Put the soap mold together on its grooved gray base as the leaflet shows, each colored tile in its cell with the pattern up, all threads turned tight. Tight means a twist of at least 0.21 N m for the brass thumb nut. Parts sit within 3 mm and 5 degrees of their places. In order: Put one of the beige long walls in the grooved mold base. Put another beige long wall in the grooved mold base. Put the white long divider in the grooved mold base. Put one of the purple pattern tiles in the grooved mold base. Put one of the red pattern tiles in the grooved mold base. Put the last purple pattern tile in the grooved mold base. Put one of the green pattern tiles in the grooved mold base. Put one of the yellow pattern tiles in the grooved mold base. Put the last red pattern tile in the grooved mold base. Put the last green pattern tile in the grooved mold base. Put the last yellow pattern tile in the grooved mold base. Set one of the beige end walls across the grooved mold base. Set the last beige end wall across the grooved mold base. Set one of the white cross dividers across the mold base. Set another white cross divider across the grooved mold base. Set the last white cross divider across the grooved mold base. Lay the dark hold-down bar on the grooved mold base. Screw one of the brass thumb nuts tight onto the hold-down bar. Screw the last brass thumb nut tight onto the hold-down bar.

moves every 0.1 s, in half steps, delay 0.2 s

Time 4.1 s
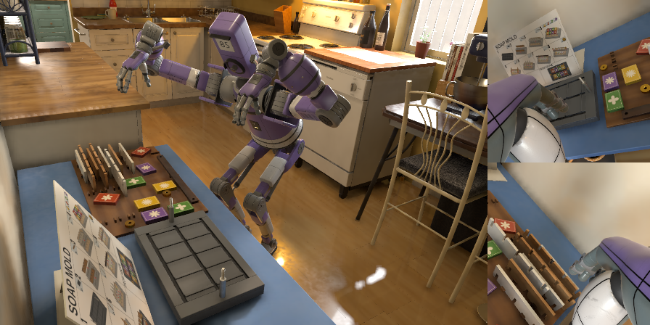C527 R397604609500600500439500421096t515488623i521606624m504606625r487607622e394598688 L505602538500600500561500579096t515512623i521394624m504394625r487393622e579600558

hold
R502492500e499502492 L500492502e490504493
R502476502e497500484 L502476502e475506486
R502460502e499490478 L502460502e463502482
R500452502e501478478 L502452500e459492483
R500454500e503472484 L500456500e463488489
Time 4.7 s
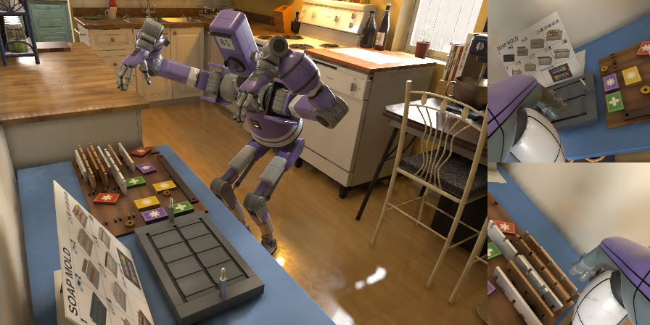C527 R397600610500600500439500421096t515488623i521606624m504606625r487607622e394598687 L505598538500600500561500579096t515512623i521394624m504394625r487393622e576601557

R498466498e505476492 L498468498e476484496
R498486496e501490492 L496486496
Re500502494
hold
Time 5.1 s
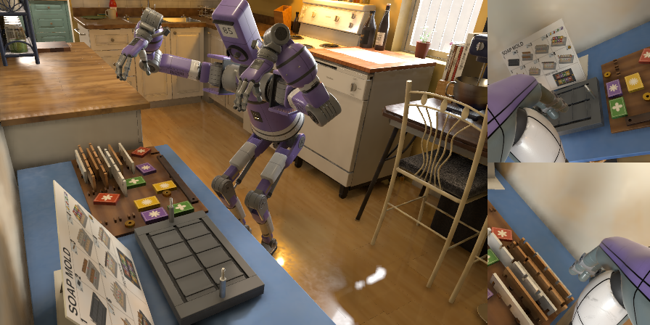C527 R397591610500600500439500421096t515488623i521606624m504606625r487607622e395593683 L505590538500600500561500579096t515512623i521394624m504394625r487393622e569598554

hold
hold
R500500500
B502502503
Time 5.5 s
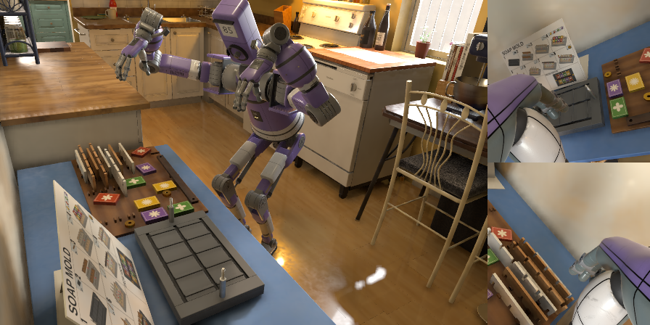C527 R397592609500600500439500421096t515488623i521606624m504606625r487607622e395593682 L505590538500600500561500579096t515512623i521394624m504394625r487393622e569598554

B508506508
B515513516
B523519524
B529525531
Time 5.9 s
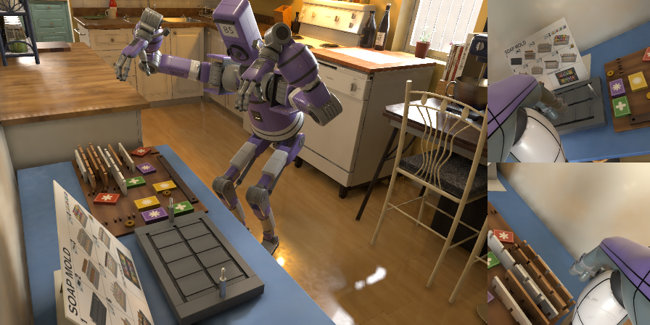C527 R399592603500600500440500420096t515488623i521606624m504606625r487607622e395593676 L508590534500600500560500580096t515512623i521394624m504394625r487393622e572598551

B534530537
B537534542
B540536545
B542538547
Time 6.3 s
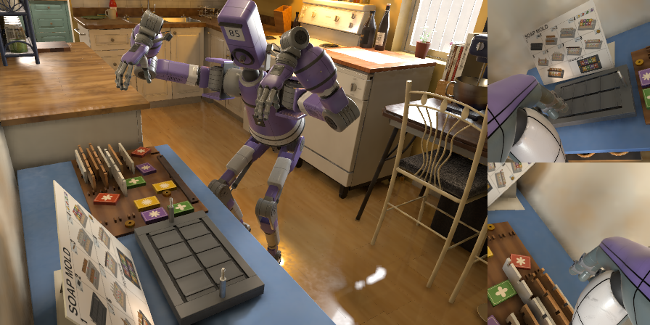C527 R407592576500600500448500415096t515488623i521606624m504606625r487607622e397593653 L522590517500600500552500585096t515512623i521394624m504394625r487393622e582598542

B544539548
B543538548
B541536545
B538534542
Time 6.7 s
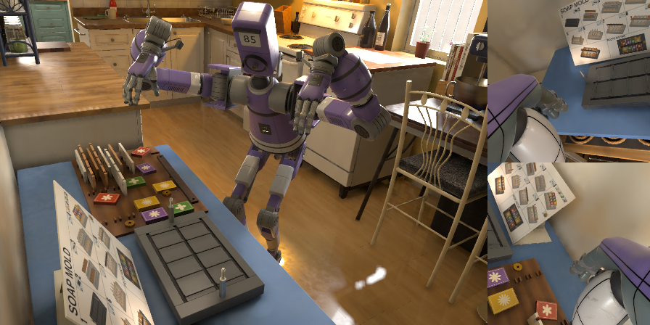C527 R427592532500600500462500408096t515488623i521606624m504606625r487607622e406593602 L550590491500600500538500592096t515512623i521394624m504394625r487393622e608598525

B534530538
B529526533
B523520526
B516514518
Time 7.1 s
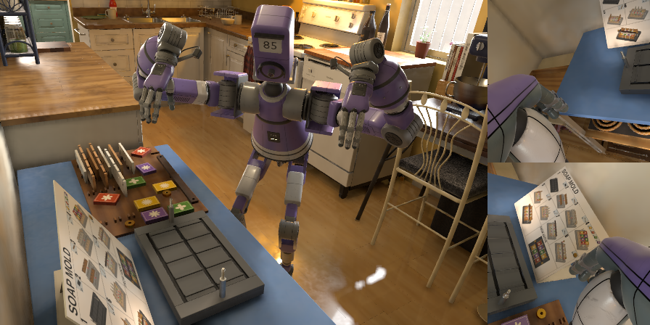C527 R447592502500600500472500404096t515488623i521606624m504606625r487607622e417593570 L573591475500600500528500596096t515512623i521394624m504394625r487393622e626598515

B509508510
hold
hold
hold
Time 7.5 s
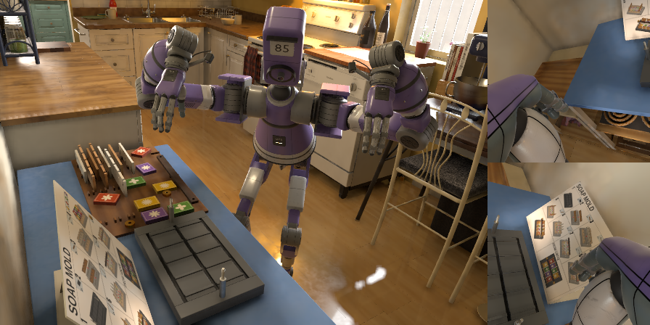C527 R453592493500600500476500403096t515488623i521606624m504606625r487607622e422593560 L581590471500600500524500597096t515512623i521394624m504394625r487393622e632598513

hold
hold
hold
hold
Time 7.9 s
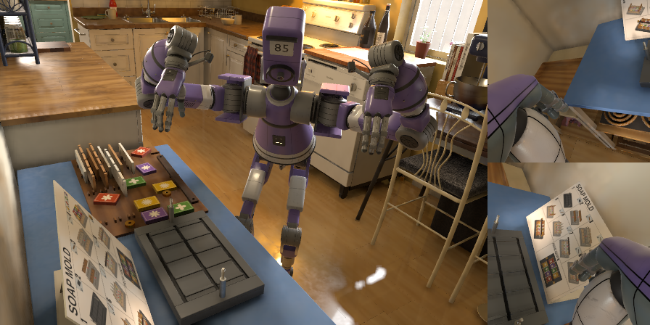C527 R453592494500600500476500403096t515488623i521606624m504606625r487607622e422593560 L581590472500600500524500597096t515512623i521394624m504394625r487393622e632598513

hold
Rr500499500
Ri501500500m501500500r500482501
Ri502500500r501452490
Rm502500500r502437461
Ri502500500r502455449
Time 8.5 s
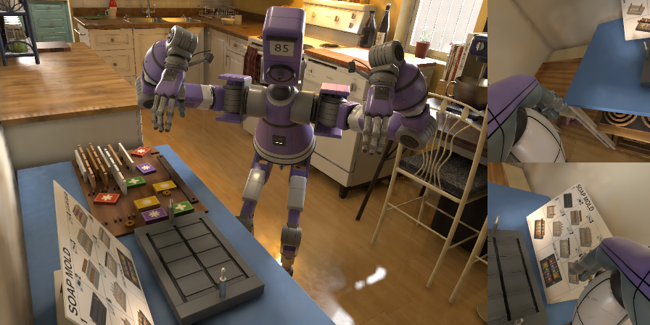C527 R453592494500600500476500403096t515488623i522605624m504606625r487596623e422593560 L581590472500600500524500597096t515512623i521394624m504394625r487393622e632598513

Rr502481460
Rr501498480
Rr500500492
Rt500502501i500495501m500498500r500500495
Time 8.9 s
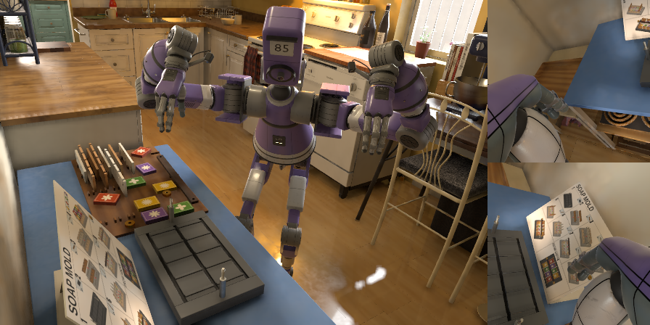C527 R453592494500600500476500403096t515488623i524605624m506606625r490540571e422593560 L581590472500600500524500597096t515512623i521394624m504394625r487393622e632598513

R491504507500502500500t500507501i500489501m500492500e495500516
R479510517498506500500t500511501i500486501m500488500e484502529
R462518530496510502500t500512501i500488500m500488500
R451524541496512502500t500512500i500489500m500488500
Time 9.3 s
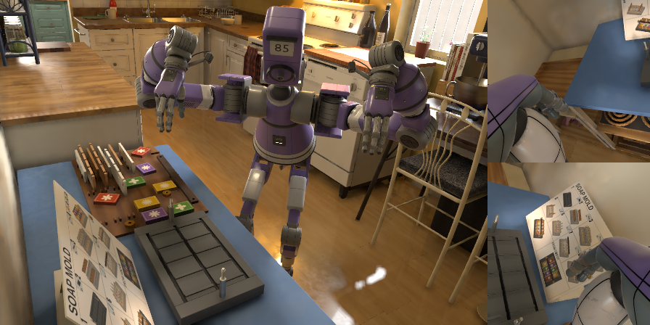C527 R451593495500600499474499403088t515494624i524595626m506599625r490540566e420593563 L581590472500600500524500597096t515512623i521394624m504394625r487393622e632598513

R436532554496516502500t500512500i500489500m500488500
R424536561496520502500t500512500i500489500m500488500
R417540567494522502500t500512500i500489500m500488500
R417540569494522502500t500511500i500488500m500488500
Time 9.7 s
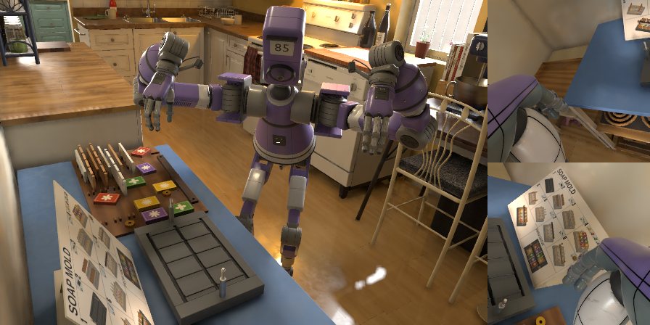C527 R440598504498600496465496406062t515507624i524582626m506586625r490540566e416597573 L581590472500600500524500597096t515512623i521394624m504394625r487393622e633598513

R415540571494524504500t500510500i500487500m500488500
R417538567496522504500t500510500i500489500m500488500
R417540567496522504500t500510500m500490500
R415542569496522504500t500510500m500495500e522498618
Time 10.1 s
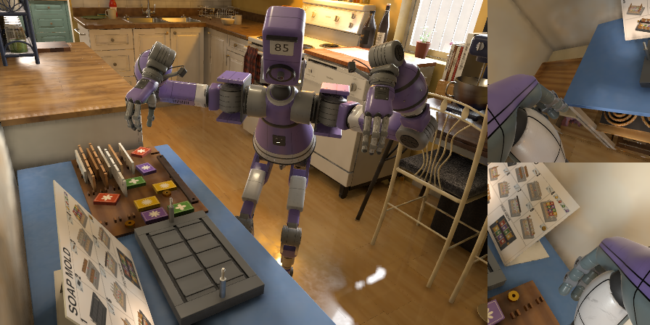C527 R421607520495600492448490415031t515522625i524566626m506569625r490540566e412602604 L581590472500600500524500597096t515512623i521394624m504394625r487393622e633598513

R415542571494522504500t500504500m500497500e531498610
R417540569494522504500t500500499i500499500
R417540569494522506500t500505498i499496499m500495499r500500499
R417542569496522506500t500502500i500499500m500499500r500501500
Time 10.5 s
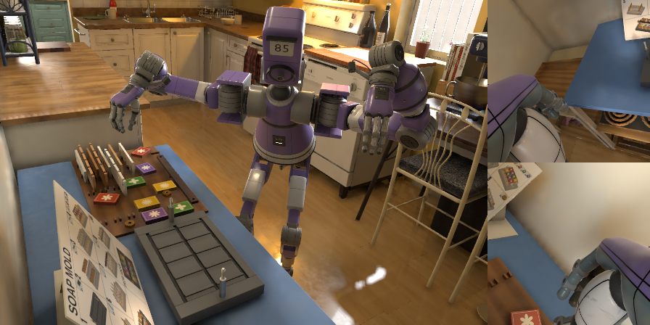C527 R405615532492599489437486423019t515530625i524563626m506563626r490540566e416602622 L581590472500600500524500597096t515512623i521394624m504394625r487393622e632598513

R417544567496522506500i500501500
R422548563496522506500r500500501e535500552
R422556565496522506500i500501500e531504542
R424560561496522506500e528508538
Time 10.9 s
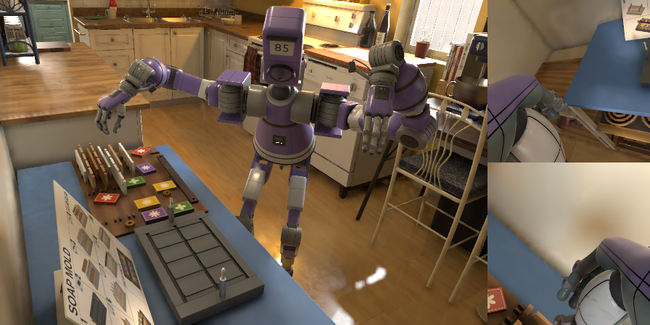C527 R388624546486598488427481434016t515531624i524562625m506562625r490541566e424600639 L581590472500600500524500597096t515512623i521394624m504394625r487393622e632598513

R430570557498520504500e522508530
R441578550498516504500e517508521
R456578535498512504500e511512515
R474572522
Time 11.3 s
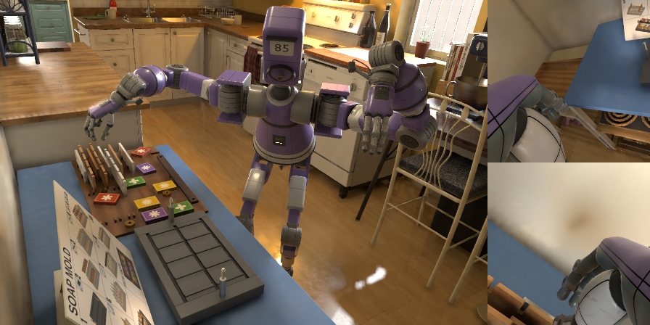C527 R371640560481597488418477447016t515531624i524562625m506562625r490540566e431602648 L581590472500600500524500597096t515512623i521394624m504394625r487393622e632598513

R489558509500504502500
R496542504
R500524500
hold
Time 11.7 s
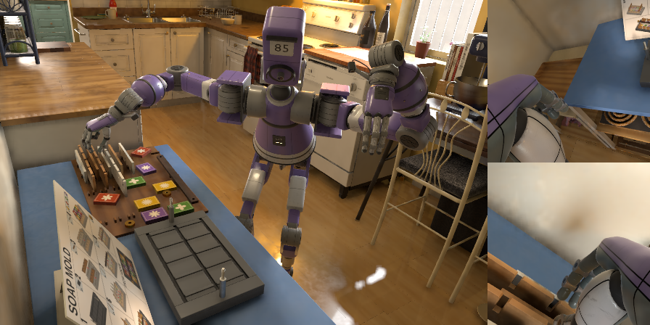C527 R367652563479597488417476450016t515531624i524562625m506562625r490540566e431603648 L581590472500600500524500597096t515512623i521394624m504394625r487393622e632598513

R500500500
hold
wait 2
R498508498t500497500i500503500m500503500
R496516498
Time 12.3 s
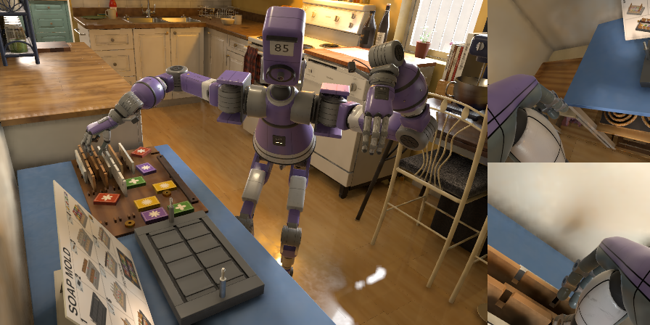C527 R367653563479597488417476451016t515531624i524562625m506562625r490540566e431603648 L581590472500600500524500597096t515512623i521394624m504394625r487393622e632598513

R498522498
R500522500
R500518500
R500514500e500510500
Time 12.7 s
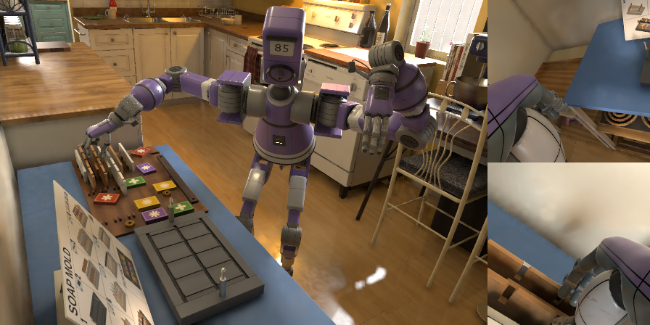C527 R367657562479597488417476450022t515528624i524565625m506565625r490540566e430604648 L581590472500600500524500597096t515512623i521394624m504394625r487393622e632598513

R500508500
hold
hold
hold
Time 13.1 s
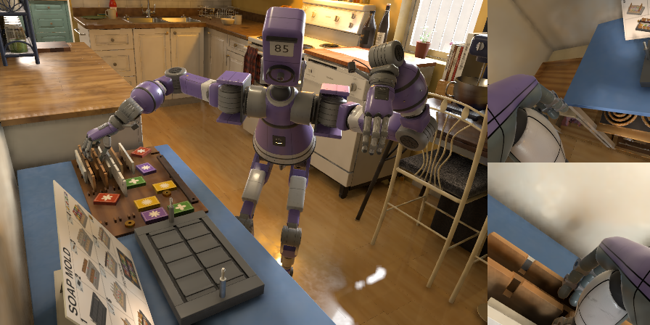C527 R367659562479597488417476450022t515528624i524565625m506565625r490540566e430605647 L581590472500600500524500597096t515512623i521394624m504394625r487393622e632598513

Rt500506500i500495500m500495500
hold
Ri500494500m500495500
Rt500505500i500494500m500494500
Rt500505500i500494500m500495500
Rt500505500i500494500m500494500
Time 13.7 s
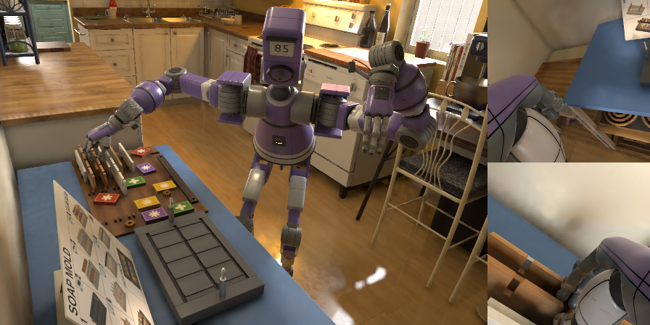C527 R367659562479597488417476451011t515534624i524560626m506560626r490540566e430605647 L581590472500600500524500597096t515512623i521394624m504394625r487393622e632598513

Rt500500499i500494500m500499500
Rt500504498i499498499m500497498r500500499
Rt501509497i499497498m500496497r500500498
Rt501515496i499496497m500494497r500500497
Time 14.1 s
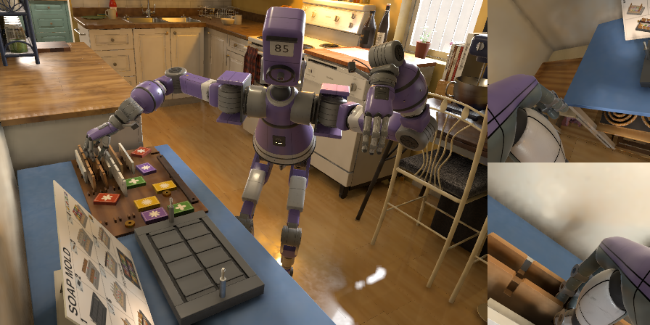C527 R367659562479597488417476451006t515535625i524555627m506556626r490540566e430605647 L581590472500600500524500597096t515512623i521394624m504394625r487393622e632598513

Rt501513496r500500497
Ri499495498r500500497
Rr500500497
Ri498494498r500500497
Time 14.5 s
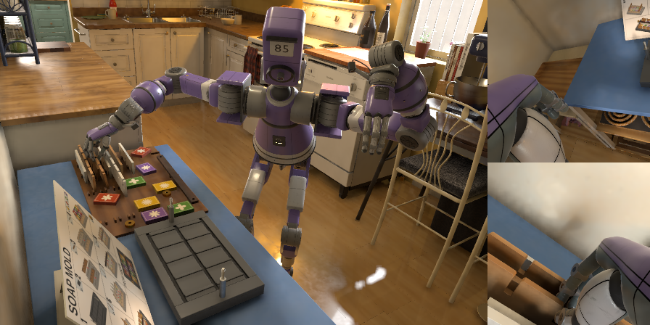C527 R367659563479597488417476451004t515538624i524555625m506557626r490540563e430605648 L581590472500600500524500597096t515512623i521394624m504394625r487393622e632598513

hold
R500494500t501510497r500501497
R500480500
R500462500
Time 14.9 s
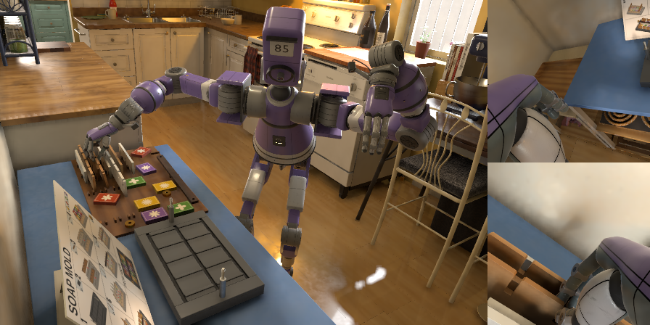C527 R367659563479597488417476450003t515538624i524555626m506556625r490540559e430605648 L581590472500600500524500597096t515512623i521394624m504394625r487393622e632598513

R500444500r500501498
R509432487e498492498
R524428466500500498500e487498485
R540442441r500501499
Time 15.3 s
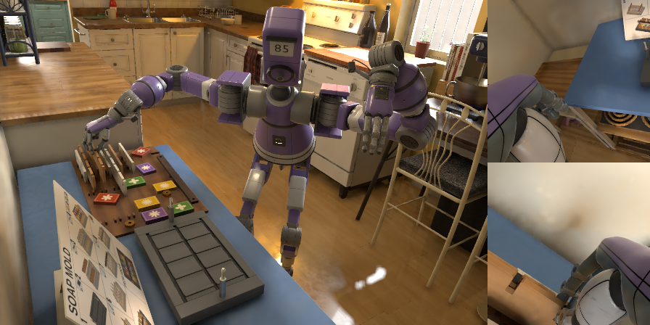C527 R367648562479597488416476451003t515537624i523555625m506555625r490542557e431603648 L581590472500600500524500597096t515512623i521394624m504394625r487393622e632598513

R553466421502500498500
R558484412
R560492410
R562498410500500498500
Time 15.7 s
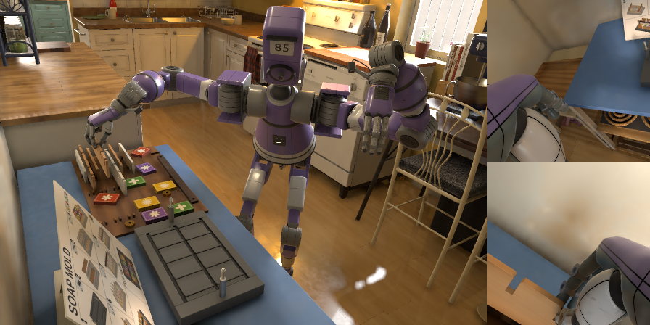C527 R376640549480597489416477450003t515537624i523555625m506555625r490543556e426602642 L581590472500600500524500597096t515512623i521394624m504394625r487393622e633598513

R562502410
R562502410502498498500
R564504408502498498500
R562504410500500498500
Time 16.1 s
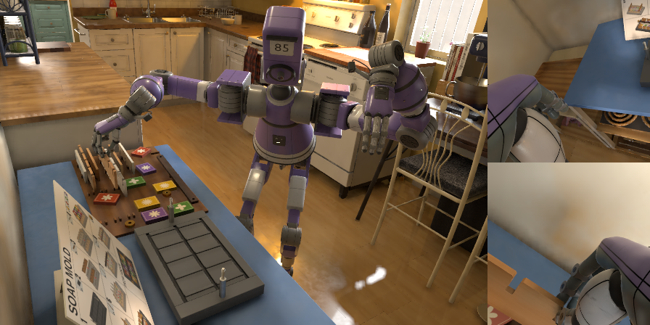C527 R391640528482598489416479450003t515537624i523555625m506555625r490543556e415603621 L581590472500600500524500597096t515512623i521394624m504394625r487393622e633598513

R560504410500500498500
R562504410
R562504410502500498500e497510388
R562504410e505504390
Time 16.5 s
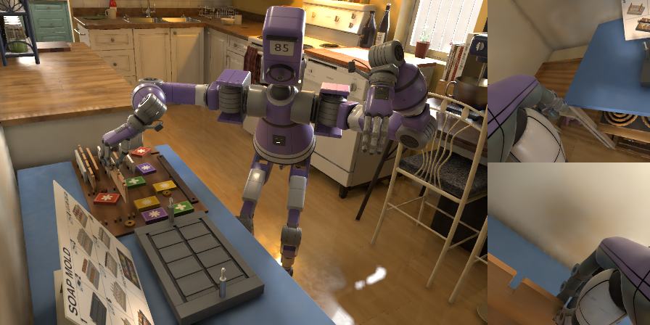C527 R402641511483598490416480450003t515537624i523555625m506555625r490543556e412606605 L581590472500600500524500597096t515512623i521394624m504394625r487393622e632598513

R562502410500500498500
R562504410
R560504410
R562504412502500498500
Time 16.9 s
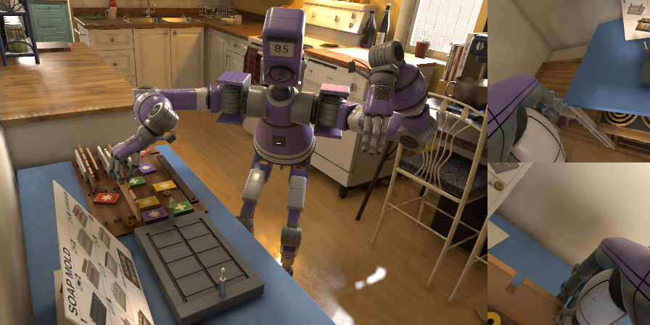C527 R417642490484598491415482450003t515537624i523555625m506555625r490543556e414608576 L581590472500600500524500597096t515512623i521394624m504394625r487393622e632598513

R564504410
R562504412
R560504412
R562504410500498498500
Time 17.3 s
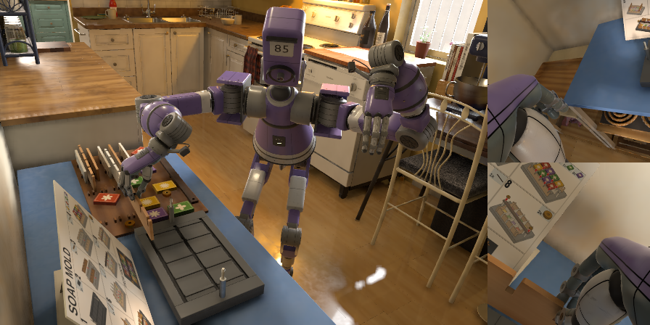C527 R430643471485599492415484450003t515537624i523555625m506555625r490543556e423609555 L581590472500600500524500597096t515512623i521394624m504394625r487393622e632598513

R564506408
R562508410
R562510410498500498500
R556514418
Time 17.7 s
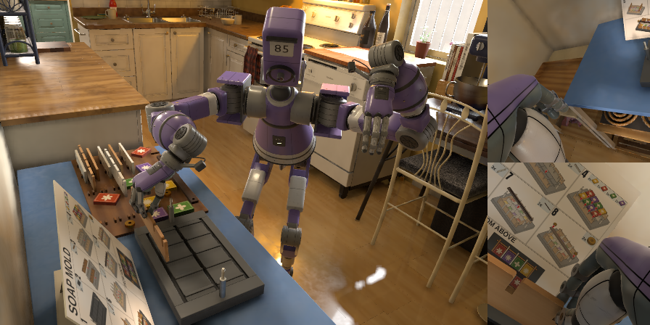C527 R443644452487599493415485449003t515537624i523555625m506555625r490543556e438608537 L581590472500600500524500597096t515512623i521394624m504394625r487393622e632598513

R549516429
R533518450500500500500
R522520467
R509518483
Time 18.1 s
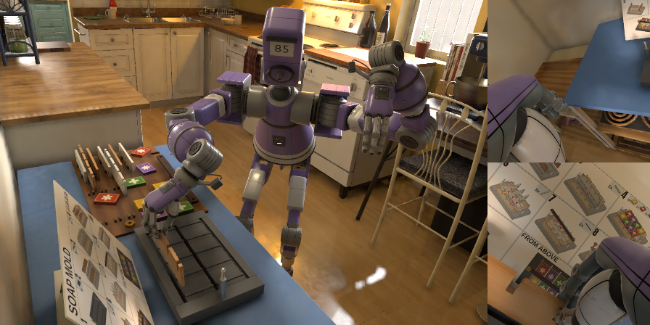C527 R453647438488599493415486449002t515537624i523555625m506555625r490543556e456608526 L581590472500600500524500597096t515512623i521394624m504394625r487393622e632598513

hold
R500502498
hold
hold
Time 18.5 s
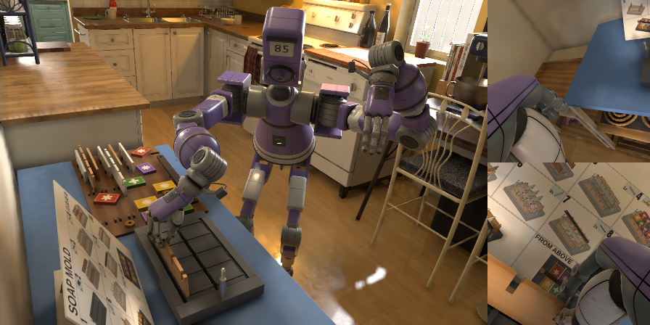C527 R454650435488599493415486449002t515537624i523555625m506555625r490543556e459609524 L581590472500600500524500597096t515512623i521394624m504394625r487393622e632598513

R498504500496498506500
R496508498493498512500
hold
hold
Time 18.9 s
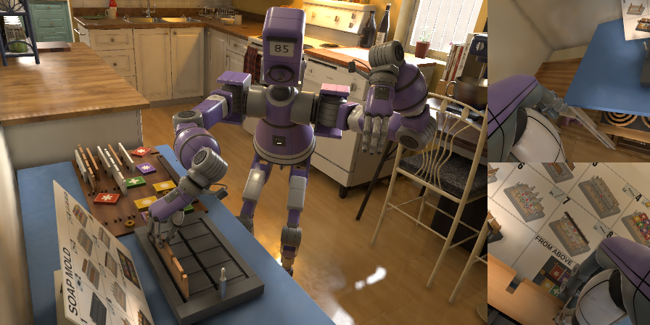C527 R454651435484598491416481449002t515537624i523555625m506555625r490543556e458610525 L581590472500600500524500597096t515512623i521394624m504394625r487393622e632598513

hold
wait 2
R502500500t502511496m499497498
R502502502500502502500
R502506502
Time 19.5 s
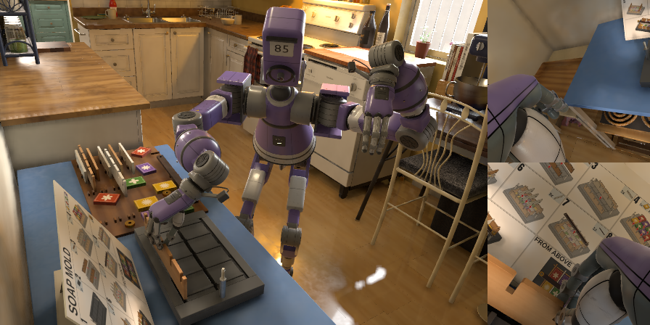C527 R454651435483598490416480449002t515537624i523555625m506555625r490543556e459610525 L581590472500600500524500597096t515512623i521394624m504394625r487393622e632598513

R500508500
R500510500
R500512500
R500512500
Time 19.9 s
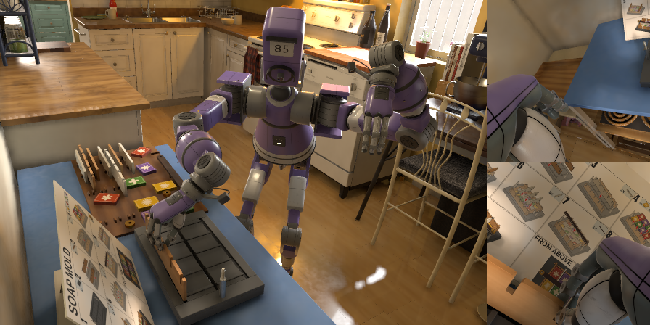C527 R454652435482598490416479450002t515538624i523555625m506555625r490543556e459611525 L581590472500600500524500597096t515512623i521394624m504394625r487393622e632598513

R500512500
R500512502
R500508502
hold
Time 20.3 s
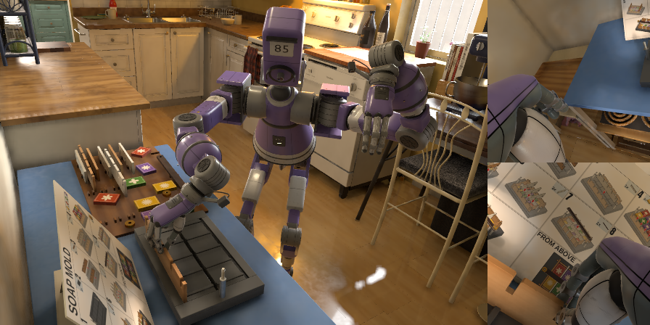C527 R454655435482598490416480450002t515538624i523555625m506555625r490543556e459612525 L581590472500600500524500597096t515512623i521394624m504394625r487393622e632598513

hold
R500502500t501507498i500496499m500498500
Rt500502500i500499500m500499500
Rt500499500i500501500m500501500
Rt500498500i499501500
Rt500498500i499502500m500502500
Rt500498500i500502500m500503500
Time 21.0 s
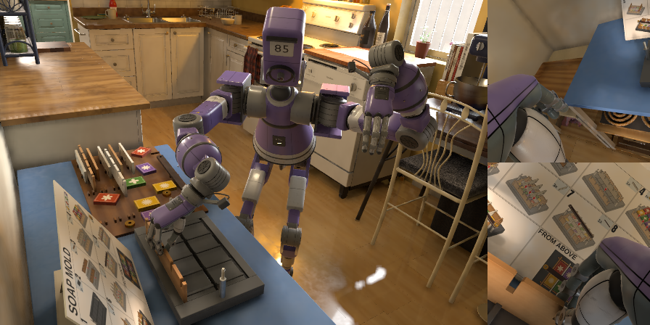C527 R454655435482598490416479450005t515536624i524556626m506557625r490543556e459613525 L581590472500600500524500597096t515512623i521394624m504394625r487393622e632598513

Rt500494500i500507500m500506500r500499502
Rt500493500i500508500m500507500r500499505
Rr500497506
Ri500503500r500498506
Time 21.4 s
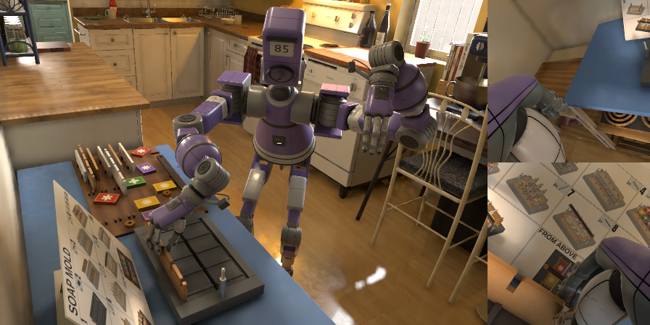C527 R454656435482598490416480450016t515531624i523562626m506562625r490542558e459613525 L581590472500600500524500597096t515512623i521394624m504394625r487393622e632598513

Rr500499505
Rm501501500r500500504
R500496500
R500484500
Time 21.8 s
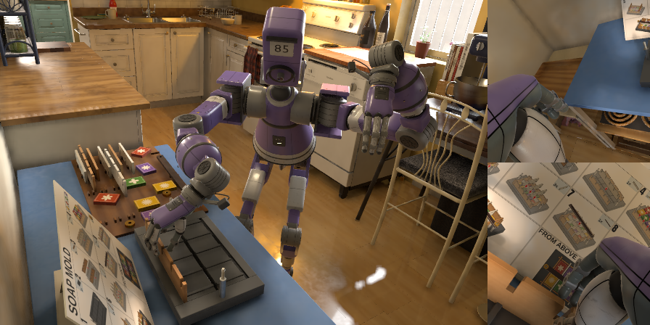C527 R454656435482598490416480450022t515528624i523565626m506565625r490540565e459613525 L581590472500600500524500597096t515512623i521394624m504394625r487393622e632598513

R500468500
R500450500
R500436500
R500428500
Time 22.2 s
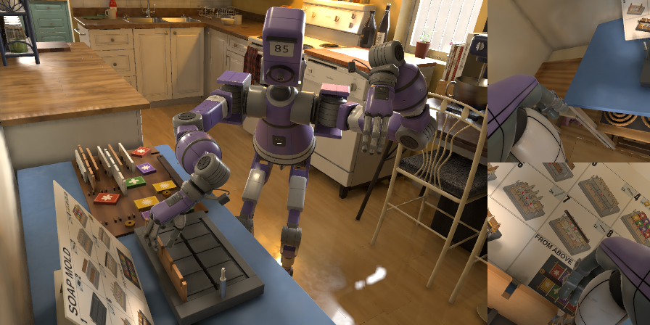C527 R454649435482598490416479450022t515528624i523565626m507565625r490540566e459609525 L581590472500600500524500597096t515512623i521394624m504394625r487393622e632598513

R500430498
R500444498
R500462500
R500480500
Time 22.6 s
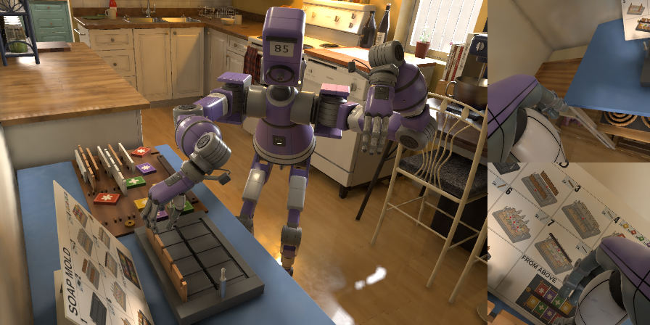C527 R454636435482598490416480450022t515528624i523565626m507566625r490540566e460602524 L581590472500600500524500597096t515512623i521394624m504394625r487393622e632598513

hold
hold
hold
B505500500
B518502499
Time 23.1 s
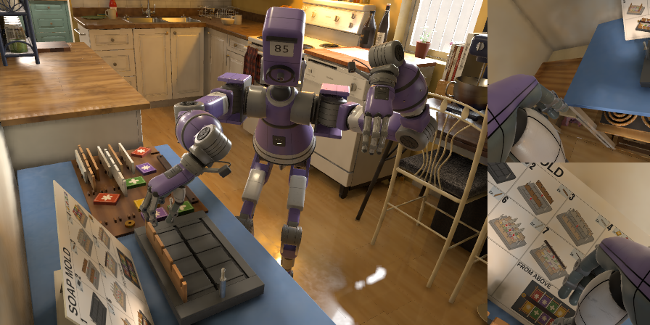C527 R454633435482598490416480450022t515528624i523565626m507566625r490540566e460601524 L581590472500600500524500597096t515512623i521394624m504394625r487393622e632598513

B532504499
B539505498
B536504499
B520502499
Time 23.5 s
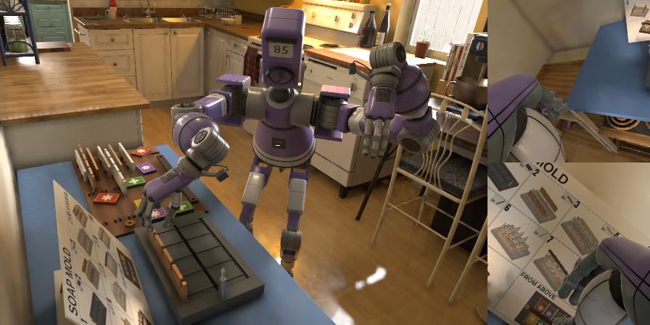C527 R452633424482598490416479450022t515528624i523565626m507565625r490540566e458601514 L579590460500600500525500597096t515512623i521394624m504394625r487393622e631598502

hold
hold
hold
hold
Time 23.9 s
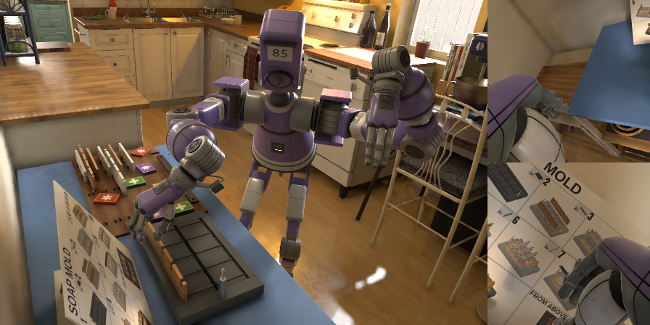C527 R451633420482598490416479450022t515528624i523565626m507566625r490540566e458601509 L578590456500600500525500597096t515512623i521394624m504394625r487393622e630598496

hold
hold
R498488506
R491478513
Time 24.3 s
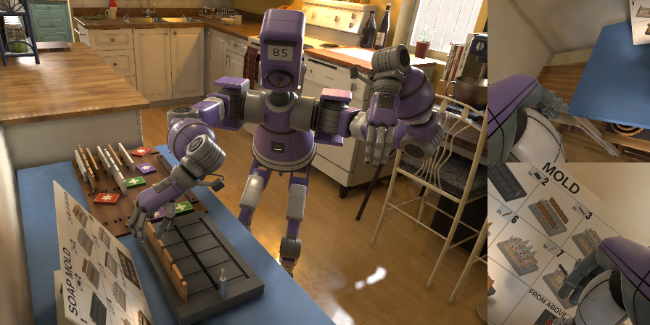C527 R451633420482598490416479450022t515528624i523565626m507566625r490540566e457601509 L578590456500600500525500597096t515512623i521394624m504394625r487393622e630598496

R478474531500500498500
R467478548
R451486569502500496500
R440494584504500496500
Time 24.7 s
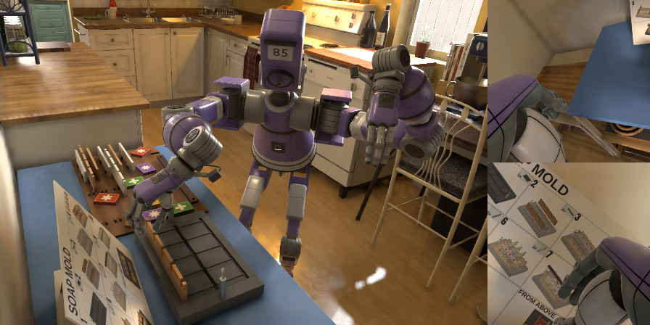C527 R448629424483598490416480450022t515528624i523565626m507566625r490540566e453599511 L578590456500600500525500597096t515512623i521394624m504394625r487393622e630598496

R436502592504500496500
R436508594504500494500
R438512590
R438514590504500496500
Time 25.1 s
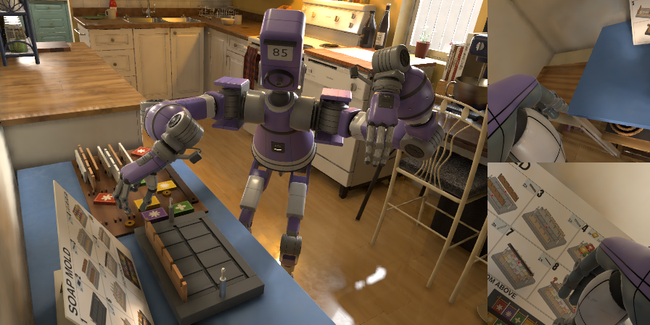C527 R436628442484598491415482450022t515528624i523565626m507566625r490540566e435600524 L578590456500600500525500597096t515512623i521394624m504394625r487393622e630598496

R436514592504502494500
R436514592
R436516594502500494500
R438514592504500496500
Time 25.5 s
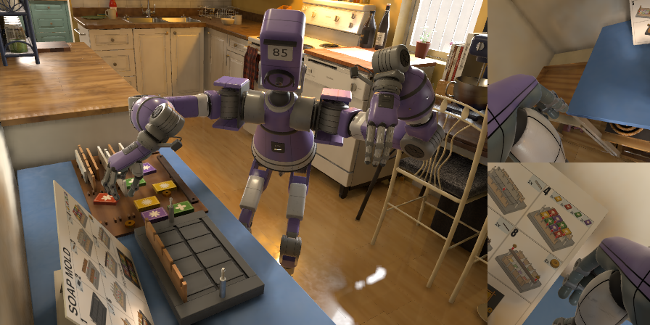C527 R421631463488599493414486450022t515528624i523565626m507566625r490540566e417603546 L578590456500600500525500597096t515512623i521394624m504394625r487393622e630598496

R436514592504500496500
R438514590504500496500
R438514590502500494500
R438514588502500494500
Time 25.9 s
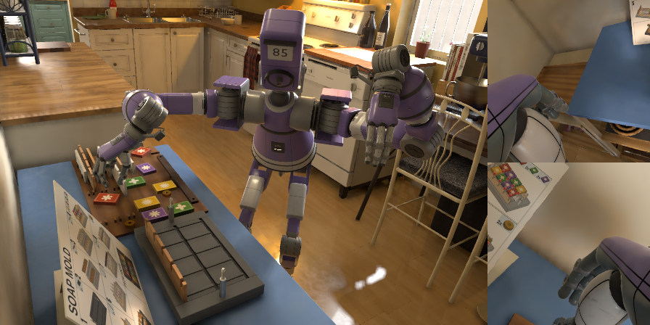C527 R408634482491599495414489449022t515528624i523565626m507566625r490540566e410605568 L578590456500600500525500597096t515512623i521394624m504394625r487393622e630598496

R436516592
R436514592502500496500
R438514590502500496500
R438516590504500496500
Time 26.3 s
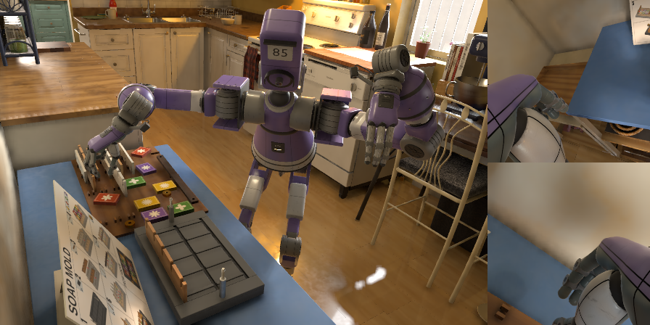C527 R395637501494600496414493449022t515528624i523565626m507566625r490540566e410605590 L578590456500600500525500597096t515512623i521394624m504394625r487393622e630598496

R438518590504500496500
R436522590502500496500e526498584
R440528586502502496500e527502572
R442534584502502496500e528502564
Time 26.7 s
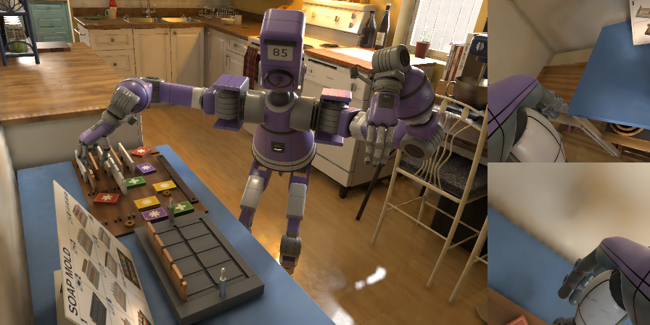C527 R382641520496600499414496449022t515528624i523565626m507566625r490540566e414604608 L578590456500600500525500597096t515512623i521394624m504394625r487393622e630598496

R453540569502500496500
R464544552
R478540531
R489532515
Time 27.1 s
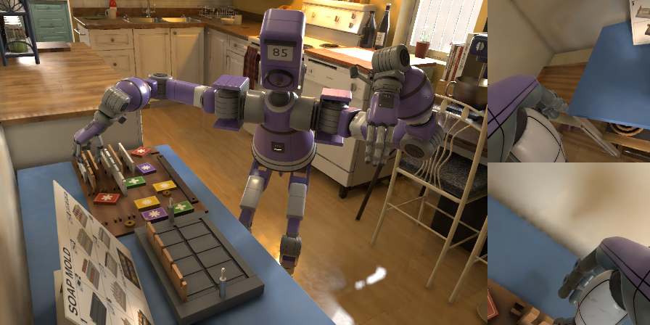C527 R373648534499600500414499449022t515528624i523565626m507566625r490540566e418604618 L578590456500600500525500597096t515512623i521394624m504394625r487393622e630598496

R496518506
hold
R500502500
hold
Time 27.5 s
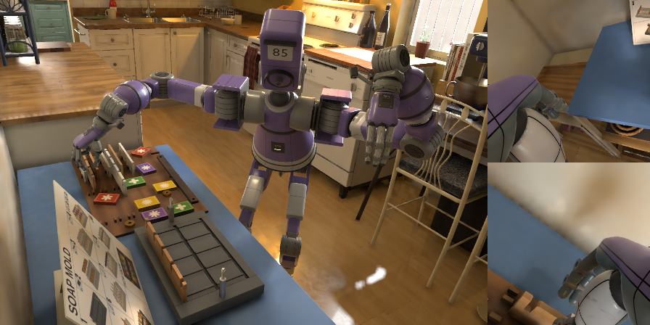C527 R371654537499600500414499449022t515528624i523565626m507566625r490540566e420604620 L578590456500600500525500597096t515512623i521394624m504394625r487393622e630598496

R500504500
R500518498500500498500
R500534498
R500534498
R500522500
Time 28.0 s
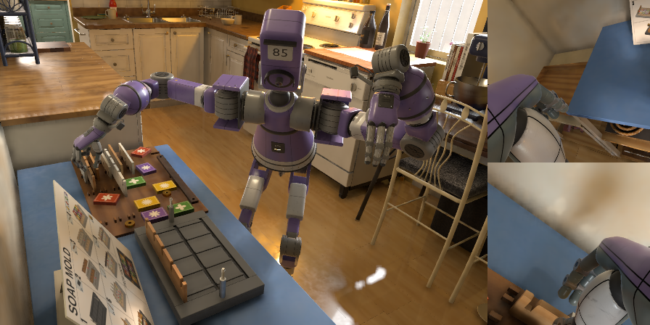C527 R371656537500600500414500449022t515528624i523565626m507566625r490540566e420604620 L578590456500600500525500597096t515512623i521394624m504394625r487393622e630598496

hold
hold
hold
Rt500505500i500494500m500495500
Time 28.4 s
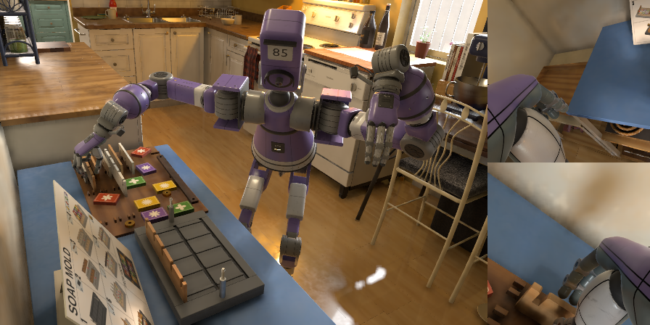C527 R371660537500600500414500449022t515528624i523565626m507566625r490540566e419604620 L578590456500600500525500597096t515512623i521394624m504394625r487393622e630598496

hold
Ri500494500m500495500
Rt500504500i500493499m500495500
Rt500504500i500494500m500495500
Rt500504500i500494500m500495500
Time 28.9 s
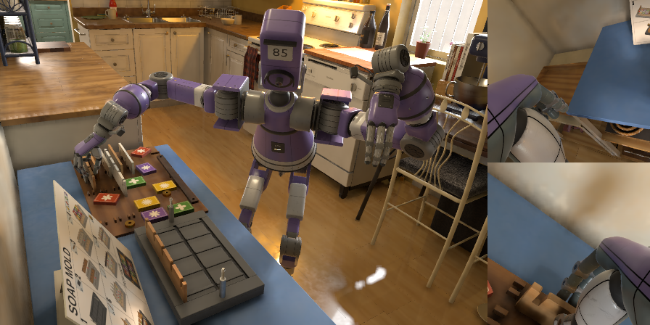C527 R371660537500600500414500449012t515533624i523559626m507560625r490540566e419604620 L578590456500600500525500597096t515512623i521394624m504394625r487393622e630598496

Rt500499500i500499500m500494500
Rt500499500i500500499m500494500
Rt501506498i499495498m499498499
Rt502517495i499491497m499496497r500500498
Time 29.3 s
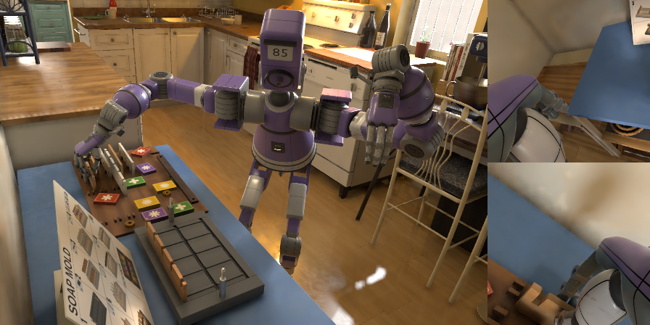C527 R371660537500600500414500449006t515534625i524555626m507554626r490540566e419604620 L578590456500600500525500597096t515512623i521394624m504394625r487393622e630598496

Rt502525491i498488496m499493495r500500497
Rt502525490i497488495m499491494
Ri496487495r500500497
Rt502523491r500500497
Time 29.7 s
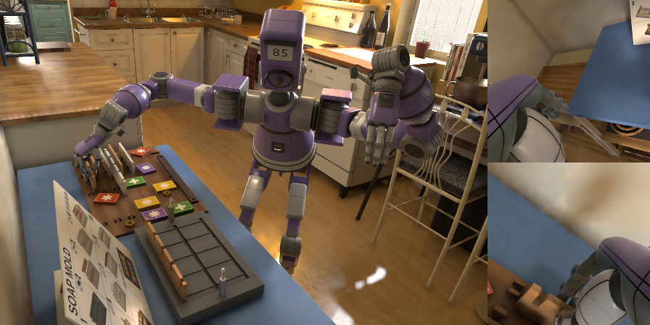C527 R371660537500600500414500449003t515536624i525553626m506554625r490540564e419604620 L578590456500600500525500597096t515512623i521394624m504394625r487393622e630598496

hold
Ri497486494r500500497
hold
R500494500m500491495r500501497
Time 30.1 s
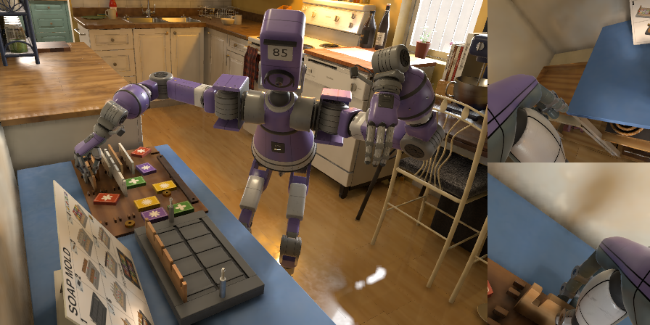C527 R371660537500600500414500449003t515536624i523554626m506554625r490540560e419604620 L578590456500600500525500597096t515512623i521394624m504394625r487393622e630598496

R500480500e502506504
R500458500e502506504
R500438500m499491496r500501499e500502500
R504420498e498496496
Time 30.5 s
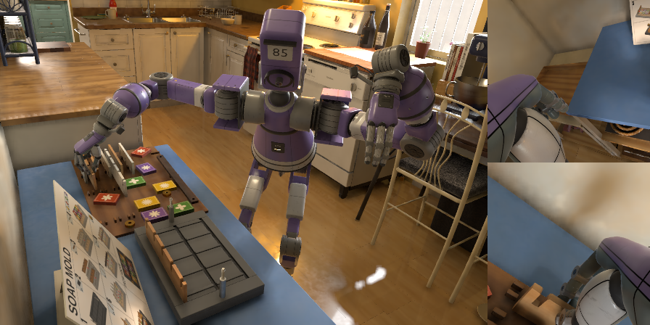C527 R371656537500600500414500449003t514536624i523553626m506554625r490541557e420604620 L578590456500600500525500597096t515512623i521394624m504394625r487393622e630598496

R510404495e496496494
R535412486r500501499e493500487
R570436475e491502483
R596468466502500500500
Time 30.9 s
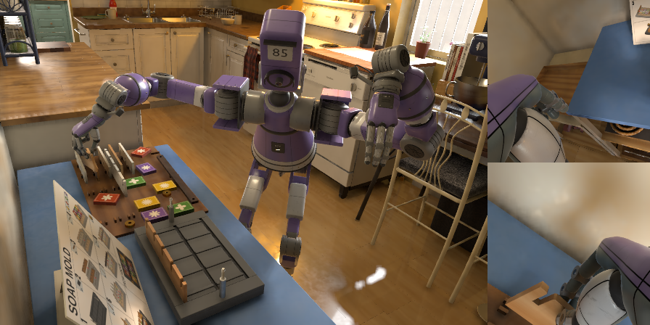C527 R374638536500600499414499449003t514536624i523553626m506555626r490542556e419604619 L578590456500600500525500597096t515512623i521394624m504394625r487393622e630598496

R607484461504500500500
R611496457504500500500
R609502455t506523491i498488495m500489494
R609506453502500500500
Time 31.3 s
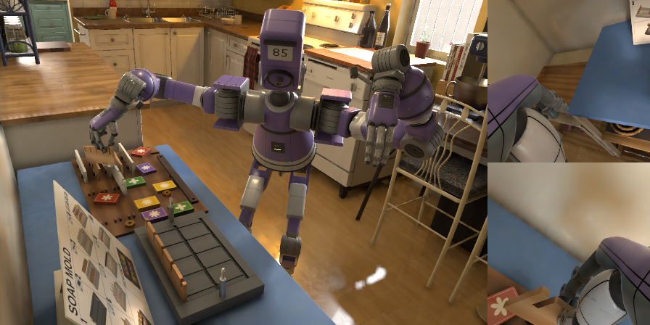C527 R392633529499600501414499449003t512536624i522552625m506555626r490543556e418604616 L578590456500600500525500597096t515512623i521394624m504394625r487393622e630598496

R609506451504500500500
R606508449i498491496m498488494
R604508447502500500500
R602508445502500500500e485506371
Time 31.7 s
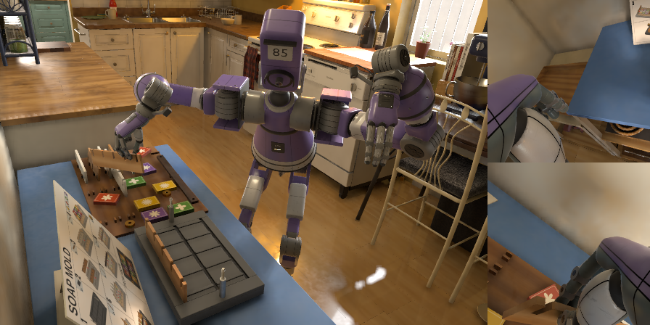C527 R418634518498600502414499449003t512536624i523551625m508556625r490543556e411604597 L578590456500600500525500597096t515512623i521394624m504394625r487393622e630598496

R600508441502500500500e497504362
R598506436504500500500t508524491i498490496e512486356
R595508434e523468367
R593506430502500500500e536452374
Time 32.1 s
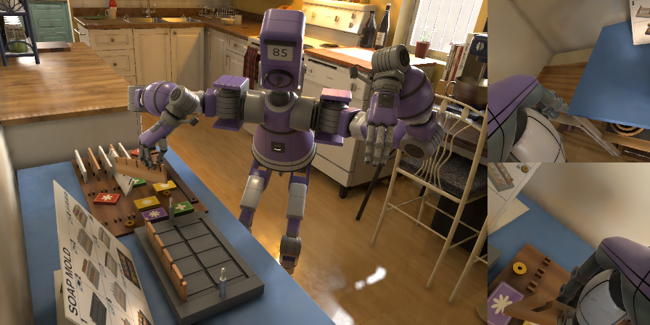C527 R439636506497600504414500449003t512536624i523551625m507556625r490543556e410604569 L578590456500600500525500597096t515512623i521394624m504394625r487393622e630598496

R591508428502500500500e548448381
R589506424e557446390
R583506421502500500500e569442402
R584506417i496488495e578438409
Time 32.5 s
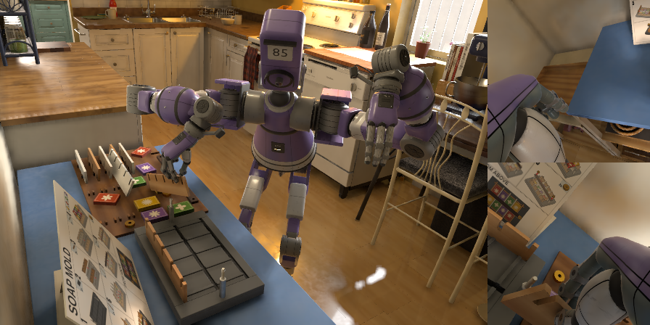C527 R458638491496600506414500449003t515536625i525552626m507555625r490543556e420594544 L578590456500600500525500597096t515512623i521394624m504394625r487393622e630598496

R580508415502500500500e584448417
R576504413
R574508413502498500500
R572508409502498500500
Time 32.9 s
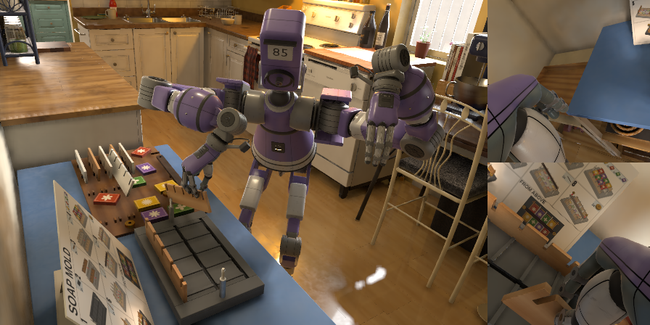C527 R474639473496600508414500450003t515536625i525552626m507554625r490543556e437584526 L578590456500600500525500597096t515512623i521394624m504394625r487393622e630598496

R570510406
R568512406500500500500i496487494m499491495
R567514404500498502500
R560518414500498502500
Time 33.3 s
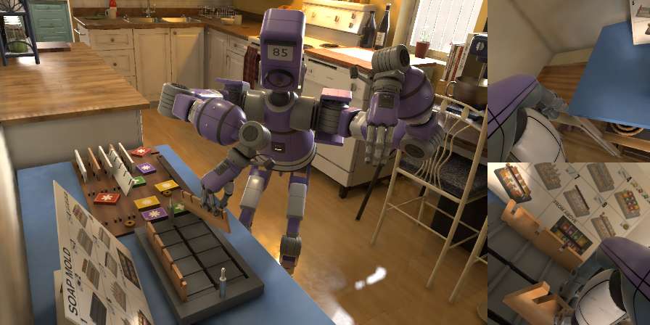C527 R489641454495599509414501450003t516536625i525552626m507554625r490543556e457586512 L578590456500600500525500597096t515512623i521394624m504394625r487393622e630598496

R551520425
R536522444
R520524463i495486494m499492497e543532487
R511520479500500500500e522534493
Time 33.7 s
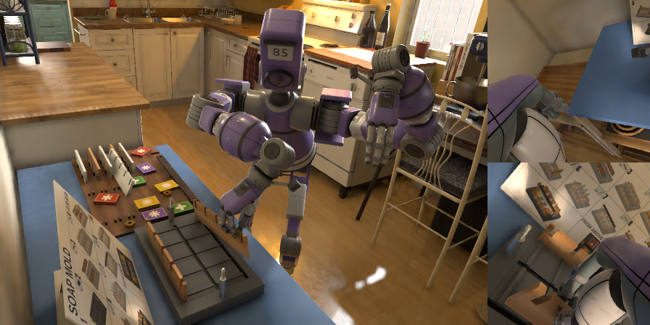C527 R500644438494599510414500449003t516536625i525552626m507554624r490543556e477591505 L578590456500600500525500597096t515512623i521394624m504394625r487393622e630598496

R505512492e508520497
hold
hold
hold
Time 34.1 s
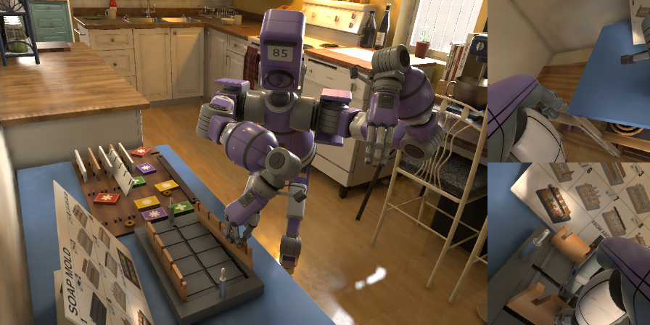C527 R502647436494599510414500449003t516536625i524553626m507554625r490543556e480595504 L578590456500600500525500597096t515512623i521394624m504394625r487393622e630598496

R500506498504502506500
R500514496507506513500e540524495
R502518494511508515500e561534494
R502518496511508515500e566528496
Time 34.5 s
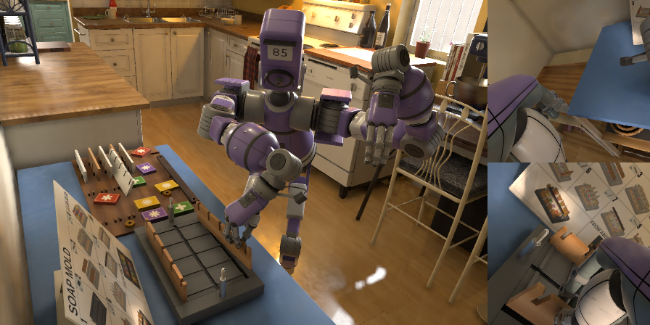C527 R501648435490599513413498451003t516536625i524553626m507554625r490543556e484597503 L578590456500600500525500597096t515512623i521394624m504394625r487393622e630598496

hold
R500502500502500504500
hold
hold
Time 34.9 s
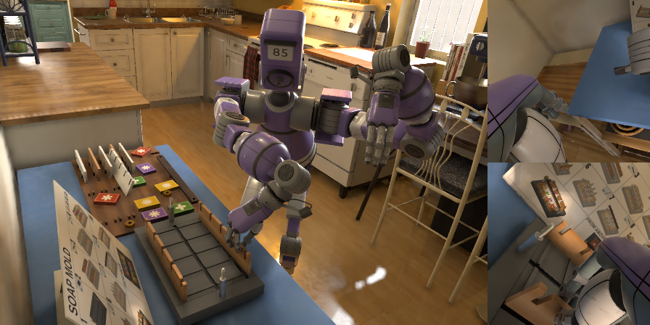C527 R501650435484597519412494453003t516536625i524553626m507554625r490543556e493601503 L578590456500600500525500597096t515512623i521394624m504394625r487393622e630598496

R500502498
R500506498506500504500
R502512498512500507500
R502512498510500507500
R500506500506500504500
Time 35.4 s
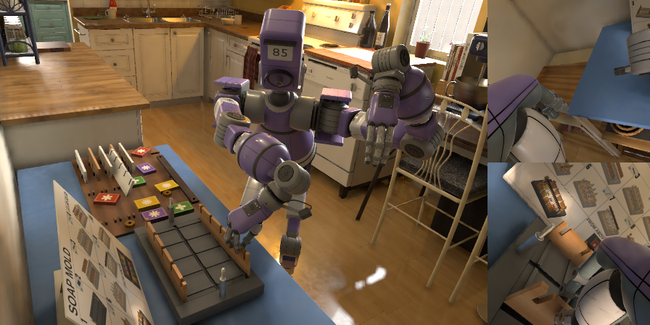C527 R501651435482596521412494453003t516536625i524553626m507554625r490543556e498603503 L578590456500600500525500597096t515512623i521394624m504394625r487393622e630598496

hold
Ri496485493
hold
hold
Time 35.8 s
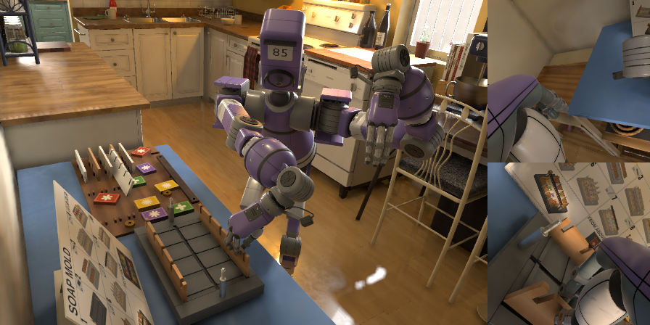C527 R501653435480595525412494453003t516536625i524553626m507554626r490543556e503605504 L578590456500600500525500597096t515512623i521394624m504394625r487393622e630598496

R500502500498500502500
R500504504494500502500
R499504508490500499500
R500506506492500497500e456500495
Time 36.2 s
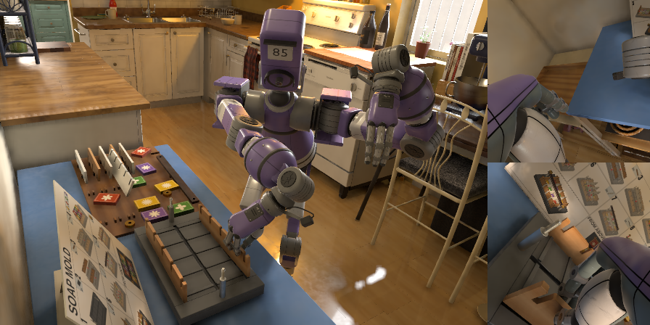C527 R501653435479595524412492453003t516536625i525552626m507554625r490543556e500604504 L578590456500600500525500597096t515512623i521394624m504394625r487393622e630598496

R500508502494500498500e474508498
R502510498496498498500
R500508498t504523490i495484492m499493496
R500508498498500498500
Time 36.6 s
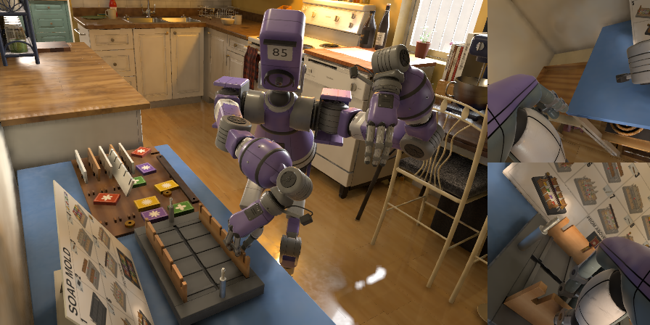C527 R501654436480596519412491453003t516536625i525552626m507554625r490543556e494604503 L578590456500600500525500597096t515512623i521394624m504394625r487393622e630598496

R500506498
hold
R502502500t503524491i491484493m500494498
hold
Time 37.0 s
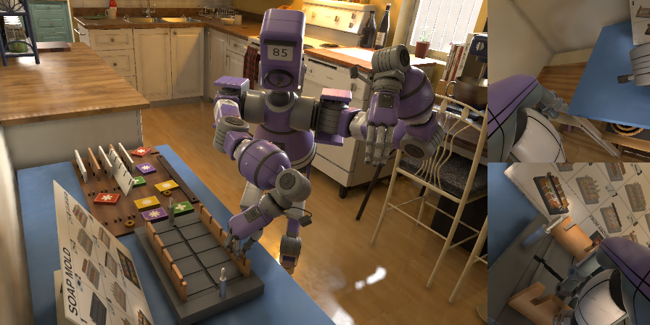C527 R501656435481597518412491453003t517535624i528551625m506553625r490543556e493605503 L578590456500600500525500597096t515512623i521394624m504394625r487393622e630598496

hold
Rt502515495i494490495m499497498
Rt500503499i499499499m499500499
Rt500499500i501501500m500501500
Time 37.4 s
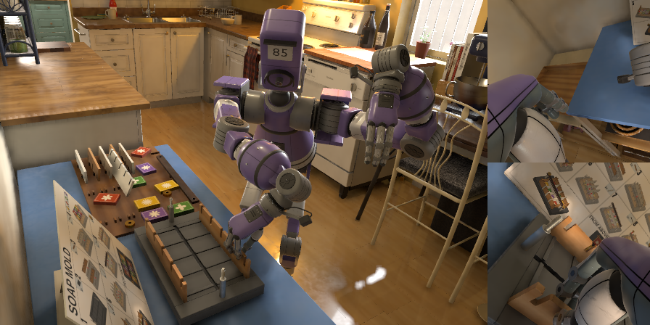C527 R502656436481597518412491453003t516534625i527551626m507553625r490543556e493605503 L578590456500600500525500597096t515512623i521394624m504394625r487393622e630598496

Ri501501500m500502500
Rt501498500i501502500m500502500
Rt501498500i500503500m500503500
Rt500493499i501511499m500508500r500499503
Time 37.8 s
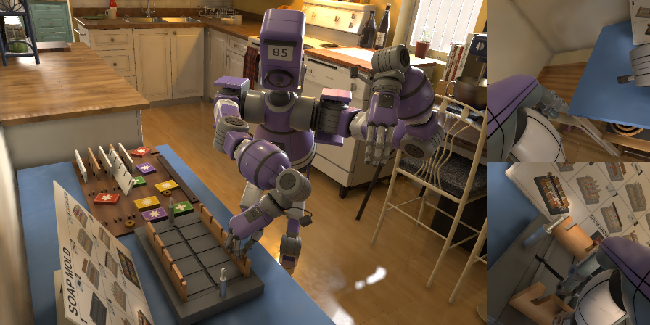C527 R502656436481597518412491453007t516532625i528553626m506556625r490543556e493605503 L578590456500600500525500597096t515512623i521394624m504394625r487393622e630598496

Ri499512499m500509500r500498506
Rt499497500i498509500r500497507
Rt499501500r500499506
R500494500i497501501r500500504
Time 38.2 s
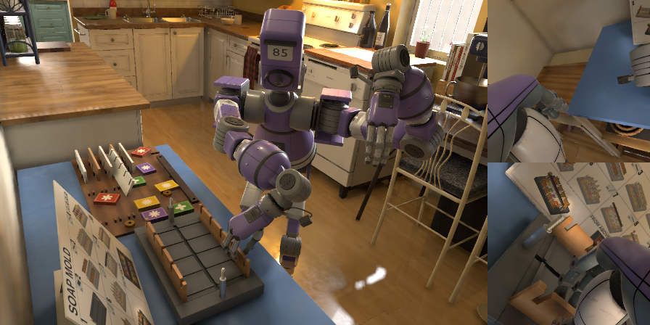C527 R502656435481597517412491453023t516526624i527565625m506564625r490541561e493605503 L578590456500600500525500597096t515512623i521394624m504394625r487393622e630598496

R500482500r500500503
R500464500r500500502
R500446500
R500430500
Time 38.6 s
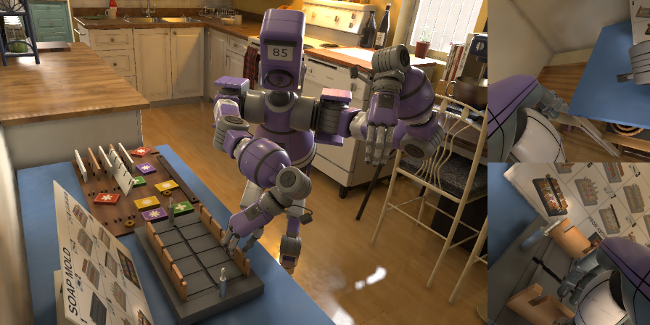C527 R502652435481597517412491453022t516528624i524566626m506565625r490540566e492603503 L578590456500600500525500597096t515512623i521394624m504394625r487393622e630598496

R500424500
R500432500
R500446500
R500466500
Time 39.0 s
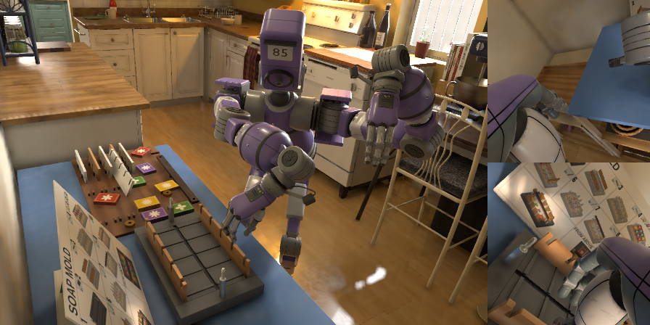C527 R502638435481597517412491453022t516528624i524566626m506565625r490540566e494595504 L578590456500600500525500597096t515512623i521394624m504394625r487393622e630598496

R500484500
hold
hold
hold
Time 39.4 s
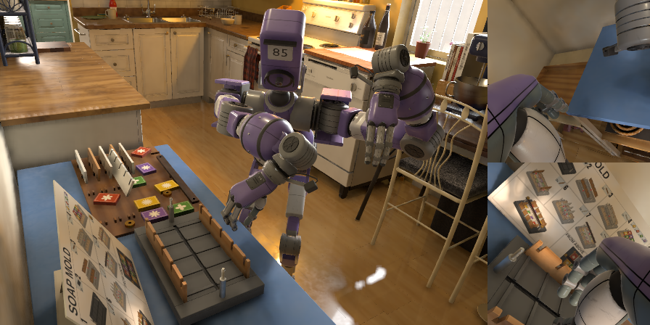C527 R502633435481597517412491453022t516528624i524566626m506565625r490540566e495593504 L578590456500600500525500597096t515512623i521394624m504394625r487393622e630598496

B502503494
B505510483
B510518469
B515525457
B518530450
B519531448
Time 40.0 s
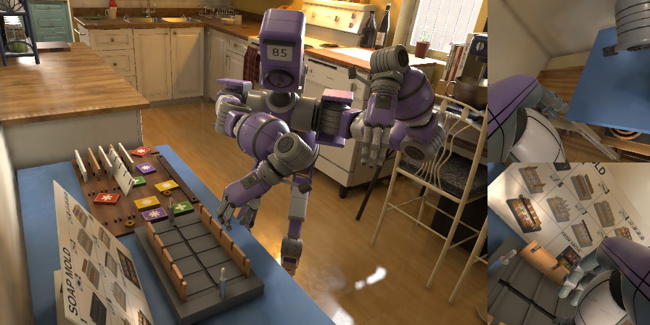C527 R496633434482597518409491459022t516528624i524566626m506565625r490540566e493593503 L573590450500600500531500595096t515512623i521394624m504394625r487393622e627598484

B518529450
B516525455
B512519466
B507511481
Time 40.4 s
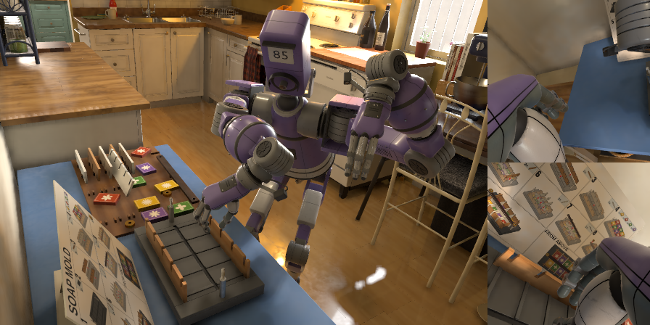C527 R484633432485597521405491471022t516528624i524566626m506565625r490540566e491593501 L563590437500600500543500590096t515512623i521394624m504394625r487393622e621598467

hold
hold
hold
hold
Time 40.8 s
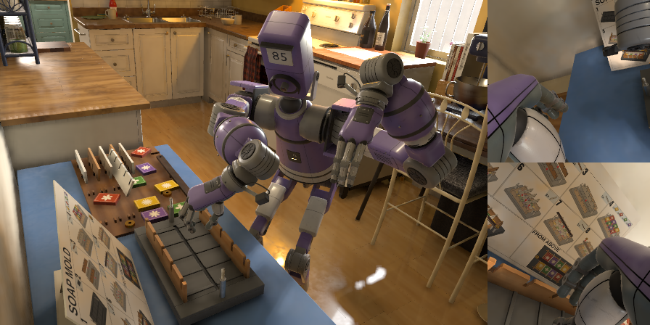C527 R478633431486597522403491477022t516528624i524566626m506565625r490540566e489593499 L557590431500600500549500587096t515512623i521394624m504394625r487393622e617598457

hold
hold
hold
R496488504
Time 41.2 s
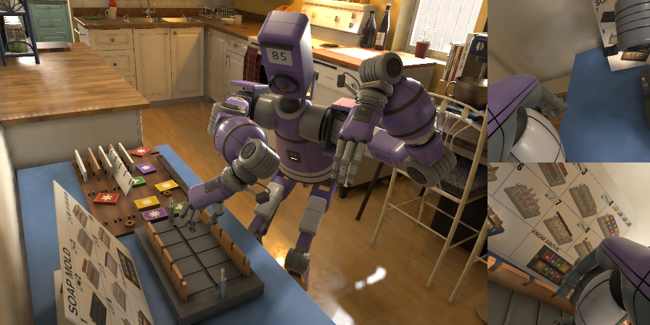C527 R478633431486597522403491477022t516528624i524566626m506565625r490540566e489593500 L557590431500600500549500587096t515512623i521394624m504394625r487393622e617598458

R487478509
R470474522498498502500
R454478535496496504500
R433484550494494506500e391464547 Le500498500
R420492559494492506500e390452563
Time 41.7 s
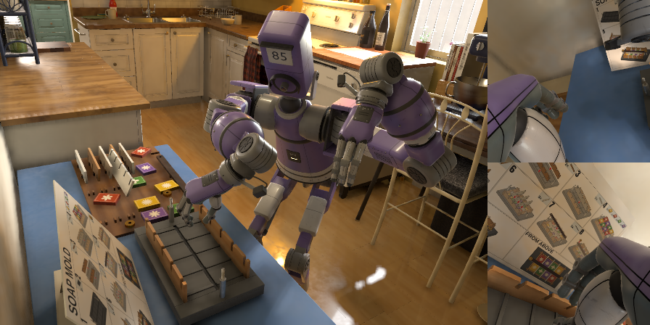C527 R475630433485597521403490477022t516528624i524566626m506565625r490540566e484590501 L557590431500600500549500587096t515512623i521394624m504394625r487393622e617598457

R413500566496492504500e393462571
R415506571496492504500e399480575
R415512573496492506500
R417510573494492506500
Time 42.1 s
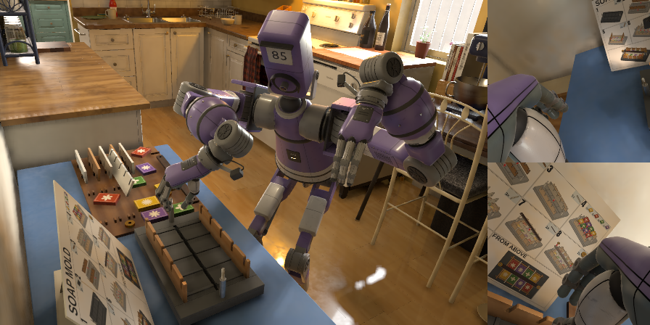C527 R457628447480597515405485471022t516528624i524566626m506565625r490540566e456582517 L557590431500600500549500587096t515512623i521394624m504394625r487393622e618598458

R421512573494492504500
R425514575494492506500
R427514579494492506500
R428514583494492506500
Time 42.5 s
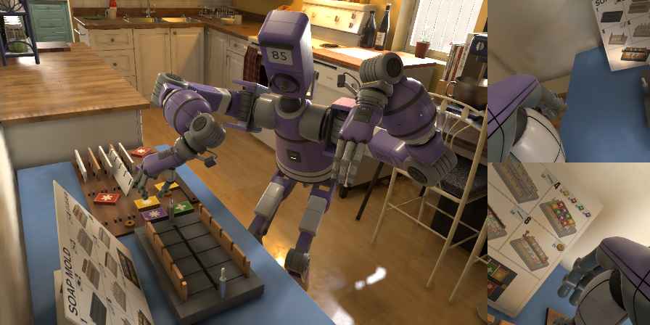C527 R442630460476597509408480467022t516528624i524566626m506565625r490540566e442582531 L557590431500600500549500587096t515512623i521394624m504394625r487393622e618598458

R432514586494494506500
R438514588494494506500
R440514592494492506500
R446514593494492504500
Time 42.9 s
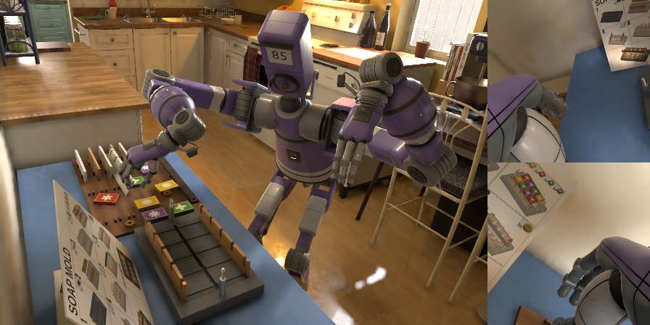C527 R425633479471596502411473463022t516528624i524566626m506565625r490540566e428587559 L557590431500600500549500587096t515512623i521394624m504394625r487393622e618598458

R449516597494492504500e485554629
R453514597494492506500e497562634
R457514599494492506500e513562637
R459512600492492503500
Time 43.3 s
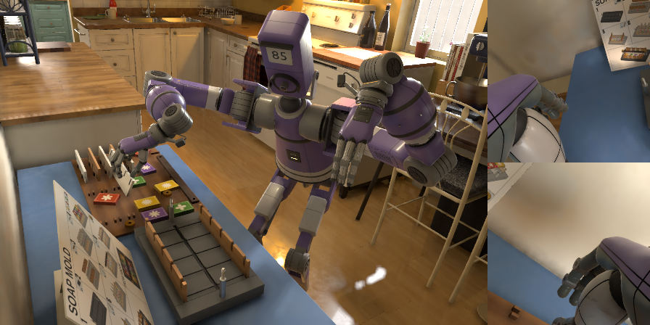C527 R414636499468594495415468459022t516528624i524566626m506565625r490540566e424597586 L557590431500600500549500587096t515512623i521394624m504394625r487393622e618598458

R463516604492494503500
R467516604492494505500
R469520602494492506500
R471522604494492504500
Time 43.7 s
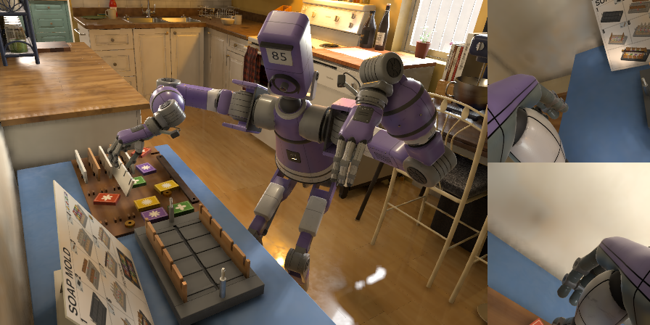C527 R406639519465593488418463456022t515528624i524566626m506565625r490540566e434610615 L557590431500600500549500587096t515512623i521394624m504394625r487393622e617598458

R473530604492492503500
R475536601492494503500e612536594
R480542583494496502500e594532564
R486544559496496502500
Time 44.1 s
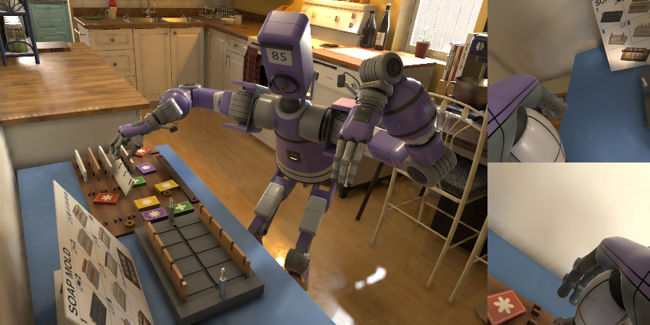C527 R400644541463591481422458453022t515528624i524566626m506565625r490540566e455619638 L557590431500600500549500587096t515512623i521394624m504394625r487393622e617598458

R492542536
R495532518
R498520506
hold
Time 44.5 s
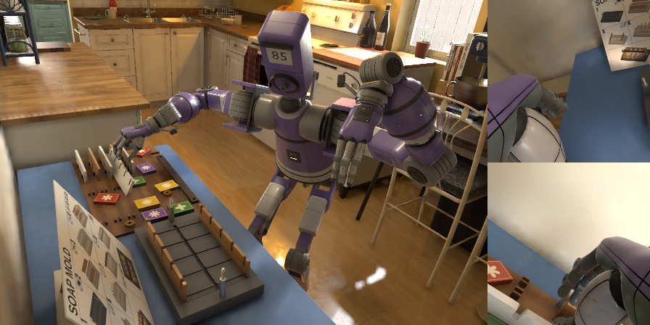C527 R397653552462590478424456453022t515528624i524566626m506565625r490540566e465622643 L557590431500600500549500587096t515512623i521394624m504394625r487393622e618598458

hold
hold
R500510498498500500500
R498520498
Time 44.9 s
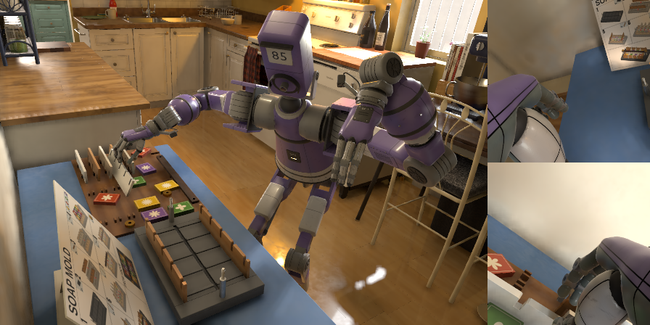C527 R397654552462590478424456453022t515528624i524566626m506565625r490540566e466622643 L557590431500600500549500587096t515512623i521394624m504394625r487393622e618598458

R492526495
R490526493
R492522493e494514494
R494516498e496512494
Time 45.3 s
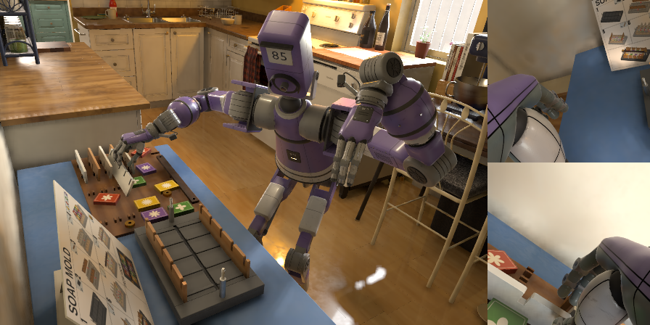C527 R396658551462590477424456453022t515528624i524566626m506565625r490540566e465624642 L557590431500600500549500587096t515512623i521394624m504394625r487393622e618598458

Re500508498
hold
R500500500
hold
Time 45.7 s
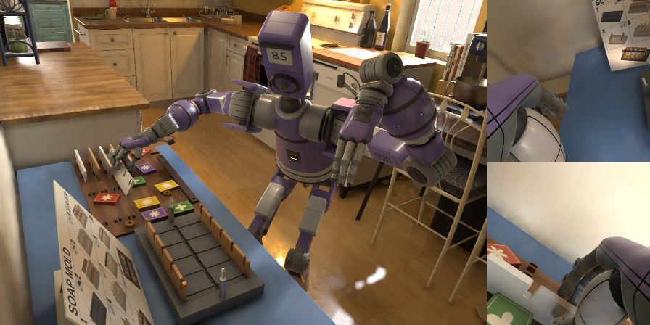C527 R395661551462590477424456453022t515528624i524566626m506565625r490540566e464626642 L557590431500600500549500587096t515512623i521394624m504394625r487393622e617598458

Rt500502500i499496499m500498500
Rt500504500i499494499m500496500
Ri500494500
Rt499504500m500496500
Rt499503500i500496500m500496500
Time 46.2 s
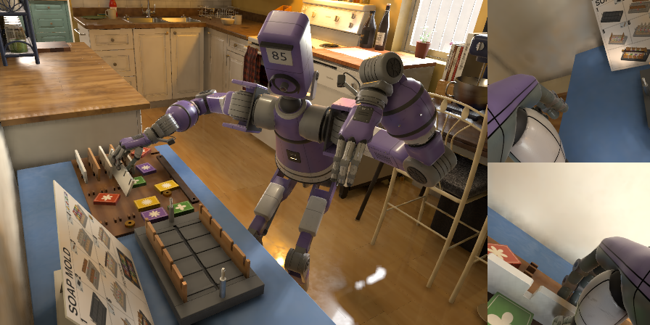C527 R395661551462590477424456453015t516531624i524561625m506562625r490540566e464626642 L557590431500600500549500587096t515512623i521394624m504394625r487393622e617598458

Rt500503500i500495500m500496500
Rt500504500i500495500m500496500
Rt500504500i500495500m500496500
Rt500504500i499500499m500496500
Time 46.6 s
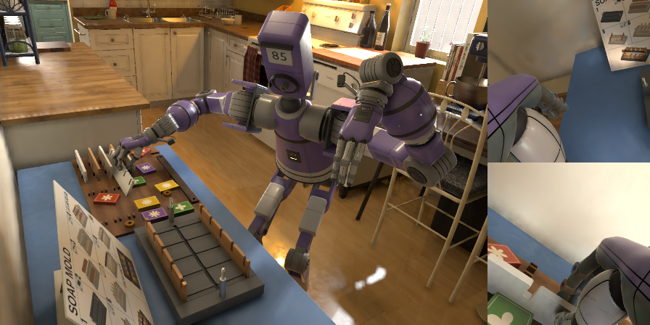C527 R395661551462590477424456453007t515535624i524556626m506557625r490540566e464626642 L557590431500600500549500587096t515512623i521394624m504394625r487393622e617598458

Rt500501500i499497499m499500500
Rt501505498i499495498m500498499r500500499
Rt501509497i499493498m500496498r500500497
Rt501511496i498492497m500495497
Rr500500497
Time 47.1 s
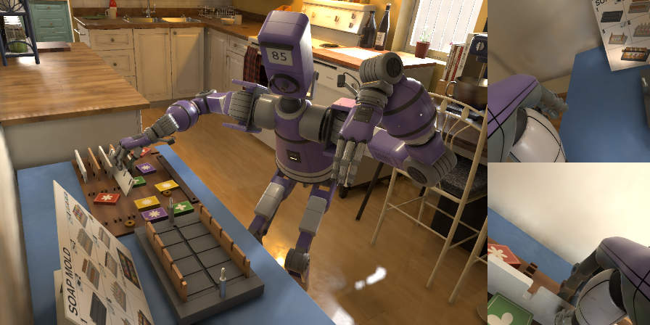C527 R395661551462590477424456453006t515536625i524556626m506557625r490540566e464626642 L557590431500600500549500587096t515512623i521394624m504394625r487393622e617598458

Rm499495498r500500497
hold
Rr500500497
R498498500500500498500
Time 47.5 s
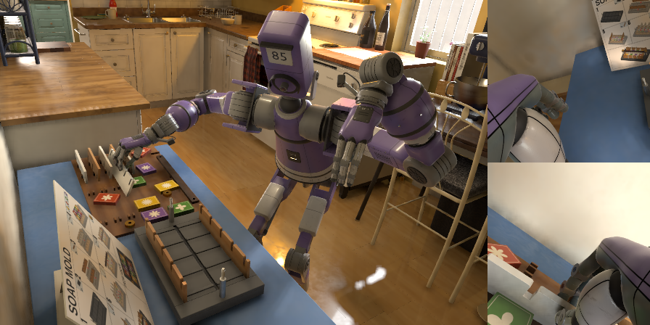C527 R395661551462590477424456453004t515537624i524555626m506556625r490540561e464626642 L557590431500600500549500587096t515512623i521394624m504394625r487393622e617598458

R492494497507500488500i499493498r500501497
R486486493514500477500
R487478489518500471500
R489468489518500473500t501511497r500501498
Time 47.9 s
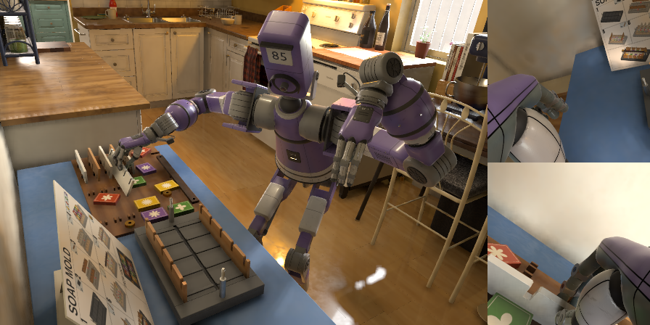C527 R395661551465591478422459453004t515536624i524555625m506555625r490541559e462623641 L557590431500600500549500587096t515512623i521394624m504394625r487393622e617598458

R494456494513500481500
R502444500507500486500e481490489
R506432504505500490500e488496493
R510424499505500492500e485494489 Le502498500
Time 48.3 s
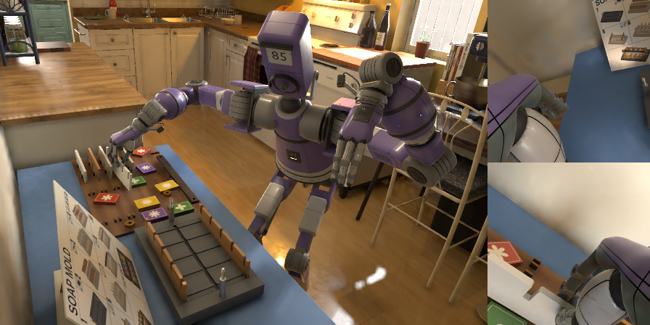C527 R393653549483598490416481449004t515536624i524554626m506556625r490542556e452614636 L557590431500600500549500587096t515512623i521394624m504394625r487393622e617598458

R524420478e472488474
R537424452504500496500e458488461
R551438429 Le496504498
R557464420502500498500
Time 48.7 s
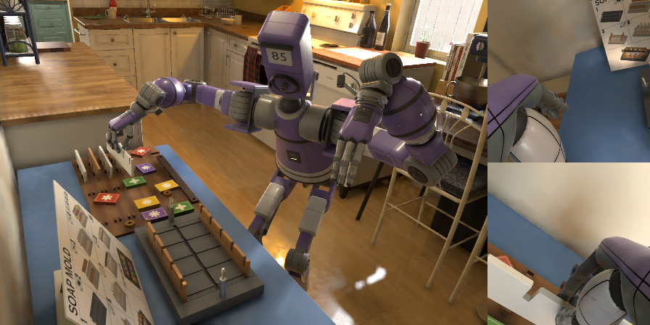C527 R397638547488599492416486448004t515536624i524554626m506556625r490542556e447612631 L557590431500600500549500587096t515512623i521394624m504394625r487393622e618598458

R562478412502500498500
R564484412502500498500
R564488410504500496500
R564490410
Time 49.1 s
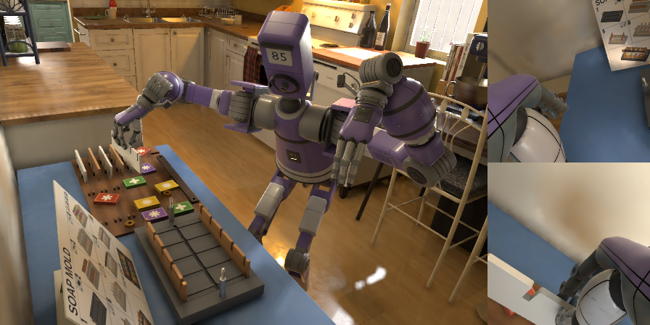C527 R409630530490599494415488448004t514536624i524554626m506556625r490542556e435607617 L557590431500600500549500587096t515512623i521394624m504394625r487393622e617598457

R564494414502500498500
R564494414502500498500e465472389
R564492412502500496500e476468386
R564492410e484470381
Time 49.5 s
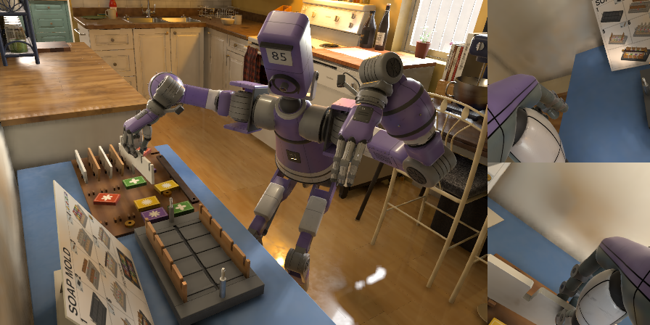C527 R421629514491600496415490448004t514536624i524554626m506556625r490542556e427603600 L557590431500600500549500587096t515512623i521394624m504394625r487393622e617598457

R564494412502500498500e494476381
R564492414502500498500e504476382
R566492412502500496500e514476383
R564492414e524480387
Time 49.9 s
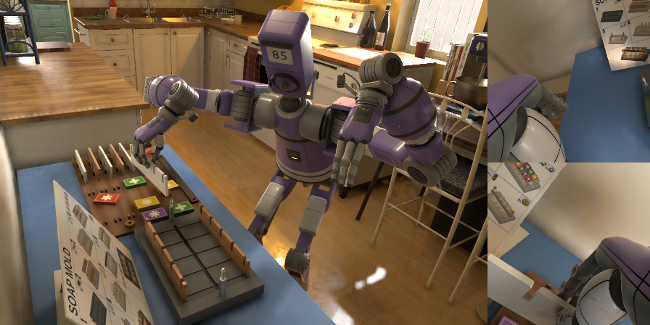C527 R436627493494600498415493448004t514536624i524554626m506556625r490542556e424595569 L557590431500600500549500587096t515512623i521394624m504394625r487393622e617598458

R564492412502500498500e531480390
R564492412502500498500e543470399
R564494414e548466407
R564496412500500498500e554470411
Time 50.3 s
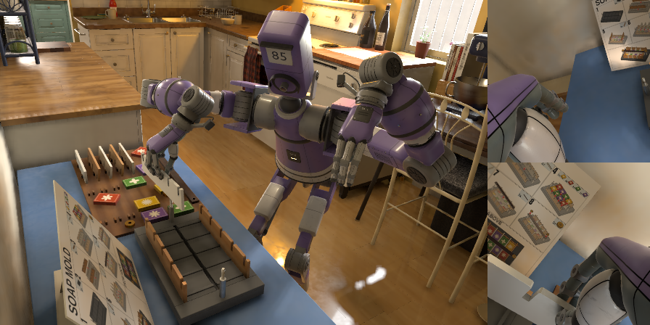C527 R450626475496600500414496448004t514536624i524554626m506556625r490542556e431591546 L557590431500600500549500587096t515512623i521394624m504394625r487393622e617598458

R564500410500500496500
R564504412500500496500
R564512416500500498500m500494497r500501500
R559526422502500498500
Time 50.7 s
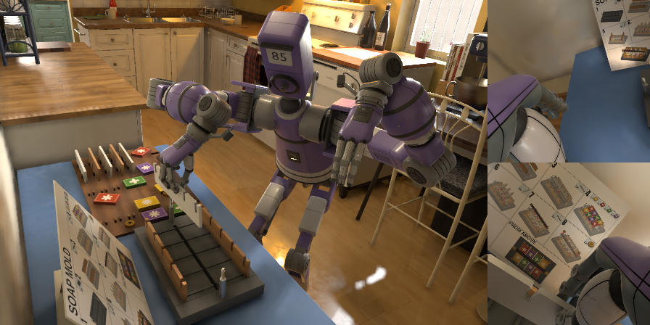C527 R463626456498600501414499449004t514536624i524554626m506556625r490542556e443587528 L557590431500600500549500587096t515512623i521394624m504394625r487393622e617598457

R540556443
R520582469
R507588488
R502576498
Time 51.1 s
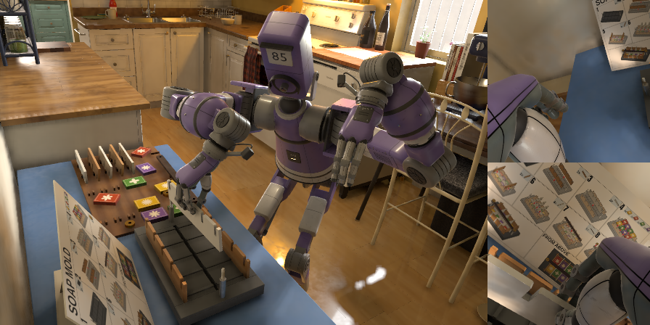C527 R474634442499600503414501449004t514536624i524554626m506556625r490543556e453592516 L557590431500600500549500587096t515512623i521394624m504394625r487393622e617598457

R500554500
R498540502
R498520502
hold
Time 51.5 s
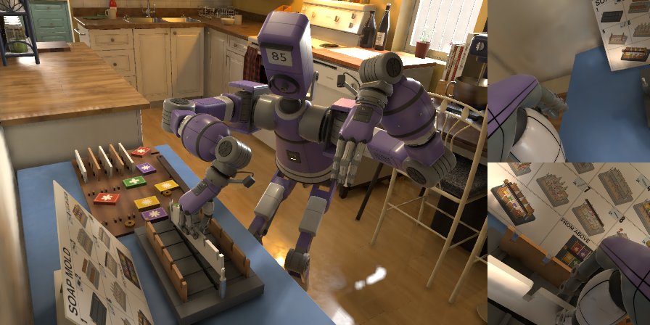C527 R474647442499600502414500449004t514536624i524554626m506556625r490543556e452597515 L557590431500600500549500587096t515512623i521394624m504394625r487393622e617598457

R500498500
hold
R500500498500502502500
R502504498502508506500
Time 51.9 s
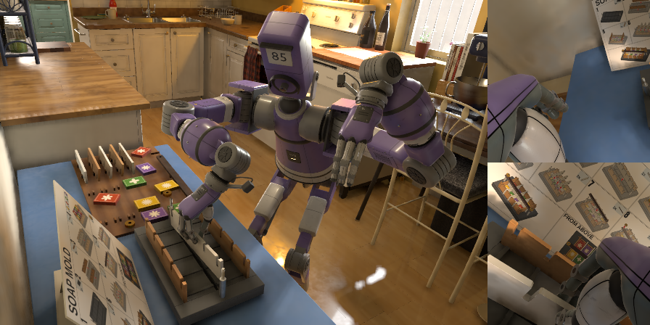C527 R474650442499600502414500449004t514536624i524554626m506556625r490543556e452599515 L557590431500600500549500587096t515512623i521394624m504394625r487393622e617598457

R502508496503512512500
R502506496503510510500
hold
hold
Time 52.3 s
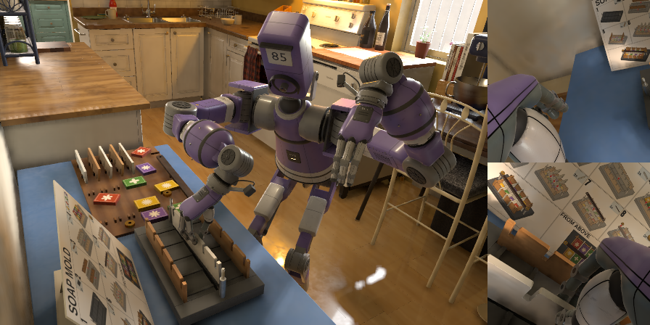C527 R474651441495600503412497453004t514536624i524554626m506556625r490543556e455599513 L557590431500600500549500587096t515512623i521394624m504394625r487393622e617598457

hold
hold
R500502502t502511496i499495498m499494496
R498504502502500502500
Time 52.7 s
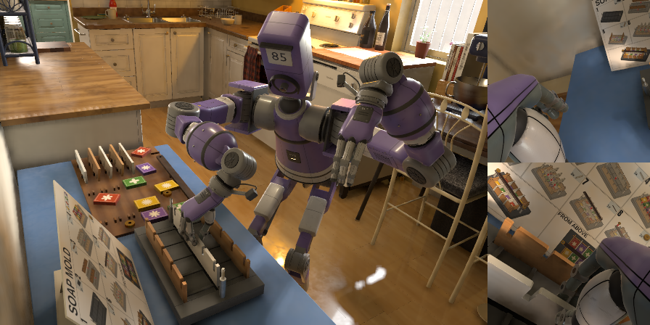C527 R474651441493600504411496455004t514536624i524554626m506556625r490543556e456599512 L557590431500600500549500587096t515512623i521394624m504394625r487393622e617598457

R498508502
R500510500
R502512500
R500512500
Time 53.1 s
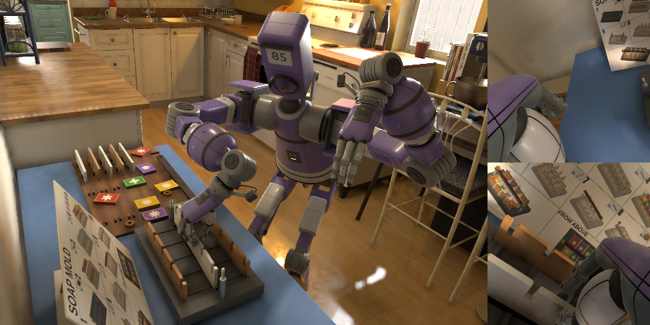C527 R474653441492600505411495455004t515536624i524555626m506555625r490543556e456599512 L557590431500600500549500587096t515512623i521394624m504394625r487393622e617598457

R500514502
R500518502
R500500500
hold
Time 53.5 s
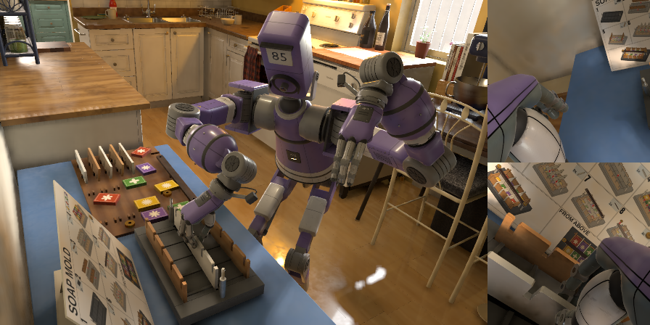C527 R474654441492600504411495455003t515536624i524554625m506555624r490543556e456600512 L557590431500600500549500587096t515512623i521394624m504394625r487393622e617598457

Rm500495499
hold
hold
R500498500
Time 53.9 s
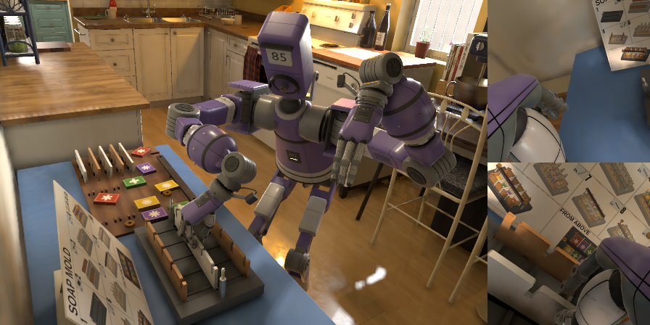C527 R474654441492600505411495455004t515536624i524555626m506555625r490543556e456600512 L557590431500600500549500587096t515512623i521394624m504394625r487393622e617598457

R500496500
R500490502
R500488502
R500492500
hold
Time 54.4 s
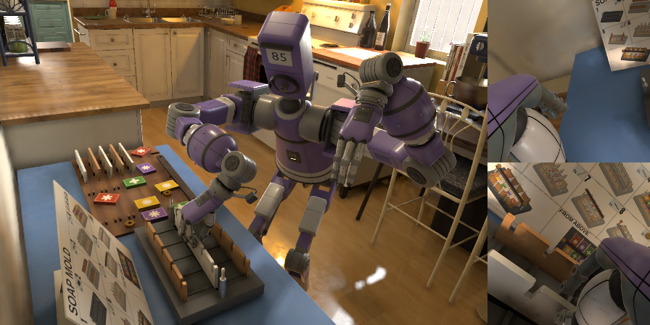C527 R474653441492600505411495455004t515536624i524555626m506555625r490543556e456599512 L557590431500600500549500587096t515512623i521394624m504394625r487393622e617598457

hold
hold
R500500500500498500500
R502502498504494502500
R502504496506492506500
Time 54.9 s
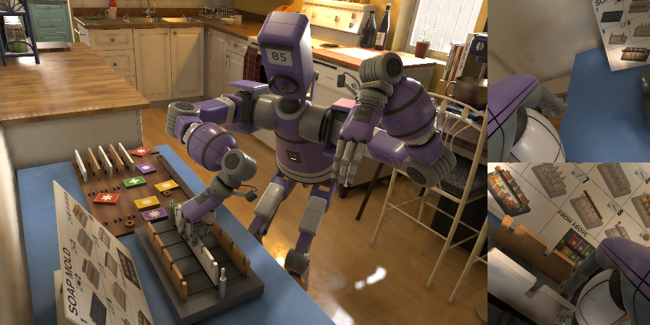C527 R474652441492600505411495454004t515536624i524555626m506555625r490543556e456599512 L557590431500600500549500587096t515512623i521394624m504394625r487393622e617598457

R502508498
R502510500502498502500
R500512500
R500512500
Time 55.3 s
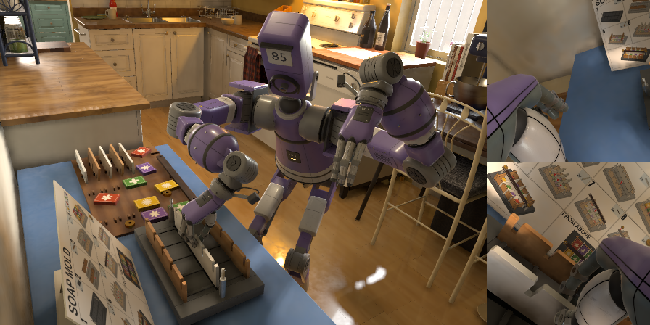C527 R474653441489599507413494451004t515536624i524555626m506555625r490543556e457599511 L557590431500600500549500587096t515512623i521394624m504394625r487393622e617598457

R500512500
R502512500
R500508500
R500506500
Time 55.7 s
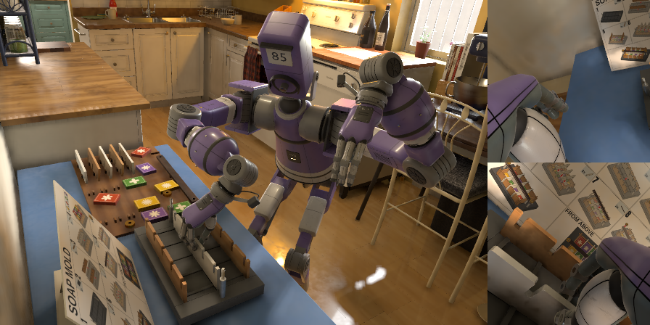C527 R474656441489599507413494451004t515536624i524555626m506555625r490543556e457600511 L557590431500600500549500587096t515512623i521394624m504394625r487393622e617598457

hold
hold
R502500500
hold
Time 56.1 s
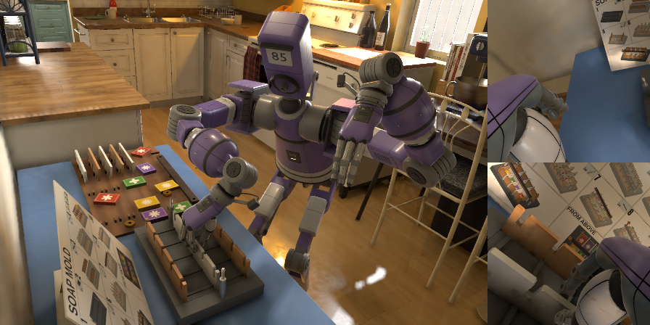C527 R474657441489599507413494451004t515536624i524555626m506555625r490543556e457601511 L557590431500600500549500587096t515512623i521394624m504394625r487393622e617598457

Rt500510497i499495499m500496498
Rt500504499i499498500m500498499
Rt500499500i500501500m500501500
Rt500499500
Rt500498500i500502499m500502500
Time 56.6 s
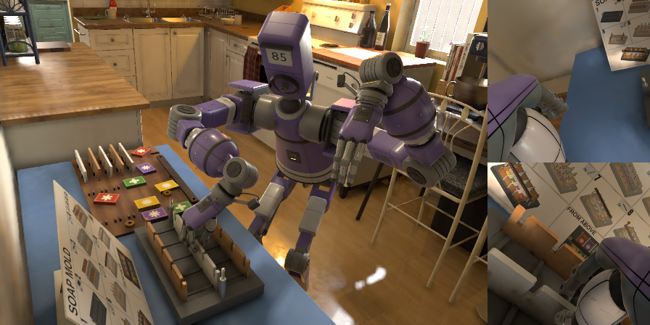C527 R474657441489599507413494451005t515535624i524555626m506556625r490543556e457601511 L557590431500600500549500587096t515512623i521394624m504394625r487393622e617598457

Rt500498500i500503500m500502500
Rt500496500i500505500m500505500
Rt500494500i500509500m500508500r500498505
Rt501496500r500497506
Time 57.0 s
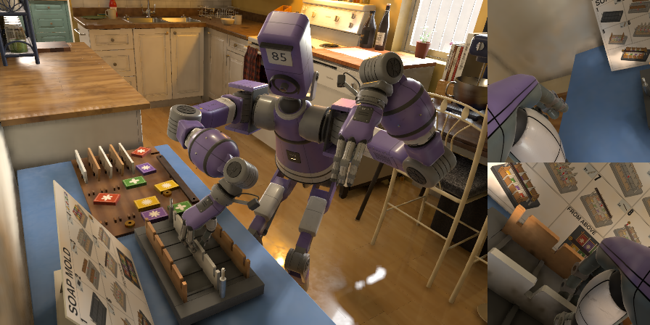C527 R474657441489599507413494451010t514533624i524558626m506558625r490543556e457601511 L557590431500600500549500587096t515512623i521394624m504394625r487393622e617598457

Rr500497507
Rr500499505
R500492500r500500504
R500482500
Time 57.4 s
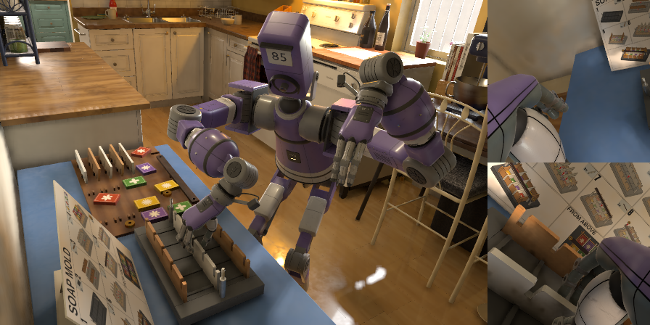C527 R474657441489599507413494451022t515529624i524566625m506565625r490540563e457601511 L557590431500600500549500587096t515512623i521394624m504394625r487393622e617598457

R500468500
R500456500
R500440500
R500430500
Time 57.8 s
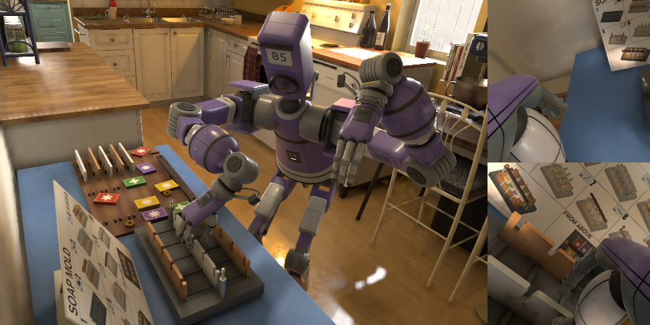C527 R474651441489599507413494451022t515528624i524566625m506565625r490540566e457598511 L557590431500600500549500587096t515512623i521394624m504394625r487393622e617598457

R500432500
R500442500
R500456500
R500468500
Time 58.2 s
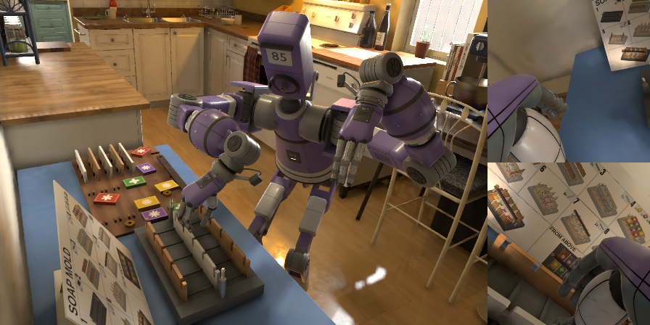C527 R474637441489599507413494451022t515528624i524566625m506565625r490540566e458591512 L557590431500600500549500587096t515512623i521394624m504394625r487393622e617598457

R500484500
hold
hold
B500501500
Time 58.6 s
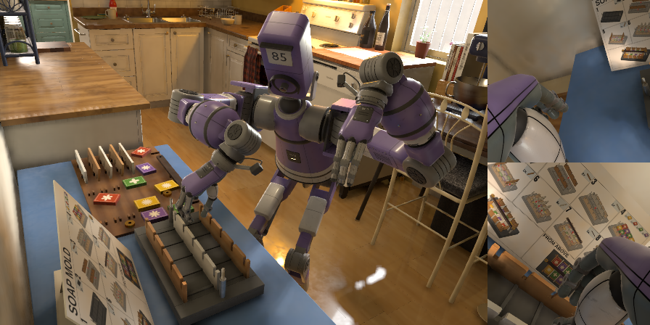C527 R474633441489599507413494451022t515528624i524566625m506565625r490540566e459589513 L557590431500600500549500587096t515512623i521394624m504394625r487393622e617598457

B499507500
B497516500
B495523500
R504498498 B494528500
B494528499
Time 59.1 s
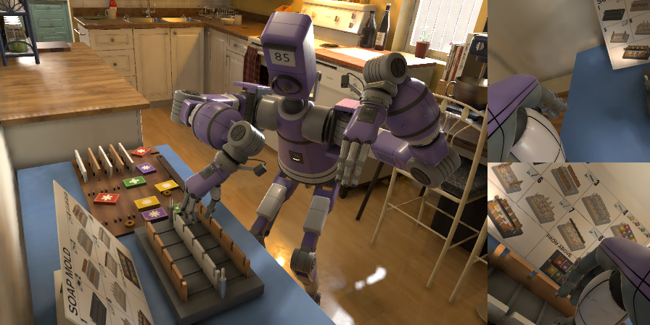C527 R478633440489599507413494451022t515528624i524566625m506565625r490540566e461589512 L560590430500600500549500587096t515512623i521394624m504394625r487393622e620598456

B495525499
B497518500
B499509500
hold
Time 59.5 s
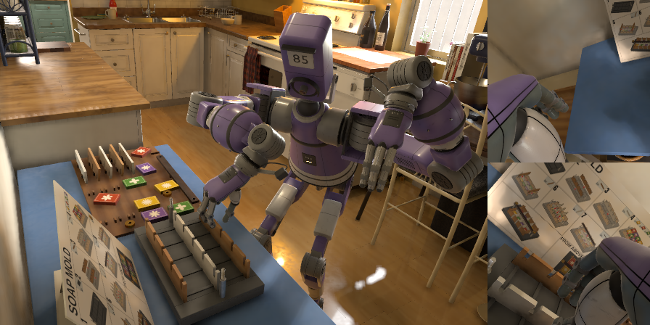C527 R489633436489599507413494451022t515528624i524566625m506565625r490540566e472588508 L572590426500600500549500587096t515512623i521394624m504394625r487393622e631598453

hold
hold
hold
hold
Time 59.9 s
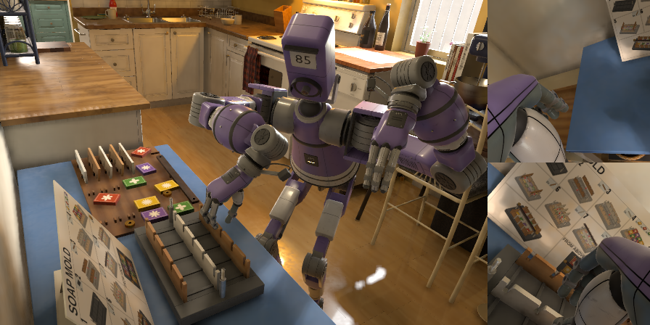C527 R490633436489599507413494451022t515528624i524566625m506565625r490540566e474588507 L572590426500600500549500587096t515512623i521394624m504394625r487393622e633598452

hold
R496488506t500496500i500503500m500504500
R491476513
R480472533e474470530
R468478554500498498500e455466549
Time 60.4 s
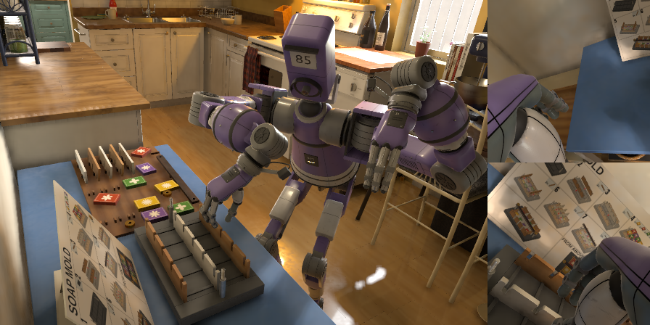C527 R489630437489599507413494451027t515526624i524568625m506568625r490540566e473587509 L572590426500600500549500587096t515512623i521394624m504394625r487393622e633598452

R455486575498496498500e433480568
R446494593e422490585
R441504598500498496500e424506589
R439508600500498496500e427510599
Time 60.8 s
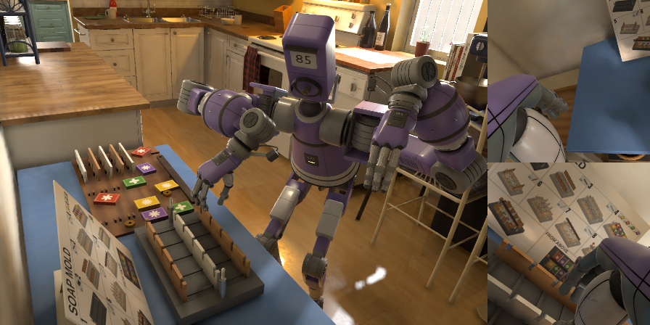C527 R481627452490599505414494449029t515525624i524569625m506569625r490540566e461582522 L572590426500600500549500587096t515512623i521394624m504394625r487393622e633598452

R441512596500496496500
R441514598
R441514596500498498500
R441516598500496498500
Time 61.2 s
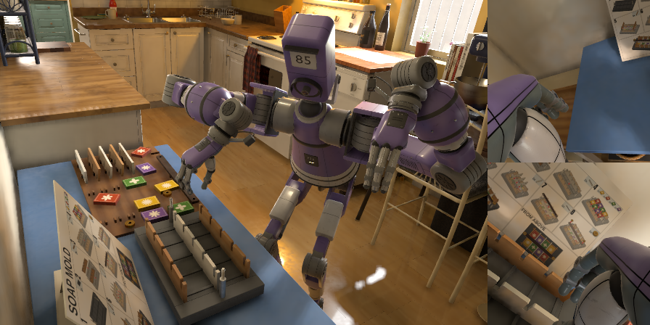C527 R468630472492600504415496447030t515525624i524569625m506569625r490540566e447586544 L572590426500600500549500587096t515512623i521394624m504394625r487393622e633599452

R441516598500496498500
R439516600500498496500
R441514598500498496500
R441514598500496498500
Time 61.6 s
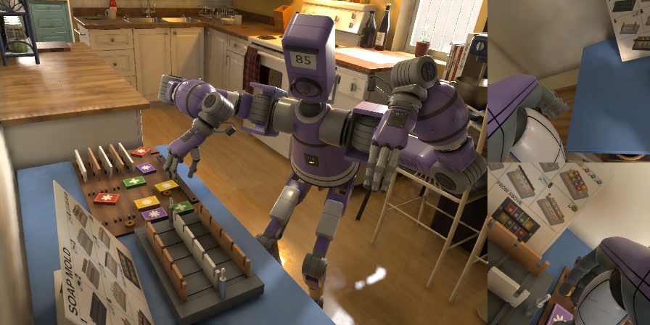C527 R456633493494600503416496445030t515525624i524569625m506569625r490540566e440593569 L572590426500600500549500587096t515512623i521394624m504394625r487393622e633599452

R441514596500496498500
R441516598
R441516598500498498500
R441516596498496498500
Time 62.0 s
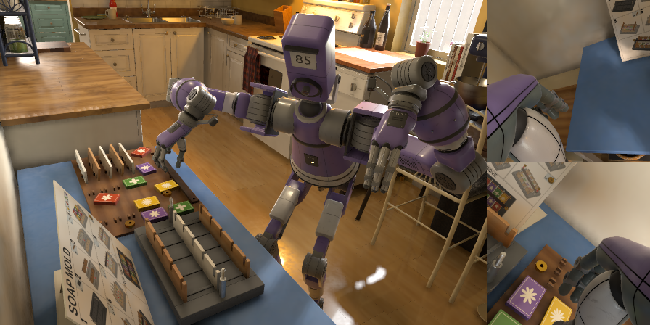C527 R444636514495600503418498443030t515525624i524569625m506569625r490540566e444603598 L572590426500600500549500587096t515512623i521394624m504394625r487393622e633599452

R439514598498496496500
R441514598
R441518600500498498500e573540581
R441522596498496498500e572538567
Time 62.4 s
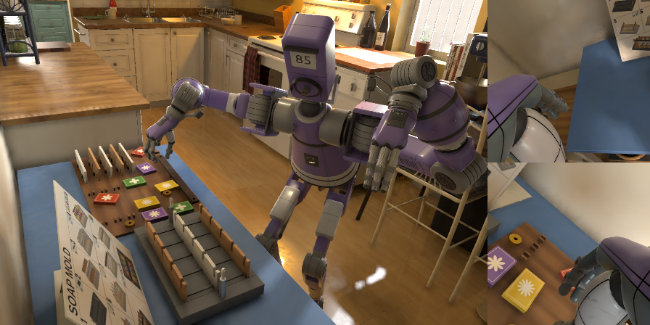C527 R432639534497600502419499441030t515525624i524569625m506569625r490540566e458612621 L572590426500600500549500587096t515512623i521394624m504394625r487393622e633599452

R444528594e567534553
R444538592500498498500e561514546
R448554587500498498500e557500542
R455562577500498498500e548500531
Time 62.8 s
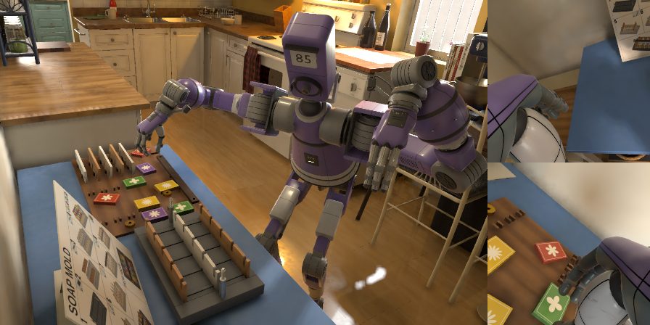C527 R421644552499600500420499440030t515525624i524569625m506569625r490540566e469618631 L573590426500600500549500587096t515512623i521394624m504394625r487393622e633598452

R466568558e535506520
R480568535500498500500e521512509
R493556514
R498538504
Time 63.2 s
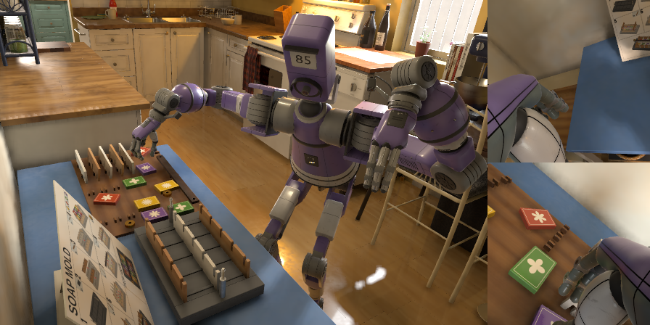C527 R412659566500600500421501438030t515525624i524569625m506569625r490540566e479619638 L573590426500600500549500587096t515512623i521394624m504394625r487393622e633599452

R500520500
hold
hold
hold
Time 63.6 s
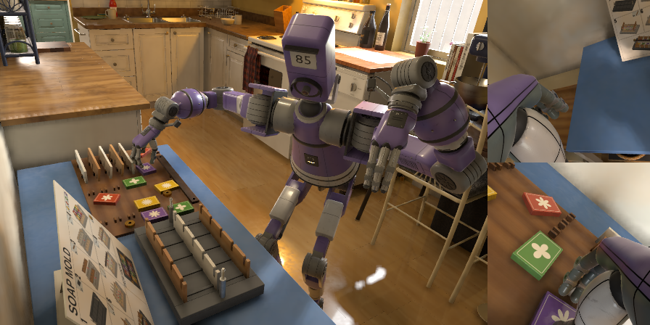C527 R412664567500600500422500438030t515525624i524569625m506569625r490540566e480620638 L572590426500600500549500587096t515512623i521394624m504394625r487393622e633598452

R493510512498502500500
R489522521
R491524517
R496518506
R498510500e498486502
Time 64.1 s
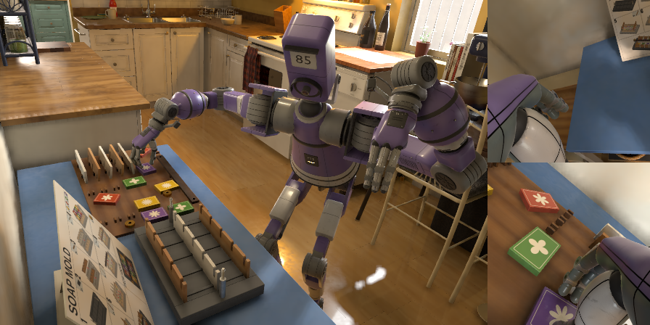C527 R411667570500600500421500439030t515525624i524569625m506569625r490540566e481620639 L572590426500600500549500587096t515512623i521394624m504394625r487393622e633598452

R500508498e496482502
R502508494m500502501
R507506488
R511506485i500501500m501503501
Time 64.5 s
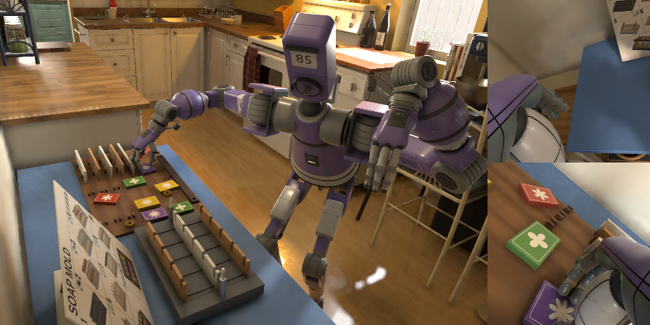C527 R411668570500600499421499439029t515525624i524569625m506568625r490540566e481618639 L573590426500600500549500587096t515512623i521394624m504394625r487393622e633598452

R511506483
R511506485t502499501
R511506487i499501500
R509506491m500503500
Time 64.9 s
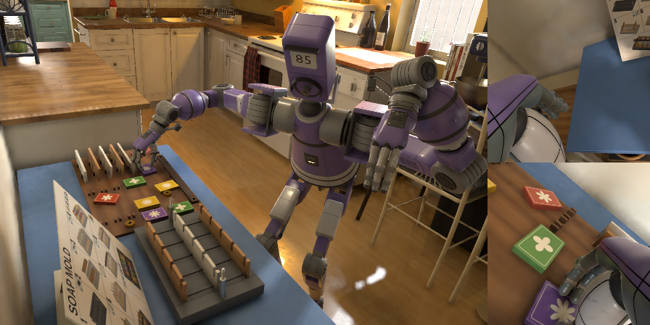C527 R412668567500600499421499439029t514525624i524569625m506569625r490540566e481617639 L573590426500600500549500587096t515512623i521394624m504394625r487393622e633598452

R506504494t503498501m500502500
R504498496i500499500
R502490498t503498500m500499500
R502484496
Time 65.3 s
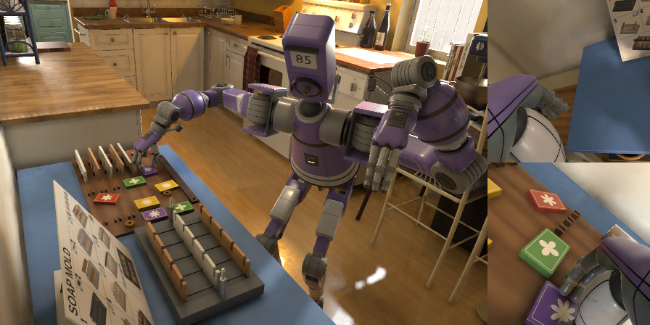C527 R414668565500600500421500439031t514525625i523570625m507571625r490540566e480617638 L573590426500600500549500587096t515512623i521394624m504394625r487393622e633598452

R507482492t499500500m500498500
R505488492t499501500
hold
hold
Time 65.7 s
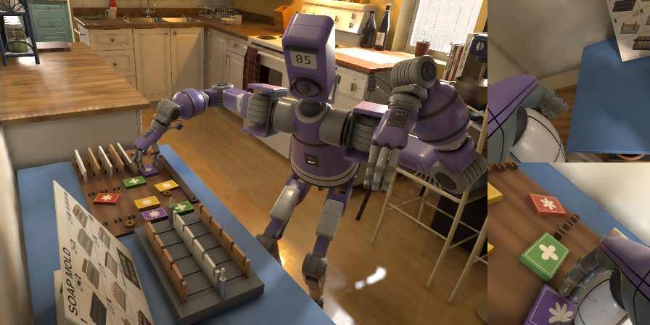C527 R415665565500600500421500439031t516523625i523569625m507570625r490540566e480616639 L573590426500600500549500587096t515512623i521394624m504394625r487393622e633598452

hold
R500518500t499495500i500505500m500505500e500510500
R500534500t499489500i500511500m500511500e498512500
R500528500t500484500i500516500m500516500
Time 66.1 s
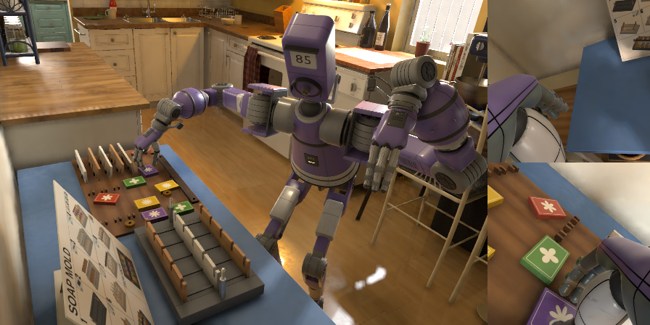C527 R415666564500600500421500439032t515523625i523570625m507570625r490540566e480617638 L573590426500600500549500587096t515512623i521394624m504394625r487393622e633598452

R500512500t500486500i500514500m500514500
Rt500490500m500516502
Rt500496500m500511501
Rm500503500
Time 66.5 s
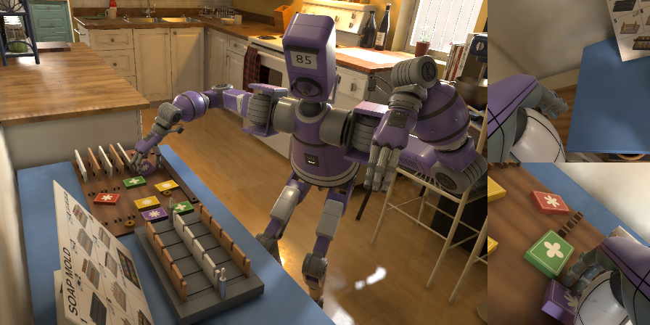C527 R415669564500600500421500439065t515507625i523587625m507587625r490540566e480618638 L573590426500600500549500587096t515512623i521394624m504394625r487393622e633599452

Rm500499500
Rm500497500
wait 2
Rm500499500
hold
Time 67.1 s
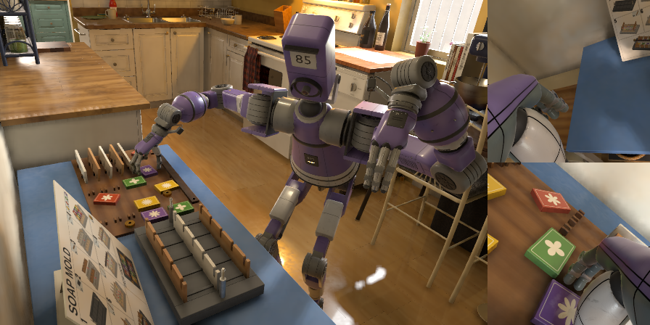C527 R415669564500600500421500439067t515506625i523587625m507588626r490540566e480618638 L572590426500600500549500587096t515512623i521394624m504394625r487393622e633598452

hold
R500506500
R500510500
hold
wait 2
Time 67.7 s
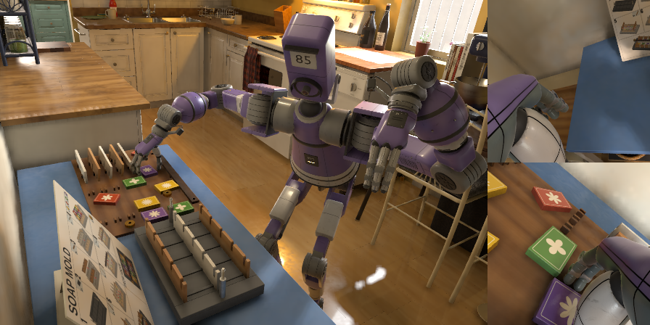C527 R415671564500600500421500439067t515506625i523587625m507588626r490540566e480618638 L572590426500600500549500587096t515512623i521394624m504394625r487393622e633598452

Rt500503500i500495500m500495500
hold
Rm500495500
Rt500503500i500495500m500495500
Ri500495500m500495500
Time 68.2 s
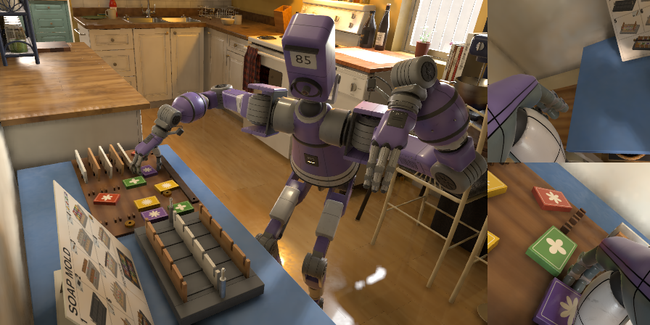C527 R415671564500600500421500439060t515508625i523583625m507583626r490540566e480618638 L573590426500600500549500587096t515512623i521394624m504394625r487393622e633598452

Rt500503500i500495500m500495500
Rt500503500i500495500m500494500
Rt500503500i500495500m500494500
Rt500499500i500495500m500499500
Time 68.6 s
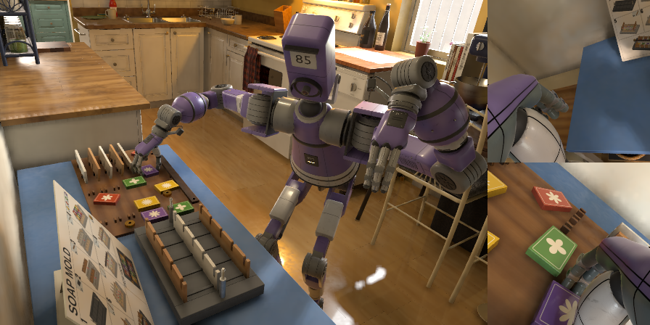C527 R415671564500600500421500439052t515511625i523577626m506577626r490540566e480618638 L573590426500600500549500587096t515512623i521394624m504394625r487393622e633598452

Rt500503500i500499500m500499499
Rt500509499i500499499m500497498r500500498
Rt501515498i500497499m500494498r500500497
Rt501513499i500496499
Ri500493500m499492499r500500497
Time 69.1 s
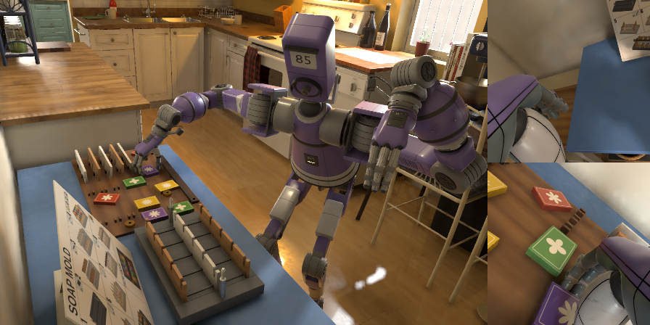C527 R415671564500600500421500439050t515511625i524576625m507576625r490540565e480618638 L573590426500600500549500587096t515512623i521394624m504394625r487393622e633598452

Ri499493499r500500497
Rt500512499
Rr500500497
R500494498
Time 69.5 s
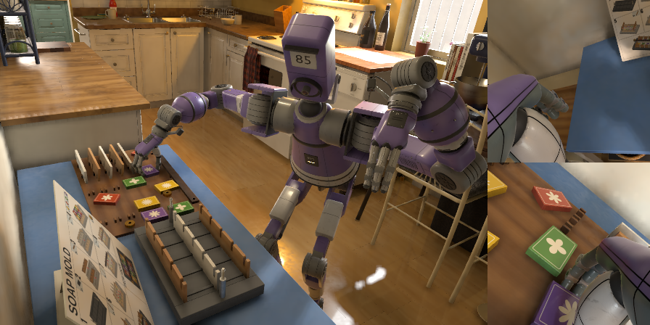C527 R415671564500600500421500439049t515511625i523575625m506575626r490540561e480618638 L573590426500600500549500587096t515512623i521394624m504394625r487393622e633598452

R502480496500502500500
R507464486500506500500m500494498r500501498
R516452471500514500500e486500493
R525448452500522500500e473502484
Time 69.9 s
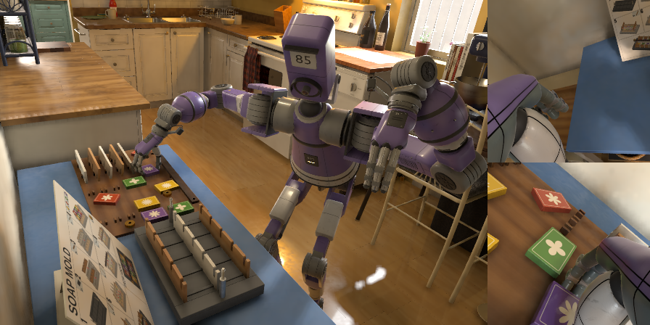C527 R415668564500600500420500439049t515511625i523575625m506575626r490540558e479617638 L572590426500600500549500587096t515512623i521394624m504394625r487393622e633598452

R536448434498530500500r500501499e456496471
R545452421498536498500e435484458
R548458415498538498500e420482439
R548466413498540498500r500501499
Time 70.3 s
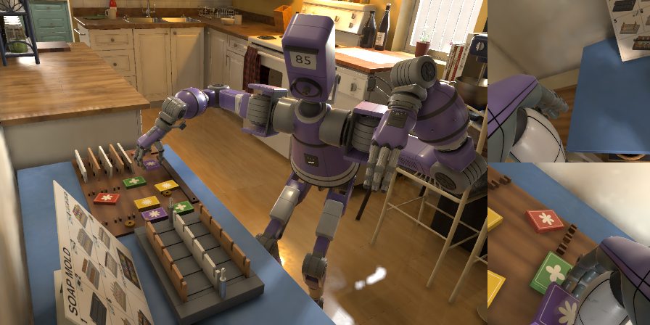C527 R420659555500600499413500451049t515511625i523575625m506575625r490541557e474617635 L572590426500600500549500587096t515512623i521394624m504394625r487393622e633598452

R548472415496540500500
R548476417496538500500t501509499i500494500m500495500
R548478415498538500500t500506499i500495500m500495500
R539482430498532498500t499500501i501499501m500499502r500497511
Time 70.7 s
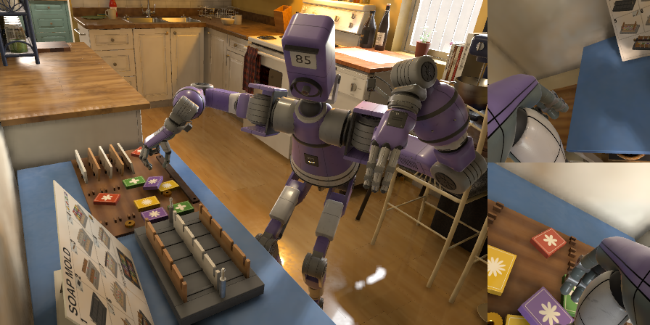C527 R431650535500600496402499481031t516523624i523569624m506569624r490543556e453610614 L572590426500600500549500587096t515512623i521394624m504394625r487393622e633598452

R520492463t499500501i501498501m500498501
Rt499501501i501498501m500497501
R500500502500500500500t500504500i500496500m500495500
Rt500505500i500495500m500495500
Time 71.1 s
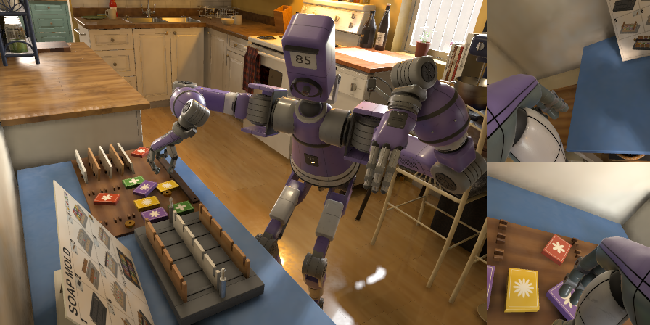C527 R438647523500600495400500499026t515526624i524566625m506566625r490540565e445605600 L573590426500600500549500587096t515512623i521394624m504394625r487393622e633598452

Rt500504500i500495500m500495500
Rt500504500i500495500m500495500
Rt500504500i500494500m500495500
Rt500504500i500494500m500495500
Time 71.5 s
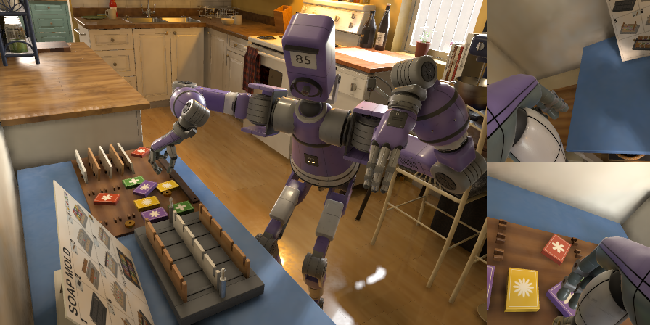C527 R438647524500600495400500499016t515530624i524561626m506560625r490540566e445605600 L572590426500600500549500587096t515512623i521394624m504394625r487393622e633598452

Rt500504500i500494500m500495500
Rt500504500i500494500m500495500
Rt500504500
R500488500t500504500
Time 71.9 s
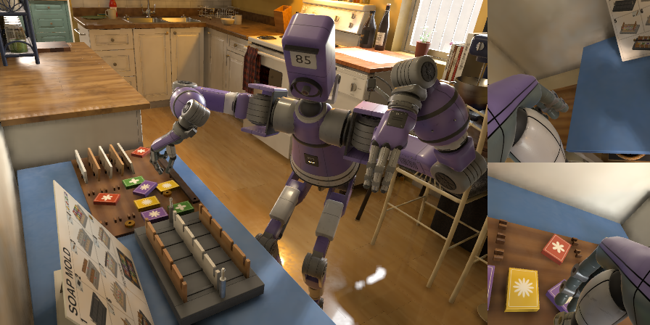C527 R438647524500600495400500499003t515535624i524554626m506553625r490540566e445606600 L573590426500600500549500587096t515512623i521394624m504394625r487393622e633598452

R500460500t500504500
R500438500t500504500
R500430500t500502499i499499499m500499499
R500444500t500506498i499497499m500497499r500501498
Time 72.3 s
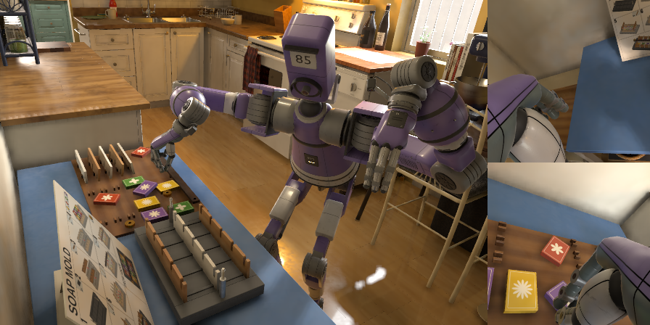C527 R437642524500600495400500498000t515540624i524551626m506551625r490540566e445604599 L572590426500600500549500587096t515512623i521394624m504394625r487393622e633598452

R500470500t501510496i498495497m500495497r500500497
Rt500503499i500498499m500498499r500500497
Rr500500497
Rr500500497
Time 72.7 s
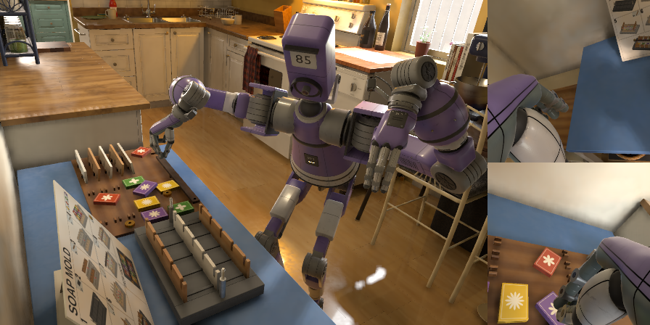C527 R438633524500600495400500498000t515541624i523550625m506550625r490540565e444603598 L573590426500600500549500587096t515512623i521394624m504394625r487393622e633598452

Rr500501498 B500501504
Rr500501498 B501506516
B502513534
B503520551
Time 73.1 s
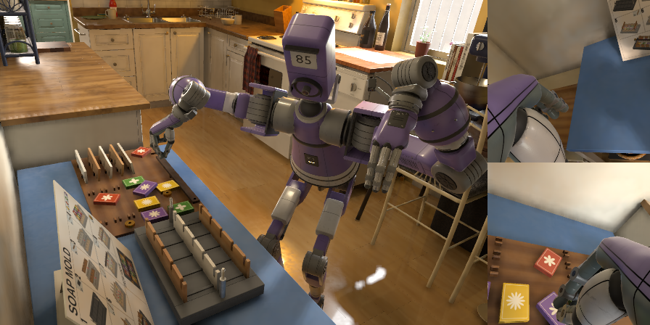C527 R439633521500600495400500497000t515541624i524550625m506550625r490541561e444603595 L575590426500600500548500588096t515512623i521394624m504394625r487393622e635598452

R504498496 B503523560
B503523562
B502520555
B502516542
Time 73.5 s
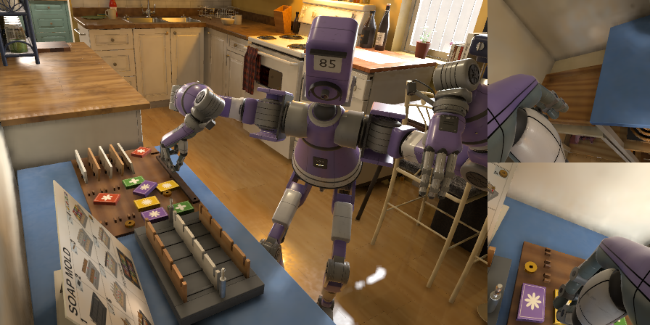C527 R456633494500600495402500481000t515541624i524550625m506550625r490541560e449603568 L607590423500600500532500595096t515512623i521394624m504394625r487393622e661598459

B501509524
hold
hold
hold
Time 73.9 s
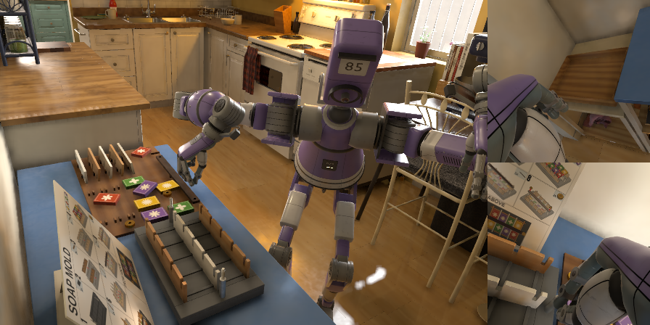C527 R467633482501600496404499472000t515541624i524550625m506550625r490541560e454603555 L623590423500600500524500597096t515512623i521394624m504394625r487393622e674599464

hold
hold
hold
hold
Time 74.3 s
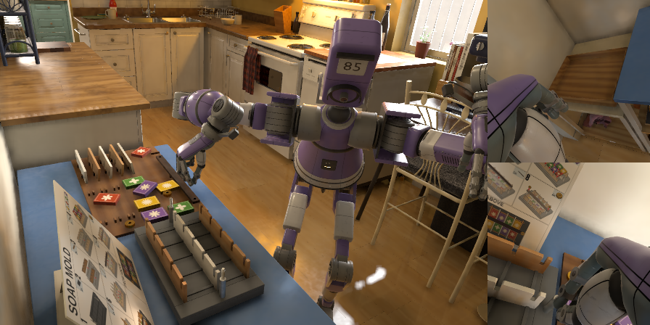C527 R466633483501600495404500473000t515541624i524550625m506550625r490541560e453603556 L622590424500600500525500597096t515512623i521394624m504394625r487393622e673598464

R492490497t500499500i500502500m500502500r500500501
R482482495500504500500t500486502i502514503m501517503r500499503
R463480487502508500500t500471502i501531502m501529502r500499505
R441484482504510500500t500468500i500533500m500530500r500499505
R419492477504512500500i499522498m500523498
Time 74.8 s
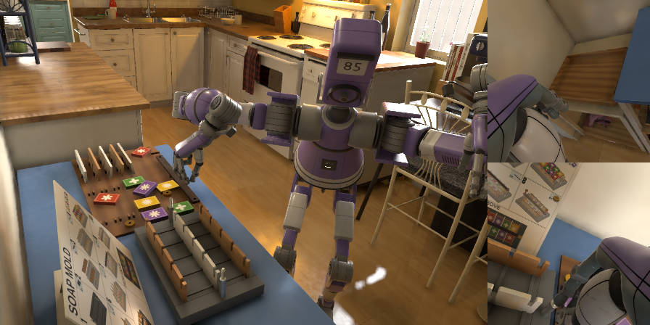C527 R464630482501600495403500474009t515535625i525558627m506559626r490541562e453602556 L622590424500600500525500597096t515512623i521394624m504394625r487393622e673598464

R404498474504516500500i498511498
R395504475506518500500
R393510481506520500500
R394514491506522500500
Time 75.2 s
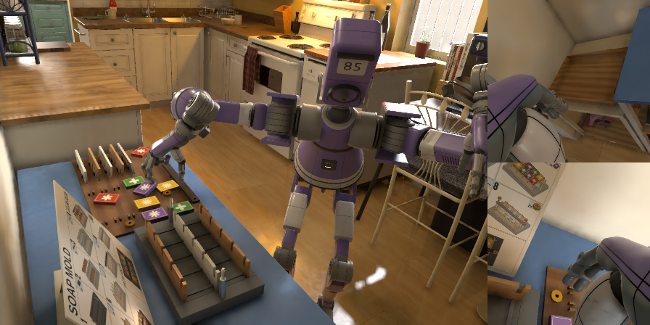C527 R443629477502600500401502486065t515507624i524587626m507587625r490540566e453602552 L622590424500600500525500597096t515512623i521394624m504394625r487393622e673598464

R393520505506526500500
R402524530506528498500
R420528553506530498500
R443532578506530498500
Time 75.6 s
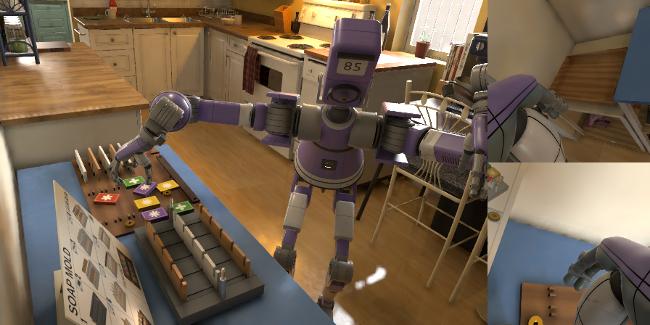C527 R424632477503600504400503501066t515506624i523587626m507587625r490540566e453602548 L622590423500600500525500597096t515512623i521394624m504394625r487393622e673598464

R468534592508526499500
R487534599506524498500
R499534602506522498500
R507538603504520498500
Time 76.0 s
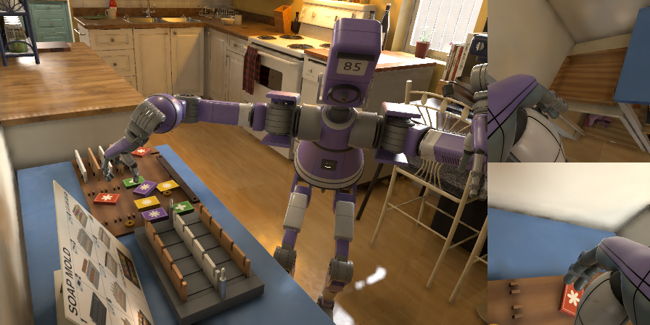C527 R414640496507599508403505523066t515506624i523587626m507587625r490540566e454605558 L622590424500600500525500597096t515512623i521394624m504394625r487393622e673598464

R513542599504518496500e519522577 Le500500502
R516550593504516496500e523526574 Le500500502
R515558583504514496500e522520566
R512562563502510498500e519510551
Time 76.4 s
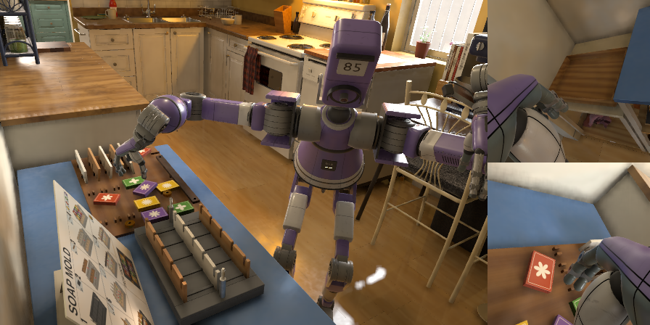C527 R416649517509599510407505536066t515506624i523587626m507587625r490540566e457609575 L622590424500600500525500597096t515512623i521394624m504394625r487393622e673598464

R507560541502506498500e512506533
R505550520e505504514
R502536506e500502504
R500518500e500502500
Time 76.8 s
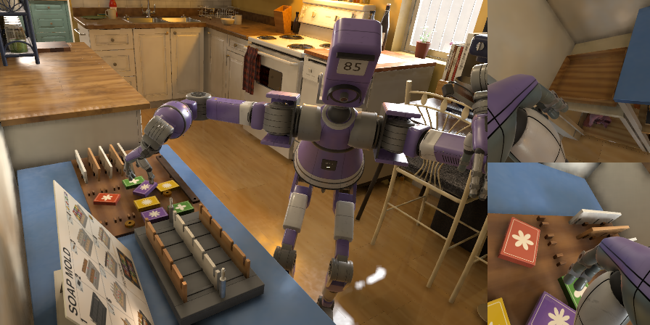C527 R418661527511599511409506541066t515506624i523587626m507587625r490540566e461611583 L622590424500600500525500597096t515512623i521394624m504394625r487393622e674598464

R500506500
hold
hold
R500510502498500500500
R500520504494500500500
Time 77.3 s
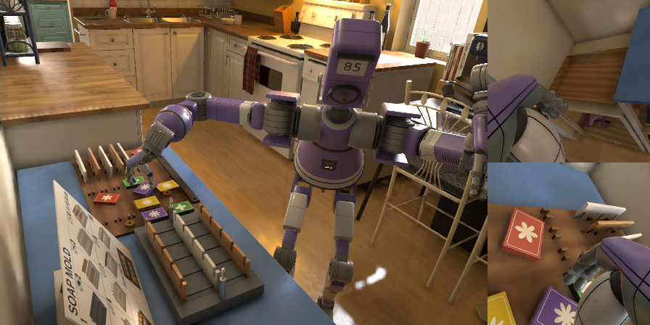C527 R418663527511599511409506541066t515506624i523587626m507587625r490540566e461611583 L622590424500600500525500597096t515512623i521394624m504394625r487393622e674598464

R500524504
R500522500
R500518500
R500514500
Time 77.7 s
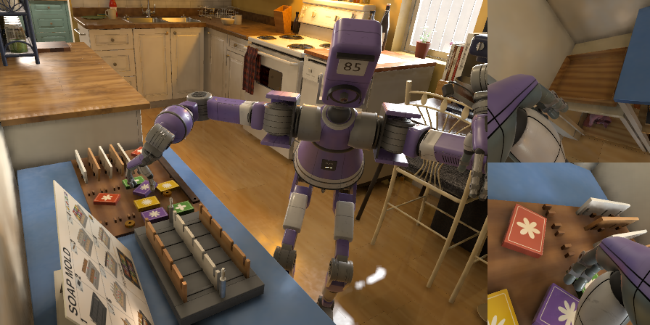C527 R418667527511599508409507541066t515506624i523587626m507587625r490540566e462611584 L622590424500600500525500597096t515512623i521394624m504394625r487393622e674598464

R500508500
hold
hold
hold
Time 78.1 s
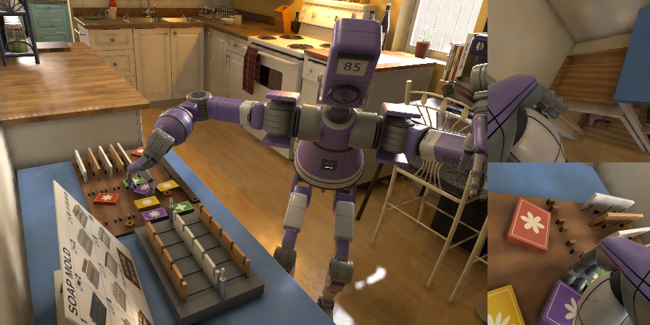C527 R418670527511599508409507541066t515506624i523587626m507587625r490540566e461611584 L622590424500600500525500597096t515512623i521394624m504394625r487393622e674598464

Rt500506500i500496500m500495500
R500500500
Rt500506500i500496500m500495500
Rt500505500i500496500m500495500
Rt500504500i500495500m500495500
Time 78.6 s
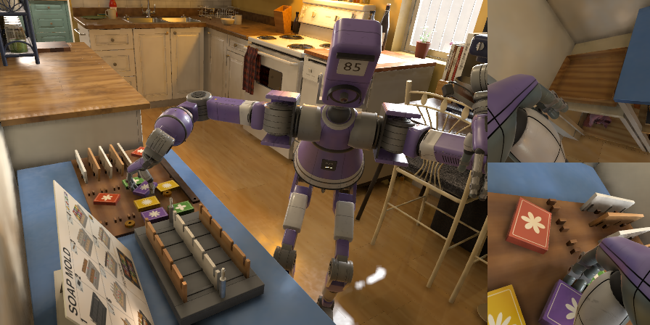C527 R418670527511599508409507541057t515512624i523583626m507583625r490540566e461611584 L622590424500600500525500597096t515512623i521394624m504394625r487393622e674598464

Rt500504500m500495500
Rt500499500i500495500m499500500
Rt500503500i500499500m500499500
Rt500509499i500497499m500496499r500500498
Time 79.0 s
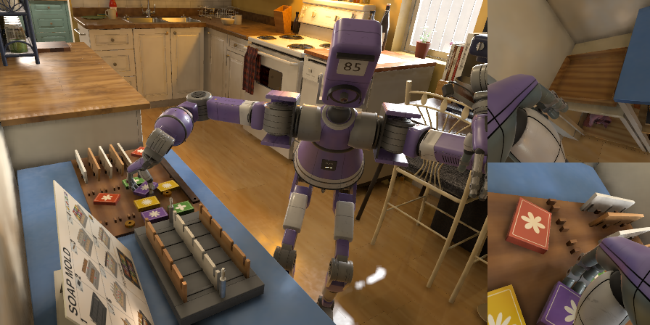C527 R418670527511599508409507541051t515514624i523579626m507579625r490540566e461611584 L622590424500600500525500597096t515512623i521394624m504394625r487393622e674598464

Rt501517498i500495499m500493498r500500497
Ri499493499m500492498
Rt501516497i499492499m499491498r500500497
Ri499491499r500500497
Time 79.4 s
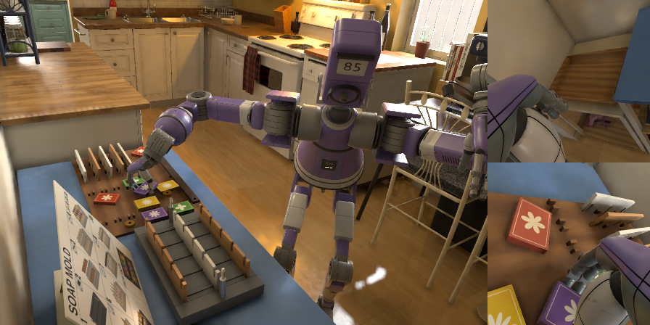C527 R418670527511599508409507541049t515516624i524579625m507579625r490540563e461611584 L622590424500600500525500597096t515512623i521394624m504394625r487393622e674598464

hold
Rt501516498r500500497
R500492500
R500480500r500501497
R501468488500502500500
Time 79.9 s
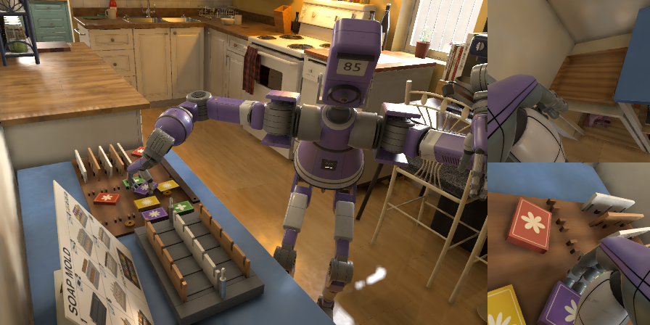C527 R418670527511599508409507541048t515516624i523579625m506578625r490540560e461611584 L622590424500600500525500597096t515512623i521394624m504394625r487393622e674598464

R500458470500504500500
R498452444498508502500i500492499r500501498
R499454420496512504500
R501460402496516504500
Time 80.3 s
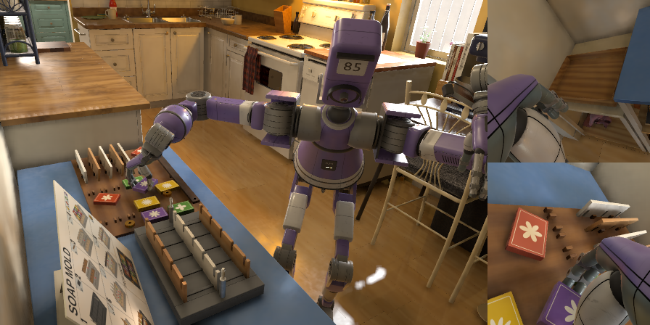C527 R418662523511599507410507543048t515515624i523579625m506578625r490541557e459610579 L622590424500600500525500597096t515512623i521394624m504394625r487393622e674598464

R503468394496516504500r500502499
R507472394496516506500
R511474394495516508500e487480395
R517474395495518508500e493474393
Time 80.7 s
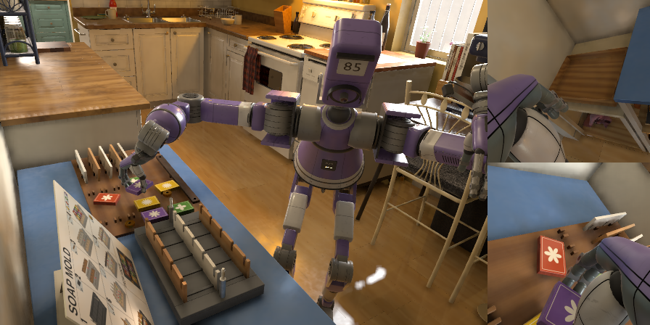C527 R418655506509599504414506551048t515515624i524579625m506578625r490542556e454607564 L622590423500600500525500597096t515512623i521394624m504394625r487393622e674598464

R523476395496518506500
R531478398496518506500
R541480402495516508500
R550480405495516508500e525478401
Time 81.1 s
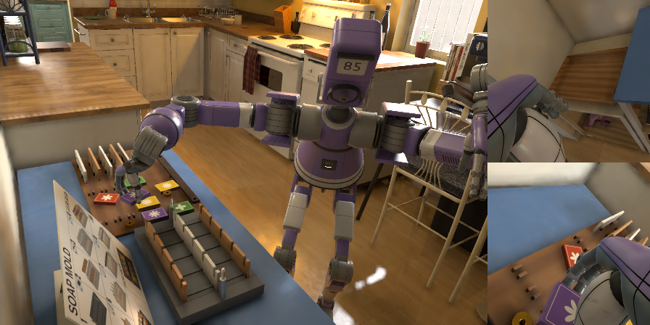C527 R422649481505600499422504562048t515515624i524579625m506578625r490544555e454602536 L622590423500600500525500597096t515512623i521394624m504394625r487393622e674598464

R556478408496518506500e533466402
R562478414496518506500e540458408
R570478416495518508500e550454411 Le502496502
R575482421495516508500e558460414
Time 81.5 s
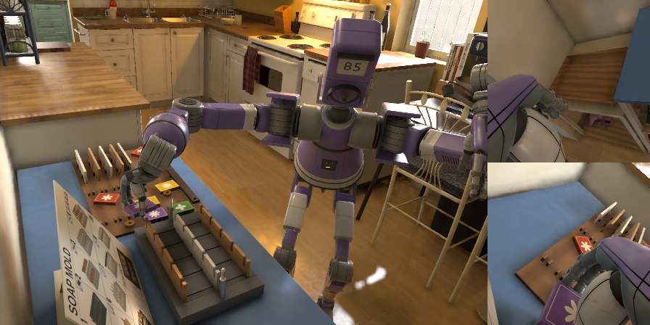C527 R431646463500600496429503571048t515515624i524579625m506578625r490544555e458598521 L622590424500600500525500597096t515512623i521394624m504394625r487393622e674598464

R579486427498516506500e562472418
R583490429498516506500e566482418
R587494432498516506500e571490423
R578508441498514506500e569500432
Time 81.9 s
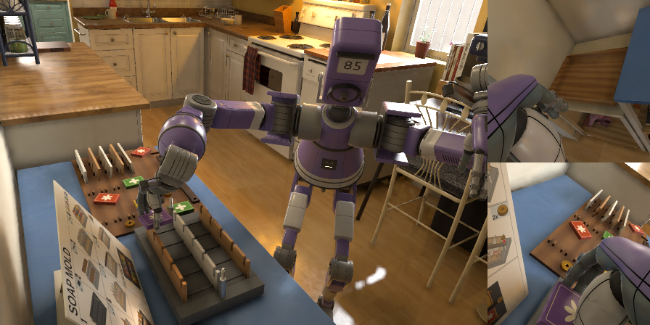C527 R446642446495600494439501579048t515515624i524579625m506578625r490544555e470590503 L622590424500600500525500597096t515512623i521394624m504394625r487393622e674598465

R561522454498512504500e558510444
R538530470498508502500e536516464
R517532487e513520483
R504526496
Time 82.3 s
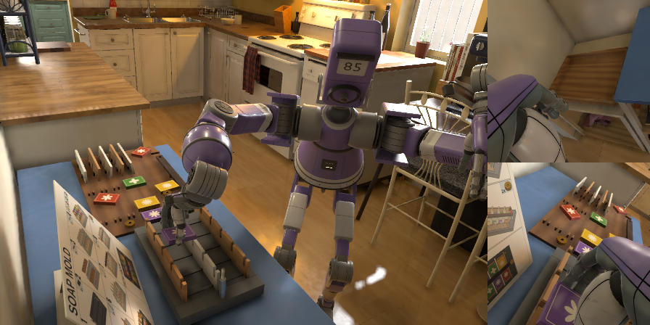C527 R463644433490599494448500586048t515515624i524579625m506578625r490544555e485591487 L622590423500600500525500597096t515512623i521394624m504394625r487393622e674598465

R500512500
R500502500
hold
hold
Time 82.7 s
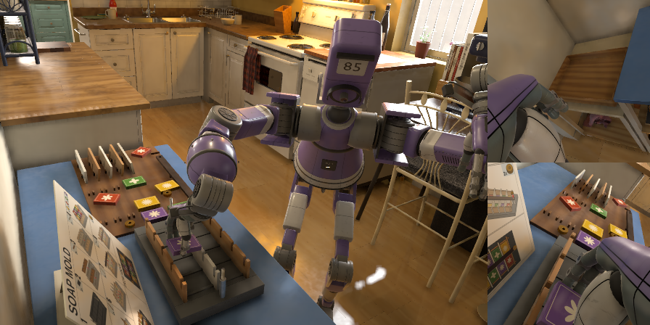C527 R464648432489599493449500586048t515515624i524579625m506578625r490544555e486593487 L622590423500600500525500597096t515512623i521394624m504394625r487393622e674598464

hold
R500502502500500502500
R500506502500498504500
R500512502
R502514502
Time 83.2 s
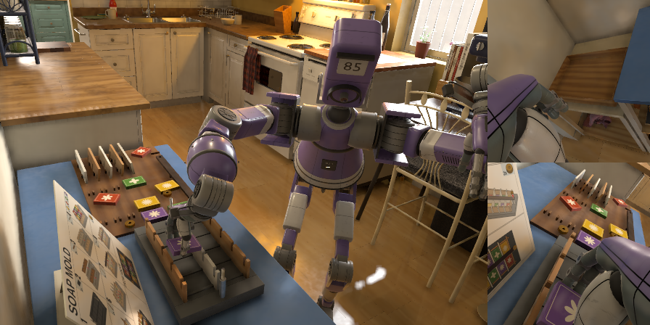C527 R464649432489599493449500586048t515515624i524579625m506578625r490544555e485593487 L622590424500600500525500597096t515512623i521394624m504394625r487393622e674598464

R502518502
R502522500
R498530498505500492500
R494536498509500485500
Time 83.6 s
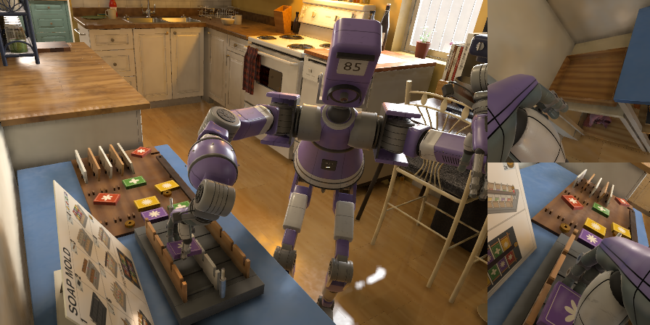C527 R464652433488599493448500585048t515515624i524579625m506578625r490544555e485594487 L622590424500600500525500597096t515512623i521394624m504394625r487393622e674598464

R494540498509500485500t500517497i499492499m501492498
R496538498507500488500
R498528498
R500520500
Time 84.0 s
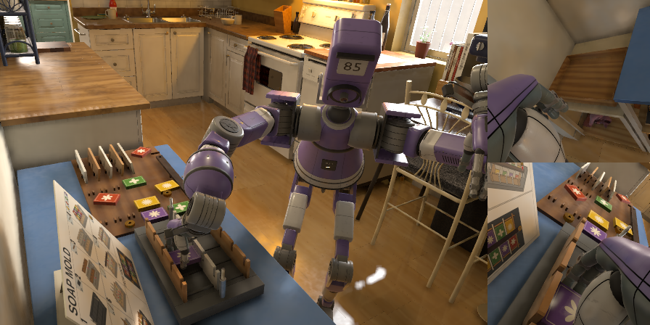C527 R464661432497600499448500586048t515515624i524579625m507578625r490544555e488601484 L622590423500600500525500597096t515512623i521394624m504394625r487393622e674598464

R500512500500500500500
R500508500
hold
hold
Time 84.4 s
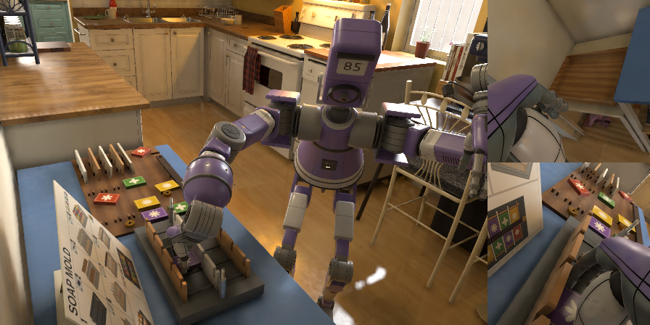C527 R464664432498600500448500586048t515516624i524579625m507579625r490544555e489603483 L622590424500600500525500597096t515512623i521394624m504394625r487393622e674598464

Rt501512498i499494499m500494499
Rt500504500i500498500m500498500
Rt500499500i500501500m500501500
Rt500499500i500502500m500502500
Rt500499500i500502500m500502500
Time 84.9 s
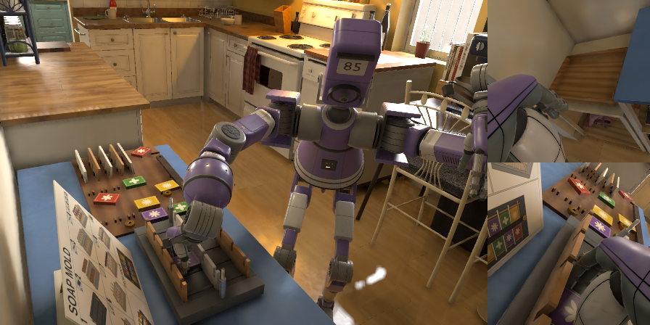C527 R464664432498600499448500586050t514514624i524579625m507579625r490544555e489603483 L622590424500600500525500597096t515512623i521394624m504394625r487393622e674598464

Rt500498500i500503500m500503500
Rt500495500i500505500m500506500r500499502
Ri500504500m500506500r500498506
Ri500502500m499503500r500497506
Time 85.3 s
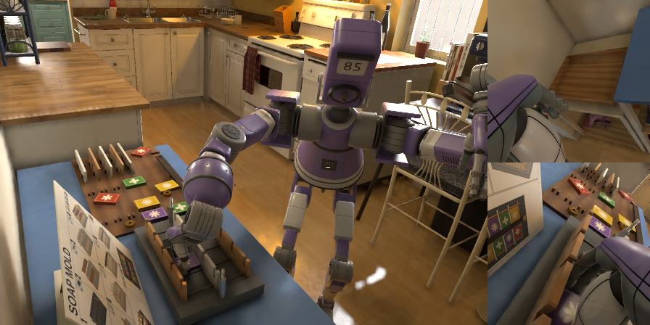C527 R464664432498600500448499586056t514511624i524583625m507583625r490543556e489603483 L622590424500600500525500597096t515512623i521394624m504394625r487393622e674598464

Rm499500500r500498507
R500498500r500499505
R500488500r500500504
R500474500r500500502
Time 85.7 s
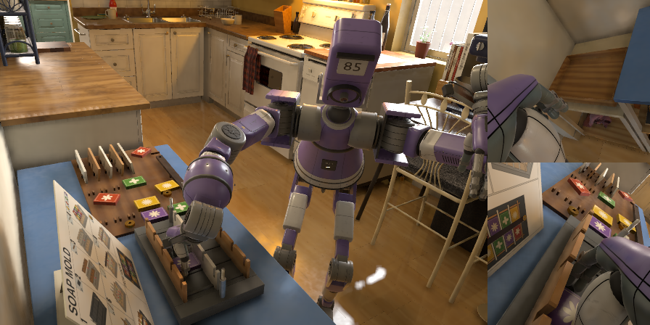C527 R464664432498600500448500586062t514508624i524585625m506586625r490540563e489603483 L622590424500600500525500597096t515512623i521394624m504394625r487393622e674598464

R500454500
R500440500
R500418500
R500408500e514446499
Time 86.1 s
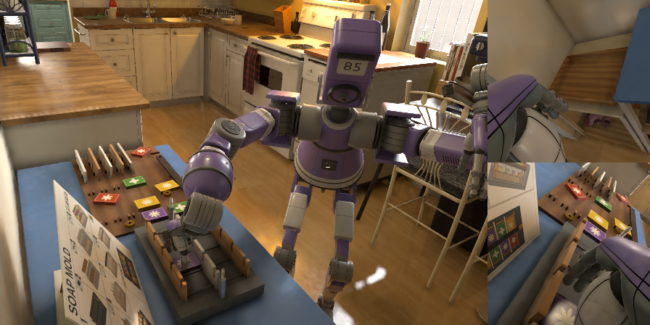C527 R464655432498600499448500586062t514508624i524585625m506585625r490540566e488599484 L622590424500600500525500597096t515512623i521394624m504394625r487393622e674598464

R500414500e522446497 Le502500500
R500428500e526454496 Le500500500
R500446500e524464496
R500464500e516478497
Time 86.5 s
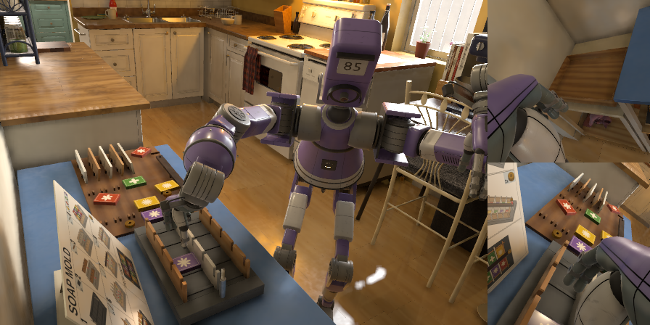C527 R464640432498600499448500586062t514508624i524585625m506585625r490540566e491590484 L622590424500600500525500597096t515512623i521394624m504394625r487393622e674598464

R500482500e510490495
Re504496498
hold
hold
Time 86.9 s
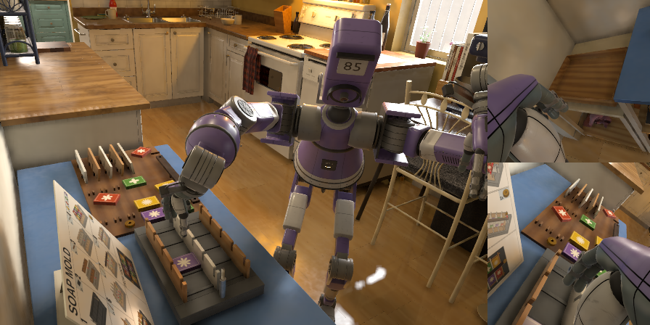C527 R464633432498600500448500586062t514508624i524585625m506585625r490540566e495585483 L622590424500600500525500597096t515512623i521394624m504394625r487393622e674598464

B502501496
B507506486
B515512472
B524519457
B532525444
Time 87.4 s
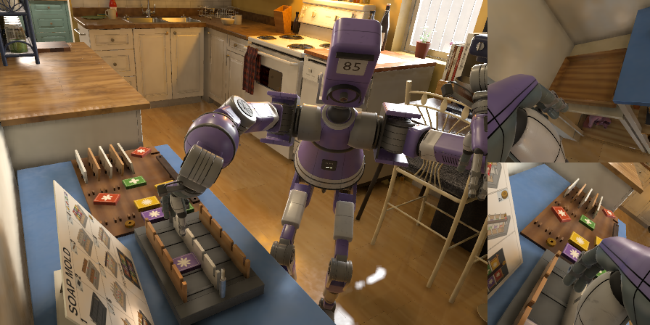C527 R462633433498600499449500586062t514508624i524585625m506585625r490540566e494585483 L620590422500600500526500597096t515512623i521394624m504394625r487393622e673598462

R500502496 B537529435
B541531428
B542531426
B542531426
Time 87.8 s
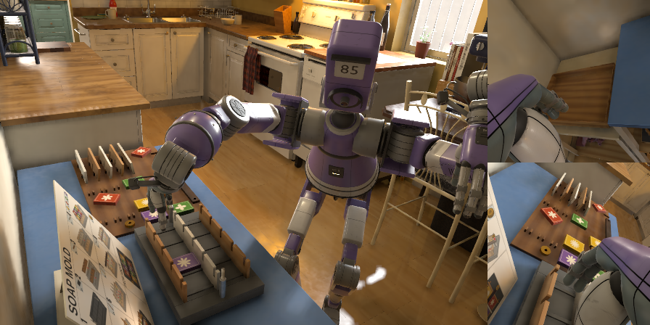C527 R450633438498600500463500593062t514508624i524585625m506585625r490540566e489585484 L604590404500600500540500591096t515512623i521394624m504394625r487393622e662598435

B540530428
B536527435
B531523444
B524519456
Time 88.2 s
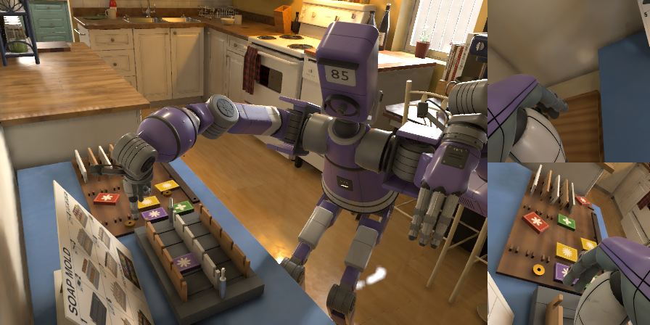C527 R432633451498600500486500599062t514508624i524585625m506585625r490540566e480585486 L574590380500600500561500579096t515512623i521394624m504394625r487393622e635598395

B516513470
B508507484
hold
hold
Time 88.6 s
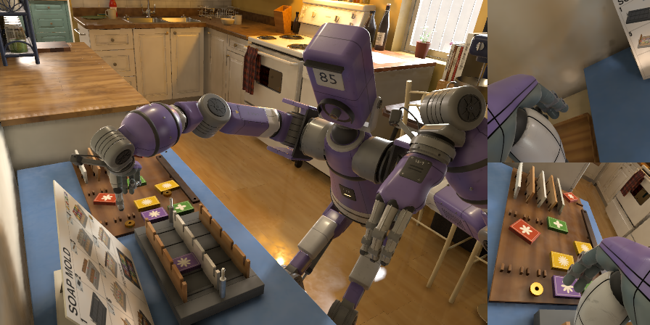C527 R425633458498600500498500600062t514508624i524585625m506585625r490540566e477585488 L557590372500600500570500572096t515512623i521394624m504394625r487393622e622598381

hold
hold
hold
hold
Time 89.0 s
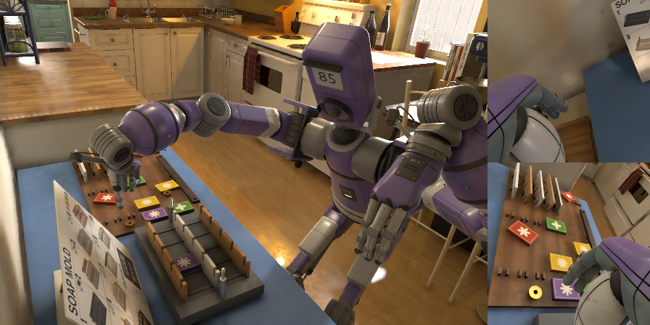C527 R425633459498600500498500600062t514508624i524585625m506585625r490540566e477585488 L557590373500600500570500571096t515512623i521394624m504394625r487393622e623598382

R500488506500498500500i500501500m500501500
R497478516500496500500t501498500i500503500m500502500
R491472538500492500500
R488478561500486500500e474464582
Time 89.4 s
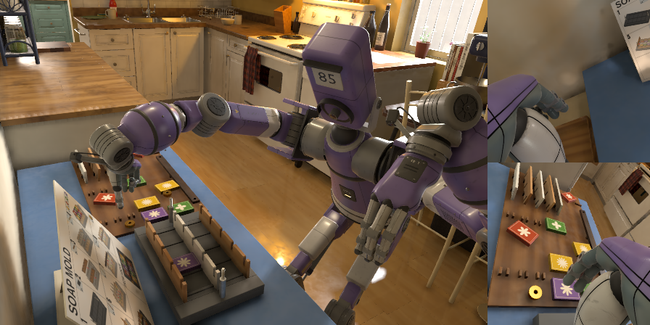C527 R425632460498600500497499600062t515508624i524585625m506586625r490540566e477583489 L557590372500600500570500571096t515512623i521394624m504394625r487393622e623598382

R482486585500480500500t500499500e470466612
R479494601500476498500e471482630
R479502609500474498500e473502635
R479510611500472498500e477524635
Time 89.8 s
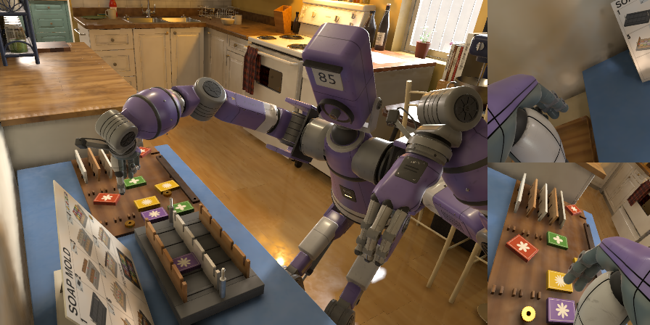C527 R422628474498600500486499599066t515506624i524588625m506587625r490540566e471577511 L557590372500600500570500571096t515512623i521394624m504394625r487393622e623598382

R479514611500472500500e487534631
R479514609500474500500e496546622
R479514609500474498500e504554617
R479516607500474498500e511564607
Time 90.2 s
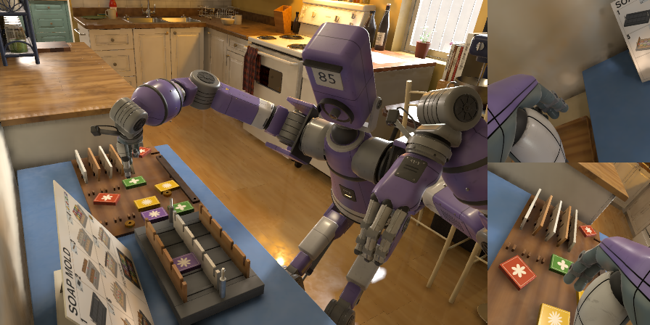C527 R417630497498600500466500594066t515506624i524588625m506587625r490540566e468583539 L557590372500600500570500571096t515512623i521394624m504394625r487393622e623598382

R479516607500474500500e519566602
R479516611502474500500e528564596
R479516611502474500500e534556588
R479516609500474500500e539546579
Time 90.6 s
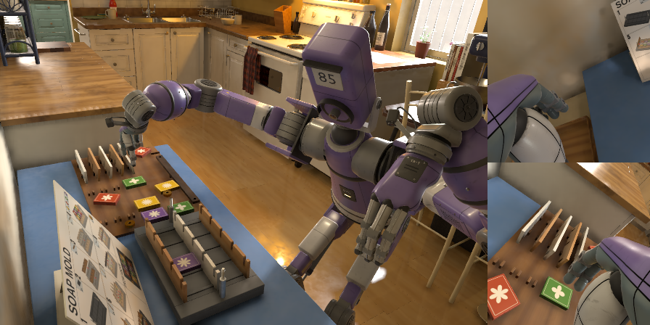C527 R413632516499600499451500587066t515506624i524588625m506587625r490540566e470593555 L557590372500600500570500571096t515512623i521394624m504394625r487393622e623598382

R477516609500474500500e545540573
R479514611500474500500e548536567
R479514607500474500500e546530557
R479516611502474500500e547524551 Le502498498
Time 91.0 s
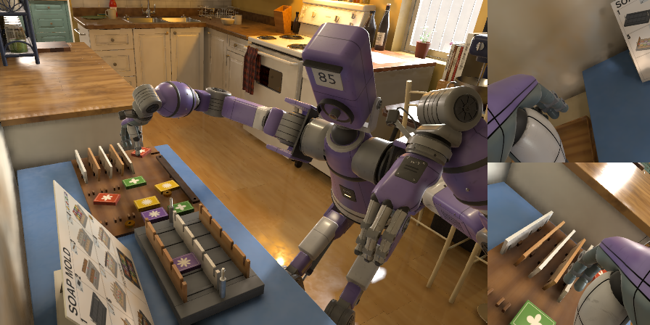C527 R408636543500600499433500574066t515506624i524588625m506587625r490540566e481605575 L557590372500600500570500571096t515512623i521394624m504394625r487393622e623598382

R479516611502472500500e545522547
R479516609500472500500
R479518609500474502500
R479522607500474502500
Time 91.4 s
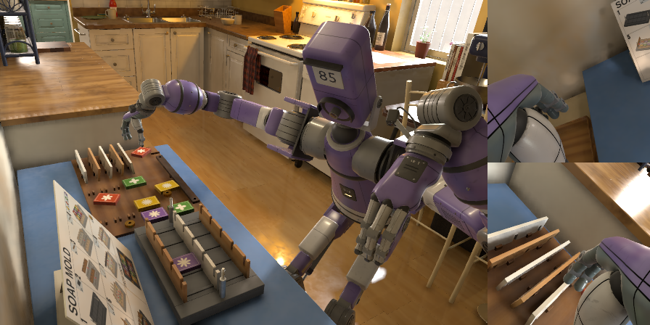C527 R404639566500600500420500560066t515506624i524588625m506587625r490540566e490610585 L557590372500600500570500571096t515512623i521394624m504394625r487393622e623598382

R479530605500474500500
R479538601500474500500
R480552595500478502500
R483562581500480502500
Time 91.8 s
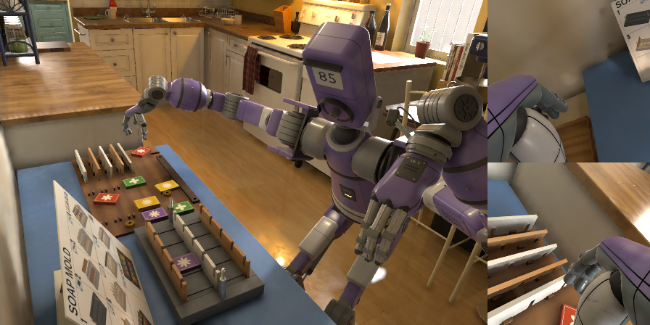C527 R400643585501600500411501545066t515506624i524588625m506587625r490540566e494611588 L557590372500600500570500571096t515512623i521394624m504394625r487393622e623598382

R488568557502486500500
R492566534502492500500
R495556514500496502500
R498538504
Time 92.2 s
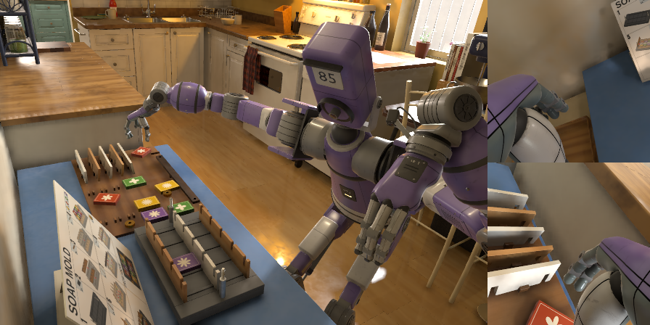C527 R397655603501600500405501532066t515506624i524588625m506587625r490540566e494611588 L557590372500600500570500571096t515512623i521394624m504394625r487393622e623598382

R500520500
hold
hold
hold
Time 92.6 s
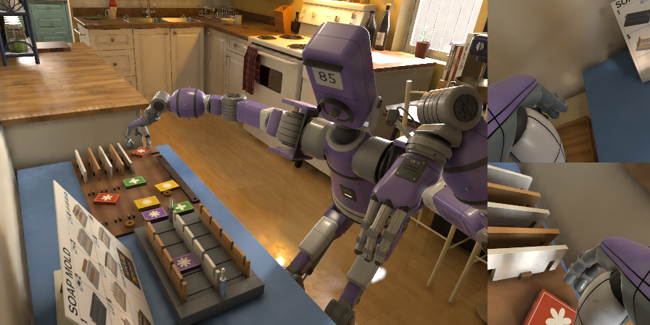C527 R396664605500600500405500530066t515506624i524588625m506587625r490540566e493612587 L557590372500600500570500571096t515512623i521394624m504394625r487393622e623598382

R500514496
R502526494
R500528496
R500524500
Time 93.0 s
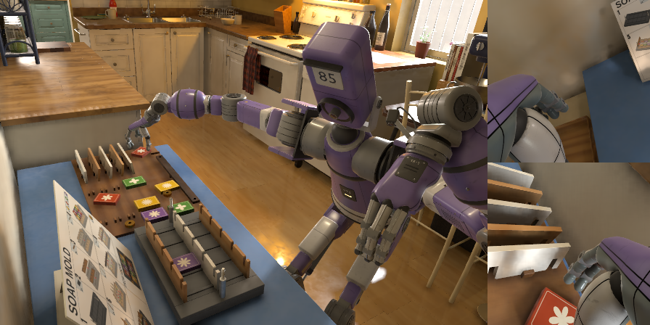C527 R396667604500600500405500530066t515506624i524588625m506587625r490540566e493612587 L557590372500600500570500571096t515512623i521394624m504394625r487393622e623598382

R500518500
R500512500
R500508500
R500502500
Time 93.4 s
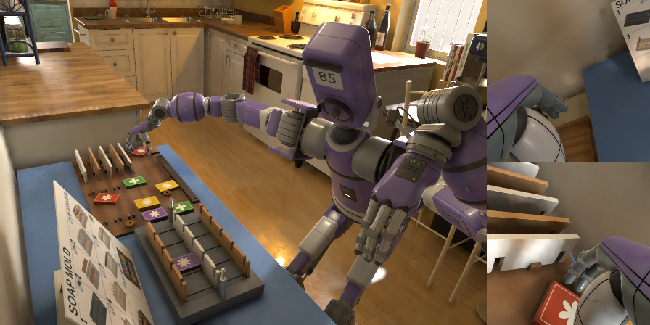C527 R396671604500600500405500530066t515506624i524588625m506587625r490540566e493612587 L557590372500600500570500571096t515512623i521394624m504394625r487393622e623598382

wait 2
Rt500503500i500496500m500497500
Rt500505500i500494500m500495500
Rt500505500
Rt500505500i500495500m500495500
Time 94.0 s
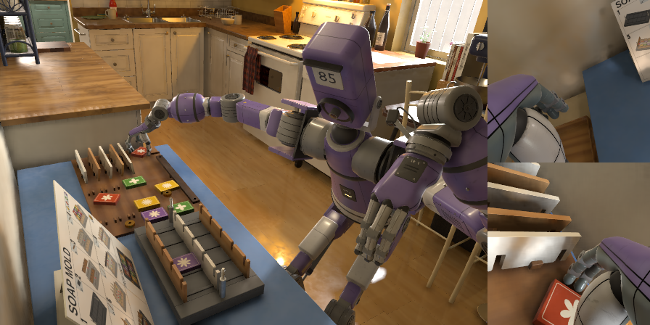C527 R396671604500600500405500530061t515508624i524584625m506585625r490540566e493612587 L557590372500600500570500571096t515512623i521394624m504394625r487393622e623598382

Rt500504500i500495500m500495500
Rt500504500i500495500m500495500
Rt500504500i500495500m500495500
Rt500501500i500500501m501500500
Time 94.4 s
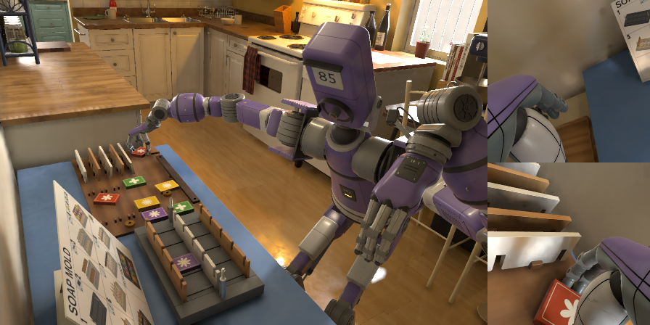C527 R396671604500600500405500530051t515513624i524578625m506579625r490540566e493612587 L557590372500600500570500571096t515512623i521394624m504394625r487393622e623598382

Rt500507500i500498500m500498500
Rt501513499i499495499m500496499r500500497
Rt501517498i499492499m499493499
Rm500493498r500500497
Rt501517497i500491499m500491498r500500497
hold
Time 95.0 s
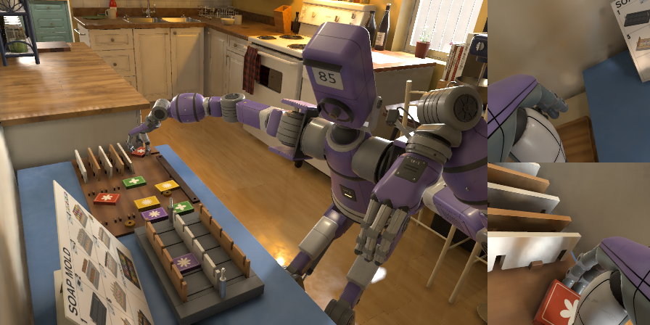C527 R396671604500600500405500530049t515515625i523578625m506578625r490540563e493612587 L557590372500600500570500571096t515512623i521394624m504394625r487393622e623598382

Rr500500497
R500498500r500501497
R502488496
R505474490
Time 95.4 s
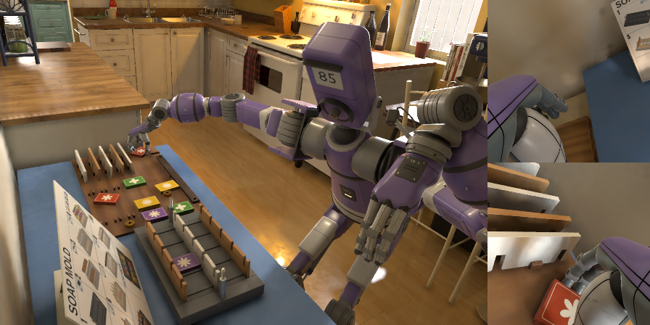C527 R396671604500600500405500530048t515515624i524578626m507578625r490540560e493612587 L557590372500600500570500571096t515512623i521394624m504394625r487393622e623598382

R510460477500502500500r500501498e517506513
R517452459498506500500
R526450434498508500500
R538452412498510500500
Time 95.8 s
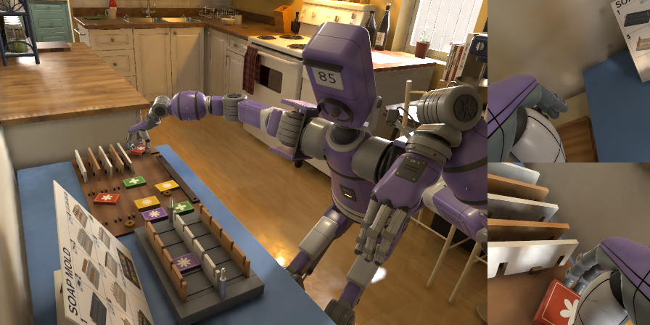C527 R397665601500600500405500531048t515515624i524578626m507578625r490542557e496613590 L557590372500600500570500571096t515512623i521394624m504394625r487393622e623598382

R543462401498512500500e525500516
R543470397498512500500e513502509
R543478395498512500500e504500502
R545482395498512500500e496496498
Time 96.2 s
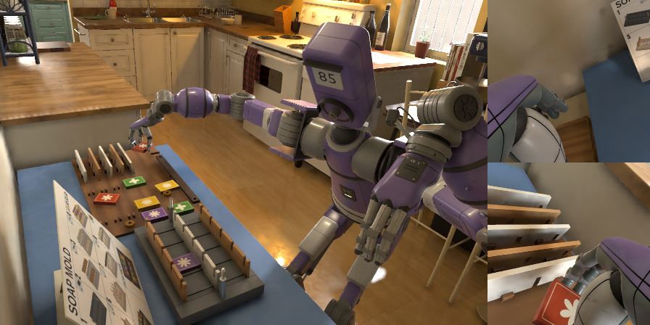C527 R405656583499600499408499539048t515515624i524578626m507578625r490542556e502613593 L557590372500600500570500571096t515512623i521394624m504394625r487393622e622598382

R545484393496512498500e487496491
R543486391496510498500e477494486
R543488393496510498500e469492480
R545486391498512500500e460490473
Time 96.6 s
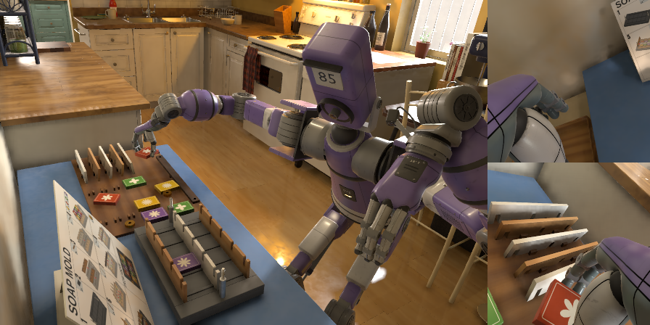C527 R414652561498600498412499547048t515515624i524578626m507578625r490542556e500612592 L557590372500600500570500571096t515512623i521394624m504394625r487393622e623598382

R545486393498512500500e454488467
R543486393498512498500e449486458
R545486393498510498500
R545486393498510498500
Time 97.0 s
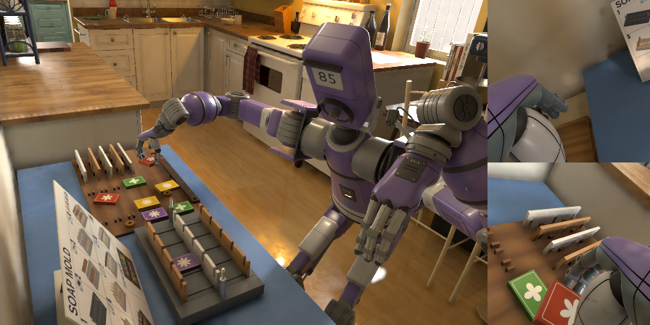C527 R423648539496600496416499554048t515515624i524578626m507578625r490542556e491610586 L557590372500600500570500571096t515512623i521394624m504394625r487393622e623598382

R545488395498512500500
R545486391498512500500
R543484393498512500500
R543486395498512500500
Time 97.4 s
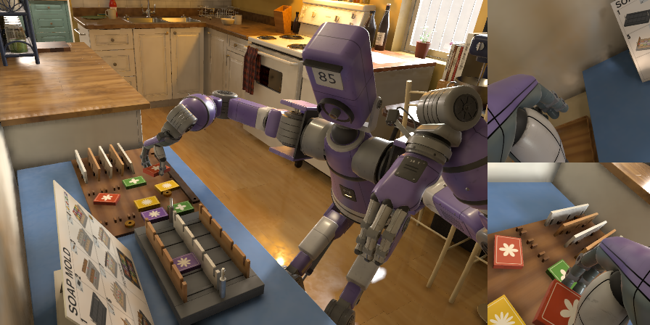C527 R433645517495600495421499561048t515515624i524578626m507578625r490542556e479605572 L557590372500600500570500571096t515512623i521394624m504394625r487393622e623598382

R543486395498510500500e452458403 Le500500498
R545484395498510500500e463440395
R543480399498512500500e475434394
R545484395498512500500e482442385
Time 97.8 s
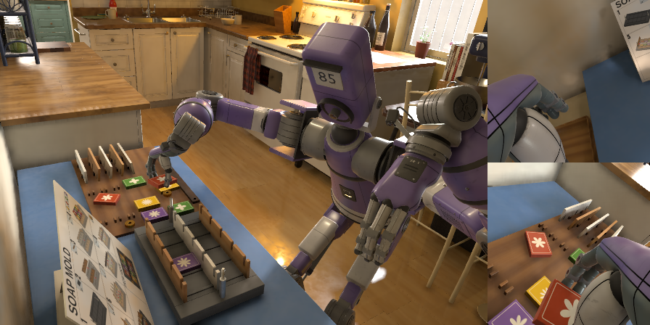C527 R442642494494600494426499567048t515515624i524578626m507578625r490542556e469597552 L557590372500600500570500571096t515512623i521394624m504394625r487393622e623598382

R543486397500512500500t502516498i499491499r500501499e490456383
R543482395498512502500e500458382
R543486397498512502500e510464384
R543484397498510502500e518472387
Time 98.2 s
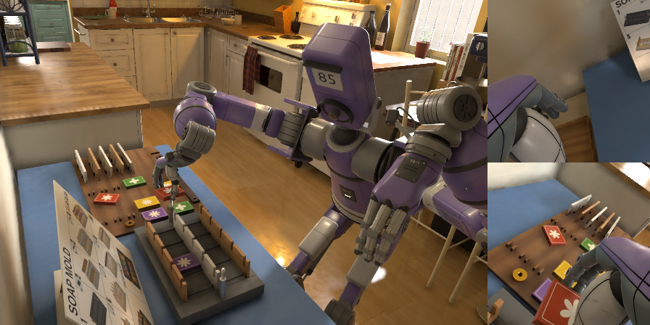C527 R450639475493600494432499573048t516515624i524578626m507578625r490542556e466589533 L557590372500600500570500571096t515512623i521394624m504394625r487393622e623598382

R545486393498510500500e530468384
R545488393498512500500e546456385
R543492397498512502500e553464389
R543498397498510502500e553490393
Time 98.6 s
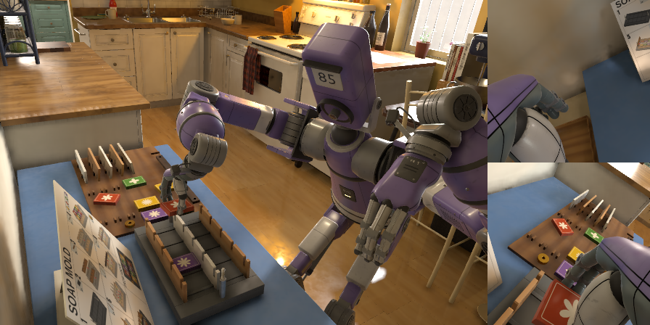C527 R460636450492599494439500579048t516514624i524577626m507577625r490543555e472579503 L557590372500600500570500571096t515512623i521394624m504394625r487393622e623598382

R543516399498510502500e559502396
R540530404498510502500e563512402
R531542426498508502500e549526423
R521552449498506502500
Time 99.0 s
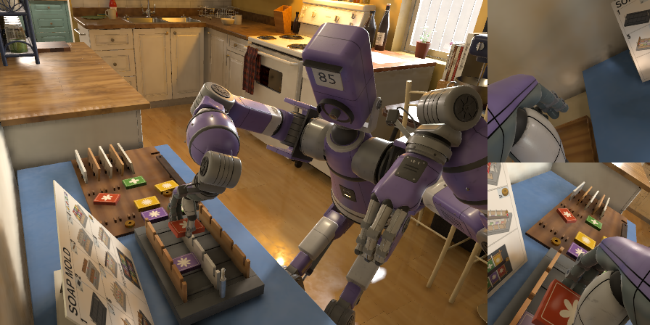C527 R468637431490599494445499584048t516514624i524577626m507577625r490543555e482578485 L557590372500600500570500571096t515512623i521394624m504394625r487393622e623598382

R510548477
R503536490
R500520498
hold
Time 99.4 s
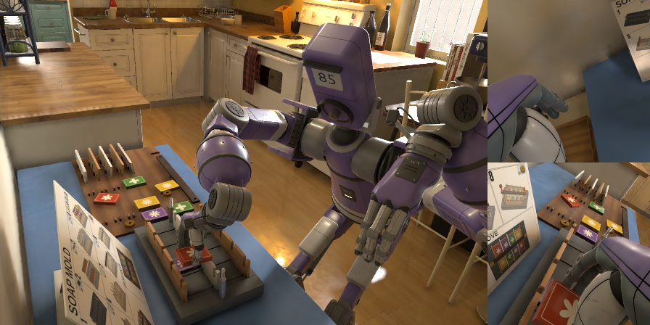C527 R473646420489599494449499586048t516514624i524577626m507577625r490543555e489584473 L557590372500600500570500571096t515512623i521394624m504394625r487393622e623598382

hold
hold
R500500500498498500500
R500502500t500517497
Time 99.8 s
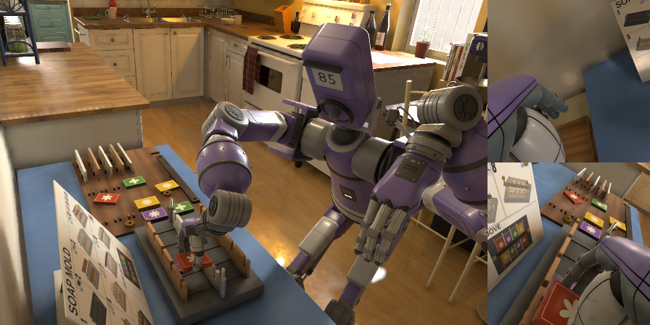C527 R473649419489599494449499586048t516514624i524577626m507577625r490543555e489585472 L557590372500600500570500571096t515512623i521394624m504394625r487393622e623598382

R500506502
R502514502
R502518502
R502522500502500498500
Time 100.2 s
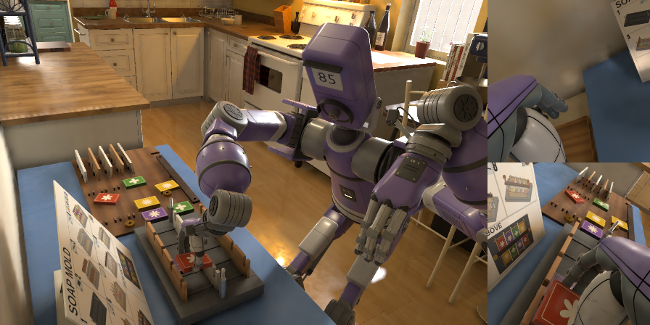C527 R473650420489599493448500586048t516514624i524577626m507577625r490543555e488586473 L557590372500600500570500571096t515512623i521394624m504394625r487393622e623598382

R500528498508500495500
R496534494517500491500
R496534494521500491500
R498530494520500495500
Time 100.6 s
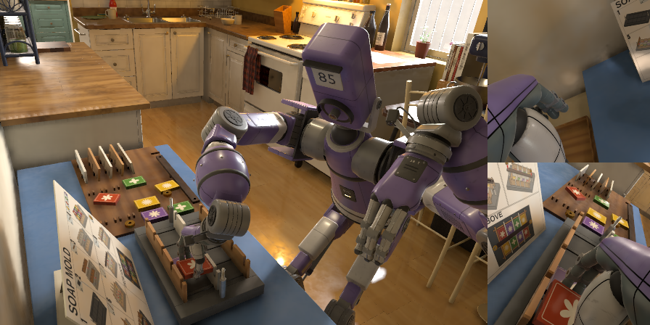C527 R473656419492600499448497586048t516514624i524577626m507577625r490543555e490591470 L557590372500600500570500571096t515512623i521394624m504394625r487393622e623598382

R500524496514500499500
R502518498506500502500
R500512500502500502500e500518496
R500508500e496516502
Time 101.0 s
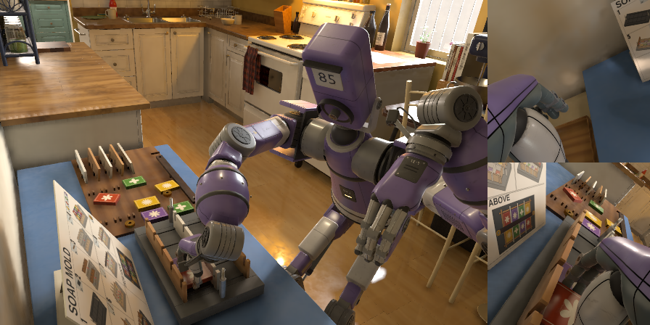C527 R473661419494599510448489585048t516514624i524577626m507577625r490543555e495597464 L557590372500600500570500571096t515512623i521394624m504394625r487393622e623598382

hold
hold
hold
Rt500508499i500495499m500496499
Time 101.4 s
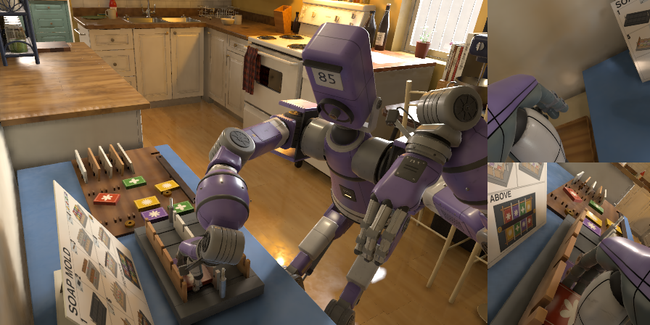C527 R473662419494599510448488585048t516514624i524577626m507577625r490543555e494599464 L557590372500600500570500571096t515512623i521394624m504394625r487393622e623598382

Rt501500500i500499500m500499500
Rt500499500i500501500m500501500
Rt500499500i500502500m500502500
Rt500499500i500503500m500503500
Rt500498500i500503500m500503500
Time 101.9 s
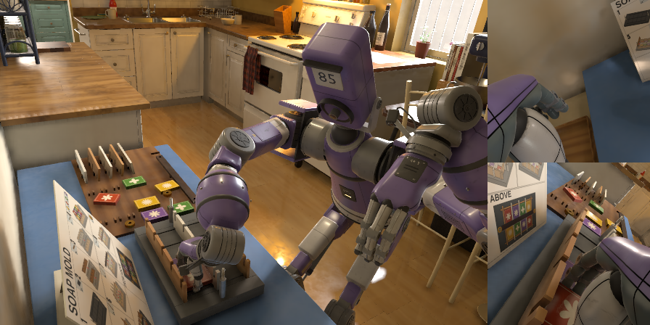C527 R473662419494599510448489585051t516512624i524578626m507578625r490543555e494599464 L557590372500600500570500571096t515512623i521394624m504394625r487393622e623598382

Rt499496500i500506500m500505500r500498504
Rt499497500r500499505
Rr500499505
Rr500499506
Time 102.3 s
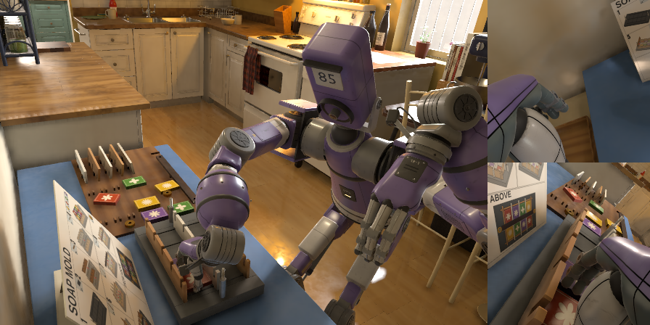C527 R473662419494599510448489585059t516510624i524583626m507583625r490542557e494599464 L557590372500600500570500571096t515512623i521394624m504394625r487393622e623598382

R500494500r500499505
R500482500r500499504
R500466500i499500500
R500450500
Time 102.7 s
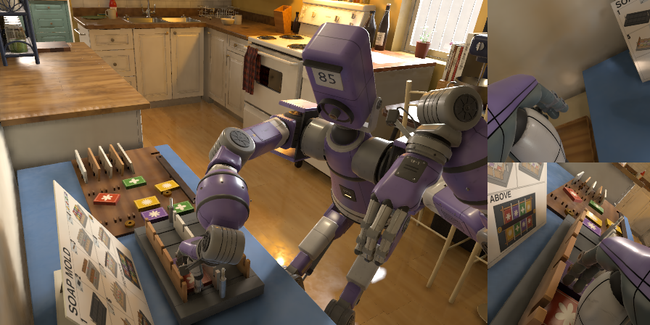C527 R473662419494599510448489585062t515508624i524585626m507584625r490541564e494599464 L557590372500600500570500571096t515512623i521394624m504394625r487393622e623598382

R500432500r500500501e506456504
R500416500e516436501
R500412500e526430504
R500420500e526442500
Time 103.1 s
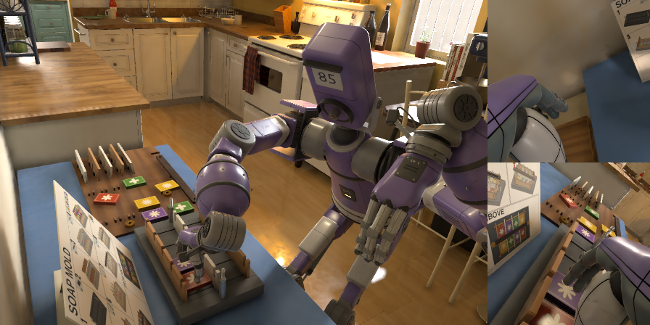C527 R473650419494599510448489585062t515508624i523585625m507584625r490540566e495590465 L557590372500600500570500571096t515512623i521394624m504394625r487393622e623598382

R500438500e524456502
R500458500e518472499
R500474500e512484497
R500490500
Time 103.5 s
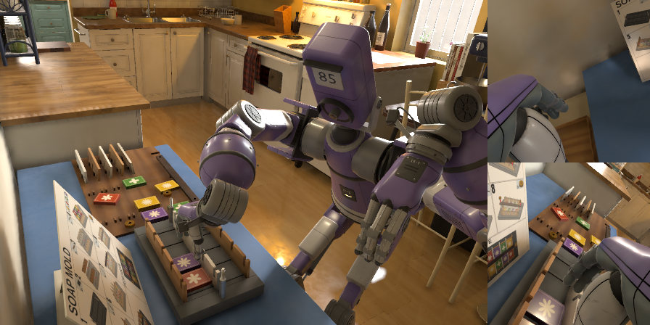C527 R473636419494599510448489585062t515508624i523585625m507584625r490540566e499581465 L557590372500600500570500571096t515512623i521394624m504394625r487393622e623598382

hold
hold
B499499500
B498496500
B496491500
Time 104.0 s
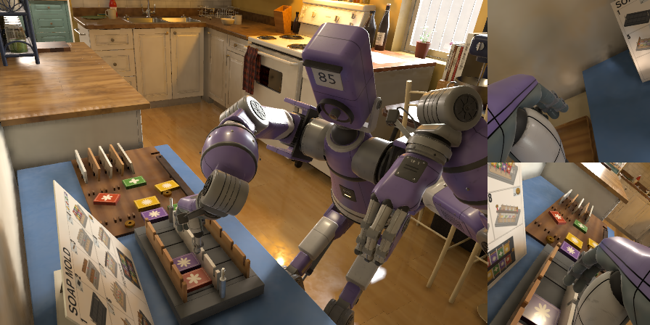C527 R473633419494599510448489585062t515508624i523585625m507584625r490540566e501579466 L557590372500600500570500571096t515512623i521394624m504394625r487393622e623598382

B494486500
B492482500
B491479500
B489475500
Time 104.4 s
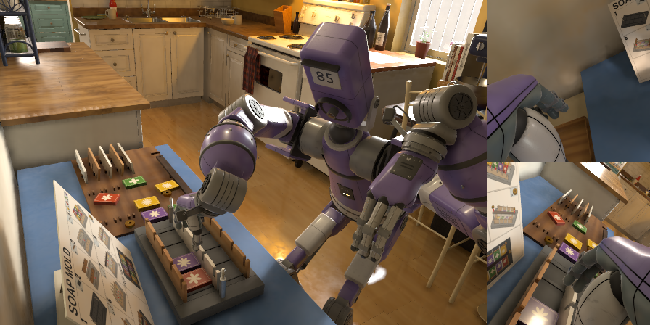C527 R472633422494599510448488585062t515508624i523585625m507584625r490540566e500579469 L556590375500600500570500571096t515512623i521394624m504394625r487393622e621598385

B488471501
B486468501
B485465500
B484463500
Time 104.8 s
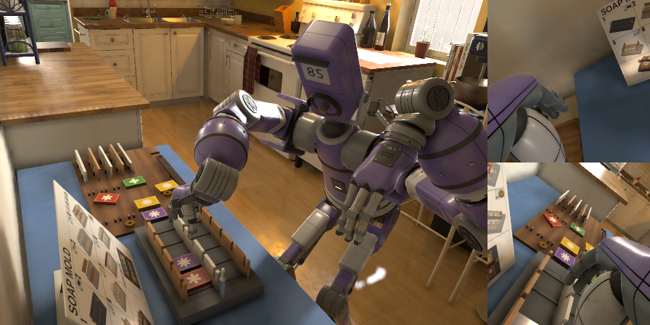C527 R467633434494599510448488585062t515508624i523585625m507584625r490540566e494579482 L551590388500600500570500572096t515512623i521394624m504394625r487393622e616598399

B484463500
B483462500
B483461500
B483461500
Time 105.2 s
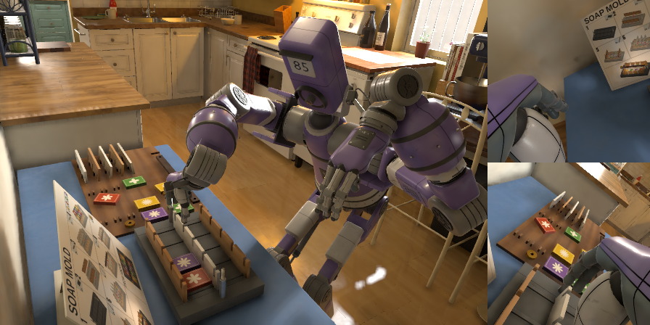C527 R461633448494599510448489585062t515508624i523585625m507584625r490540566e489579494 L546590401500600500570500572096t515512623i521394624m504394625r487393622e611598411

B483461500
B484462500
B485465501
B486467501
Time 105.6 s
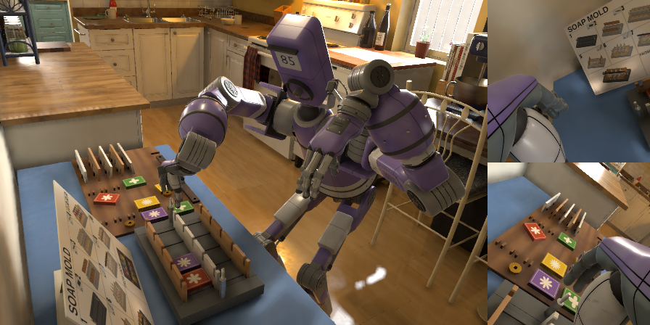C527 R455633464494599510448488585062t515508624i523585625m507584625r490540566e482579511 L539590418500600500570500572096t515512623i521394624m504394625r487393622e604598427

B487470500
B489474500
B490478500
B492482500
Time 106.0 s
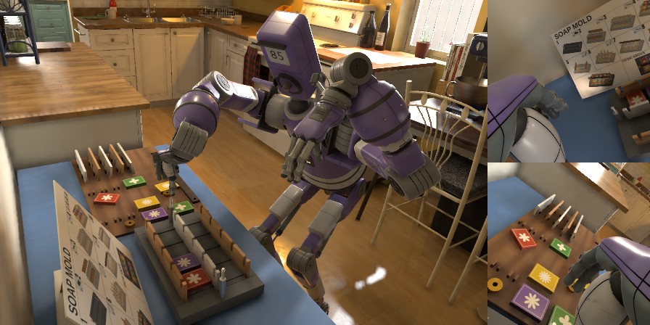C527 R448633480494599510448489585062t515508624i523585625m507584625r490540566e475579527 L533590434500600500570500572096t515512623i521394624m504394625r487393622e598598444

B493485500
B495489500
hold
hold
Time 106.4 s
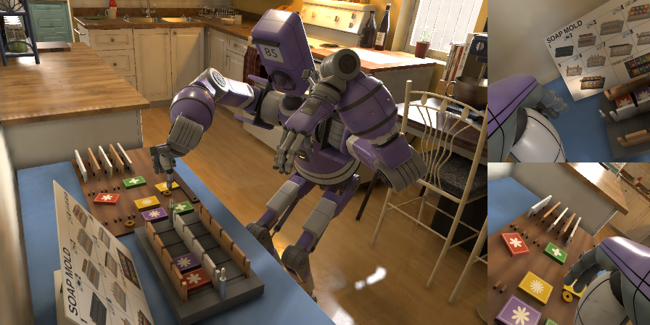C527 R446633487494599510448489585062t515508624i523585625m507584625r490540566e473579533 L530590440500600500570500572096t515512623i521394624m504394625r487393622e595598450

hold
hold
hold
R494500504t500503500i500498500m500497500
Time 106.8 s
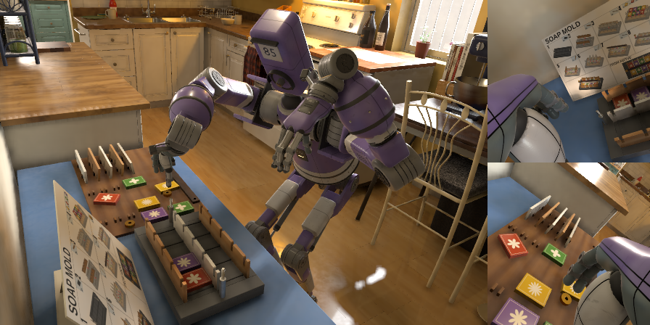C527 R445633487494599510448488585062t515508624i523585625m507584625r490540566e473579534 L530590441500600500570500572096t515512623i521394624m504394625r487393622e595598451

R485502509498500498500t500509500i500492500m500492500
R473516514494500496500t500512500i500488500m500488500e466504524
R467534520492502495500t500512500i500488500m500488500e456512529
R462560522492502495500t500509500i500495500m500495500
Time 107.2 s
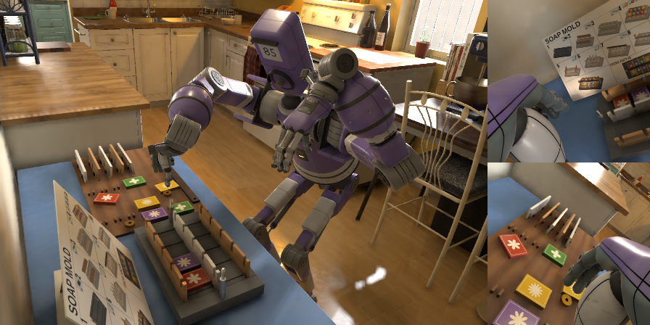C527 R443633489495599509448490585052t515513624i523581626m507579625r490540566e470579536 L530590441500600500570500572096t515512623i521394624m504394625r487393622e595598451

R467574520494500496500t500502500i500495500m500496500
R473584516494500496500t500502500
R481586511494502496500t500502499m500497499
R490580505494502498500t500501500m500499500
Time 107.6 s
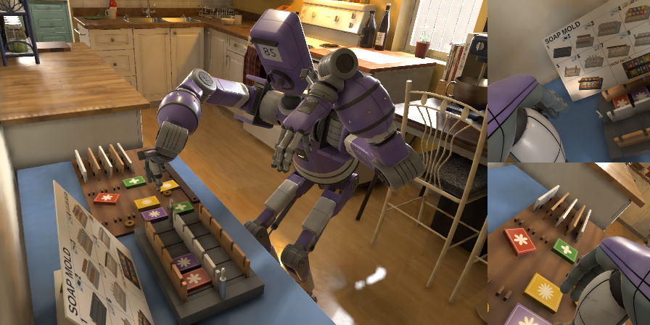C527 R436646493498600504448496585033t515523624i523571626m507571625r490540566e461584541 L530590441500600500570500572096t515512623i521394624m504394625r487393622e595598451

R496562502t500501500
R500546502498500500500
R500530502
R500516500
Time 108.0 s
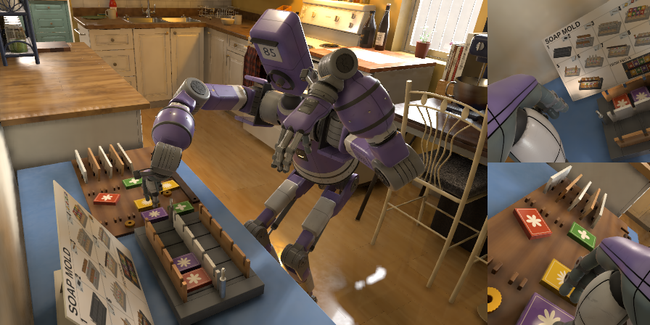C527 R434661494500600501449499586030t515524624i523569626m507569625r490540566e459591541 L530590441500600500570500572096t515512623i521394624m504394625r487393622e595598451

hold
hold
hold
hold
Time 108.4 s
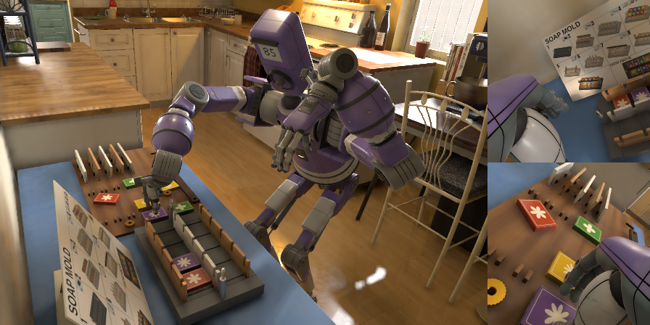C527 R434664494500600500449499586030t515524624i523569626m507569625r490540566e458593541 L530590441500600500570500572096t515512623i521394624m504394625r487393622e595598451

R502510502
R504518502
R502522502498498500500e492514505
R500518500e492516503
R500512500500500500500e496514502
R502506498
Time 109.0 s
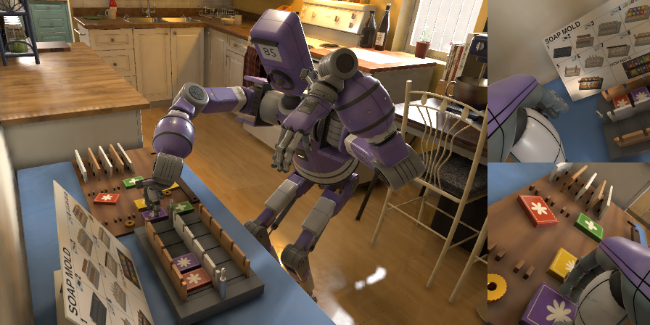C527 R435667494500600500448500586030t515524624i523569626m507569625r490540566e457595542 L530590441500600500570500572096t515512623i521394624m504394625r487393622e595598451

R504506496i501500500
R507506492m499501500
R507506488
R507506488
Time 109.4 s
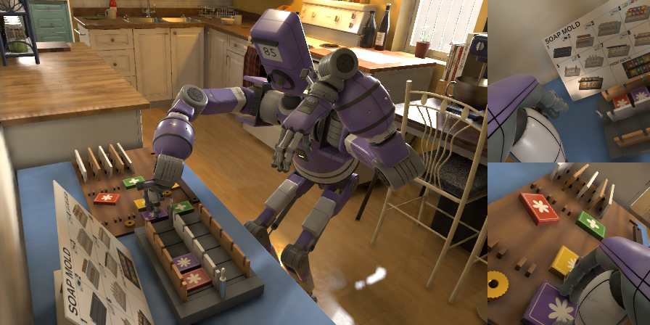C527 R435668494499600500449500586029t515525624i524570626m507569625r490540566e458596541 L530590441500600500570500572096t515512623i521394624m504394625r487393622e595598451

R507504492
R504502494
R502496498
R500488500i499499500
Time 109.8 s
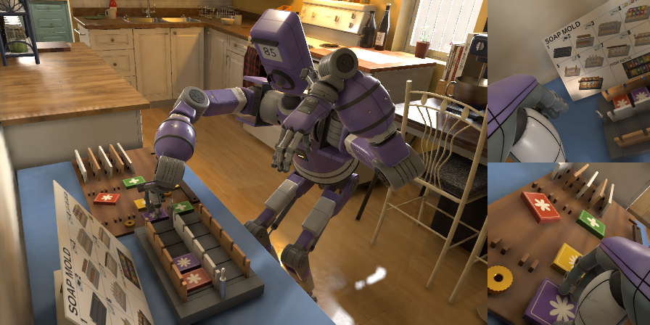C527 R436668492499600500449499586030t515525624i524570626m506570625r490540566e459596540 L530590441500600500570500572096t515512623i521394624m504394625r487393622e595598451

R496482502m501500500
R492482501
R494488502
hold
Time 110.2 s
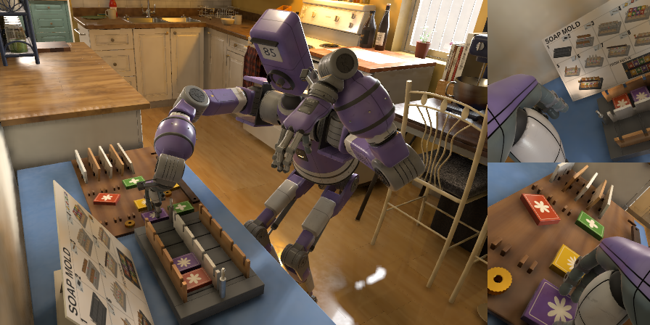C527 R436666492500600500449500586030t515525624i524569625m506570625r490540566e459595540 L530590441500600500570500572096t515512623i521394624m504394625r487393622e595598451

hold
hold
R498510502t500494500i500506500m500505500
R498518504500498500500t500488500i500512500m500511500
R498516504t500486500i500514500m500513500
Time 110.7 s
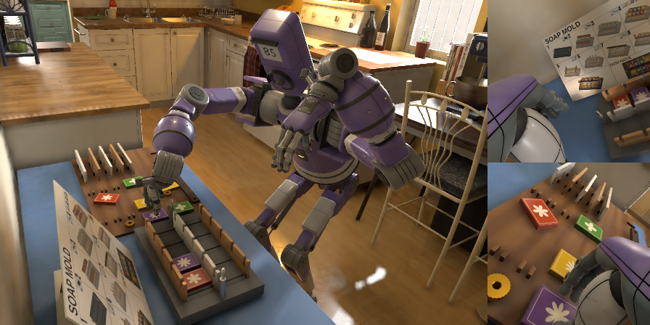C527 R435664492500600500449500586030t515525624i523569626m507570625r490540566e459595540 L530590441500600500570500572096t515512623i521394624m504394625r487393622e595598451

hold
hold
hold
hold
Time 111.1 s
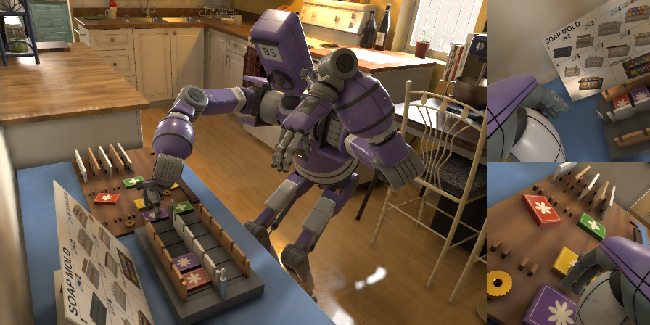C527 R435667493500600500448500585056t515512624i523583626m507582625r490540566e458596541 L530590441500600500570500572096t515512623i521394624m504394625r487393622e595598451

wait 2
R500502500
R500510500
R500518500
R500518500
R500514500
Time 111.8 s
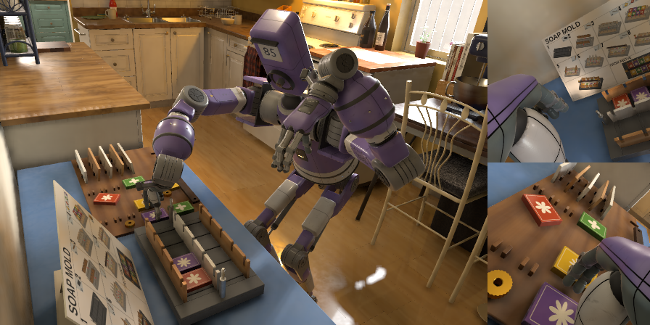C527 R435668493500600500448500585059t515510624i523584626m507583625r490540566e458596541 L530590441500600500570500572096t515512623i521394624m504394625r487393622e595598451

hold
hold
hold
R500502500t500506500i500495500m500495500
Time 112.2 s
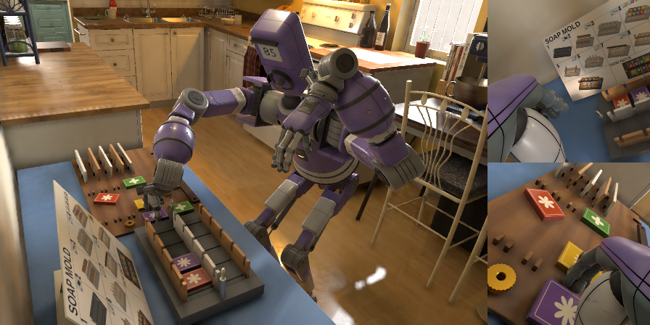C527 R435670493500600500448500585059t515510624i523584626m507583625r490540566e458598540 L530590441500600500570500572096t515512623i521394624m504394625r487393622e595598451

R500504500
R500504500t500506500m500495500
Rt500499500i500495500m500498500
Rt500503500i500498500
Rt501510499i500496499m499496499r500500498
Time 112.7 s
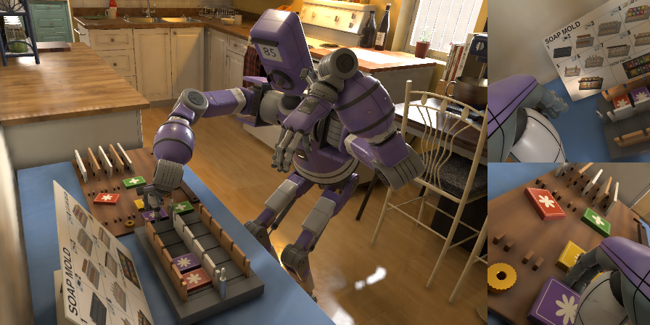C527 R435671493500600500448500585051t515513624i523579626m507579625r490540566e458598540 L530590441500600500570500572096t515512623i521394624m504394625r487393622e595598451

Rt501517498i500495499m499493498r500500497
Rt501517497i500493499
R500494500t501517497i499492499m500492498r500500497
R500482500i499491499r500500497
R500466500t501516498
R500448500r500500497
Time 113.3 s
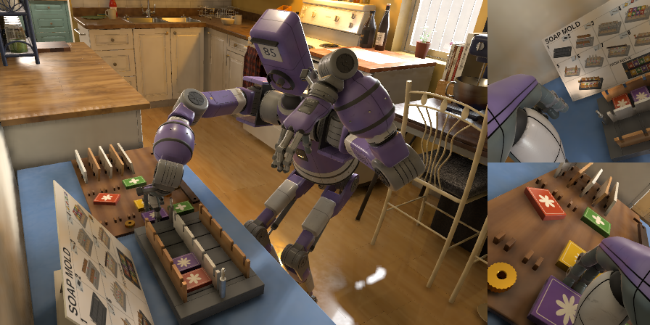C527 R435671493500600500448500585048t515516624i524579625m506579625r490541563e458598540 L530590441500600500570500572096t515512623i521394624m504394625r487393622e595598451

R498430500
R500414500
R500404500r500501497
R500402500
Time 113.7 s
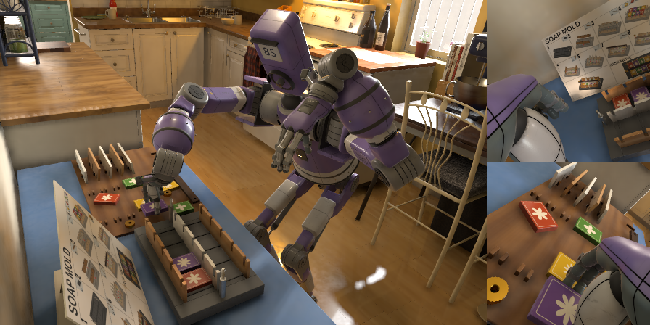C527 R435658493500600500448500585048t515515624i523579625m506579625r490541559e458590542 L530590441500600500570500572096t515512623i521394624m504394625r487393622e595598451

R500410500
R500424500r500501499
R500440498
R500458498
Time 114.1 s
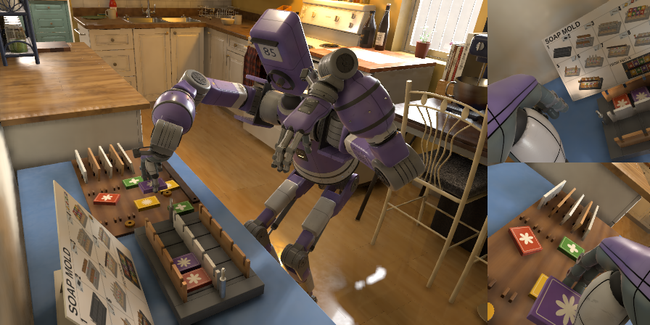C527 R435639493500600500448500585048t515515624i523579625m506579625r490542556e460581544 L530590441500600500570500572096t515512623i521394624m504394625r487393622e595598451

R500474500
hold
R500498500
hold
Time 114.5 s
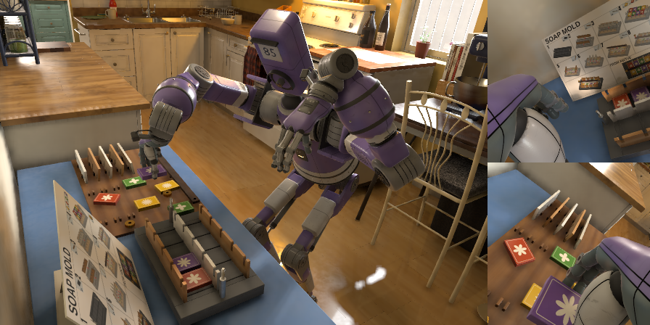C527 R435631493500600500448500585048t515515624i523579625m506579625r490542556e461579544 L530590441500600500570500572096t515512623i521394624m504394625r487393622e595598451

R500500500
B500499503
B501497513
B503493528
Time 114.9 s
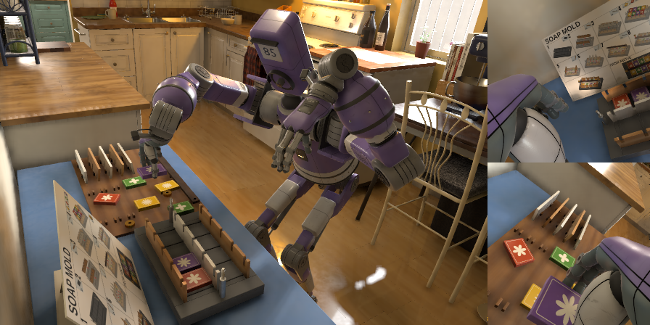C527 R435631492500600500448500585048t515515624i523579625m506579625r490542556e462579544 L530590441500600500570500572096t515512623i521394624m504394625r487393622e595598451

B504490543
B505487555
B506484564
B507482571
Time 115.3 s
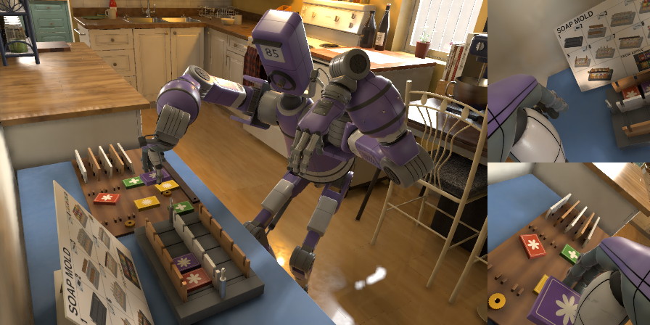C527 R442631479500600500438500579048t515515624i523579625m506579625r490542556e463579533 L542590440500600500561500579096t515512623i521394624m504394625r487393622e606598457

Rt500516497r500501500 B507482574
B507482575
B507482571
B506484566
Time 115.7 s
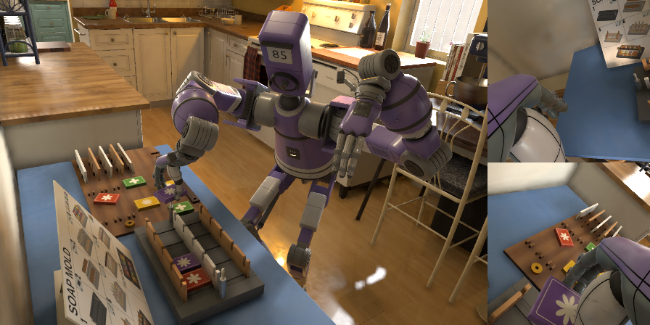C527 R459631458500600500423500564048t515515624i523578625m506579625r490543556e467579515 L565590440500600500543500590096t515512623i521394624m504394625r487393622e624598471

B506486558
B504489545
B503492532
B501496517
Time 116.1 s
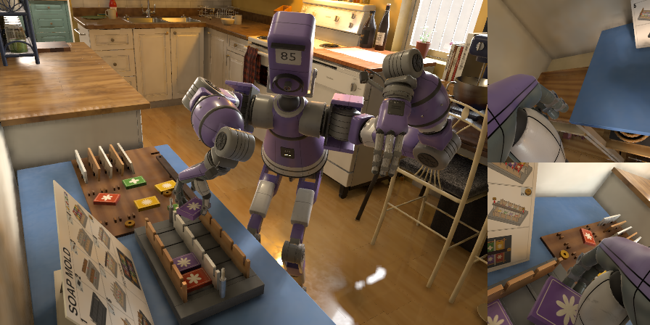C527 R475631444500600500413500550048t514515624i523578625m506579625r490543556e474579502 L582590444500600500527500596096t515512623i521394624m504394625r487393622e635598484

hold
hold
hold
hold
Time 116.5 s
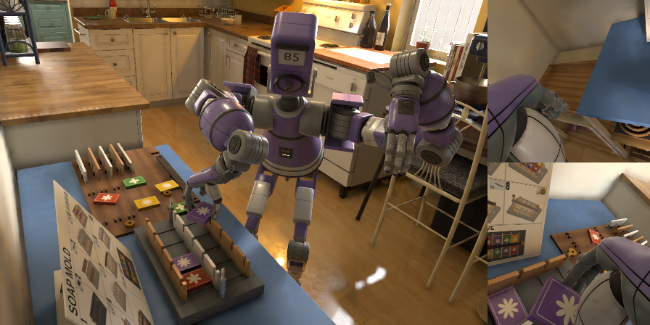C527 R478631442500600500412500547048t514515624i523578625m506579625r490543556e475579500 L586590446500600500524500597096t515512623i521394624m504394625r487393622e637598487

R498496500500496500500
R496494502500490500500
R494492504500482500500
R492494505502476500500
R491496507502468498500
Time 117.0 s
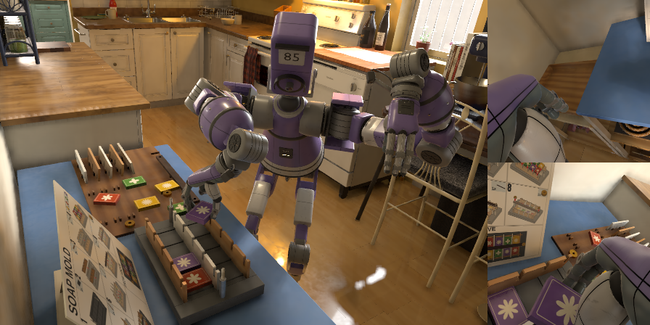C527 R477630442500600500410500543048t514515624i523578625m506579625r490543556e473577501 L585590445500600500524500597096t515512623i521394624m504394625r487393622e637598487

R489498509502464498500
R487500509502462500500
R487502509502460500500
R489506509502460498500
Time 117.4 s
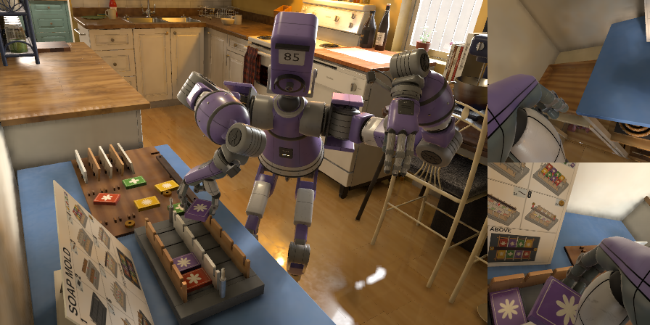C527 R475629444500600501402500521048t514515624i523578625m506579625r490543556e466573505 L585590445500600500524500597096t515512623i521394624m504394625r487393622e637598487

R489504509502460498500
R489506509502462500500
R491506509502462500500
R491508509502460500500e456508525
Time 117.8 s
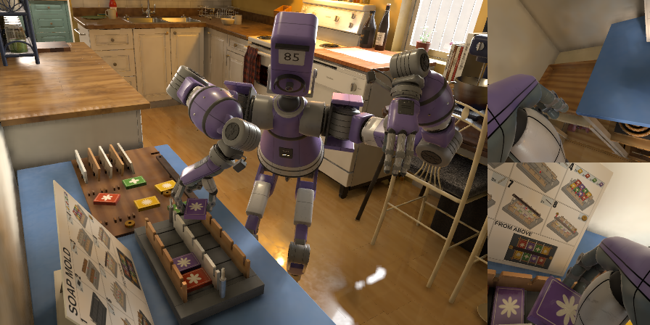C527 R473630446500600503400500492048t514515624i523578625m506579625r490543556e458572510 L585590446500600500524500597096t515512623i521394624m504394625r487393622e637598487

R493506510502460500500e456514523
R493508510502460500500e458514523
R493508510502462500500e456522523
R495508510502462500500e458520525
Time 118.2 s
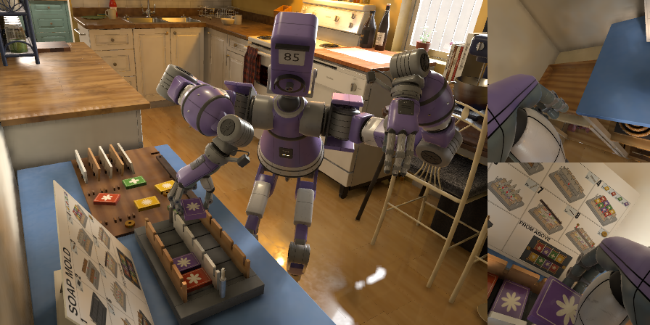C527 R471632448498600504407500463048t514515624i523578625m506579625r490543556e449574516 L585590445500600500524500597096t515512623i521394624m504394625r487393622e637598487

R495510512502460500500t502516498m500492499e458526525
R497506510502460500500e460530523
R499508510502460502500e464526524
R499510510500460502500e464532524
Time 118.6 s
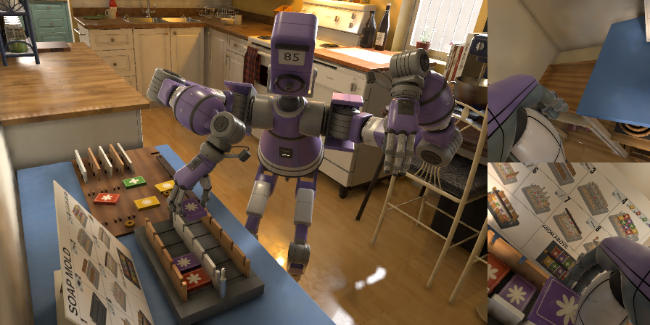C527 R470633450497600505419500441048t515515624i523578625m506579625r490543556e443577519 L585590445500600500524500597096t515512623i521394624m504394625r487393622e637598487

R501510510500462500500e468532522
R501510510502460500500
R501510510502460502500
R503510510502460502500
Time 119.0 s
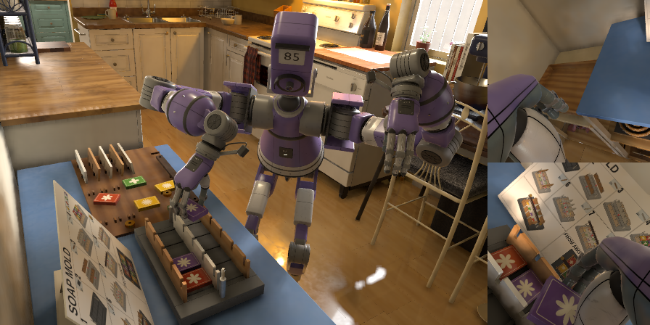C527 R470636452494600504442500419048t515515624i523578625m507578625r490543556e434585526 L585590446500600500524500597096t515512623i521394624m504394625r487393622e637598487

R505510510502460500500
R505512510500460500500
R505512510500460500500
R507512511500460502500
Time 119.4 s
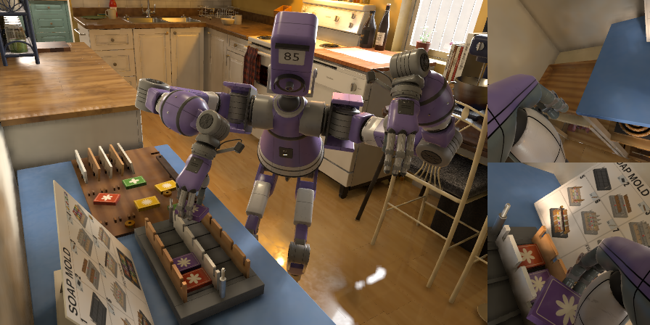C527 R471638454492600503468500405048t515515624i523578625m507578625r490543556e429588531 L585590445500600500524500597096t515512623i521394624m504394625r487393622e637598487

R509512509500462502500
R509514509500462502500
R509514509500460500500
R509516509500460500500e489506521
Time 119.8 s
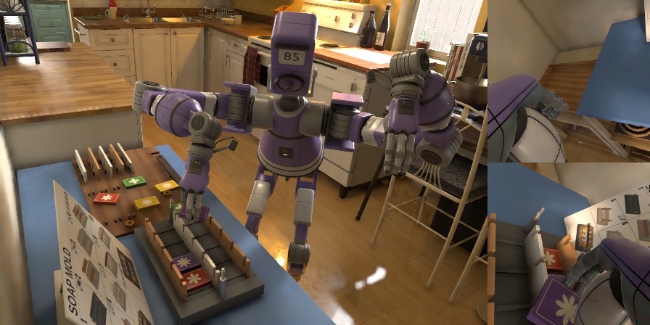C527 R473640456490599500496500400048t515515624i523578625m507578625r490543556e426591536 L585590446500600500524500597096t515512623i521394624m504394625r487393622e637598487

R511518509500460502500e491508515
R511518509500462502500e493510512
R512520507500462502500
R510520505500466500500
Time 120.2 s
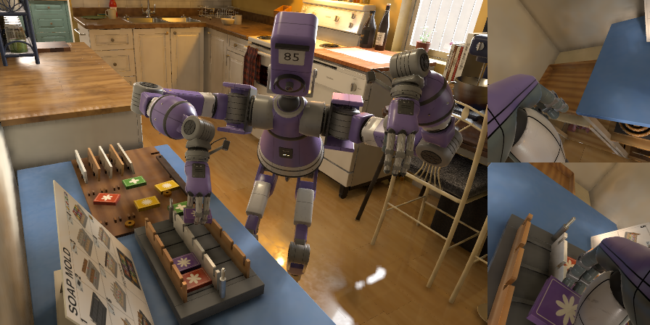C527 R475644458488599497525500403048t515515624i523578625m507578625r490543556e424593539 L585590446500600500524500597096t515512623i521394624m504394625r487393622e637598487

R508518505500472500500
R506514502500480500500
R504510502500486500500
R502504500
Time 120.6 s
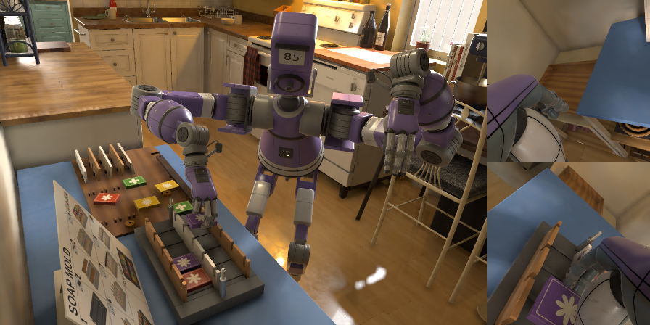C527 R477648459489599494547500412048t515515624i523578625m507578625r490543556e423596540 L585590445500600500524500597096t515512623i521394624m504394625r487393622e637598487

hold
R500500500500500500500
hold
R502502500
R504504498498498502500
R504508498
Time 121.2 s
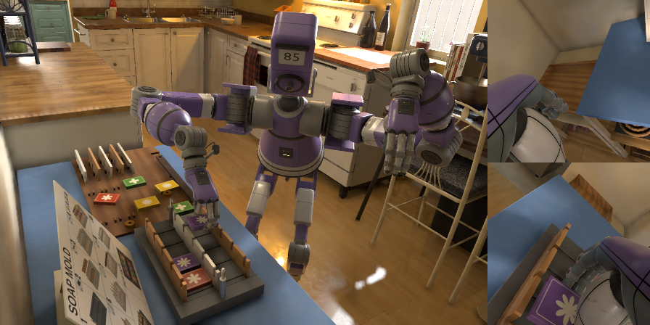C527 R477649459489599494551500414048t515515624i523578625m507578625r490543556e423596540 L585590445500600500524500597096t515512623i521394624m504394625r487393622e637598487

R504512500
R504516500
R502518500
R500522500
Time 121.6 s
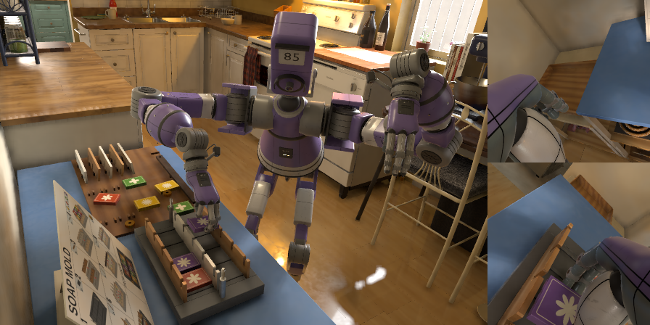C527 R478651458488599493552500414048t515515624i523578625m507578625r490543556e423597539 L585590445500600500524500597096t515512623i521394624m504394625r487393622e637598487

R498528500505500492500
R496534498509500487500
R494536498509500485500
R496536498507500488500
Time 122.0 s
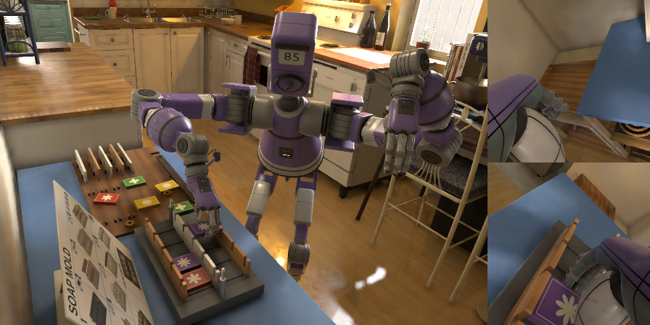C527 R478656458492600495552500414048t515515624i523578625m507578625r490543556e423600539 L585590446500600500524500597096t515512623i521394624m504394625r487393622e637598487

R498528498505500492500
R500520500
R500512500
R500506500t500517497
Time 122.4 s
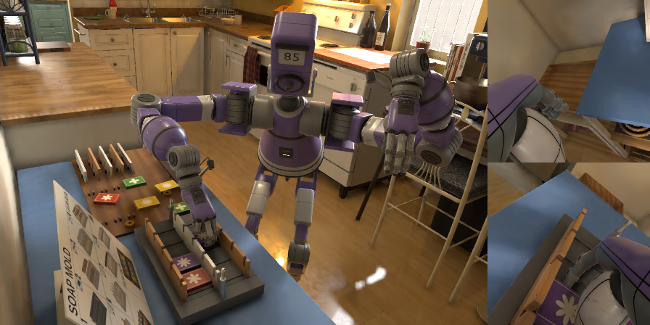C527 R478662458499600499552500414048t515515624i523578625m507578625r490543556e422603539 L585590445500600500524500597096t515512623i521394624m504394625r487393622e637598487

R500502500
hold
hold
R500502500t501512499i499494500m500494499
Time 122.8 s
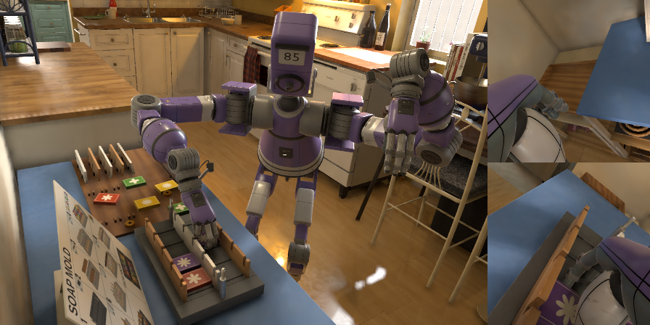C527 R478664458499600499552500414048t515515624i523578625m507578625r490543556e422603539 L585590446500600500524500597096t515512623i521394624m504394625r487393622e637598487

Rt500504500i500498500m500498500
Rt500499500i500501500m500501500
Rt500499500i500502500m500502500
Rt500499500i500503500m500503500
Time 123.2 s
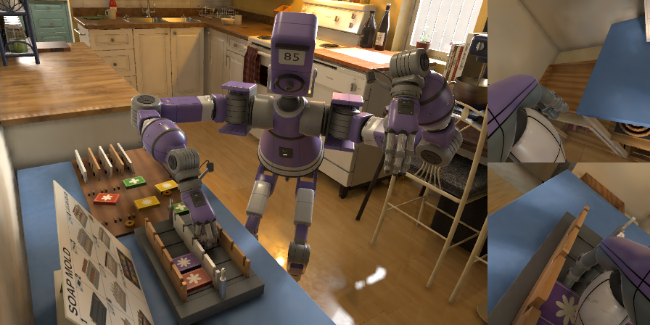C527 R478664458499600499552500414050t514514624i523578625m507578625r490543556e422603539 L585590446500600500524500597096t515512623i521394624m504394625r487393622e637598487

Rt500499500i500503500m500503500
Rt500495500i500505500m500506500r500499501
Rt500496500m500507500r500498505
Rm500507500r500497507
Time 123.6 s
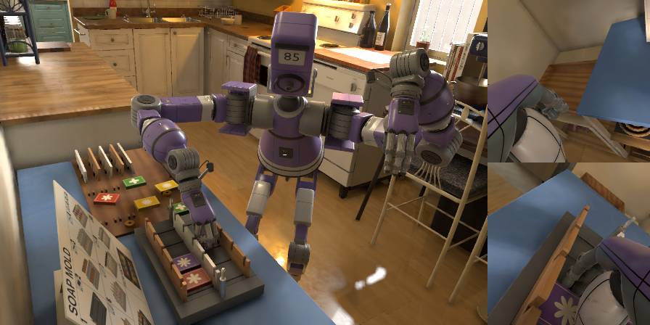C527 R478664458499600499552500414054t514512624i523581625m507580625r490543556e422603539 L585590446500600500524500597096t515512623i521394624m504394625r487393622e637598487

Rt501499500m500502500r500498507
R500498500m500499500r500499505
R500486500r500500503
R500472500e500482502
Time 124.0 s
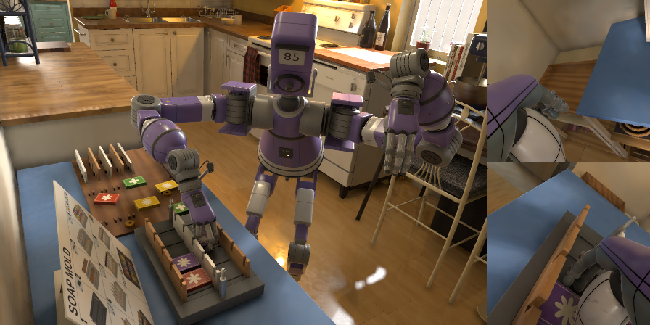C527 R478664458499600499552500414062t515509624i523585625m507587625r490540563e422603539 L585590445500600500524500597096t515512623i521394624m504394625r487393622e637598487

R500454500m500499500r500500501
R500440500
R500420500
R500410500
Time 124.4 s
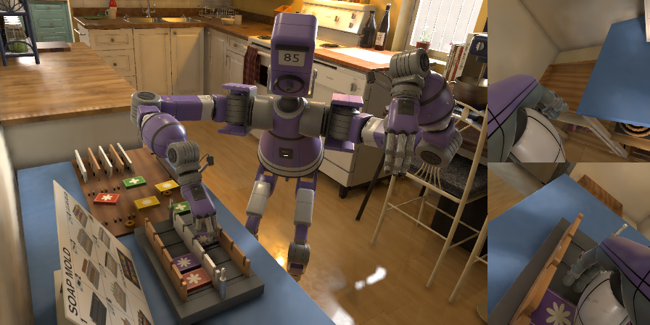C527 R478657458499600499552500414062t515508624i523585625m507585625r490540566e422601539 L585590445500600500524500597096t515512623i521394624m504394625r487393622e637598487

R500412498
R500428500
R500446500
R500466500
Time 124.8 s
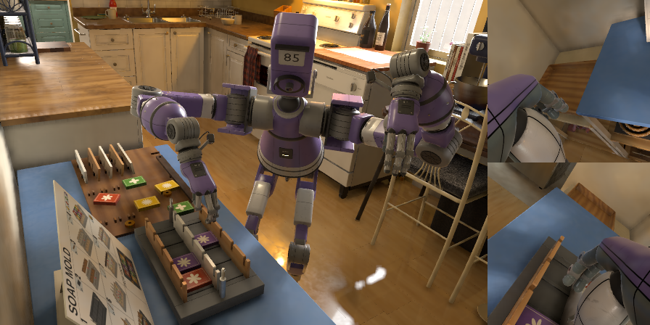C527 R478640458499600499552500414062t515508624i523585625m507585625r490540566e423595540 L585590446500600500524500597096t515512623i521394624m504394625r487393622e637598487

R500482498e500500498
R500494500e500506496
hold
hold
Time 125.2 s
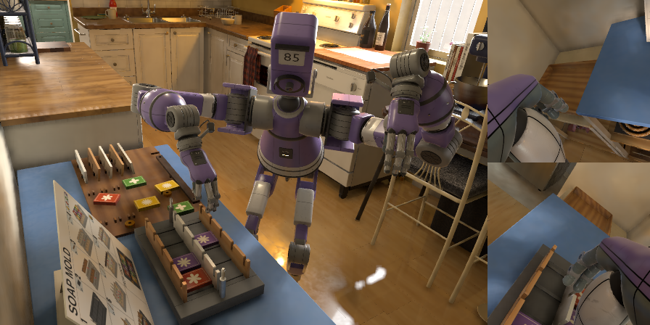C527 R478633458499600499552500414062t515508624i523585625m507585625r490540566e423593540 L585590446500600500524500597096t515512623i521394624m504394625r487393622e637598487

B500500499
B500500492
B499501480
B499501465
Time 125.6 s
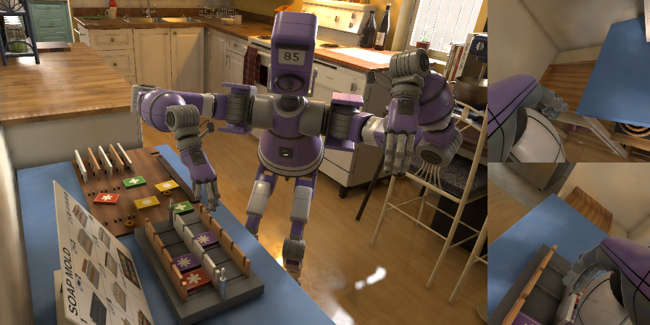C527 R477633458499600499552500414062t515508624i523585625m507585625r490540566e423594540 L585590445500600500524500597096t515512623i521394624m504394625r487393622e637598487

B498501451
B498501439
B497502430
B497502426
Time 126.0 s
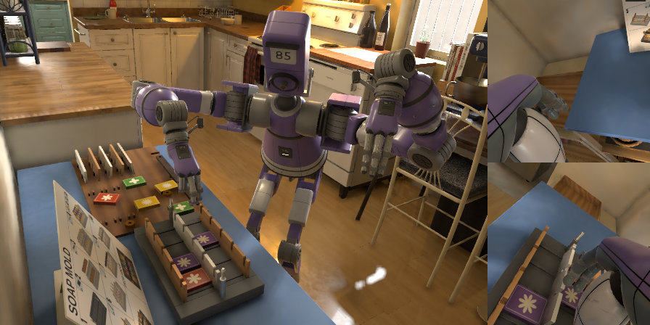C527 R461633469499600500540500408062t515508624i523585625m507585625r490540566e419594558 L567590442500600500537500593096t515512623i521394624m504394625r487393622e624598476

B497502424
B498502425
B498502431
B498502439
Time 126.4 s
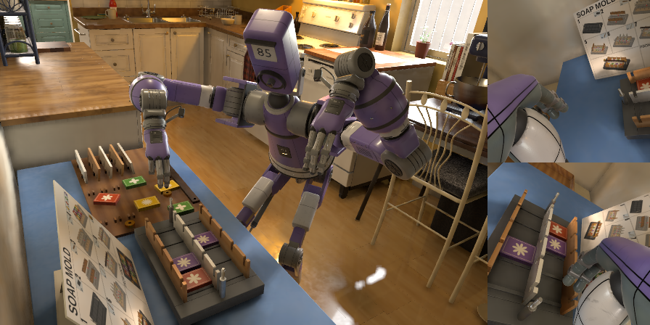C527 R442633489499600500521500402062t515508624i523585625m507585625r490540566e417594580 L540590442500600500554500584096t515512623i521394624m504394625r487393622e606598466

B498502449
B499501461
B499500476
hold
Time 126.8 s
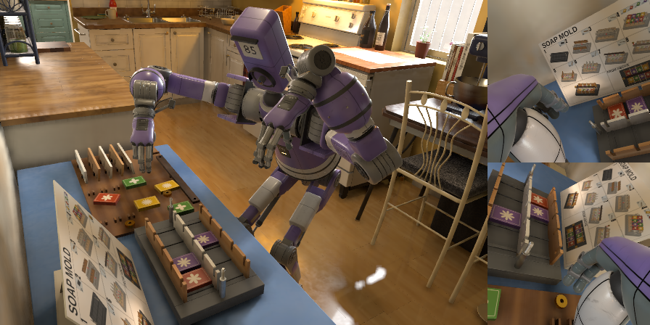C527 R428633510499600500503500400062t515508624i523585625m507585625r490540566e420594608 L516590446500600500569500573096t515512623i521394624m504394625r487393622e581598457

hold
hold
hold
hold
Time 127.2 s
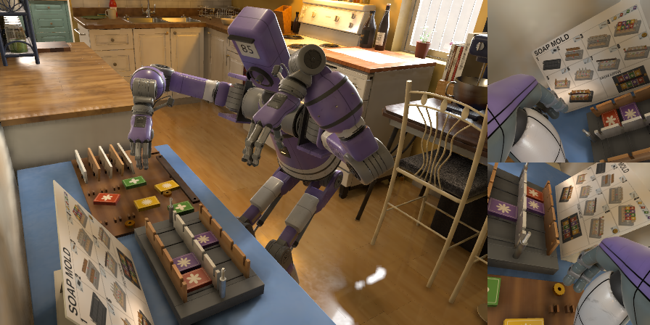C527 R427633512499600500502500400062t515508624i523585625m507585625r490540566e421594610 L513590447500600500570500572096t515512623i521394624m504394625r487393622e579598456

hold
R502500500
R508498497498502494500
R520496493497506486500
R533492488496508474500
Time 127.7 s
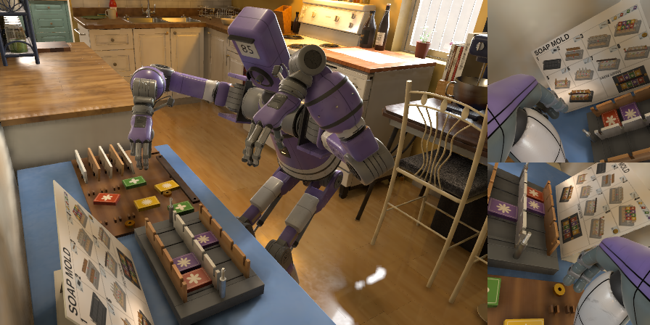C527 R427633512500600500501500400062t515508624i523585625m507585625r490540566e421594610 L513590447500600500570500572096t515512623i521394624m504394625r487393622e579598456

R547486483494512464500e500500494
R558478478493516453500e501498492
R570470477494520443500e500498494
R576460475496522434500e500498494 Le500498500
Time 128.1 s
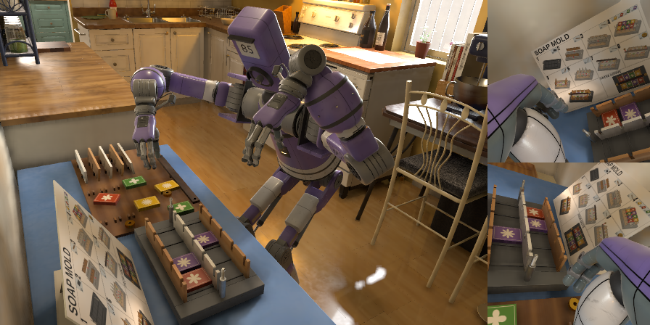C527 R437630508524597495492496400062t515508624i523585625m507585625r490540566e420594609 L513590447500600500570500572096t515512623i521394624m504394625r487393622e579598456

R578448473499526424500e500498494
R578436469504530412500e501500490
R574420467509532402500e499504488
R562414466513532397500e497504488
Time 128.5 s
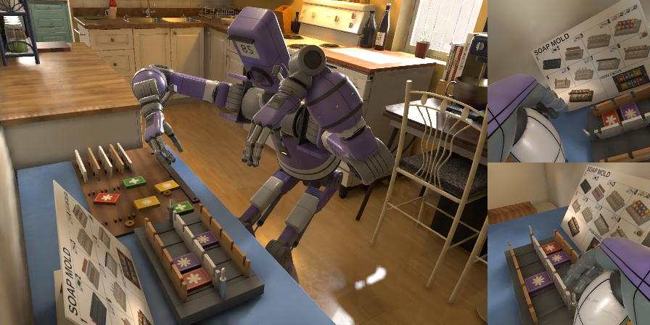C527 R456618502569570485473506404062t515508624i523585625m507585625r490540566e420593607 L513590447500600500570500572096t515512623i521394624m504394625r487393622e579598456

R548406465519534389500e499502488 Le502498500
R531404462528534382500e497504488
R513406459534534374500e497504486
R493414457539532372500e499500486
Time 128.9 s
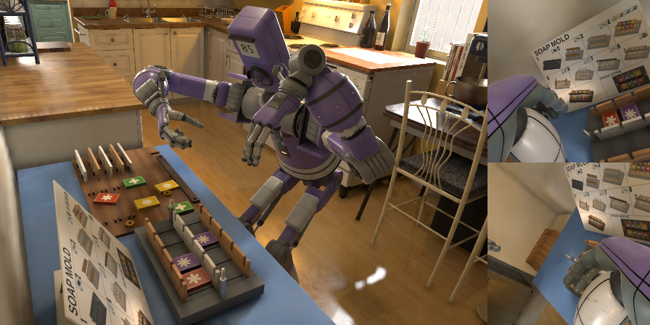C527 R467596494595505469470544415062t515508624i523585625m507585625r490540566e420594604 L513590447500600500570500572096t515512623i521394624m504394625r487393622e579598457

R475428458545528371500e497502484 Le498502500
R461446455551526365500e499502484
R449470455555524363500e499504484
R449492457555522367500e499502484
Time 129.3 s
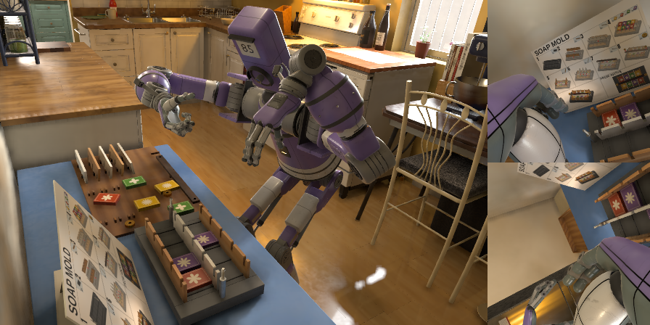C527 R461578484557443441515578439062t515508624i523585625m507585625r490540566e420594601 L513590447500600500570500572096t515512623i521394624m504394625r487393622e579598457

R451518461557520367500
R456538467559520370500
R464554474559518374500
R479564481556516381500
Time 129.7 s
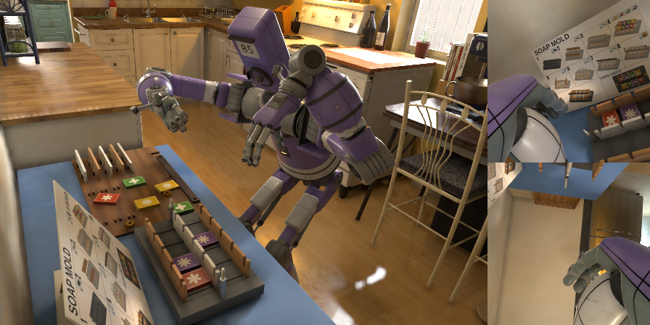C527 R448581474489451413575553461062t515508624i523585625m507585625r490540566e420594598 L513590447500600500570500572096t515512623i521394624m504394625r487393622e579598457

R493572487556516387500
R506574496555518395500
R516572505553516403500
R523566510548516413500e499506492
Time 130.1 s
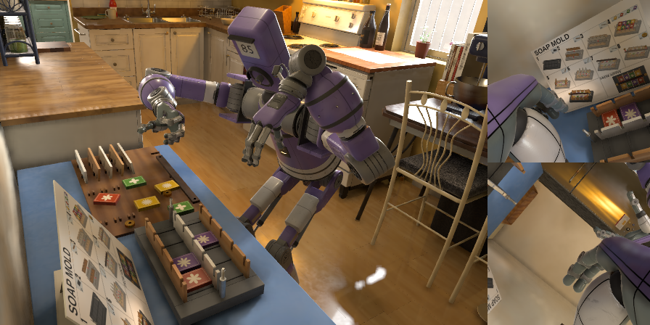C527 R445598471460512409591496460062t515508624i523585625m507585625r490540566e420594595 L513590447500600500570500572096t515512623i521394624m504394625r487393622e579598456

R525558514545514423500e499510492
R529552516541514433500e501504490
R529538516536512444500
R529534516531510454500
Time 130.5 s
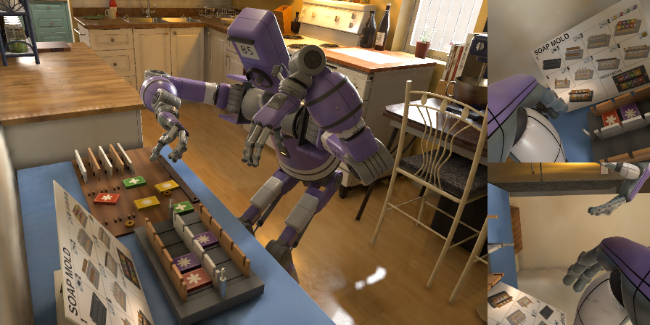C527 R450612474473560425573463443062t515508624i523585625m507585625r490540566e420595593 L513590447500600500570500572096t515512623i521394624m504394625r487393622e579598456

R521526513524508466500
R515518509518506475500
R510510507509502487500
R504502502502500494500
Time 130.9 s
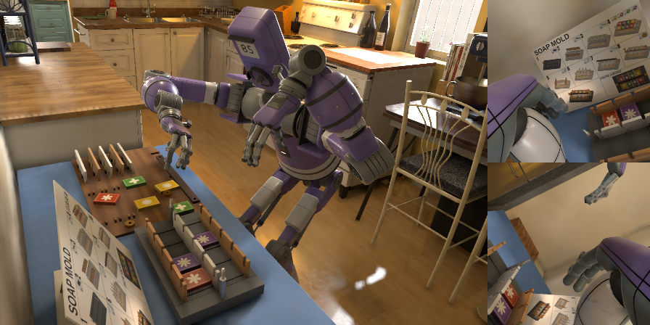C527 R455619478486577438559456432062t515508624i523585625m507585625r490540566e420595592 L513590447500600500570500572096t515512623i521394624m504394625r487393622e579598457

hold
hold
hold
R493504510504500500500t500498500i500503500m500502500
R485508521506500500500
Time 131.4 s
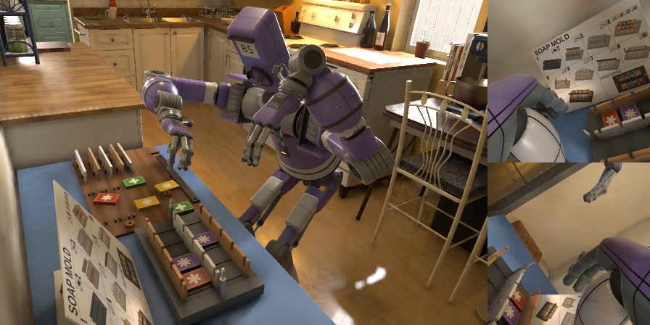C527 R456619478490580440557455431062t515508624i523585625m507585625r490540566e420595592 L513590447500600500570500572096t515512623i521394624m504394625r487393622e579598457

R474512534510500499500i500502500m500502500
R463518548514500497500
R450522561518500497500
R443526572522500497500e500508560
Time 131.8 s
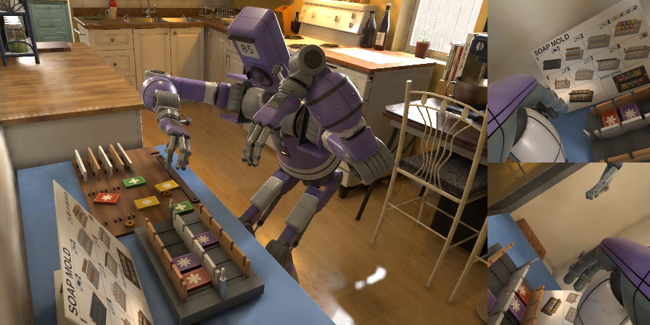C527 R452621483490583445557459429065t515507624i523587625m507587625r490540566e420596598 L513590447500600500570500572096t515512623i521394624m504394625r487393622e579598457

R439530578524500498500e502510560
R439530578524502498500e504514554
R437530576524502496500e506510555
R437528576524500496500
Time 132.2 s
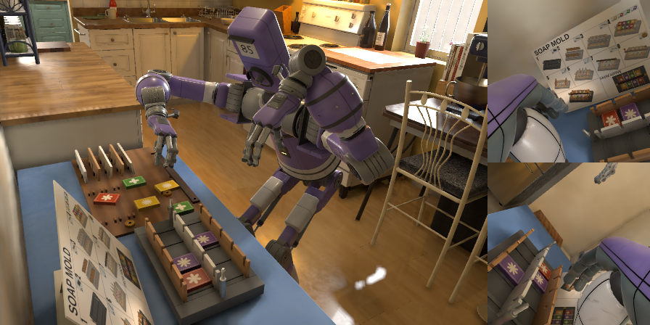C527 R441628499491590458556470423066t515507624i523587625m507587625r490540566e420600611 L513590447500600500570500572096t515512623i521394624m504394625r487393622e579598456

R439532578524500496500
R439532576524500496500
R439534574522500495500
R441540574522502495500
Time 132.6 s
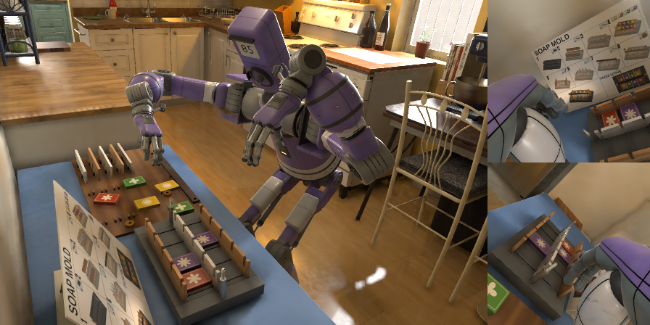C527 R428634516494596474555481418066t515507624i523587625m507587625r490540566e422602621 L513590447500600500570500572096t515512623i521394624m504394625r487393622e579598456

R441546572522502497500e507504522
R443554568522500497500e505504516
R450564561520500497500e503510510
R456572553518500497500e502516506
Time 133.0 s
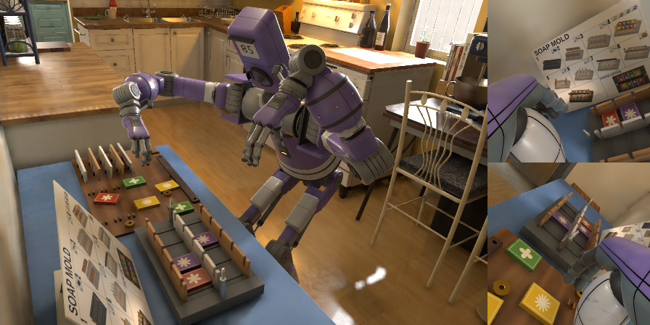C527 R417642531497599487554491416066t515507624i523587625m507587625r490540566e423603625 L513590447500600500570500572096t515512623i521394624m504394625r487393622e579598456

R469574540512500497500e502516504
R482568523508500499500
R491550509
R498538502
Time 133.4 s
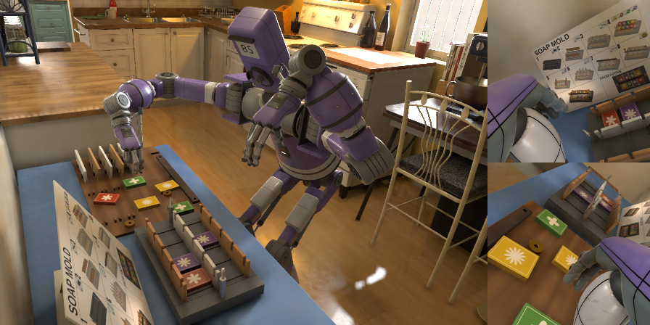C527 R408656542500600499554499416066t515507624i523587625m507587625r490540566e424606627 L513590447500600500570500572096t515512623i521394624m504394625r487393622e579598457

R500518500
R500506500
hold
hold
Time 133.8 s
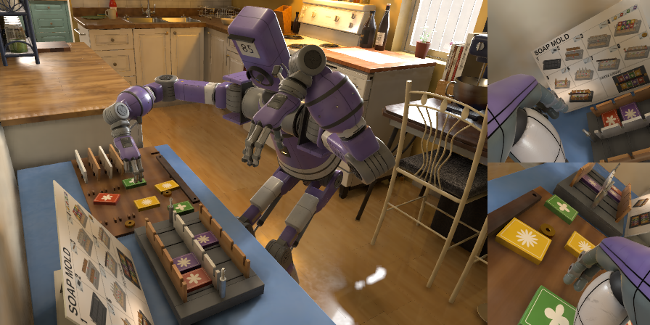C527 R407664544500600501554501416066t515507624i523587625m507587625r490540566e424608627 L513590447500600500570500572096t515512623i521394624m504394625r487393622e579598457

R500522500498502500500
R500540500498502498500
R502538502
R500518500
R500508500
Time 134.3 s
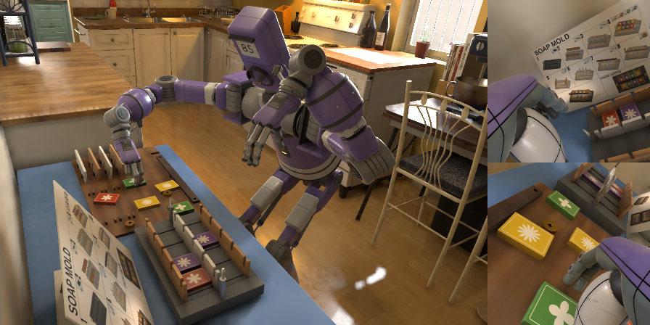C527 R407668544500600500553500415066t515507624i523587625m507587625r490540566e424610627 L513590447500600500570500572096t515512623i521394624m504394625r487393622e579598457

hold
hold
hold
Rt500505500i500495500m500495500
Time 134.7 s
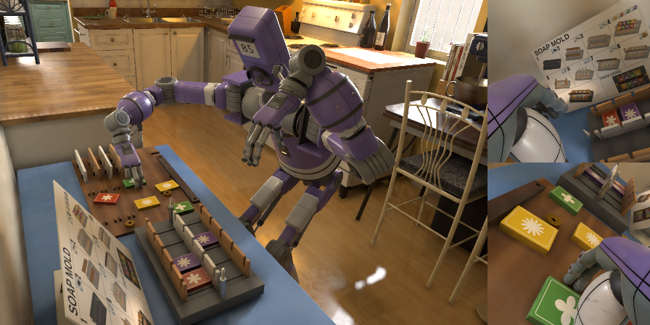C527 R407671544500600500553500415066t515507624i523587625m507587625r490540566e424610627 L513590447500600500570500572096t515512623i521394624m504394625r487393622e579598457

hold
Ri500495500m500495500
Rt500504500i500495500m500495500
Rt500504500i500495500m500495500
Ri500495500m500495500
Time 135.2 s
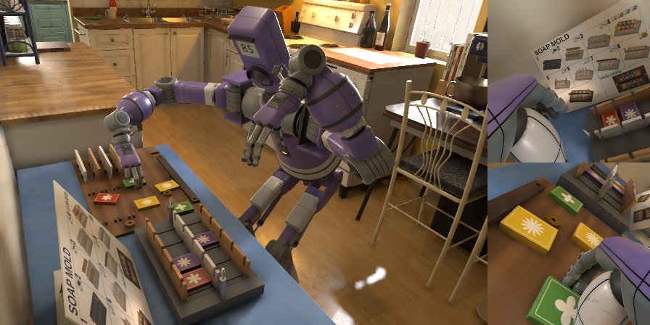C527 R407671544500600500553500415056t515511624i523582625m507582625r490540566e424610627 L513590447500600500570500572096t515512623i521394624m504394625r487393622e579598457

Rt500499500i500495500m500495500
Rt500503500i500499500m500499500
Rt500510499i500497499m500497499r500500498
Rt501518498i500496499m500496499r500500497
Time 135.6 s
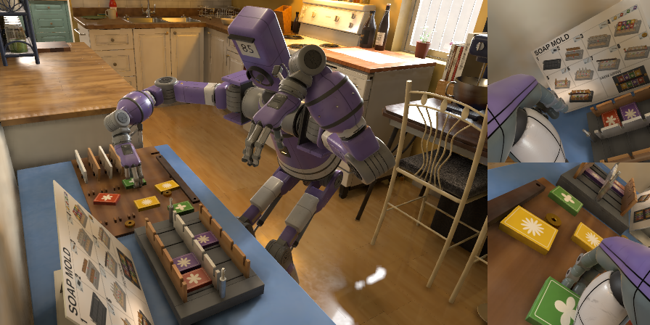C527 R407671544500600500553500415051t515511625i524577626m507577625r490540566e424610627 L513590447500600500570500572096t515512623i521394624m504394625r487393622e579598457

Ri499494499m500494498
Rt501517497i499491499m499491498r500500497
Rt501516498r500500497
hold
Rr500500497
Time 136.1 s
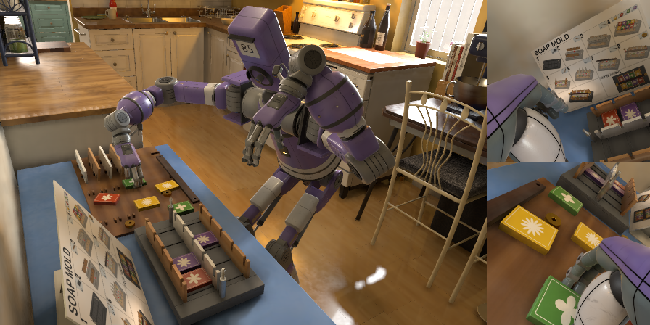C527 R407671544500600500553500415048t515515624i523578625m506578625r490540562e424610627 L513590447500600500570500572096t515512623i521394624m504394625r487393622e579598457

R502494498
R502480496r500501497
R507464488
R511450479500502500500
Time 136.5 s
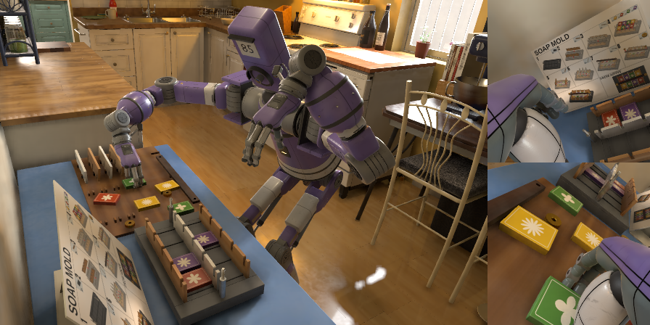C527 R407670543500600500553500415048t515514624i523577625m506577625r490540559e424610627 L513590447500600500570500572096t515512623i521394624m504394625r487393622e579598457

R523440457500502498500t501517497r500501499e491478477
R534438436e487474459
R543442419502500498500
R548452411502500496500m500492498r500501499
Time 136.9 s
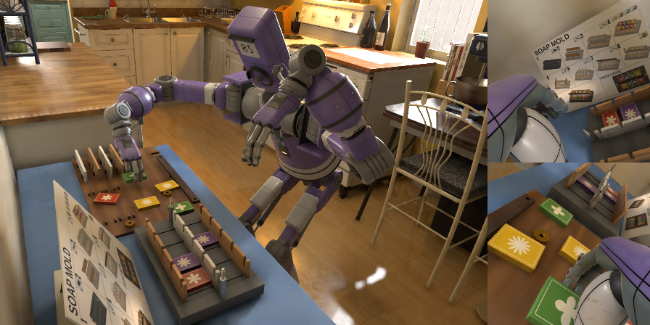C527 R411660537501600500553499415048t515514624i523577625m506577625r490542557e422606622 L513590447500600500570500572096t515512623i521394624m504394625r487393622e579598456

R548460409
R548468409502502496500e491482419
R550470407e496478414
R552474405500500498500e502478414
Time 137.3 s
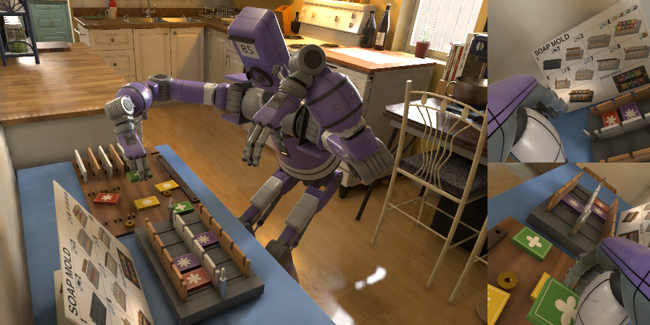C527 R420650519503600502553500415048t515514624i523577625m506577625r490543556e419603606 L513590447500600500570500572096t515512623i521394624m504394625r487393622e579598456

R552476407500500498500e506484410
R550476405500502496500e512484409
R550476405502502496500e520482407
R552474405
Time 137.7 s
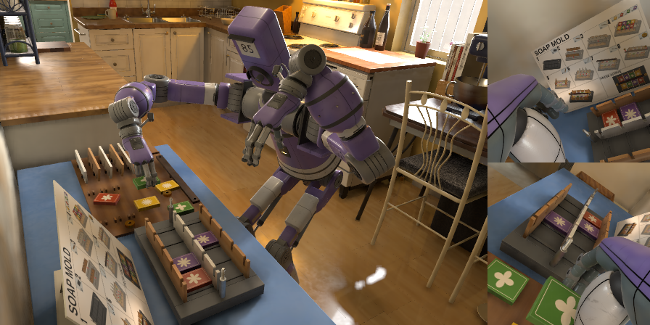C527 R430645501505600503552500415048t515514624i523577625m506577625r490543556e420599592 L513590447500600500570500572096t515512623i521394624m504394625r487393622e579598457

R554476405500500498500
R552480405500500498500
R551482403500502498500e549492401
R553488403502502498500e561494402
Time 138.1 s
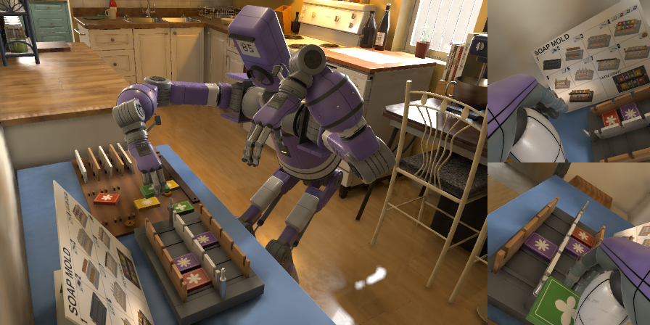C527 R442639479508600505552500414048t515514624i523577625m506577625r490543556e427596567 L513590447500600500570500572096t515512623i521394624m504394625r487393622e580597457

R553496403e573498401
R550510405500500498500e585510401
R543530419500500498500
R532548440500502498500
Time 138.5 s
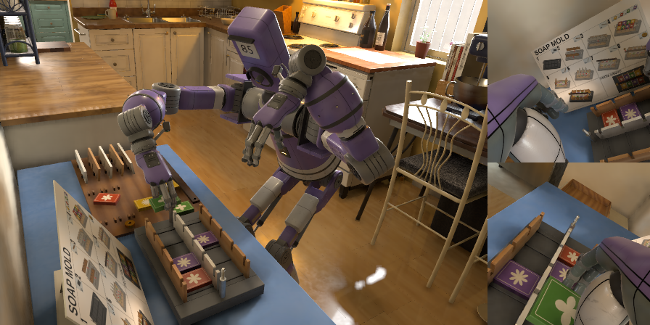C527 R453637459510599506551501414048t515514624i523577625m506577625r490543556e443596545 L513590447500600500570500572096t515512623i521394624m504394625r487393622e579598457

R516548465t500517498
R507542484
R500526494
R498512498
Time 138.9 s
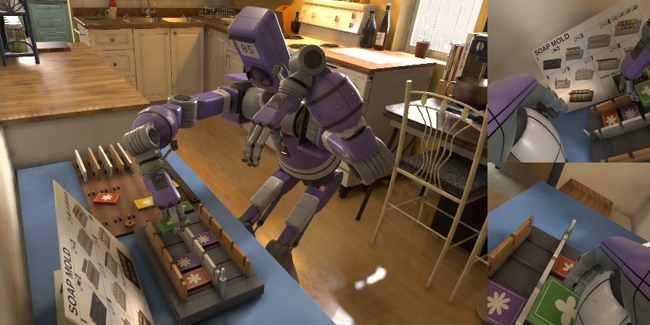C527 R459645448511599507550500414048t515514624i523577625m506577625r490543556e453601536 L513590447500600500570500572096t515512623i521394624m504394625r487393622e579598456

hold
hold
hold
R500504500500498500500
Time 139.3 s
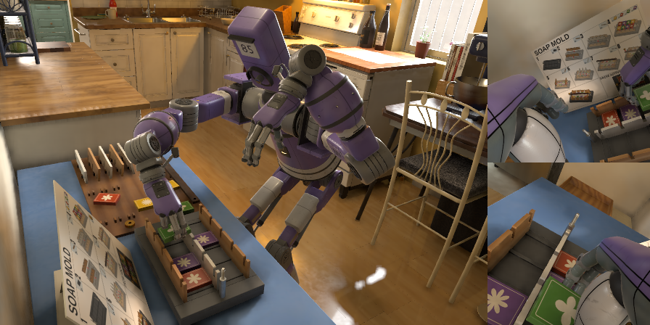C527 R460649447511599506550500414048t515514624i523577625m506577625r490543556e453603536 L513590447500600500570500572096t515512623i521394624m504394625r487393622e579598457

R500506500
R500512498
R496514498
R498518498
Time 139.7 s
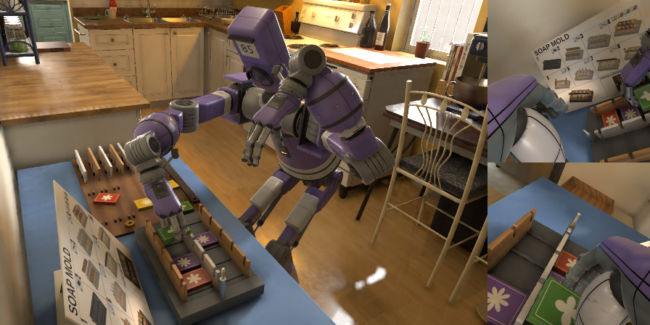C527 R459650447511599507551500414048t515514624i523577625m506577625r490543556e454604535 L513590447500600500570500572096t515512623i521394624m504394625r487393622e579598457

R498520500498500500500
R500528502490500505500
R502534504481500509500
R503534508479500509500e443510546
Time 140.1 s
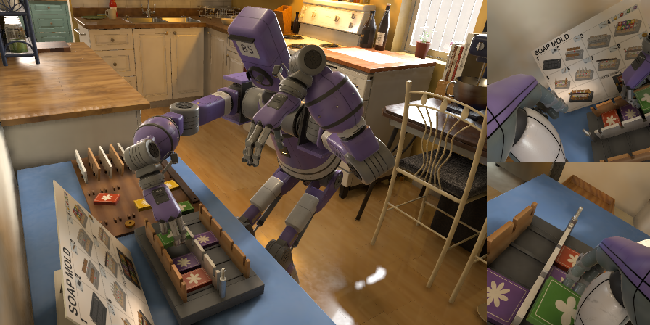C527 R459655447510599504551498414048t515514624i523577625m506577625r490543556e451607537 L513590447500600500570500572096t515512623i521394624m504394625r487393622e579598457

R503530508480500505500e453510541
R502522504486500499500
R500516502492500497500
R500510500
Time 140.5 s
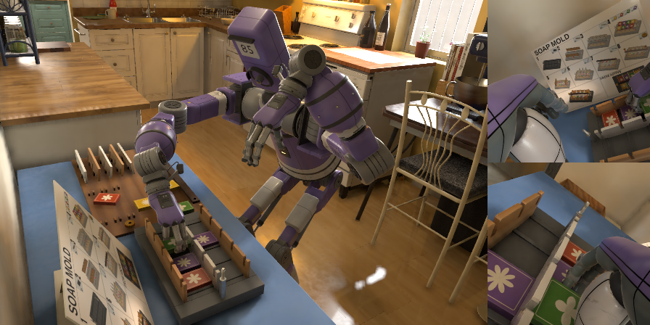C527 R459661448506599490551489415048t515514624i523577625m506577625r490543556e442610545 L513590447500600500570500572096t515512623i521394624m504394625r487393622e579598456

R498506500
R500504500
hold
R500500500
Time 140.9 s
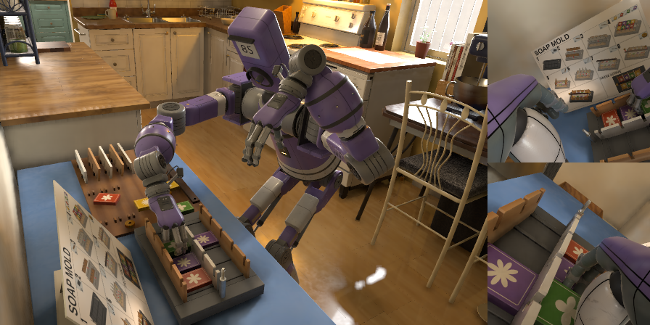C527 R459663448506599489551487415048t515514624i523577625m506577625r490543556e442611545 L513590447500600500570500572096t515512623i521394624m504394625r487393622e579598456

hold
Rt501513499i500494500m500494499
Rt500504500i500498500m500498500
Rt500499500i500501500m500501500
Rt500499500i500501500m500501500
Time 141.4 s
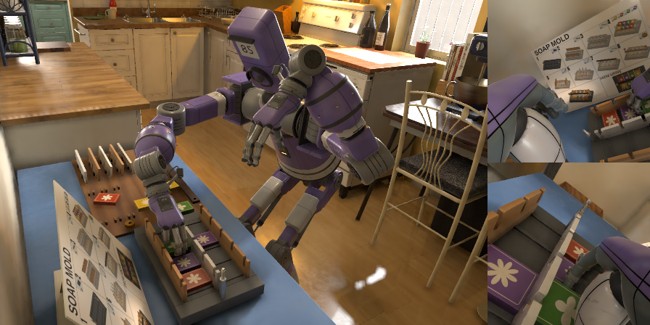C527 R459663448506599489551487415049t515514625i524577626m506578625r490543556e442611545 L513590447500600500570500572096t515512623i521394624m504394625r487393622e579598456

Rt500499500i500502500m500502500
Rt500498500i500503500m500502500
Rt500495500i500506500m500506500r500499502
Rt500496500m500505500r500499505
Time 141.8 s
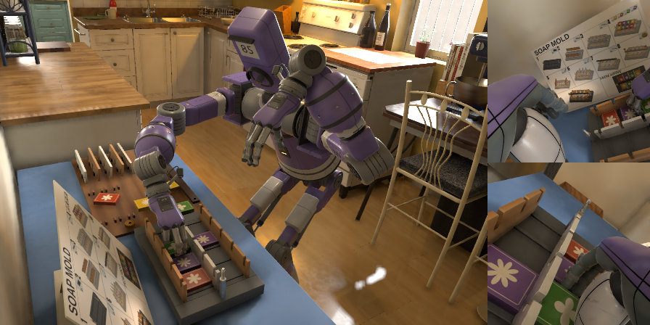C527 R459663448506599489551487415053t514512625i524579625m506580625r490543556e442611545 L513590447500600500570500572096t515512623i521394624m504394625r487393622e579598456

Rt500498500r500497506
Rr500498506
R500498500r500499505
R500486502m500502500
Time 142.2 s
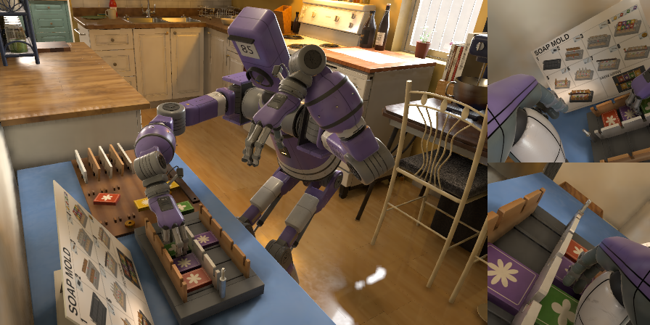C527 R459663448506599489551487415061t514508625i524584625m506584625r490540561e442611545 L513590447500600500570500572096t515512623i521394624m504394625r487393622e579598456

R498472506m500501500r500500502
R489456519
R482446535502500500500r500500501
R468442558504500502500e458454553
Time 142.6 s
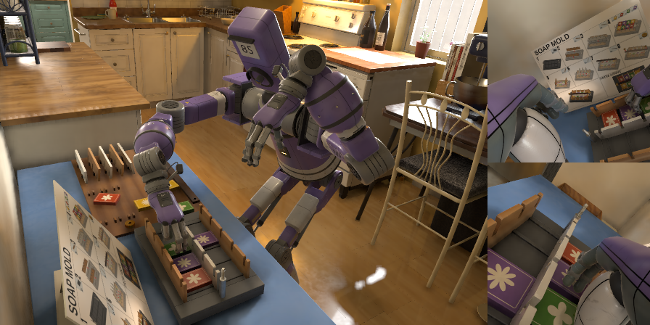C527 R459658449506599489551487415062t514508625i524585625m506585625r490540565e439608547 L513590447500600500570500572096t515512623i521394624m504394625r487393622e579598456

R459444579506500502500e449456573
R452456591e448464583
R447468597506500500500
R447476599506500502500
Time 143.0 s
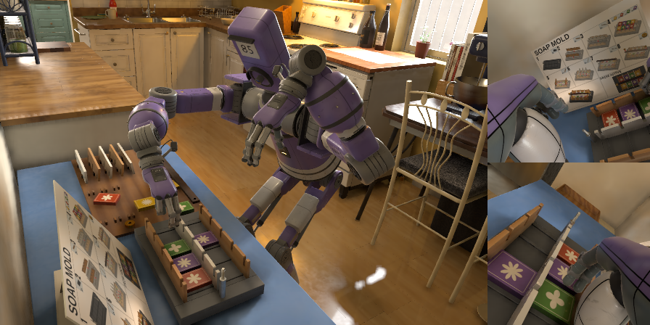C527 R452647462505600491551490415062t514508625i524585625m506585625r490540566e432601557 L513590447500600500570500572096t515512623i521394624m504394625r487393622e579598456

R447482601508500503500
R445488601508500503500e472492588
R445494603508500503500e478494589
R445506601e484498593
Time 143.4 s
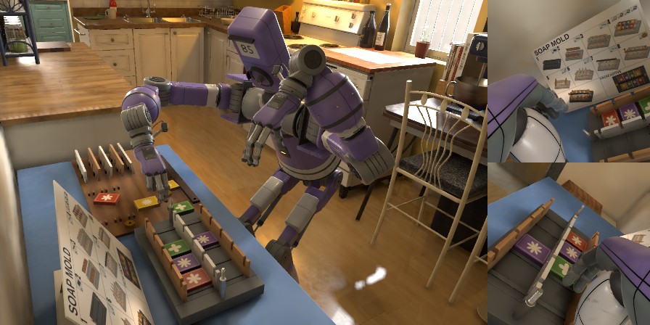C527 R441642483503600495551494414062t514508625i524585625m506585625r490540566e423597576 L513590447500600500570500572096t515512623i521394624m504394625r487393622e579598456

R447520599506500502500e488508585
R454550587e491526572
R464570566506498500500e496530556
R479578539
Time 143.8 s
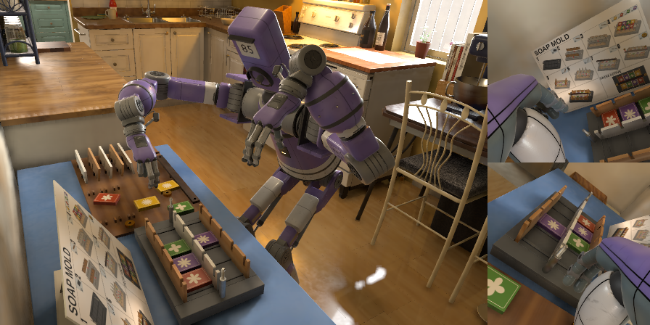C527 R430645504501600498551498414062t514508625i524585625m506585625r490540566e420597595 L513590447500600500570500572096t515512623i521394624m504394625r487393622e579598456

R493574516502500500500
R500562502
R498542500
R500520500
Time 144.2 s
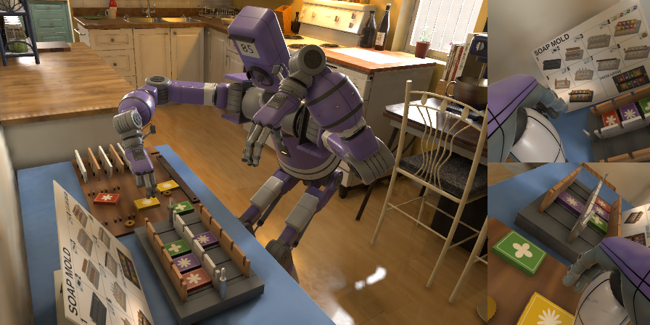C527 R426661511501600500551500414062t514508625i524585625m506585625r490540566e419604603 L513590447500600500570500572096t515512623i521394624m504394625r487393622e579598457

hold
hold
hold
R500520498500500502500t501498500i500503500m500502500
R502538498
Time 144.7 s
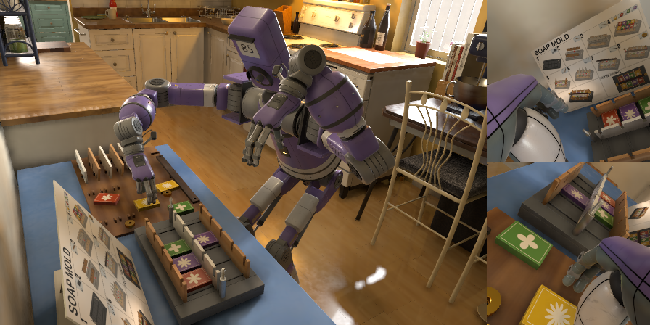C527 R426664511501600500551500414062t514508625i524585625m506585625r490540566e419606602 L513590447500600500570500572096t515512623i521394624m504394625r487393622e579598457

R502536498i500502500m500502500
R502518500
R500508500
hold
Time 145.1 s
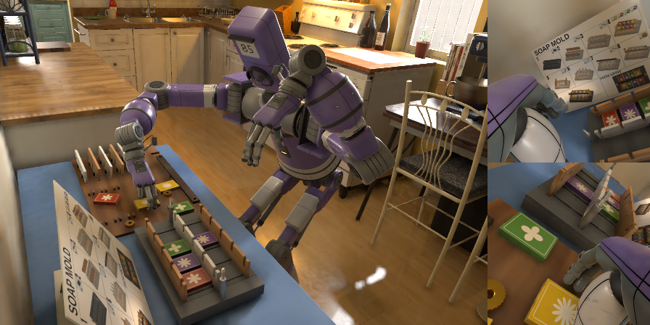C527 R426670510500600500551500414066t515507625i524587626m506587625r490540566e419609602 L513590447500600500570500572096t515512623i521394624m504394625r487393622e579598457

hold
hold
Rt500504500i500495500m500495500
hold
Rt500504500m500495500
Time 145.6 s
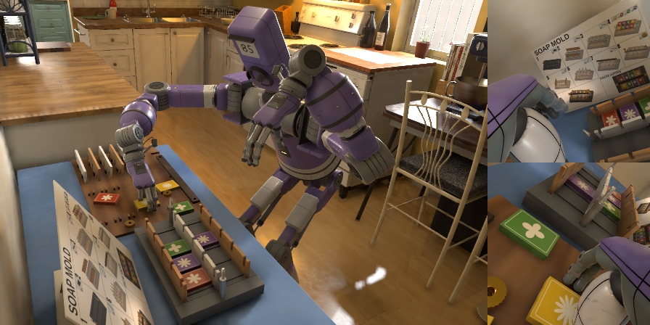C527 R426671510500600500551500414066t515507625i524587626m506587625r490540566e419609602 L513590447500600500570500572096t515512623i521394624m504394625r487393622e579598457

Rt500504500i500495500m500495500
Rt500504500i500495500m500495500
Rt500504500i500495500m500495500
Rt500504500i500495500m500495500
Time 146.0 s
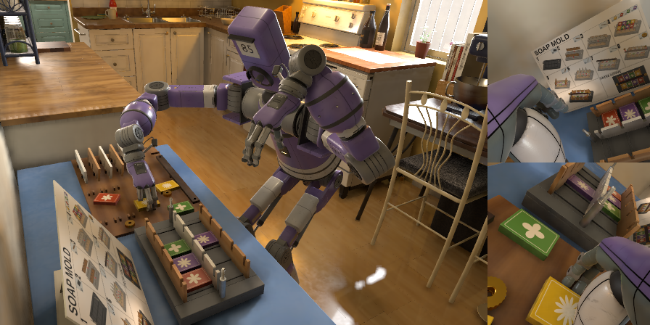C527 R426671510500600500551500414054t515511625i524581626m506580625r490540566e419609602 L513590447500600500570500572096t515512623i521394624m504394625r487393622e579598457

Rt500501500i500499500m500499500
Rt500507499i500498499m500498499r500500499
Rt500514498i499495499m500495498r500500497
Rt501517498i499493499m500493498
Rt501515498i499492499r500500497
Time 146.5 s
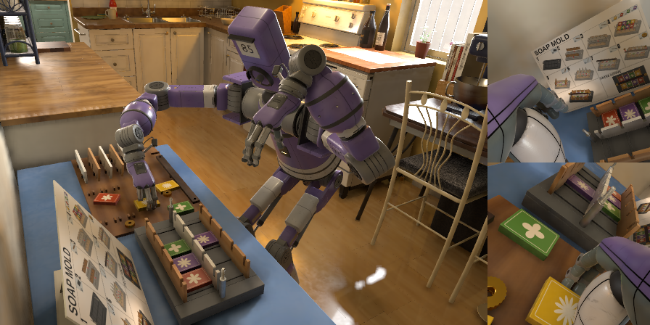C527 R426671510500600500551500414049t515514624i524578625m506578625r490540565e419609602 L513590447500600500570500572096t515512623i521394624m504394625r487393622e579598457

Rt501516498i500491499m500491498r500500497
hold
Rr500500497
hold
Rr500501497
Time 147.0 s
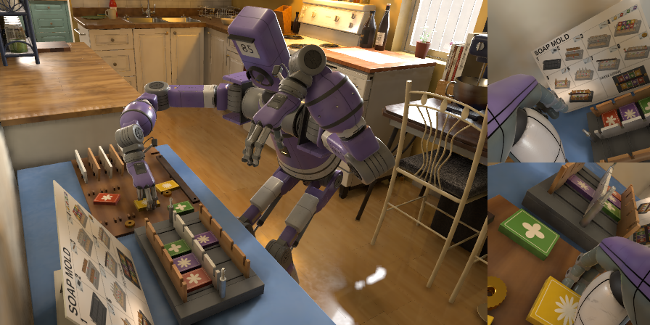C527 R426671510500600500551500414048t515514624i524577625m507577625r490540560e419609602 L513590447500600500570500572096t515512623i521394624m504394625r487393622e579598457

R502494498
R502482498
R505464490r500501498e499478492
R509450483500500498500
R516436467502500498500
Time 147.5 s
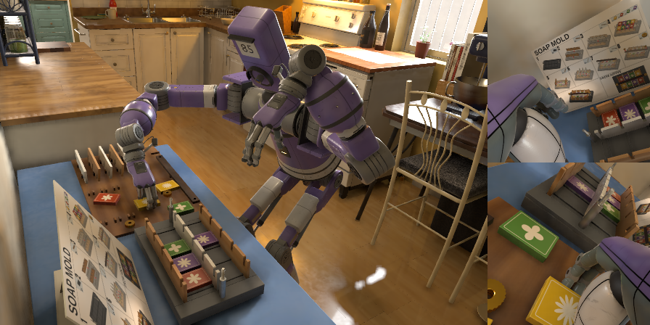C527 R426669510500600500551500414048t515514624i524577625m507577625r490541558e419607601 L513590447500600500570500572096t515512623i521394624m504394625r487393622e579598456

R523426449502500496500r500502499
R532424436502500496500
R537430430502500496500e511466427
R537436428502500496500e517462427
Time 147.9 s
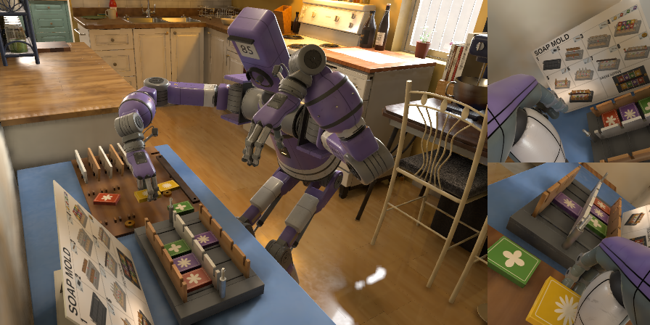C527 R431655502502600501551500414048t515514624i524577625m507577625r490543556e419602592 L513590447500600500570500572096t515512623i521394624m504394625r487393622e579598456

R537436424502500494500
R539442422502500494500
R541446419502500494500
R542452417502500496500t502517497
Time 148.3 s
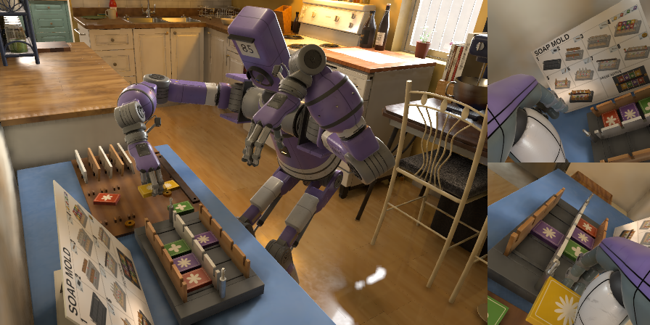C527 R437643489505600503551500414048t515514624i524577625m507577625r490544555e422596580 L513590447500600500570500572096t515512623i521394624m504394625r487393622e579598457

R542462415502500496500e552478407
R542488417502500494500 Le498502500
R537528428502500496500
R525562452
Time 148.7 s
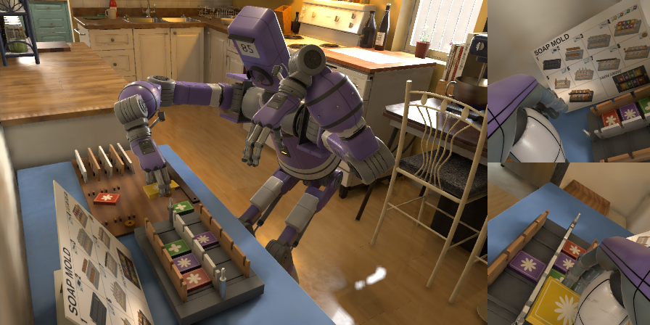C527 R447632469509599506551500414048t516514624i524577625m507577625r490544555e434592556 L513590447500600500570500572096t515512623i521394624m504394625r487393622e579597457

R510570477500500500500
R500560496
R500546502
R500528502
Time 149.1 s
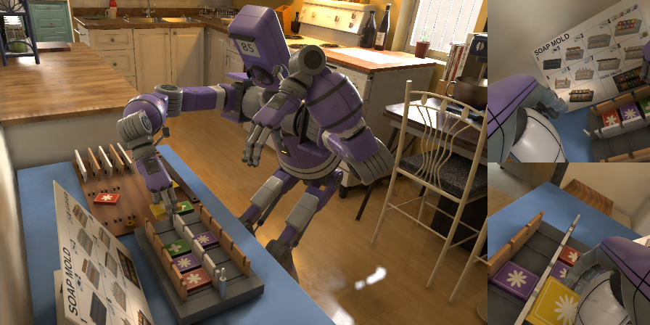C527 R452644461511599507552501414048t516514624i524577625m507577625r490544555e438599550 L513590447500600500570500572096t515512623i521394624m504394625r487393622e579598457

R500512500
hold
hold
R498502500498502498500
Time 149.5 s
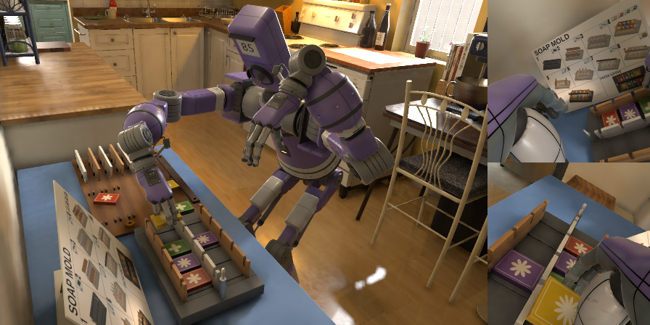C527 R452649461511599507552500414048t516514624i524577625m507577625r490544555e438601550 L513590447500600500570500572096t515512623i521394624m504394625r487393622e579598457

R498508498
R496512498
R496516498
R498518498
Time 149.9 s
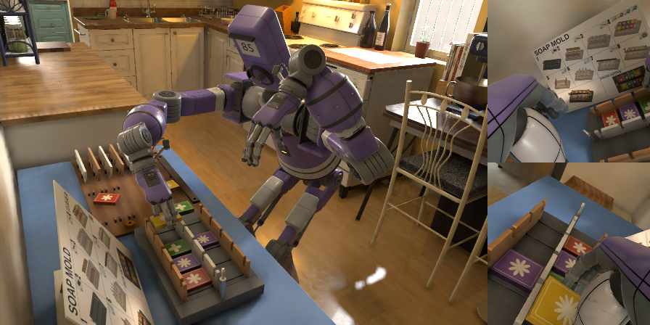C527 R451650461512599506551499414048t516514624i524577625m507577625r490544555e437602550 L513590447500600500570500572096t515512623i521394624m504394625r487393622e579598457

R500522500
R502528502492500505500
R502534504481500509500
R502534506477500509500
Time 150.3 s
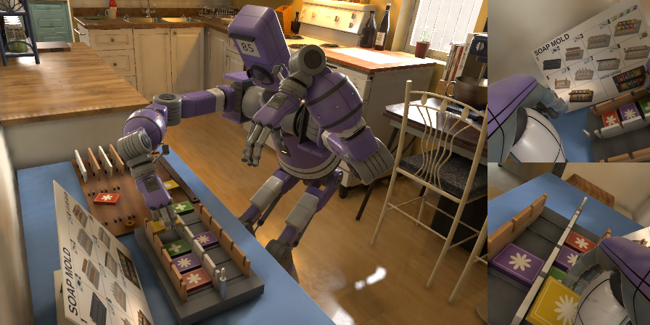C527 R451654460511599506551499414048t516514624i524577625m507577625r490544555e438604550 L513590447500600500570500572096t515512623i521394624m504394625r487393622e579598457

R501528508480500505500
R502524506486500501500
R500518502
R500514500498500498500
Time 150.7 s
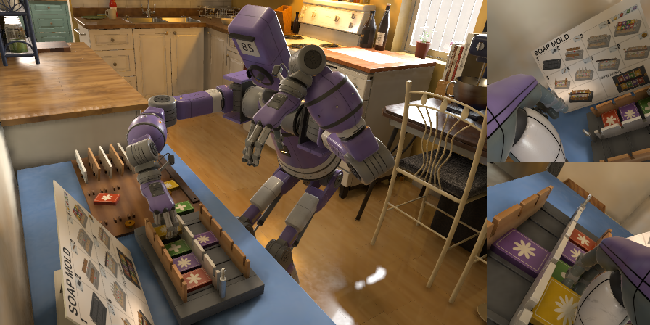C527 R451661461506599490551489415048t516514624i524577625m507577625r490544555e432609558 L513590447500600500570500572096t515512623i521394624m504394625r487393622e579598457

R500508500
hold
hold
Rt501508499i499496499m500496499
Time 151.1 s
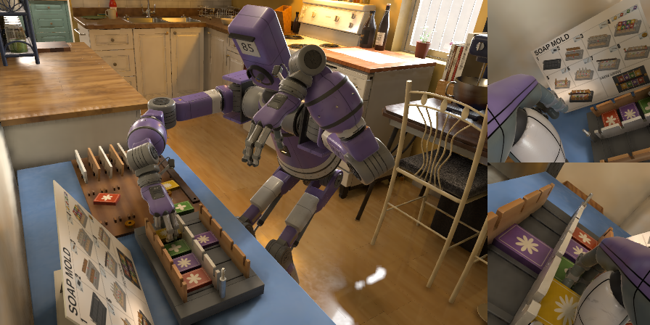C527 R451663461507599489551487415048t516514624i524577625m507577625r490544555e431611559 L513590447500600500570500572096t515512623i521394624m504394625r487393622e579598456

Rt500499500i500499500m500499500
Ri500501500m500501500
Rt500499500i500502500m500502500
Rt500499500i500503500m500503500
Rt500498500i500503500m500503500
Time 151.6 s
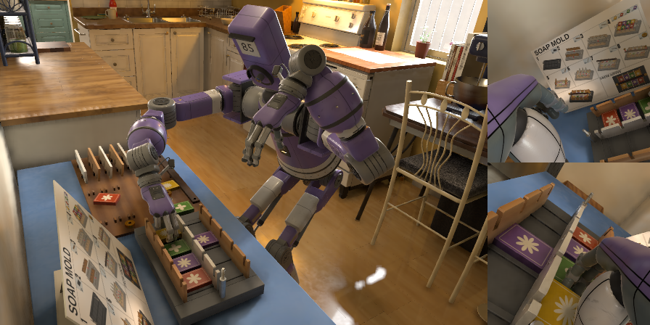C527 R451663461507599490551487415051t516512624i524578625m507578625r490544555e431611559 L513590447500600500570500572096t515512623i521394624m504394625r487393622e579598457

Rt500496500i500505500m500505500r500498504
Rt499497500i500505500r500499505
Rr500499505
Ri500505500m499502500r500499506
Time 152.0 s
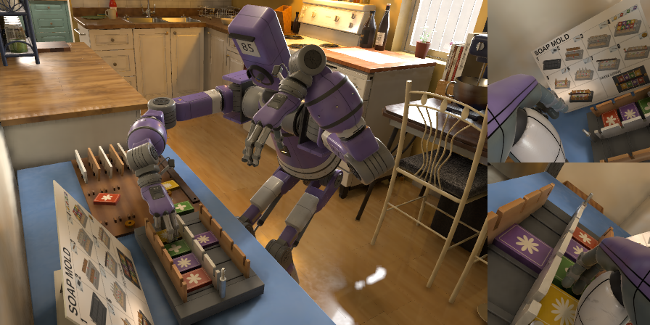C527 R451663461507599490551487415058t516509624i524581625m507583625r490542557e431611559 L513590447500600500570500572096t515512623i521394624m504394625r487393622e579598457

Ri500502500
Ri499500500m499502500r500498504
R500494500i500499500m500502500e500488500
R500480500m500503500r500499502
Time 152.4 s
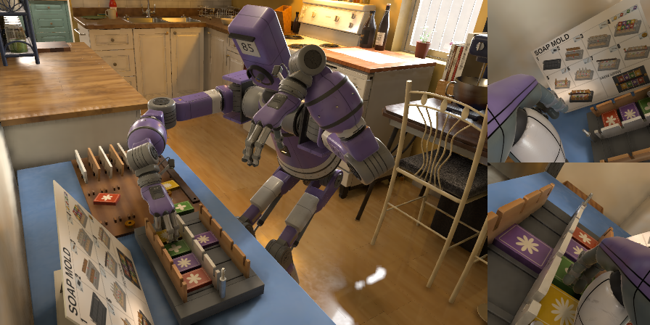C527 R451663461507599489551487415062t515508624i524586625m506584625r490541564e431611559 L513590447500600500570500572096t515512623i521394624m504394625r487393622e579598457

R496462502500502500500m500501500r500500501
R489446507500504500500
R472440524500508502500
R449446547502514502500m500499500
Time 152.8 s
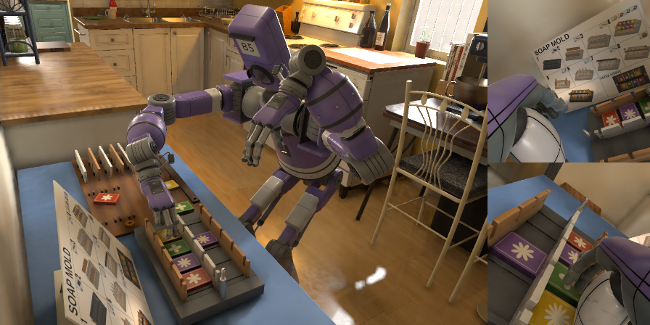C527 R451658462507599489550487414062t515508624i524585625m506586625r490540566e431608559 L513590447500600500570500572096t515512623i521394624m504394625r487393622e579598457

R430464563504518502500e467466568
R419482573506520502500e469474574
R417502575506522500500e473488572
R415512575506524500500e477496575
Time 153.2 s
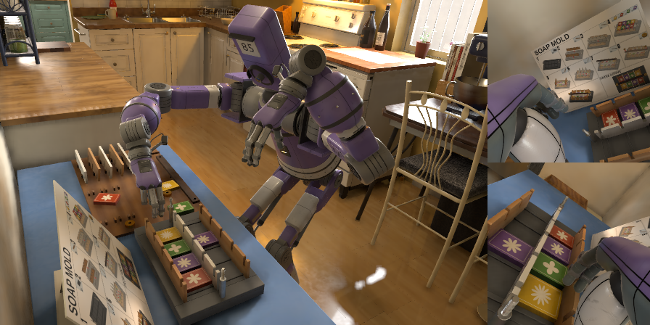C527 R437648474504599491539490409062t515508624i524585625m506585625r490540566e424600573 L513590447500600500570500572096t515512623i521394624m504394625r487393622e579598456

R419518573506522502500e483498571
R421522571506520502500e488502567
R419524571506522500500e490506561
R417528571506522500500e492508556
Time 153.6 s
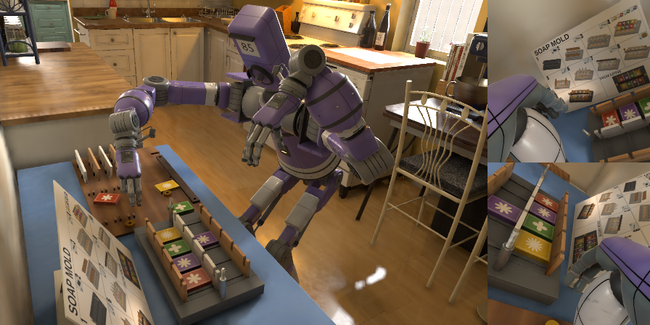C527 R420651489501600494524493403062t515508624i524585625m506585625r490540566e420599588 L513590447500600500570500572096t515512623i521394624m504394625r487393622e579598457

R417528571506522502500
R421530571506522502500
R428534565506520500500
R438532554504516500500
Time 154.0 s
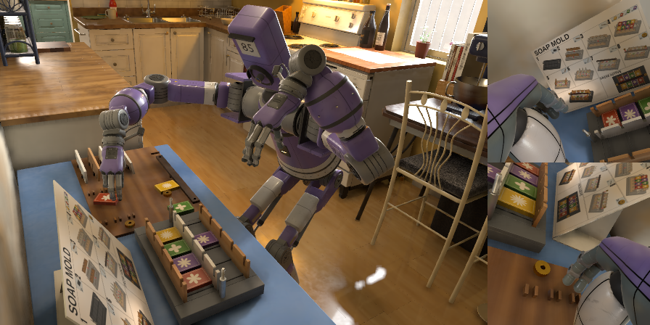C527 R405656502500600497510497401062t515508624i524585625m506585625r490540566e419601597 L513590447500600500570500572096t515512623i521394624m504394625r487393622e579598456

R455528539502512500500
R470526526502508500500
R485518511e500498500
R494512504e500496498
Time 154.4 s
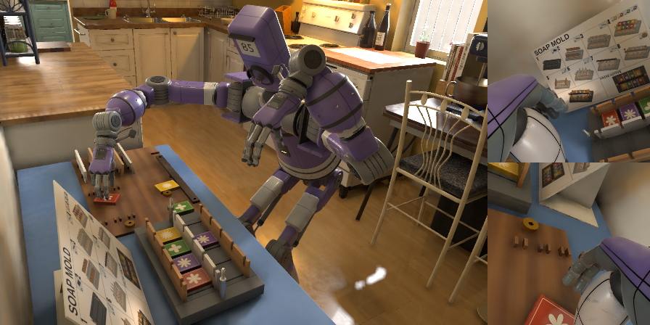C527 R393663513500600499499499400062t515508624i524585625m506585625r490540566e419604605 L513590447500600500570500572096t515512623i521394624m504394625r487393622e579598457

R500502500
hold
hold
R502520500t500498500i500502500m500502500
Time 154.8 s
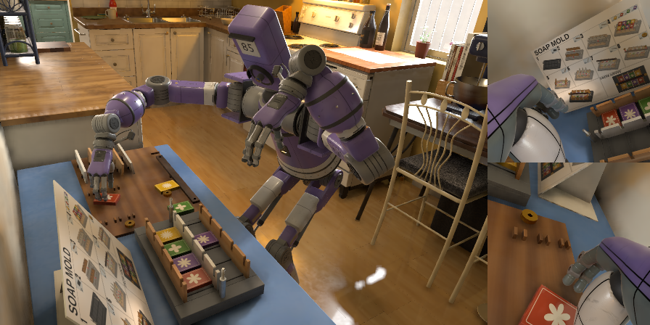C527 R392665514500600500498500400062t515508624i524585625m506585625r490540566e419604605 L513590447500600500570500572096t515512623i521394624m504394625r487393622e579598457

R502538500
R502538500i500502500
R500520500
R500506500
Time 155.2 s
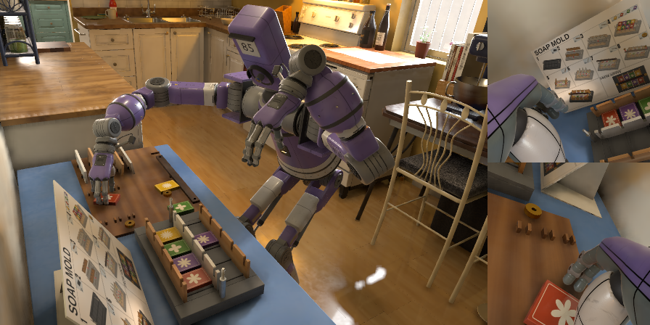C527 R392670514500600500498500400065t515507624i524587625m506587625r490540566e419607604 L513590447500600500570500572096t515512623i521394624m504394625r487393622e579598456

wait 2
Rt500506500i500494500m500495500
R500502500
hold
Rt500505500i500495500m500495500
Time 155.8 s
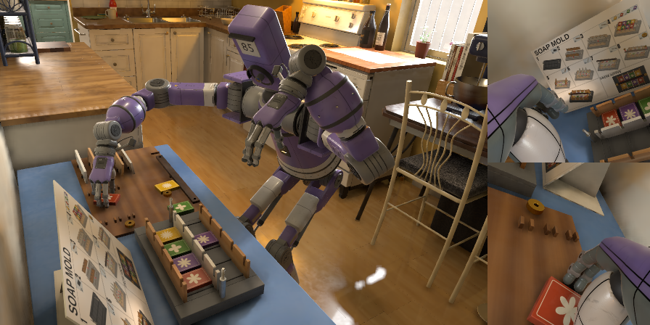C527 R392671514500600500498500400061t515509624i524584625m506585625r490540566e419607604 L513590447500600500570500572096t515512623i521394624m504394625r487393622e579598457

Ri500495500m500495500
Rt500505500i500495500
Rt500499500i499500500m500496500
Rt500501500i500499500m501500500
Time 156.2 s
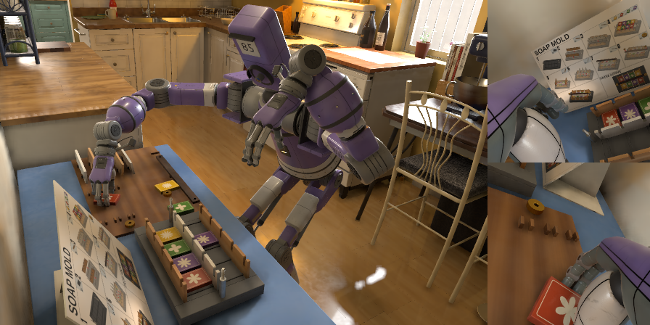C527 R392671514500600500498500400052t515512624i524579625m506580625r490540566e419607604 L513590447500600500570500572096t515512623i521394624m504394625r487393622e579598457

Rt500508500i499497500m500498500r500500499
Rt501514499i500494500m500496499r500500497
Rt501518498i499492499m500493499
Rt501516498r500500497
Rt501517497i499490498m500491498r500500497
hold
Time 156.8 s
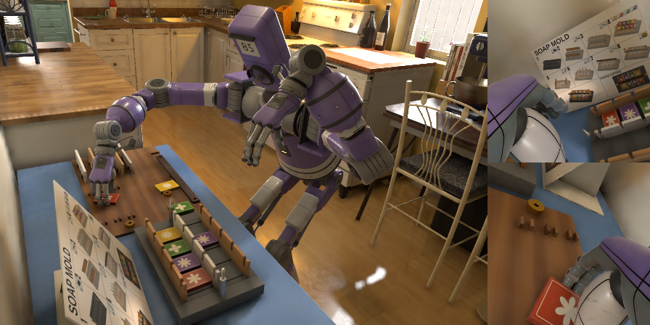C527 R392671514500600500498500400049t515514624i524578626m506578625r490540564e419607604 L513590447500600500570500572096t515512623i521394624m504394625r487393622e579598457

Rr500500497
Rt501517498i500491499r500500497
hold
R502494500r500501498
R504482498
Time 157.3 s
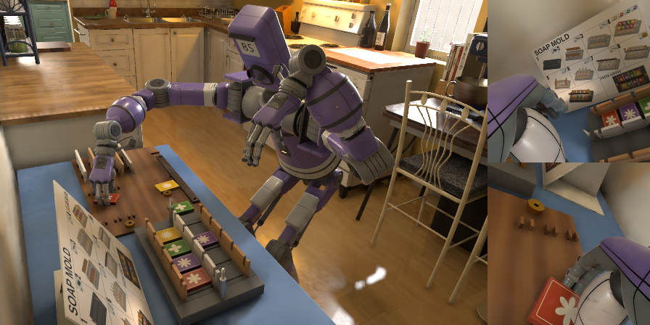C527 R392671514500600500498500400048t515514624i524577625m507577625r490540559e419607604 L513590447500600500570500572096t515512623i521394624m504394625r487393622e579598456

R513464493500498502500
R525450486500496502500r500501499
R544442475500492502500
R563436464500486502500e501466486
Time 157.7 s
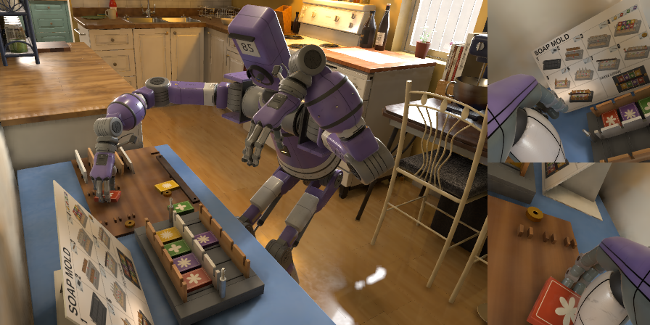C527 R394666513499600500499500400048t515514624i524577625m507577625r490541558e419606605 L513590447500600500570500572096t515512623i521394624m504394625r487393622e579598457

R577436459500484504500r499501499e501464480
R583440455500484504500e502468472
R587448454500482504500e504466468
R590452450500480504500
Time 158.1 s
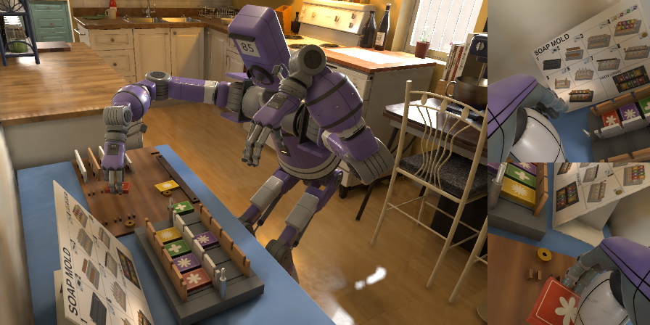C527 R410652505497600500510500400048t515514624i524577625m507577625r489543556e419598601 L513590447500600500570500572096t515512623i521394624m504394625r487393622e579598457

R592454450500480504500
R591458452500482502500
R593454452498482502500e511470449 Le500498500
R594456450498482504500e516468443
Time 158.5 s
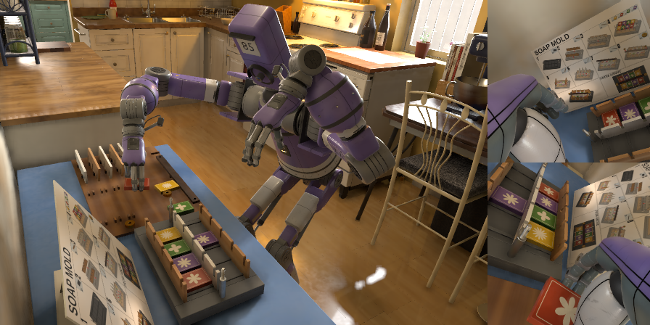C527 R428642494494600499524500403048t515514624i524577625m507577625r489543556e421592592 L513590447500600500570500572096t515512623i521394624m504394625r487393622e579598457

R592460450498480504500e520466443
R592464450498480504500e522474439
R594472450498482504500e526476436
R596482450498482504500
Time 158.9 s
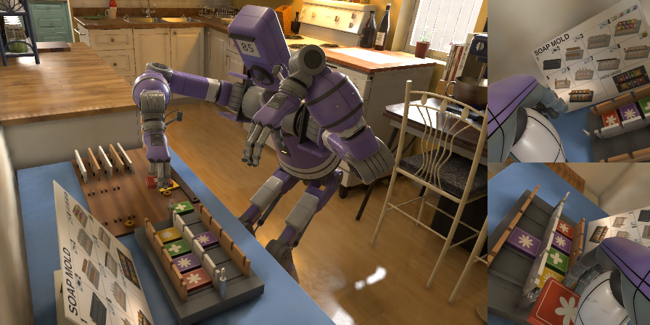C527 R448634484491600496537500407048t515514624i524577625m507577625r489543556e425585579 L513590447500600500570500572096t515512623i521394624m504394625r487393622e579598457

R591504452498482504500
R579538457498482502500
R556562470498488502500e517522453
R527570486498494500500t502517498e506522474
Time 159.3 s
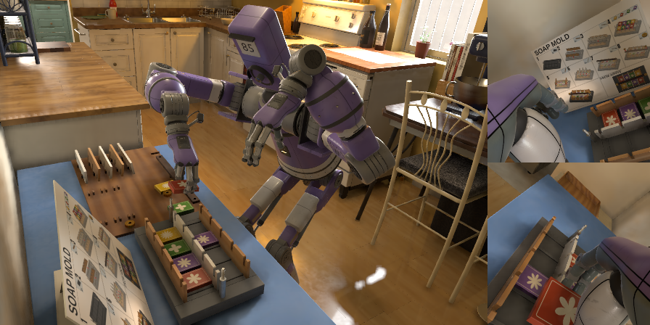C527 R466635474489599494549500413048t515514624i524577625m507577625r489543556e431585566 L513590447500600500570500572096t515512623i521394624m504394625r487393622e579598457

R508562497e499526490
R500550502e496526494
R500530502e498512498
Re498504502
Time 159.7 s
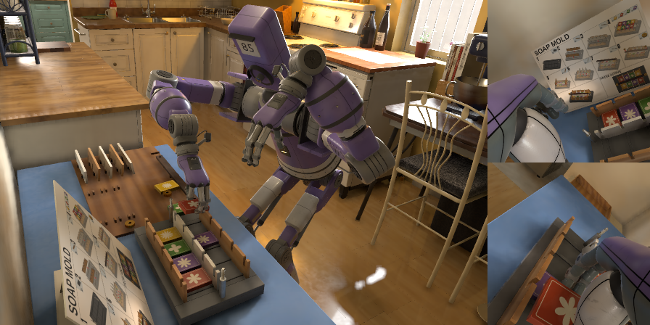C527 R470647472489599493551500414048t516514624i524577625m507577625r489543556e431588562 L513590447500600500570500572096t515512623i521394624m504394625r487393622e579598457

hold
R498500500
hold
hold
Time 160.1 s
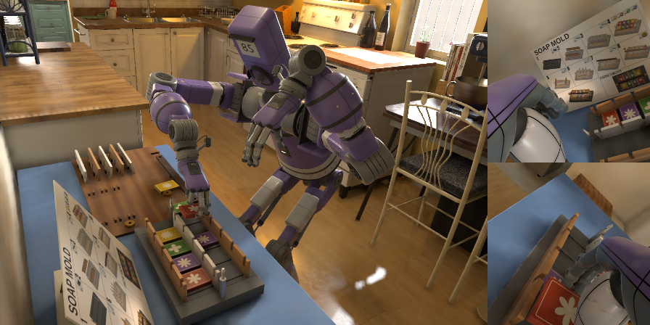C527 R470649472489599493551499414048t516514624i524577625m507577625r489543556e431590562 L513590447500600500570500572096t515512623i521394624m504394625r487393622e579598457

R498504498
R498508496
R500512498
R502516500
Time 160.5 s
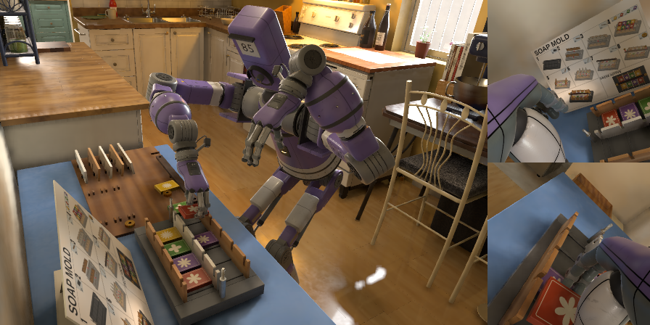C527 R470650472489599493551499414048t516514624i524577625m507577625r489543556e431591562 L513590447500600500570500572096t515512623i521394624m504394625r487393622e579598457

R504520502
R500524502500498496500
R496530500501498484500
R492534499499500478500
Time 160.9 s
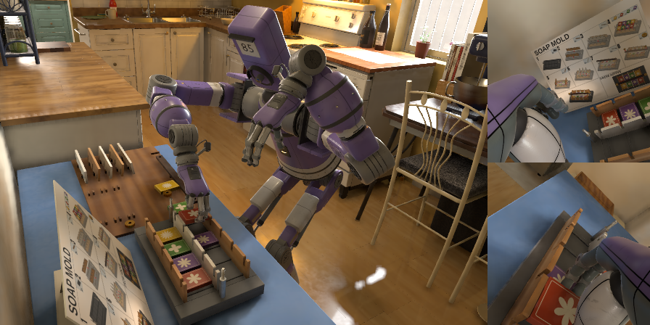C527 R470654472490599493551499414048t516514625i524577625m507577625r489543556e431593561 L513590447500600500570500572096t515512623i521394624m504394625r487393622e579598457

R492532499495500480500
R496526502495500484500
R496522502495500490500
R500514500
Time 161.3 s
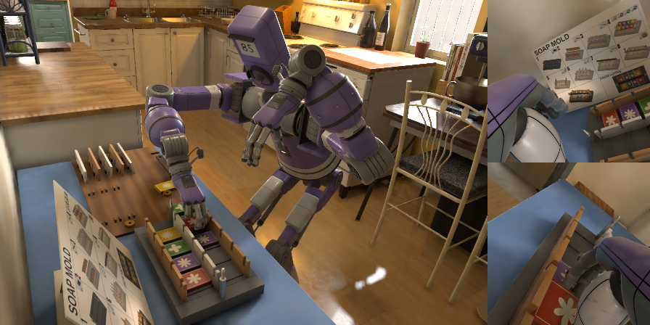C527 R469660472503600491551491414048t516514625i524577625m507577625r489543556e429601563 L513590447500600500570500572096t515512623i521394624m504394625r487393622e579598457

R500510500
hold
R500502500
hold
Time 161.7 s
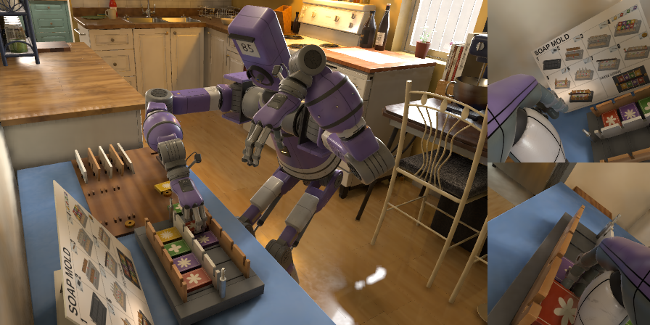C527 R469663472506599490551488415048t516514625i524577625m507577625r489543556e428605565 L513590447500600500570500572096t515512623i521394624m504394625r487393622e579598457

hold
Rt500509499i499496499m499496499
Rt501500500i500500501m500499500
Rt500499500i500501500m500501500
Rt500499500i500502500m500502500
Rt500498500m500503500
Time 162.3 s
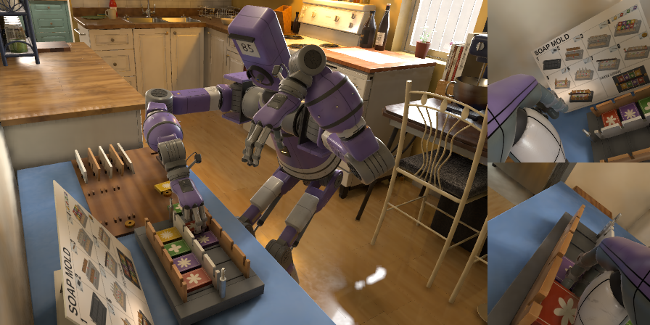C527 R469663472506599490551488415051t516512625i524578626m506578625r489543556e428605565 L513590447500600500570500572096t515512623i521394624m504394625r487393622e579598457

Rt500498500i500503500m500503500
Rt499496500i500506500m500505500r500499504
Rr501498506
Rt499499500i500505500m500503500r501497507
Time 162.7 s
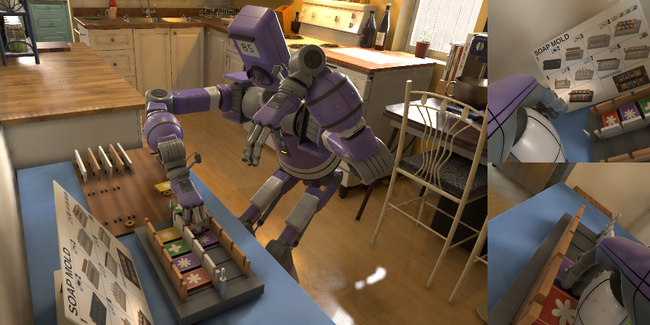C527 R469663472506599490551488415056t516510625i524580625m506581625r489543557e428606565 L513590447500600500570500572096t515512623i521394624m504394625r487393622e579598457

Ri500506500m500502500r500499505
R500494500m500502500r500500504e500490502
R500480500i500507500e500482502
R500460502i500504500e500476502
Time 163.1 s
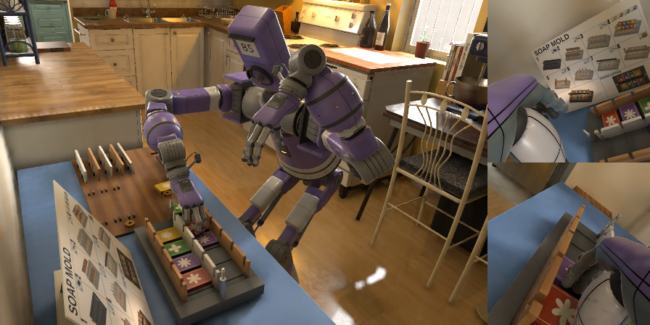C527 R469663472506599490551488415060t515509625i524584625m506584625r490540564e428605565 L513590447500600500570500572096t515512623i521394624m504394625r487393622e579598457

R498442506i500499500r500500501e497470510
R488434525502500502500e490464527
R476438555504500502500e480464553
R465460580508500503500e475472571
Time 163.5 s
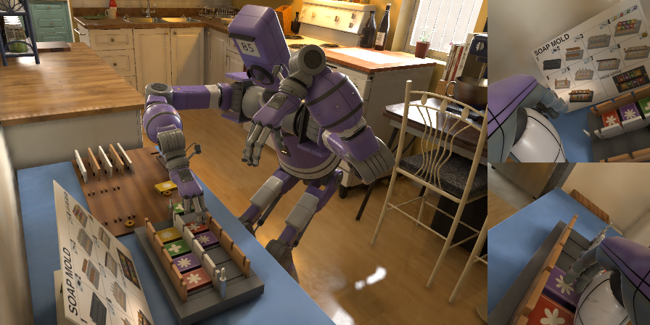C527 R468652474505599490551489415062t515509625i524586625m506585625r490540566e427599568 L513590447500600500570500572096t515512623i521394624m504394625r487393622e580598457

R458492595510500505500e474486582
R457524599510500505500e476504587
R458546595510500505500e480514585
R467556578508500503500
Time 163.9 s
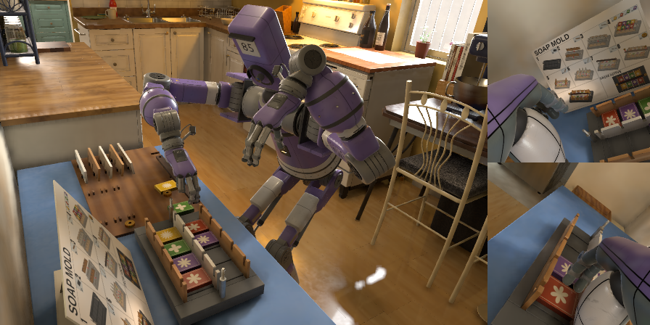C527 R461648490503600494551494414062t515509625i524585625m506585625r490540566e423595580 L513590447500600500570500572096t515512623i521394624m504394625r487393622e579598457

R474562560506500502500
R486556535504500502500
R493546518
R498528506
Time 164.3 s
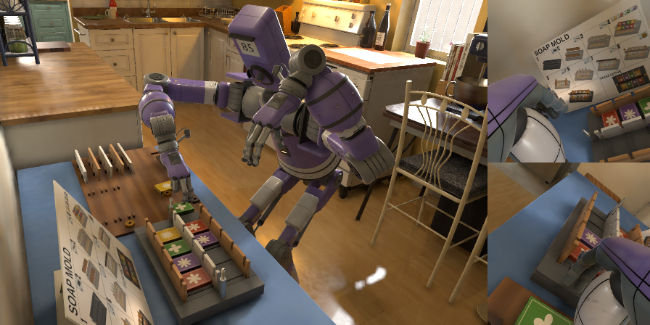C527 R455661506500600499551499414062t515509625i524585625m506585625r490540566e419601596 L513590447500600500570500572096t515512623i521394624m504394625r487393622e579598457

hold
R500502500
hold
hold
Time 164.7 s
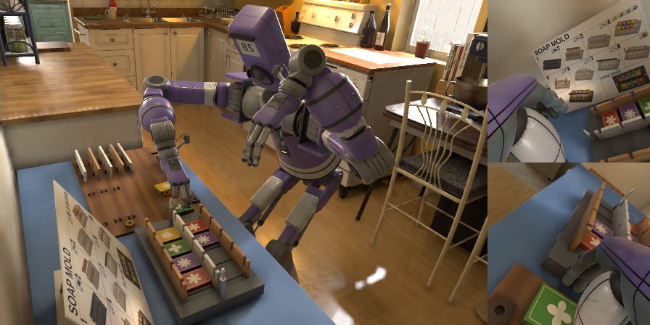C527 R454664506500600499551499414062t515509625i524585625m506585625r490540566e419602596 L513590447500600500570500572096t515512623i521394624m504394625r487393622e579598457

R500520498502498500500t500498500i500502500m500502500
R500538496
R500536498t500498500
R500520500e500502494
hold
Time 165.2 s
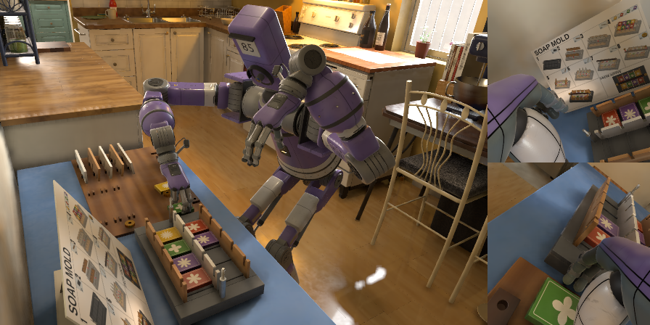C527 R454669506500600500551500414065t515507625i524587625m506587625r490540566e419604595 L513590447500600500570500572096t515512623i521394624m504394625r487393622e579598457

hold
hold
R500500500t500504500i500495500m500495500
hold
R500502500t500504500i500495500m500495500
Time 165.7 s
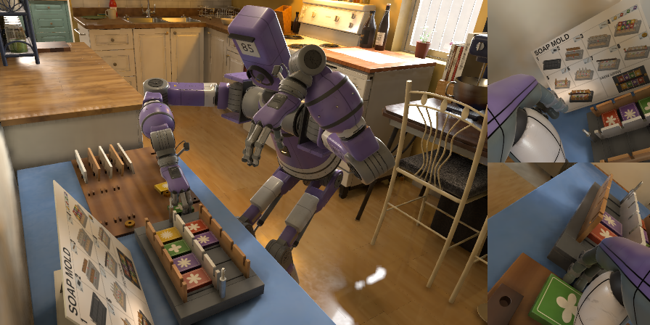C527 R454671506500600500551500414065t515507625i524587625m506587625r490540566e419604594 L513590447500600500570500572096t515512623i521394624m504394625r487393622e579598457

Rt500504500i500495500m500495500
Rt500504500i500495500m500495500
Ri500495500m500495500
Rt500504500i500495500m500495500
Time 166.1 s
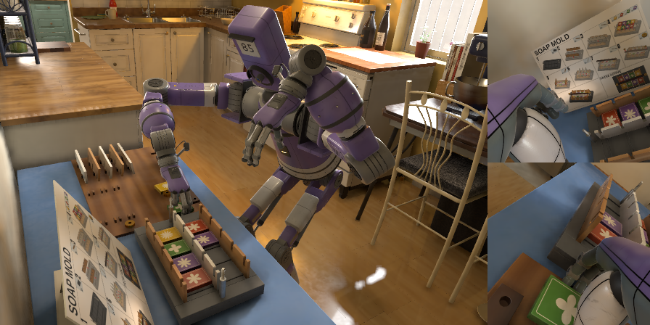C527 R454671506500600500551500414053t515512625i524580625m506580625r490540566e419605594 L513590447500600500570500572096t515512623i521394624m504394625r487393622e579598457

Rt500499500i500495500m500500501
Rt500502500i499499500m500499500
Rt500509499i499497499m500497499r500500498
Rt501516498i499495499m500494498r500500497
Rt501517498i499493499m500493498
Rt501517498i499491499m500492498r500500497
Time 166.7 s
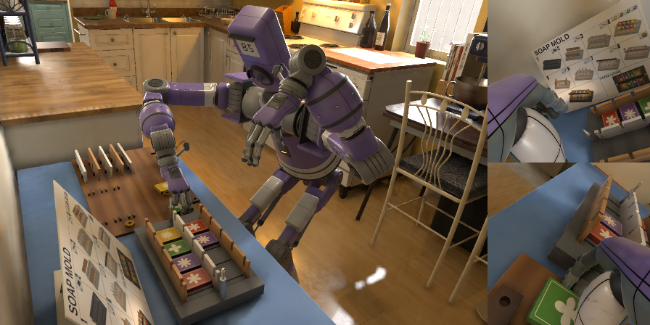C527 R454671506500600500551500414050t515512624i524577625m506577625r490541565e419605594 L513590447500600500570500572096t515512623i521394624m504394625r487393622e579598457

Rt501517498m500491498r500500497
hold
Rr500500497
hold
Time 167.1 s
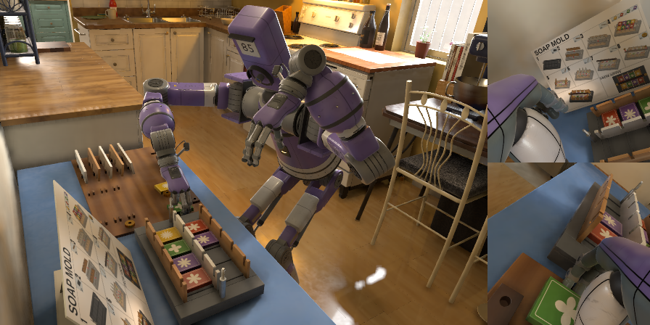C527 R454671506500600500551500414048t515513624i523577625m507576625r490541561e419605594 L513590447500600500570500572096t515512623i521394624m504394625r487393622e579598457

R500494500
R500480500r500501497
R500460498
R500440500
R502420498i500492499r500501499
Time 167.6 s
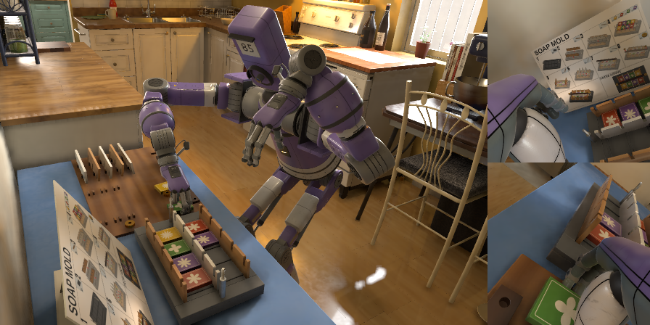C527 R454668506500600500551500414048t515513624i523576625m507576625r490541557e419603595 L513590447500600500570500572096t515512623i521394624m504394625r487393622e579598457

R504402494e504456500
R514408471e508450474
R530434438500500502500
R546460413500500506500
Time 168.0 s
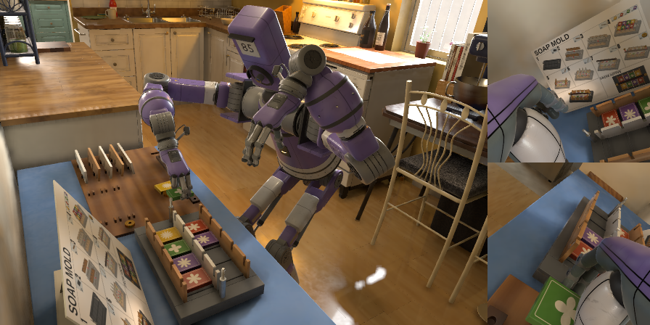C527 R455654506500600500551500414048t515513624i524576625m507576625r490542556e420598596 L513590447500600500570500572096t515512623i521394624m504394625r487393622e579598457

R553480403498500506500
R553490401496500506500e535482400
R551498401496500506500e543484403
R553500397496500506500e551490401
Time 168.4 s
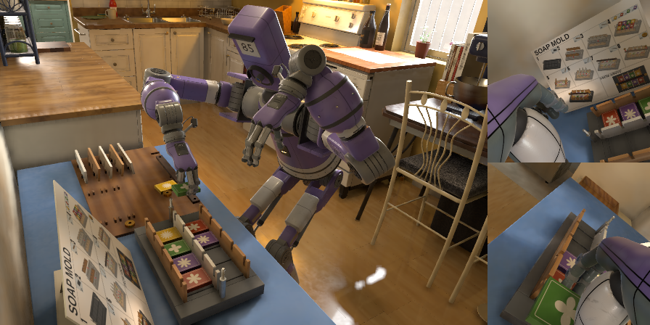C527 R464643487497600499551501414048t515513624i524576625m507576625r490542556e426590573 L513590447500600500570500572096t515512623i521394624m504394625r487393622e579598457

R553504399496500506500e557502404
R553506399494500506500e562506408
R553510399494500506500
R548514409496500506500
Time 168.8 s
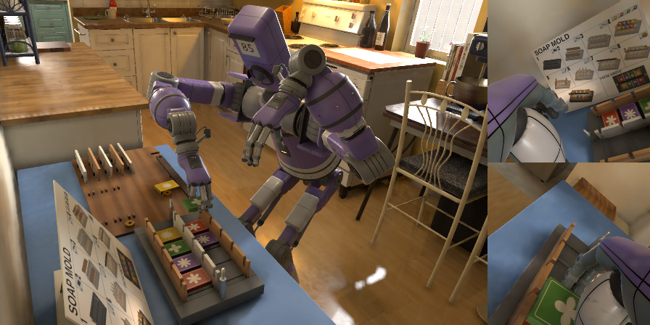C527 R475643466493600497552501414048t515513624i524576625m507576625r490542556e438589553 L513590447500600500570500572096t515512623i521394624m504394625r487393622e579598457

R541516423496500506500
R528520442
R516522463e530536470
R507520480e513534485
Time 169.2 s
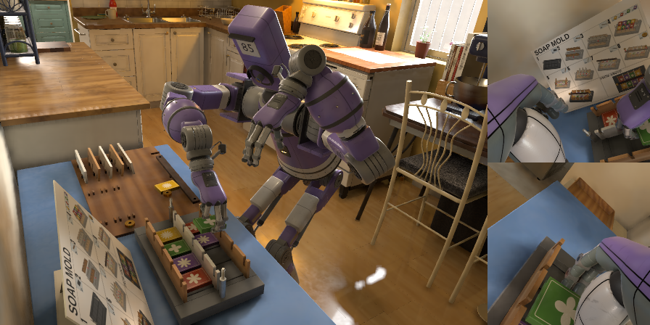C527 R485646448490599495552501414048t515513624i524576625m507576625r490542556e451594538 L513590447500600500570500572096t515512623i521394624m504394625r487393622e579598457

Re502522496
R500502498
hold
hold
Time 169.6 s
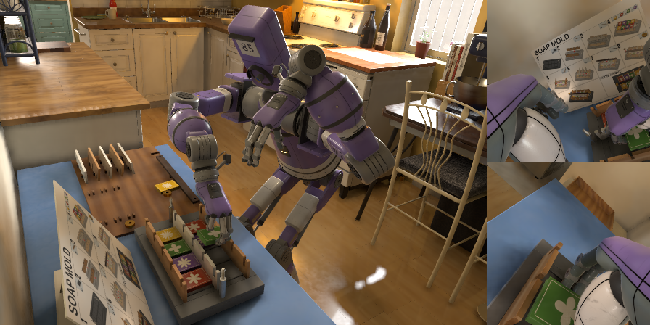C527 R486649444489599495552501414048t515513624i524576625m507576625r490542556e453599536 L513590447500600500570500572096t515512623i521394624m504394625r487393622e579598457

R498504498498502502500
R498506498
R500508500498500500500e496516502
R500514502e494526502
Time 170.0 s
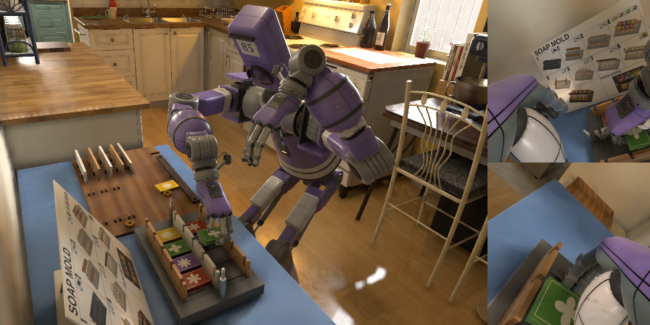C527 R486650444489599494551500414048t515513624i524576625m507576625r490542556e453599537 L513590447500600500570500572096t515512623i521394624m504394625r487393622e579598457

R502520502
R502522500
R498526496508500495500
R496534494517500489500
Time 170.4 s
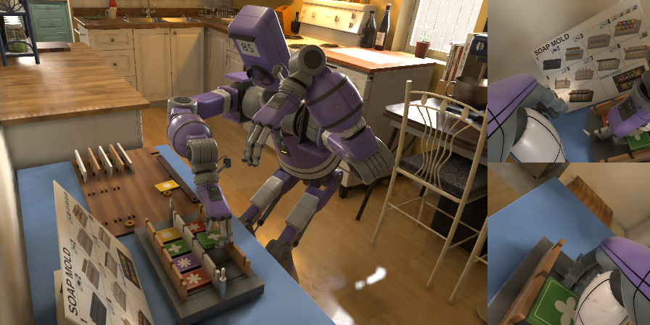C527 R486653444489599493551500414048t515513624i524576625m507576625r490542556e452603537 L513590447500600500570500572096t515512623i521394624m504394625r487393622e579598457

R496534494519500491500t502518498m499492499r500501500
R498528496516500495500
R500522498512502497500
R500516500506502500500
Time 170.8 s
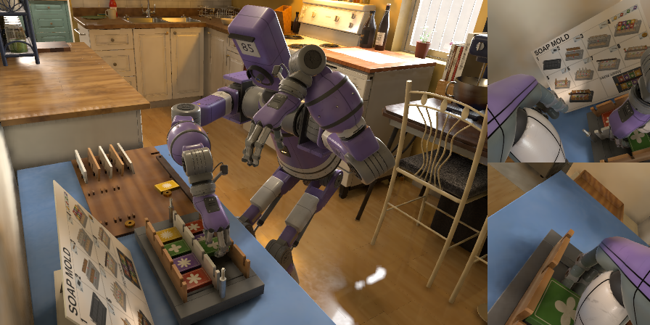C527 R486659444494600502551505414048t515513624i524576625m507576625r490543556e456607534 L513590447500600500570500572096t515512623i521394624m504394625r487393622e579598457

R500512500
R500508500
hold
hold
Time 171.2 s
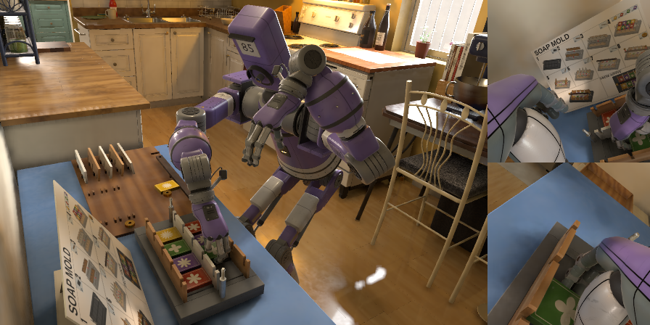C527 R486663444495600508551509414048t516514625i524577625m506576626r490543556e460610532 L513590447500600500570500572096t515512623i521394624m504394625r487393622e579598457

R500500500
hold
Rt501513498i499494499m500494498
Rt500504500i500498500m500498500
Rt500499500i500501500m500501500
Rt500499500i500501500m500501500
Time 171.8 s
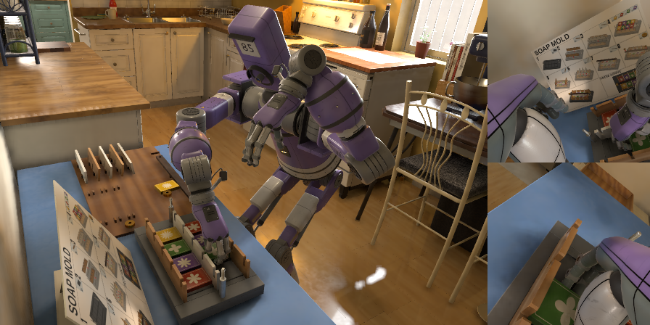C527 R486663444495600508551509414049t516513625i524577625m506576625r490543556e460610532 L513590447500600500570500572096t515512623i521394624m504394625r487393622e579598457

Rt500499500i500502500m500502500
Rt500498500i500502500m500502500
Rt500495500i500506500m500507500r500499501
Ri500506500r500499505
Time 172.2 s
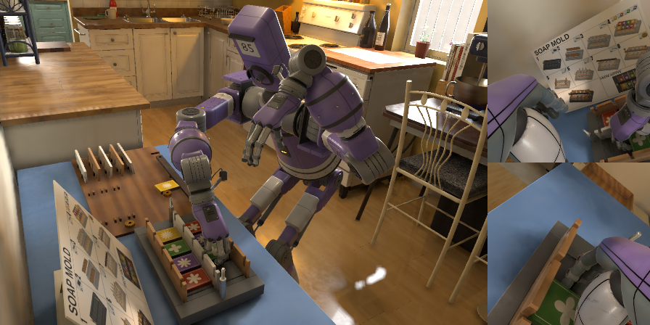C527 R486663444495600508551509414053t516511625i524579625m506579626r490543556e460610532 L513590447500600500570500572096t515512623i521394624m504394625r487393622e579598457

Rr500497507
Rt499495500r500498507
Rr500499505
R500488500r500500503
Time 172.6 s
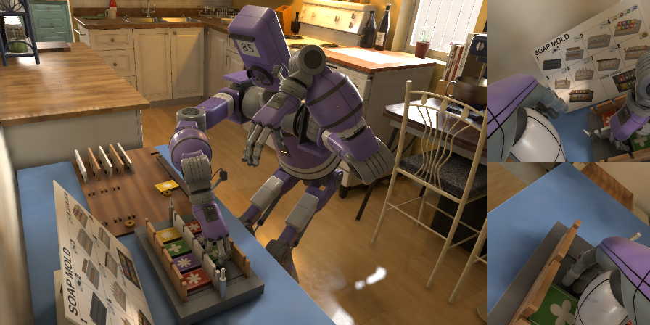C527 R486663443495600508551509414060t515510625i524585626m506585626r490540563e460610532 L513590447500600500570500572096t515512623i521394624m504394625r487393622e579598457

R500474500t499494499r500500502
R500456502
R500442502t500501500
R500422500t501503500e504454498
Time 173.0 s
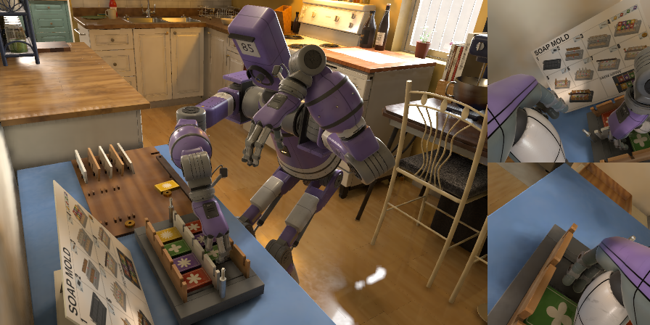C527 R486659444495600508550509414065t515506624i524585625m506585626r490540566e460608532 L513590447500600500570500572096t515512623i521394624m504394625r487393622e579598457

R500410498e512446495
R500414498t500502500e514450497
R500430500
R500450500
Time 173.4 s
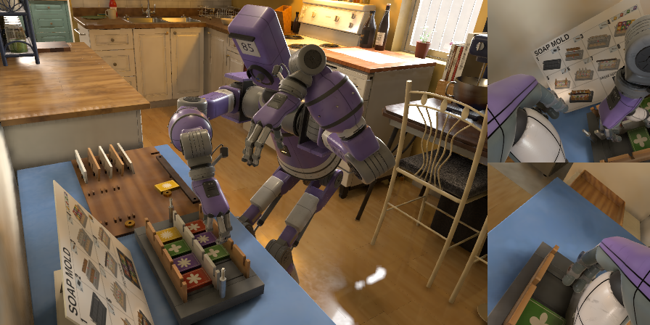C527 R486643443495600508550509414062t515508624i524585625m506585626r490540566e461600532 L513590447500600500570500572096t515512623i521394624m504394625r487393622e579598457

R500464500
R500482500
hold
R500500500
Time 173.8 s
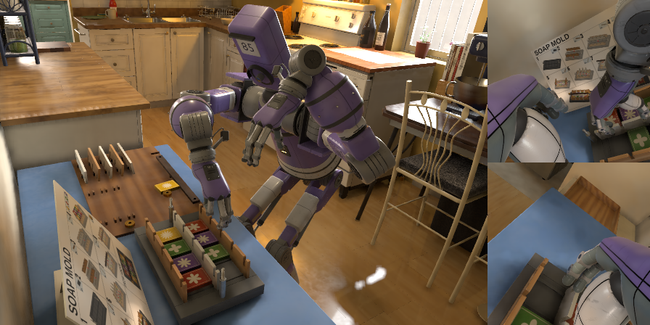C527 R486633444495600508551509414062t515508624i524585625m506585626r490540566e463593531 L513590447500600500570500572096t515512623i521394624m504394625r487393622e580598457

hold
B500500501
B503499511
B507498527
B511496545
B514495557
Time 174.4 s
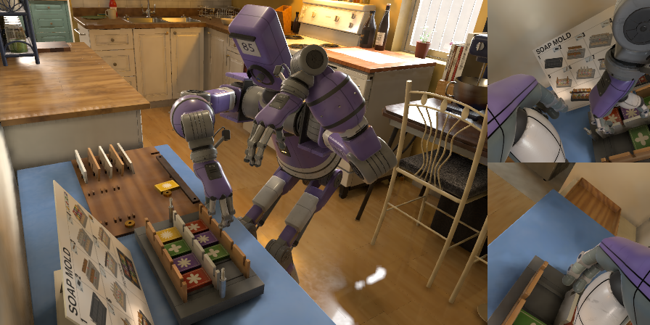C527 R490633441494600507553509416062t515508624i524585625m506585626r490540566e464593528 L517590445500600500567500574096t515512623i521394624m504394625r487393622e583598457

B516495563
B515495559
B512496548
B508497530
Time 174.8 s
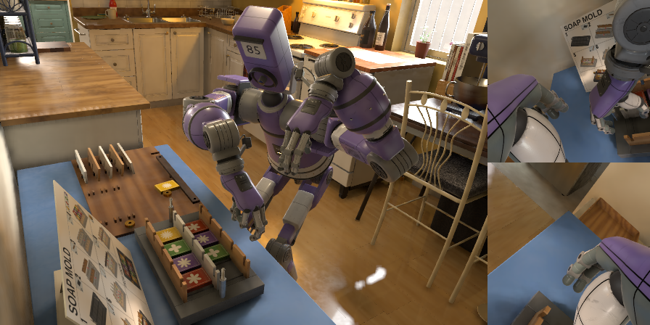C527 R509633429493600507567509426062t515508624i524585625m506585626r490540566e470593511 L536590438500600500554500584096t515512623i521394624m504394625r487393622e599598461

hold
hold
hold
hold
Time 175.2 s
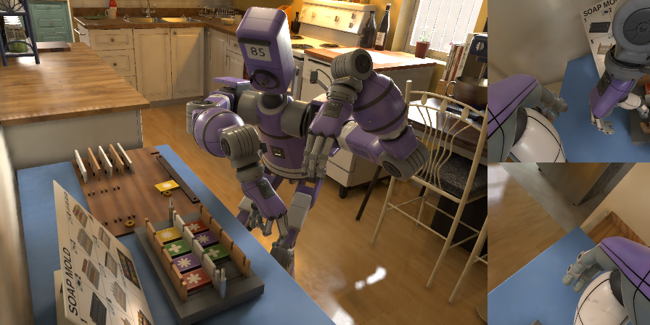C527 R516633426493600506571509430062t515508624i524585625m506585626r490540566e472593505 L542590437500600500549500587096t515512623i521394624m504394625r487393622e603598463

hold
hold
B502503500
B506511500
B511519500
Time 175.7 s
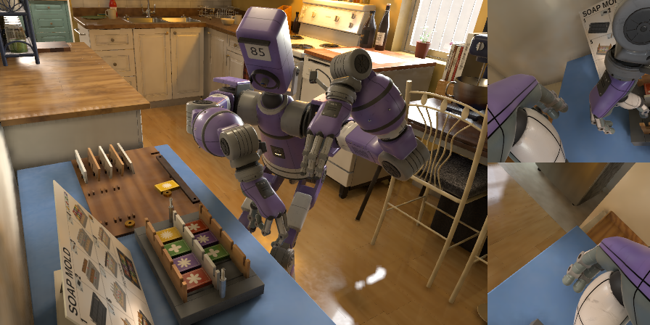C527 R516633427493600506571509430062t515508624i524585625m506585626r490540566e472593506 L542590437500600500549500587096t515512623i521394624m504394625r487393622e603598463

B513524500
B513524500
B510518500
B505509500
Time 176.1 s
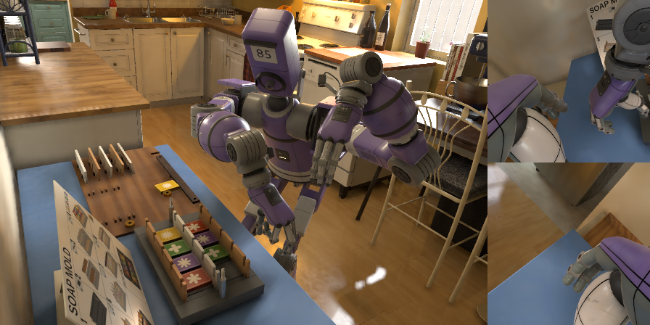C527 R521633417493600506571509430062t515508624i524585625m506585626r490540566e477593497 L547590427500600500549500587096t515512623i521394624m504394625r487393622e609598454

hold
hold
hold
hold
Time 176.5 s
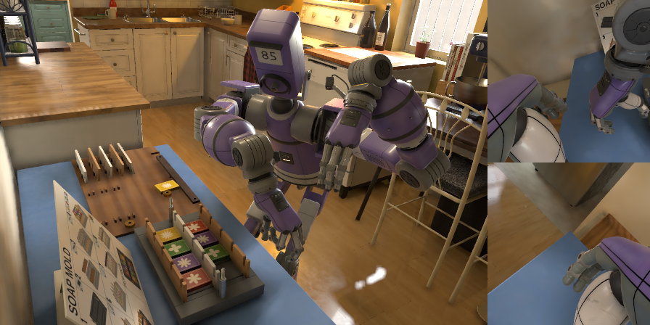C527 R523633415493600506571509430062t515508624i524585625m506585626r490540566e479593494 L549590425500600500549500587096t515512623i521394624m504394625r487393622e610598452

hold
hold
R496488506t500499500i500502500m500501500
R491478513t500498500m500502500
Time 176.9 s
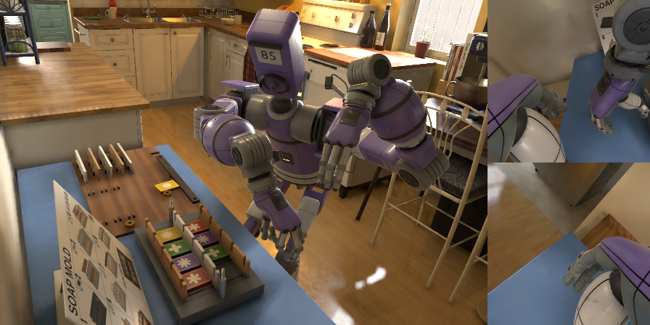C527 R523633416493600506571509430062t515508624i524585625m506585626r490540566e478593495 L548590426500600500549500587096t515512623i521394624m504394625r487393622e610598452

R478472531
R467478550500502500500
R449486571498502498500
R440496586500502498500e384490558
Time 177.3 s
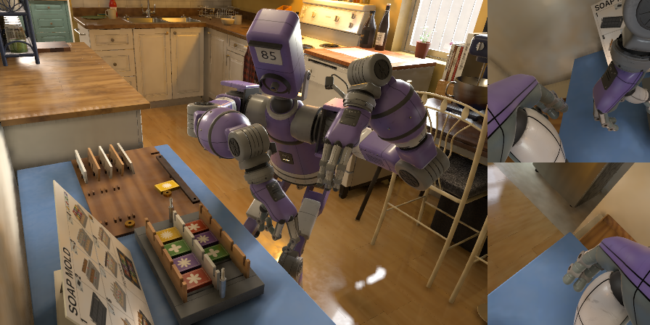C527 R520629420493600506571509430065t515507624i524587626m506587626r490540566e473592496 L549590426500600500549500587096t515512623i521394624m504394625r487393622e610598452

R433504596500504498500
R435508598
R435514596500502498500
R436516594500502498500e414512582
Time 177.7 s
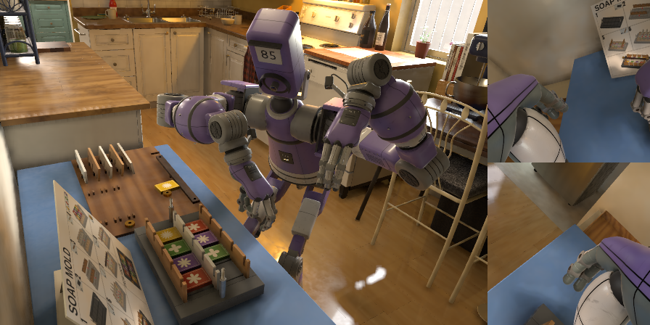C527 R508628438494600504569507428065t515507624i524587626m506587626r490540566e450590507 L548590426500600500549500587096t515512623i521394624m504394625r487393622e610597452

R438516594502502496500e424508587
R435516596502504498500
R436516594
R436516594500502498500
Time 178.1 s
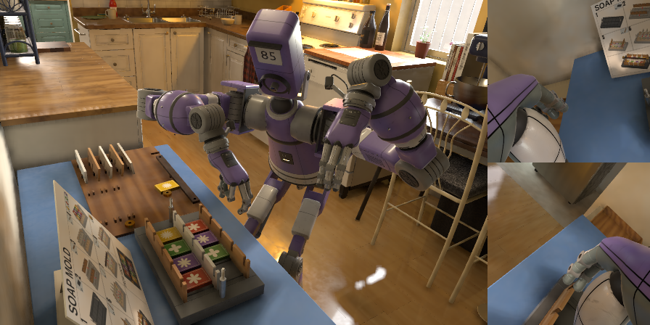C527 R493631460496600503567505426065t515507624i524587626m506587626r490540566e428592530 L548590426500600500549500587096t515512623i521394624m504394625r487393622e610598452

R436516594500502498500
R436516594502502498500e462516614
R438516594502502498500
R435516596500504498500
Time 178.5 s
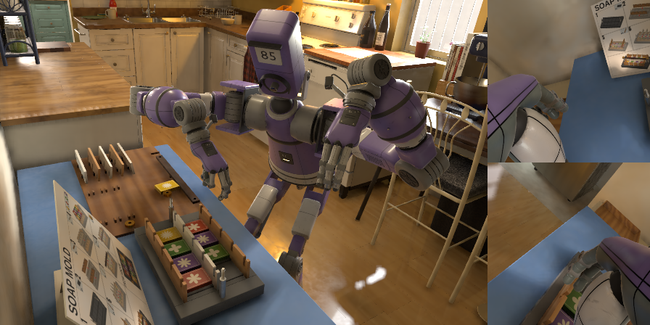C527 R481634477497600502566504425065t515507624i524587626m506587626r490540566e420596546 L548590426500600500549500587096t515512623i521394624m504394625r487393622e610598452

R436516594
R436516594500502500500
R434518594500502498500
R434516594
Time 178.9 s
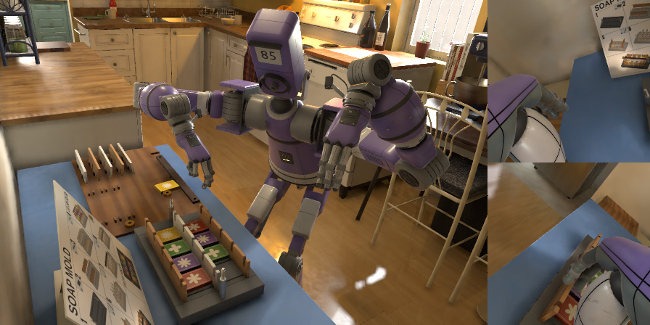C527 R467638499498600501564502424065t515507624i524587625m506587626r490540566e416602579 L548590426500600500549500587096t515512623i521394624m504394625r487393622e610598452

R436518592502502498500
R438524592502504500500
R438530590500504500500e557510610
R438538590e563512600
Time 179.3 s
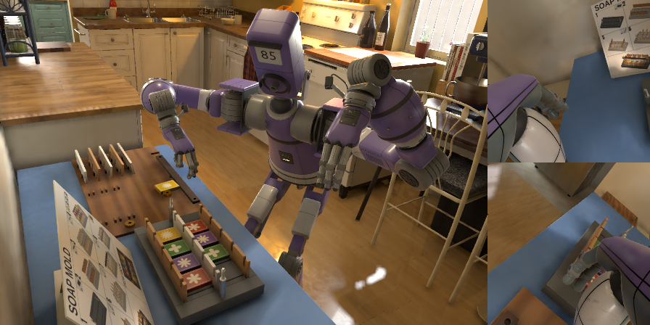C527 R453642518499600501563501422065t515507624i524587625m506587626r490540566e424604606 L548590426500600500549500587096t515512623i521394624m504394625r487393622e610598452

R442550582500502498500
R451564571500502498500
R464570552
R480566531
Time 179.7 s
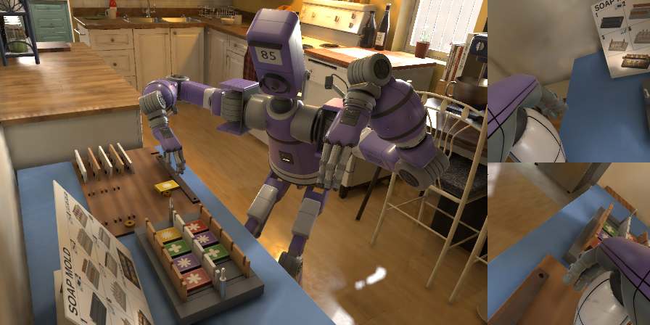C527 R443650534500600500561500421065t515507624i524587626m506587626r490540566e434606621 L548590426500600500549500587096t515512623i521394624m504394625r487393622e610598452

R491554513
R496538504
R500520500
R500506500
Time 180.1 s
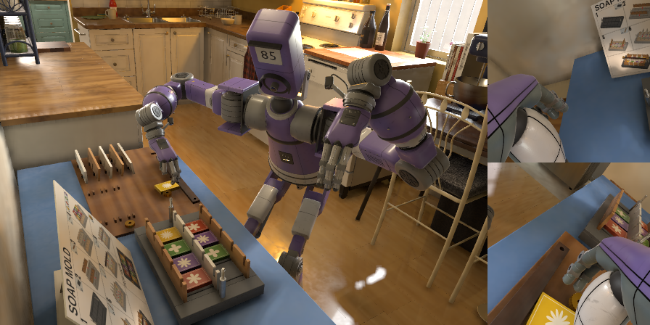C527 R439664540500600500561500421065t515507624i524587626m506587626r490540566e440605627 L548590426500600500549500587096t515512623i521394624m504394625r487393622e610598452

hold
hold
R504510502e504510504
R508520507e506506506
R506524504500502500500e504504504
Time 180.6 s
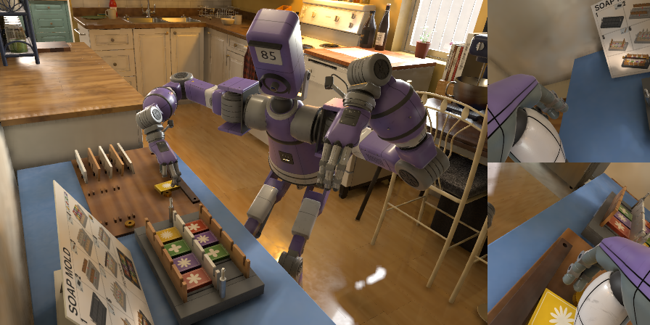C527 R439664540500600500561500421065t515507624i524587625m506587626r490540566e440606627 L548590426500600500549500587096t515512623i521394624m504394625r487393622e610598452

R502524502e500498502
R500520500
R500514500
hold
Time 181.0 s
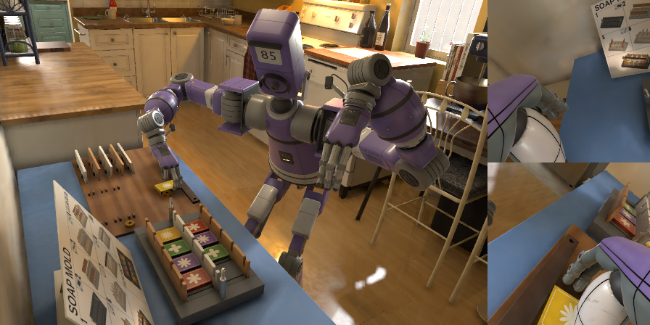C527 R440669540500600500561500420065t515507624i524587625m506587626r490540566e440606627 L548590426500600500549500587096t515512623i521394624m504394625r487393622e610597452

hold
hold
Rt500506500i500495500m500495500
hold
R500502500m500495500
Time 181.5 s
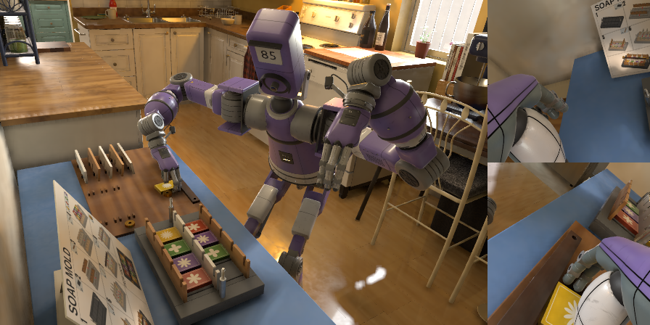C527 R440671540500600500561500421065t515507624i524587626m506587626r490540566e440606627 L548590426500600500549500587096t515512623i521394624m504394625r487393622e610597452

Rt500504500i500495500m500495500
Rt500504500i500495500m500494500
Rt500504500i500495500
Rt500499500i499500500m500494500
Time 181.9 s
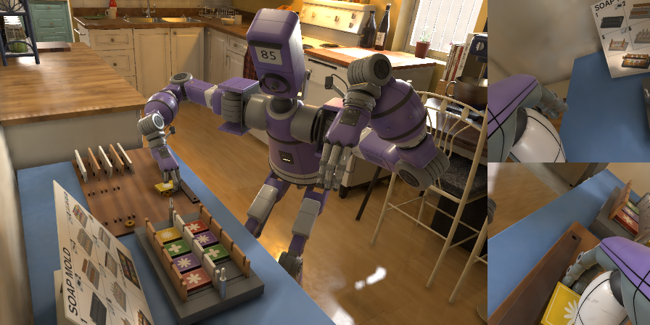C527 R440671540500600500561500421054t515512624i524581626m506582626r490540566e440606627 L548590426500600500549500587096t515512623i521394624m504394625r487393622e610597452

Rt500505500i499498500m500497499
Rt501512499i499495499m500495498r500500497
Rt501518498i500492499m500494498
Rr500500497
Rt501517497i499492499m500492498r500500497
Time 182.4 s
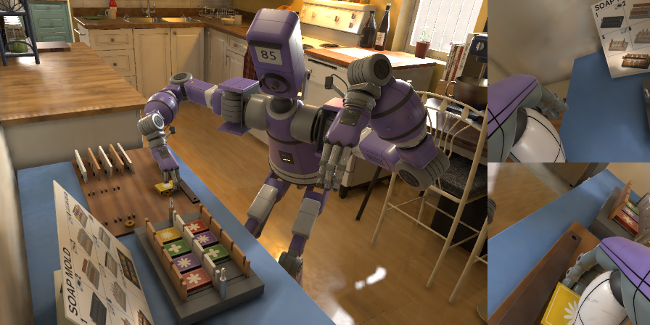C527 R440671540500600500561500421050t515513624i523578626m506578625r490540565e440606627 L548590426500600500549500587096t515512623i521394624m504394625r487393622e610597452

R500500500
Rr500500497
hold
R500492500i500491499r500501497
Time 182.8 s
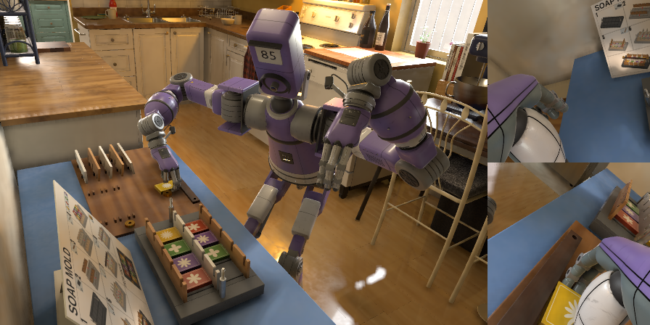C527 R440671540500600500561500421048t515515624i523578625m507578625r490540561e440606627 L548590426500600500549500587096t515512623i521394624m504394625r487393622e610597452

R500478500
R500460500
R500442500r500501498
R505424490
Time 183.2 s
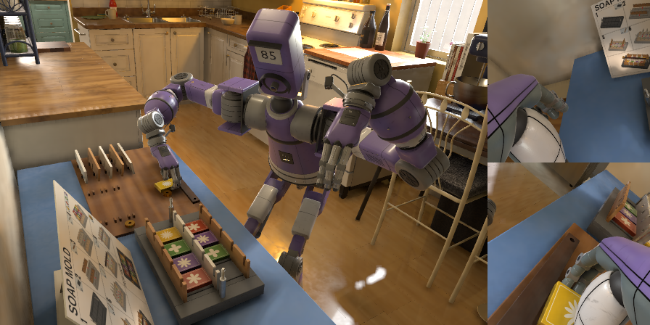C527 R440668540500600500561500420048t515515624i524578625m507578625r490541558e440606627 L548590426500600500549500587096t515512623i521394624m504394625r487393622e610597452

R514410473
R527418450500500502500e464504464
R539436426498502502500
R548458411498502502500
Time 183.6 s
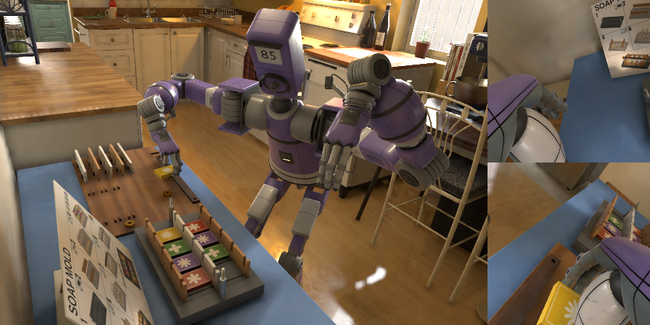C527 R443650535499600500561501420048t515515624i524578625m507578625r490542556e437605625 L548590426500600500549500587096t515512623i521394624m504394625r487393622e610598452

R553472403498502502500
R555486401498504502500
R555494399496504502500
R555498399496504502500
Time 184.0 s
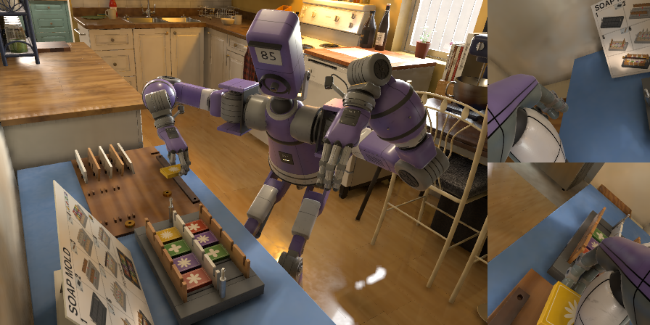C527 R452643518498600499559501419048t515515624i524578625m507578625r490542556e427605611 L548590426500600500549500587096t515512623i521394624m504394625r487393622e610598452

R555500399496502504500e464492375
R555502399496502504500e476488372
R553502399496504504500e489490371
R553504399e501494370
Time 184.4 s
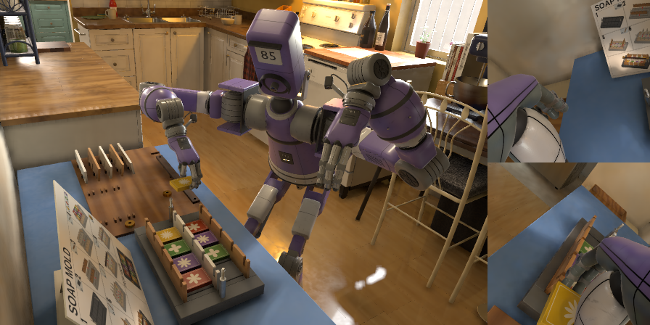C527 R463643497496600498558501418048t515515624i524578625m507578625r490542556e417604586 L548590426500600500549500587096t515512623i521394624m504394625r487393622e610598452

R553504397496504504500t502517498r500501499e510494372
R553502399e520492381
R555502399496502504500
R553504399496504504500
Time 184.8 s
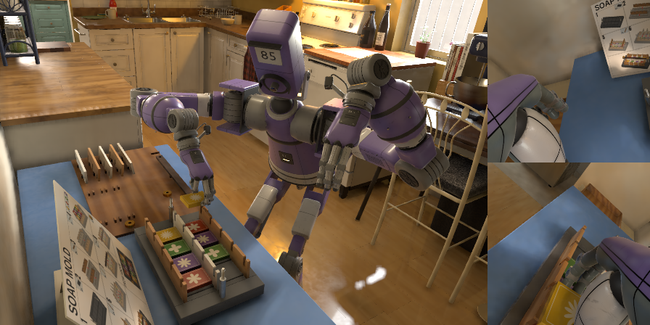C527 R474643476493600496555501417048t515515624i524578625m507578625r490543556e417602559 L548590426500600500549500587096t515512623i521394624m504394625r487393622e610598452

R551506399
R551508399498504504500e553496401
R551510401e560496406
R548512407496502504500e560500418
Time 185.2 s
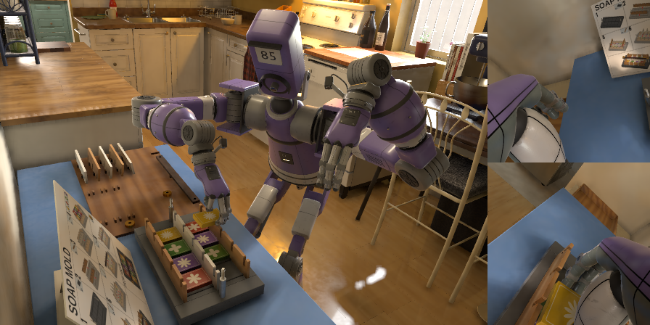C527 R487644453491600496553501416048t516515624i524578625m507578625r490543555e427601530 L548590426500600500549500587096t515512623i521394624m504394625r487393622e610598452

R539518420496502504500e555506433
R528520440e541508455
R517522461496502502500
R505520480
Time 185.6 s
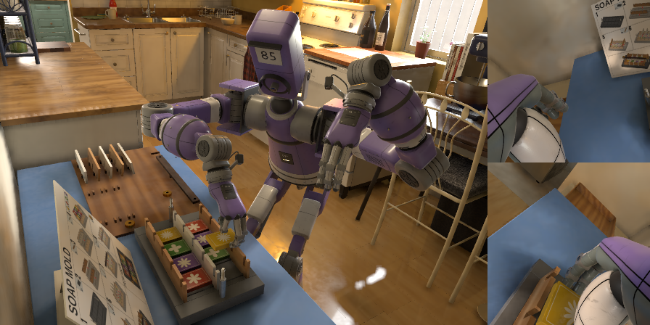C527 R496647436490599494552501415048t516515624i524578625m507578625r490543555e439602515 L548590426500600500549500587096t515512623i521394624m504394625r487393622e610598452

hold
R498502498
hold
hold
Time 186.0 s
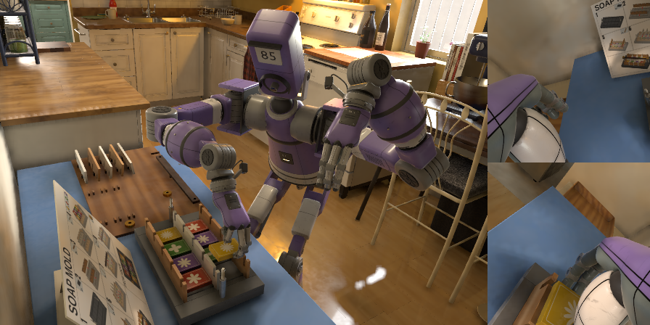C527 R497649433489599493552500414048t516515624i524578625m507578625r490543555e440603513 L548590426500600500549500587096t515512623i521394624m504394625r487393622e610598452

hold
hold
R498500500
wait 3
R496502498500502502500
R494506496500502504500
R498512496500502504500
R502516498
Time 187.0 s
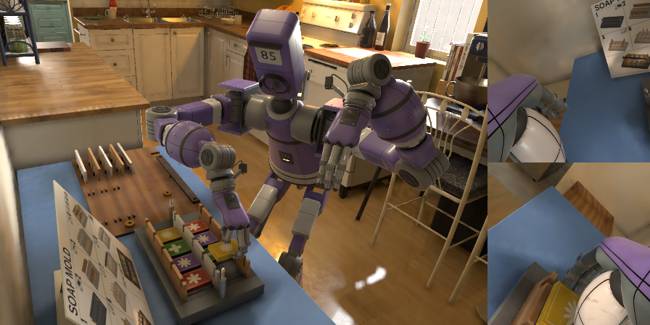C527 R497650433489599493551500414048t516515624i524578625m507578625r490543555e440603513 L548590426500600500549500587096t515512623i521394624m504394625r487393622e610598452

R502518500
R502520502500500498500
R498526500508500495500
R496532496517500489500
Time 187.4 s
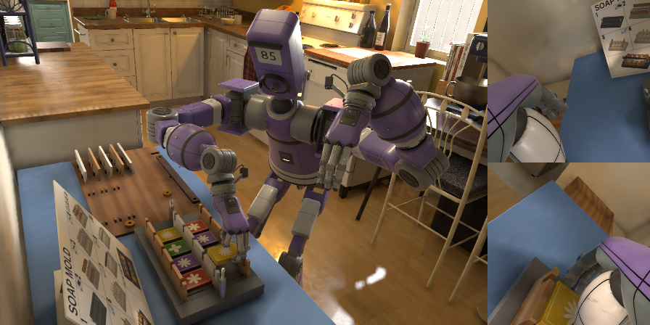C527 R496653433487599493551501414048t516515624i524578625m507578625r490543555e441604513 L548590426500600500549500587096t515512623i521394624m504394625r487393622e610598452

R496532494519500489500
R498530496516502493500
R498520496510502499500
R500516498506500500500
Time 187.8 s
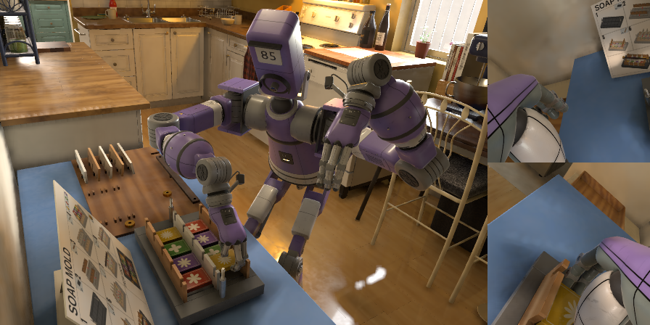C527 R496660432493600504551507414048t516515624i524578625m507578625r490543555e443609511 L548590426500600500549500587096t515512623i521394624m504394625r487393622e610598452

R500512500
R500508500
Rm499493499
hold
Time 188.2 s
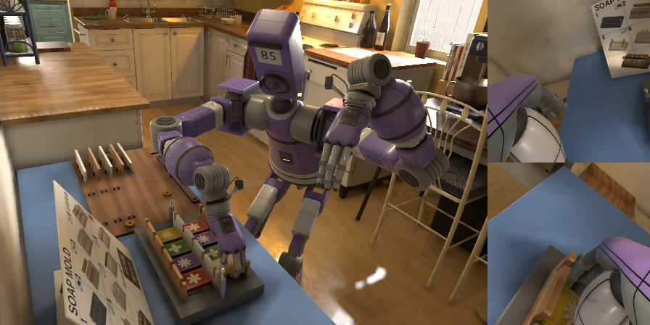C527 R496663432494599508550510414048t516515624i524578625m507578625r490543555e444610510 L548590426500600500549500587096t515512623i521394624m504394625r487393622e610598452

hold
R500500500
hold
hold
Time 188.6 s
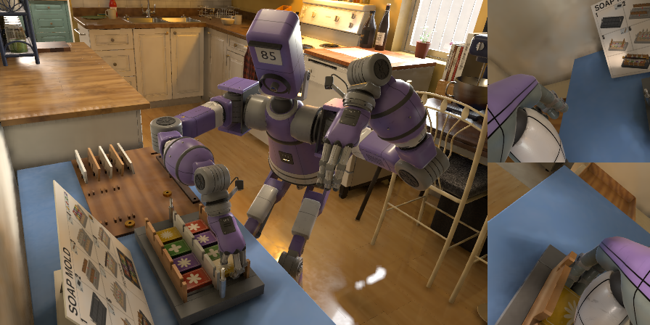C527 R496663432493599508550511414048t516515624i524578625m506578625r490543555e444610510 L548590426500600500549500587096t515512623i521394624m504394625r487393622e610598452

hold
Rt500510499i499495500m500496500
Rt500502500i500499500m500499500
Rt500499500i500501500m500501500
Rt500498500i500501500m500501500
Rt500498500i500502500m500502500
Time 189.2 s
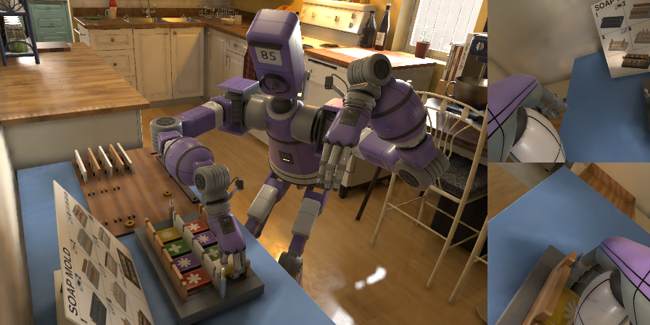C527 R496663432493599508550510414050t515514625i524579626m506579626r490543555e444610510 L548590426500600500549500587096t515512623i521394624m504394625r487393622e610598452

Rt500498500i500503500m500503500
Rt500495500i500505500m500505500r500499503
Rr500497506
Rt500498500r500497507
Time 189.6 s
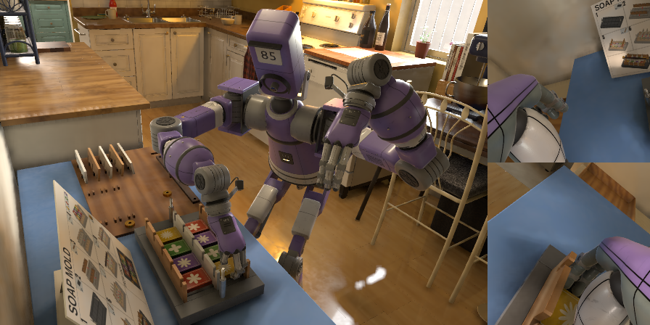C527 R496663432493599508550510414054t515512625i524581626m506581626r490543555e444610510 L548590426500600500549500587096t515512623i521394624m504394625r487393622e610598452

Rr500498506
R500492500r500500505
R500474500
R500456500
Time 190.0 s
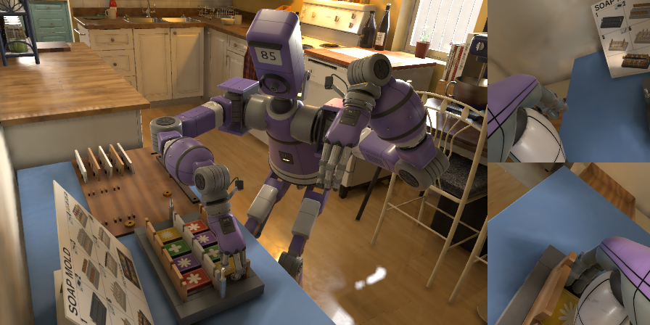C527 R496663432493599508550510414061t515509625i524584626m506585626r490540563e444610510 L548590426500600500549500587096t515512623i521394624m504394625r487393622e610598452

R500448500r500500501
R500456500
R500472500
hold
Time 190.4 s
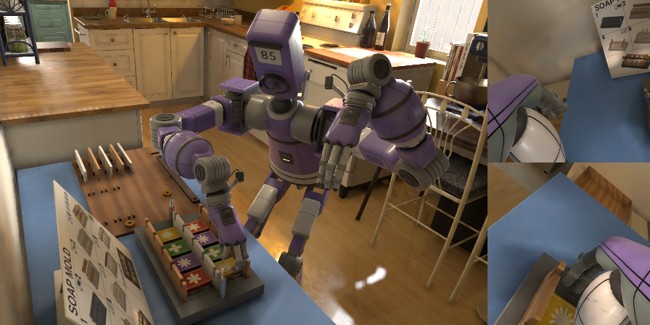C527 R496655432493599508550510414061t515509625i524584626m506585626r490540566e444607510 L548590426500600500549500587096t515512623i521394624m504394625r487393622e610598452

hold
hold
R500486500t500504500i500496500m500495500
R500470500t500510500i500491500m500489500
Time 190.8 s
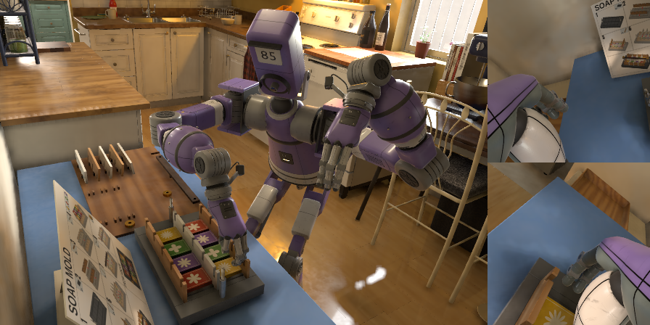C527 R496652432493599508550510414061t515509625i524584626m506585626r490540566e444605510 L548590426500600500549500587096t515512623i521394624m504394625r487393622e610598452

R496450506500502500500t500512500i500489500m500487500
R487438517500506500500t500511500i500488500m500487500e487460513
R465436542500512500500t500510500i500487500m500487500
R445442567500520500500t499510500i500491500m500493499
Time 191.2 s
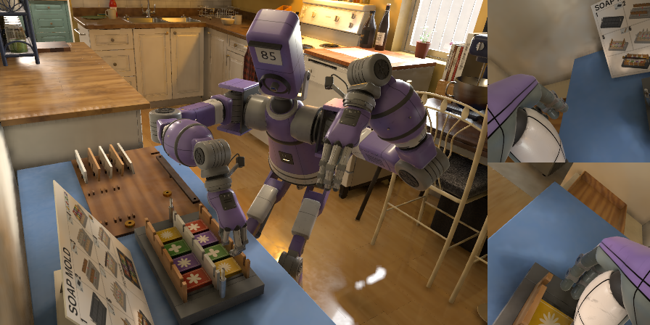C527 R495643434494599508549510413038t516520625i524573626m506571626r490540566e443600511 L548590426500600500549500587096t515512623i521394624m504394625r487393622e610598452

R432462582498524500500t499509500i500493500m500495499
R430480588498526498500t500504500e432488590
R428496593500528498500t500501499i499497499m500498499e435494598
R428504591500528500500t500501500i500499500m500499500e445500599
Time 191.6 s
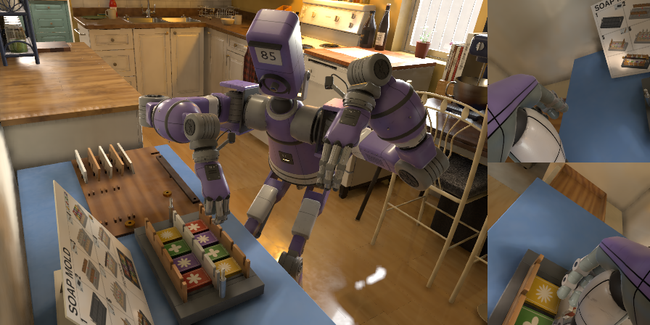C527 R482634449495600507534508406018t515530625i524563626m506563625r490540566e430595527 L548590426500600500549500587096t515512623i521394624m504394625r487393622e610598452

R426508593500528500500e451508605
R428512589500526498500e461508606
R428514591500526498500t500501500
R428512591500526500500
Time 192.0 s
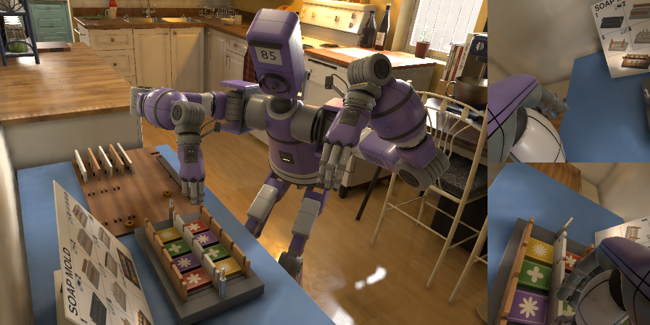C527 R467635468497600507515507401017t515531625i524562626m506562625r490540566e419596549 L548590426500600500549500587096t515512623i521394624m504394625r487393622e610598452

R428510591500528500500
R430512590502528500500
R428514591502528500500
R428512591500526500500
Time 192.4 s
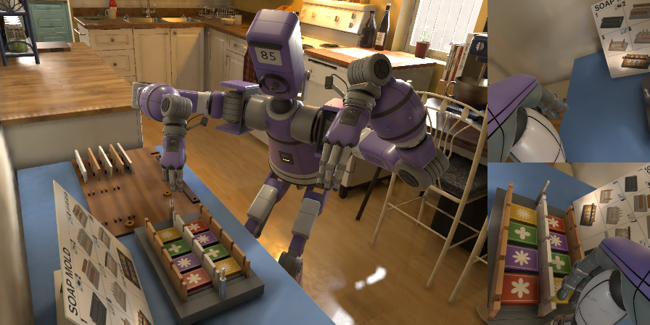C527 R452638488499600506495506400016t515531625i524562626m506562625r490540566e416600573 L548590426500600500549500587096t515512623i521394624m504394625r487393622e610598452

R426512593500526500500
R428512591500526500500
R430512590500528500500
R430512590500528500500
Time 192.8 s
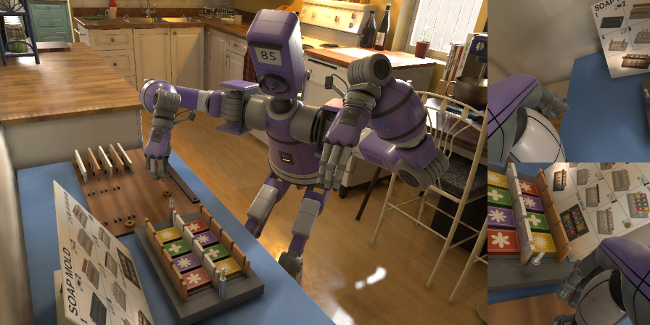C527 R437640507500600505476505403016t515531625i524562626m506562625r490540566e421604599 L548590426500600500549500587096t515512623i521394624m504394625r487393622e610598452

R428512591500528500500e558514598
R428510589498526502500e562520586
R428512589498526502500e565518578
R430512592500528502500e564514566
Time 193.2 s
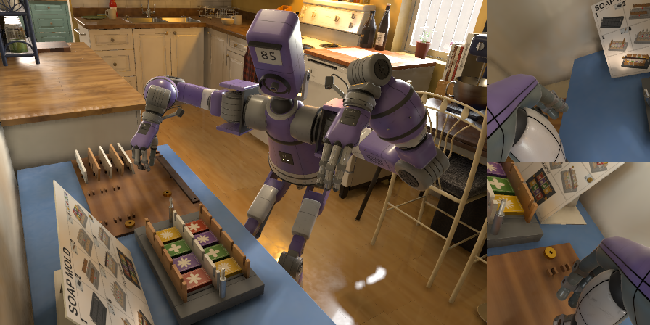C527 R422643526501600504457504410016t515531625i524562626m506562625r490540566e433607620 L548590426500600500549500587096t515512623i521394624m504394625r487393622e610598452

R428512591500528500500e560508556
R428512591500526500500e555512546
R428512591500526502500e550510535
R428512591500528502500e546508533
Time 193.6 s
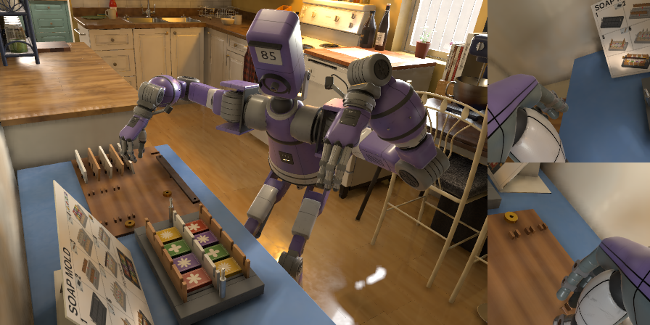C527 R409645542502600503442503418016t515531625i524562626m506562625r490540566e443609630 L548590426500600500549500587096t515512623i521394624m504394625r487393622e610598452

R428512591500528502500e538506525
R428514589500528502500e529502518
R430518590500528502500e527506516
R432518586498526502500e517504509
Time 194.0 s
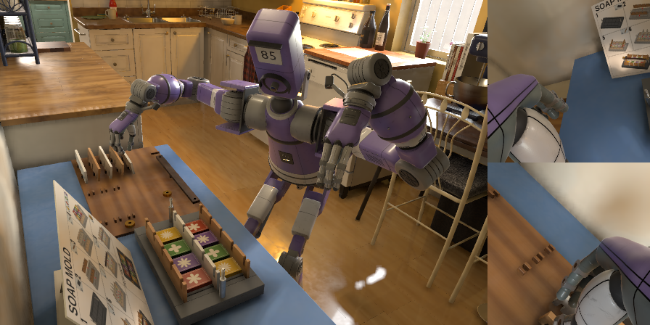C527 R392648564502600502426502433016t515531625i524562626m506562625r490540566e455611638 L548590426500600500549500587096t515512623i521394624m504394625r487393622e610598452

R441522576500522502500e514508507
R452520559500518502500e506508502
R467524542500512502500e502506500
R480522525500508502500
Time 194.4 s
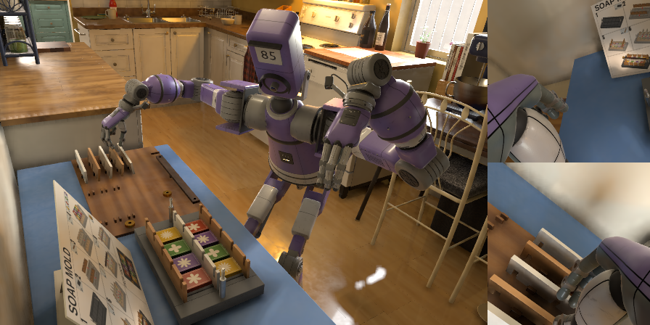C527 R380652580501600500416501446016t515531625i524562626m506562625r490540566e457612639 L548590426500600500549500587096t515512623i521394624m504394625r487393622e610598452

R491514511
hold
hold
hold
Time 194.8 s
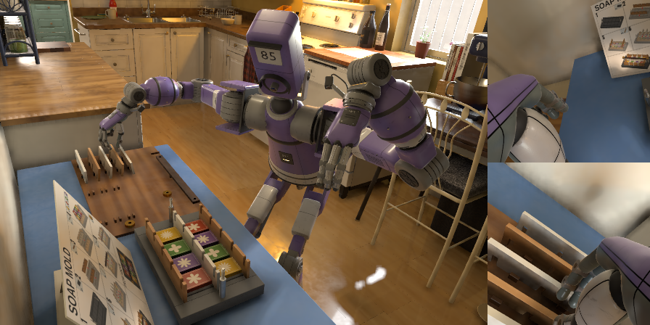C527 R377655583500600500414500449016t515531625i524562626m506562625r490540566e458613639 L548590426500600500549500587096t515512623i521394624m504394625r487393622e610598452

hold
hold
R502500498
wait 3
R498508502496500506500t500497500i500503500m500503500
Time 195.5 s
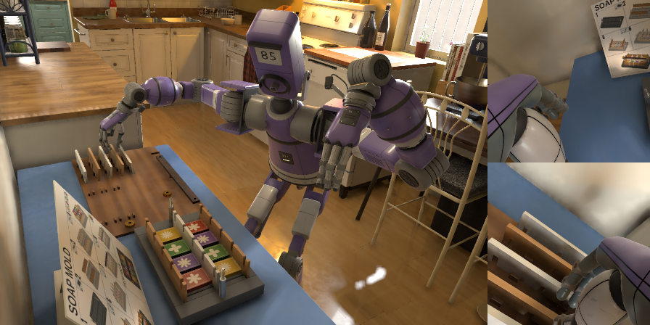C527 R377655583500600500414500449016t515531625i524562626m506562625r490540566e458613639 L548590426500600500549500587096t515512623i521394624m504394625r487393622e610598452

R496518500493500512500
R498522500493500510500
R500522498
R500520500
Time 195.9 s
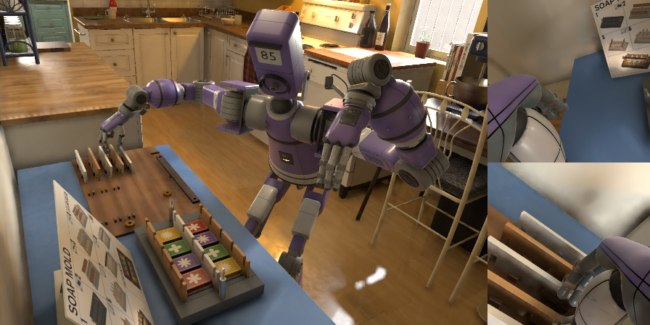C527 R377658583495600497414494449021t515529625i524565626m506565625r490540566e460615640 L548590426500600500549500587096t515512623i521394624m504394625r487393622e610598452

R500514500
hold
R500502500
hold
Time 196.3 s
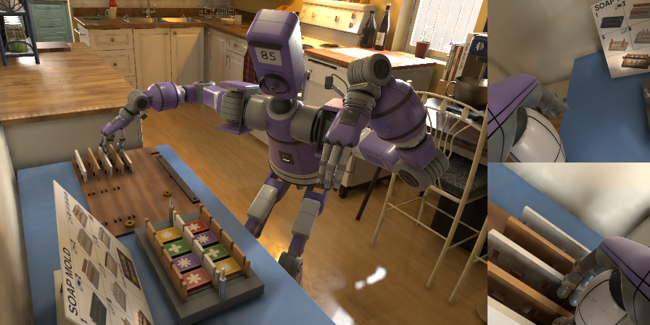C527 R377661583495600496414493449022t515528625i524565626m506565625r490540566e461615641 L548590426500600500549500587096t515512623i521394624m504394625r487393622e610598452

hold
R498502500t500504500i500496500m500497500
R498506500t500506500i500493500m500495500
R500506500t500506500
Rt500506500i500493499m500495500
Rt500505500i500493499m500495500
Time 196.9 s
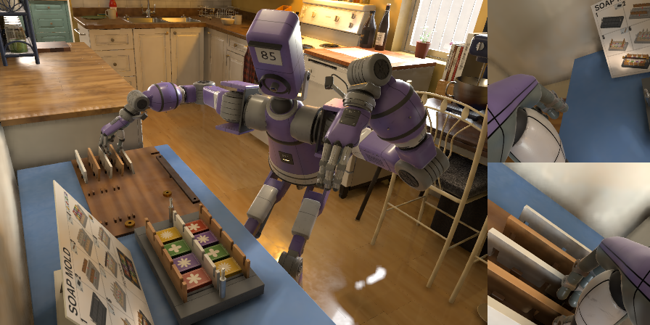C527 R376662583494600496414493449014t515532625i524561626m506561625r490540566e460615640 L548590426500600500549500587096t515512623i521394624m504394625r487393622e610598452

Rt500505500i500494500m500495500
Rt500500499i499500500m500495500
Rt500500499m500495500
Rt500507498i499495498m500498499
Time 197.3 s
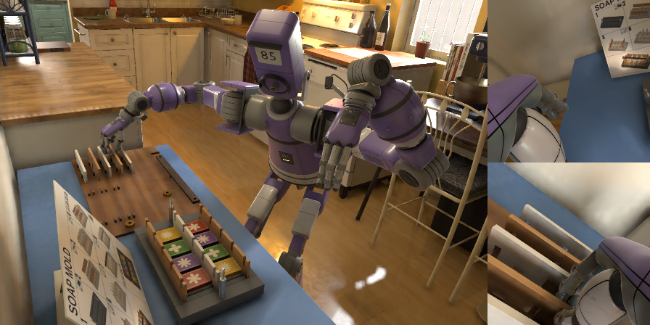C527 R376662583494600496414493449006t515536625i525555626m507556625r490540566e460615641 L548590426500600500549500587096t515512623i521394624m504394625r487393622e610598452

R500496500t501515496i499492498m499497498r500500498
R500484500t502520494i498490497m499495496r500500497
R502470496500498500500m499493496e496500498
R511456483500492500500i497490496r500500497e496500498
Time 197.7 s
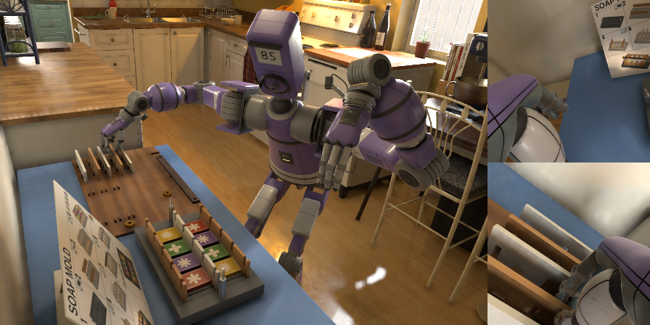C527 R376662583495600496414493449004t515536625i524555626m506556626r490540565e460615641 L548590426500600500549500587096t515512623i521394624m504394625r487393622e610598452

R522448463500486498500i498489496r500500497
R538448438502476498500
R551454419502468498500r500500497
R560460408502464498500e475492488
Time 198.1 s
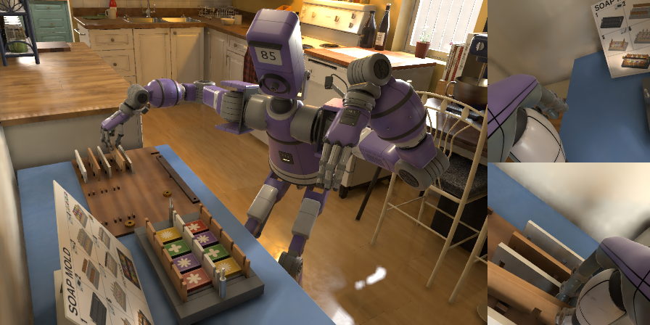C527 R379654579495600496417494445003t515537625i524555626m506555625r490540562e460614640 L548590426500600500549500587096t515512623i521394624m504394625r487393622e610598452

R560466408502462496500e463498480
R560470406500462496500r500501498e460496475
R562476406500462496500e454492469
R563478404502462498500e450494467
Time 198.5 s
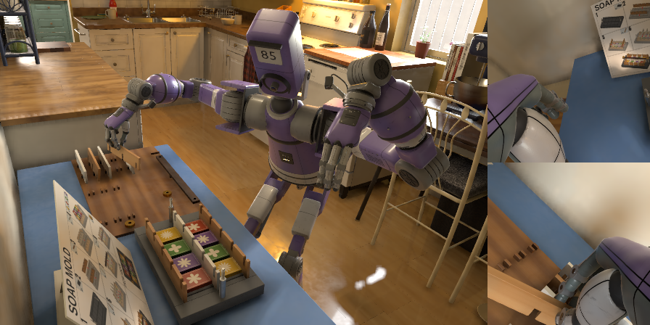C527 R392644559497600497435496424003t514537625i525554626m506556625r490540559e452611636 L548590426500600500549500587096t515512623i521394624m504394625r487393622e610598452

R561474404502462498500t503518494r500501499
R563476404502462498500
R562478406502462498500
R561476404502462498500r500501499
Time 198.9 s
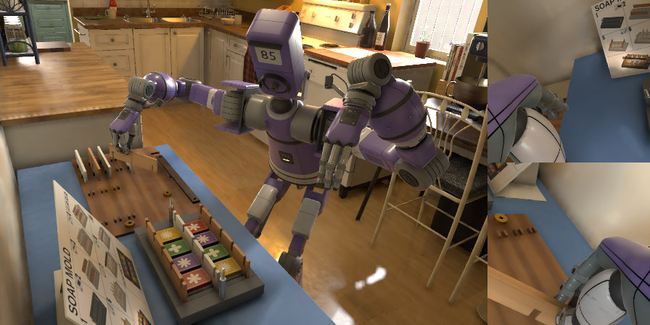C527 R403640542499600498455498411003t514537625i525554626m506556625r490541557e444610630 L548590426500600500549500587096t515512623i521394624m504394625r487393622e610597452

R560476406500462498500
R562478406500462498500
R560478406502462498500
R563476404502462498500
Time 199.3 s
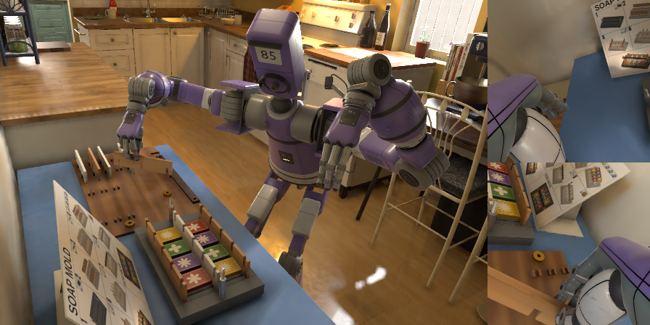C527 R416635522500600500482500402003t515537625i525554626m506556625r490543556e431606616 L548590426500600500549500587096t515512623i521394624m504394625r487393622e610597452

R562478406502462500500
R562478406502462500500t504518494i496489496e463478389
R563480404502462500500e474476386
R563482404502462500500e482474383
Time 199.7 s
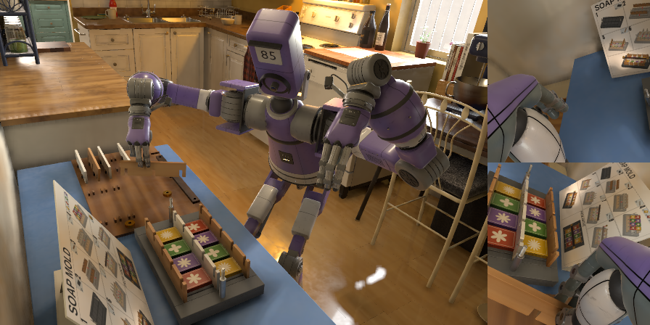C527 R431630500500600503513503401003t515537625i525554626m506556625r490543556e418601590 L548590426500600500549500587096t515512623i521394624m504394625r487393622e610597452

R565492404502462500500
R560502406500464500500
R556520416500466500500
R538546444500478500500
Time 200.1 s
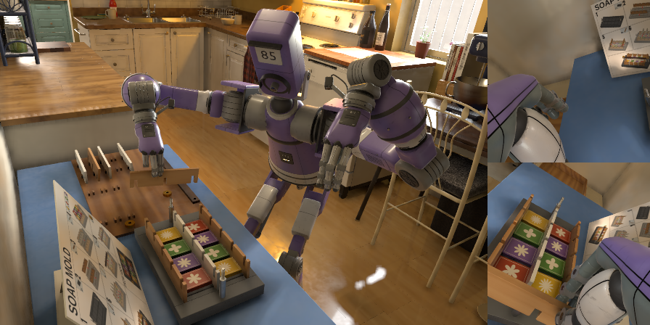C527 R443627482499600505536505407003t515537625i523554626m506555625r490543556e416597571 L548590426500600500549500587096t515512623i521394624m504394625r487393622e610598452

R513560479
R500554498e498516506
R498538502500500500500
R500520500
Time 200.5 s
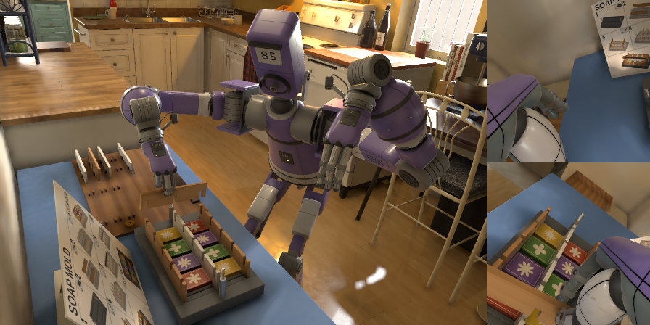C527 R451637470498600505551505414003t515537625i523554626m506555625r490543556e417601557 L548590426500600500549500587096t515512623i521394624m504394625r487393622e610598452

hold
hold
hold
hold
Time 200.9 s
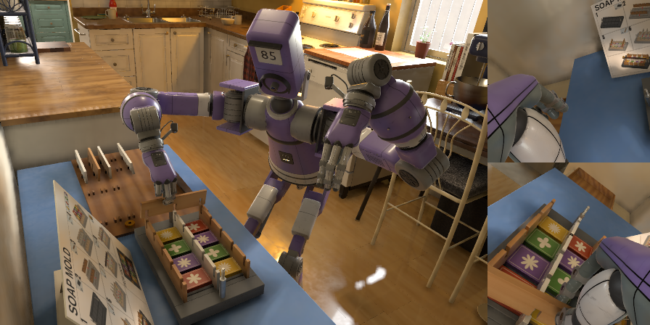C527 R451640470498600505551505414003t516537625i523554626m506555625r490543556e417601557 L548590426500600500549500587096t515512623i521394624m504394625r487393622e610598452

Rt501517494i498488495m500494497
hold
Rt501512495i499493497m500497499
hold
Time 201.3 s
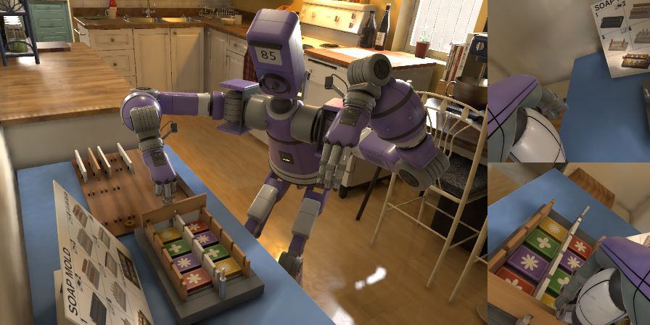C527 R451640470499600505551505414000t516543623i523551625m506551623r490543556e417601557 L548590426500600500549500587096t515512623i521394624m504394625r487393622e610598452

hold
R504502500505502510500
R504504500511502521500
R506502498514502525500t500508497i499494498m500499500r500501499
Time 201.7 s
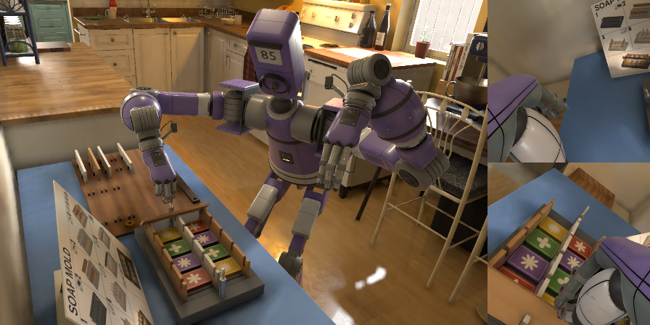C527 R450640470498600506551506414000t516544623i523551625m506550623r490543556e417601556 L548590426500600500549500587096t515512623i521394624m504394625r487393622e610598452

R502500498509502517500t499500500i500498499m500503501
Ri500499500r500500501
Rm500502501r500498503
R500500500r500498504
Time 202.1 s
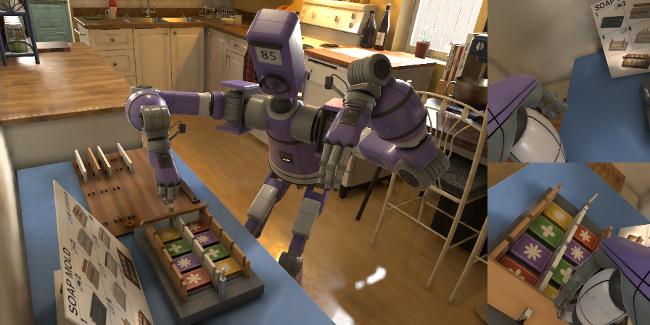C527 R451641470485598513548519414000t516543623i524551625m506551624r490544555e418598552 L549590426500600500549500587096t515512623i521394624m504394625r487393622e610598452

R500502498504500502500t500499500i500501500m500503501r500499504
R502504494508500503500t500492501i500509501m500508501r500499505
R505504490512500505500t500487501i501514501m500511501r500499506
R505506488516500507500t500488501i500512500m500509501r500499505
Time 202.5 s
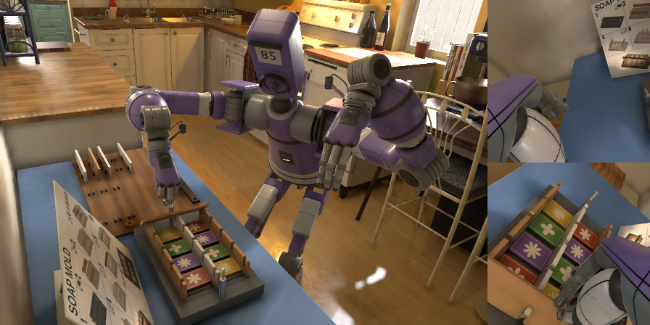C527 R451641470484598515548521415000t515541624i524552626m506555625r490542560e419598550 L548590426500600500549500587096t515512623i521394624m504394625r487393622e610598452

R505510486523502510500m500505500r500499504
R507514482527502512500t500497500i499502499
R509514481529500514500r500500501
R507514480529500514500
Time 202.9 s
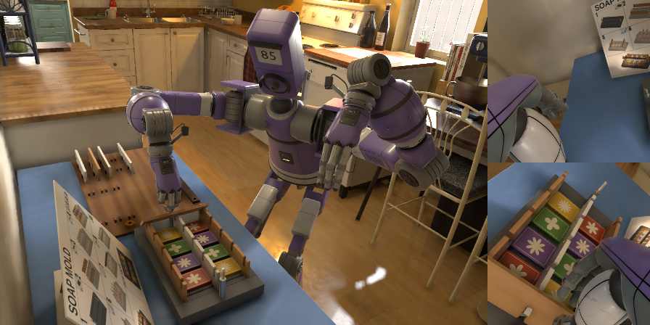C527 R451642468480595525546532417020t515529625i524565626m506565626r490540565e421596543 L548590426500600500549500587096t515512623i521394624m504394625r487393622e610598452

R507514480529500514500
R507514480529500512500
R507512482525500512500
R507510486521500509500
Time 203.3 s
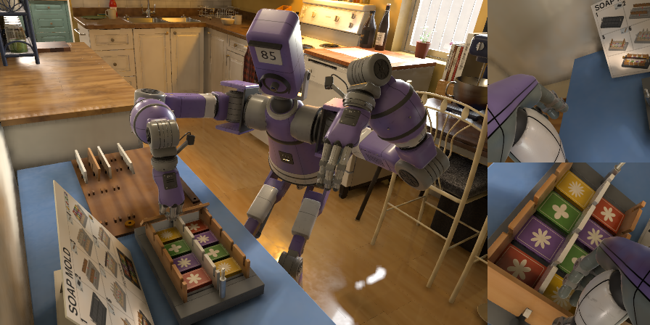C527 R453645465471585545542553426022t515529625i523565625m506565625r490540566e429595528 L548590426500600500549500587096t515512623i521394624m504394625r487393622e610598452

R505508490516500507500
R502506494510500505500
R502504496506500504500
R500500498502500502500
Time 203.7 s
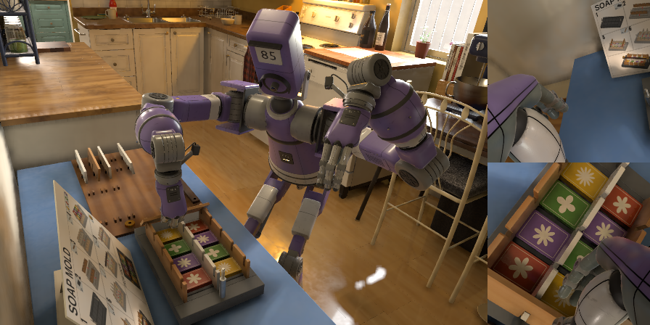C527 R454647462467574558538567436022t515529625i523565625m506565625r490540566e436595518 L548590426500600500549500587096t515512623i521394624m504394625r487393622e610598452

R500500500
hold
R500502502
R491516511
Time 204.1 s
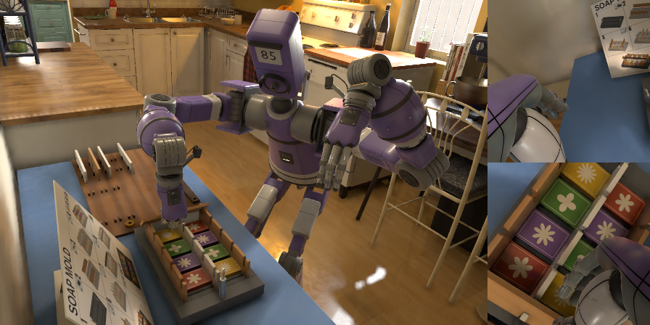C527 R454647462465572560537569438022t515529625i523565625m506565625r490540566e438595517 L548590426500600500549500587096t515512623i521394624m504394625r487393622e610598452

R482530523e478508523
R484528525e478506525
R491516515
R498508506
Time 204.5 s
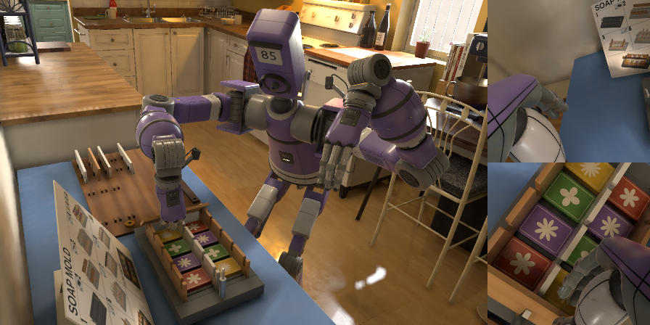C527 R452650464465572560537569438022t515529625i523565625m506565625r490540566e436596519 L548590426500600500549500587096t515512623i521394624m504394625r487393622e610598452

hold
hold
hold
Rt500506500i500495500m500495500
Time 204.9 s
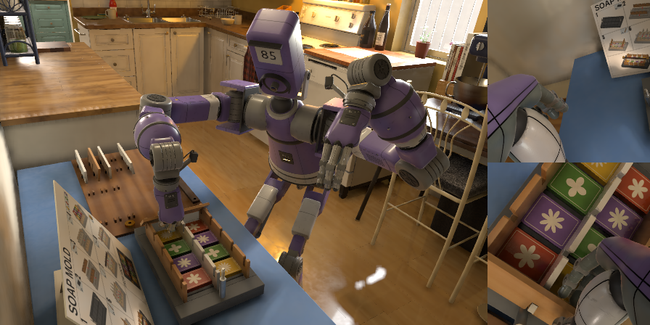C527 R451652466465572560537569438022t515529625i523565625m506565625r490540566e434596521 L548590426500600500549500587096t515512623i521394624m504394625r487393622e610598452

hold
Ri500495500m500495500
Rt500505500i500495500m500495500
Rt500505500i500495500m500495500
Rt500505500i500494500m500495500
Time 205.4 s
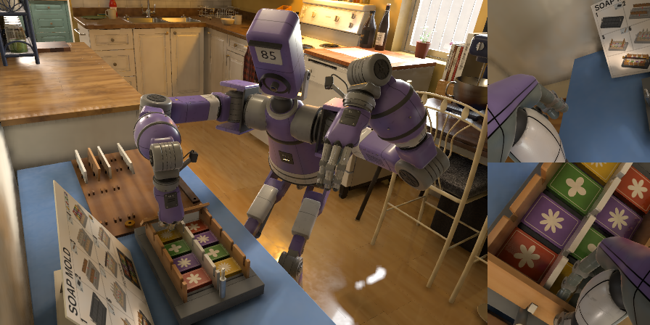C527 R451652466465572560537569438010t515535625i524560626m506559625r490540566e434596521 L548590426500600500549500587096t515512623i521394624m504394625r487393622e610597452

Rt500500499i500494500m500495500
Rt500504499i500498499m500498499
Rt501510497i499497498m500497498r500500498
Rt501518494i499495497m500495496r500500497
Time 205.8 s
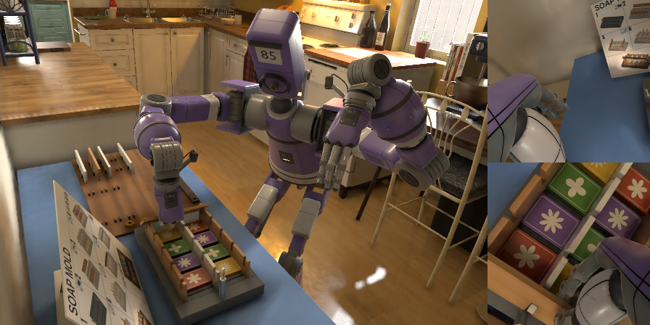C527 R451652466465572560537569438006t515535625i524555626m506555626r490540566e434596521 L548590426500600500549500587096t515512623i521394624m504394625r487393622e610597452

Rt502519493i498493497m500493496
Rr500500497
Rt501516494i498492497r500500497
hold
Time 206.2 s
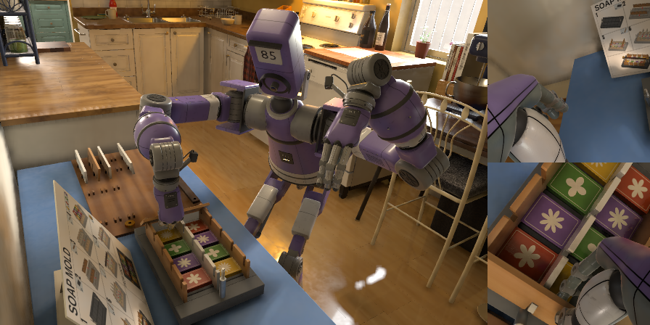C527 R451652466465572560537569438003t515538624i524556625m507556625r490540564e434596521 L548590426500600500549500587096t515512623i521394624m504394625r487393622e610597452

Rr500500497
R500498500496500498500
R500494502488498493500
R498488504479498489500r500501497
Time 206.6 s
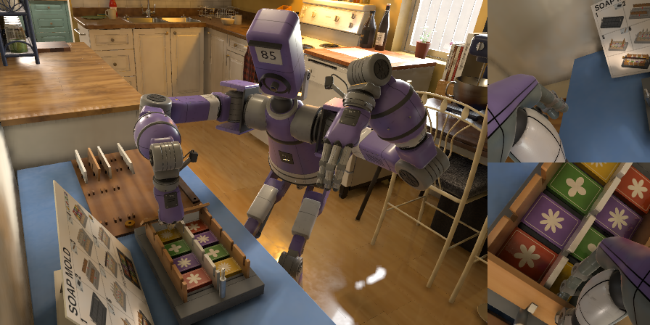C527 R451652466465572560537569438003t515538624i524556625m507556625r490540560e434596521 L548590426500600500549500587096t515512623i521394624m504394625r487393622e610597452

R496486506471500484500
R495486508469500480500
R495488508469500480500t502516494r500501499
R493488508467500480500
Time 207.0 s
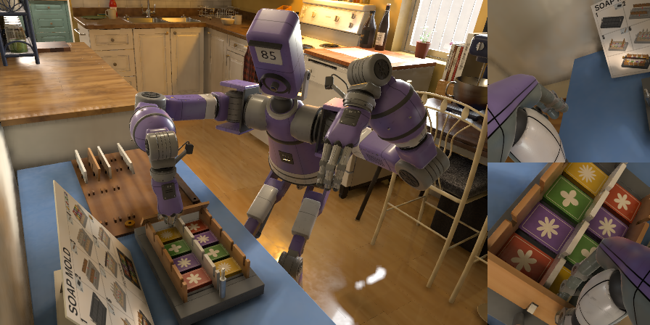C527 R451650467472584546543554428003t515538624i524556625m507556625r490541557e429597528 L548590426500600500549500587096t515512623i521394624m504394625r487393622e610597452

R493492510467500480500
R493494512467500480500e471516572
R493496512467500480500e475518575
R493496512467500480500e479522573
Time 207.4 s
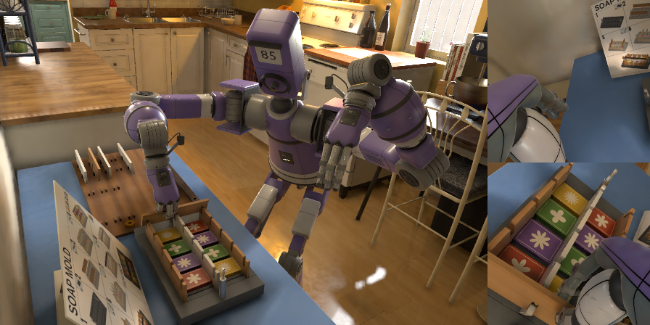C527 R450649468487597522550526417003t516538624i524556625m507556625r490542556e420601546 L548590426500600500549500587096t515512623i521394624m504394625r487393622e610598452

R493498512469500480500e486524565
R495500510477500484500
R498500504488500493500
R500502500496500498500
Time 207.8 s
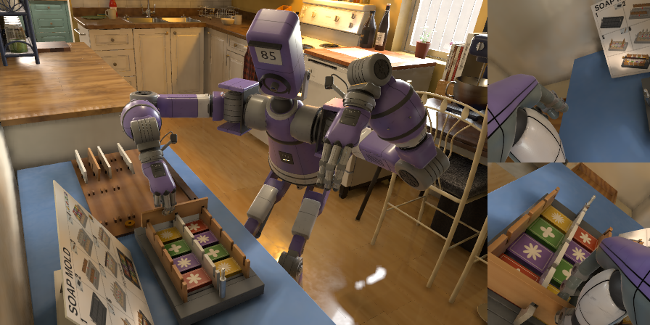C527 R449648469499600501551501414003t516538624i524556625m507556625r490542556e416605559 L548590426500600500549500587096t515512623i521394624m504394625r487393622e610597452

hold
hold
R500500500500500498500
R500504498498500494500
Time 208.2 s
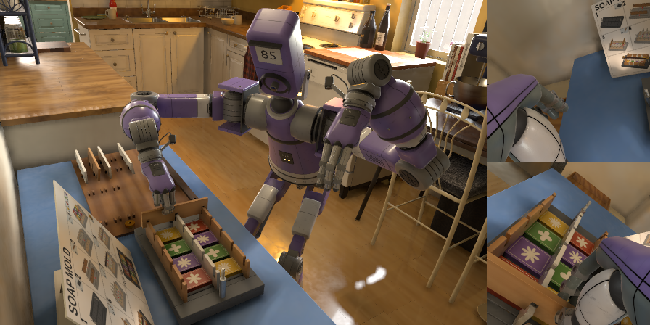C527 R449648469500600499551499414003t516538624i524556625m507556625r490542556e416606560 L548590426500600500549500587096t515512623i521394624m504394625r487393622e610597452

R498508498496500494500
R498508500
R500506502
R502504500
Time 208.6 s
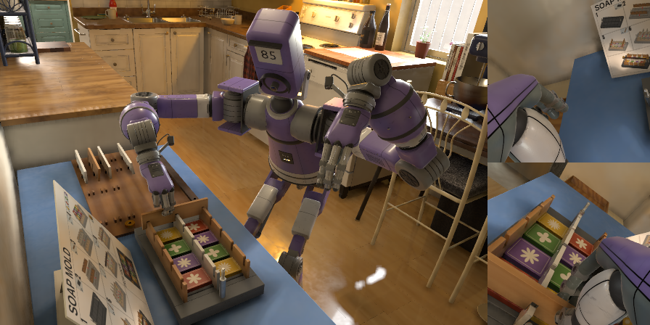C527 R449650469504600498551496414003t516538624i524556625m507556625r490542556e416607561 L548590426500600500549500587096t515512623i521394624m504394625r487393622e610597452

R500504500
R500506500
R500508500
R500510500
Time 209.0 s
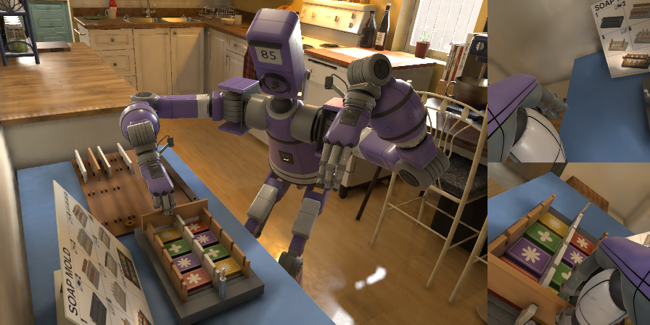C527 R449651469504600498551496414003t516538624i524556625m507556625r490542556e416607561 L548590426500600500549500587096t515512623i521394624m504394625r487393622e610597452

R500512500
R500512500
R500512500
R500512500
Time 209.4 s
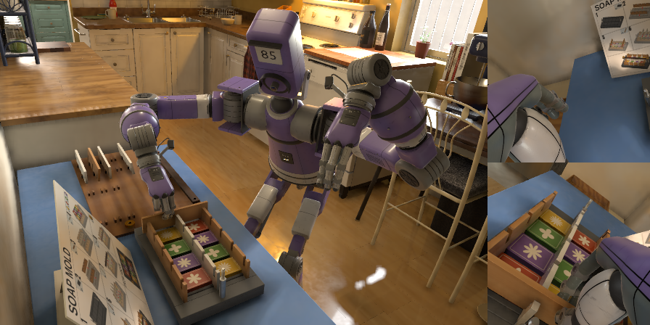C527 R449653469504600498551496414003t516538624i524556625m507556625r490542556e416608561 L548590426500600500549500587096t515512623i521394624m504394625r487393622e610597452

R500512500
R500512500
R500510500
hold
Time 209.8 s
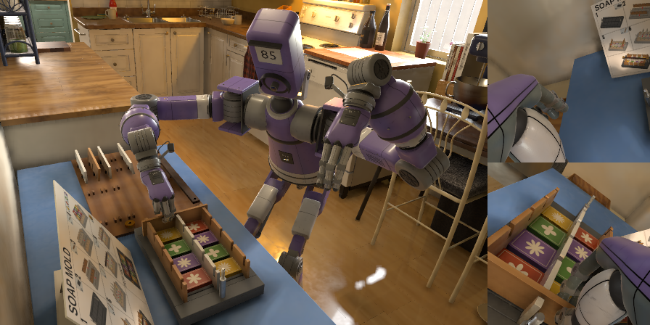C527 R449656469504600497551496414003t516538624i524556625m507556625r490542556e416609561 L548590426500600500549500587096t515512623i521394624m504394625r487393622e610597452

hold
Rt501509497i499496498m499496498
Rt500501500i500499500m500499500
Rt500499500i500501500m500501500
Rt500499500i500502500m500502500
Rt500498500i500502500m500502500
Rt500498500i500503500m500503500
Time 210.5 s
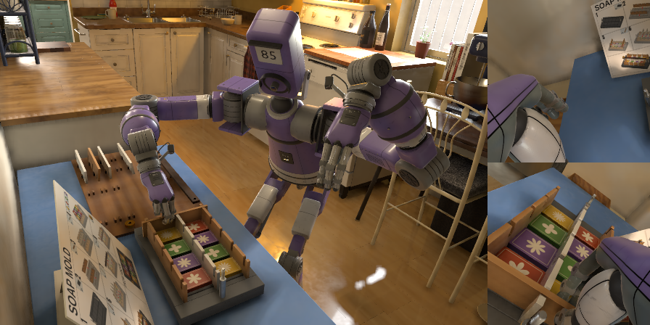C527 R449656469504600498551496414007t515536625i524557625m507557625r490542556e416610561 L548590426500600500549500587096t515512623i521394624m504394625r487393622e610597452

Rt500492500i500507500m500507500r500499503
Rt500494500m500507500r500499505
Rr500498507
Rt500498500r500499506
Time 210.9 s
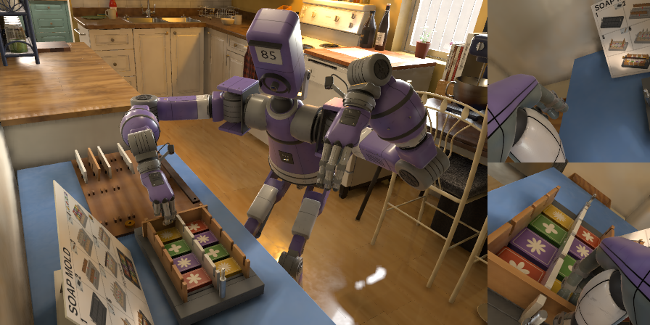C527 R449656469504600498551496414019t515530625i524563625m507563625r490541559e416610561 L548590426500600500549500587096t515512623i521394624m504394625r487393622e610597452

Rr500499505
hold
R500494500m499500500
R500482500
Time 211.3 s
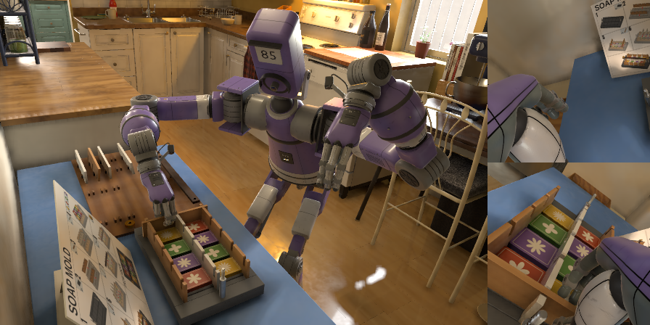C527 R449656469504600498551496414022t515528625i524565625m507565625r490540566e416610561 L548590426500600500549500587096t515512623i521394624m504394625r487393622e610597452

R496464504500502500500
R491450509500504500500
R476448526500512500500
R454458553500524498500
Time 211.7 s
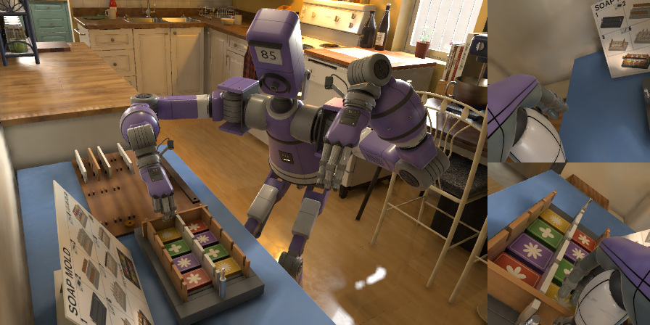C527 R448650470504600497550496414022t515528625i524565625m506566625r490540566e416608562 L548590426500600500549500587096t515512623i521394624m504394625r487393622e610597452

R435474574498532498500e499484600
R428488581498534500500e507490609
R428496583498536500500e515496607
R430502584498536500500
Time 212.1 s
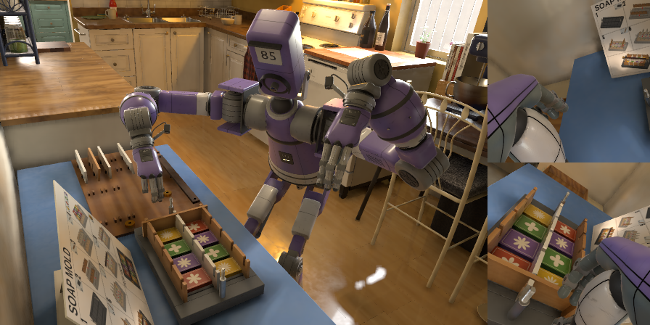C527 R437644483503600495531495405022t515528625i524565625m506566625r490540566e416605581 L548590426500600500549500587096t515512623i521394624m504394625r487393622e610598452

R428506583498536500500
R428508583498536500500
R426510583498536500500
R428508583498536502500
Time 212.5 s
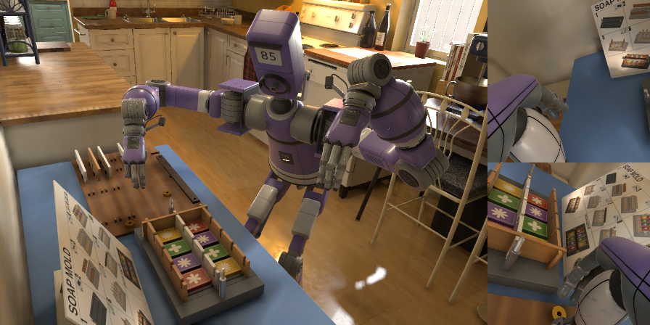C527 R422644501502600493506493400022t515528625i524565625m506566625r490540566e422605602 L548590426500600500549500587096t515512623i521394624m504394625r487393622e610598452

R430508582500536500500
R428508583498536500500
R428508581498534502500
R428510581500536502500e541502551
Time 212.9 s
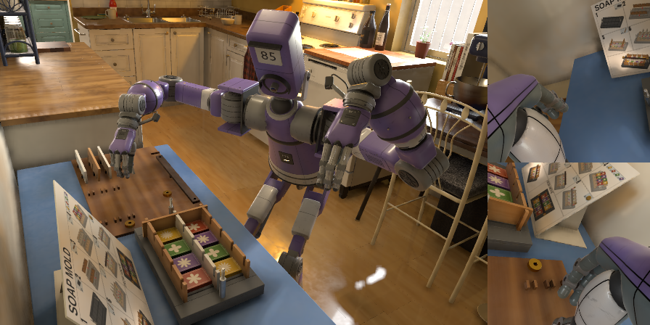C527 R407646518500600491479491403022t515528625i524565625m506566625r490540566e431605617 L548590426500600500549500587096t515512623i521394624m504394625r487393622e610598452

R430508582500536502500
R430508582498536502500
R430510582498536502500
R428508583498536502500
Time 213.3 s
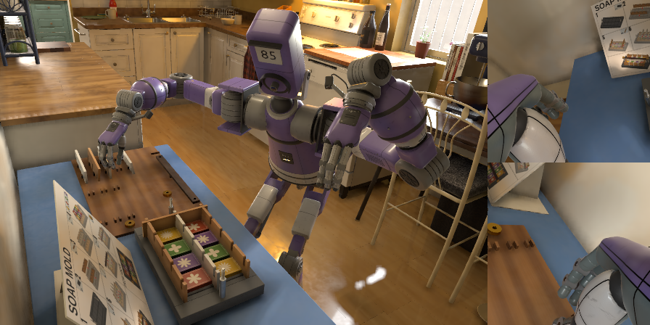C527 R392648535496599490455489411022t515528625i524565625m506566625r490540566e440604627 L548590426500600500549500587096t515512623i521394624m504394625r487393622e610597452

R430510582500534502500e523502520
R428510581500536502500e521504517
R431512580500536504500e513502511
R430514582500536504500e511500509
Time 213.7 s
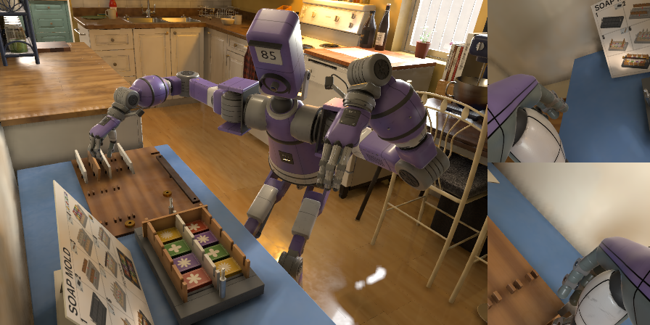C527 R378650551493599490436488424022t515528625i524565625m506566625r490540566e444604631 L548590426500600500549500587096t515512623i521394624m504394625r487393622e610598452

R435518576500534502500e506500504
R446520565500528502500
R457520547500522502500
R472522532500514502500
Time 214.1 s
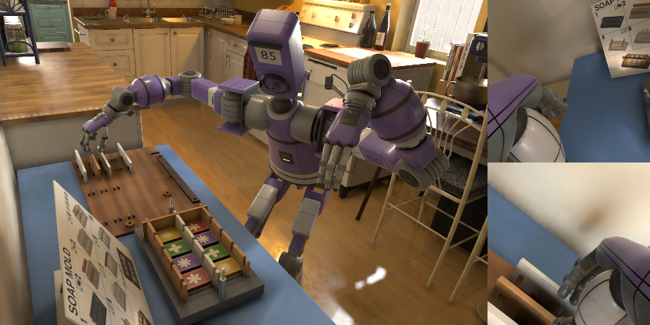C527 R363653568489599491419486444022t515528625i524565625m506566625r490540566e446604632 L548590426500600500549500587096t515512623i521394624m504394625r487393622e610598452

R485518517500508502500
hold
hold
hold
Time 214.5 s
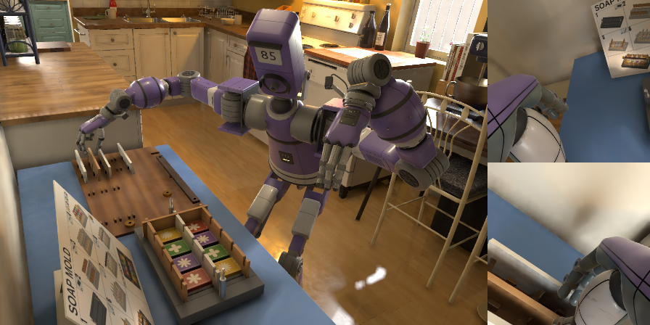C527 R359657573488599492415485450022t515528625i524565625m506566625r490540566e446604632 L548590426500600500549500587096t515512623i521394624m504394625r487393622e610598452

R500510500
R500518500502500502500
R500522500
R502522500
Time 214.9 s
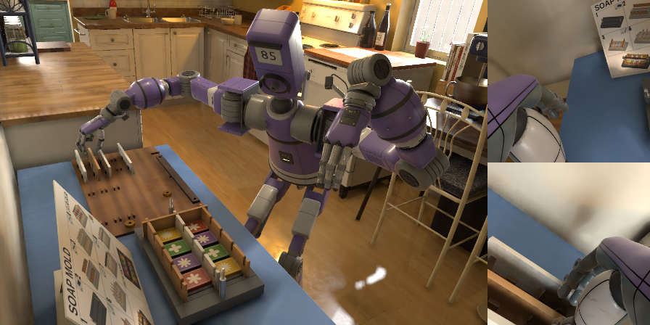C527 R359658573487599492415485450022t515528625i524565625m506566625r490540566e446604632 L548590426500600500549500587096t515512623i521394624m504394625r487393622e610598452

R500520500
R500516500
hold
hold
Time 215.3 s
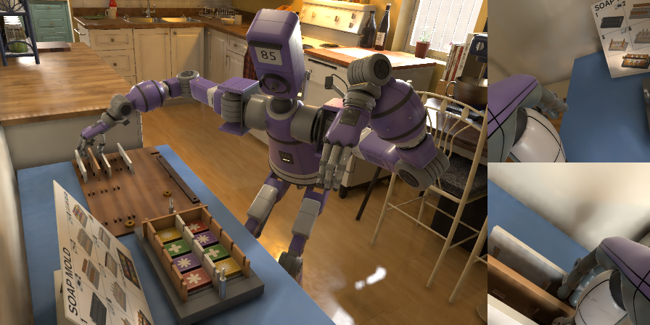C527 R359662573487599493415485450022t515528625i524565625m506566625r490540566e445604632 L548590426500600500549500587096t515512623i521394624m504394625r487393622e610598452

hold
Rt500506500i500495500m500495500
hold
Rt500506500i500495500m500495500
Rt500505500i500495500m500495500
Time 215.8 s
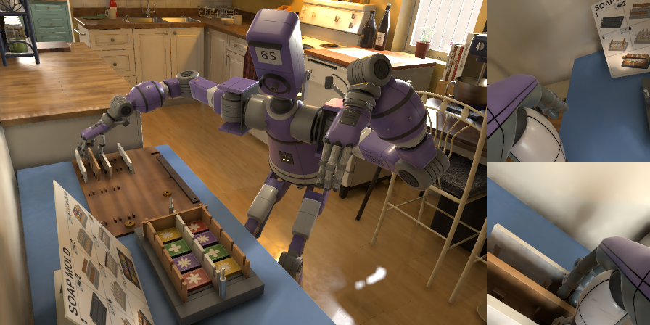C527 R359663573487599493415485450021t515529625i524564625m506565625r490540566e445604632 L548590426500600500549500587096t515512623i521394624m504394625r487393622e610598452

Rt500505500i500495500m500495500
Rt500505500i500494500m500495500
Rt500502500i500494500m500494500
Rt500505498i499497499m500498499
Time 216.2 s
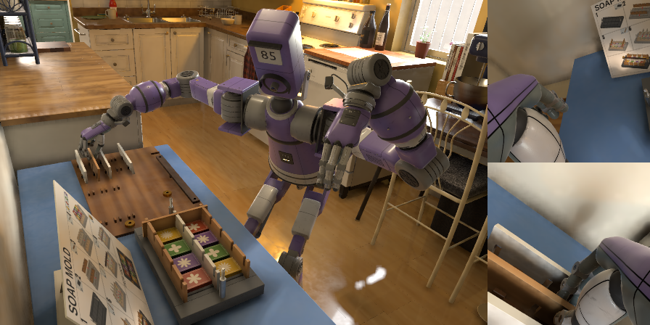C527 R359663573487599493415485450006t515536625i524557626m506557626r490540566e445604632 L548590426500600500549500587096t515512623i521394624m504394625r487393622e610598452

Rt501512496i498496498m500497498r500501498
Rt502519493i498494497m500495496r500500497
Rm500493496
Ri498491496m499492496r500500497
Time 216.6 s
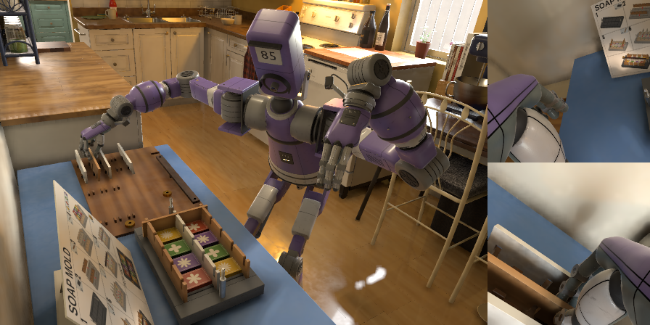C527 R359663573487599493415485450005t515536625i524556626m506556626r490540566e445604632 L548590426500600500549500587096t515512623i521394624m504394625r487393622e610598452

Rr500500497
hold
Rr500500497
R500492500
R500480500
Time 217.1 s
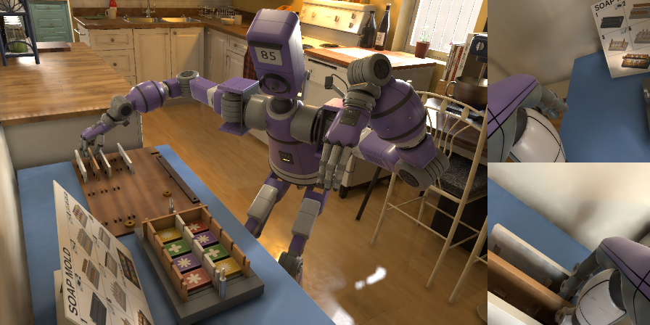C527 R359663573487599493415485450003t515538624i523556625m506556625r490540561e445604632 L548590426500600500549500587096t515512623i521394624m504394625r487393622e610598452

R502462498i499491497r500501498e506502504
R507444492500498500500e506500504
R518432475500494500500e506496504
R535428454500486498500r500501499e500492500
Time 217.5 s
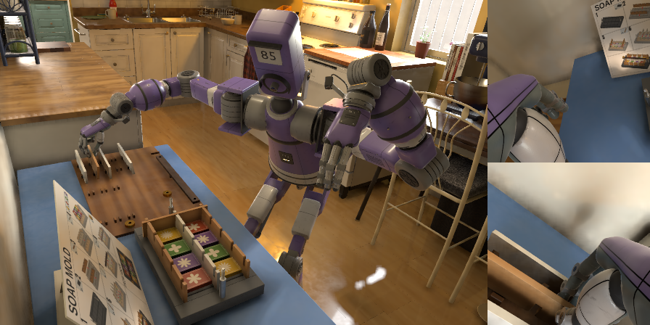C527 R359657573487599493415485450003t515538624i524556626m505556625r490541558e446604632 L548590426500600500549500587096t515512623i521394624m504394625r487393622e610598452

R550434435500480498500e494494496
R559450426502478498500e492494493
R564464418502478498500r500501499e487498489
R566474412500476496500
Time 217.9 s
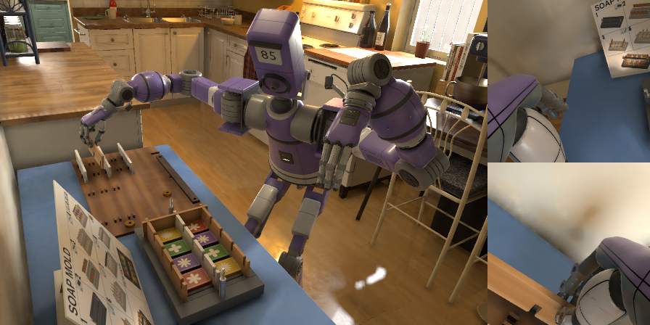C527 R367644562488599492421486441003t515538624i524556626m505556625r490542557e446603632 L548590426500600500549500587096t515512623i521394624m504394625r487393622e610597452

R566480414500474496500
R568486412500474498500
R568490412502474498500
R568490410502474496500e460506461
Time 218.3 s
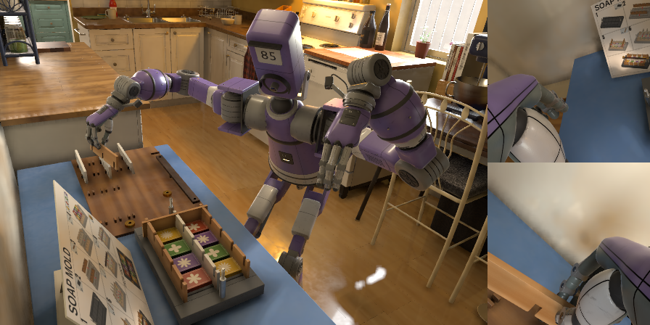C527 R381638544491599491432488428003t515538624i524556626m505556625r490543556e441602628 L548590426500600500549500587096t515512623i521394624m504394625r487393622e610598452

R566490414502476496500e461506459
R568488412500476498500e459506453
R570490410500474498500
R568488412502474498500
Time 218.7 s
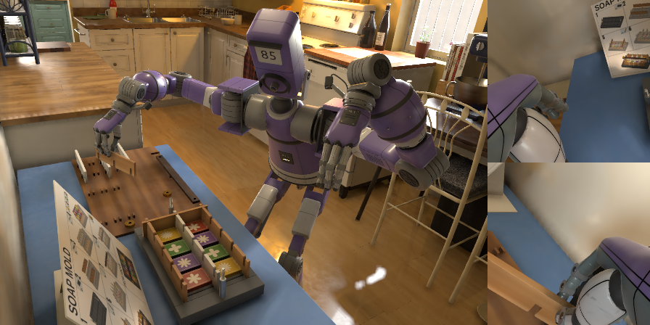C527 R394636528494599492444490418003t515538624i524556626m505556625r490543556e435603622 L548590426500600500549500587096t515512623i521394624m504394625r487393622e610597452

R568490412502474498500
R566490414500474498500
R568490414500474498500
R568490412502474498500
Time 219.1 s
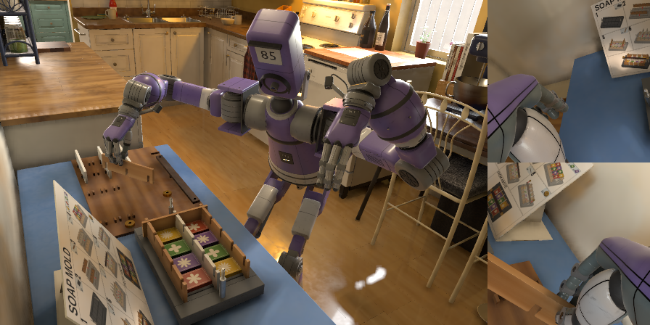C527 R408634510496600492460491409003t515538624i524556626m505556625r490543556e426603609 L548590426500600500549500587096t515512623i521394624m504394625r487393622e610598452

R568490412502476498500
R566490412502476498500e474498402
R570488410500474500500e483492397
R568488412500474500500e491492393
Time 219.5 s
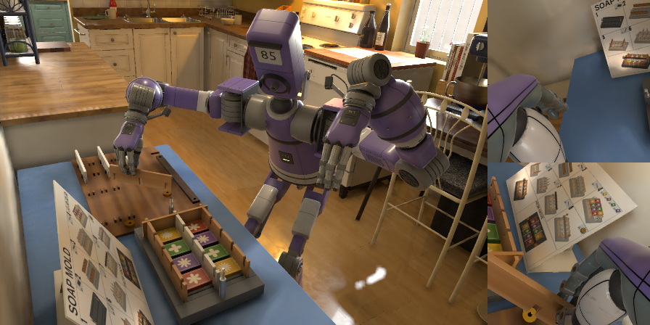C527 R424632489500600493480493402003t515538624i524556626m505556625r490543556e417604585 L548590426500600500549500587096t515512623i521394624m504394625r487393622e610598452

R568490414502476500500e497494396
R570490412502476500500
R568490414500476500500
R568488412500474500500
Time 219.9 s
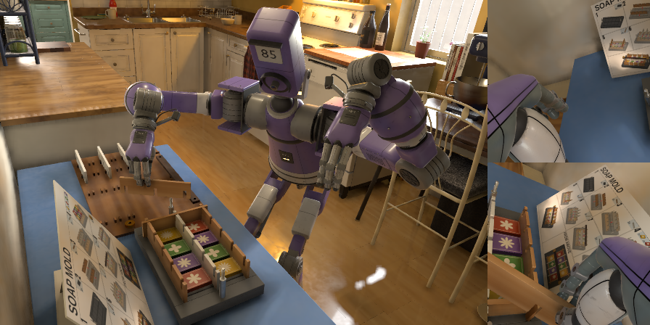C527 R437630473500600495496495400003t515538624i524556626m505556625r490543556e416603568 L548590426500600500549500587096t515512623i521394624m504394625r487393622e610597452

R566490414502476500500
R568488412502476500500e535488398
R570490412500474500500e543486401
R570492412500474500500e551488403
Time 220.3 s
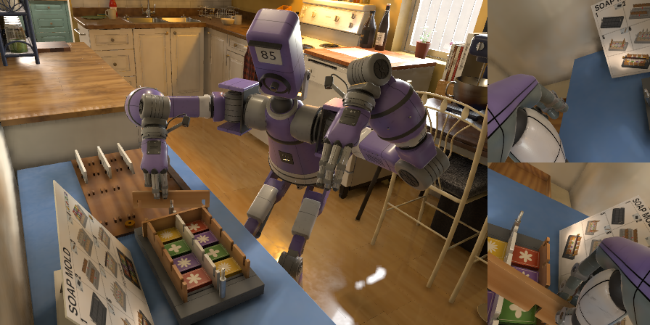C527 R453628453501600497516497401003t515538624i524556626m505556625r490543556e422602541 L548590426500600500549500587096t515512623i521394624m504394625r487393622e610598452

R570496410500474500500e558492406
R568504410502476500500
R566514414502476500500
R564528418500476500500
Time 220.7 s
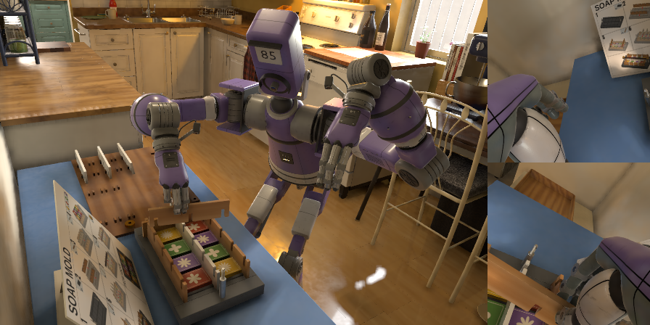C527 R468626434502600499535499406003t515538624i524556626m505556625r490543556e434600520 L548590426500600500549500587096t515512623i521394624m504394625r487393622e610598452

R555542429500480502500
R539554451500486502500
R522552471
R507544486498498500500
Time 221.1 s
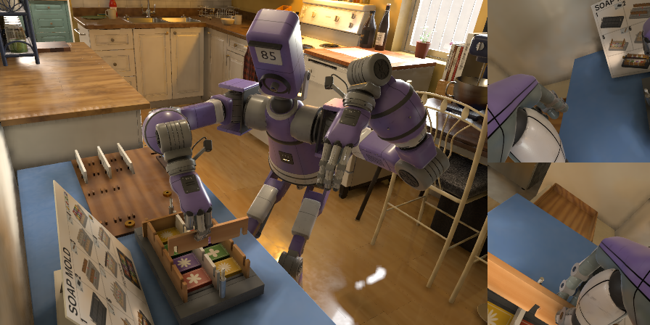C527 R479631420501600501548500412003t515538624i524556626m505556625r490543556e447602508 L548590426500600500549500587096t515512623i521394624m504394625r487393622e610598452

R500528496
Ri498490496
hold
hold
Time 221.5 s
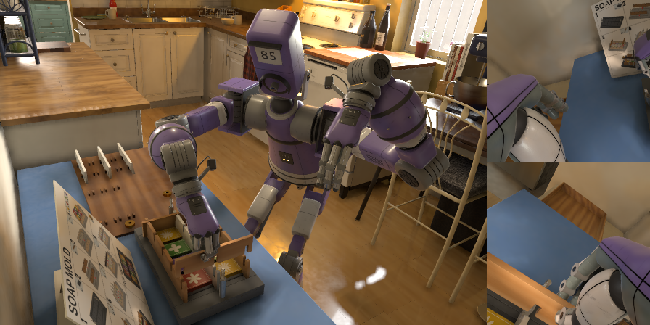C527 R482641416501600501551500414003t515538624i524556626m505556625r490543556e451606505 L548590426500600500549500587096t515512623i521394624m504394625r487393622e610598452

R498508500496500496500
R498514498494498494500
R498514498e494508506
R500508500498500498500e494500506
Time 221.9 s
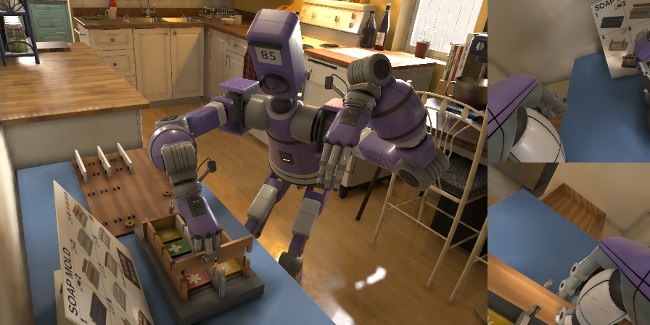C527 R482641415502600500551499414003t515538624i524555625m505556625r490543556e450607506 L549590426500600500549500587096t515512623i521394624m504394625r487393622e610598452

R500512500
R500520500
R500524500
R500524500
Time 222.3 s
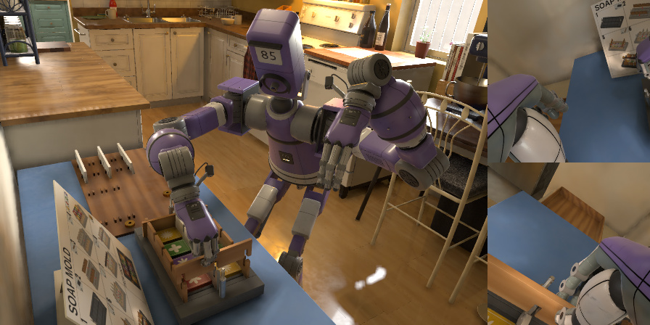C527 R482645415504600498551496414003t515538624i524555625m505556625r490543556e449609507 L548590426500600500549500587096t515512623i521394624m504394625r487393622e610598452

R500518500
R500510500
hold
hold
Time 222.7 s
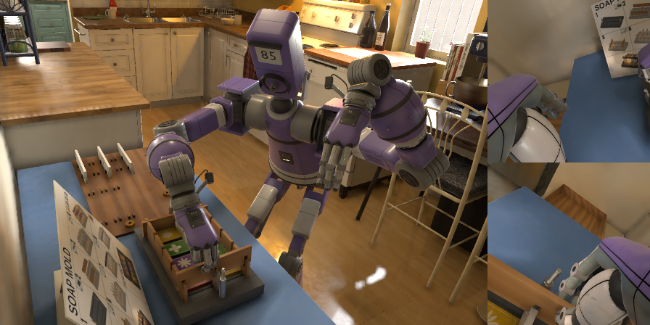C527 R482649415504600498551496414003t515538624i524555625m505556625r490543556e448612507 L548590426500600500549500587096t515512623i521394624m504394625r487393622e610598452

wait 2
R500502500500502502500
R500504500500504502500
R500504500
R500504502
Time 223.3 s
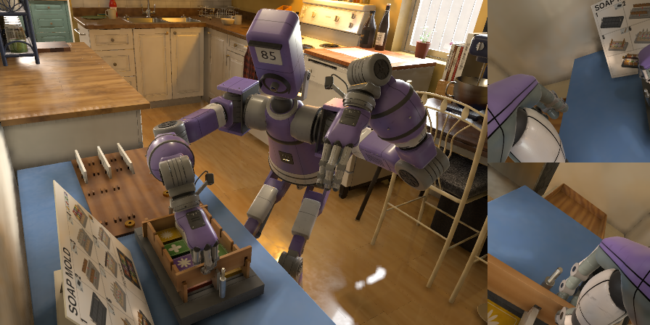C527 R482650415503600498550496414003t515538624i524555625m505556625r490543556e448612507 L548590426500600500549500587096t515512623i521394624m504394625r487393622e610598452

R500504502
R500506500
R500508500
R500510500
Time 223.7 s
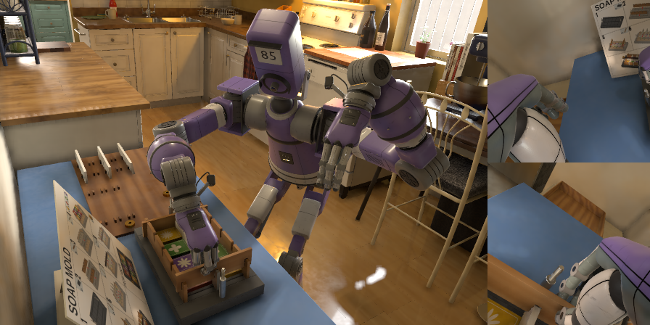C527 R482650415503600498550496413003t515538624i524555625m505556625r490543556e448612507 L548590426500600500549500587096t515512623i521394624m504394625r487393622e610598452

R500510500
R500510500
R500510500
R500512500
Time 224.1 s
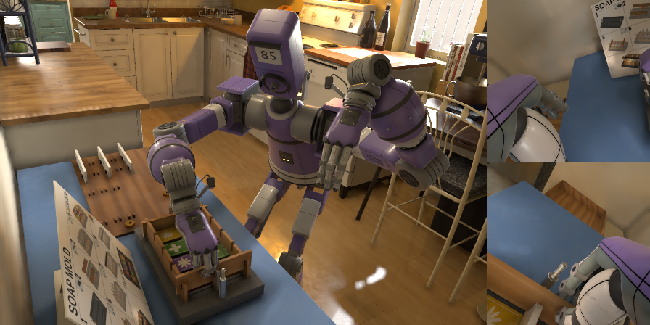C527 R482652415503600498550496413003t515538624i524555625m505556625r490543556e448613507 L548590426500600500549500587096t515512623i521394624m504394625r487393622e610598452

R500512500
R500512500
R500512500
R500510500
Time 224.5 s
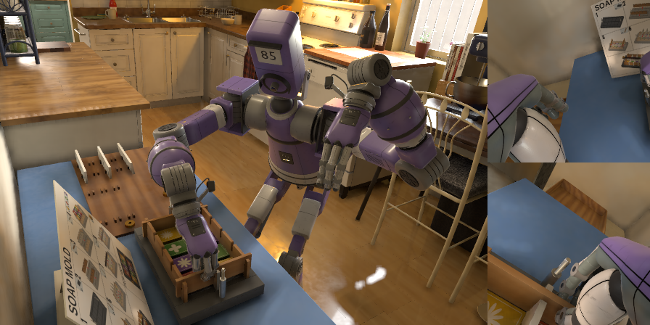C527 R482655415503600498550496413003t515538624i524555625m505556625r490543556e448615507 L548590426500600500549500587096t515512623i521394624m504394625r487393622e610598452

hold
Ri497489496m500493497
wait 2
Rt501508498i499495498m500496499
Rt500501500i501500500m499500500
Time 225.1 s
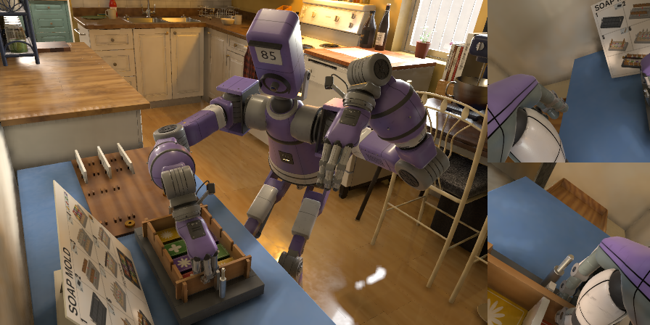C527 R482656415503600497550496413003t515538624i524555626m506556625r490543556e448615507 L548590426500600500549500587096t515512623i521394624m504394625r487393622e610598452

Rt500499500i500501500m500501500
Rt500499500i500502500m500502500
Rt500498500i500502500m500502500
Rt500498500i500503500m500503500
Rt500492500i500508500m500508500r500499504
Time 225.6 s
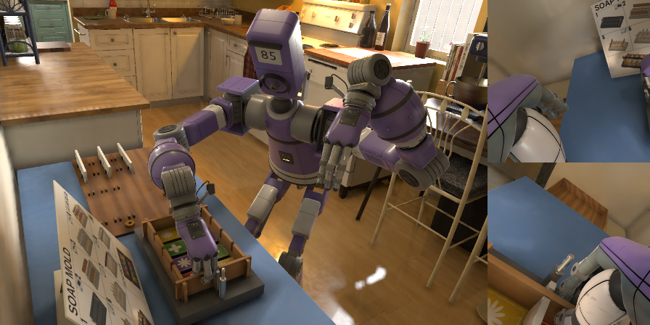C527 R482656415503600498550496413007t515536625i524557626m506558626r490543556e448615507 L548590426500600500549500587096t515512623i521394624m504394625r487393622e610598452

Rm500506500r500498506
Rt500495500m501504500r500497507
Rr500499505
Rr500500504
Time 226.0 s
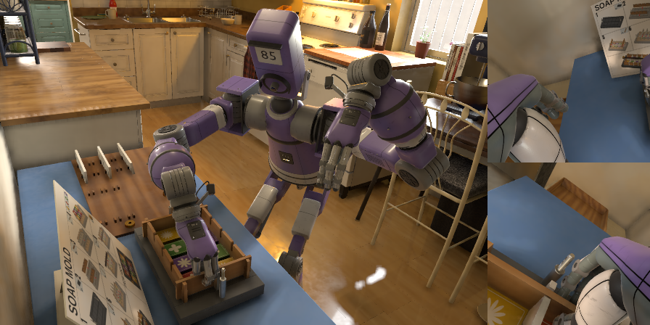C527 R482657415503600498550496413021t515529625i524565626m506565626r490541560e448615507 L548590426500600500549500587096t515512623i521394624m504394625r487393622e610598452

Ri499500500r500500503
hold
hold
R500492500
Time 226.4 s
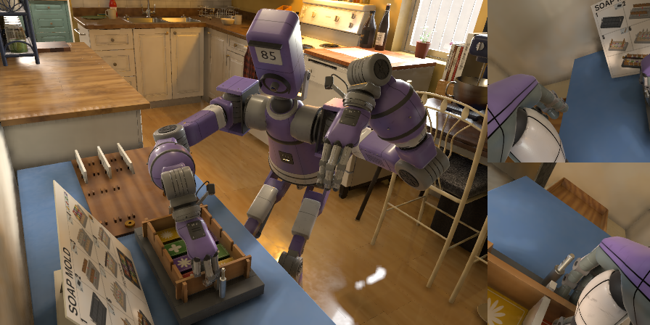C527 R482656415503600498550496413022t515528625i524566626m507565626r490540566e448615507 L548590426500600500549500587096t515512623i521394624m504394625r487393622e610598452

R500480500
R496462506
R489448513502504500500
R472448530502510500500e462468530
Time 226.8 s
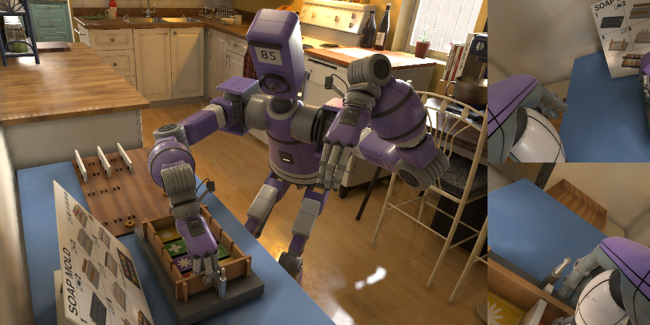C527 R482654415503600498550496413022t515528625i523566626m507565626r490540566e448614507 L548590426500600500549500587096t515512623i521394624m504394625r487393622e610598452

R450458557500516500500
R433476576500522500500
R424486585500526500500
R426496585502524500500
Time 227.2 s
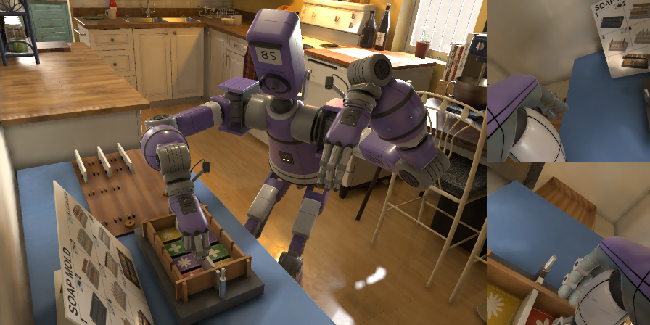C527 R475644424503600497542497409022t515528625i523566626m507565626r490540566e441609513 L549590426500600500549500587096t515512623i521394624m504394625r487393622e610598452

R426502585502524500500e442496590
R424506587502526500500e448496595
R424506585502526500500e455498597
R424508585502524498500e463500598
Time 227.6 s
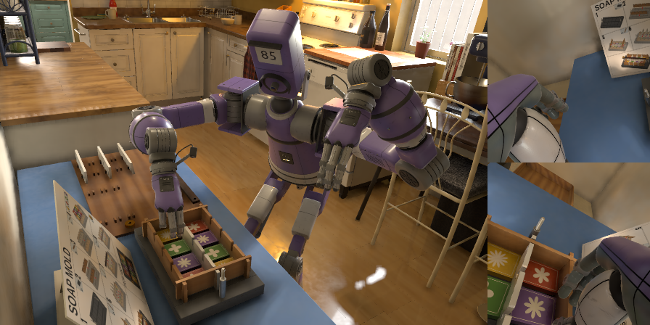C527 R457643444502600497522496403022t515528625i523566626m507565626r490540566e423609537 L548590426500600500549500587096t515512623i521394624m504394625r487393622e610598452

R424506583502524500500
R424506585502524500500
R426506585502526500500
R426506585502526500500
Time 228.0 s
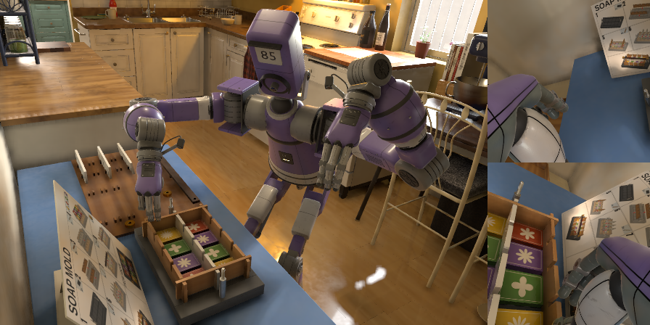C527 R443645459501600497507497400022t515528625i523566626m507565626r490540566e418609553 L548590426500600500549500587096t515512623i521394624m504394625r487393622e610598452

R426506583502524500500
R426504583502524500500
R426506583502524500500
R426506583502524500500
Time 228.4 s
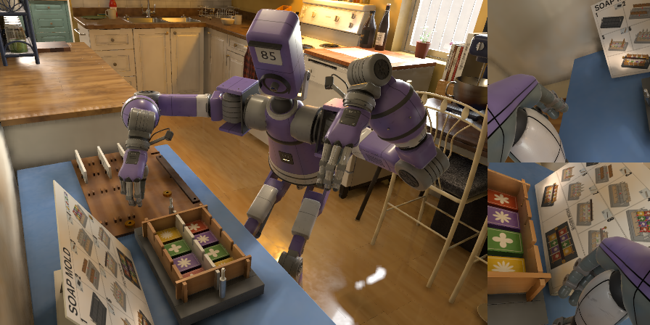C527 R426646480501600497486497401022t515528625i523566626m507565626r490540566e416609578 L548590426500600500549500587096t515512623i521394624m504394625r487393622e610598452

R426506583502524500500
R424506585502526500500
R426506583502526500500
R424506583500526500500
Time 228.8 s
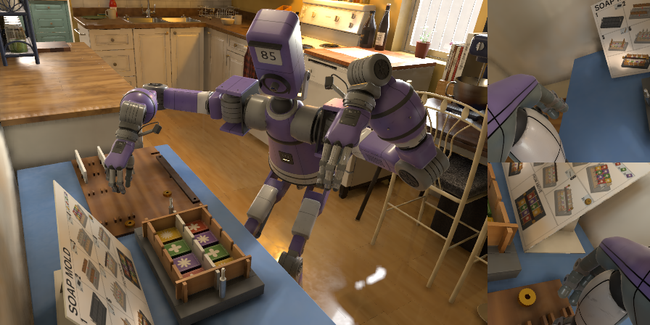C527 R410647497500600498468498405022t515528625i523566626m507565626r490540566e420606596 L548590426500600500549500587096t515512623i521394624m504394625r487393622e610598452

R426506583500524500500
R426506583502524500500
R424506585502526500500e525492546
R424506585502526500500e525500542
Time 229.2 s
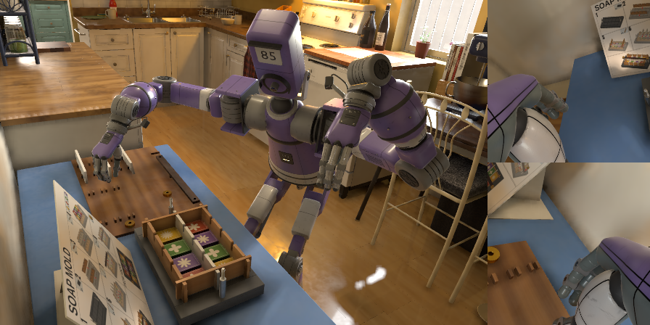C527 R394648515500600498452498412022t515528625i523566626m507565626r490540566e426603609 L548590426500600500549500587096t515512623i521394624m504394625r487393622e610598452

R426506585500524500500
R428506583502524500500
R426506583502526500500
R424506585502526502500
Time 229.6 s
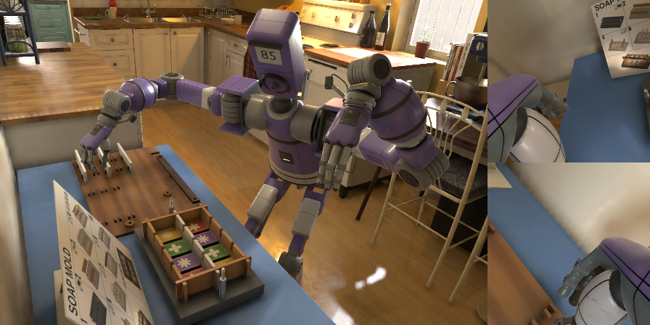C527 R379650533500600499437499423022t515528625i523566626m507565626r490540566e431602617 L548590426500600500549500587096t515512623i521394624m504394625r487393622e610598452

R424508585500524502500
R424510585500526500500
R424512585502526500500
R435514574502522500500e498506498
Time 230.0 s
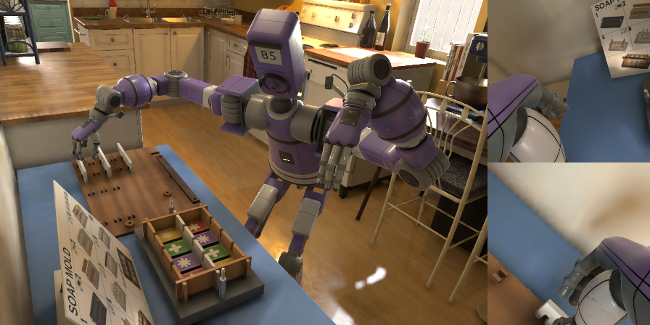C527 R365651549500600499425499434022t515528625i523566626m507565626r490540566e433601620 L548590426500600500549500587096t515512623i521394624m504394625r487393622e610598452

R444518564500520500500e496508496
R457520547500514502500e496506496
R472522532502510502500
R487518515
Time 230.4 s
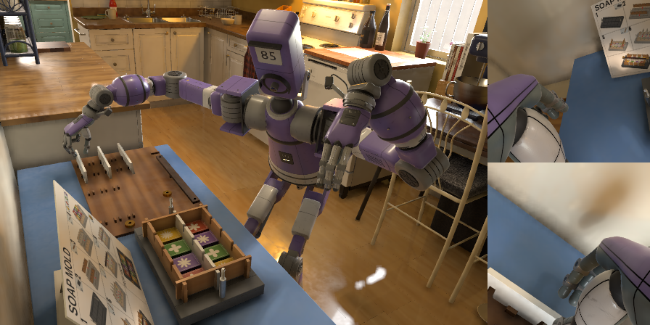C527 R352654564500600499416500446022t515528625i523566626m507565626r490540566e433602620 L548590426500600500549500587096t515512623i521394624m504394625r487393622e610598452

hold
R500502500
R500500500
hold
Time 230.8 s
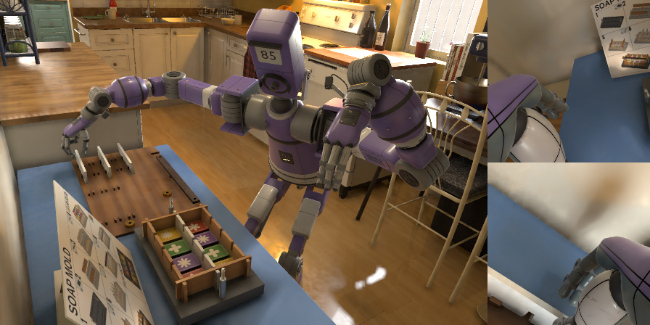C527 R349657567500600500414500449022t515528625i523566626m507565626r490540566e433602619 L548590426500600500549500587096t515512623i521394624m504394625r487393622e610598452

R500508500
R498524500
R498532500
R498524500
R500512502
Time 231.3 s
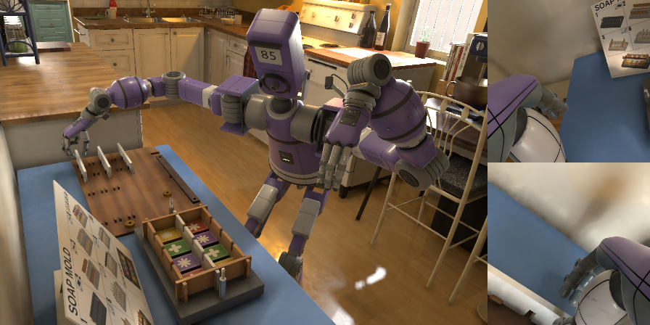C527 R349659567500600500414500449022t515528625i523566626m507565626r490540566e432602619 L548590426500600500549500587096t515512623i521394624m504394625r487393622e610598452

hold
hold
hold
Rt500507500i500494500m500494500
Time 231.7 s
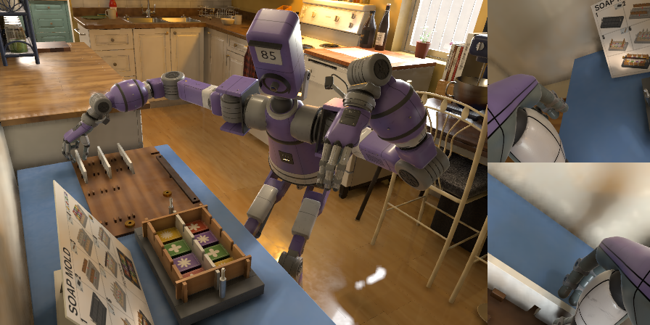C527 R349663567500600500414500449022t515528625i523566626m507565626r490540566e432603618 L548590426500600500549500587096t515512623i521394624m504394625r487393622e610598452

hold
Rt500507500i500494500m500494500
Rt500507499i500493499m500494499
Rt500506500i500494500m500494500
Rt500506500i500494500m500494500
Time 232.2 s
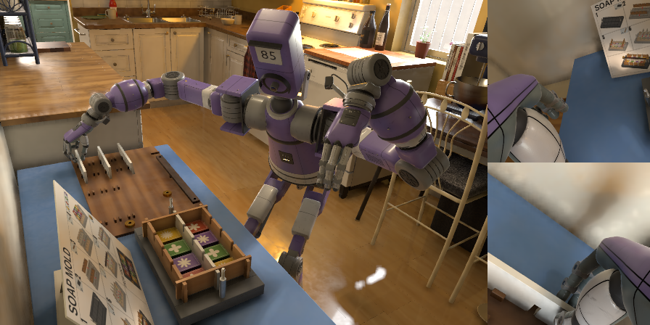C527 R349663567500600500414500449007t515536625i523558626m507558626r490540566e432603618 L548590426500600500549500587096t515512623i521394624m504394625r487393622e610598452

Rt501504498i500499499m500499499
Rt501511495i499497497m499497497r500500498
Rt502517493i498494497m499494496r500500497
Ri498493497m499493496
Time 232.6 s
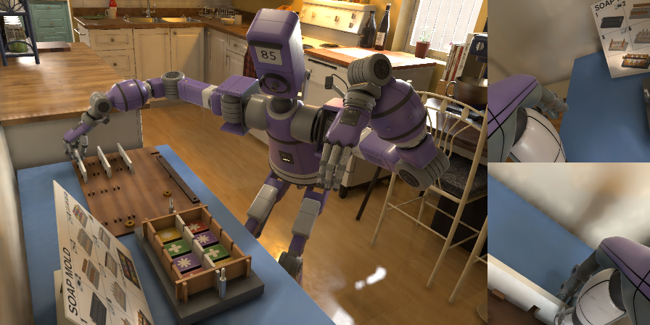C527 R349663567500600500414500449005t515537625i524556625m507556625r490540566e432603618 L548590426500600500549500587096t515512623i521394624m504394625r487393622e610598452

Rr500500497
Ri499492497r500500497
hold
Rr500500497
hold
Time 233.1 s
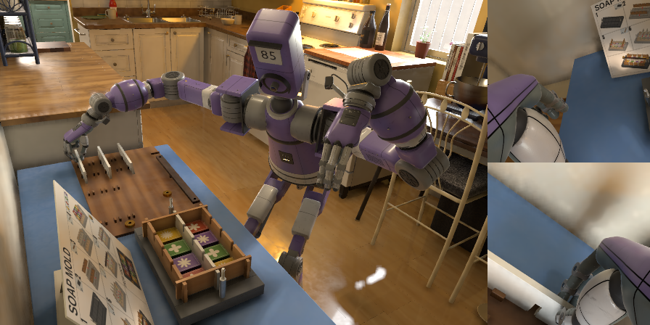C527 R349663567500600500414500449003t515538624i523556625m506556625r490540561e432603618 L548590426500600500549500587096t515512623i521394624m504394625r487393622e610598452

R500492500r500501497
R500480500
R502462496
R507446492500498500500r500501499
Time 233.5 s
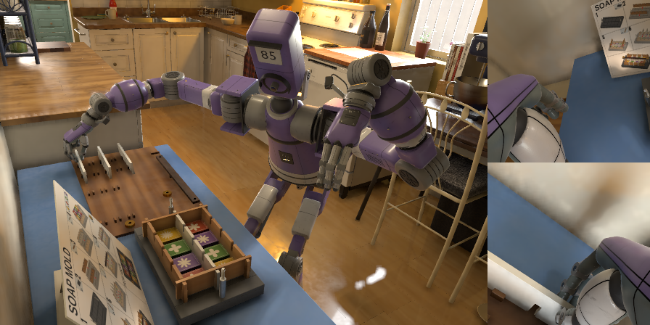C527 R349662567500600500414500449003t515538624i524556625m506556625r490541558e432602618 L548590426500600500549500587096t515512623i521394624m504394625r487393622e610598452

R520432477500492500500
R539426456500486500500
R554434439500480500500r500501499
R563450432500478498500e500504500
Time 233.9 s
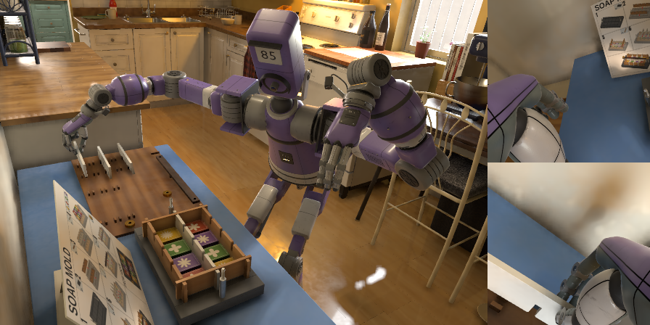C527 R352650563499600500416499446003t515538624i524556625m506556625r490542557e433601620 L548590426500600500549500587096t515512623i521394624m504394625r487393622e610598452

R569462424500476498500e496506496
R571474421500474498500e493506491
R573482421500472498500
R576486417500472498500
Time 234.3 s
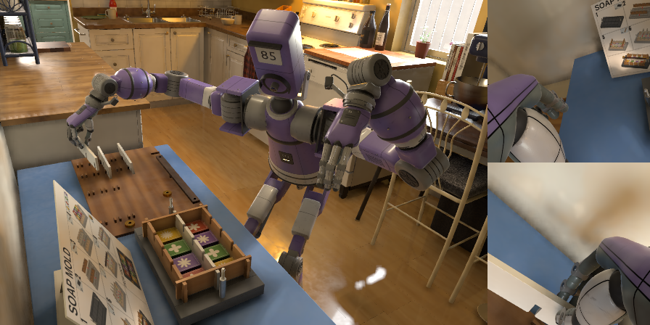C527 R363640551499600500424499435003t515538624i524556625m506556625r490543556e433602620 L548590426500600500549500587096t515512623i521394624m504394625r487393622e610598452

R574488419500474498500
R574488419500474500500
R576488417498472500500
R574490419498474498500
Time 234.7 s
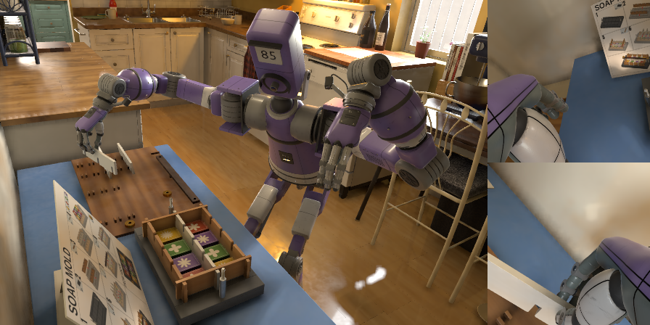C527 R381637532500600500440500420003t515538624i524556625m506556625r490543556e430602615 L548590426500600500549500587096t515512623i521394624m504394625r487393622e610597452

R574490419500474498500
R574490419500474498500
R576490419500472498500
R573488421500472498500
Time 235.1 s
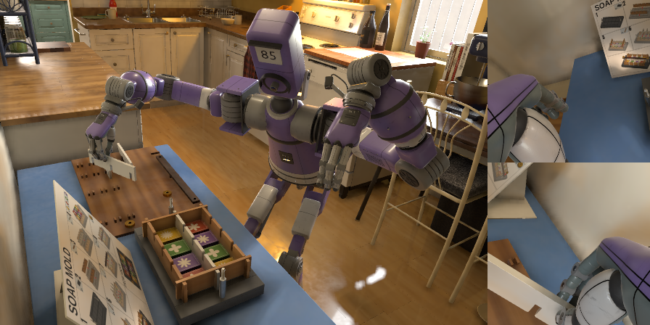C527 R396634515500600500457500410003t515538624i524556625m506556625r490543556e424603605 L548590426500600500549500587096t515512623i521394624m504394625r487393622e610597452

R574488417498472500500
R572488419498474500500e477506428
R576490417500474500500e479500420
R574488419500474500500
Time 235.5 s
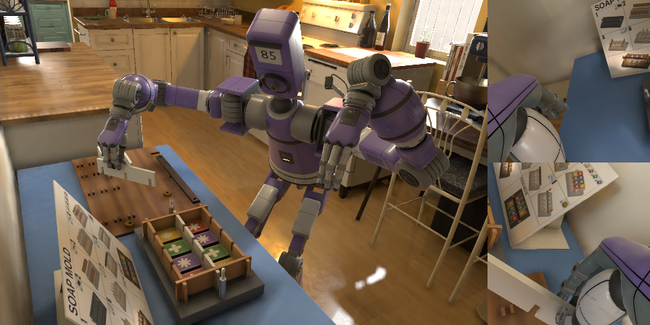C527 R412632497500600500476500403003t515538624i524556625m506556625r490543556e418605591 L548590426500600500549500587096t515512623i521394624m504394625r487393622e610597452

R576488419498472498500
R574488419498474498500
R574490419500474500500e498498408
R576490419500474500500e504492404
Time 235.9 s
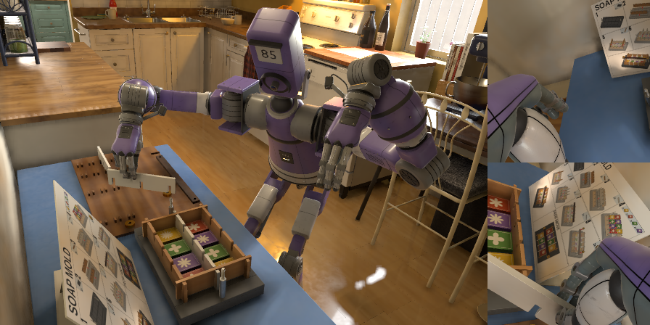C527 R427630480501600500495500400003t515538624i524556625m506556625r490543556e416605572 L548590426500600500549500587096t515512623i521394624m504394625r487393622e610597452

R576488419500472500500
R574486419498472500500
R574490419498474500500
R574492419498474500500
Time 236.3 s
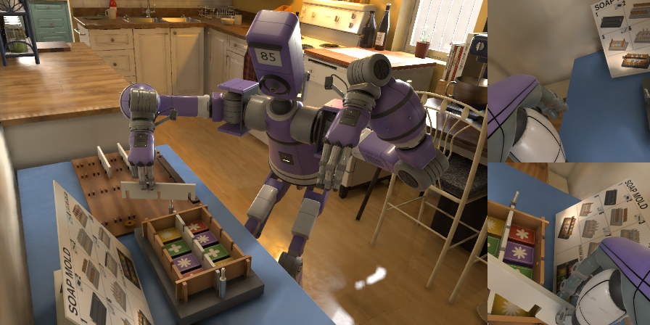C527 R441628465501600501512501401003t515538624i524556625m506556625r490543556e417604556 L548590426500600500549500587096t515512623i521394624m504394625r487393622e610598452

R576496417500474500500e540492406
R576502419500474500500e546492411
R571512423498474500500e550500417
R569528422498474498500e553510423
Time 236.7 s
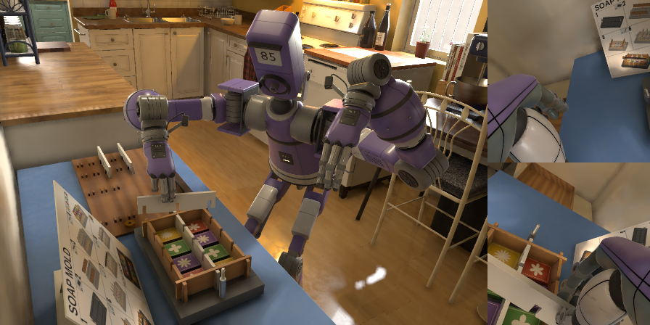C527 R457626448501600501531501405003t515538624i524556625m506556625r490543556e424603536 L548590426500600500549500587096t515512623i521394624m504394625r487393622e610598452

R558542436498480500500
R541552455498486500500
R524552474498492500500
R511544487500496500500
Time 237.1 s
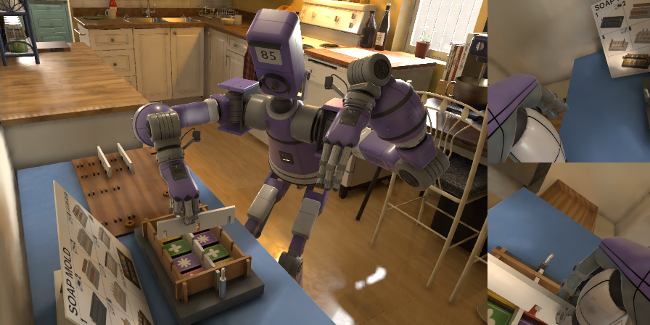C527 R472633431501600501549501413003t515538624i524556625m506556625r490543556e436606518 L548590425500600500549500587096t515512623i521394624m504394625r487393622e610598452

R504528496
R500512500
hold
hold
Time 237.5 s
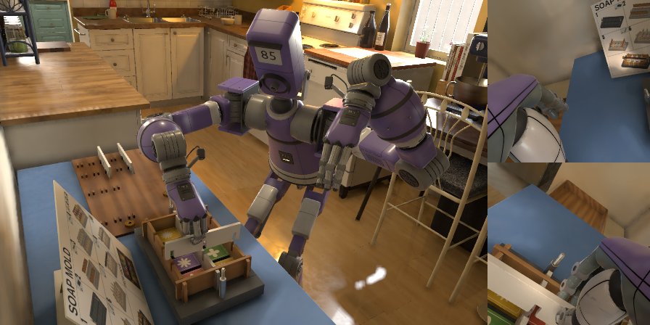C527 R474640429501600501551501414003t515538624i524556625m506556625r490543556e438609516 L548590426500600500549500587096t515512623i521394624m504394625r487393622e610598452

R500500500
R500502500498500496500
R496506502497498492500
R496508502497498492500
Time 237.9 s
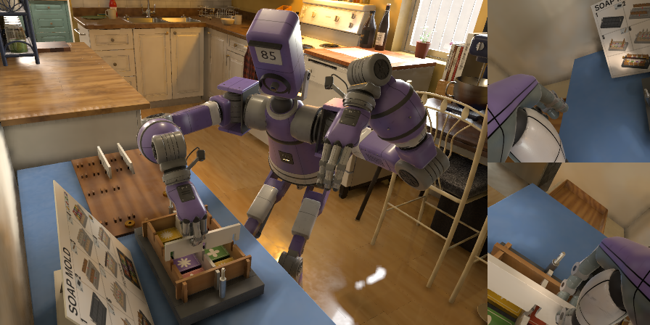C527 R474641429501600501551500414003t515538624i524556625m506556625r490543556e437609516 L548590426500600500549500587096t515512623i521394624m504394625r487393622e610598452

R498508500
R500512500t501515495i498492497m500494498
R500518500
R500522500
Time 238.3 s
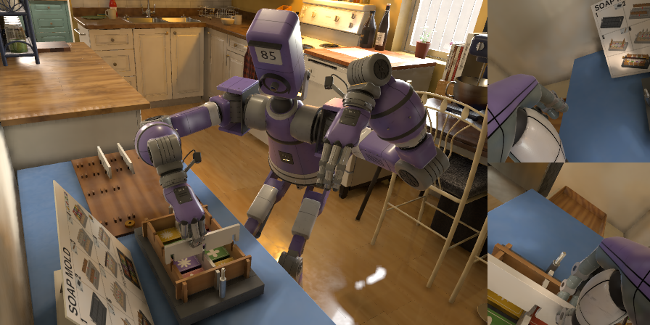C527 R474643429505600499552496415003t515538624i524556625m506556625r490543556e436612518 L548590426500600500549500587096t515512623i521394624m504394625r487393622e610598452

R500522500
R500520500
R500514500
hold
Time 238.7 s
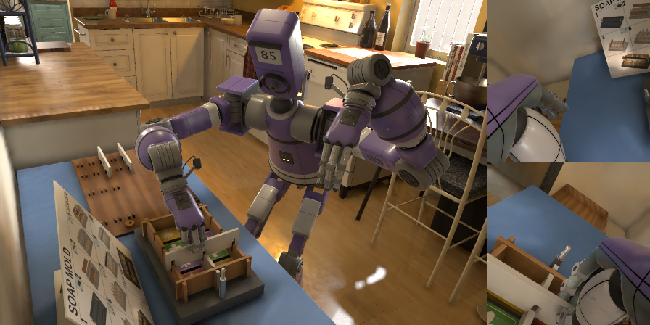C527 R474647429505600499552497415003t515538624i523556625m507556625r490543556e436615518 L548590426500600500549500587096t515512623i521394624m504394625r487393622e610598452

R500502500
hold
hold
R500500500498502500500
R502502502
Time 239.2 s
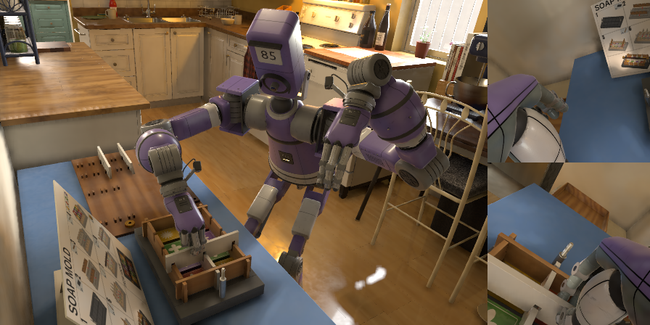C527 R474648429505600499552496415003t515538624i523556625m507556625r490543556e436615518 L548590426500600500549500587096t515512623i521394624m504394625r487393622e610598452

R502504502498504502500
R502506500
R500504500
R500504500
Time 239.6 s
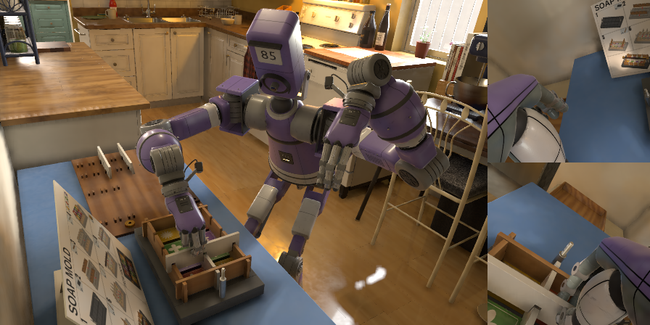C527 R474649429504600497550496414003t515538624i523556625m507556625r490543556e436616519 L548590426500600500549500587096t515512623i521394624m504394625r487393622e610598452

R500504500m499493496
R500508500
R500510500
R498510500
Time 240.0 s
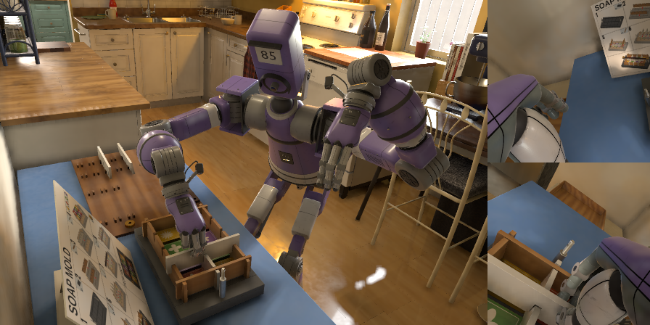C527 R474650429504600497550496413003t515538624i523556625m506556625r490543556e436616519 L548590426500600500549500587096t515512623i521394624m504394625r487393622e610598452

R498510500
R500510500
R500512500
R500512500
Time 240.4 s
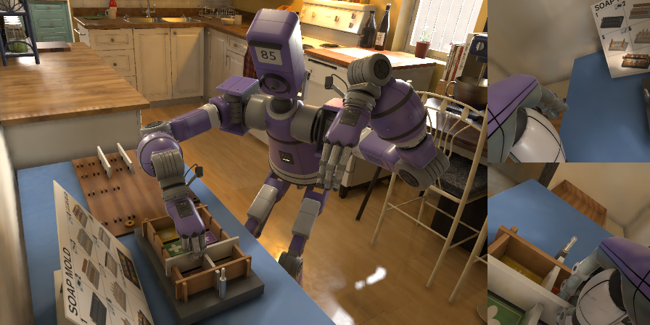C527 R474653429504600497550496413003t514538624i523556625m506556625r490543556e436618519 L548590426500600500549500587096t515512623i521394624m504394625r487393622e610598452

R500512500
R500512500e498500504
R500510500
hold
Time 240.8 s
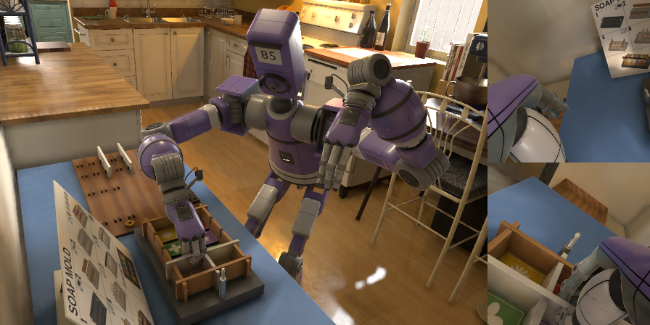C527 R474655429504600497550496413003t514538624i523556625m506556625r490543556e436619520 L548590426500600500549500587096t515512623i521394624m504394625r487393622e610598452

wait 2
R500502500502498498500
R500504500
R500506500
R500506500502500500500
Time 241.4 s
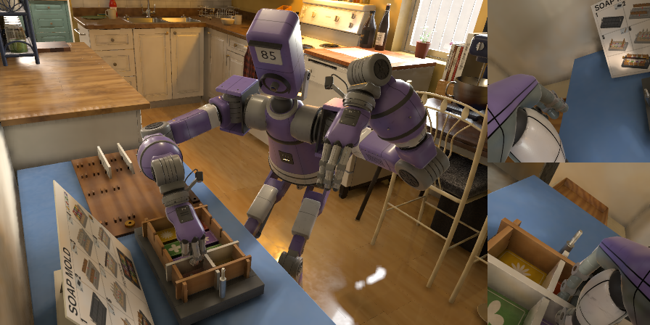C527 R474656429505600498550496414003t514538624i523556625m506556625r490543556e436618520 L548590426500600500549500587096t515512623i521394624m504394625r487393622e610598452

hold
R500500500500500500500
hold
hold
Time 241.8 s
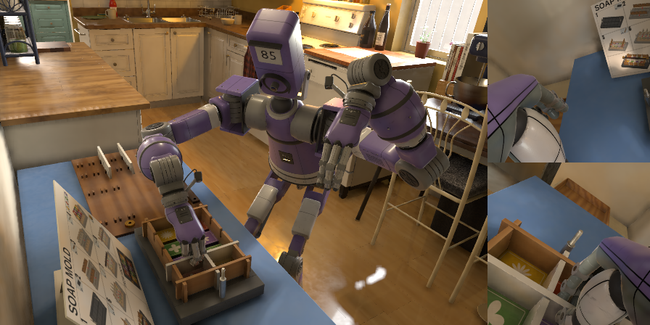C527 R474656429505600499551496414003t514538624i523556625m506556625r490543556e436618519 L548590426500600500549500587096t515512623i521394624m504394625r487393622e610598452

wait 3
Rt501511496i499494498m500495498
Rt500504499i500498499m500498499
Rt500499500i500501500m500501500
Rt500499500i500501500m500501500
Rt500498500i500502500m500502500
Rt500498500i500502500m500502500
Rt500494500i500506500m500506500r500499502
Rt501493500i500506500m500507500r500499505
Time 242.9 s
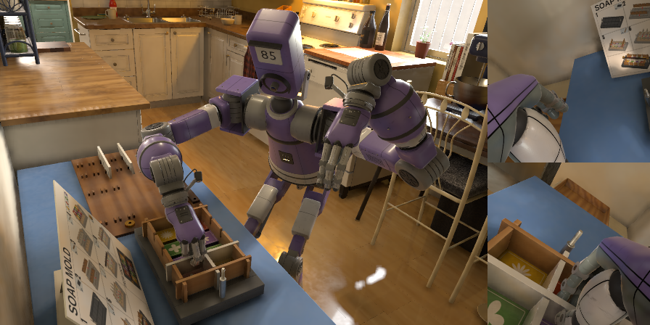C527 R474656429505600498551496414007t514536625i523558625m506558625r490543556e436618519 L548590426500600500549500587096t515512623i521394624m504394625r487393622e610598452

Ri500505500m500505500r500497506
Rr500498506
Rr500499505
Rr500500504
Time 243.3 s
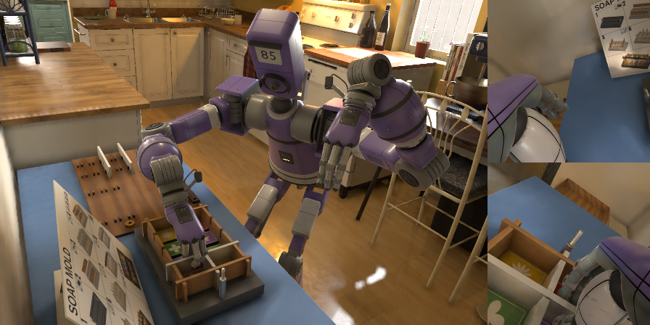C527 R474656429505600498551496414020t515529625i523564625m506565625r490541560e436619519 L548590426500600500549500587096t515512623i521394624m504394625r487393622e610598452

R500498500
R500486500
R500472500
R496452506502502500500
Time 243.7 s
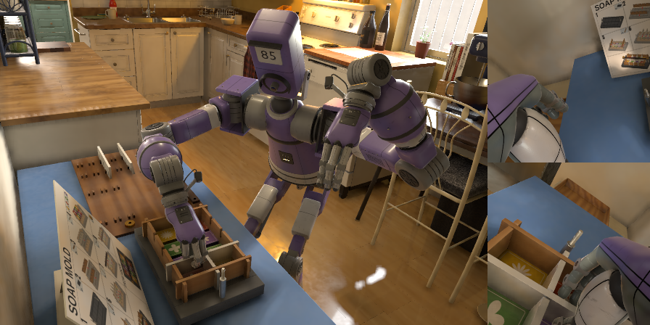C527 R474656429505600499551496414022t515528624i523565625m506565625r490540566e436618519 L548590426500600500549500587096t515512623i521394624m504394625r487393622e610598452

R491440517502506500500
R475436542502512502500
R462444566502518502500
R450458585502524502500e445476578
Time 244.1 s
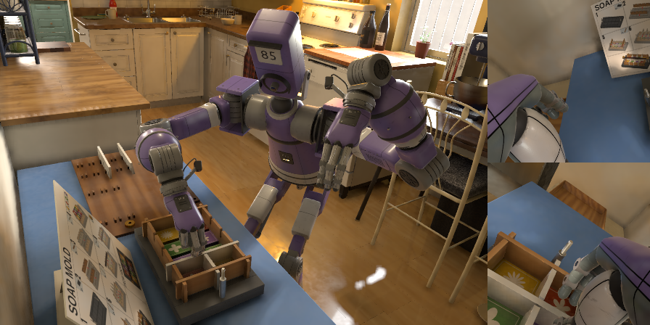C527 R473647430505600499549497413022t515528624i523565625m506565625r490540566e435614520 L548590426500600500549500587096t515512623i521394624m504394625r487393622e610598452

R448478591504526500500e446480591
R445492597504528500500e451490597
R446500595504526500500
R443506598504526500500
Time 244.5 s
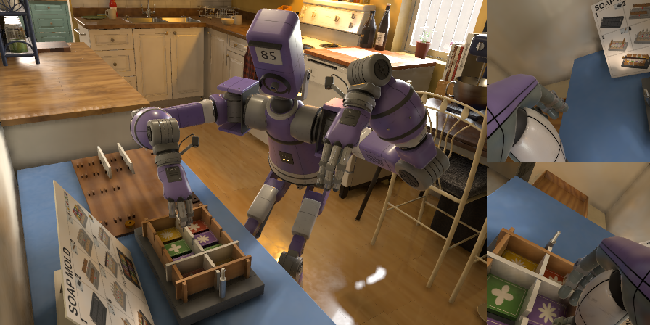C527 R464638447503600499534498406022t515528624i523565625m506565625r490540566e424609535 L548590426500600500549500587096t515512623i521394624m504394625r487393622e610598452

R445510597506526500500
R446510595506528500500
R446510595506528500500
R445512597504526500500
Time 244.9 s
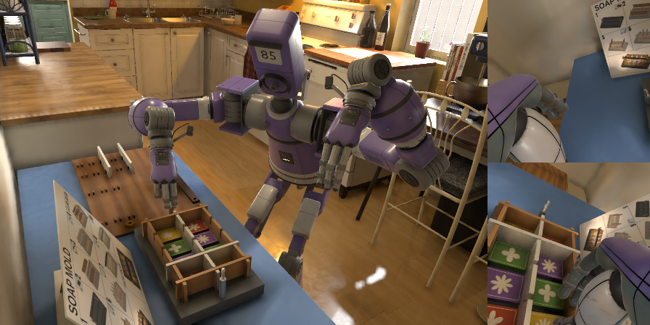C527 R451639469503600501513500401022t515528624i523565625m506565625r490540566e416609562 L548590426500600500549500587096t515512623i521394624m504394625r487393622e610598452

R446510595504526500500
R446512595506526500500
R443510596506528500500
R446510595504528500500
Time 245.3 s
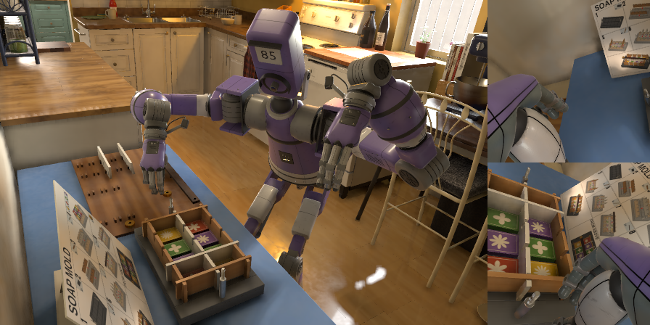C527 R440641489503600503493503400022t515528624i523565625m506565625r490540566e417608585 L548590426500600500549500587096t515512623i521394624m504394625r487393622e610598452

R443510596504528500500
R446510595504526500500
R444510594504526500500e552478596
R445512597504526498500e556486586
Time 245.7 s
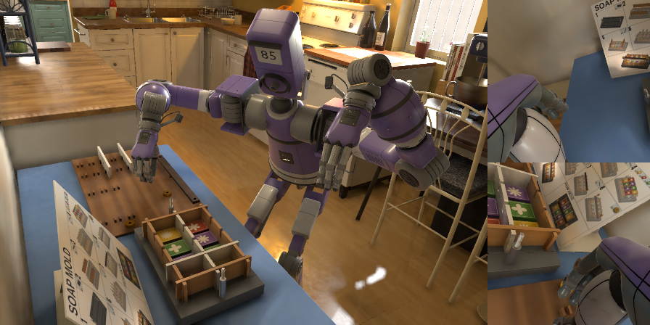C527 R430643507503600504476505403022t515528624i523565625m506565625r490540566e422604602 L548590426500600500549500587096t515512623i521394624m504394625r487393622e610598452

R446510595504526498500
R446510595504528498500
R444510594504528500500
R446510595504528500500
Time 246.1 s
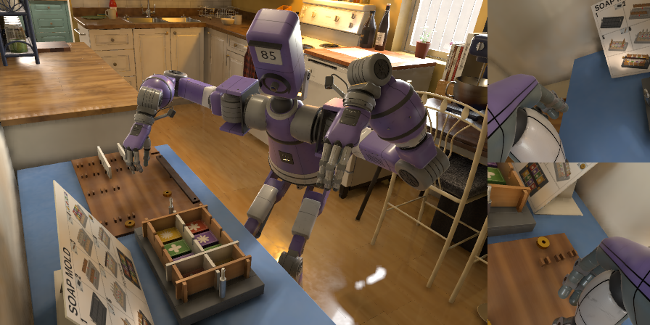C527 R418645527505600506458507409022t515528624i523565625m506565625r490540566e434600621 L548590426500600500549500587096t515512623i521394624m504394625r487393622e610597452

R446510595504526498500e553492544
R444510594504526498500e550494537
R444510594504528498500e542498529
R446512595504528498500
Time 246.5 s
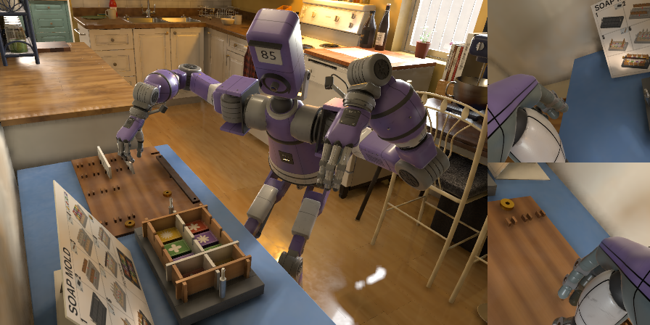C527 R407647547507600507441510420022t515528624i523565625m506565625r490540566e447597632 L548590426500600500549500587096t515512623i521394624m504394625r487393622e610597452

R443512596504528500500
R446516593504526500500
R448518593504526498500e519502511
R455520579502522498500
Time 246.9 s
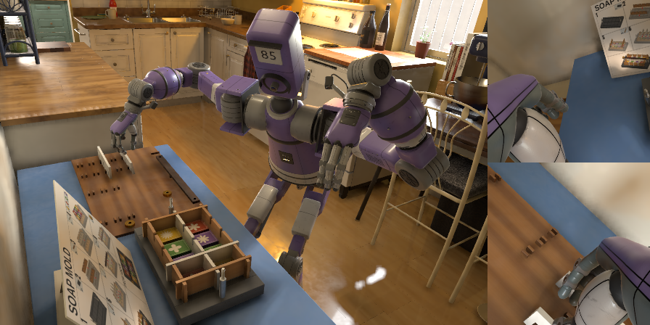C527 R394650569510599508425512435022t515528624i523565625m506565625r490540566e456596638 L548590426500600500549500587096t515512623i521394624m504394625r487393622e610598452

R464522564502518498500
R475522544502512500500
R484522527502508500500
R493514512
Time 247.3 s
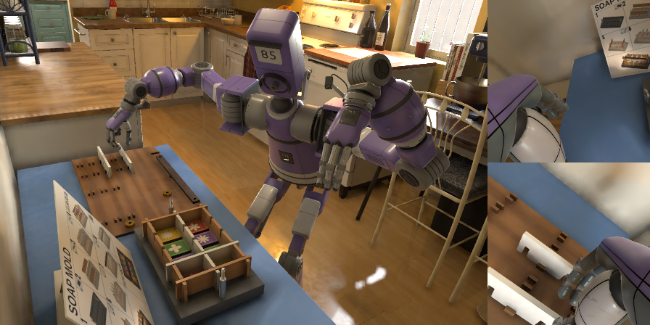C527 R385654585513599507416515447022t515528624i523565625m506565625r490540566e458596639 L548590426500600500549500587096t515512623i521394624m504394625r487393622e610597452

hold
R500500500
hold
R500502500
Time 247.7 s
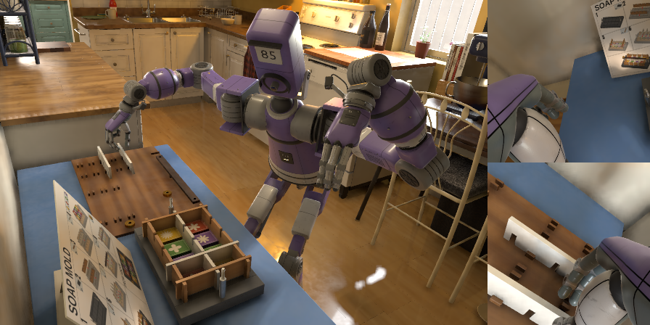C527 R384657587513599507415515450022t515528624i523565625m506565625r490540566e458597639 L548590426500600500549500587096t515512623i521394624m504394625r487393622e610597452

R500510500500500502500
R500518502
R500520502
R500522500
R500518500
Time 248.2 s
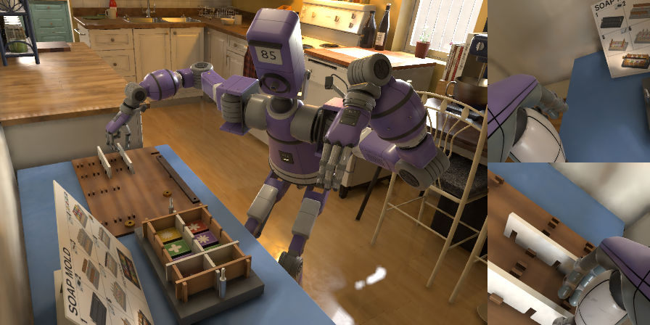C527 R384659588512599507415514450022t515528624i523565625m506565625r490540566e458597639 L548590426500600500549500587096t515512623i521394624m504394625r487393622e610597452

R500514500
hold
hold
hold
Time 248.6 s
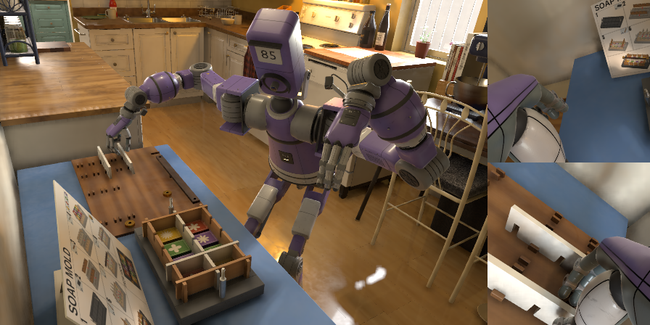C527 R384663588512599507415514450022t515528624i523565625m506565625r490540566e458597639 L548590426500600500549500587096t515512623i521394624m504394625r487393622e610597452

R500502500t500505500i500496500m500496500
hold
Rt500505500i500496500m500496500
Rt500505500i500495500m500496500
Rt500505500m500496500
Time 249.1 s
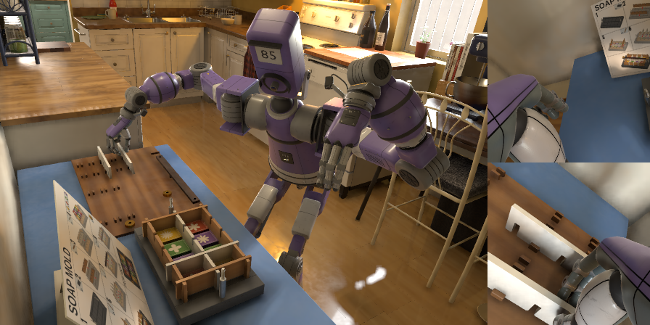C527 R384663588512599507415514450014t515532625i523562625m506562625r490540566e458597639 L548590426500600500549500587096t515512623i521394624m504394625r487393622e610597452

Rt500505500i500495500m500496500
Rt500500499i500495500m500496500
Rt500499499i500495500m500496500
Ri500500499m500495500
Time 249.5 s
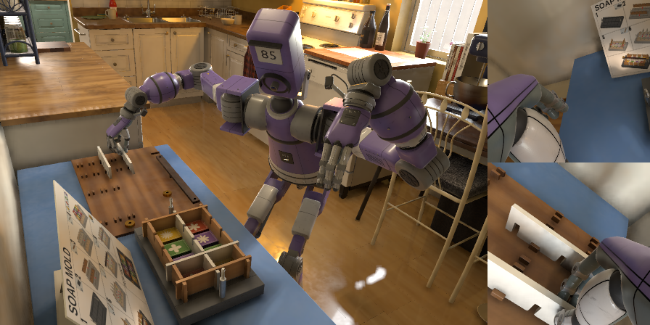C527 R384663588512599507415514450006t515536625i524557626m506557625r490540566e458597639 L548590426500600500549500587096t515512623i521394624m504394625r487393622e610597452

Rt500509498i500498499m500499499
Rt501516496i499497498m500499498r500500498
Rt502520494i498493498m499496497r500500497
Rt502517495i498491497m499494497
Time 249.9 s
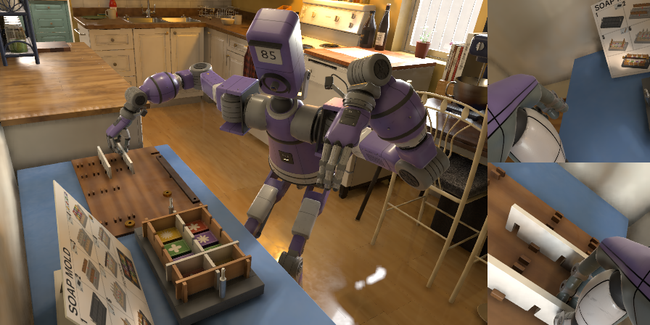C527 R384663587512599507415514450005t515535624i524555625m507555625r490540566e458597639 L548590426500600500549500587096t515512623i521394624m504394625r487393622e610597452

Rt501515495m499493497r500500497
Rr500500497
hold
Rr500500497
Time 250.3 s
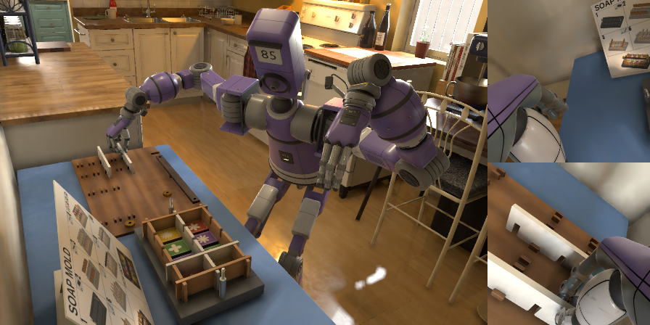C527 R384663588512599507415514450003t515537624i524555626m506556625r490540562e458597639 L548590426500600500549500587096t515512623i521394624m504394625r487393622e610597452

hold
Rm500494497r500501497
R500498500
R500486500e504504502
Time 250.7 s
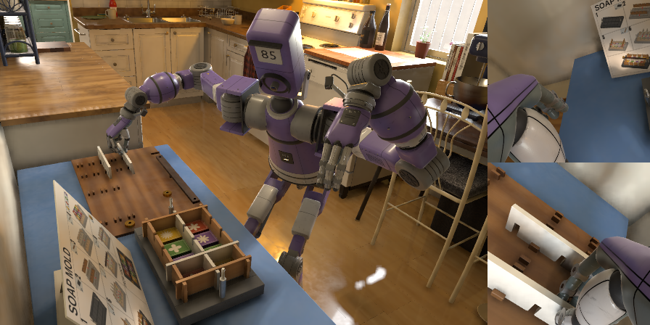C527 R384663588512599507415514450003t515537624i524555626m506556625r490540558e458597639 L548590426500600500549500587096t515512623i521394624m504394625r487393622e610597452

R500470498r500501499e504502502
R505450492500498500500
R509436483500494500500
R523430459500486502500i498491496r500501499
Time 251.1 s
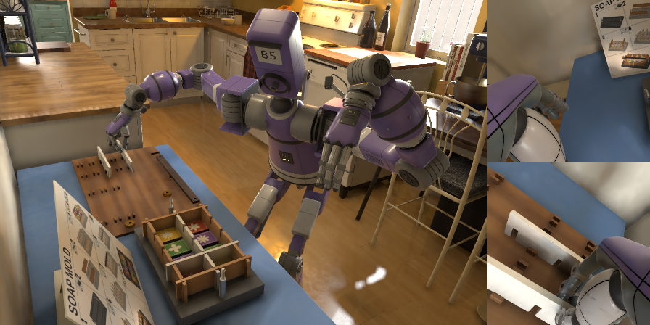C527 R384659587512599507415514449003t515537624i524555626m507556625r490541557e458598640 L548590426500600500549500587096t515512623i521394624m504394625r487393622e610597452

R539430432498478502500
R548444415498472502500e485500491
R552458407498468500500e475506486
R555472403498466500500e469506484
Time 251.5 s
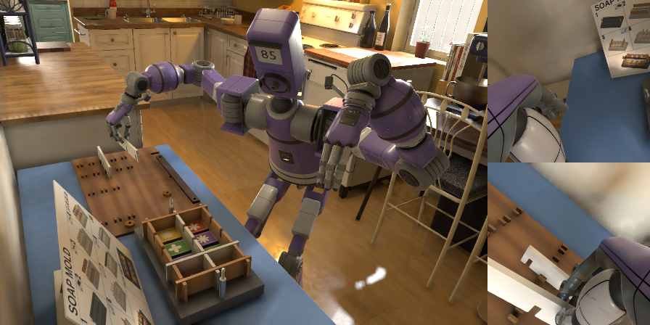C527 R391643575509599508423512437003t515537624i524555625m507556625r490543556e457595639 L549590426500600500549500587096t515512623i521394624m504394625r487393622e610597452

R557480402498466500500e461502477
R557486400496466502500e456504471
R557490402496466502500e452508467
R557490400496466500500e443512456
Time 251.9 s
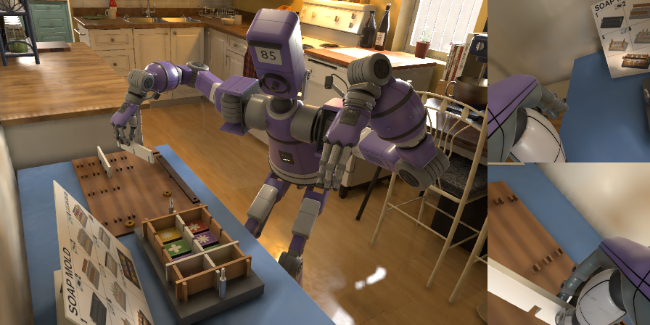C527 R401639557507599509438511422003t515537624i524555625m507556625r490543556e452595636 L548590426500600500549500587096t515512623i521394624m504394625r487393622e610597452

R557490400496466500500
R557490400496466500500t503515495r500501500
R559490400496464500500
R557490402496466500500
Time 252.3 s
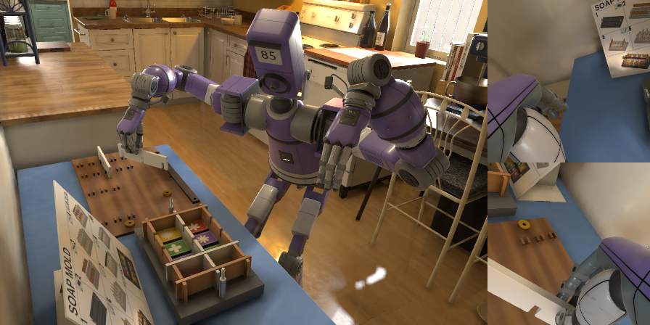C527 R413637536504600508459509409003t515537624i524555625m507556625r490543556e441597627 L548590426500600500549500587096t515512623i521394624m504394625r487393622e610598452

R557492402496466500500
R557490400496466500500
R557490402496466500500
R557490400496466500500
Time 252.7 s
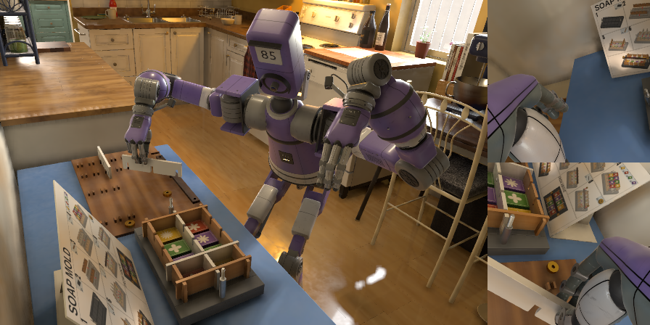C527 R426635512501600506486507401003t515537624i524555625m507556625r490543556e424603605 L548590426500600500549500587096t515512623i521394624m504394625r487393622e610597452

R557490398496464500500e466518383
R557490400496466500500
R557492402496466500500
R557496402496466498500
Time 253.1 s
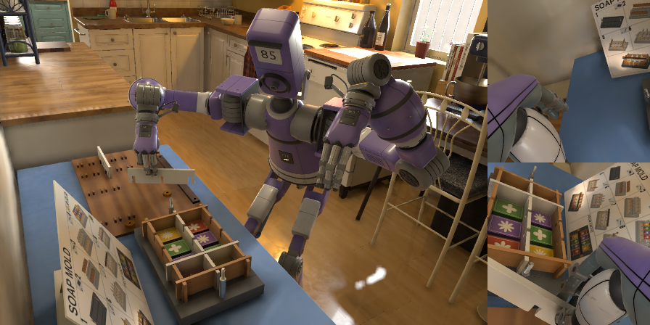C527 R437633494500600505508505400003t515537624i524555625m507556625r490543556e417606587 L548590426500600500549500587096t515512623i521394624m504394625r487393622e610597452

R557498400496466498500e504510386
R557504402496466500500e513506389
R555512403496466500500e521510395
R547522419496472498500
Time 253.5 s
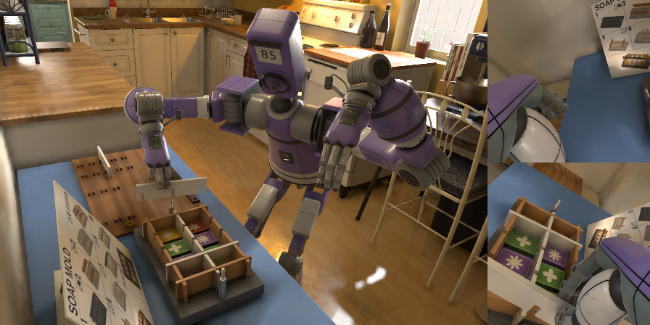C527 R450632470500600503536503407003t515537624i524555625m507556625r490543556e417609556 L548590426500600500549500587096t515512623i521394624m504394625r487393622e610598452

R534534440496480498500
R518536465496488500500
R509532483
R502518494
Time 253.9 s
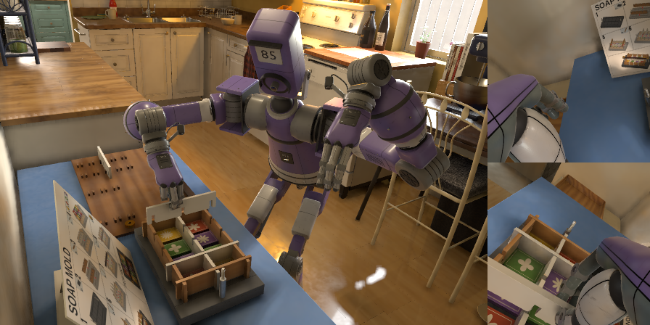C527 R458638456501600501550501414003t515537624i524555625m507556625r490543556e421613542 L548590426500600500549500587096t515512623i521394624m504394625r487393622e610597452

hold
hold
R500500502
hold
R500504500502502498500
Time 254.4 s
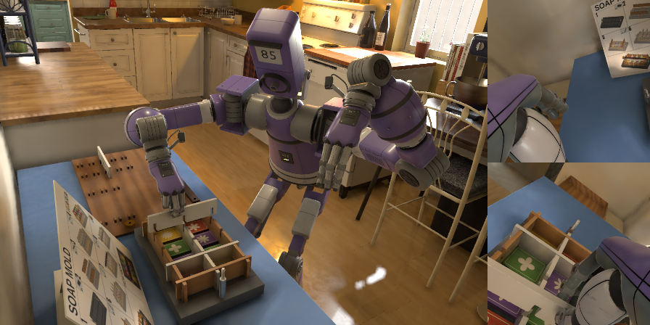C527 R458641456501600501551500414003t515537624i524555625m507556625r490543556e422614542 L548590426500600500549500587096t515512623i521394624m504394625r487393622e610597452

R500510500504504498500
R500512500
R500508500
R500512500
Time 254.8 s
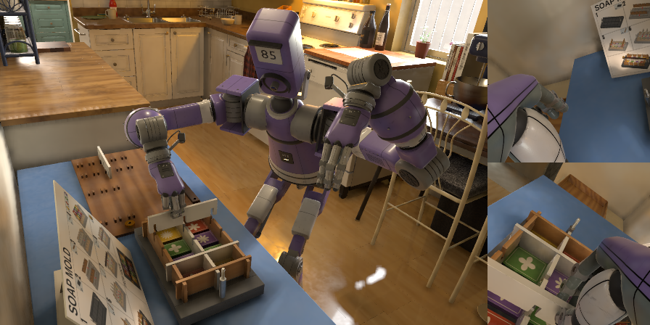C527 R458642456502600502549501413003t515537624i524555625m507556625r490543556e422615542 L548590426500600500549500587096t515512623i521394624m504394625r487393622e610597452

R500520500
R500524500
R500522502
R500516500
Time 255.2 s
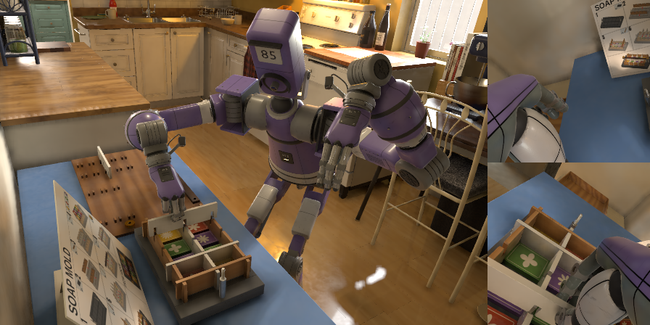C527 R458645456502600502549501413003t515537624i524555625m507556625r490543556e422617542 L548590426500600500549500587096t515512623i521394624m504394625r487393622e610597452

R500510500
hold
hold
Ri498490496
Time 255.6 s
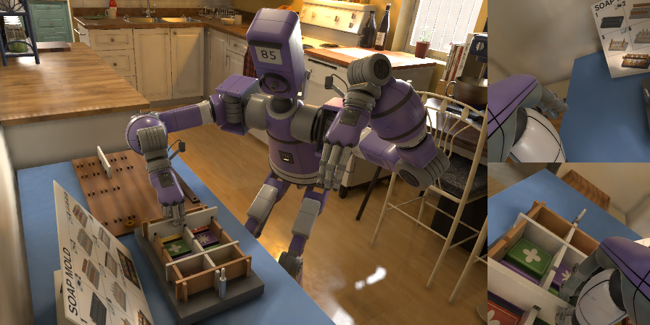C527 R458649456502600502549501413003t515537624i524555625m507556625r490543556e422618543 L548590426500600500549500587096t515512623i521394624m504394625r487393622e610597452

R500500500
R500500500500502500500
R500502500
R500504500500502498500
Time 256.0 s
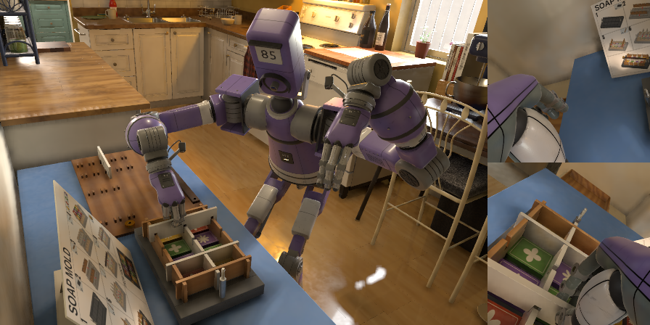C527 R458649456502600502549501413003t515537625i524555625m507556625r490543556e422618543 L548590426500600500549500587096t515512623i521394624m504394625r487393622e610597452

R500506500
R500504500
R500504500
R500504500
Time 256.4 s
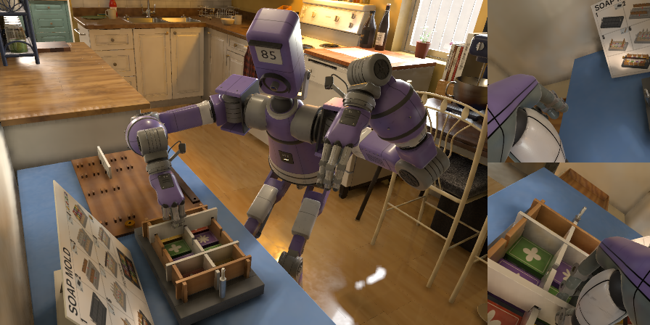C527 R458650456502600502548501412003t515537625i524555625m507556625r490543556e422619543 L548590426500600500549500587096t515512623i521394624m504394625r487393622e610597452

R500506500
R500508500
R500510500
R500510502
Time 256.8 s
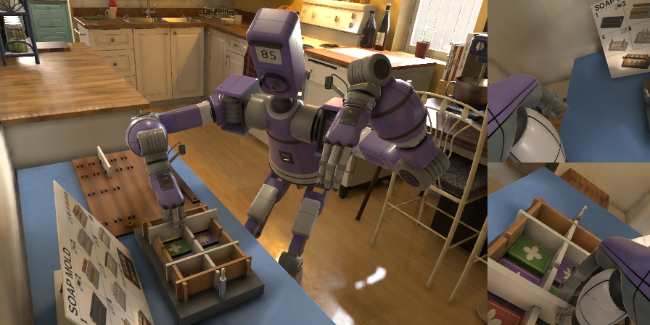C527 R458651456502600502548501412003t515537625i524555625m507556625r490543556e422619544 L548590426500600500549500587096t515512623i521394624m504394625r487393622e610597452

R500512502
R500512500
R500512500
R500510500
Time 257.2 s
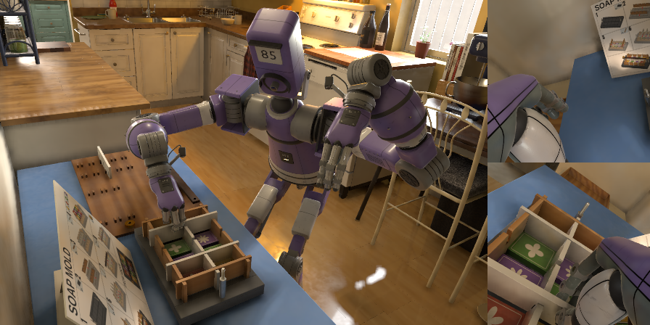C527 R458653456502600502548501412003t515537625i524555625m507556625r490543556e422620544 L548590426500600500549500587096t515512623i521394624m504394625r487393622e610597452

R500512500e498498502
R500512500
hold
hold
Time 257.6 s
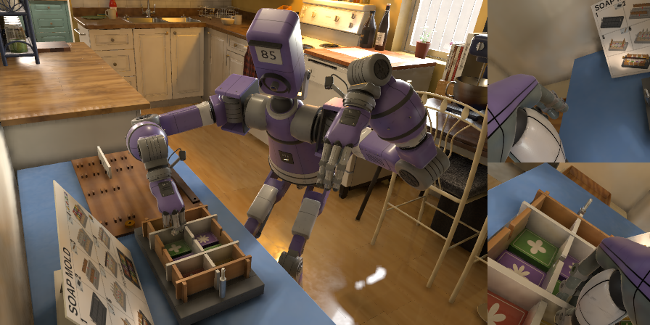C527 R458656456502600502548501412003t515537625i524555625m507556625r490543556e422620544 L548590426500600500549500587096t515512623i521394624m504394625r487393622e610598452

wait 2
Rt503511496i497492497m499496498
Rt501504499i499497499m500499499
Rt500499500i500501500m500501500
Rt500499500i501501500
Rt500498500i500502500m500502500
Rt500498500i500502500m500503500
Rt500495500i500506500m500506500r500499502
Rt500493500i500508500m500507500r500499505
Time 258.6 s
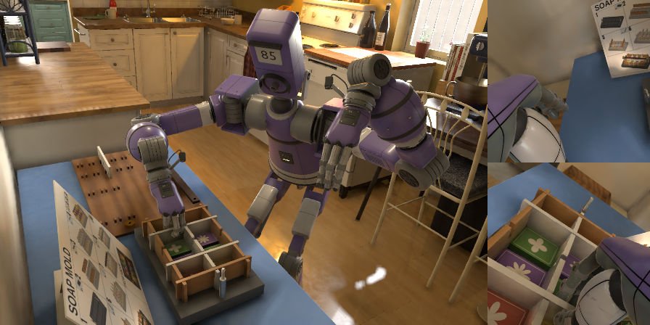C527 R458656456502600502548501412007t515535625i524557625m507557625r490543556e422621544 L548590426500600500549500587096t515512623i521394624m504394625r487393622e610598452

Rt500495500r500499505
Rr500499505
Rr500499505
Rr500499504
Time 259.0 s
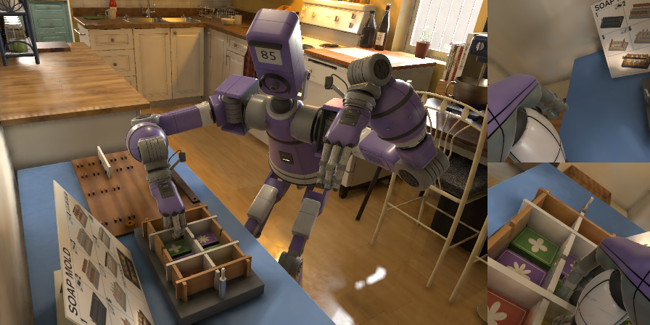C527 R458656456502600502548501412021t515529625i524565625m507565625r490542560e422621544 L548590426500600500549500587096t515512623i521394624m504394625r487393622e610598452

R500498500r500499503
R500486500
R500472502r500499501
R495456508500504500500
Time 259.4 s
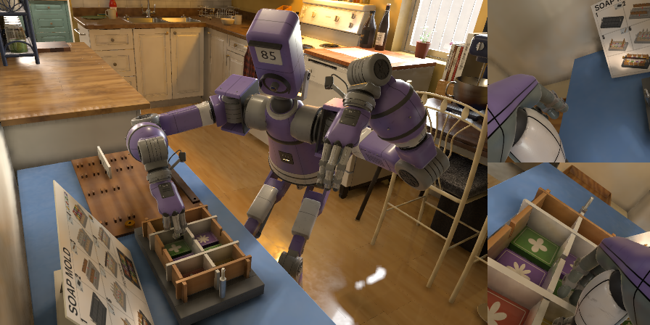C527 R458656456502600502548501412022t515528625i524565625m507565625r490541565e422620544 L548590426500600500549500587096t515512623i521394624m504394625r487393622e610598452

R485446519500508500500
R465454548498516500500
R445468575496526500500
R434484590498532500500
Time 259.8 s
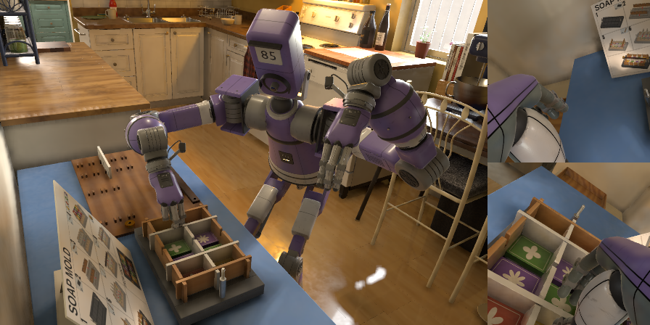C527 R457648458502600502545501411022t515528625i524565625m507565625r490540566e421617546 L548590426500600500549500587096t515512623i521394624m504394625r487393622e610598452

R434492590498532500500e486482615
R434500590498532500500e494476624
R434504590496532500500
R436508588498532498500
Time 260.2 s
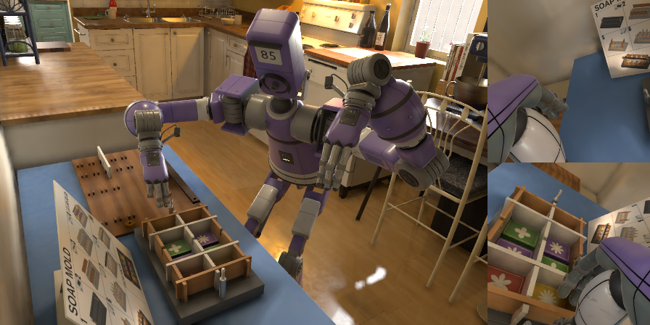C527 R443643477502600498523498403022t515528625i524565625m507565625r490540566e416612574 L548590426500600500549500587096t515512623i521394624m504394625r487393622e610598452

R436506588498532500500
R436508590498532500500
R434508592496532502500
R434508590496532500500
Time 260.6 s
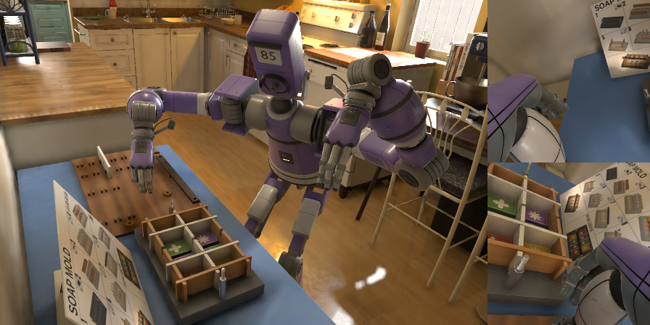C527 R429644495502600495500495400022t515528625i524565625m507565625r490540566e421606598 L548590426500600500549500587096t515512623i521394624m504394625r487393622e610598452

R436508590498532500500
R436508590498532502500e555464574
R434508592498532502500e557468570
R436508588498532502500e554472558
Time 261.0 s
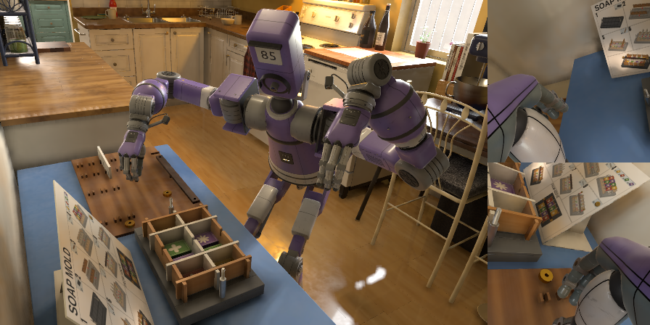C527 R417646512500600493479493402022t515528625i524565625m507565625r490540566e429599614 L548590426500600500549500587096t515512623i521394624m504394625r487393622e610598452

R436508588498532502500e553474550
R434508590498532502500e551480543
R434508590498532504500e546484535
R436508588498532504500e542488531
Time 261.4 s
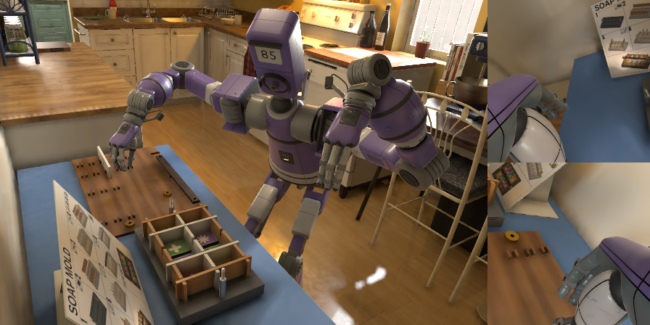C527 R402648533497599491455490411022t515528625i524565625m507565625r490540566e443592629 L548590426500600500549500587096t515512623i521394624m504394625r487393622e610598452

R436508590498534504500
R436510590498534502500
R434510592500534502500
R434512590500532504500e517500511
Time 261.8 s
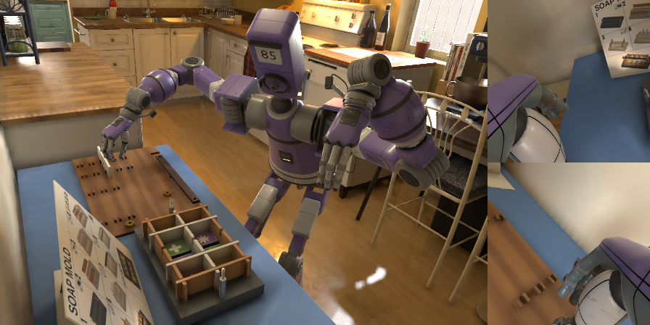C527 R388650552492599490435487425022t515528625i524565625m507565625r490540566e451590634 L548590426500600500549500587096t515512623i521394624m504394625r487393622e610598452

R436516586500530504500e513504509
R445520575500528504500e506504504
R458520561500522504500
R471520540500516502500
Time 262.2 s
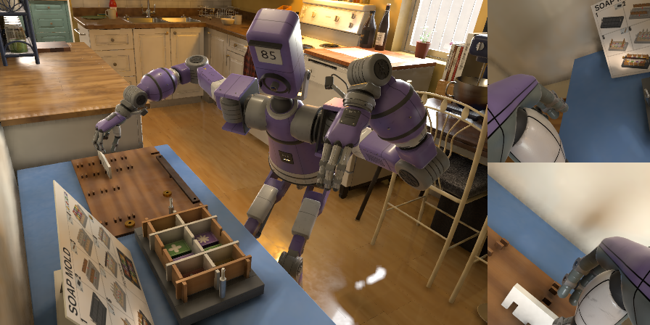C527 R374653570488599491420485442022t515528625i524565625m507565625r490540566e454590636 L548590426500600500549500587096t515512623i521394624m504394625r487393622e610598452

R482520525500510502500
R491514509
R498506504
hold
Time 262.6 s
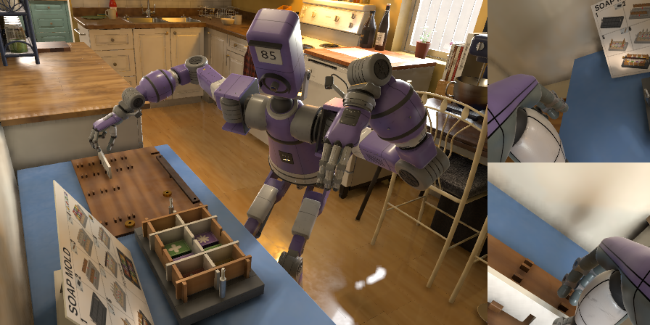C527 R369657578486599492415484450022t515528625i524565625m507565625r490540566e454590636 L548590426500600500549500587096t515512623i521394624m504394625r487393622e610598452

R500500500
R498500498502500498500
R494504498505500492500
R490506495509500485500
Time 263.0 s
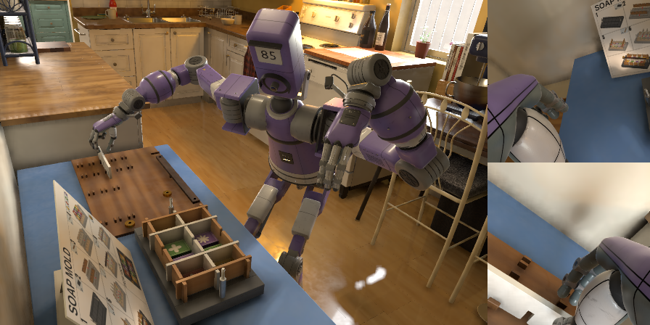C527 R369657578486599492415484450022t515528625i524565625m507565625r490540566e454590636 L548590426500600500549500587096t515512623i521394624m504394625r487393622e610598452

R490508495511500481500
R490510493509498483500
R494514496507498488500
R498518500
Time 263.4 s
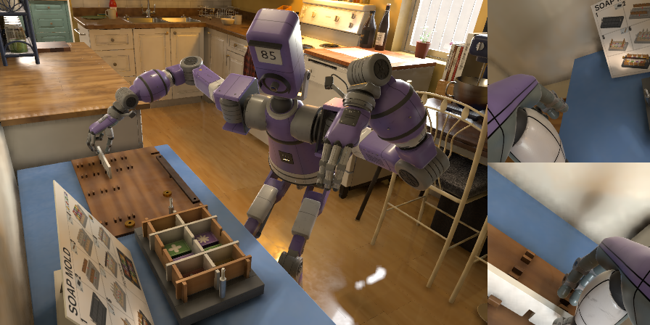C527 R367659578498600499414498449022t515528625i524565625m507565625r490540566e447591632 L548590426500600500549500587096t515512623i521394624m504394625r487393622e610597452

R500518500
R498514500
R500508500
hold
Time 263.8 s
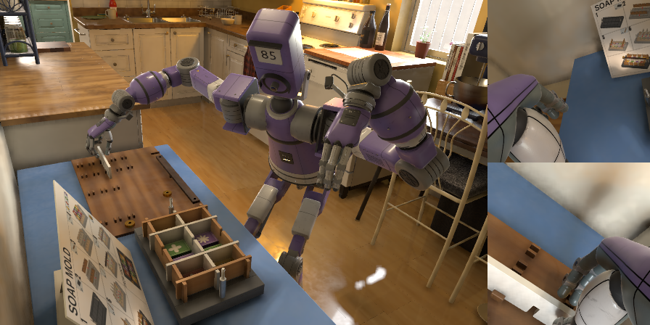C527 R367662577500600500414500449022t515528625i524565625m507565625r490540566e446591630 L548590426500600500549500587096t515512623i521394624m504394625r487393622e610597452

R500500500
hold
Rt500504500i499497500m500498501
Rt500506500i499495500m500496501
Rt500506500i500495500m500495500
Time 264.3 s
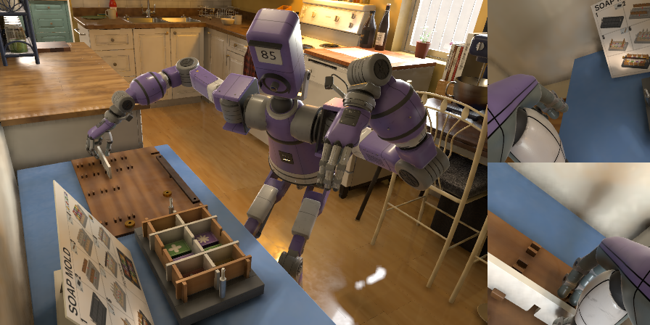C527 R367663577500600500414500449021t515529625i524565625m507565625r490540566e446591630 L548590426500600500549500587096t515512623i521394624m504394625r487393622e610597452

Rt500506500i500495500m500494500
Rt500506500i500495500m500494500
Rt500505500i500495500m500495500
Rt500506500i500494500m500494500
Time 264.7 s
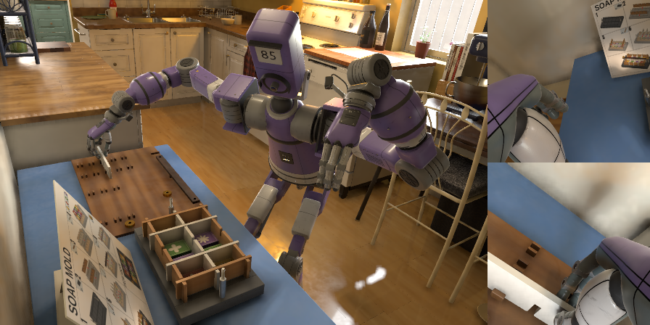C527 R367663577500600500414500449007t515536625i524558626m507558626r490540566e446592630 L548590426500600500549500587096t515512623i521394624m504394625r487393622e610597452

Rt500505498i500498499m500498499
Rt501511496i499496498m499496497r500500498
Rt502517493i498494497m499494496r500500497
Rt502518493i498493497m499492496
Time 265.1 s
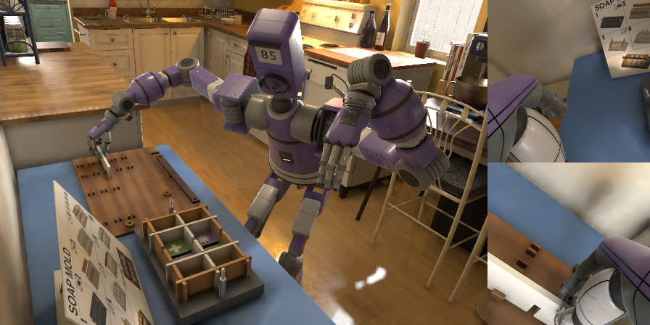C527 R367662577500600500414500449005t515537625i524556626m507556626r490540566e446591630 L548590426500600500549500587096t515512623i521394624m504394625r487393622e610597452

Ri498492497r500500497
Rt502516494r500500497
hold
Rr500500497
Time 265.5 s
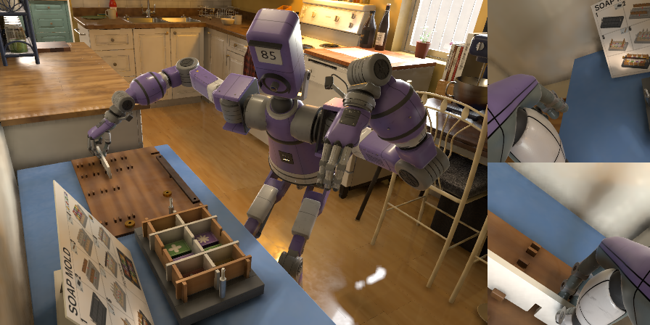C527 R367663577500600500414500449003t515539624i523557625m506557625r490540562e446592630 L548590426500600500549500587096t515512623i521394624m504394625r487393622e610597452

R500498500
R500486500r500501497
R502472498
R511458485500496500500
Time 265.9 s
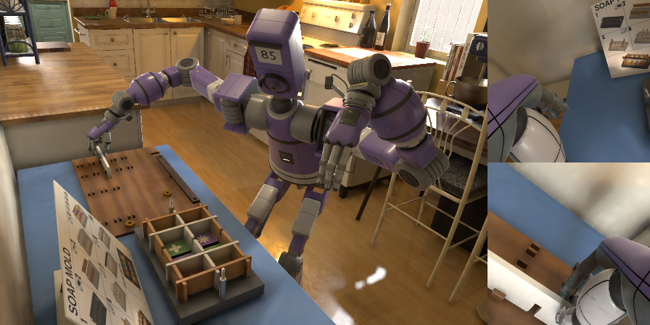C527 R367662577500600500414500449003t515539624i523557625m506557625r490540558e446591631 L548590426500600500549500587096t515512623i521394624m504394625r487393622e610598452

R524450470500490500500r500501499
R542450445500482498500e508498505
R555458425500476498500
R562464416500472500500t501516494r499501499
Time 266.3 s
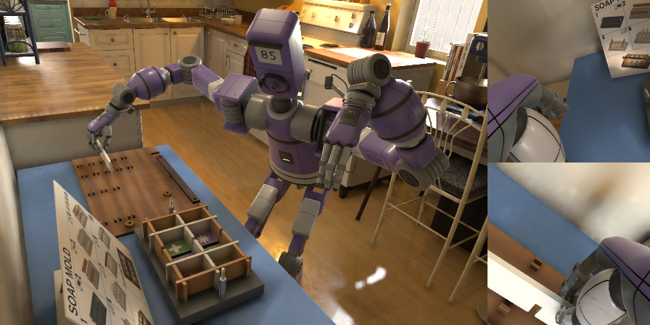C527 R370653573500600500417500445003t515539624i523557625m506557625r490542557e447590631 L548590426500600500549500587096t515512623i521394624m504394625r487393622e610597452

R564470414500470500500
R564476412498470498500
R566480410498470498500
R566482412500470498500e471518482
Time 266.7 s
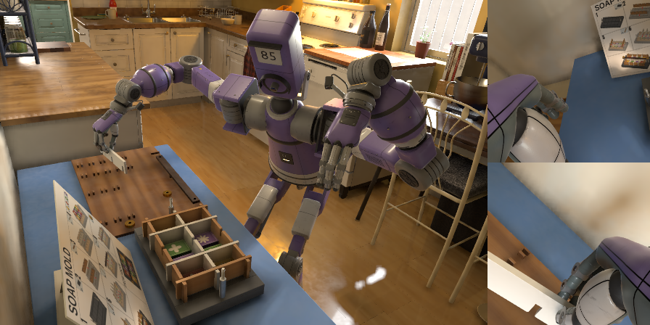C527 R383646555500600501430500429003t515539624i523557625m506557625r489543556e447589631 L548590426500600500549500587096t515512623i521394624m504394625r487393622e610598452

R566482412500470500500
R564482410498470500500
R566482410498470498500
R564482412498470498500
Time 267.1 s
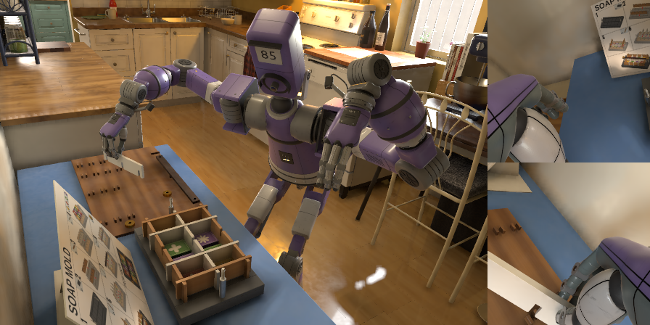C527 R397642537500600500447500415003t515539624i523557625m506557625r489543556e441592626 L548590426500600500549500587096t515512623i521394624m504394625r487393622e610597452

R566482410500470498500
R566482410500470500500
R568480408500470500500
R566480410498470498500
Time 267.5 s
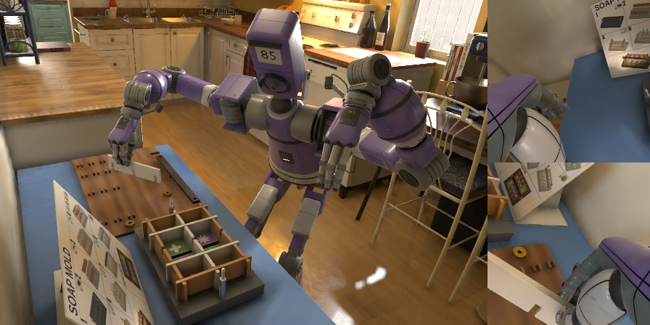C527 R411638518501600500466501406003t515539624i523557625m506557625r489543556e431597616 L548590426500600500549500587096t515512623i521394624m504394625r487393622e610597452

R566482410498470498500
R566482410498470500500e463540391
R566482410500470500500e472532386
R566480410500470500500e480524380
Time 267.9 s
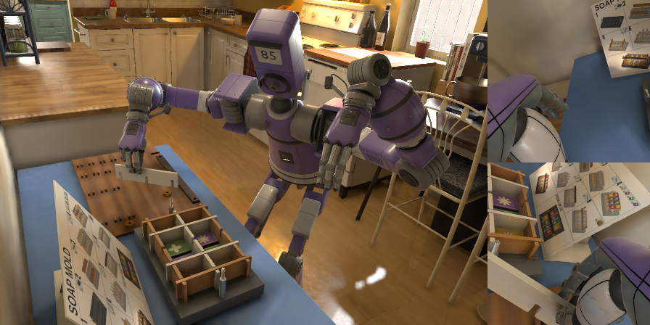C527 R427634497501600500490500400003t515539624i523557625m506557625r489543556e419608592 L548590426500600500549500587096t515512623i521394624m504394625r487393622e610597452

R566482412500470500500e490518381
R566482412498470500500
R566480410498470500500
R566484410500470500500
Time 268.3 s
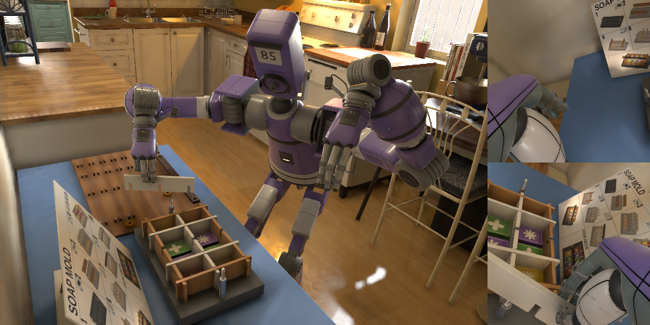C527 R439631480501600501510501400003t515539624i523557625m506557625r489543556e416612573 L548590426500600500549500587096t515512623i521394624m504394625r487393622e610598452

R566484408500470500500
R568488408498470498500
R566494410498470498500e539490400
R566510412498470500500
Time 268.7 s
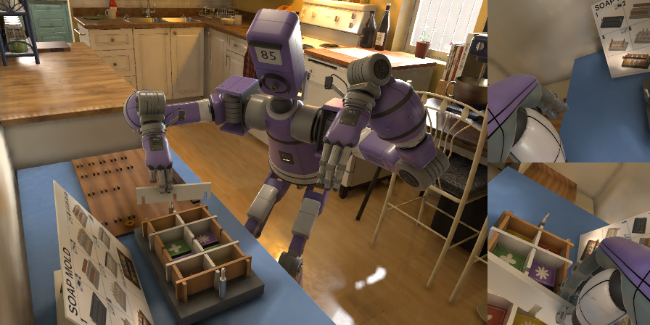C527 R454627459501600501534500406003t515539624i523557625m506557625r489543556e421613542 L548590426500600500549500587096t515512623i521394624m504394625r487393622e610598452

R559524420498474500500
R540546449498484500500
R516560477498492500500
R500554496
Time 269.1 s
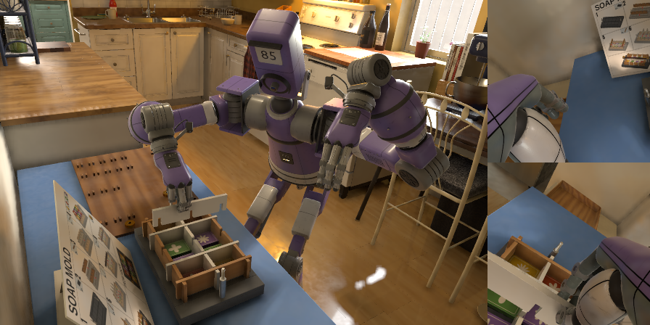C527 R466630444502600501550500413003t515539624i523557625m506557625r489543556e428612528 L548590426500600500549500587096t515512623i521394624m504394625r487393622e610598452

R498540500
R500522500
hold
hold
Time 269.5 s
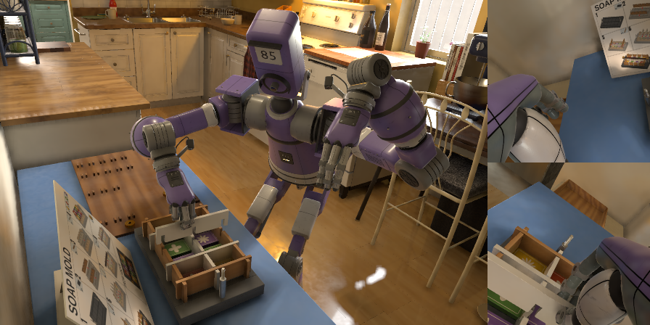C527 R466641443502600501551500414003t515539624i523557625m506557625r489543556e430619527 L548590426500600500549500587096t515512623i521394624m504394625r487393622e610598452

hold
R498504502496500496500
R496510504493498491500
R496510504495498492500
R500510502
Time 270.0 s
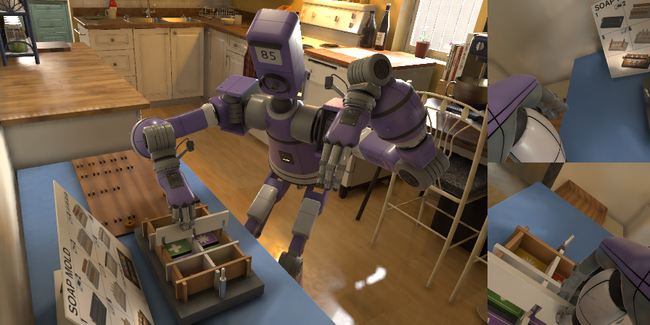C527 R466641443503600499551498414003t515539624i523557625m506557625r489543556e429619528 L548590426500600500549500587096t515512623i521394624m504394625r487393622e610598452

R502514500t501515494i498491496
R500520500
R498522500
R500522500
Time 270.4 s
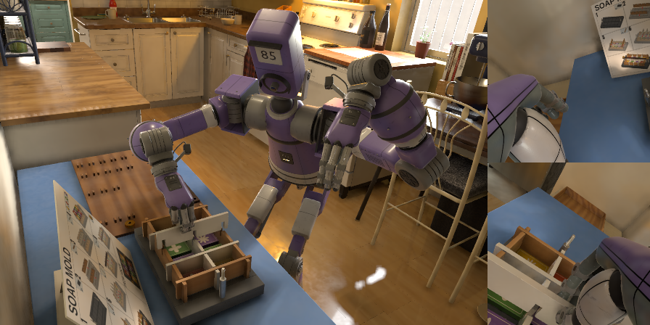C527 R466644443506600497552494415003t515538624i523556625m506556625r489543556e429623530 L548590426500600500549500587096t515512623i521394624m504394625r487393622e610598452

R500518500
R500512500
hold
hold
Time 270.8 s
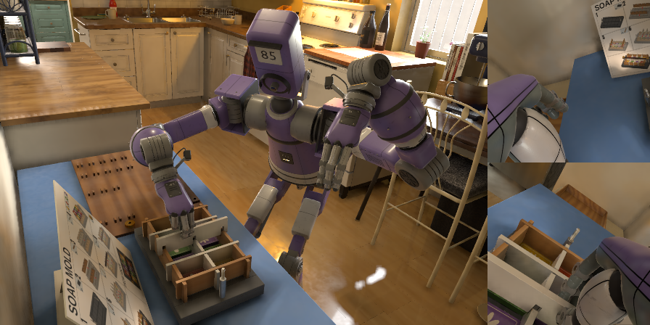C527 R466648443506600497552494415003t514538624i523556625m506556625r489543556e429624531 L548590426500600500549500587096t515512623i521394624m504394625r487393622e610598452

hold
R500500500
R502502498498502502500
R502504498
R502506498
hold
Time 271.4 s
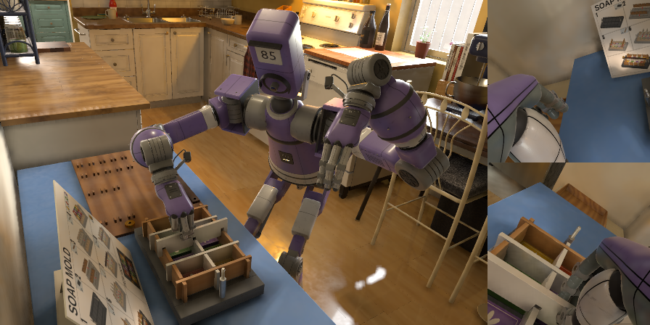C527 R466649443506600497551494414003t514538624i523556625m506556625r489543556e429625531 L548590426500600500549500587096t515512623i521394624m504394625r487393622e610598452

R500504500
R500506500
R500508500
R500510500
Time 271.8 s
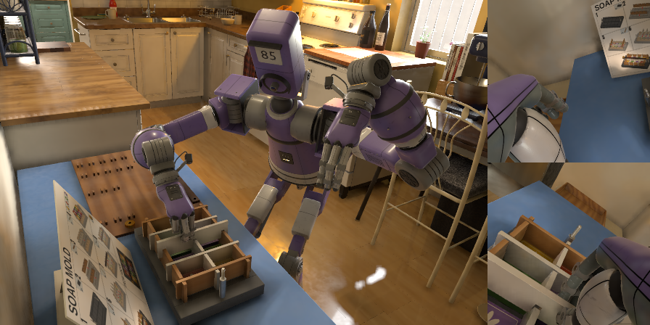C527 R466650442505600496551494414003t514538624i523556625m506556625r489543556e429625531 L548590426500600500549500587096t515512623i521394624m504394625r487393622e610598452

R500510500
R500512500
R500512500e498498504
R500512500
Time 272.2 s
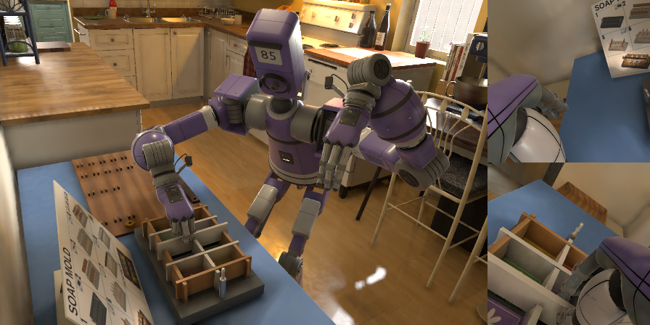C527 R466652442505600496551494414003t514538624i523556625m506556625r489543556e429626532 L548590426500600500549500587096t515512623i521394624m504394625r487393622e610598452

R500510500i499492498
R500512500
R500510500
R500508500
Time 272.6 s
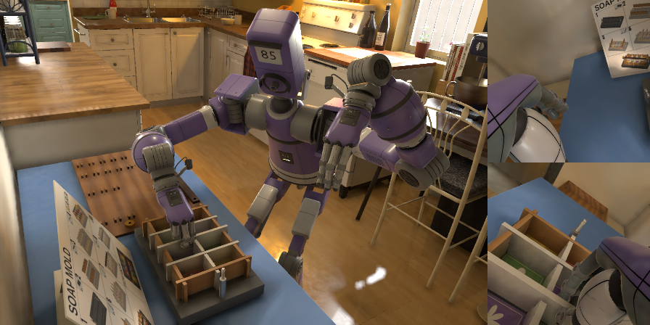C527 R466655443505600496551494414003t514538624i523556625m506556625r489543556e429627532 L548590426500600500549500587096t515512623i521394624m504394625r487393622e610597452

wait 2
R500502500t501512496i499494497m500494497
Rt500504499i500498499m500498499
Rt500499500i500501500m500501500
Rt500499500i500501500
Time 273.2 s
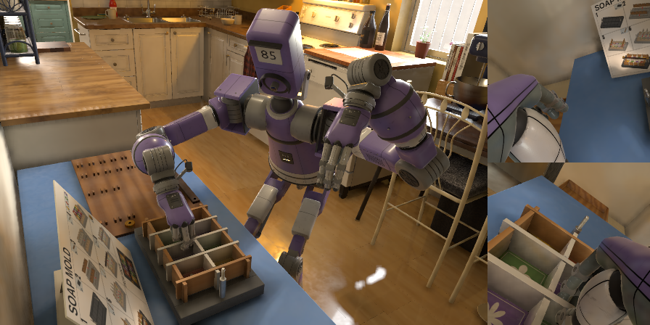C527 R466656443505600496551494414003t514538624i523556625m506556625r489543556e429627533 L548590426500600500549500587096t515512623i521394624m504394625r487393622e610597452

Rt500498500i500502500m500502500
Rt500498500i500503500m500503500
Rt500495500i500506500m500506500r500499502
Rt501493500i500507500m500507500r500499505
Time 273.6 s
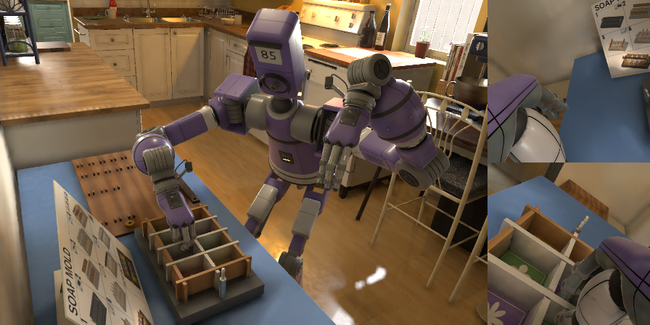C527 R466656443505600496551494414009t514535625i523559625m506559625r489543556e429627533 L548590426500600500549500587096t515512623i521394624m504394625r487393622e610597452

hold
Rr501499506
Rr501499505
Rr501499504
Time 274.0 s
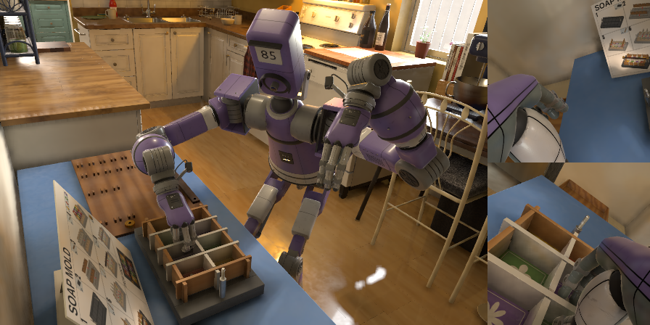C527 R466656443505600496551494414021t515529625i523565625m506565625r489542560e429627533 L548590426500600500549500587096t515512623i521394624m504394625r487393622e610597452

R500498500r500499503
R500486500
R500470500
R500450500
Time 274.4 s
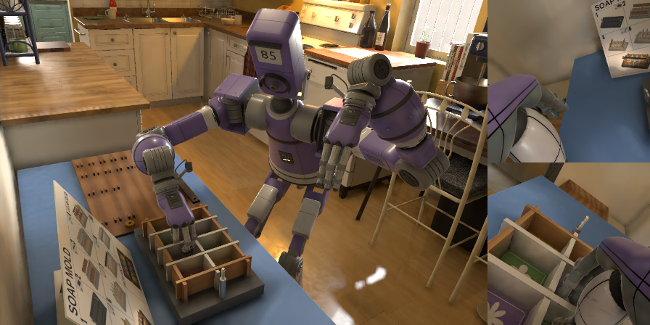C527 R466655443505600496551494414022t515528625i523565625m506565625r490540566e429627532 L548590426500600500549500587096t515512623i521394624m504394625r487393622e610597452

R500434500
R500428500
R500428500
R500442500
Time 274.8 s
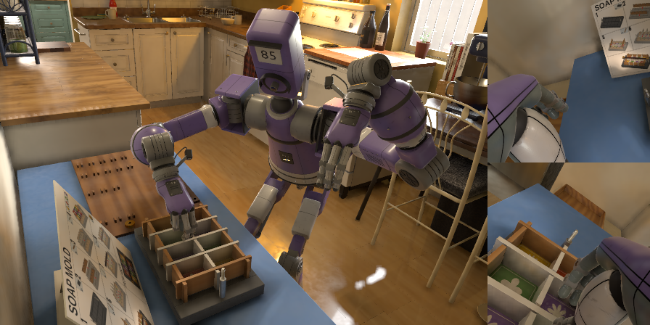C527 R466643443505600496551494414022t515528625i523565625m506565625r490540566e429621530 L548590426500600500549500587096t515512623i521394624m504394625r487393622e610597452

R500460500
R500478500
R500492500
hold
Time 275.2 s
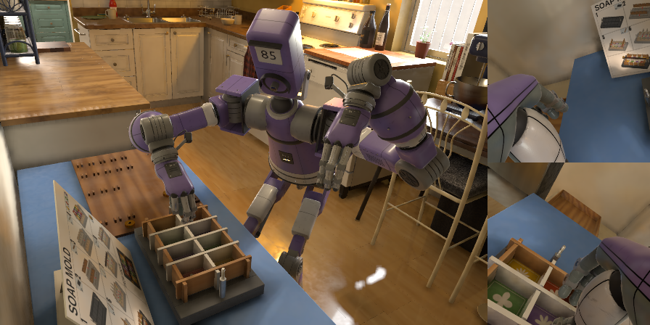C527 R466633443505600496551494414022t515528625i523565625m506565625r490540566e429617528 L548590426500600500549500587096t515512623i521394624m504394625r487393622e610597452

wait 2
B500502499
B501506497
B501510495
R502500498500500502500 B502514494
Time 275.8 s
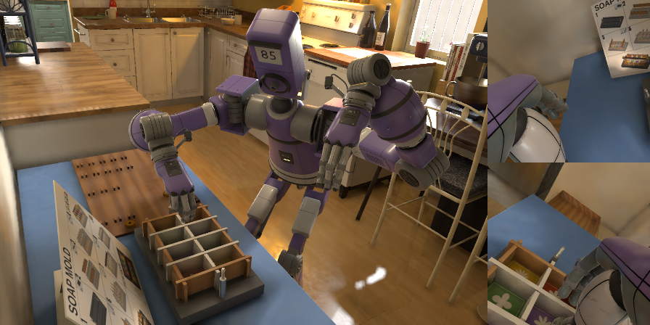C527 R466633442505600496551494414022t515528625i523565625m506565625r490540566e430617528 L548590425500600500549500587096t515512623i521394624m504394625r487393622e610597451

B502518492
B503522490
B503525488
B503528486
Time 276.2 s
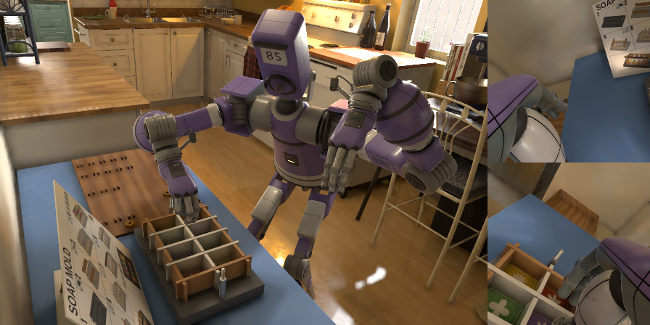C527 R470633440505600496549494413022t515528625i523565625m506565625r490540566e435617526 L551590421500600500551500586096t515512623i521394624m504394625r487393622e613597446

B504531485
B504533484
B505536483
B505537482
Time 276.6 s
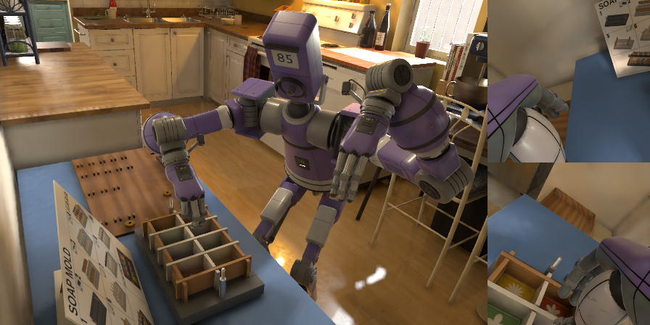C527 R474633436504600496545494411022t515528625i523565625m506565625r490540566e443617524 L555590413500600500555500583096t515512623i521394624m504394625r487393622e618597435

B505538482
B505539482
B505540481
B505540481
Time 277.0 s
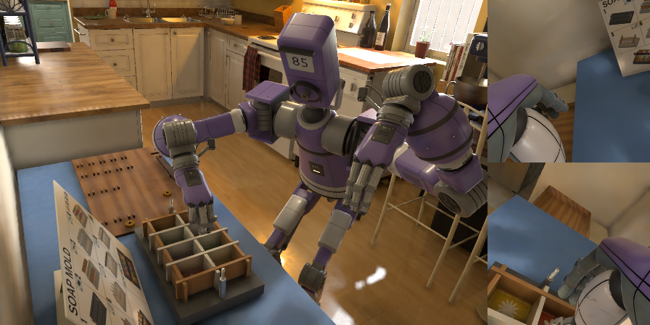C527 R480633430504600495540494409022t515528625i523565625m506565625r490540566e454617519 L560590403500600500559500580096t515512623i521394624m504394625r487393622e624597422

B505540481
B505538482
B505536482
B505535483
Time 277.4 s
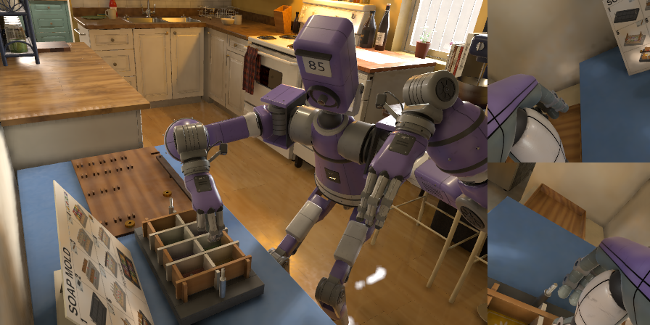C527 R486633424504600495535494407022t515528625i523565625m506565625r490540566e464617515 L564590393500600500564500577096t515512623i521394624m504394625r487393622e629597408

B504532485
B504530486
B503526488
B503523489
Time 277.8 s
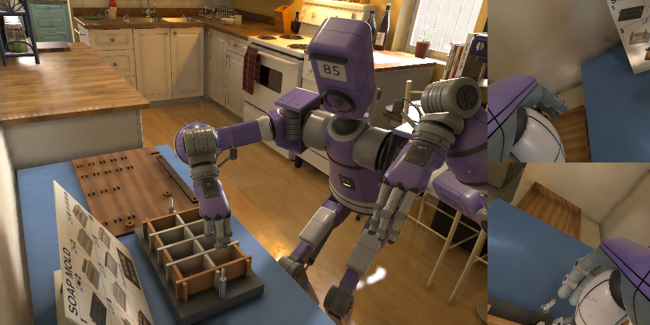C527 R490633419504600495531494405022t515528625i523565625m506565625r490540566e471617511 L566590385500600500567500574096t515512623i521394624m504394625r487393622e632597398

B502519491
B502516492
B501512494
B501508496
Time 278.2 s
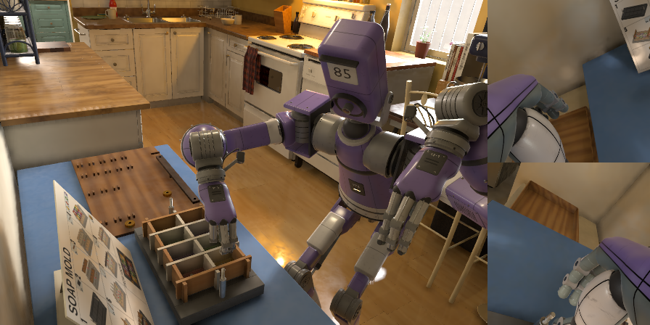C527 R493633415503600495528494404022t515528625i523565625m506565625r490540566e477617508 L568590379500600500569500572096t515512623i521394624m504394625r487393622e634597390

hold
hold
hold
hold
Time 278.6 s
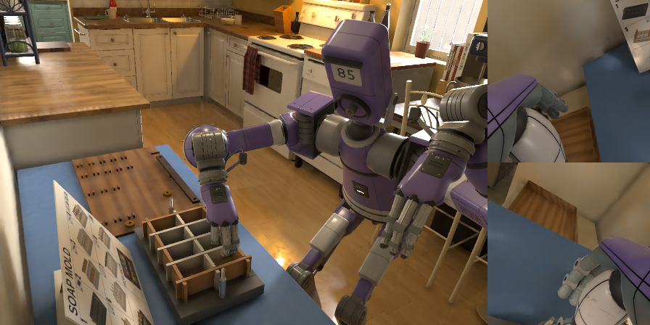C527 R494633414503600495528494404022t515528625i523565625m506565625r490540566e479617506 L569590377500600500570500572096t515512623i521394624m504394625r487393622e635597387

hold
R498488506500502500500t500498500i500501500m500501500
R495476516500504500500t500493500i500507500m500507500
R487474537500510500500t500491500i500509500m500509500
R480480559500516500500
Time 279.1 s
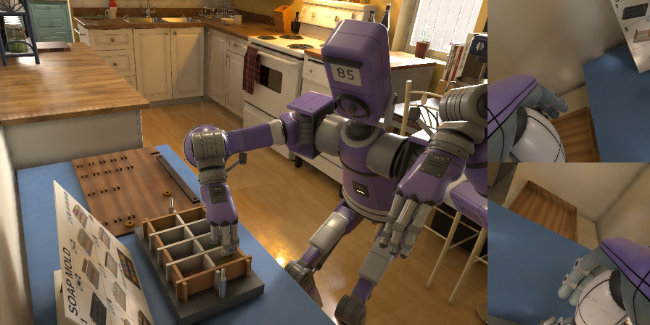C527 R493633415503600495527494404023t515528625i523566625m506566625r490540566e479616507 L568590377500600500570500572096t515512623i521394624m504394625r487393622e635597387

R468488586502524502500
R463496602502528502500
R461504608502530500500
R461510608502530500500e500494618
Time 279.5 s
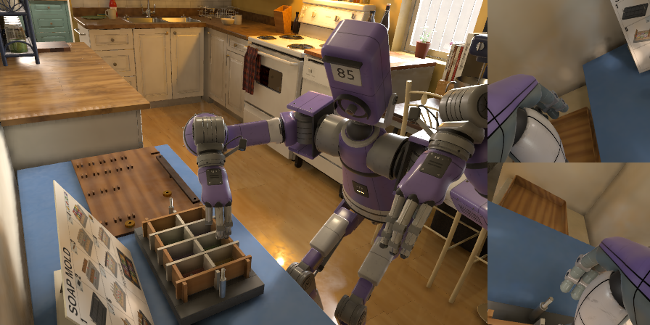C527 R488628429501600495513495401040t515519625i523574625m506574625r490540566e475615524 L568590377500600500570500572096t515512623i521394624m504394625r487393622e635598387

R461514608502530500500
R461516610502530500500
R461516608504530500500
R461516608504530500500
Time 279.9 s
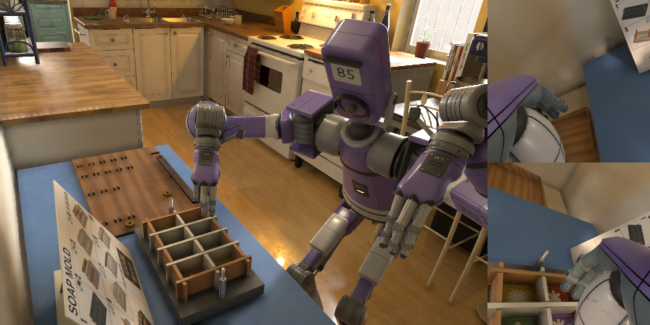C527 R480630452500600495491495401041t515519625i523575625m506575625r490540566e477614549 L569590377500600500570500572096t515512623i521394624m504394625r487393622e635597387

R461516608502530500500
R461516608502530500500
R461514610502530500500
R461516608502530500500
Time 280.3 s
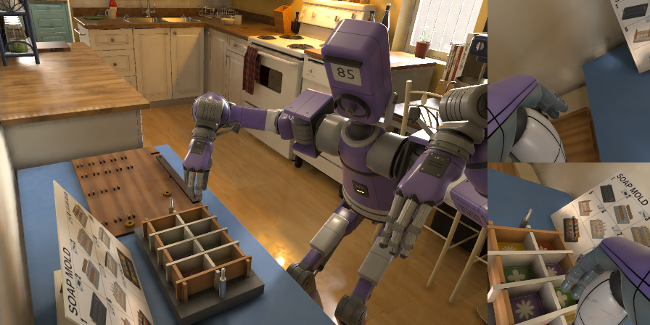C527 R472634475498600496469496405041t515519625i523575625m506575625r490540566e487607574 L568590377500600500570500572096t515512623i521394624m504394625r487393622e635597387

R461516608502530500500e579446579
R461516610502530500500
R461514606502530500500
R461518608504530500500
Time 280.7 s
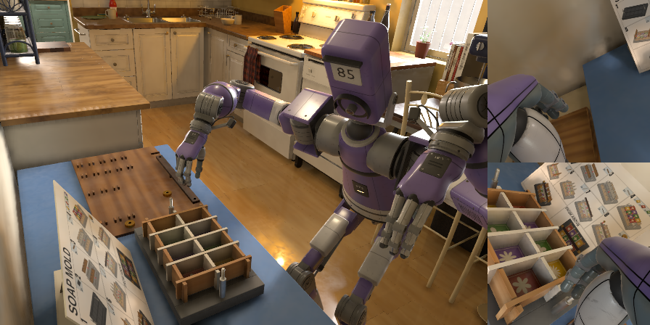C527 R464637495498600498452497413041t515519625i523575625m506575625r490540566e500598588 L569590377500600500570500572096t515512623i521394624m504394625r487393622e635597387

R459520609504530500500
R461522606502530500500
R461528606502530500500e551484521
R463538604504530500500e541492517
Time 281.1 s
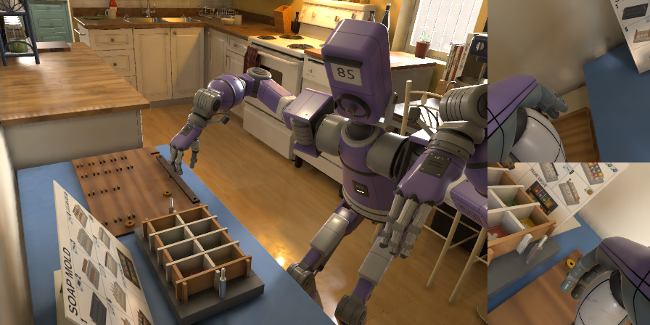C527 R456640517497600500434498425041t515519625i523575625m506575625r490540566e515589598 L569590377500600500570500572096t515512623i521394624m504394625r487393622e635597387

R466552594502528500500
R468564582502524500500
R478570561502516500500
R488566535502510500500
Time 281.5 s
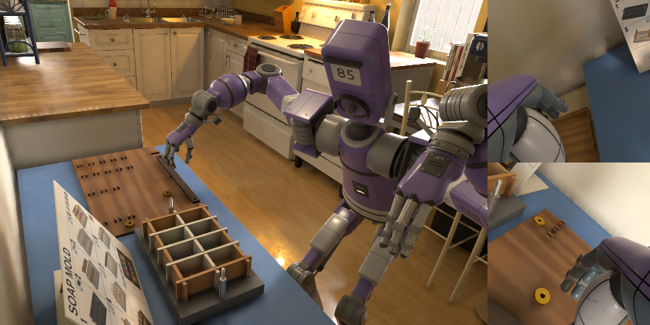C527 R448648539497600501420499441041t515519625i523575625m506575625r490540566e524587601 L569590377500600500570500572096t515512623i521394624m504394625r487393622e635598387

R495554516
R498540506
R500522500
hold
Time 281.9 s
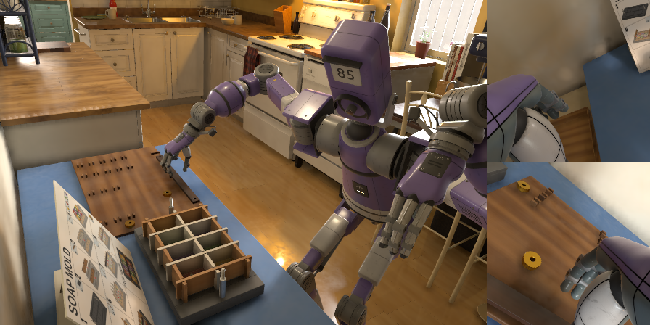C527 R445663548498600502415499448041t515519625i523575625m506575625r490540566e522587601 L568590377500600500570500572096t515512623i521394624m504394625r487393622e635597387

R500500500
hold
hold
R504508498500500502500
R506516496500498502500
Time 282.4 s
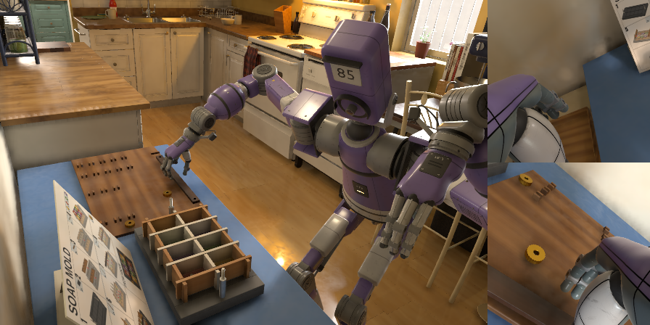C527 R445664548498600503415499448041t515519625i523575625m506575625r490540566e522587600 L569590377500600500570500572096t515512623i521394624m504394625r487393622e635597387

R506520498
R502522500
R500520500
R500514500
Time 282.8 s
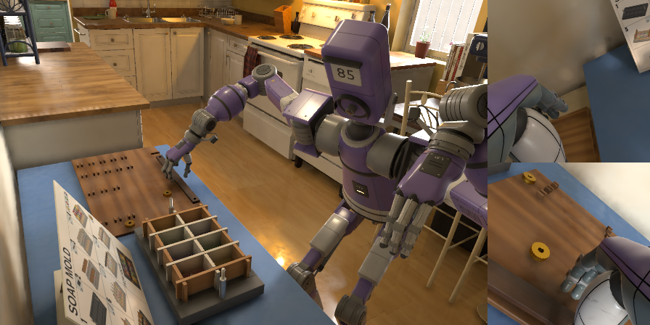C527 R446667548497600502415499447041t515519625i523575625m506575625r490540566e522588600 L569590377500600500570500572096t515512623i521394624m504394625r487393622e635597387

R500506500
R500502500
hold
hold
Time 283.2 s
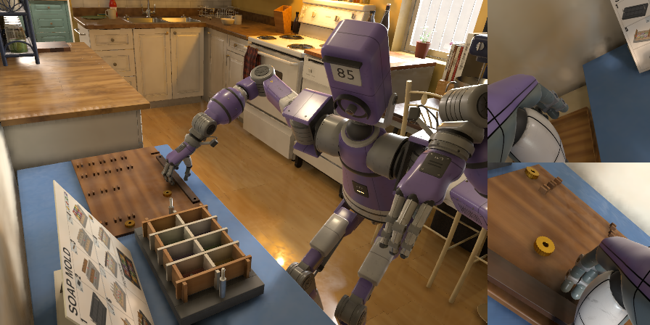C527 R446670548497600502415499447041t515519625i523575625m506575625r490540566e521588600 L568590377500600500570500572096t515512623i521394624m504394625r487393622e635597387

Rt500506500i500495500m500495500
hold
Rt500506500i500495500m500495500
Rt500505500i500495500m500495500
Rt500505500i500495500m500495500
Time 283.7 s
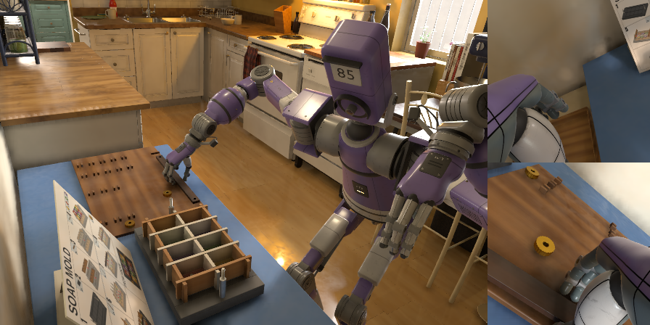C527 R446670548497600502415499447032t515524625i523570625m506570625r490540566e520588600 L568590377500600500570500572096t515512623i521394624m504394625r487393622e635597387

Rt500505500i500495500m500495500
Rt500500499i500497500m500495500
Rt500504499i500498499m500498499
Rt501512497i499495499m500496498r500501498
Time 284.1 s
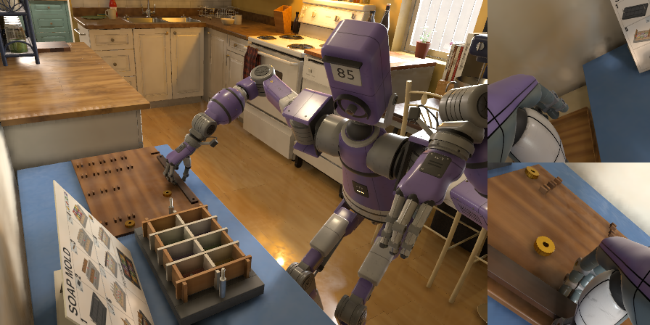C527 R446670548497600502415499447024t515527625i524566626m506565626r490540566e521588600 L569590377500600500570500572096t515512623i521394624m504394625r487393622e635597387

Rt502520495i499493498m499494497r500500497
Rt502520494i499492498m499492497
Ri499490497m499491496r500500497
Rr500500497
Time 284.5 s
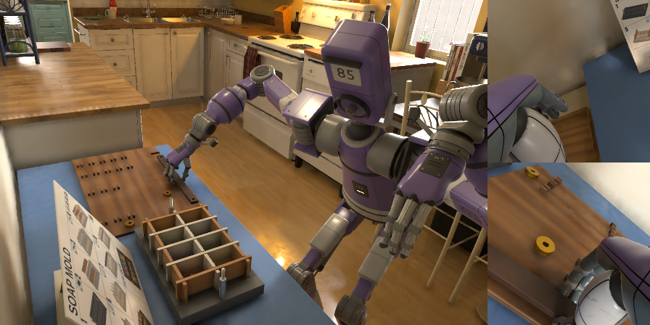C527 R446670548497600502415499447021t515529624i523566626m506565625r490540563e521588600 L568590377500600500570500572096t515512623i521394624m504394625r487393622e635597387

hold
Rm500491497r500500497
R500492500e506506504
R500480498
R503464492r500501498
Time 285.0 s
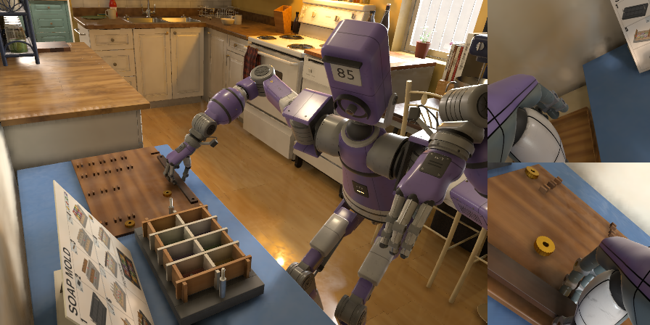C527 R446670548497600502415499447021t515529624i524565625m506565625r490540560e521589600 L568590377500600500570500572096t515512623i521394624m504394625r487393622e635597387

R505448484
R510436465
R516434439t501518494r500501498
R521442419
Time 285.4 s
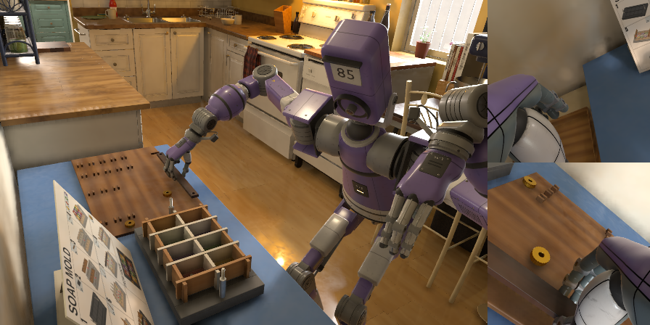C527 R446663546497600502415498447021t515529624i524565625m506565625r490541558e523588601 L568590377500600500570500572096t515512623i521394624m504394625r487393622e635597387

R524454407e467514488
R527464400e451524481
R529470396e440530474
R529478396e428536463
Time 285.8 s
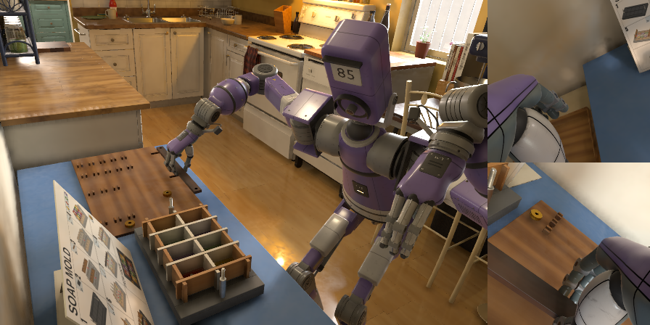C527 R451650528497600503415499447021t515529624i524565625m506565625r490542556e517589598 L569590377500600500570500572096t515512623i521394624m504394625r487393622e635598387

R529482396
R529484396498502498500
R529486396
R529486396
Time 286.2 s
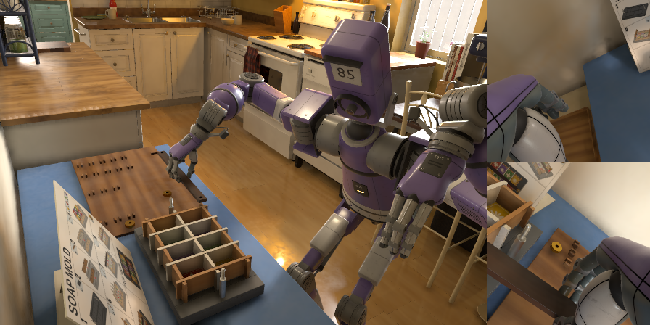C527 R457645506497600502415499447021t515529624i524565625m506565625r490542556e501598589 L569590377500600500570500572096t515512623i521394624m504394625r487393622e635597387

R529486394
R529486394
R531486394
R529486394e452536371
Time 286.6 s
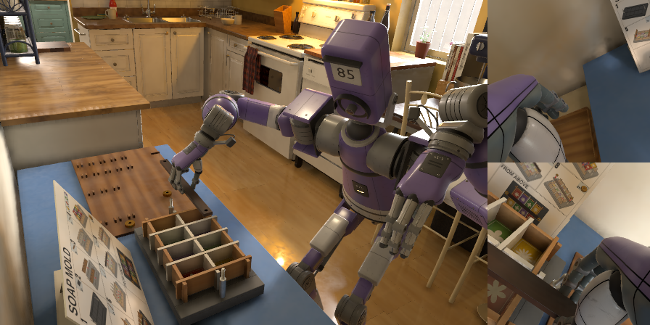C527 R463642485498600502415499448021t515529624i524565625m506565625r490542556e484611568 L568590377500600500570500572096t515512623i521394624m504394625r487393622e635597387

R529486394500500500500e464522371
R531488394e474512374
R531492396
R526496404500500500500
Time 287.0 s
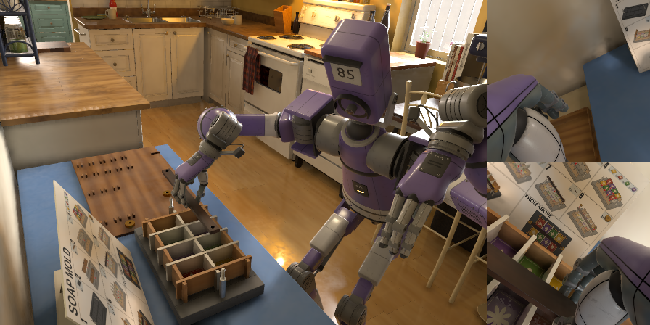C527 R468640465498600502414499448021t515529624i524565625m506565625r490542556e477616548 L568590377500600500570500572096t515512623i521394624m504394625r487393622e635597387

R524502415
R518508439
R513514459
R505514478
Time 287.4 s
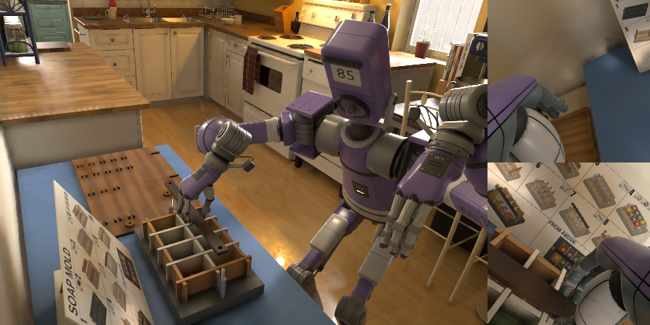C527 R475639443499600502414500448021t515529624i524565625m506565625r490542556e476618522 L569590377500600500570500572096t515512623i521394624m504394625r487393622e635598387

R503510492
hold
hold
hold
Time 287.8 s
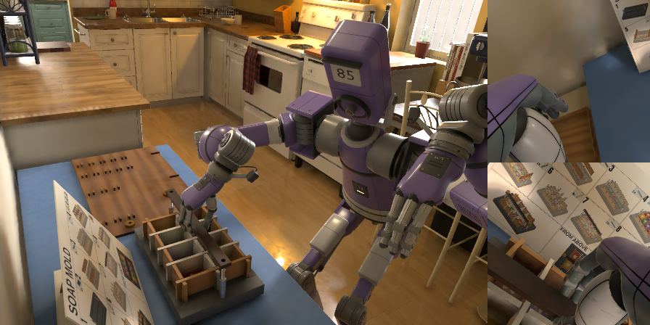C527 R476641439498600502414500448021t515529624i524565625m506565625r490542556e477619519 L568590377500600500570500572096t515512623i521394624m504394625r487393622e635598387

R500504500
R500508500500500502500
R500512500500498502500
R500512500500498502500
R500510500
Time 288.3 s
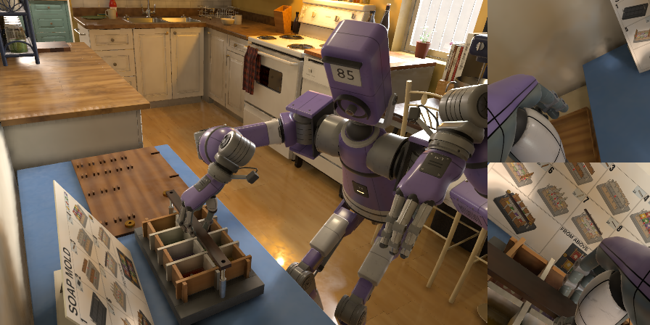C527 R476643439497600502414499448021t515529624i524565625m506565625r490542556e477620520 L568590377500600500570500572096t515512623i521394624m504394625r487393622e635598387

R500506500
R500506500
R500506500
R500506500
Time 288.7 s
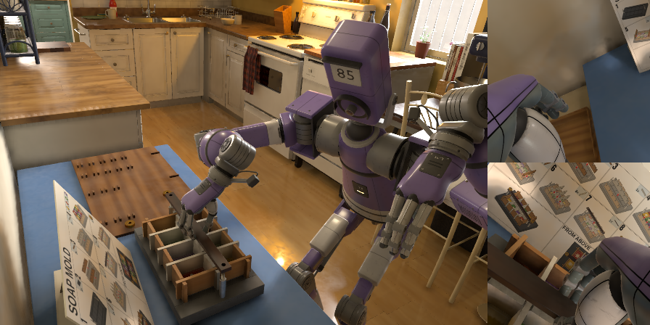C527 R476644439497600502415498448021t515529624i524565625m506565625r490542556e477621520 L568590377500600500570500572096t515512623i521394624m504394625r487393622e635598387

R500506500
R500510500
R500512500
R500512500
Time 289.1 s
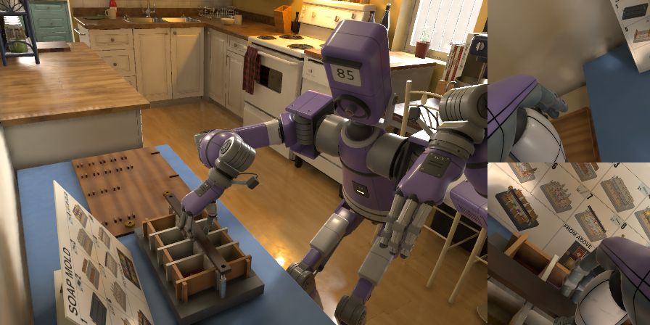C527 R476646439497600502415498448021t515529624i524565625m506565625r490542556e477622520 L568590377500600500570500572096t515512623i521394624m504394625r487393622e635598387

R500512500
R500512500
R500510500
R500510500
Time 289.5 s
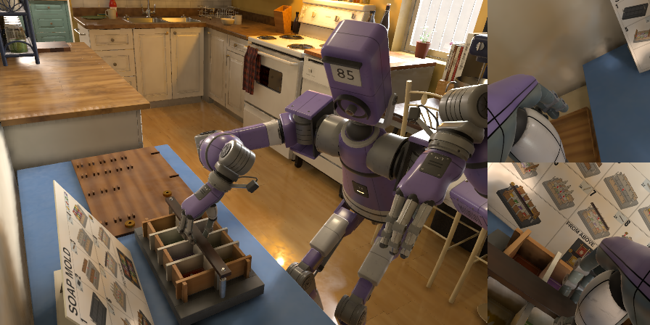C527 R476649439497600502415498448021t515529624i524565625m506565625r490542556e477623521 L568590377500600500570500572096t515512623i521394624m504394625r487393622e635598387

R500512500
R500512500
R500510500
hold
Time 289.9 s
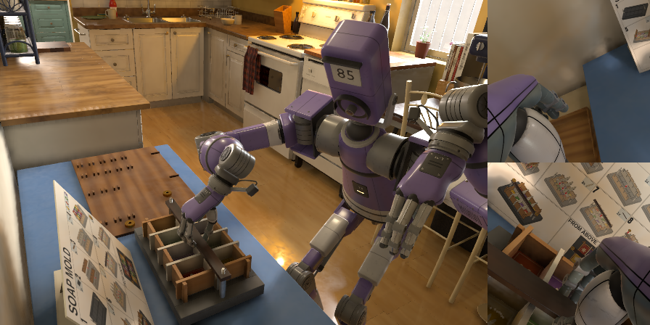C527 R476651439497600502415498448021t515529624i524565625m506565625r490542556e477624521 L568590377500600500570500572096t515512623i521394624m504394625r487393622e635598387

hold
Rt502516495r500501500
R500500500t501507498i499496499m500496498
Rt500499500i500501500m500501500r500499500
Rr500499500
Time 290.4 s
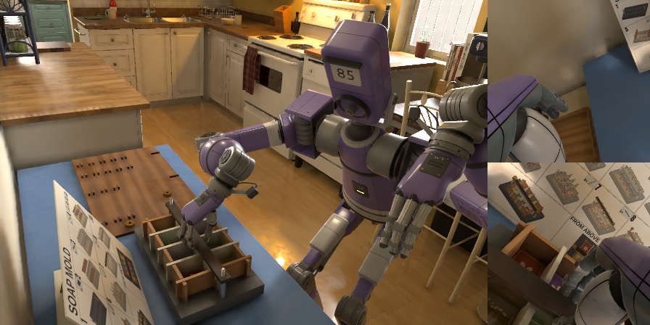C527 R476652439497600502415498448021t515529624i524565625m506565625r490542556e477625521 L568590377500600500570500572096t515512623i521394624m504394625r487393622e635598387

Rt500499500i500502500m500502500
Rt500499500i500502500m500502500
Rt500497500i500504500m500504500
Rt500491500i500508500m500508500r500499504
Rt500492500r500499506
Rr500500507
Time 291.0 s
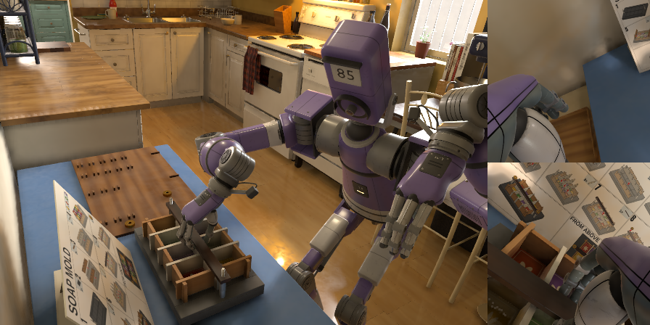C527 R476652439497600502415498448027t515526624i524568625m506568625r490542556e477625521 L568590377500600500570500572096t515512623i521394624m504394625r487393622e635598387

Rr500499506
hold
Rr500499503
R500490502
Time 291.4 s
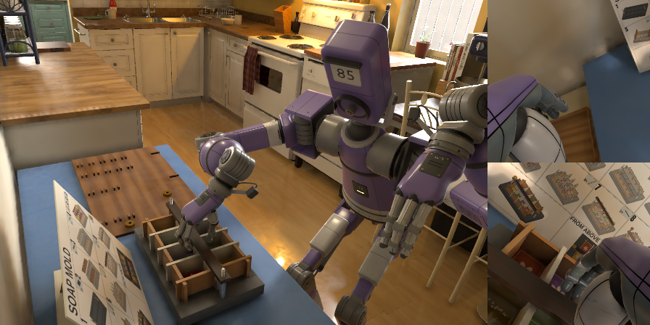C527 R476652439497600502415498448042t515518624i524575625m506575625r490541563e477625521 L568590377500600500570500572096t515512623i521394624m504394625r487393622e635598387

R498478502e496482502
R487466509500496500500
R473458518500492500500
R452458535500488498500
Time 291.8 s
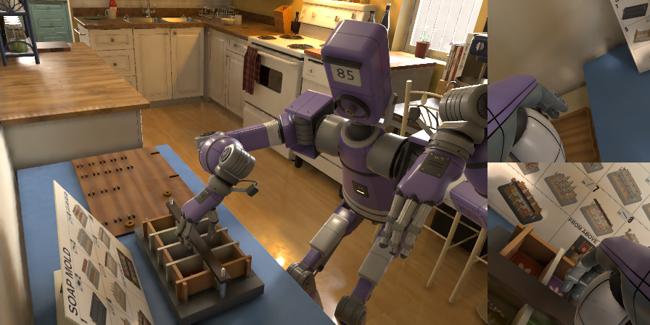C527 R476649439497600502415498447042t515518624i524575625m506575625r490540566e477622522 L568590377500600500570500572096t515512623i521394624m504394625r487393622e635597387

R433466550500484498500
R420480559500480498500
R416494561498478498500
R418504561498478498500
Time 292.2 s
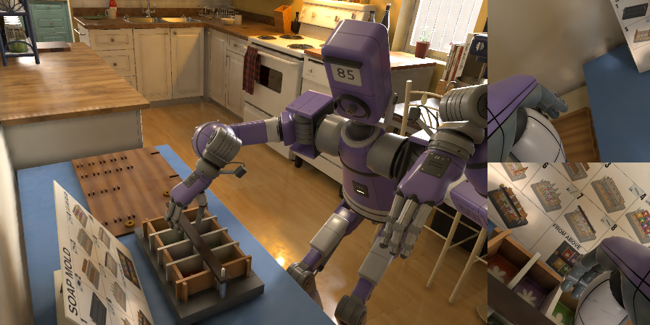C527 R464641448497600502421499439042t515518624i524575625m506575625r490540566e476618535 L569590377500600500570500572096t515512623i521394624m504394625r487393622e635598387

R416508561500480500500e511490575
R416514561500480500500e512488561
R414520562500478500500e513492553
R418526559498478498500e511498541
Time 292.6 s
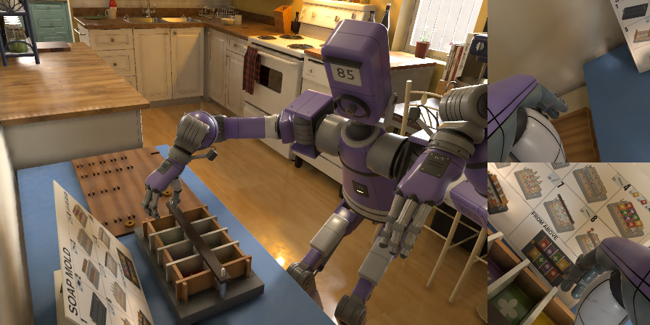C527 R449642459499600501430500429042t515518624i523575625m506575625r490540566e477617547 L568590377500600500570500572096t515512623i521394624m504394625r487393622e635598387

R420532559500480498500
R422542555500482500500
R430556551500482500500
R445562538500486500500
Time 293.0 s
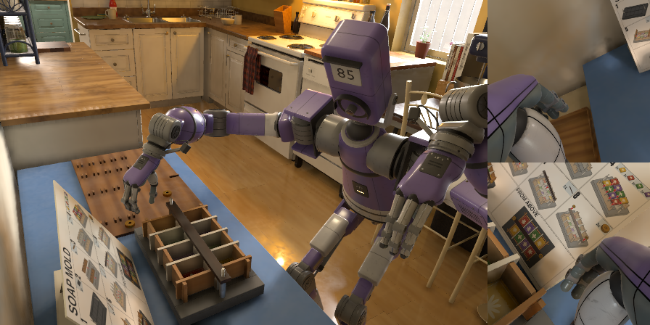C527 R432647471500600500441500419042t515518624i523575625m506575625r490540566e479616555 L568590377500600500570500572096t515512623i521394624m504394625r487393622e635598387

R464562526500490500500
R481552513
R491540507
R498524502
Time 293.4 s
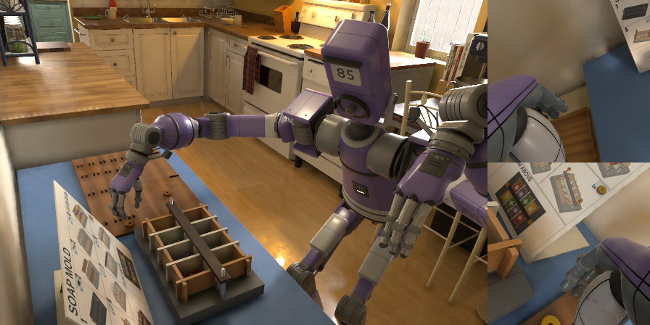C527 R420660480501600500451500413042t515518624i523575625m506575625r490540566e480620555 L568590377500600500570500572096t515512623i521394624m504394625r487393622e635598387

R502512500
hold
R500500500
hold
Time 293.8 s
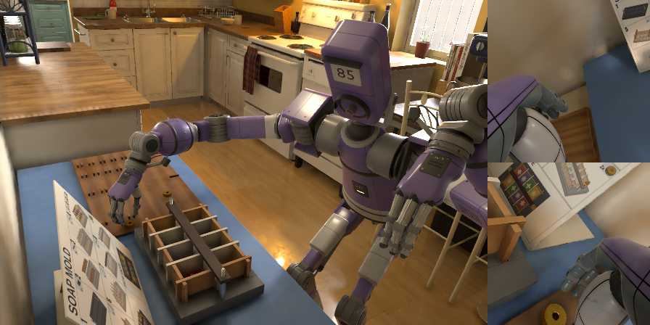C527 R419665480500600500451500413042t515518624i523575625m506575625r490540566e480621555 L568590377500600500570500572096t515512623i521394624m504394625r487393622e635598387

R500512500
R502530500
R502534500
R500522500
R500510500
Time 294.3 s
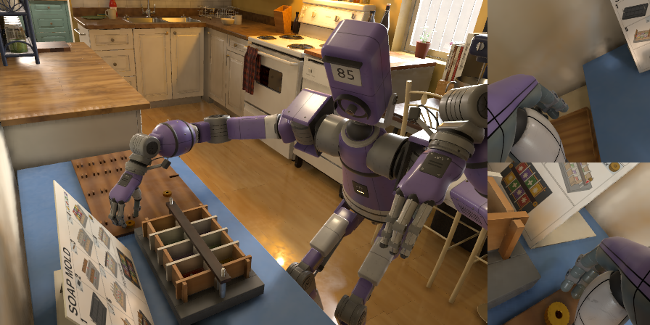C527 R419669480500600500451500413042t515518624i523575625m506575625r490540566e480623555 L568590377500600500570500572096t515512623i521394624m504394625r487393622e635598387

hold
hold
Rt500501500i500499500m500499500
Rt500505500i500495500m500495500
hold
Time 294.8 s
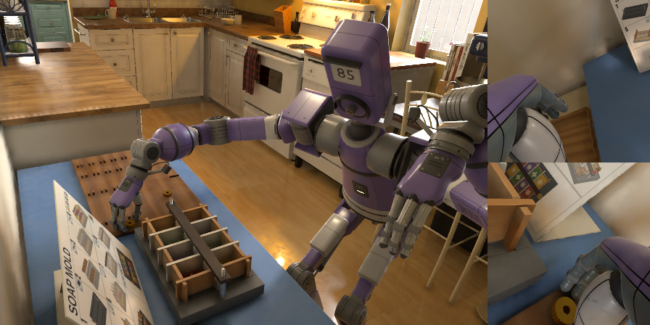C527 R419671480500600500451500413042t515518624i523575625m506575625r490540566e481623555 L568590377500600500570500572096t515512623i521394624m504394625r487393622e635598387

Rt500505500i500495500m500495500
Rt500504500i500495500m500495500
Rt500504500i500495500m500495500
Rt500504500i500495500m500495500
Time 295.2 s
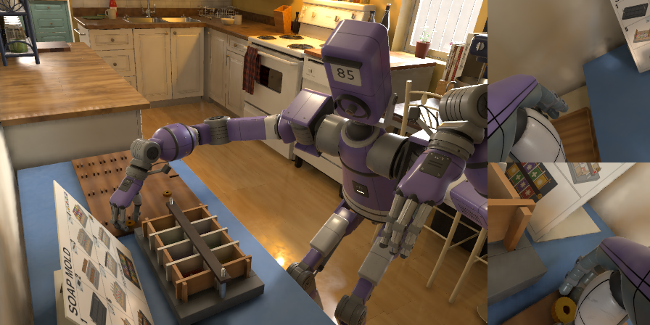C527 R419671480500600500451500413032t515523624i523570625m506570625r490540566e481623555 L568590377500600500570500572096t515512623i521394624m504394625r487393622e635598387

Rt500504500i500495500m500495500
Rt500499500i500495500m500499500
Rt500501500i500499500m500498500
Rt500507498i500498499m500497498r500500499
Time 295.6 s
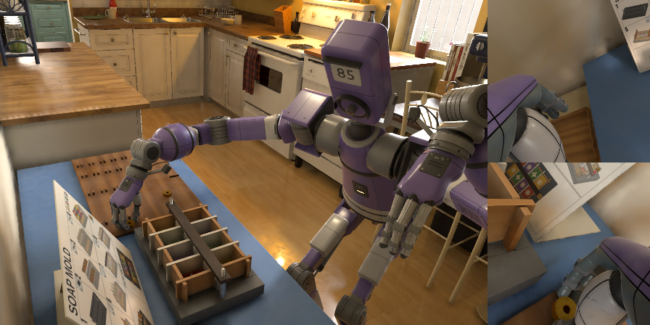C527 R419670480500600500451500413024t515525625i524564626m506565626r490540566e481623555 L569590377500600500570500572096t515512623i521394624m504394625r487393622e635598387

Rt501512498i499497499m500495498r500500497
Rt501512497i499496499
Ri499495498m500494498r500500497
Rt501511497r500500497
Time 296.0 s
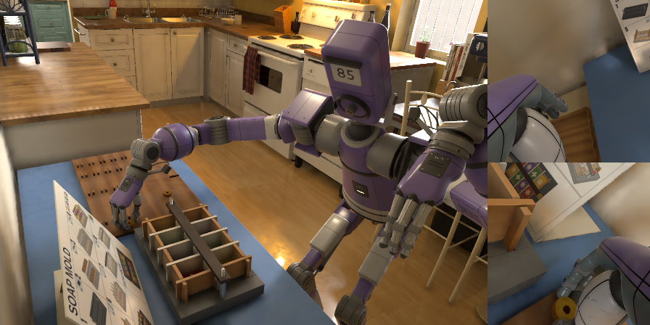C527 R419671480500600500451500413022t515527624i523564626m506564625r490540564e481623555 L568590377500600500570500572096t515512623i521394624m504394625r487393622e635598387

hold
Rr500500497
Rr500501497
R500490500t501512498
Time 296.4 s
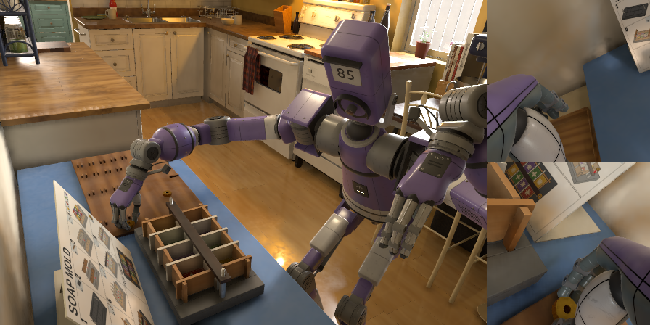C527 R419671480500600500451500413022t515527624i524563625m507564625r490540561e481623555 L568590377500600500570500572096t515512623i521394624m504394625r487393622e635598387

R500478500r500501498
R500458500t500512497r500501498
R500440500
R509422493500496500500e496474500
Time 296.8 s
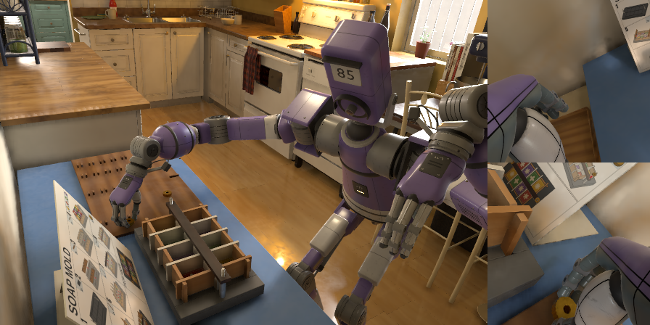C527 R419666480500600500451500413022t515527625i524563625m507564625r490541558e480622556 L568590377500600500570500572096t515512623i521394624m504394625r487393622e635598387

R519412481500490500500m499493498r500501499e493472491
R536416464500484500500e491476483
R554430447500476500500e490484475
R566452436500470500500
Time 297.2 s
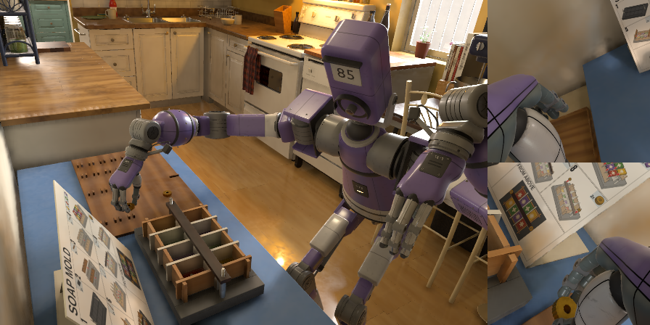C527 R422651478500600500455500411022t515527624i524564625m506565626r490542556e479618555 L568590377500600500570500572096t515512623i521394624m504394625r487393622e635597387

R573468431500468500500
R577476427500466498500
R577482427500466498500
R575490429500466500500
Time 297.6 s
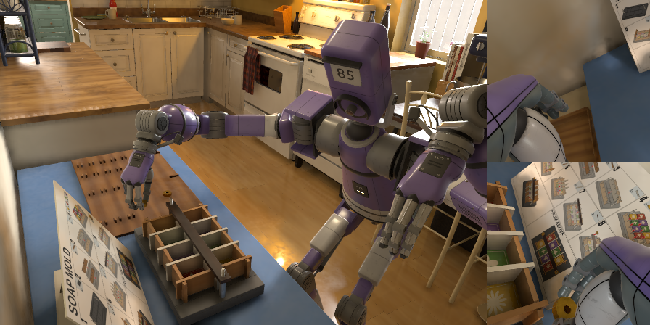C527 R436642464499600500475500403022t515527624i524563625m506564626r490543556e477616549 L568590377500600500570500572096t515512623i521394624m504394625r487393622e635598387

R579492425500466500500e493502447
R577494427500466500500e496500444
R577494427500466498500e498502438
R575494427498466498500e500504434
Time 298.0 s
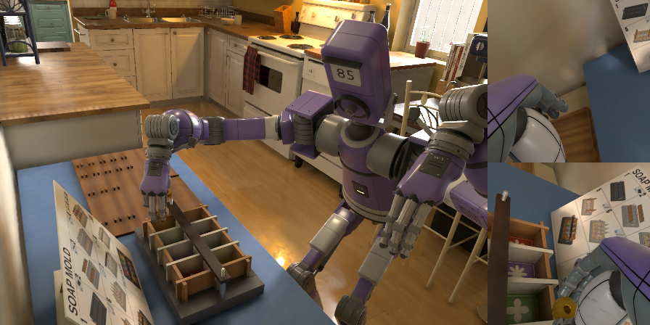C527 R452639449500600500499500400022t515527624i524563625m506564626r490543556e476617538 L568590377500600500570500572096t515512623i521394624m504394625r487393622e635598387

R579496425498466500500e503502428
R579496425500466500500e507500426
R577496427500466500500
R577500427500466500500
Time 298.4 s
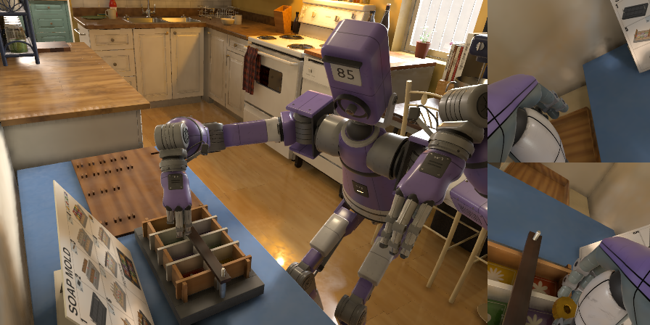C527 R469639433500600500524500403022t515527624i524563625m506564626r490543556e476617525 L568590377500600500570500572096t515512623i521394624m504394625r487393622e635597387

R577500427498466500500
R569504434498470500500
R558510446500474500500
R541514463500482500500
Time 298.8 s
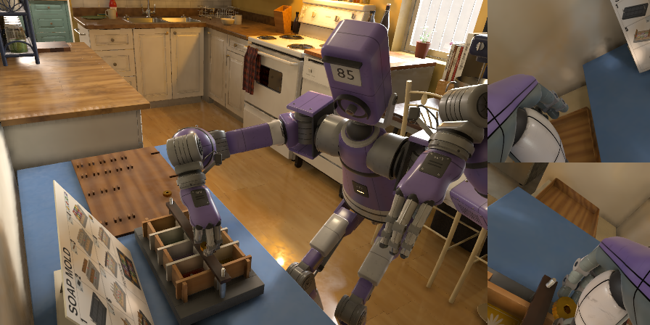C527 R486639416500600500550500413022t515527624i524563625m506564626r490543556e480617504 L569590377500600500570500572096t515512623i521394624m504394625r487393622e635597387

R526518476500488500500
R513514487
hold
hold
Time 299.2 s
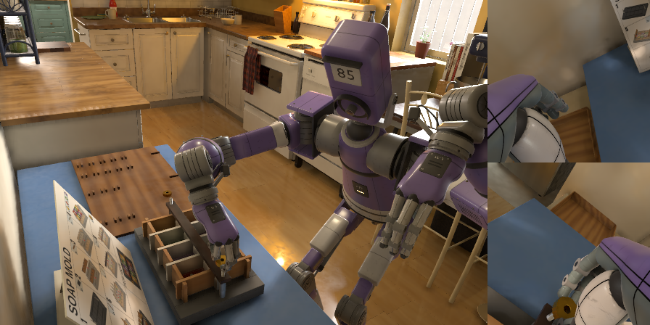C527 R493642411500600500558500418022t515527624i524563625m506564626r490543556e483618497 L568590377500600500570500572096t515512623i521394624m504394625r487393622e635598387

hold
R500502502498500500500
R500506502
R500510502498500502500m500492497r500501500
R500508502498500502500
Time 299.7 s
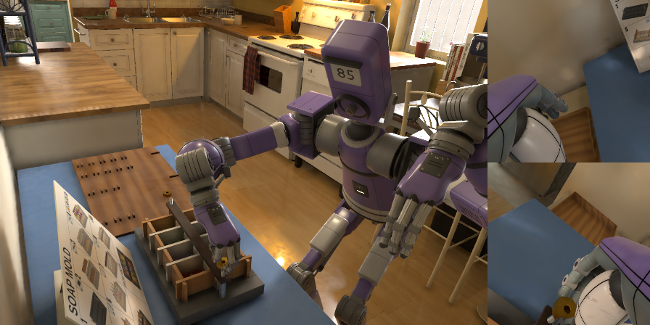C527 R493642410500600500558500418022t515527624i524563625m506564626r490543556e483619497 L568590377500600500570500572096t515512623i521394624m504394625r487393622e635598387

R500506500498500500500
R500506500
R500506500
R500508500
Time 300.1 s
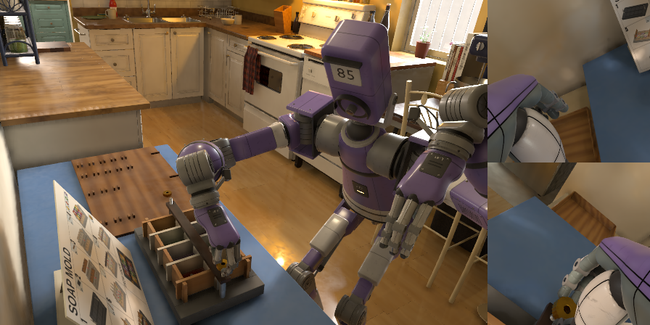C527 R493644411499600498558499418022t515527624i524563625m506564626r490543556e483620498 L568590377500600500570500572096t515512623i521394624m504394625r487393622e635598387

R500510500
R502512500
R500510500
R500510500
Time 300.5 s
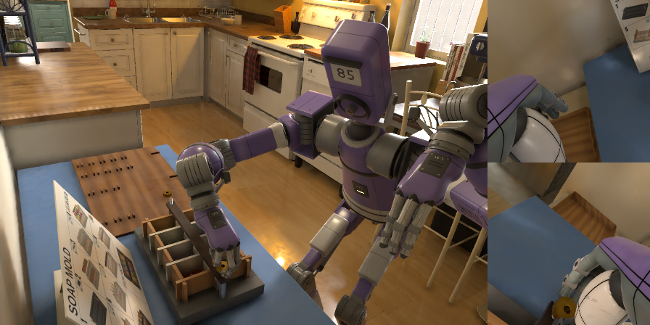C527 R493646411500600498558499418022t515527624i524563625m506564626r490543556e483621499 L569590377500600500570500572096t515512623i521394624m504394625r487393622e635598387

R500508500e498498504
hold
hold
hold
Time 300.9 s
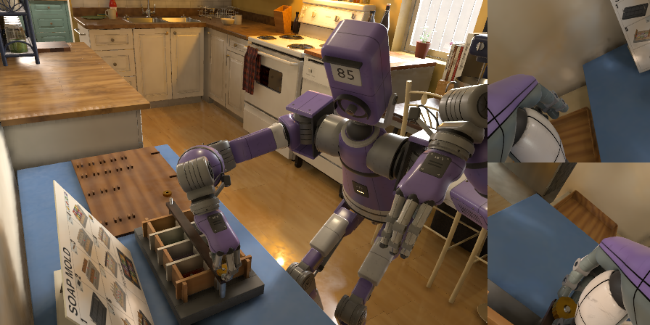C527 R493647411500600498558499418022t515527624i524563625m506564626r490543556e483622499 L569590377500600500570500572096t515512623i521394624m504394625r487393622e635598387

R500502500t500506499i500498500m500496499
R500502498t499500500i500499500m500499500
R502502496t500499500i500501500m500501500
R506502494t500499500i500502500m500502500
R516504493504500500500t500499500i500503500m500503500
R527506492506500498500t500499500i500504500m500503500
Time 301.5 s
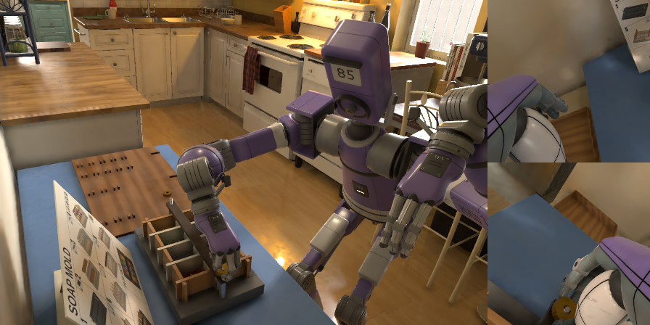C527 R493648410499600498558499418025t515525625i524564625m506565626r490543556e483621499 L569590377500600500570500572096t515512623i521394624m504394625r487393622e635598387

R531504486t501495499i500509500m500509499r500498504
R529502480t501497499r500497506
R524500472t501500499i500506500r500497507
R516500467t500505499r500499505
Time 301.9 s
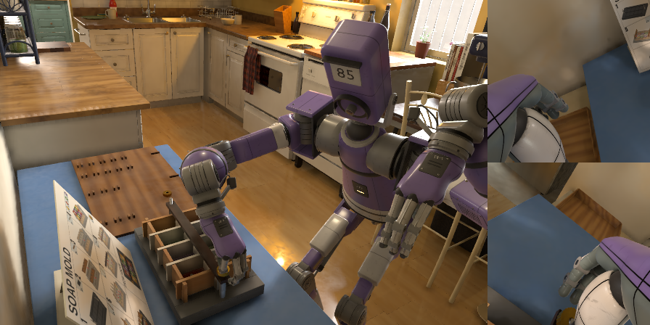C527 R498648409500600501558501418043t515514625i524571625m506571625r490542558e485621495 L568590377500600500570500572096t515512623i521394624m504394625r487393622e635598387

R504500468t498509499i500501500r500500504
R490500471t494512499
R477500480t491511499r500500502
R469500488498498502500t486511499
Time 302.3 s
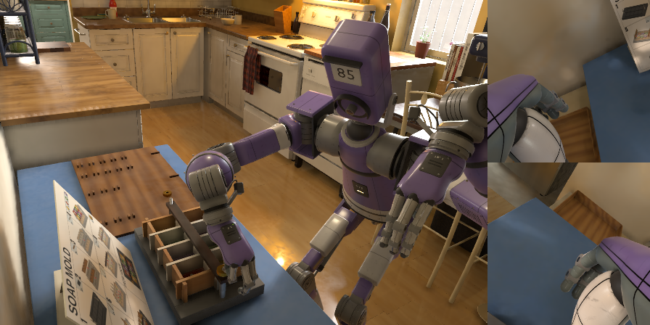C527 R501649404500600501557501418049t523511624i524575625m506575625r490540564e487621491 L569590377500600500570500572096t515512623i521394624m504394625r487393622e635597387

R466500500t487503500
R469502512t488496501
R477502520t492492501
R486504527t495488502
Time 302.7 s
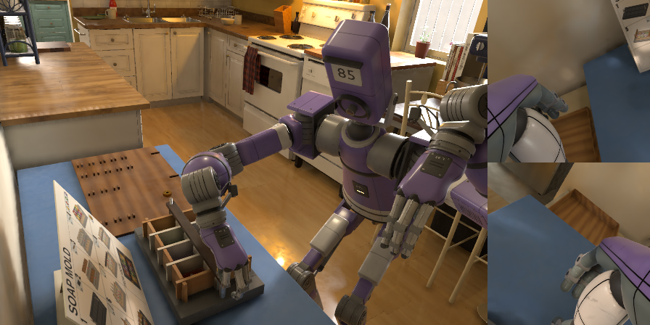C527 R496648401500600501558501418031t514529622i524575625m506575625r490540566e488619489 L569590377500600500570500572096t515512623i521394624m504394625r487393622e635598387

R500504528t500487502
R510502527t504488502
R519500517t508492501
R525500510t510496501
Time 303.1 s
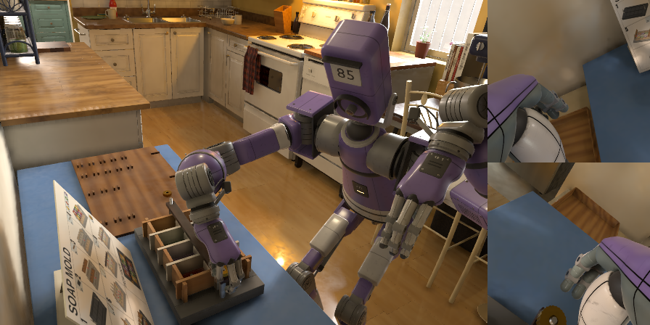C527 R494649406500600501558501419042t504518623i524575625m506575625r490540566e485621494 L568590377500600500570500572096t515512623i521394624m504394625r487393622e635598387

R528500500t511500501e498498502
R527500490t509505501
R519498479t507508500
R512500473t504511500
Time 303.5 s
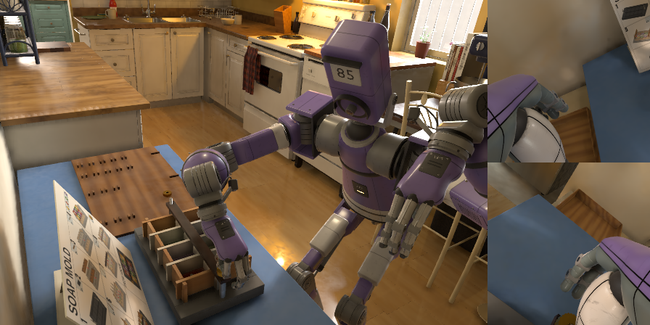C527 R499649408500600501558501418053t514507625i524575625m506575625r490540566e485621495 L568590377500600500570500572096t515512623i521394624m504394625r487393622e635598387

R500500472t500513499
R488500475t496513499
R477500480
R469500488t491504500
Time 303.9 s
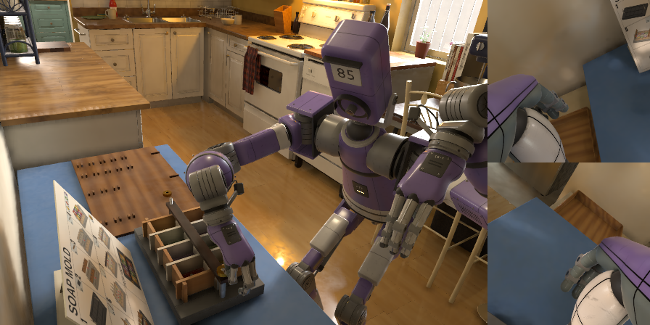C527 R501649403500600501558501418044t525516624i524575625m506575625r490540566e487620490 L569590377500600500570500572096t515512623i521394624m504394625r487393622e635598387

R468502500t489498500
R469502512t488493501
R476504522t490489501
R486504529t494485502
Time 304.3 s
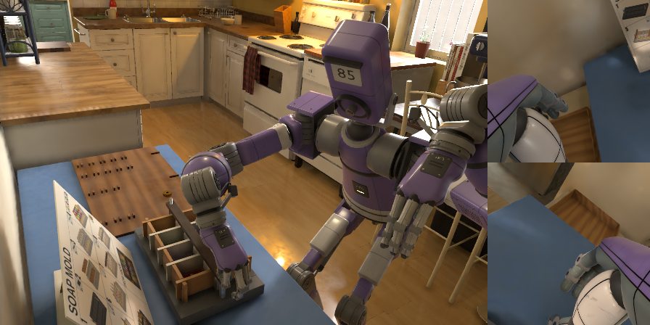C527 R497648401500600501558501418031t520529623i524575625m506575625r490540566e488619489 L569590377500600500570500572096t515512623i521394624m504394625r487393622e635598387

R498504530t499484502
R508502529t504486502
R519500519t508491501
R525500510t509496501
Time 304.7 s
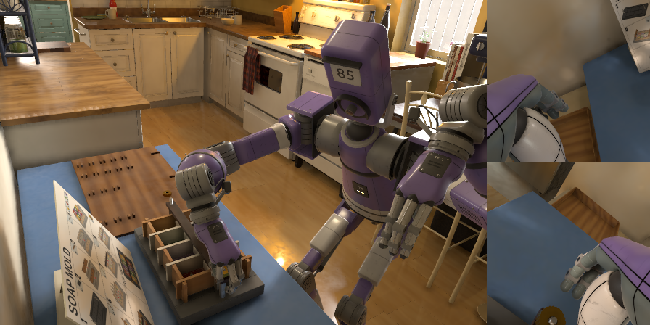C527 R494649405500600501558501419041t505519623i524575625m506575625r490540566e486620493 L568590377500600500570500572096t515512623i521394624m504394625r487393622e635598387

R526500498t507500500
R525500488t506504500
R517500479t503506500
R510500475t501509500
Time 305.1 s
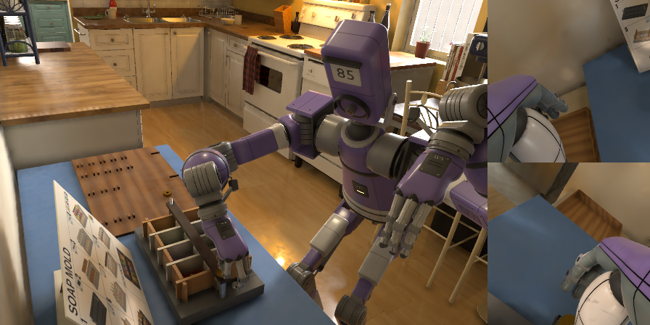C527 R499649408500600501558501418052t515508624i524575625m506575625r490540566e485622495 L568590377500600500570500572096t515512623i521394624m504394625r487393622e635598387

R500500472t499512500
R488500475t495513500
R477500480t492511500
R469502488t490506500
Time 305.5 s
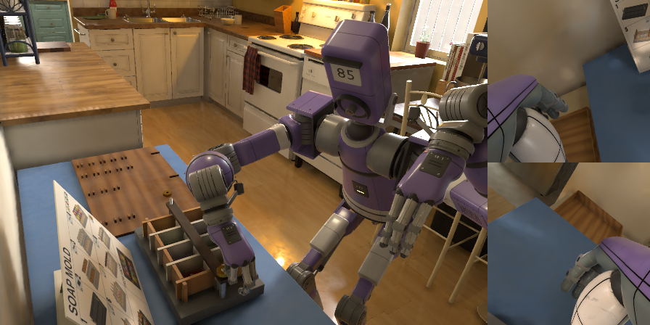C527 R501649404500600501558501418049t524511625i524575625m506575625r490540566e487621491 L569590377500600500570500572096t515512623i521394624m504394625r487393622e635598387

R466504500t488500500
R467504512t489495500
R472502524t491490500e486498523
R480502531t495487501e482500531
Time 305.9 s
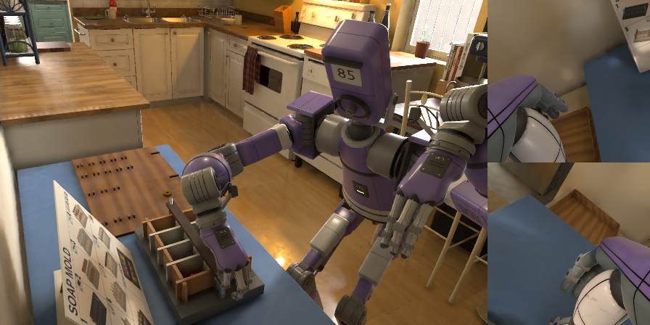C527 R496648401500600501558501418031t516530623i524575625m506575625r490540566e488620489 L569590377500600500570500572096t515512623i521394624m504394625r487393622e635598387

R489502541t500485501
R497504546t503488501
R500500530t505495501
Rt505502500
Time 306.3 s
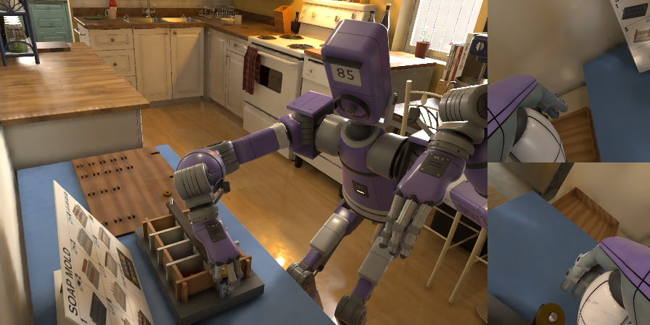C527 R493649408500600501558501418043t509517624i524575625m506575625r490540566e484621497 L568590377500600500570500572096t515512623i521394624m504394625r487393622e635598387

R500500500t504505500
hold
R502500498
R519498491
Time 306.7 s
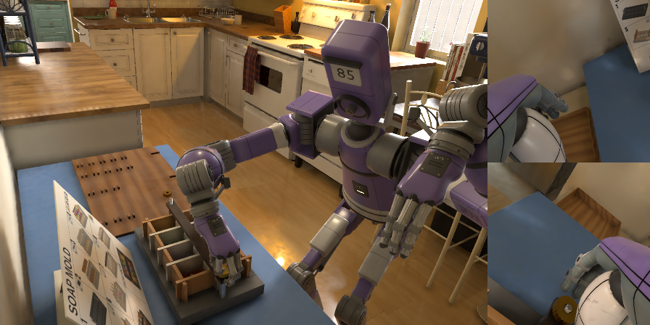C527 R493649410500600501558501418043t514517624i524575625m506575625r490540566e484621498 L569590377500600500570500572096t515512623i521394624m504394625r487393622e635598387

R533496482500500498500
R535498480
R531498480
R522500477t501509500
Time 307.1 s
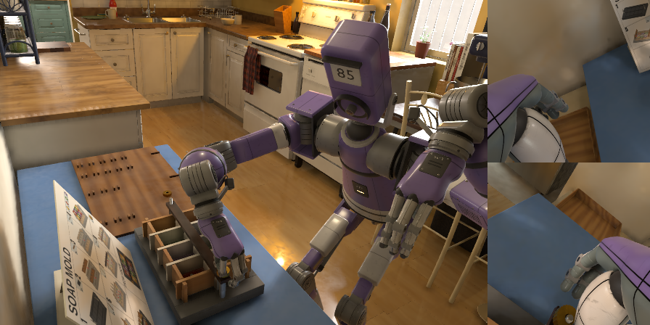C527 R496649409500600501558501418046t514514624i524575625m506575625r490540566e484621496 L568590377500600500570500572096t515512623i521394624m504394625r487393622e635598387

R512500473t499512499
R498500470t496514499
R488500473t493512499
R477502482t491507499
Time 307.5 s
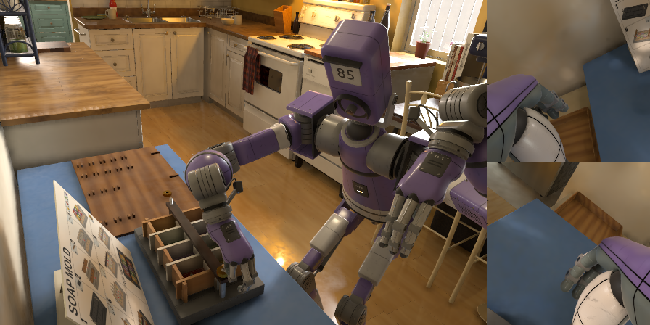C527 R501648404501600501558500418045t522515625i524575625m506575625r490540566e487621491 L569590377500600500570500572096t515512623i521394624m504394625r487393622e635598387

R472502492t492501500
R472502502t495497500
R475500510t497494501
R479502521t499492501
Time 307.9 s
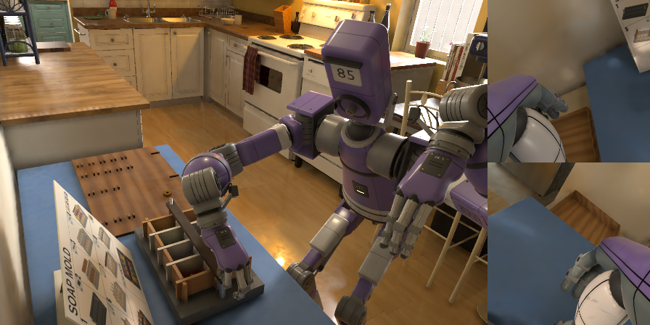C527 R497648401501600501558500419033t514528623i524575625m506575625r490540566e488619488 L569590377500600500570500572096t515512623i521394624m504394625r487393622e635598387

R486502527t501491501
R500502530t503490501
R512502529t505490501
R525500520t507494501
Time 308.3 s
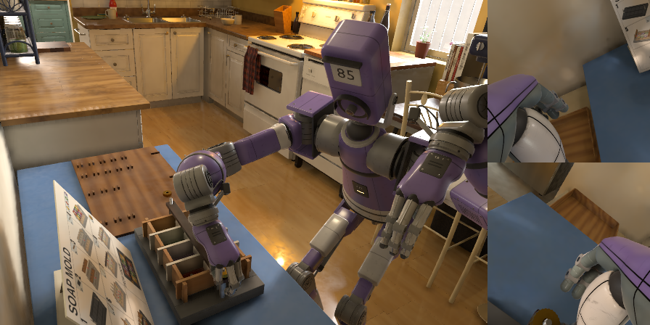C527 R493649405501600501558500418038t509522623i524575625m506575625r490540566e486620493 L568590377500600500570500572096t515512623i521394624m504394625r487393622e635598387

R531500510t508498501e493502514
R532500498t506502501
R529498486t505505500
R522500477t502507500
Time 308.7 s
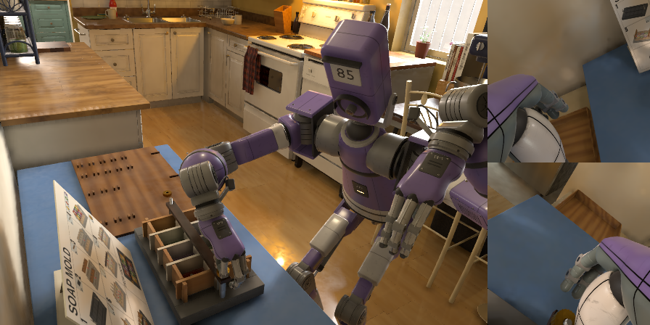C527 R497649408500600501558500418050t515511625i524575625m506575625r490540566e484621496 L568590377500600500570500572096t515512623i521394624m504394625r487393622e635598387

R510500471t500508500
R496502470t497506500
R486500473t495504499
R475500480t493502499
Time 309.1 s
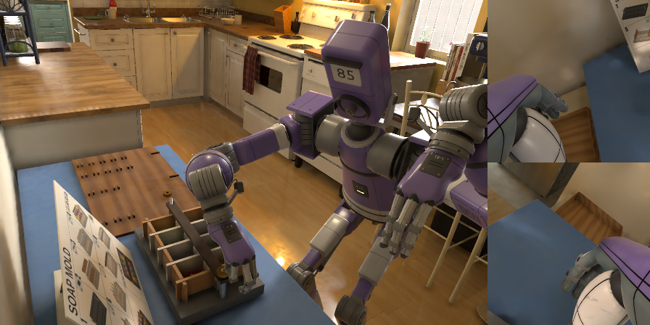C527 R501649404501600501558500419044t520516625i524575625m506575625r490540566e486621492 L569590377500600500570500572096t515512623i521394624m504394625r487393622e635598387

R469502490t492499499
R466502504t493496500
R469502514t494494501
R476502524t496492501
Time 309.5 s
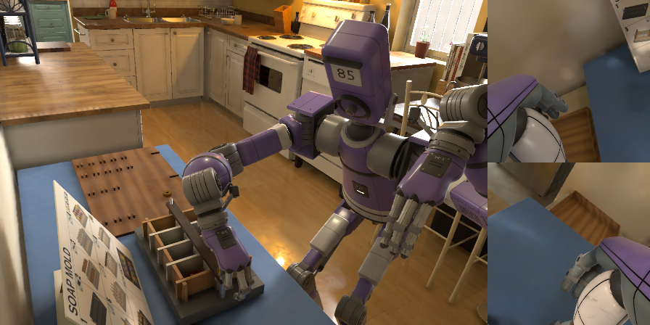C527 R498648400501600501558500418036t517524624i524575625m506575625r490540566e489619488 L569590377500600500570500572096t515512623i521394624m504394625r487393622e635598387

R486502533t499491501
R493502544t502491501
R497502546t504492501
R500500532t506496501
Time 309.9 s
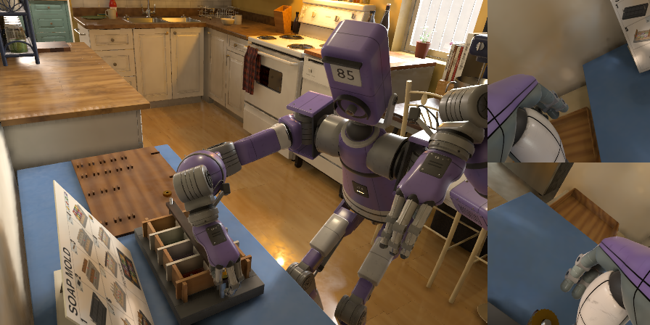C527 R493649405500600501558500418040t509520624i524575625m506575625r490540566e486621494 L568590377500600500570500572096t515512623i521394624m504394625r487393622e635598387

Rt503502500
Rt502504500
hold
Rt501503500i500498500m500498500
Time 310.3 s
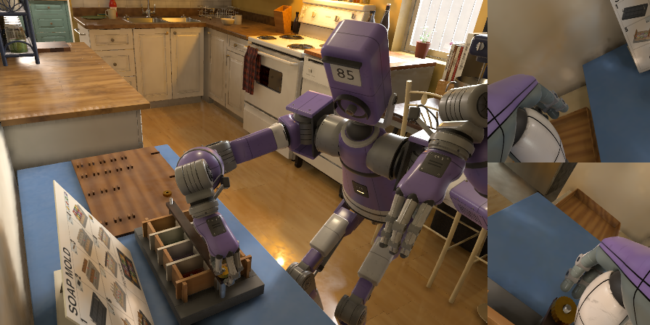C527 R493649410501600501558500418045t514515625i524575625m506575625r490540566e484622497 L568590377500600500570500572096t515512623i521394624m504394625r487393622e635598387

Rt500506500i500496500m500496500
Ri500496500
Rt500505500i500496500m501496500
Rt500505500i500496500m501496500
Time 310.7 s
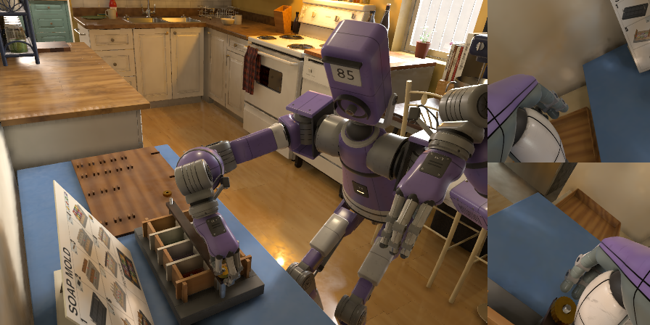C527 R493649410501600501558500418037t515521625i524572625m506573625r490540566e484622497 L569590377500600500570500572096t515512623i521394624m504394625r487393622e635598387

Rt500505500i500496500m500496500
Rt500502500i500496500m500496500
Rt500500499i500496500m500496500
Ri500496500m500496500
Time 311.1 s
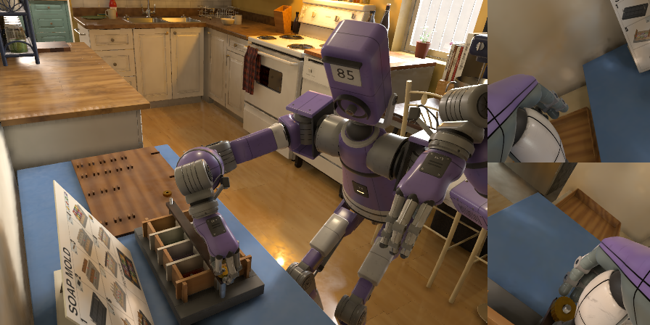C527 R493649410501600501558500418028t515525625i524567625m506568625r490540566e484622497 L568590377500600500570500572096t515512623i521394624m504394625r487393622e635598387

Ri500496500m500496500
Ri500495500m500495500
Ri500499500m499500500
Rt501518496i499493498m499493497r500500498
Rt503534488i497486494m499486493r500500497
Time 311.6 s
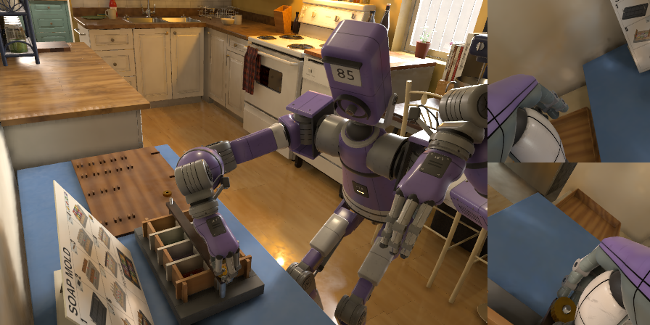C527 R493649410501600501558500419025t515523624i524563626m507563626r490540566e484622497 L569590377500600500570500572096t515512623i521394624m504394625r487393622e635598387

Rt505543481i497480491m499481490
Rm499481490r500500497
Rt505541480i496479491m500479489r500500497
Rm501479490
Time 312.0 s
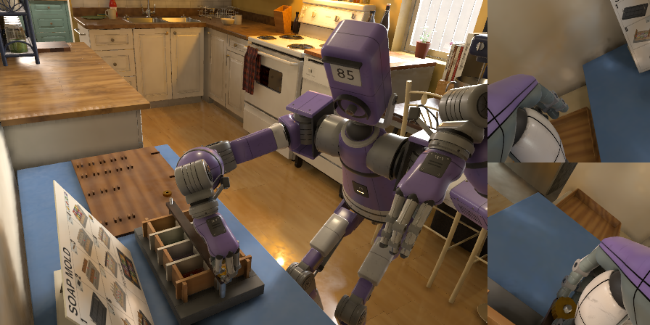C527 R493649410501600501558500419019t516528624i525561625m504562624r490540563e484622497 L568590377500600500570500572096t515512623i521394624m504394625r487393622e635598387

Rm502480490r500500497
R498500498500504500500
R498500498500524500500t501540481i499477491m504482491r500501497
R498500498500544502500e488500529
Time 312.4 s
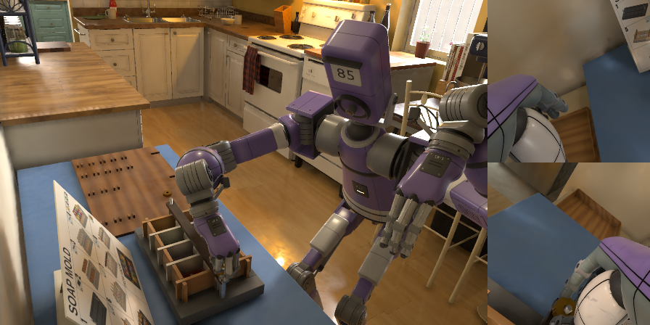C527 R493649410501600501557500418018t519528624i520562625m500559624r490540559e484622498 L569590377500600500570500572096t515512623i521394624m504394625r487393622e635598387

R498500498498556502500t498540481i500477490r500501498
R498500500500556500500
R500500500500556500500t497541480m498482490r500501499
R500500500500558500500
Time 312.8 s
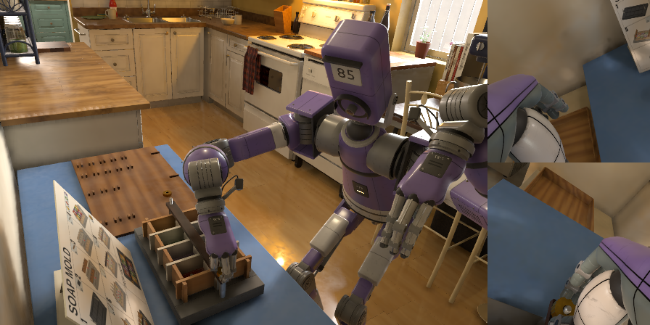C527 R493649410500600500530500405020t518527624i520562625m508561625r490542557e482622502 L569590377500600500570500572096t515512623i521394624m504394625r487393622e635597387

R498500500500558500500i499479491m497480490r500501499
R496500500500556500500
R494500500500556500500t508541481i498481492m496478489
R496500500500558500500i497484493e503492486
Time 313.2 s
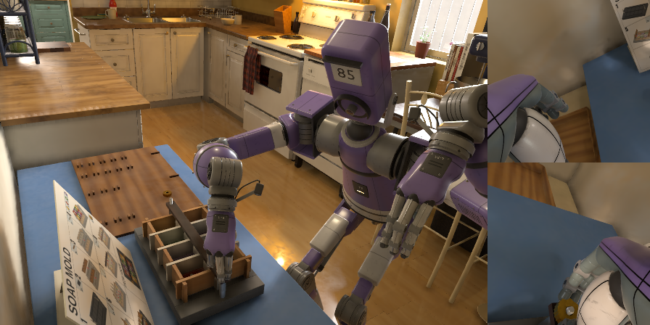C527 R494649410501600500485500401019t508528623i523559624m510564625r490543556e481622504 L569590377500600500570500572096t515512623i521394624m504394625r487393622e635598387

R494498502500558500500t513540481m494477488
R496498502502558500500
R496500502502558500500t514540481i497484493m493476487
R498500502502556502500
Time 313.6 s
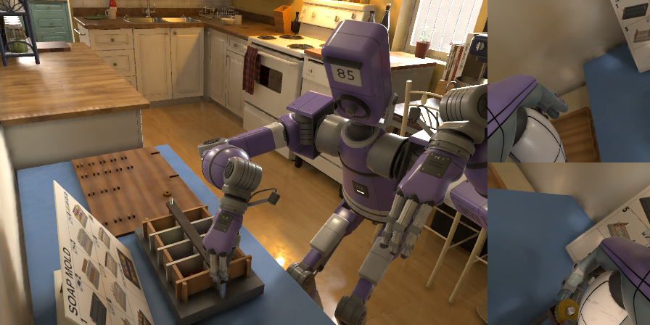C527 R493649410501600499451500413018t507528623i524559624m512564625r490543556e482622502 L569590377500600500570500572096t515512623i521394624m504394625r487393622e635598387

R498498504502558502500t514541480
R500500502502558500500
R500500502502558500500e525492458
R502500502502556500500
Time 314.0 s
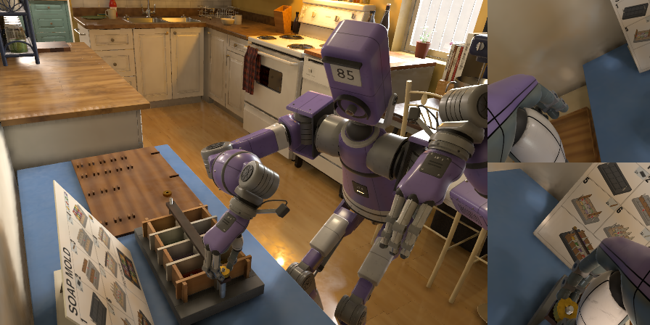C527 R493649410500600499417500445019t512527624i524560625m510563625r490543556e487622492 L568590377500600500570500572096t515512623i521394624m504394625r487393622e635598387

R502500502502556500500t510541480i497482492m495476487e523478459
R504500500500552500500e518468463
R504498500500534500500
Ri496481492m500479489
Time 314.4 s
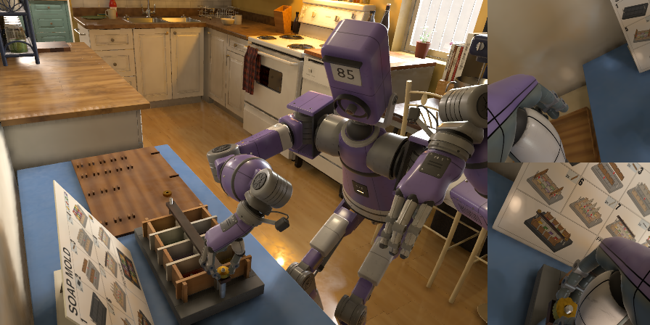C527 R492649410500600499403500477019t516528624i524560625m506563625r490543556e490619486 L568590377500600500570500572096t515512623i521394624m504394625r487393622e635597387

Rt502539481i496480492m502480490
R504498500
Rt499539481m495477488
R500500500500500500500
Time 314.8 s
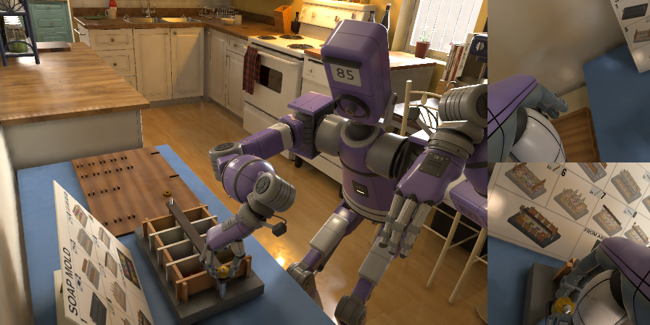C527 R492649411500600499401500488018t522529624i525561625m510563625r490543556e492617483 L568590377500600500570500572096t515512623i521394624m504394625r487393622e635598387

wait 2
Rt500539481i495482492
R502500500t499534485i496484494m497480490
Rt499515496i498493498m498491497
R504500498500498498500t500499500i501500500m501500500e498490500
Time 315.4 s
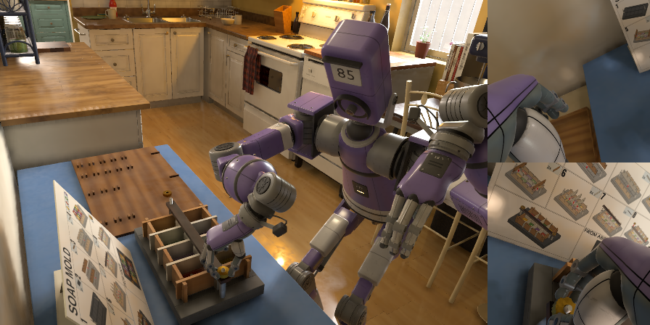C527 R492649410499600499401499488018t520529624i525560625m508563625r490543556e492617483 L568590377500600500570500572096t515512623i521394624m504394625r487393622e635598387

R506500498t500499500i500501500m501501500
Rt500499500i500501500m501501500
R504500498t500498499i499502499m500501499
Rt500496499i500504499m500503499
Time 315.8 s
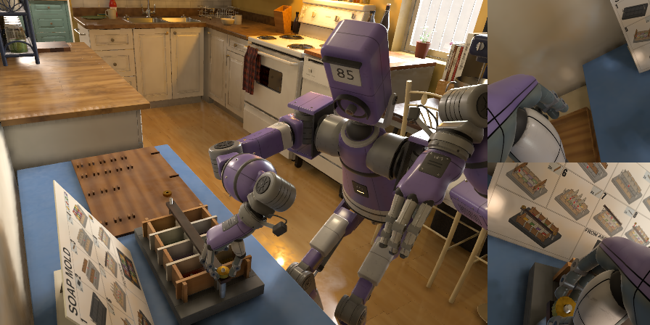C527 R493649410500600499401500488023t520527624i526563626m509566626r490543556e491615483 L568590377500600500570500572096t515512623i521394624m504394625r487393622e635598387

Rt498492500i500511499m499509499r500498505
Rt496492501i498513500m499511499r500499505
Rt496495501i498508501m498508500r500500507
R500500500502496500500m499502501r500499506
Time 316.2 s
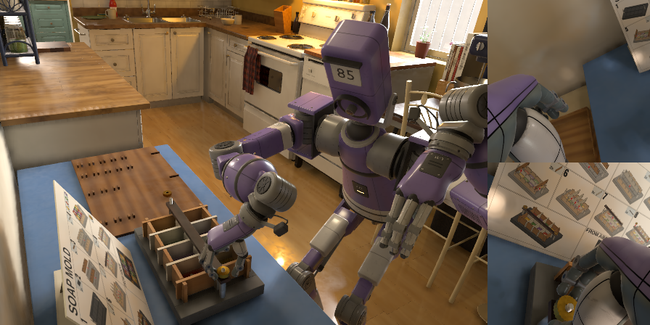C527 R493649410500600499401500487039t519520624i526573625m508574625r490541559e492615483 L569590377500600500570500572096t515512623i521394624m504394625r487393622e635598387

R500500500502468500500t498500500e480488525
R498500500500434500500r500499503
R498500502498412500500
R500500502500404498500m499499500
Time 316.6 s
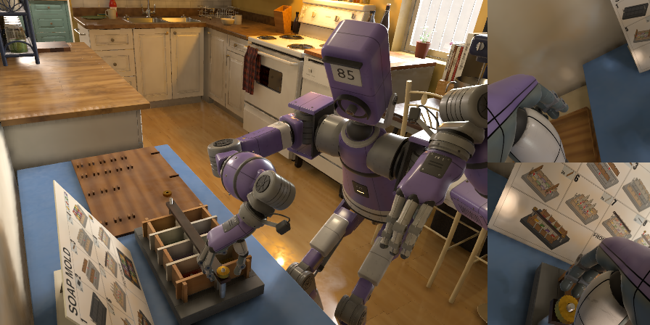C527 R493649410500600500404500473043t516518624i524576626m507576626r490540565e490615485 L569590377500600500570500572096t515512623i521394624m504394625r487393622e635598387

R500500500500404498500
R500498500498402498500
R500500500498404500500
R498500500498404500500
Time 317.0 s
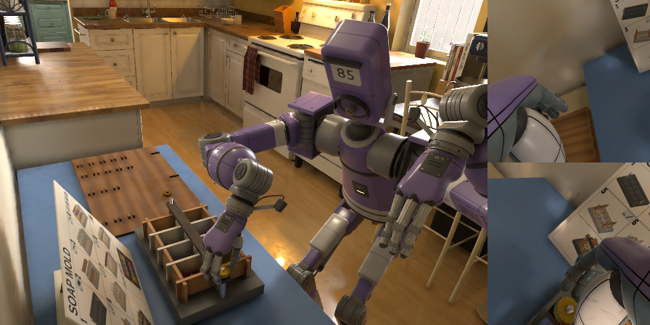C527 R493649410501600501442501418042t515518624i524576626m506575626r490540566e482615498 L569590377500600500570500572096t515512623i521394624m504394625r487393622e635598387

R498500500500404498500
R498500500500406498500
R498498500498404498500
R500500500498406498500
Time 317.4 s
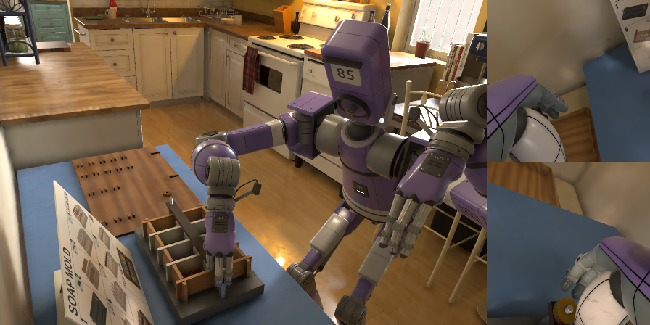C527 R493649410500600501516501401042t515518624i524576626m506575626r490540566e480618505 L568590377500600500570500572096t515512623i521394624m504394625r487393622e635598387

R500500498498434500500
R502500498498472500500
R500498500
hold
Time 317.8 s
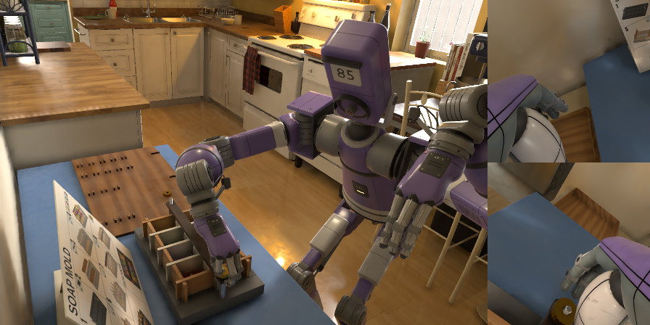C527 R493649410501600500558500419042t515518624i524576626m506575626r490540566e482618499 L568590377500600500570500572096t515512623i521394624m504394625r487393622e635598387

hold
hold
hold
R498502502
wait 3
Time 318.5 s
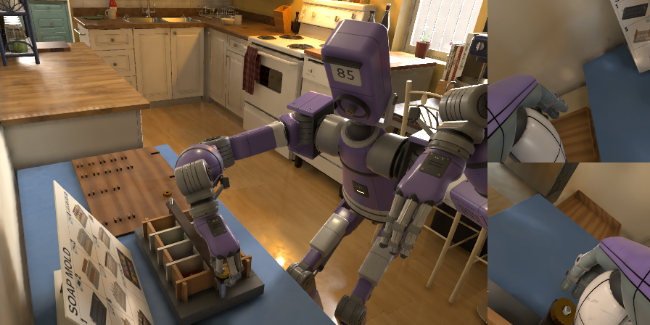C527 R493649410501600500559500419042t515518624i524576626m506575626r490540566e483618499 L569590377500600500570500572096t515512623i521394624m504394625r487393622e635598387

Rt500504501i499495500m500495500
Ri500494500m500494500
Rt500505500i500494500m500494500
Rt500506500i500494500m500494500
Rt500506500i500494500m500494500
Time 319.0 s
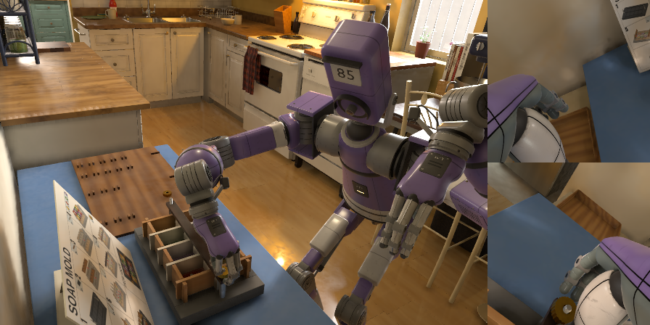C527 R493649410501600500559500419033t515522625i524570626m506570626r490540566e483618499 L568590377500600500570500572096t515512623i521394624m504394625r487393622e635598387

Rt500505500i500494500m500494500
Rt500500499i500494500m500494500
R500500500m500499499
Rt501516496i499493498m500493497r500500499
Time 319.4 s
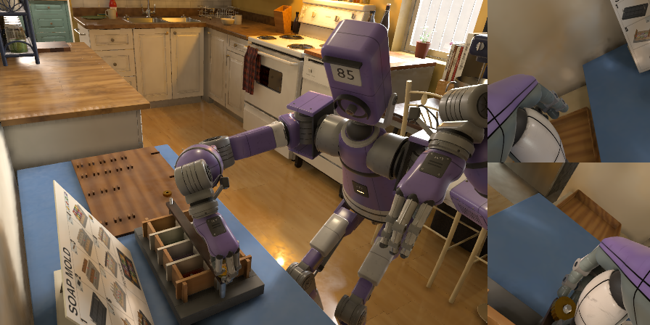C527 R493649410501600500559500419024t515525625i524564626m506564626r490540566e483618499 L569590377500600500570500572096t515512623i521394624m504394625r487393622e635598387

Rt503534489i497487495m500486493r500500497
Rt505542482i497482492m499481491
Rt504538483m499482491r500500497
Rt504539483i497480492m499480491r500500497
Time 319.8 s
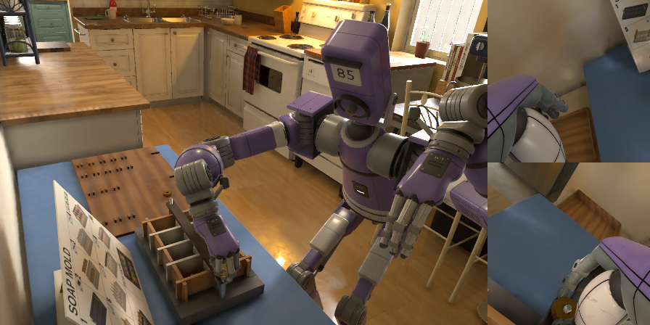C527 R493649410501600500559500419020t515528624i524563626m506563625r490541564e483618499 L568590377500600500570500572096t515512623i521394624m504394625r487393622e635598387

Rt505542480i496479491m500480490
Rt505542479i495478491r500500497
Rt505543478r500500497
Ri494478490
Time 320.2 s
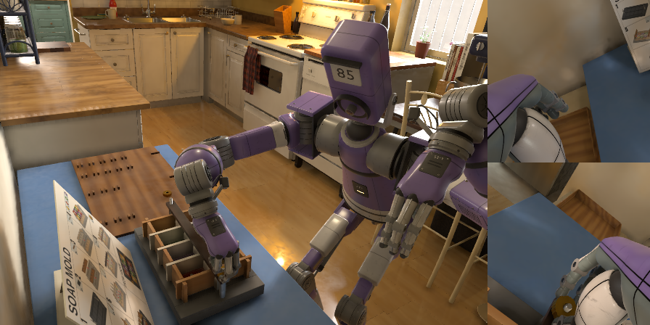C527 R493649411501600500559500419017t516529624i526562625m501559624r490541561e482618499 L568590377500600500570500572096t515512623i521394624m504394625r487393622e635598387

R500498496500508500500i495477490r500501497
R500498496500530500500e491492519
R500498496500548500500
R500498496500556500500t503542478i496476489r500501499
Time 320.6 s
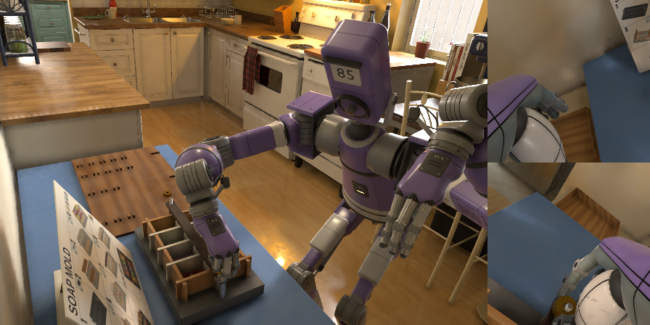C527 R493649411501600501551500414016t516529624i523563626m500558624r490541557e482618501 L568590377500600500570500572096t515512623i521394624m504394625r487393622e635597387

R500498496498558500500
R500498498498558502500
R498498498500558502500t499541479i504473489r500501500
R500498498500558500500
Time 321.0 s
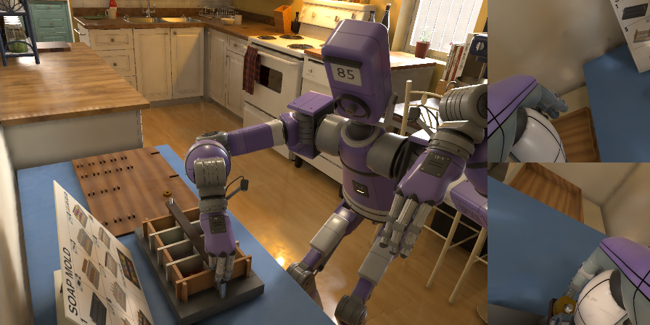C527 R493649411501600501518500402017t519530624i515566625m500558624r490542556e480617505 L569590377500600500570500572096t515512623i521394624m504394625r487393622e635597387

R500498498498558500500t497541479i505472488
R500498498498558500500e503492488
R500498498500558500500
R500498498500558500500
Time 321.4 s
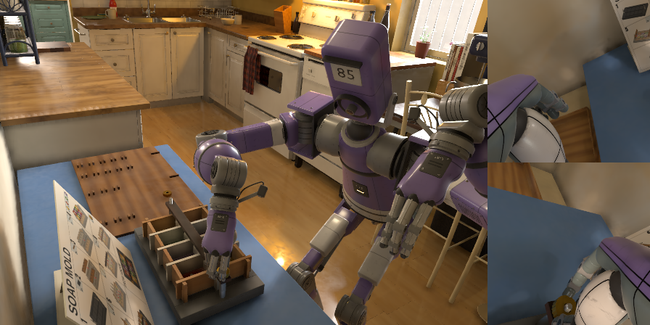C527 R493649411501600500473500404018t514529624i519565625m500558624r490543556e480616505 L569590377500600500570500572096t515512623i521394624m504394625r487393622e635597387

R500498498500556502500t503540481i500475490
R498498500500558502500t504533487i500480493m506486493r500500499e512490465
R498498500500558500500t505530489i500482494m506486494
R500498502502556500500t507530489i498484494m505486494
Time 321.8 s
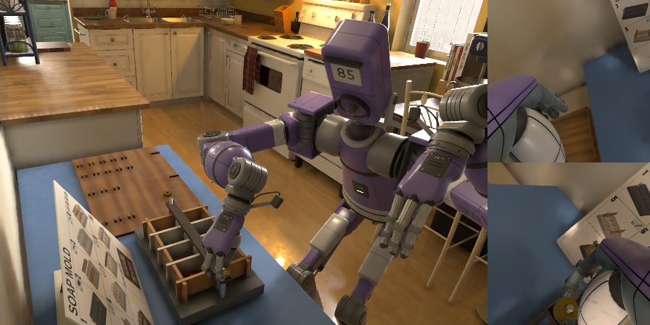C527 R493649410501600499436500423017t506529623i523562625m501561624r490543556e482615499 L569590377500600500570500572096t515512623i521394624m504394625r487393622e635598387

R502498502502556500500t510532488i497484494m501486494
R502500500502556500500t513536485i496483493m499483492
R502500500500558500500t515539482i495481491m498481491r500500501e527494456
R504500500500556500500t517540481i496480491m498480490e527482458
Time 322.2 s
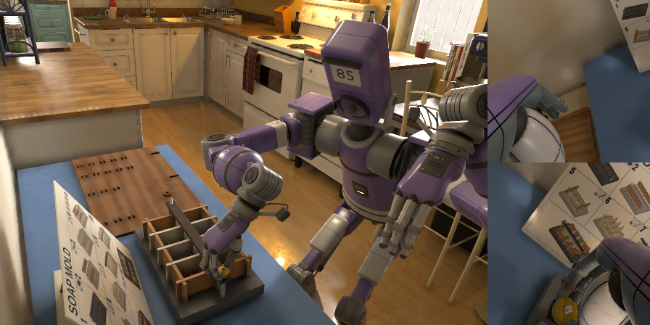C527 R492649410500600499410500456016t503530623i525560625m507563625r490543555e486615491 L568590377500600500570500572096t515512623i521394624m504394625r487393622e635598387

R504500502502548500500t518540481i496479491m498479490e522476465
R504498502502526498500t520540481
hold
Rt522540480i492481490m496478489
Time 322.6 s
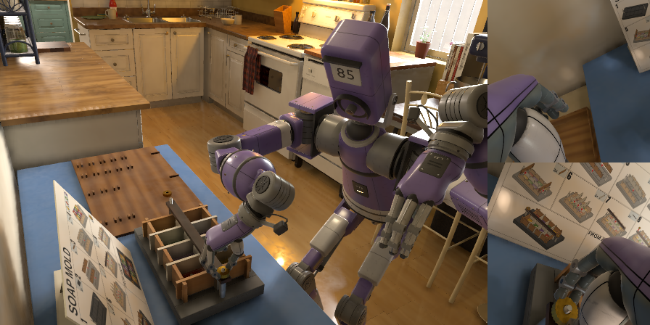C527 R492649411499600499401499486014t503532622i528558624m509563625r490543556e490611484 L568590377500600500570500572096t515512623i521394624m504394625r487393622e635598387

hold
Rt515526491i496486494m497486494
R504500498t500506498i506491498m501498499e500490498
R506500498500500498500t496501499i509495499m503502500e500488498
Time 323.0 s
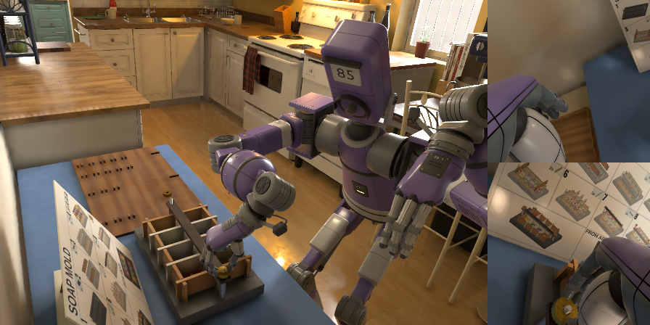C527 R492649411500600499401500486018t507529624i519563625m506562625r490543556e490611484 L568590377500600500570500572096t515512623i521394624m504394625r487393622e635597387

Rt496500499i504497499m502502500
Rt498500499i501500499m501502500
Rt499499500i500501500m501502500
Rt503494501i500507500m500506500r500499503
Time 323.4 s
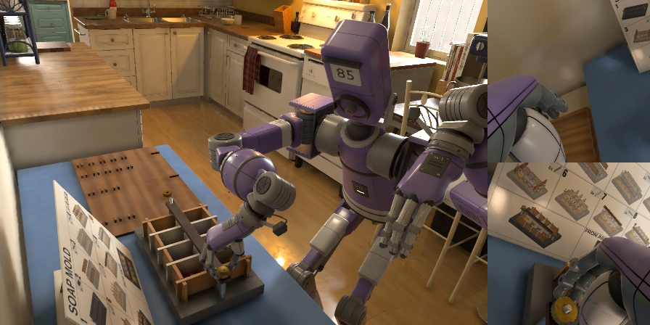C527 R493649410500600499401500487020t503529623i528561625m509565626r490543556e490610484 L568590377500600500570500572096t515512623i521394624m504394625r487393622e635598387

Rt507489501i499513500m500512499r500499505
Rt509490501i497514500m498512499r500499505
Rt508494501i497508501m497505500r500499505
Ri497502500m498499500r500499505
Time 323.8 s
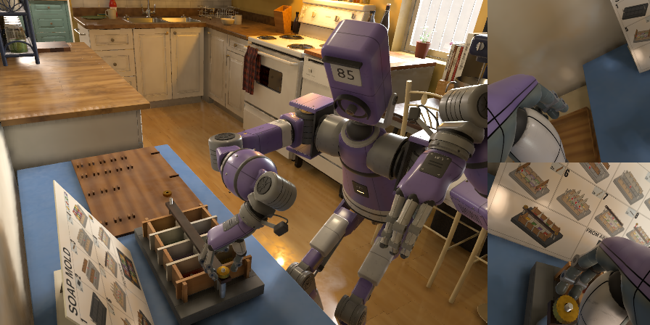C527 R493649410500600499401500486040t509520624i527574625m509577625r490542560e490610484 L569590377500600500570500572096t515512623i521394624m504394625r487393622e635598387

Rt503500500i498499500m499497500r500499504
R498500500500486500500e491490511
R498500500500452500500
R500500500500420500500t501500500e460492561
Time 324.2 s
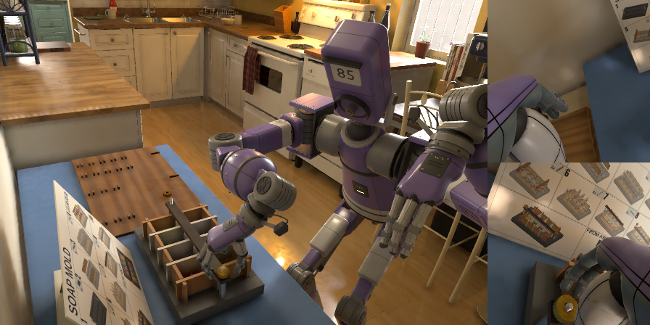C527 R493649410501600499401500485043t514518624i524576625m507576625r490541565e490610484 L569590377500600500570500572096t515512623i521394624m504394625r487393622e635598387

R500500502500406500500
R500498502500406500500
R500500500500406498500
R500500500498404498500
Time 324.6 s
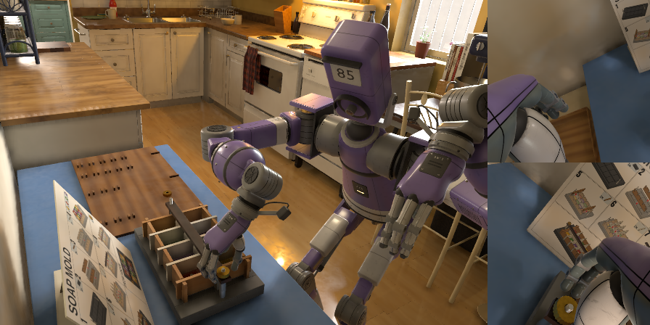C527 R493649410500600500423500436043t515518624i524575625m507576625r490541565e483608494 L568590377500600500570500572096t515512623i521394624m504394625r487393622e635598387

R498500500498404498500
R498500500498404498500
R498498500498404498500
R500500500498404500500
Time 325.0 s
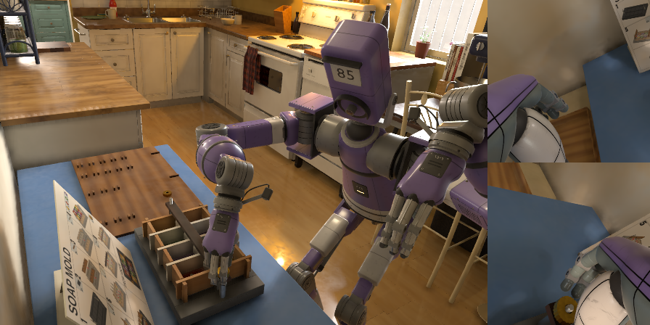C527 R493649410500600501481501402043t515518624i524575625m507576625r490541565e479611505 L568590377500600500570500572096t515512623i521394624m504394625r487393622e635598387

R500500498498404500500
R500500498500418498500
R500498498500454498500
hold
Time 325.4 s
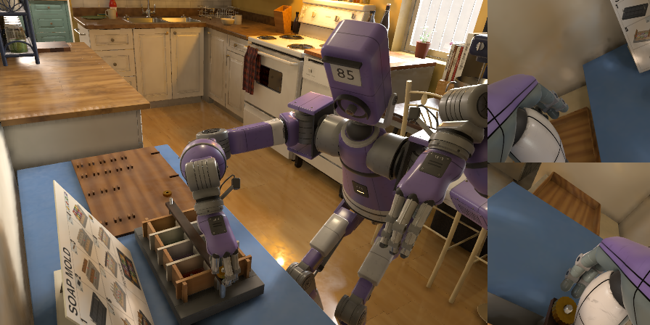C527 R493649410501600501552500415043t515518624i524575625m507576625r490541565e481615501 L568590377500600500570500572096t515512623i521394624m504394625r487393622e635598387

hold
hold
Rt500504500i500496500m500496500
R500500502
Rt500504500i500496500m500495500
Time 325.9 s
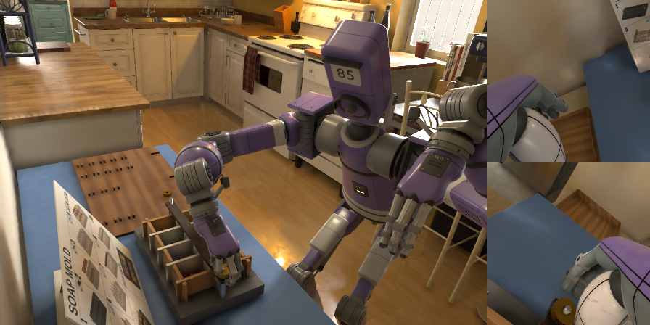C527 R493649410501600501558500419042t515518624i524575625m507576625r490541565e482615499 L568590377500600500570500572096t515512623i521394624m504394625r487393622e635598387

Rt500504500i500496500m500495500
Ri500496500
Rt500503500i500496500m500495500
Rt500503500i500496500m500495500
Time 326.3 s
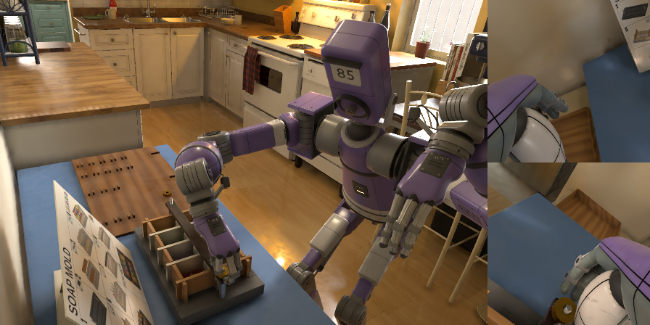C527 R493649410501600501558500418032t515523624i524570625m507569625r490541565e482615500 L568590377500600500570500572096t515512623i521394624m504394625r487393622e635598387

Rt500504500i500496500
Rt500501500i500496500m499500500
Rt500499500i500496500
Rt500501500i499500500m500499500
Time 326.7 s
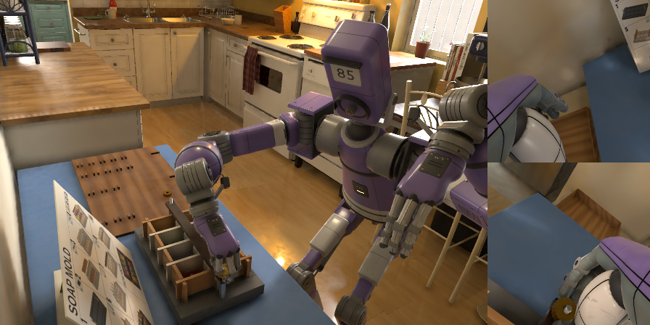C527 R493649410501600501558500418025t515525624i524565625m507566625r490541565e482615500 L569590377500600500570500572096t515512623i521394624m504394625r487393622e635598387

R498502500t501515496i499495498m500493497r500500499
Rt503529490i498488495m500486494r500500497
Ri498487496
Rt503530489i498485495m499485494r500500497
Rr500500497
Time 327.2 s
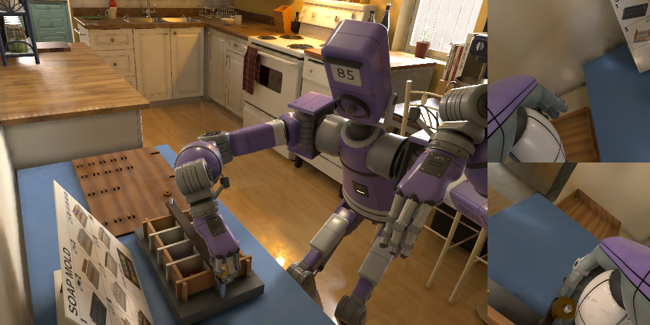C527 R493649411501600501558500419021t515528624i524563625m506564624r490541564e482615500 L569590377500600500570500572096t515512623i521394624m504394625r487393622e635598387

hold
Rt503530488r500500497
hold
R500500500500508500500r500501497
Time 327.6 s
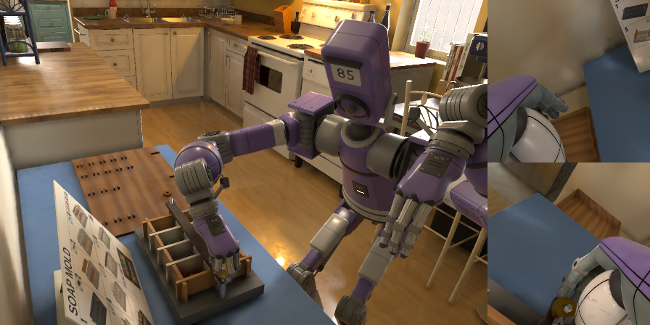C527 R493649411501600501558500418020t516528624i525563625m506564625r490541560e482615500 L569590377500600500570500572096t515512623i521394624m504394625r487393622e635598387

R500500500500530500500
R500500498500548500500e486486531
R500500498500556502500t505532487i496484494m500485493r500501499
R500500498500558502500t508536484i496483493m500483492
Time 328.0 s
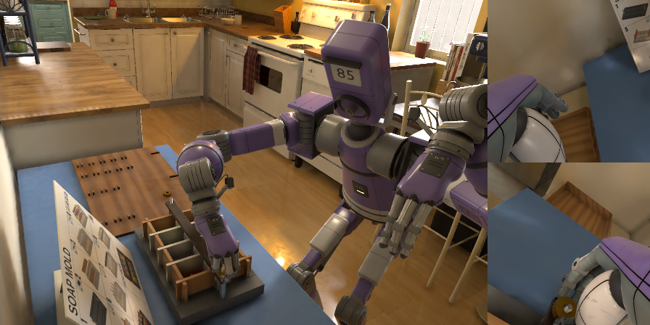C527 R493649411501600501546500411020t513528624i525562625m506564625r490542557e481615502 L568590377500600500570500572096t515512623i521394624m504394625r487393622e635598387

R498500498498558500500t510539481i496481492m499481491r500501499
R498498500498558500500t513540480i496481492m498480490
R498498500500558500500t515540480
R498498498500552500500t517539481
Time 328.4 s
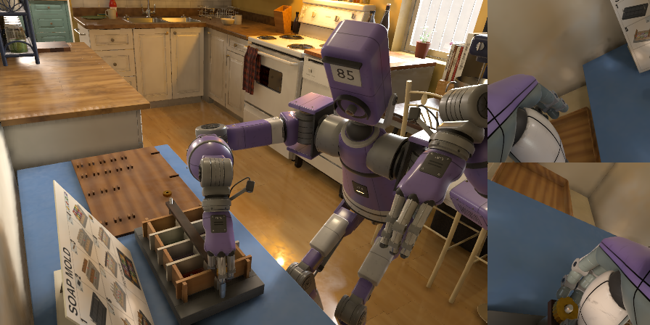C527 R493649411501600500507500400018t507530623i525561624m506564625r490543556e479612507 L569590377500600500570500572096t515512623i521394624m504394625r487393622e635598387

R498498500500540500500
R502498500500526500500t519538481i495479491m502484492
R502498498500522500500
R500500500500494500500t521538481
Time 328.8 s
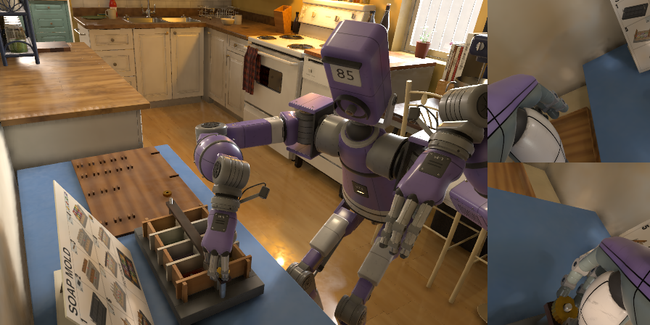C527 R493649410501600500474500403016t505531622i525562625m503561623r490543556e478611507 L568590377500600500570500572096t515512623i521394624m504394625r487393622e635598387

hold
Ri499476490m501489495
hold
hold
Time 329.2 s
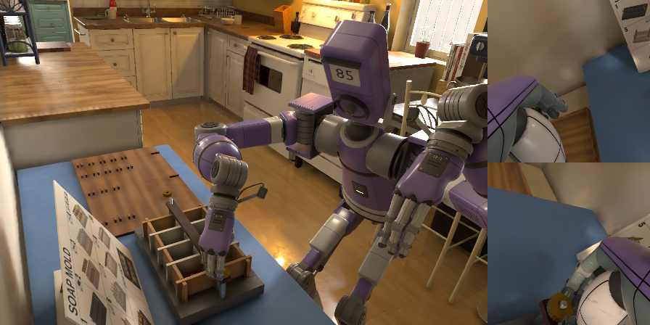C527 R491649411500600499476499403013t511532623i521564625m506556622r490543556e478611507 L568590377500600500570500572096t515512623i521394624m504394625r487393622e634598387

R514500497t510524491i500484494m499495497
R516498497t501504499i499497499m499499499
R518498497t500499500i499501500m499501500
R518498497t500499500i499501500m500501500
R518498497502498500500t502499500i499502500m500501500
R518498497t503499500m500501500
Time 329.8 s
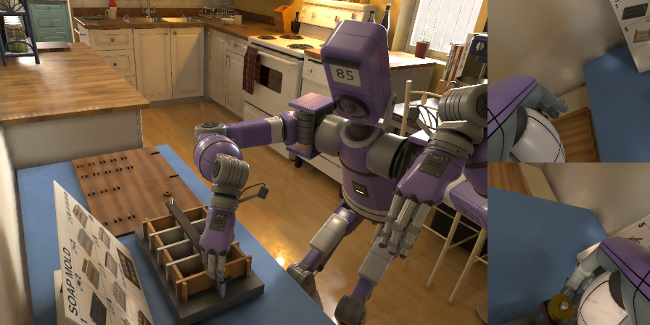C527 R492649411500600499476499403018t508529623i521566625m505559623r490543556e478611507 L568590377500600500570500572096t515512623i521394624m504394625r487393622e635598387

R518500497t505493500i500507500m501508500r500499503
R518500497t507490501i502510500m501513501r500498506
Rt507490501i503508500m502513501r500497507
R504500500t503496501i503502500m501508501r500499506
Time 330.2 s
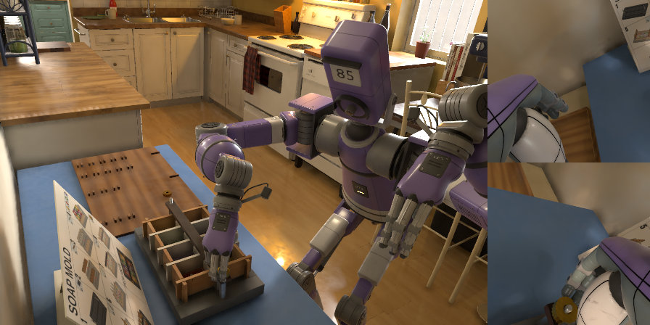C527 R494648410500600500476500403030t511524623i520571625m505567624r490542557e479611506 L568590377500600500570500572096t515512623i521394624m504394625r487393622e635598387

Ri502498500m500502501r500500504
Rt499502500m500498500
R498500500
R492502501m500499500r500500501
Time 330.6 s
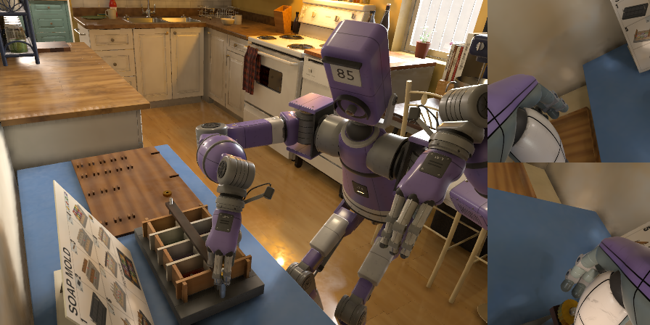C527 R495648410500600500477500403042t515518624i524574625m506575625r490541565e479611505 L569590377500600500570500572096t515512623i521394624m504394625r487393622e635598387

R484502501498502502500
R488502501
hold
hold
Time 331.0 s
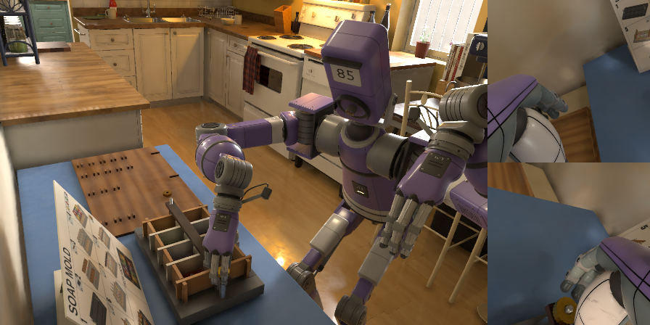C527 R493649410499600499476499403041t515519624i524574625m506574625r490541566e479611506 L568590377500600500570500572096t515512623i521394624m504394625r487393622e635598387

hold
Rt500504500i500495500m500495500
hold
Rt500504500i500495500m500495500
Rt500503500i500495500m500495500
Rt500503500i500495500m500495500
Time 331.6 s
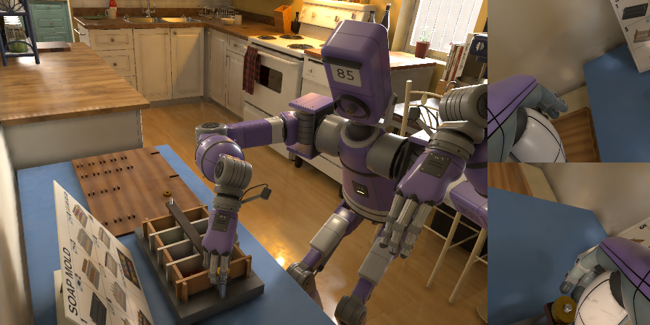C527 R493649410499600499476499403033t515522624i524570625m506570625r490541566e479611506 L568590377500600500570500572096t515512623i521394624m504394625r487393622e635598387

Rt500503500i500495500m500495500
Rt500504500i500495500m500495500
Rt500504500i500499500m500500499
Rt500506499i499495499m500496499
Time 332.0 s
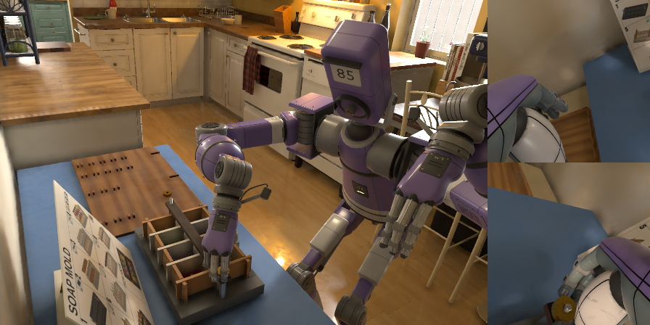C527 R493649410499600499476499403025t515525624i524565626m506565626r490541566e479611506 L568590377500600500570500572096t515512623i521394624m504394625r487393622e635598387

Rt502523493i498488496m499489495r500500498
Rt504537484i497479492m499481491r500500497
Rt505541480i497478490m499479489
Rt505541480i496477491m500479490r500500497
Rr500500497
hold
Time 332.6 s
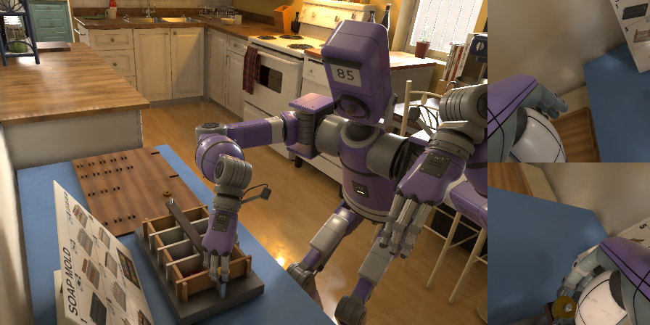C527 R493649410499600499476499403019t515528624i525562625m506563624r490541563e479611506 L568590377500600500570500572096t515512623i521394624m504394625r487393622e635598387

Ri495479491m494478489r500500497
Rt505535484i496483493m493481491
R498500502500510500500t505530488i497486495m494483493r500501497
R496500502500532500500t506534486i496484494m498481491r500501497
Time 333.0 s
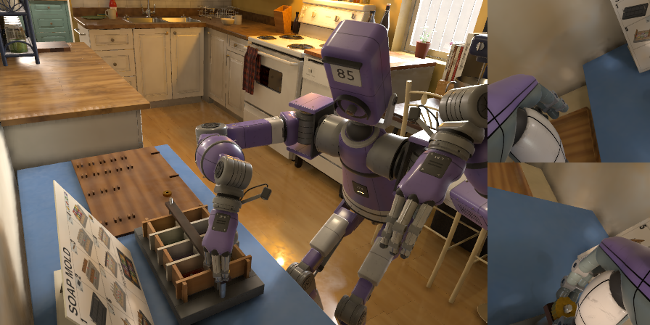C527 R493649410499600499476499403020t514528624i525561625m509564625r490541560e479611506 L569590377500600500570500572096t515512623i521394624m504394625r487393622e635598387

R498500500500550500500t507537483i496481492m501480490
R498500500500558500500t508540480i495478491m500479490r500501499e510488471
R496500500500544500500m499478489r499501499
R496500500500522502500t513540480i495480491
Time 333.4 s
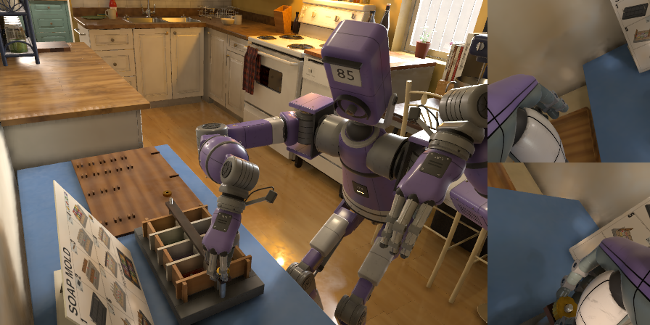C527 R493649410500600499458499409019t512529624i525562625m506564625r490542557e479611504 L569590377500600500570500572096t515512623i521394624m504394625r487393622e635598387

R494498502
R496498502502502500500
Rt514541479i494479490
Rt513538482i494480491m495480490r500501500
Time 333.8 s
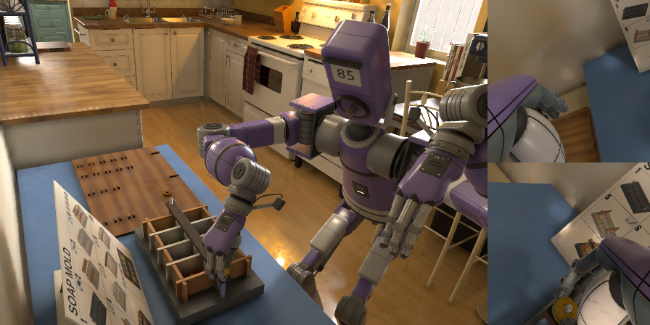C527 R492649411499600499440499420019t511529624i526561625m510563625r489543556e480609501 L568590377500600500570500572096t515512623i521394624m504394625r487393622e635598387

R502500500500512500500t514541479i494478490m494478488
R502500500500534500500t515541479
R504500498500538500500
Rm493477488
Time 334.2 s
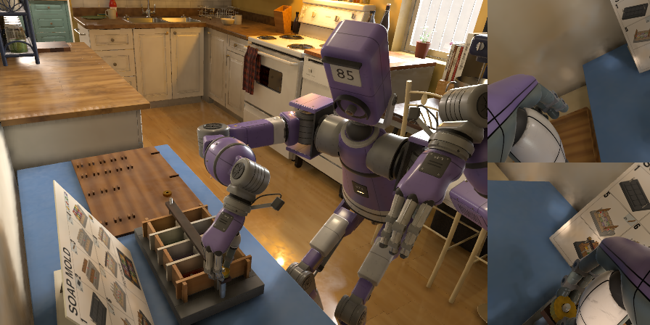C527 R492649411499600500438499422019t511529624i524562625m511563625r489543556e481609501 L568590377500600500570500572096t515512623i521394624m504394625r487393622e635598387

R502498500500506500500t518542479
R502498500t520542478m493476487
hold
Rt512523492i498489496m496487494
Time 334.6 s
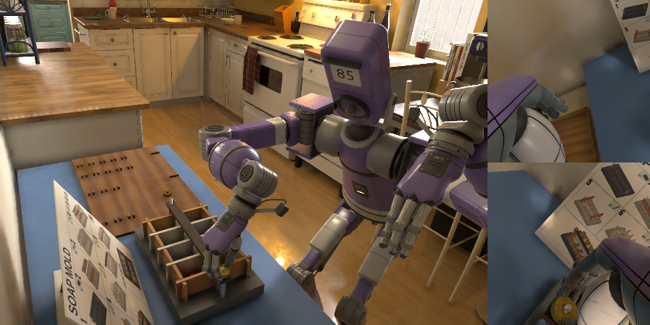C527 R492649410499600500426499433018t509529623i524561625m511563625r489544556e482609497 L568590377500600500570500572096t515512623i521394624m504394625r487393622e635598387

Rt499500500i500499500m501500500
Rt500499500i500501500m501501500
Rt500499500i499502500m501502500
Rt502498500i499502500m502501500
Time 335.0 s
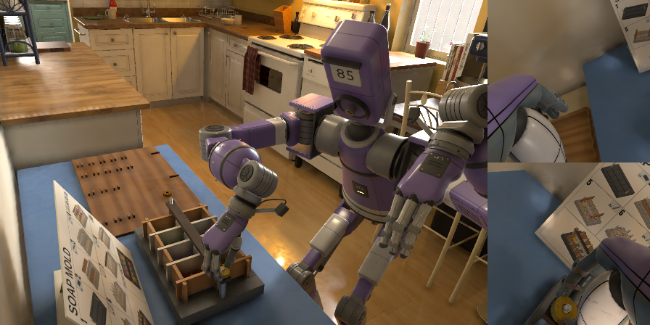C527 R492649410499600500426499433021t507528623i525562625m510564625r489544556e482609497 L568590377500600500570500572096t515512623i521394624m504394625r487393622e635598387

Rt501498500i500502500m502502500
Rt504492500i500508499m500508499r500498504
Rt506488501i500515500m498514499r501497506
Rm496513500r501497506
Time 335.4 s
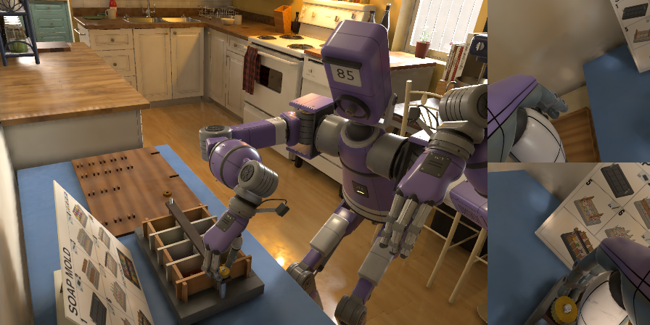C527 R493649410499600500426499433026t508525623i525565625m512567626r489544556e482609497 L568590377500600500570500572096t515512623i521394624m504394625r487393622e635598387

Ri499508500m496507500r500499506
Rt502498500m497501500
Rr500500503
R500496500
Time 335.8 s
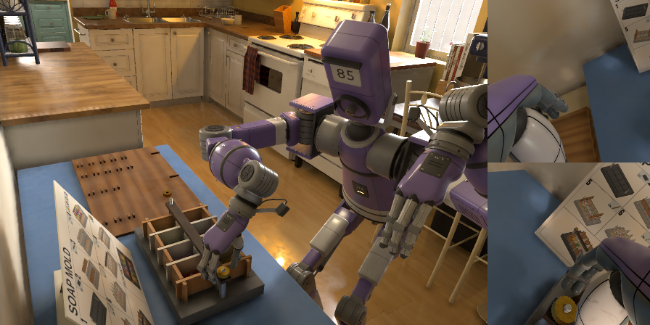C527 R493649410499600500426499433051t514514624i524579625m507580625r490540563e482609497 L569590377500600500570500572096t515512623i521394624m504394625r487393622e635598387

R500486500r500500501
R500472500r500500501
R500460500
R500450500
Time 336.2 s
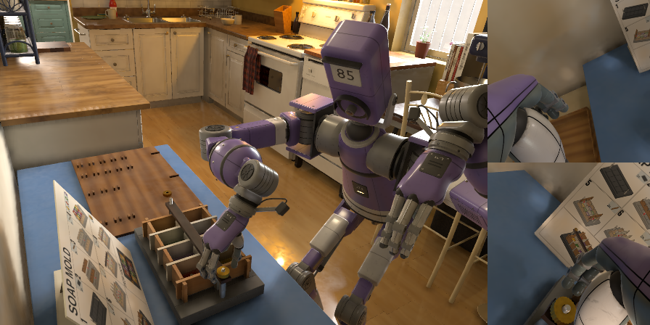C527 R493647410499600500426499433050t515514624i524579625m506579625r490540566e482608497 L568590377500600500570500572096t515512623i521394624m504394625r487393622e635598387

R500448500e502468496
R500454500e502468498
R500466500
R500480500
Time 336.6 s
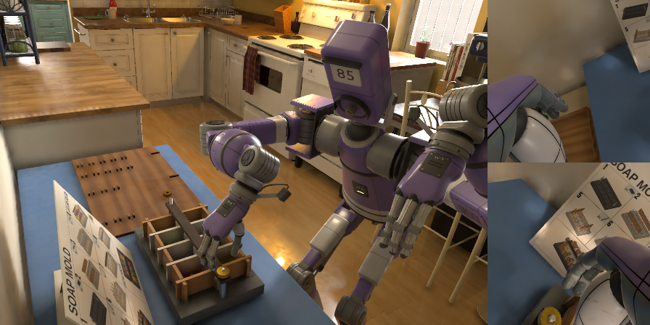C527 R492637410499600500426499433050t515514624i524579625m506579625r490540566e483602496 L568590377500600500570500572096t515512623i521394624m504394625r487393622e635598387

R500490500
hold
hold
hold
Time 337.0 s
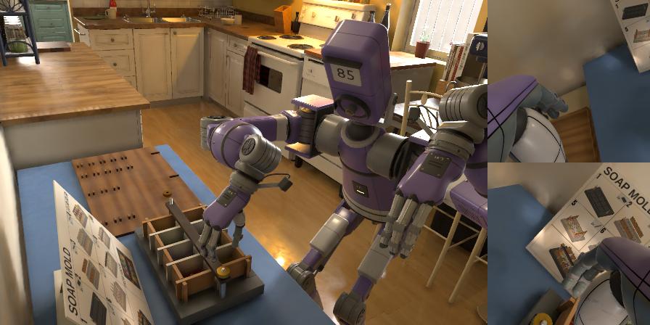C527 R493633410499600500426499433050t515514624i524579625m506579625r490540566e483601496 L568590377500600500570500572096t515512623i521394624m504394625r487393622e635598387

B500498498
B499494494
B498488488
B498481481
B497474475
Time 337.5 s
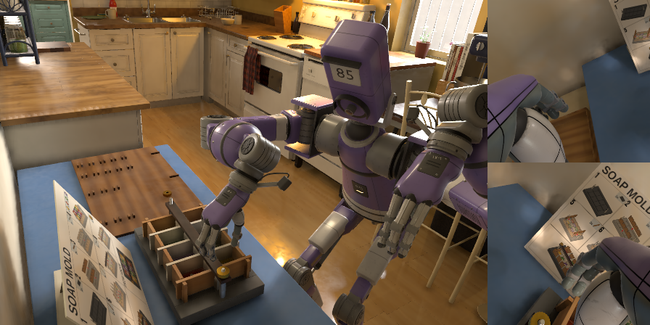C527 R491633412499600500425499434050t515514624i524579625m506579625r490540566e482601498 L567590378500600500570500571096t515512623i521394624m504394625r487393622e633598387

B496470470
B495467467
B495465464
B494464464
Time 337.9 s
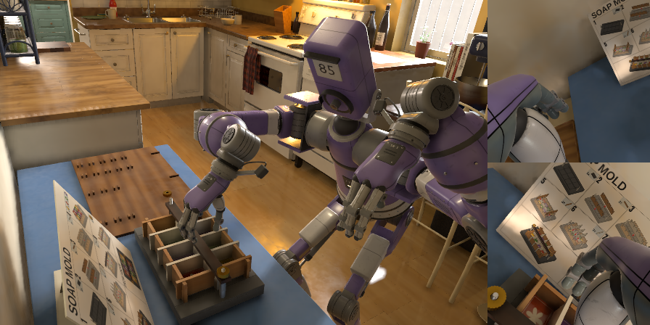C527 R478633428499600500421499439050t515514624i524579625m506579625r490540566e475601514 L552590388500600500575500566096t515512623i521394624m504394625r487393622e619598393

B495464465
B495466467
B496471470
B496476475
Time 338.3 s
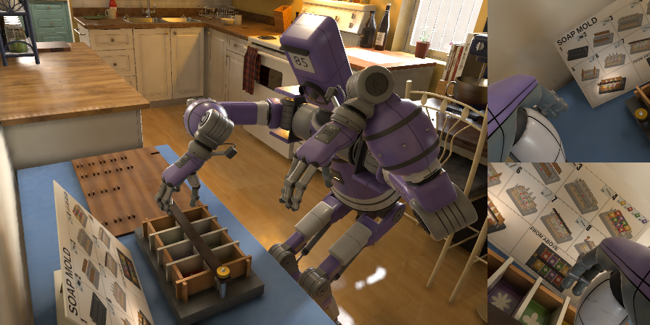C527 R461633454499600500415499447050t515514624i524579625m506579625r490540566e467601539 L530590407500600500581500558096t515512623i521394624m504394625r487393622e597598405

B497482481
B498487487
hold
hold
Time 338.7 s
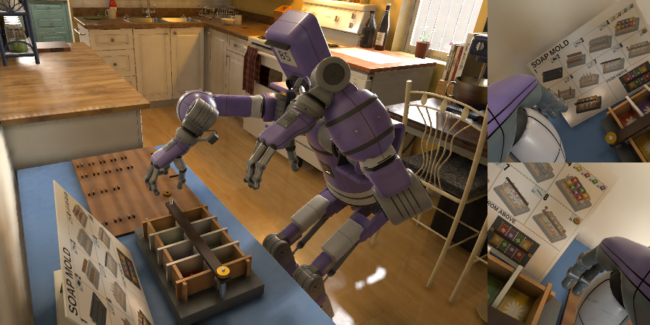C527 R450633475499600500411499454050t515514624i524579625m506579625r490540566e462601561 L515590423500600500586500551096t515512623i521394624m504394625r487393622e580598416

hold
hold
hold
hold
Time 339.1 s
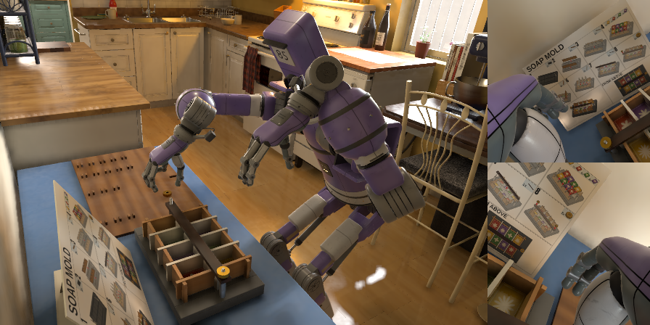C527 R449633476499600500411499455050t515514624i524579625m506579625r490540566e462601561 L514590423500600500586500551096t515512623i521394624m504394625r487393622e580598416

hold
R500488504500498500500t500502500i500499500m500499500
R497478512500492500500t500504500
R494478524500486500500t501518497i499492499m500492498r500500498
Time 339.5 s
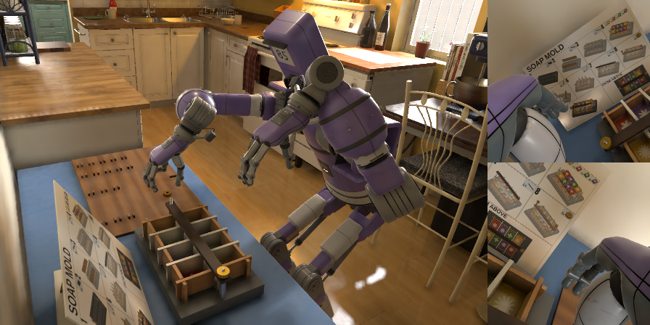C527 R449632476499600500411499454050t515514624i524579625m506579625r490540566e462601561 L514590424500600500586500551096t515512623i521394624m504394625r487393622e580598416

R494488534500478500500t500503500i500496500m500497500r501500500
R491498546500470500500t501514498i500492500m500493499r500500499
R488506555500464500500t500493501i501501501m500501501r500500501
R486512559500462498500t500494501m500501501
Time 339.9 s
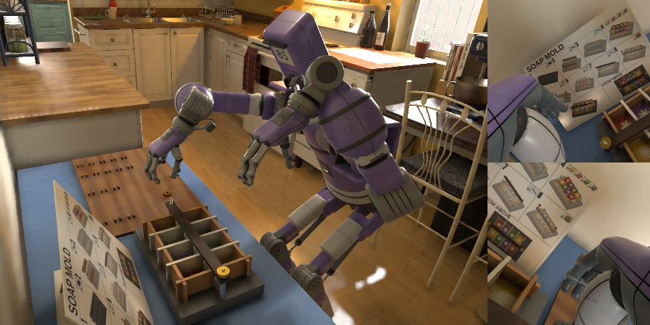C527 R448629483499600500419499441035t515524623i523574625m506574624r490540565e461601570 L514590424500600500586500551096t515512623i521394624m504394625r487393622e580598416

R486516561500462498500
R488518559500462500500
R488522559500462500500e511514575
R488522557500462498500
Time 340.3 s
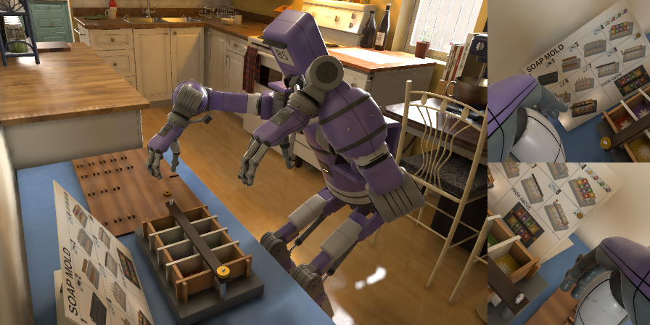C527 R445632494499600500435499424041t515519624i524575625m506575625r490540566e461604583 L514590424500600500586500551096t515512623i521394624m504394625r487393622e580598416

R486526559500462498500
R486528559500462500500
R486534559502462500500
R488538559502464498500
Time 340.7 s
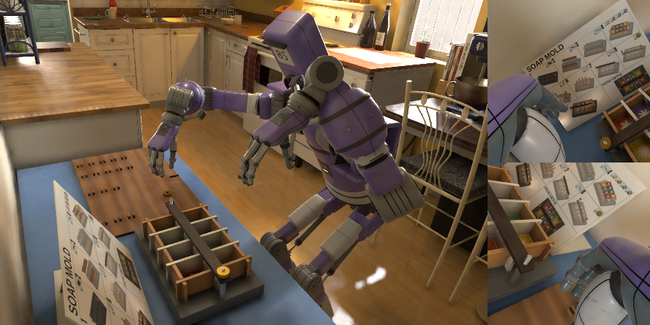C527 R443637506499600500459499409042t515518624i524575625m506575625r490540566e464608598 L514590424500600500586500551096t515512623i521394624m504394625r487393622e580598416

R488548557500464498500
R488562559500462500500
R486574555500464500500
R491578540500474500500e515518523
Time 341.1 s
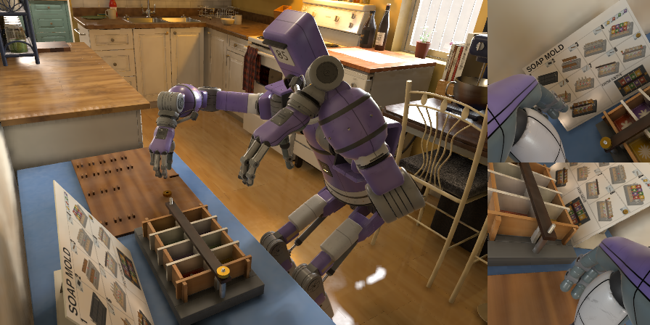C527 R440646518500600500485500401042t515518624i524575625m506575625r490540566e468612609 L514590424500600500586500551096t515512623i521394624m504394625r487393622e580598416

R495570522500486500500
R497556510502494500500
R500540504
R500520500
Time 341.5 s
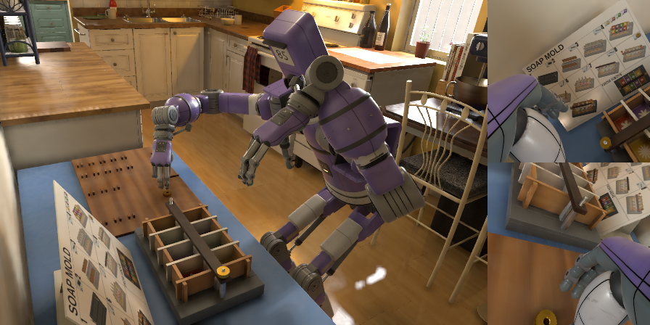C527 R439662526500600500501500400042t515518624i524575625m506575625r490540566e471617614 L514590424500600500586500551096t515512623i521394624m504394625r487393622e580598416

hold
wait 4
R502498498
hold
hold
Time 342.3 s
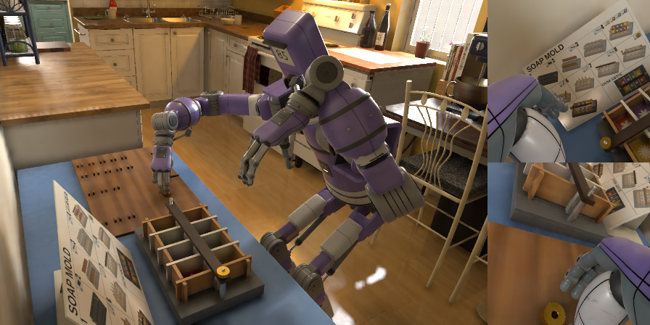C527 R439665526500600500501500400042t515518624i524575625m506575625r490540566e471618614 L514590424500600500586500551096t515512623i521394624m504394625r487393622e580598416

hold
R500518500
R502534500498498500500
R504534500
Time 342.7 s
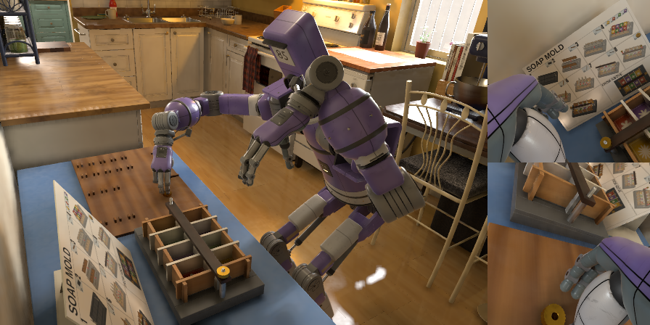C527 R439665526500600500501500400042t515518624i524575625m506575625r490540566e471618614 L514590424500600500586500551096t515512623i521394624m504394625r487393622e580598416

R502520500
hold
hold
hold
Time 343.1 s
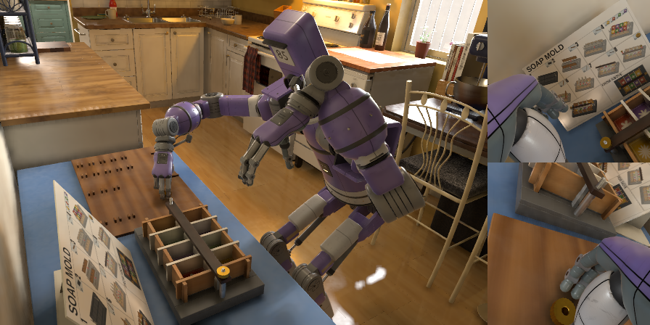C527 R439670526500600500502500400042t515518624i524575625m506575625r490540566e472620614 L514590424500600500586500551096t515512623i521394624m504394625r487393622e580598416

Rt500506500i500495500m500495500
hold
Ri500494500m500495500
Rt500505500i500494500m500495500
Rt500504500i500495500m500495500
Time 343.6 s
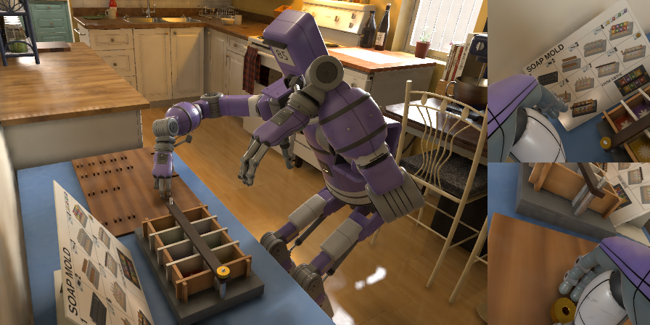C527 R439670526500600500502500400032t515524624i524570625m506570625r490540566e472620614 L514590424500600500586500551096t515512623i521394624m504394625r487393622e580598416

Rt500504500i500494500m500495500
Rt499500500i500494500m500495500
Rt500503499i499498499m500499499
Rt500508498i499498499m500498499r500500499
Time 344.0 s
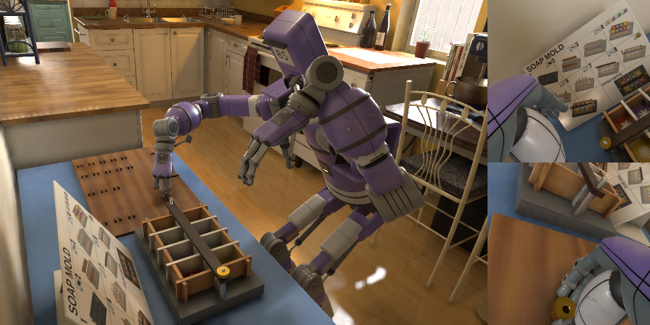C527 R439670526500600500502500400025t515526625i524564626m506565626r490540566e472620614 L514590424500600500586500551096t515512623i521394624m504394625r487393622e580598416

Rt501514496i499497498m500497498r500500497
Rt501513497i499495499m500495498
Ri499494498r500500497
Rm499494498r500500497
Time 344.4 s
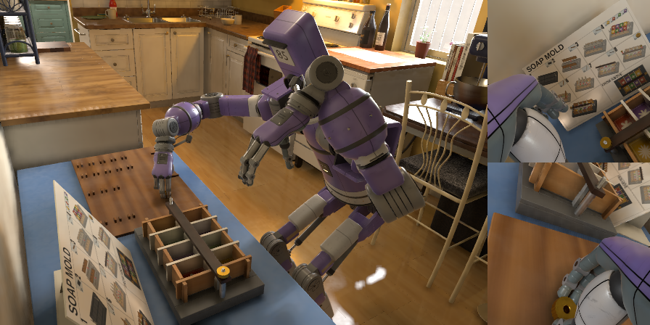C527 R439670526500600500502500400023t515528624i524565625m507566625r490540564e472620614 L514590424500600500586500551096t515512623i521394624m504394625r487393622e580598416

hold
Rr500500497
R500494500
R500482500r500501497
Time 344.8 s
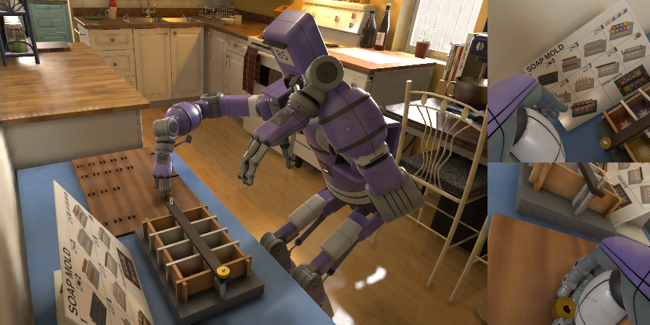C527 R439670526500600500502500400022t515528624i524564625m506565625r490540560e472620614 L514590424500600500586500551096t515512623i521394624m504394625r487393622e580598416

R500462496
R503446490500496500500
R506432474500490500500r500501498
R511422455500482500500e475478456
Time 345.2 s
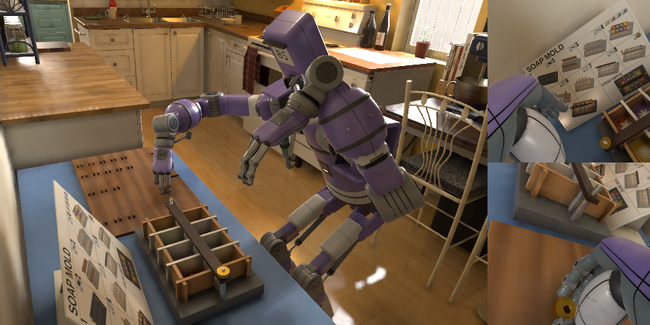C527 R439665525500600499502499400022t515528624i524564625m506565625r490541558e471619614 L514590424500600500586500551096t515512623i521394624m504394625r487393622e580598416

R516424437500474500500e468474438
R521434421502468500500e465480418
R524450411502464500500e466486402
R524460411500464500500
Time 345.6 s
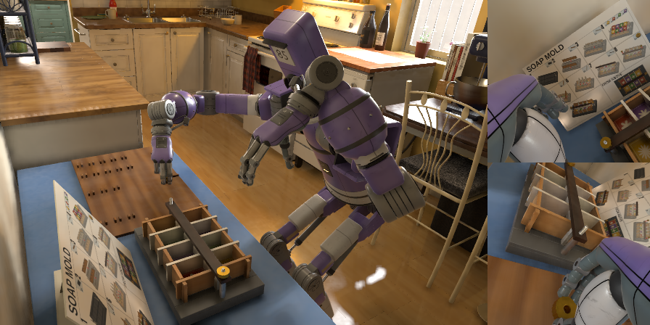C527 R443648513500600500520500402022t515528624i524564625m506565625r490542556e465614601 L514590424500600500586500551096t515512623i521394624m504394625r487393622e580598416

R524468411500464500500
R524472411500464500500
R522480417500468500500
R519490431500472502500
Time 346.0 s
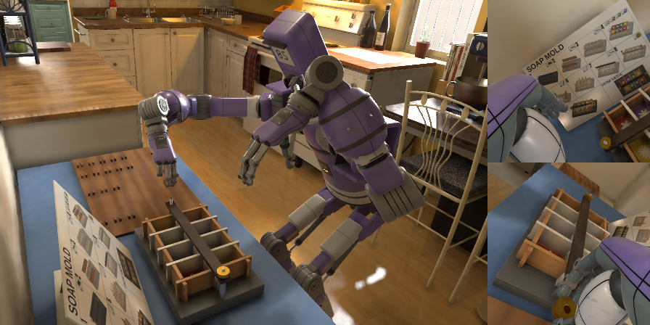C527 R447642496500600500543500410022t515528624i524564625m506565625r490542556e461612585 L514590424500600500586500551096t515512623i521394624m504394625r487393622e580598416

R514500447500478502500
R508510464500486500500
R505512482500494500500
R503508492
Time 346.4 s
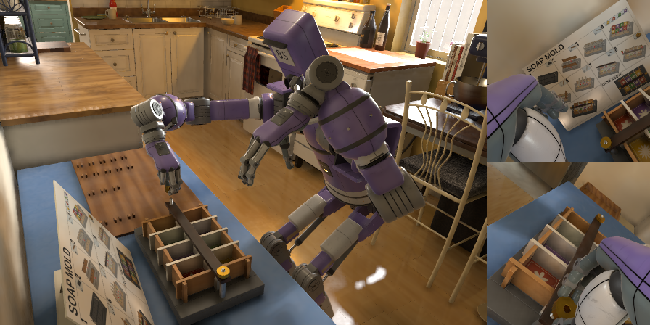C527 R451641482500600501559500420022t515528624i524564625m506565625r490542556e461611564 L514590424500600500586500551096t515512623i521394624m504394625r487393622e580598416

hold
hold
hold
R500502502498500500500
R500506504
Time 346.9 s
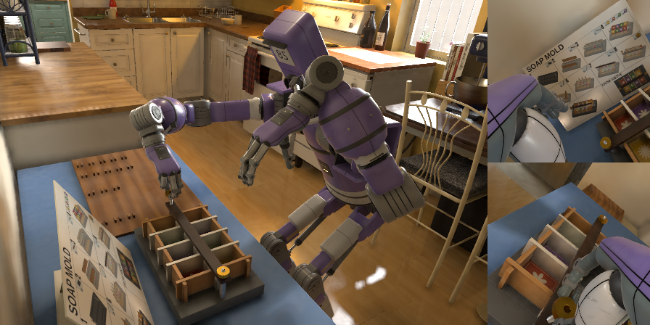C527 R451642481500600501560501420022t515528624i524564625m506565625r490542556e462611563 L514590424500600500586500551096t515512623i521394624m504394625r487393622e580598416

R500510504498500500500
R500508502
R500506500
R500506500
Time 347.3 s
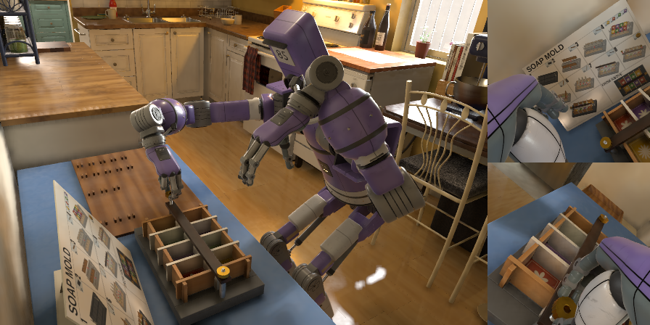C527 R451643482500600499560499420022t515528624i524564625m506565625r490542556e462612564 L514590424500600500586500551096t515512623i521394624m504394625r487393622e580598416

R500508500
R500508500e500498504
R500512500
R500494500
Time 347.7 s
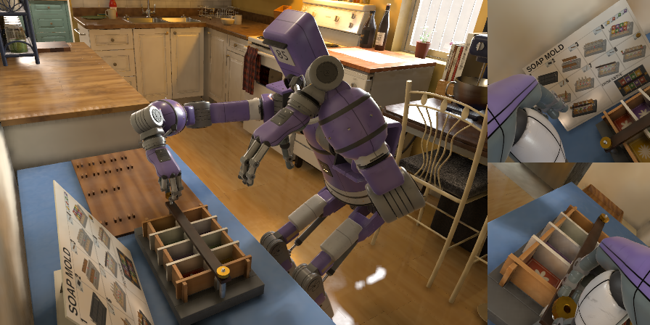C527 R451645481500600499560499420022t515528624i524564625m506565625r490542556e462613565 L514590424500600500586500551096t515512623i521394624m504394625r487393622e580598416

Rt500510498m501494498r500501500
hold
hold
hold
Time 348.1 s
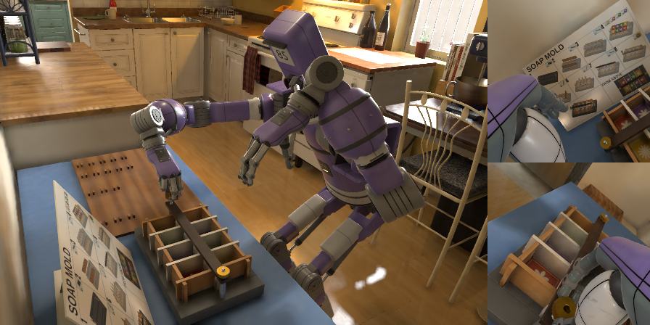C527 R451644481500600499560499420022t515528624i524564625m506565625r490543556e461612565 L514590424500600500586500551096t515512623i521394624m504394625r487393622e580598416

hold
R500494500
R500490500
R500490500
hold
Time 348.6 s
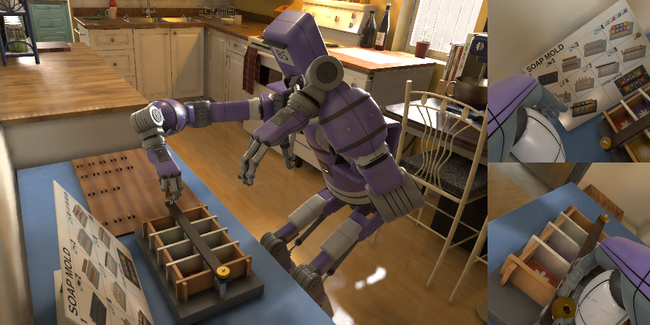C527 R451643481500600499560499420023t515527624i524564625m507565625r490543556e461612565 L514590424500600500586500551096t515512623i521394624m504394625r487393622e580598416

hold
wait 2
R500500500498500502500
R500502500
R500504500
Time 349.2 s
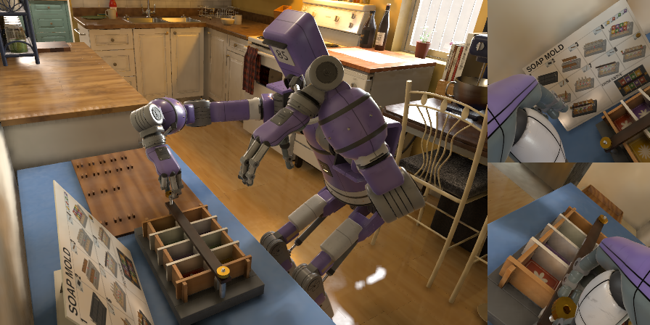C527 R451643481500600499560499420023t515527624i524564625m507565625r490543556e461612565 L514590424500600500586500551096t515512623i521394624m504394625r487393622e580598416

R500506500
R500506500
R500508500
R500508500
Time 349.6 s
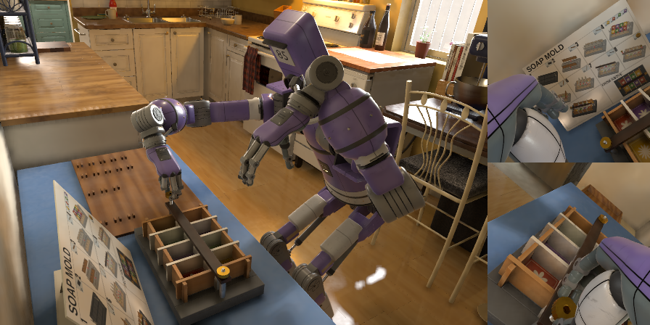C527 R451643481499600498560499420023t515527624i524564625m507565625r490543556e461612565 L514590424500600500586500551096t515512623i521394624m504394625r487393622e580598416

R500510500
R500510500
R500512500
R500510500
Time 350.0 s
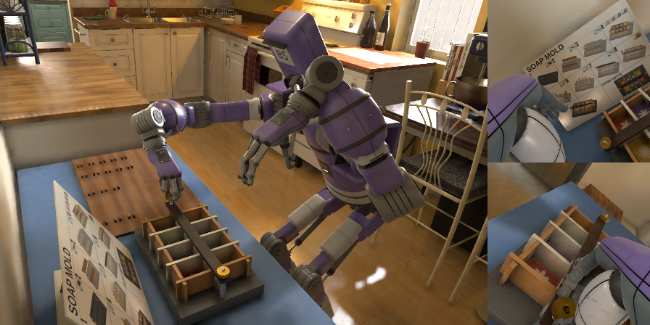C527 R451645481499600498560499420023t515527624i524564625m507565625r490543556e461613565 L514590424500600500586500551096t515512623i521394624m504394625r487393622e580598416

R500506500
R500502500t501512497i499495499
hold
hold
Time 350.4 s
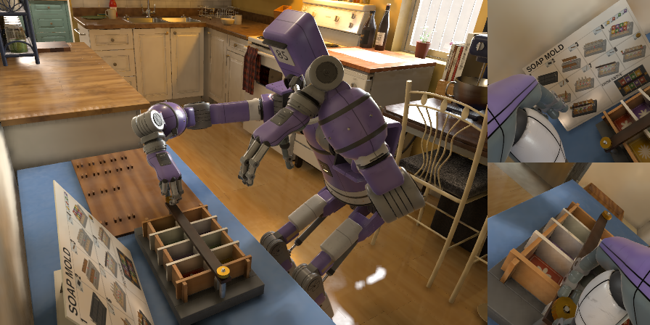C527 R451647481499600498560499420023t515528624i524565625m507566625r490543556e462614565 L514590424500600500586500551096t515512623i521394624m504394625r487393622e580598416

R500500500t500506499i500497500m500497499
R500500498t500499500i500500499m500499500
R502500496i500501500m500501500
R506502494t500498500i500502500m500502500
R516504495502500498500t500499500i500503500m500503500
R526506494t500499500i500503500m500503500
R533506488502498498500t501495499i500508500m500508500r500499504
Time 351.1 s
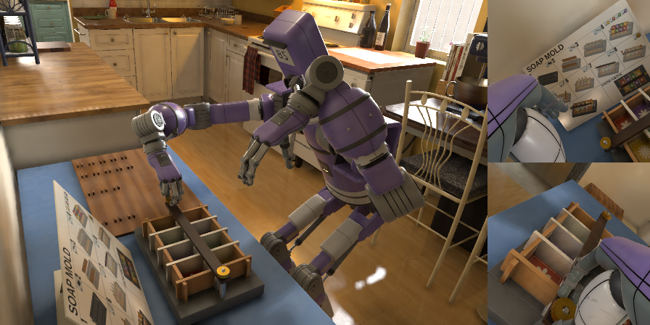C527 R452647481499600498560499420027t515524625i524566625m507566625r490543556e462614565 L514590424500600500586500551096t515512623i521394624m504394625r487393622e580598416

R531504480r500498506
R526502472i500506500r500497507
R516502469t500506499r500499505
R502502468t498510499r500499504
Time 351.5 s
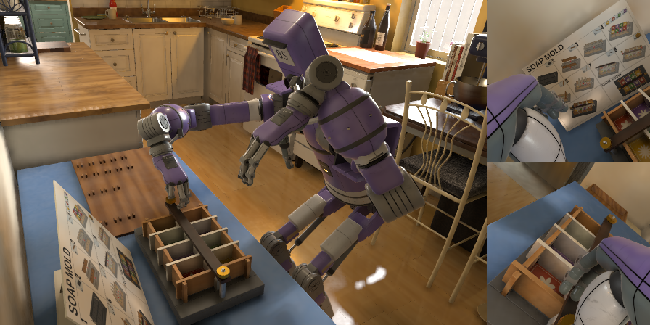C527 R457648479500600500560500420047t515512625i524573625m507574625r490542559e462615564 L514590424500600500586500551096t515512623i521394624m504394625r487393622e580598416

R490500469t494512499
R479500479t491511499r500500502
R473500484t489511500
R466502496t485505500
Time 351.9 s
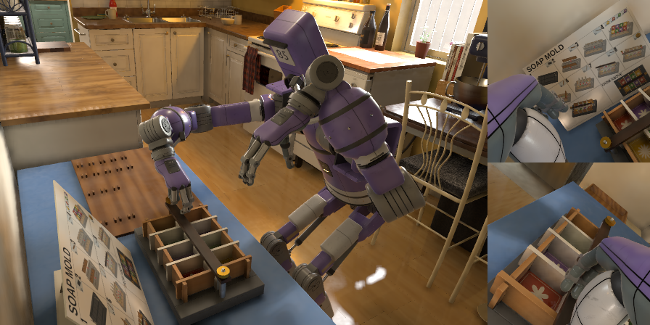C527 R458648473501600501560500420046t529515624i524575625m507575625r490540565e463615558 L514590424500600500586500551096t515512623i521394624m504394625r487393622e580598416

R469504512t486497501
R476504522t488493501
R486504527t492489502
R498502528t498488502
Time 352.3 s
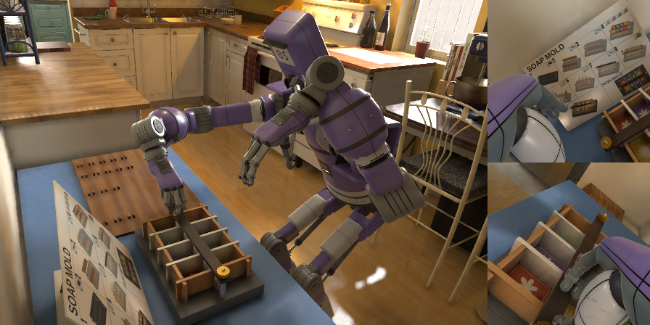C527 R454648472500600500560500420030t514531622i524575625m507575625r490540566e464614556 L514590423500600500586500551096t515512623i521394624m504394625r487393622e580598416

R508500527t503489501
R519500519t506493501
R525502512t509496501
R528500500t511500501
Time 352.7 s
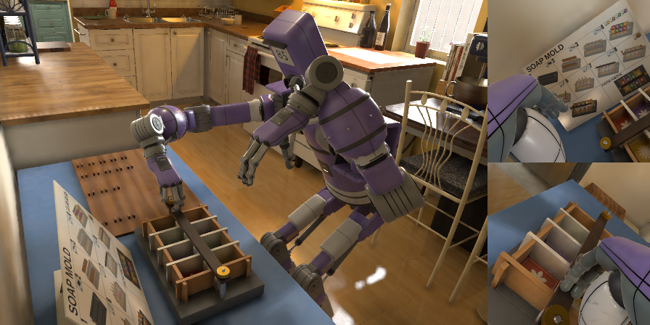C527 R453648477500600500561500420043t504518624i524575625m507575625r490540566e462615561 L514590424500600500586500551096t515512623i521394624m504394625r487393622e580598416

R527500490t511505500
R521500479t509509500
R514500473t505512499
R500500470t501513499
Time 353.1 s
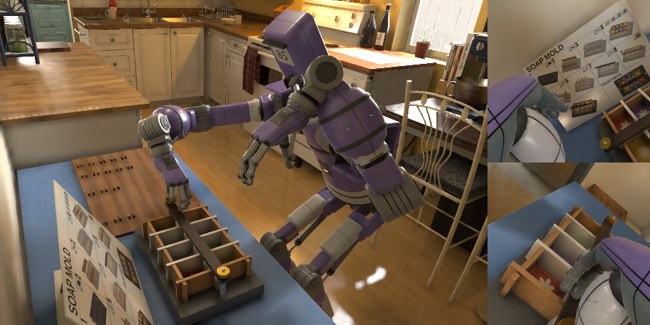C527 R458648478500600500561500420053t516508625i524575625m507575625r490540566e462616563 L514590424500600500586500551096t515512623i521394624m504394625r487393622e580598416

R490500471t496512499
R479500479t494509500
R471502488t492503500
R468502500t490498501
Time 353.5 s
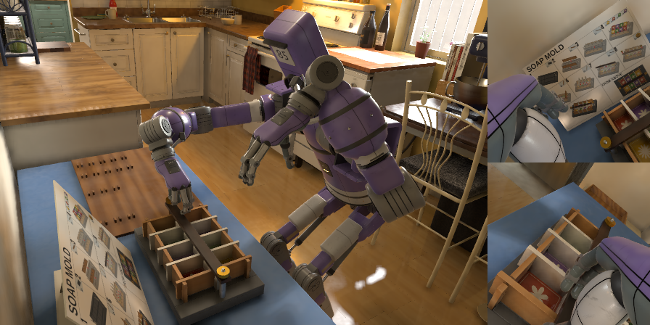C527 R459648473500600500560500420040t525521624i524575625m507575625r490540566e463616558 L514590424500600500586500551096t515512623i521394624m504394625r487393622e580598416

R469502512t489493501e498490502
R477504520t491489501
R486504527t494486502
R498504530t499484502
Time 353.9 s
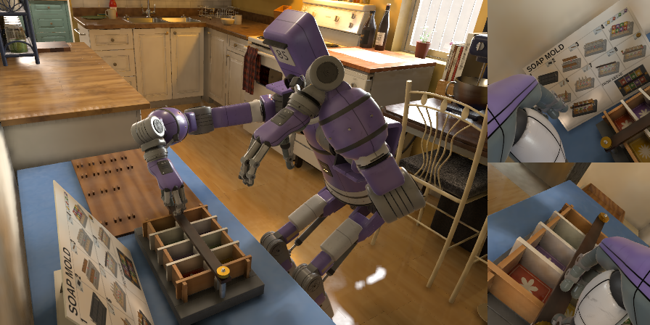C527 R453648473500600500561500421030t513531622i524575625m507575625r490540566e463614556 L514590423500600500586500551096t515512623i521394624m504394625r487393622e580598416

R508502529t503486502
R519502521t508490501
R525500512t510496501
R526500498t508501500
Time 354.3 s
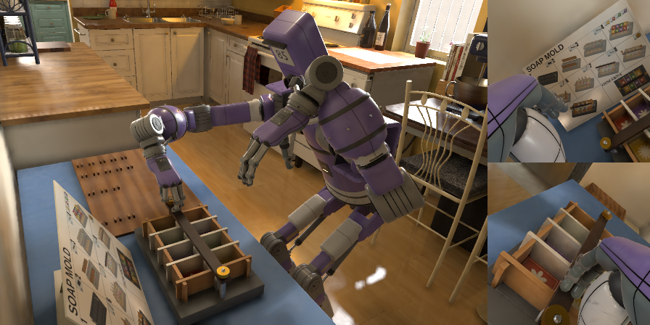C527 R453648478500600500561500421045t506516624i524575625m507575625r490540566e462615561 L514590424500600500586500551096t515512623i521394624m504394625r487393622e580598416

R523500487t506504500
R517500481t503506500
R510500475t500509500
R502500470t498511500
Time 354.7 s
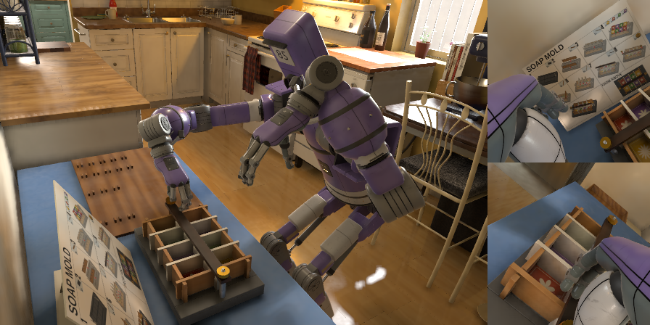C527 R458648478500600500560500420052t518508625i524575625m507575625r490540566e462616563 L514590424500600500586500551096t515512623i521394624m504394625r487393622e580598416

R492500469t495512499
R478500474t492511499
R467502486t490505499
R466502502t489500500
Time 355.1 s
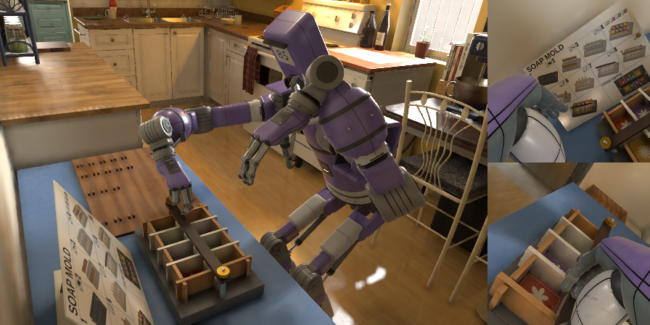C527 R459648472500600500560500420040t524521624i524575625m507575625r490540566e464615556 L514590424500600500586500551096t515512623i521394624m504394625r487393622e580598416

R467502514t491496501
R474502524t493492501
R484502531t497490501e492498528
R493502542t500489501e489500541
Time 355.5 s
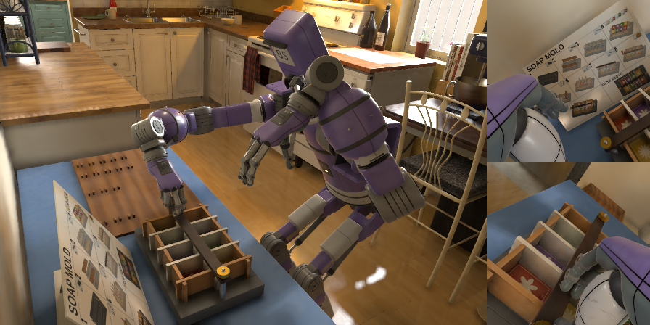C527 R453648472500600500560499420033t511528623i524575625m507575625r490540566e464615556 L514590424500600500586500551096t515512623i521394624m504394625r487393622e580598416

R497502546t504490501e491502547
R498502532t506493501
R499500512t505500501
Rt503503500
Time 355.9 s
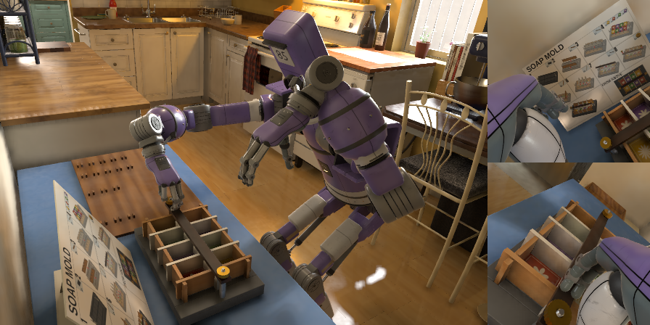C527 R451648481500600500561500420044t511516624i524575625m507575625r490540566e462615564 L514590424500600500586500551096t515512623i521394624m504394625r487393622e580597416

hold
R502500500t501502500
R518498493500502500500
R535498484
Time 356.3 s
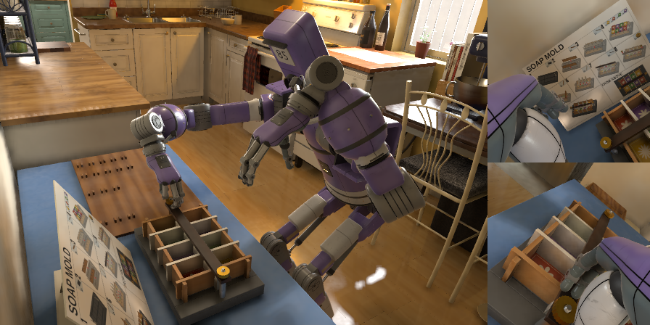C527 R451649481500600500561500420043t514518624i524575625m507575625r490540566e462615564 L514590424500600500586500551096t515512623i521394624m504394625r487393622e580598416

R535498482
R529500482
R522500477t501507499
R512500473500500500500t499510499
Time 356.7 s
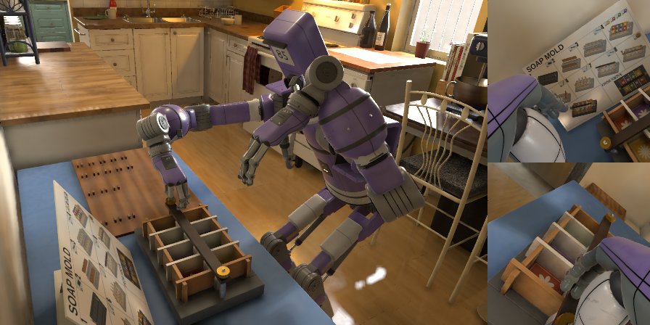C527 R457648479500600500560500420049t515511625i524575625m507575625r490540566e462616564 L514590424500600500586500551096t515512623i521394624m504394625r487393622e580598416

R500500470t496511499
R488500471t493510499
R477500480t490507499
R471502490t490501499
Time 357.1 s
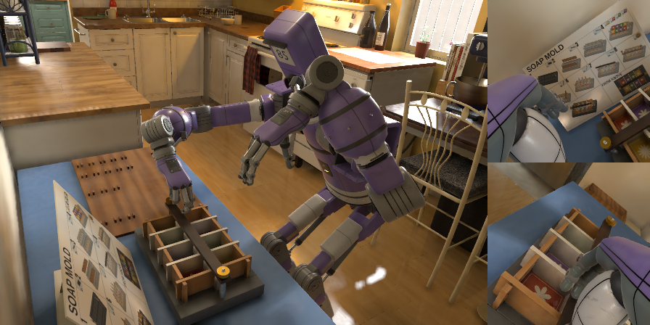C527 R459648475500600500559500420043t522517624i524575625m507575625r490540566e463615560 L514590424500600500586500551096t515512623i521394624m504394625r487393622e580598416

R470502502t493497500
R471502512t495494501
R477500520t497491501
R484500527t500489502
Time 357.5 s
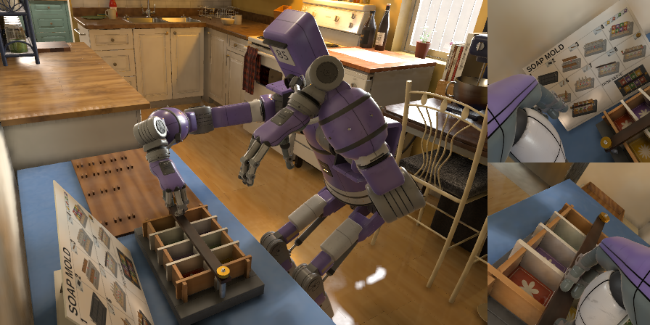C527 R455648472500600500560500420032t513528623i524575625m507575625r490540566e464614556 L514590424500600500586500551096t515512623i521394624m504394625r487393622e580598416

R496502532t503488502
R510502529t505489502
R523502522t508493501
R529500512t507498500e496502526
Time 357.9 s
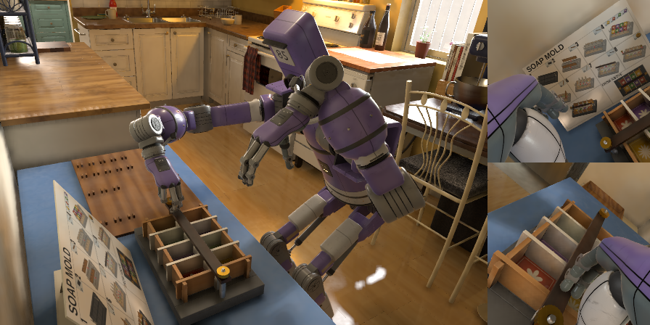C527 R452648477500600500560500420043t507518624i524575625m507575625r490540566e462615561 L514590424500600500586500551096t515512623i521394624m504394625r487393622e580598416

R530500498t506501500e497498510
R527500488t504503500
R520500477t502504500
R510500473t499506500
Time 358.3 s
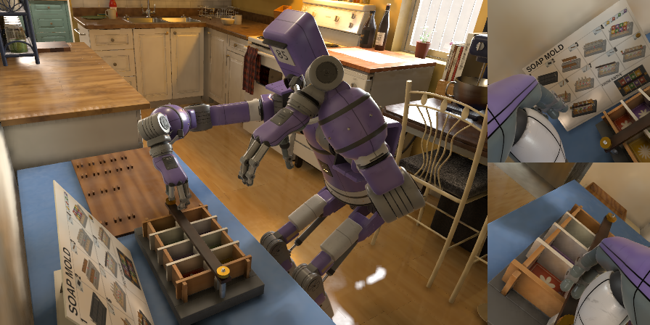C527 R457648479500600500560500420048t516512625i524575625m507575625r490540566e462615564 L514590424500600500586500551096t515512623i521394624m504394625r487393622e580598416

R498500470t498506500
R488500471t495507500
R475500478t492506499
R467502488t490502499
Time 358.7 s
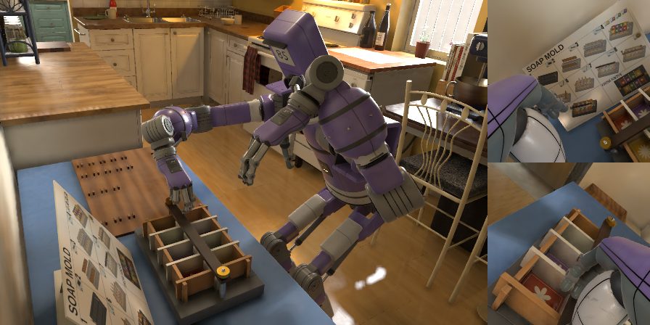C527 R460648474500600500560500420046t523515625i524575625m507575625r490540566e463615560 L514590424500600500586500551096t515512623i521394624m504394625r487393622e580598416

R466502502t490498500
R469502514t492494500
R476502524t495492501
R484502533t498489501
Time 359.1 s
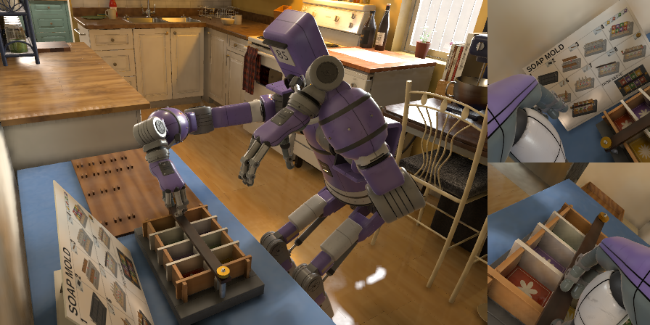C527 R455648471500600500560500420035t515526623i524575625m507575625r490540566e464614555 L514590424500600500586500551096t515512623i521394624m504394625r487393622e580598416

R491500542t501492501
R497500546t505492501
R500500530t505497501
Rt504501500
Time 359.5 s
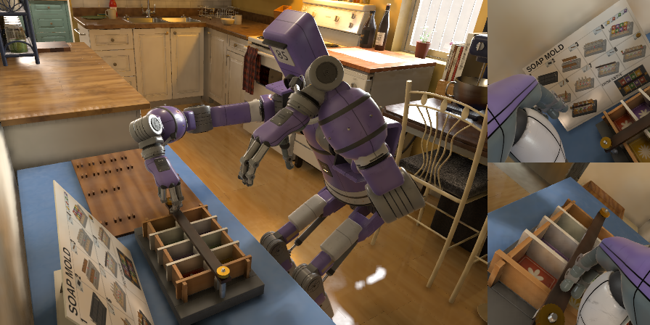C527 R451648479500600500560500420044t510517624i524575625m507575625r490540566e462615563 L514590424500600500586500551096t515512623i521394624m504394625r487393622e580598416

Rt503503500
R500500500
Rt501503500i500497500m500497500
Rt500505500i500495500m500495500
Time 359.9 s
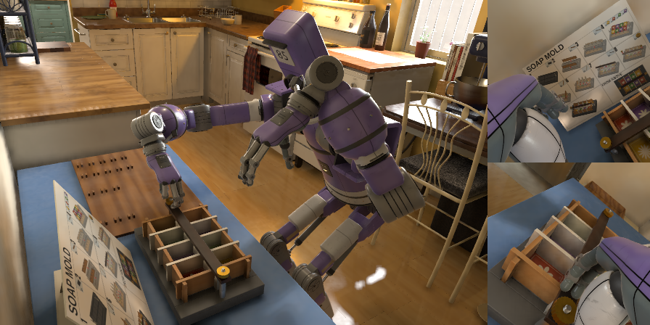C527 R451648481500600500560500420044t515517624i524575625m507575625r490540566e462616564 L514590424500600500586500551096t515512623i521394624m504394625r487393622e580598416

R498502500t500505500m500495500
Rt500505500i500495500m500495500
R500500500t500504500i500495500m500495500
Rt500504500i500495500m500495500
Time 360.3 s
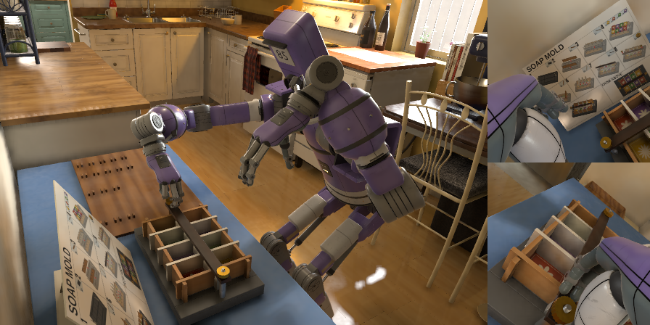C527 R451649481500600500560500420034t515522624i524571625m507571625r490540566e462616564 L514590424500600500586500551096t515512623i521394624m504394625r487393622e580598416

Rt500504500i500495500m500495500
Rt500505500i500495500m500494500
Rt500500499i500495500m500497500
Rt501509498i499496499m499496498
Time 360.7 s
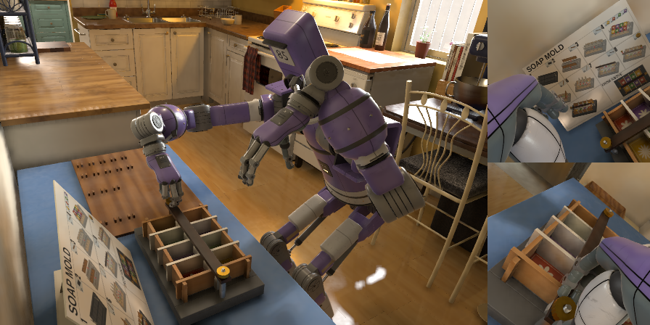C527 R451648481500600500560500420024t515525625i524564626m507564626r490540566e462616564 L514590424500600500586500551096t515512623i521394624m504394625r487393622e580598416

Rt502526491i498489496m499488494r500500497
Rt505540482i497482492m499482490
Rt506543479i496479491m499480490r500500497
Rt506542480i496478491m499480490r500500497
Rt506541480r500500497
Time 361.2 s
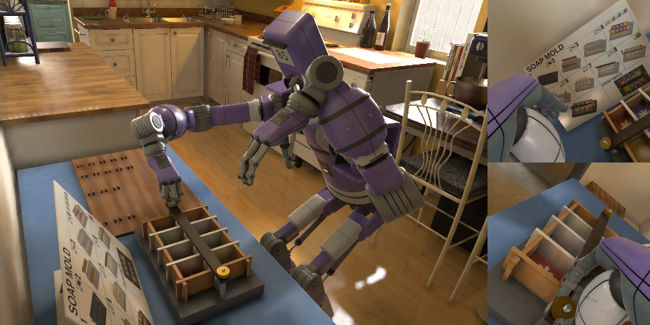C527 R451649481500600500560500420020t515528624i525563625m507563625r490540563e462616564 L514590424500600500586500551096t515512623i521394624m504394625r487393622e580598416

hold
Rr500500497
R502500500500504500500e498492504
R502500500500522500500
R502500500500540500500r500501498
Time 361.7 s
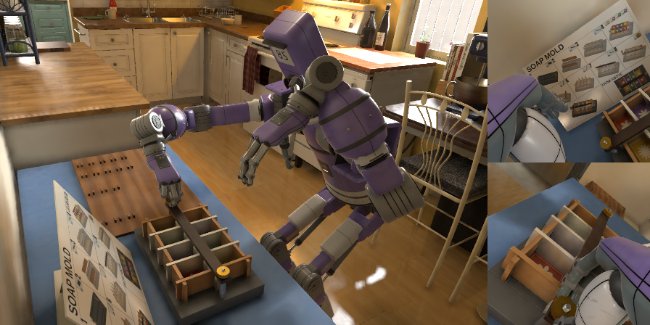C527 R451649481500600500559500420020t514528624i524563625m508563625r490540559e462615564 L514590424500600500586500551096t515512623i521394624m504394625r487393622e580598416

R502500500500550500500
R500498500500554500500t510542480i496480492m497479490
R500498500500556500500r500501499
R500498500498556500500
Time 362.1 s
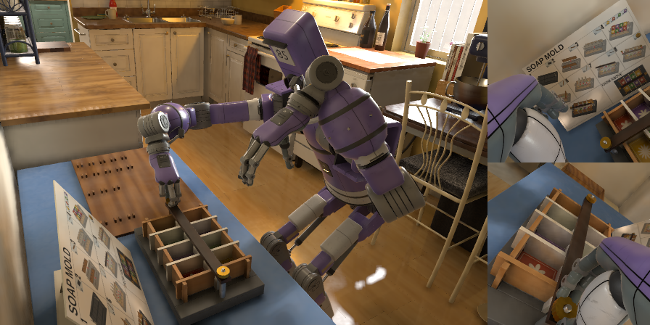C527 R451649481500600500539500408019t511528624i525562625m508563625r490541557e461615570 L514590424500600500586500551096t515512623i521394624m504394625r487393622e580598416

R500500500498554500500t513542479m495478489r500501499e498488528
R500500500500554500500
R500500500500554498500
R502498500500554498500t515542479m494477488
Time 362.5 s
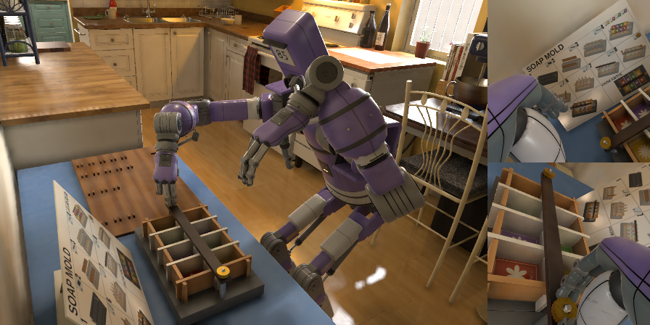C527 R451649481500600500495500400019t510528624i525561625m511564625r490542556e461613578 L514590424500600500586500551096t515512623i521394624m504394625r487393622e580598416

R502500500500554500500
R502500500500554500500
R502500500500556500500i496479491m500481490
R502500498502556500500e500490476
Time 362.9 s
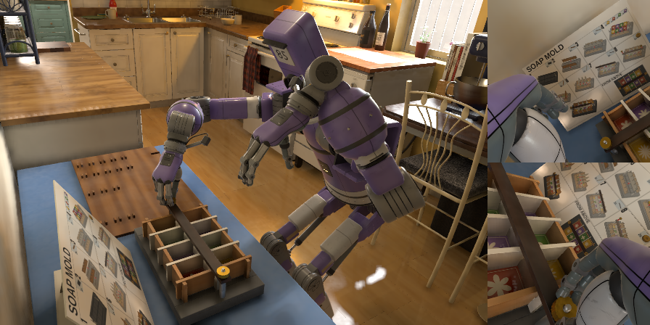C527 R451649481500600500463500407019t514528624i525562625m505562625r490543556e461613578 L514590424500600500586500551096t515512623i521394624m504394625r487393622e580598416

R504500498502554500500
R504500496500552500500
R504500496500540500500
R504498496500526500500
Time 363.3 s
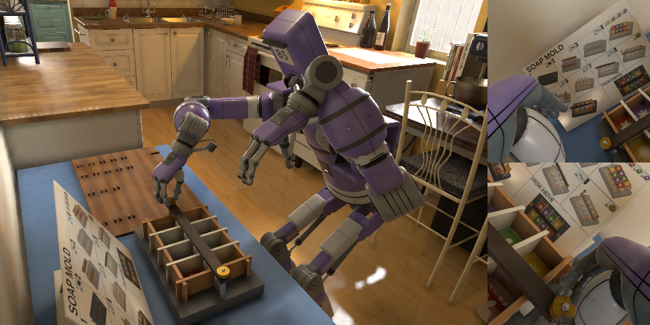C527 R450649482500600500426500432019t516528624i527563625m508562625r490543556e461611572 L514590424500600500586500551096t515512623i521394624m504394625r487393622e580597416

R504500496500520500500
R504500496500518500500
R504500496502518498500
R504498494502518498500e501492478
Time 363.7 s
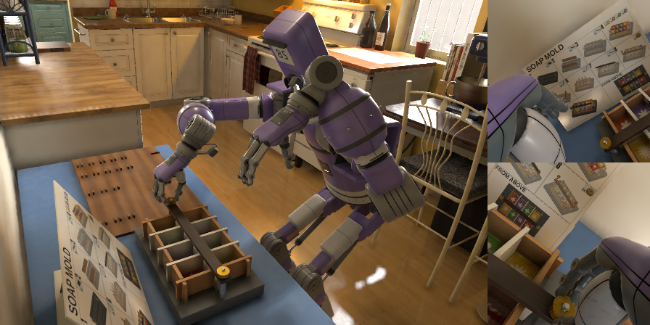C527 R451649482499600499415499448019t515528624i527562625m508562625r490543556e461611569 L514590424500600500586500551096t515512623i521394624m504394625r487393622e580597416

R504498494500518500500
R504500496500518500500i494478490m497480490
R504500496500518500500
R504500494500520498500
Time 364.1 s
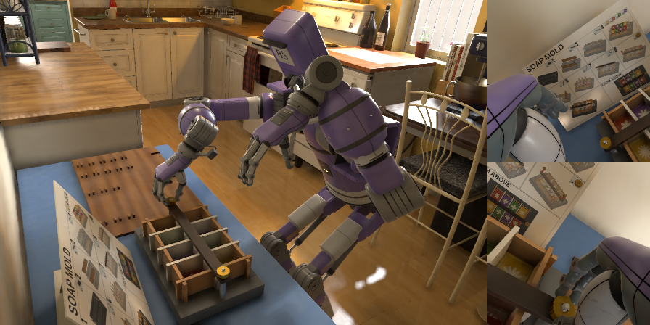C527 R451649482500600500409500458019t515528624i527562625m508562625r490543556e461611567 L514590424500600500586500551096t515512623i521394624m504394625r487393622e580598416

R504498494500518498500
R504498494502520500500t513543478m495479489
R504500494502532500500
R502500494500544500500e509494456
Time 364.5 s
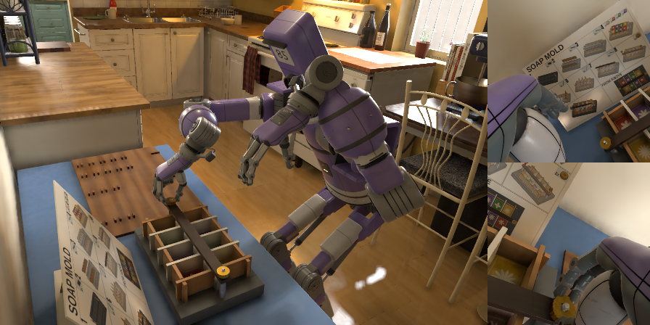C527 R451649482500600499404500470019t513528624i529561625m510563625r490543556e462611564 L514590424500600500586500551096t515512623i521394624m504394625r487393622e580597416

R502498494500538500500
R502498494500526500500t515543477i492478490e506486474
R502500496500520498500
R502498496500520498500e505482480
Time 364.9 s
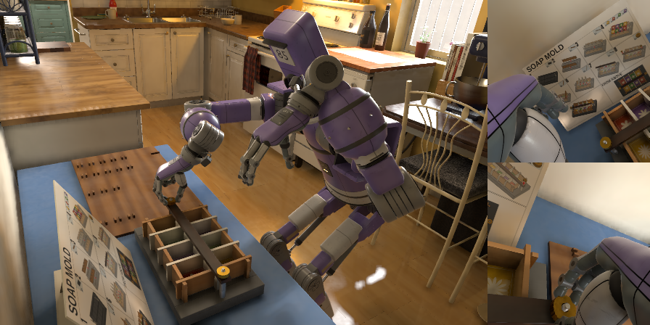C527 R451649482499600500400499497019t513528624i529561625m508563625r490543556e463609556 L514590424500600500586500551096t515512623i521394624m504394625r487393622e580598416

R503498492500518500500t516543478i488479490
R503498492500516500500e505484480
R500498494500512500500e503488488
Rt515543477m497480490
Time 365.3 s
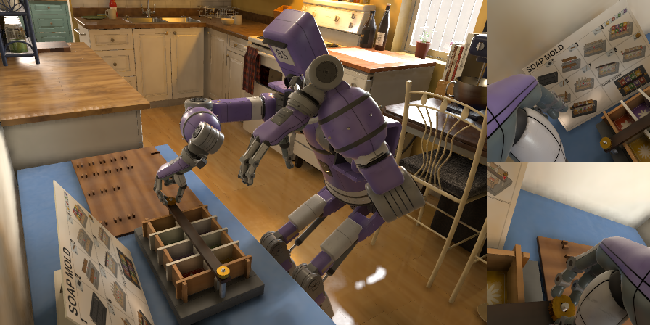C527 R451649482500600500400500509018t514528624i530560624m508563625r490543556e464607554 L514590424500600500586500551096t515512623i521394624m504394625r487393622e580597416

Rt512543477i497476490m498483491
R500500498500500500500m500485493
Rt507543478m503489494
hold
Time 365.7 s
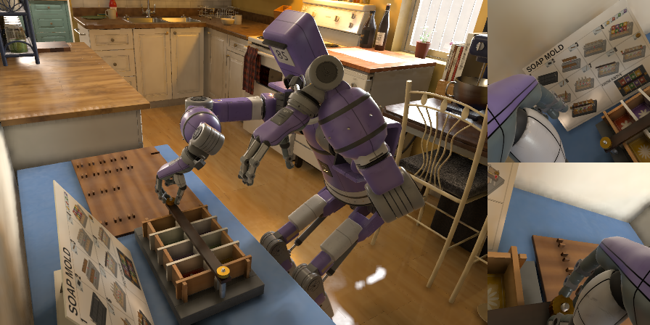C527 R451649482499600500401499514018t521528624i522564625m503558624r490543556e464606553 L514590424500600500586500551096t515512623i521394624m504394625r487393622e580598416

Rt504542479i496475489m499487493
hold
R500500500500500500500t503542479
Rt502542479i504476491m500488494
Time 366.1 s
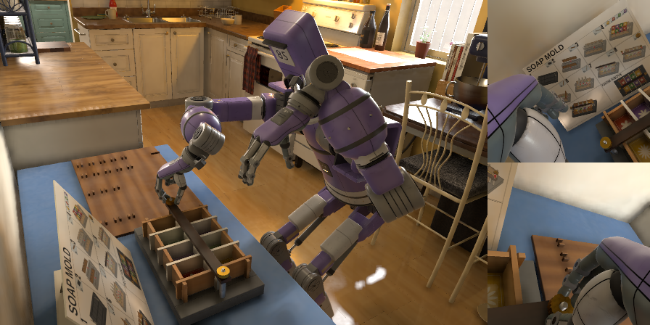C527 R451649482499600500401499513019t523528624i521564625m506559624r490543556e464606553 L514590424500600500586500551096t515512623i521394624m504394625r487393622e580598416

R500500500
Rt500541479i503475490
Rt499541479i500474489
Rt498541480
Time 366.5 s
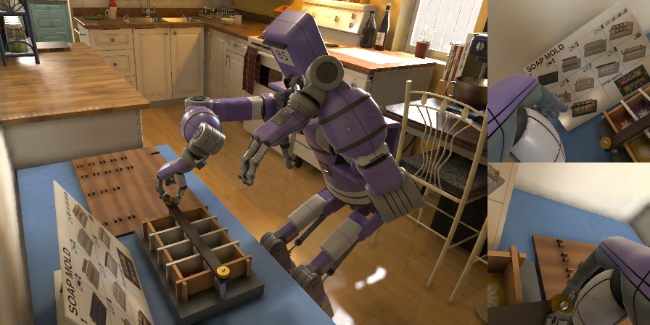C527 R451649483499600500401499513017t524529624i520565626m504557624r490543556e464606554 L514590424500600500586500551096t515512623i521394624m504394625r487393622e580598416

R500500500500500500500
Rt497541480m501489495
hold
Rt495541480
R500500500500500500500
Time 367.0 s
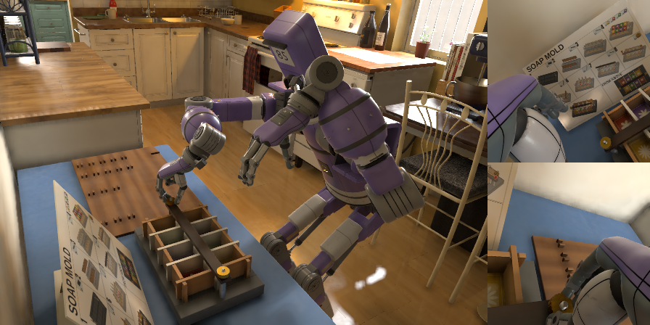C527 R451649482499600499401499513018t522529624i519565626m505558624r490543556e464606554 L514590424500600500586500551096t515512623i521394624m504394625r487393622e580598416

hold
Rt495540480
hold
Rt497539481m500489494
R498500498t498520494i501487496m500495498
R498500494502500498500t502500500i499500500m500499500e502490494
R498500494t501499500i500501500m500501500e502486494
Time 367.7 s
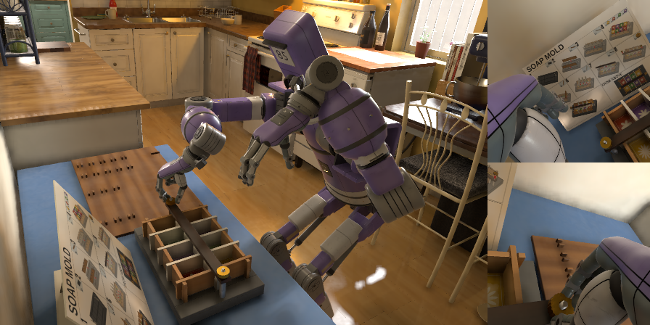C527 R451649482498600499401499513018t518529624i520565626m506558624r490543556e464606554 L514590424500600500586500551096t515512623i521394624m504394625r487393622e580598416

Rt501499500i499502500m500502500
Rt501499500i500502500m500502500
Rt501498500i499503500m500503500
Rt499493499i501508500m500512500r500499504
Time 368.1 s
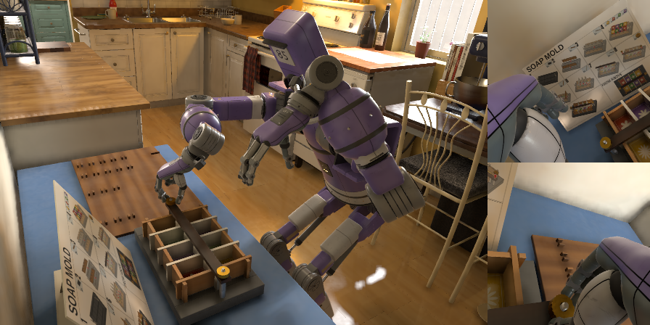C527 R451649482499600500401499514024t519526625i519567626m505561625r490543556e464604553 L514590424500600500586500551096t515512623i521394624m504394625r487393622e580598416

Rt497491500i503509500m501517500r500498506
Rt496494500i503506500r500497507
Ri503501499m501505500r500499506
Rm500499500r500500504
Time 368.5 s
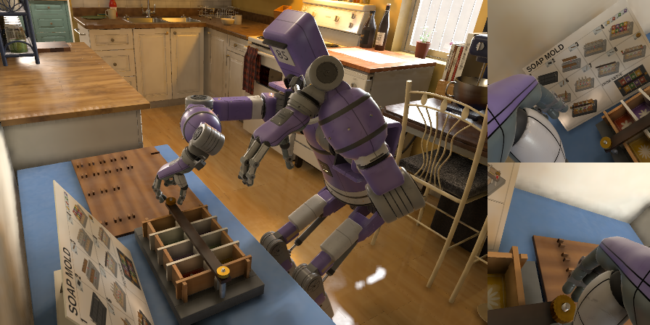C527 R451649482499600500401499513044t517518624i521576626m506577625r490540561e464604553 L514590424500600500586500551096t515512623i521394624m504394625r487393622e580598416

hold
R498500500500474500500i501500500r500500501e492488526
R498500500500432500500r500500501
R500500502500402498500
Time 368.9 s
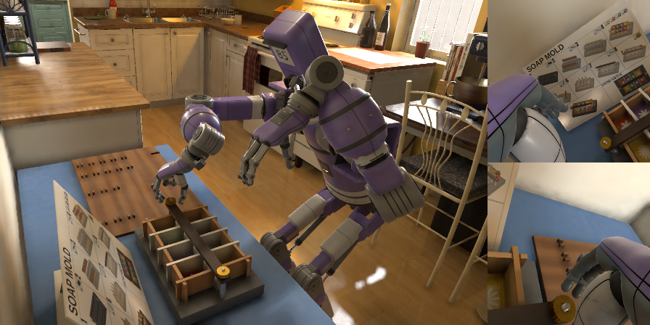C527 R451649482499600500401499512043t516518624i523575625m506576625r490540565e464604553 L514590424500600500586500551096t515512623i521394624m504394625r487393622e580598416

R502500502500392498500
R500500500498392500500
R500500500498392500500
R500498500498394500500
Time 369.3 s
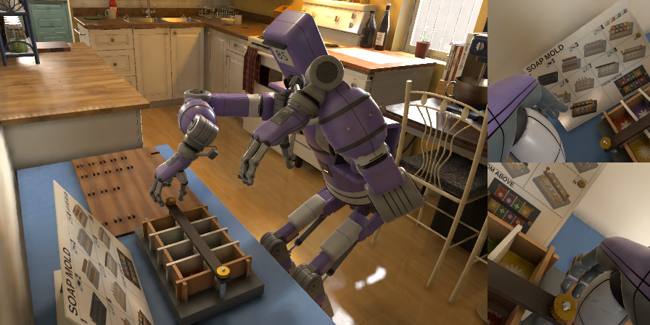C527 R451649482500600501422500438043t515518624i524575625m506576625r490540566e460605572 L514590424500600500586500551096t515512623i521394624m504394625r487393622e580598416

R500500500498398498500e502510534
R498500500498398498500
R498498500498400498500
R498500498498402498500
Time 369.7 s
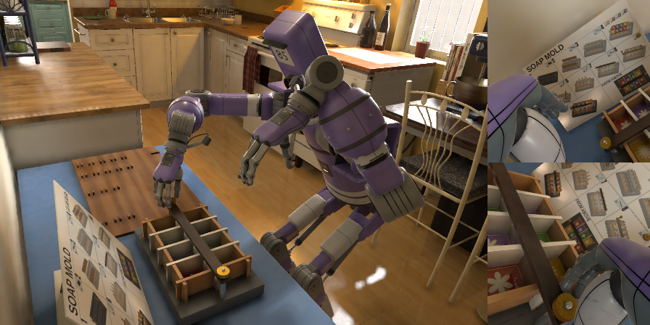C527 R451649482500600501475501403043t515518624i524575625m506576625r490540566e460607579 L514590424500600500586500551096t515512623i521394624m504394625r487393622e580598416

R498500498498398500500
R500500498498406500500
R502500500498444500500
hold
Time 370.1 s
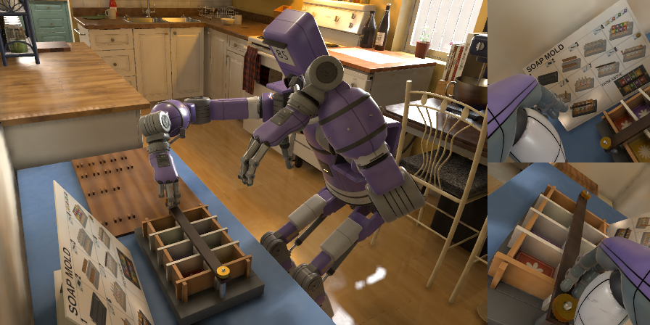C527 R451649482501600499553499415043t515518624i524575625m506576625r490540566e461612568 L514590424500600500586500551096t515512623i521394624m504394625r487393622e580597416

hold
R500500500502500500500
hold
hold
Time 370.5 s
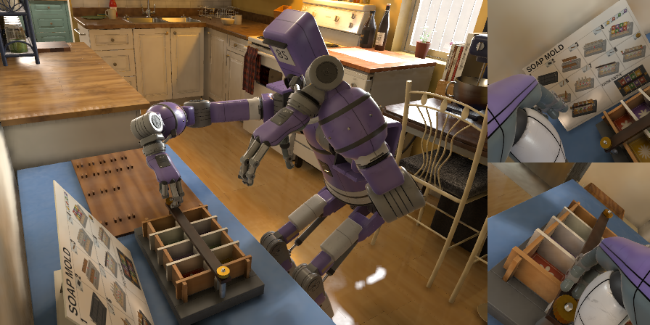C527 R451649482501600499560499420043t515518624i524575625m506576625r490540566e461612566 L514590424500600500586500551096t515512623i521394624m504394625r487393622e580597416

R500498498500500502500
R500498494502500502500
hold
hold
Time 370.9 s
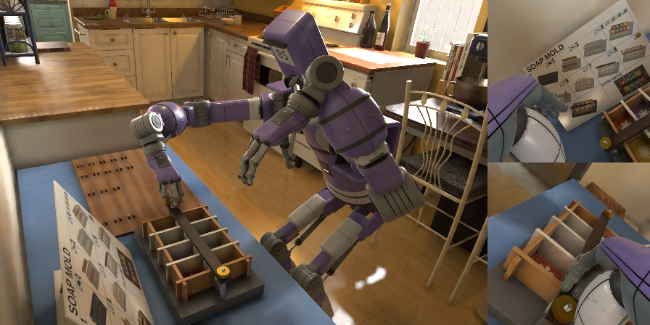C527 R451648481500600500560500420043t515518624i524575625m506576625r490540566e461612565 L514590424500600500586500551096t515512623i521394624m504394625r487393622e580597416

hold
Rt500503500i500498500m500498500
R502500500t500505500i500496500m500496500
R502500502m500496500
Rt499504500i500496500m500496500
Rt499504500i500496500m500496500
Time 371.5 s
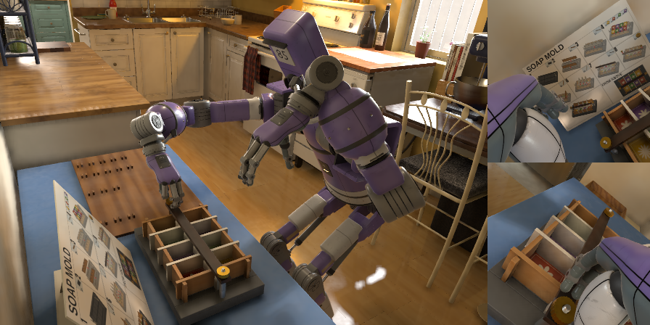C527 R451648481500600501560501420037t516521624i524573625m506573625r490540566e461612565 L514590424500600500586500551096t515512623i521394624m504394625r487393622e580597416

Rt500504500i500496500m500496500
Rt500504500i500496500m500496500
Rt500504500i500496500m500496500
Rt500505500i500496500m501496500
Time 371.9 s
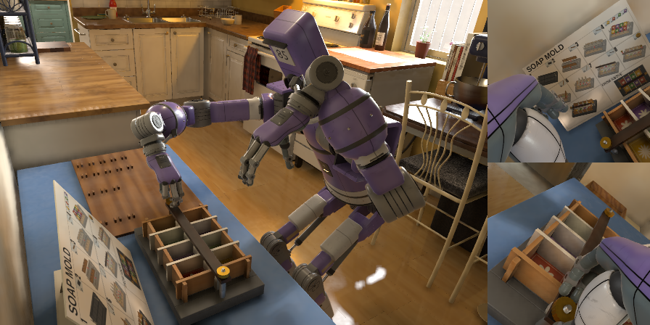C527 R451648481500600501560501420028t515525624i524568625m506568625r490540566e461612565 L514590424500600500586500551096t515512623i521394624m504394625r487393622e580597416

Rt500499500i500496500m501500500
Rt501508498i499498499m500497499
Rt502525492i498490497m499489496r500500498
Rt504539483i497483494m499482492r500500497
Rt503531488i498486496m499486494
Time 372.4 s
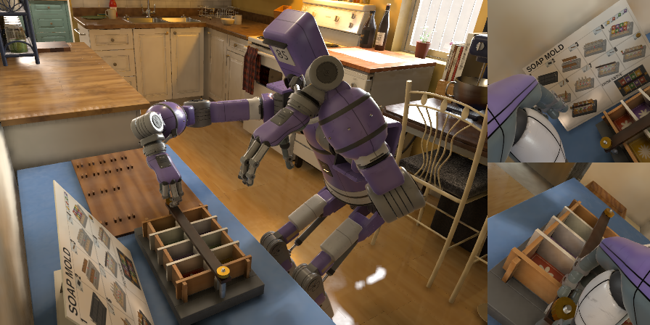C527 R451648481500600501560501420024t515527624i524565625m506566625r490540566e461612565 L514590424500600500586500551096t515512623i521394624m504394625r487393622e580597416

Rt504531487i498485495m500485493r500500497
Rt504533486i498484494m500483493r500500497
Rt505537483i497482493m500482492
Rt505539481i497481493m499480491r500500497
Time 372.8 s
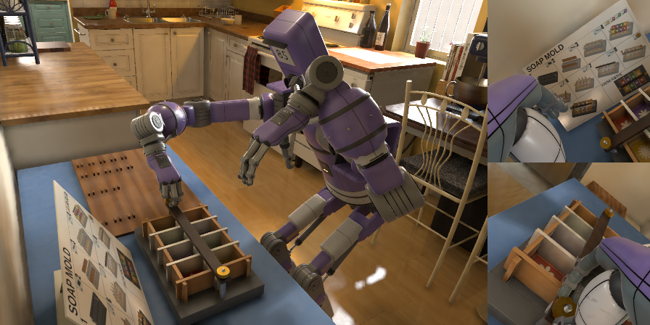C527 R451648481500600501560501420020t515529624i524564625m506565625r490540562e461612565 L514590424500600500586500551096t515512623i521394624m504394625r487393622e580597416

hold
R500500498500504500500t505542479i497480492m498479490r500501497
R502500498500522500500e496494524
R502500498500540500500r500501498
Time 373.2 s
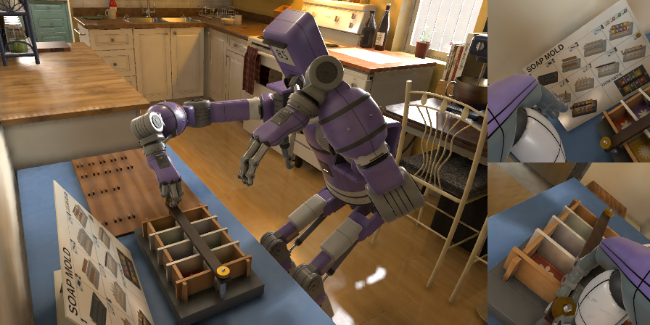C527 R451648481500600501559501419019t515529624i525563625m506564625r490541559e461612565 L514590424500600500586500551096t515512623i521394624m504394625r487393622e580597416

R502500498500552500500t507542479m502483492r500501498
R500500498500556500500
R498500498498556500500
R498500498498552500500
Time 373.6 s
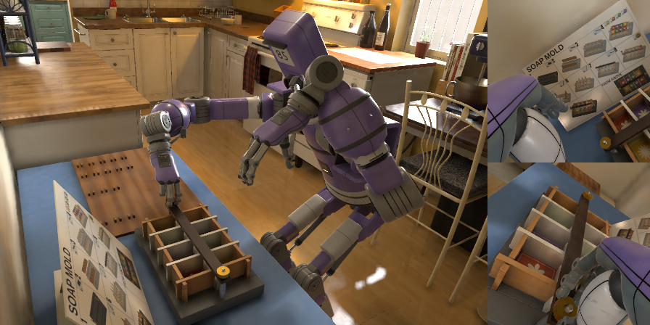C527 R451648482500600501535501406018t510530624i525562625m504564624r490542556e461611571 L514590424500600500586500551096t515512623i521394624m504394625r487393622e580598416

R500498498500542500500t515541478m500481490r500501500e499482520
R498498498500528500500
R498498500500520500500t519541479m498480490
R500500500500496500500 L500500500
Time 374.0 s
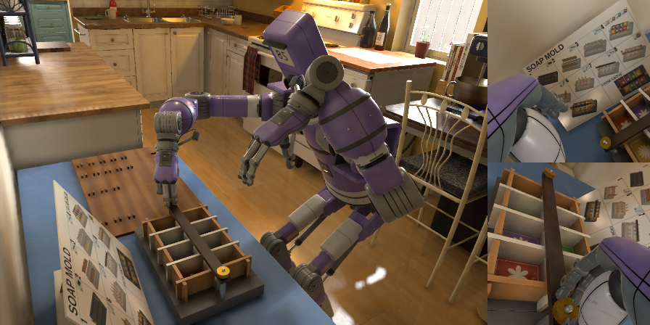C527 R451649481500600500501500400017t505531623i525561624m509564625r490543556e460608578 L514590424500600500586500551096t515512623i521394624m504394625r487393622e580598416

Rt521541479m497479490
hold
Rt521542478i495481492
hold
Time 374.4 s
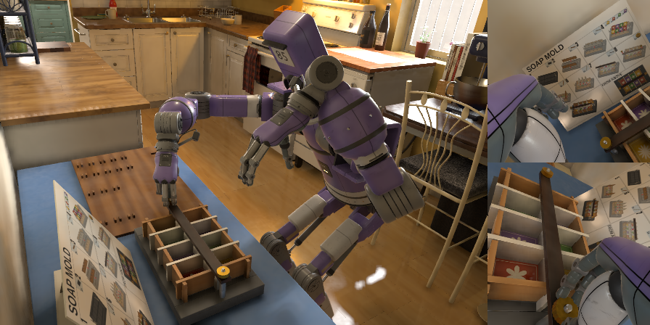C527 R451649481500600500503500400017t507530623i525561624m506564624r490543556e460608578 L514590424500600500586500551096t515512623i521394624m504394625r487393622e580598416

R502500500502504500500t521542477
R504500500500516500500
R504500500500526500500
R504500500500520500500t522543477
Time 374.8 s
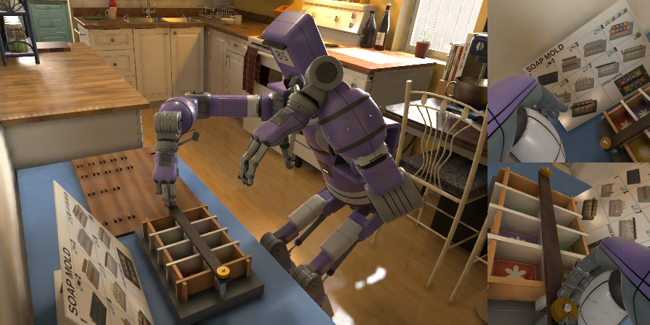C527 R451649481500600500499500400018t508530623i524562625m508564624r490543556e460608578 L514590424500600500586500551096t515512623i521394624m504394625r487393622e580598416

hold
hold
R500500500500500500500m497478489
hold
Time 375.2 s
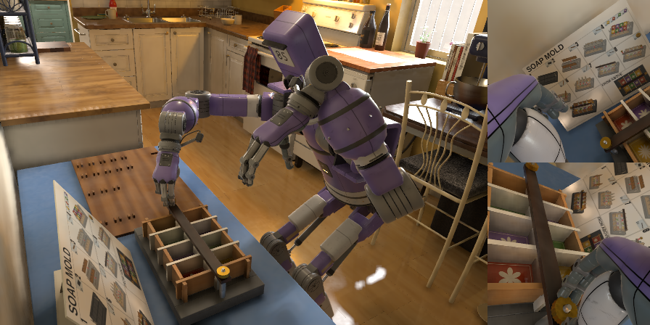C527 R451649481500600500492500400018t506530623i524562625m509564625r490543556e460608579 L514590424500600500586500551096t515512623i521394624m504394625r487393622e580598416

hold
Ri496479491m493477488
Rt518538482i497482492m493478488
Rt509517496i498492498m497491497
Rt500499500i500501500m501500500
Rm500501500
Rt501499500i500502500m501502500
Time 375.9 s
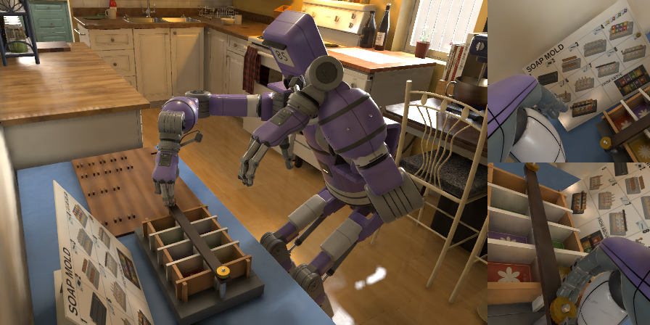C527 R451649481500600500492500400019t507530623i525562625m512564624r490543556e460608578 L514590424500600500586500551096t515512623i521394624m504394625r487393622e580598416

Rt502498500i500502500
Rt503496500i500505500m501504500
Rt506489500i500510500m499510500r500498505
Rt507485500i500515500m497514500r500497506
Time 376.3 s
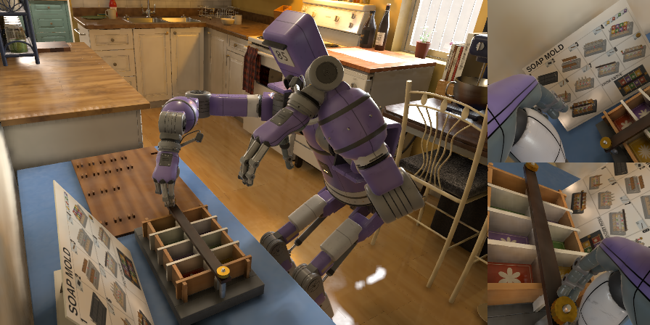C527 R451648481500600500492500400024t506527624i525565625m512567625r490543556e460608579 L514590424500600500586500551096t515512623i521394624m504394625r487393622e580598416

Rt505490500i500511500m497509500r500498508
Ri499505500m496504500
Rt501500500r500500504
R500498500t501501501m498500500
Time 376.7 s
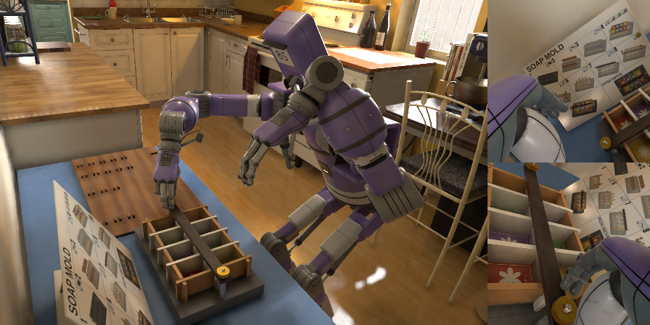C527 R451649481500600500492500400051t513514624i525579625m510579625r490540562e460608579 L514590424500600500586500551096t515512623i521394624m504394625r487393622e580598416

R502488500502502500500
R502476500
R502454500
R500438500
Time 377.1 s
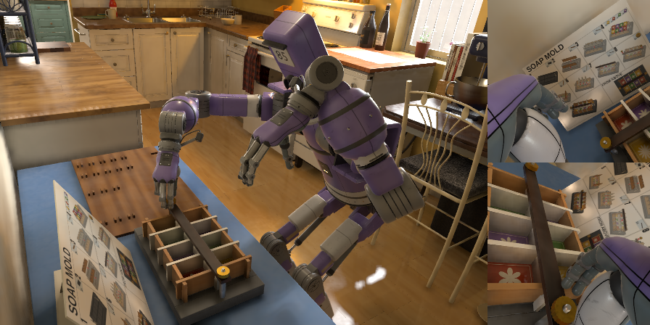C527 R451648481500600500491500400051t514514624i524579625m507580625r490540566e460607578 L514590424500600500586500551096t515512623i521394624m504394625r487393622e580598416

R502416500
R504400502e503452488
R512394507e506442496
R525394514
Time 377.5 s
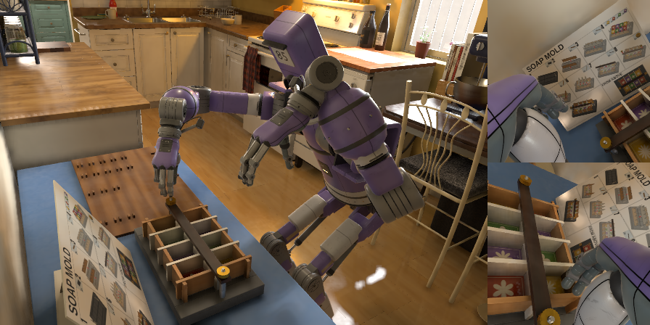C527 R452633481500600501491501400050t515514625i524579625m507580625r490540566e461599577 L514590424500600500586500551096t515512623i521394624m504394625r487393622e580598416

R541426523
R550464529
R546488529
R537496522
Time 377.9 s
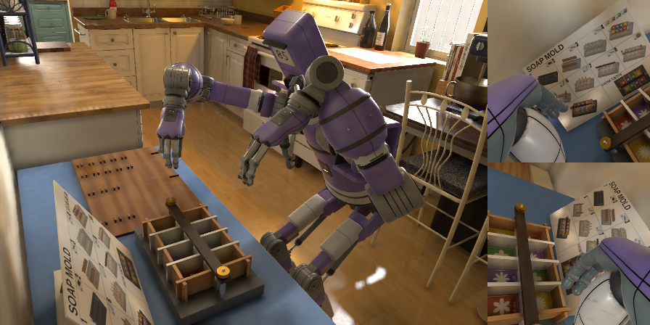C527 R458614485500600501491501400050t515514625i524579625m507580625r490540566e462591579 L514590424500600500586500551096t515512623i521394624m504394625r487393622e580598416

R521500511
hold
hold
hold
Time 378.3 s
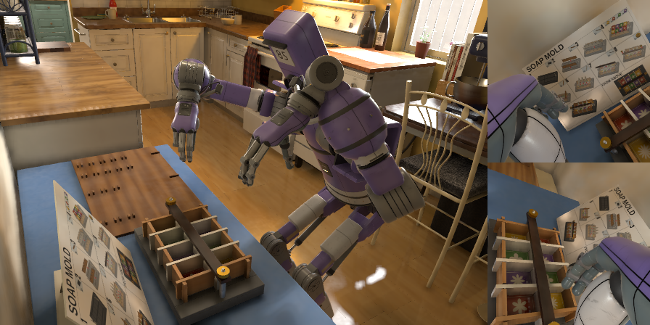C527 R464613489500600501491501400050t515514625i524579625m507580625r490540566e462591582 L514590424500600500586500551096t515512623i521394624m504394625r487393622e580598416

hold
hold
hold
hold
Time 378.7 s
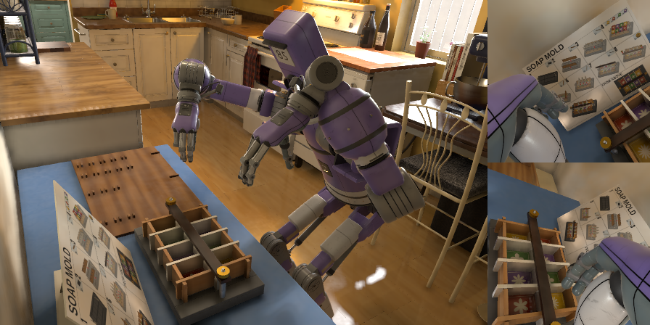C527 R464613489500600501491501400050t515514625i524579625m507580625r490540566e462591582 L514590424500600500586500551096t515512623i521394624m504394625r487393622e580598416

hold
hold
hold
hold
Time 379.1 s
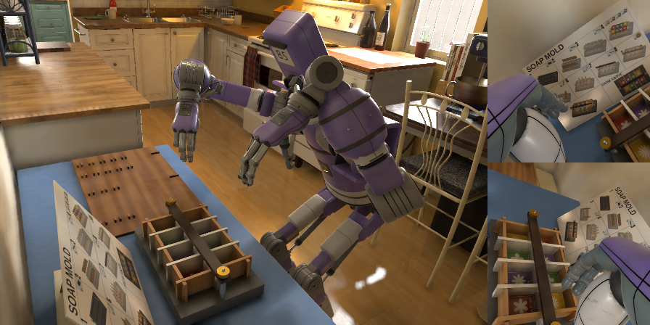C527 R464614489500600501491501400050t515514625i524579625m507580625r490540566e462591582 L514590424500600500586500551096t515512623i521394624m504394625r487393622e580598416

hold
hold
hold
hold
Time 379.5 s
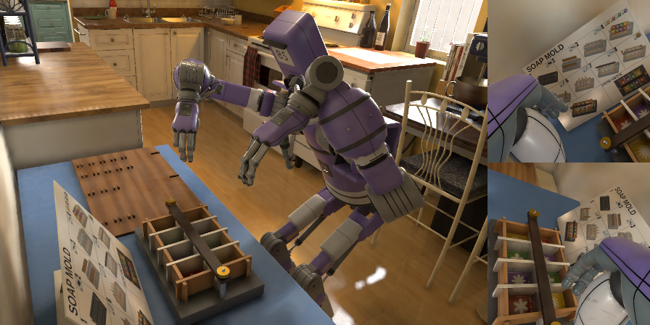C527 R464614489500600501491501400050t515514625i524579625m507580625r490540566e462591582 L514590424500600500586500551096t515512623i521394624m504394625r487393622e580598416

done
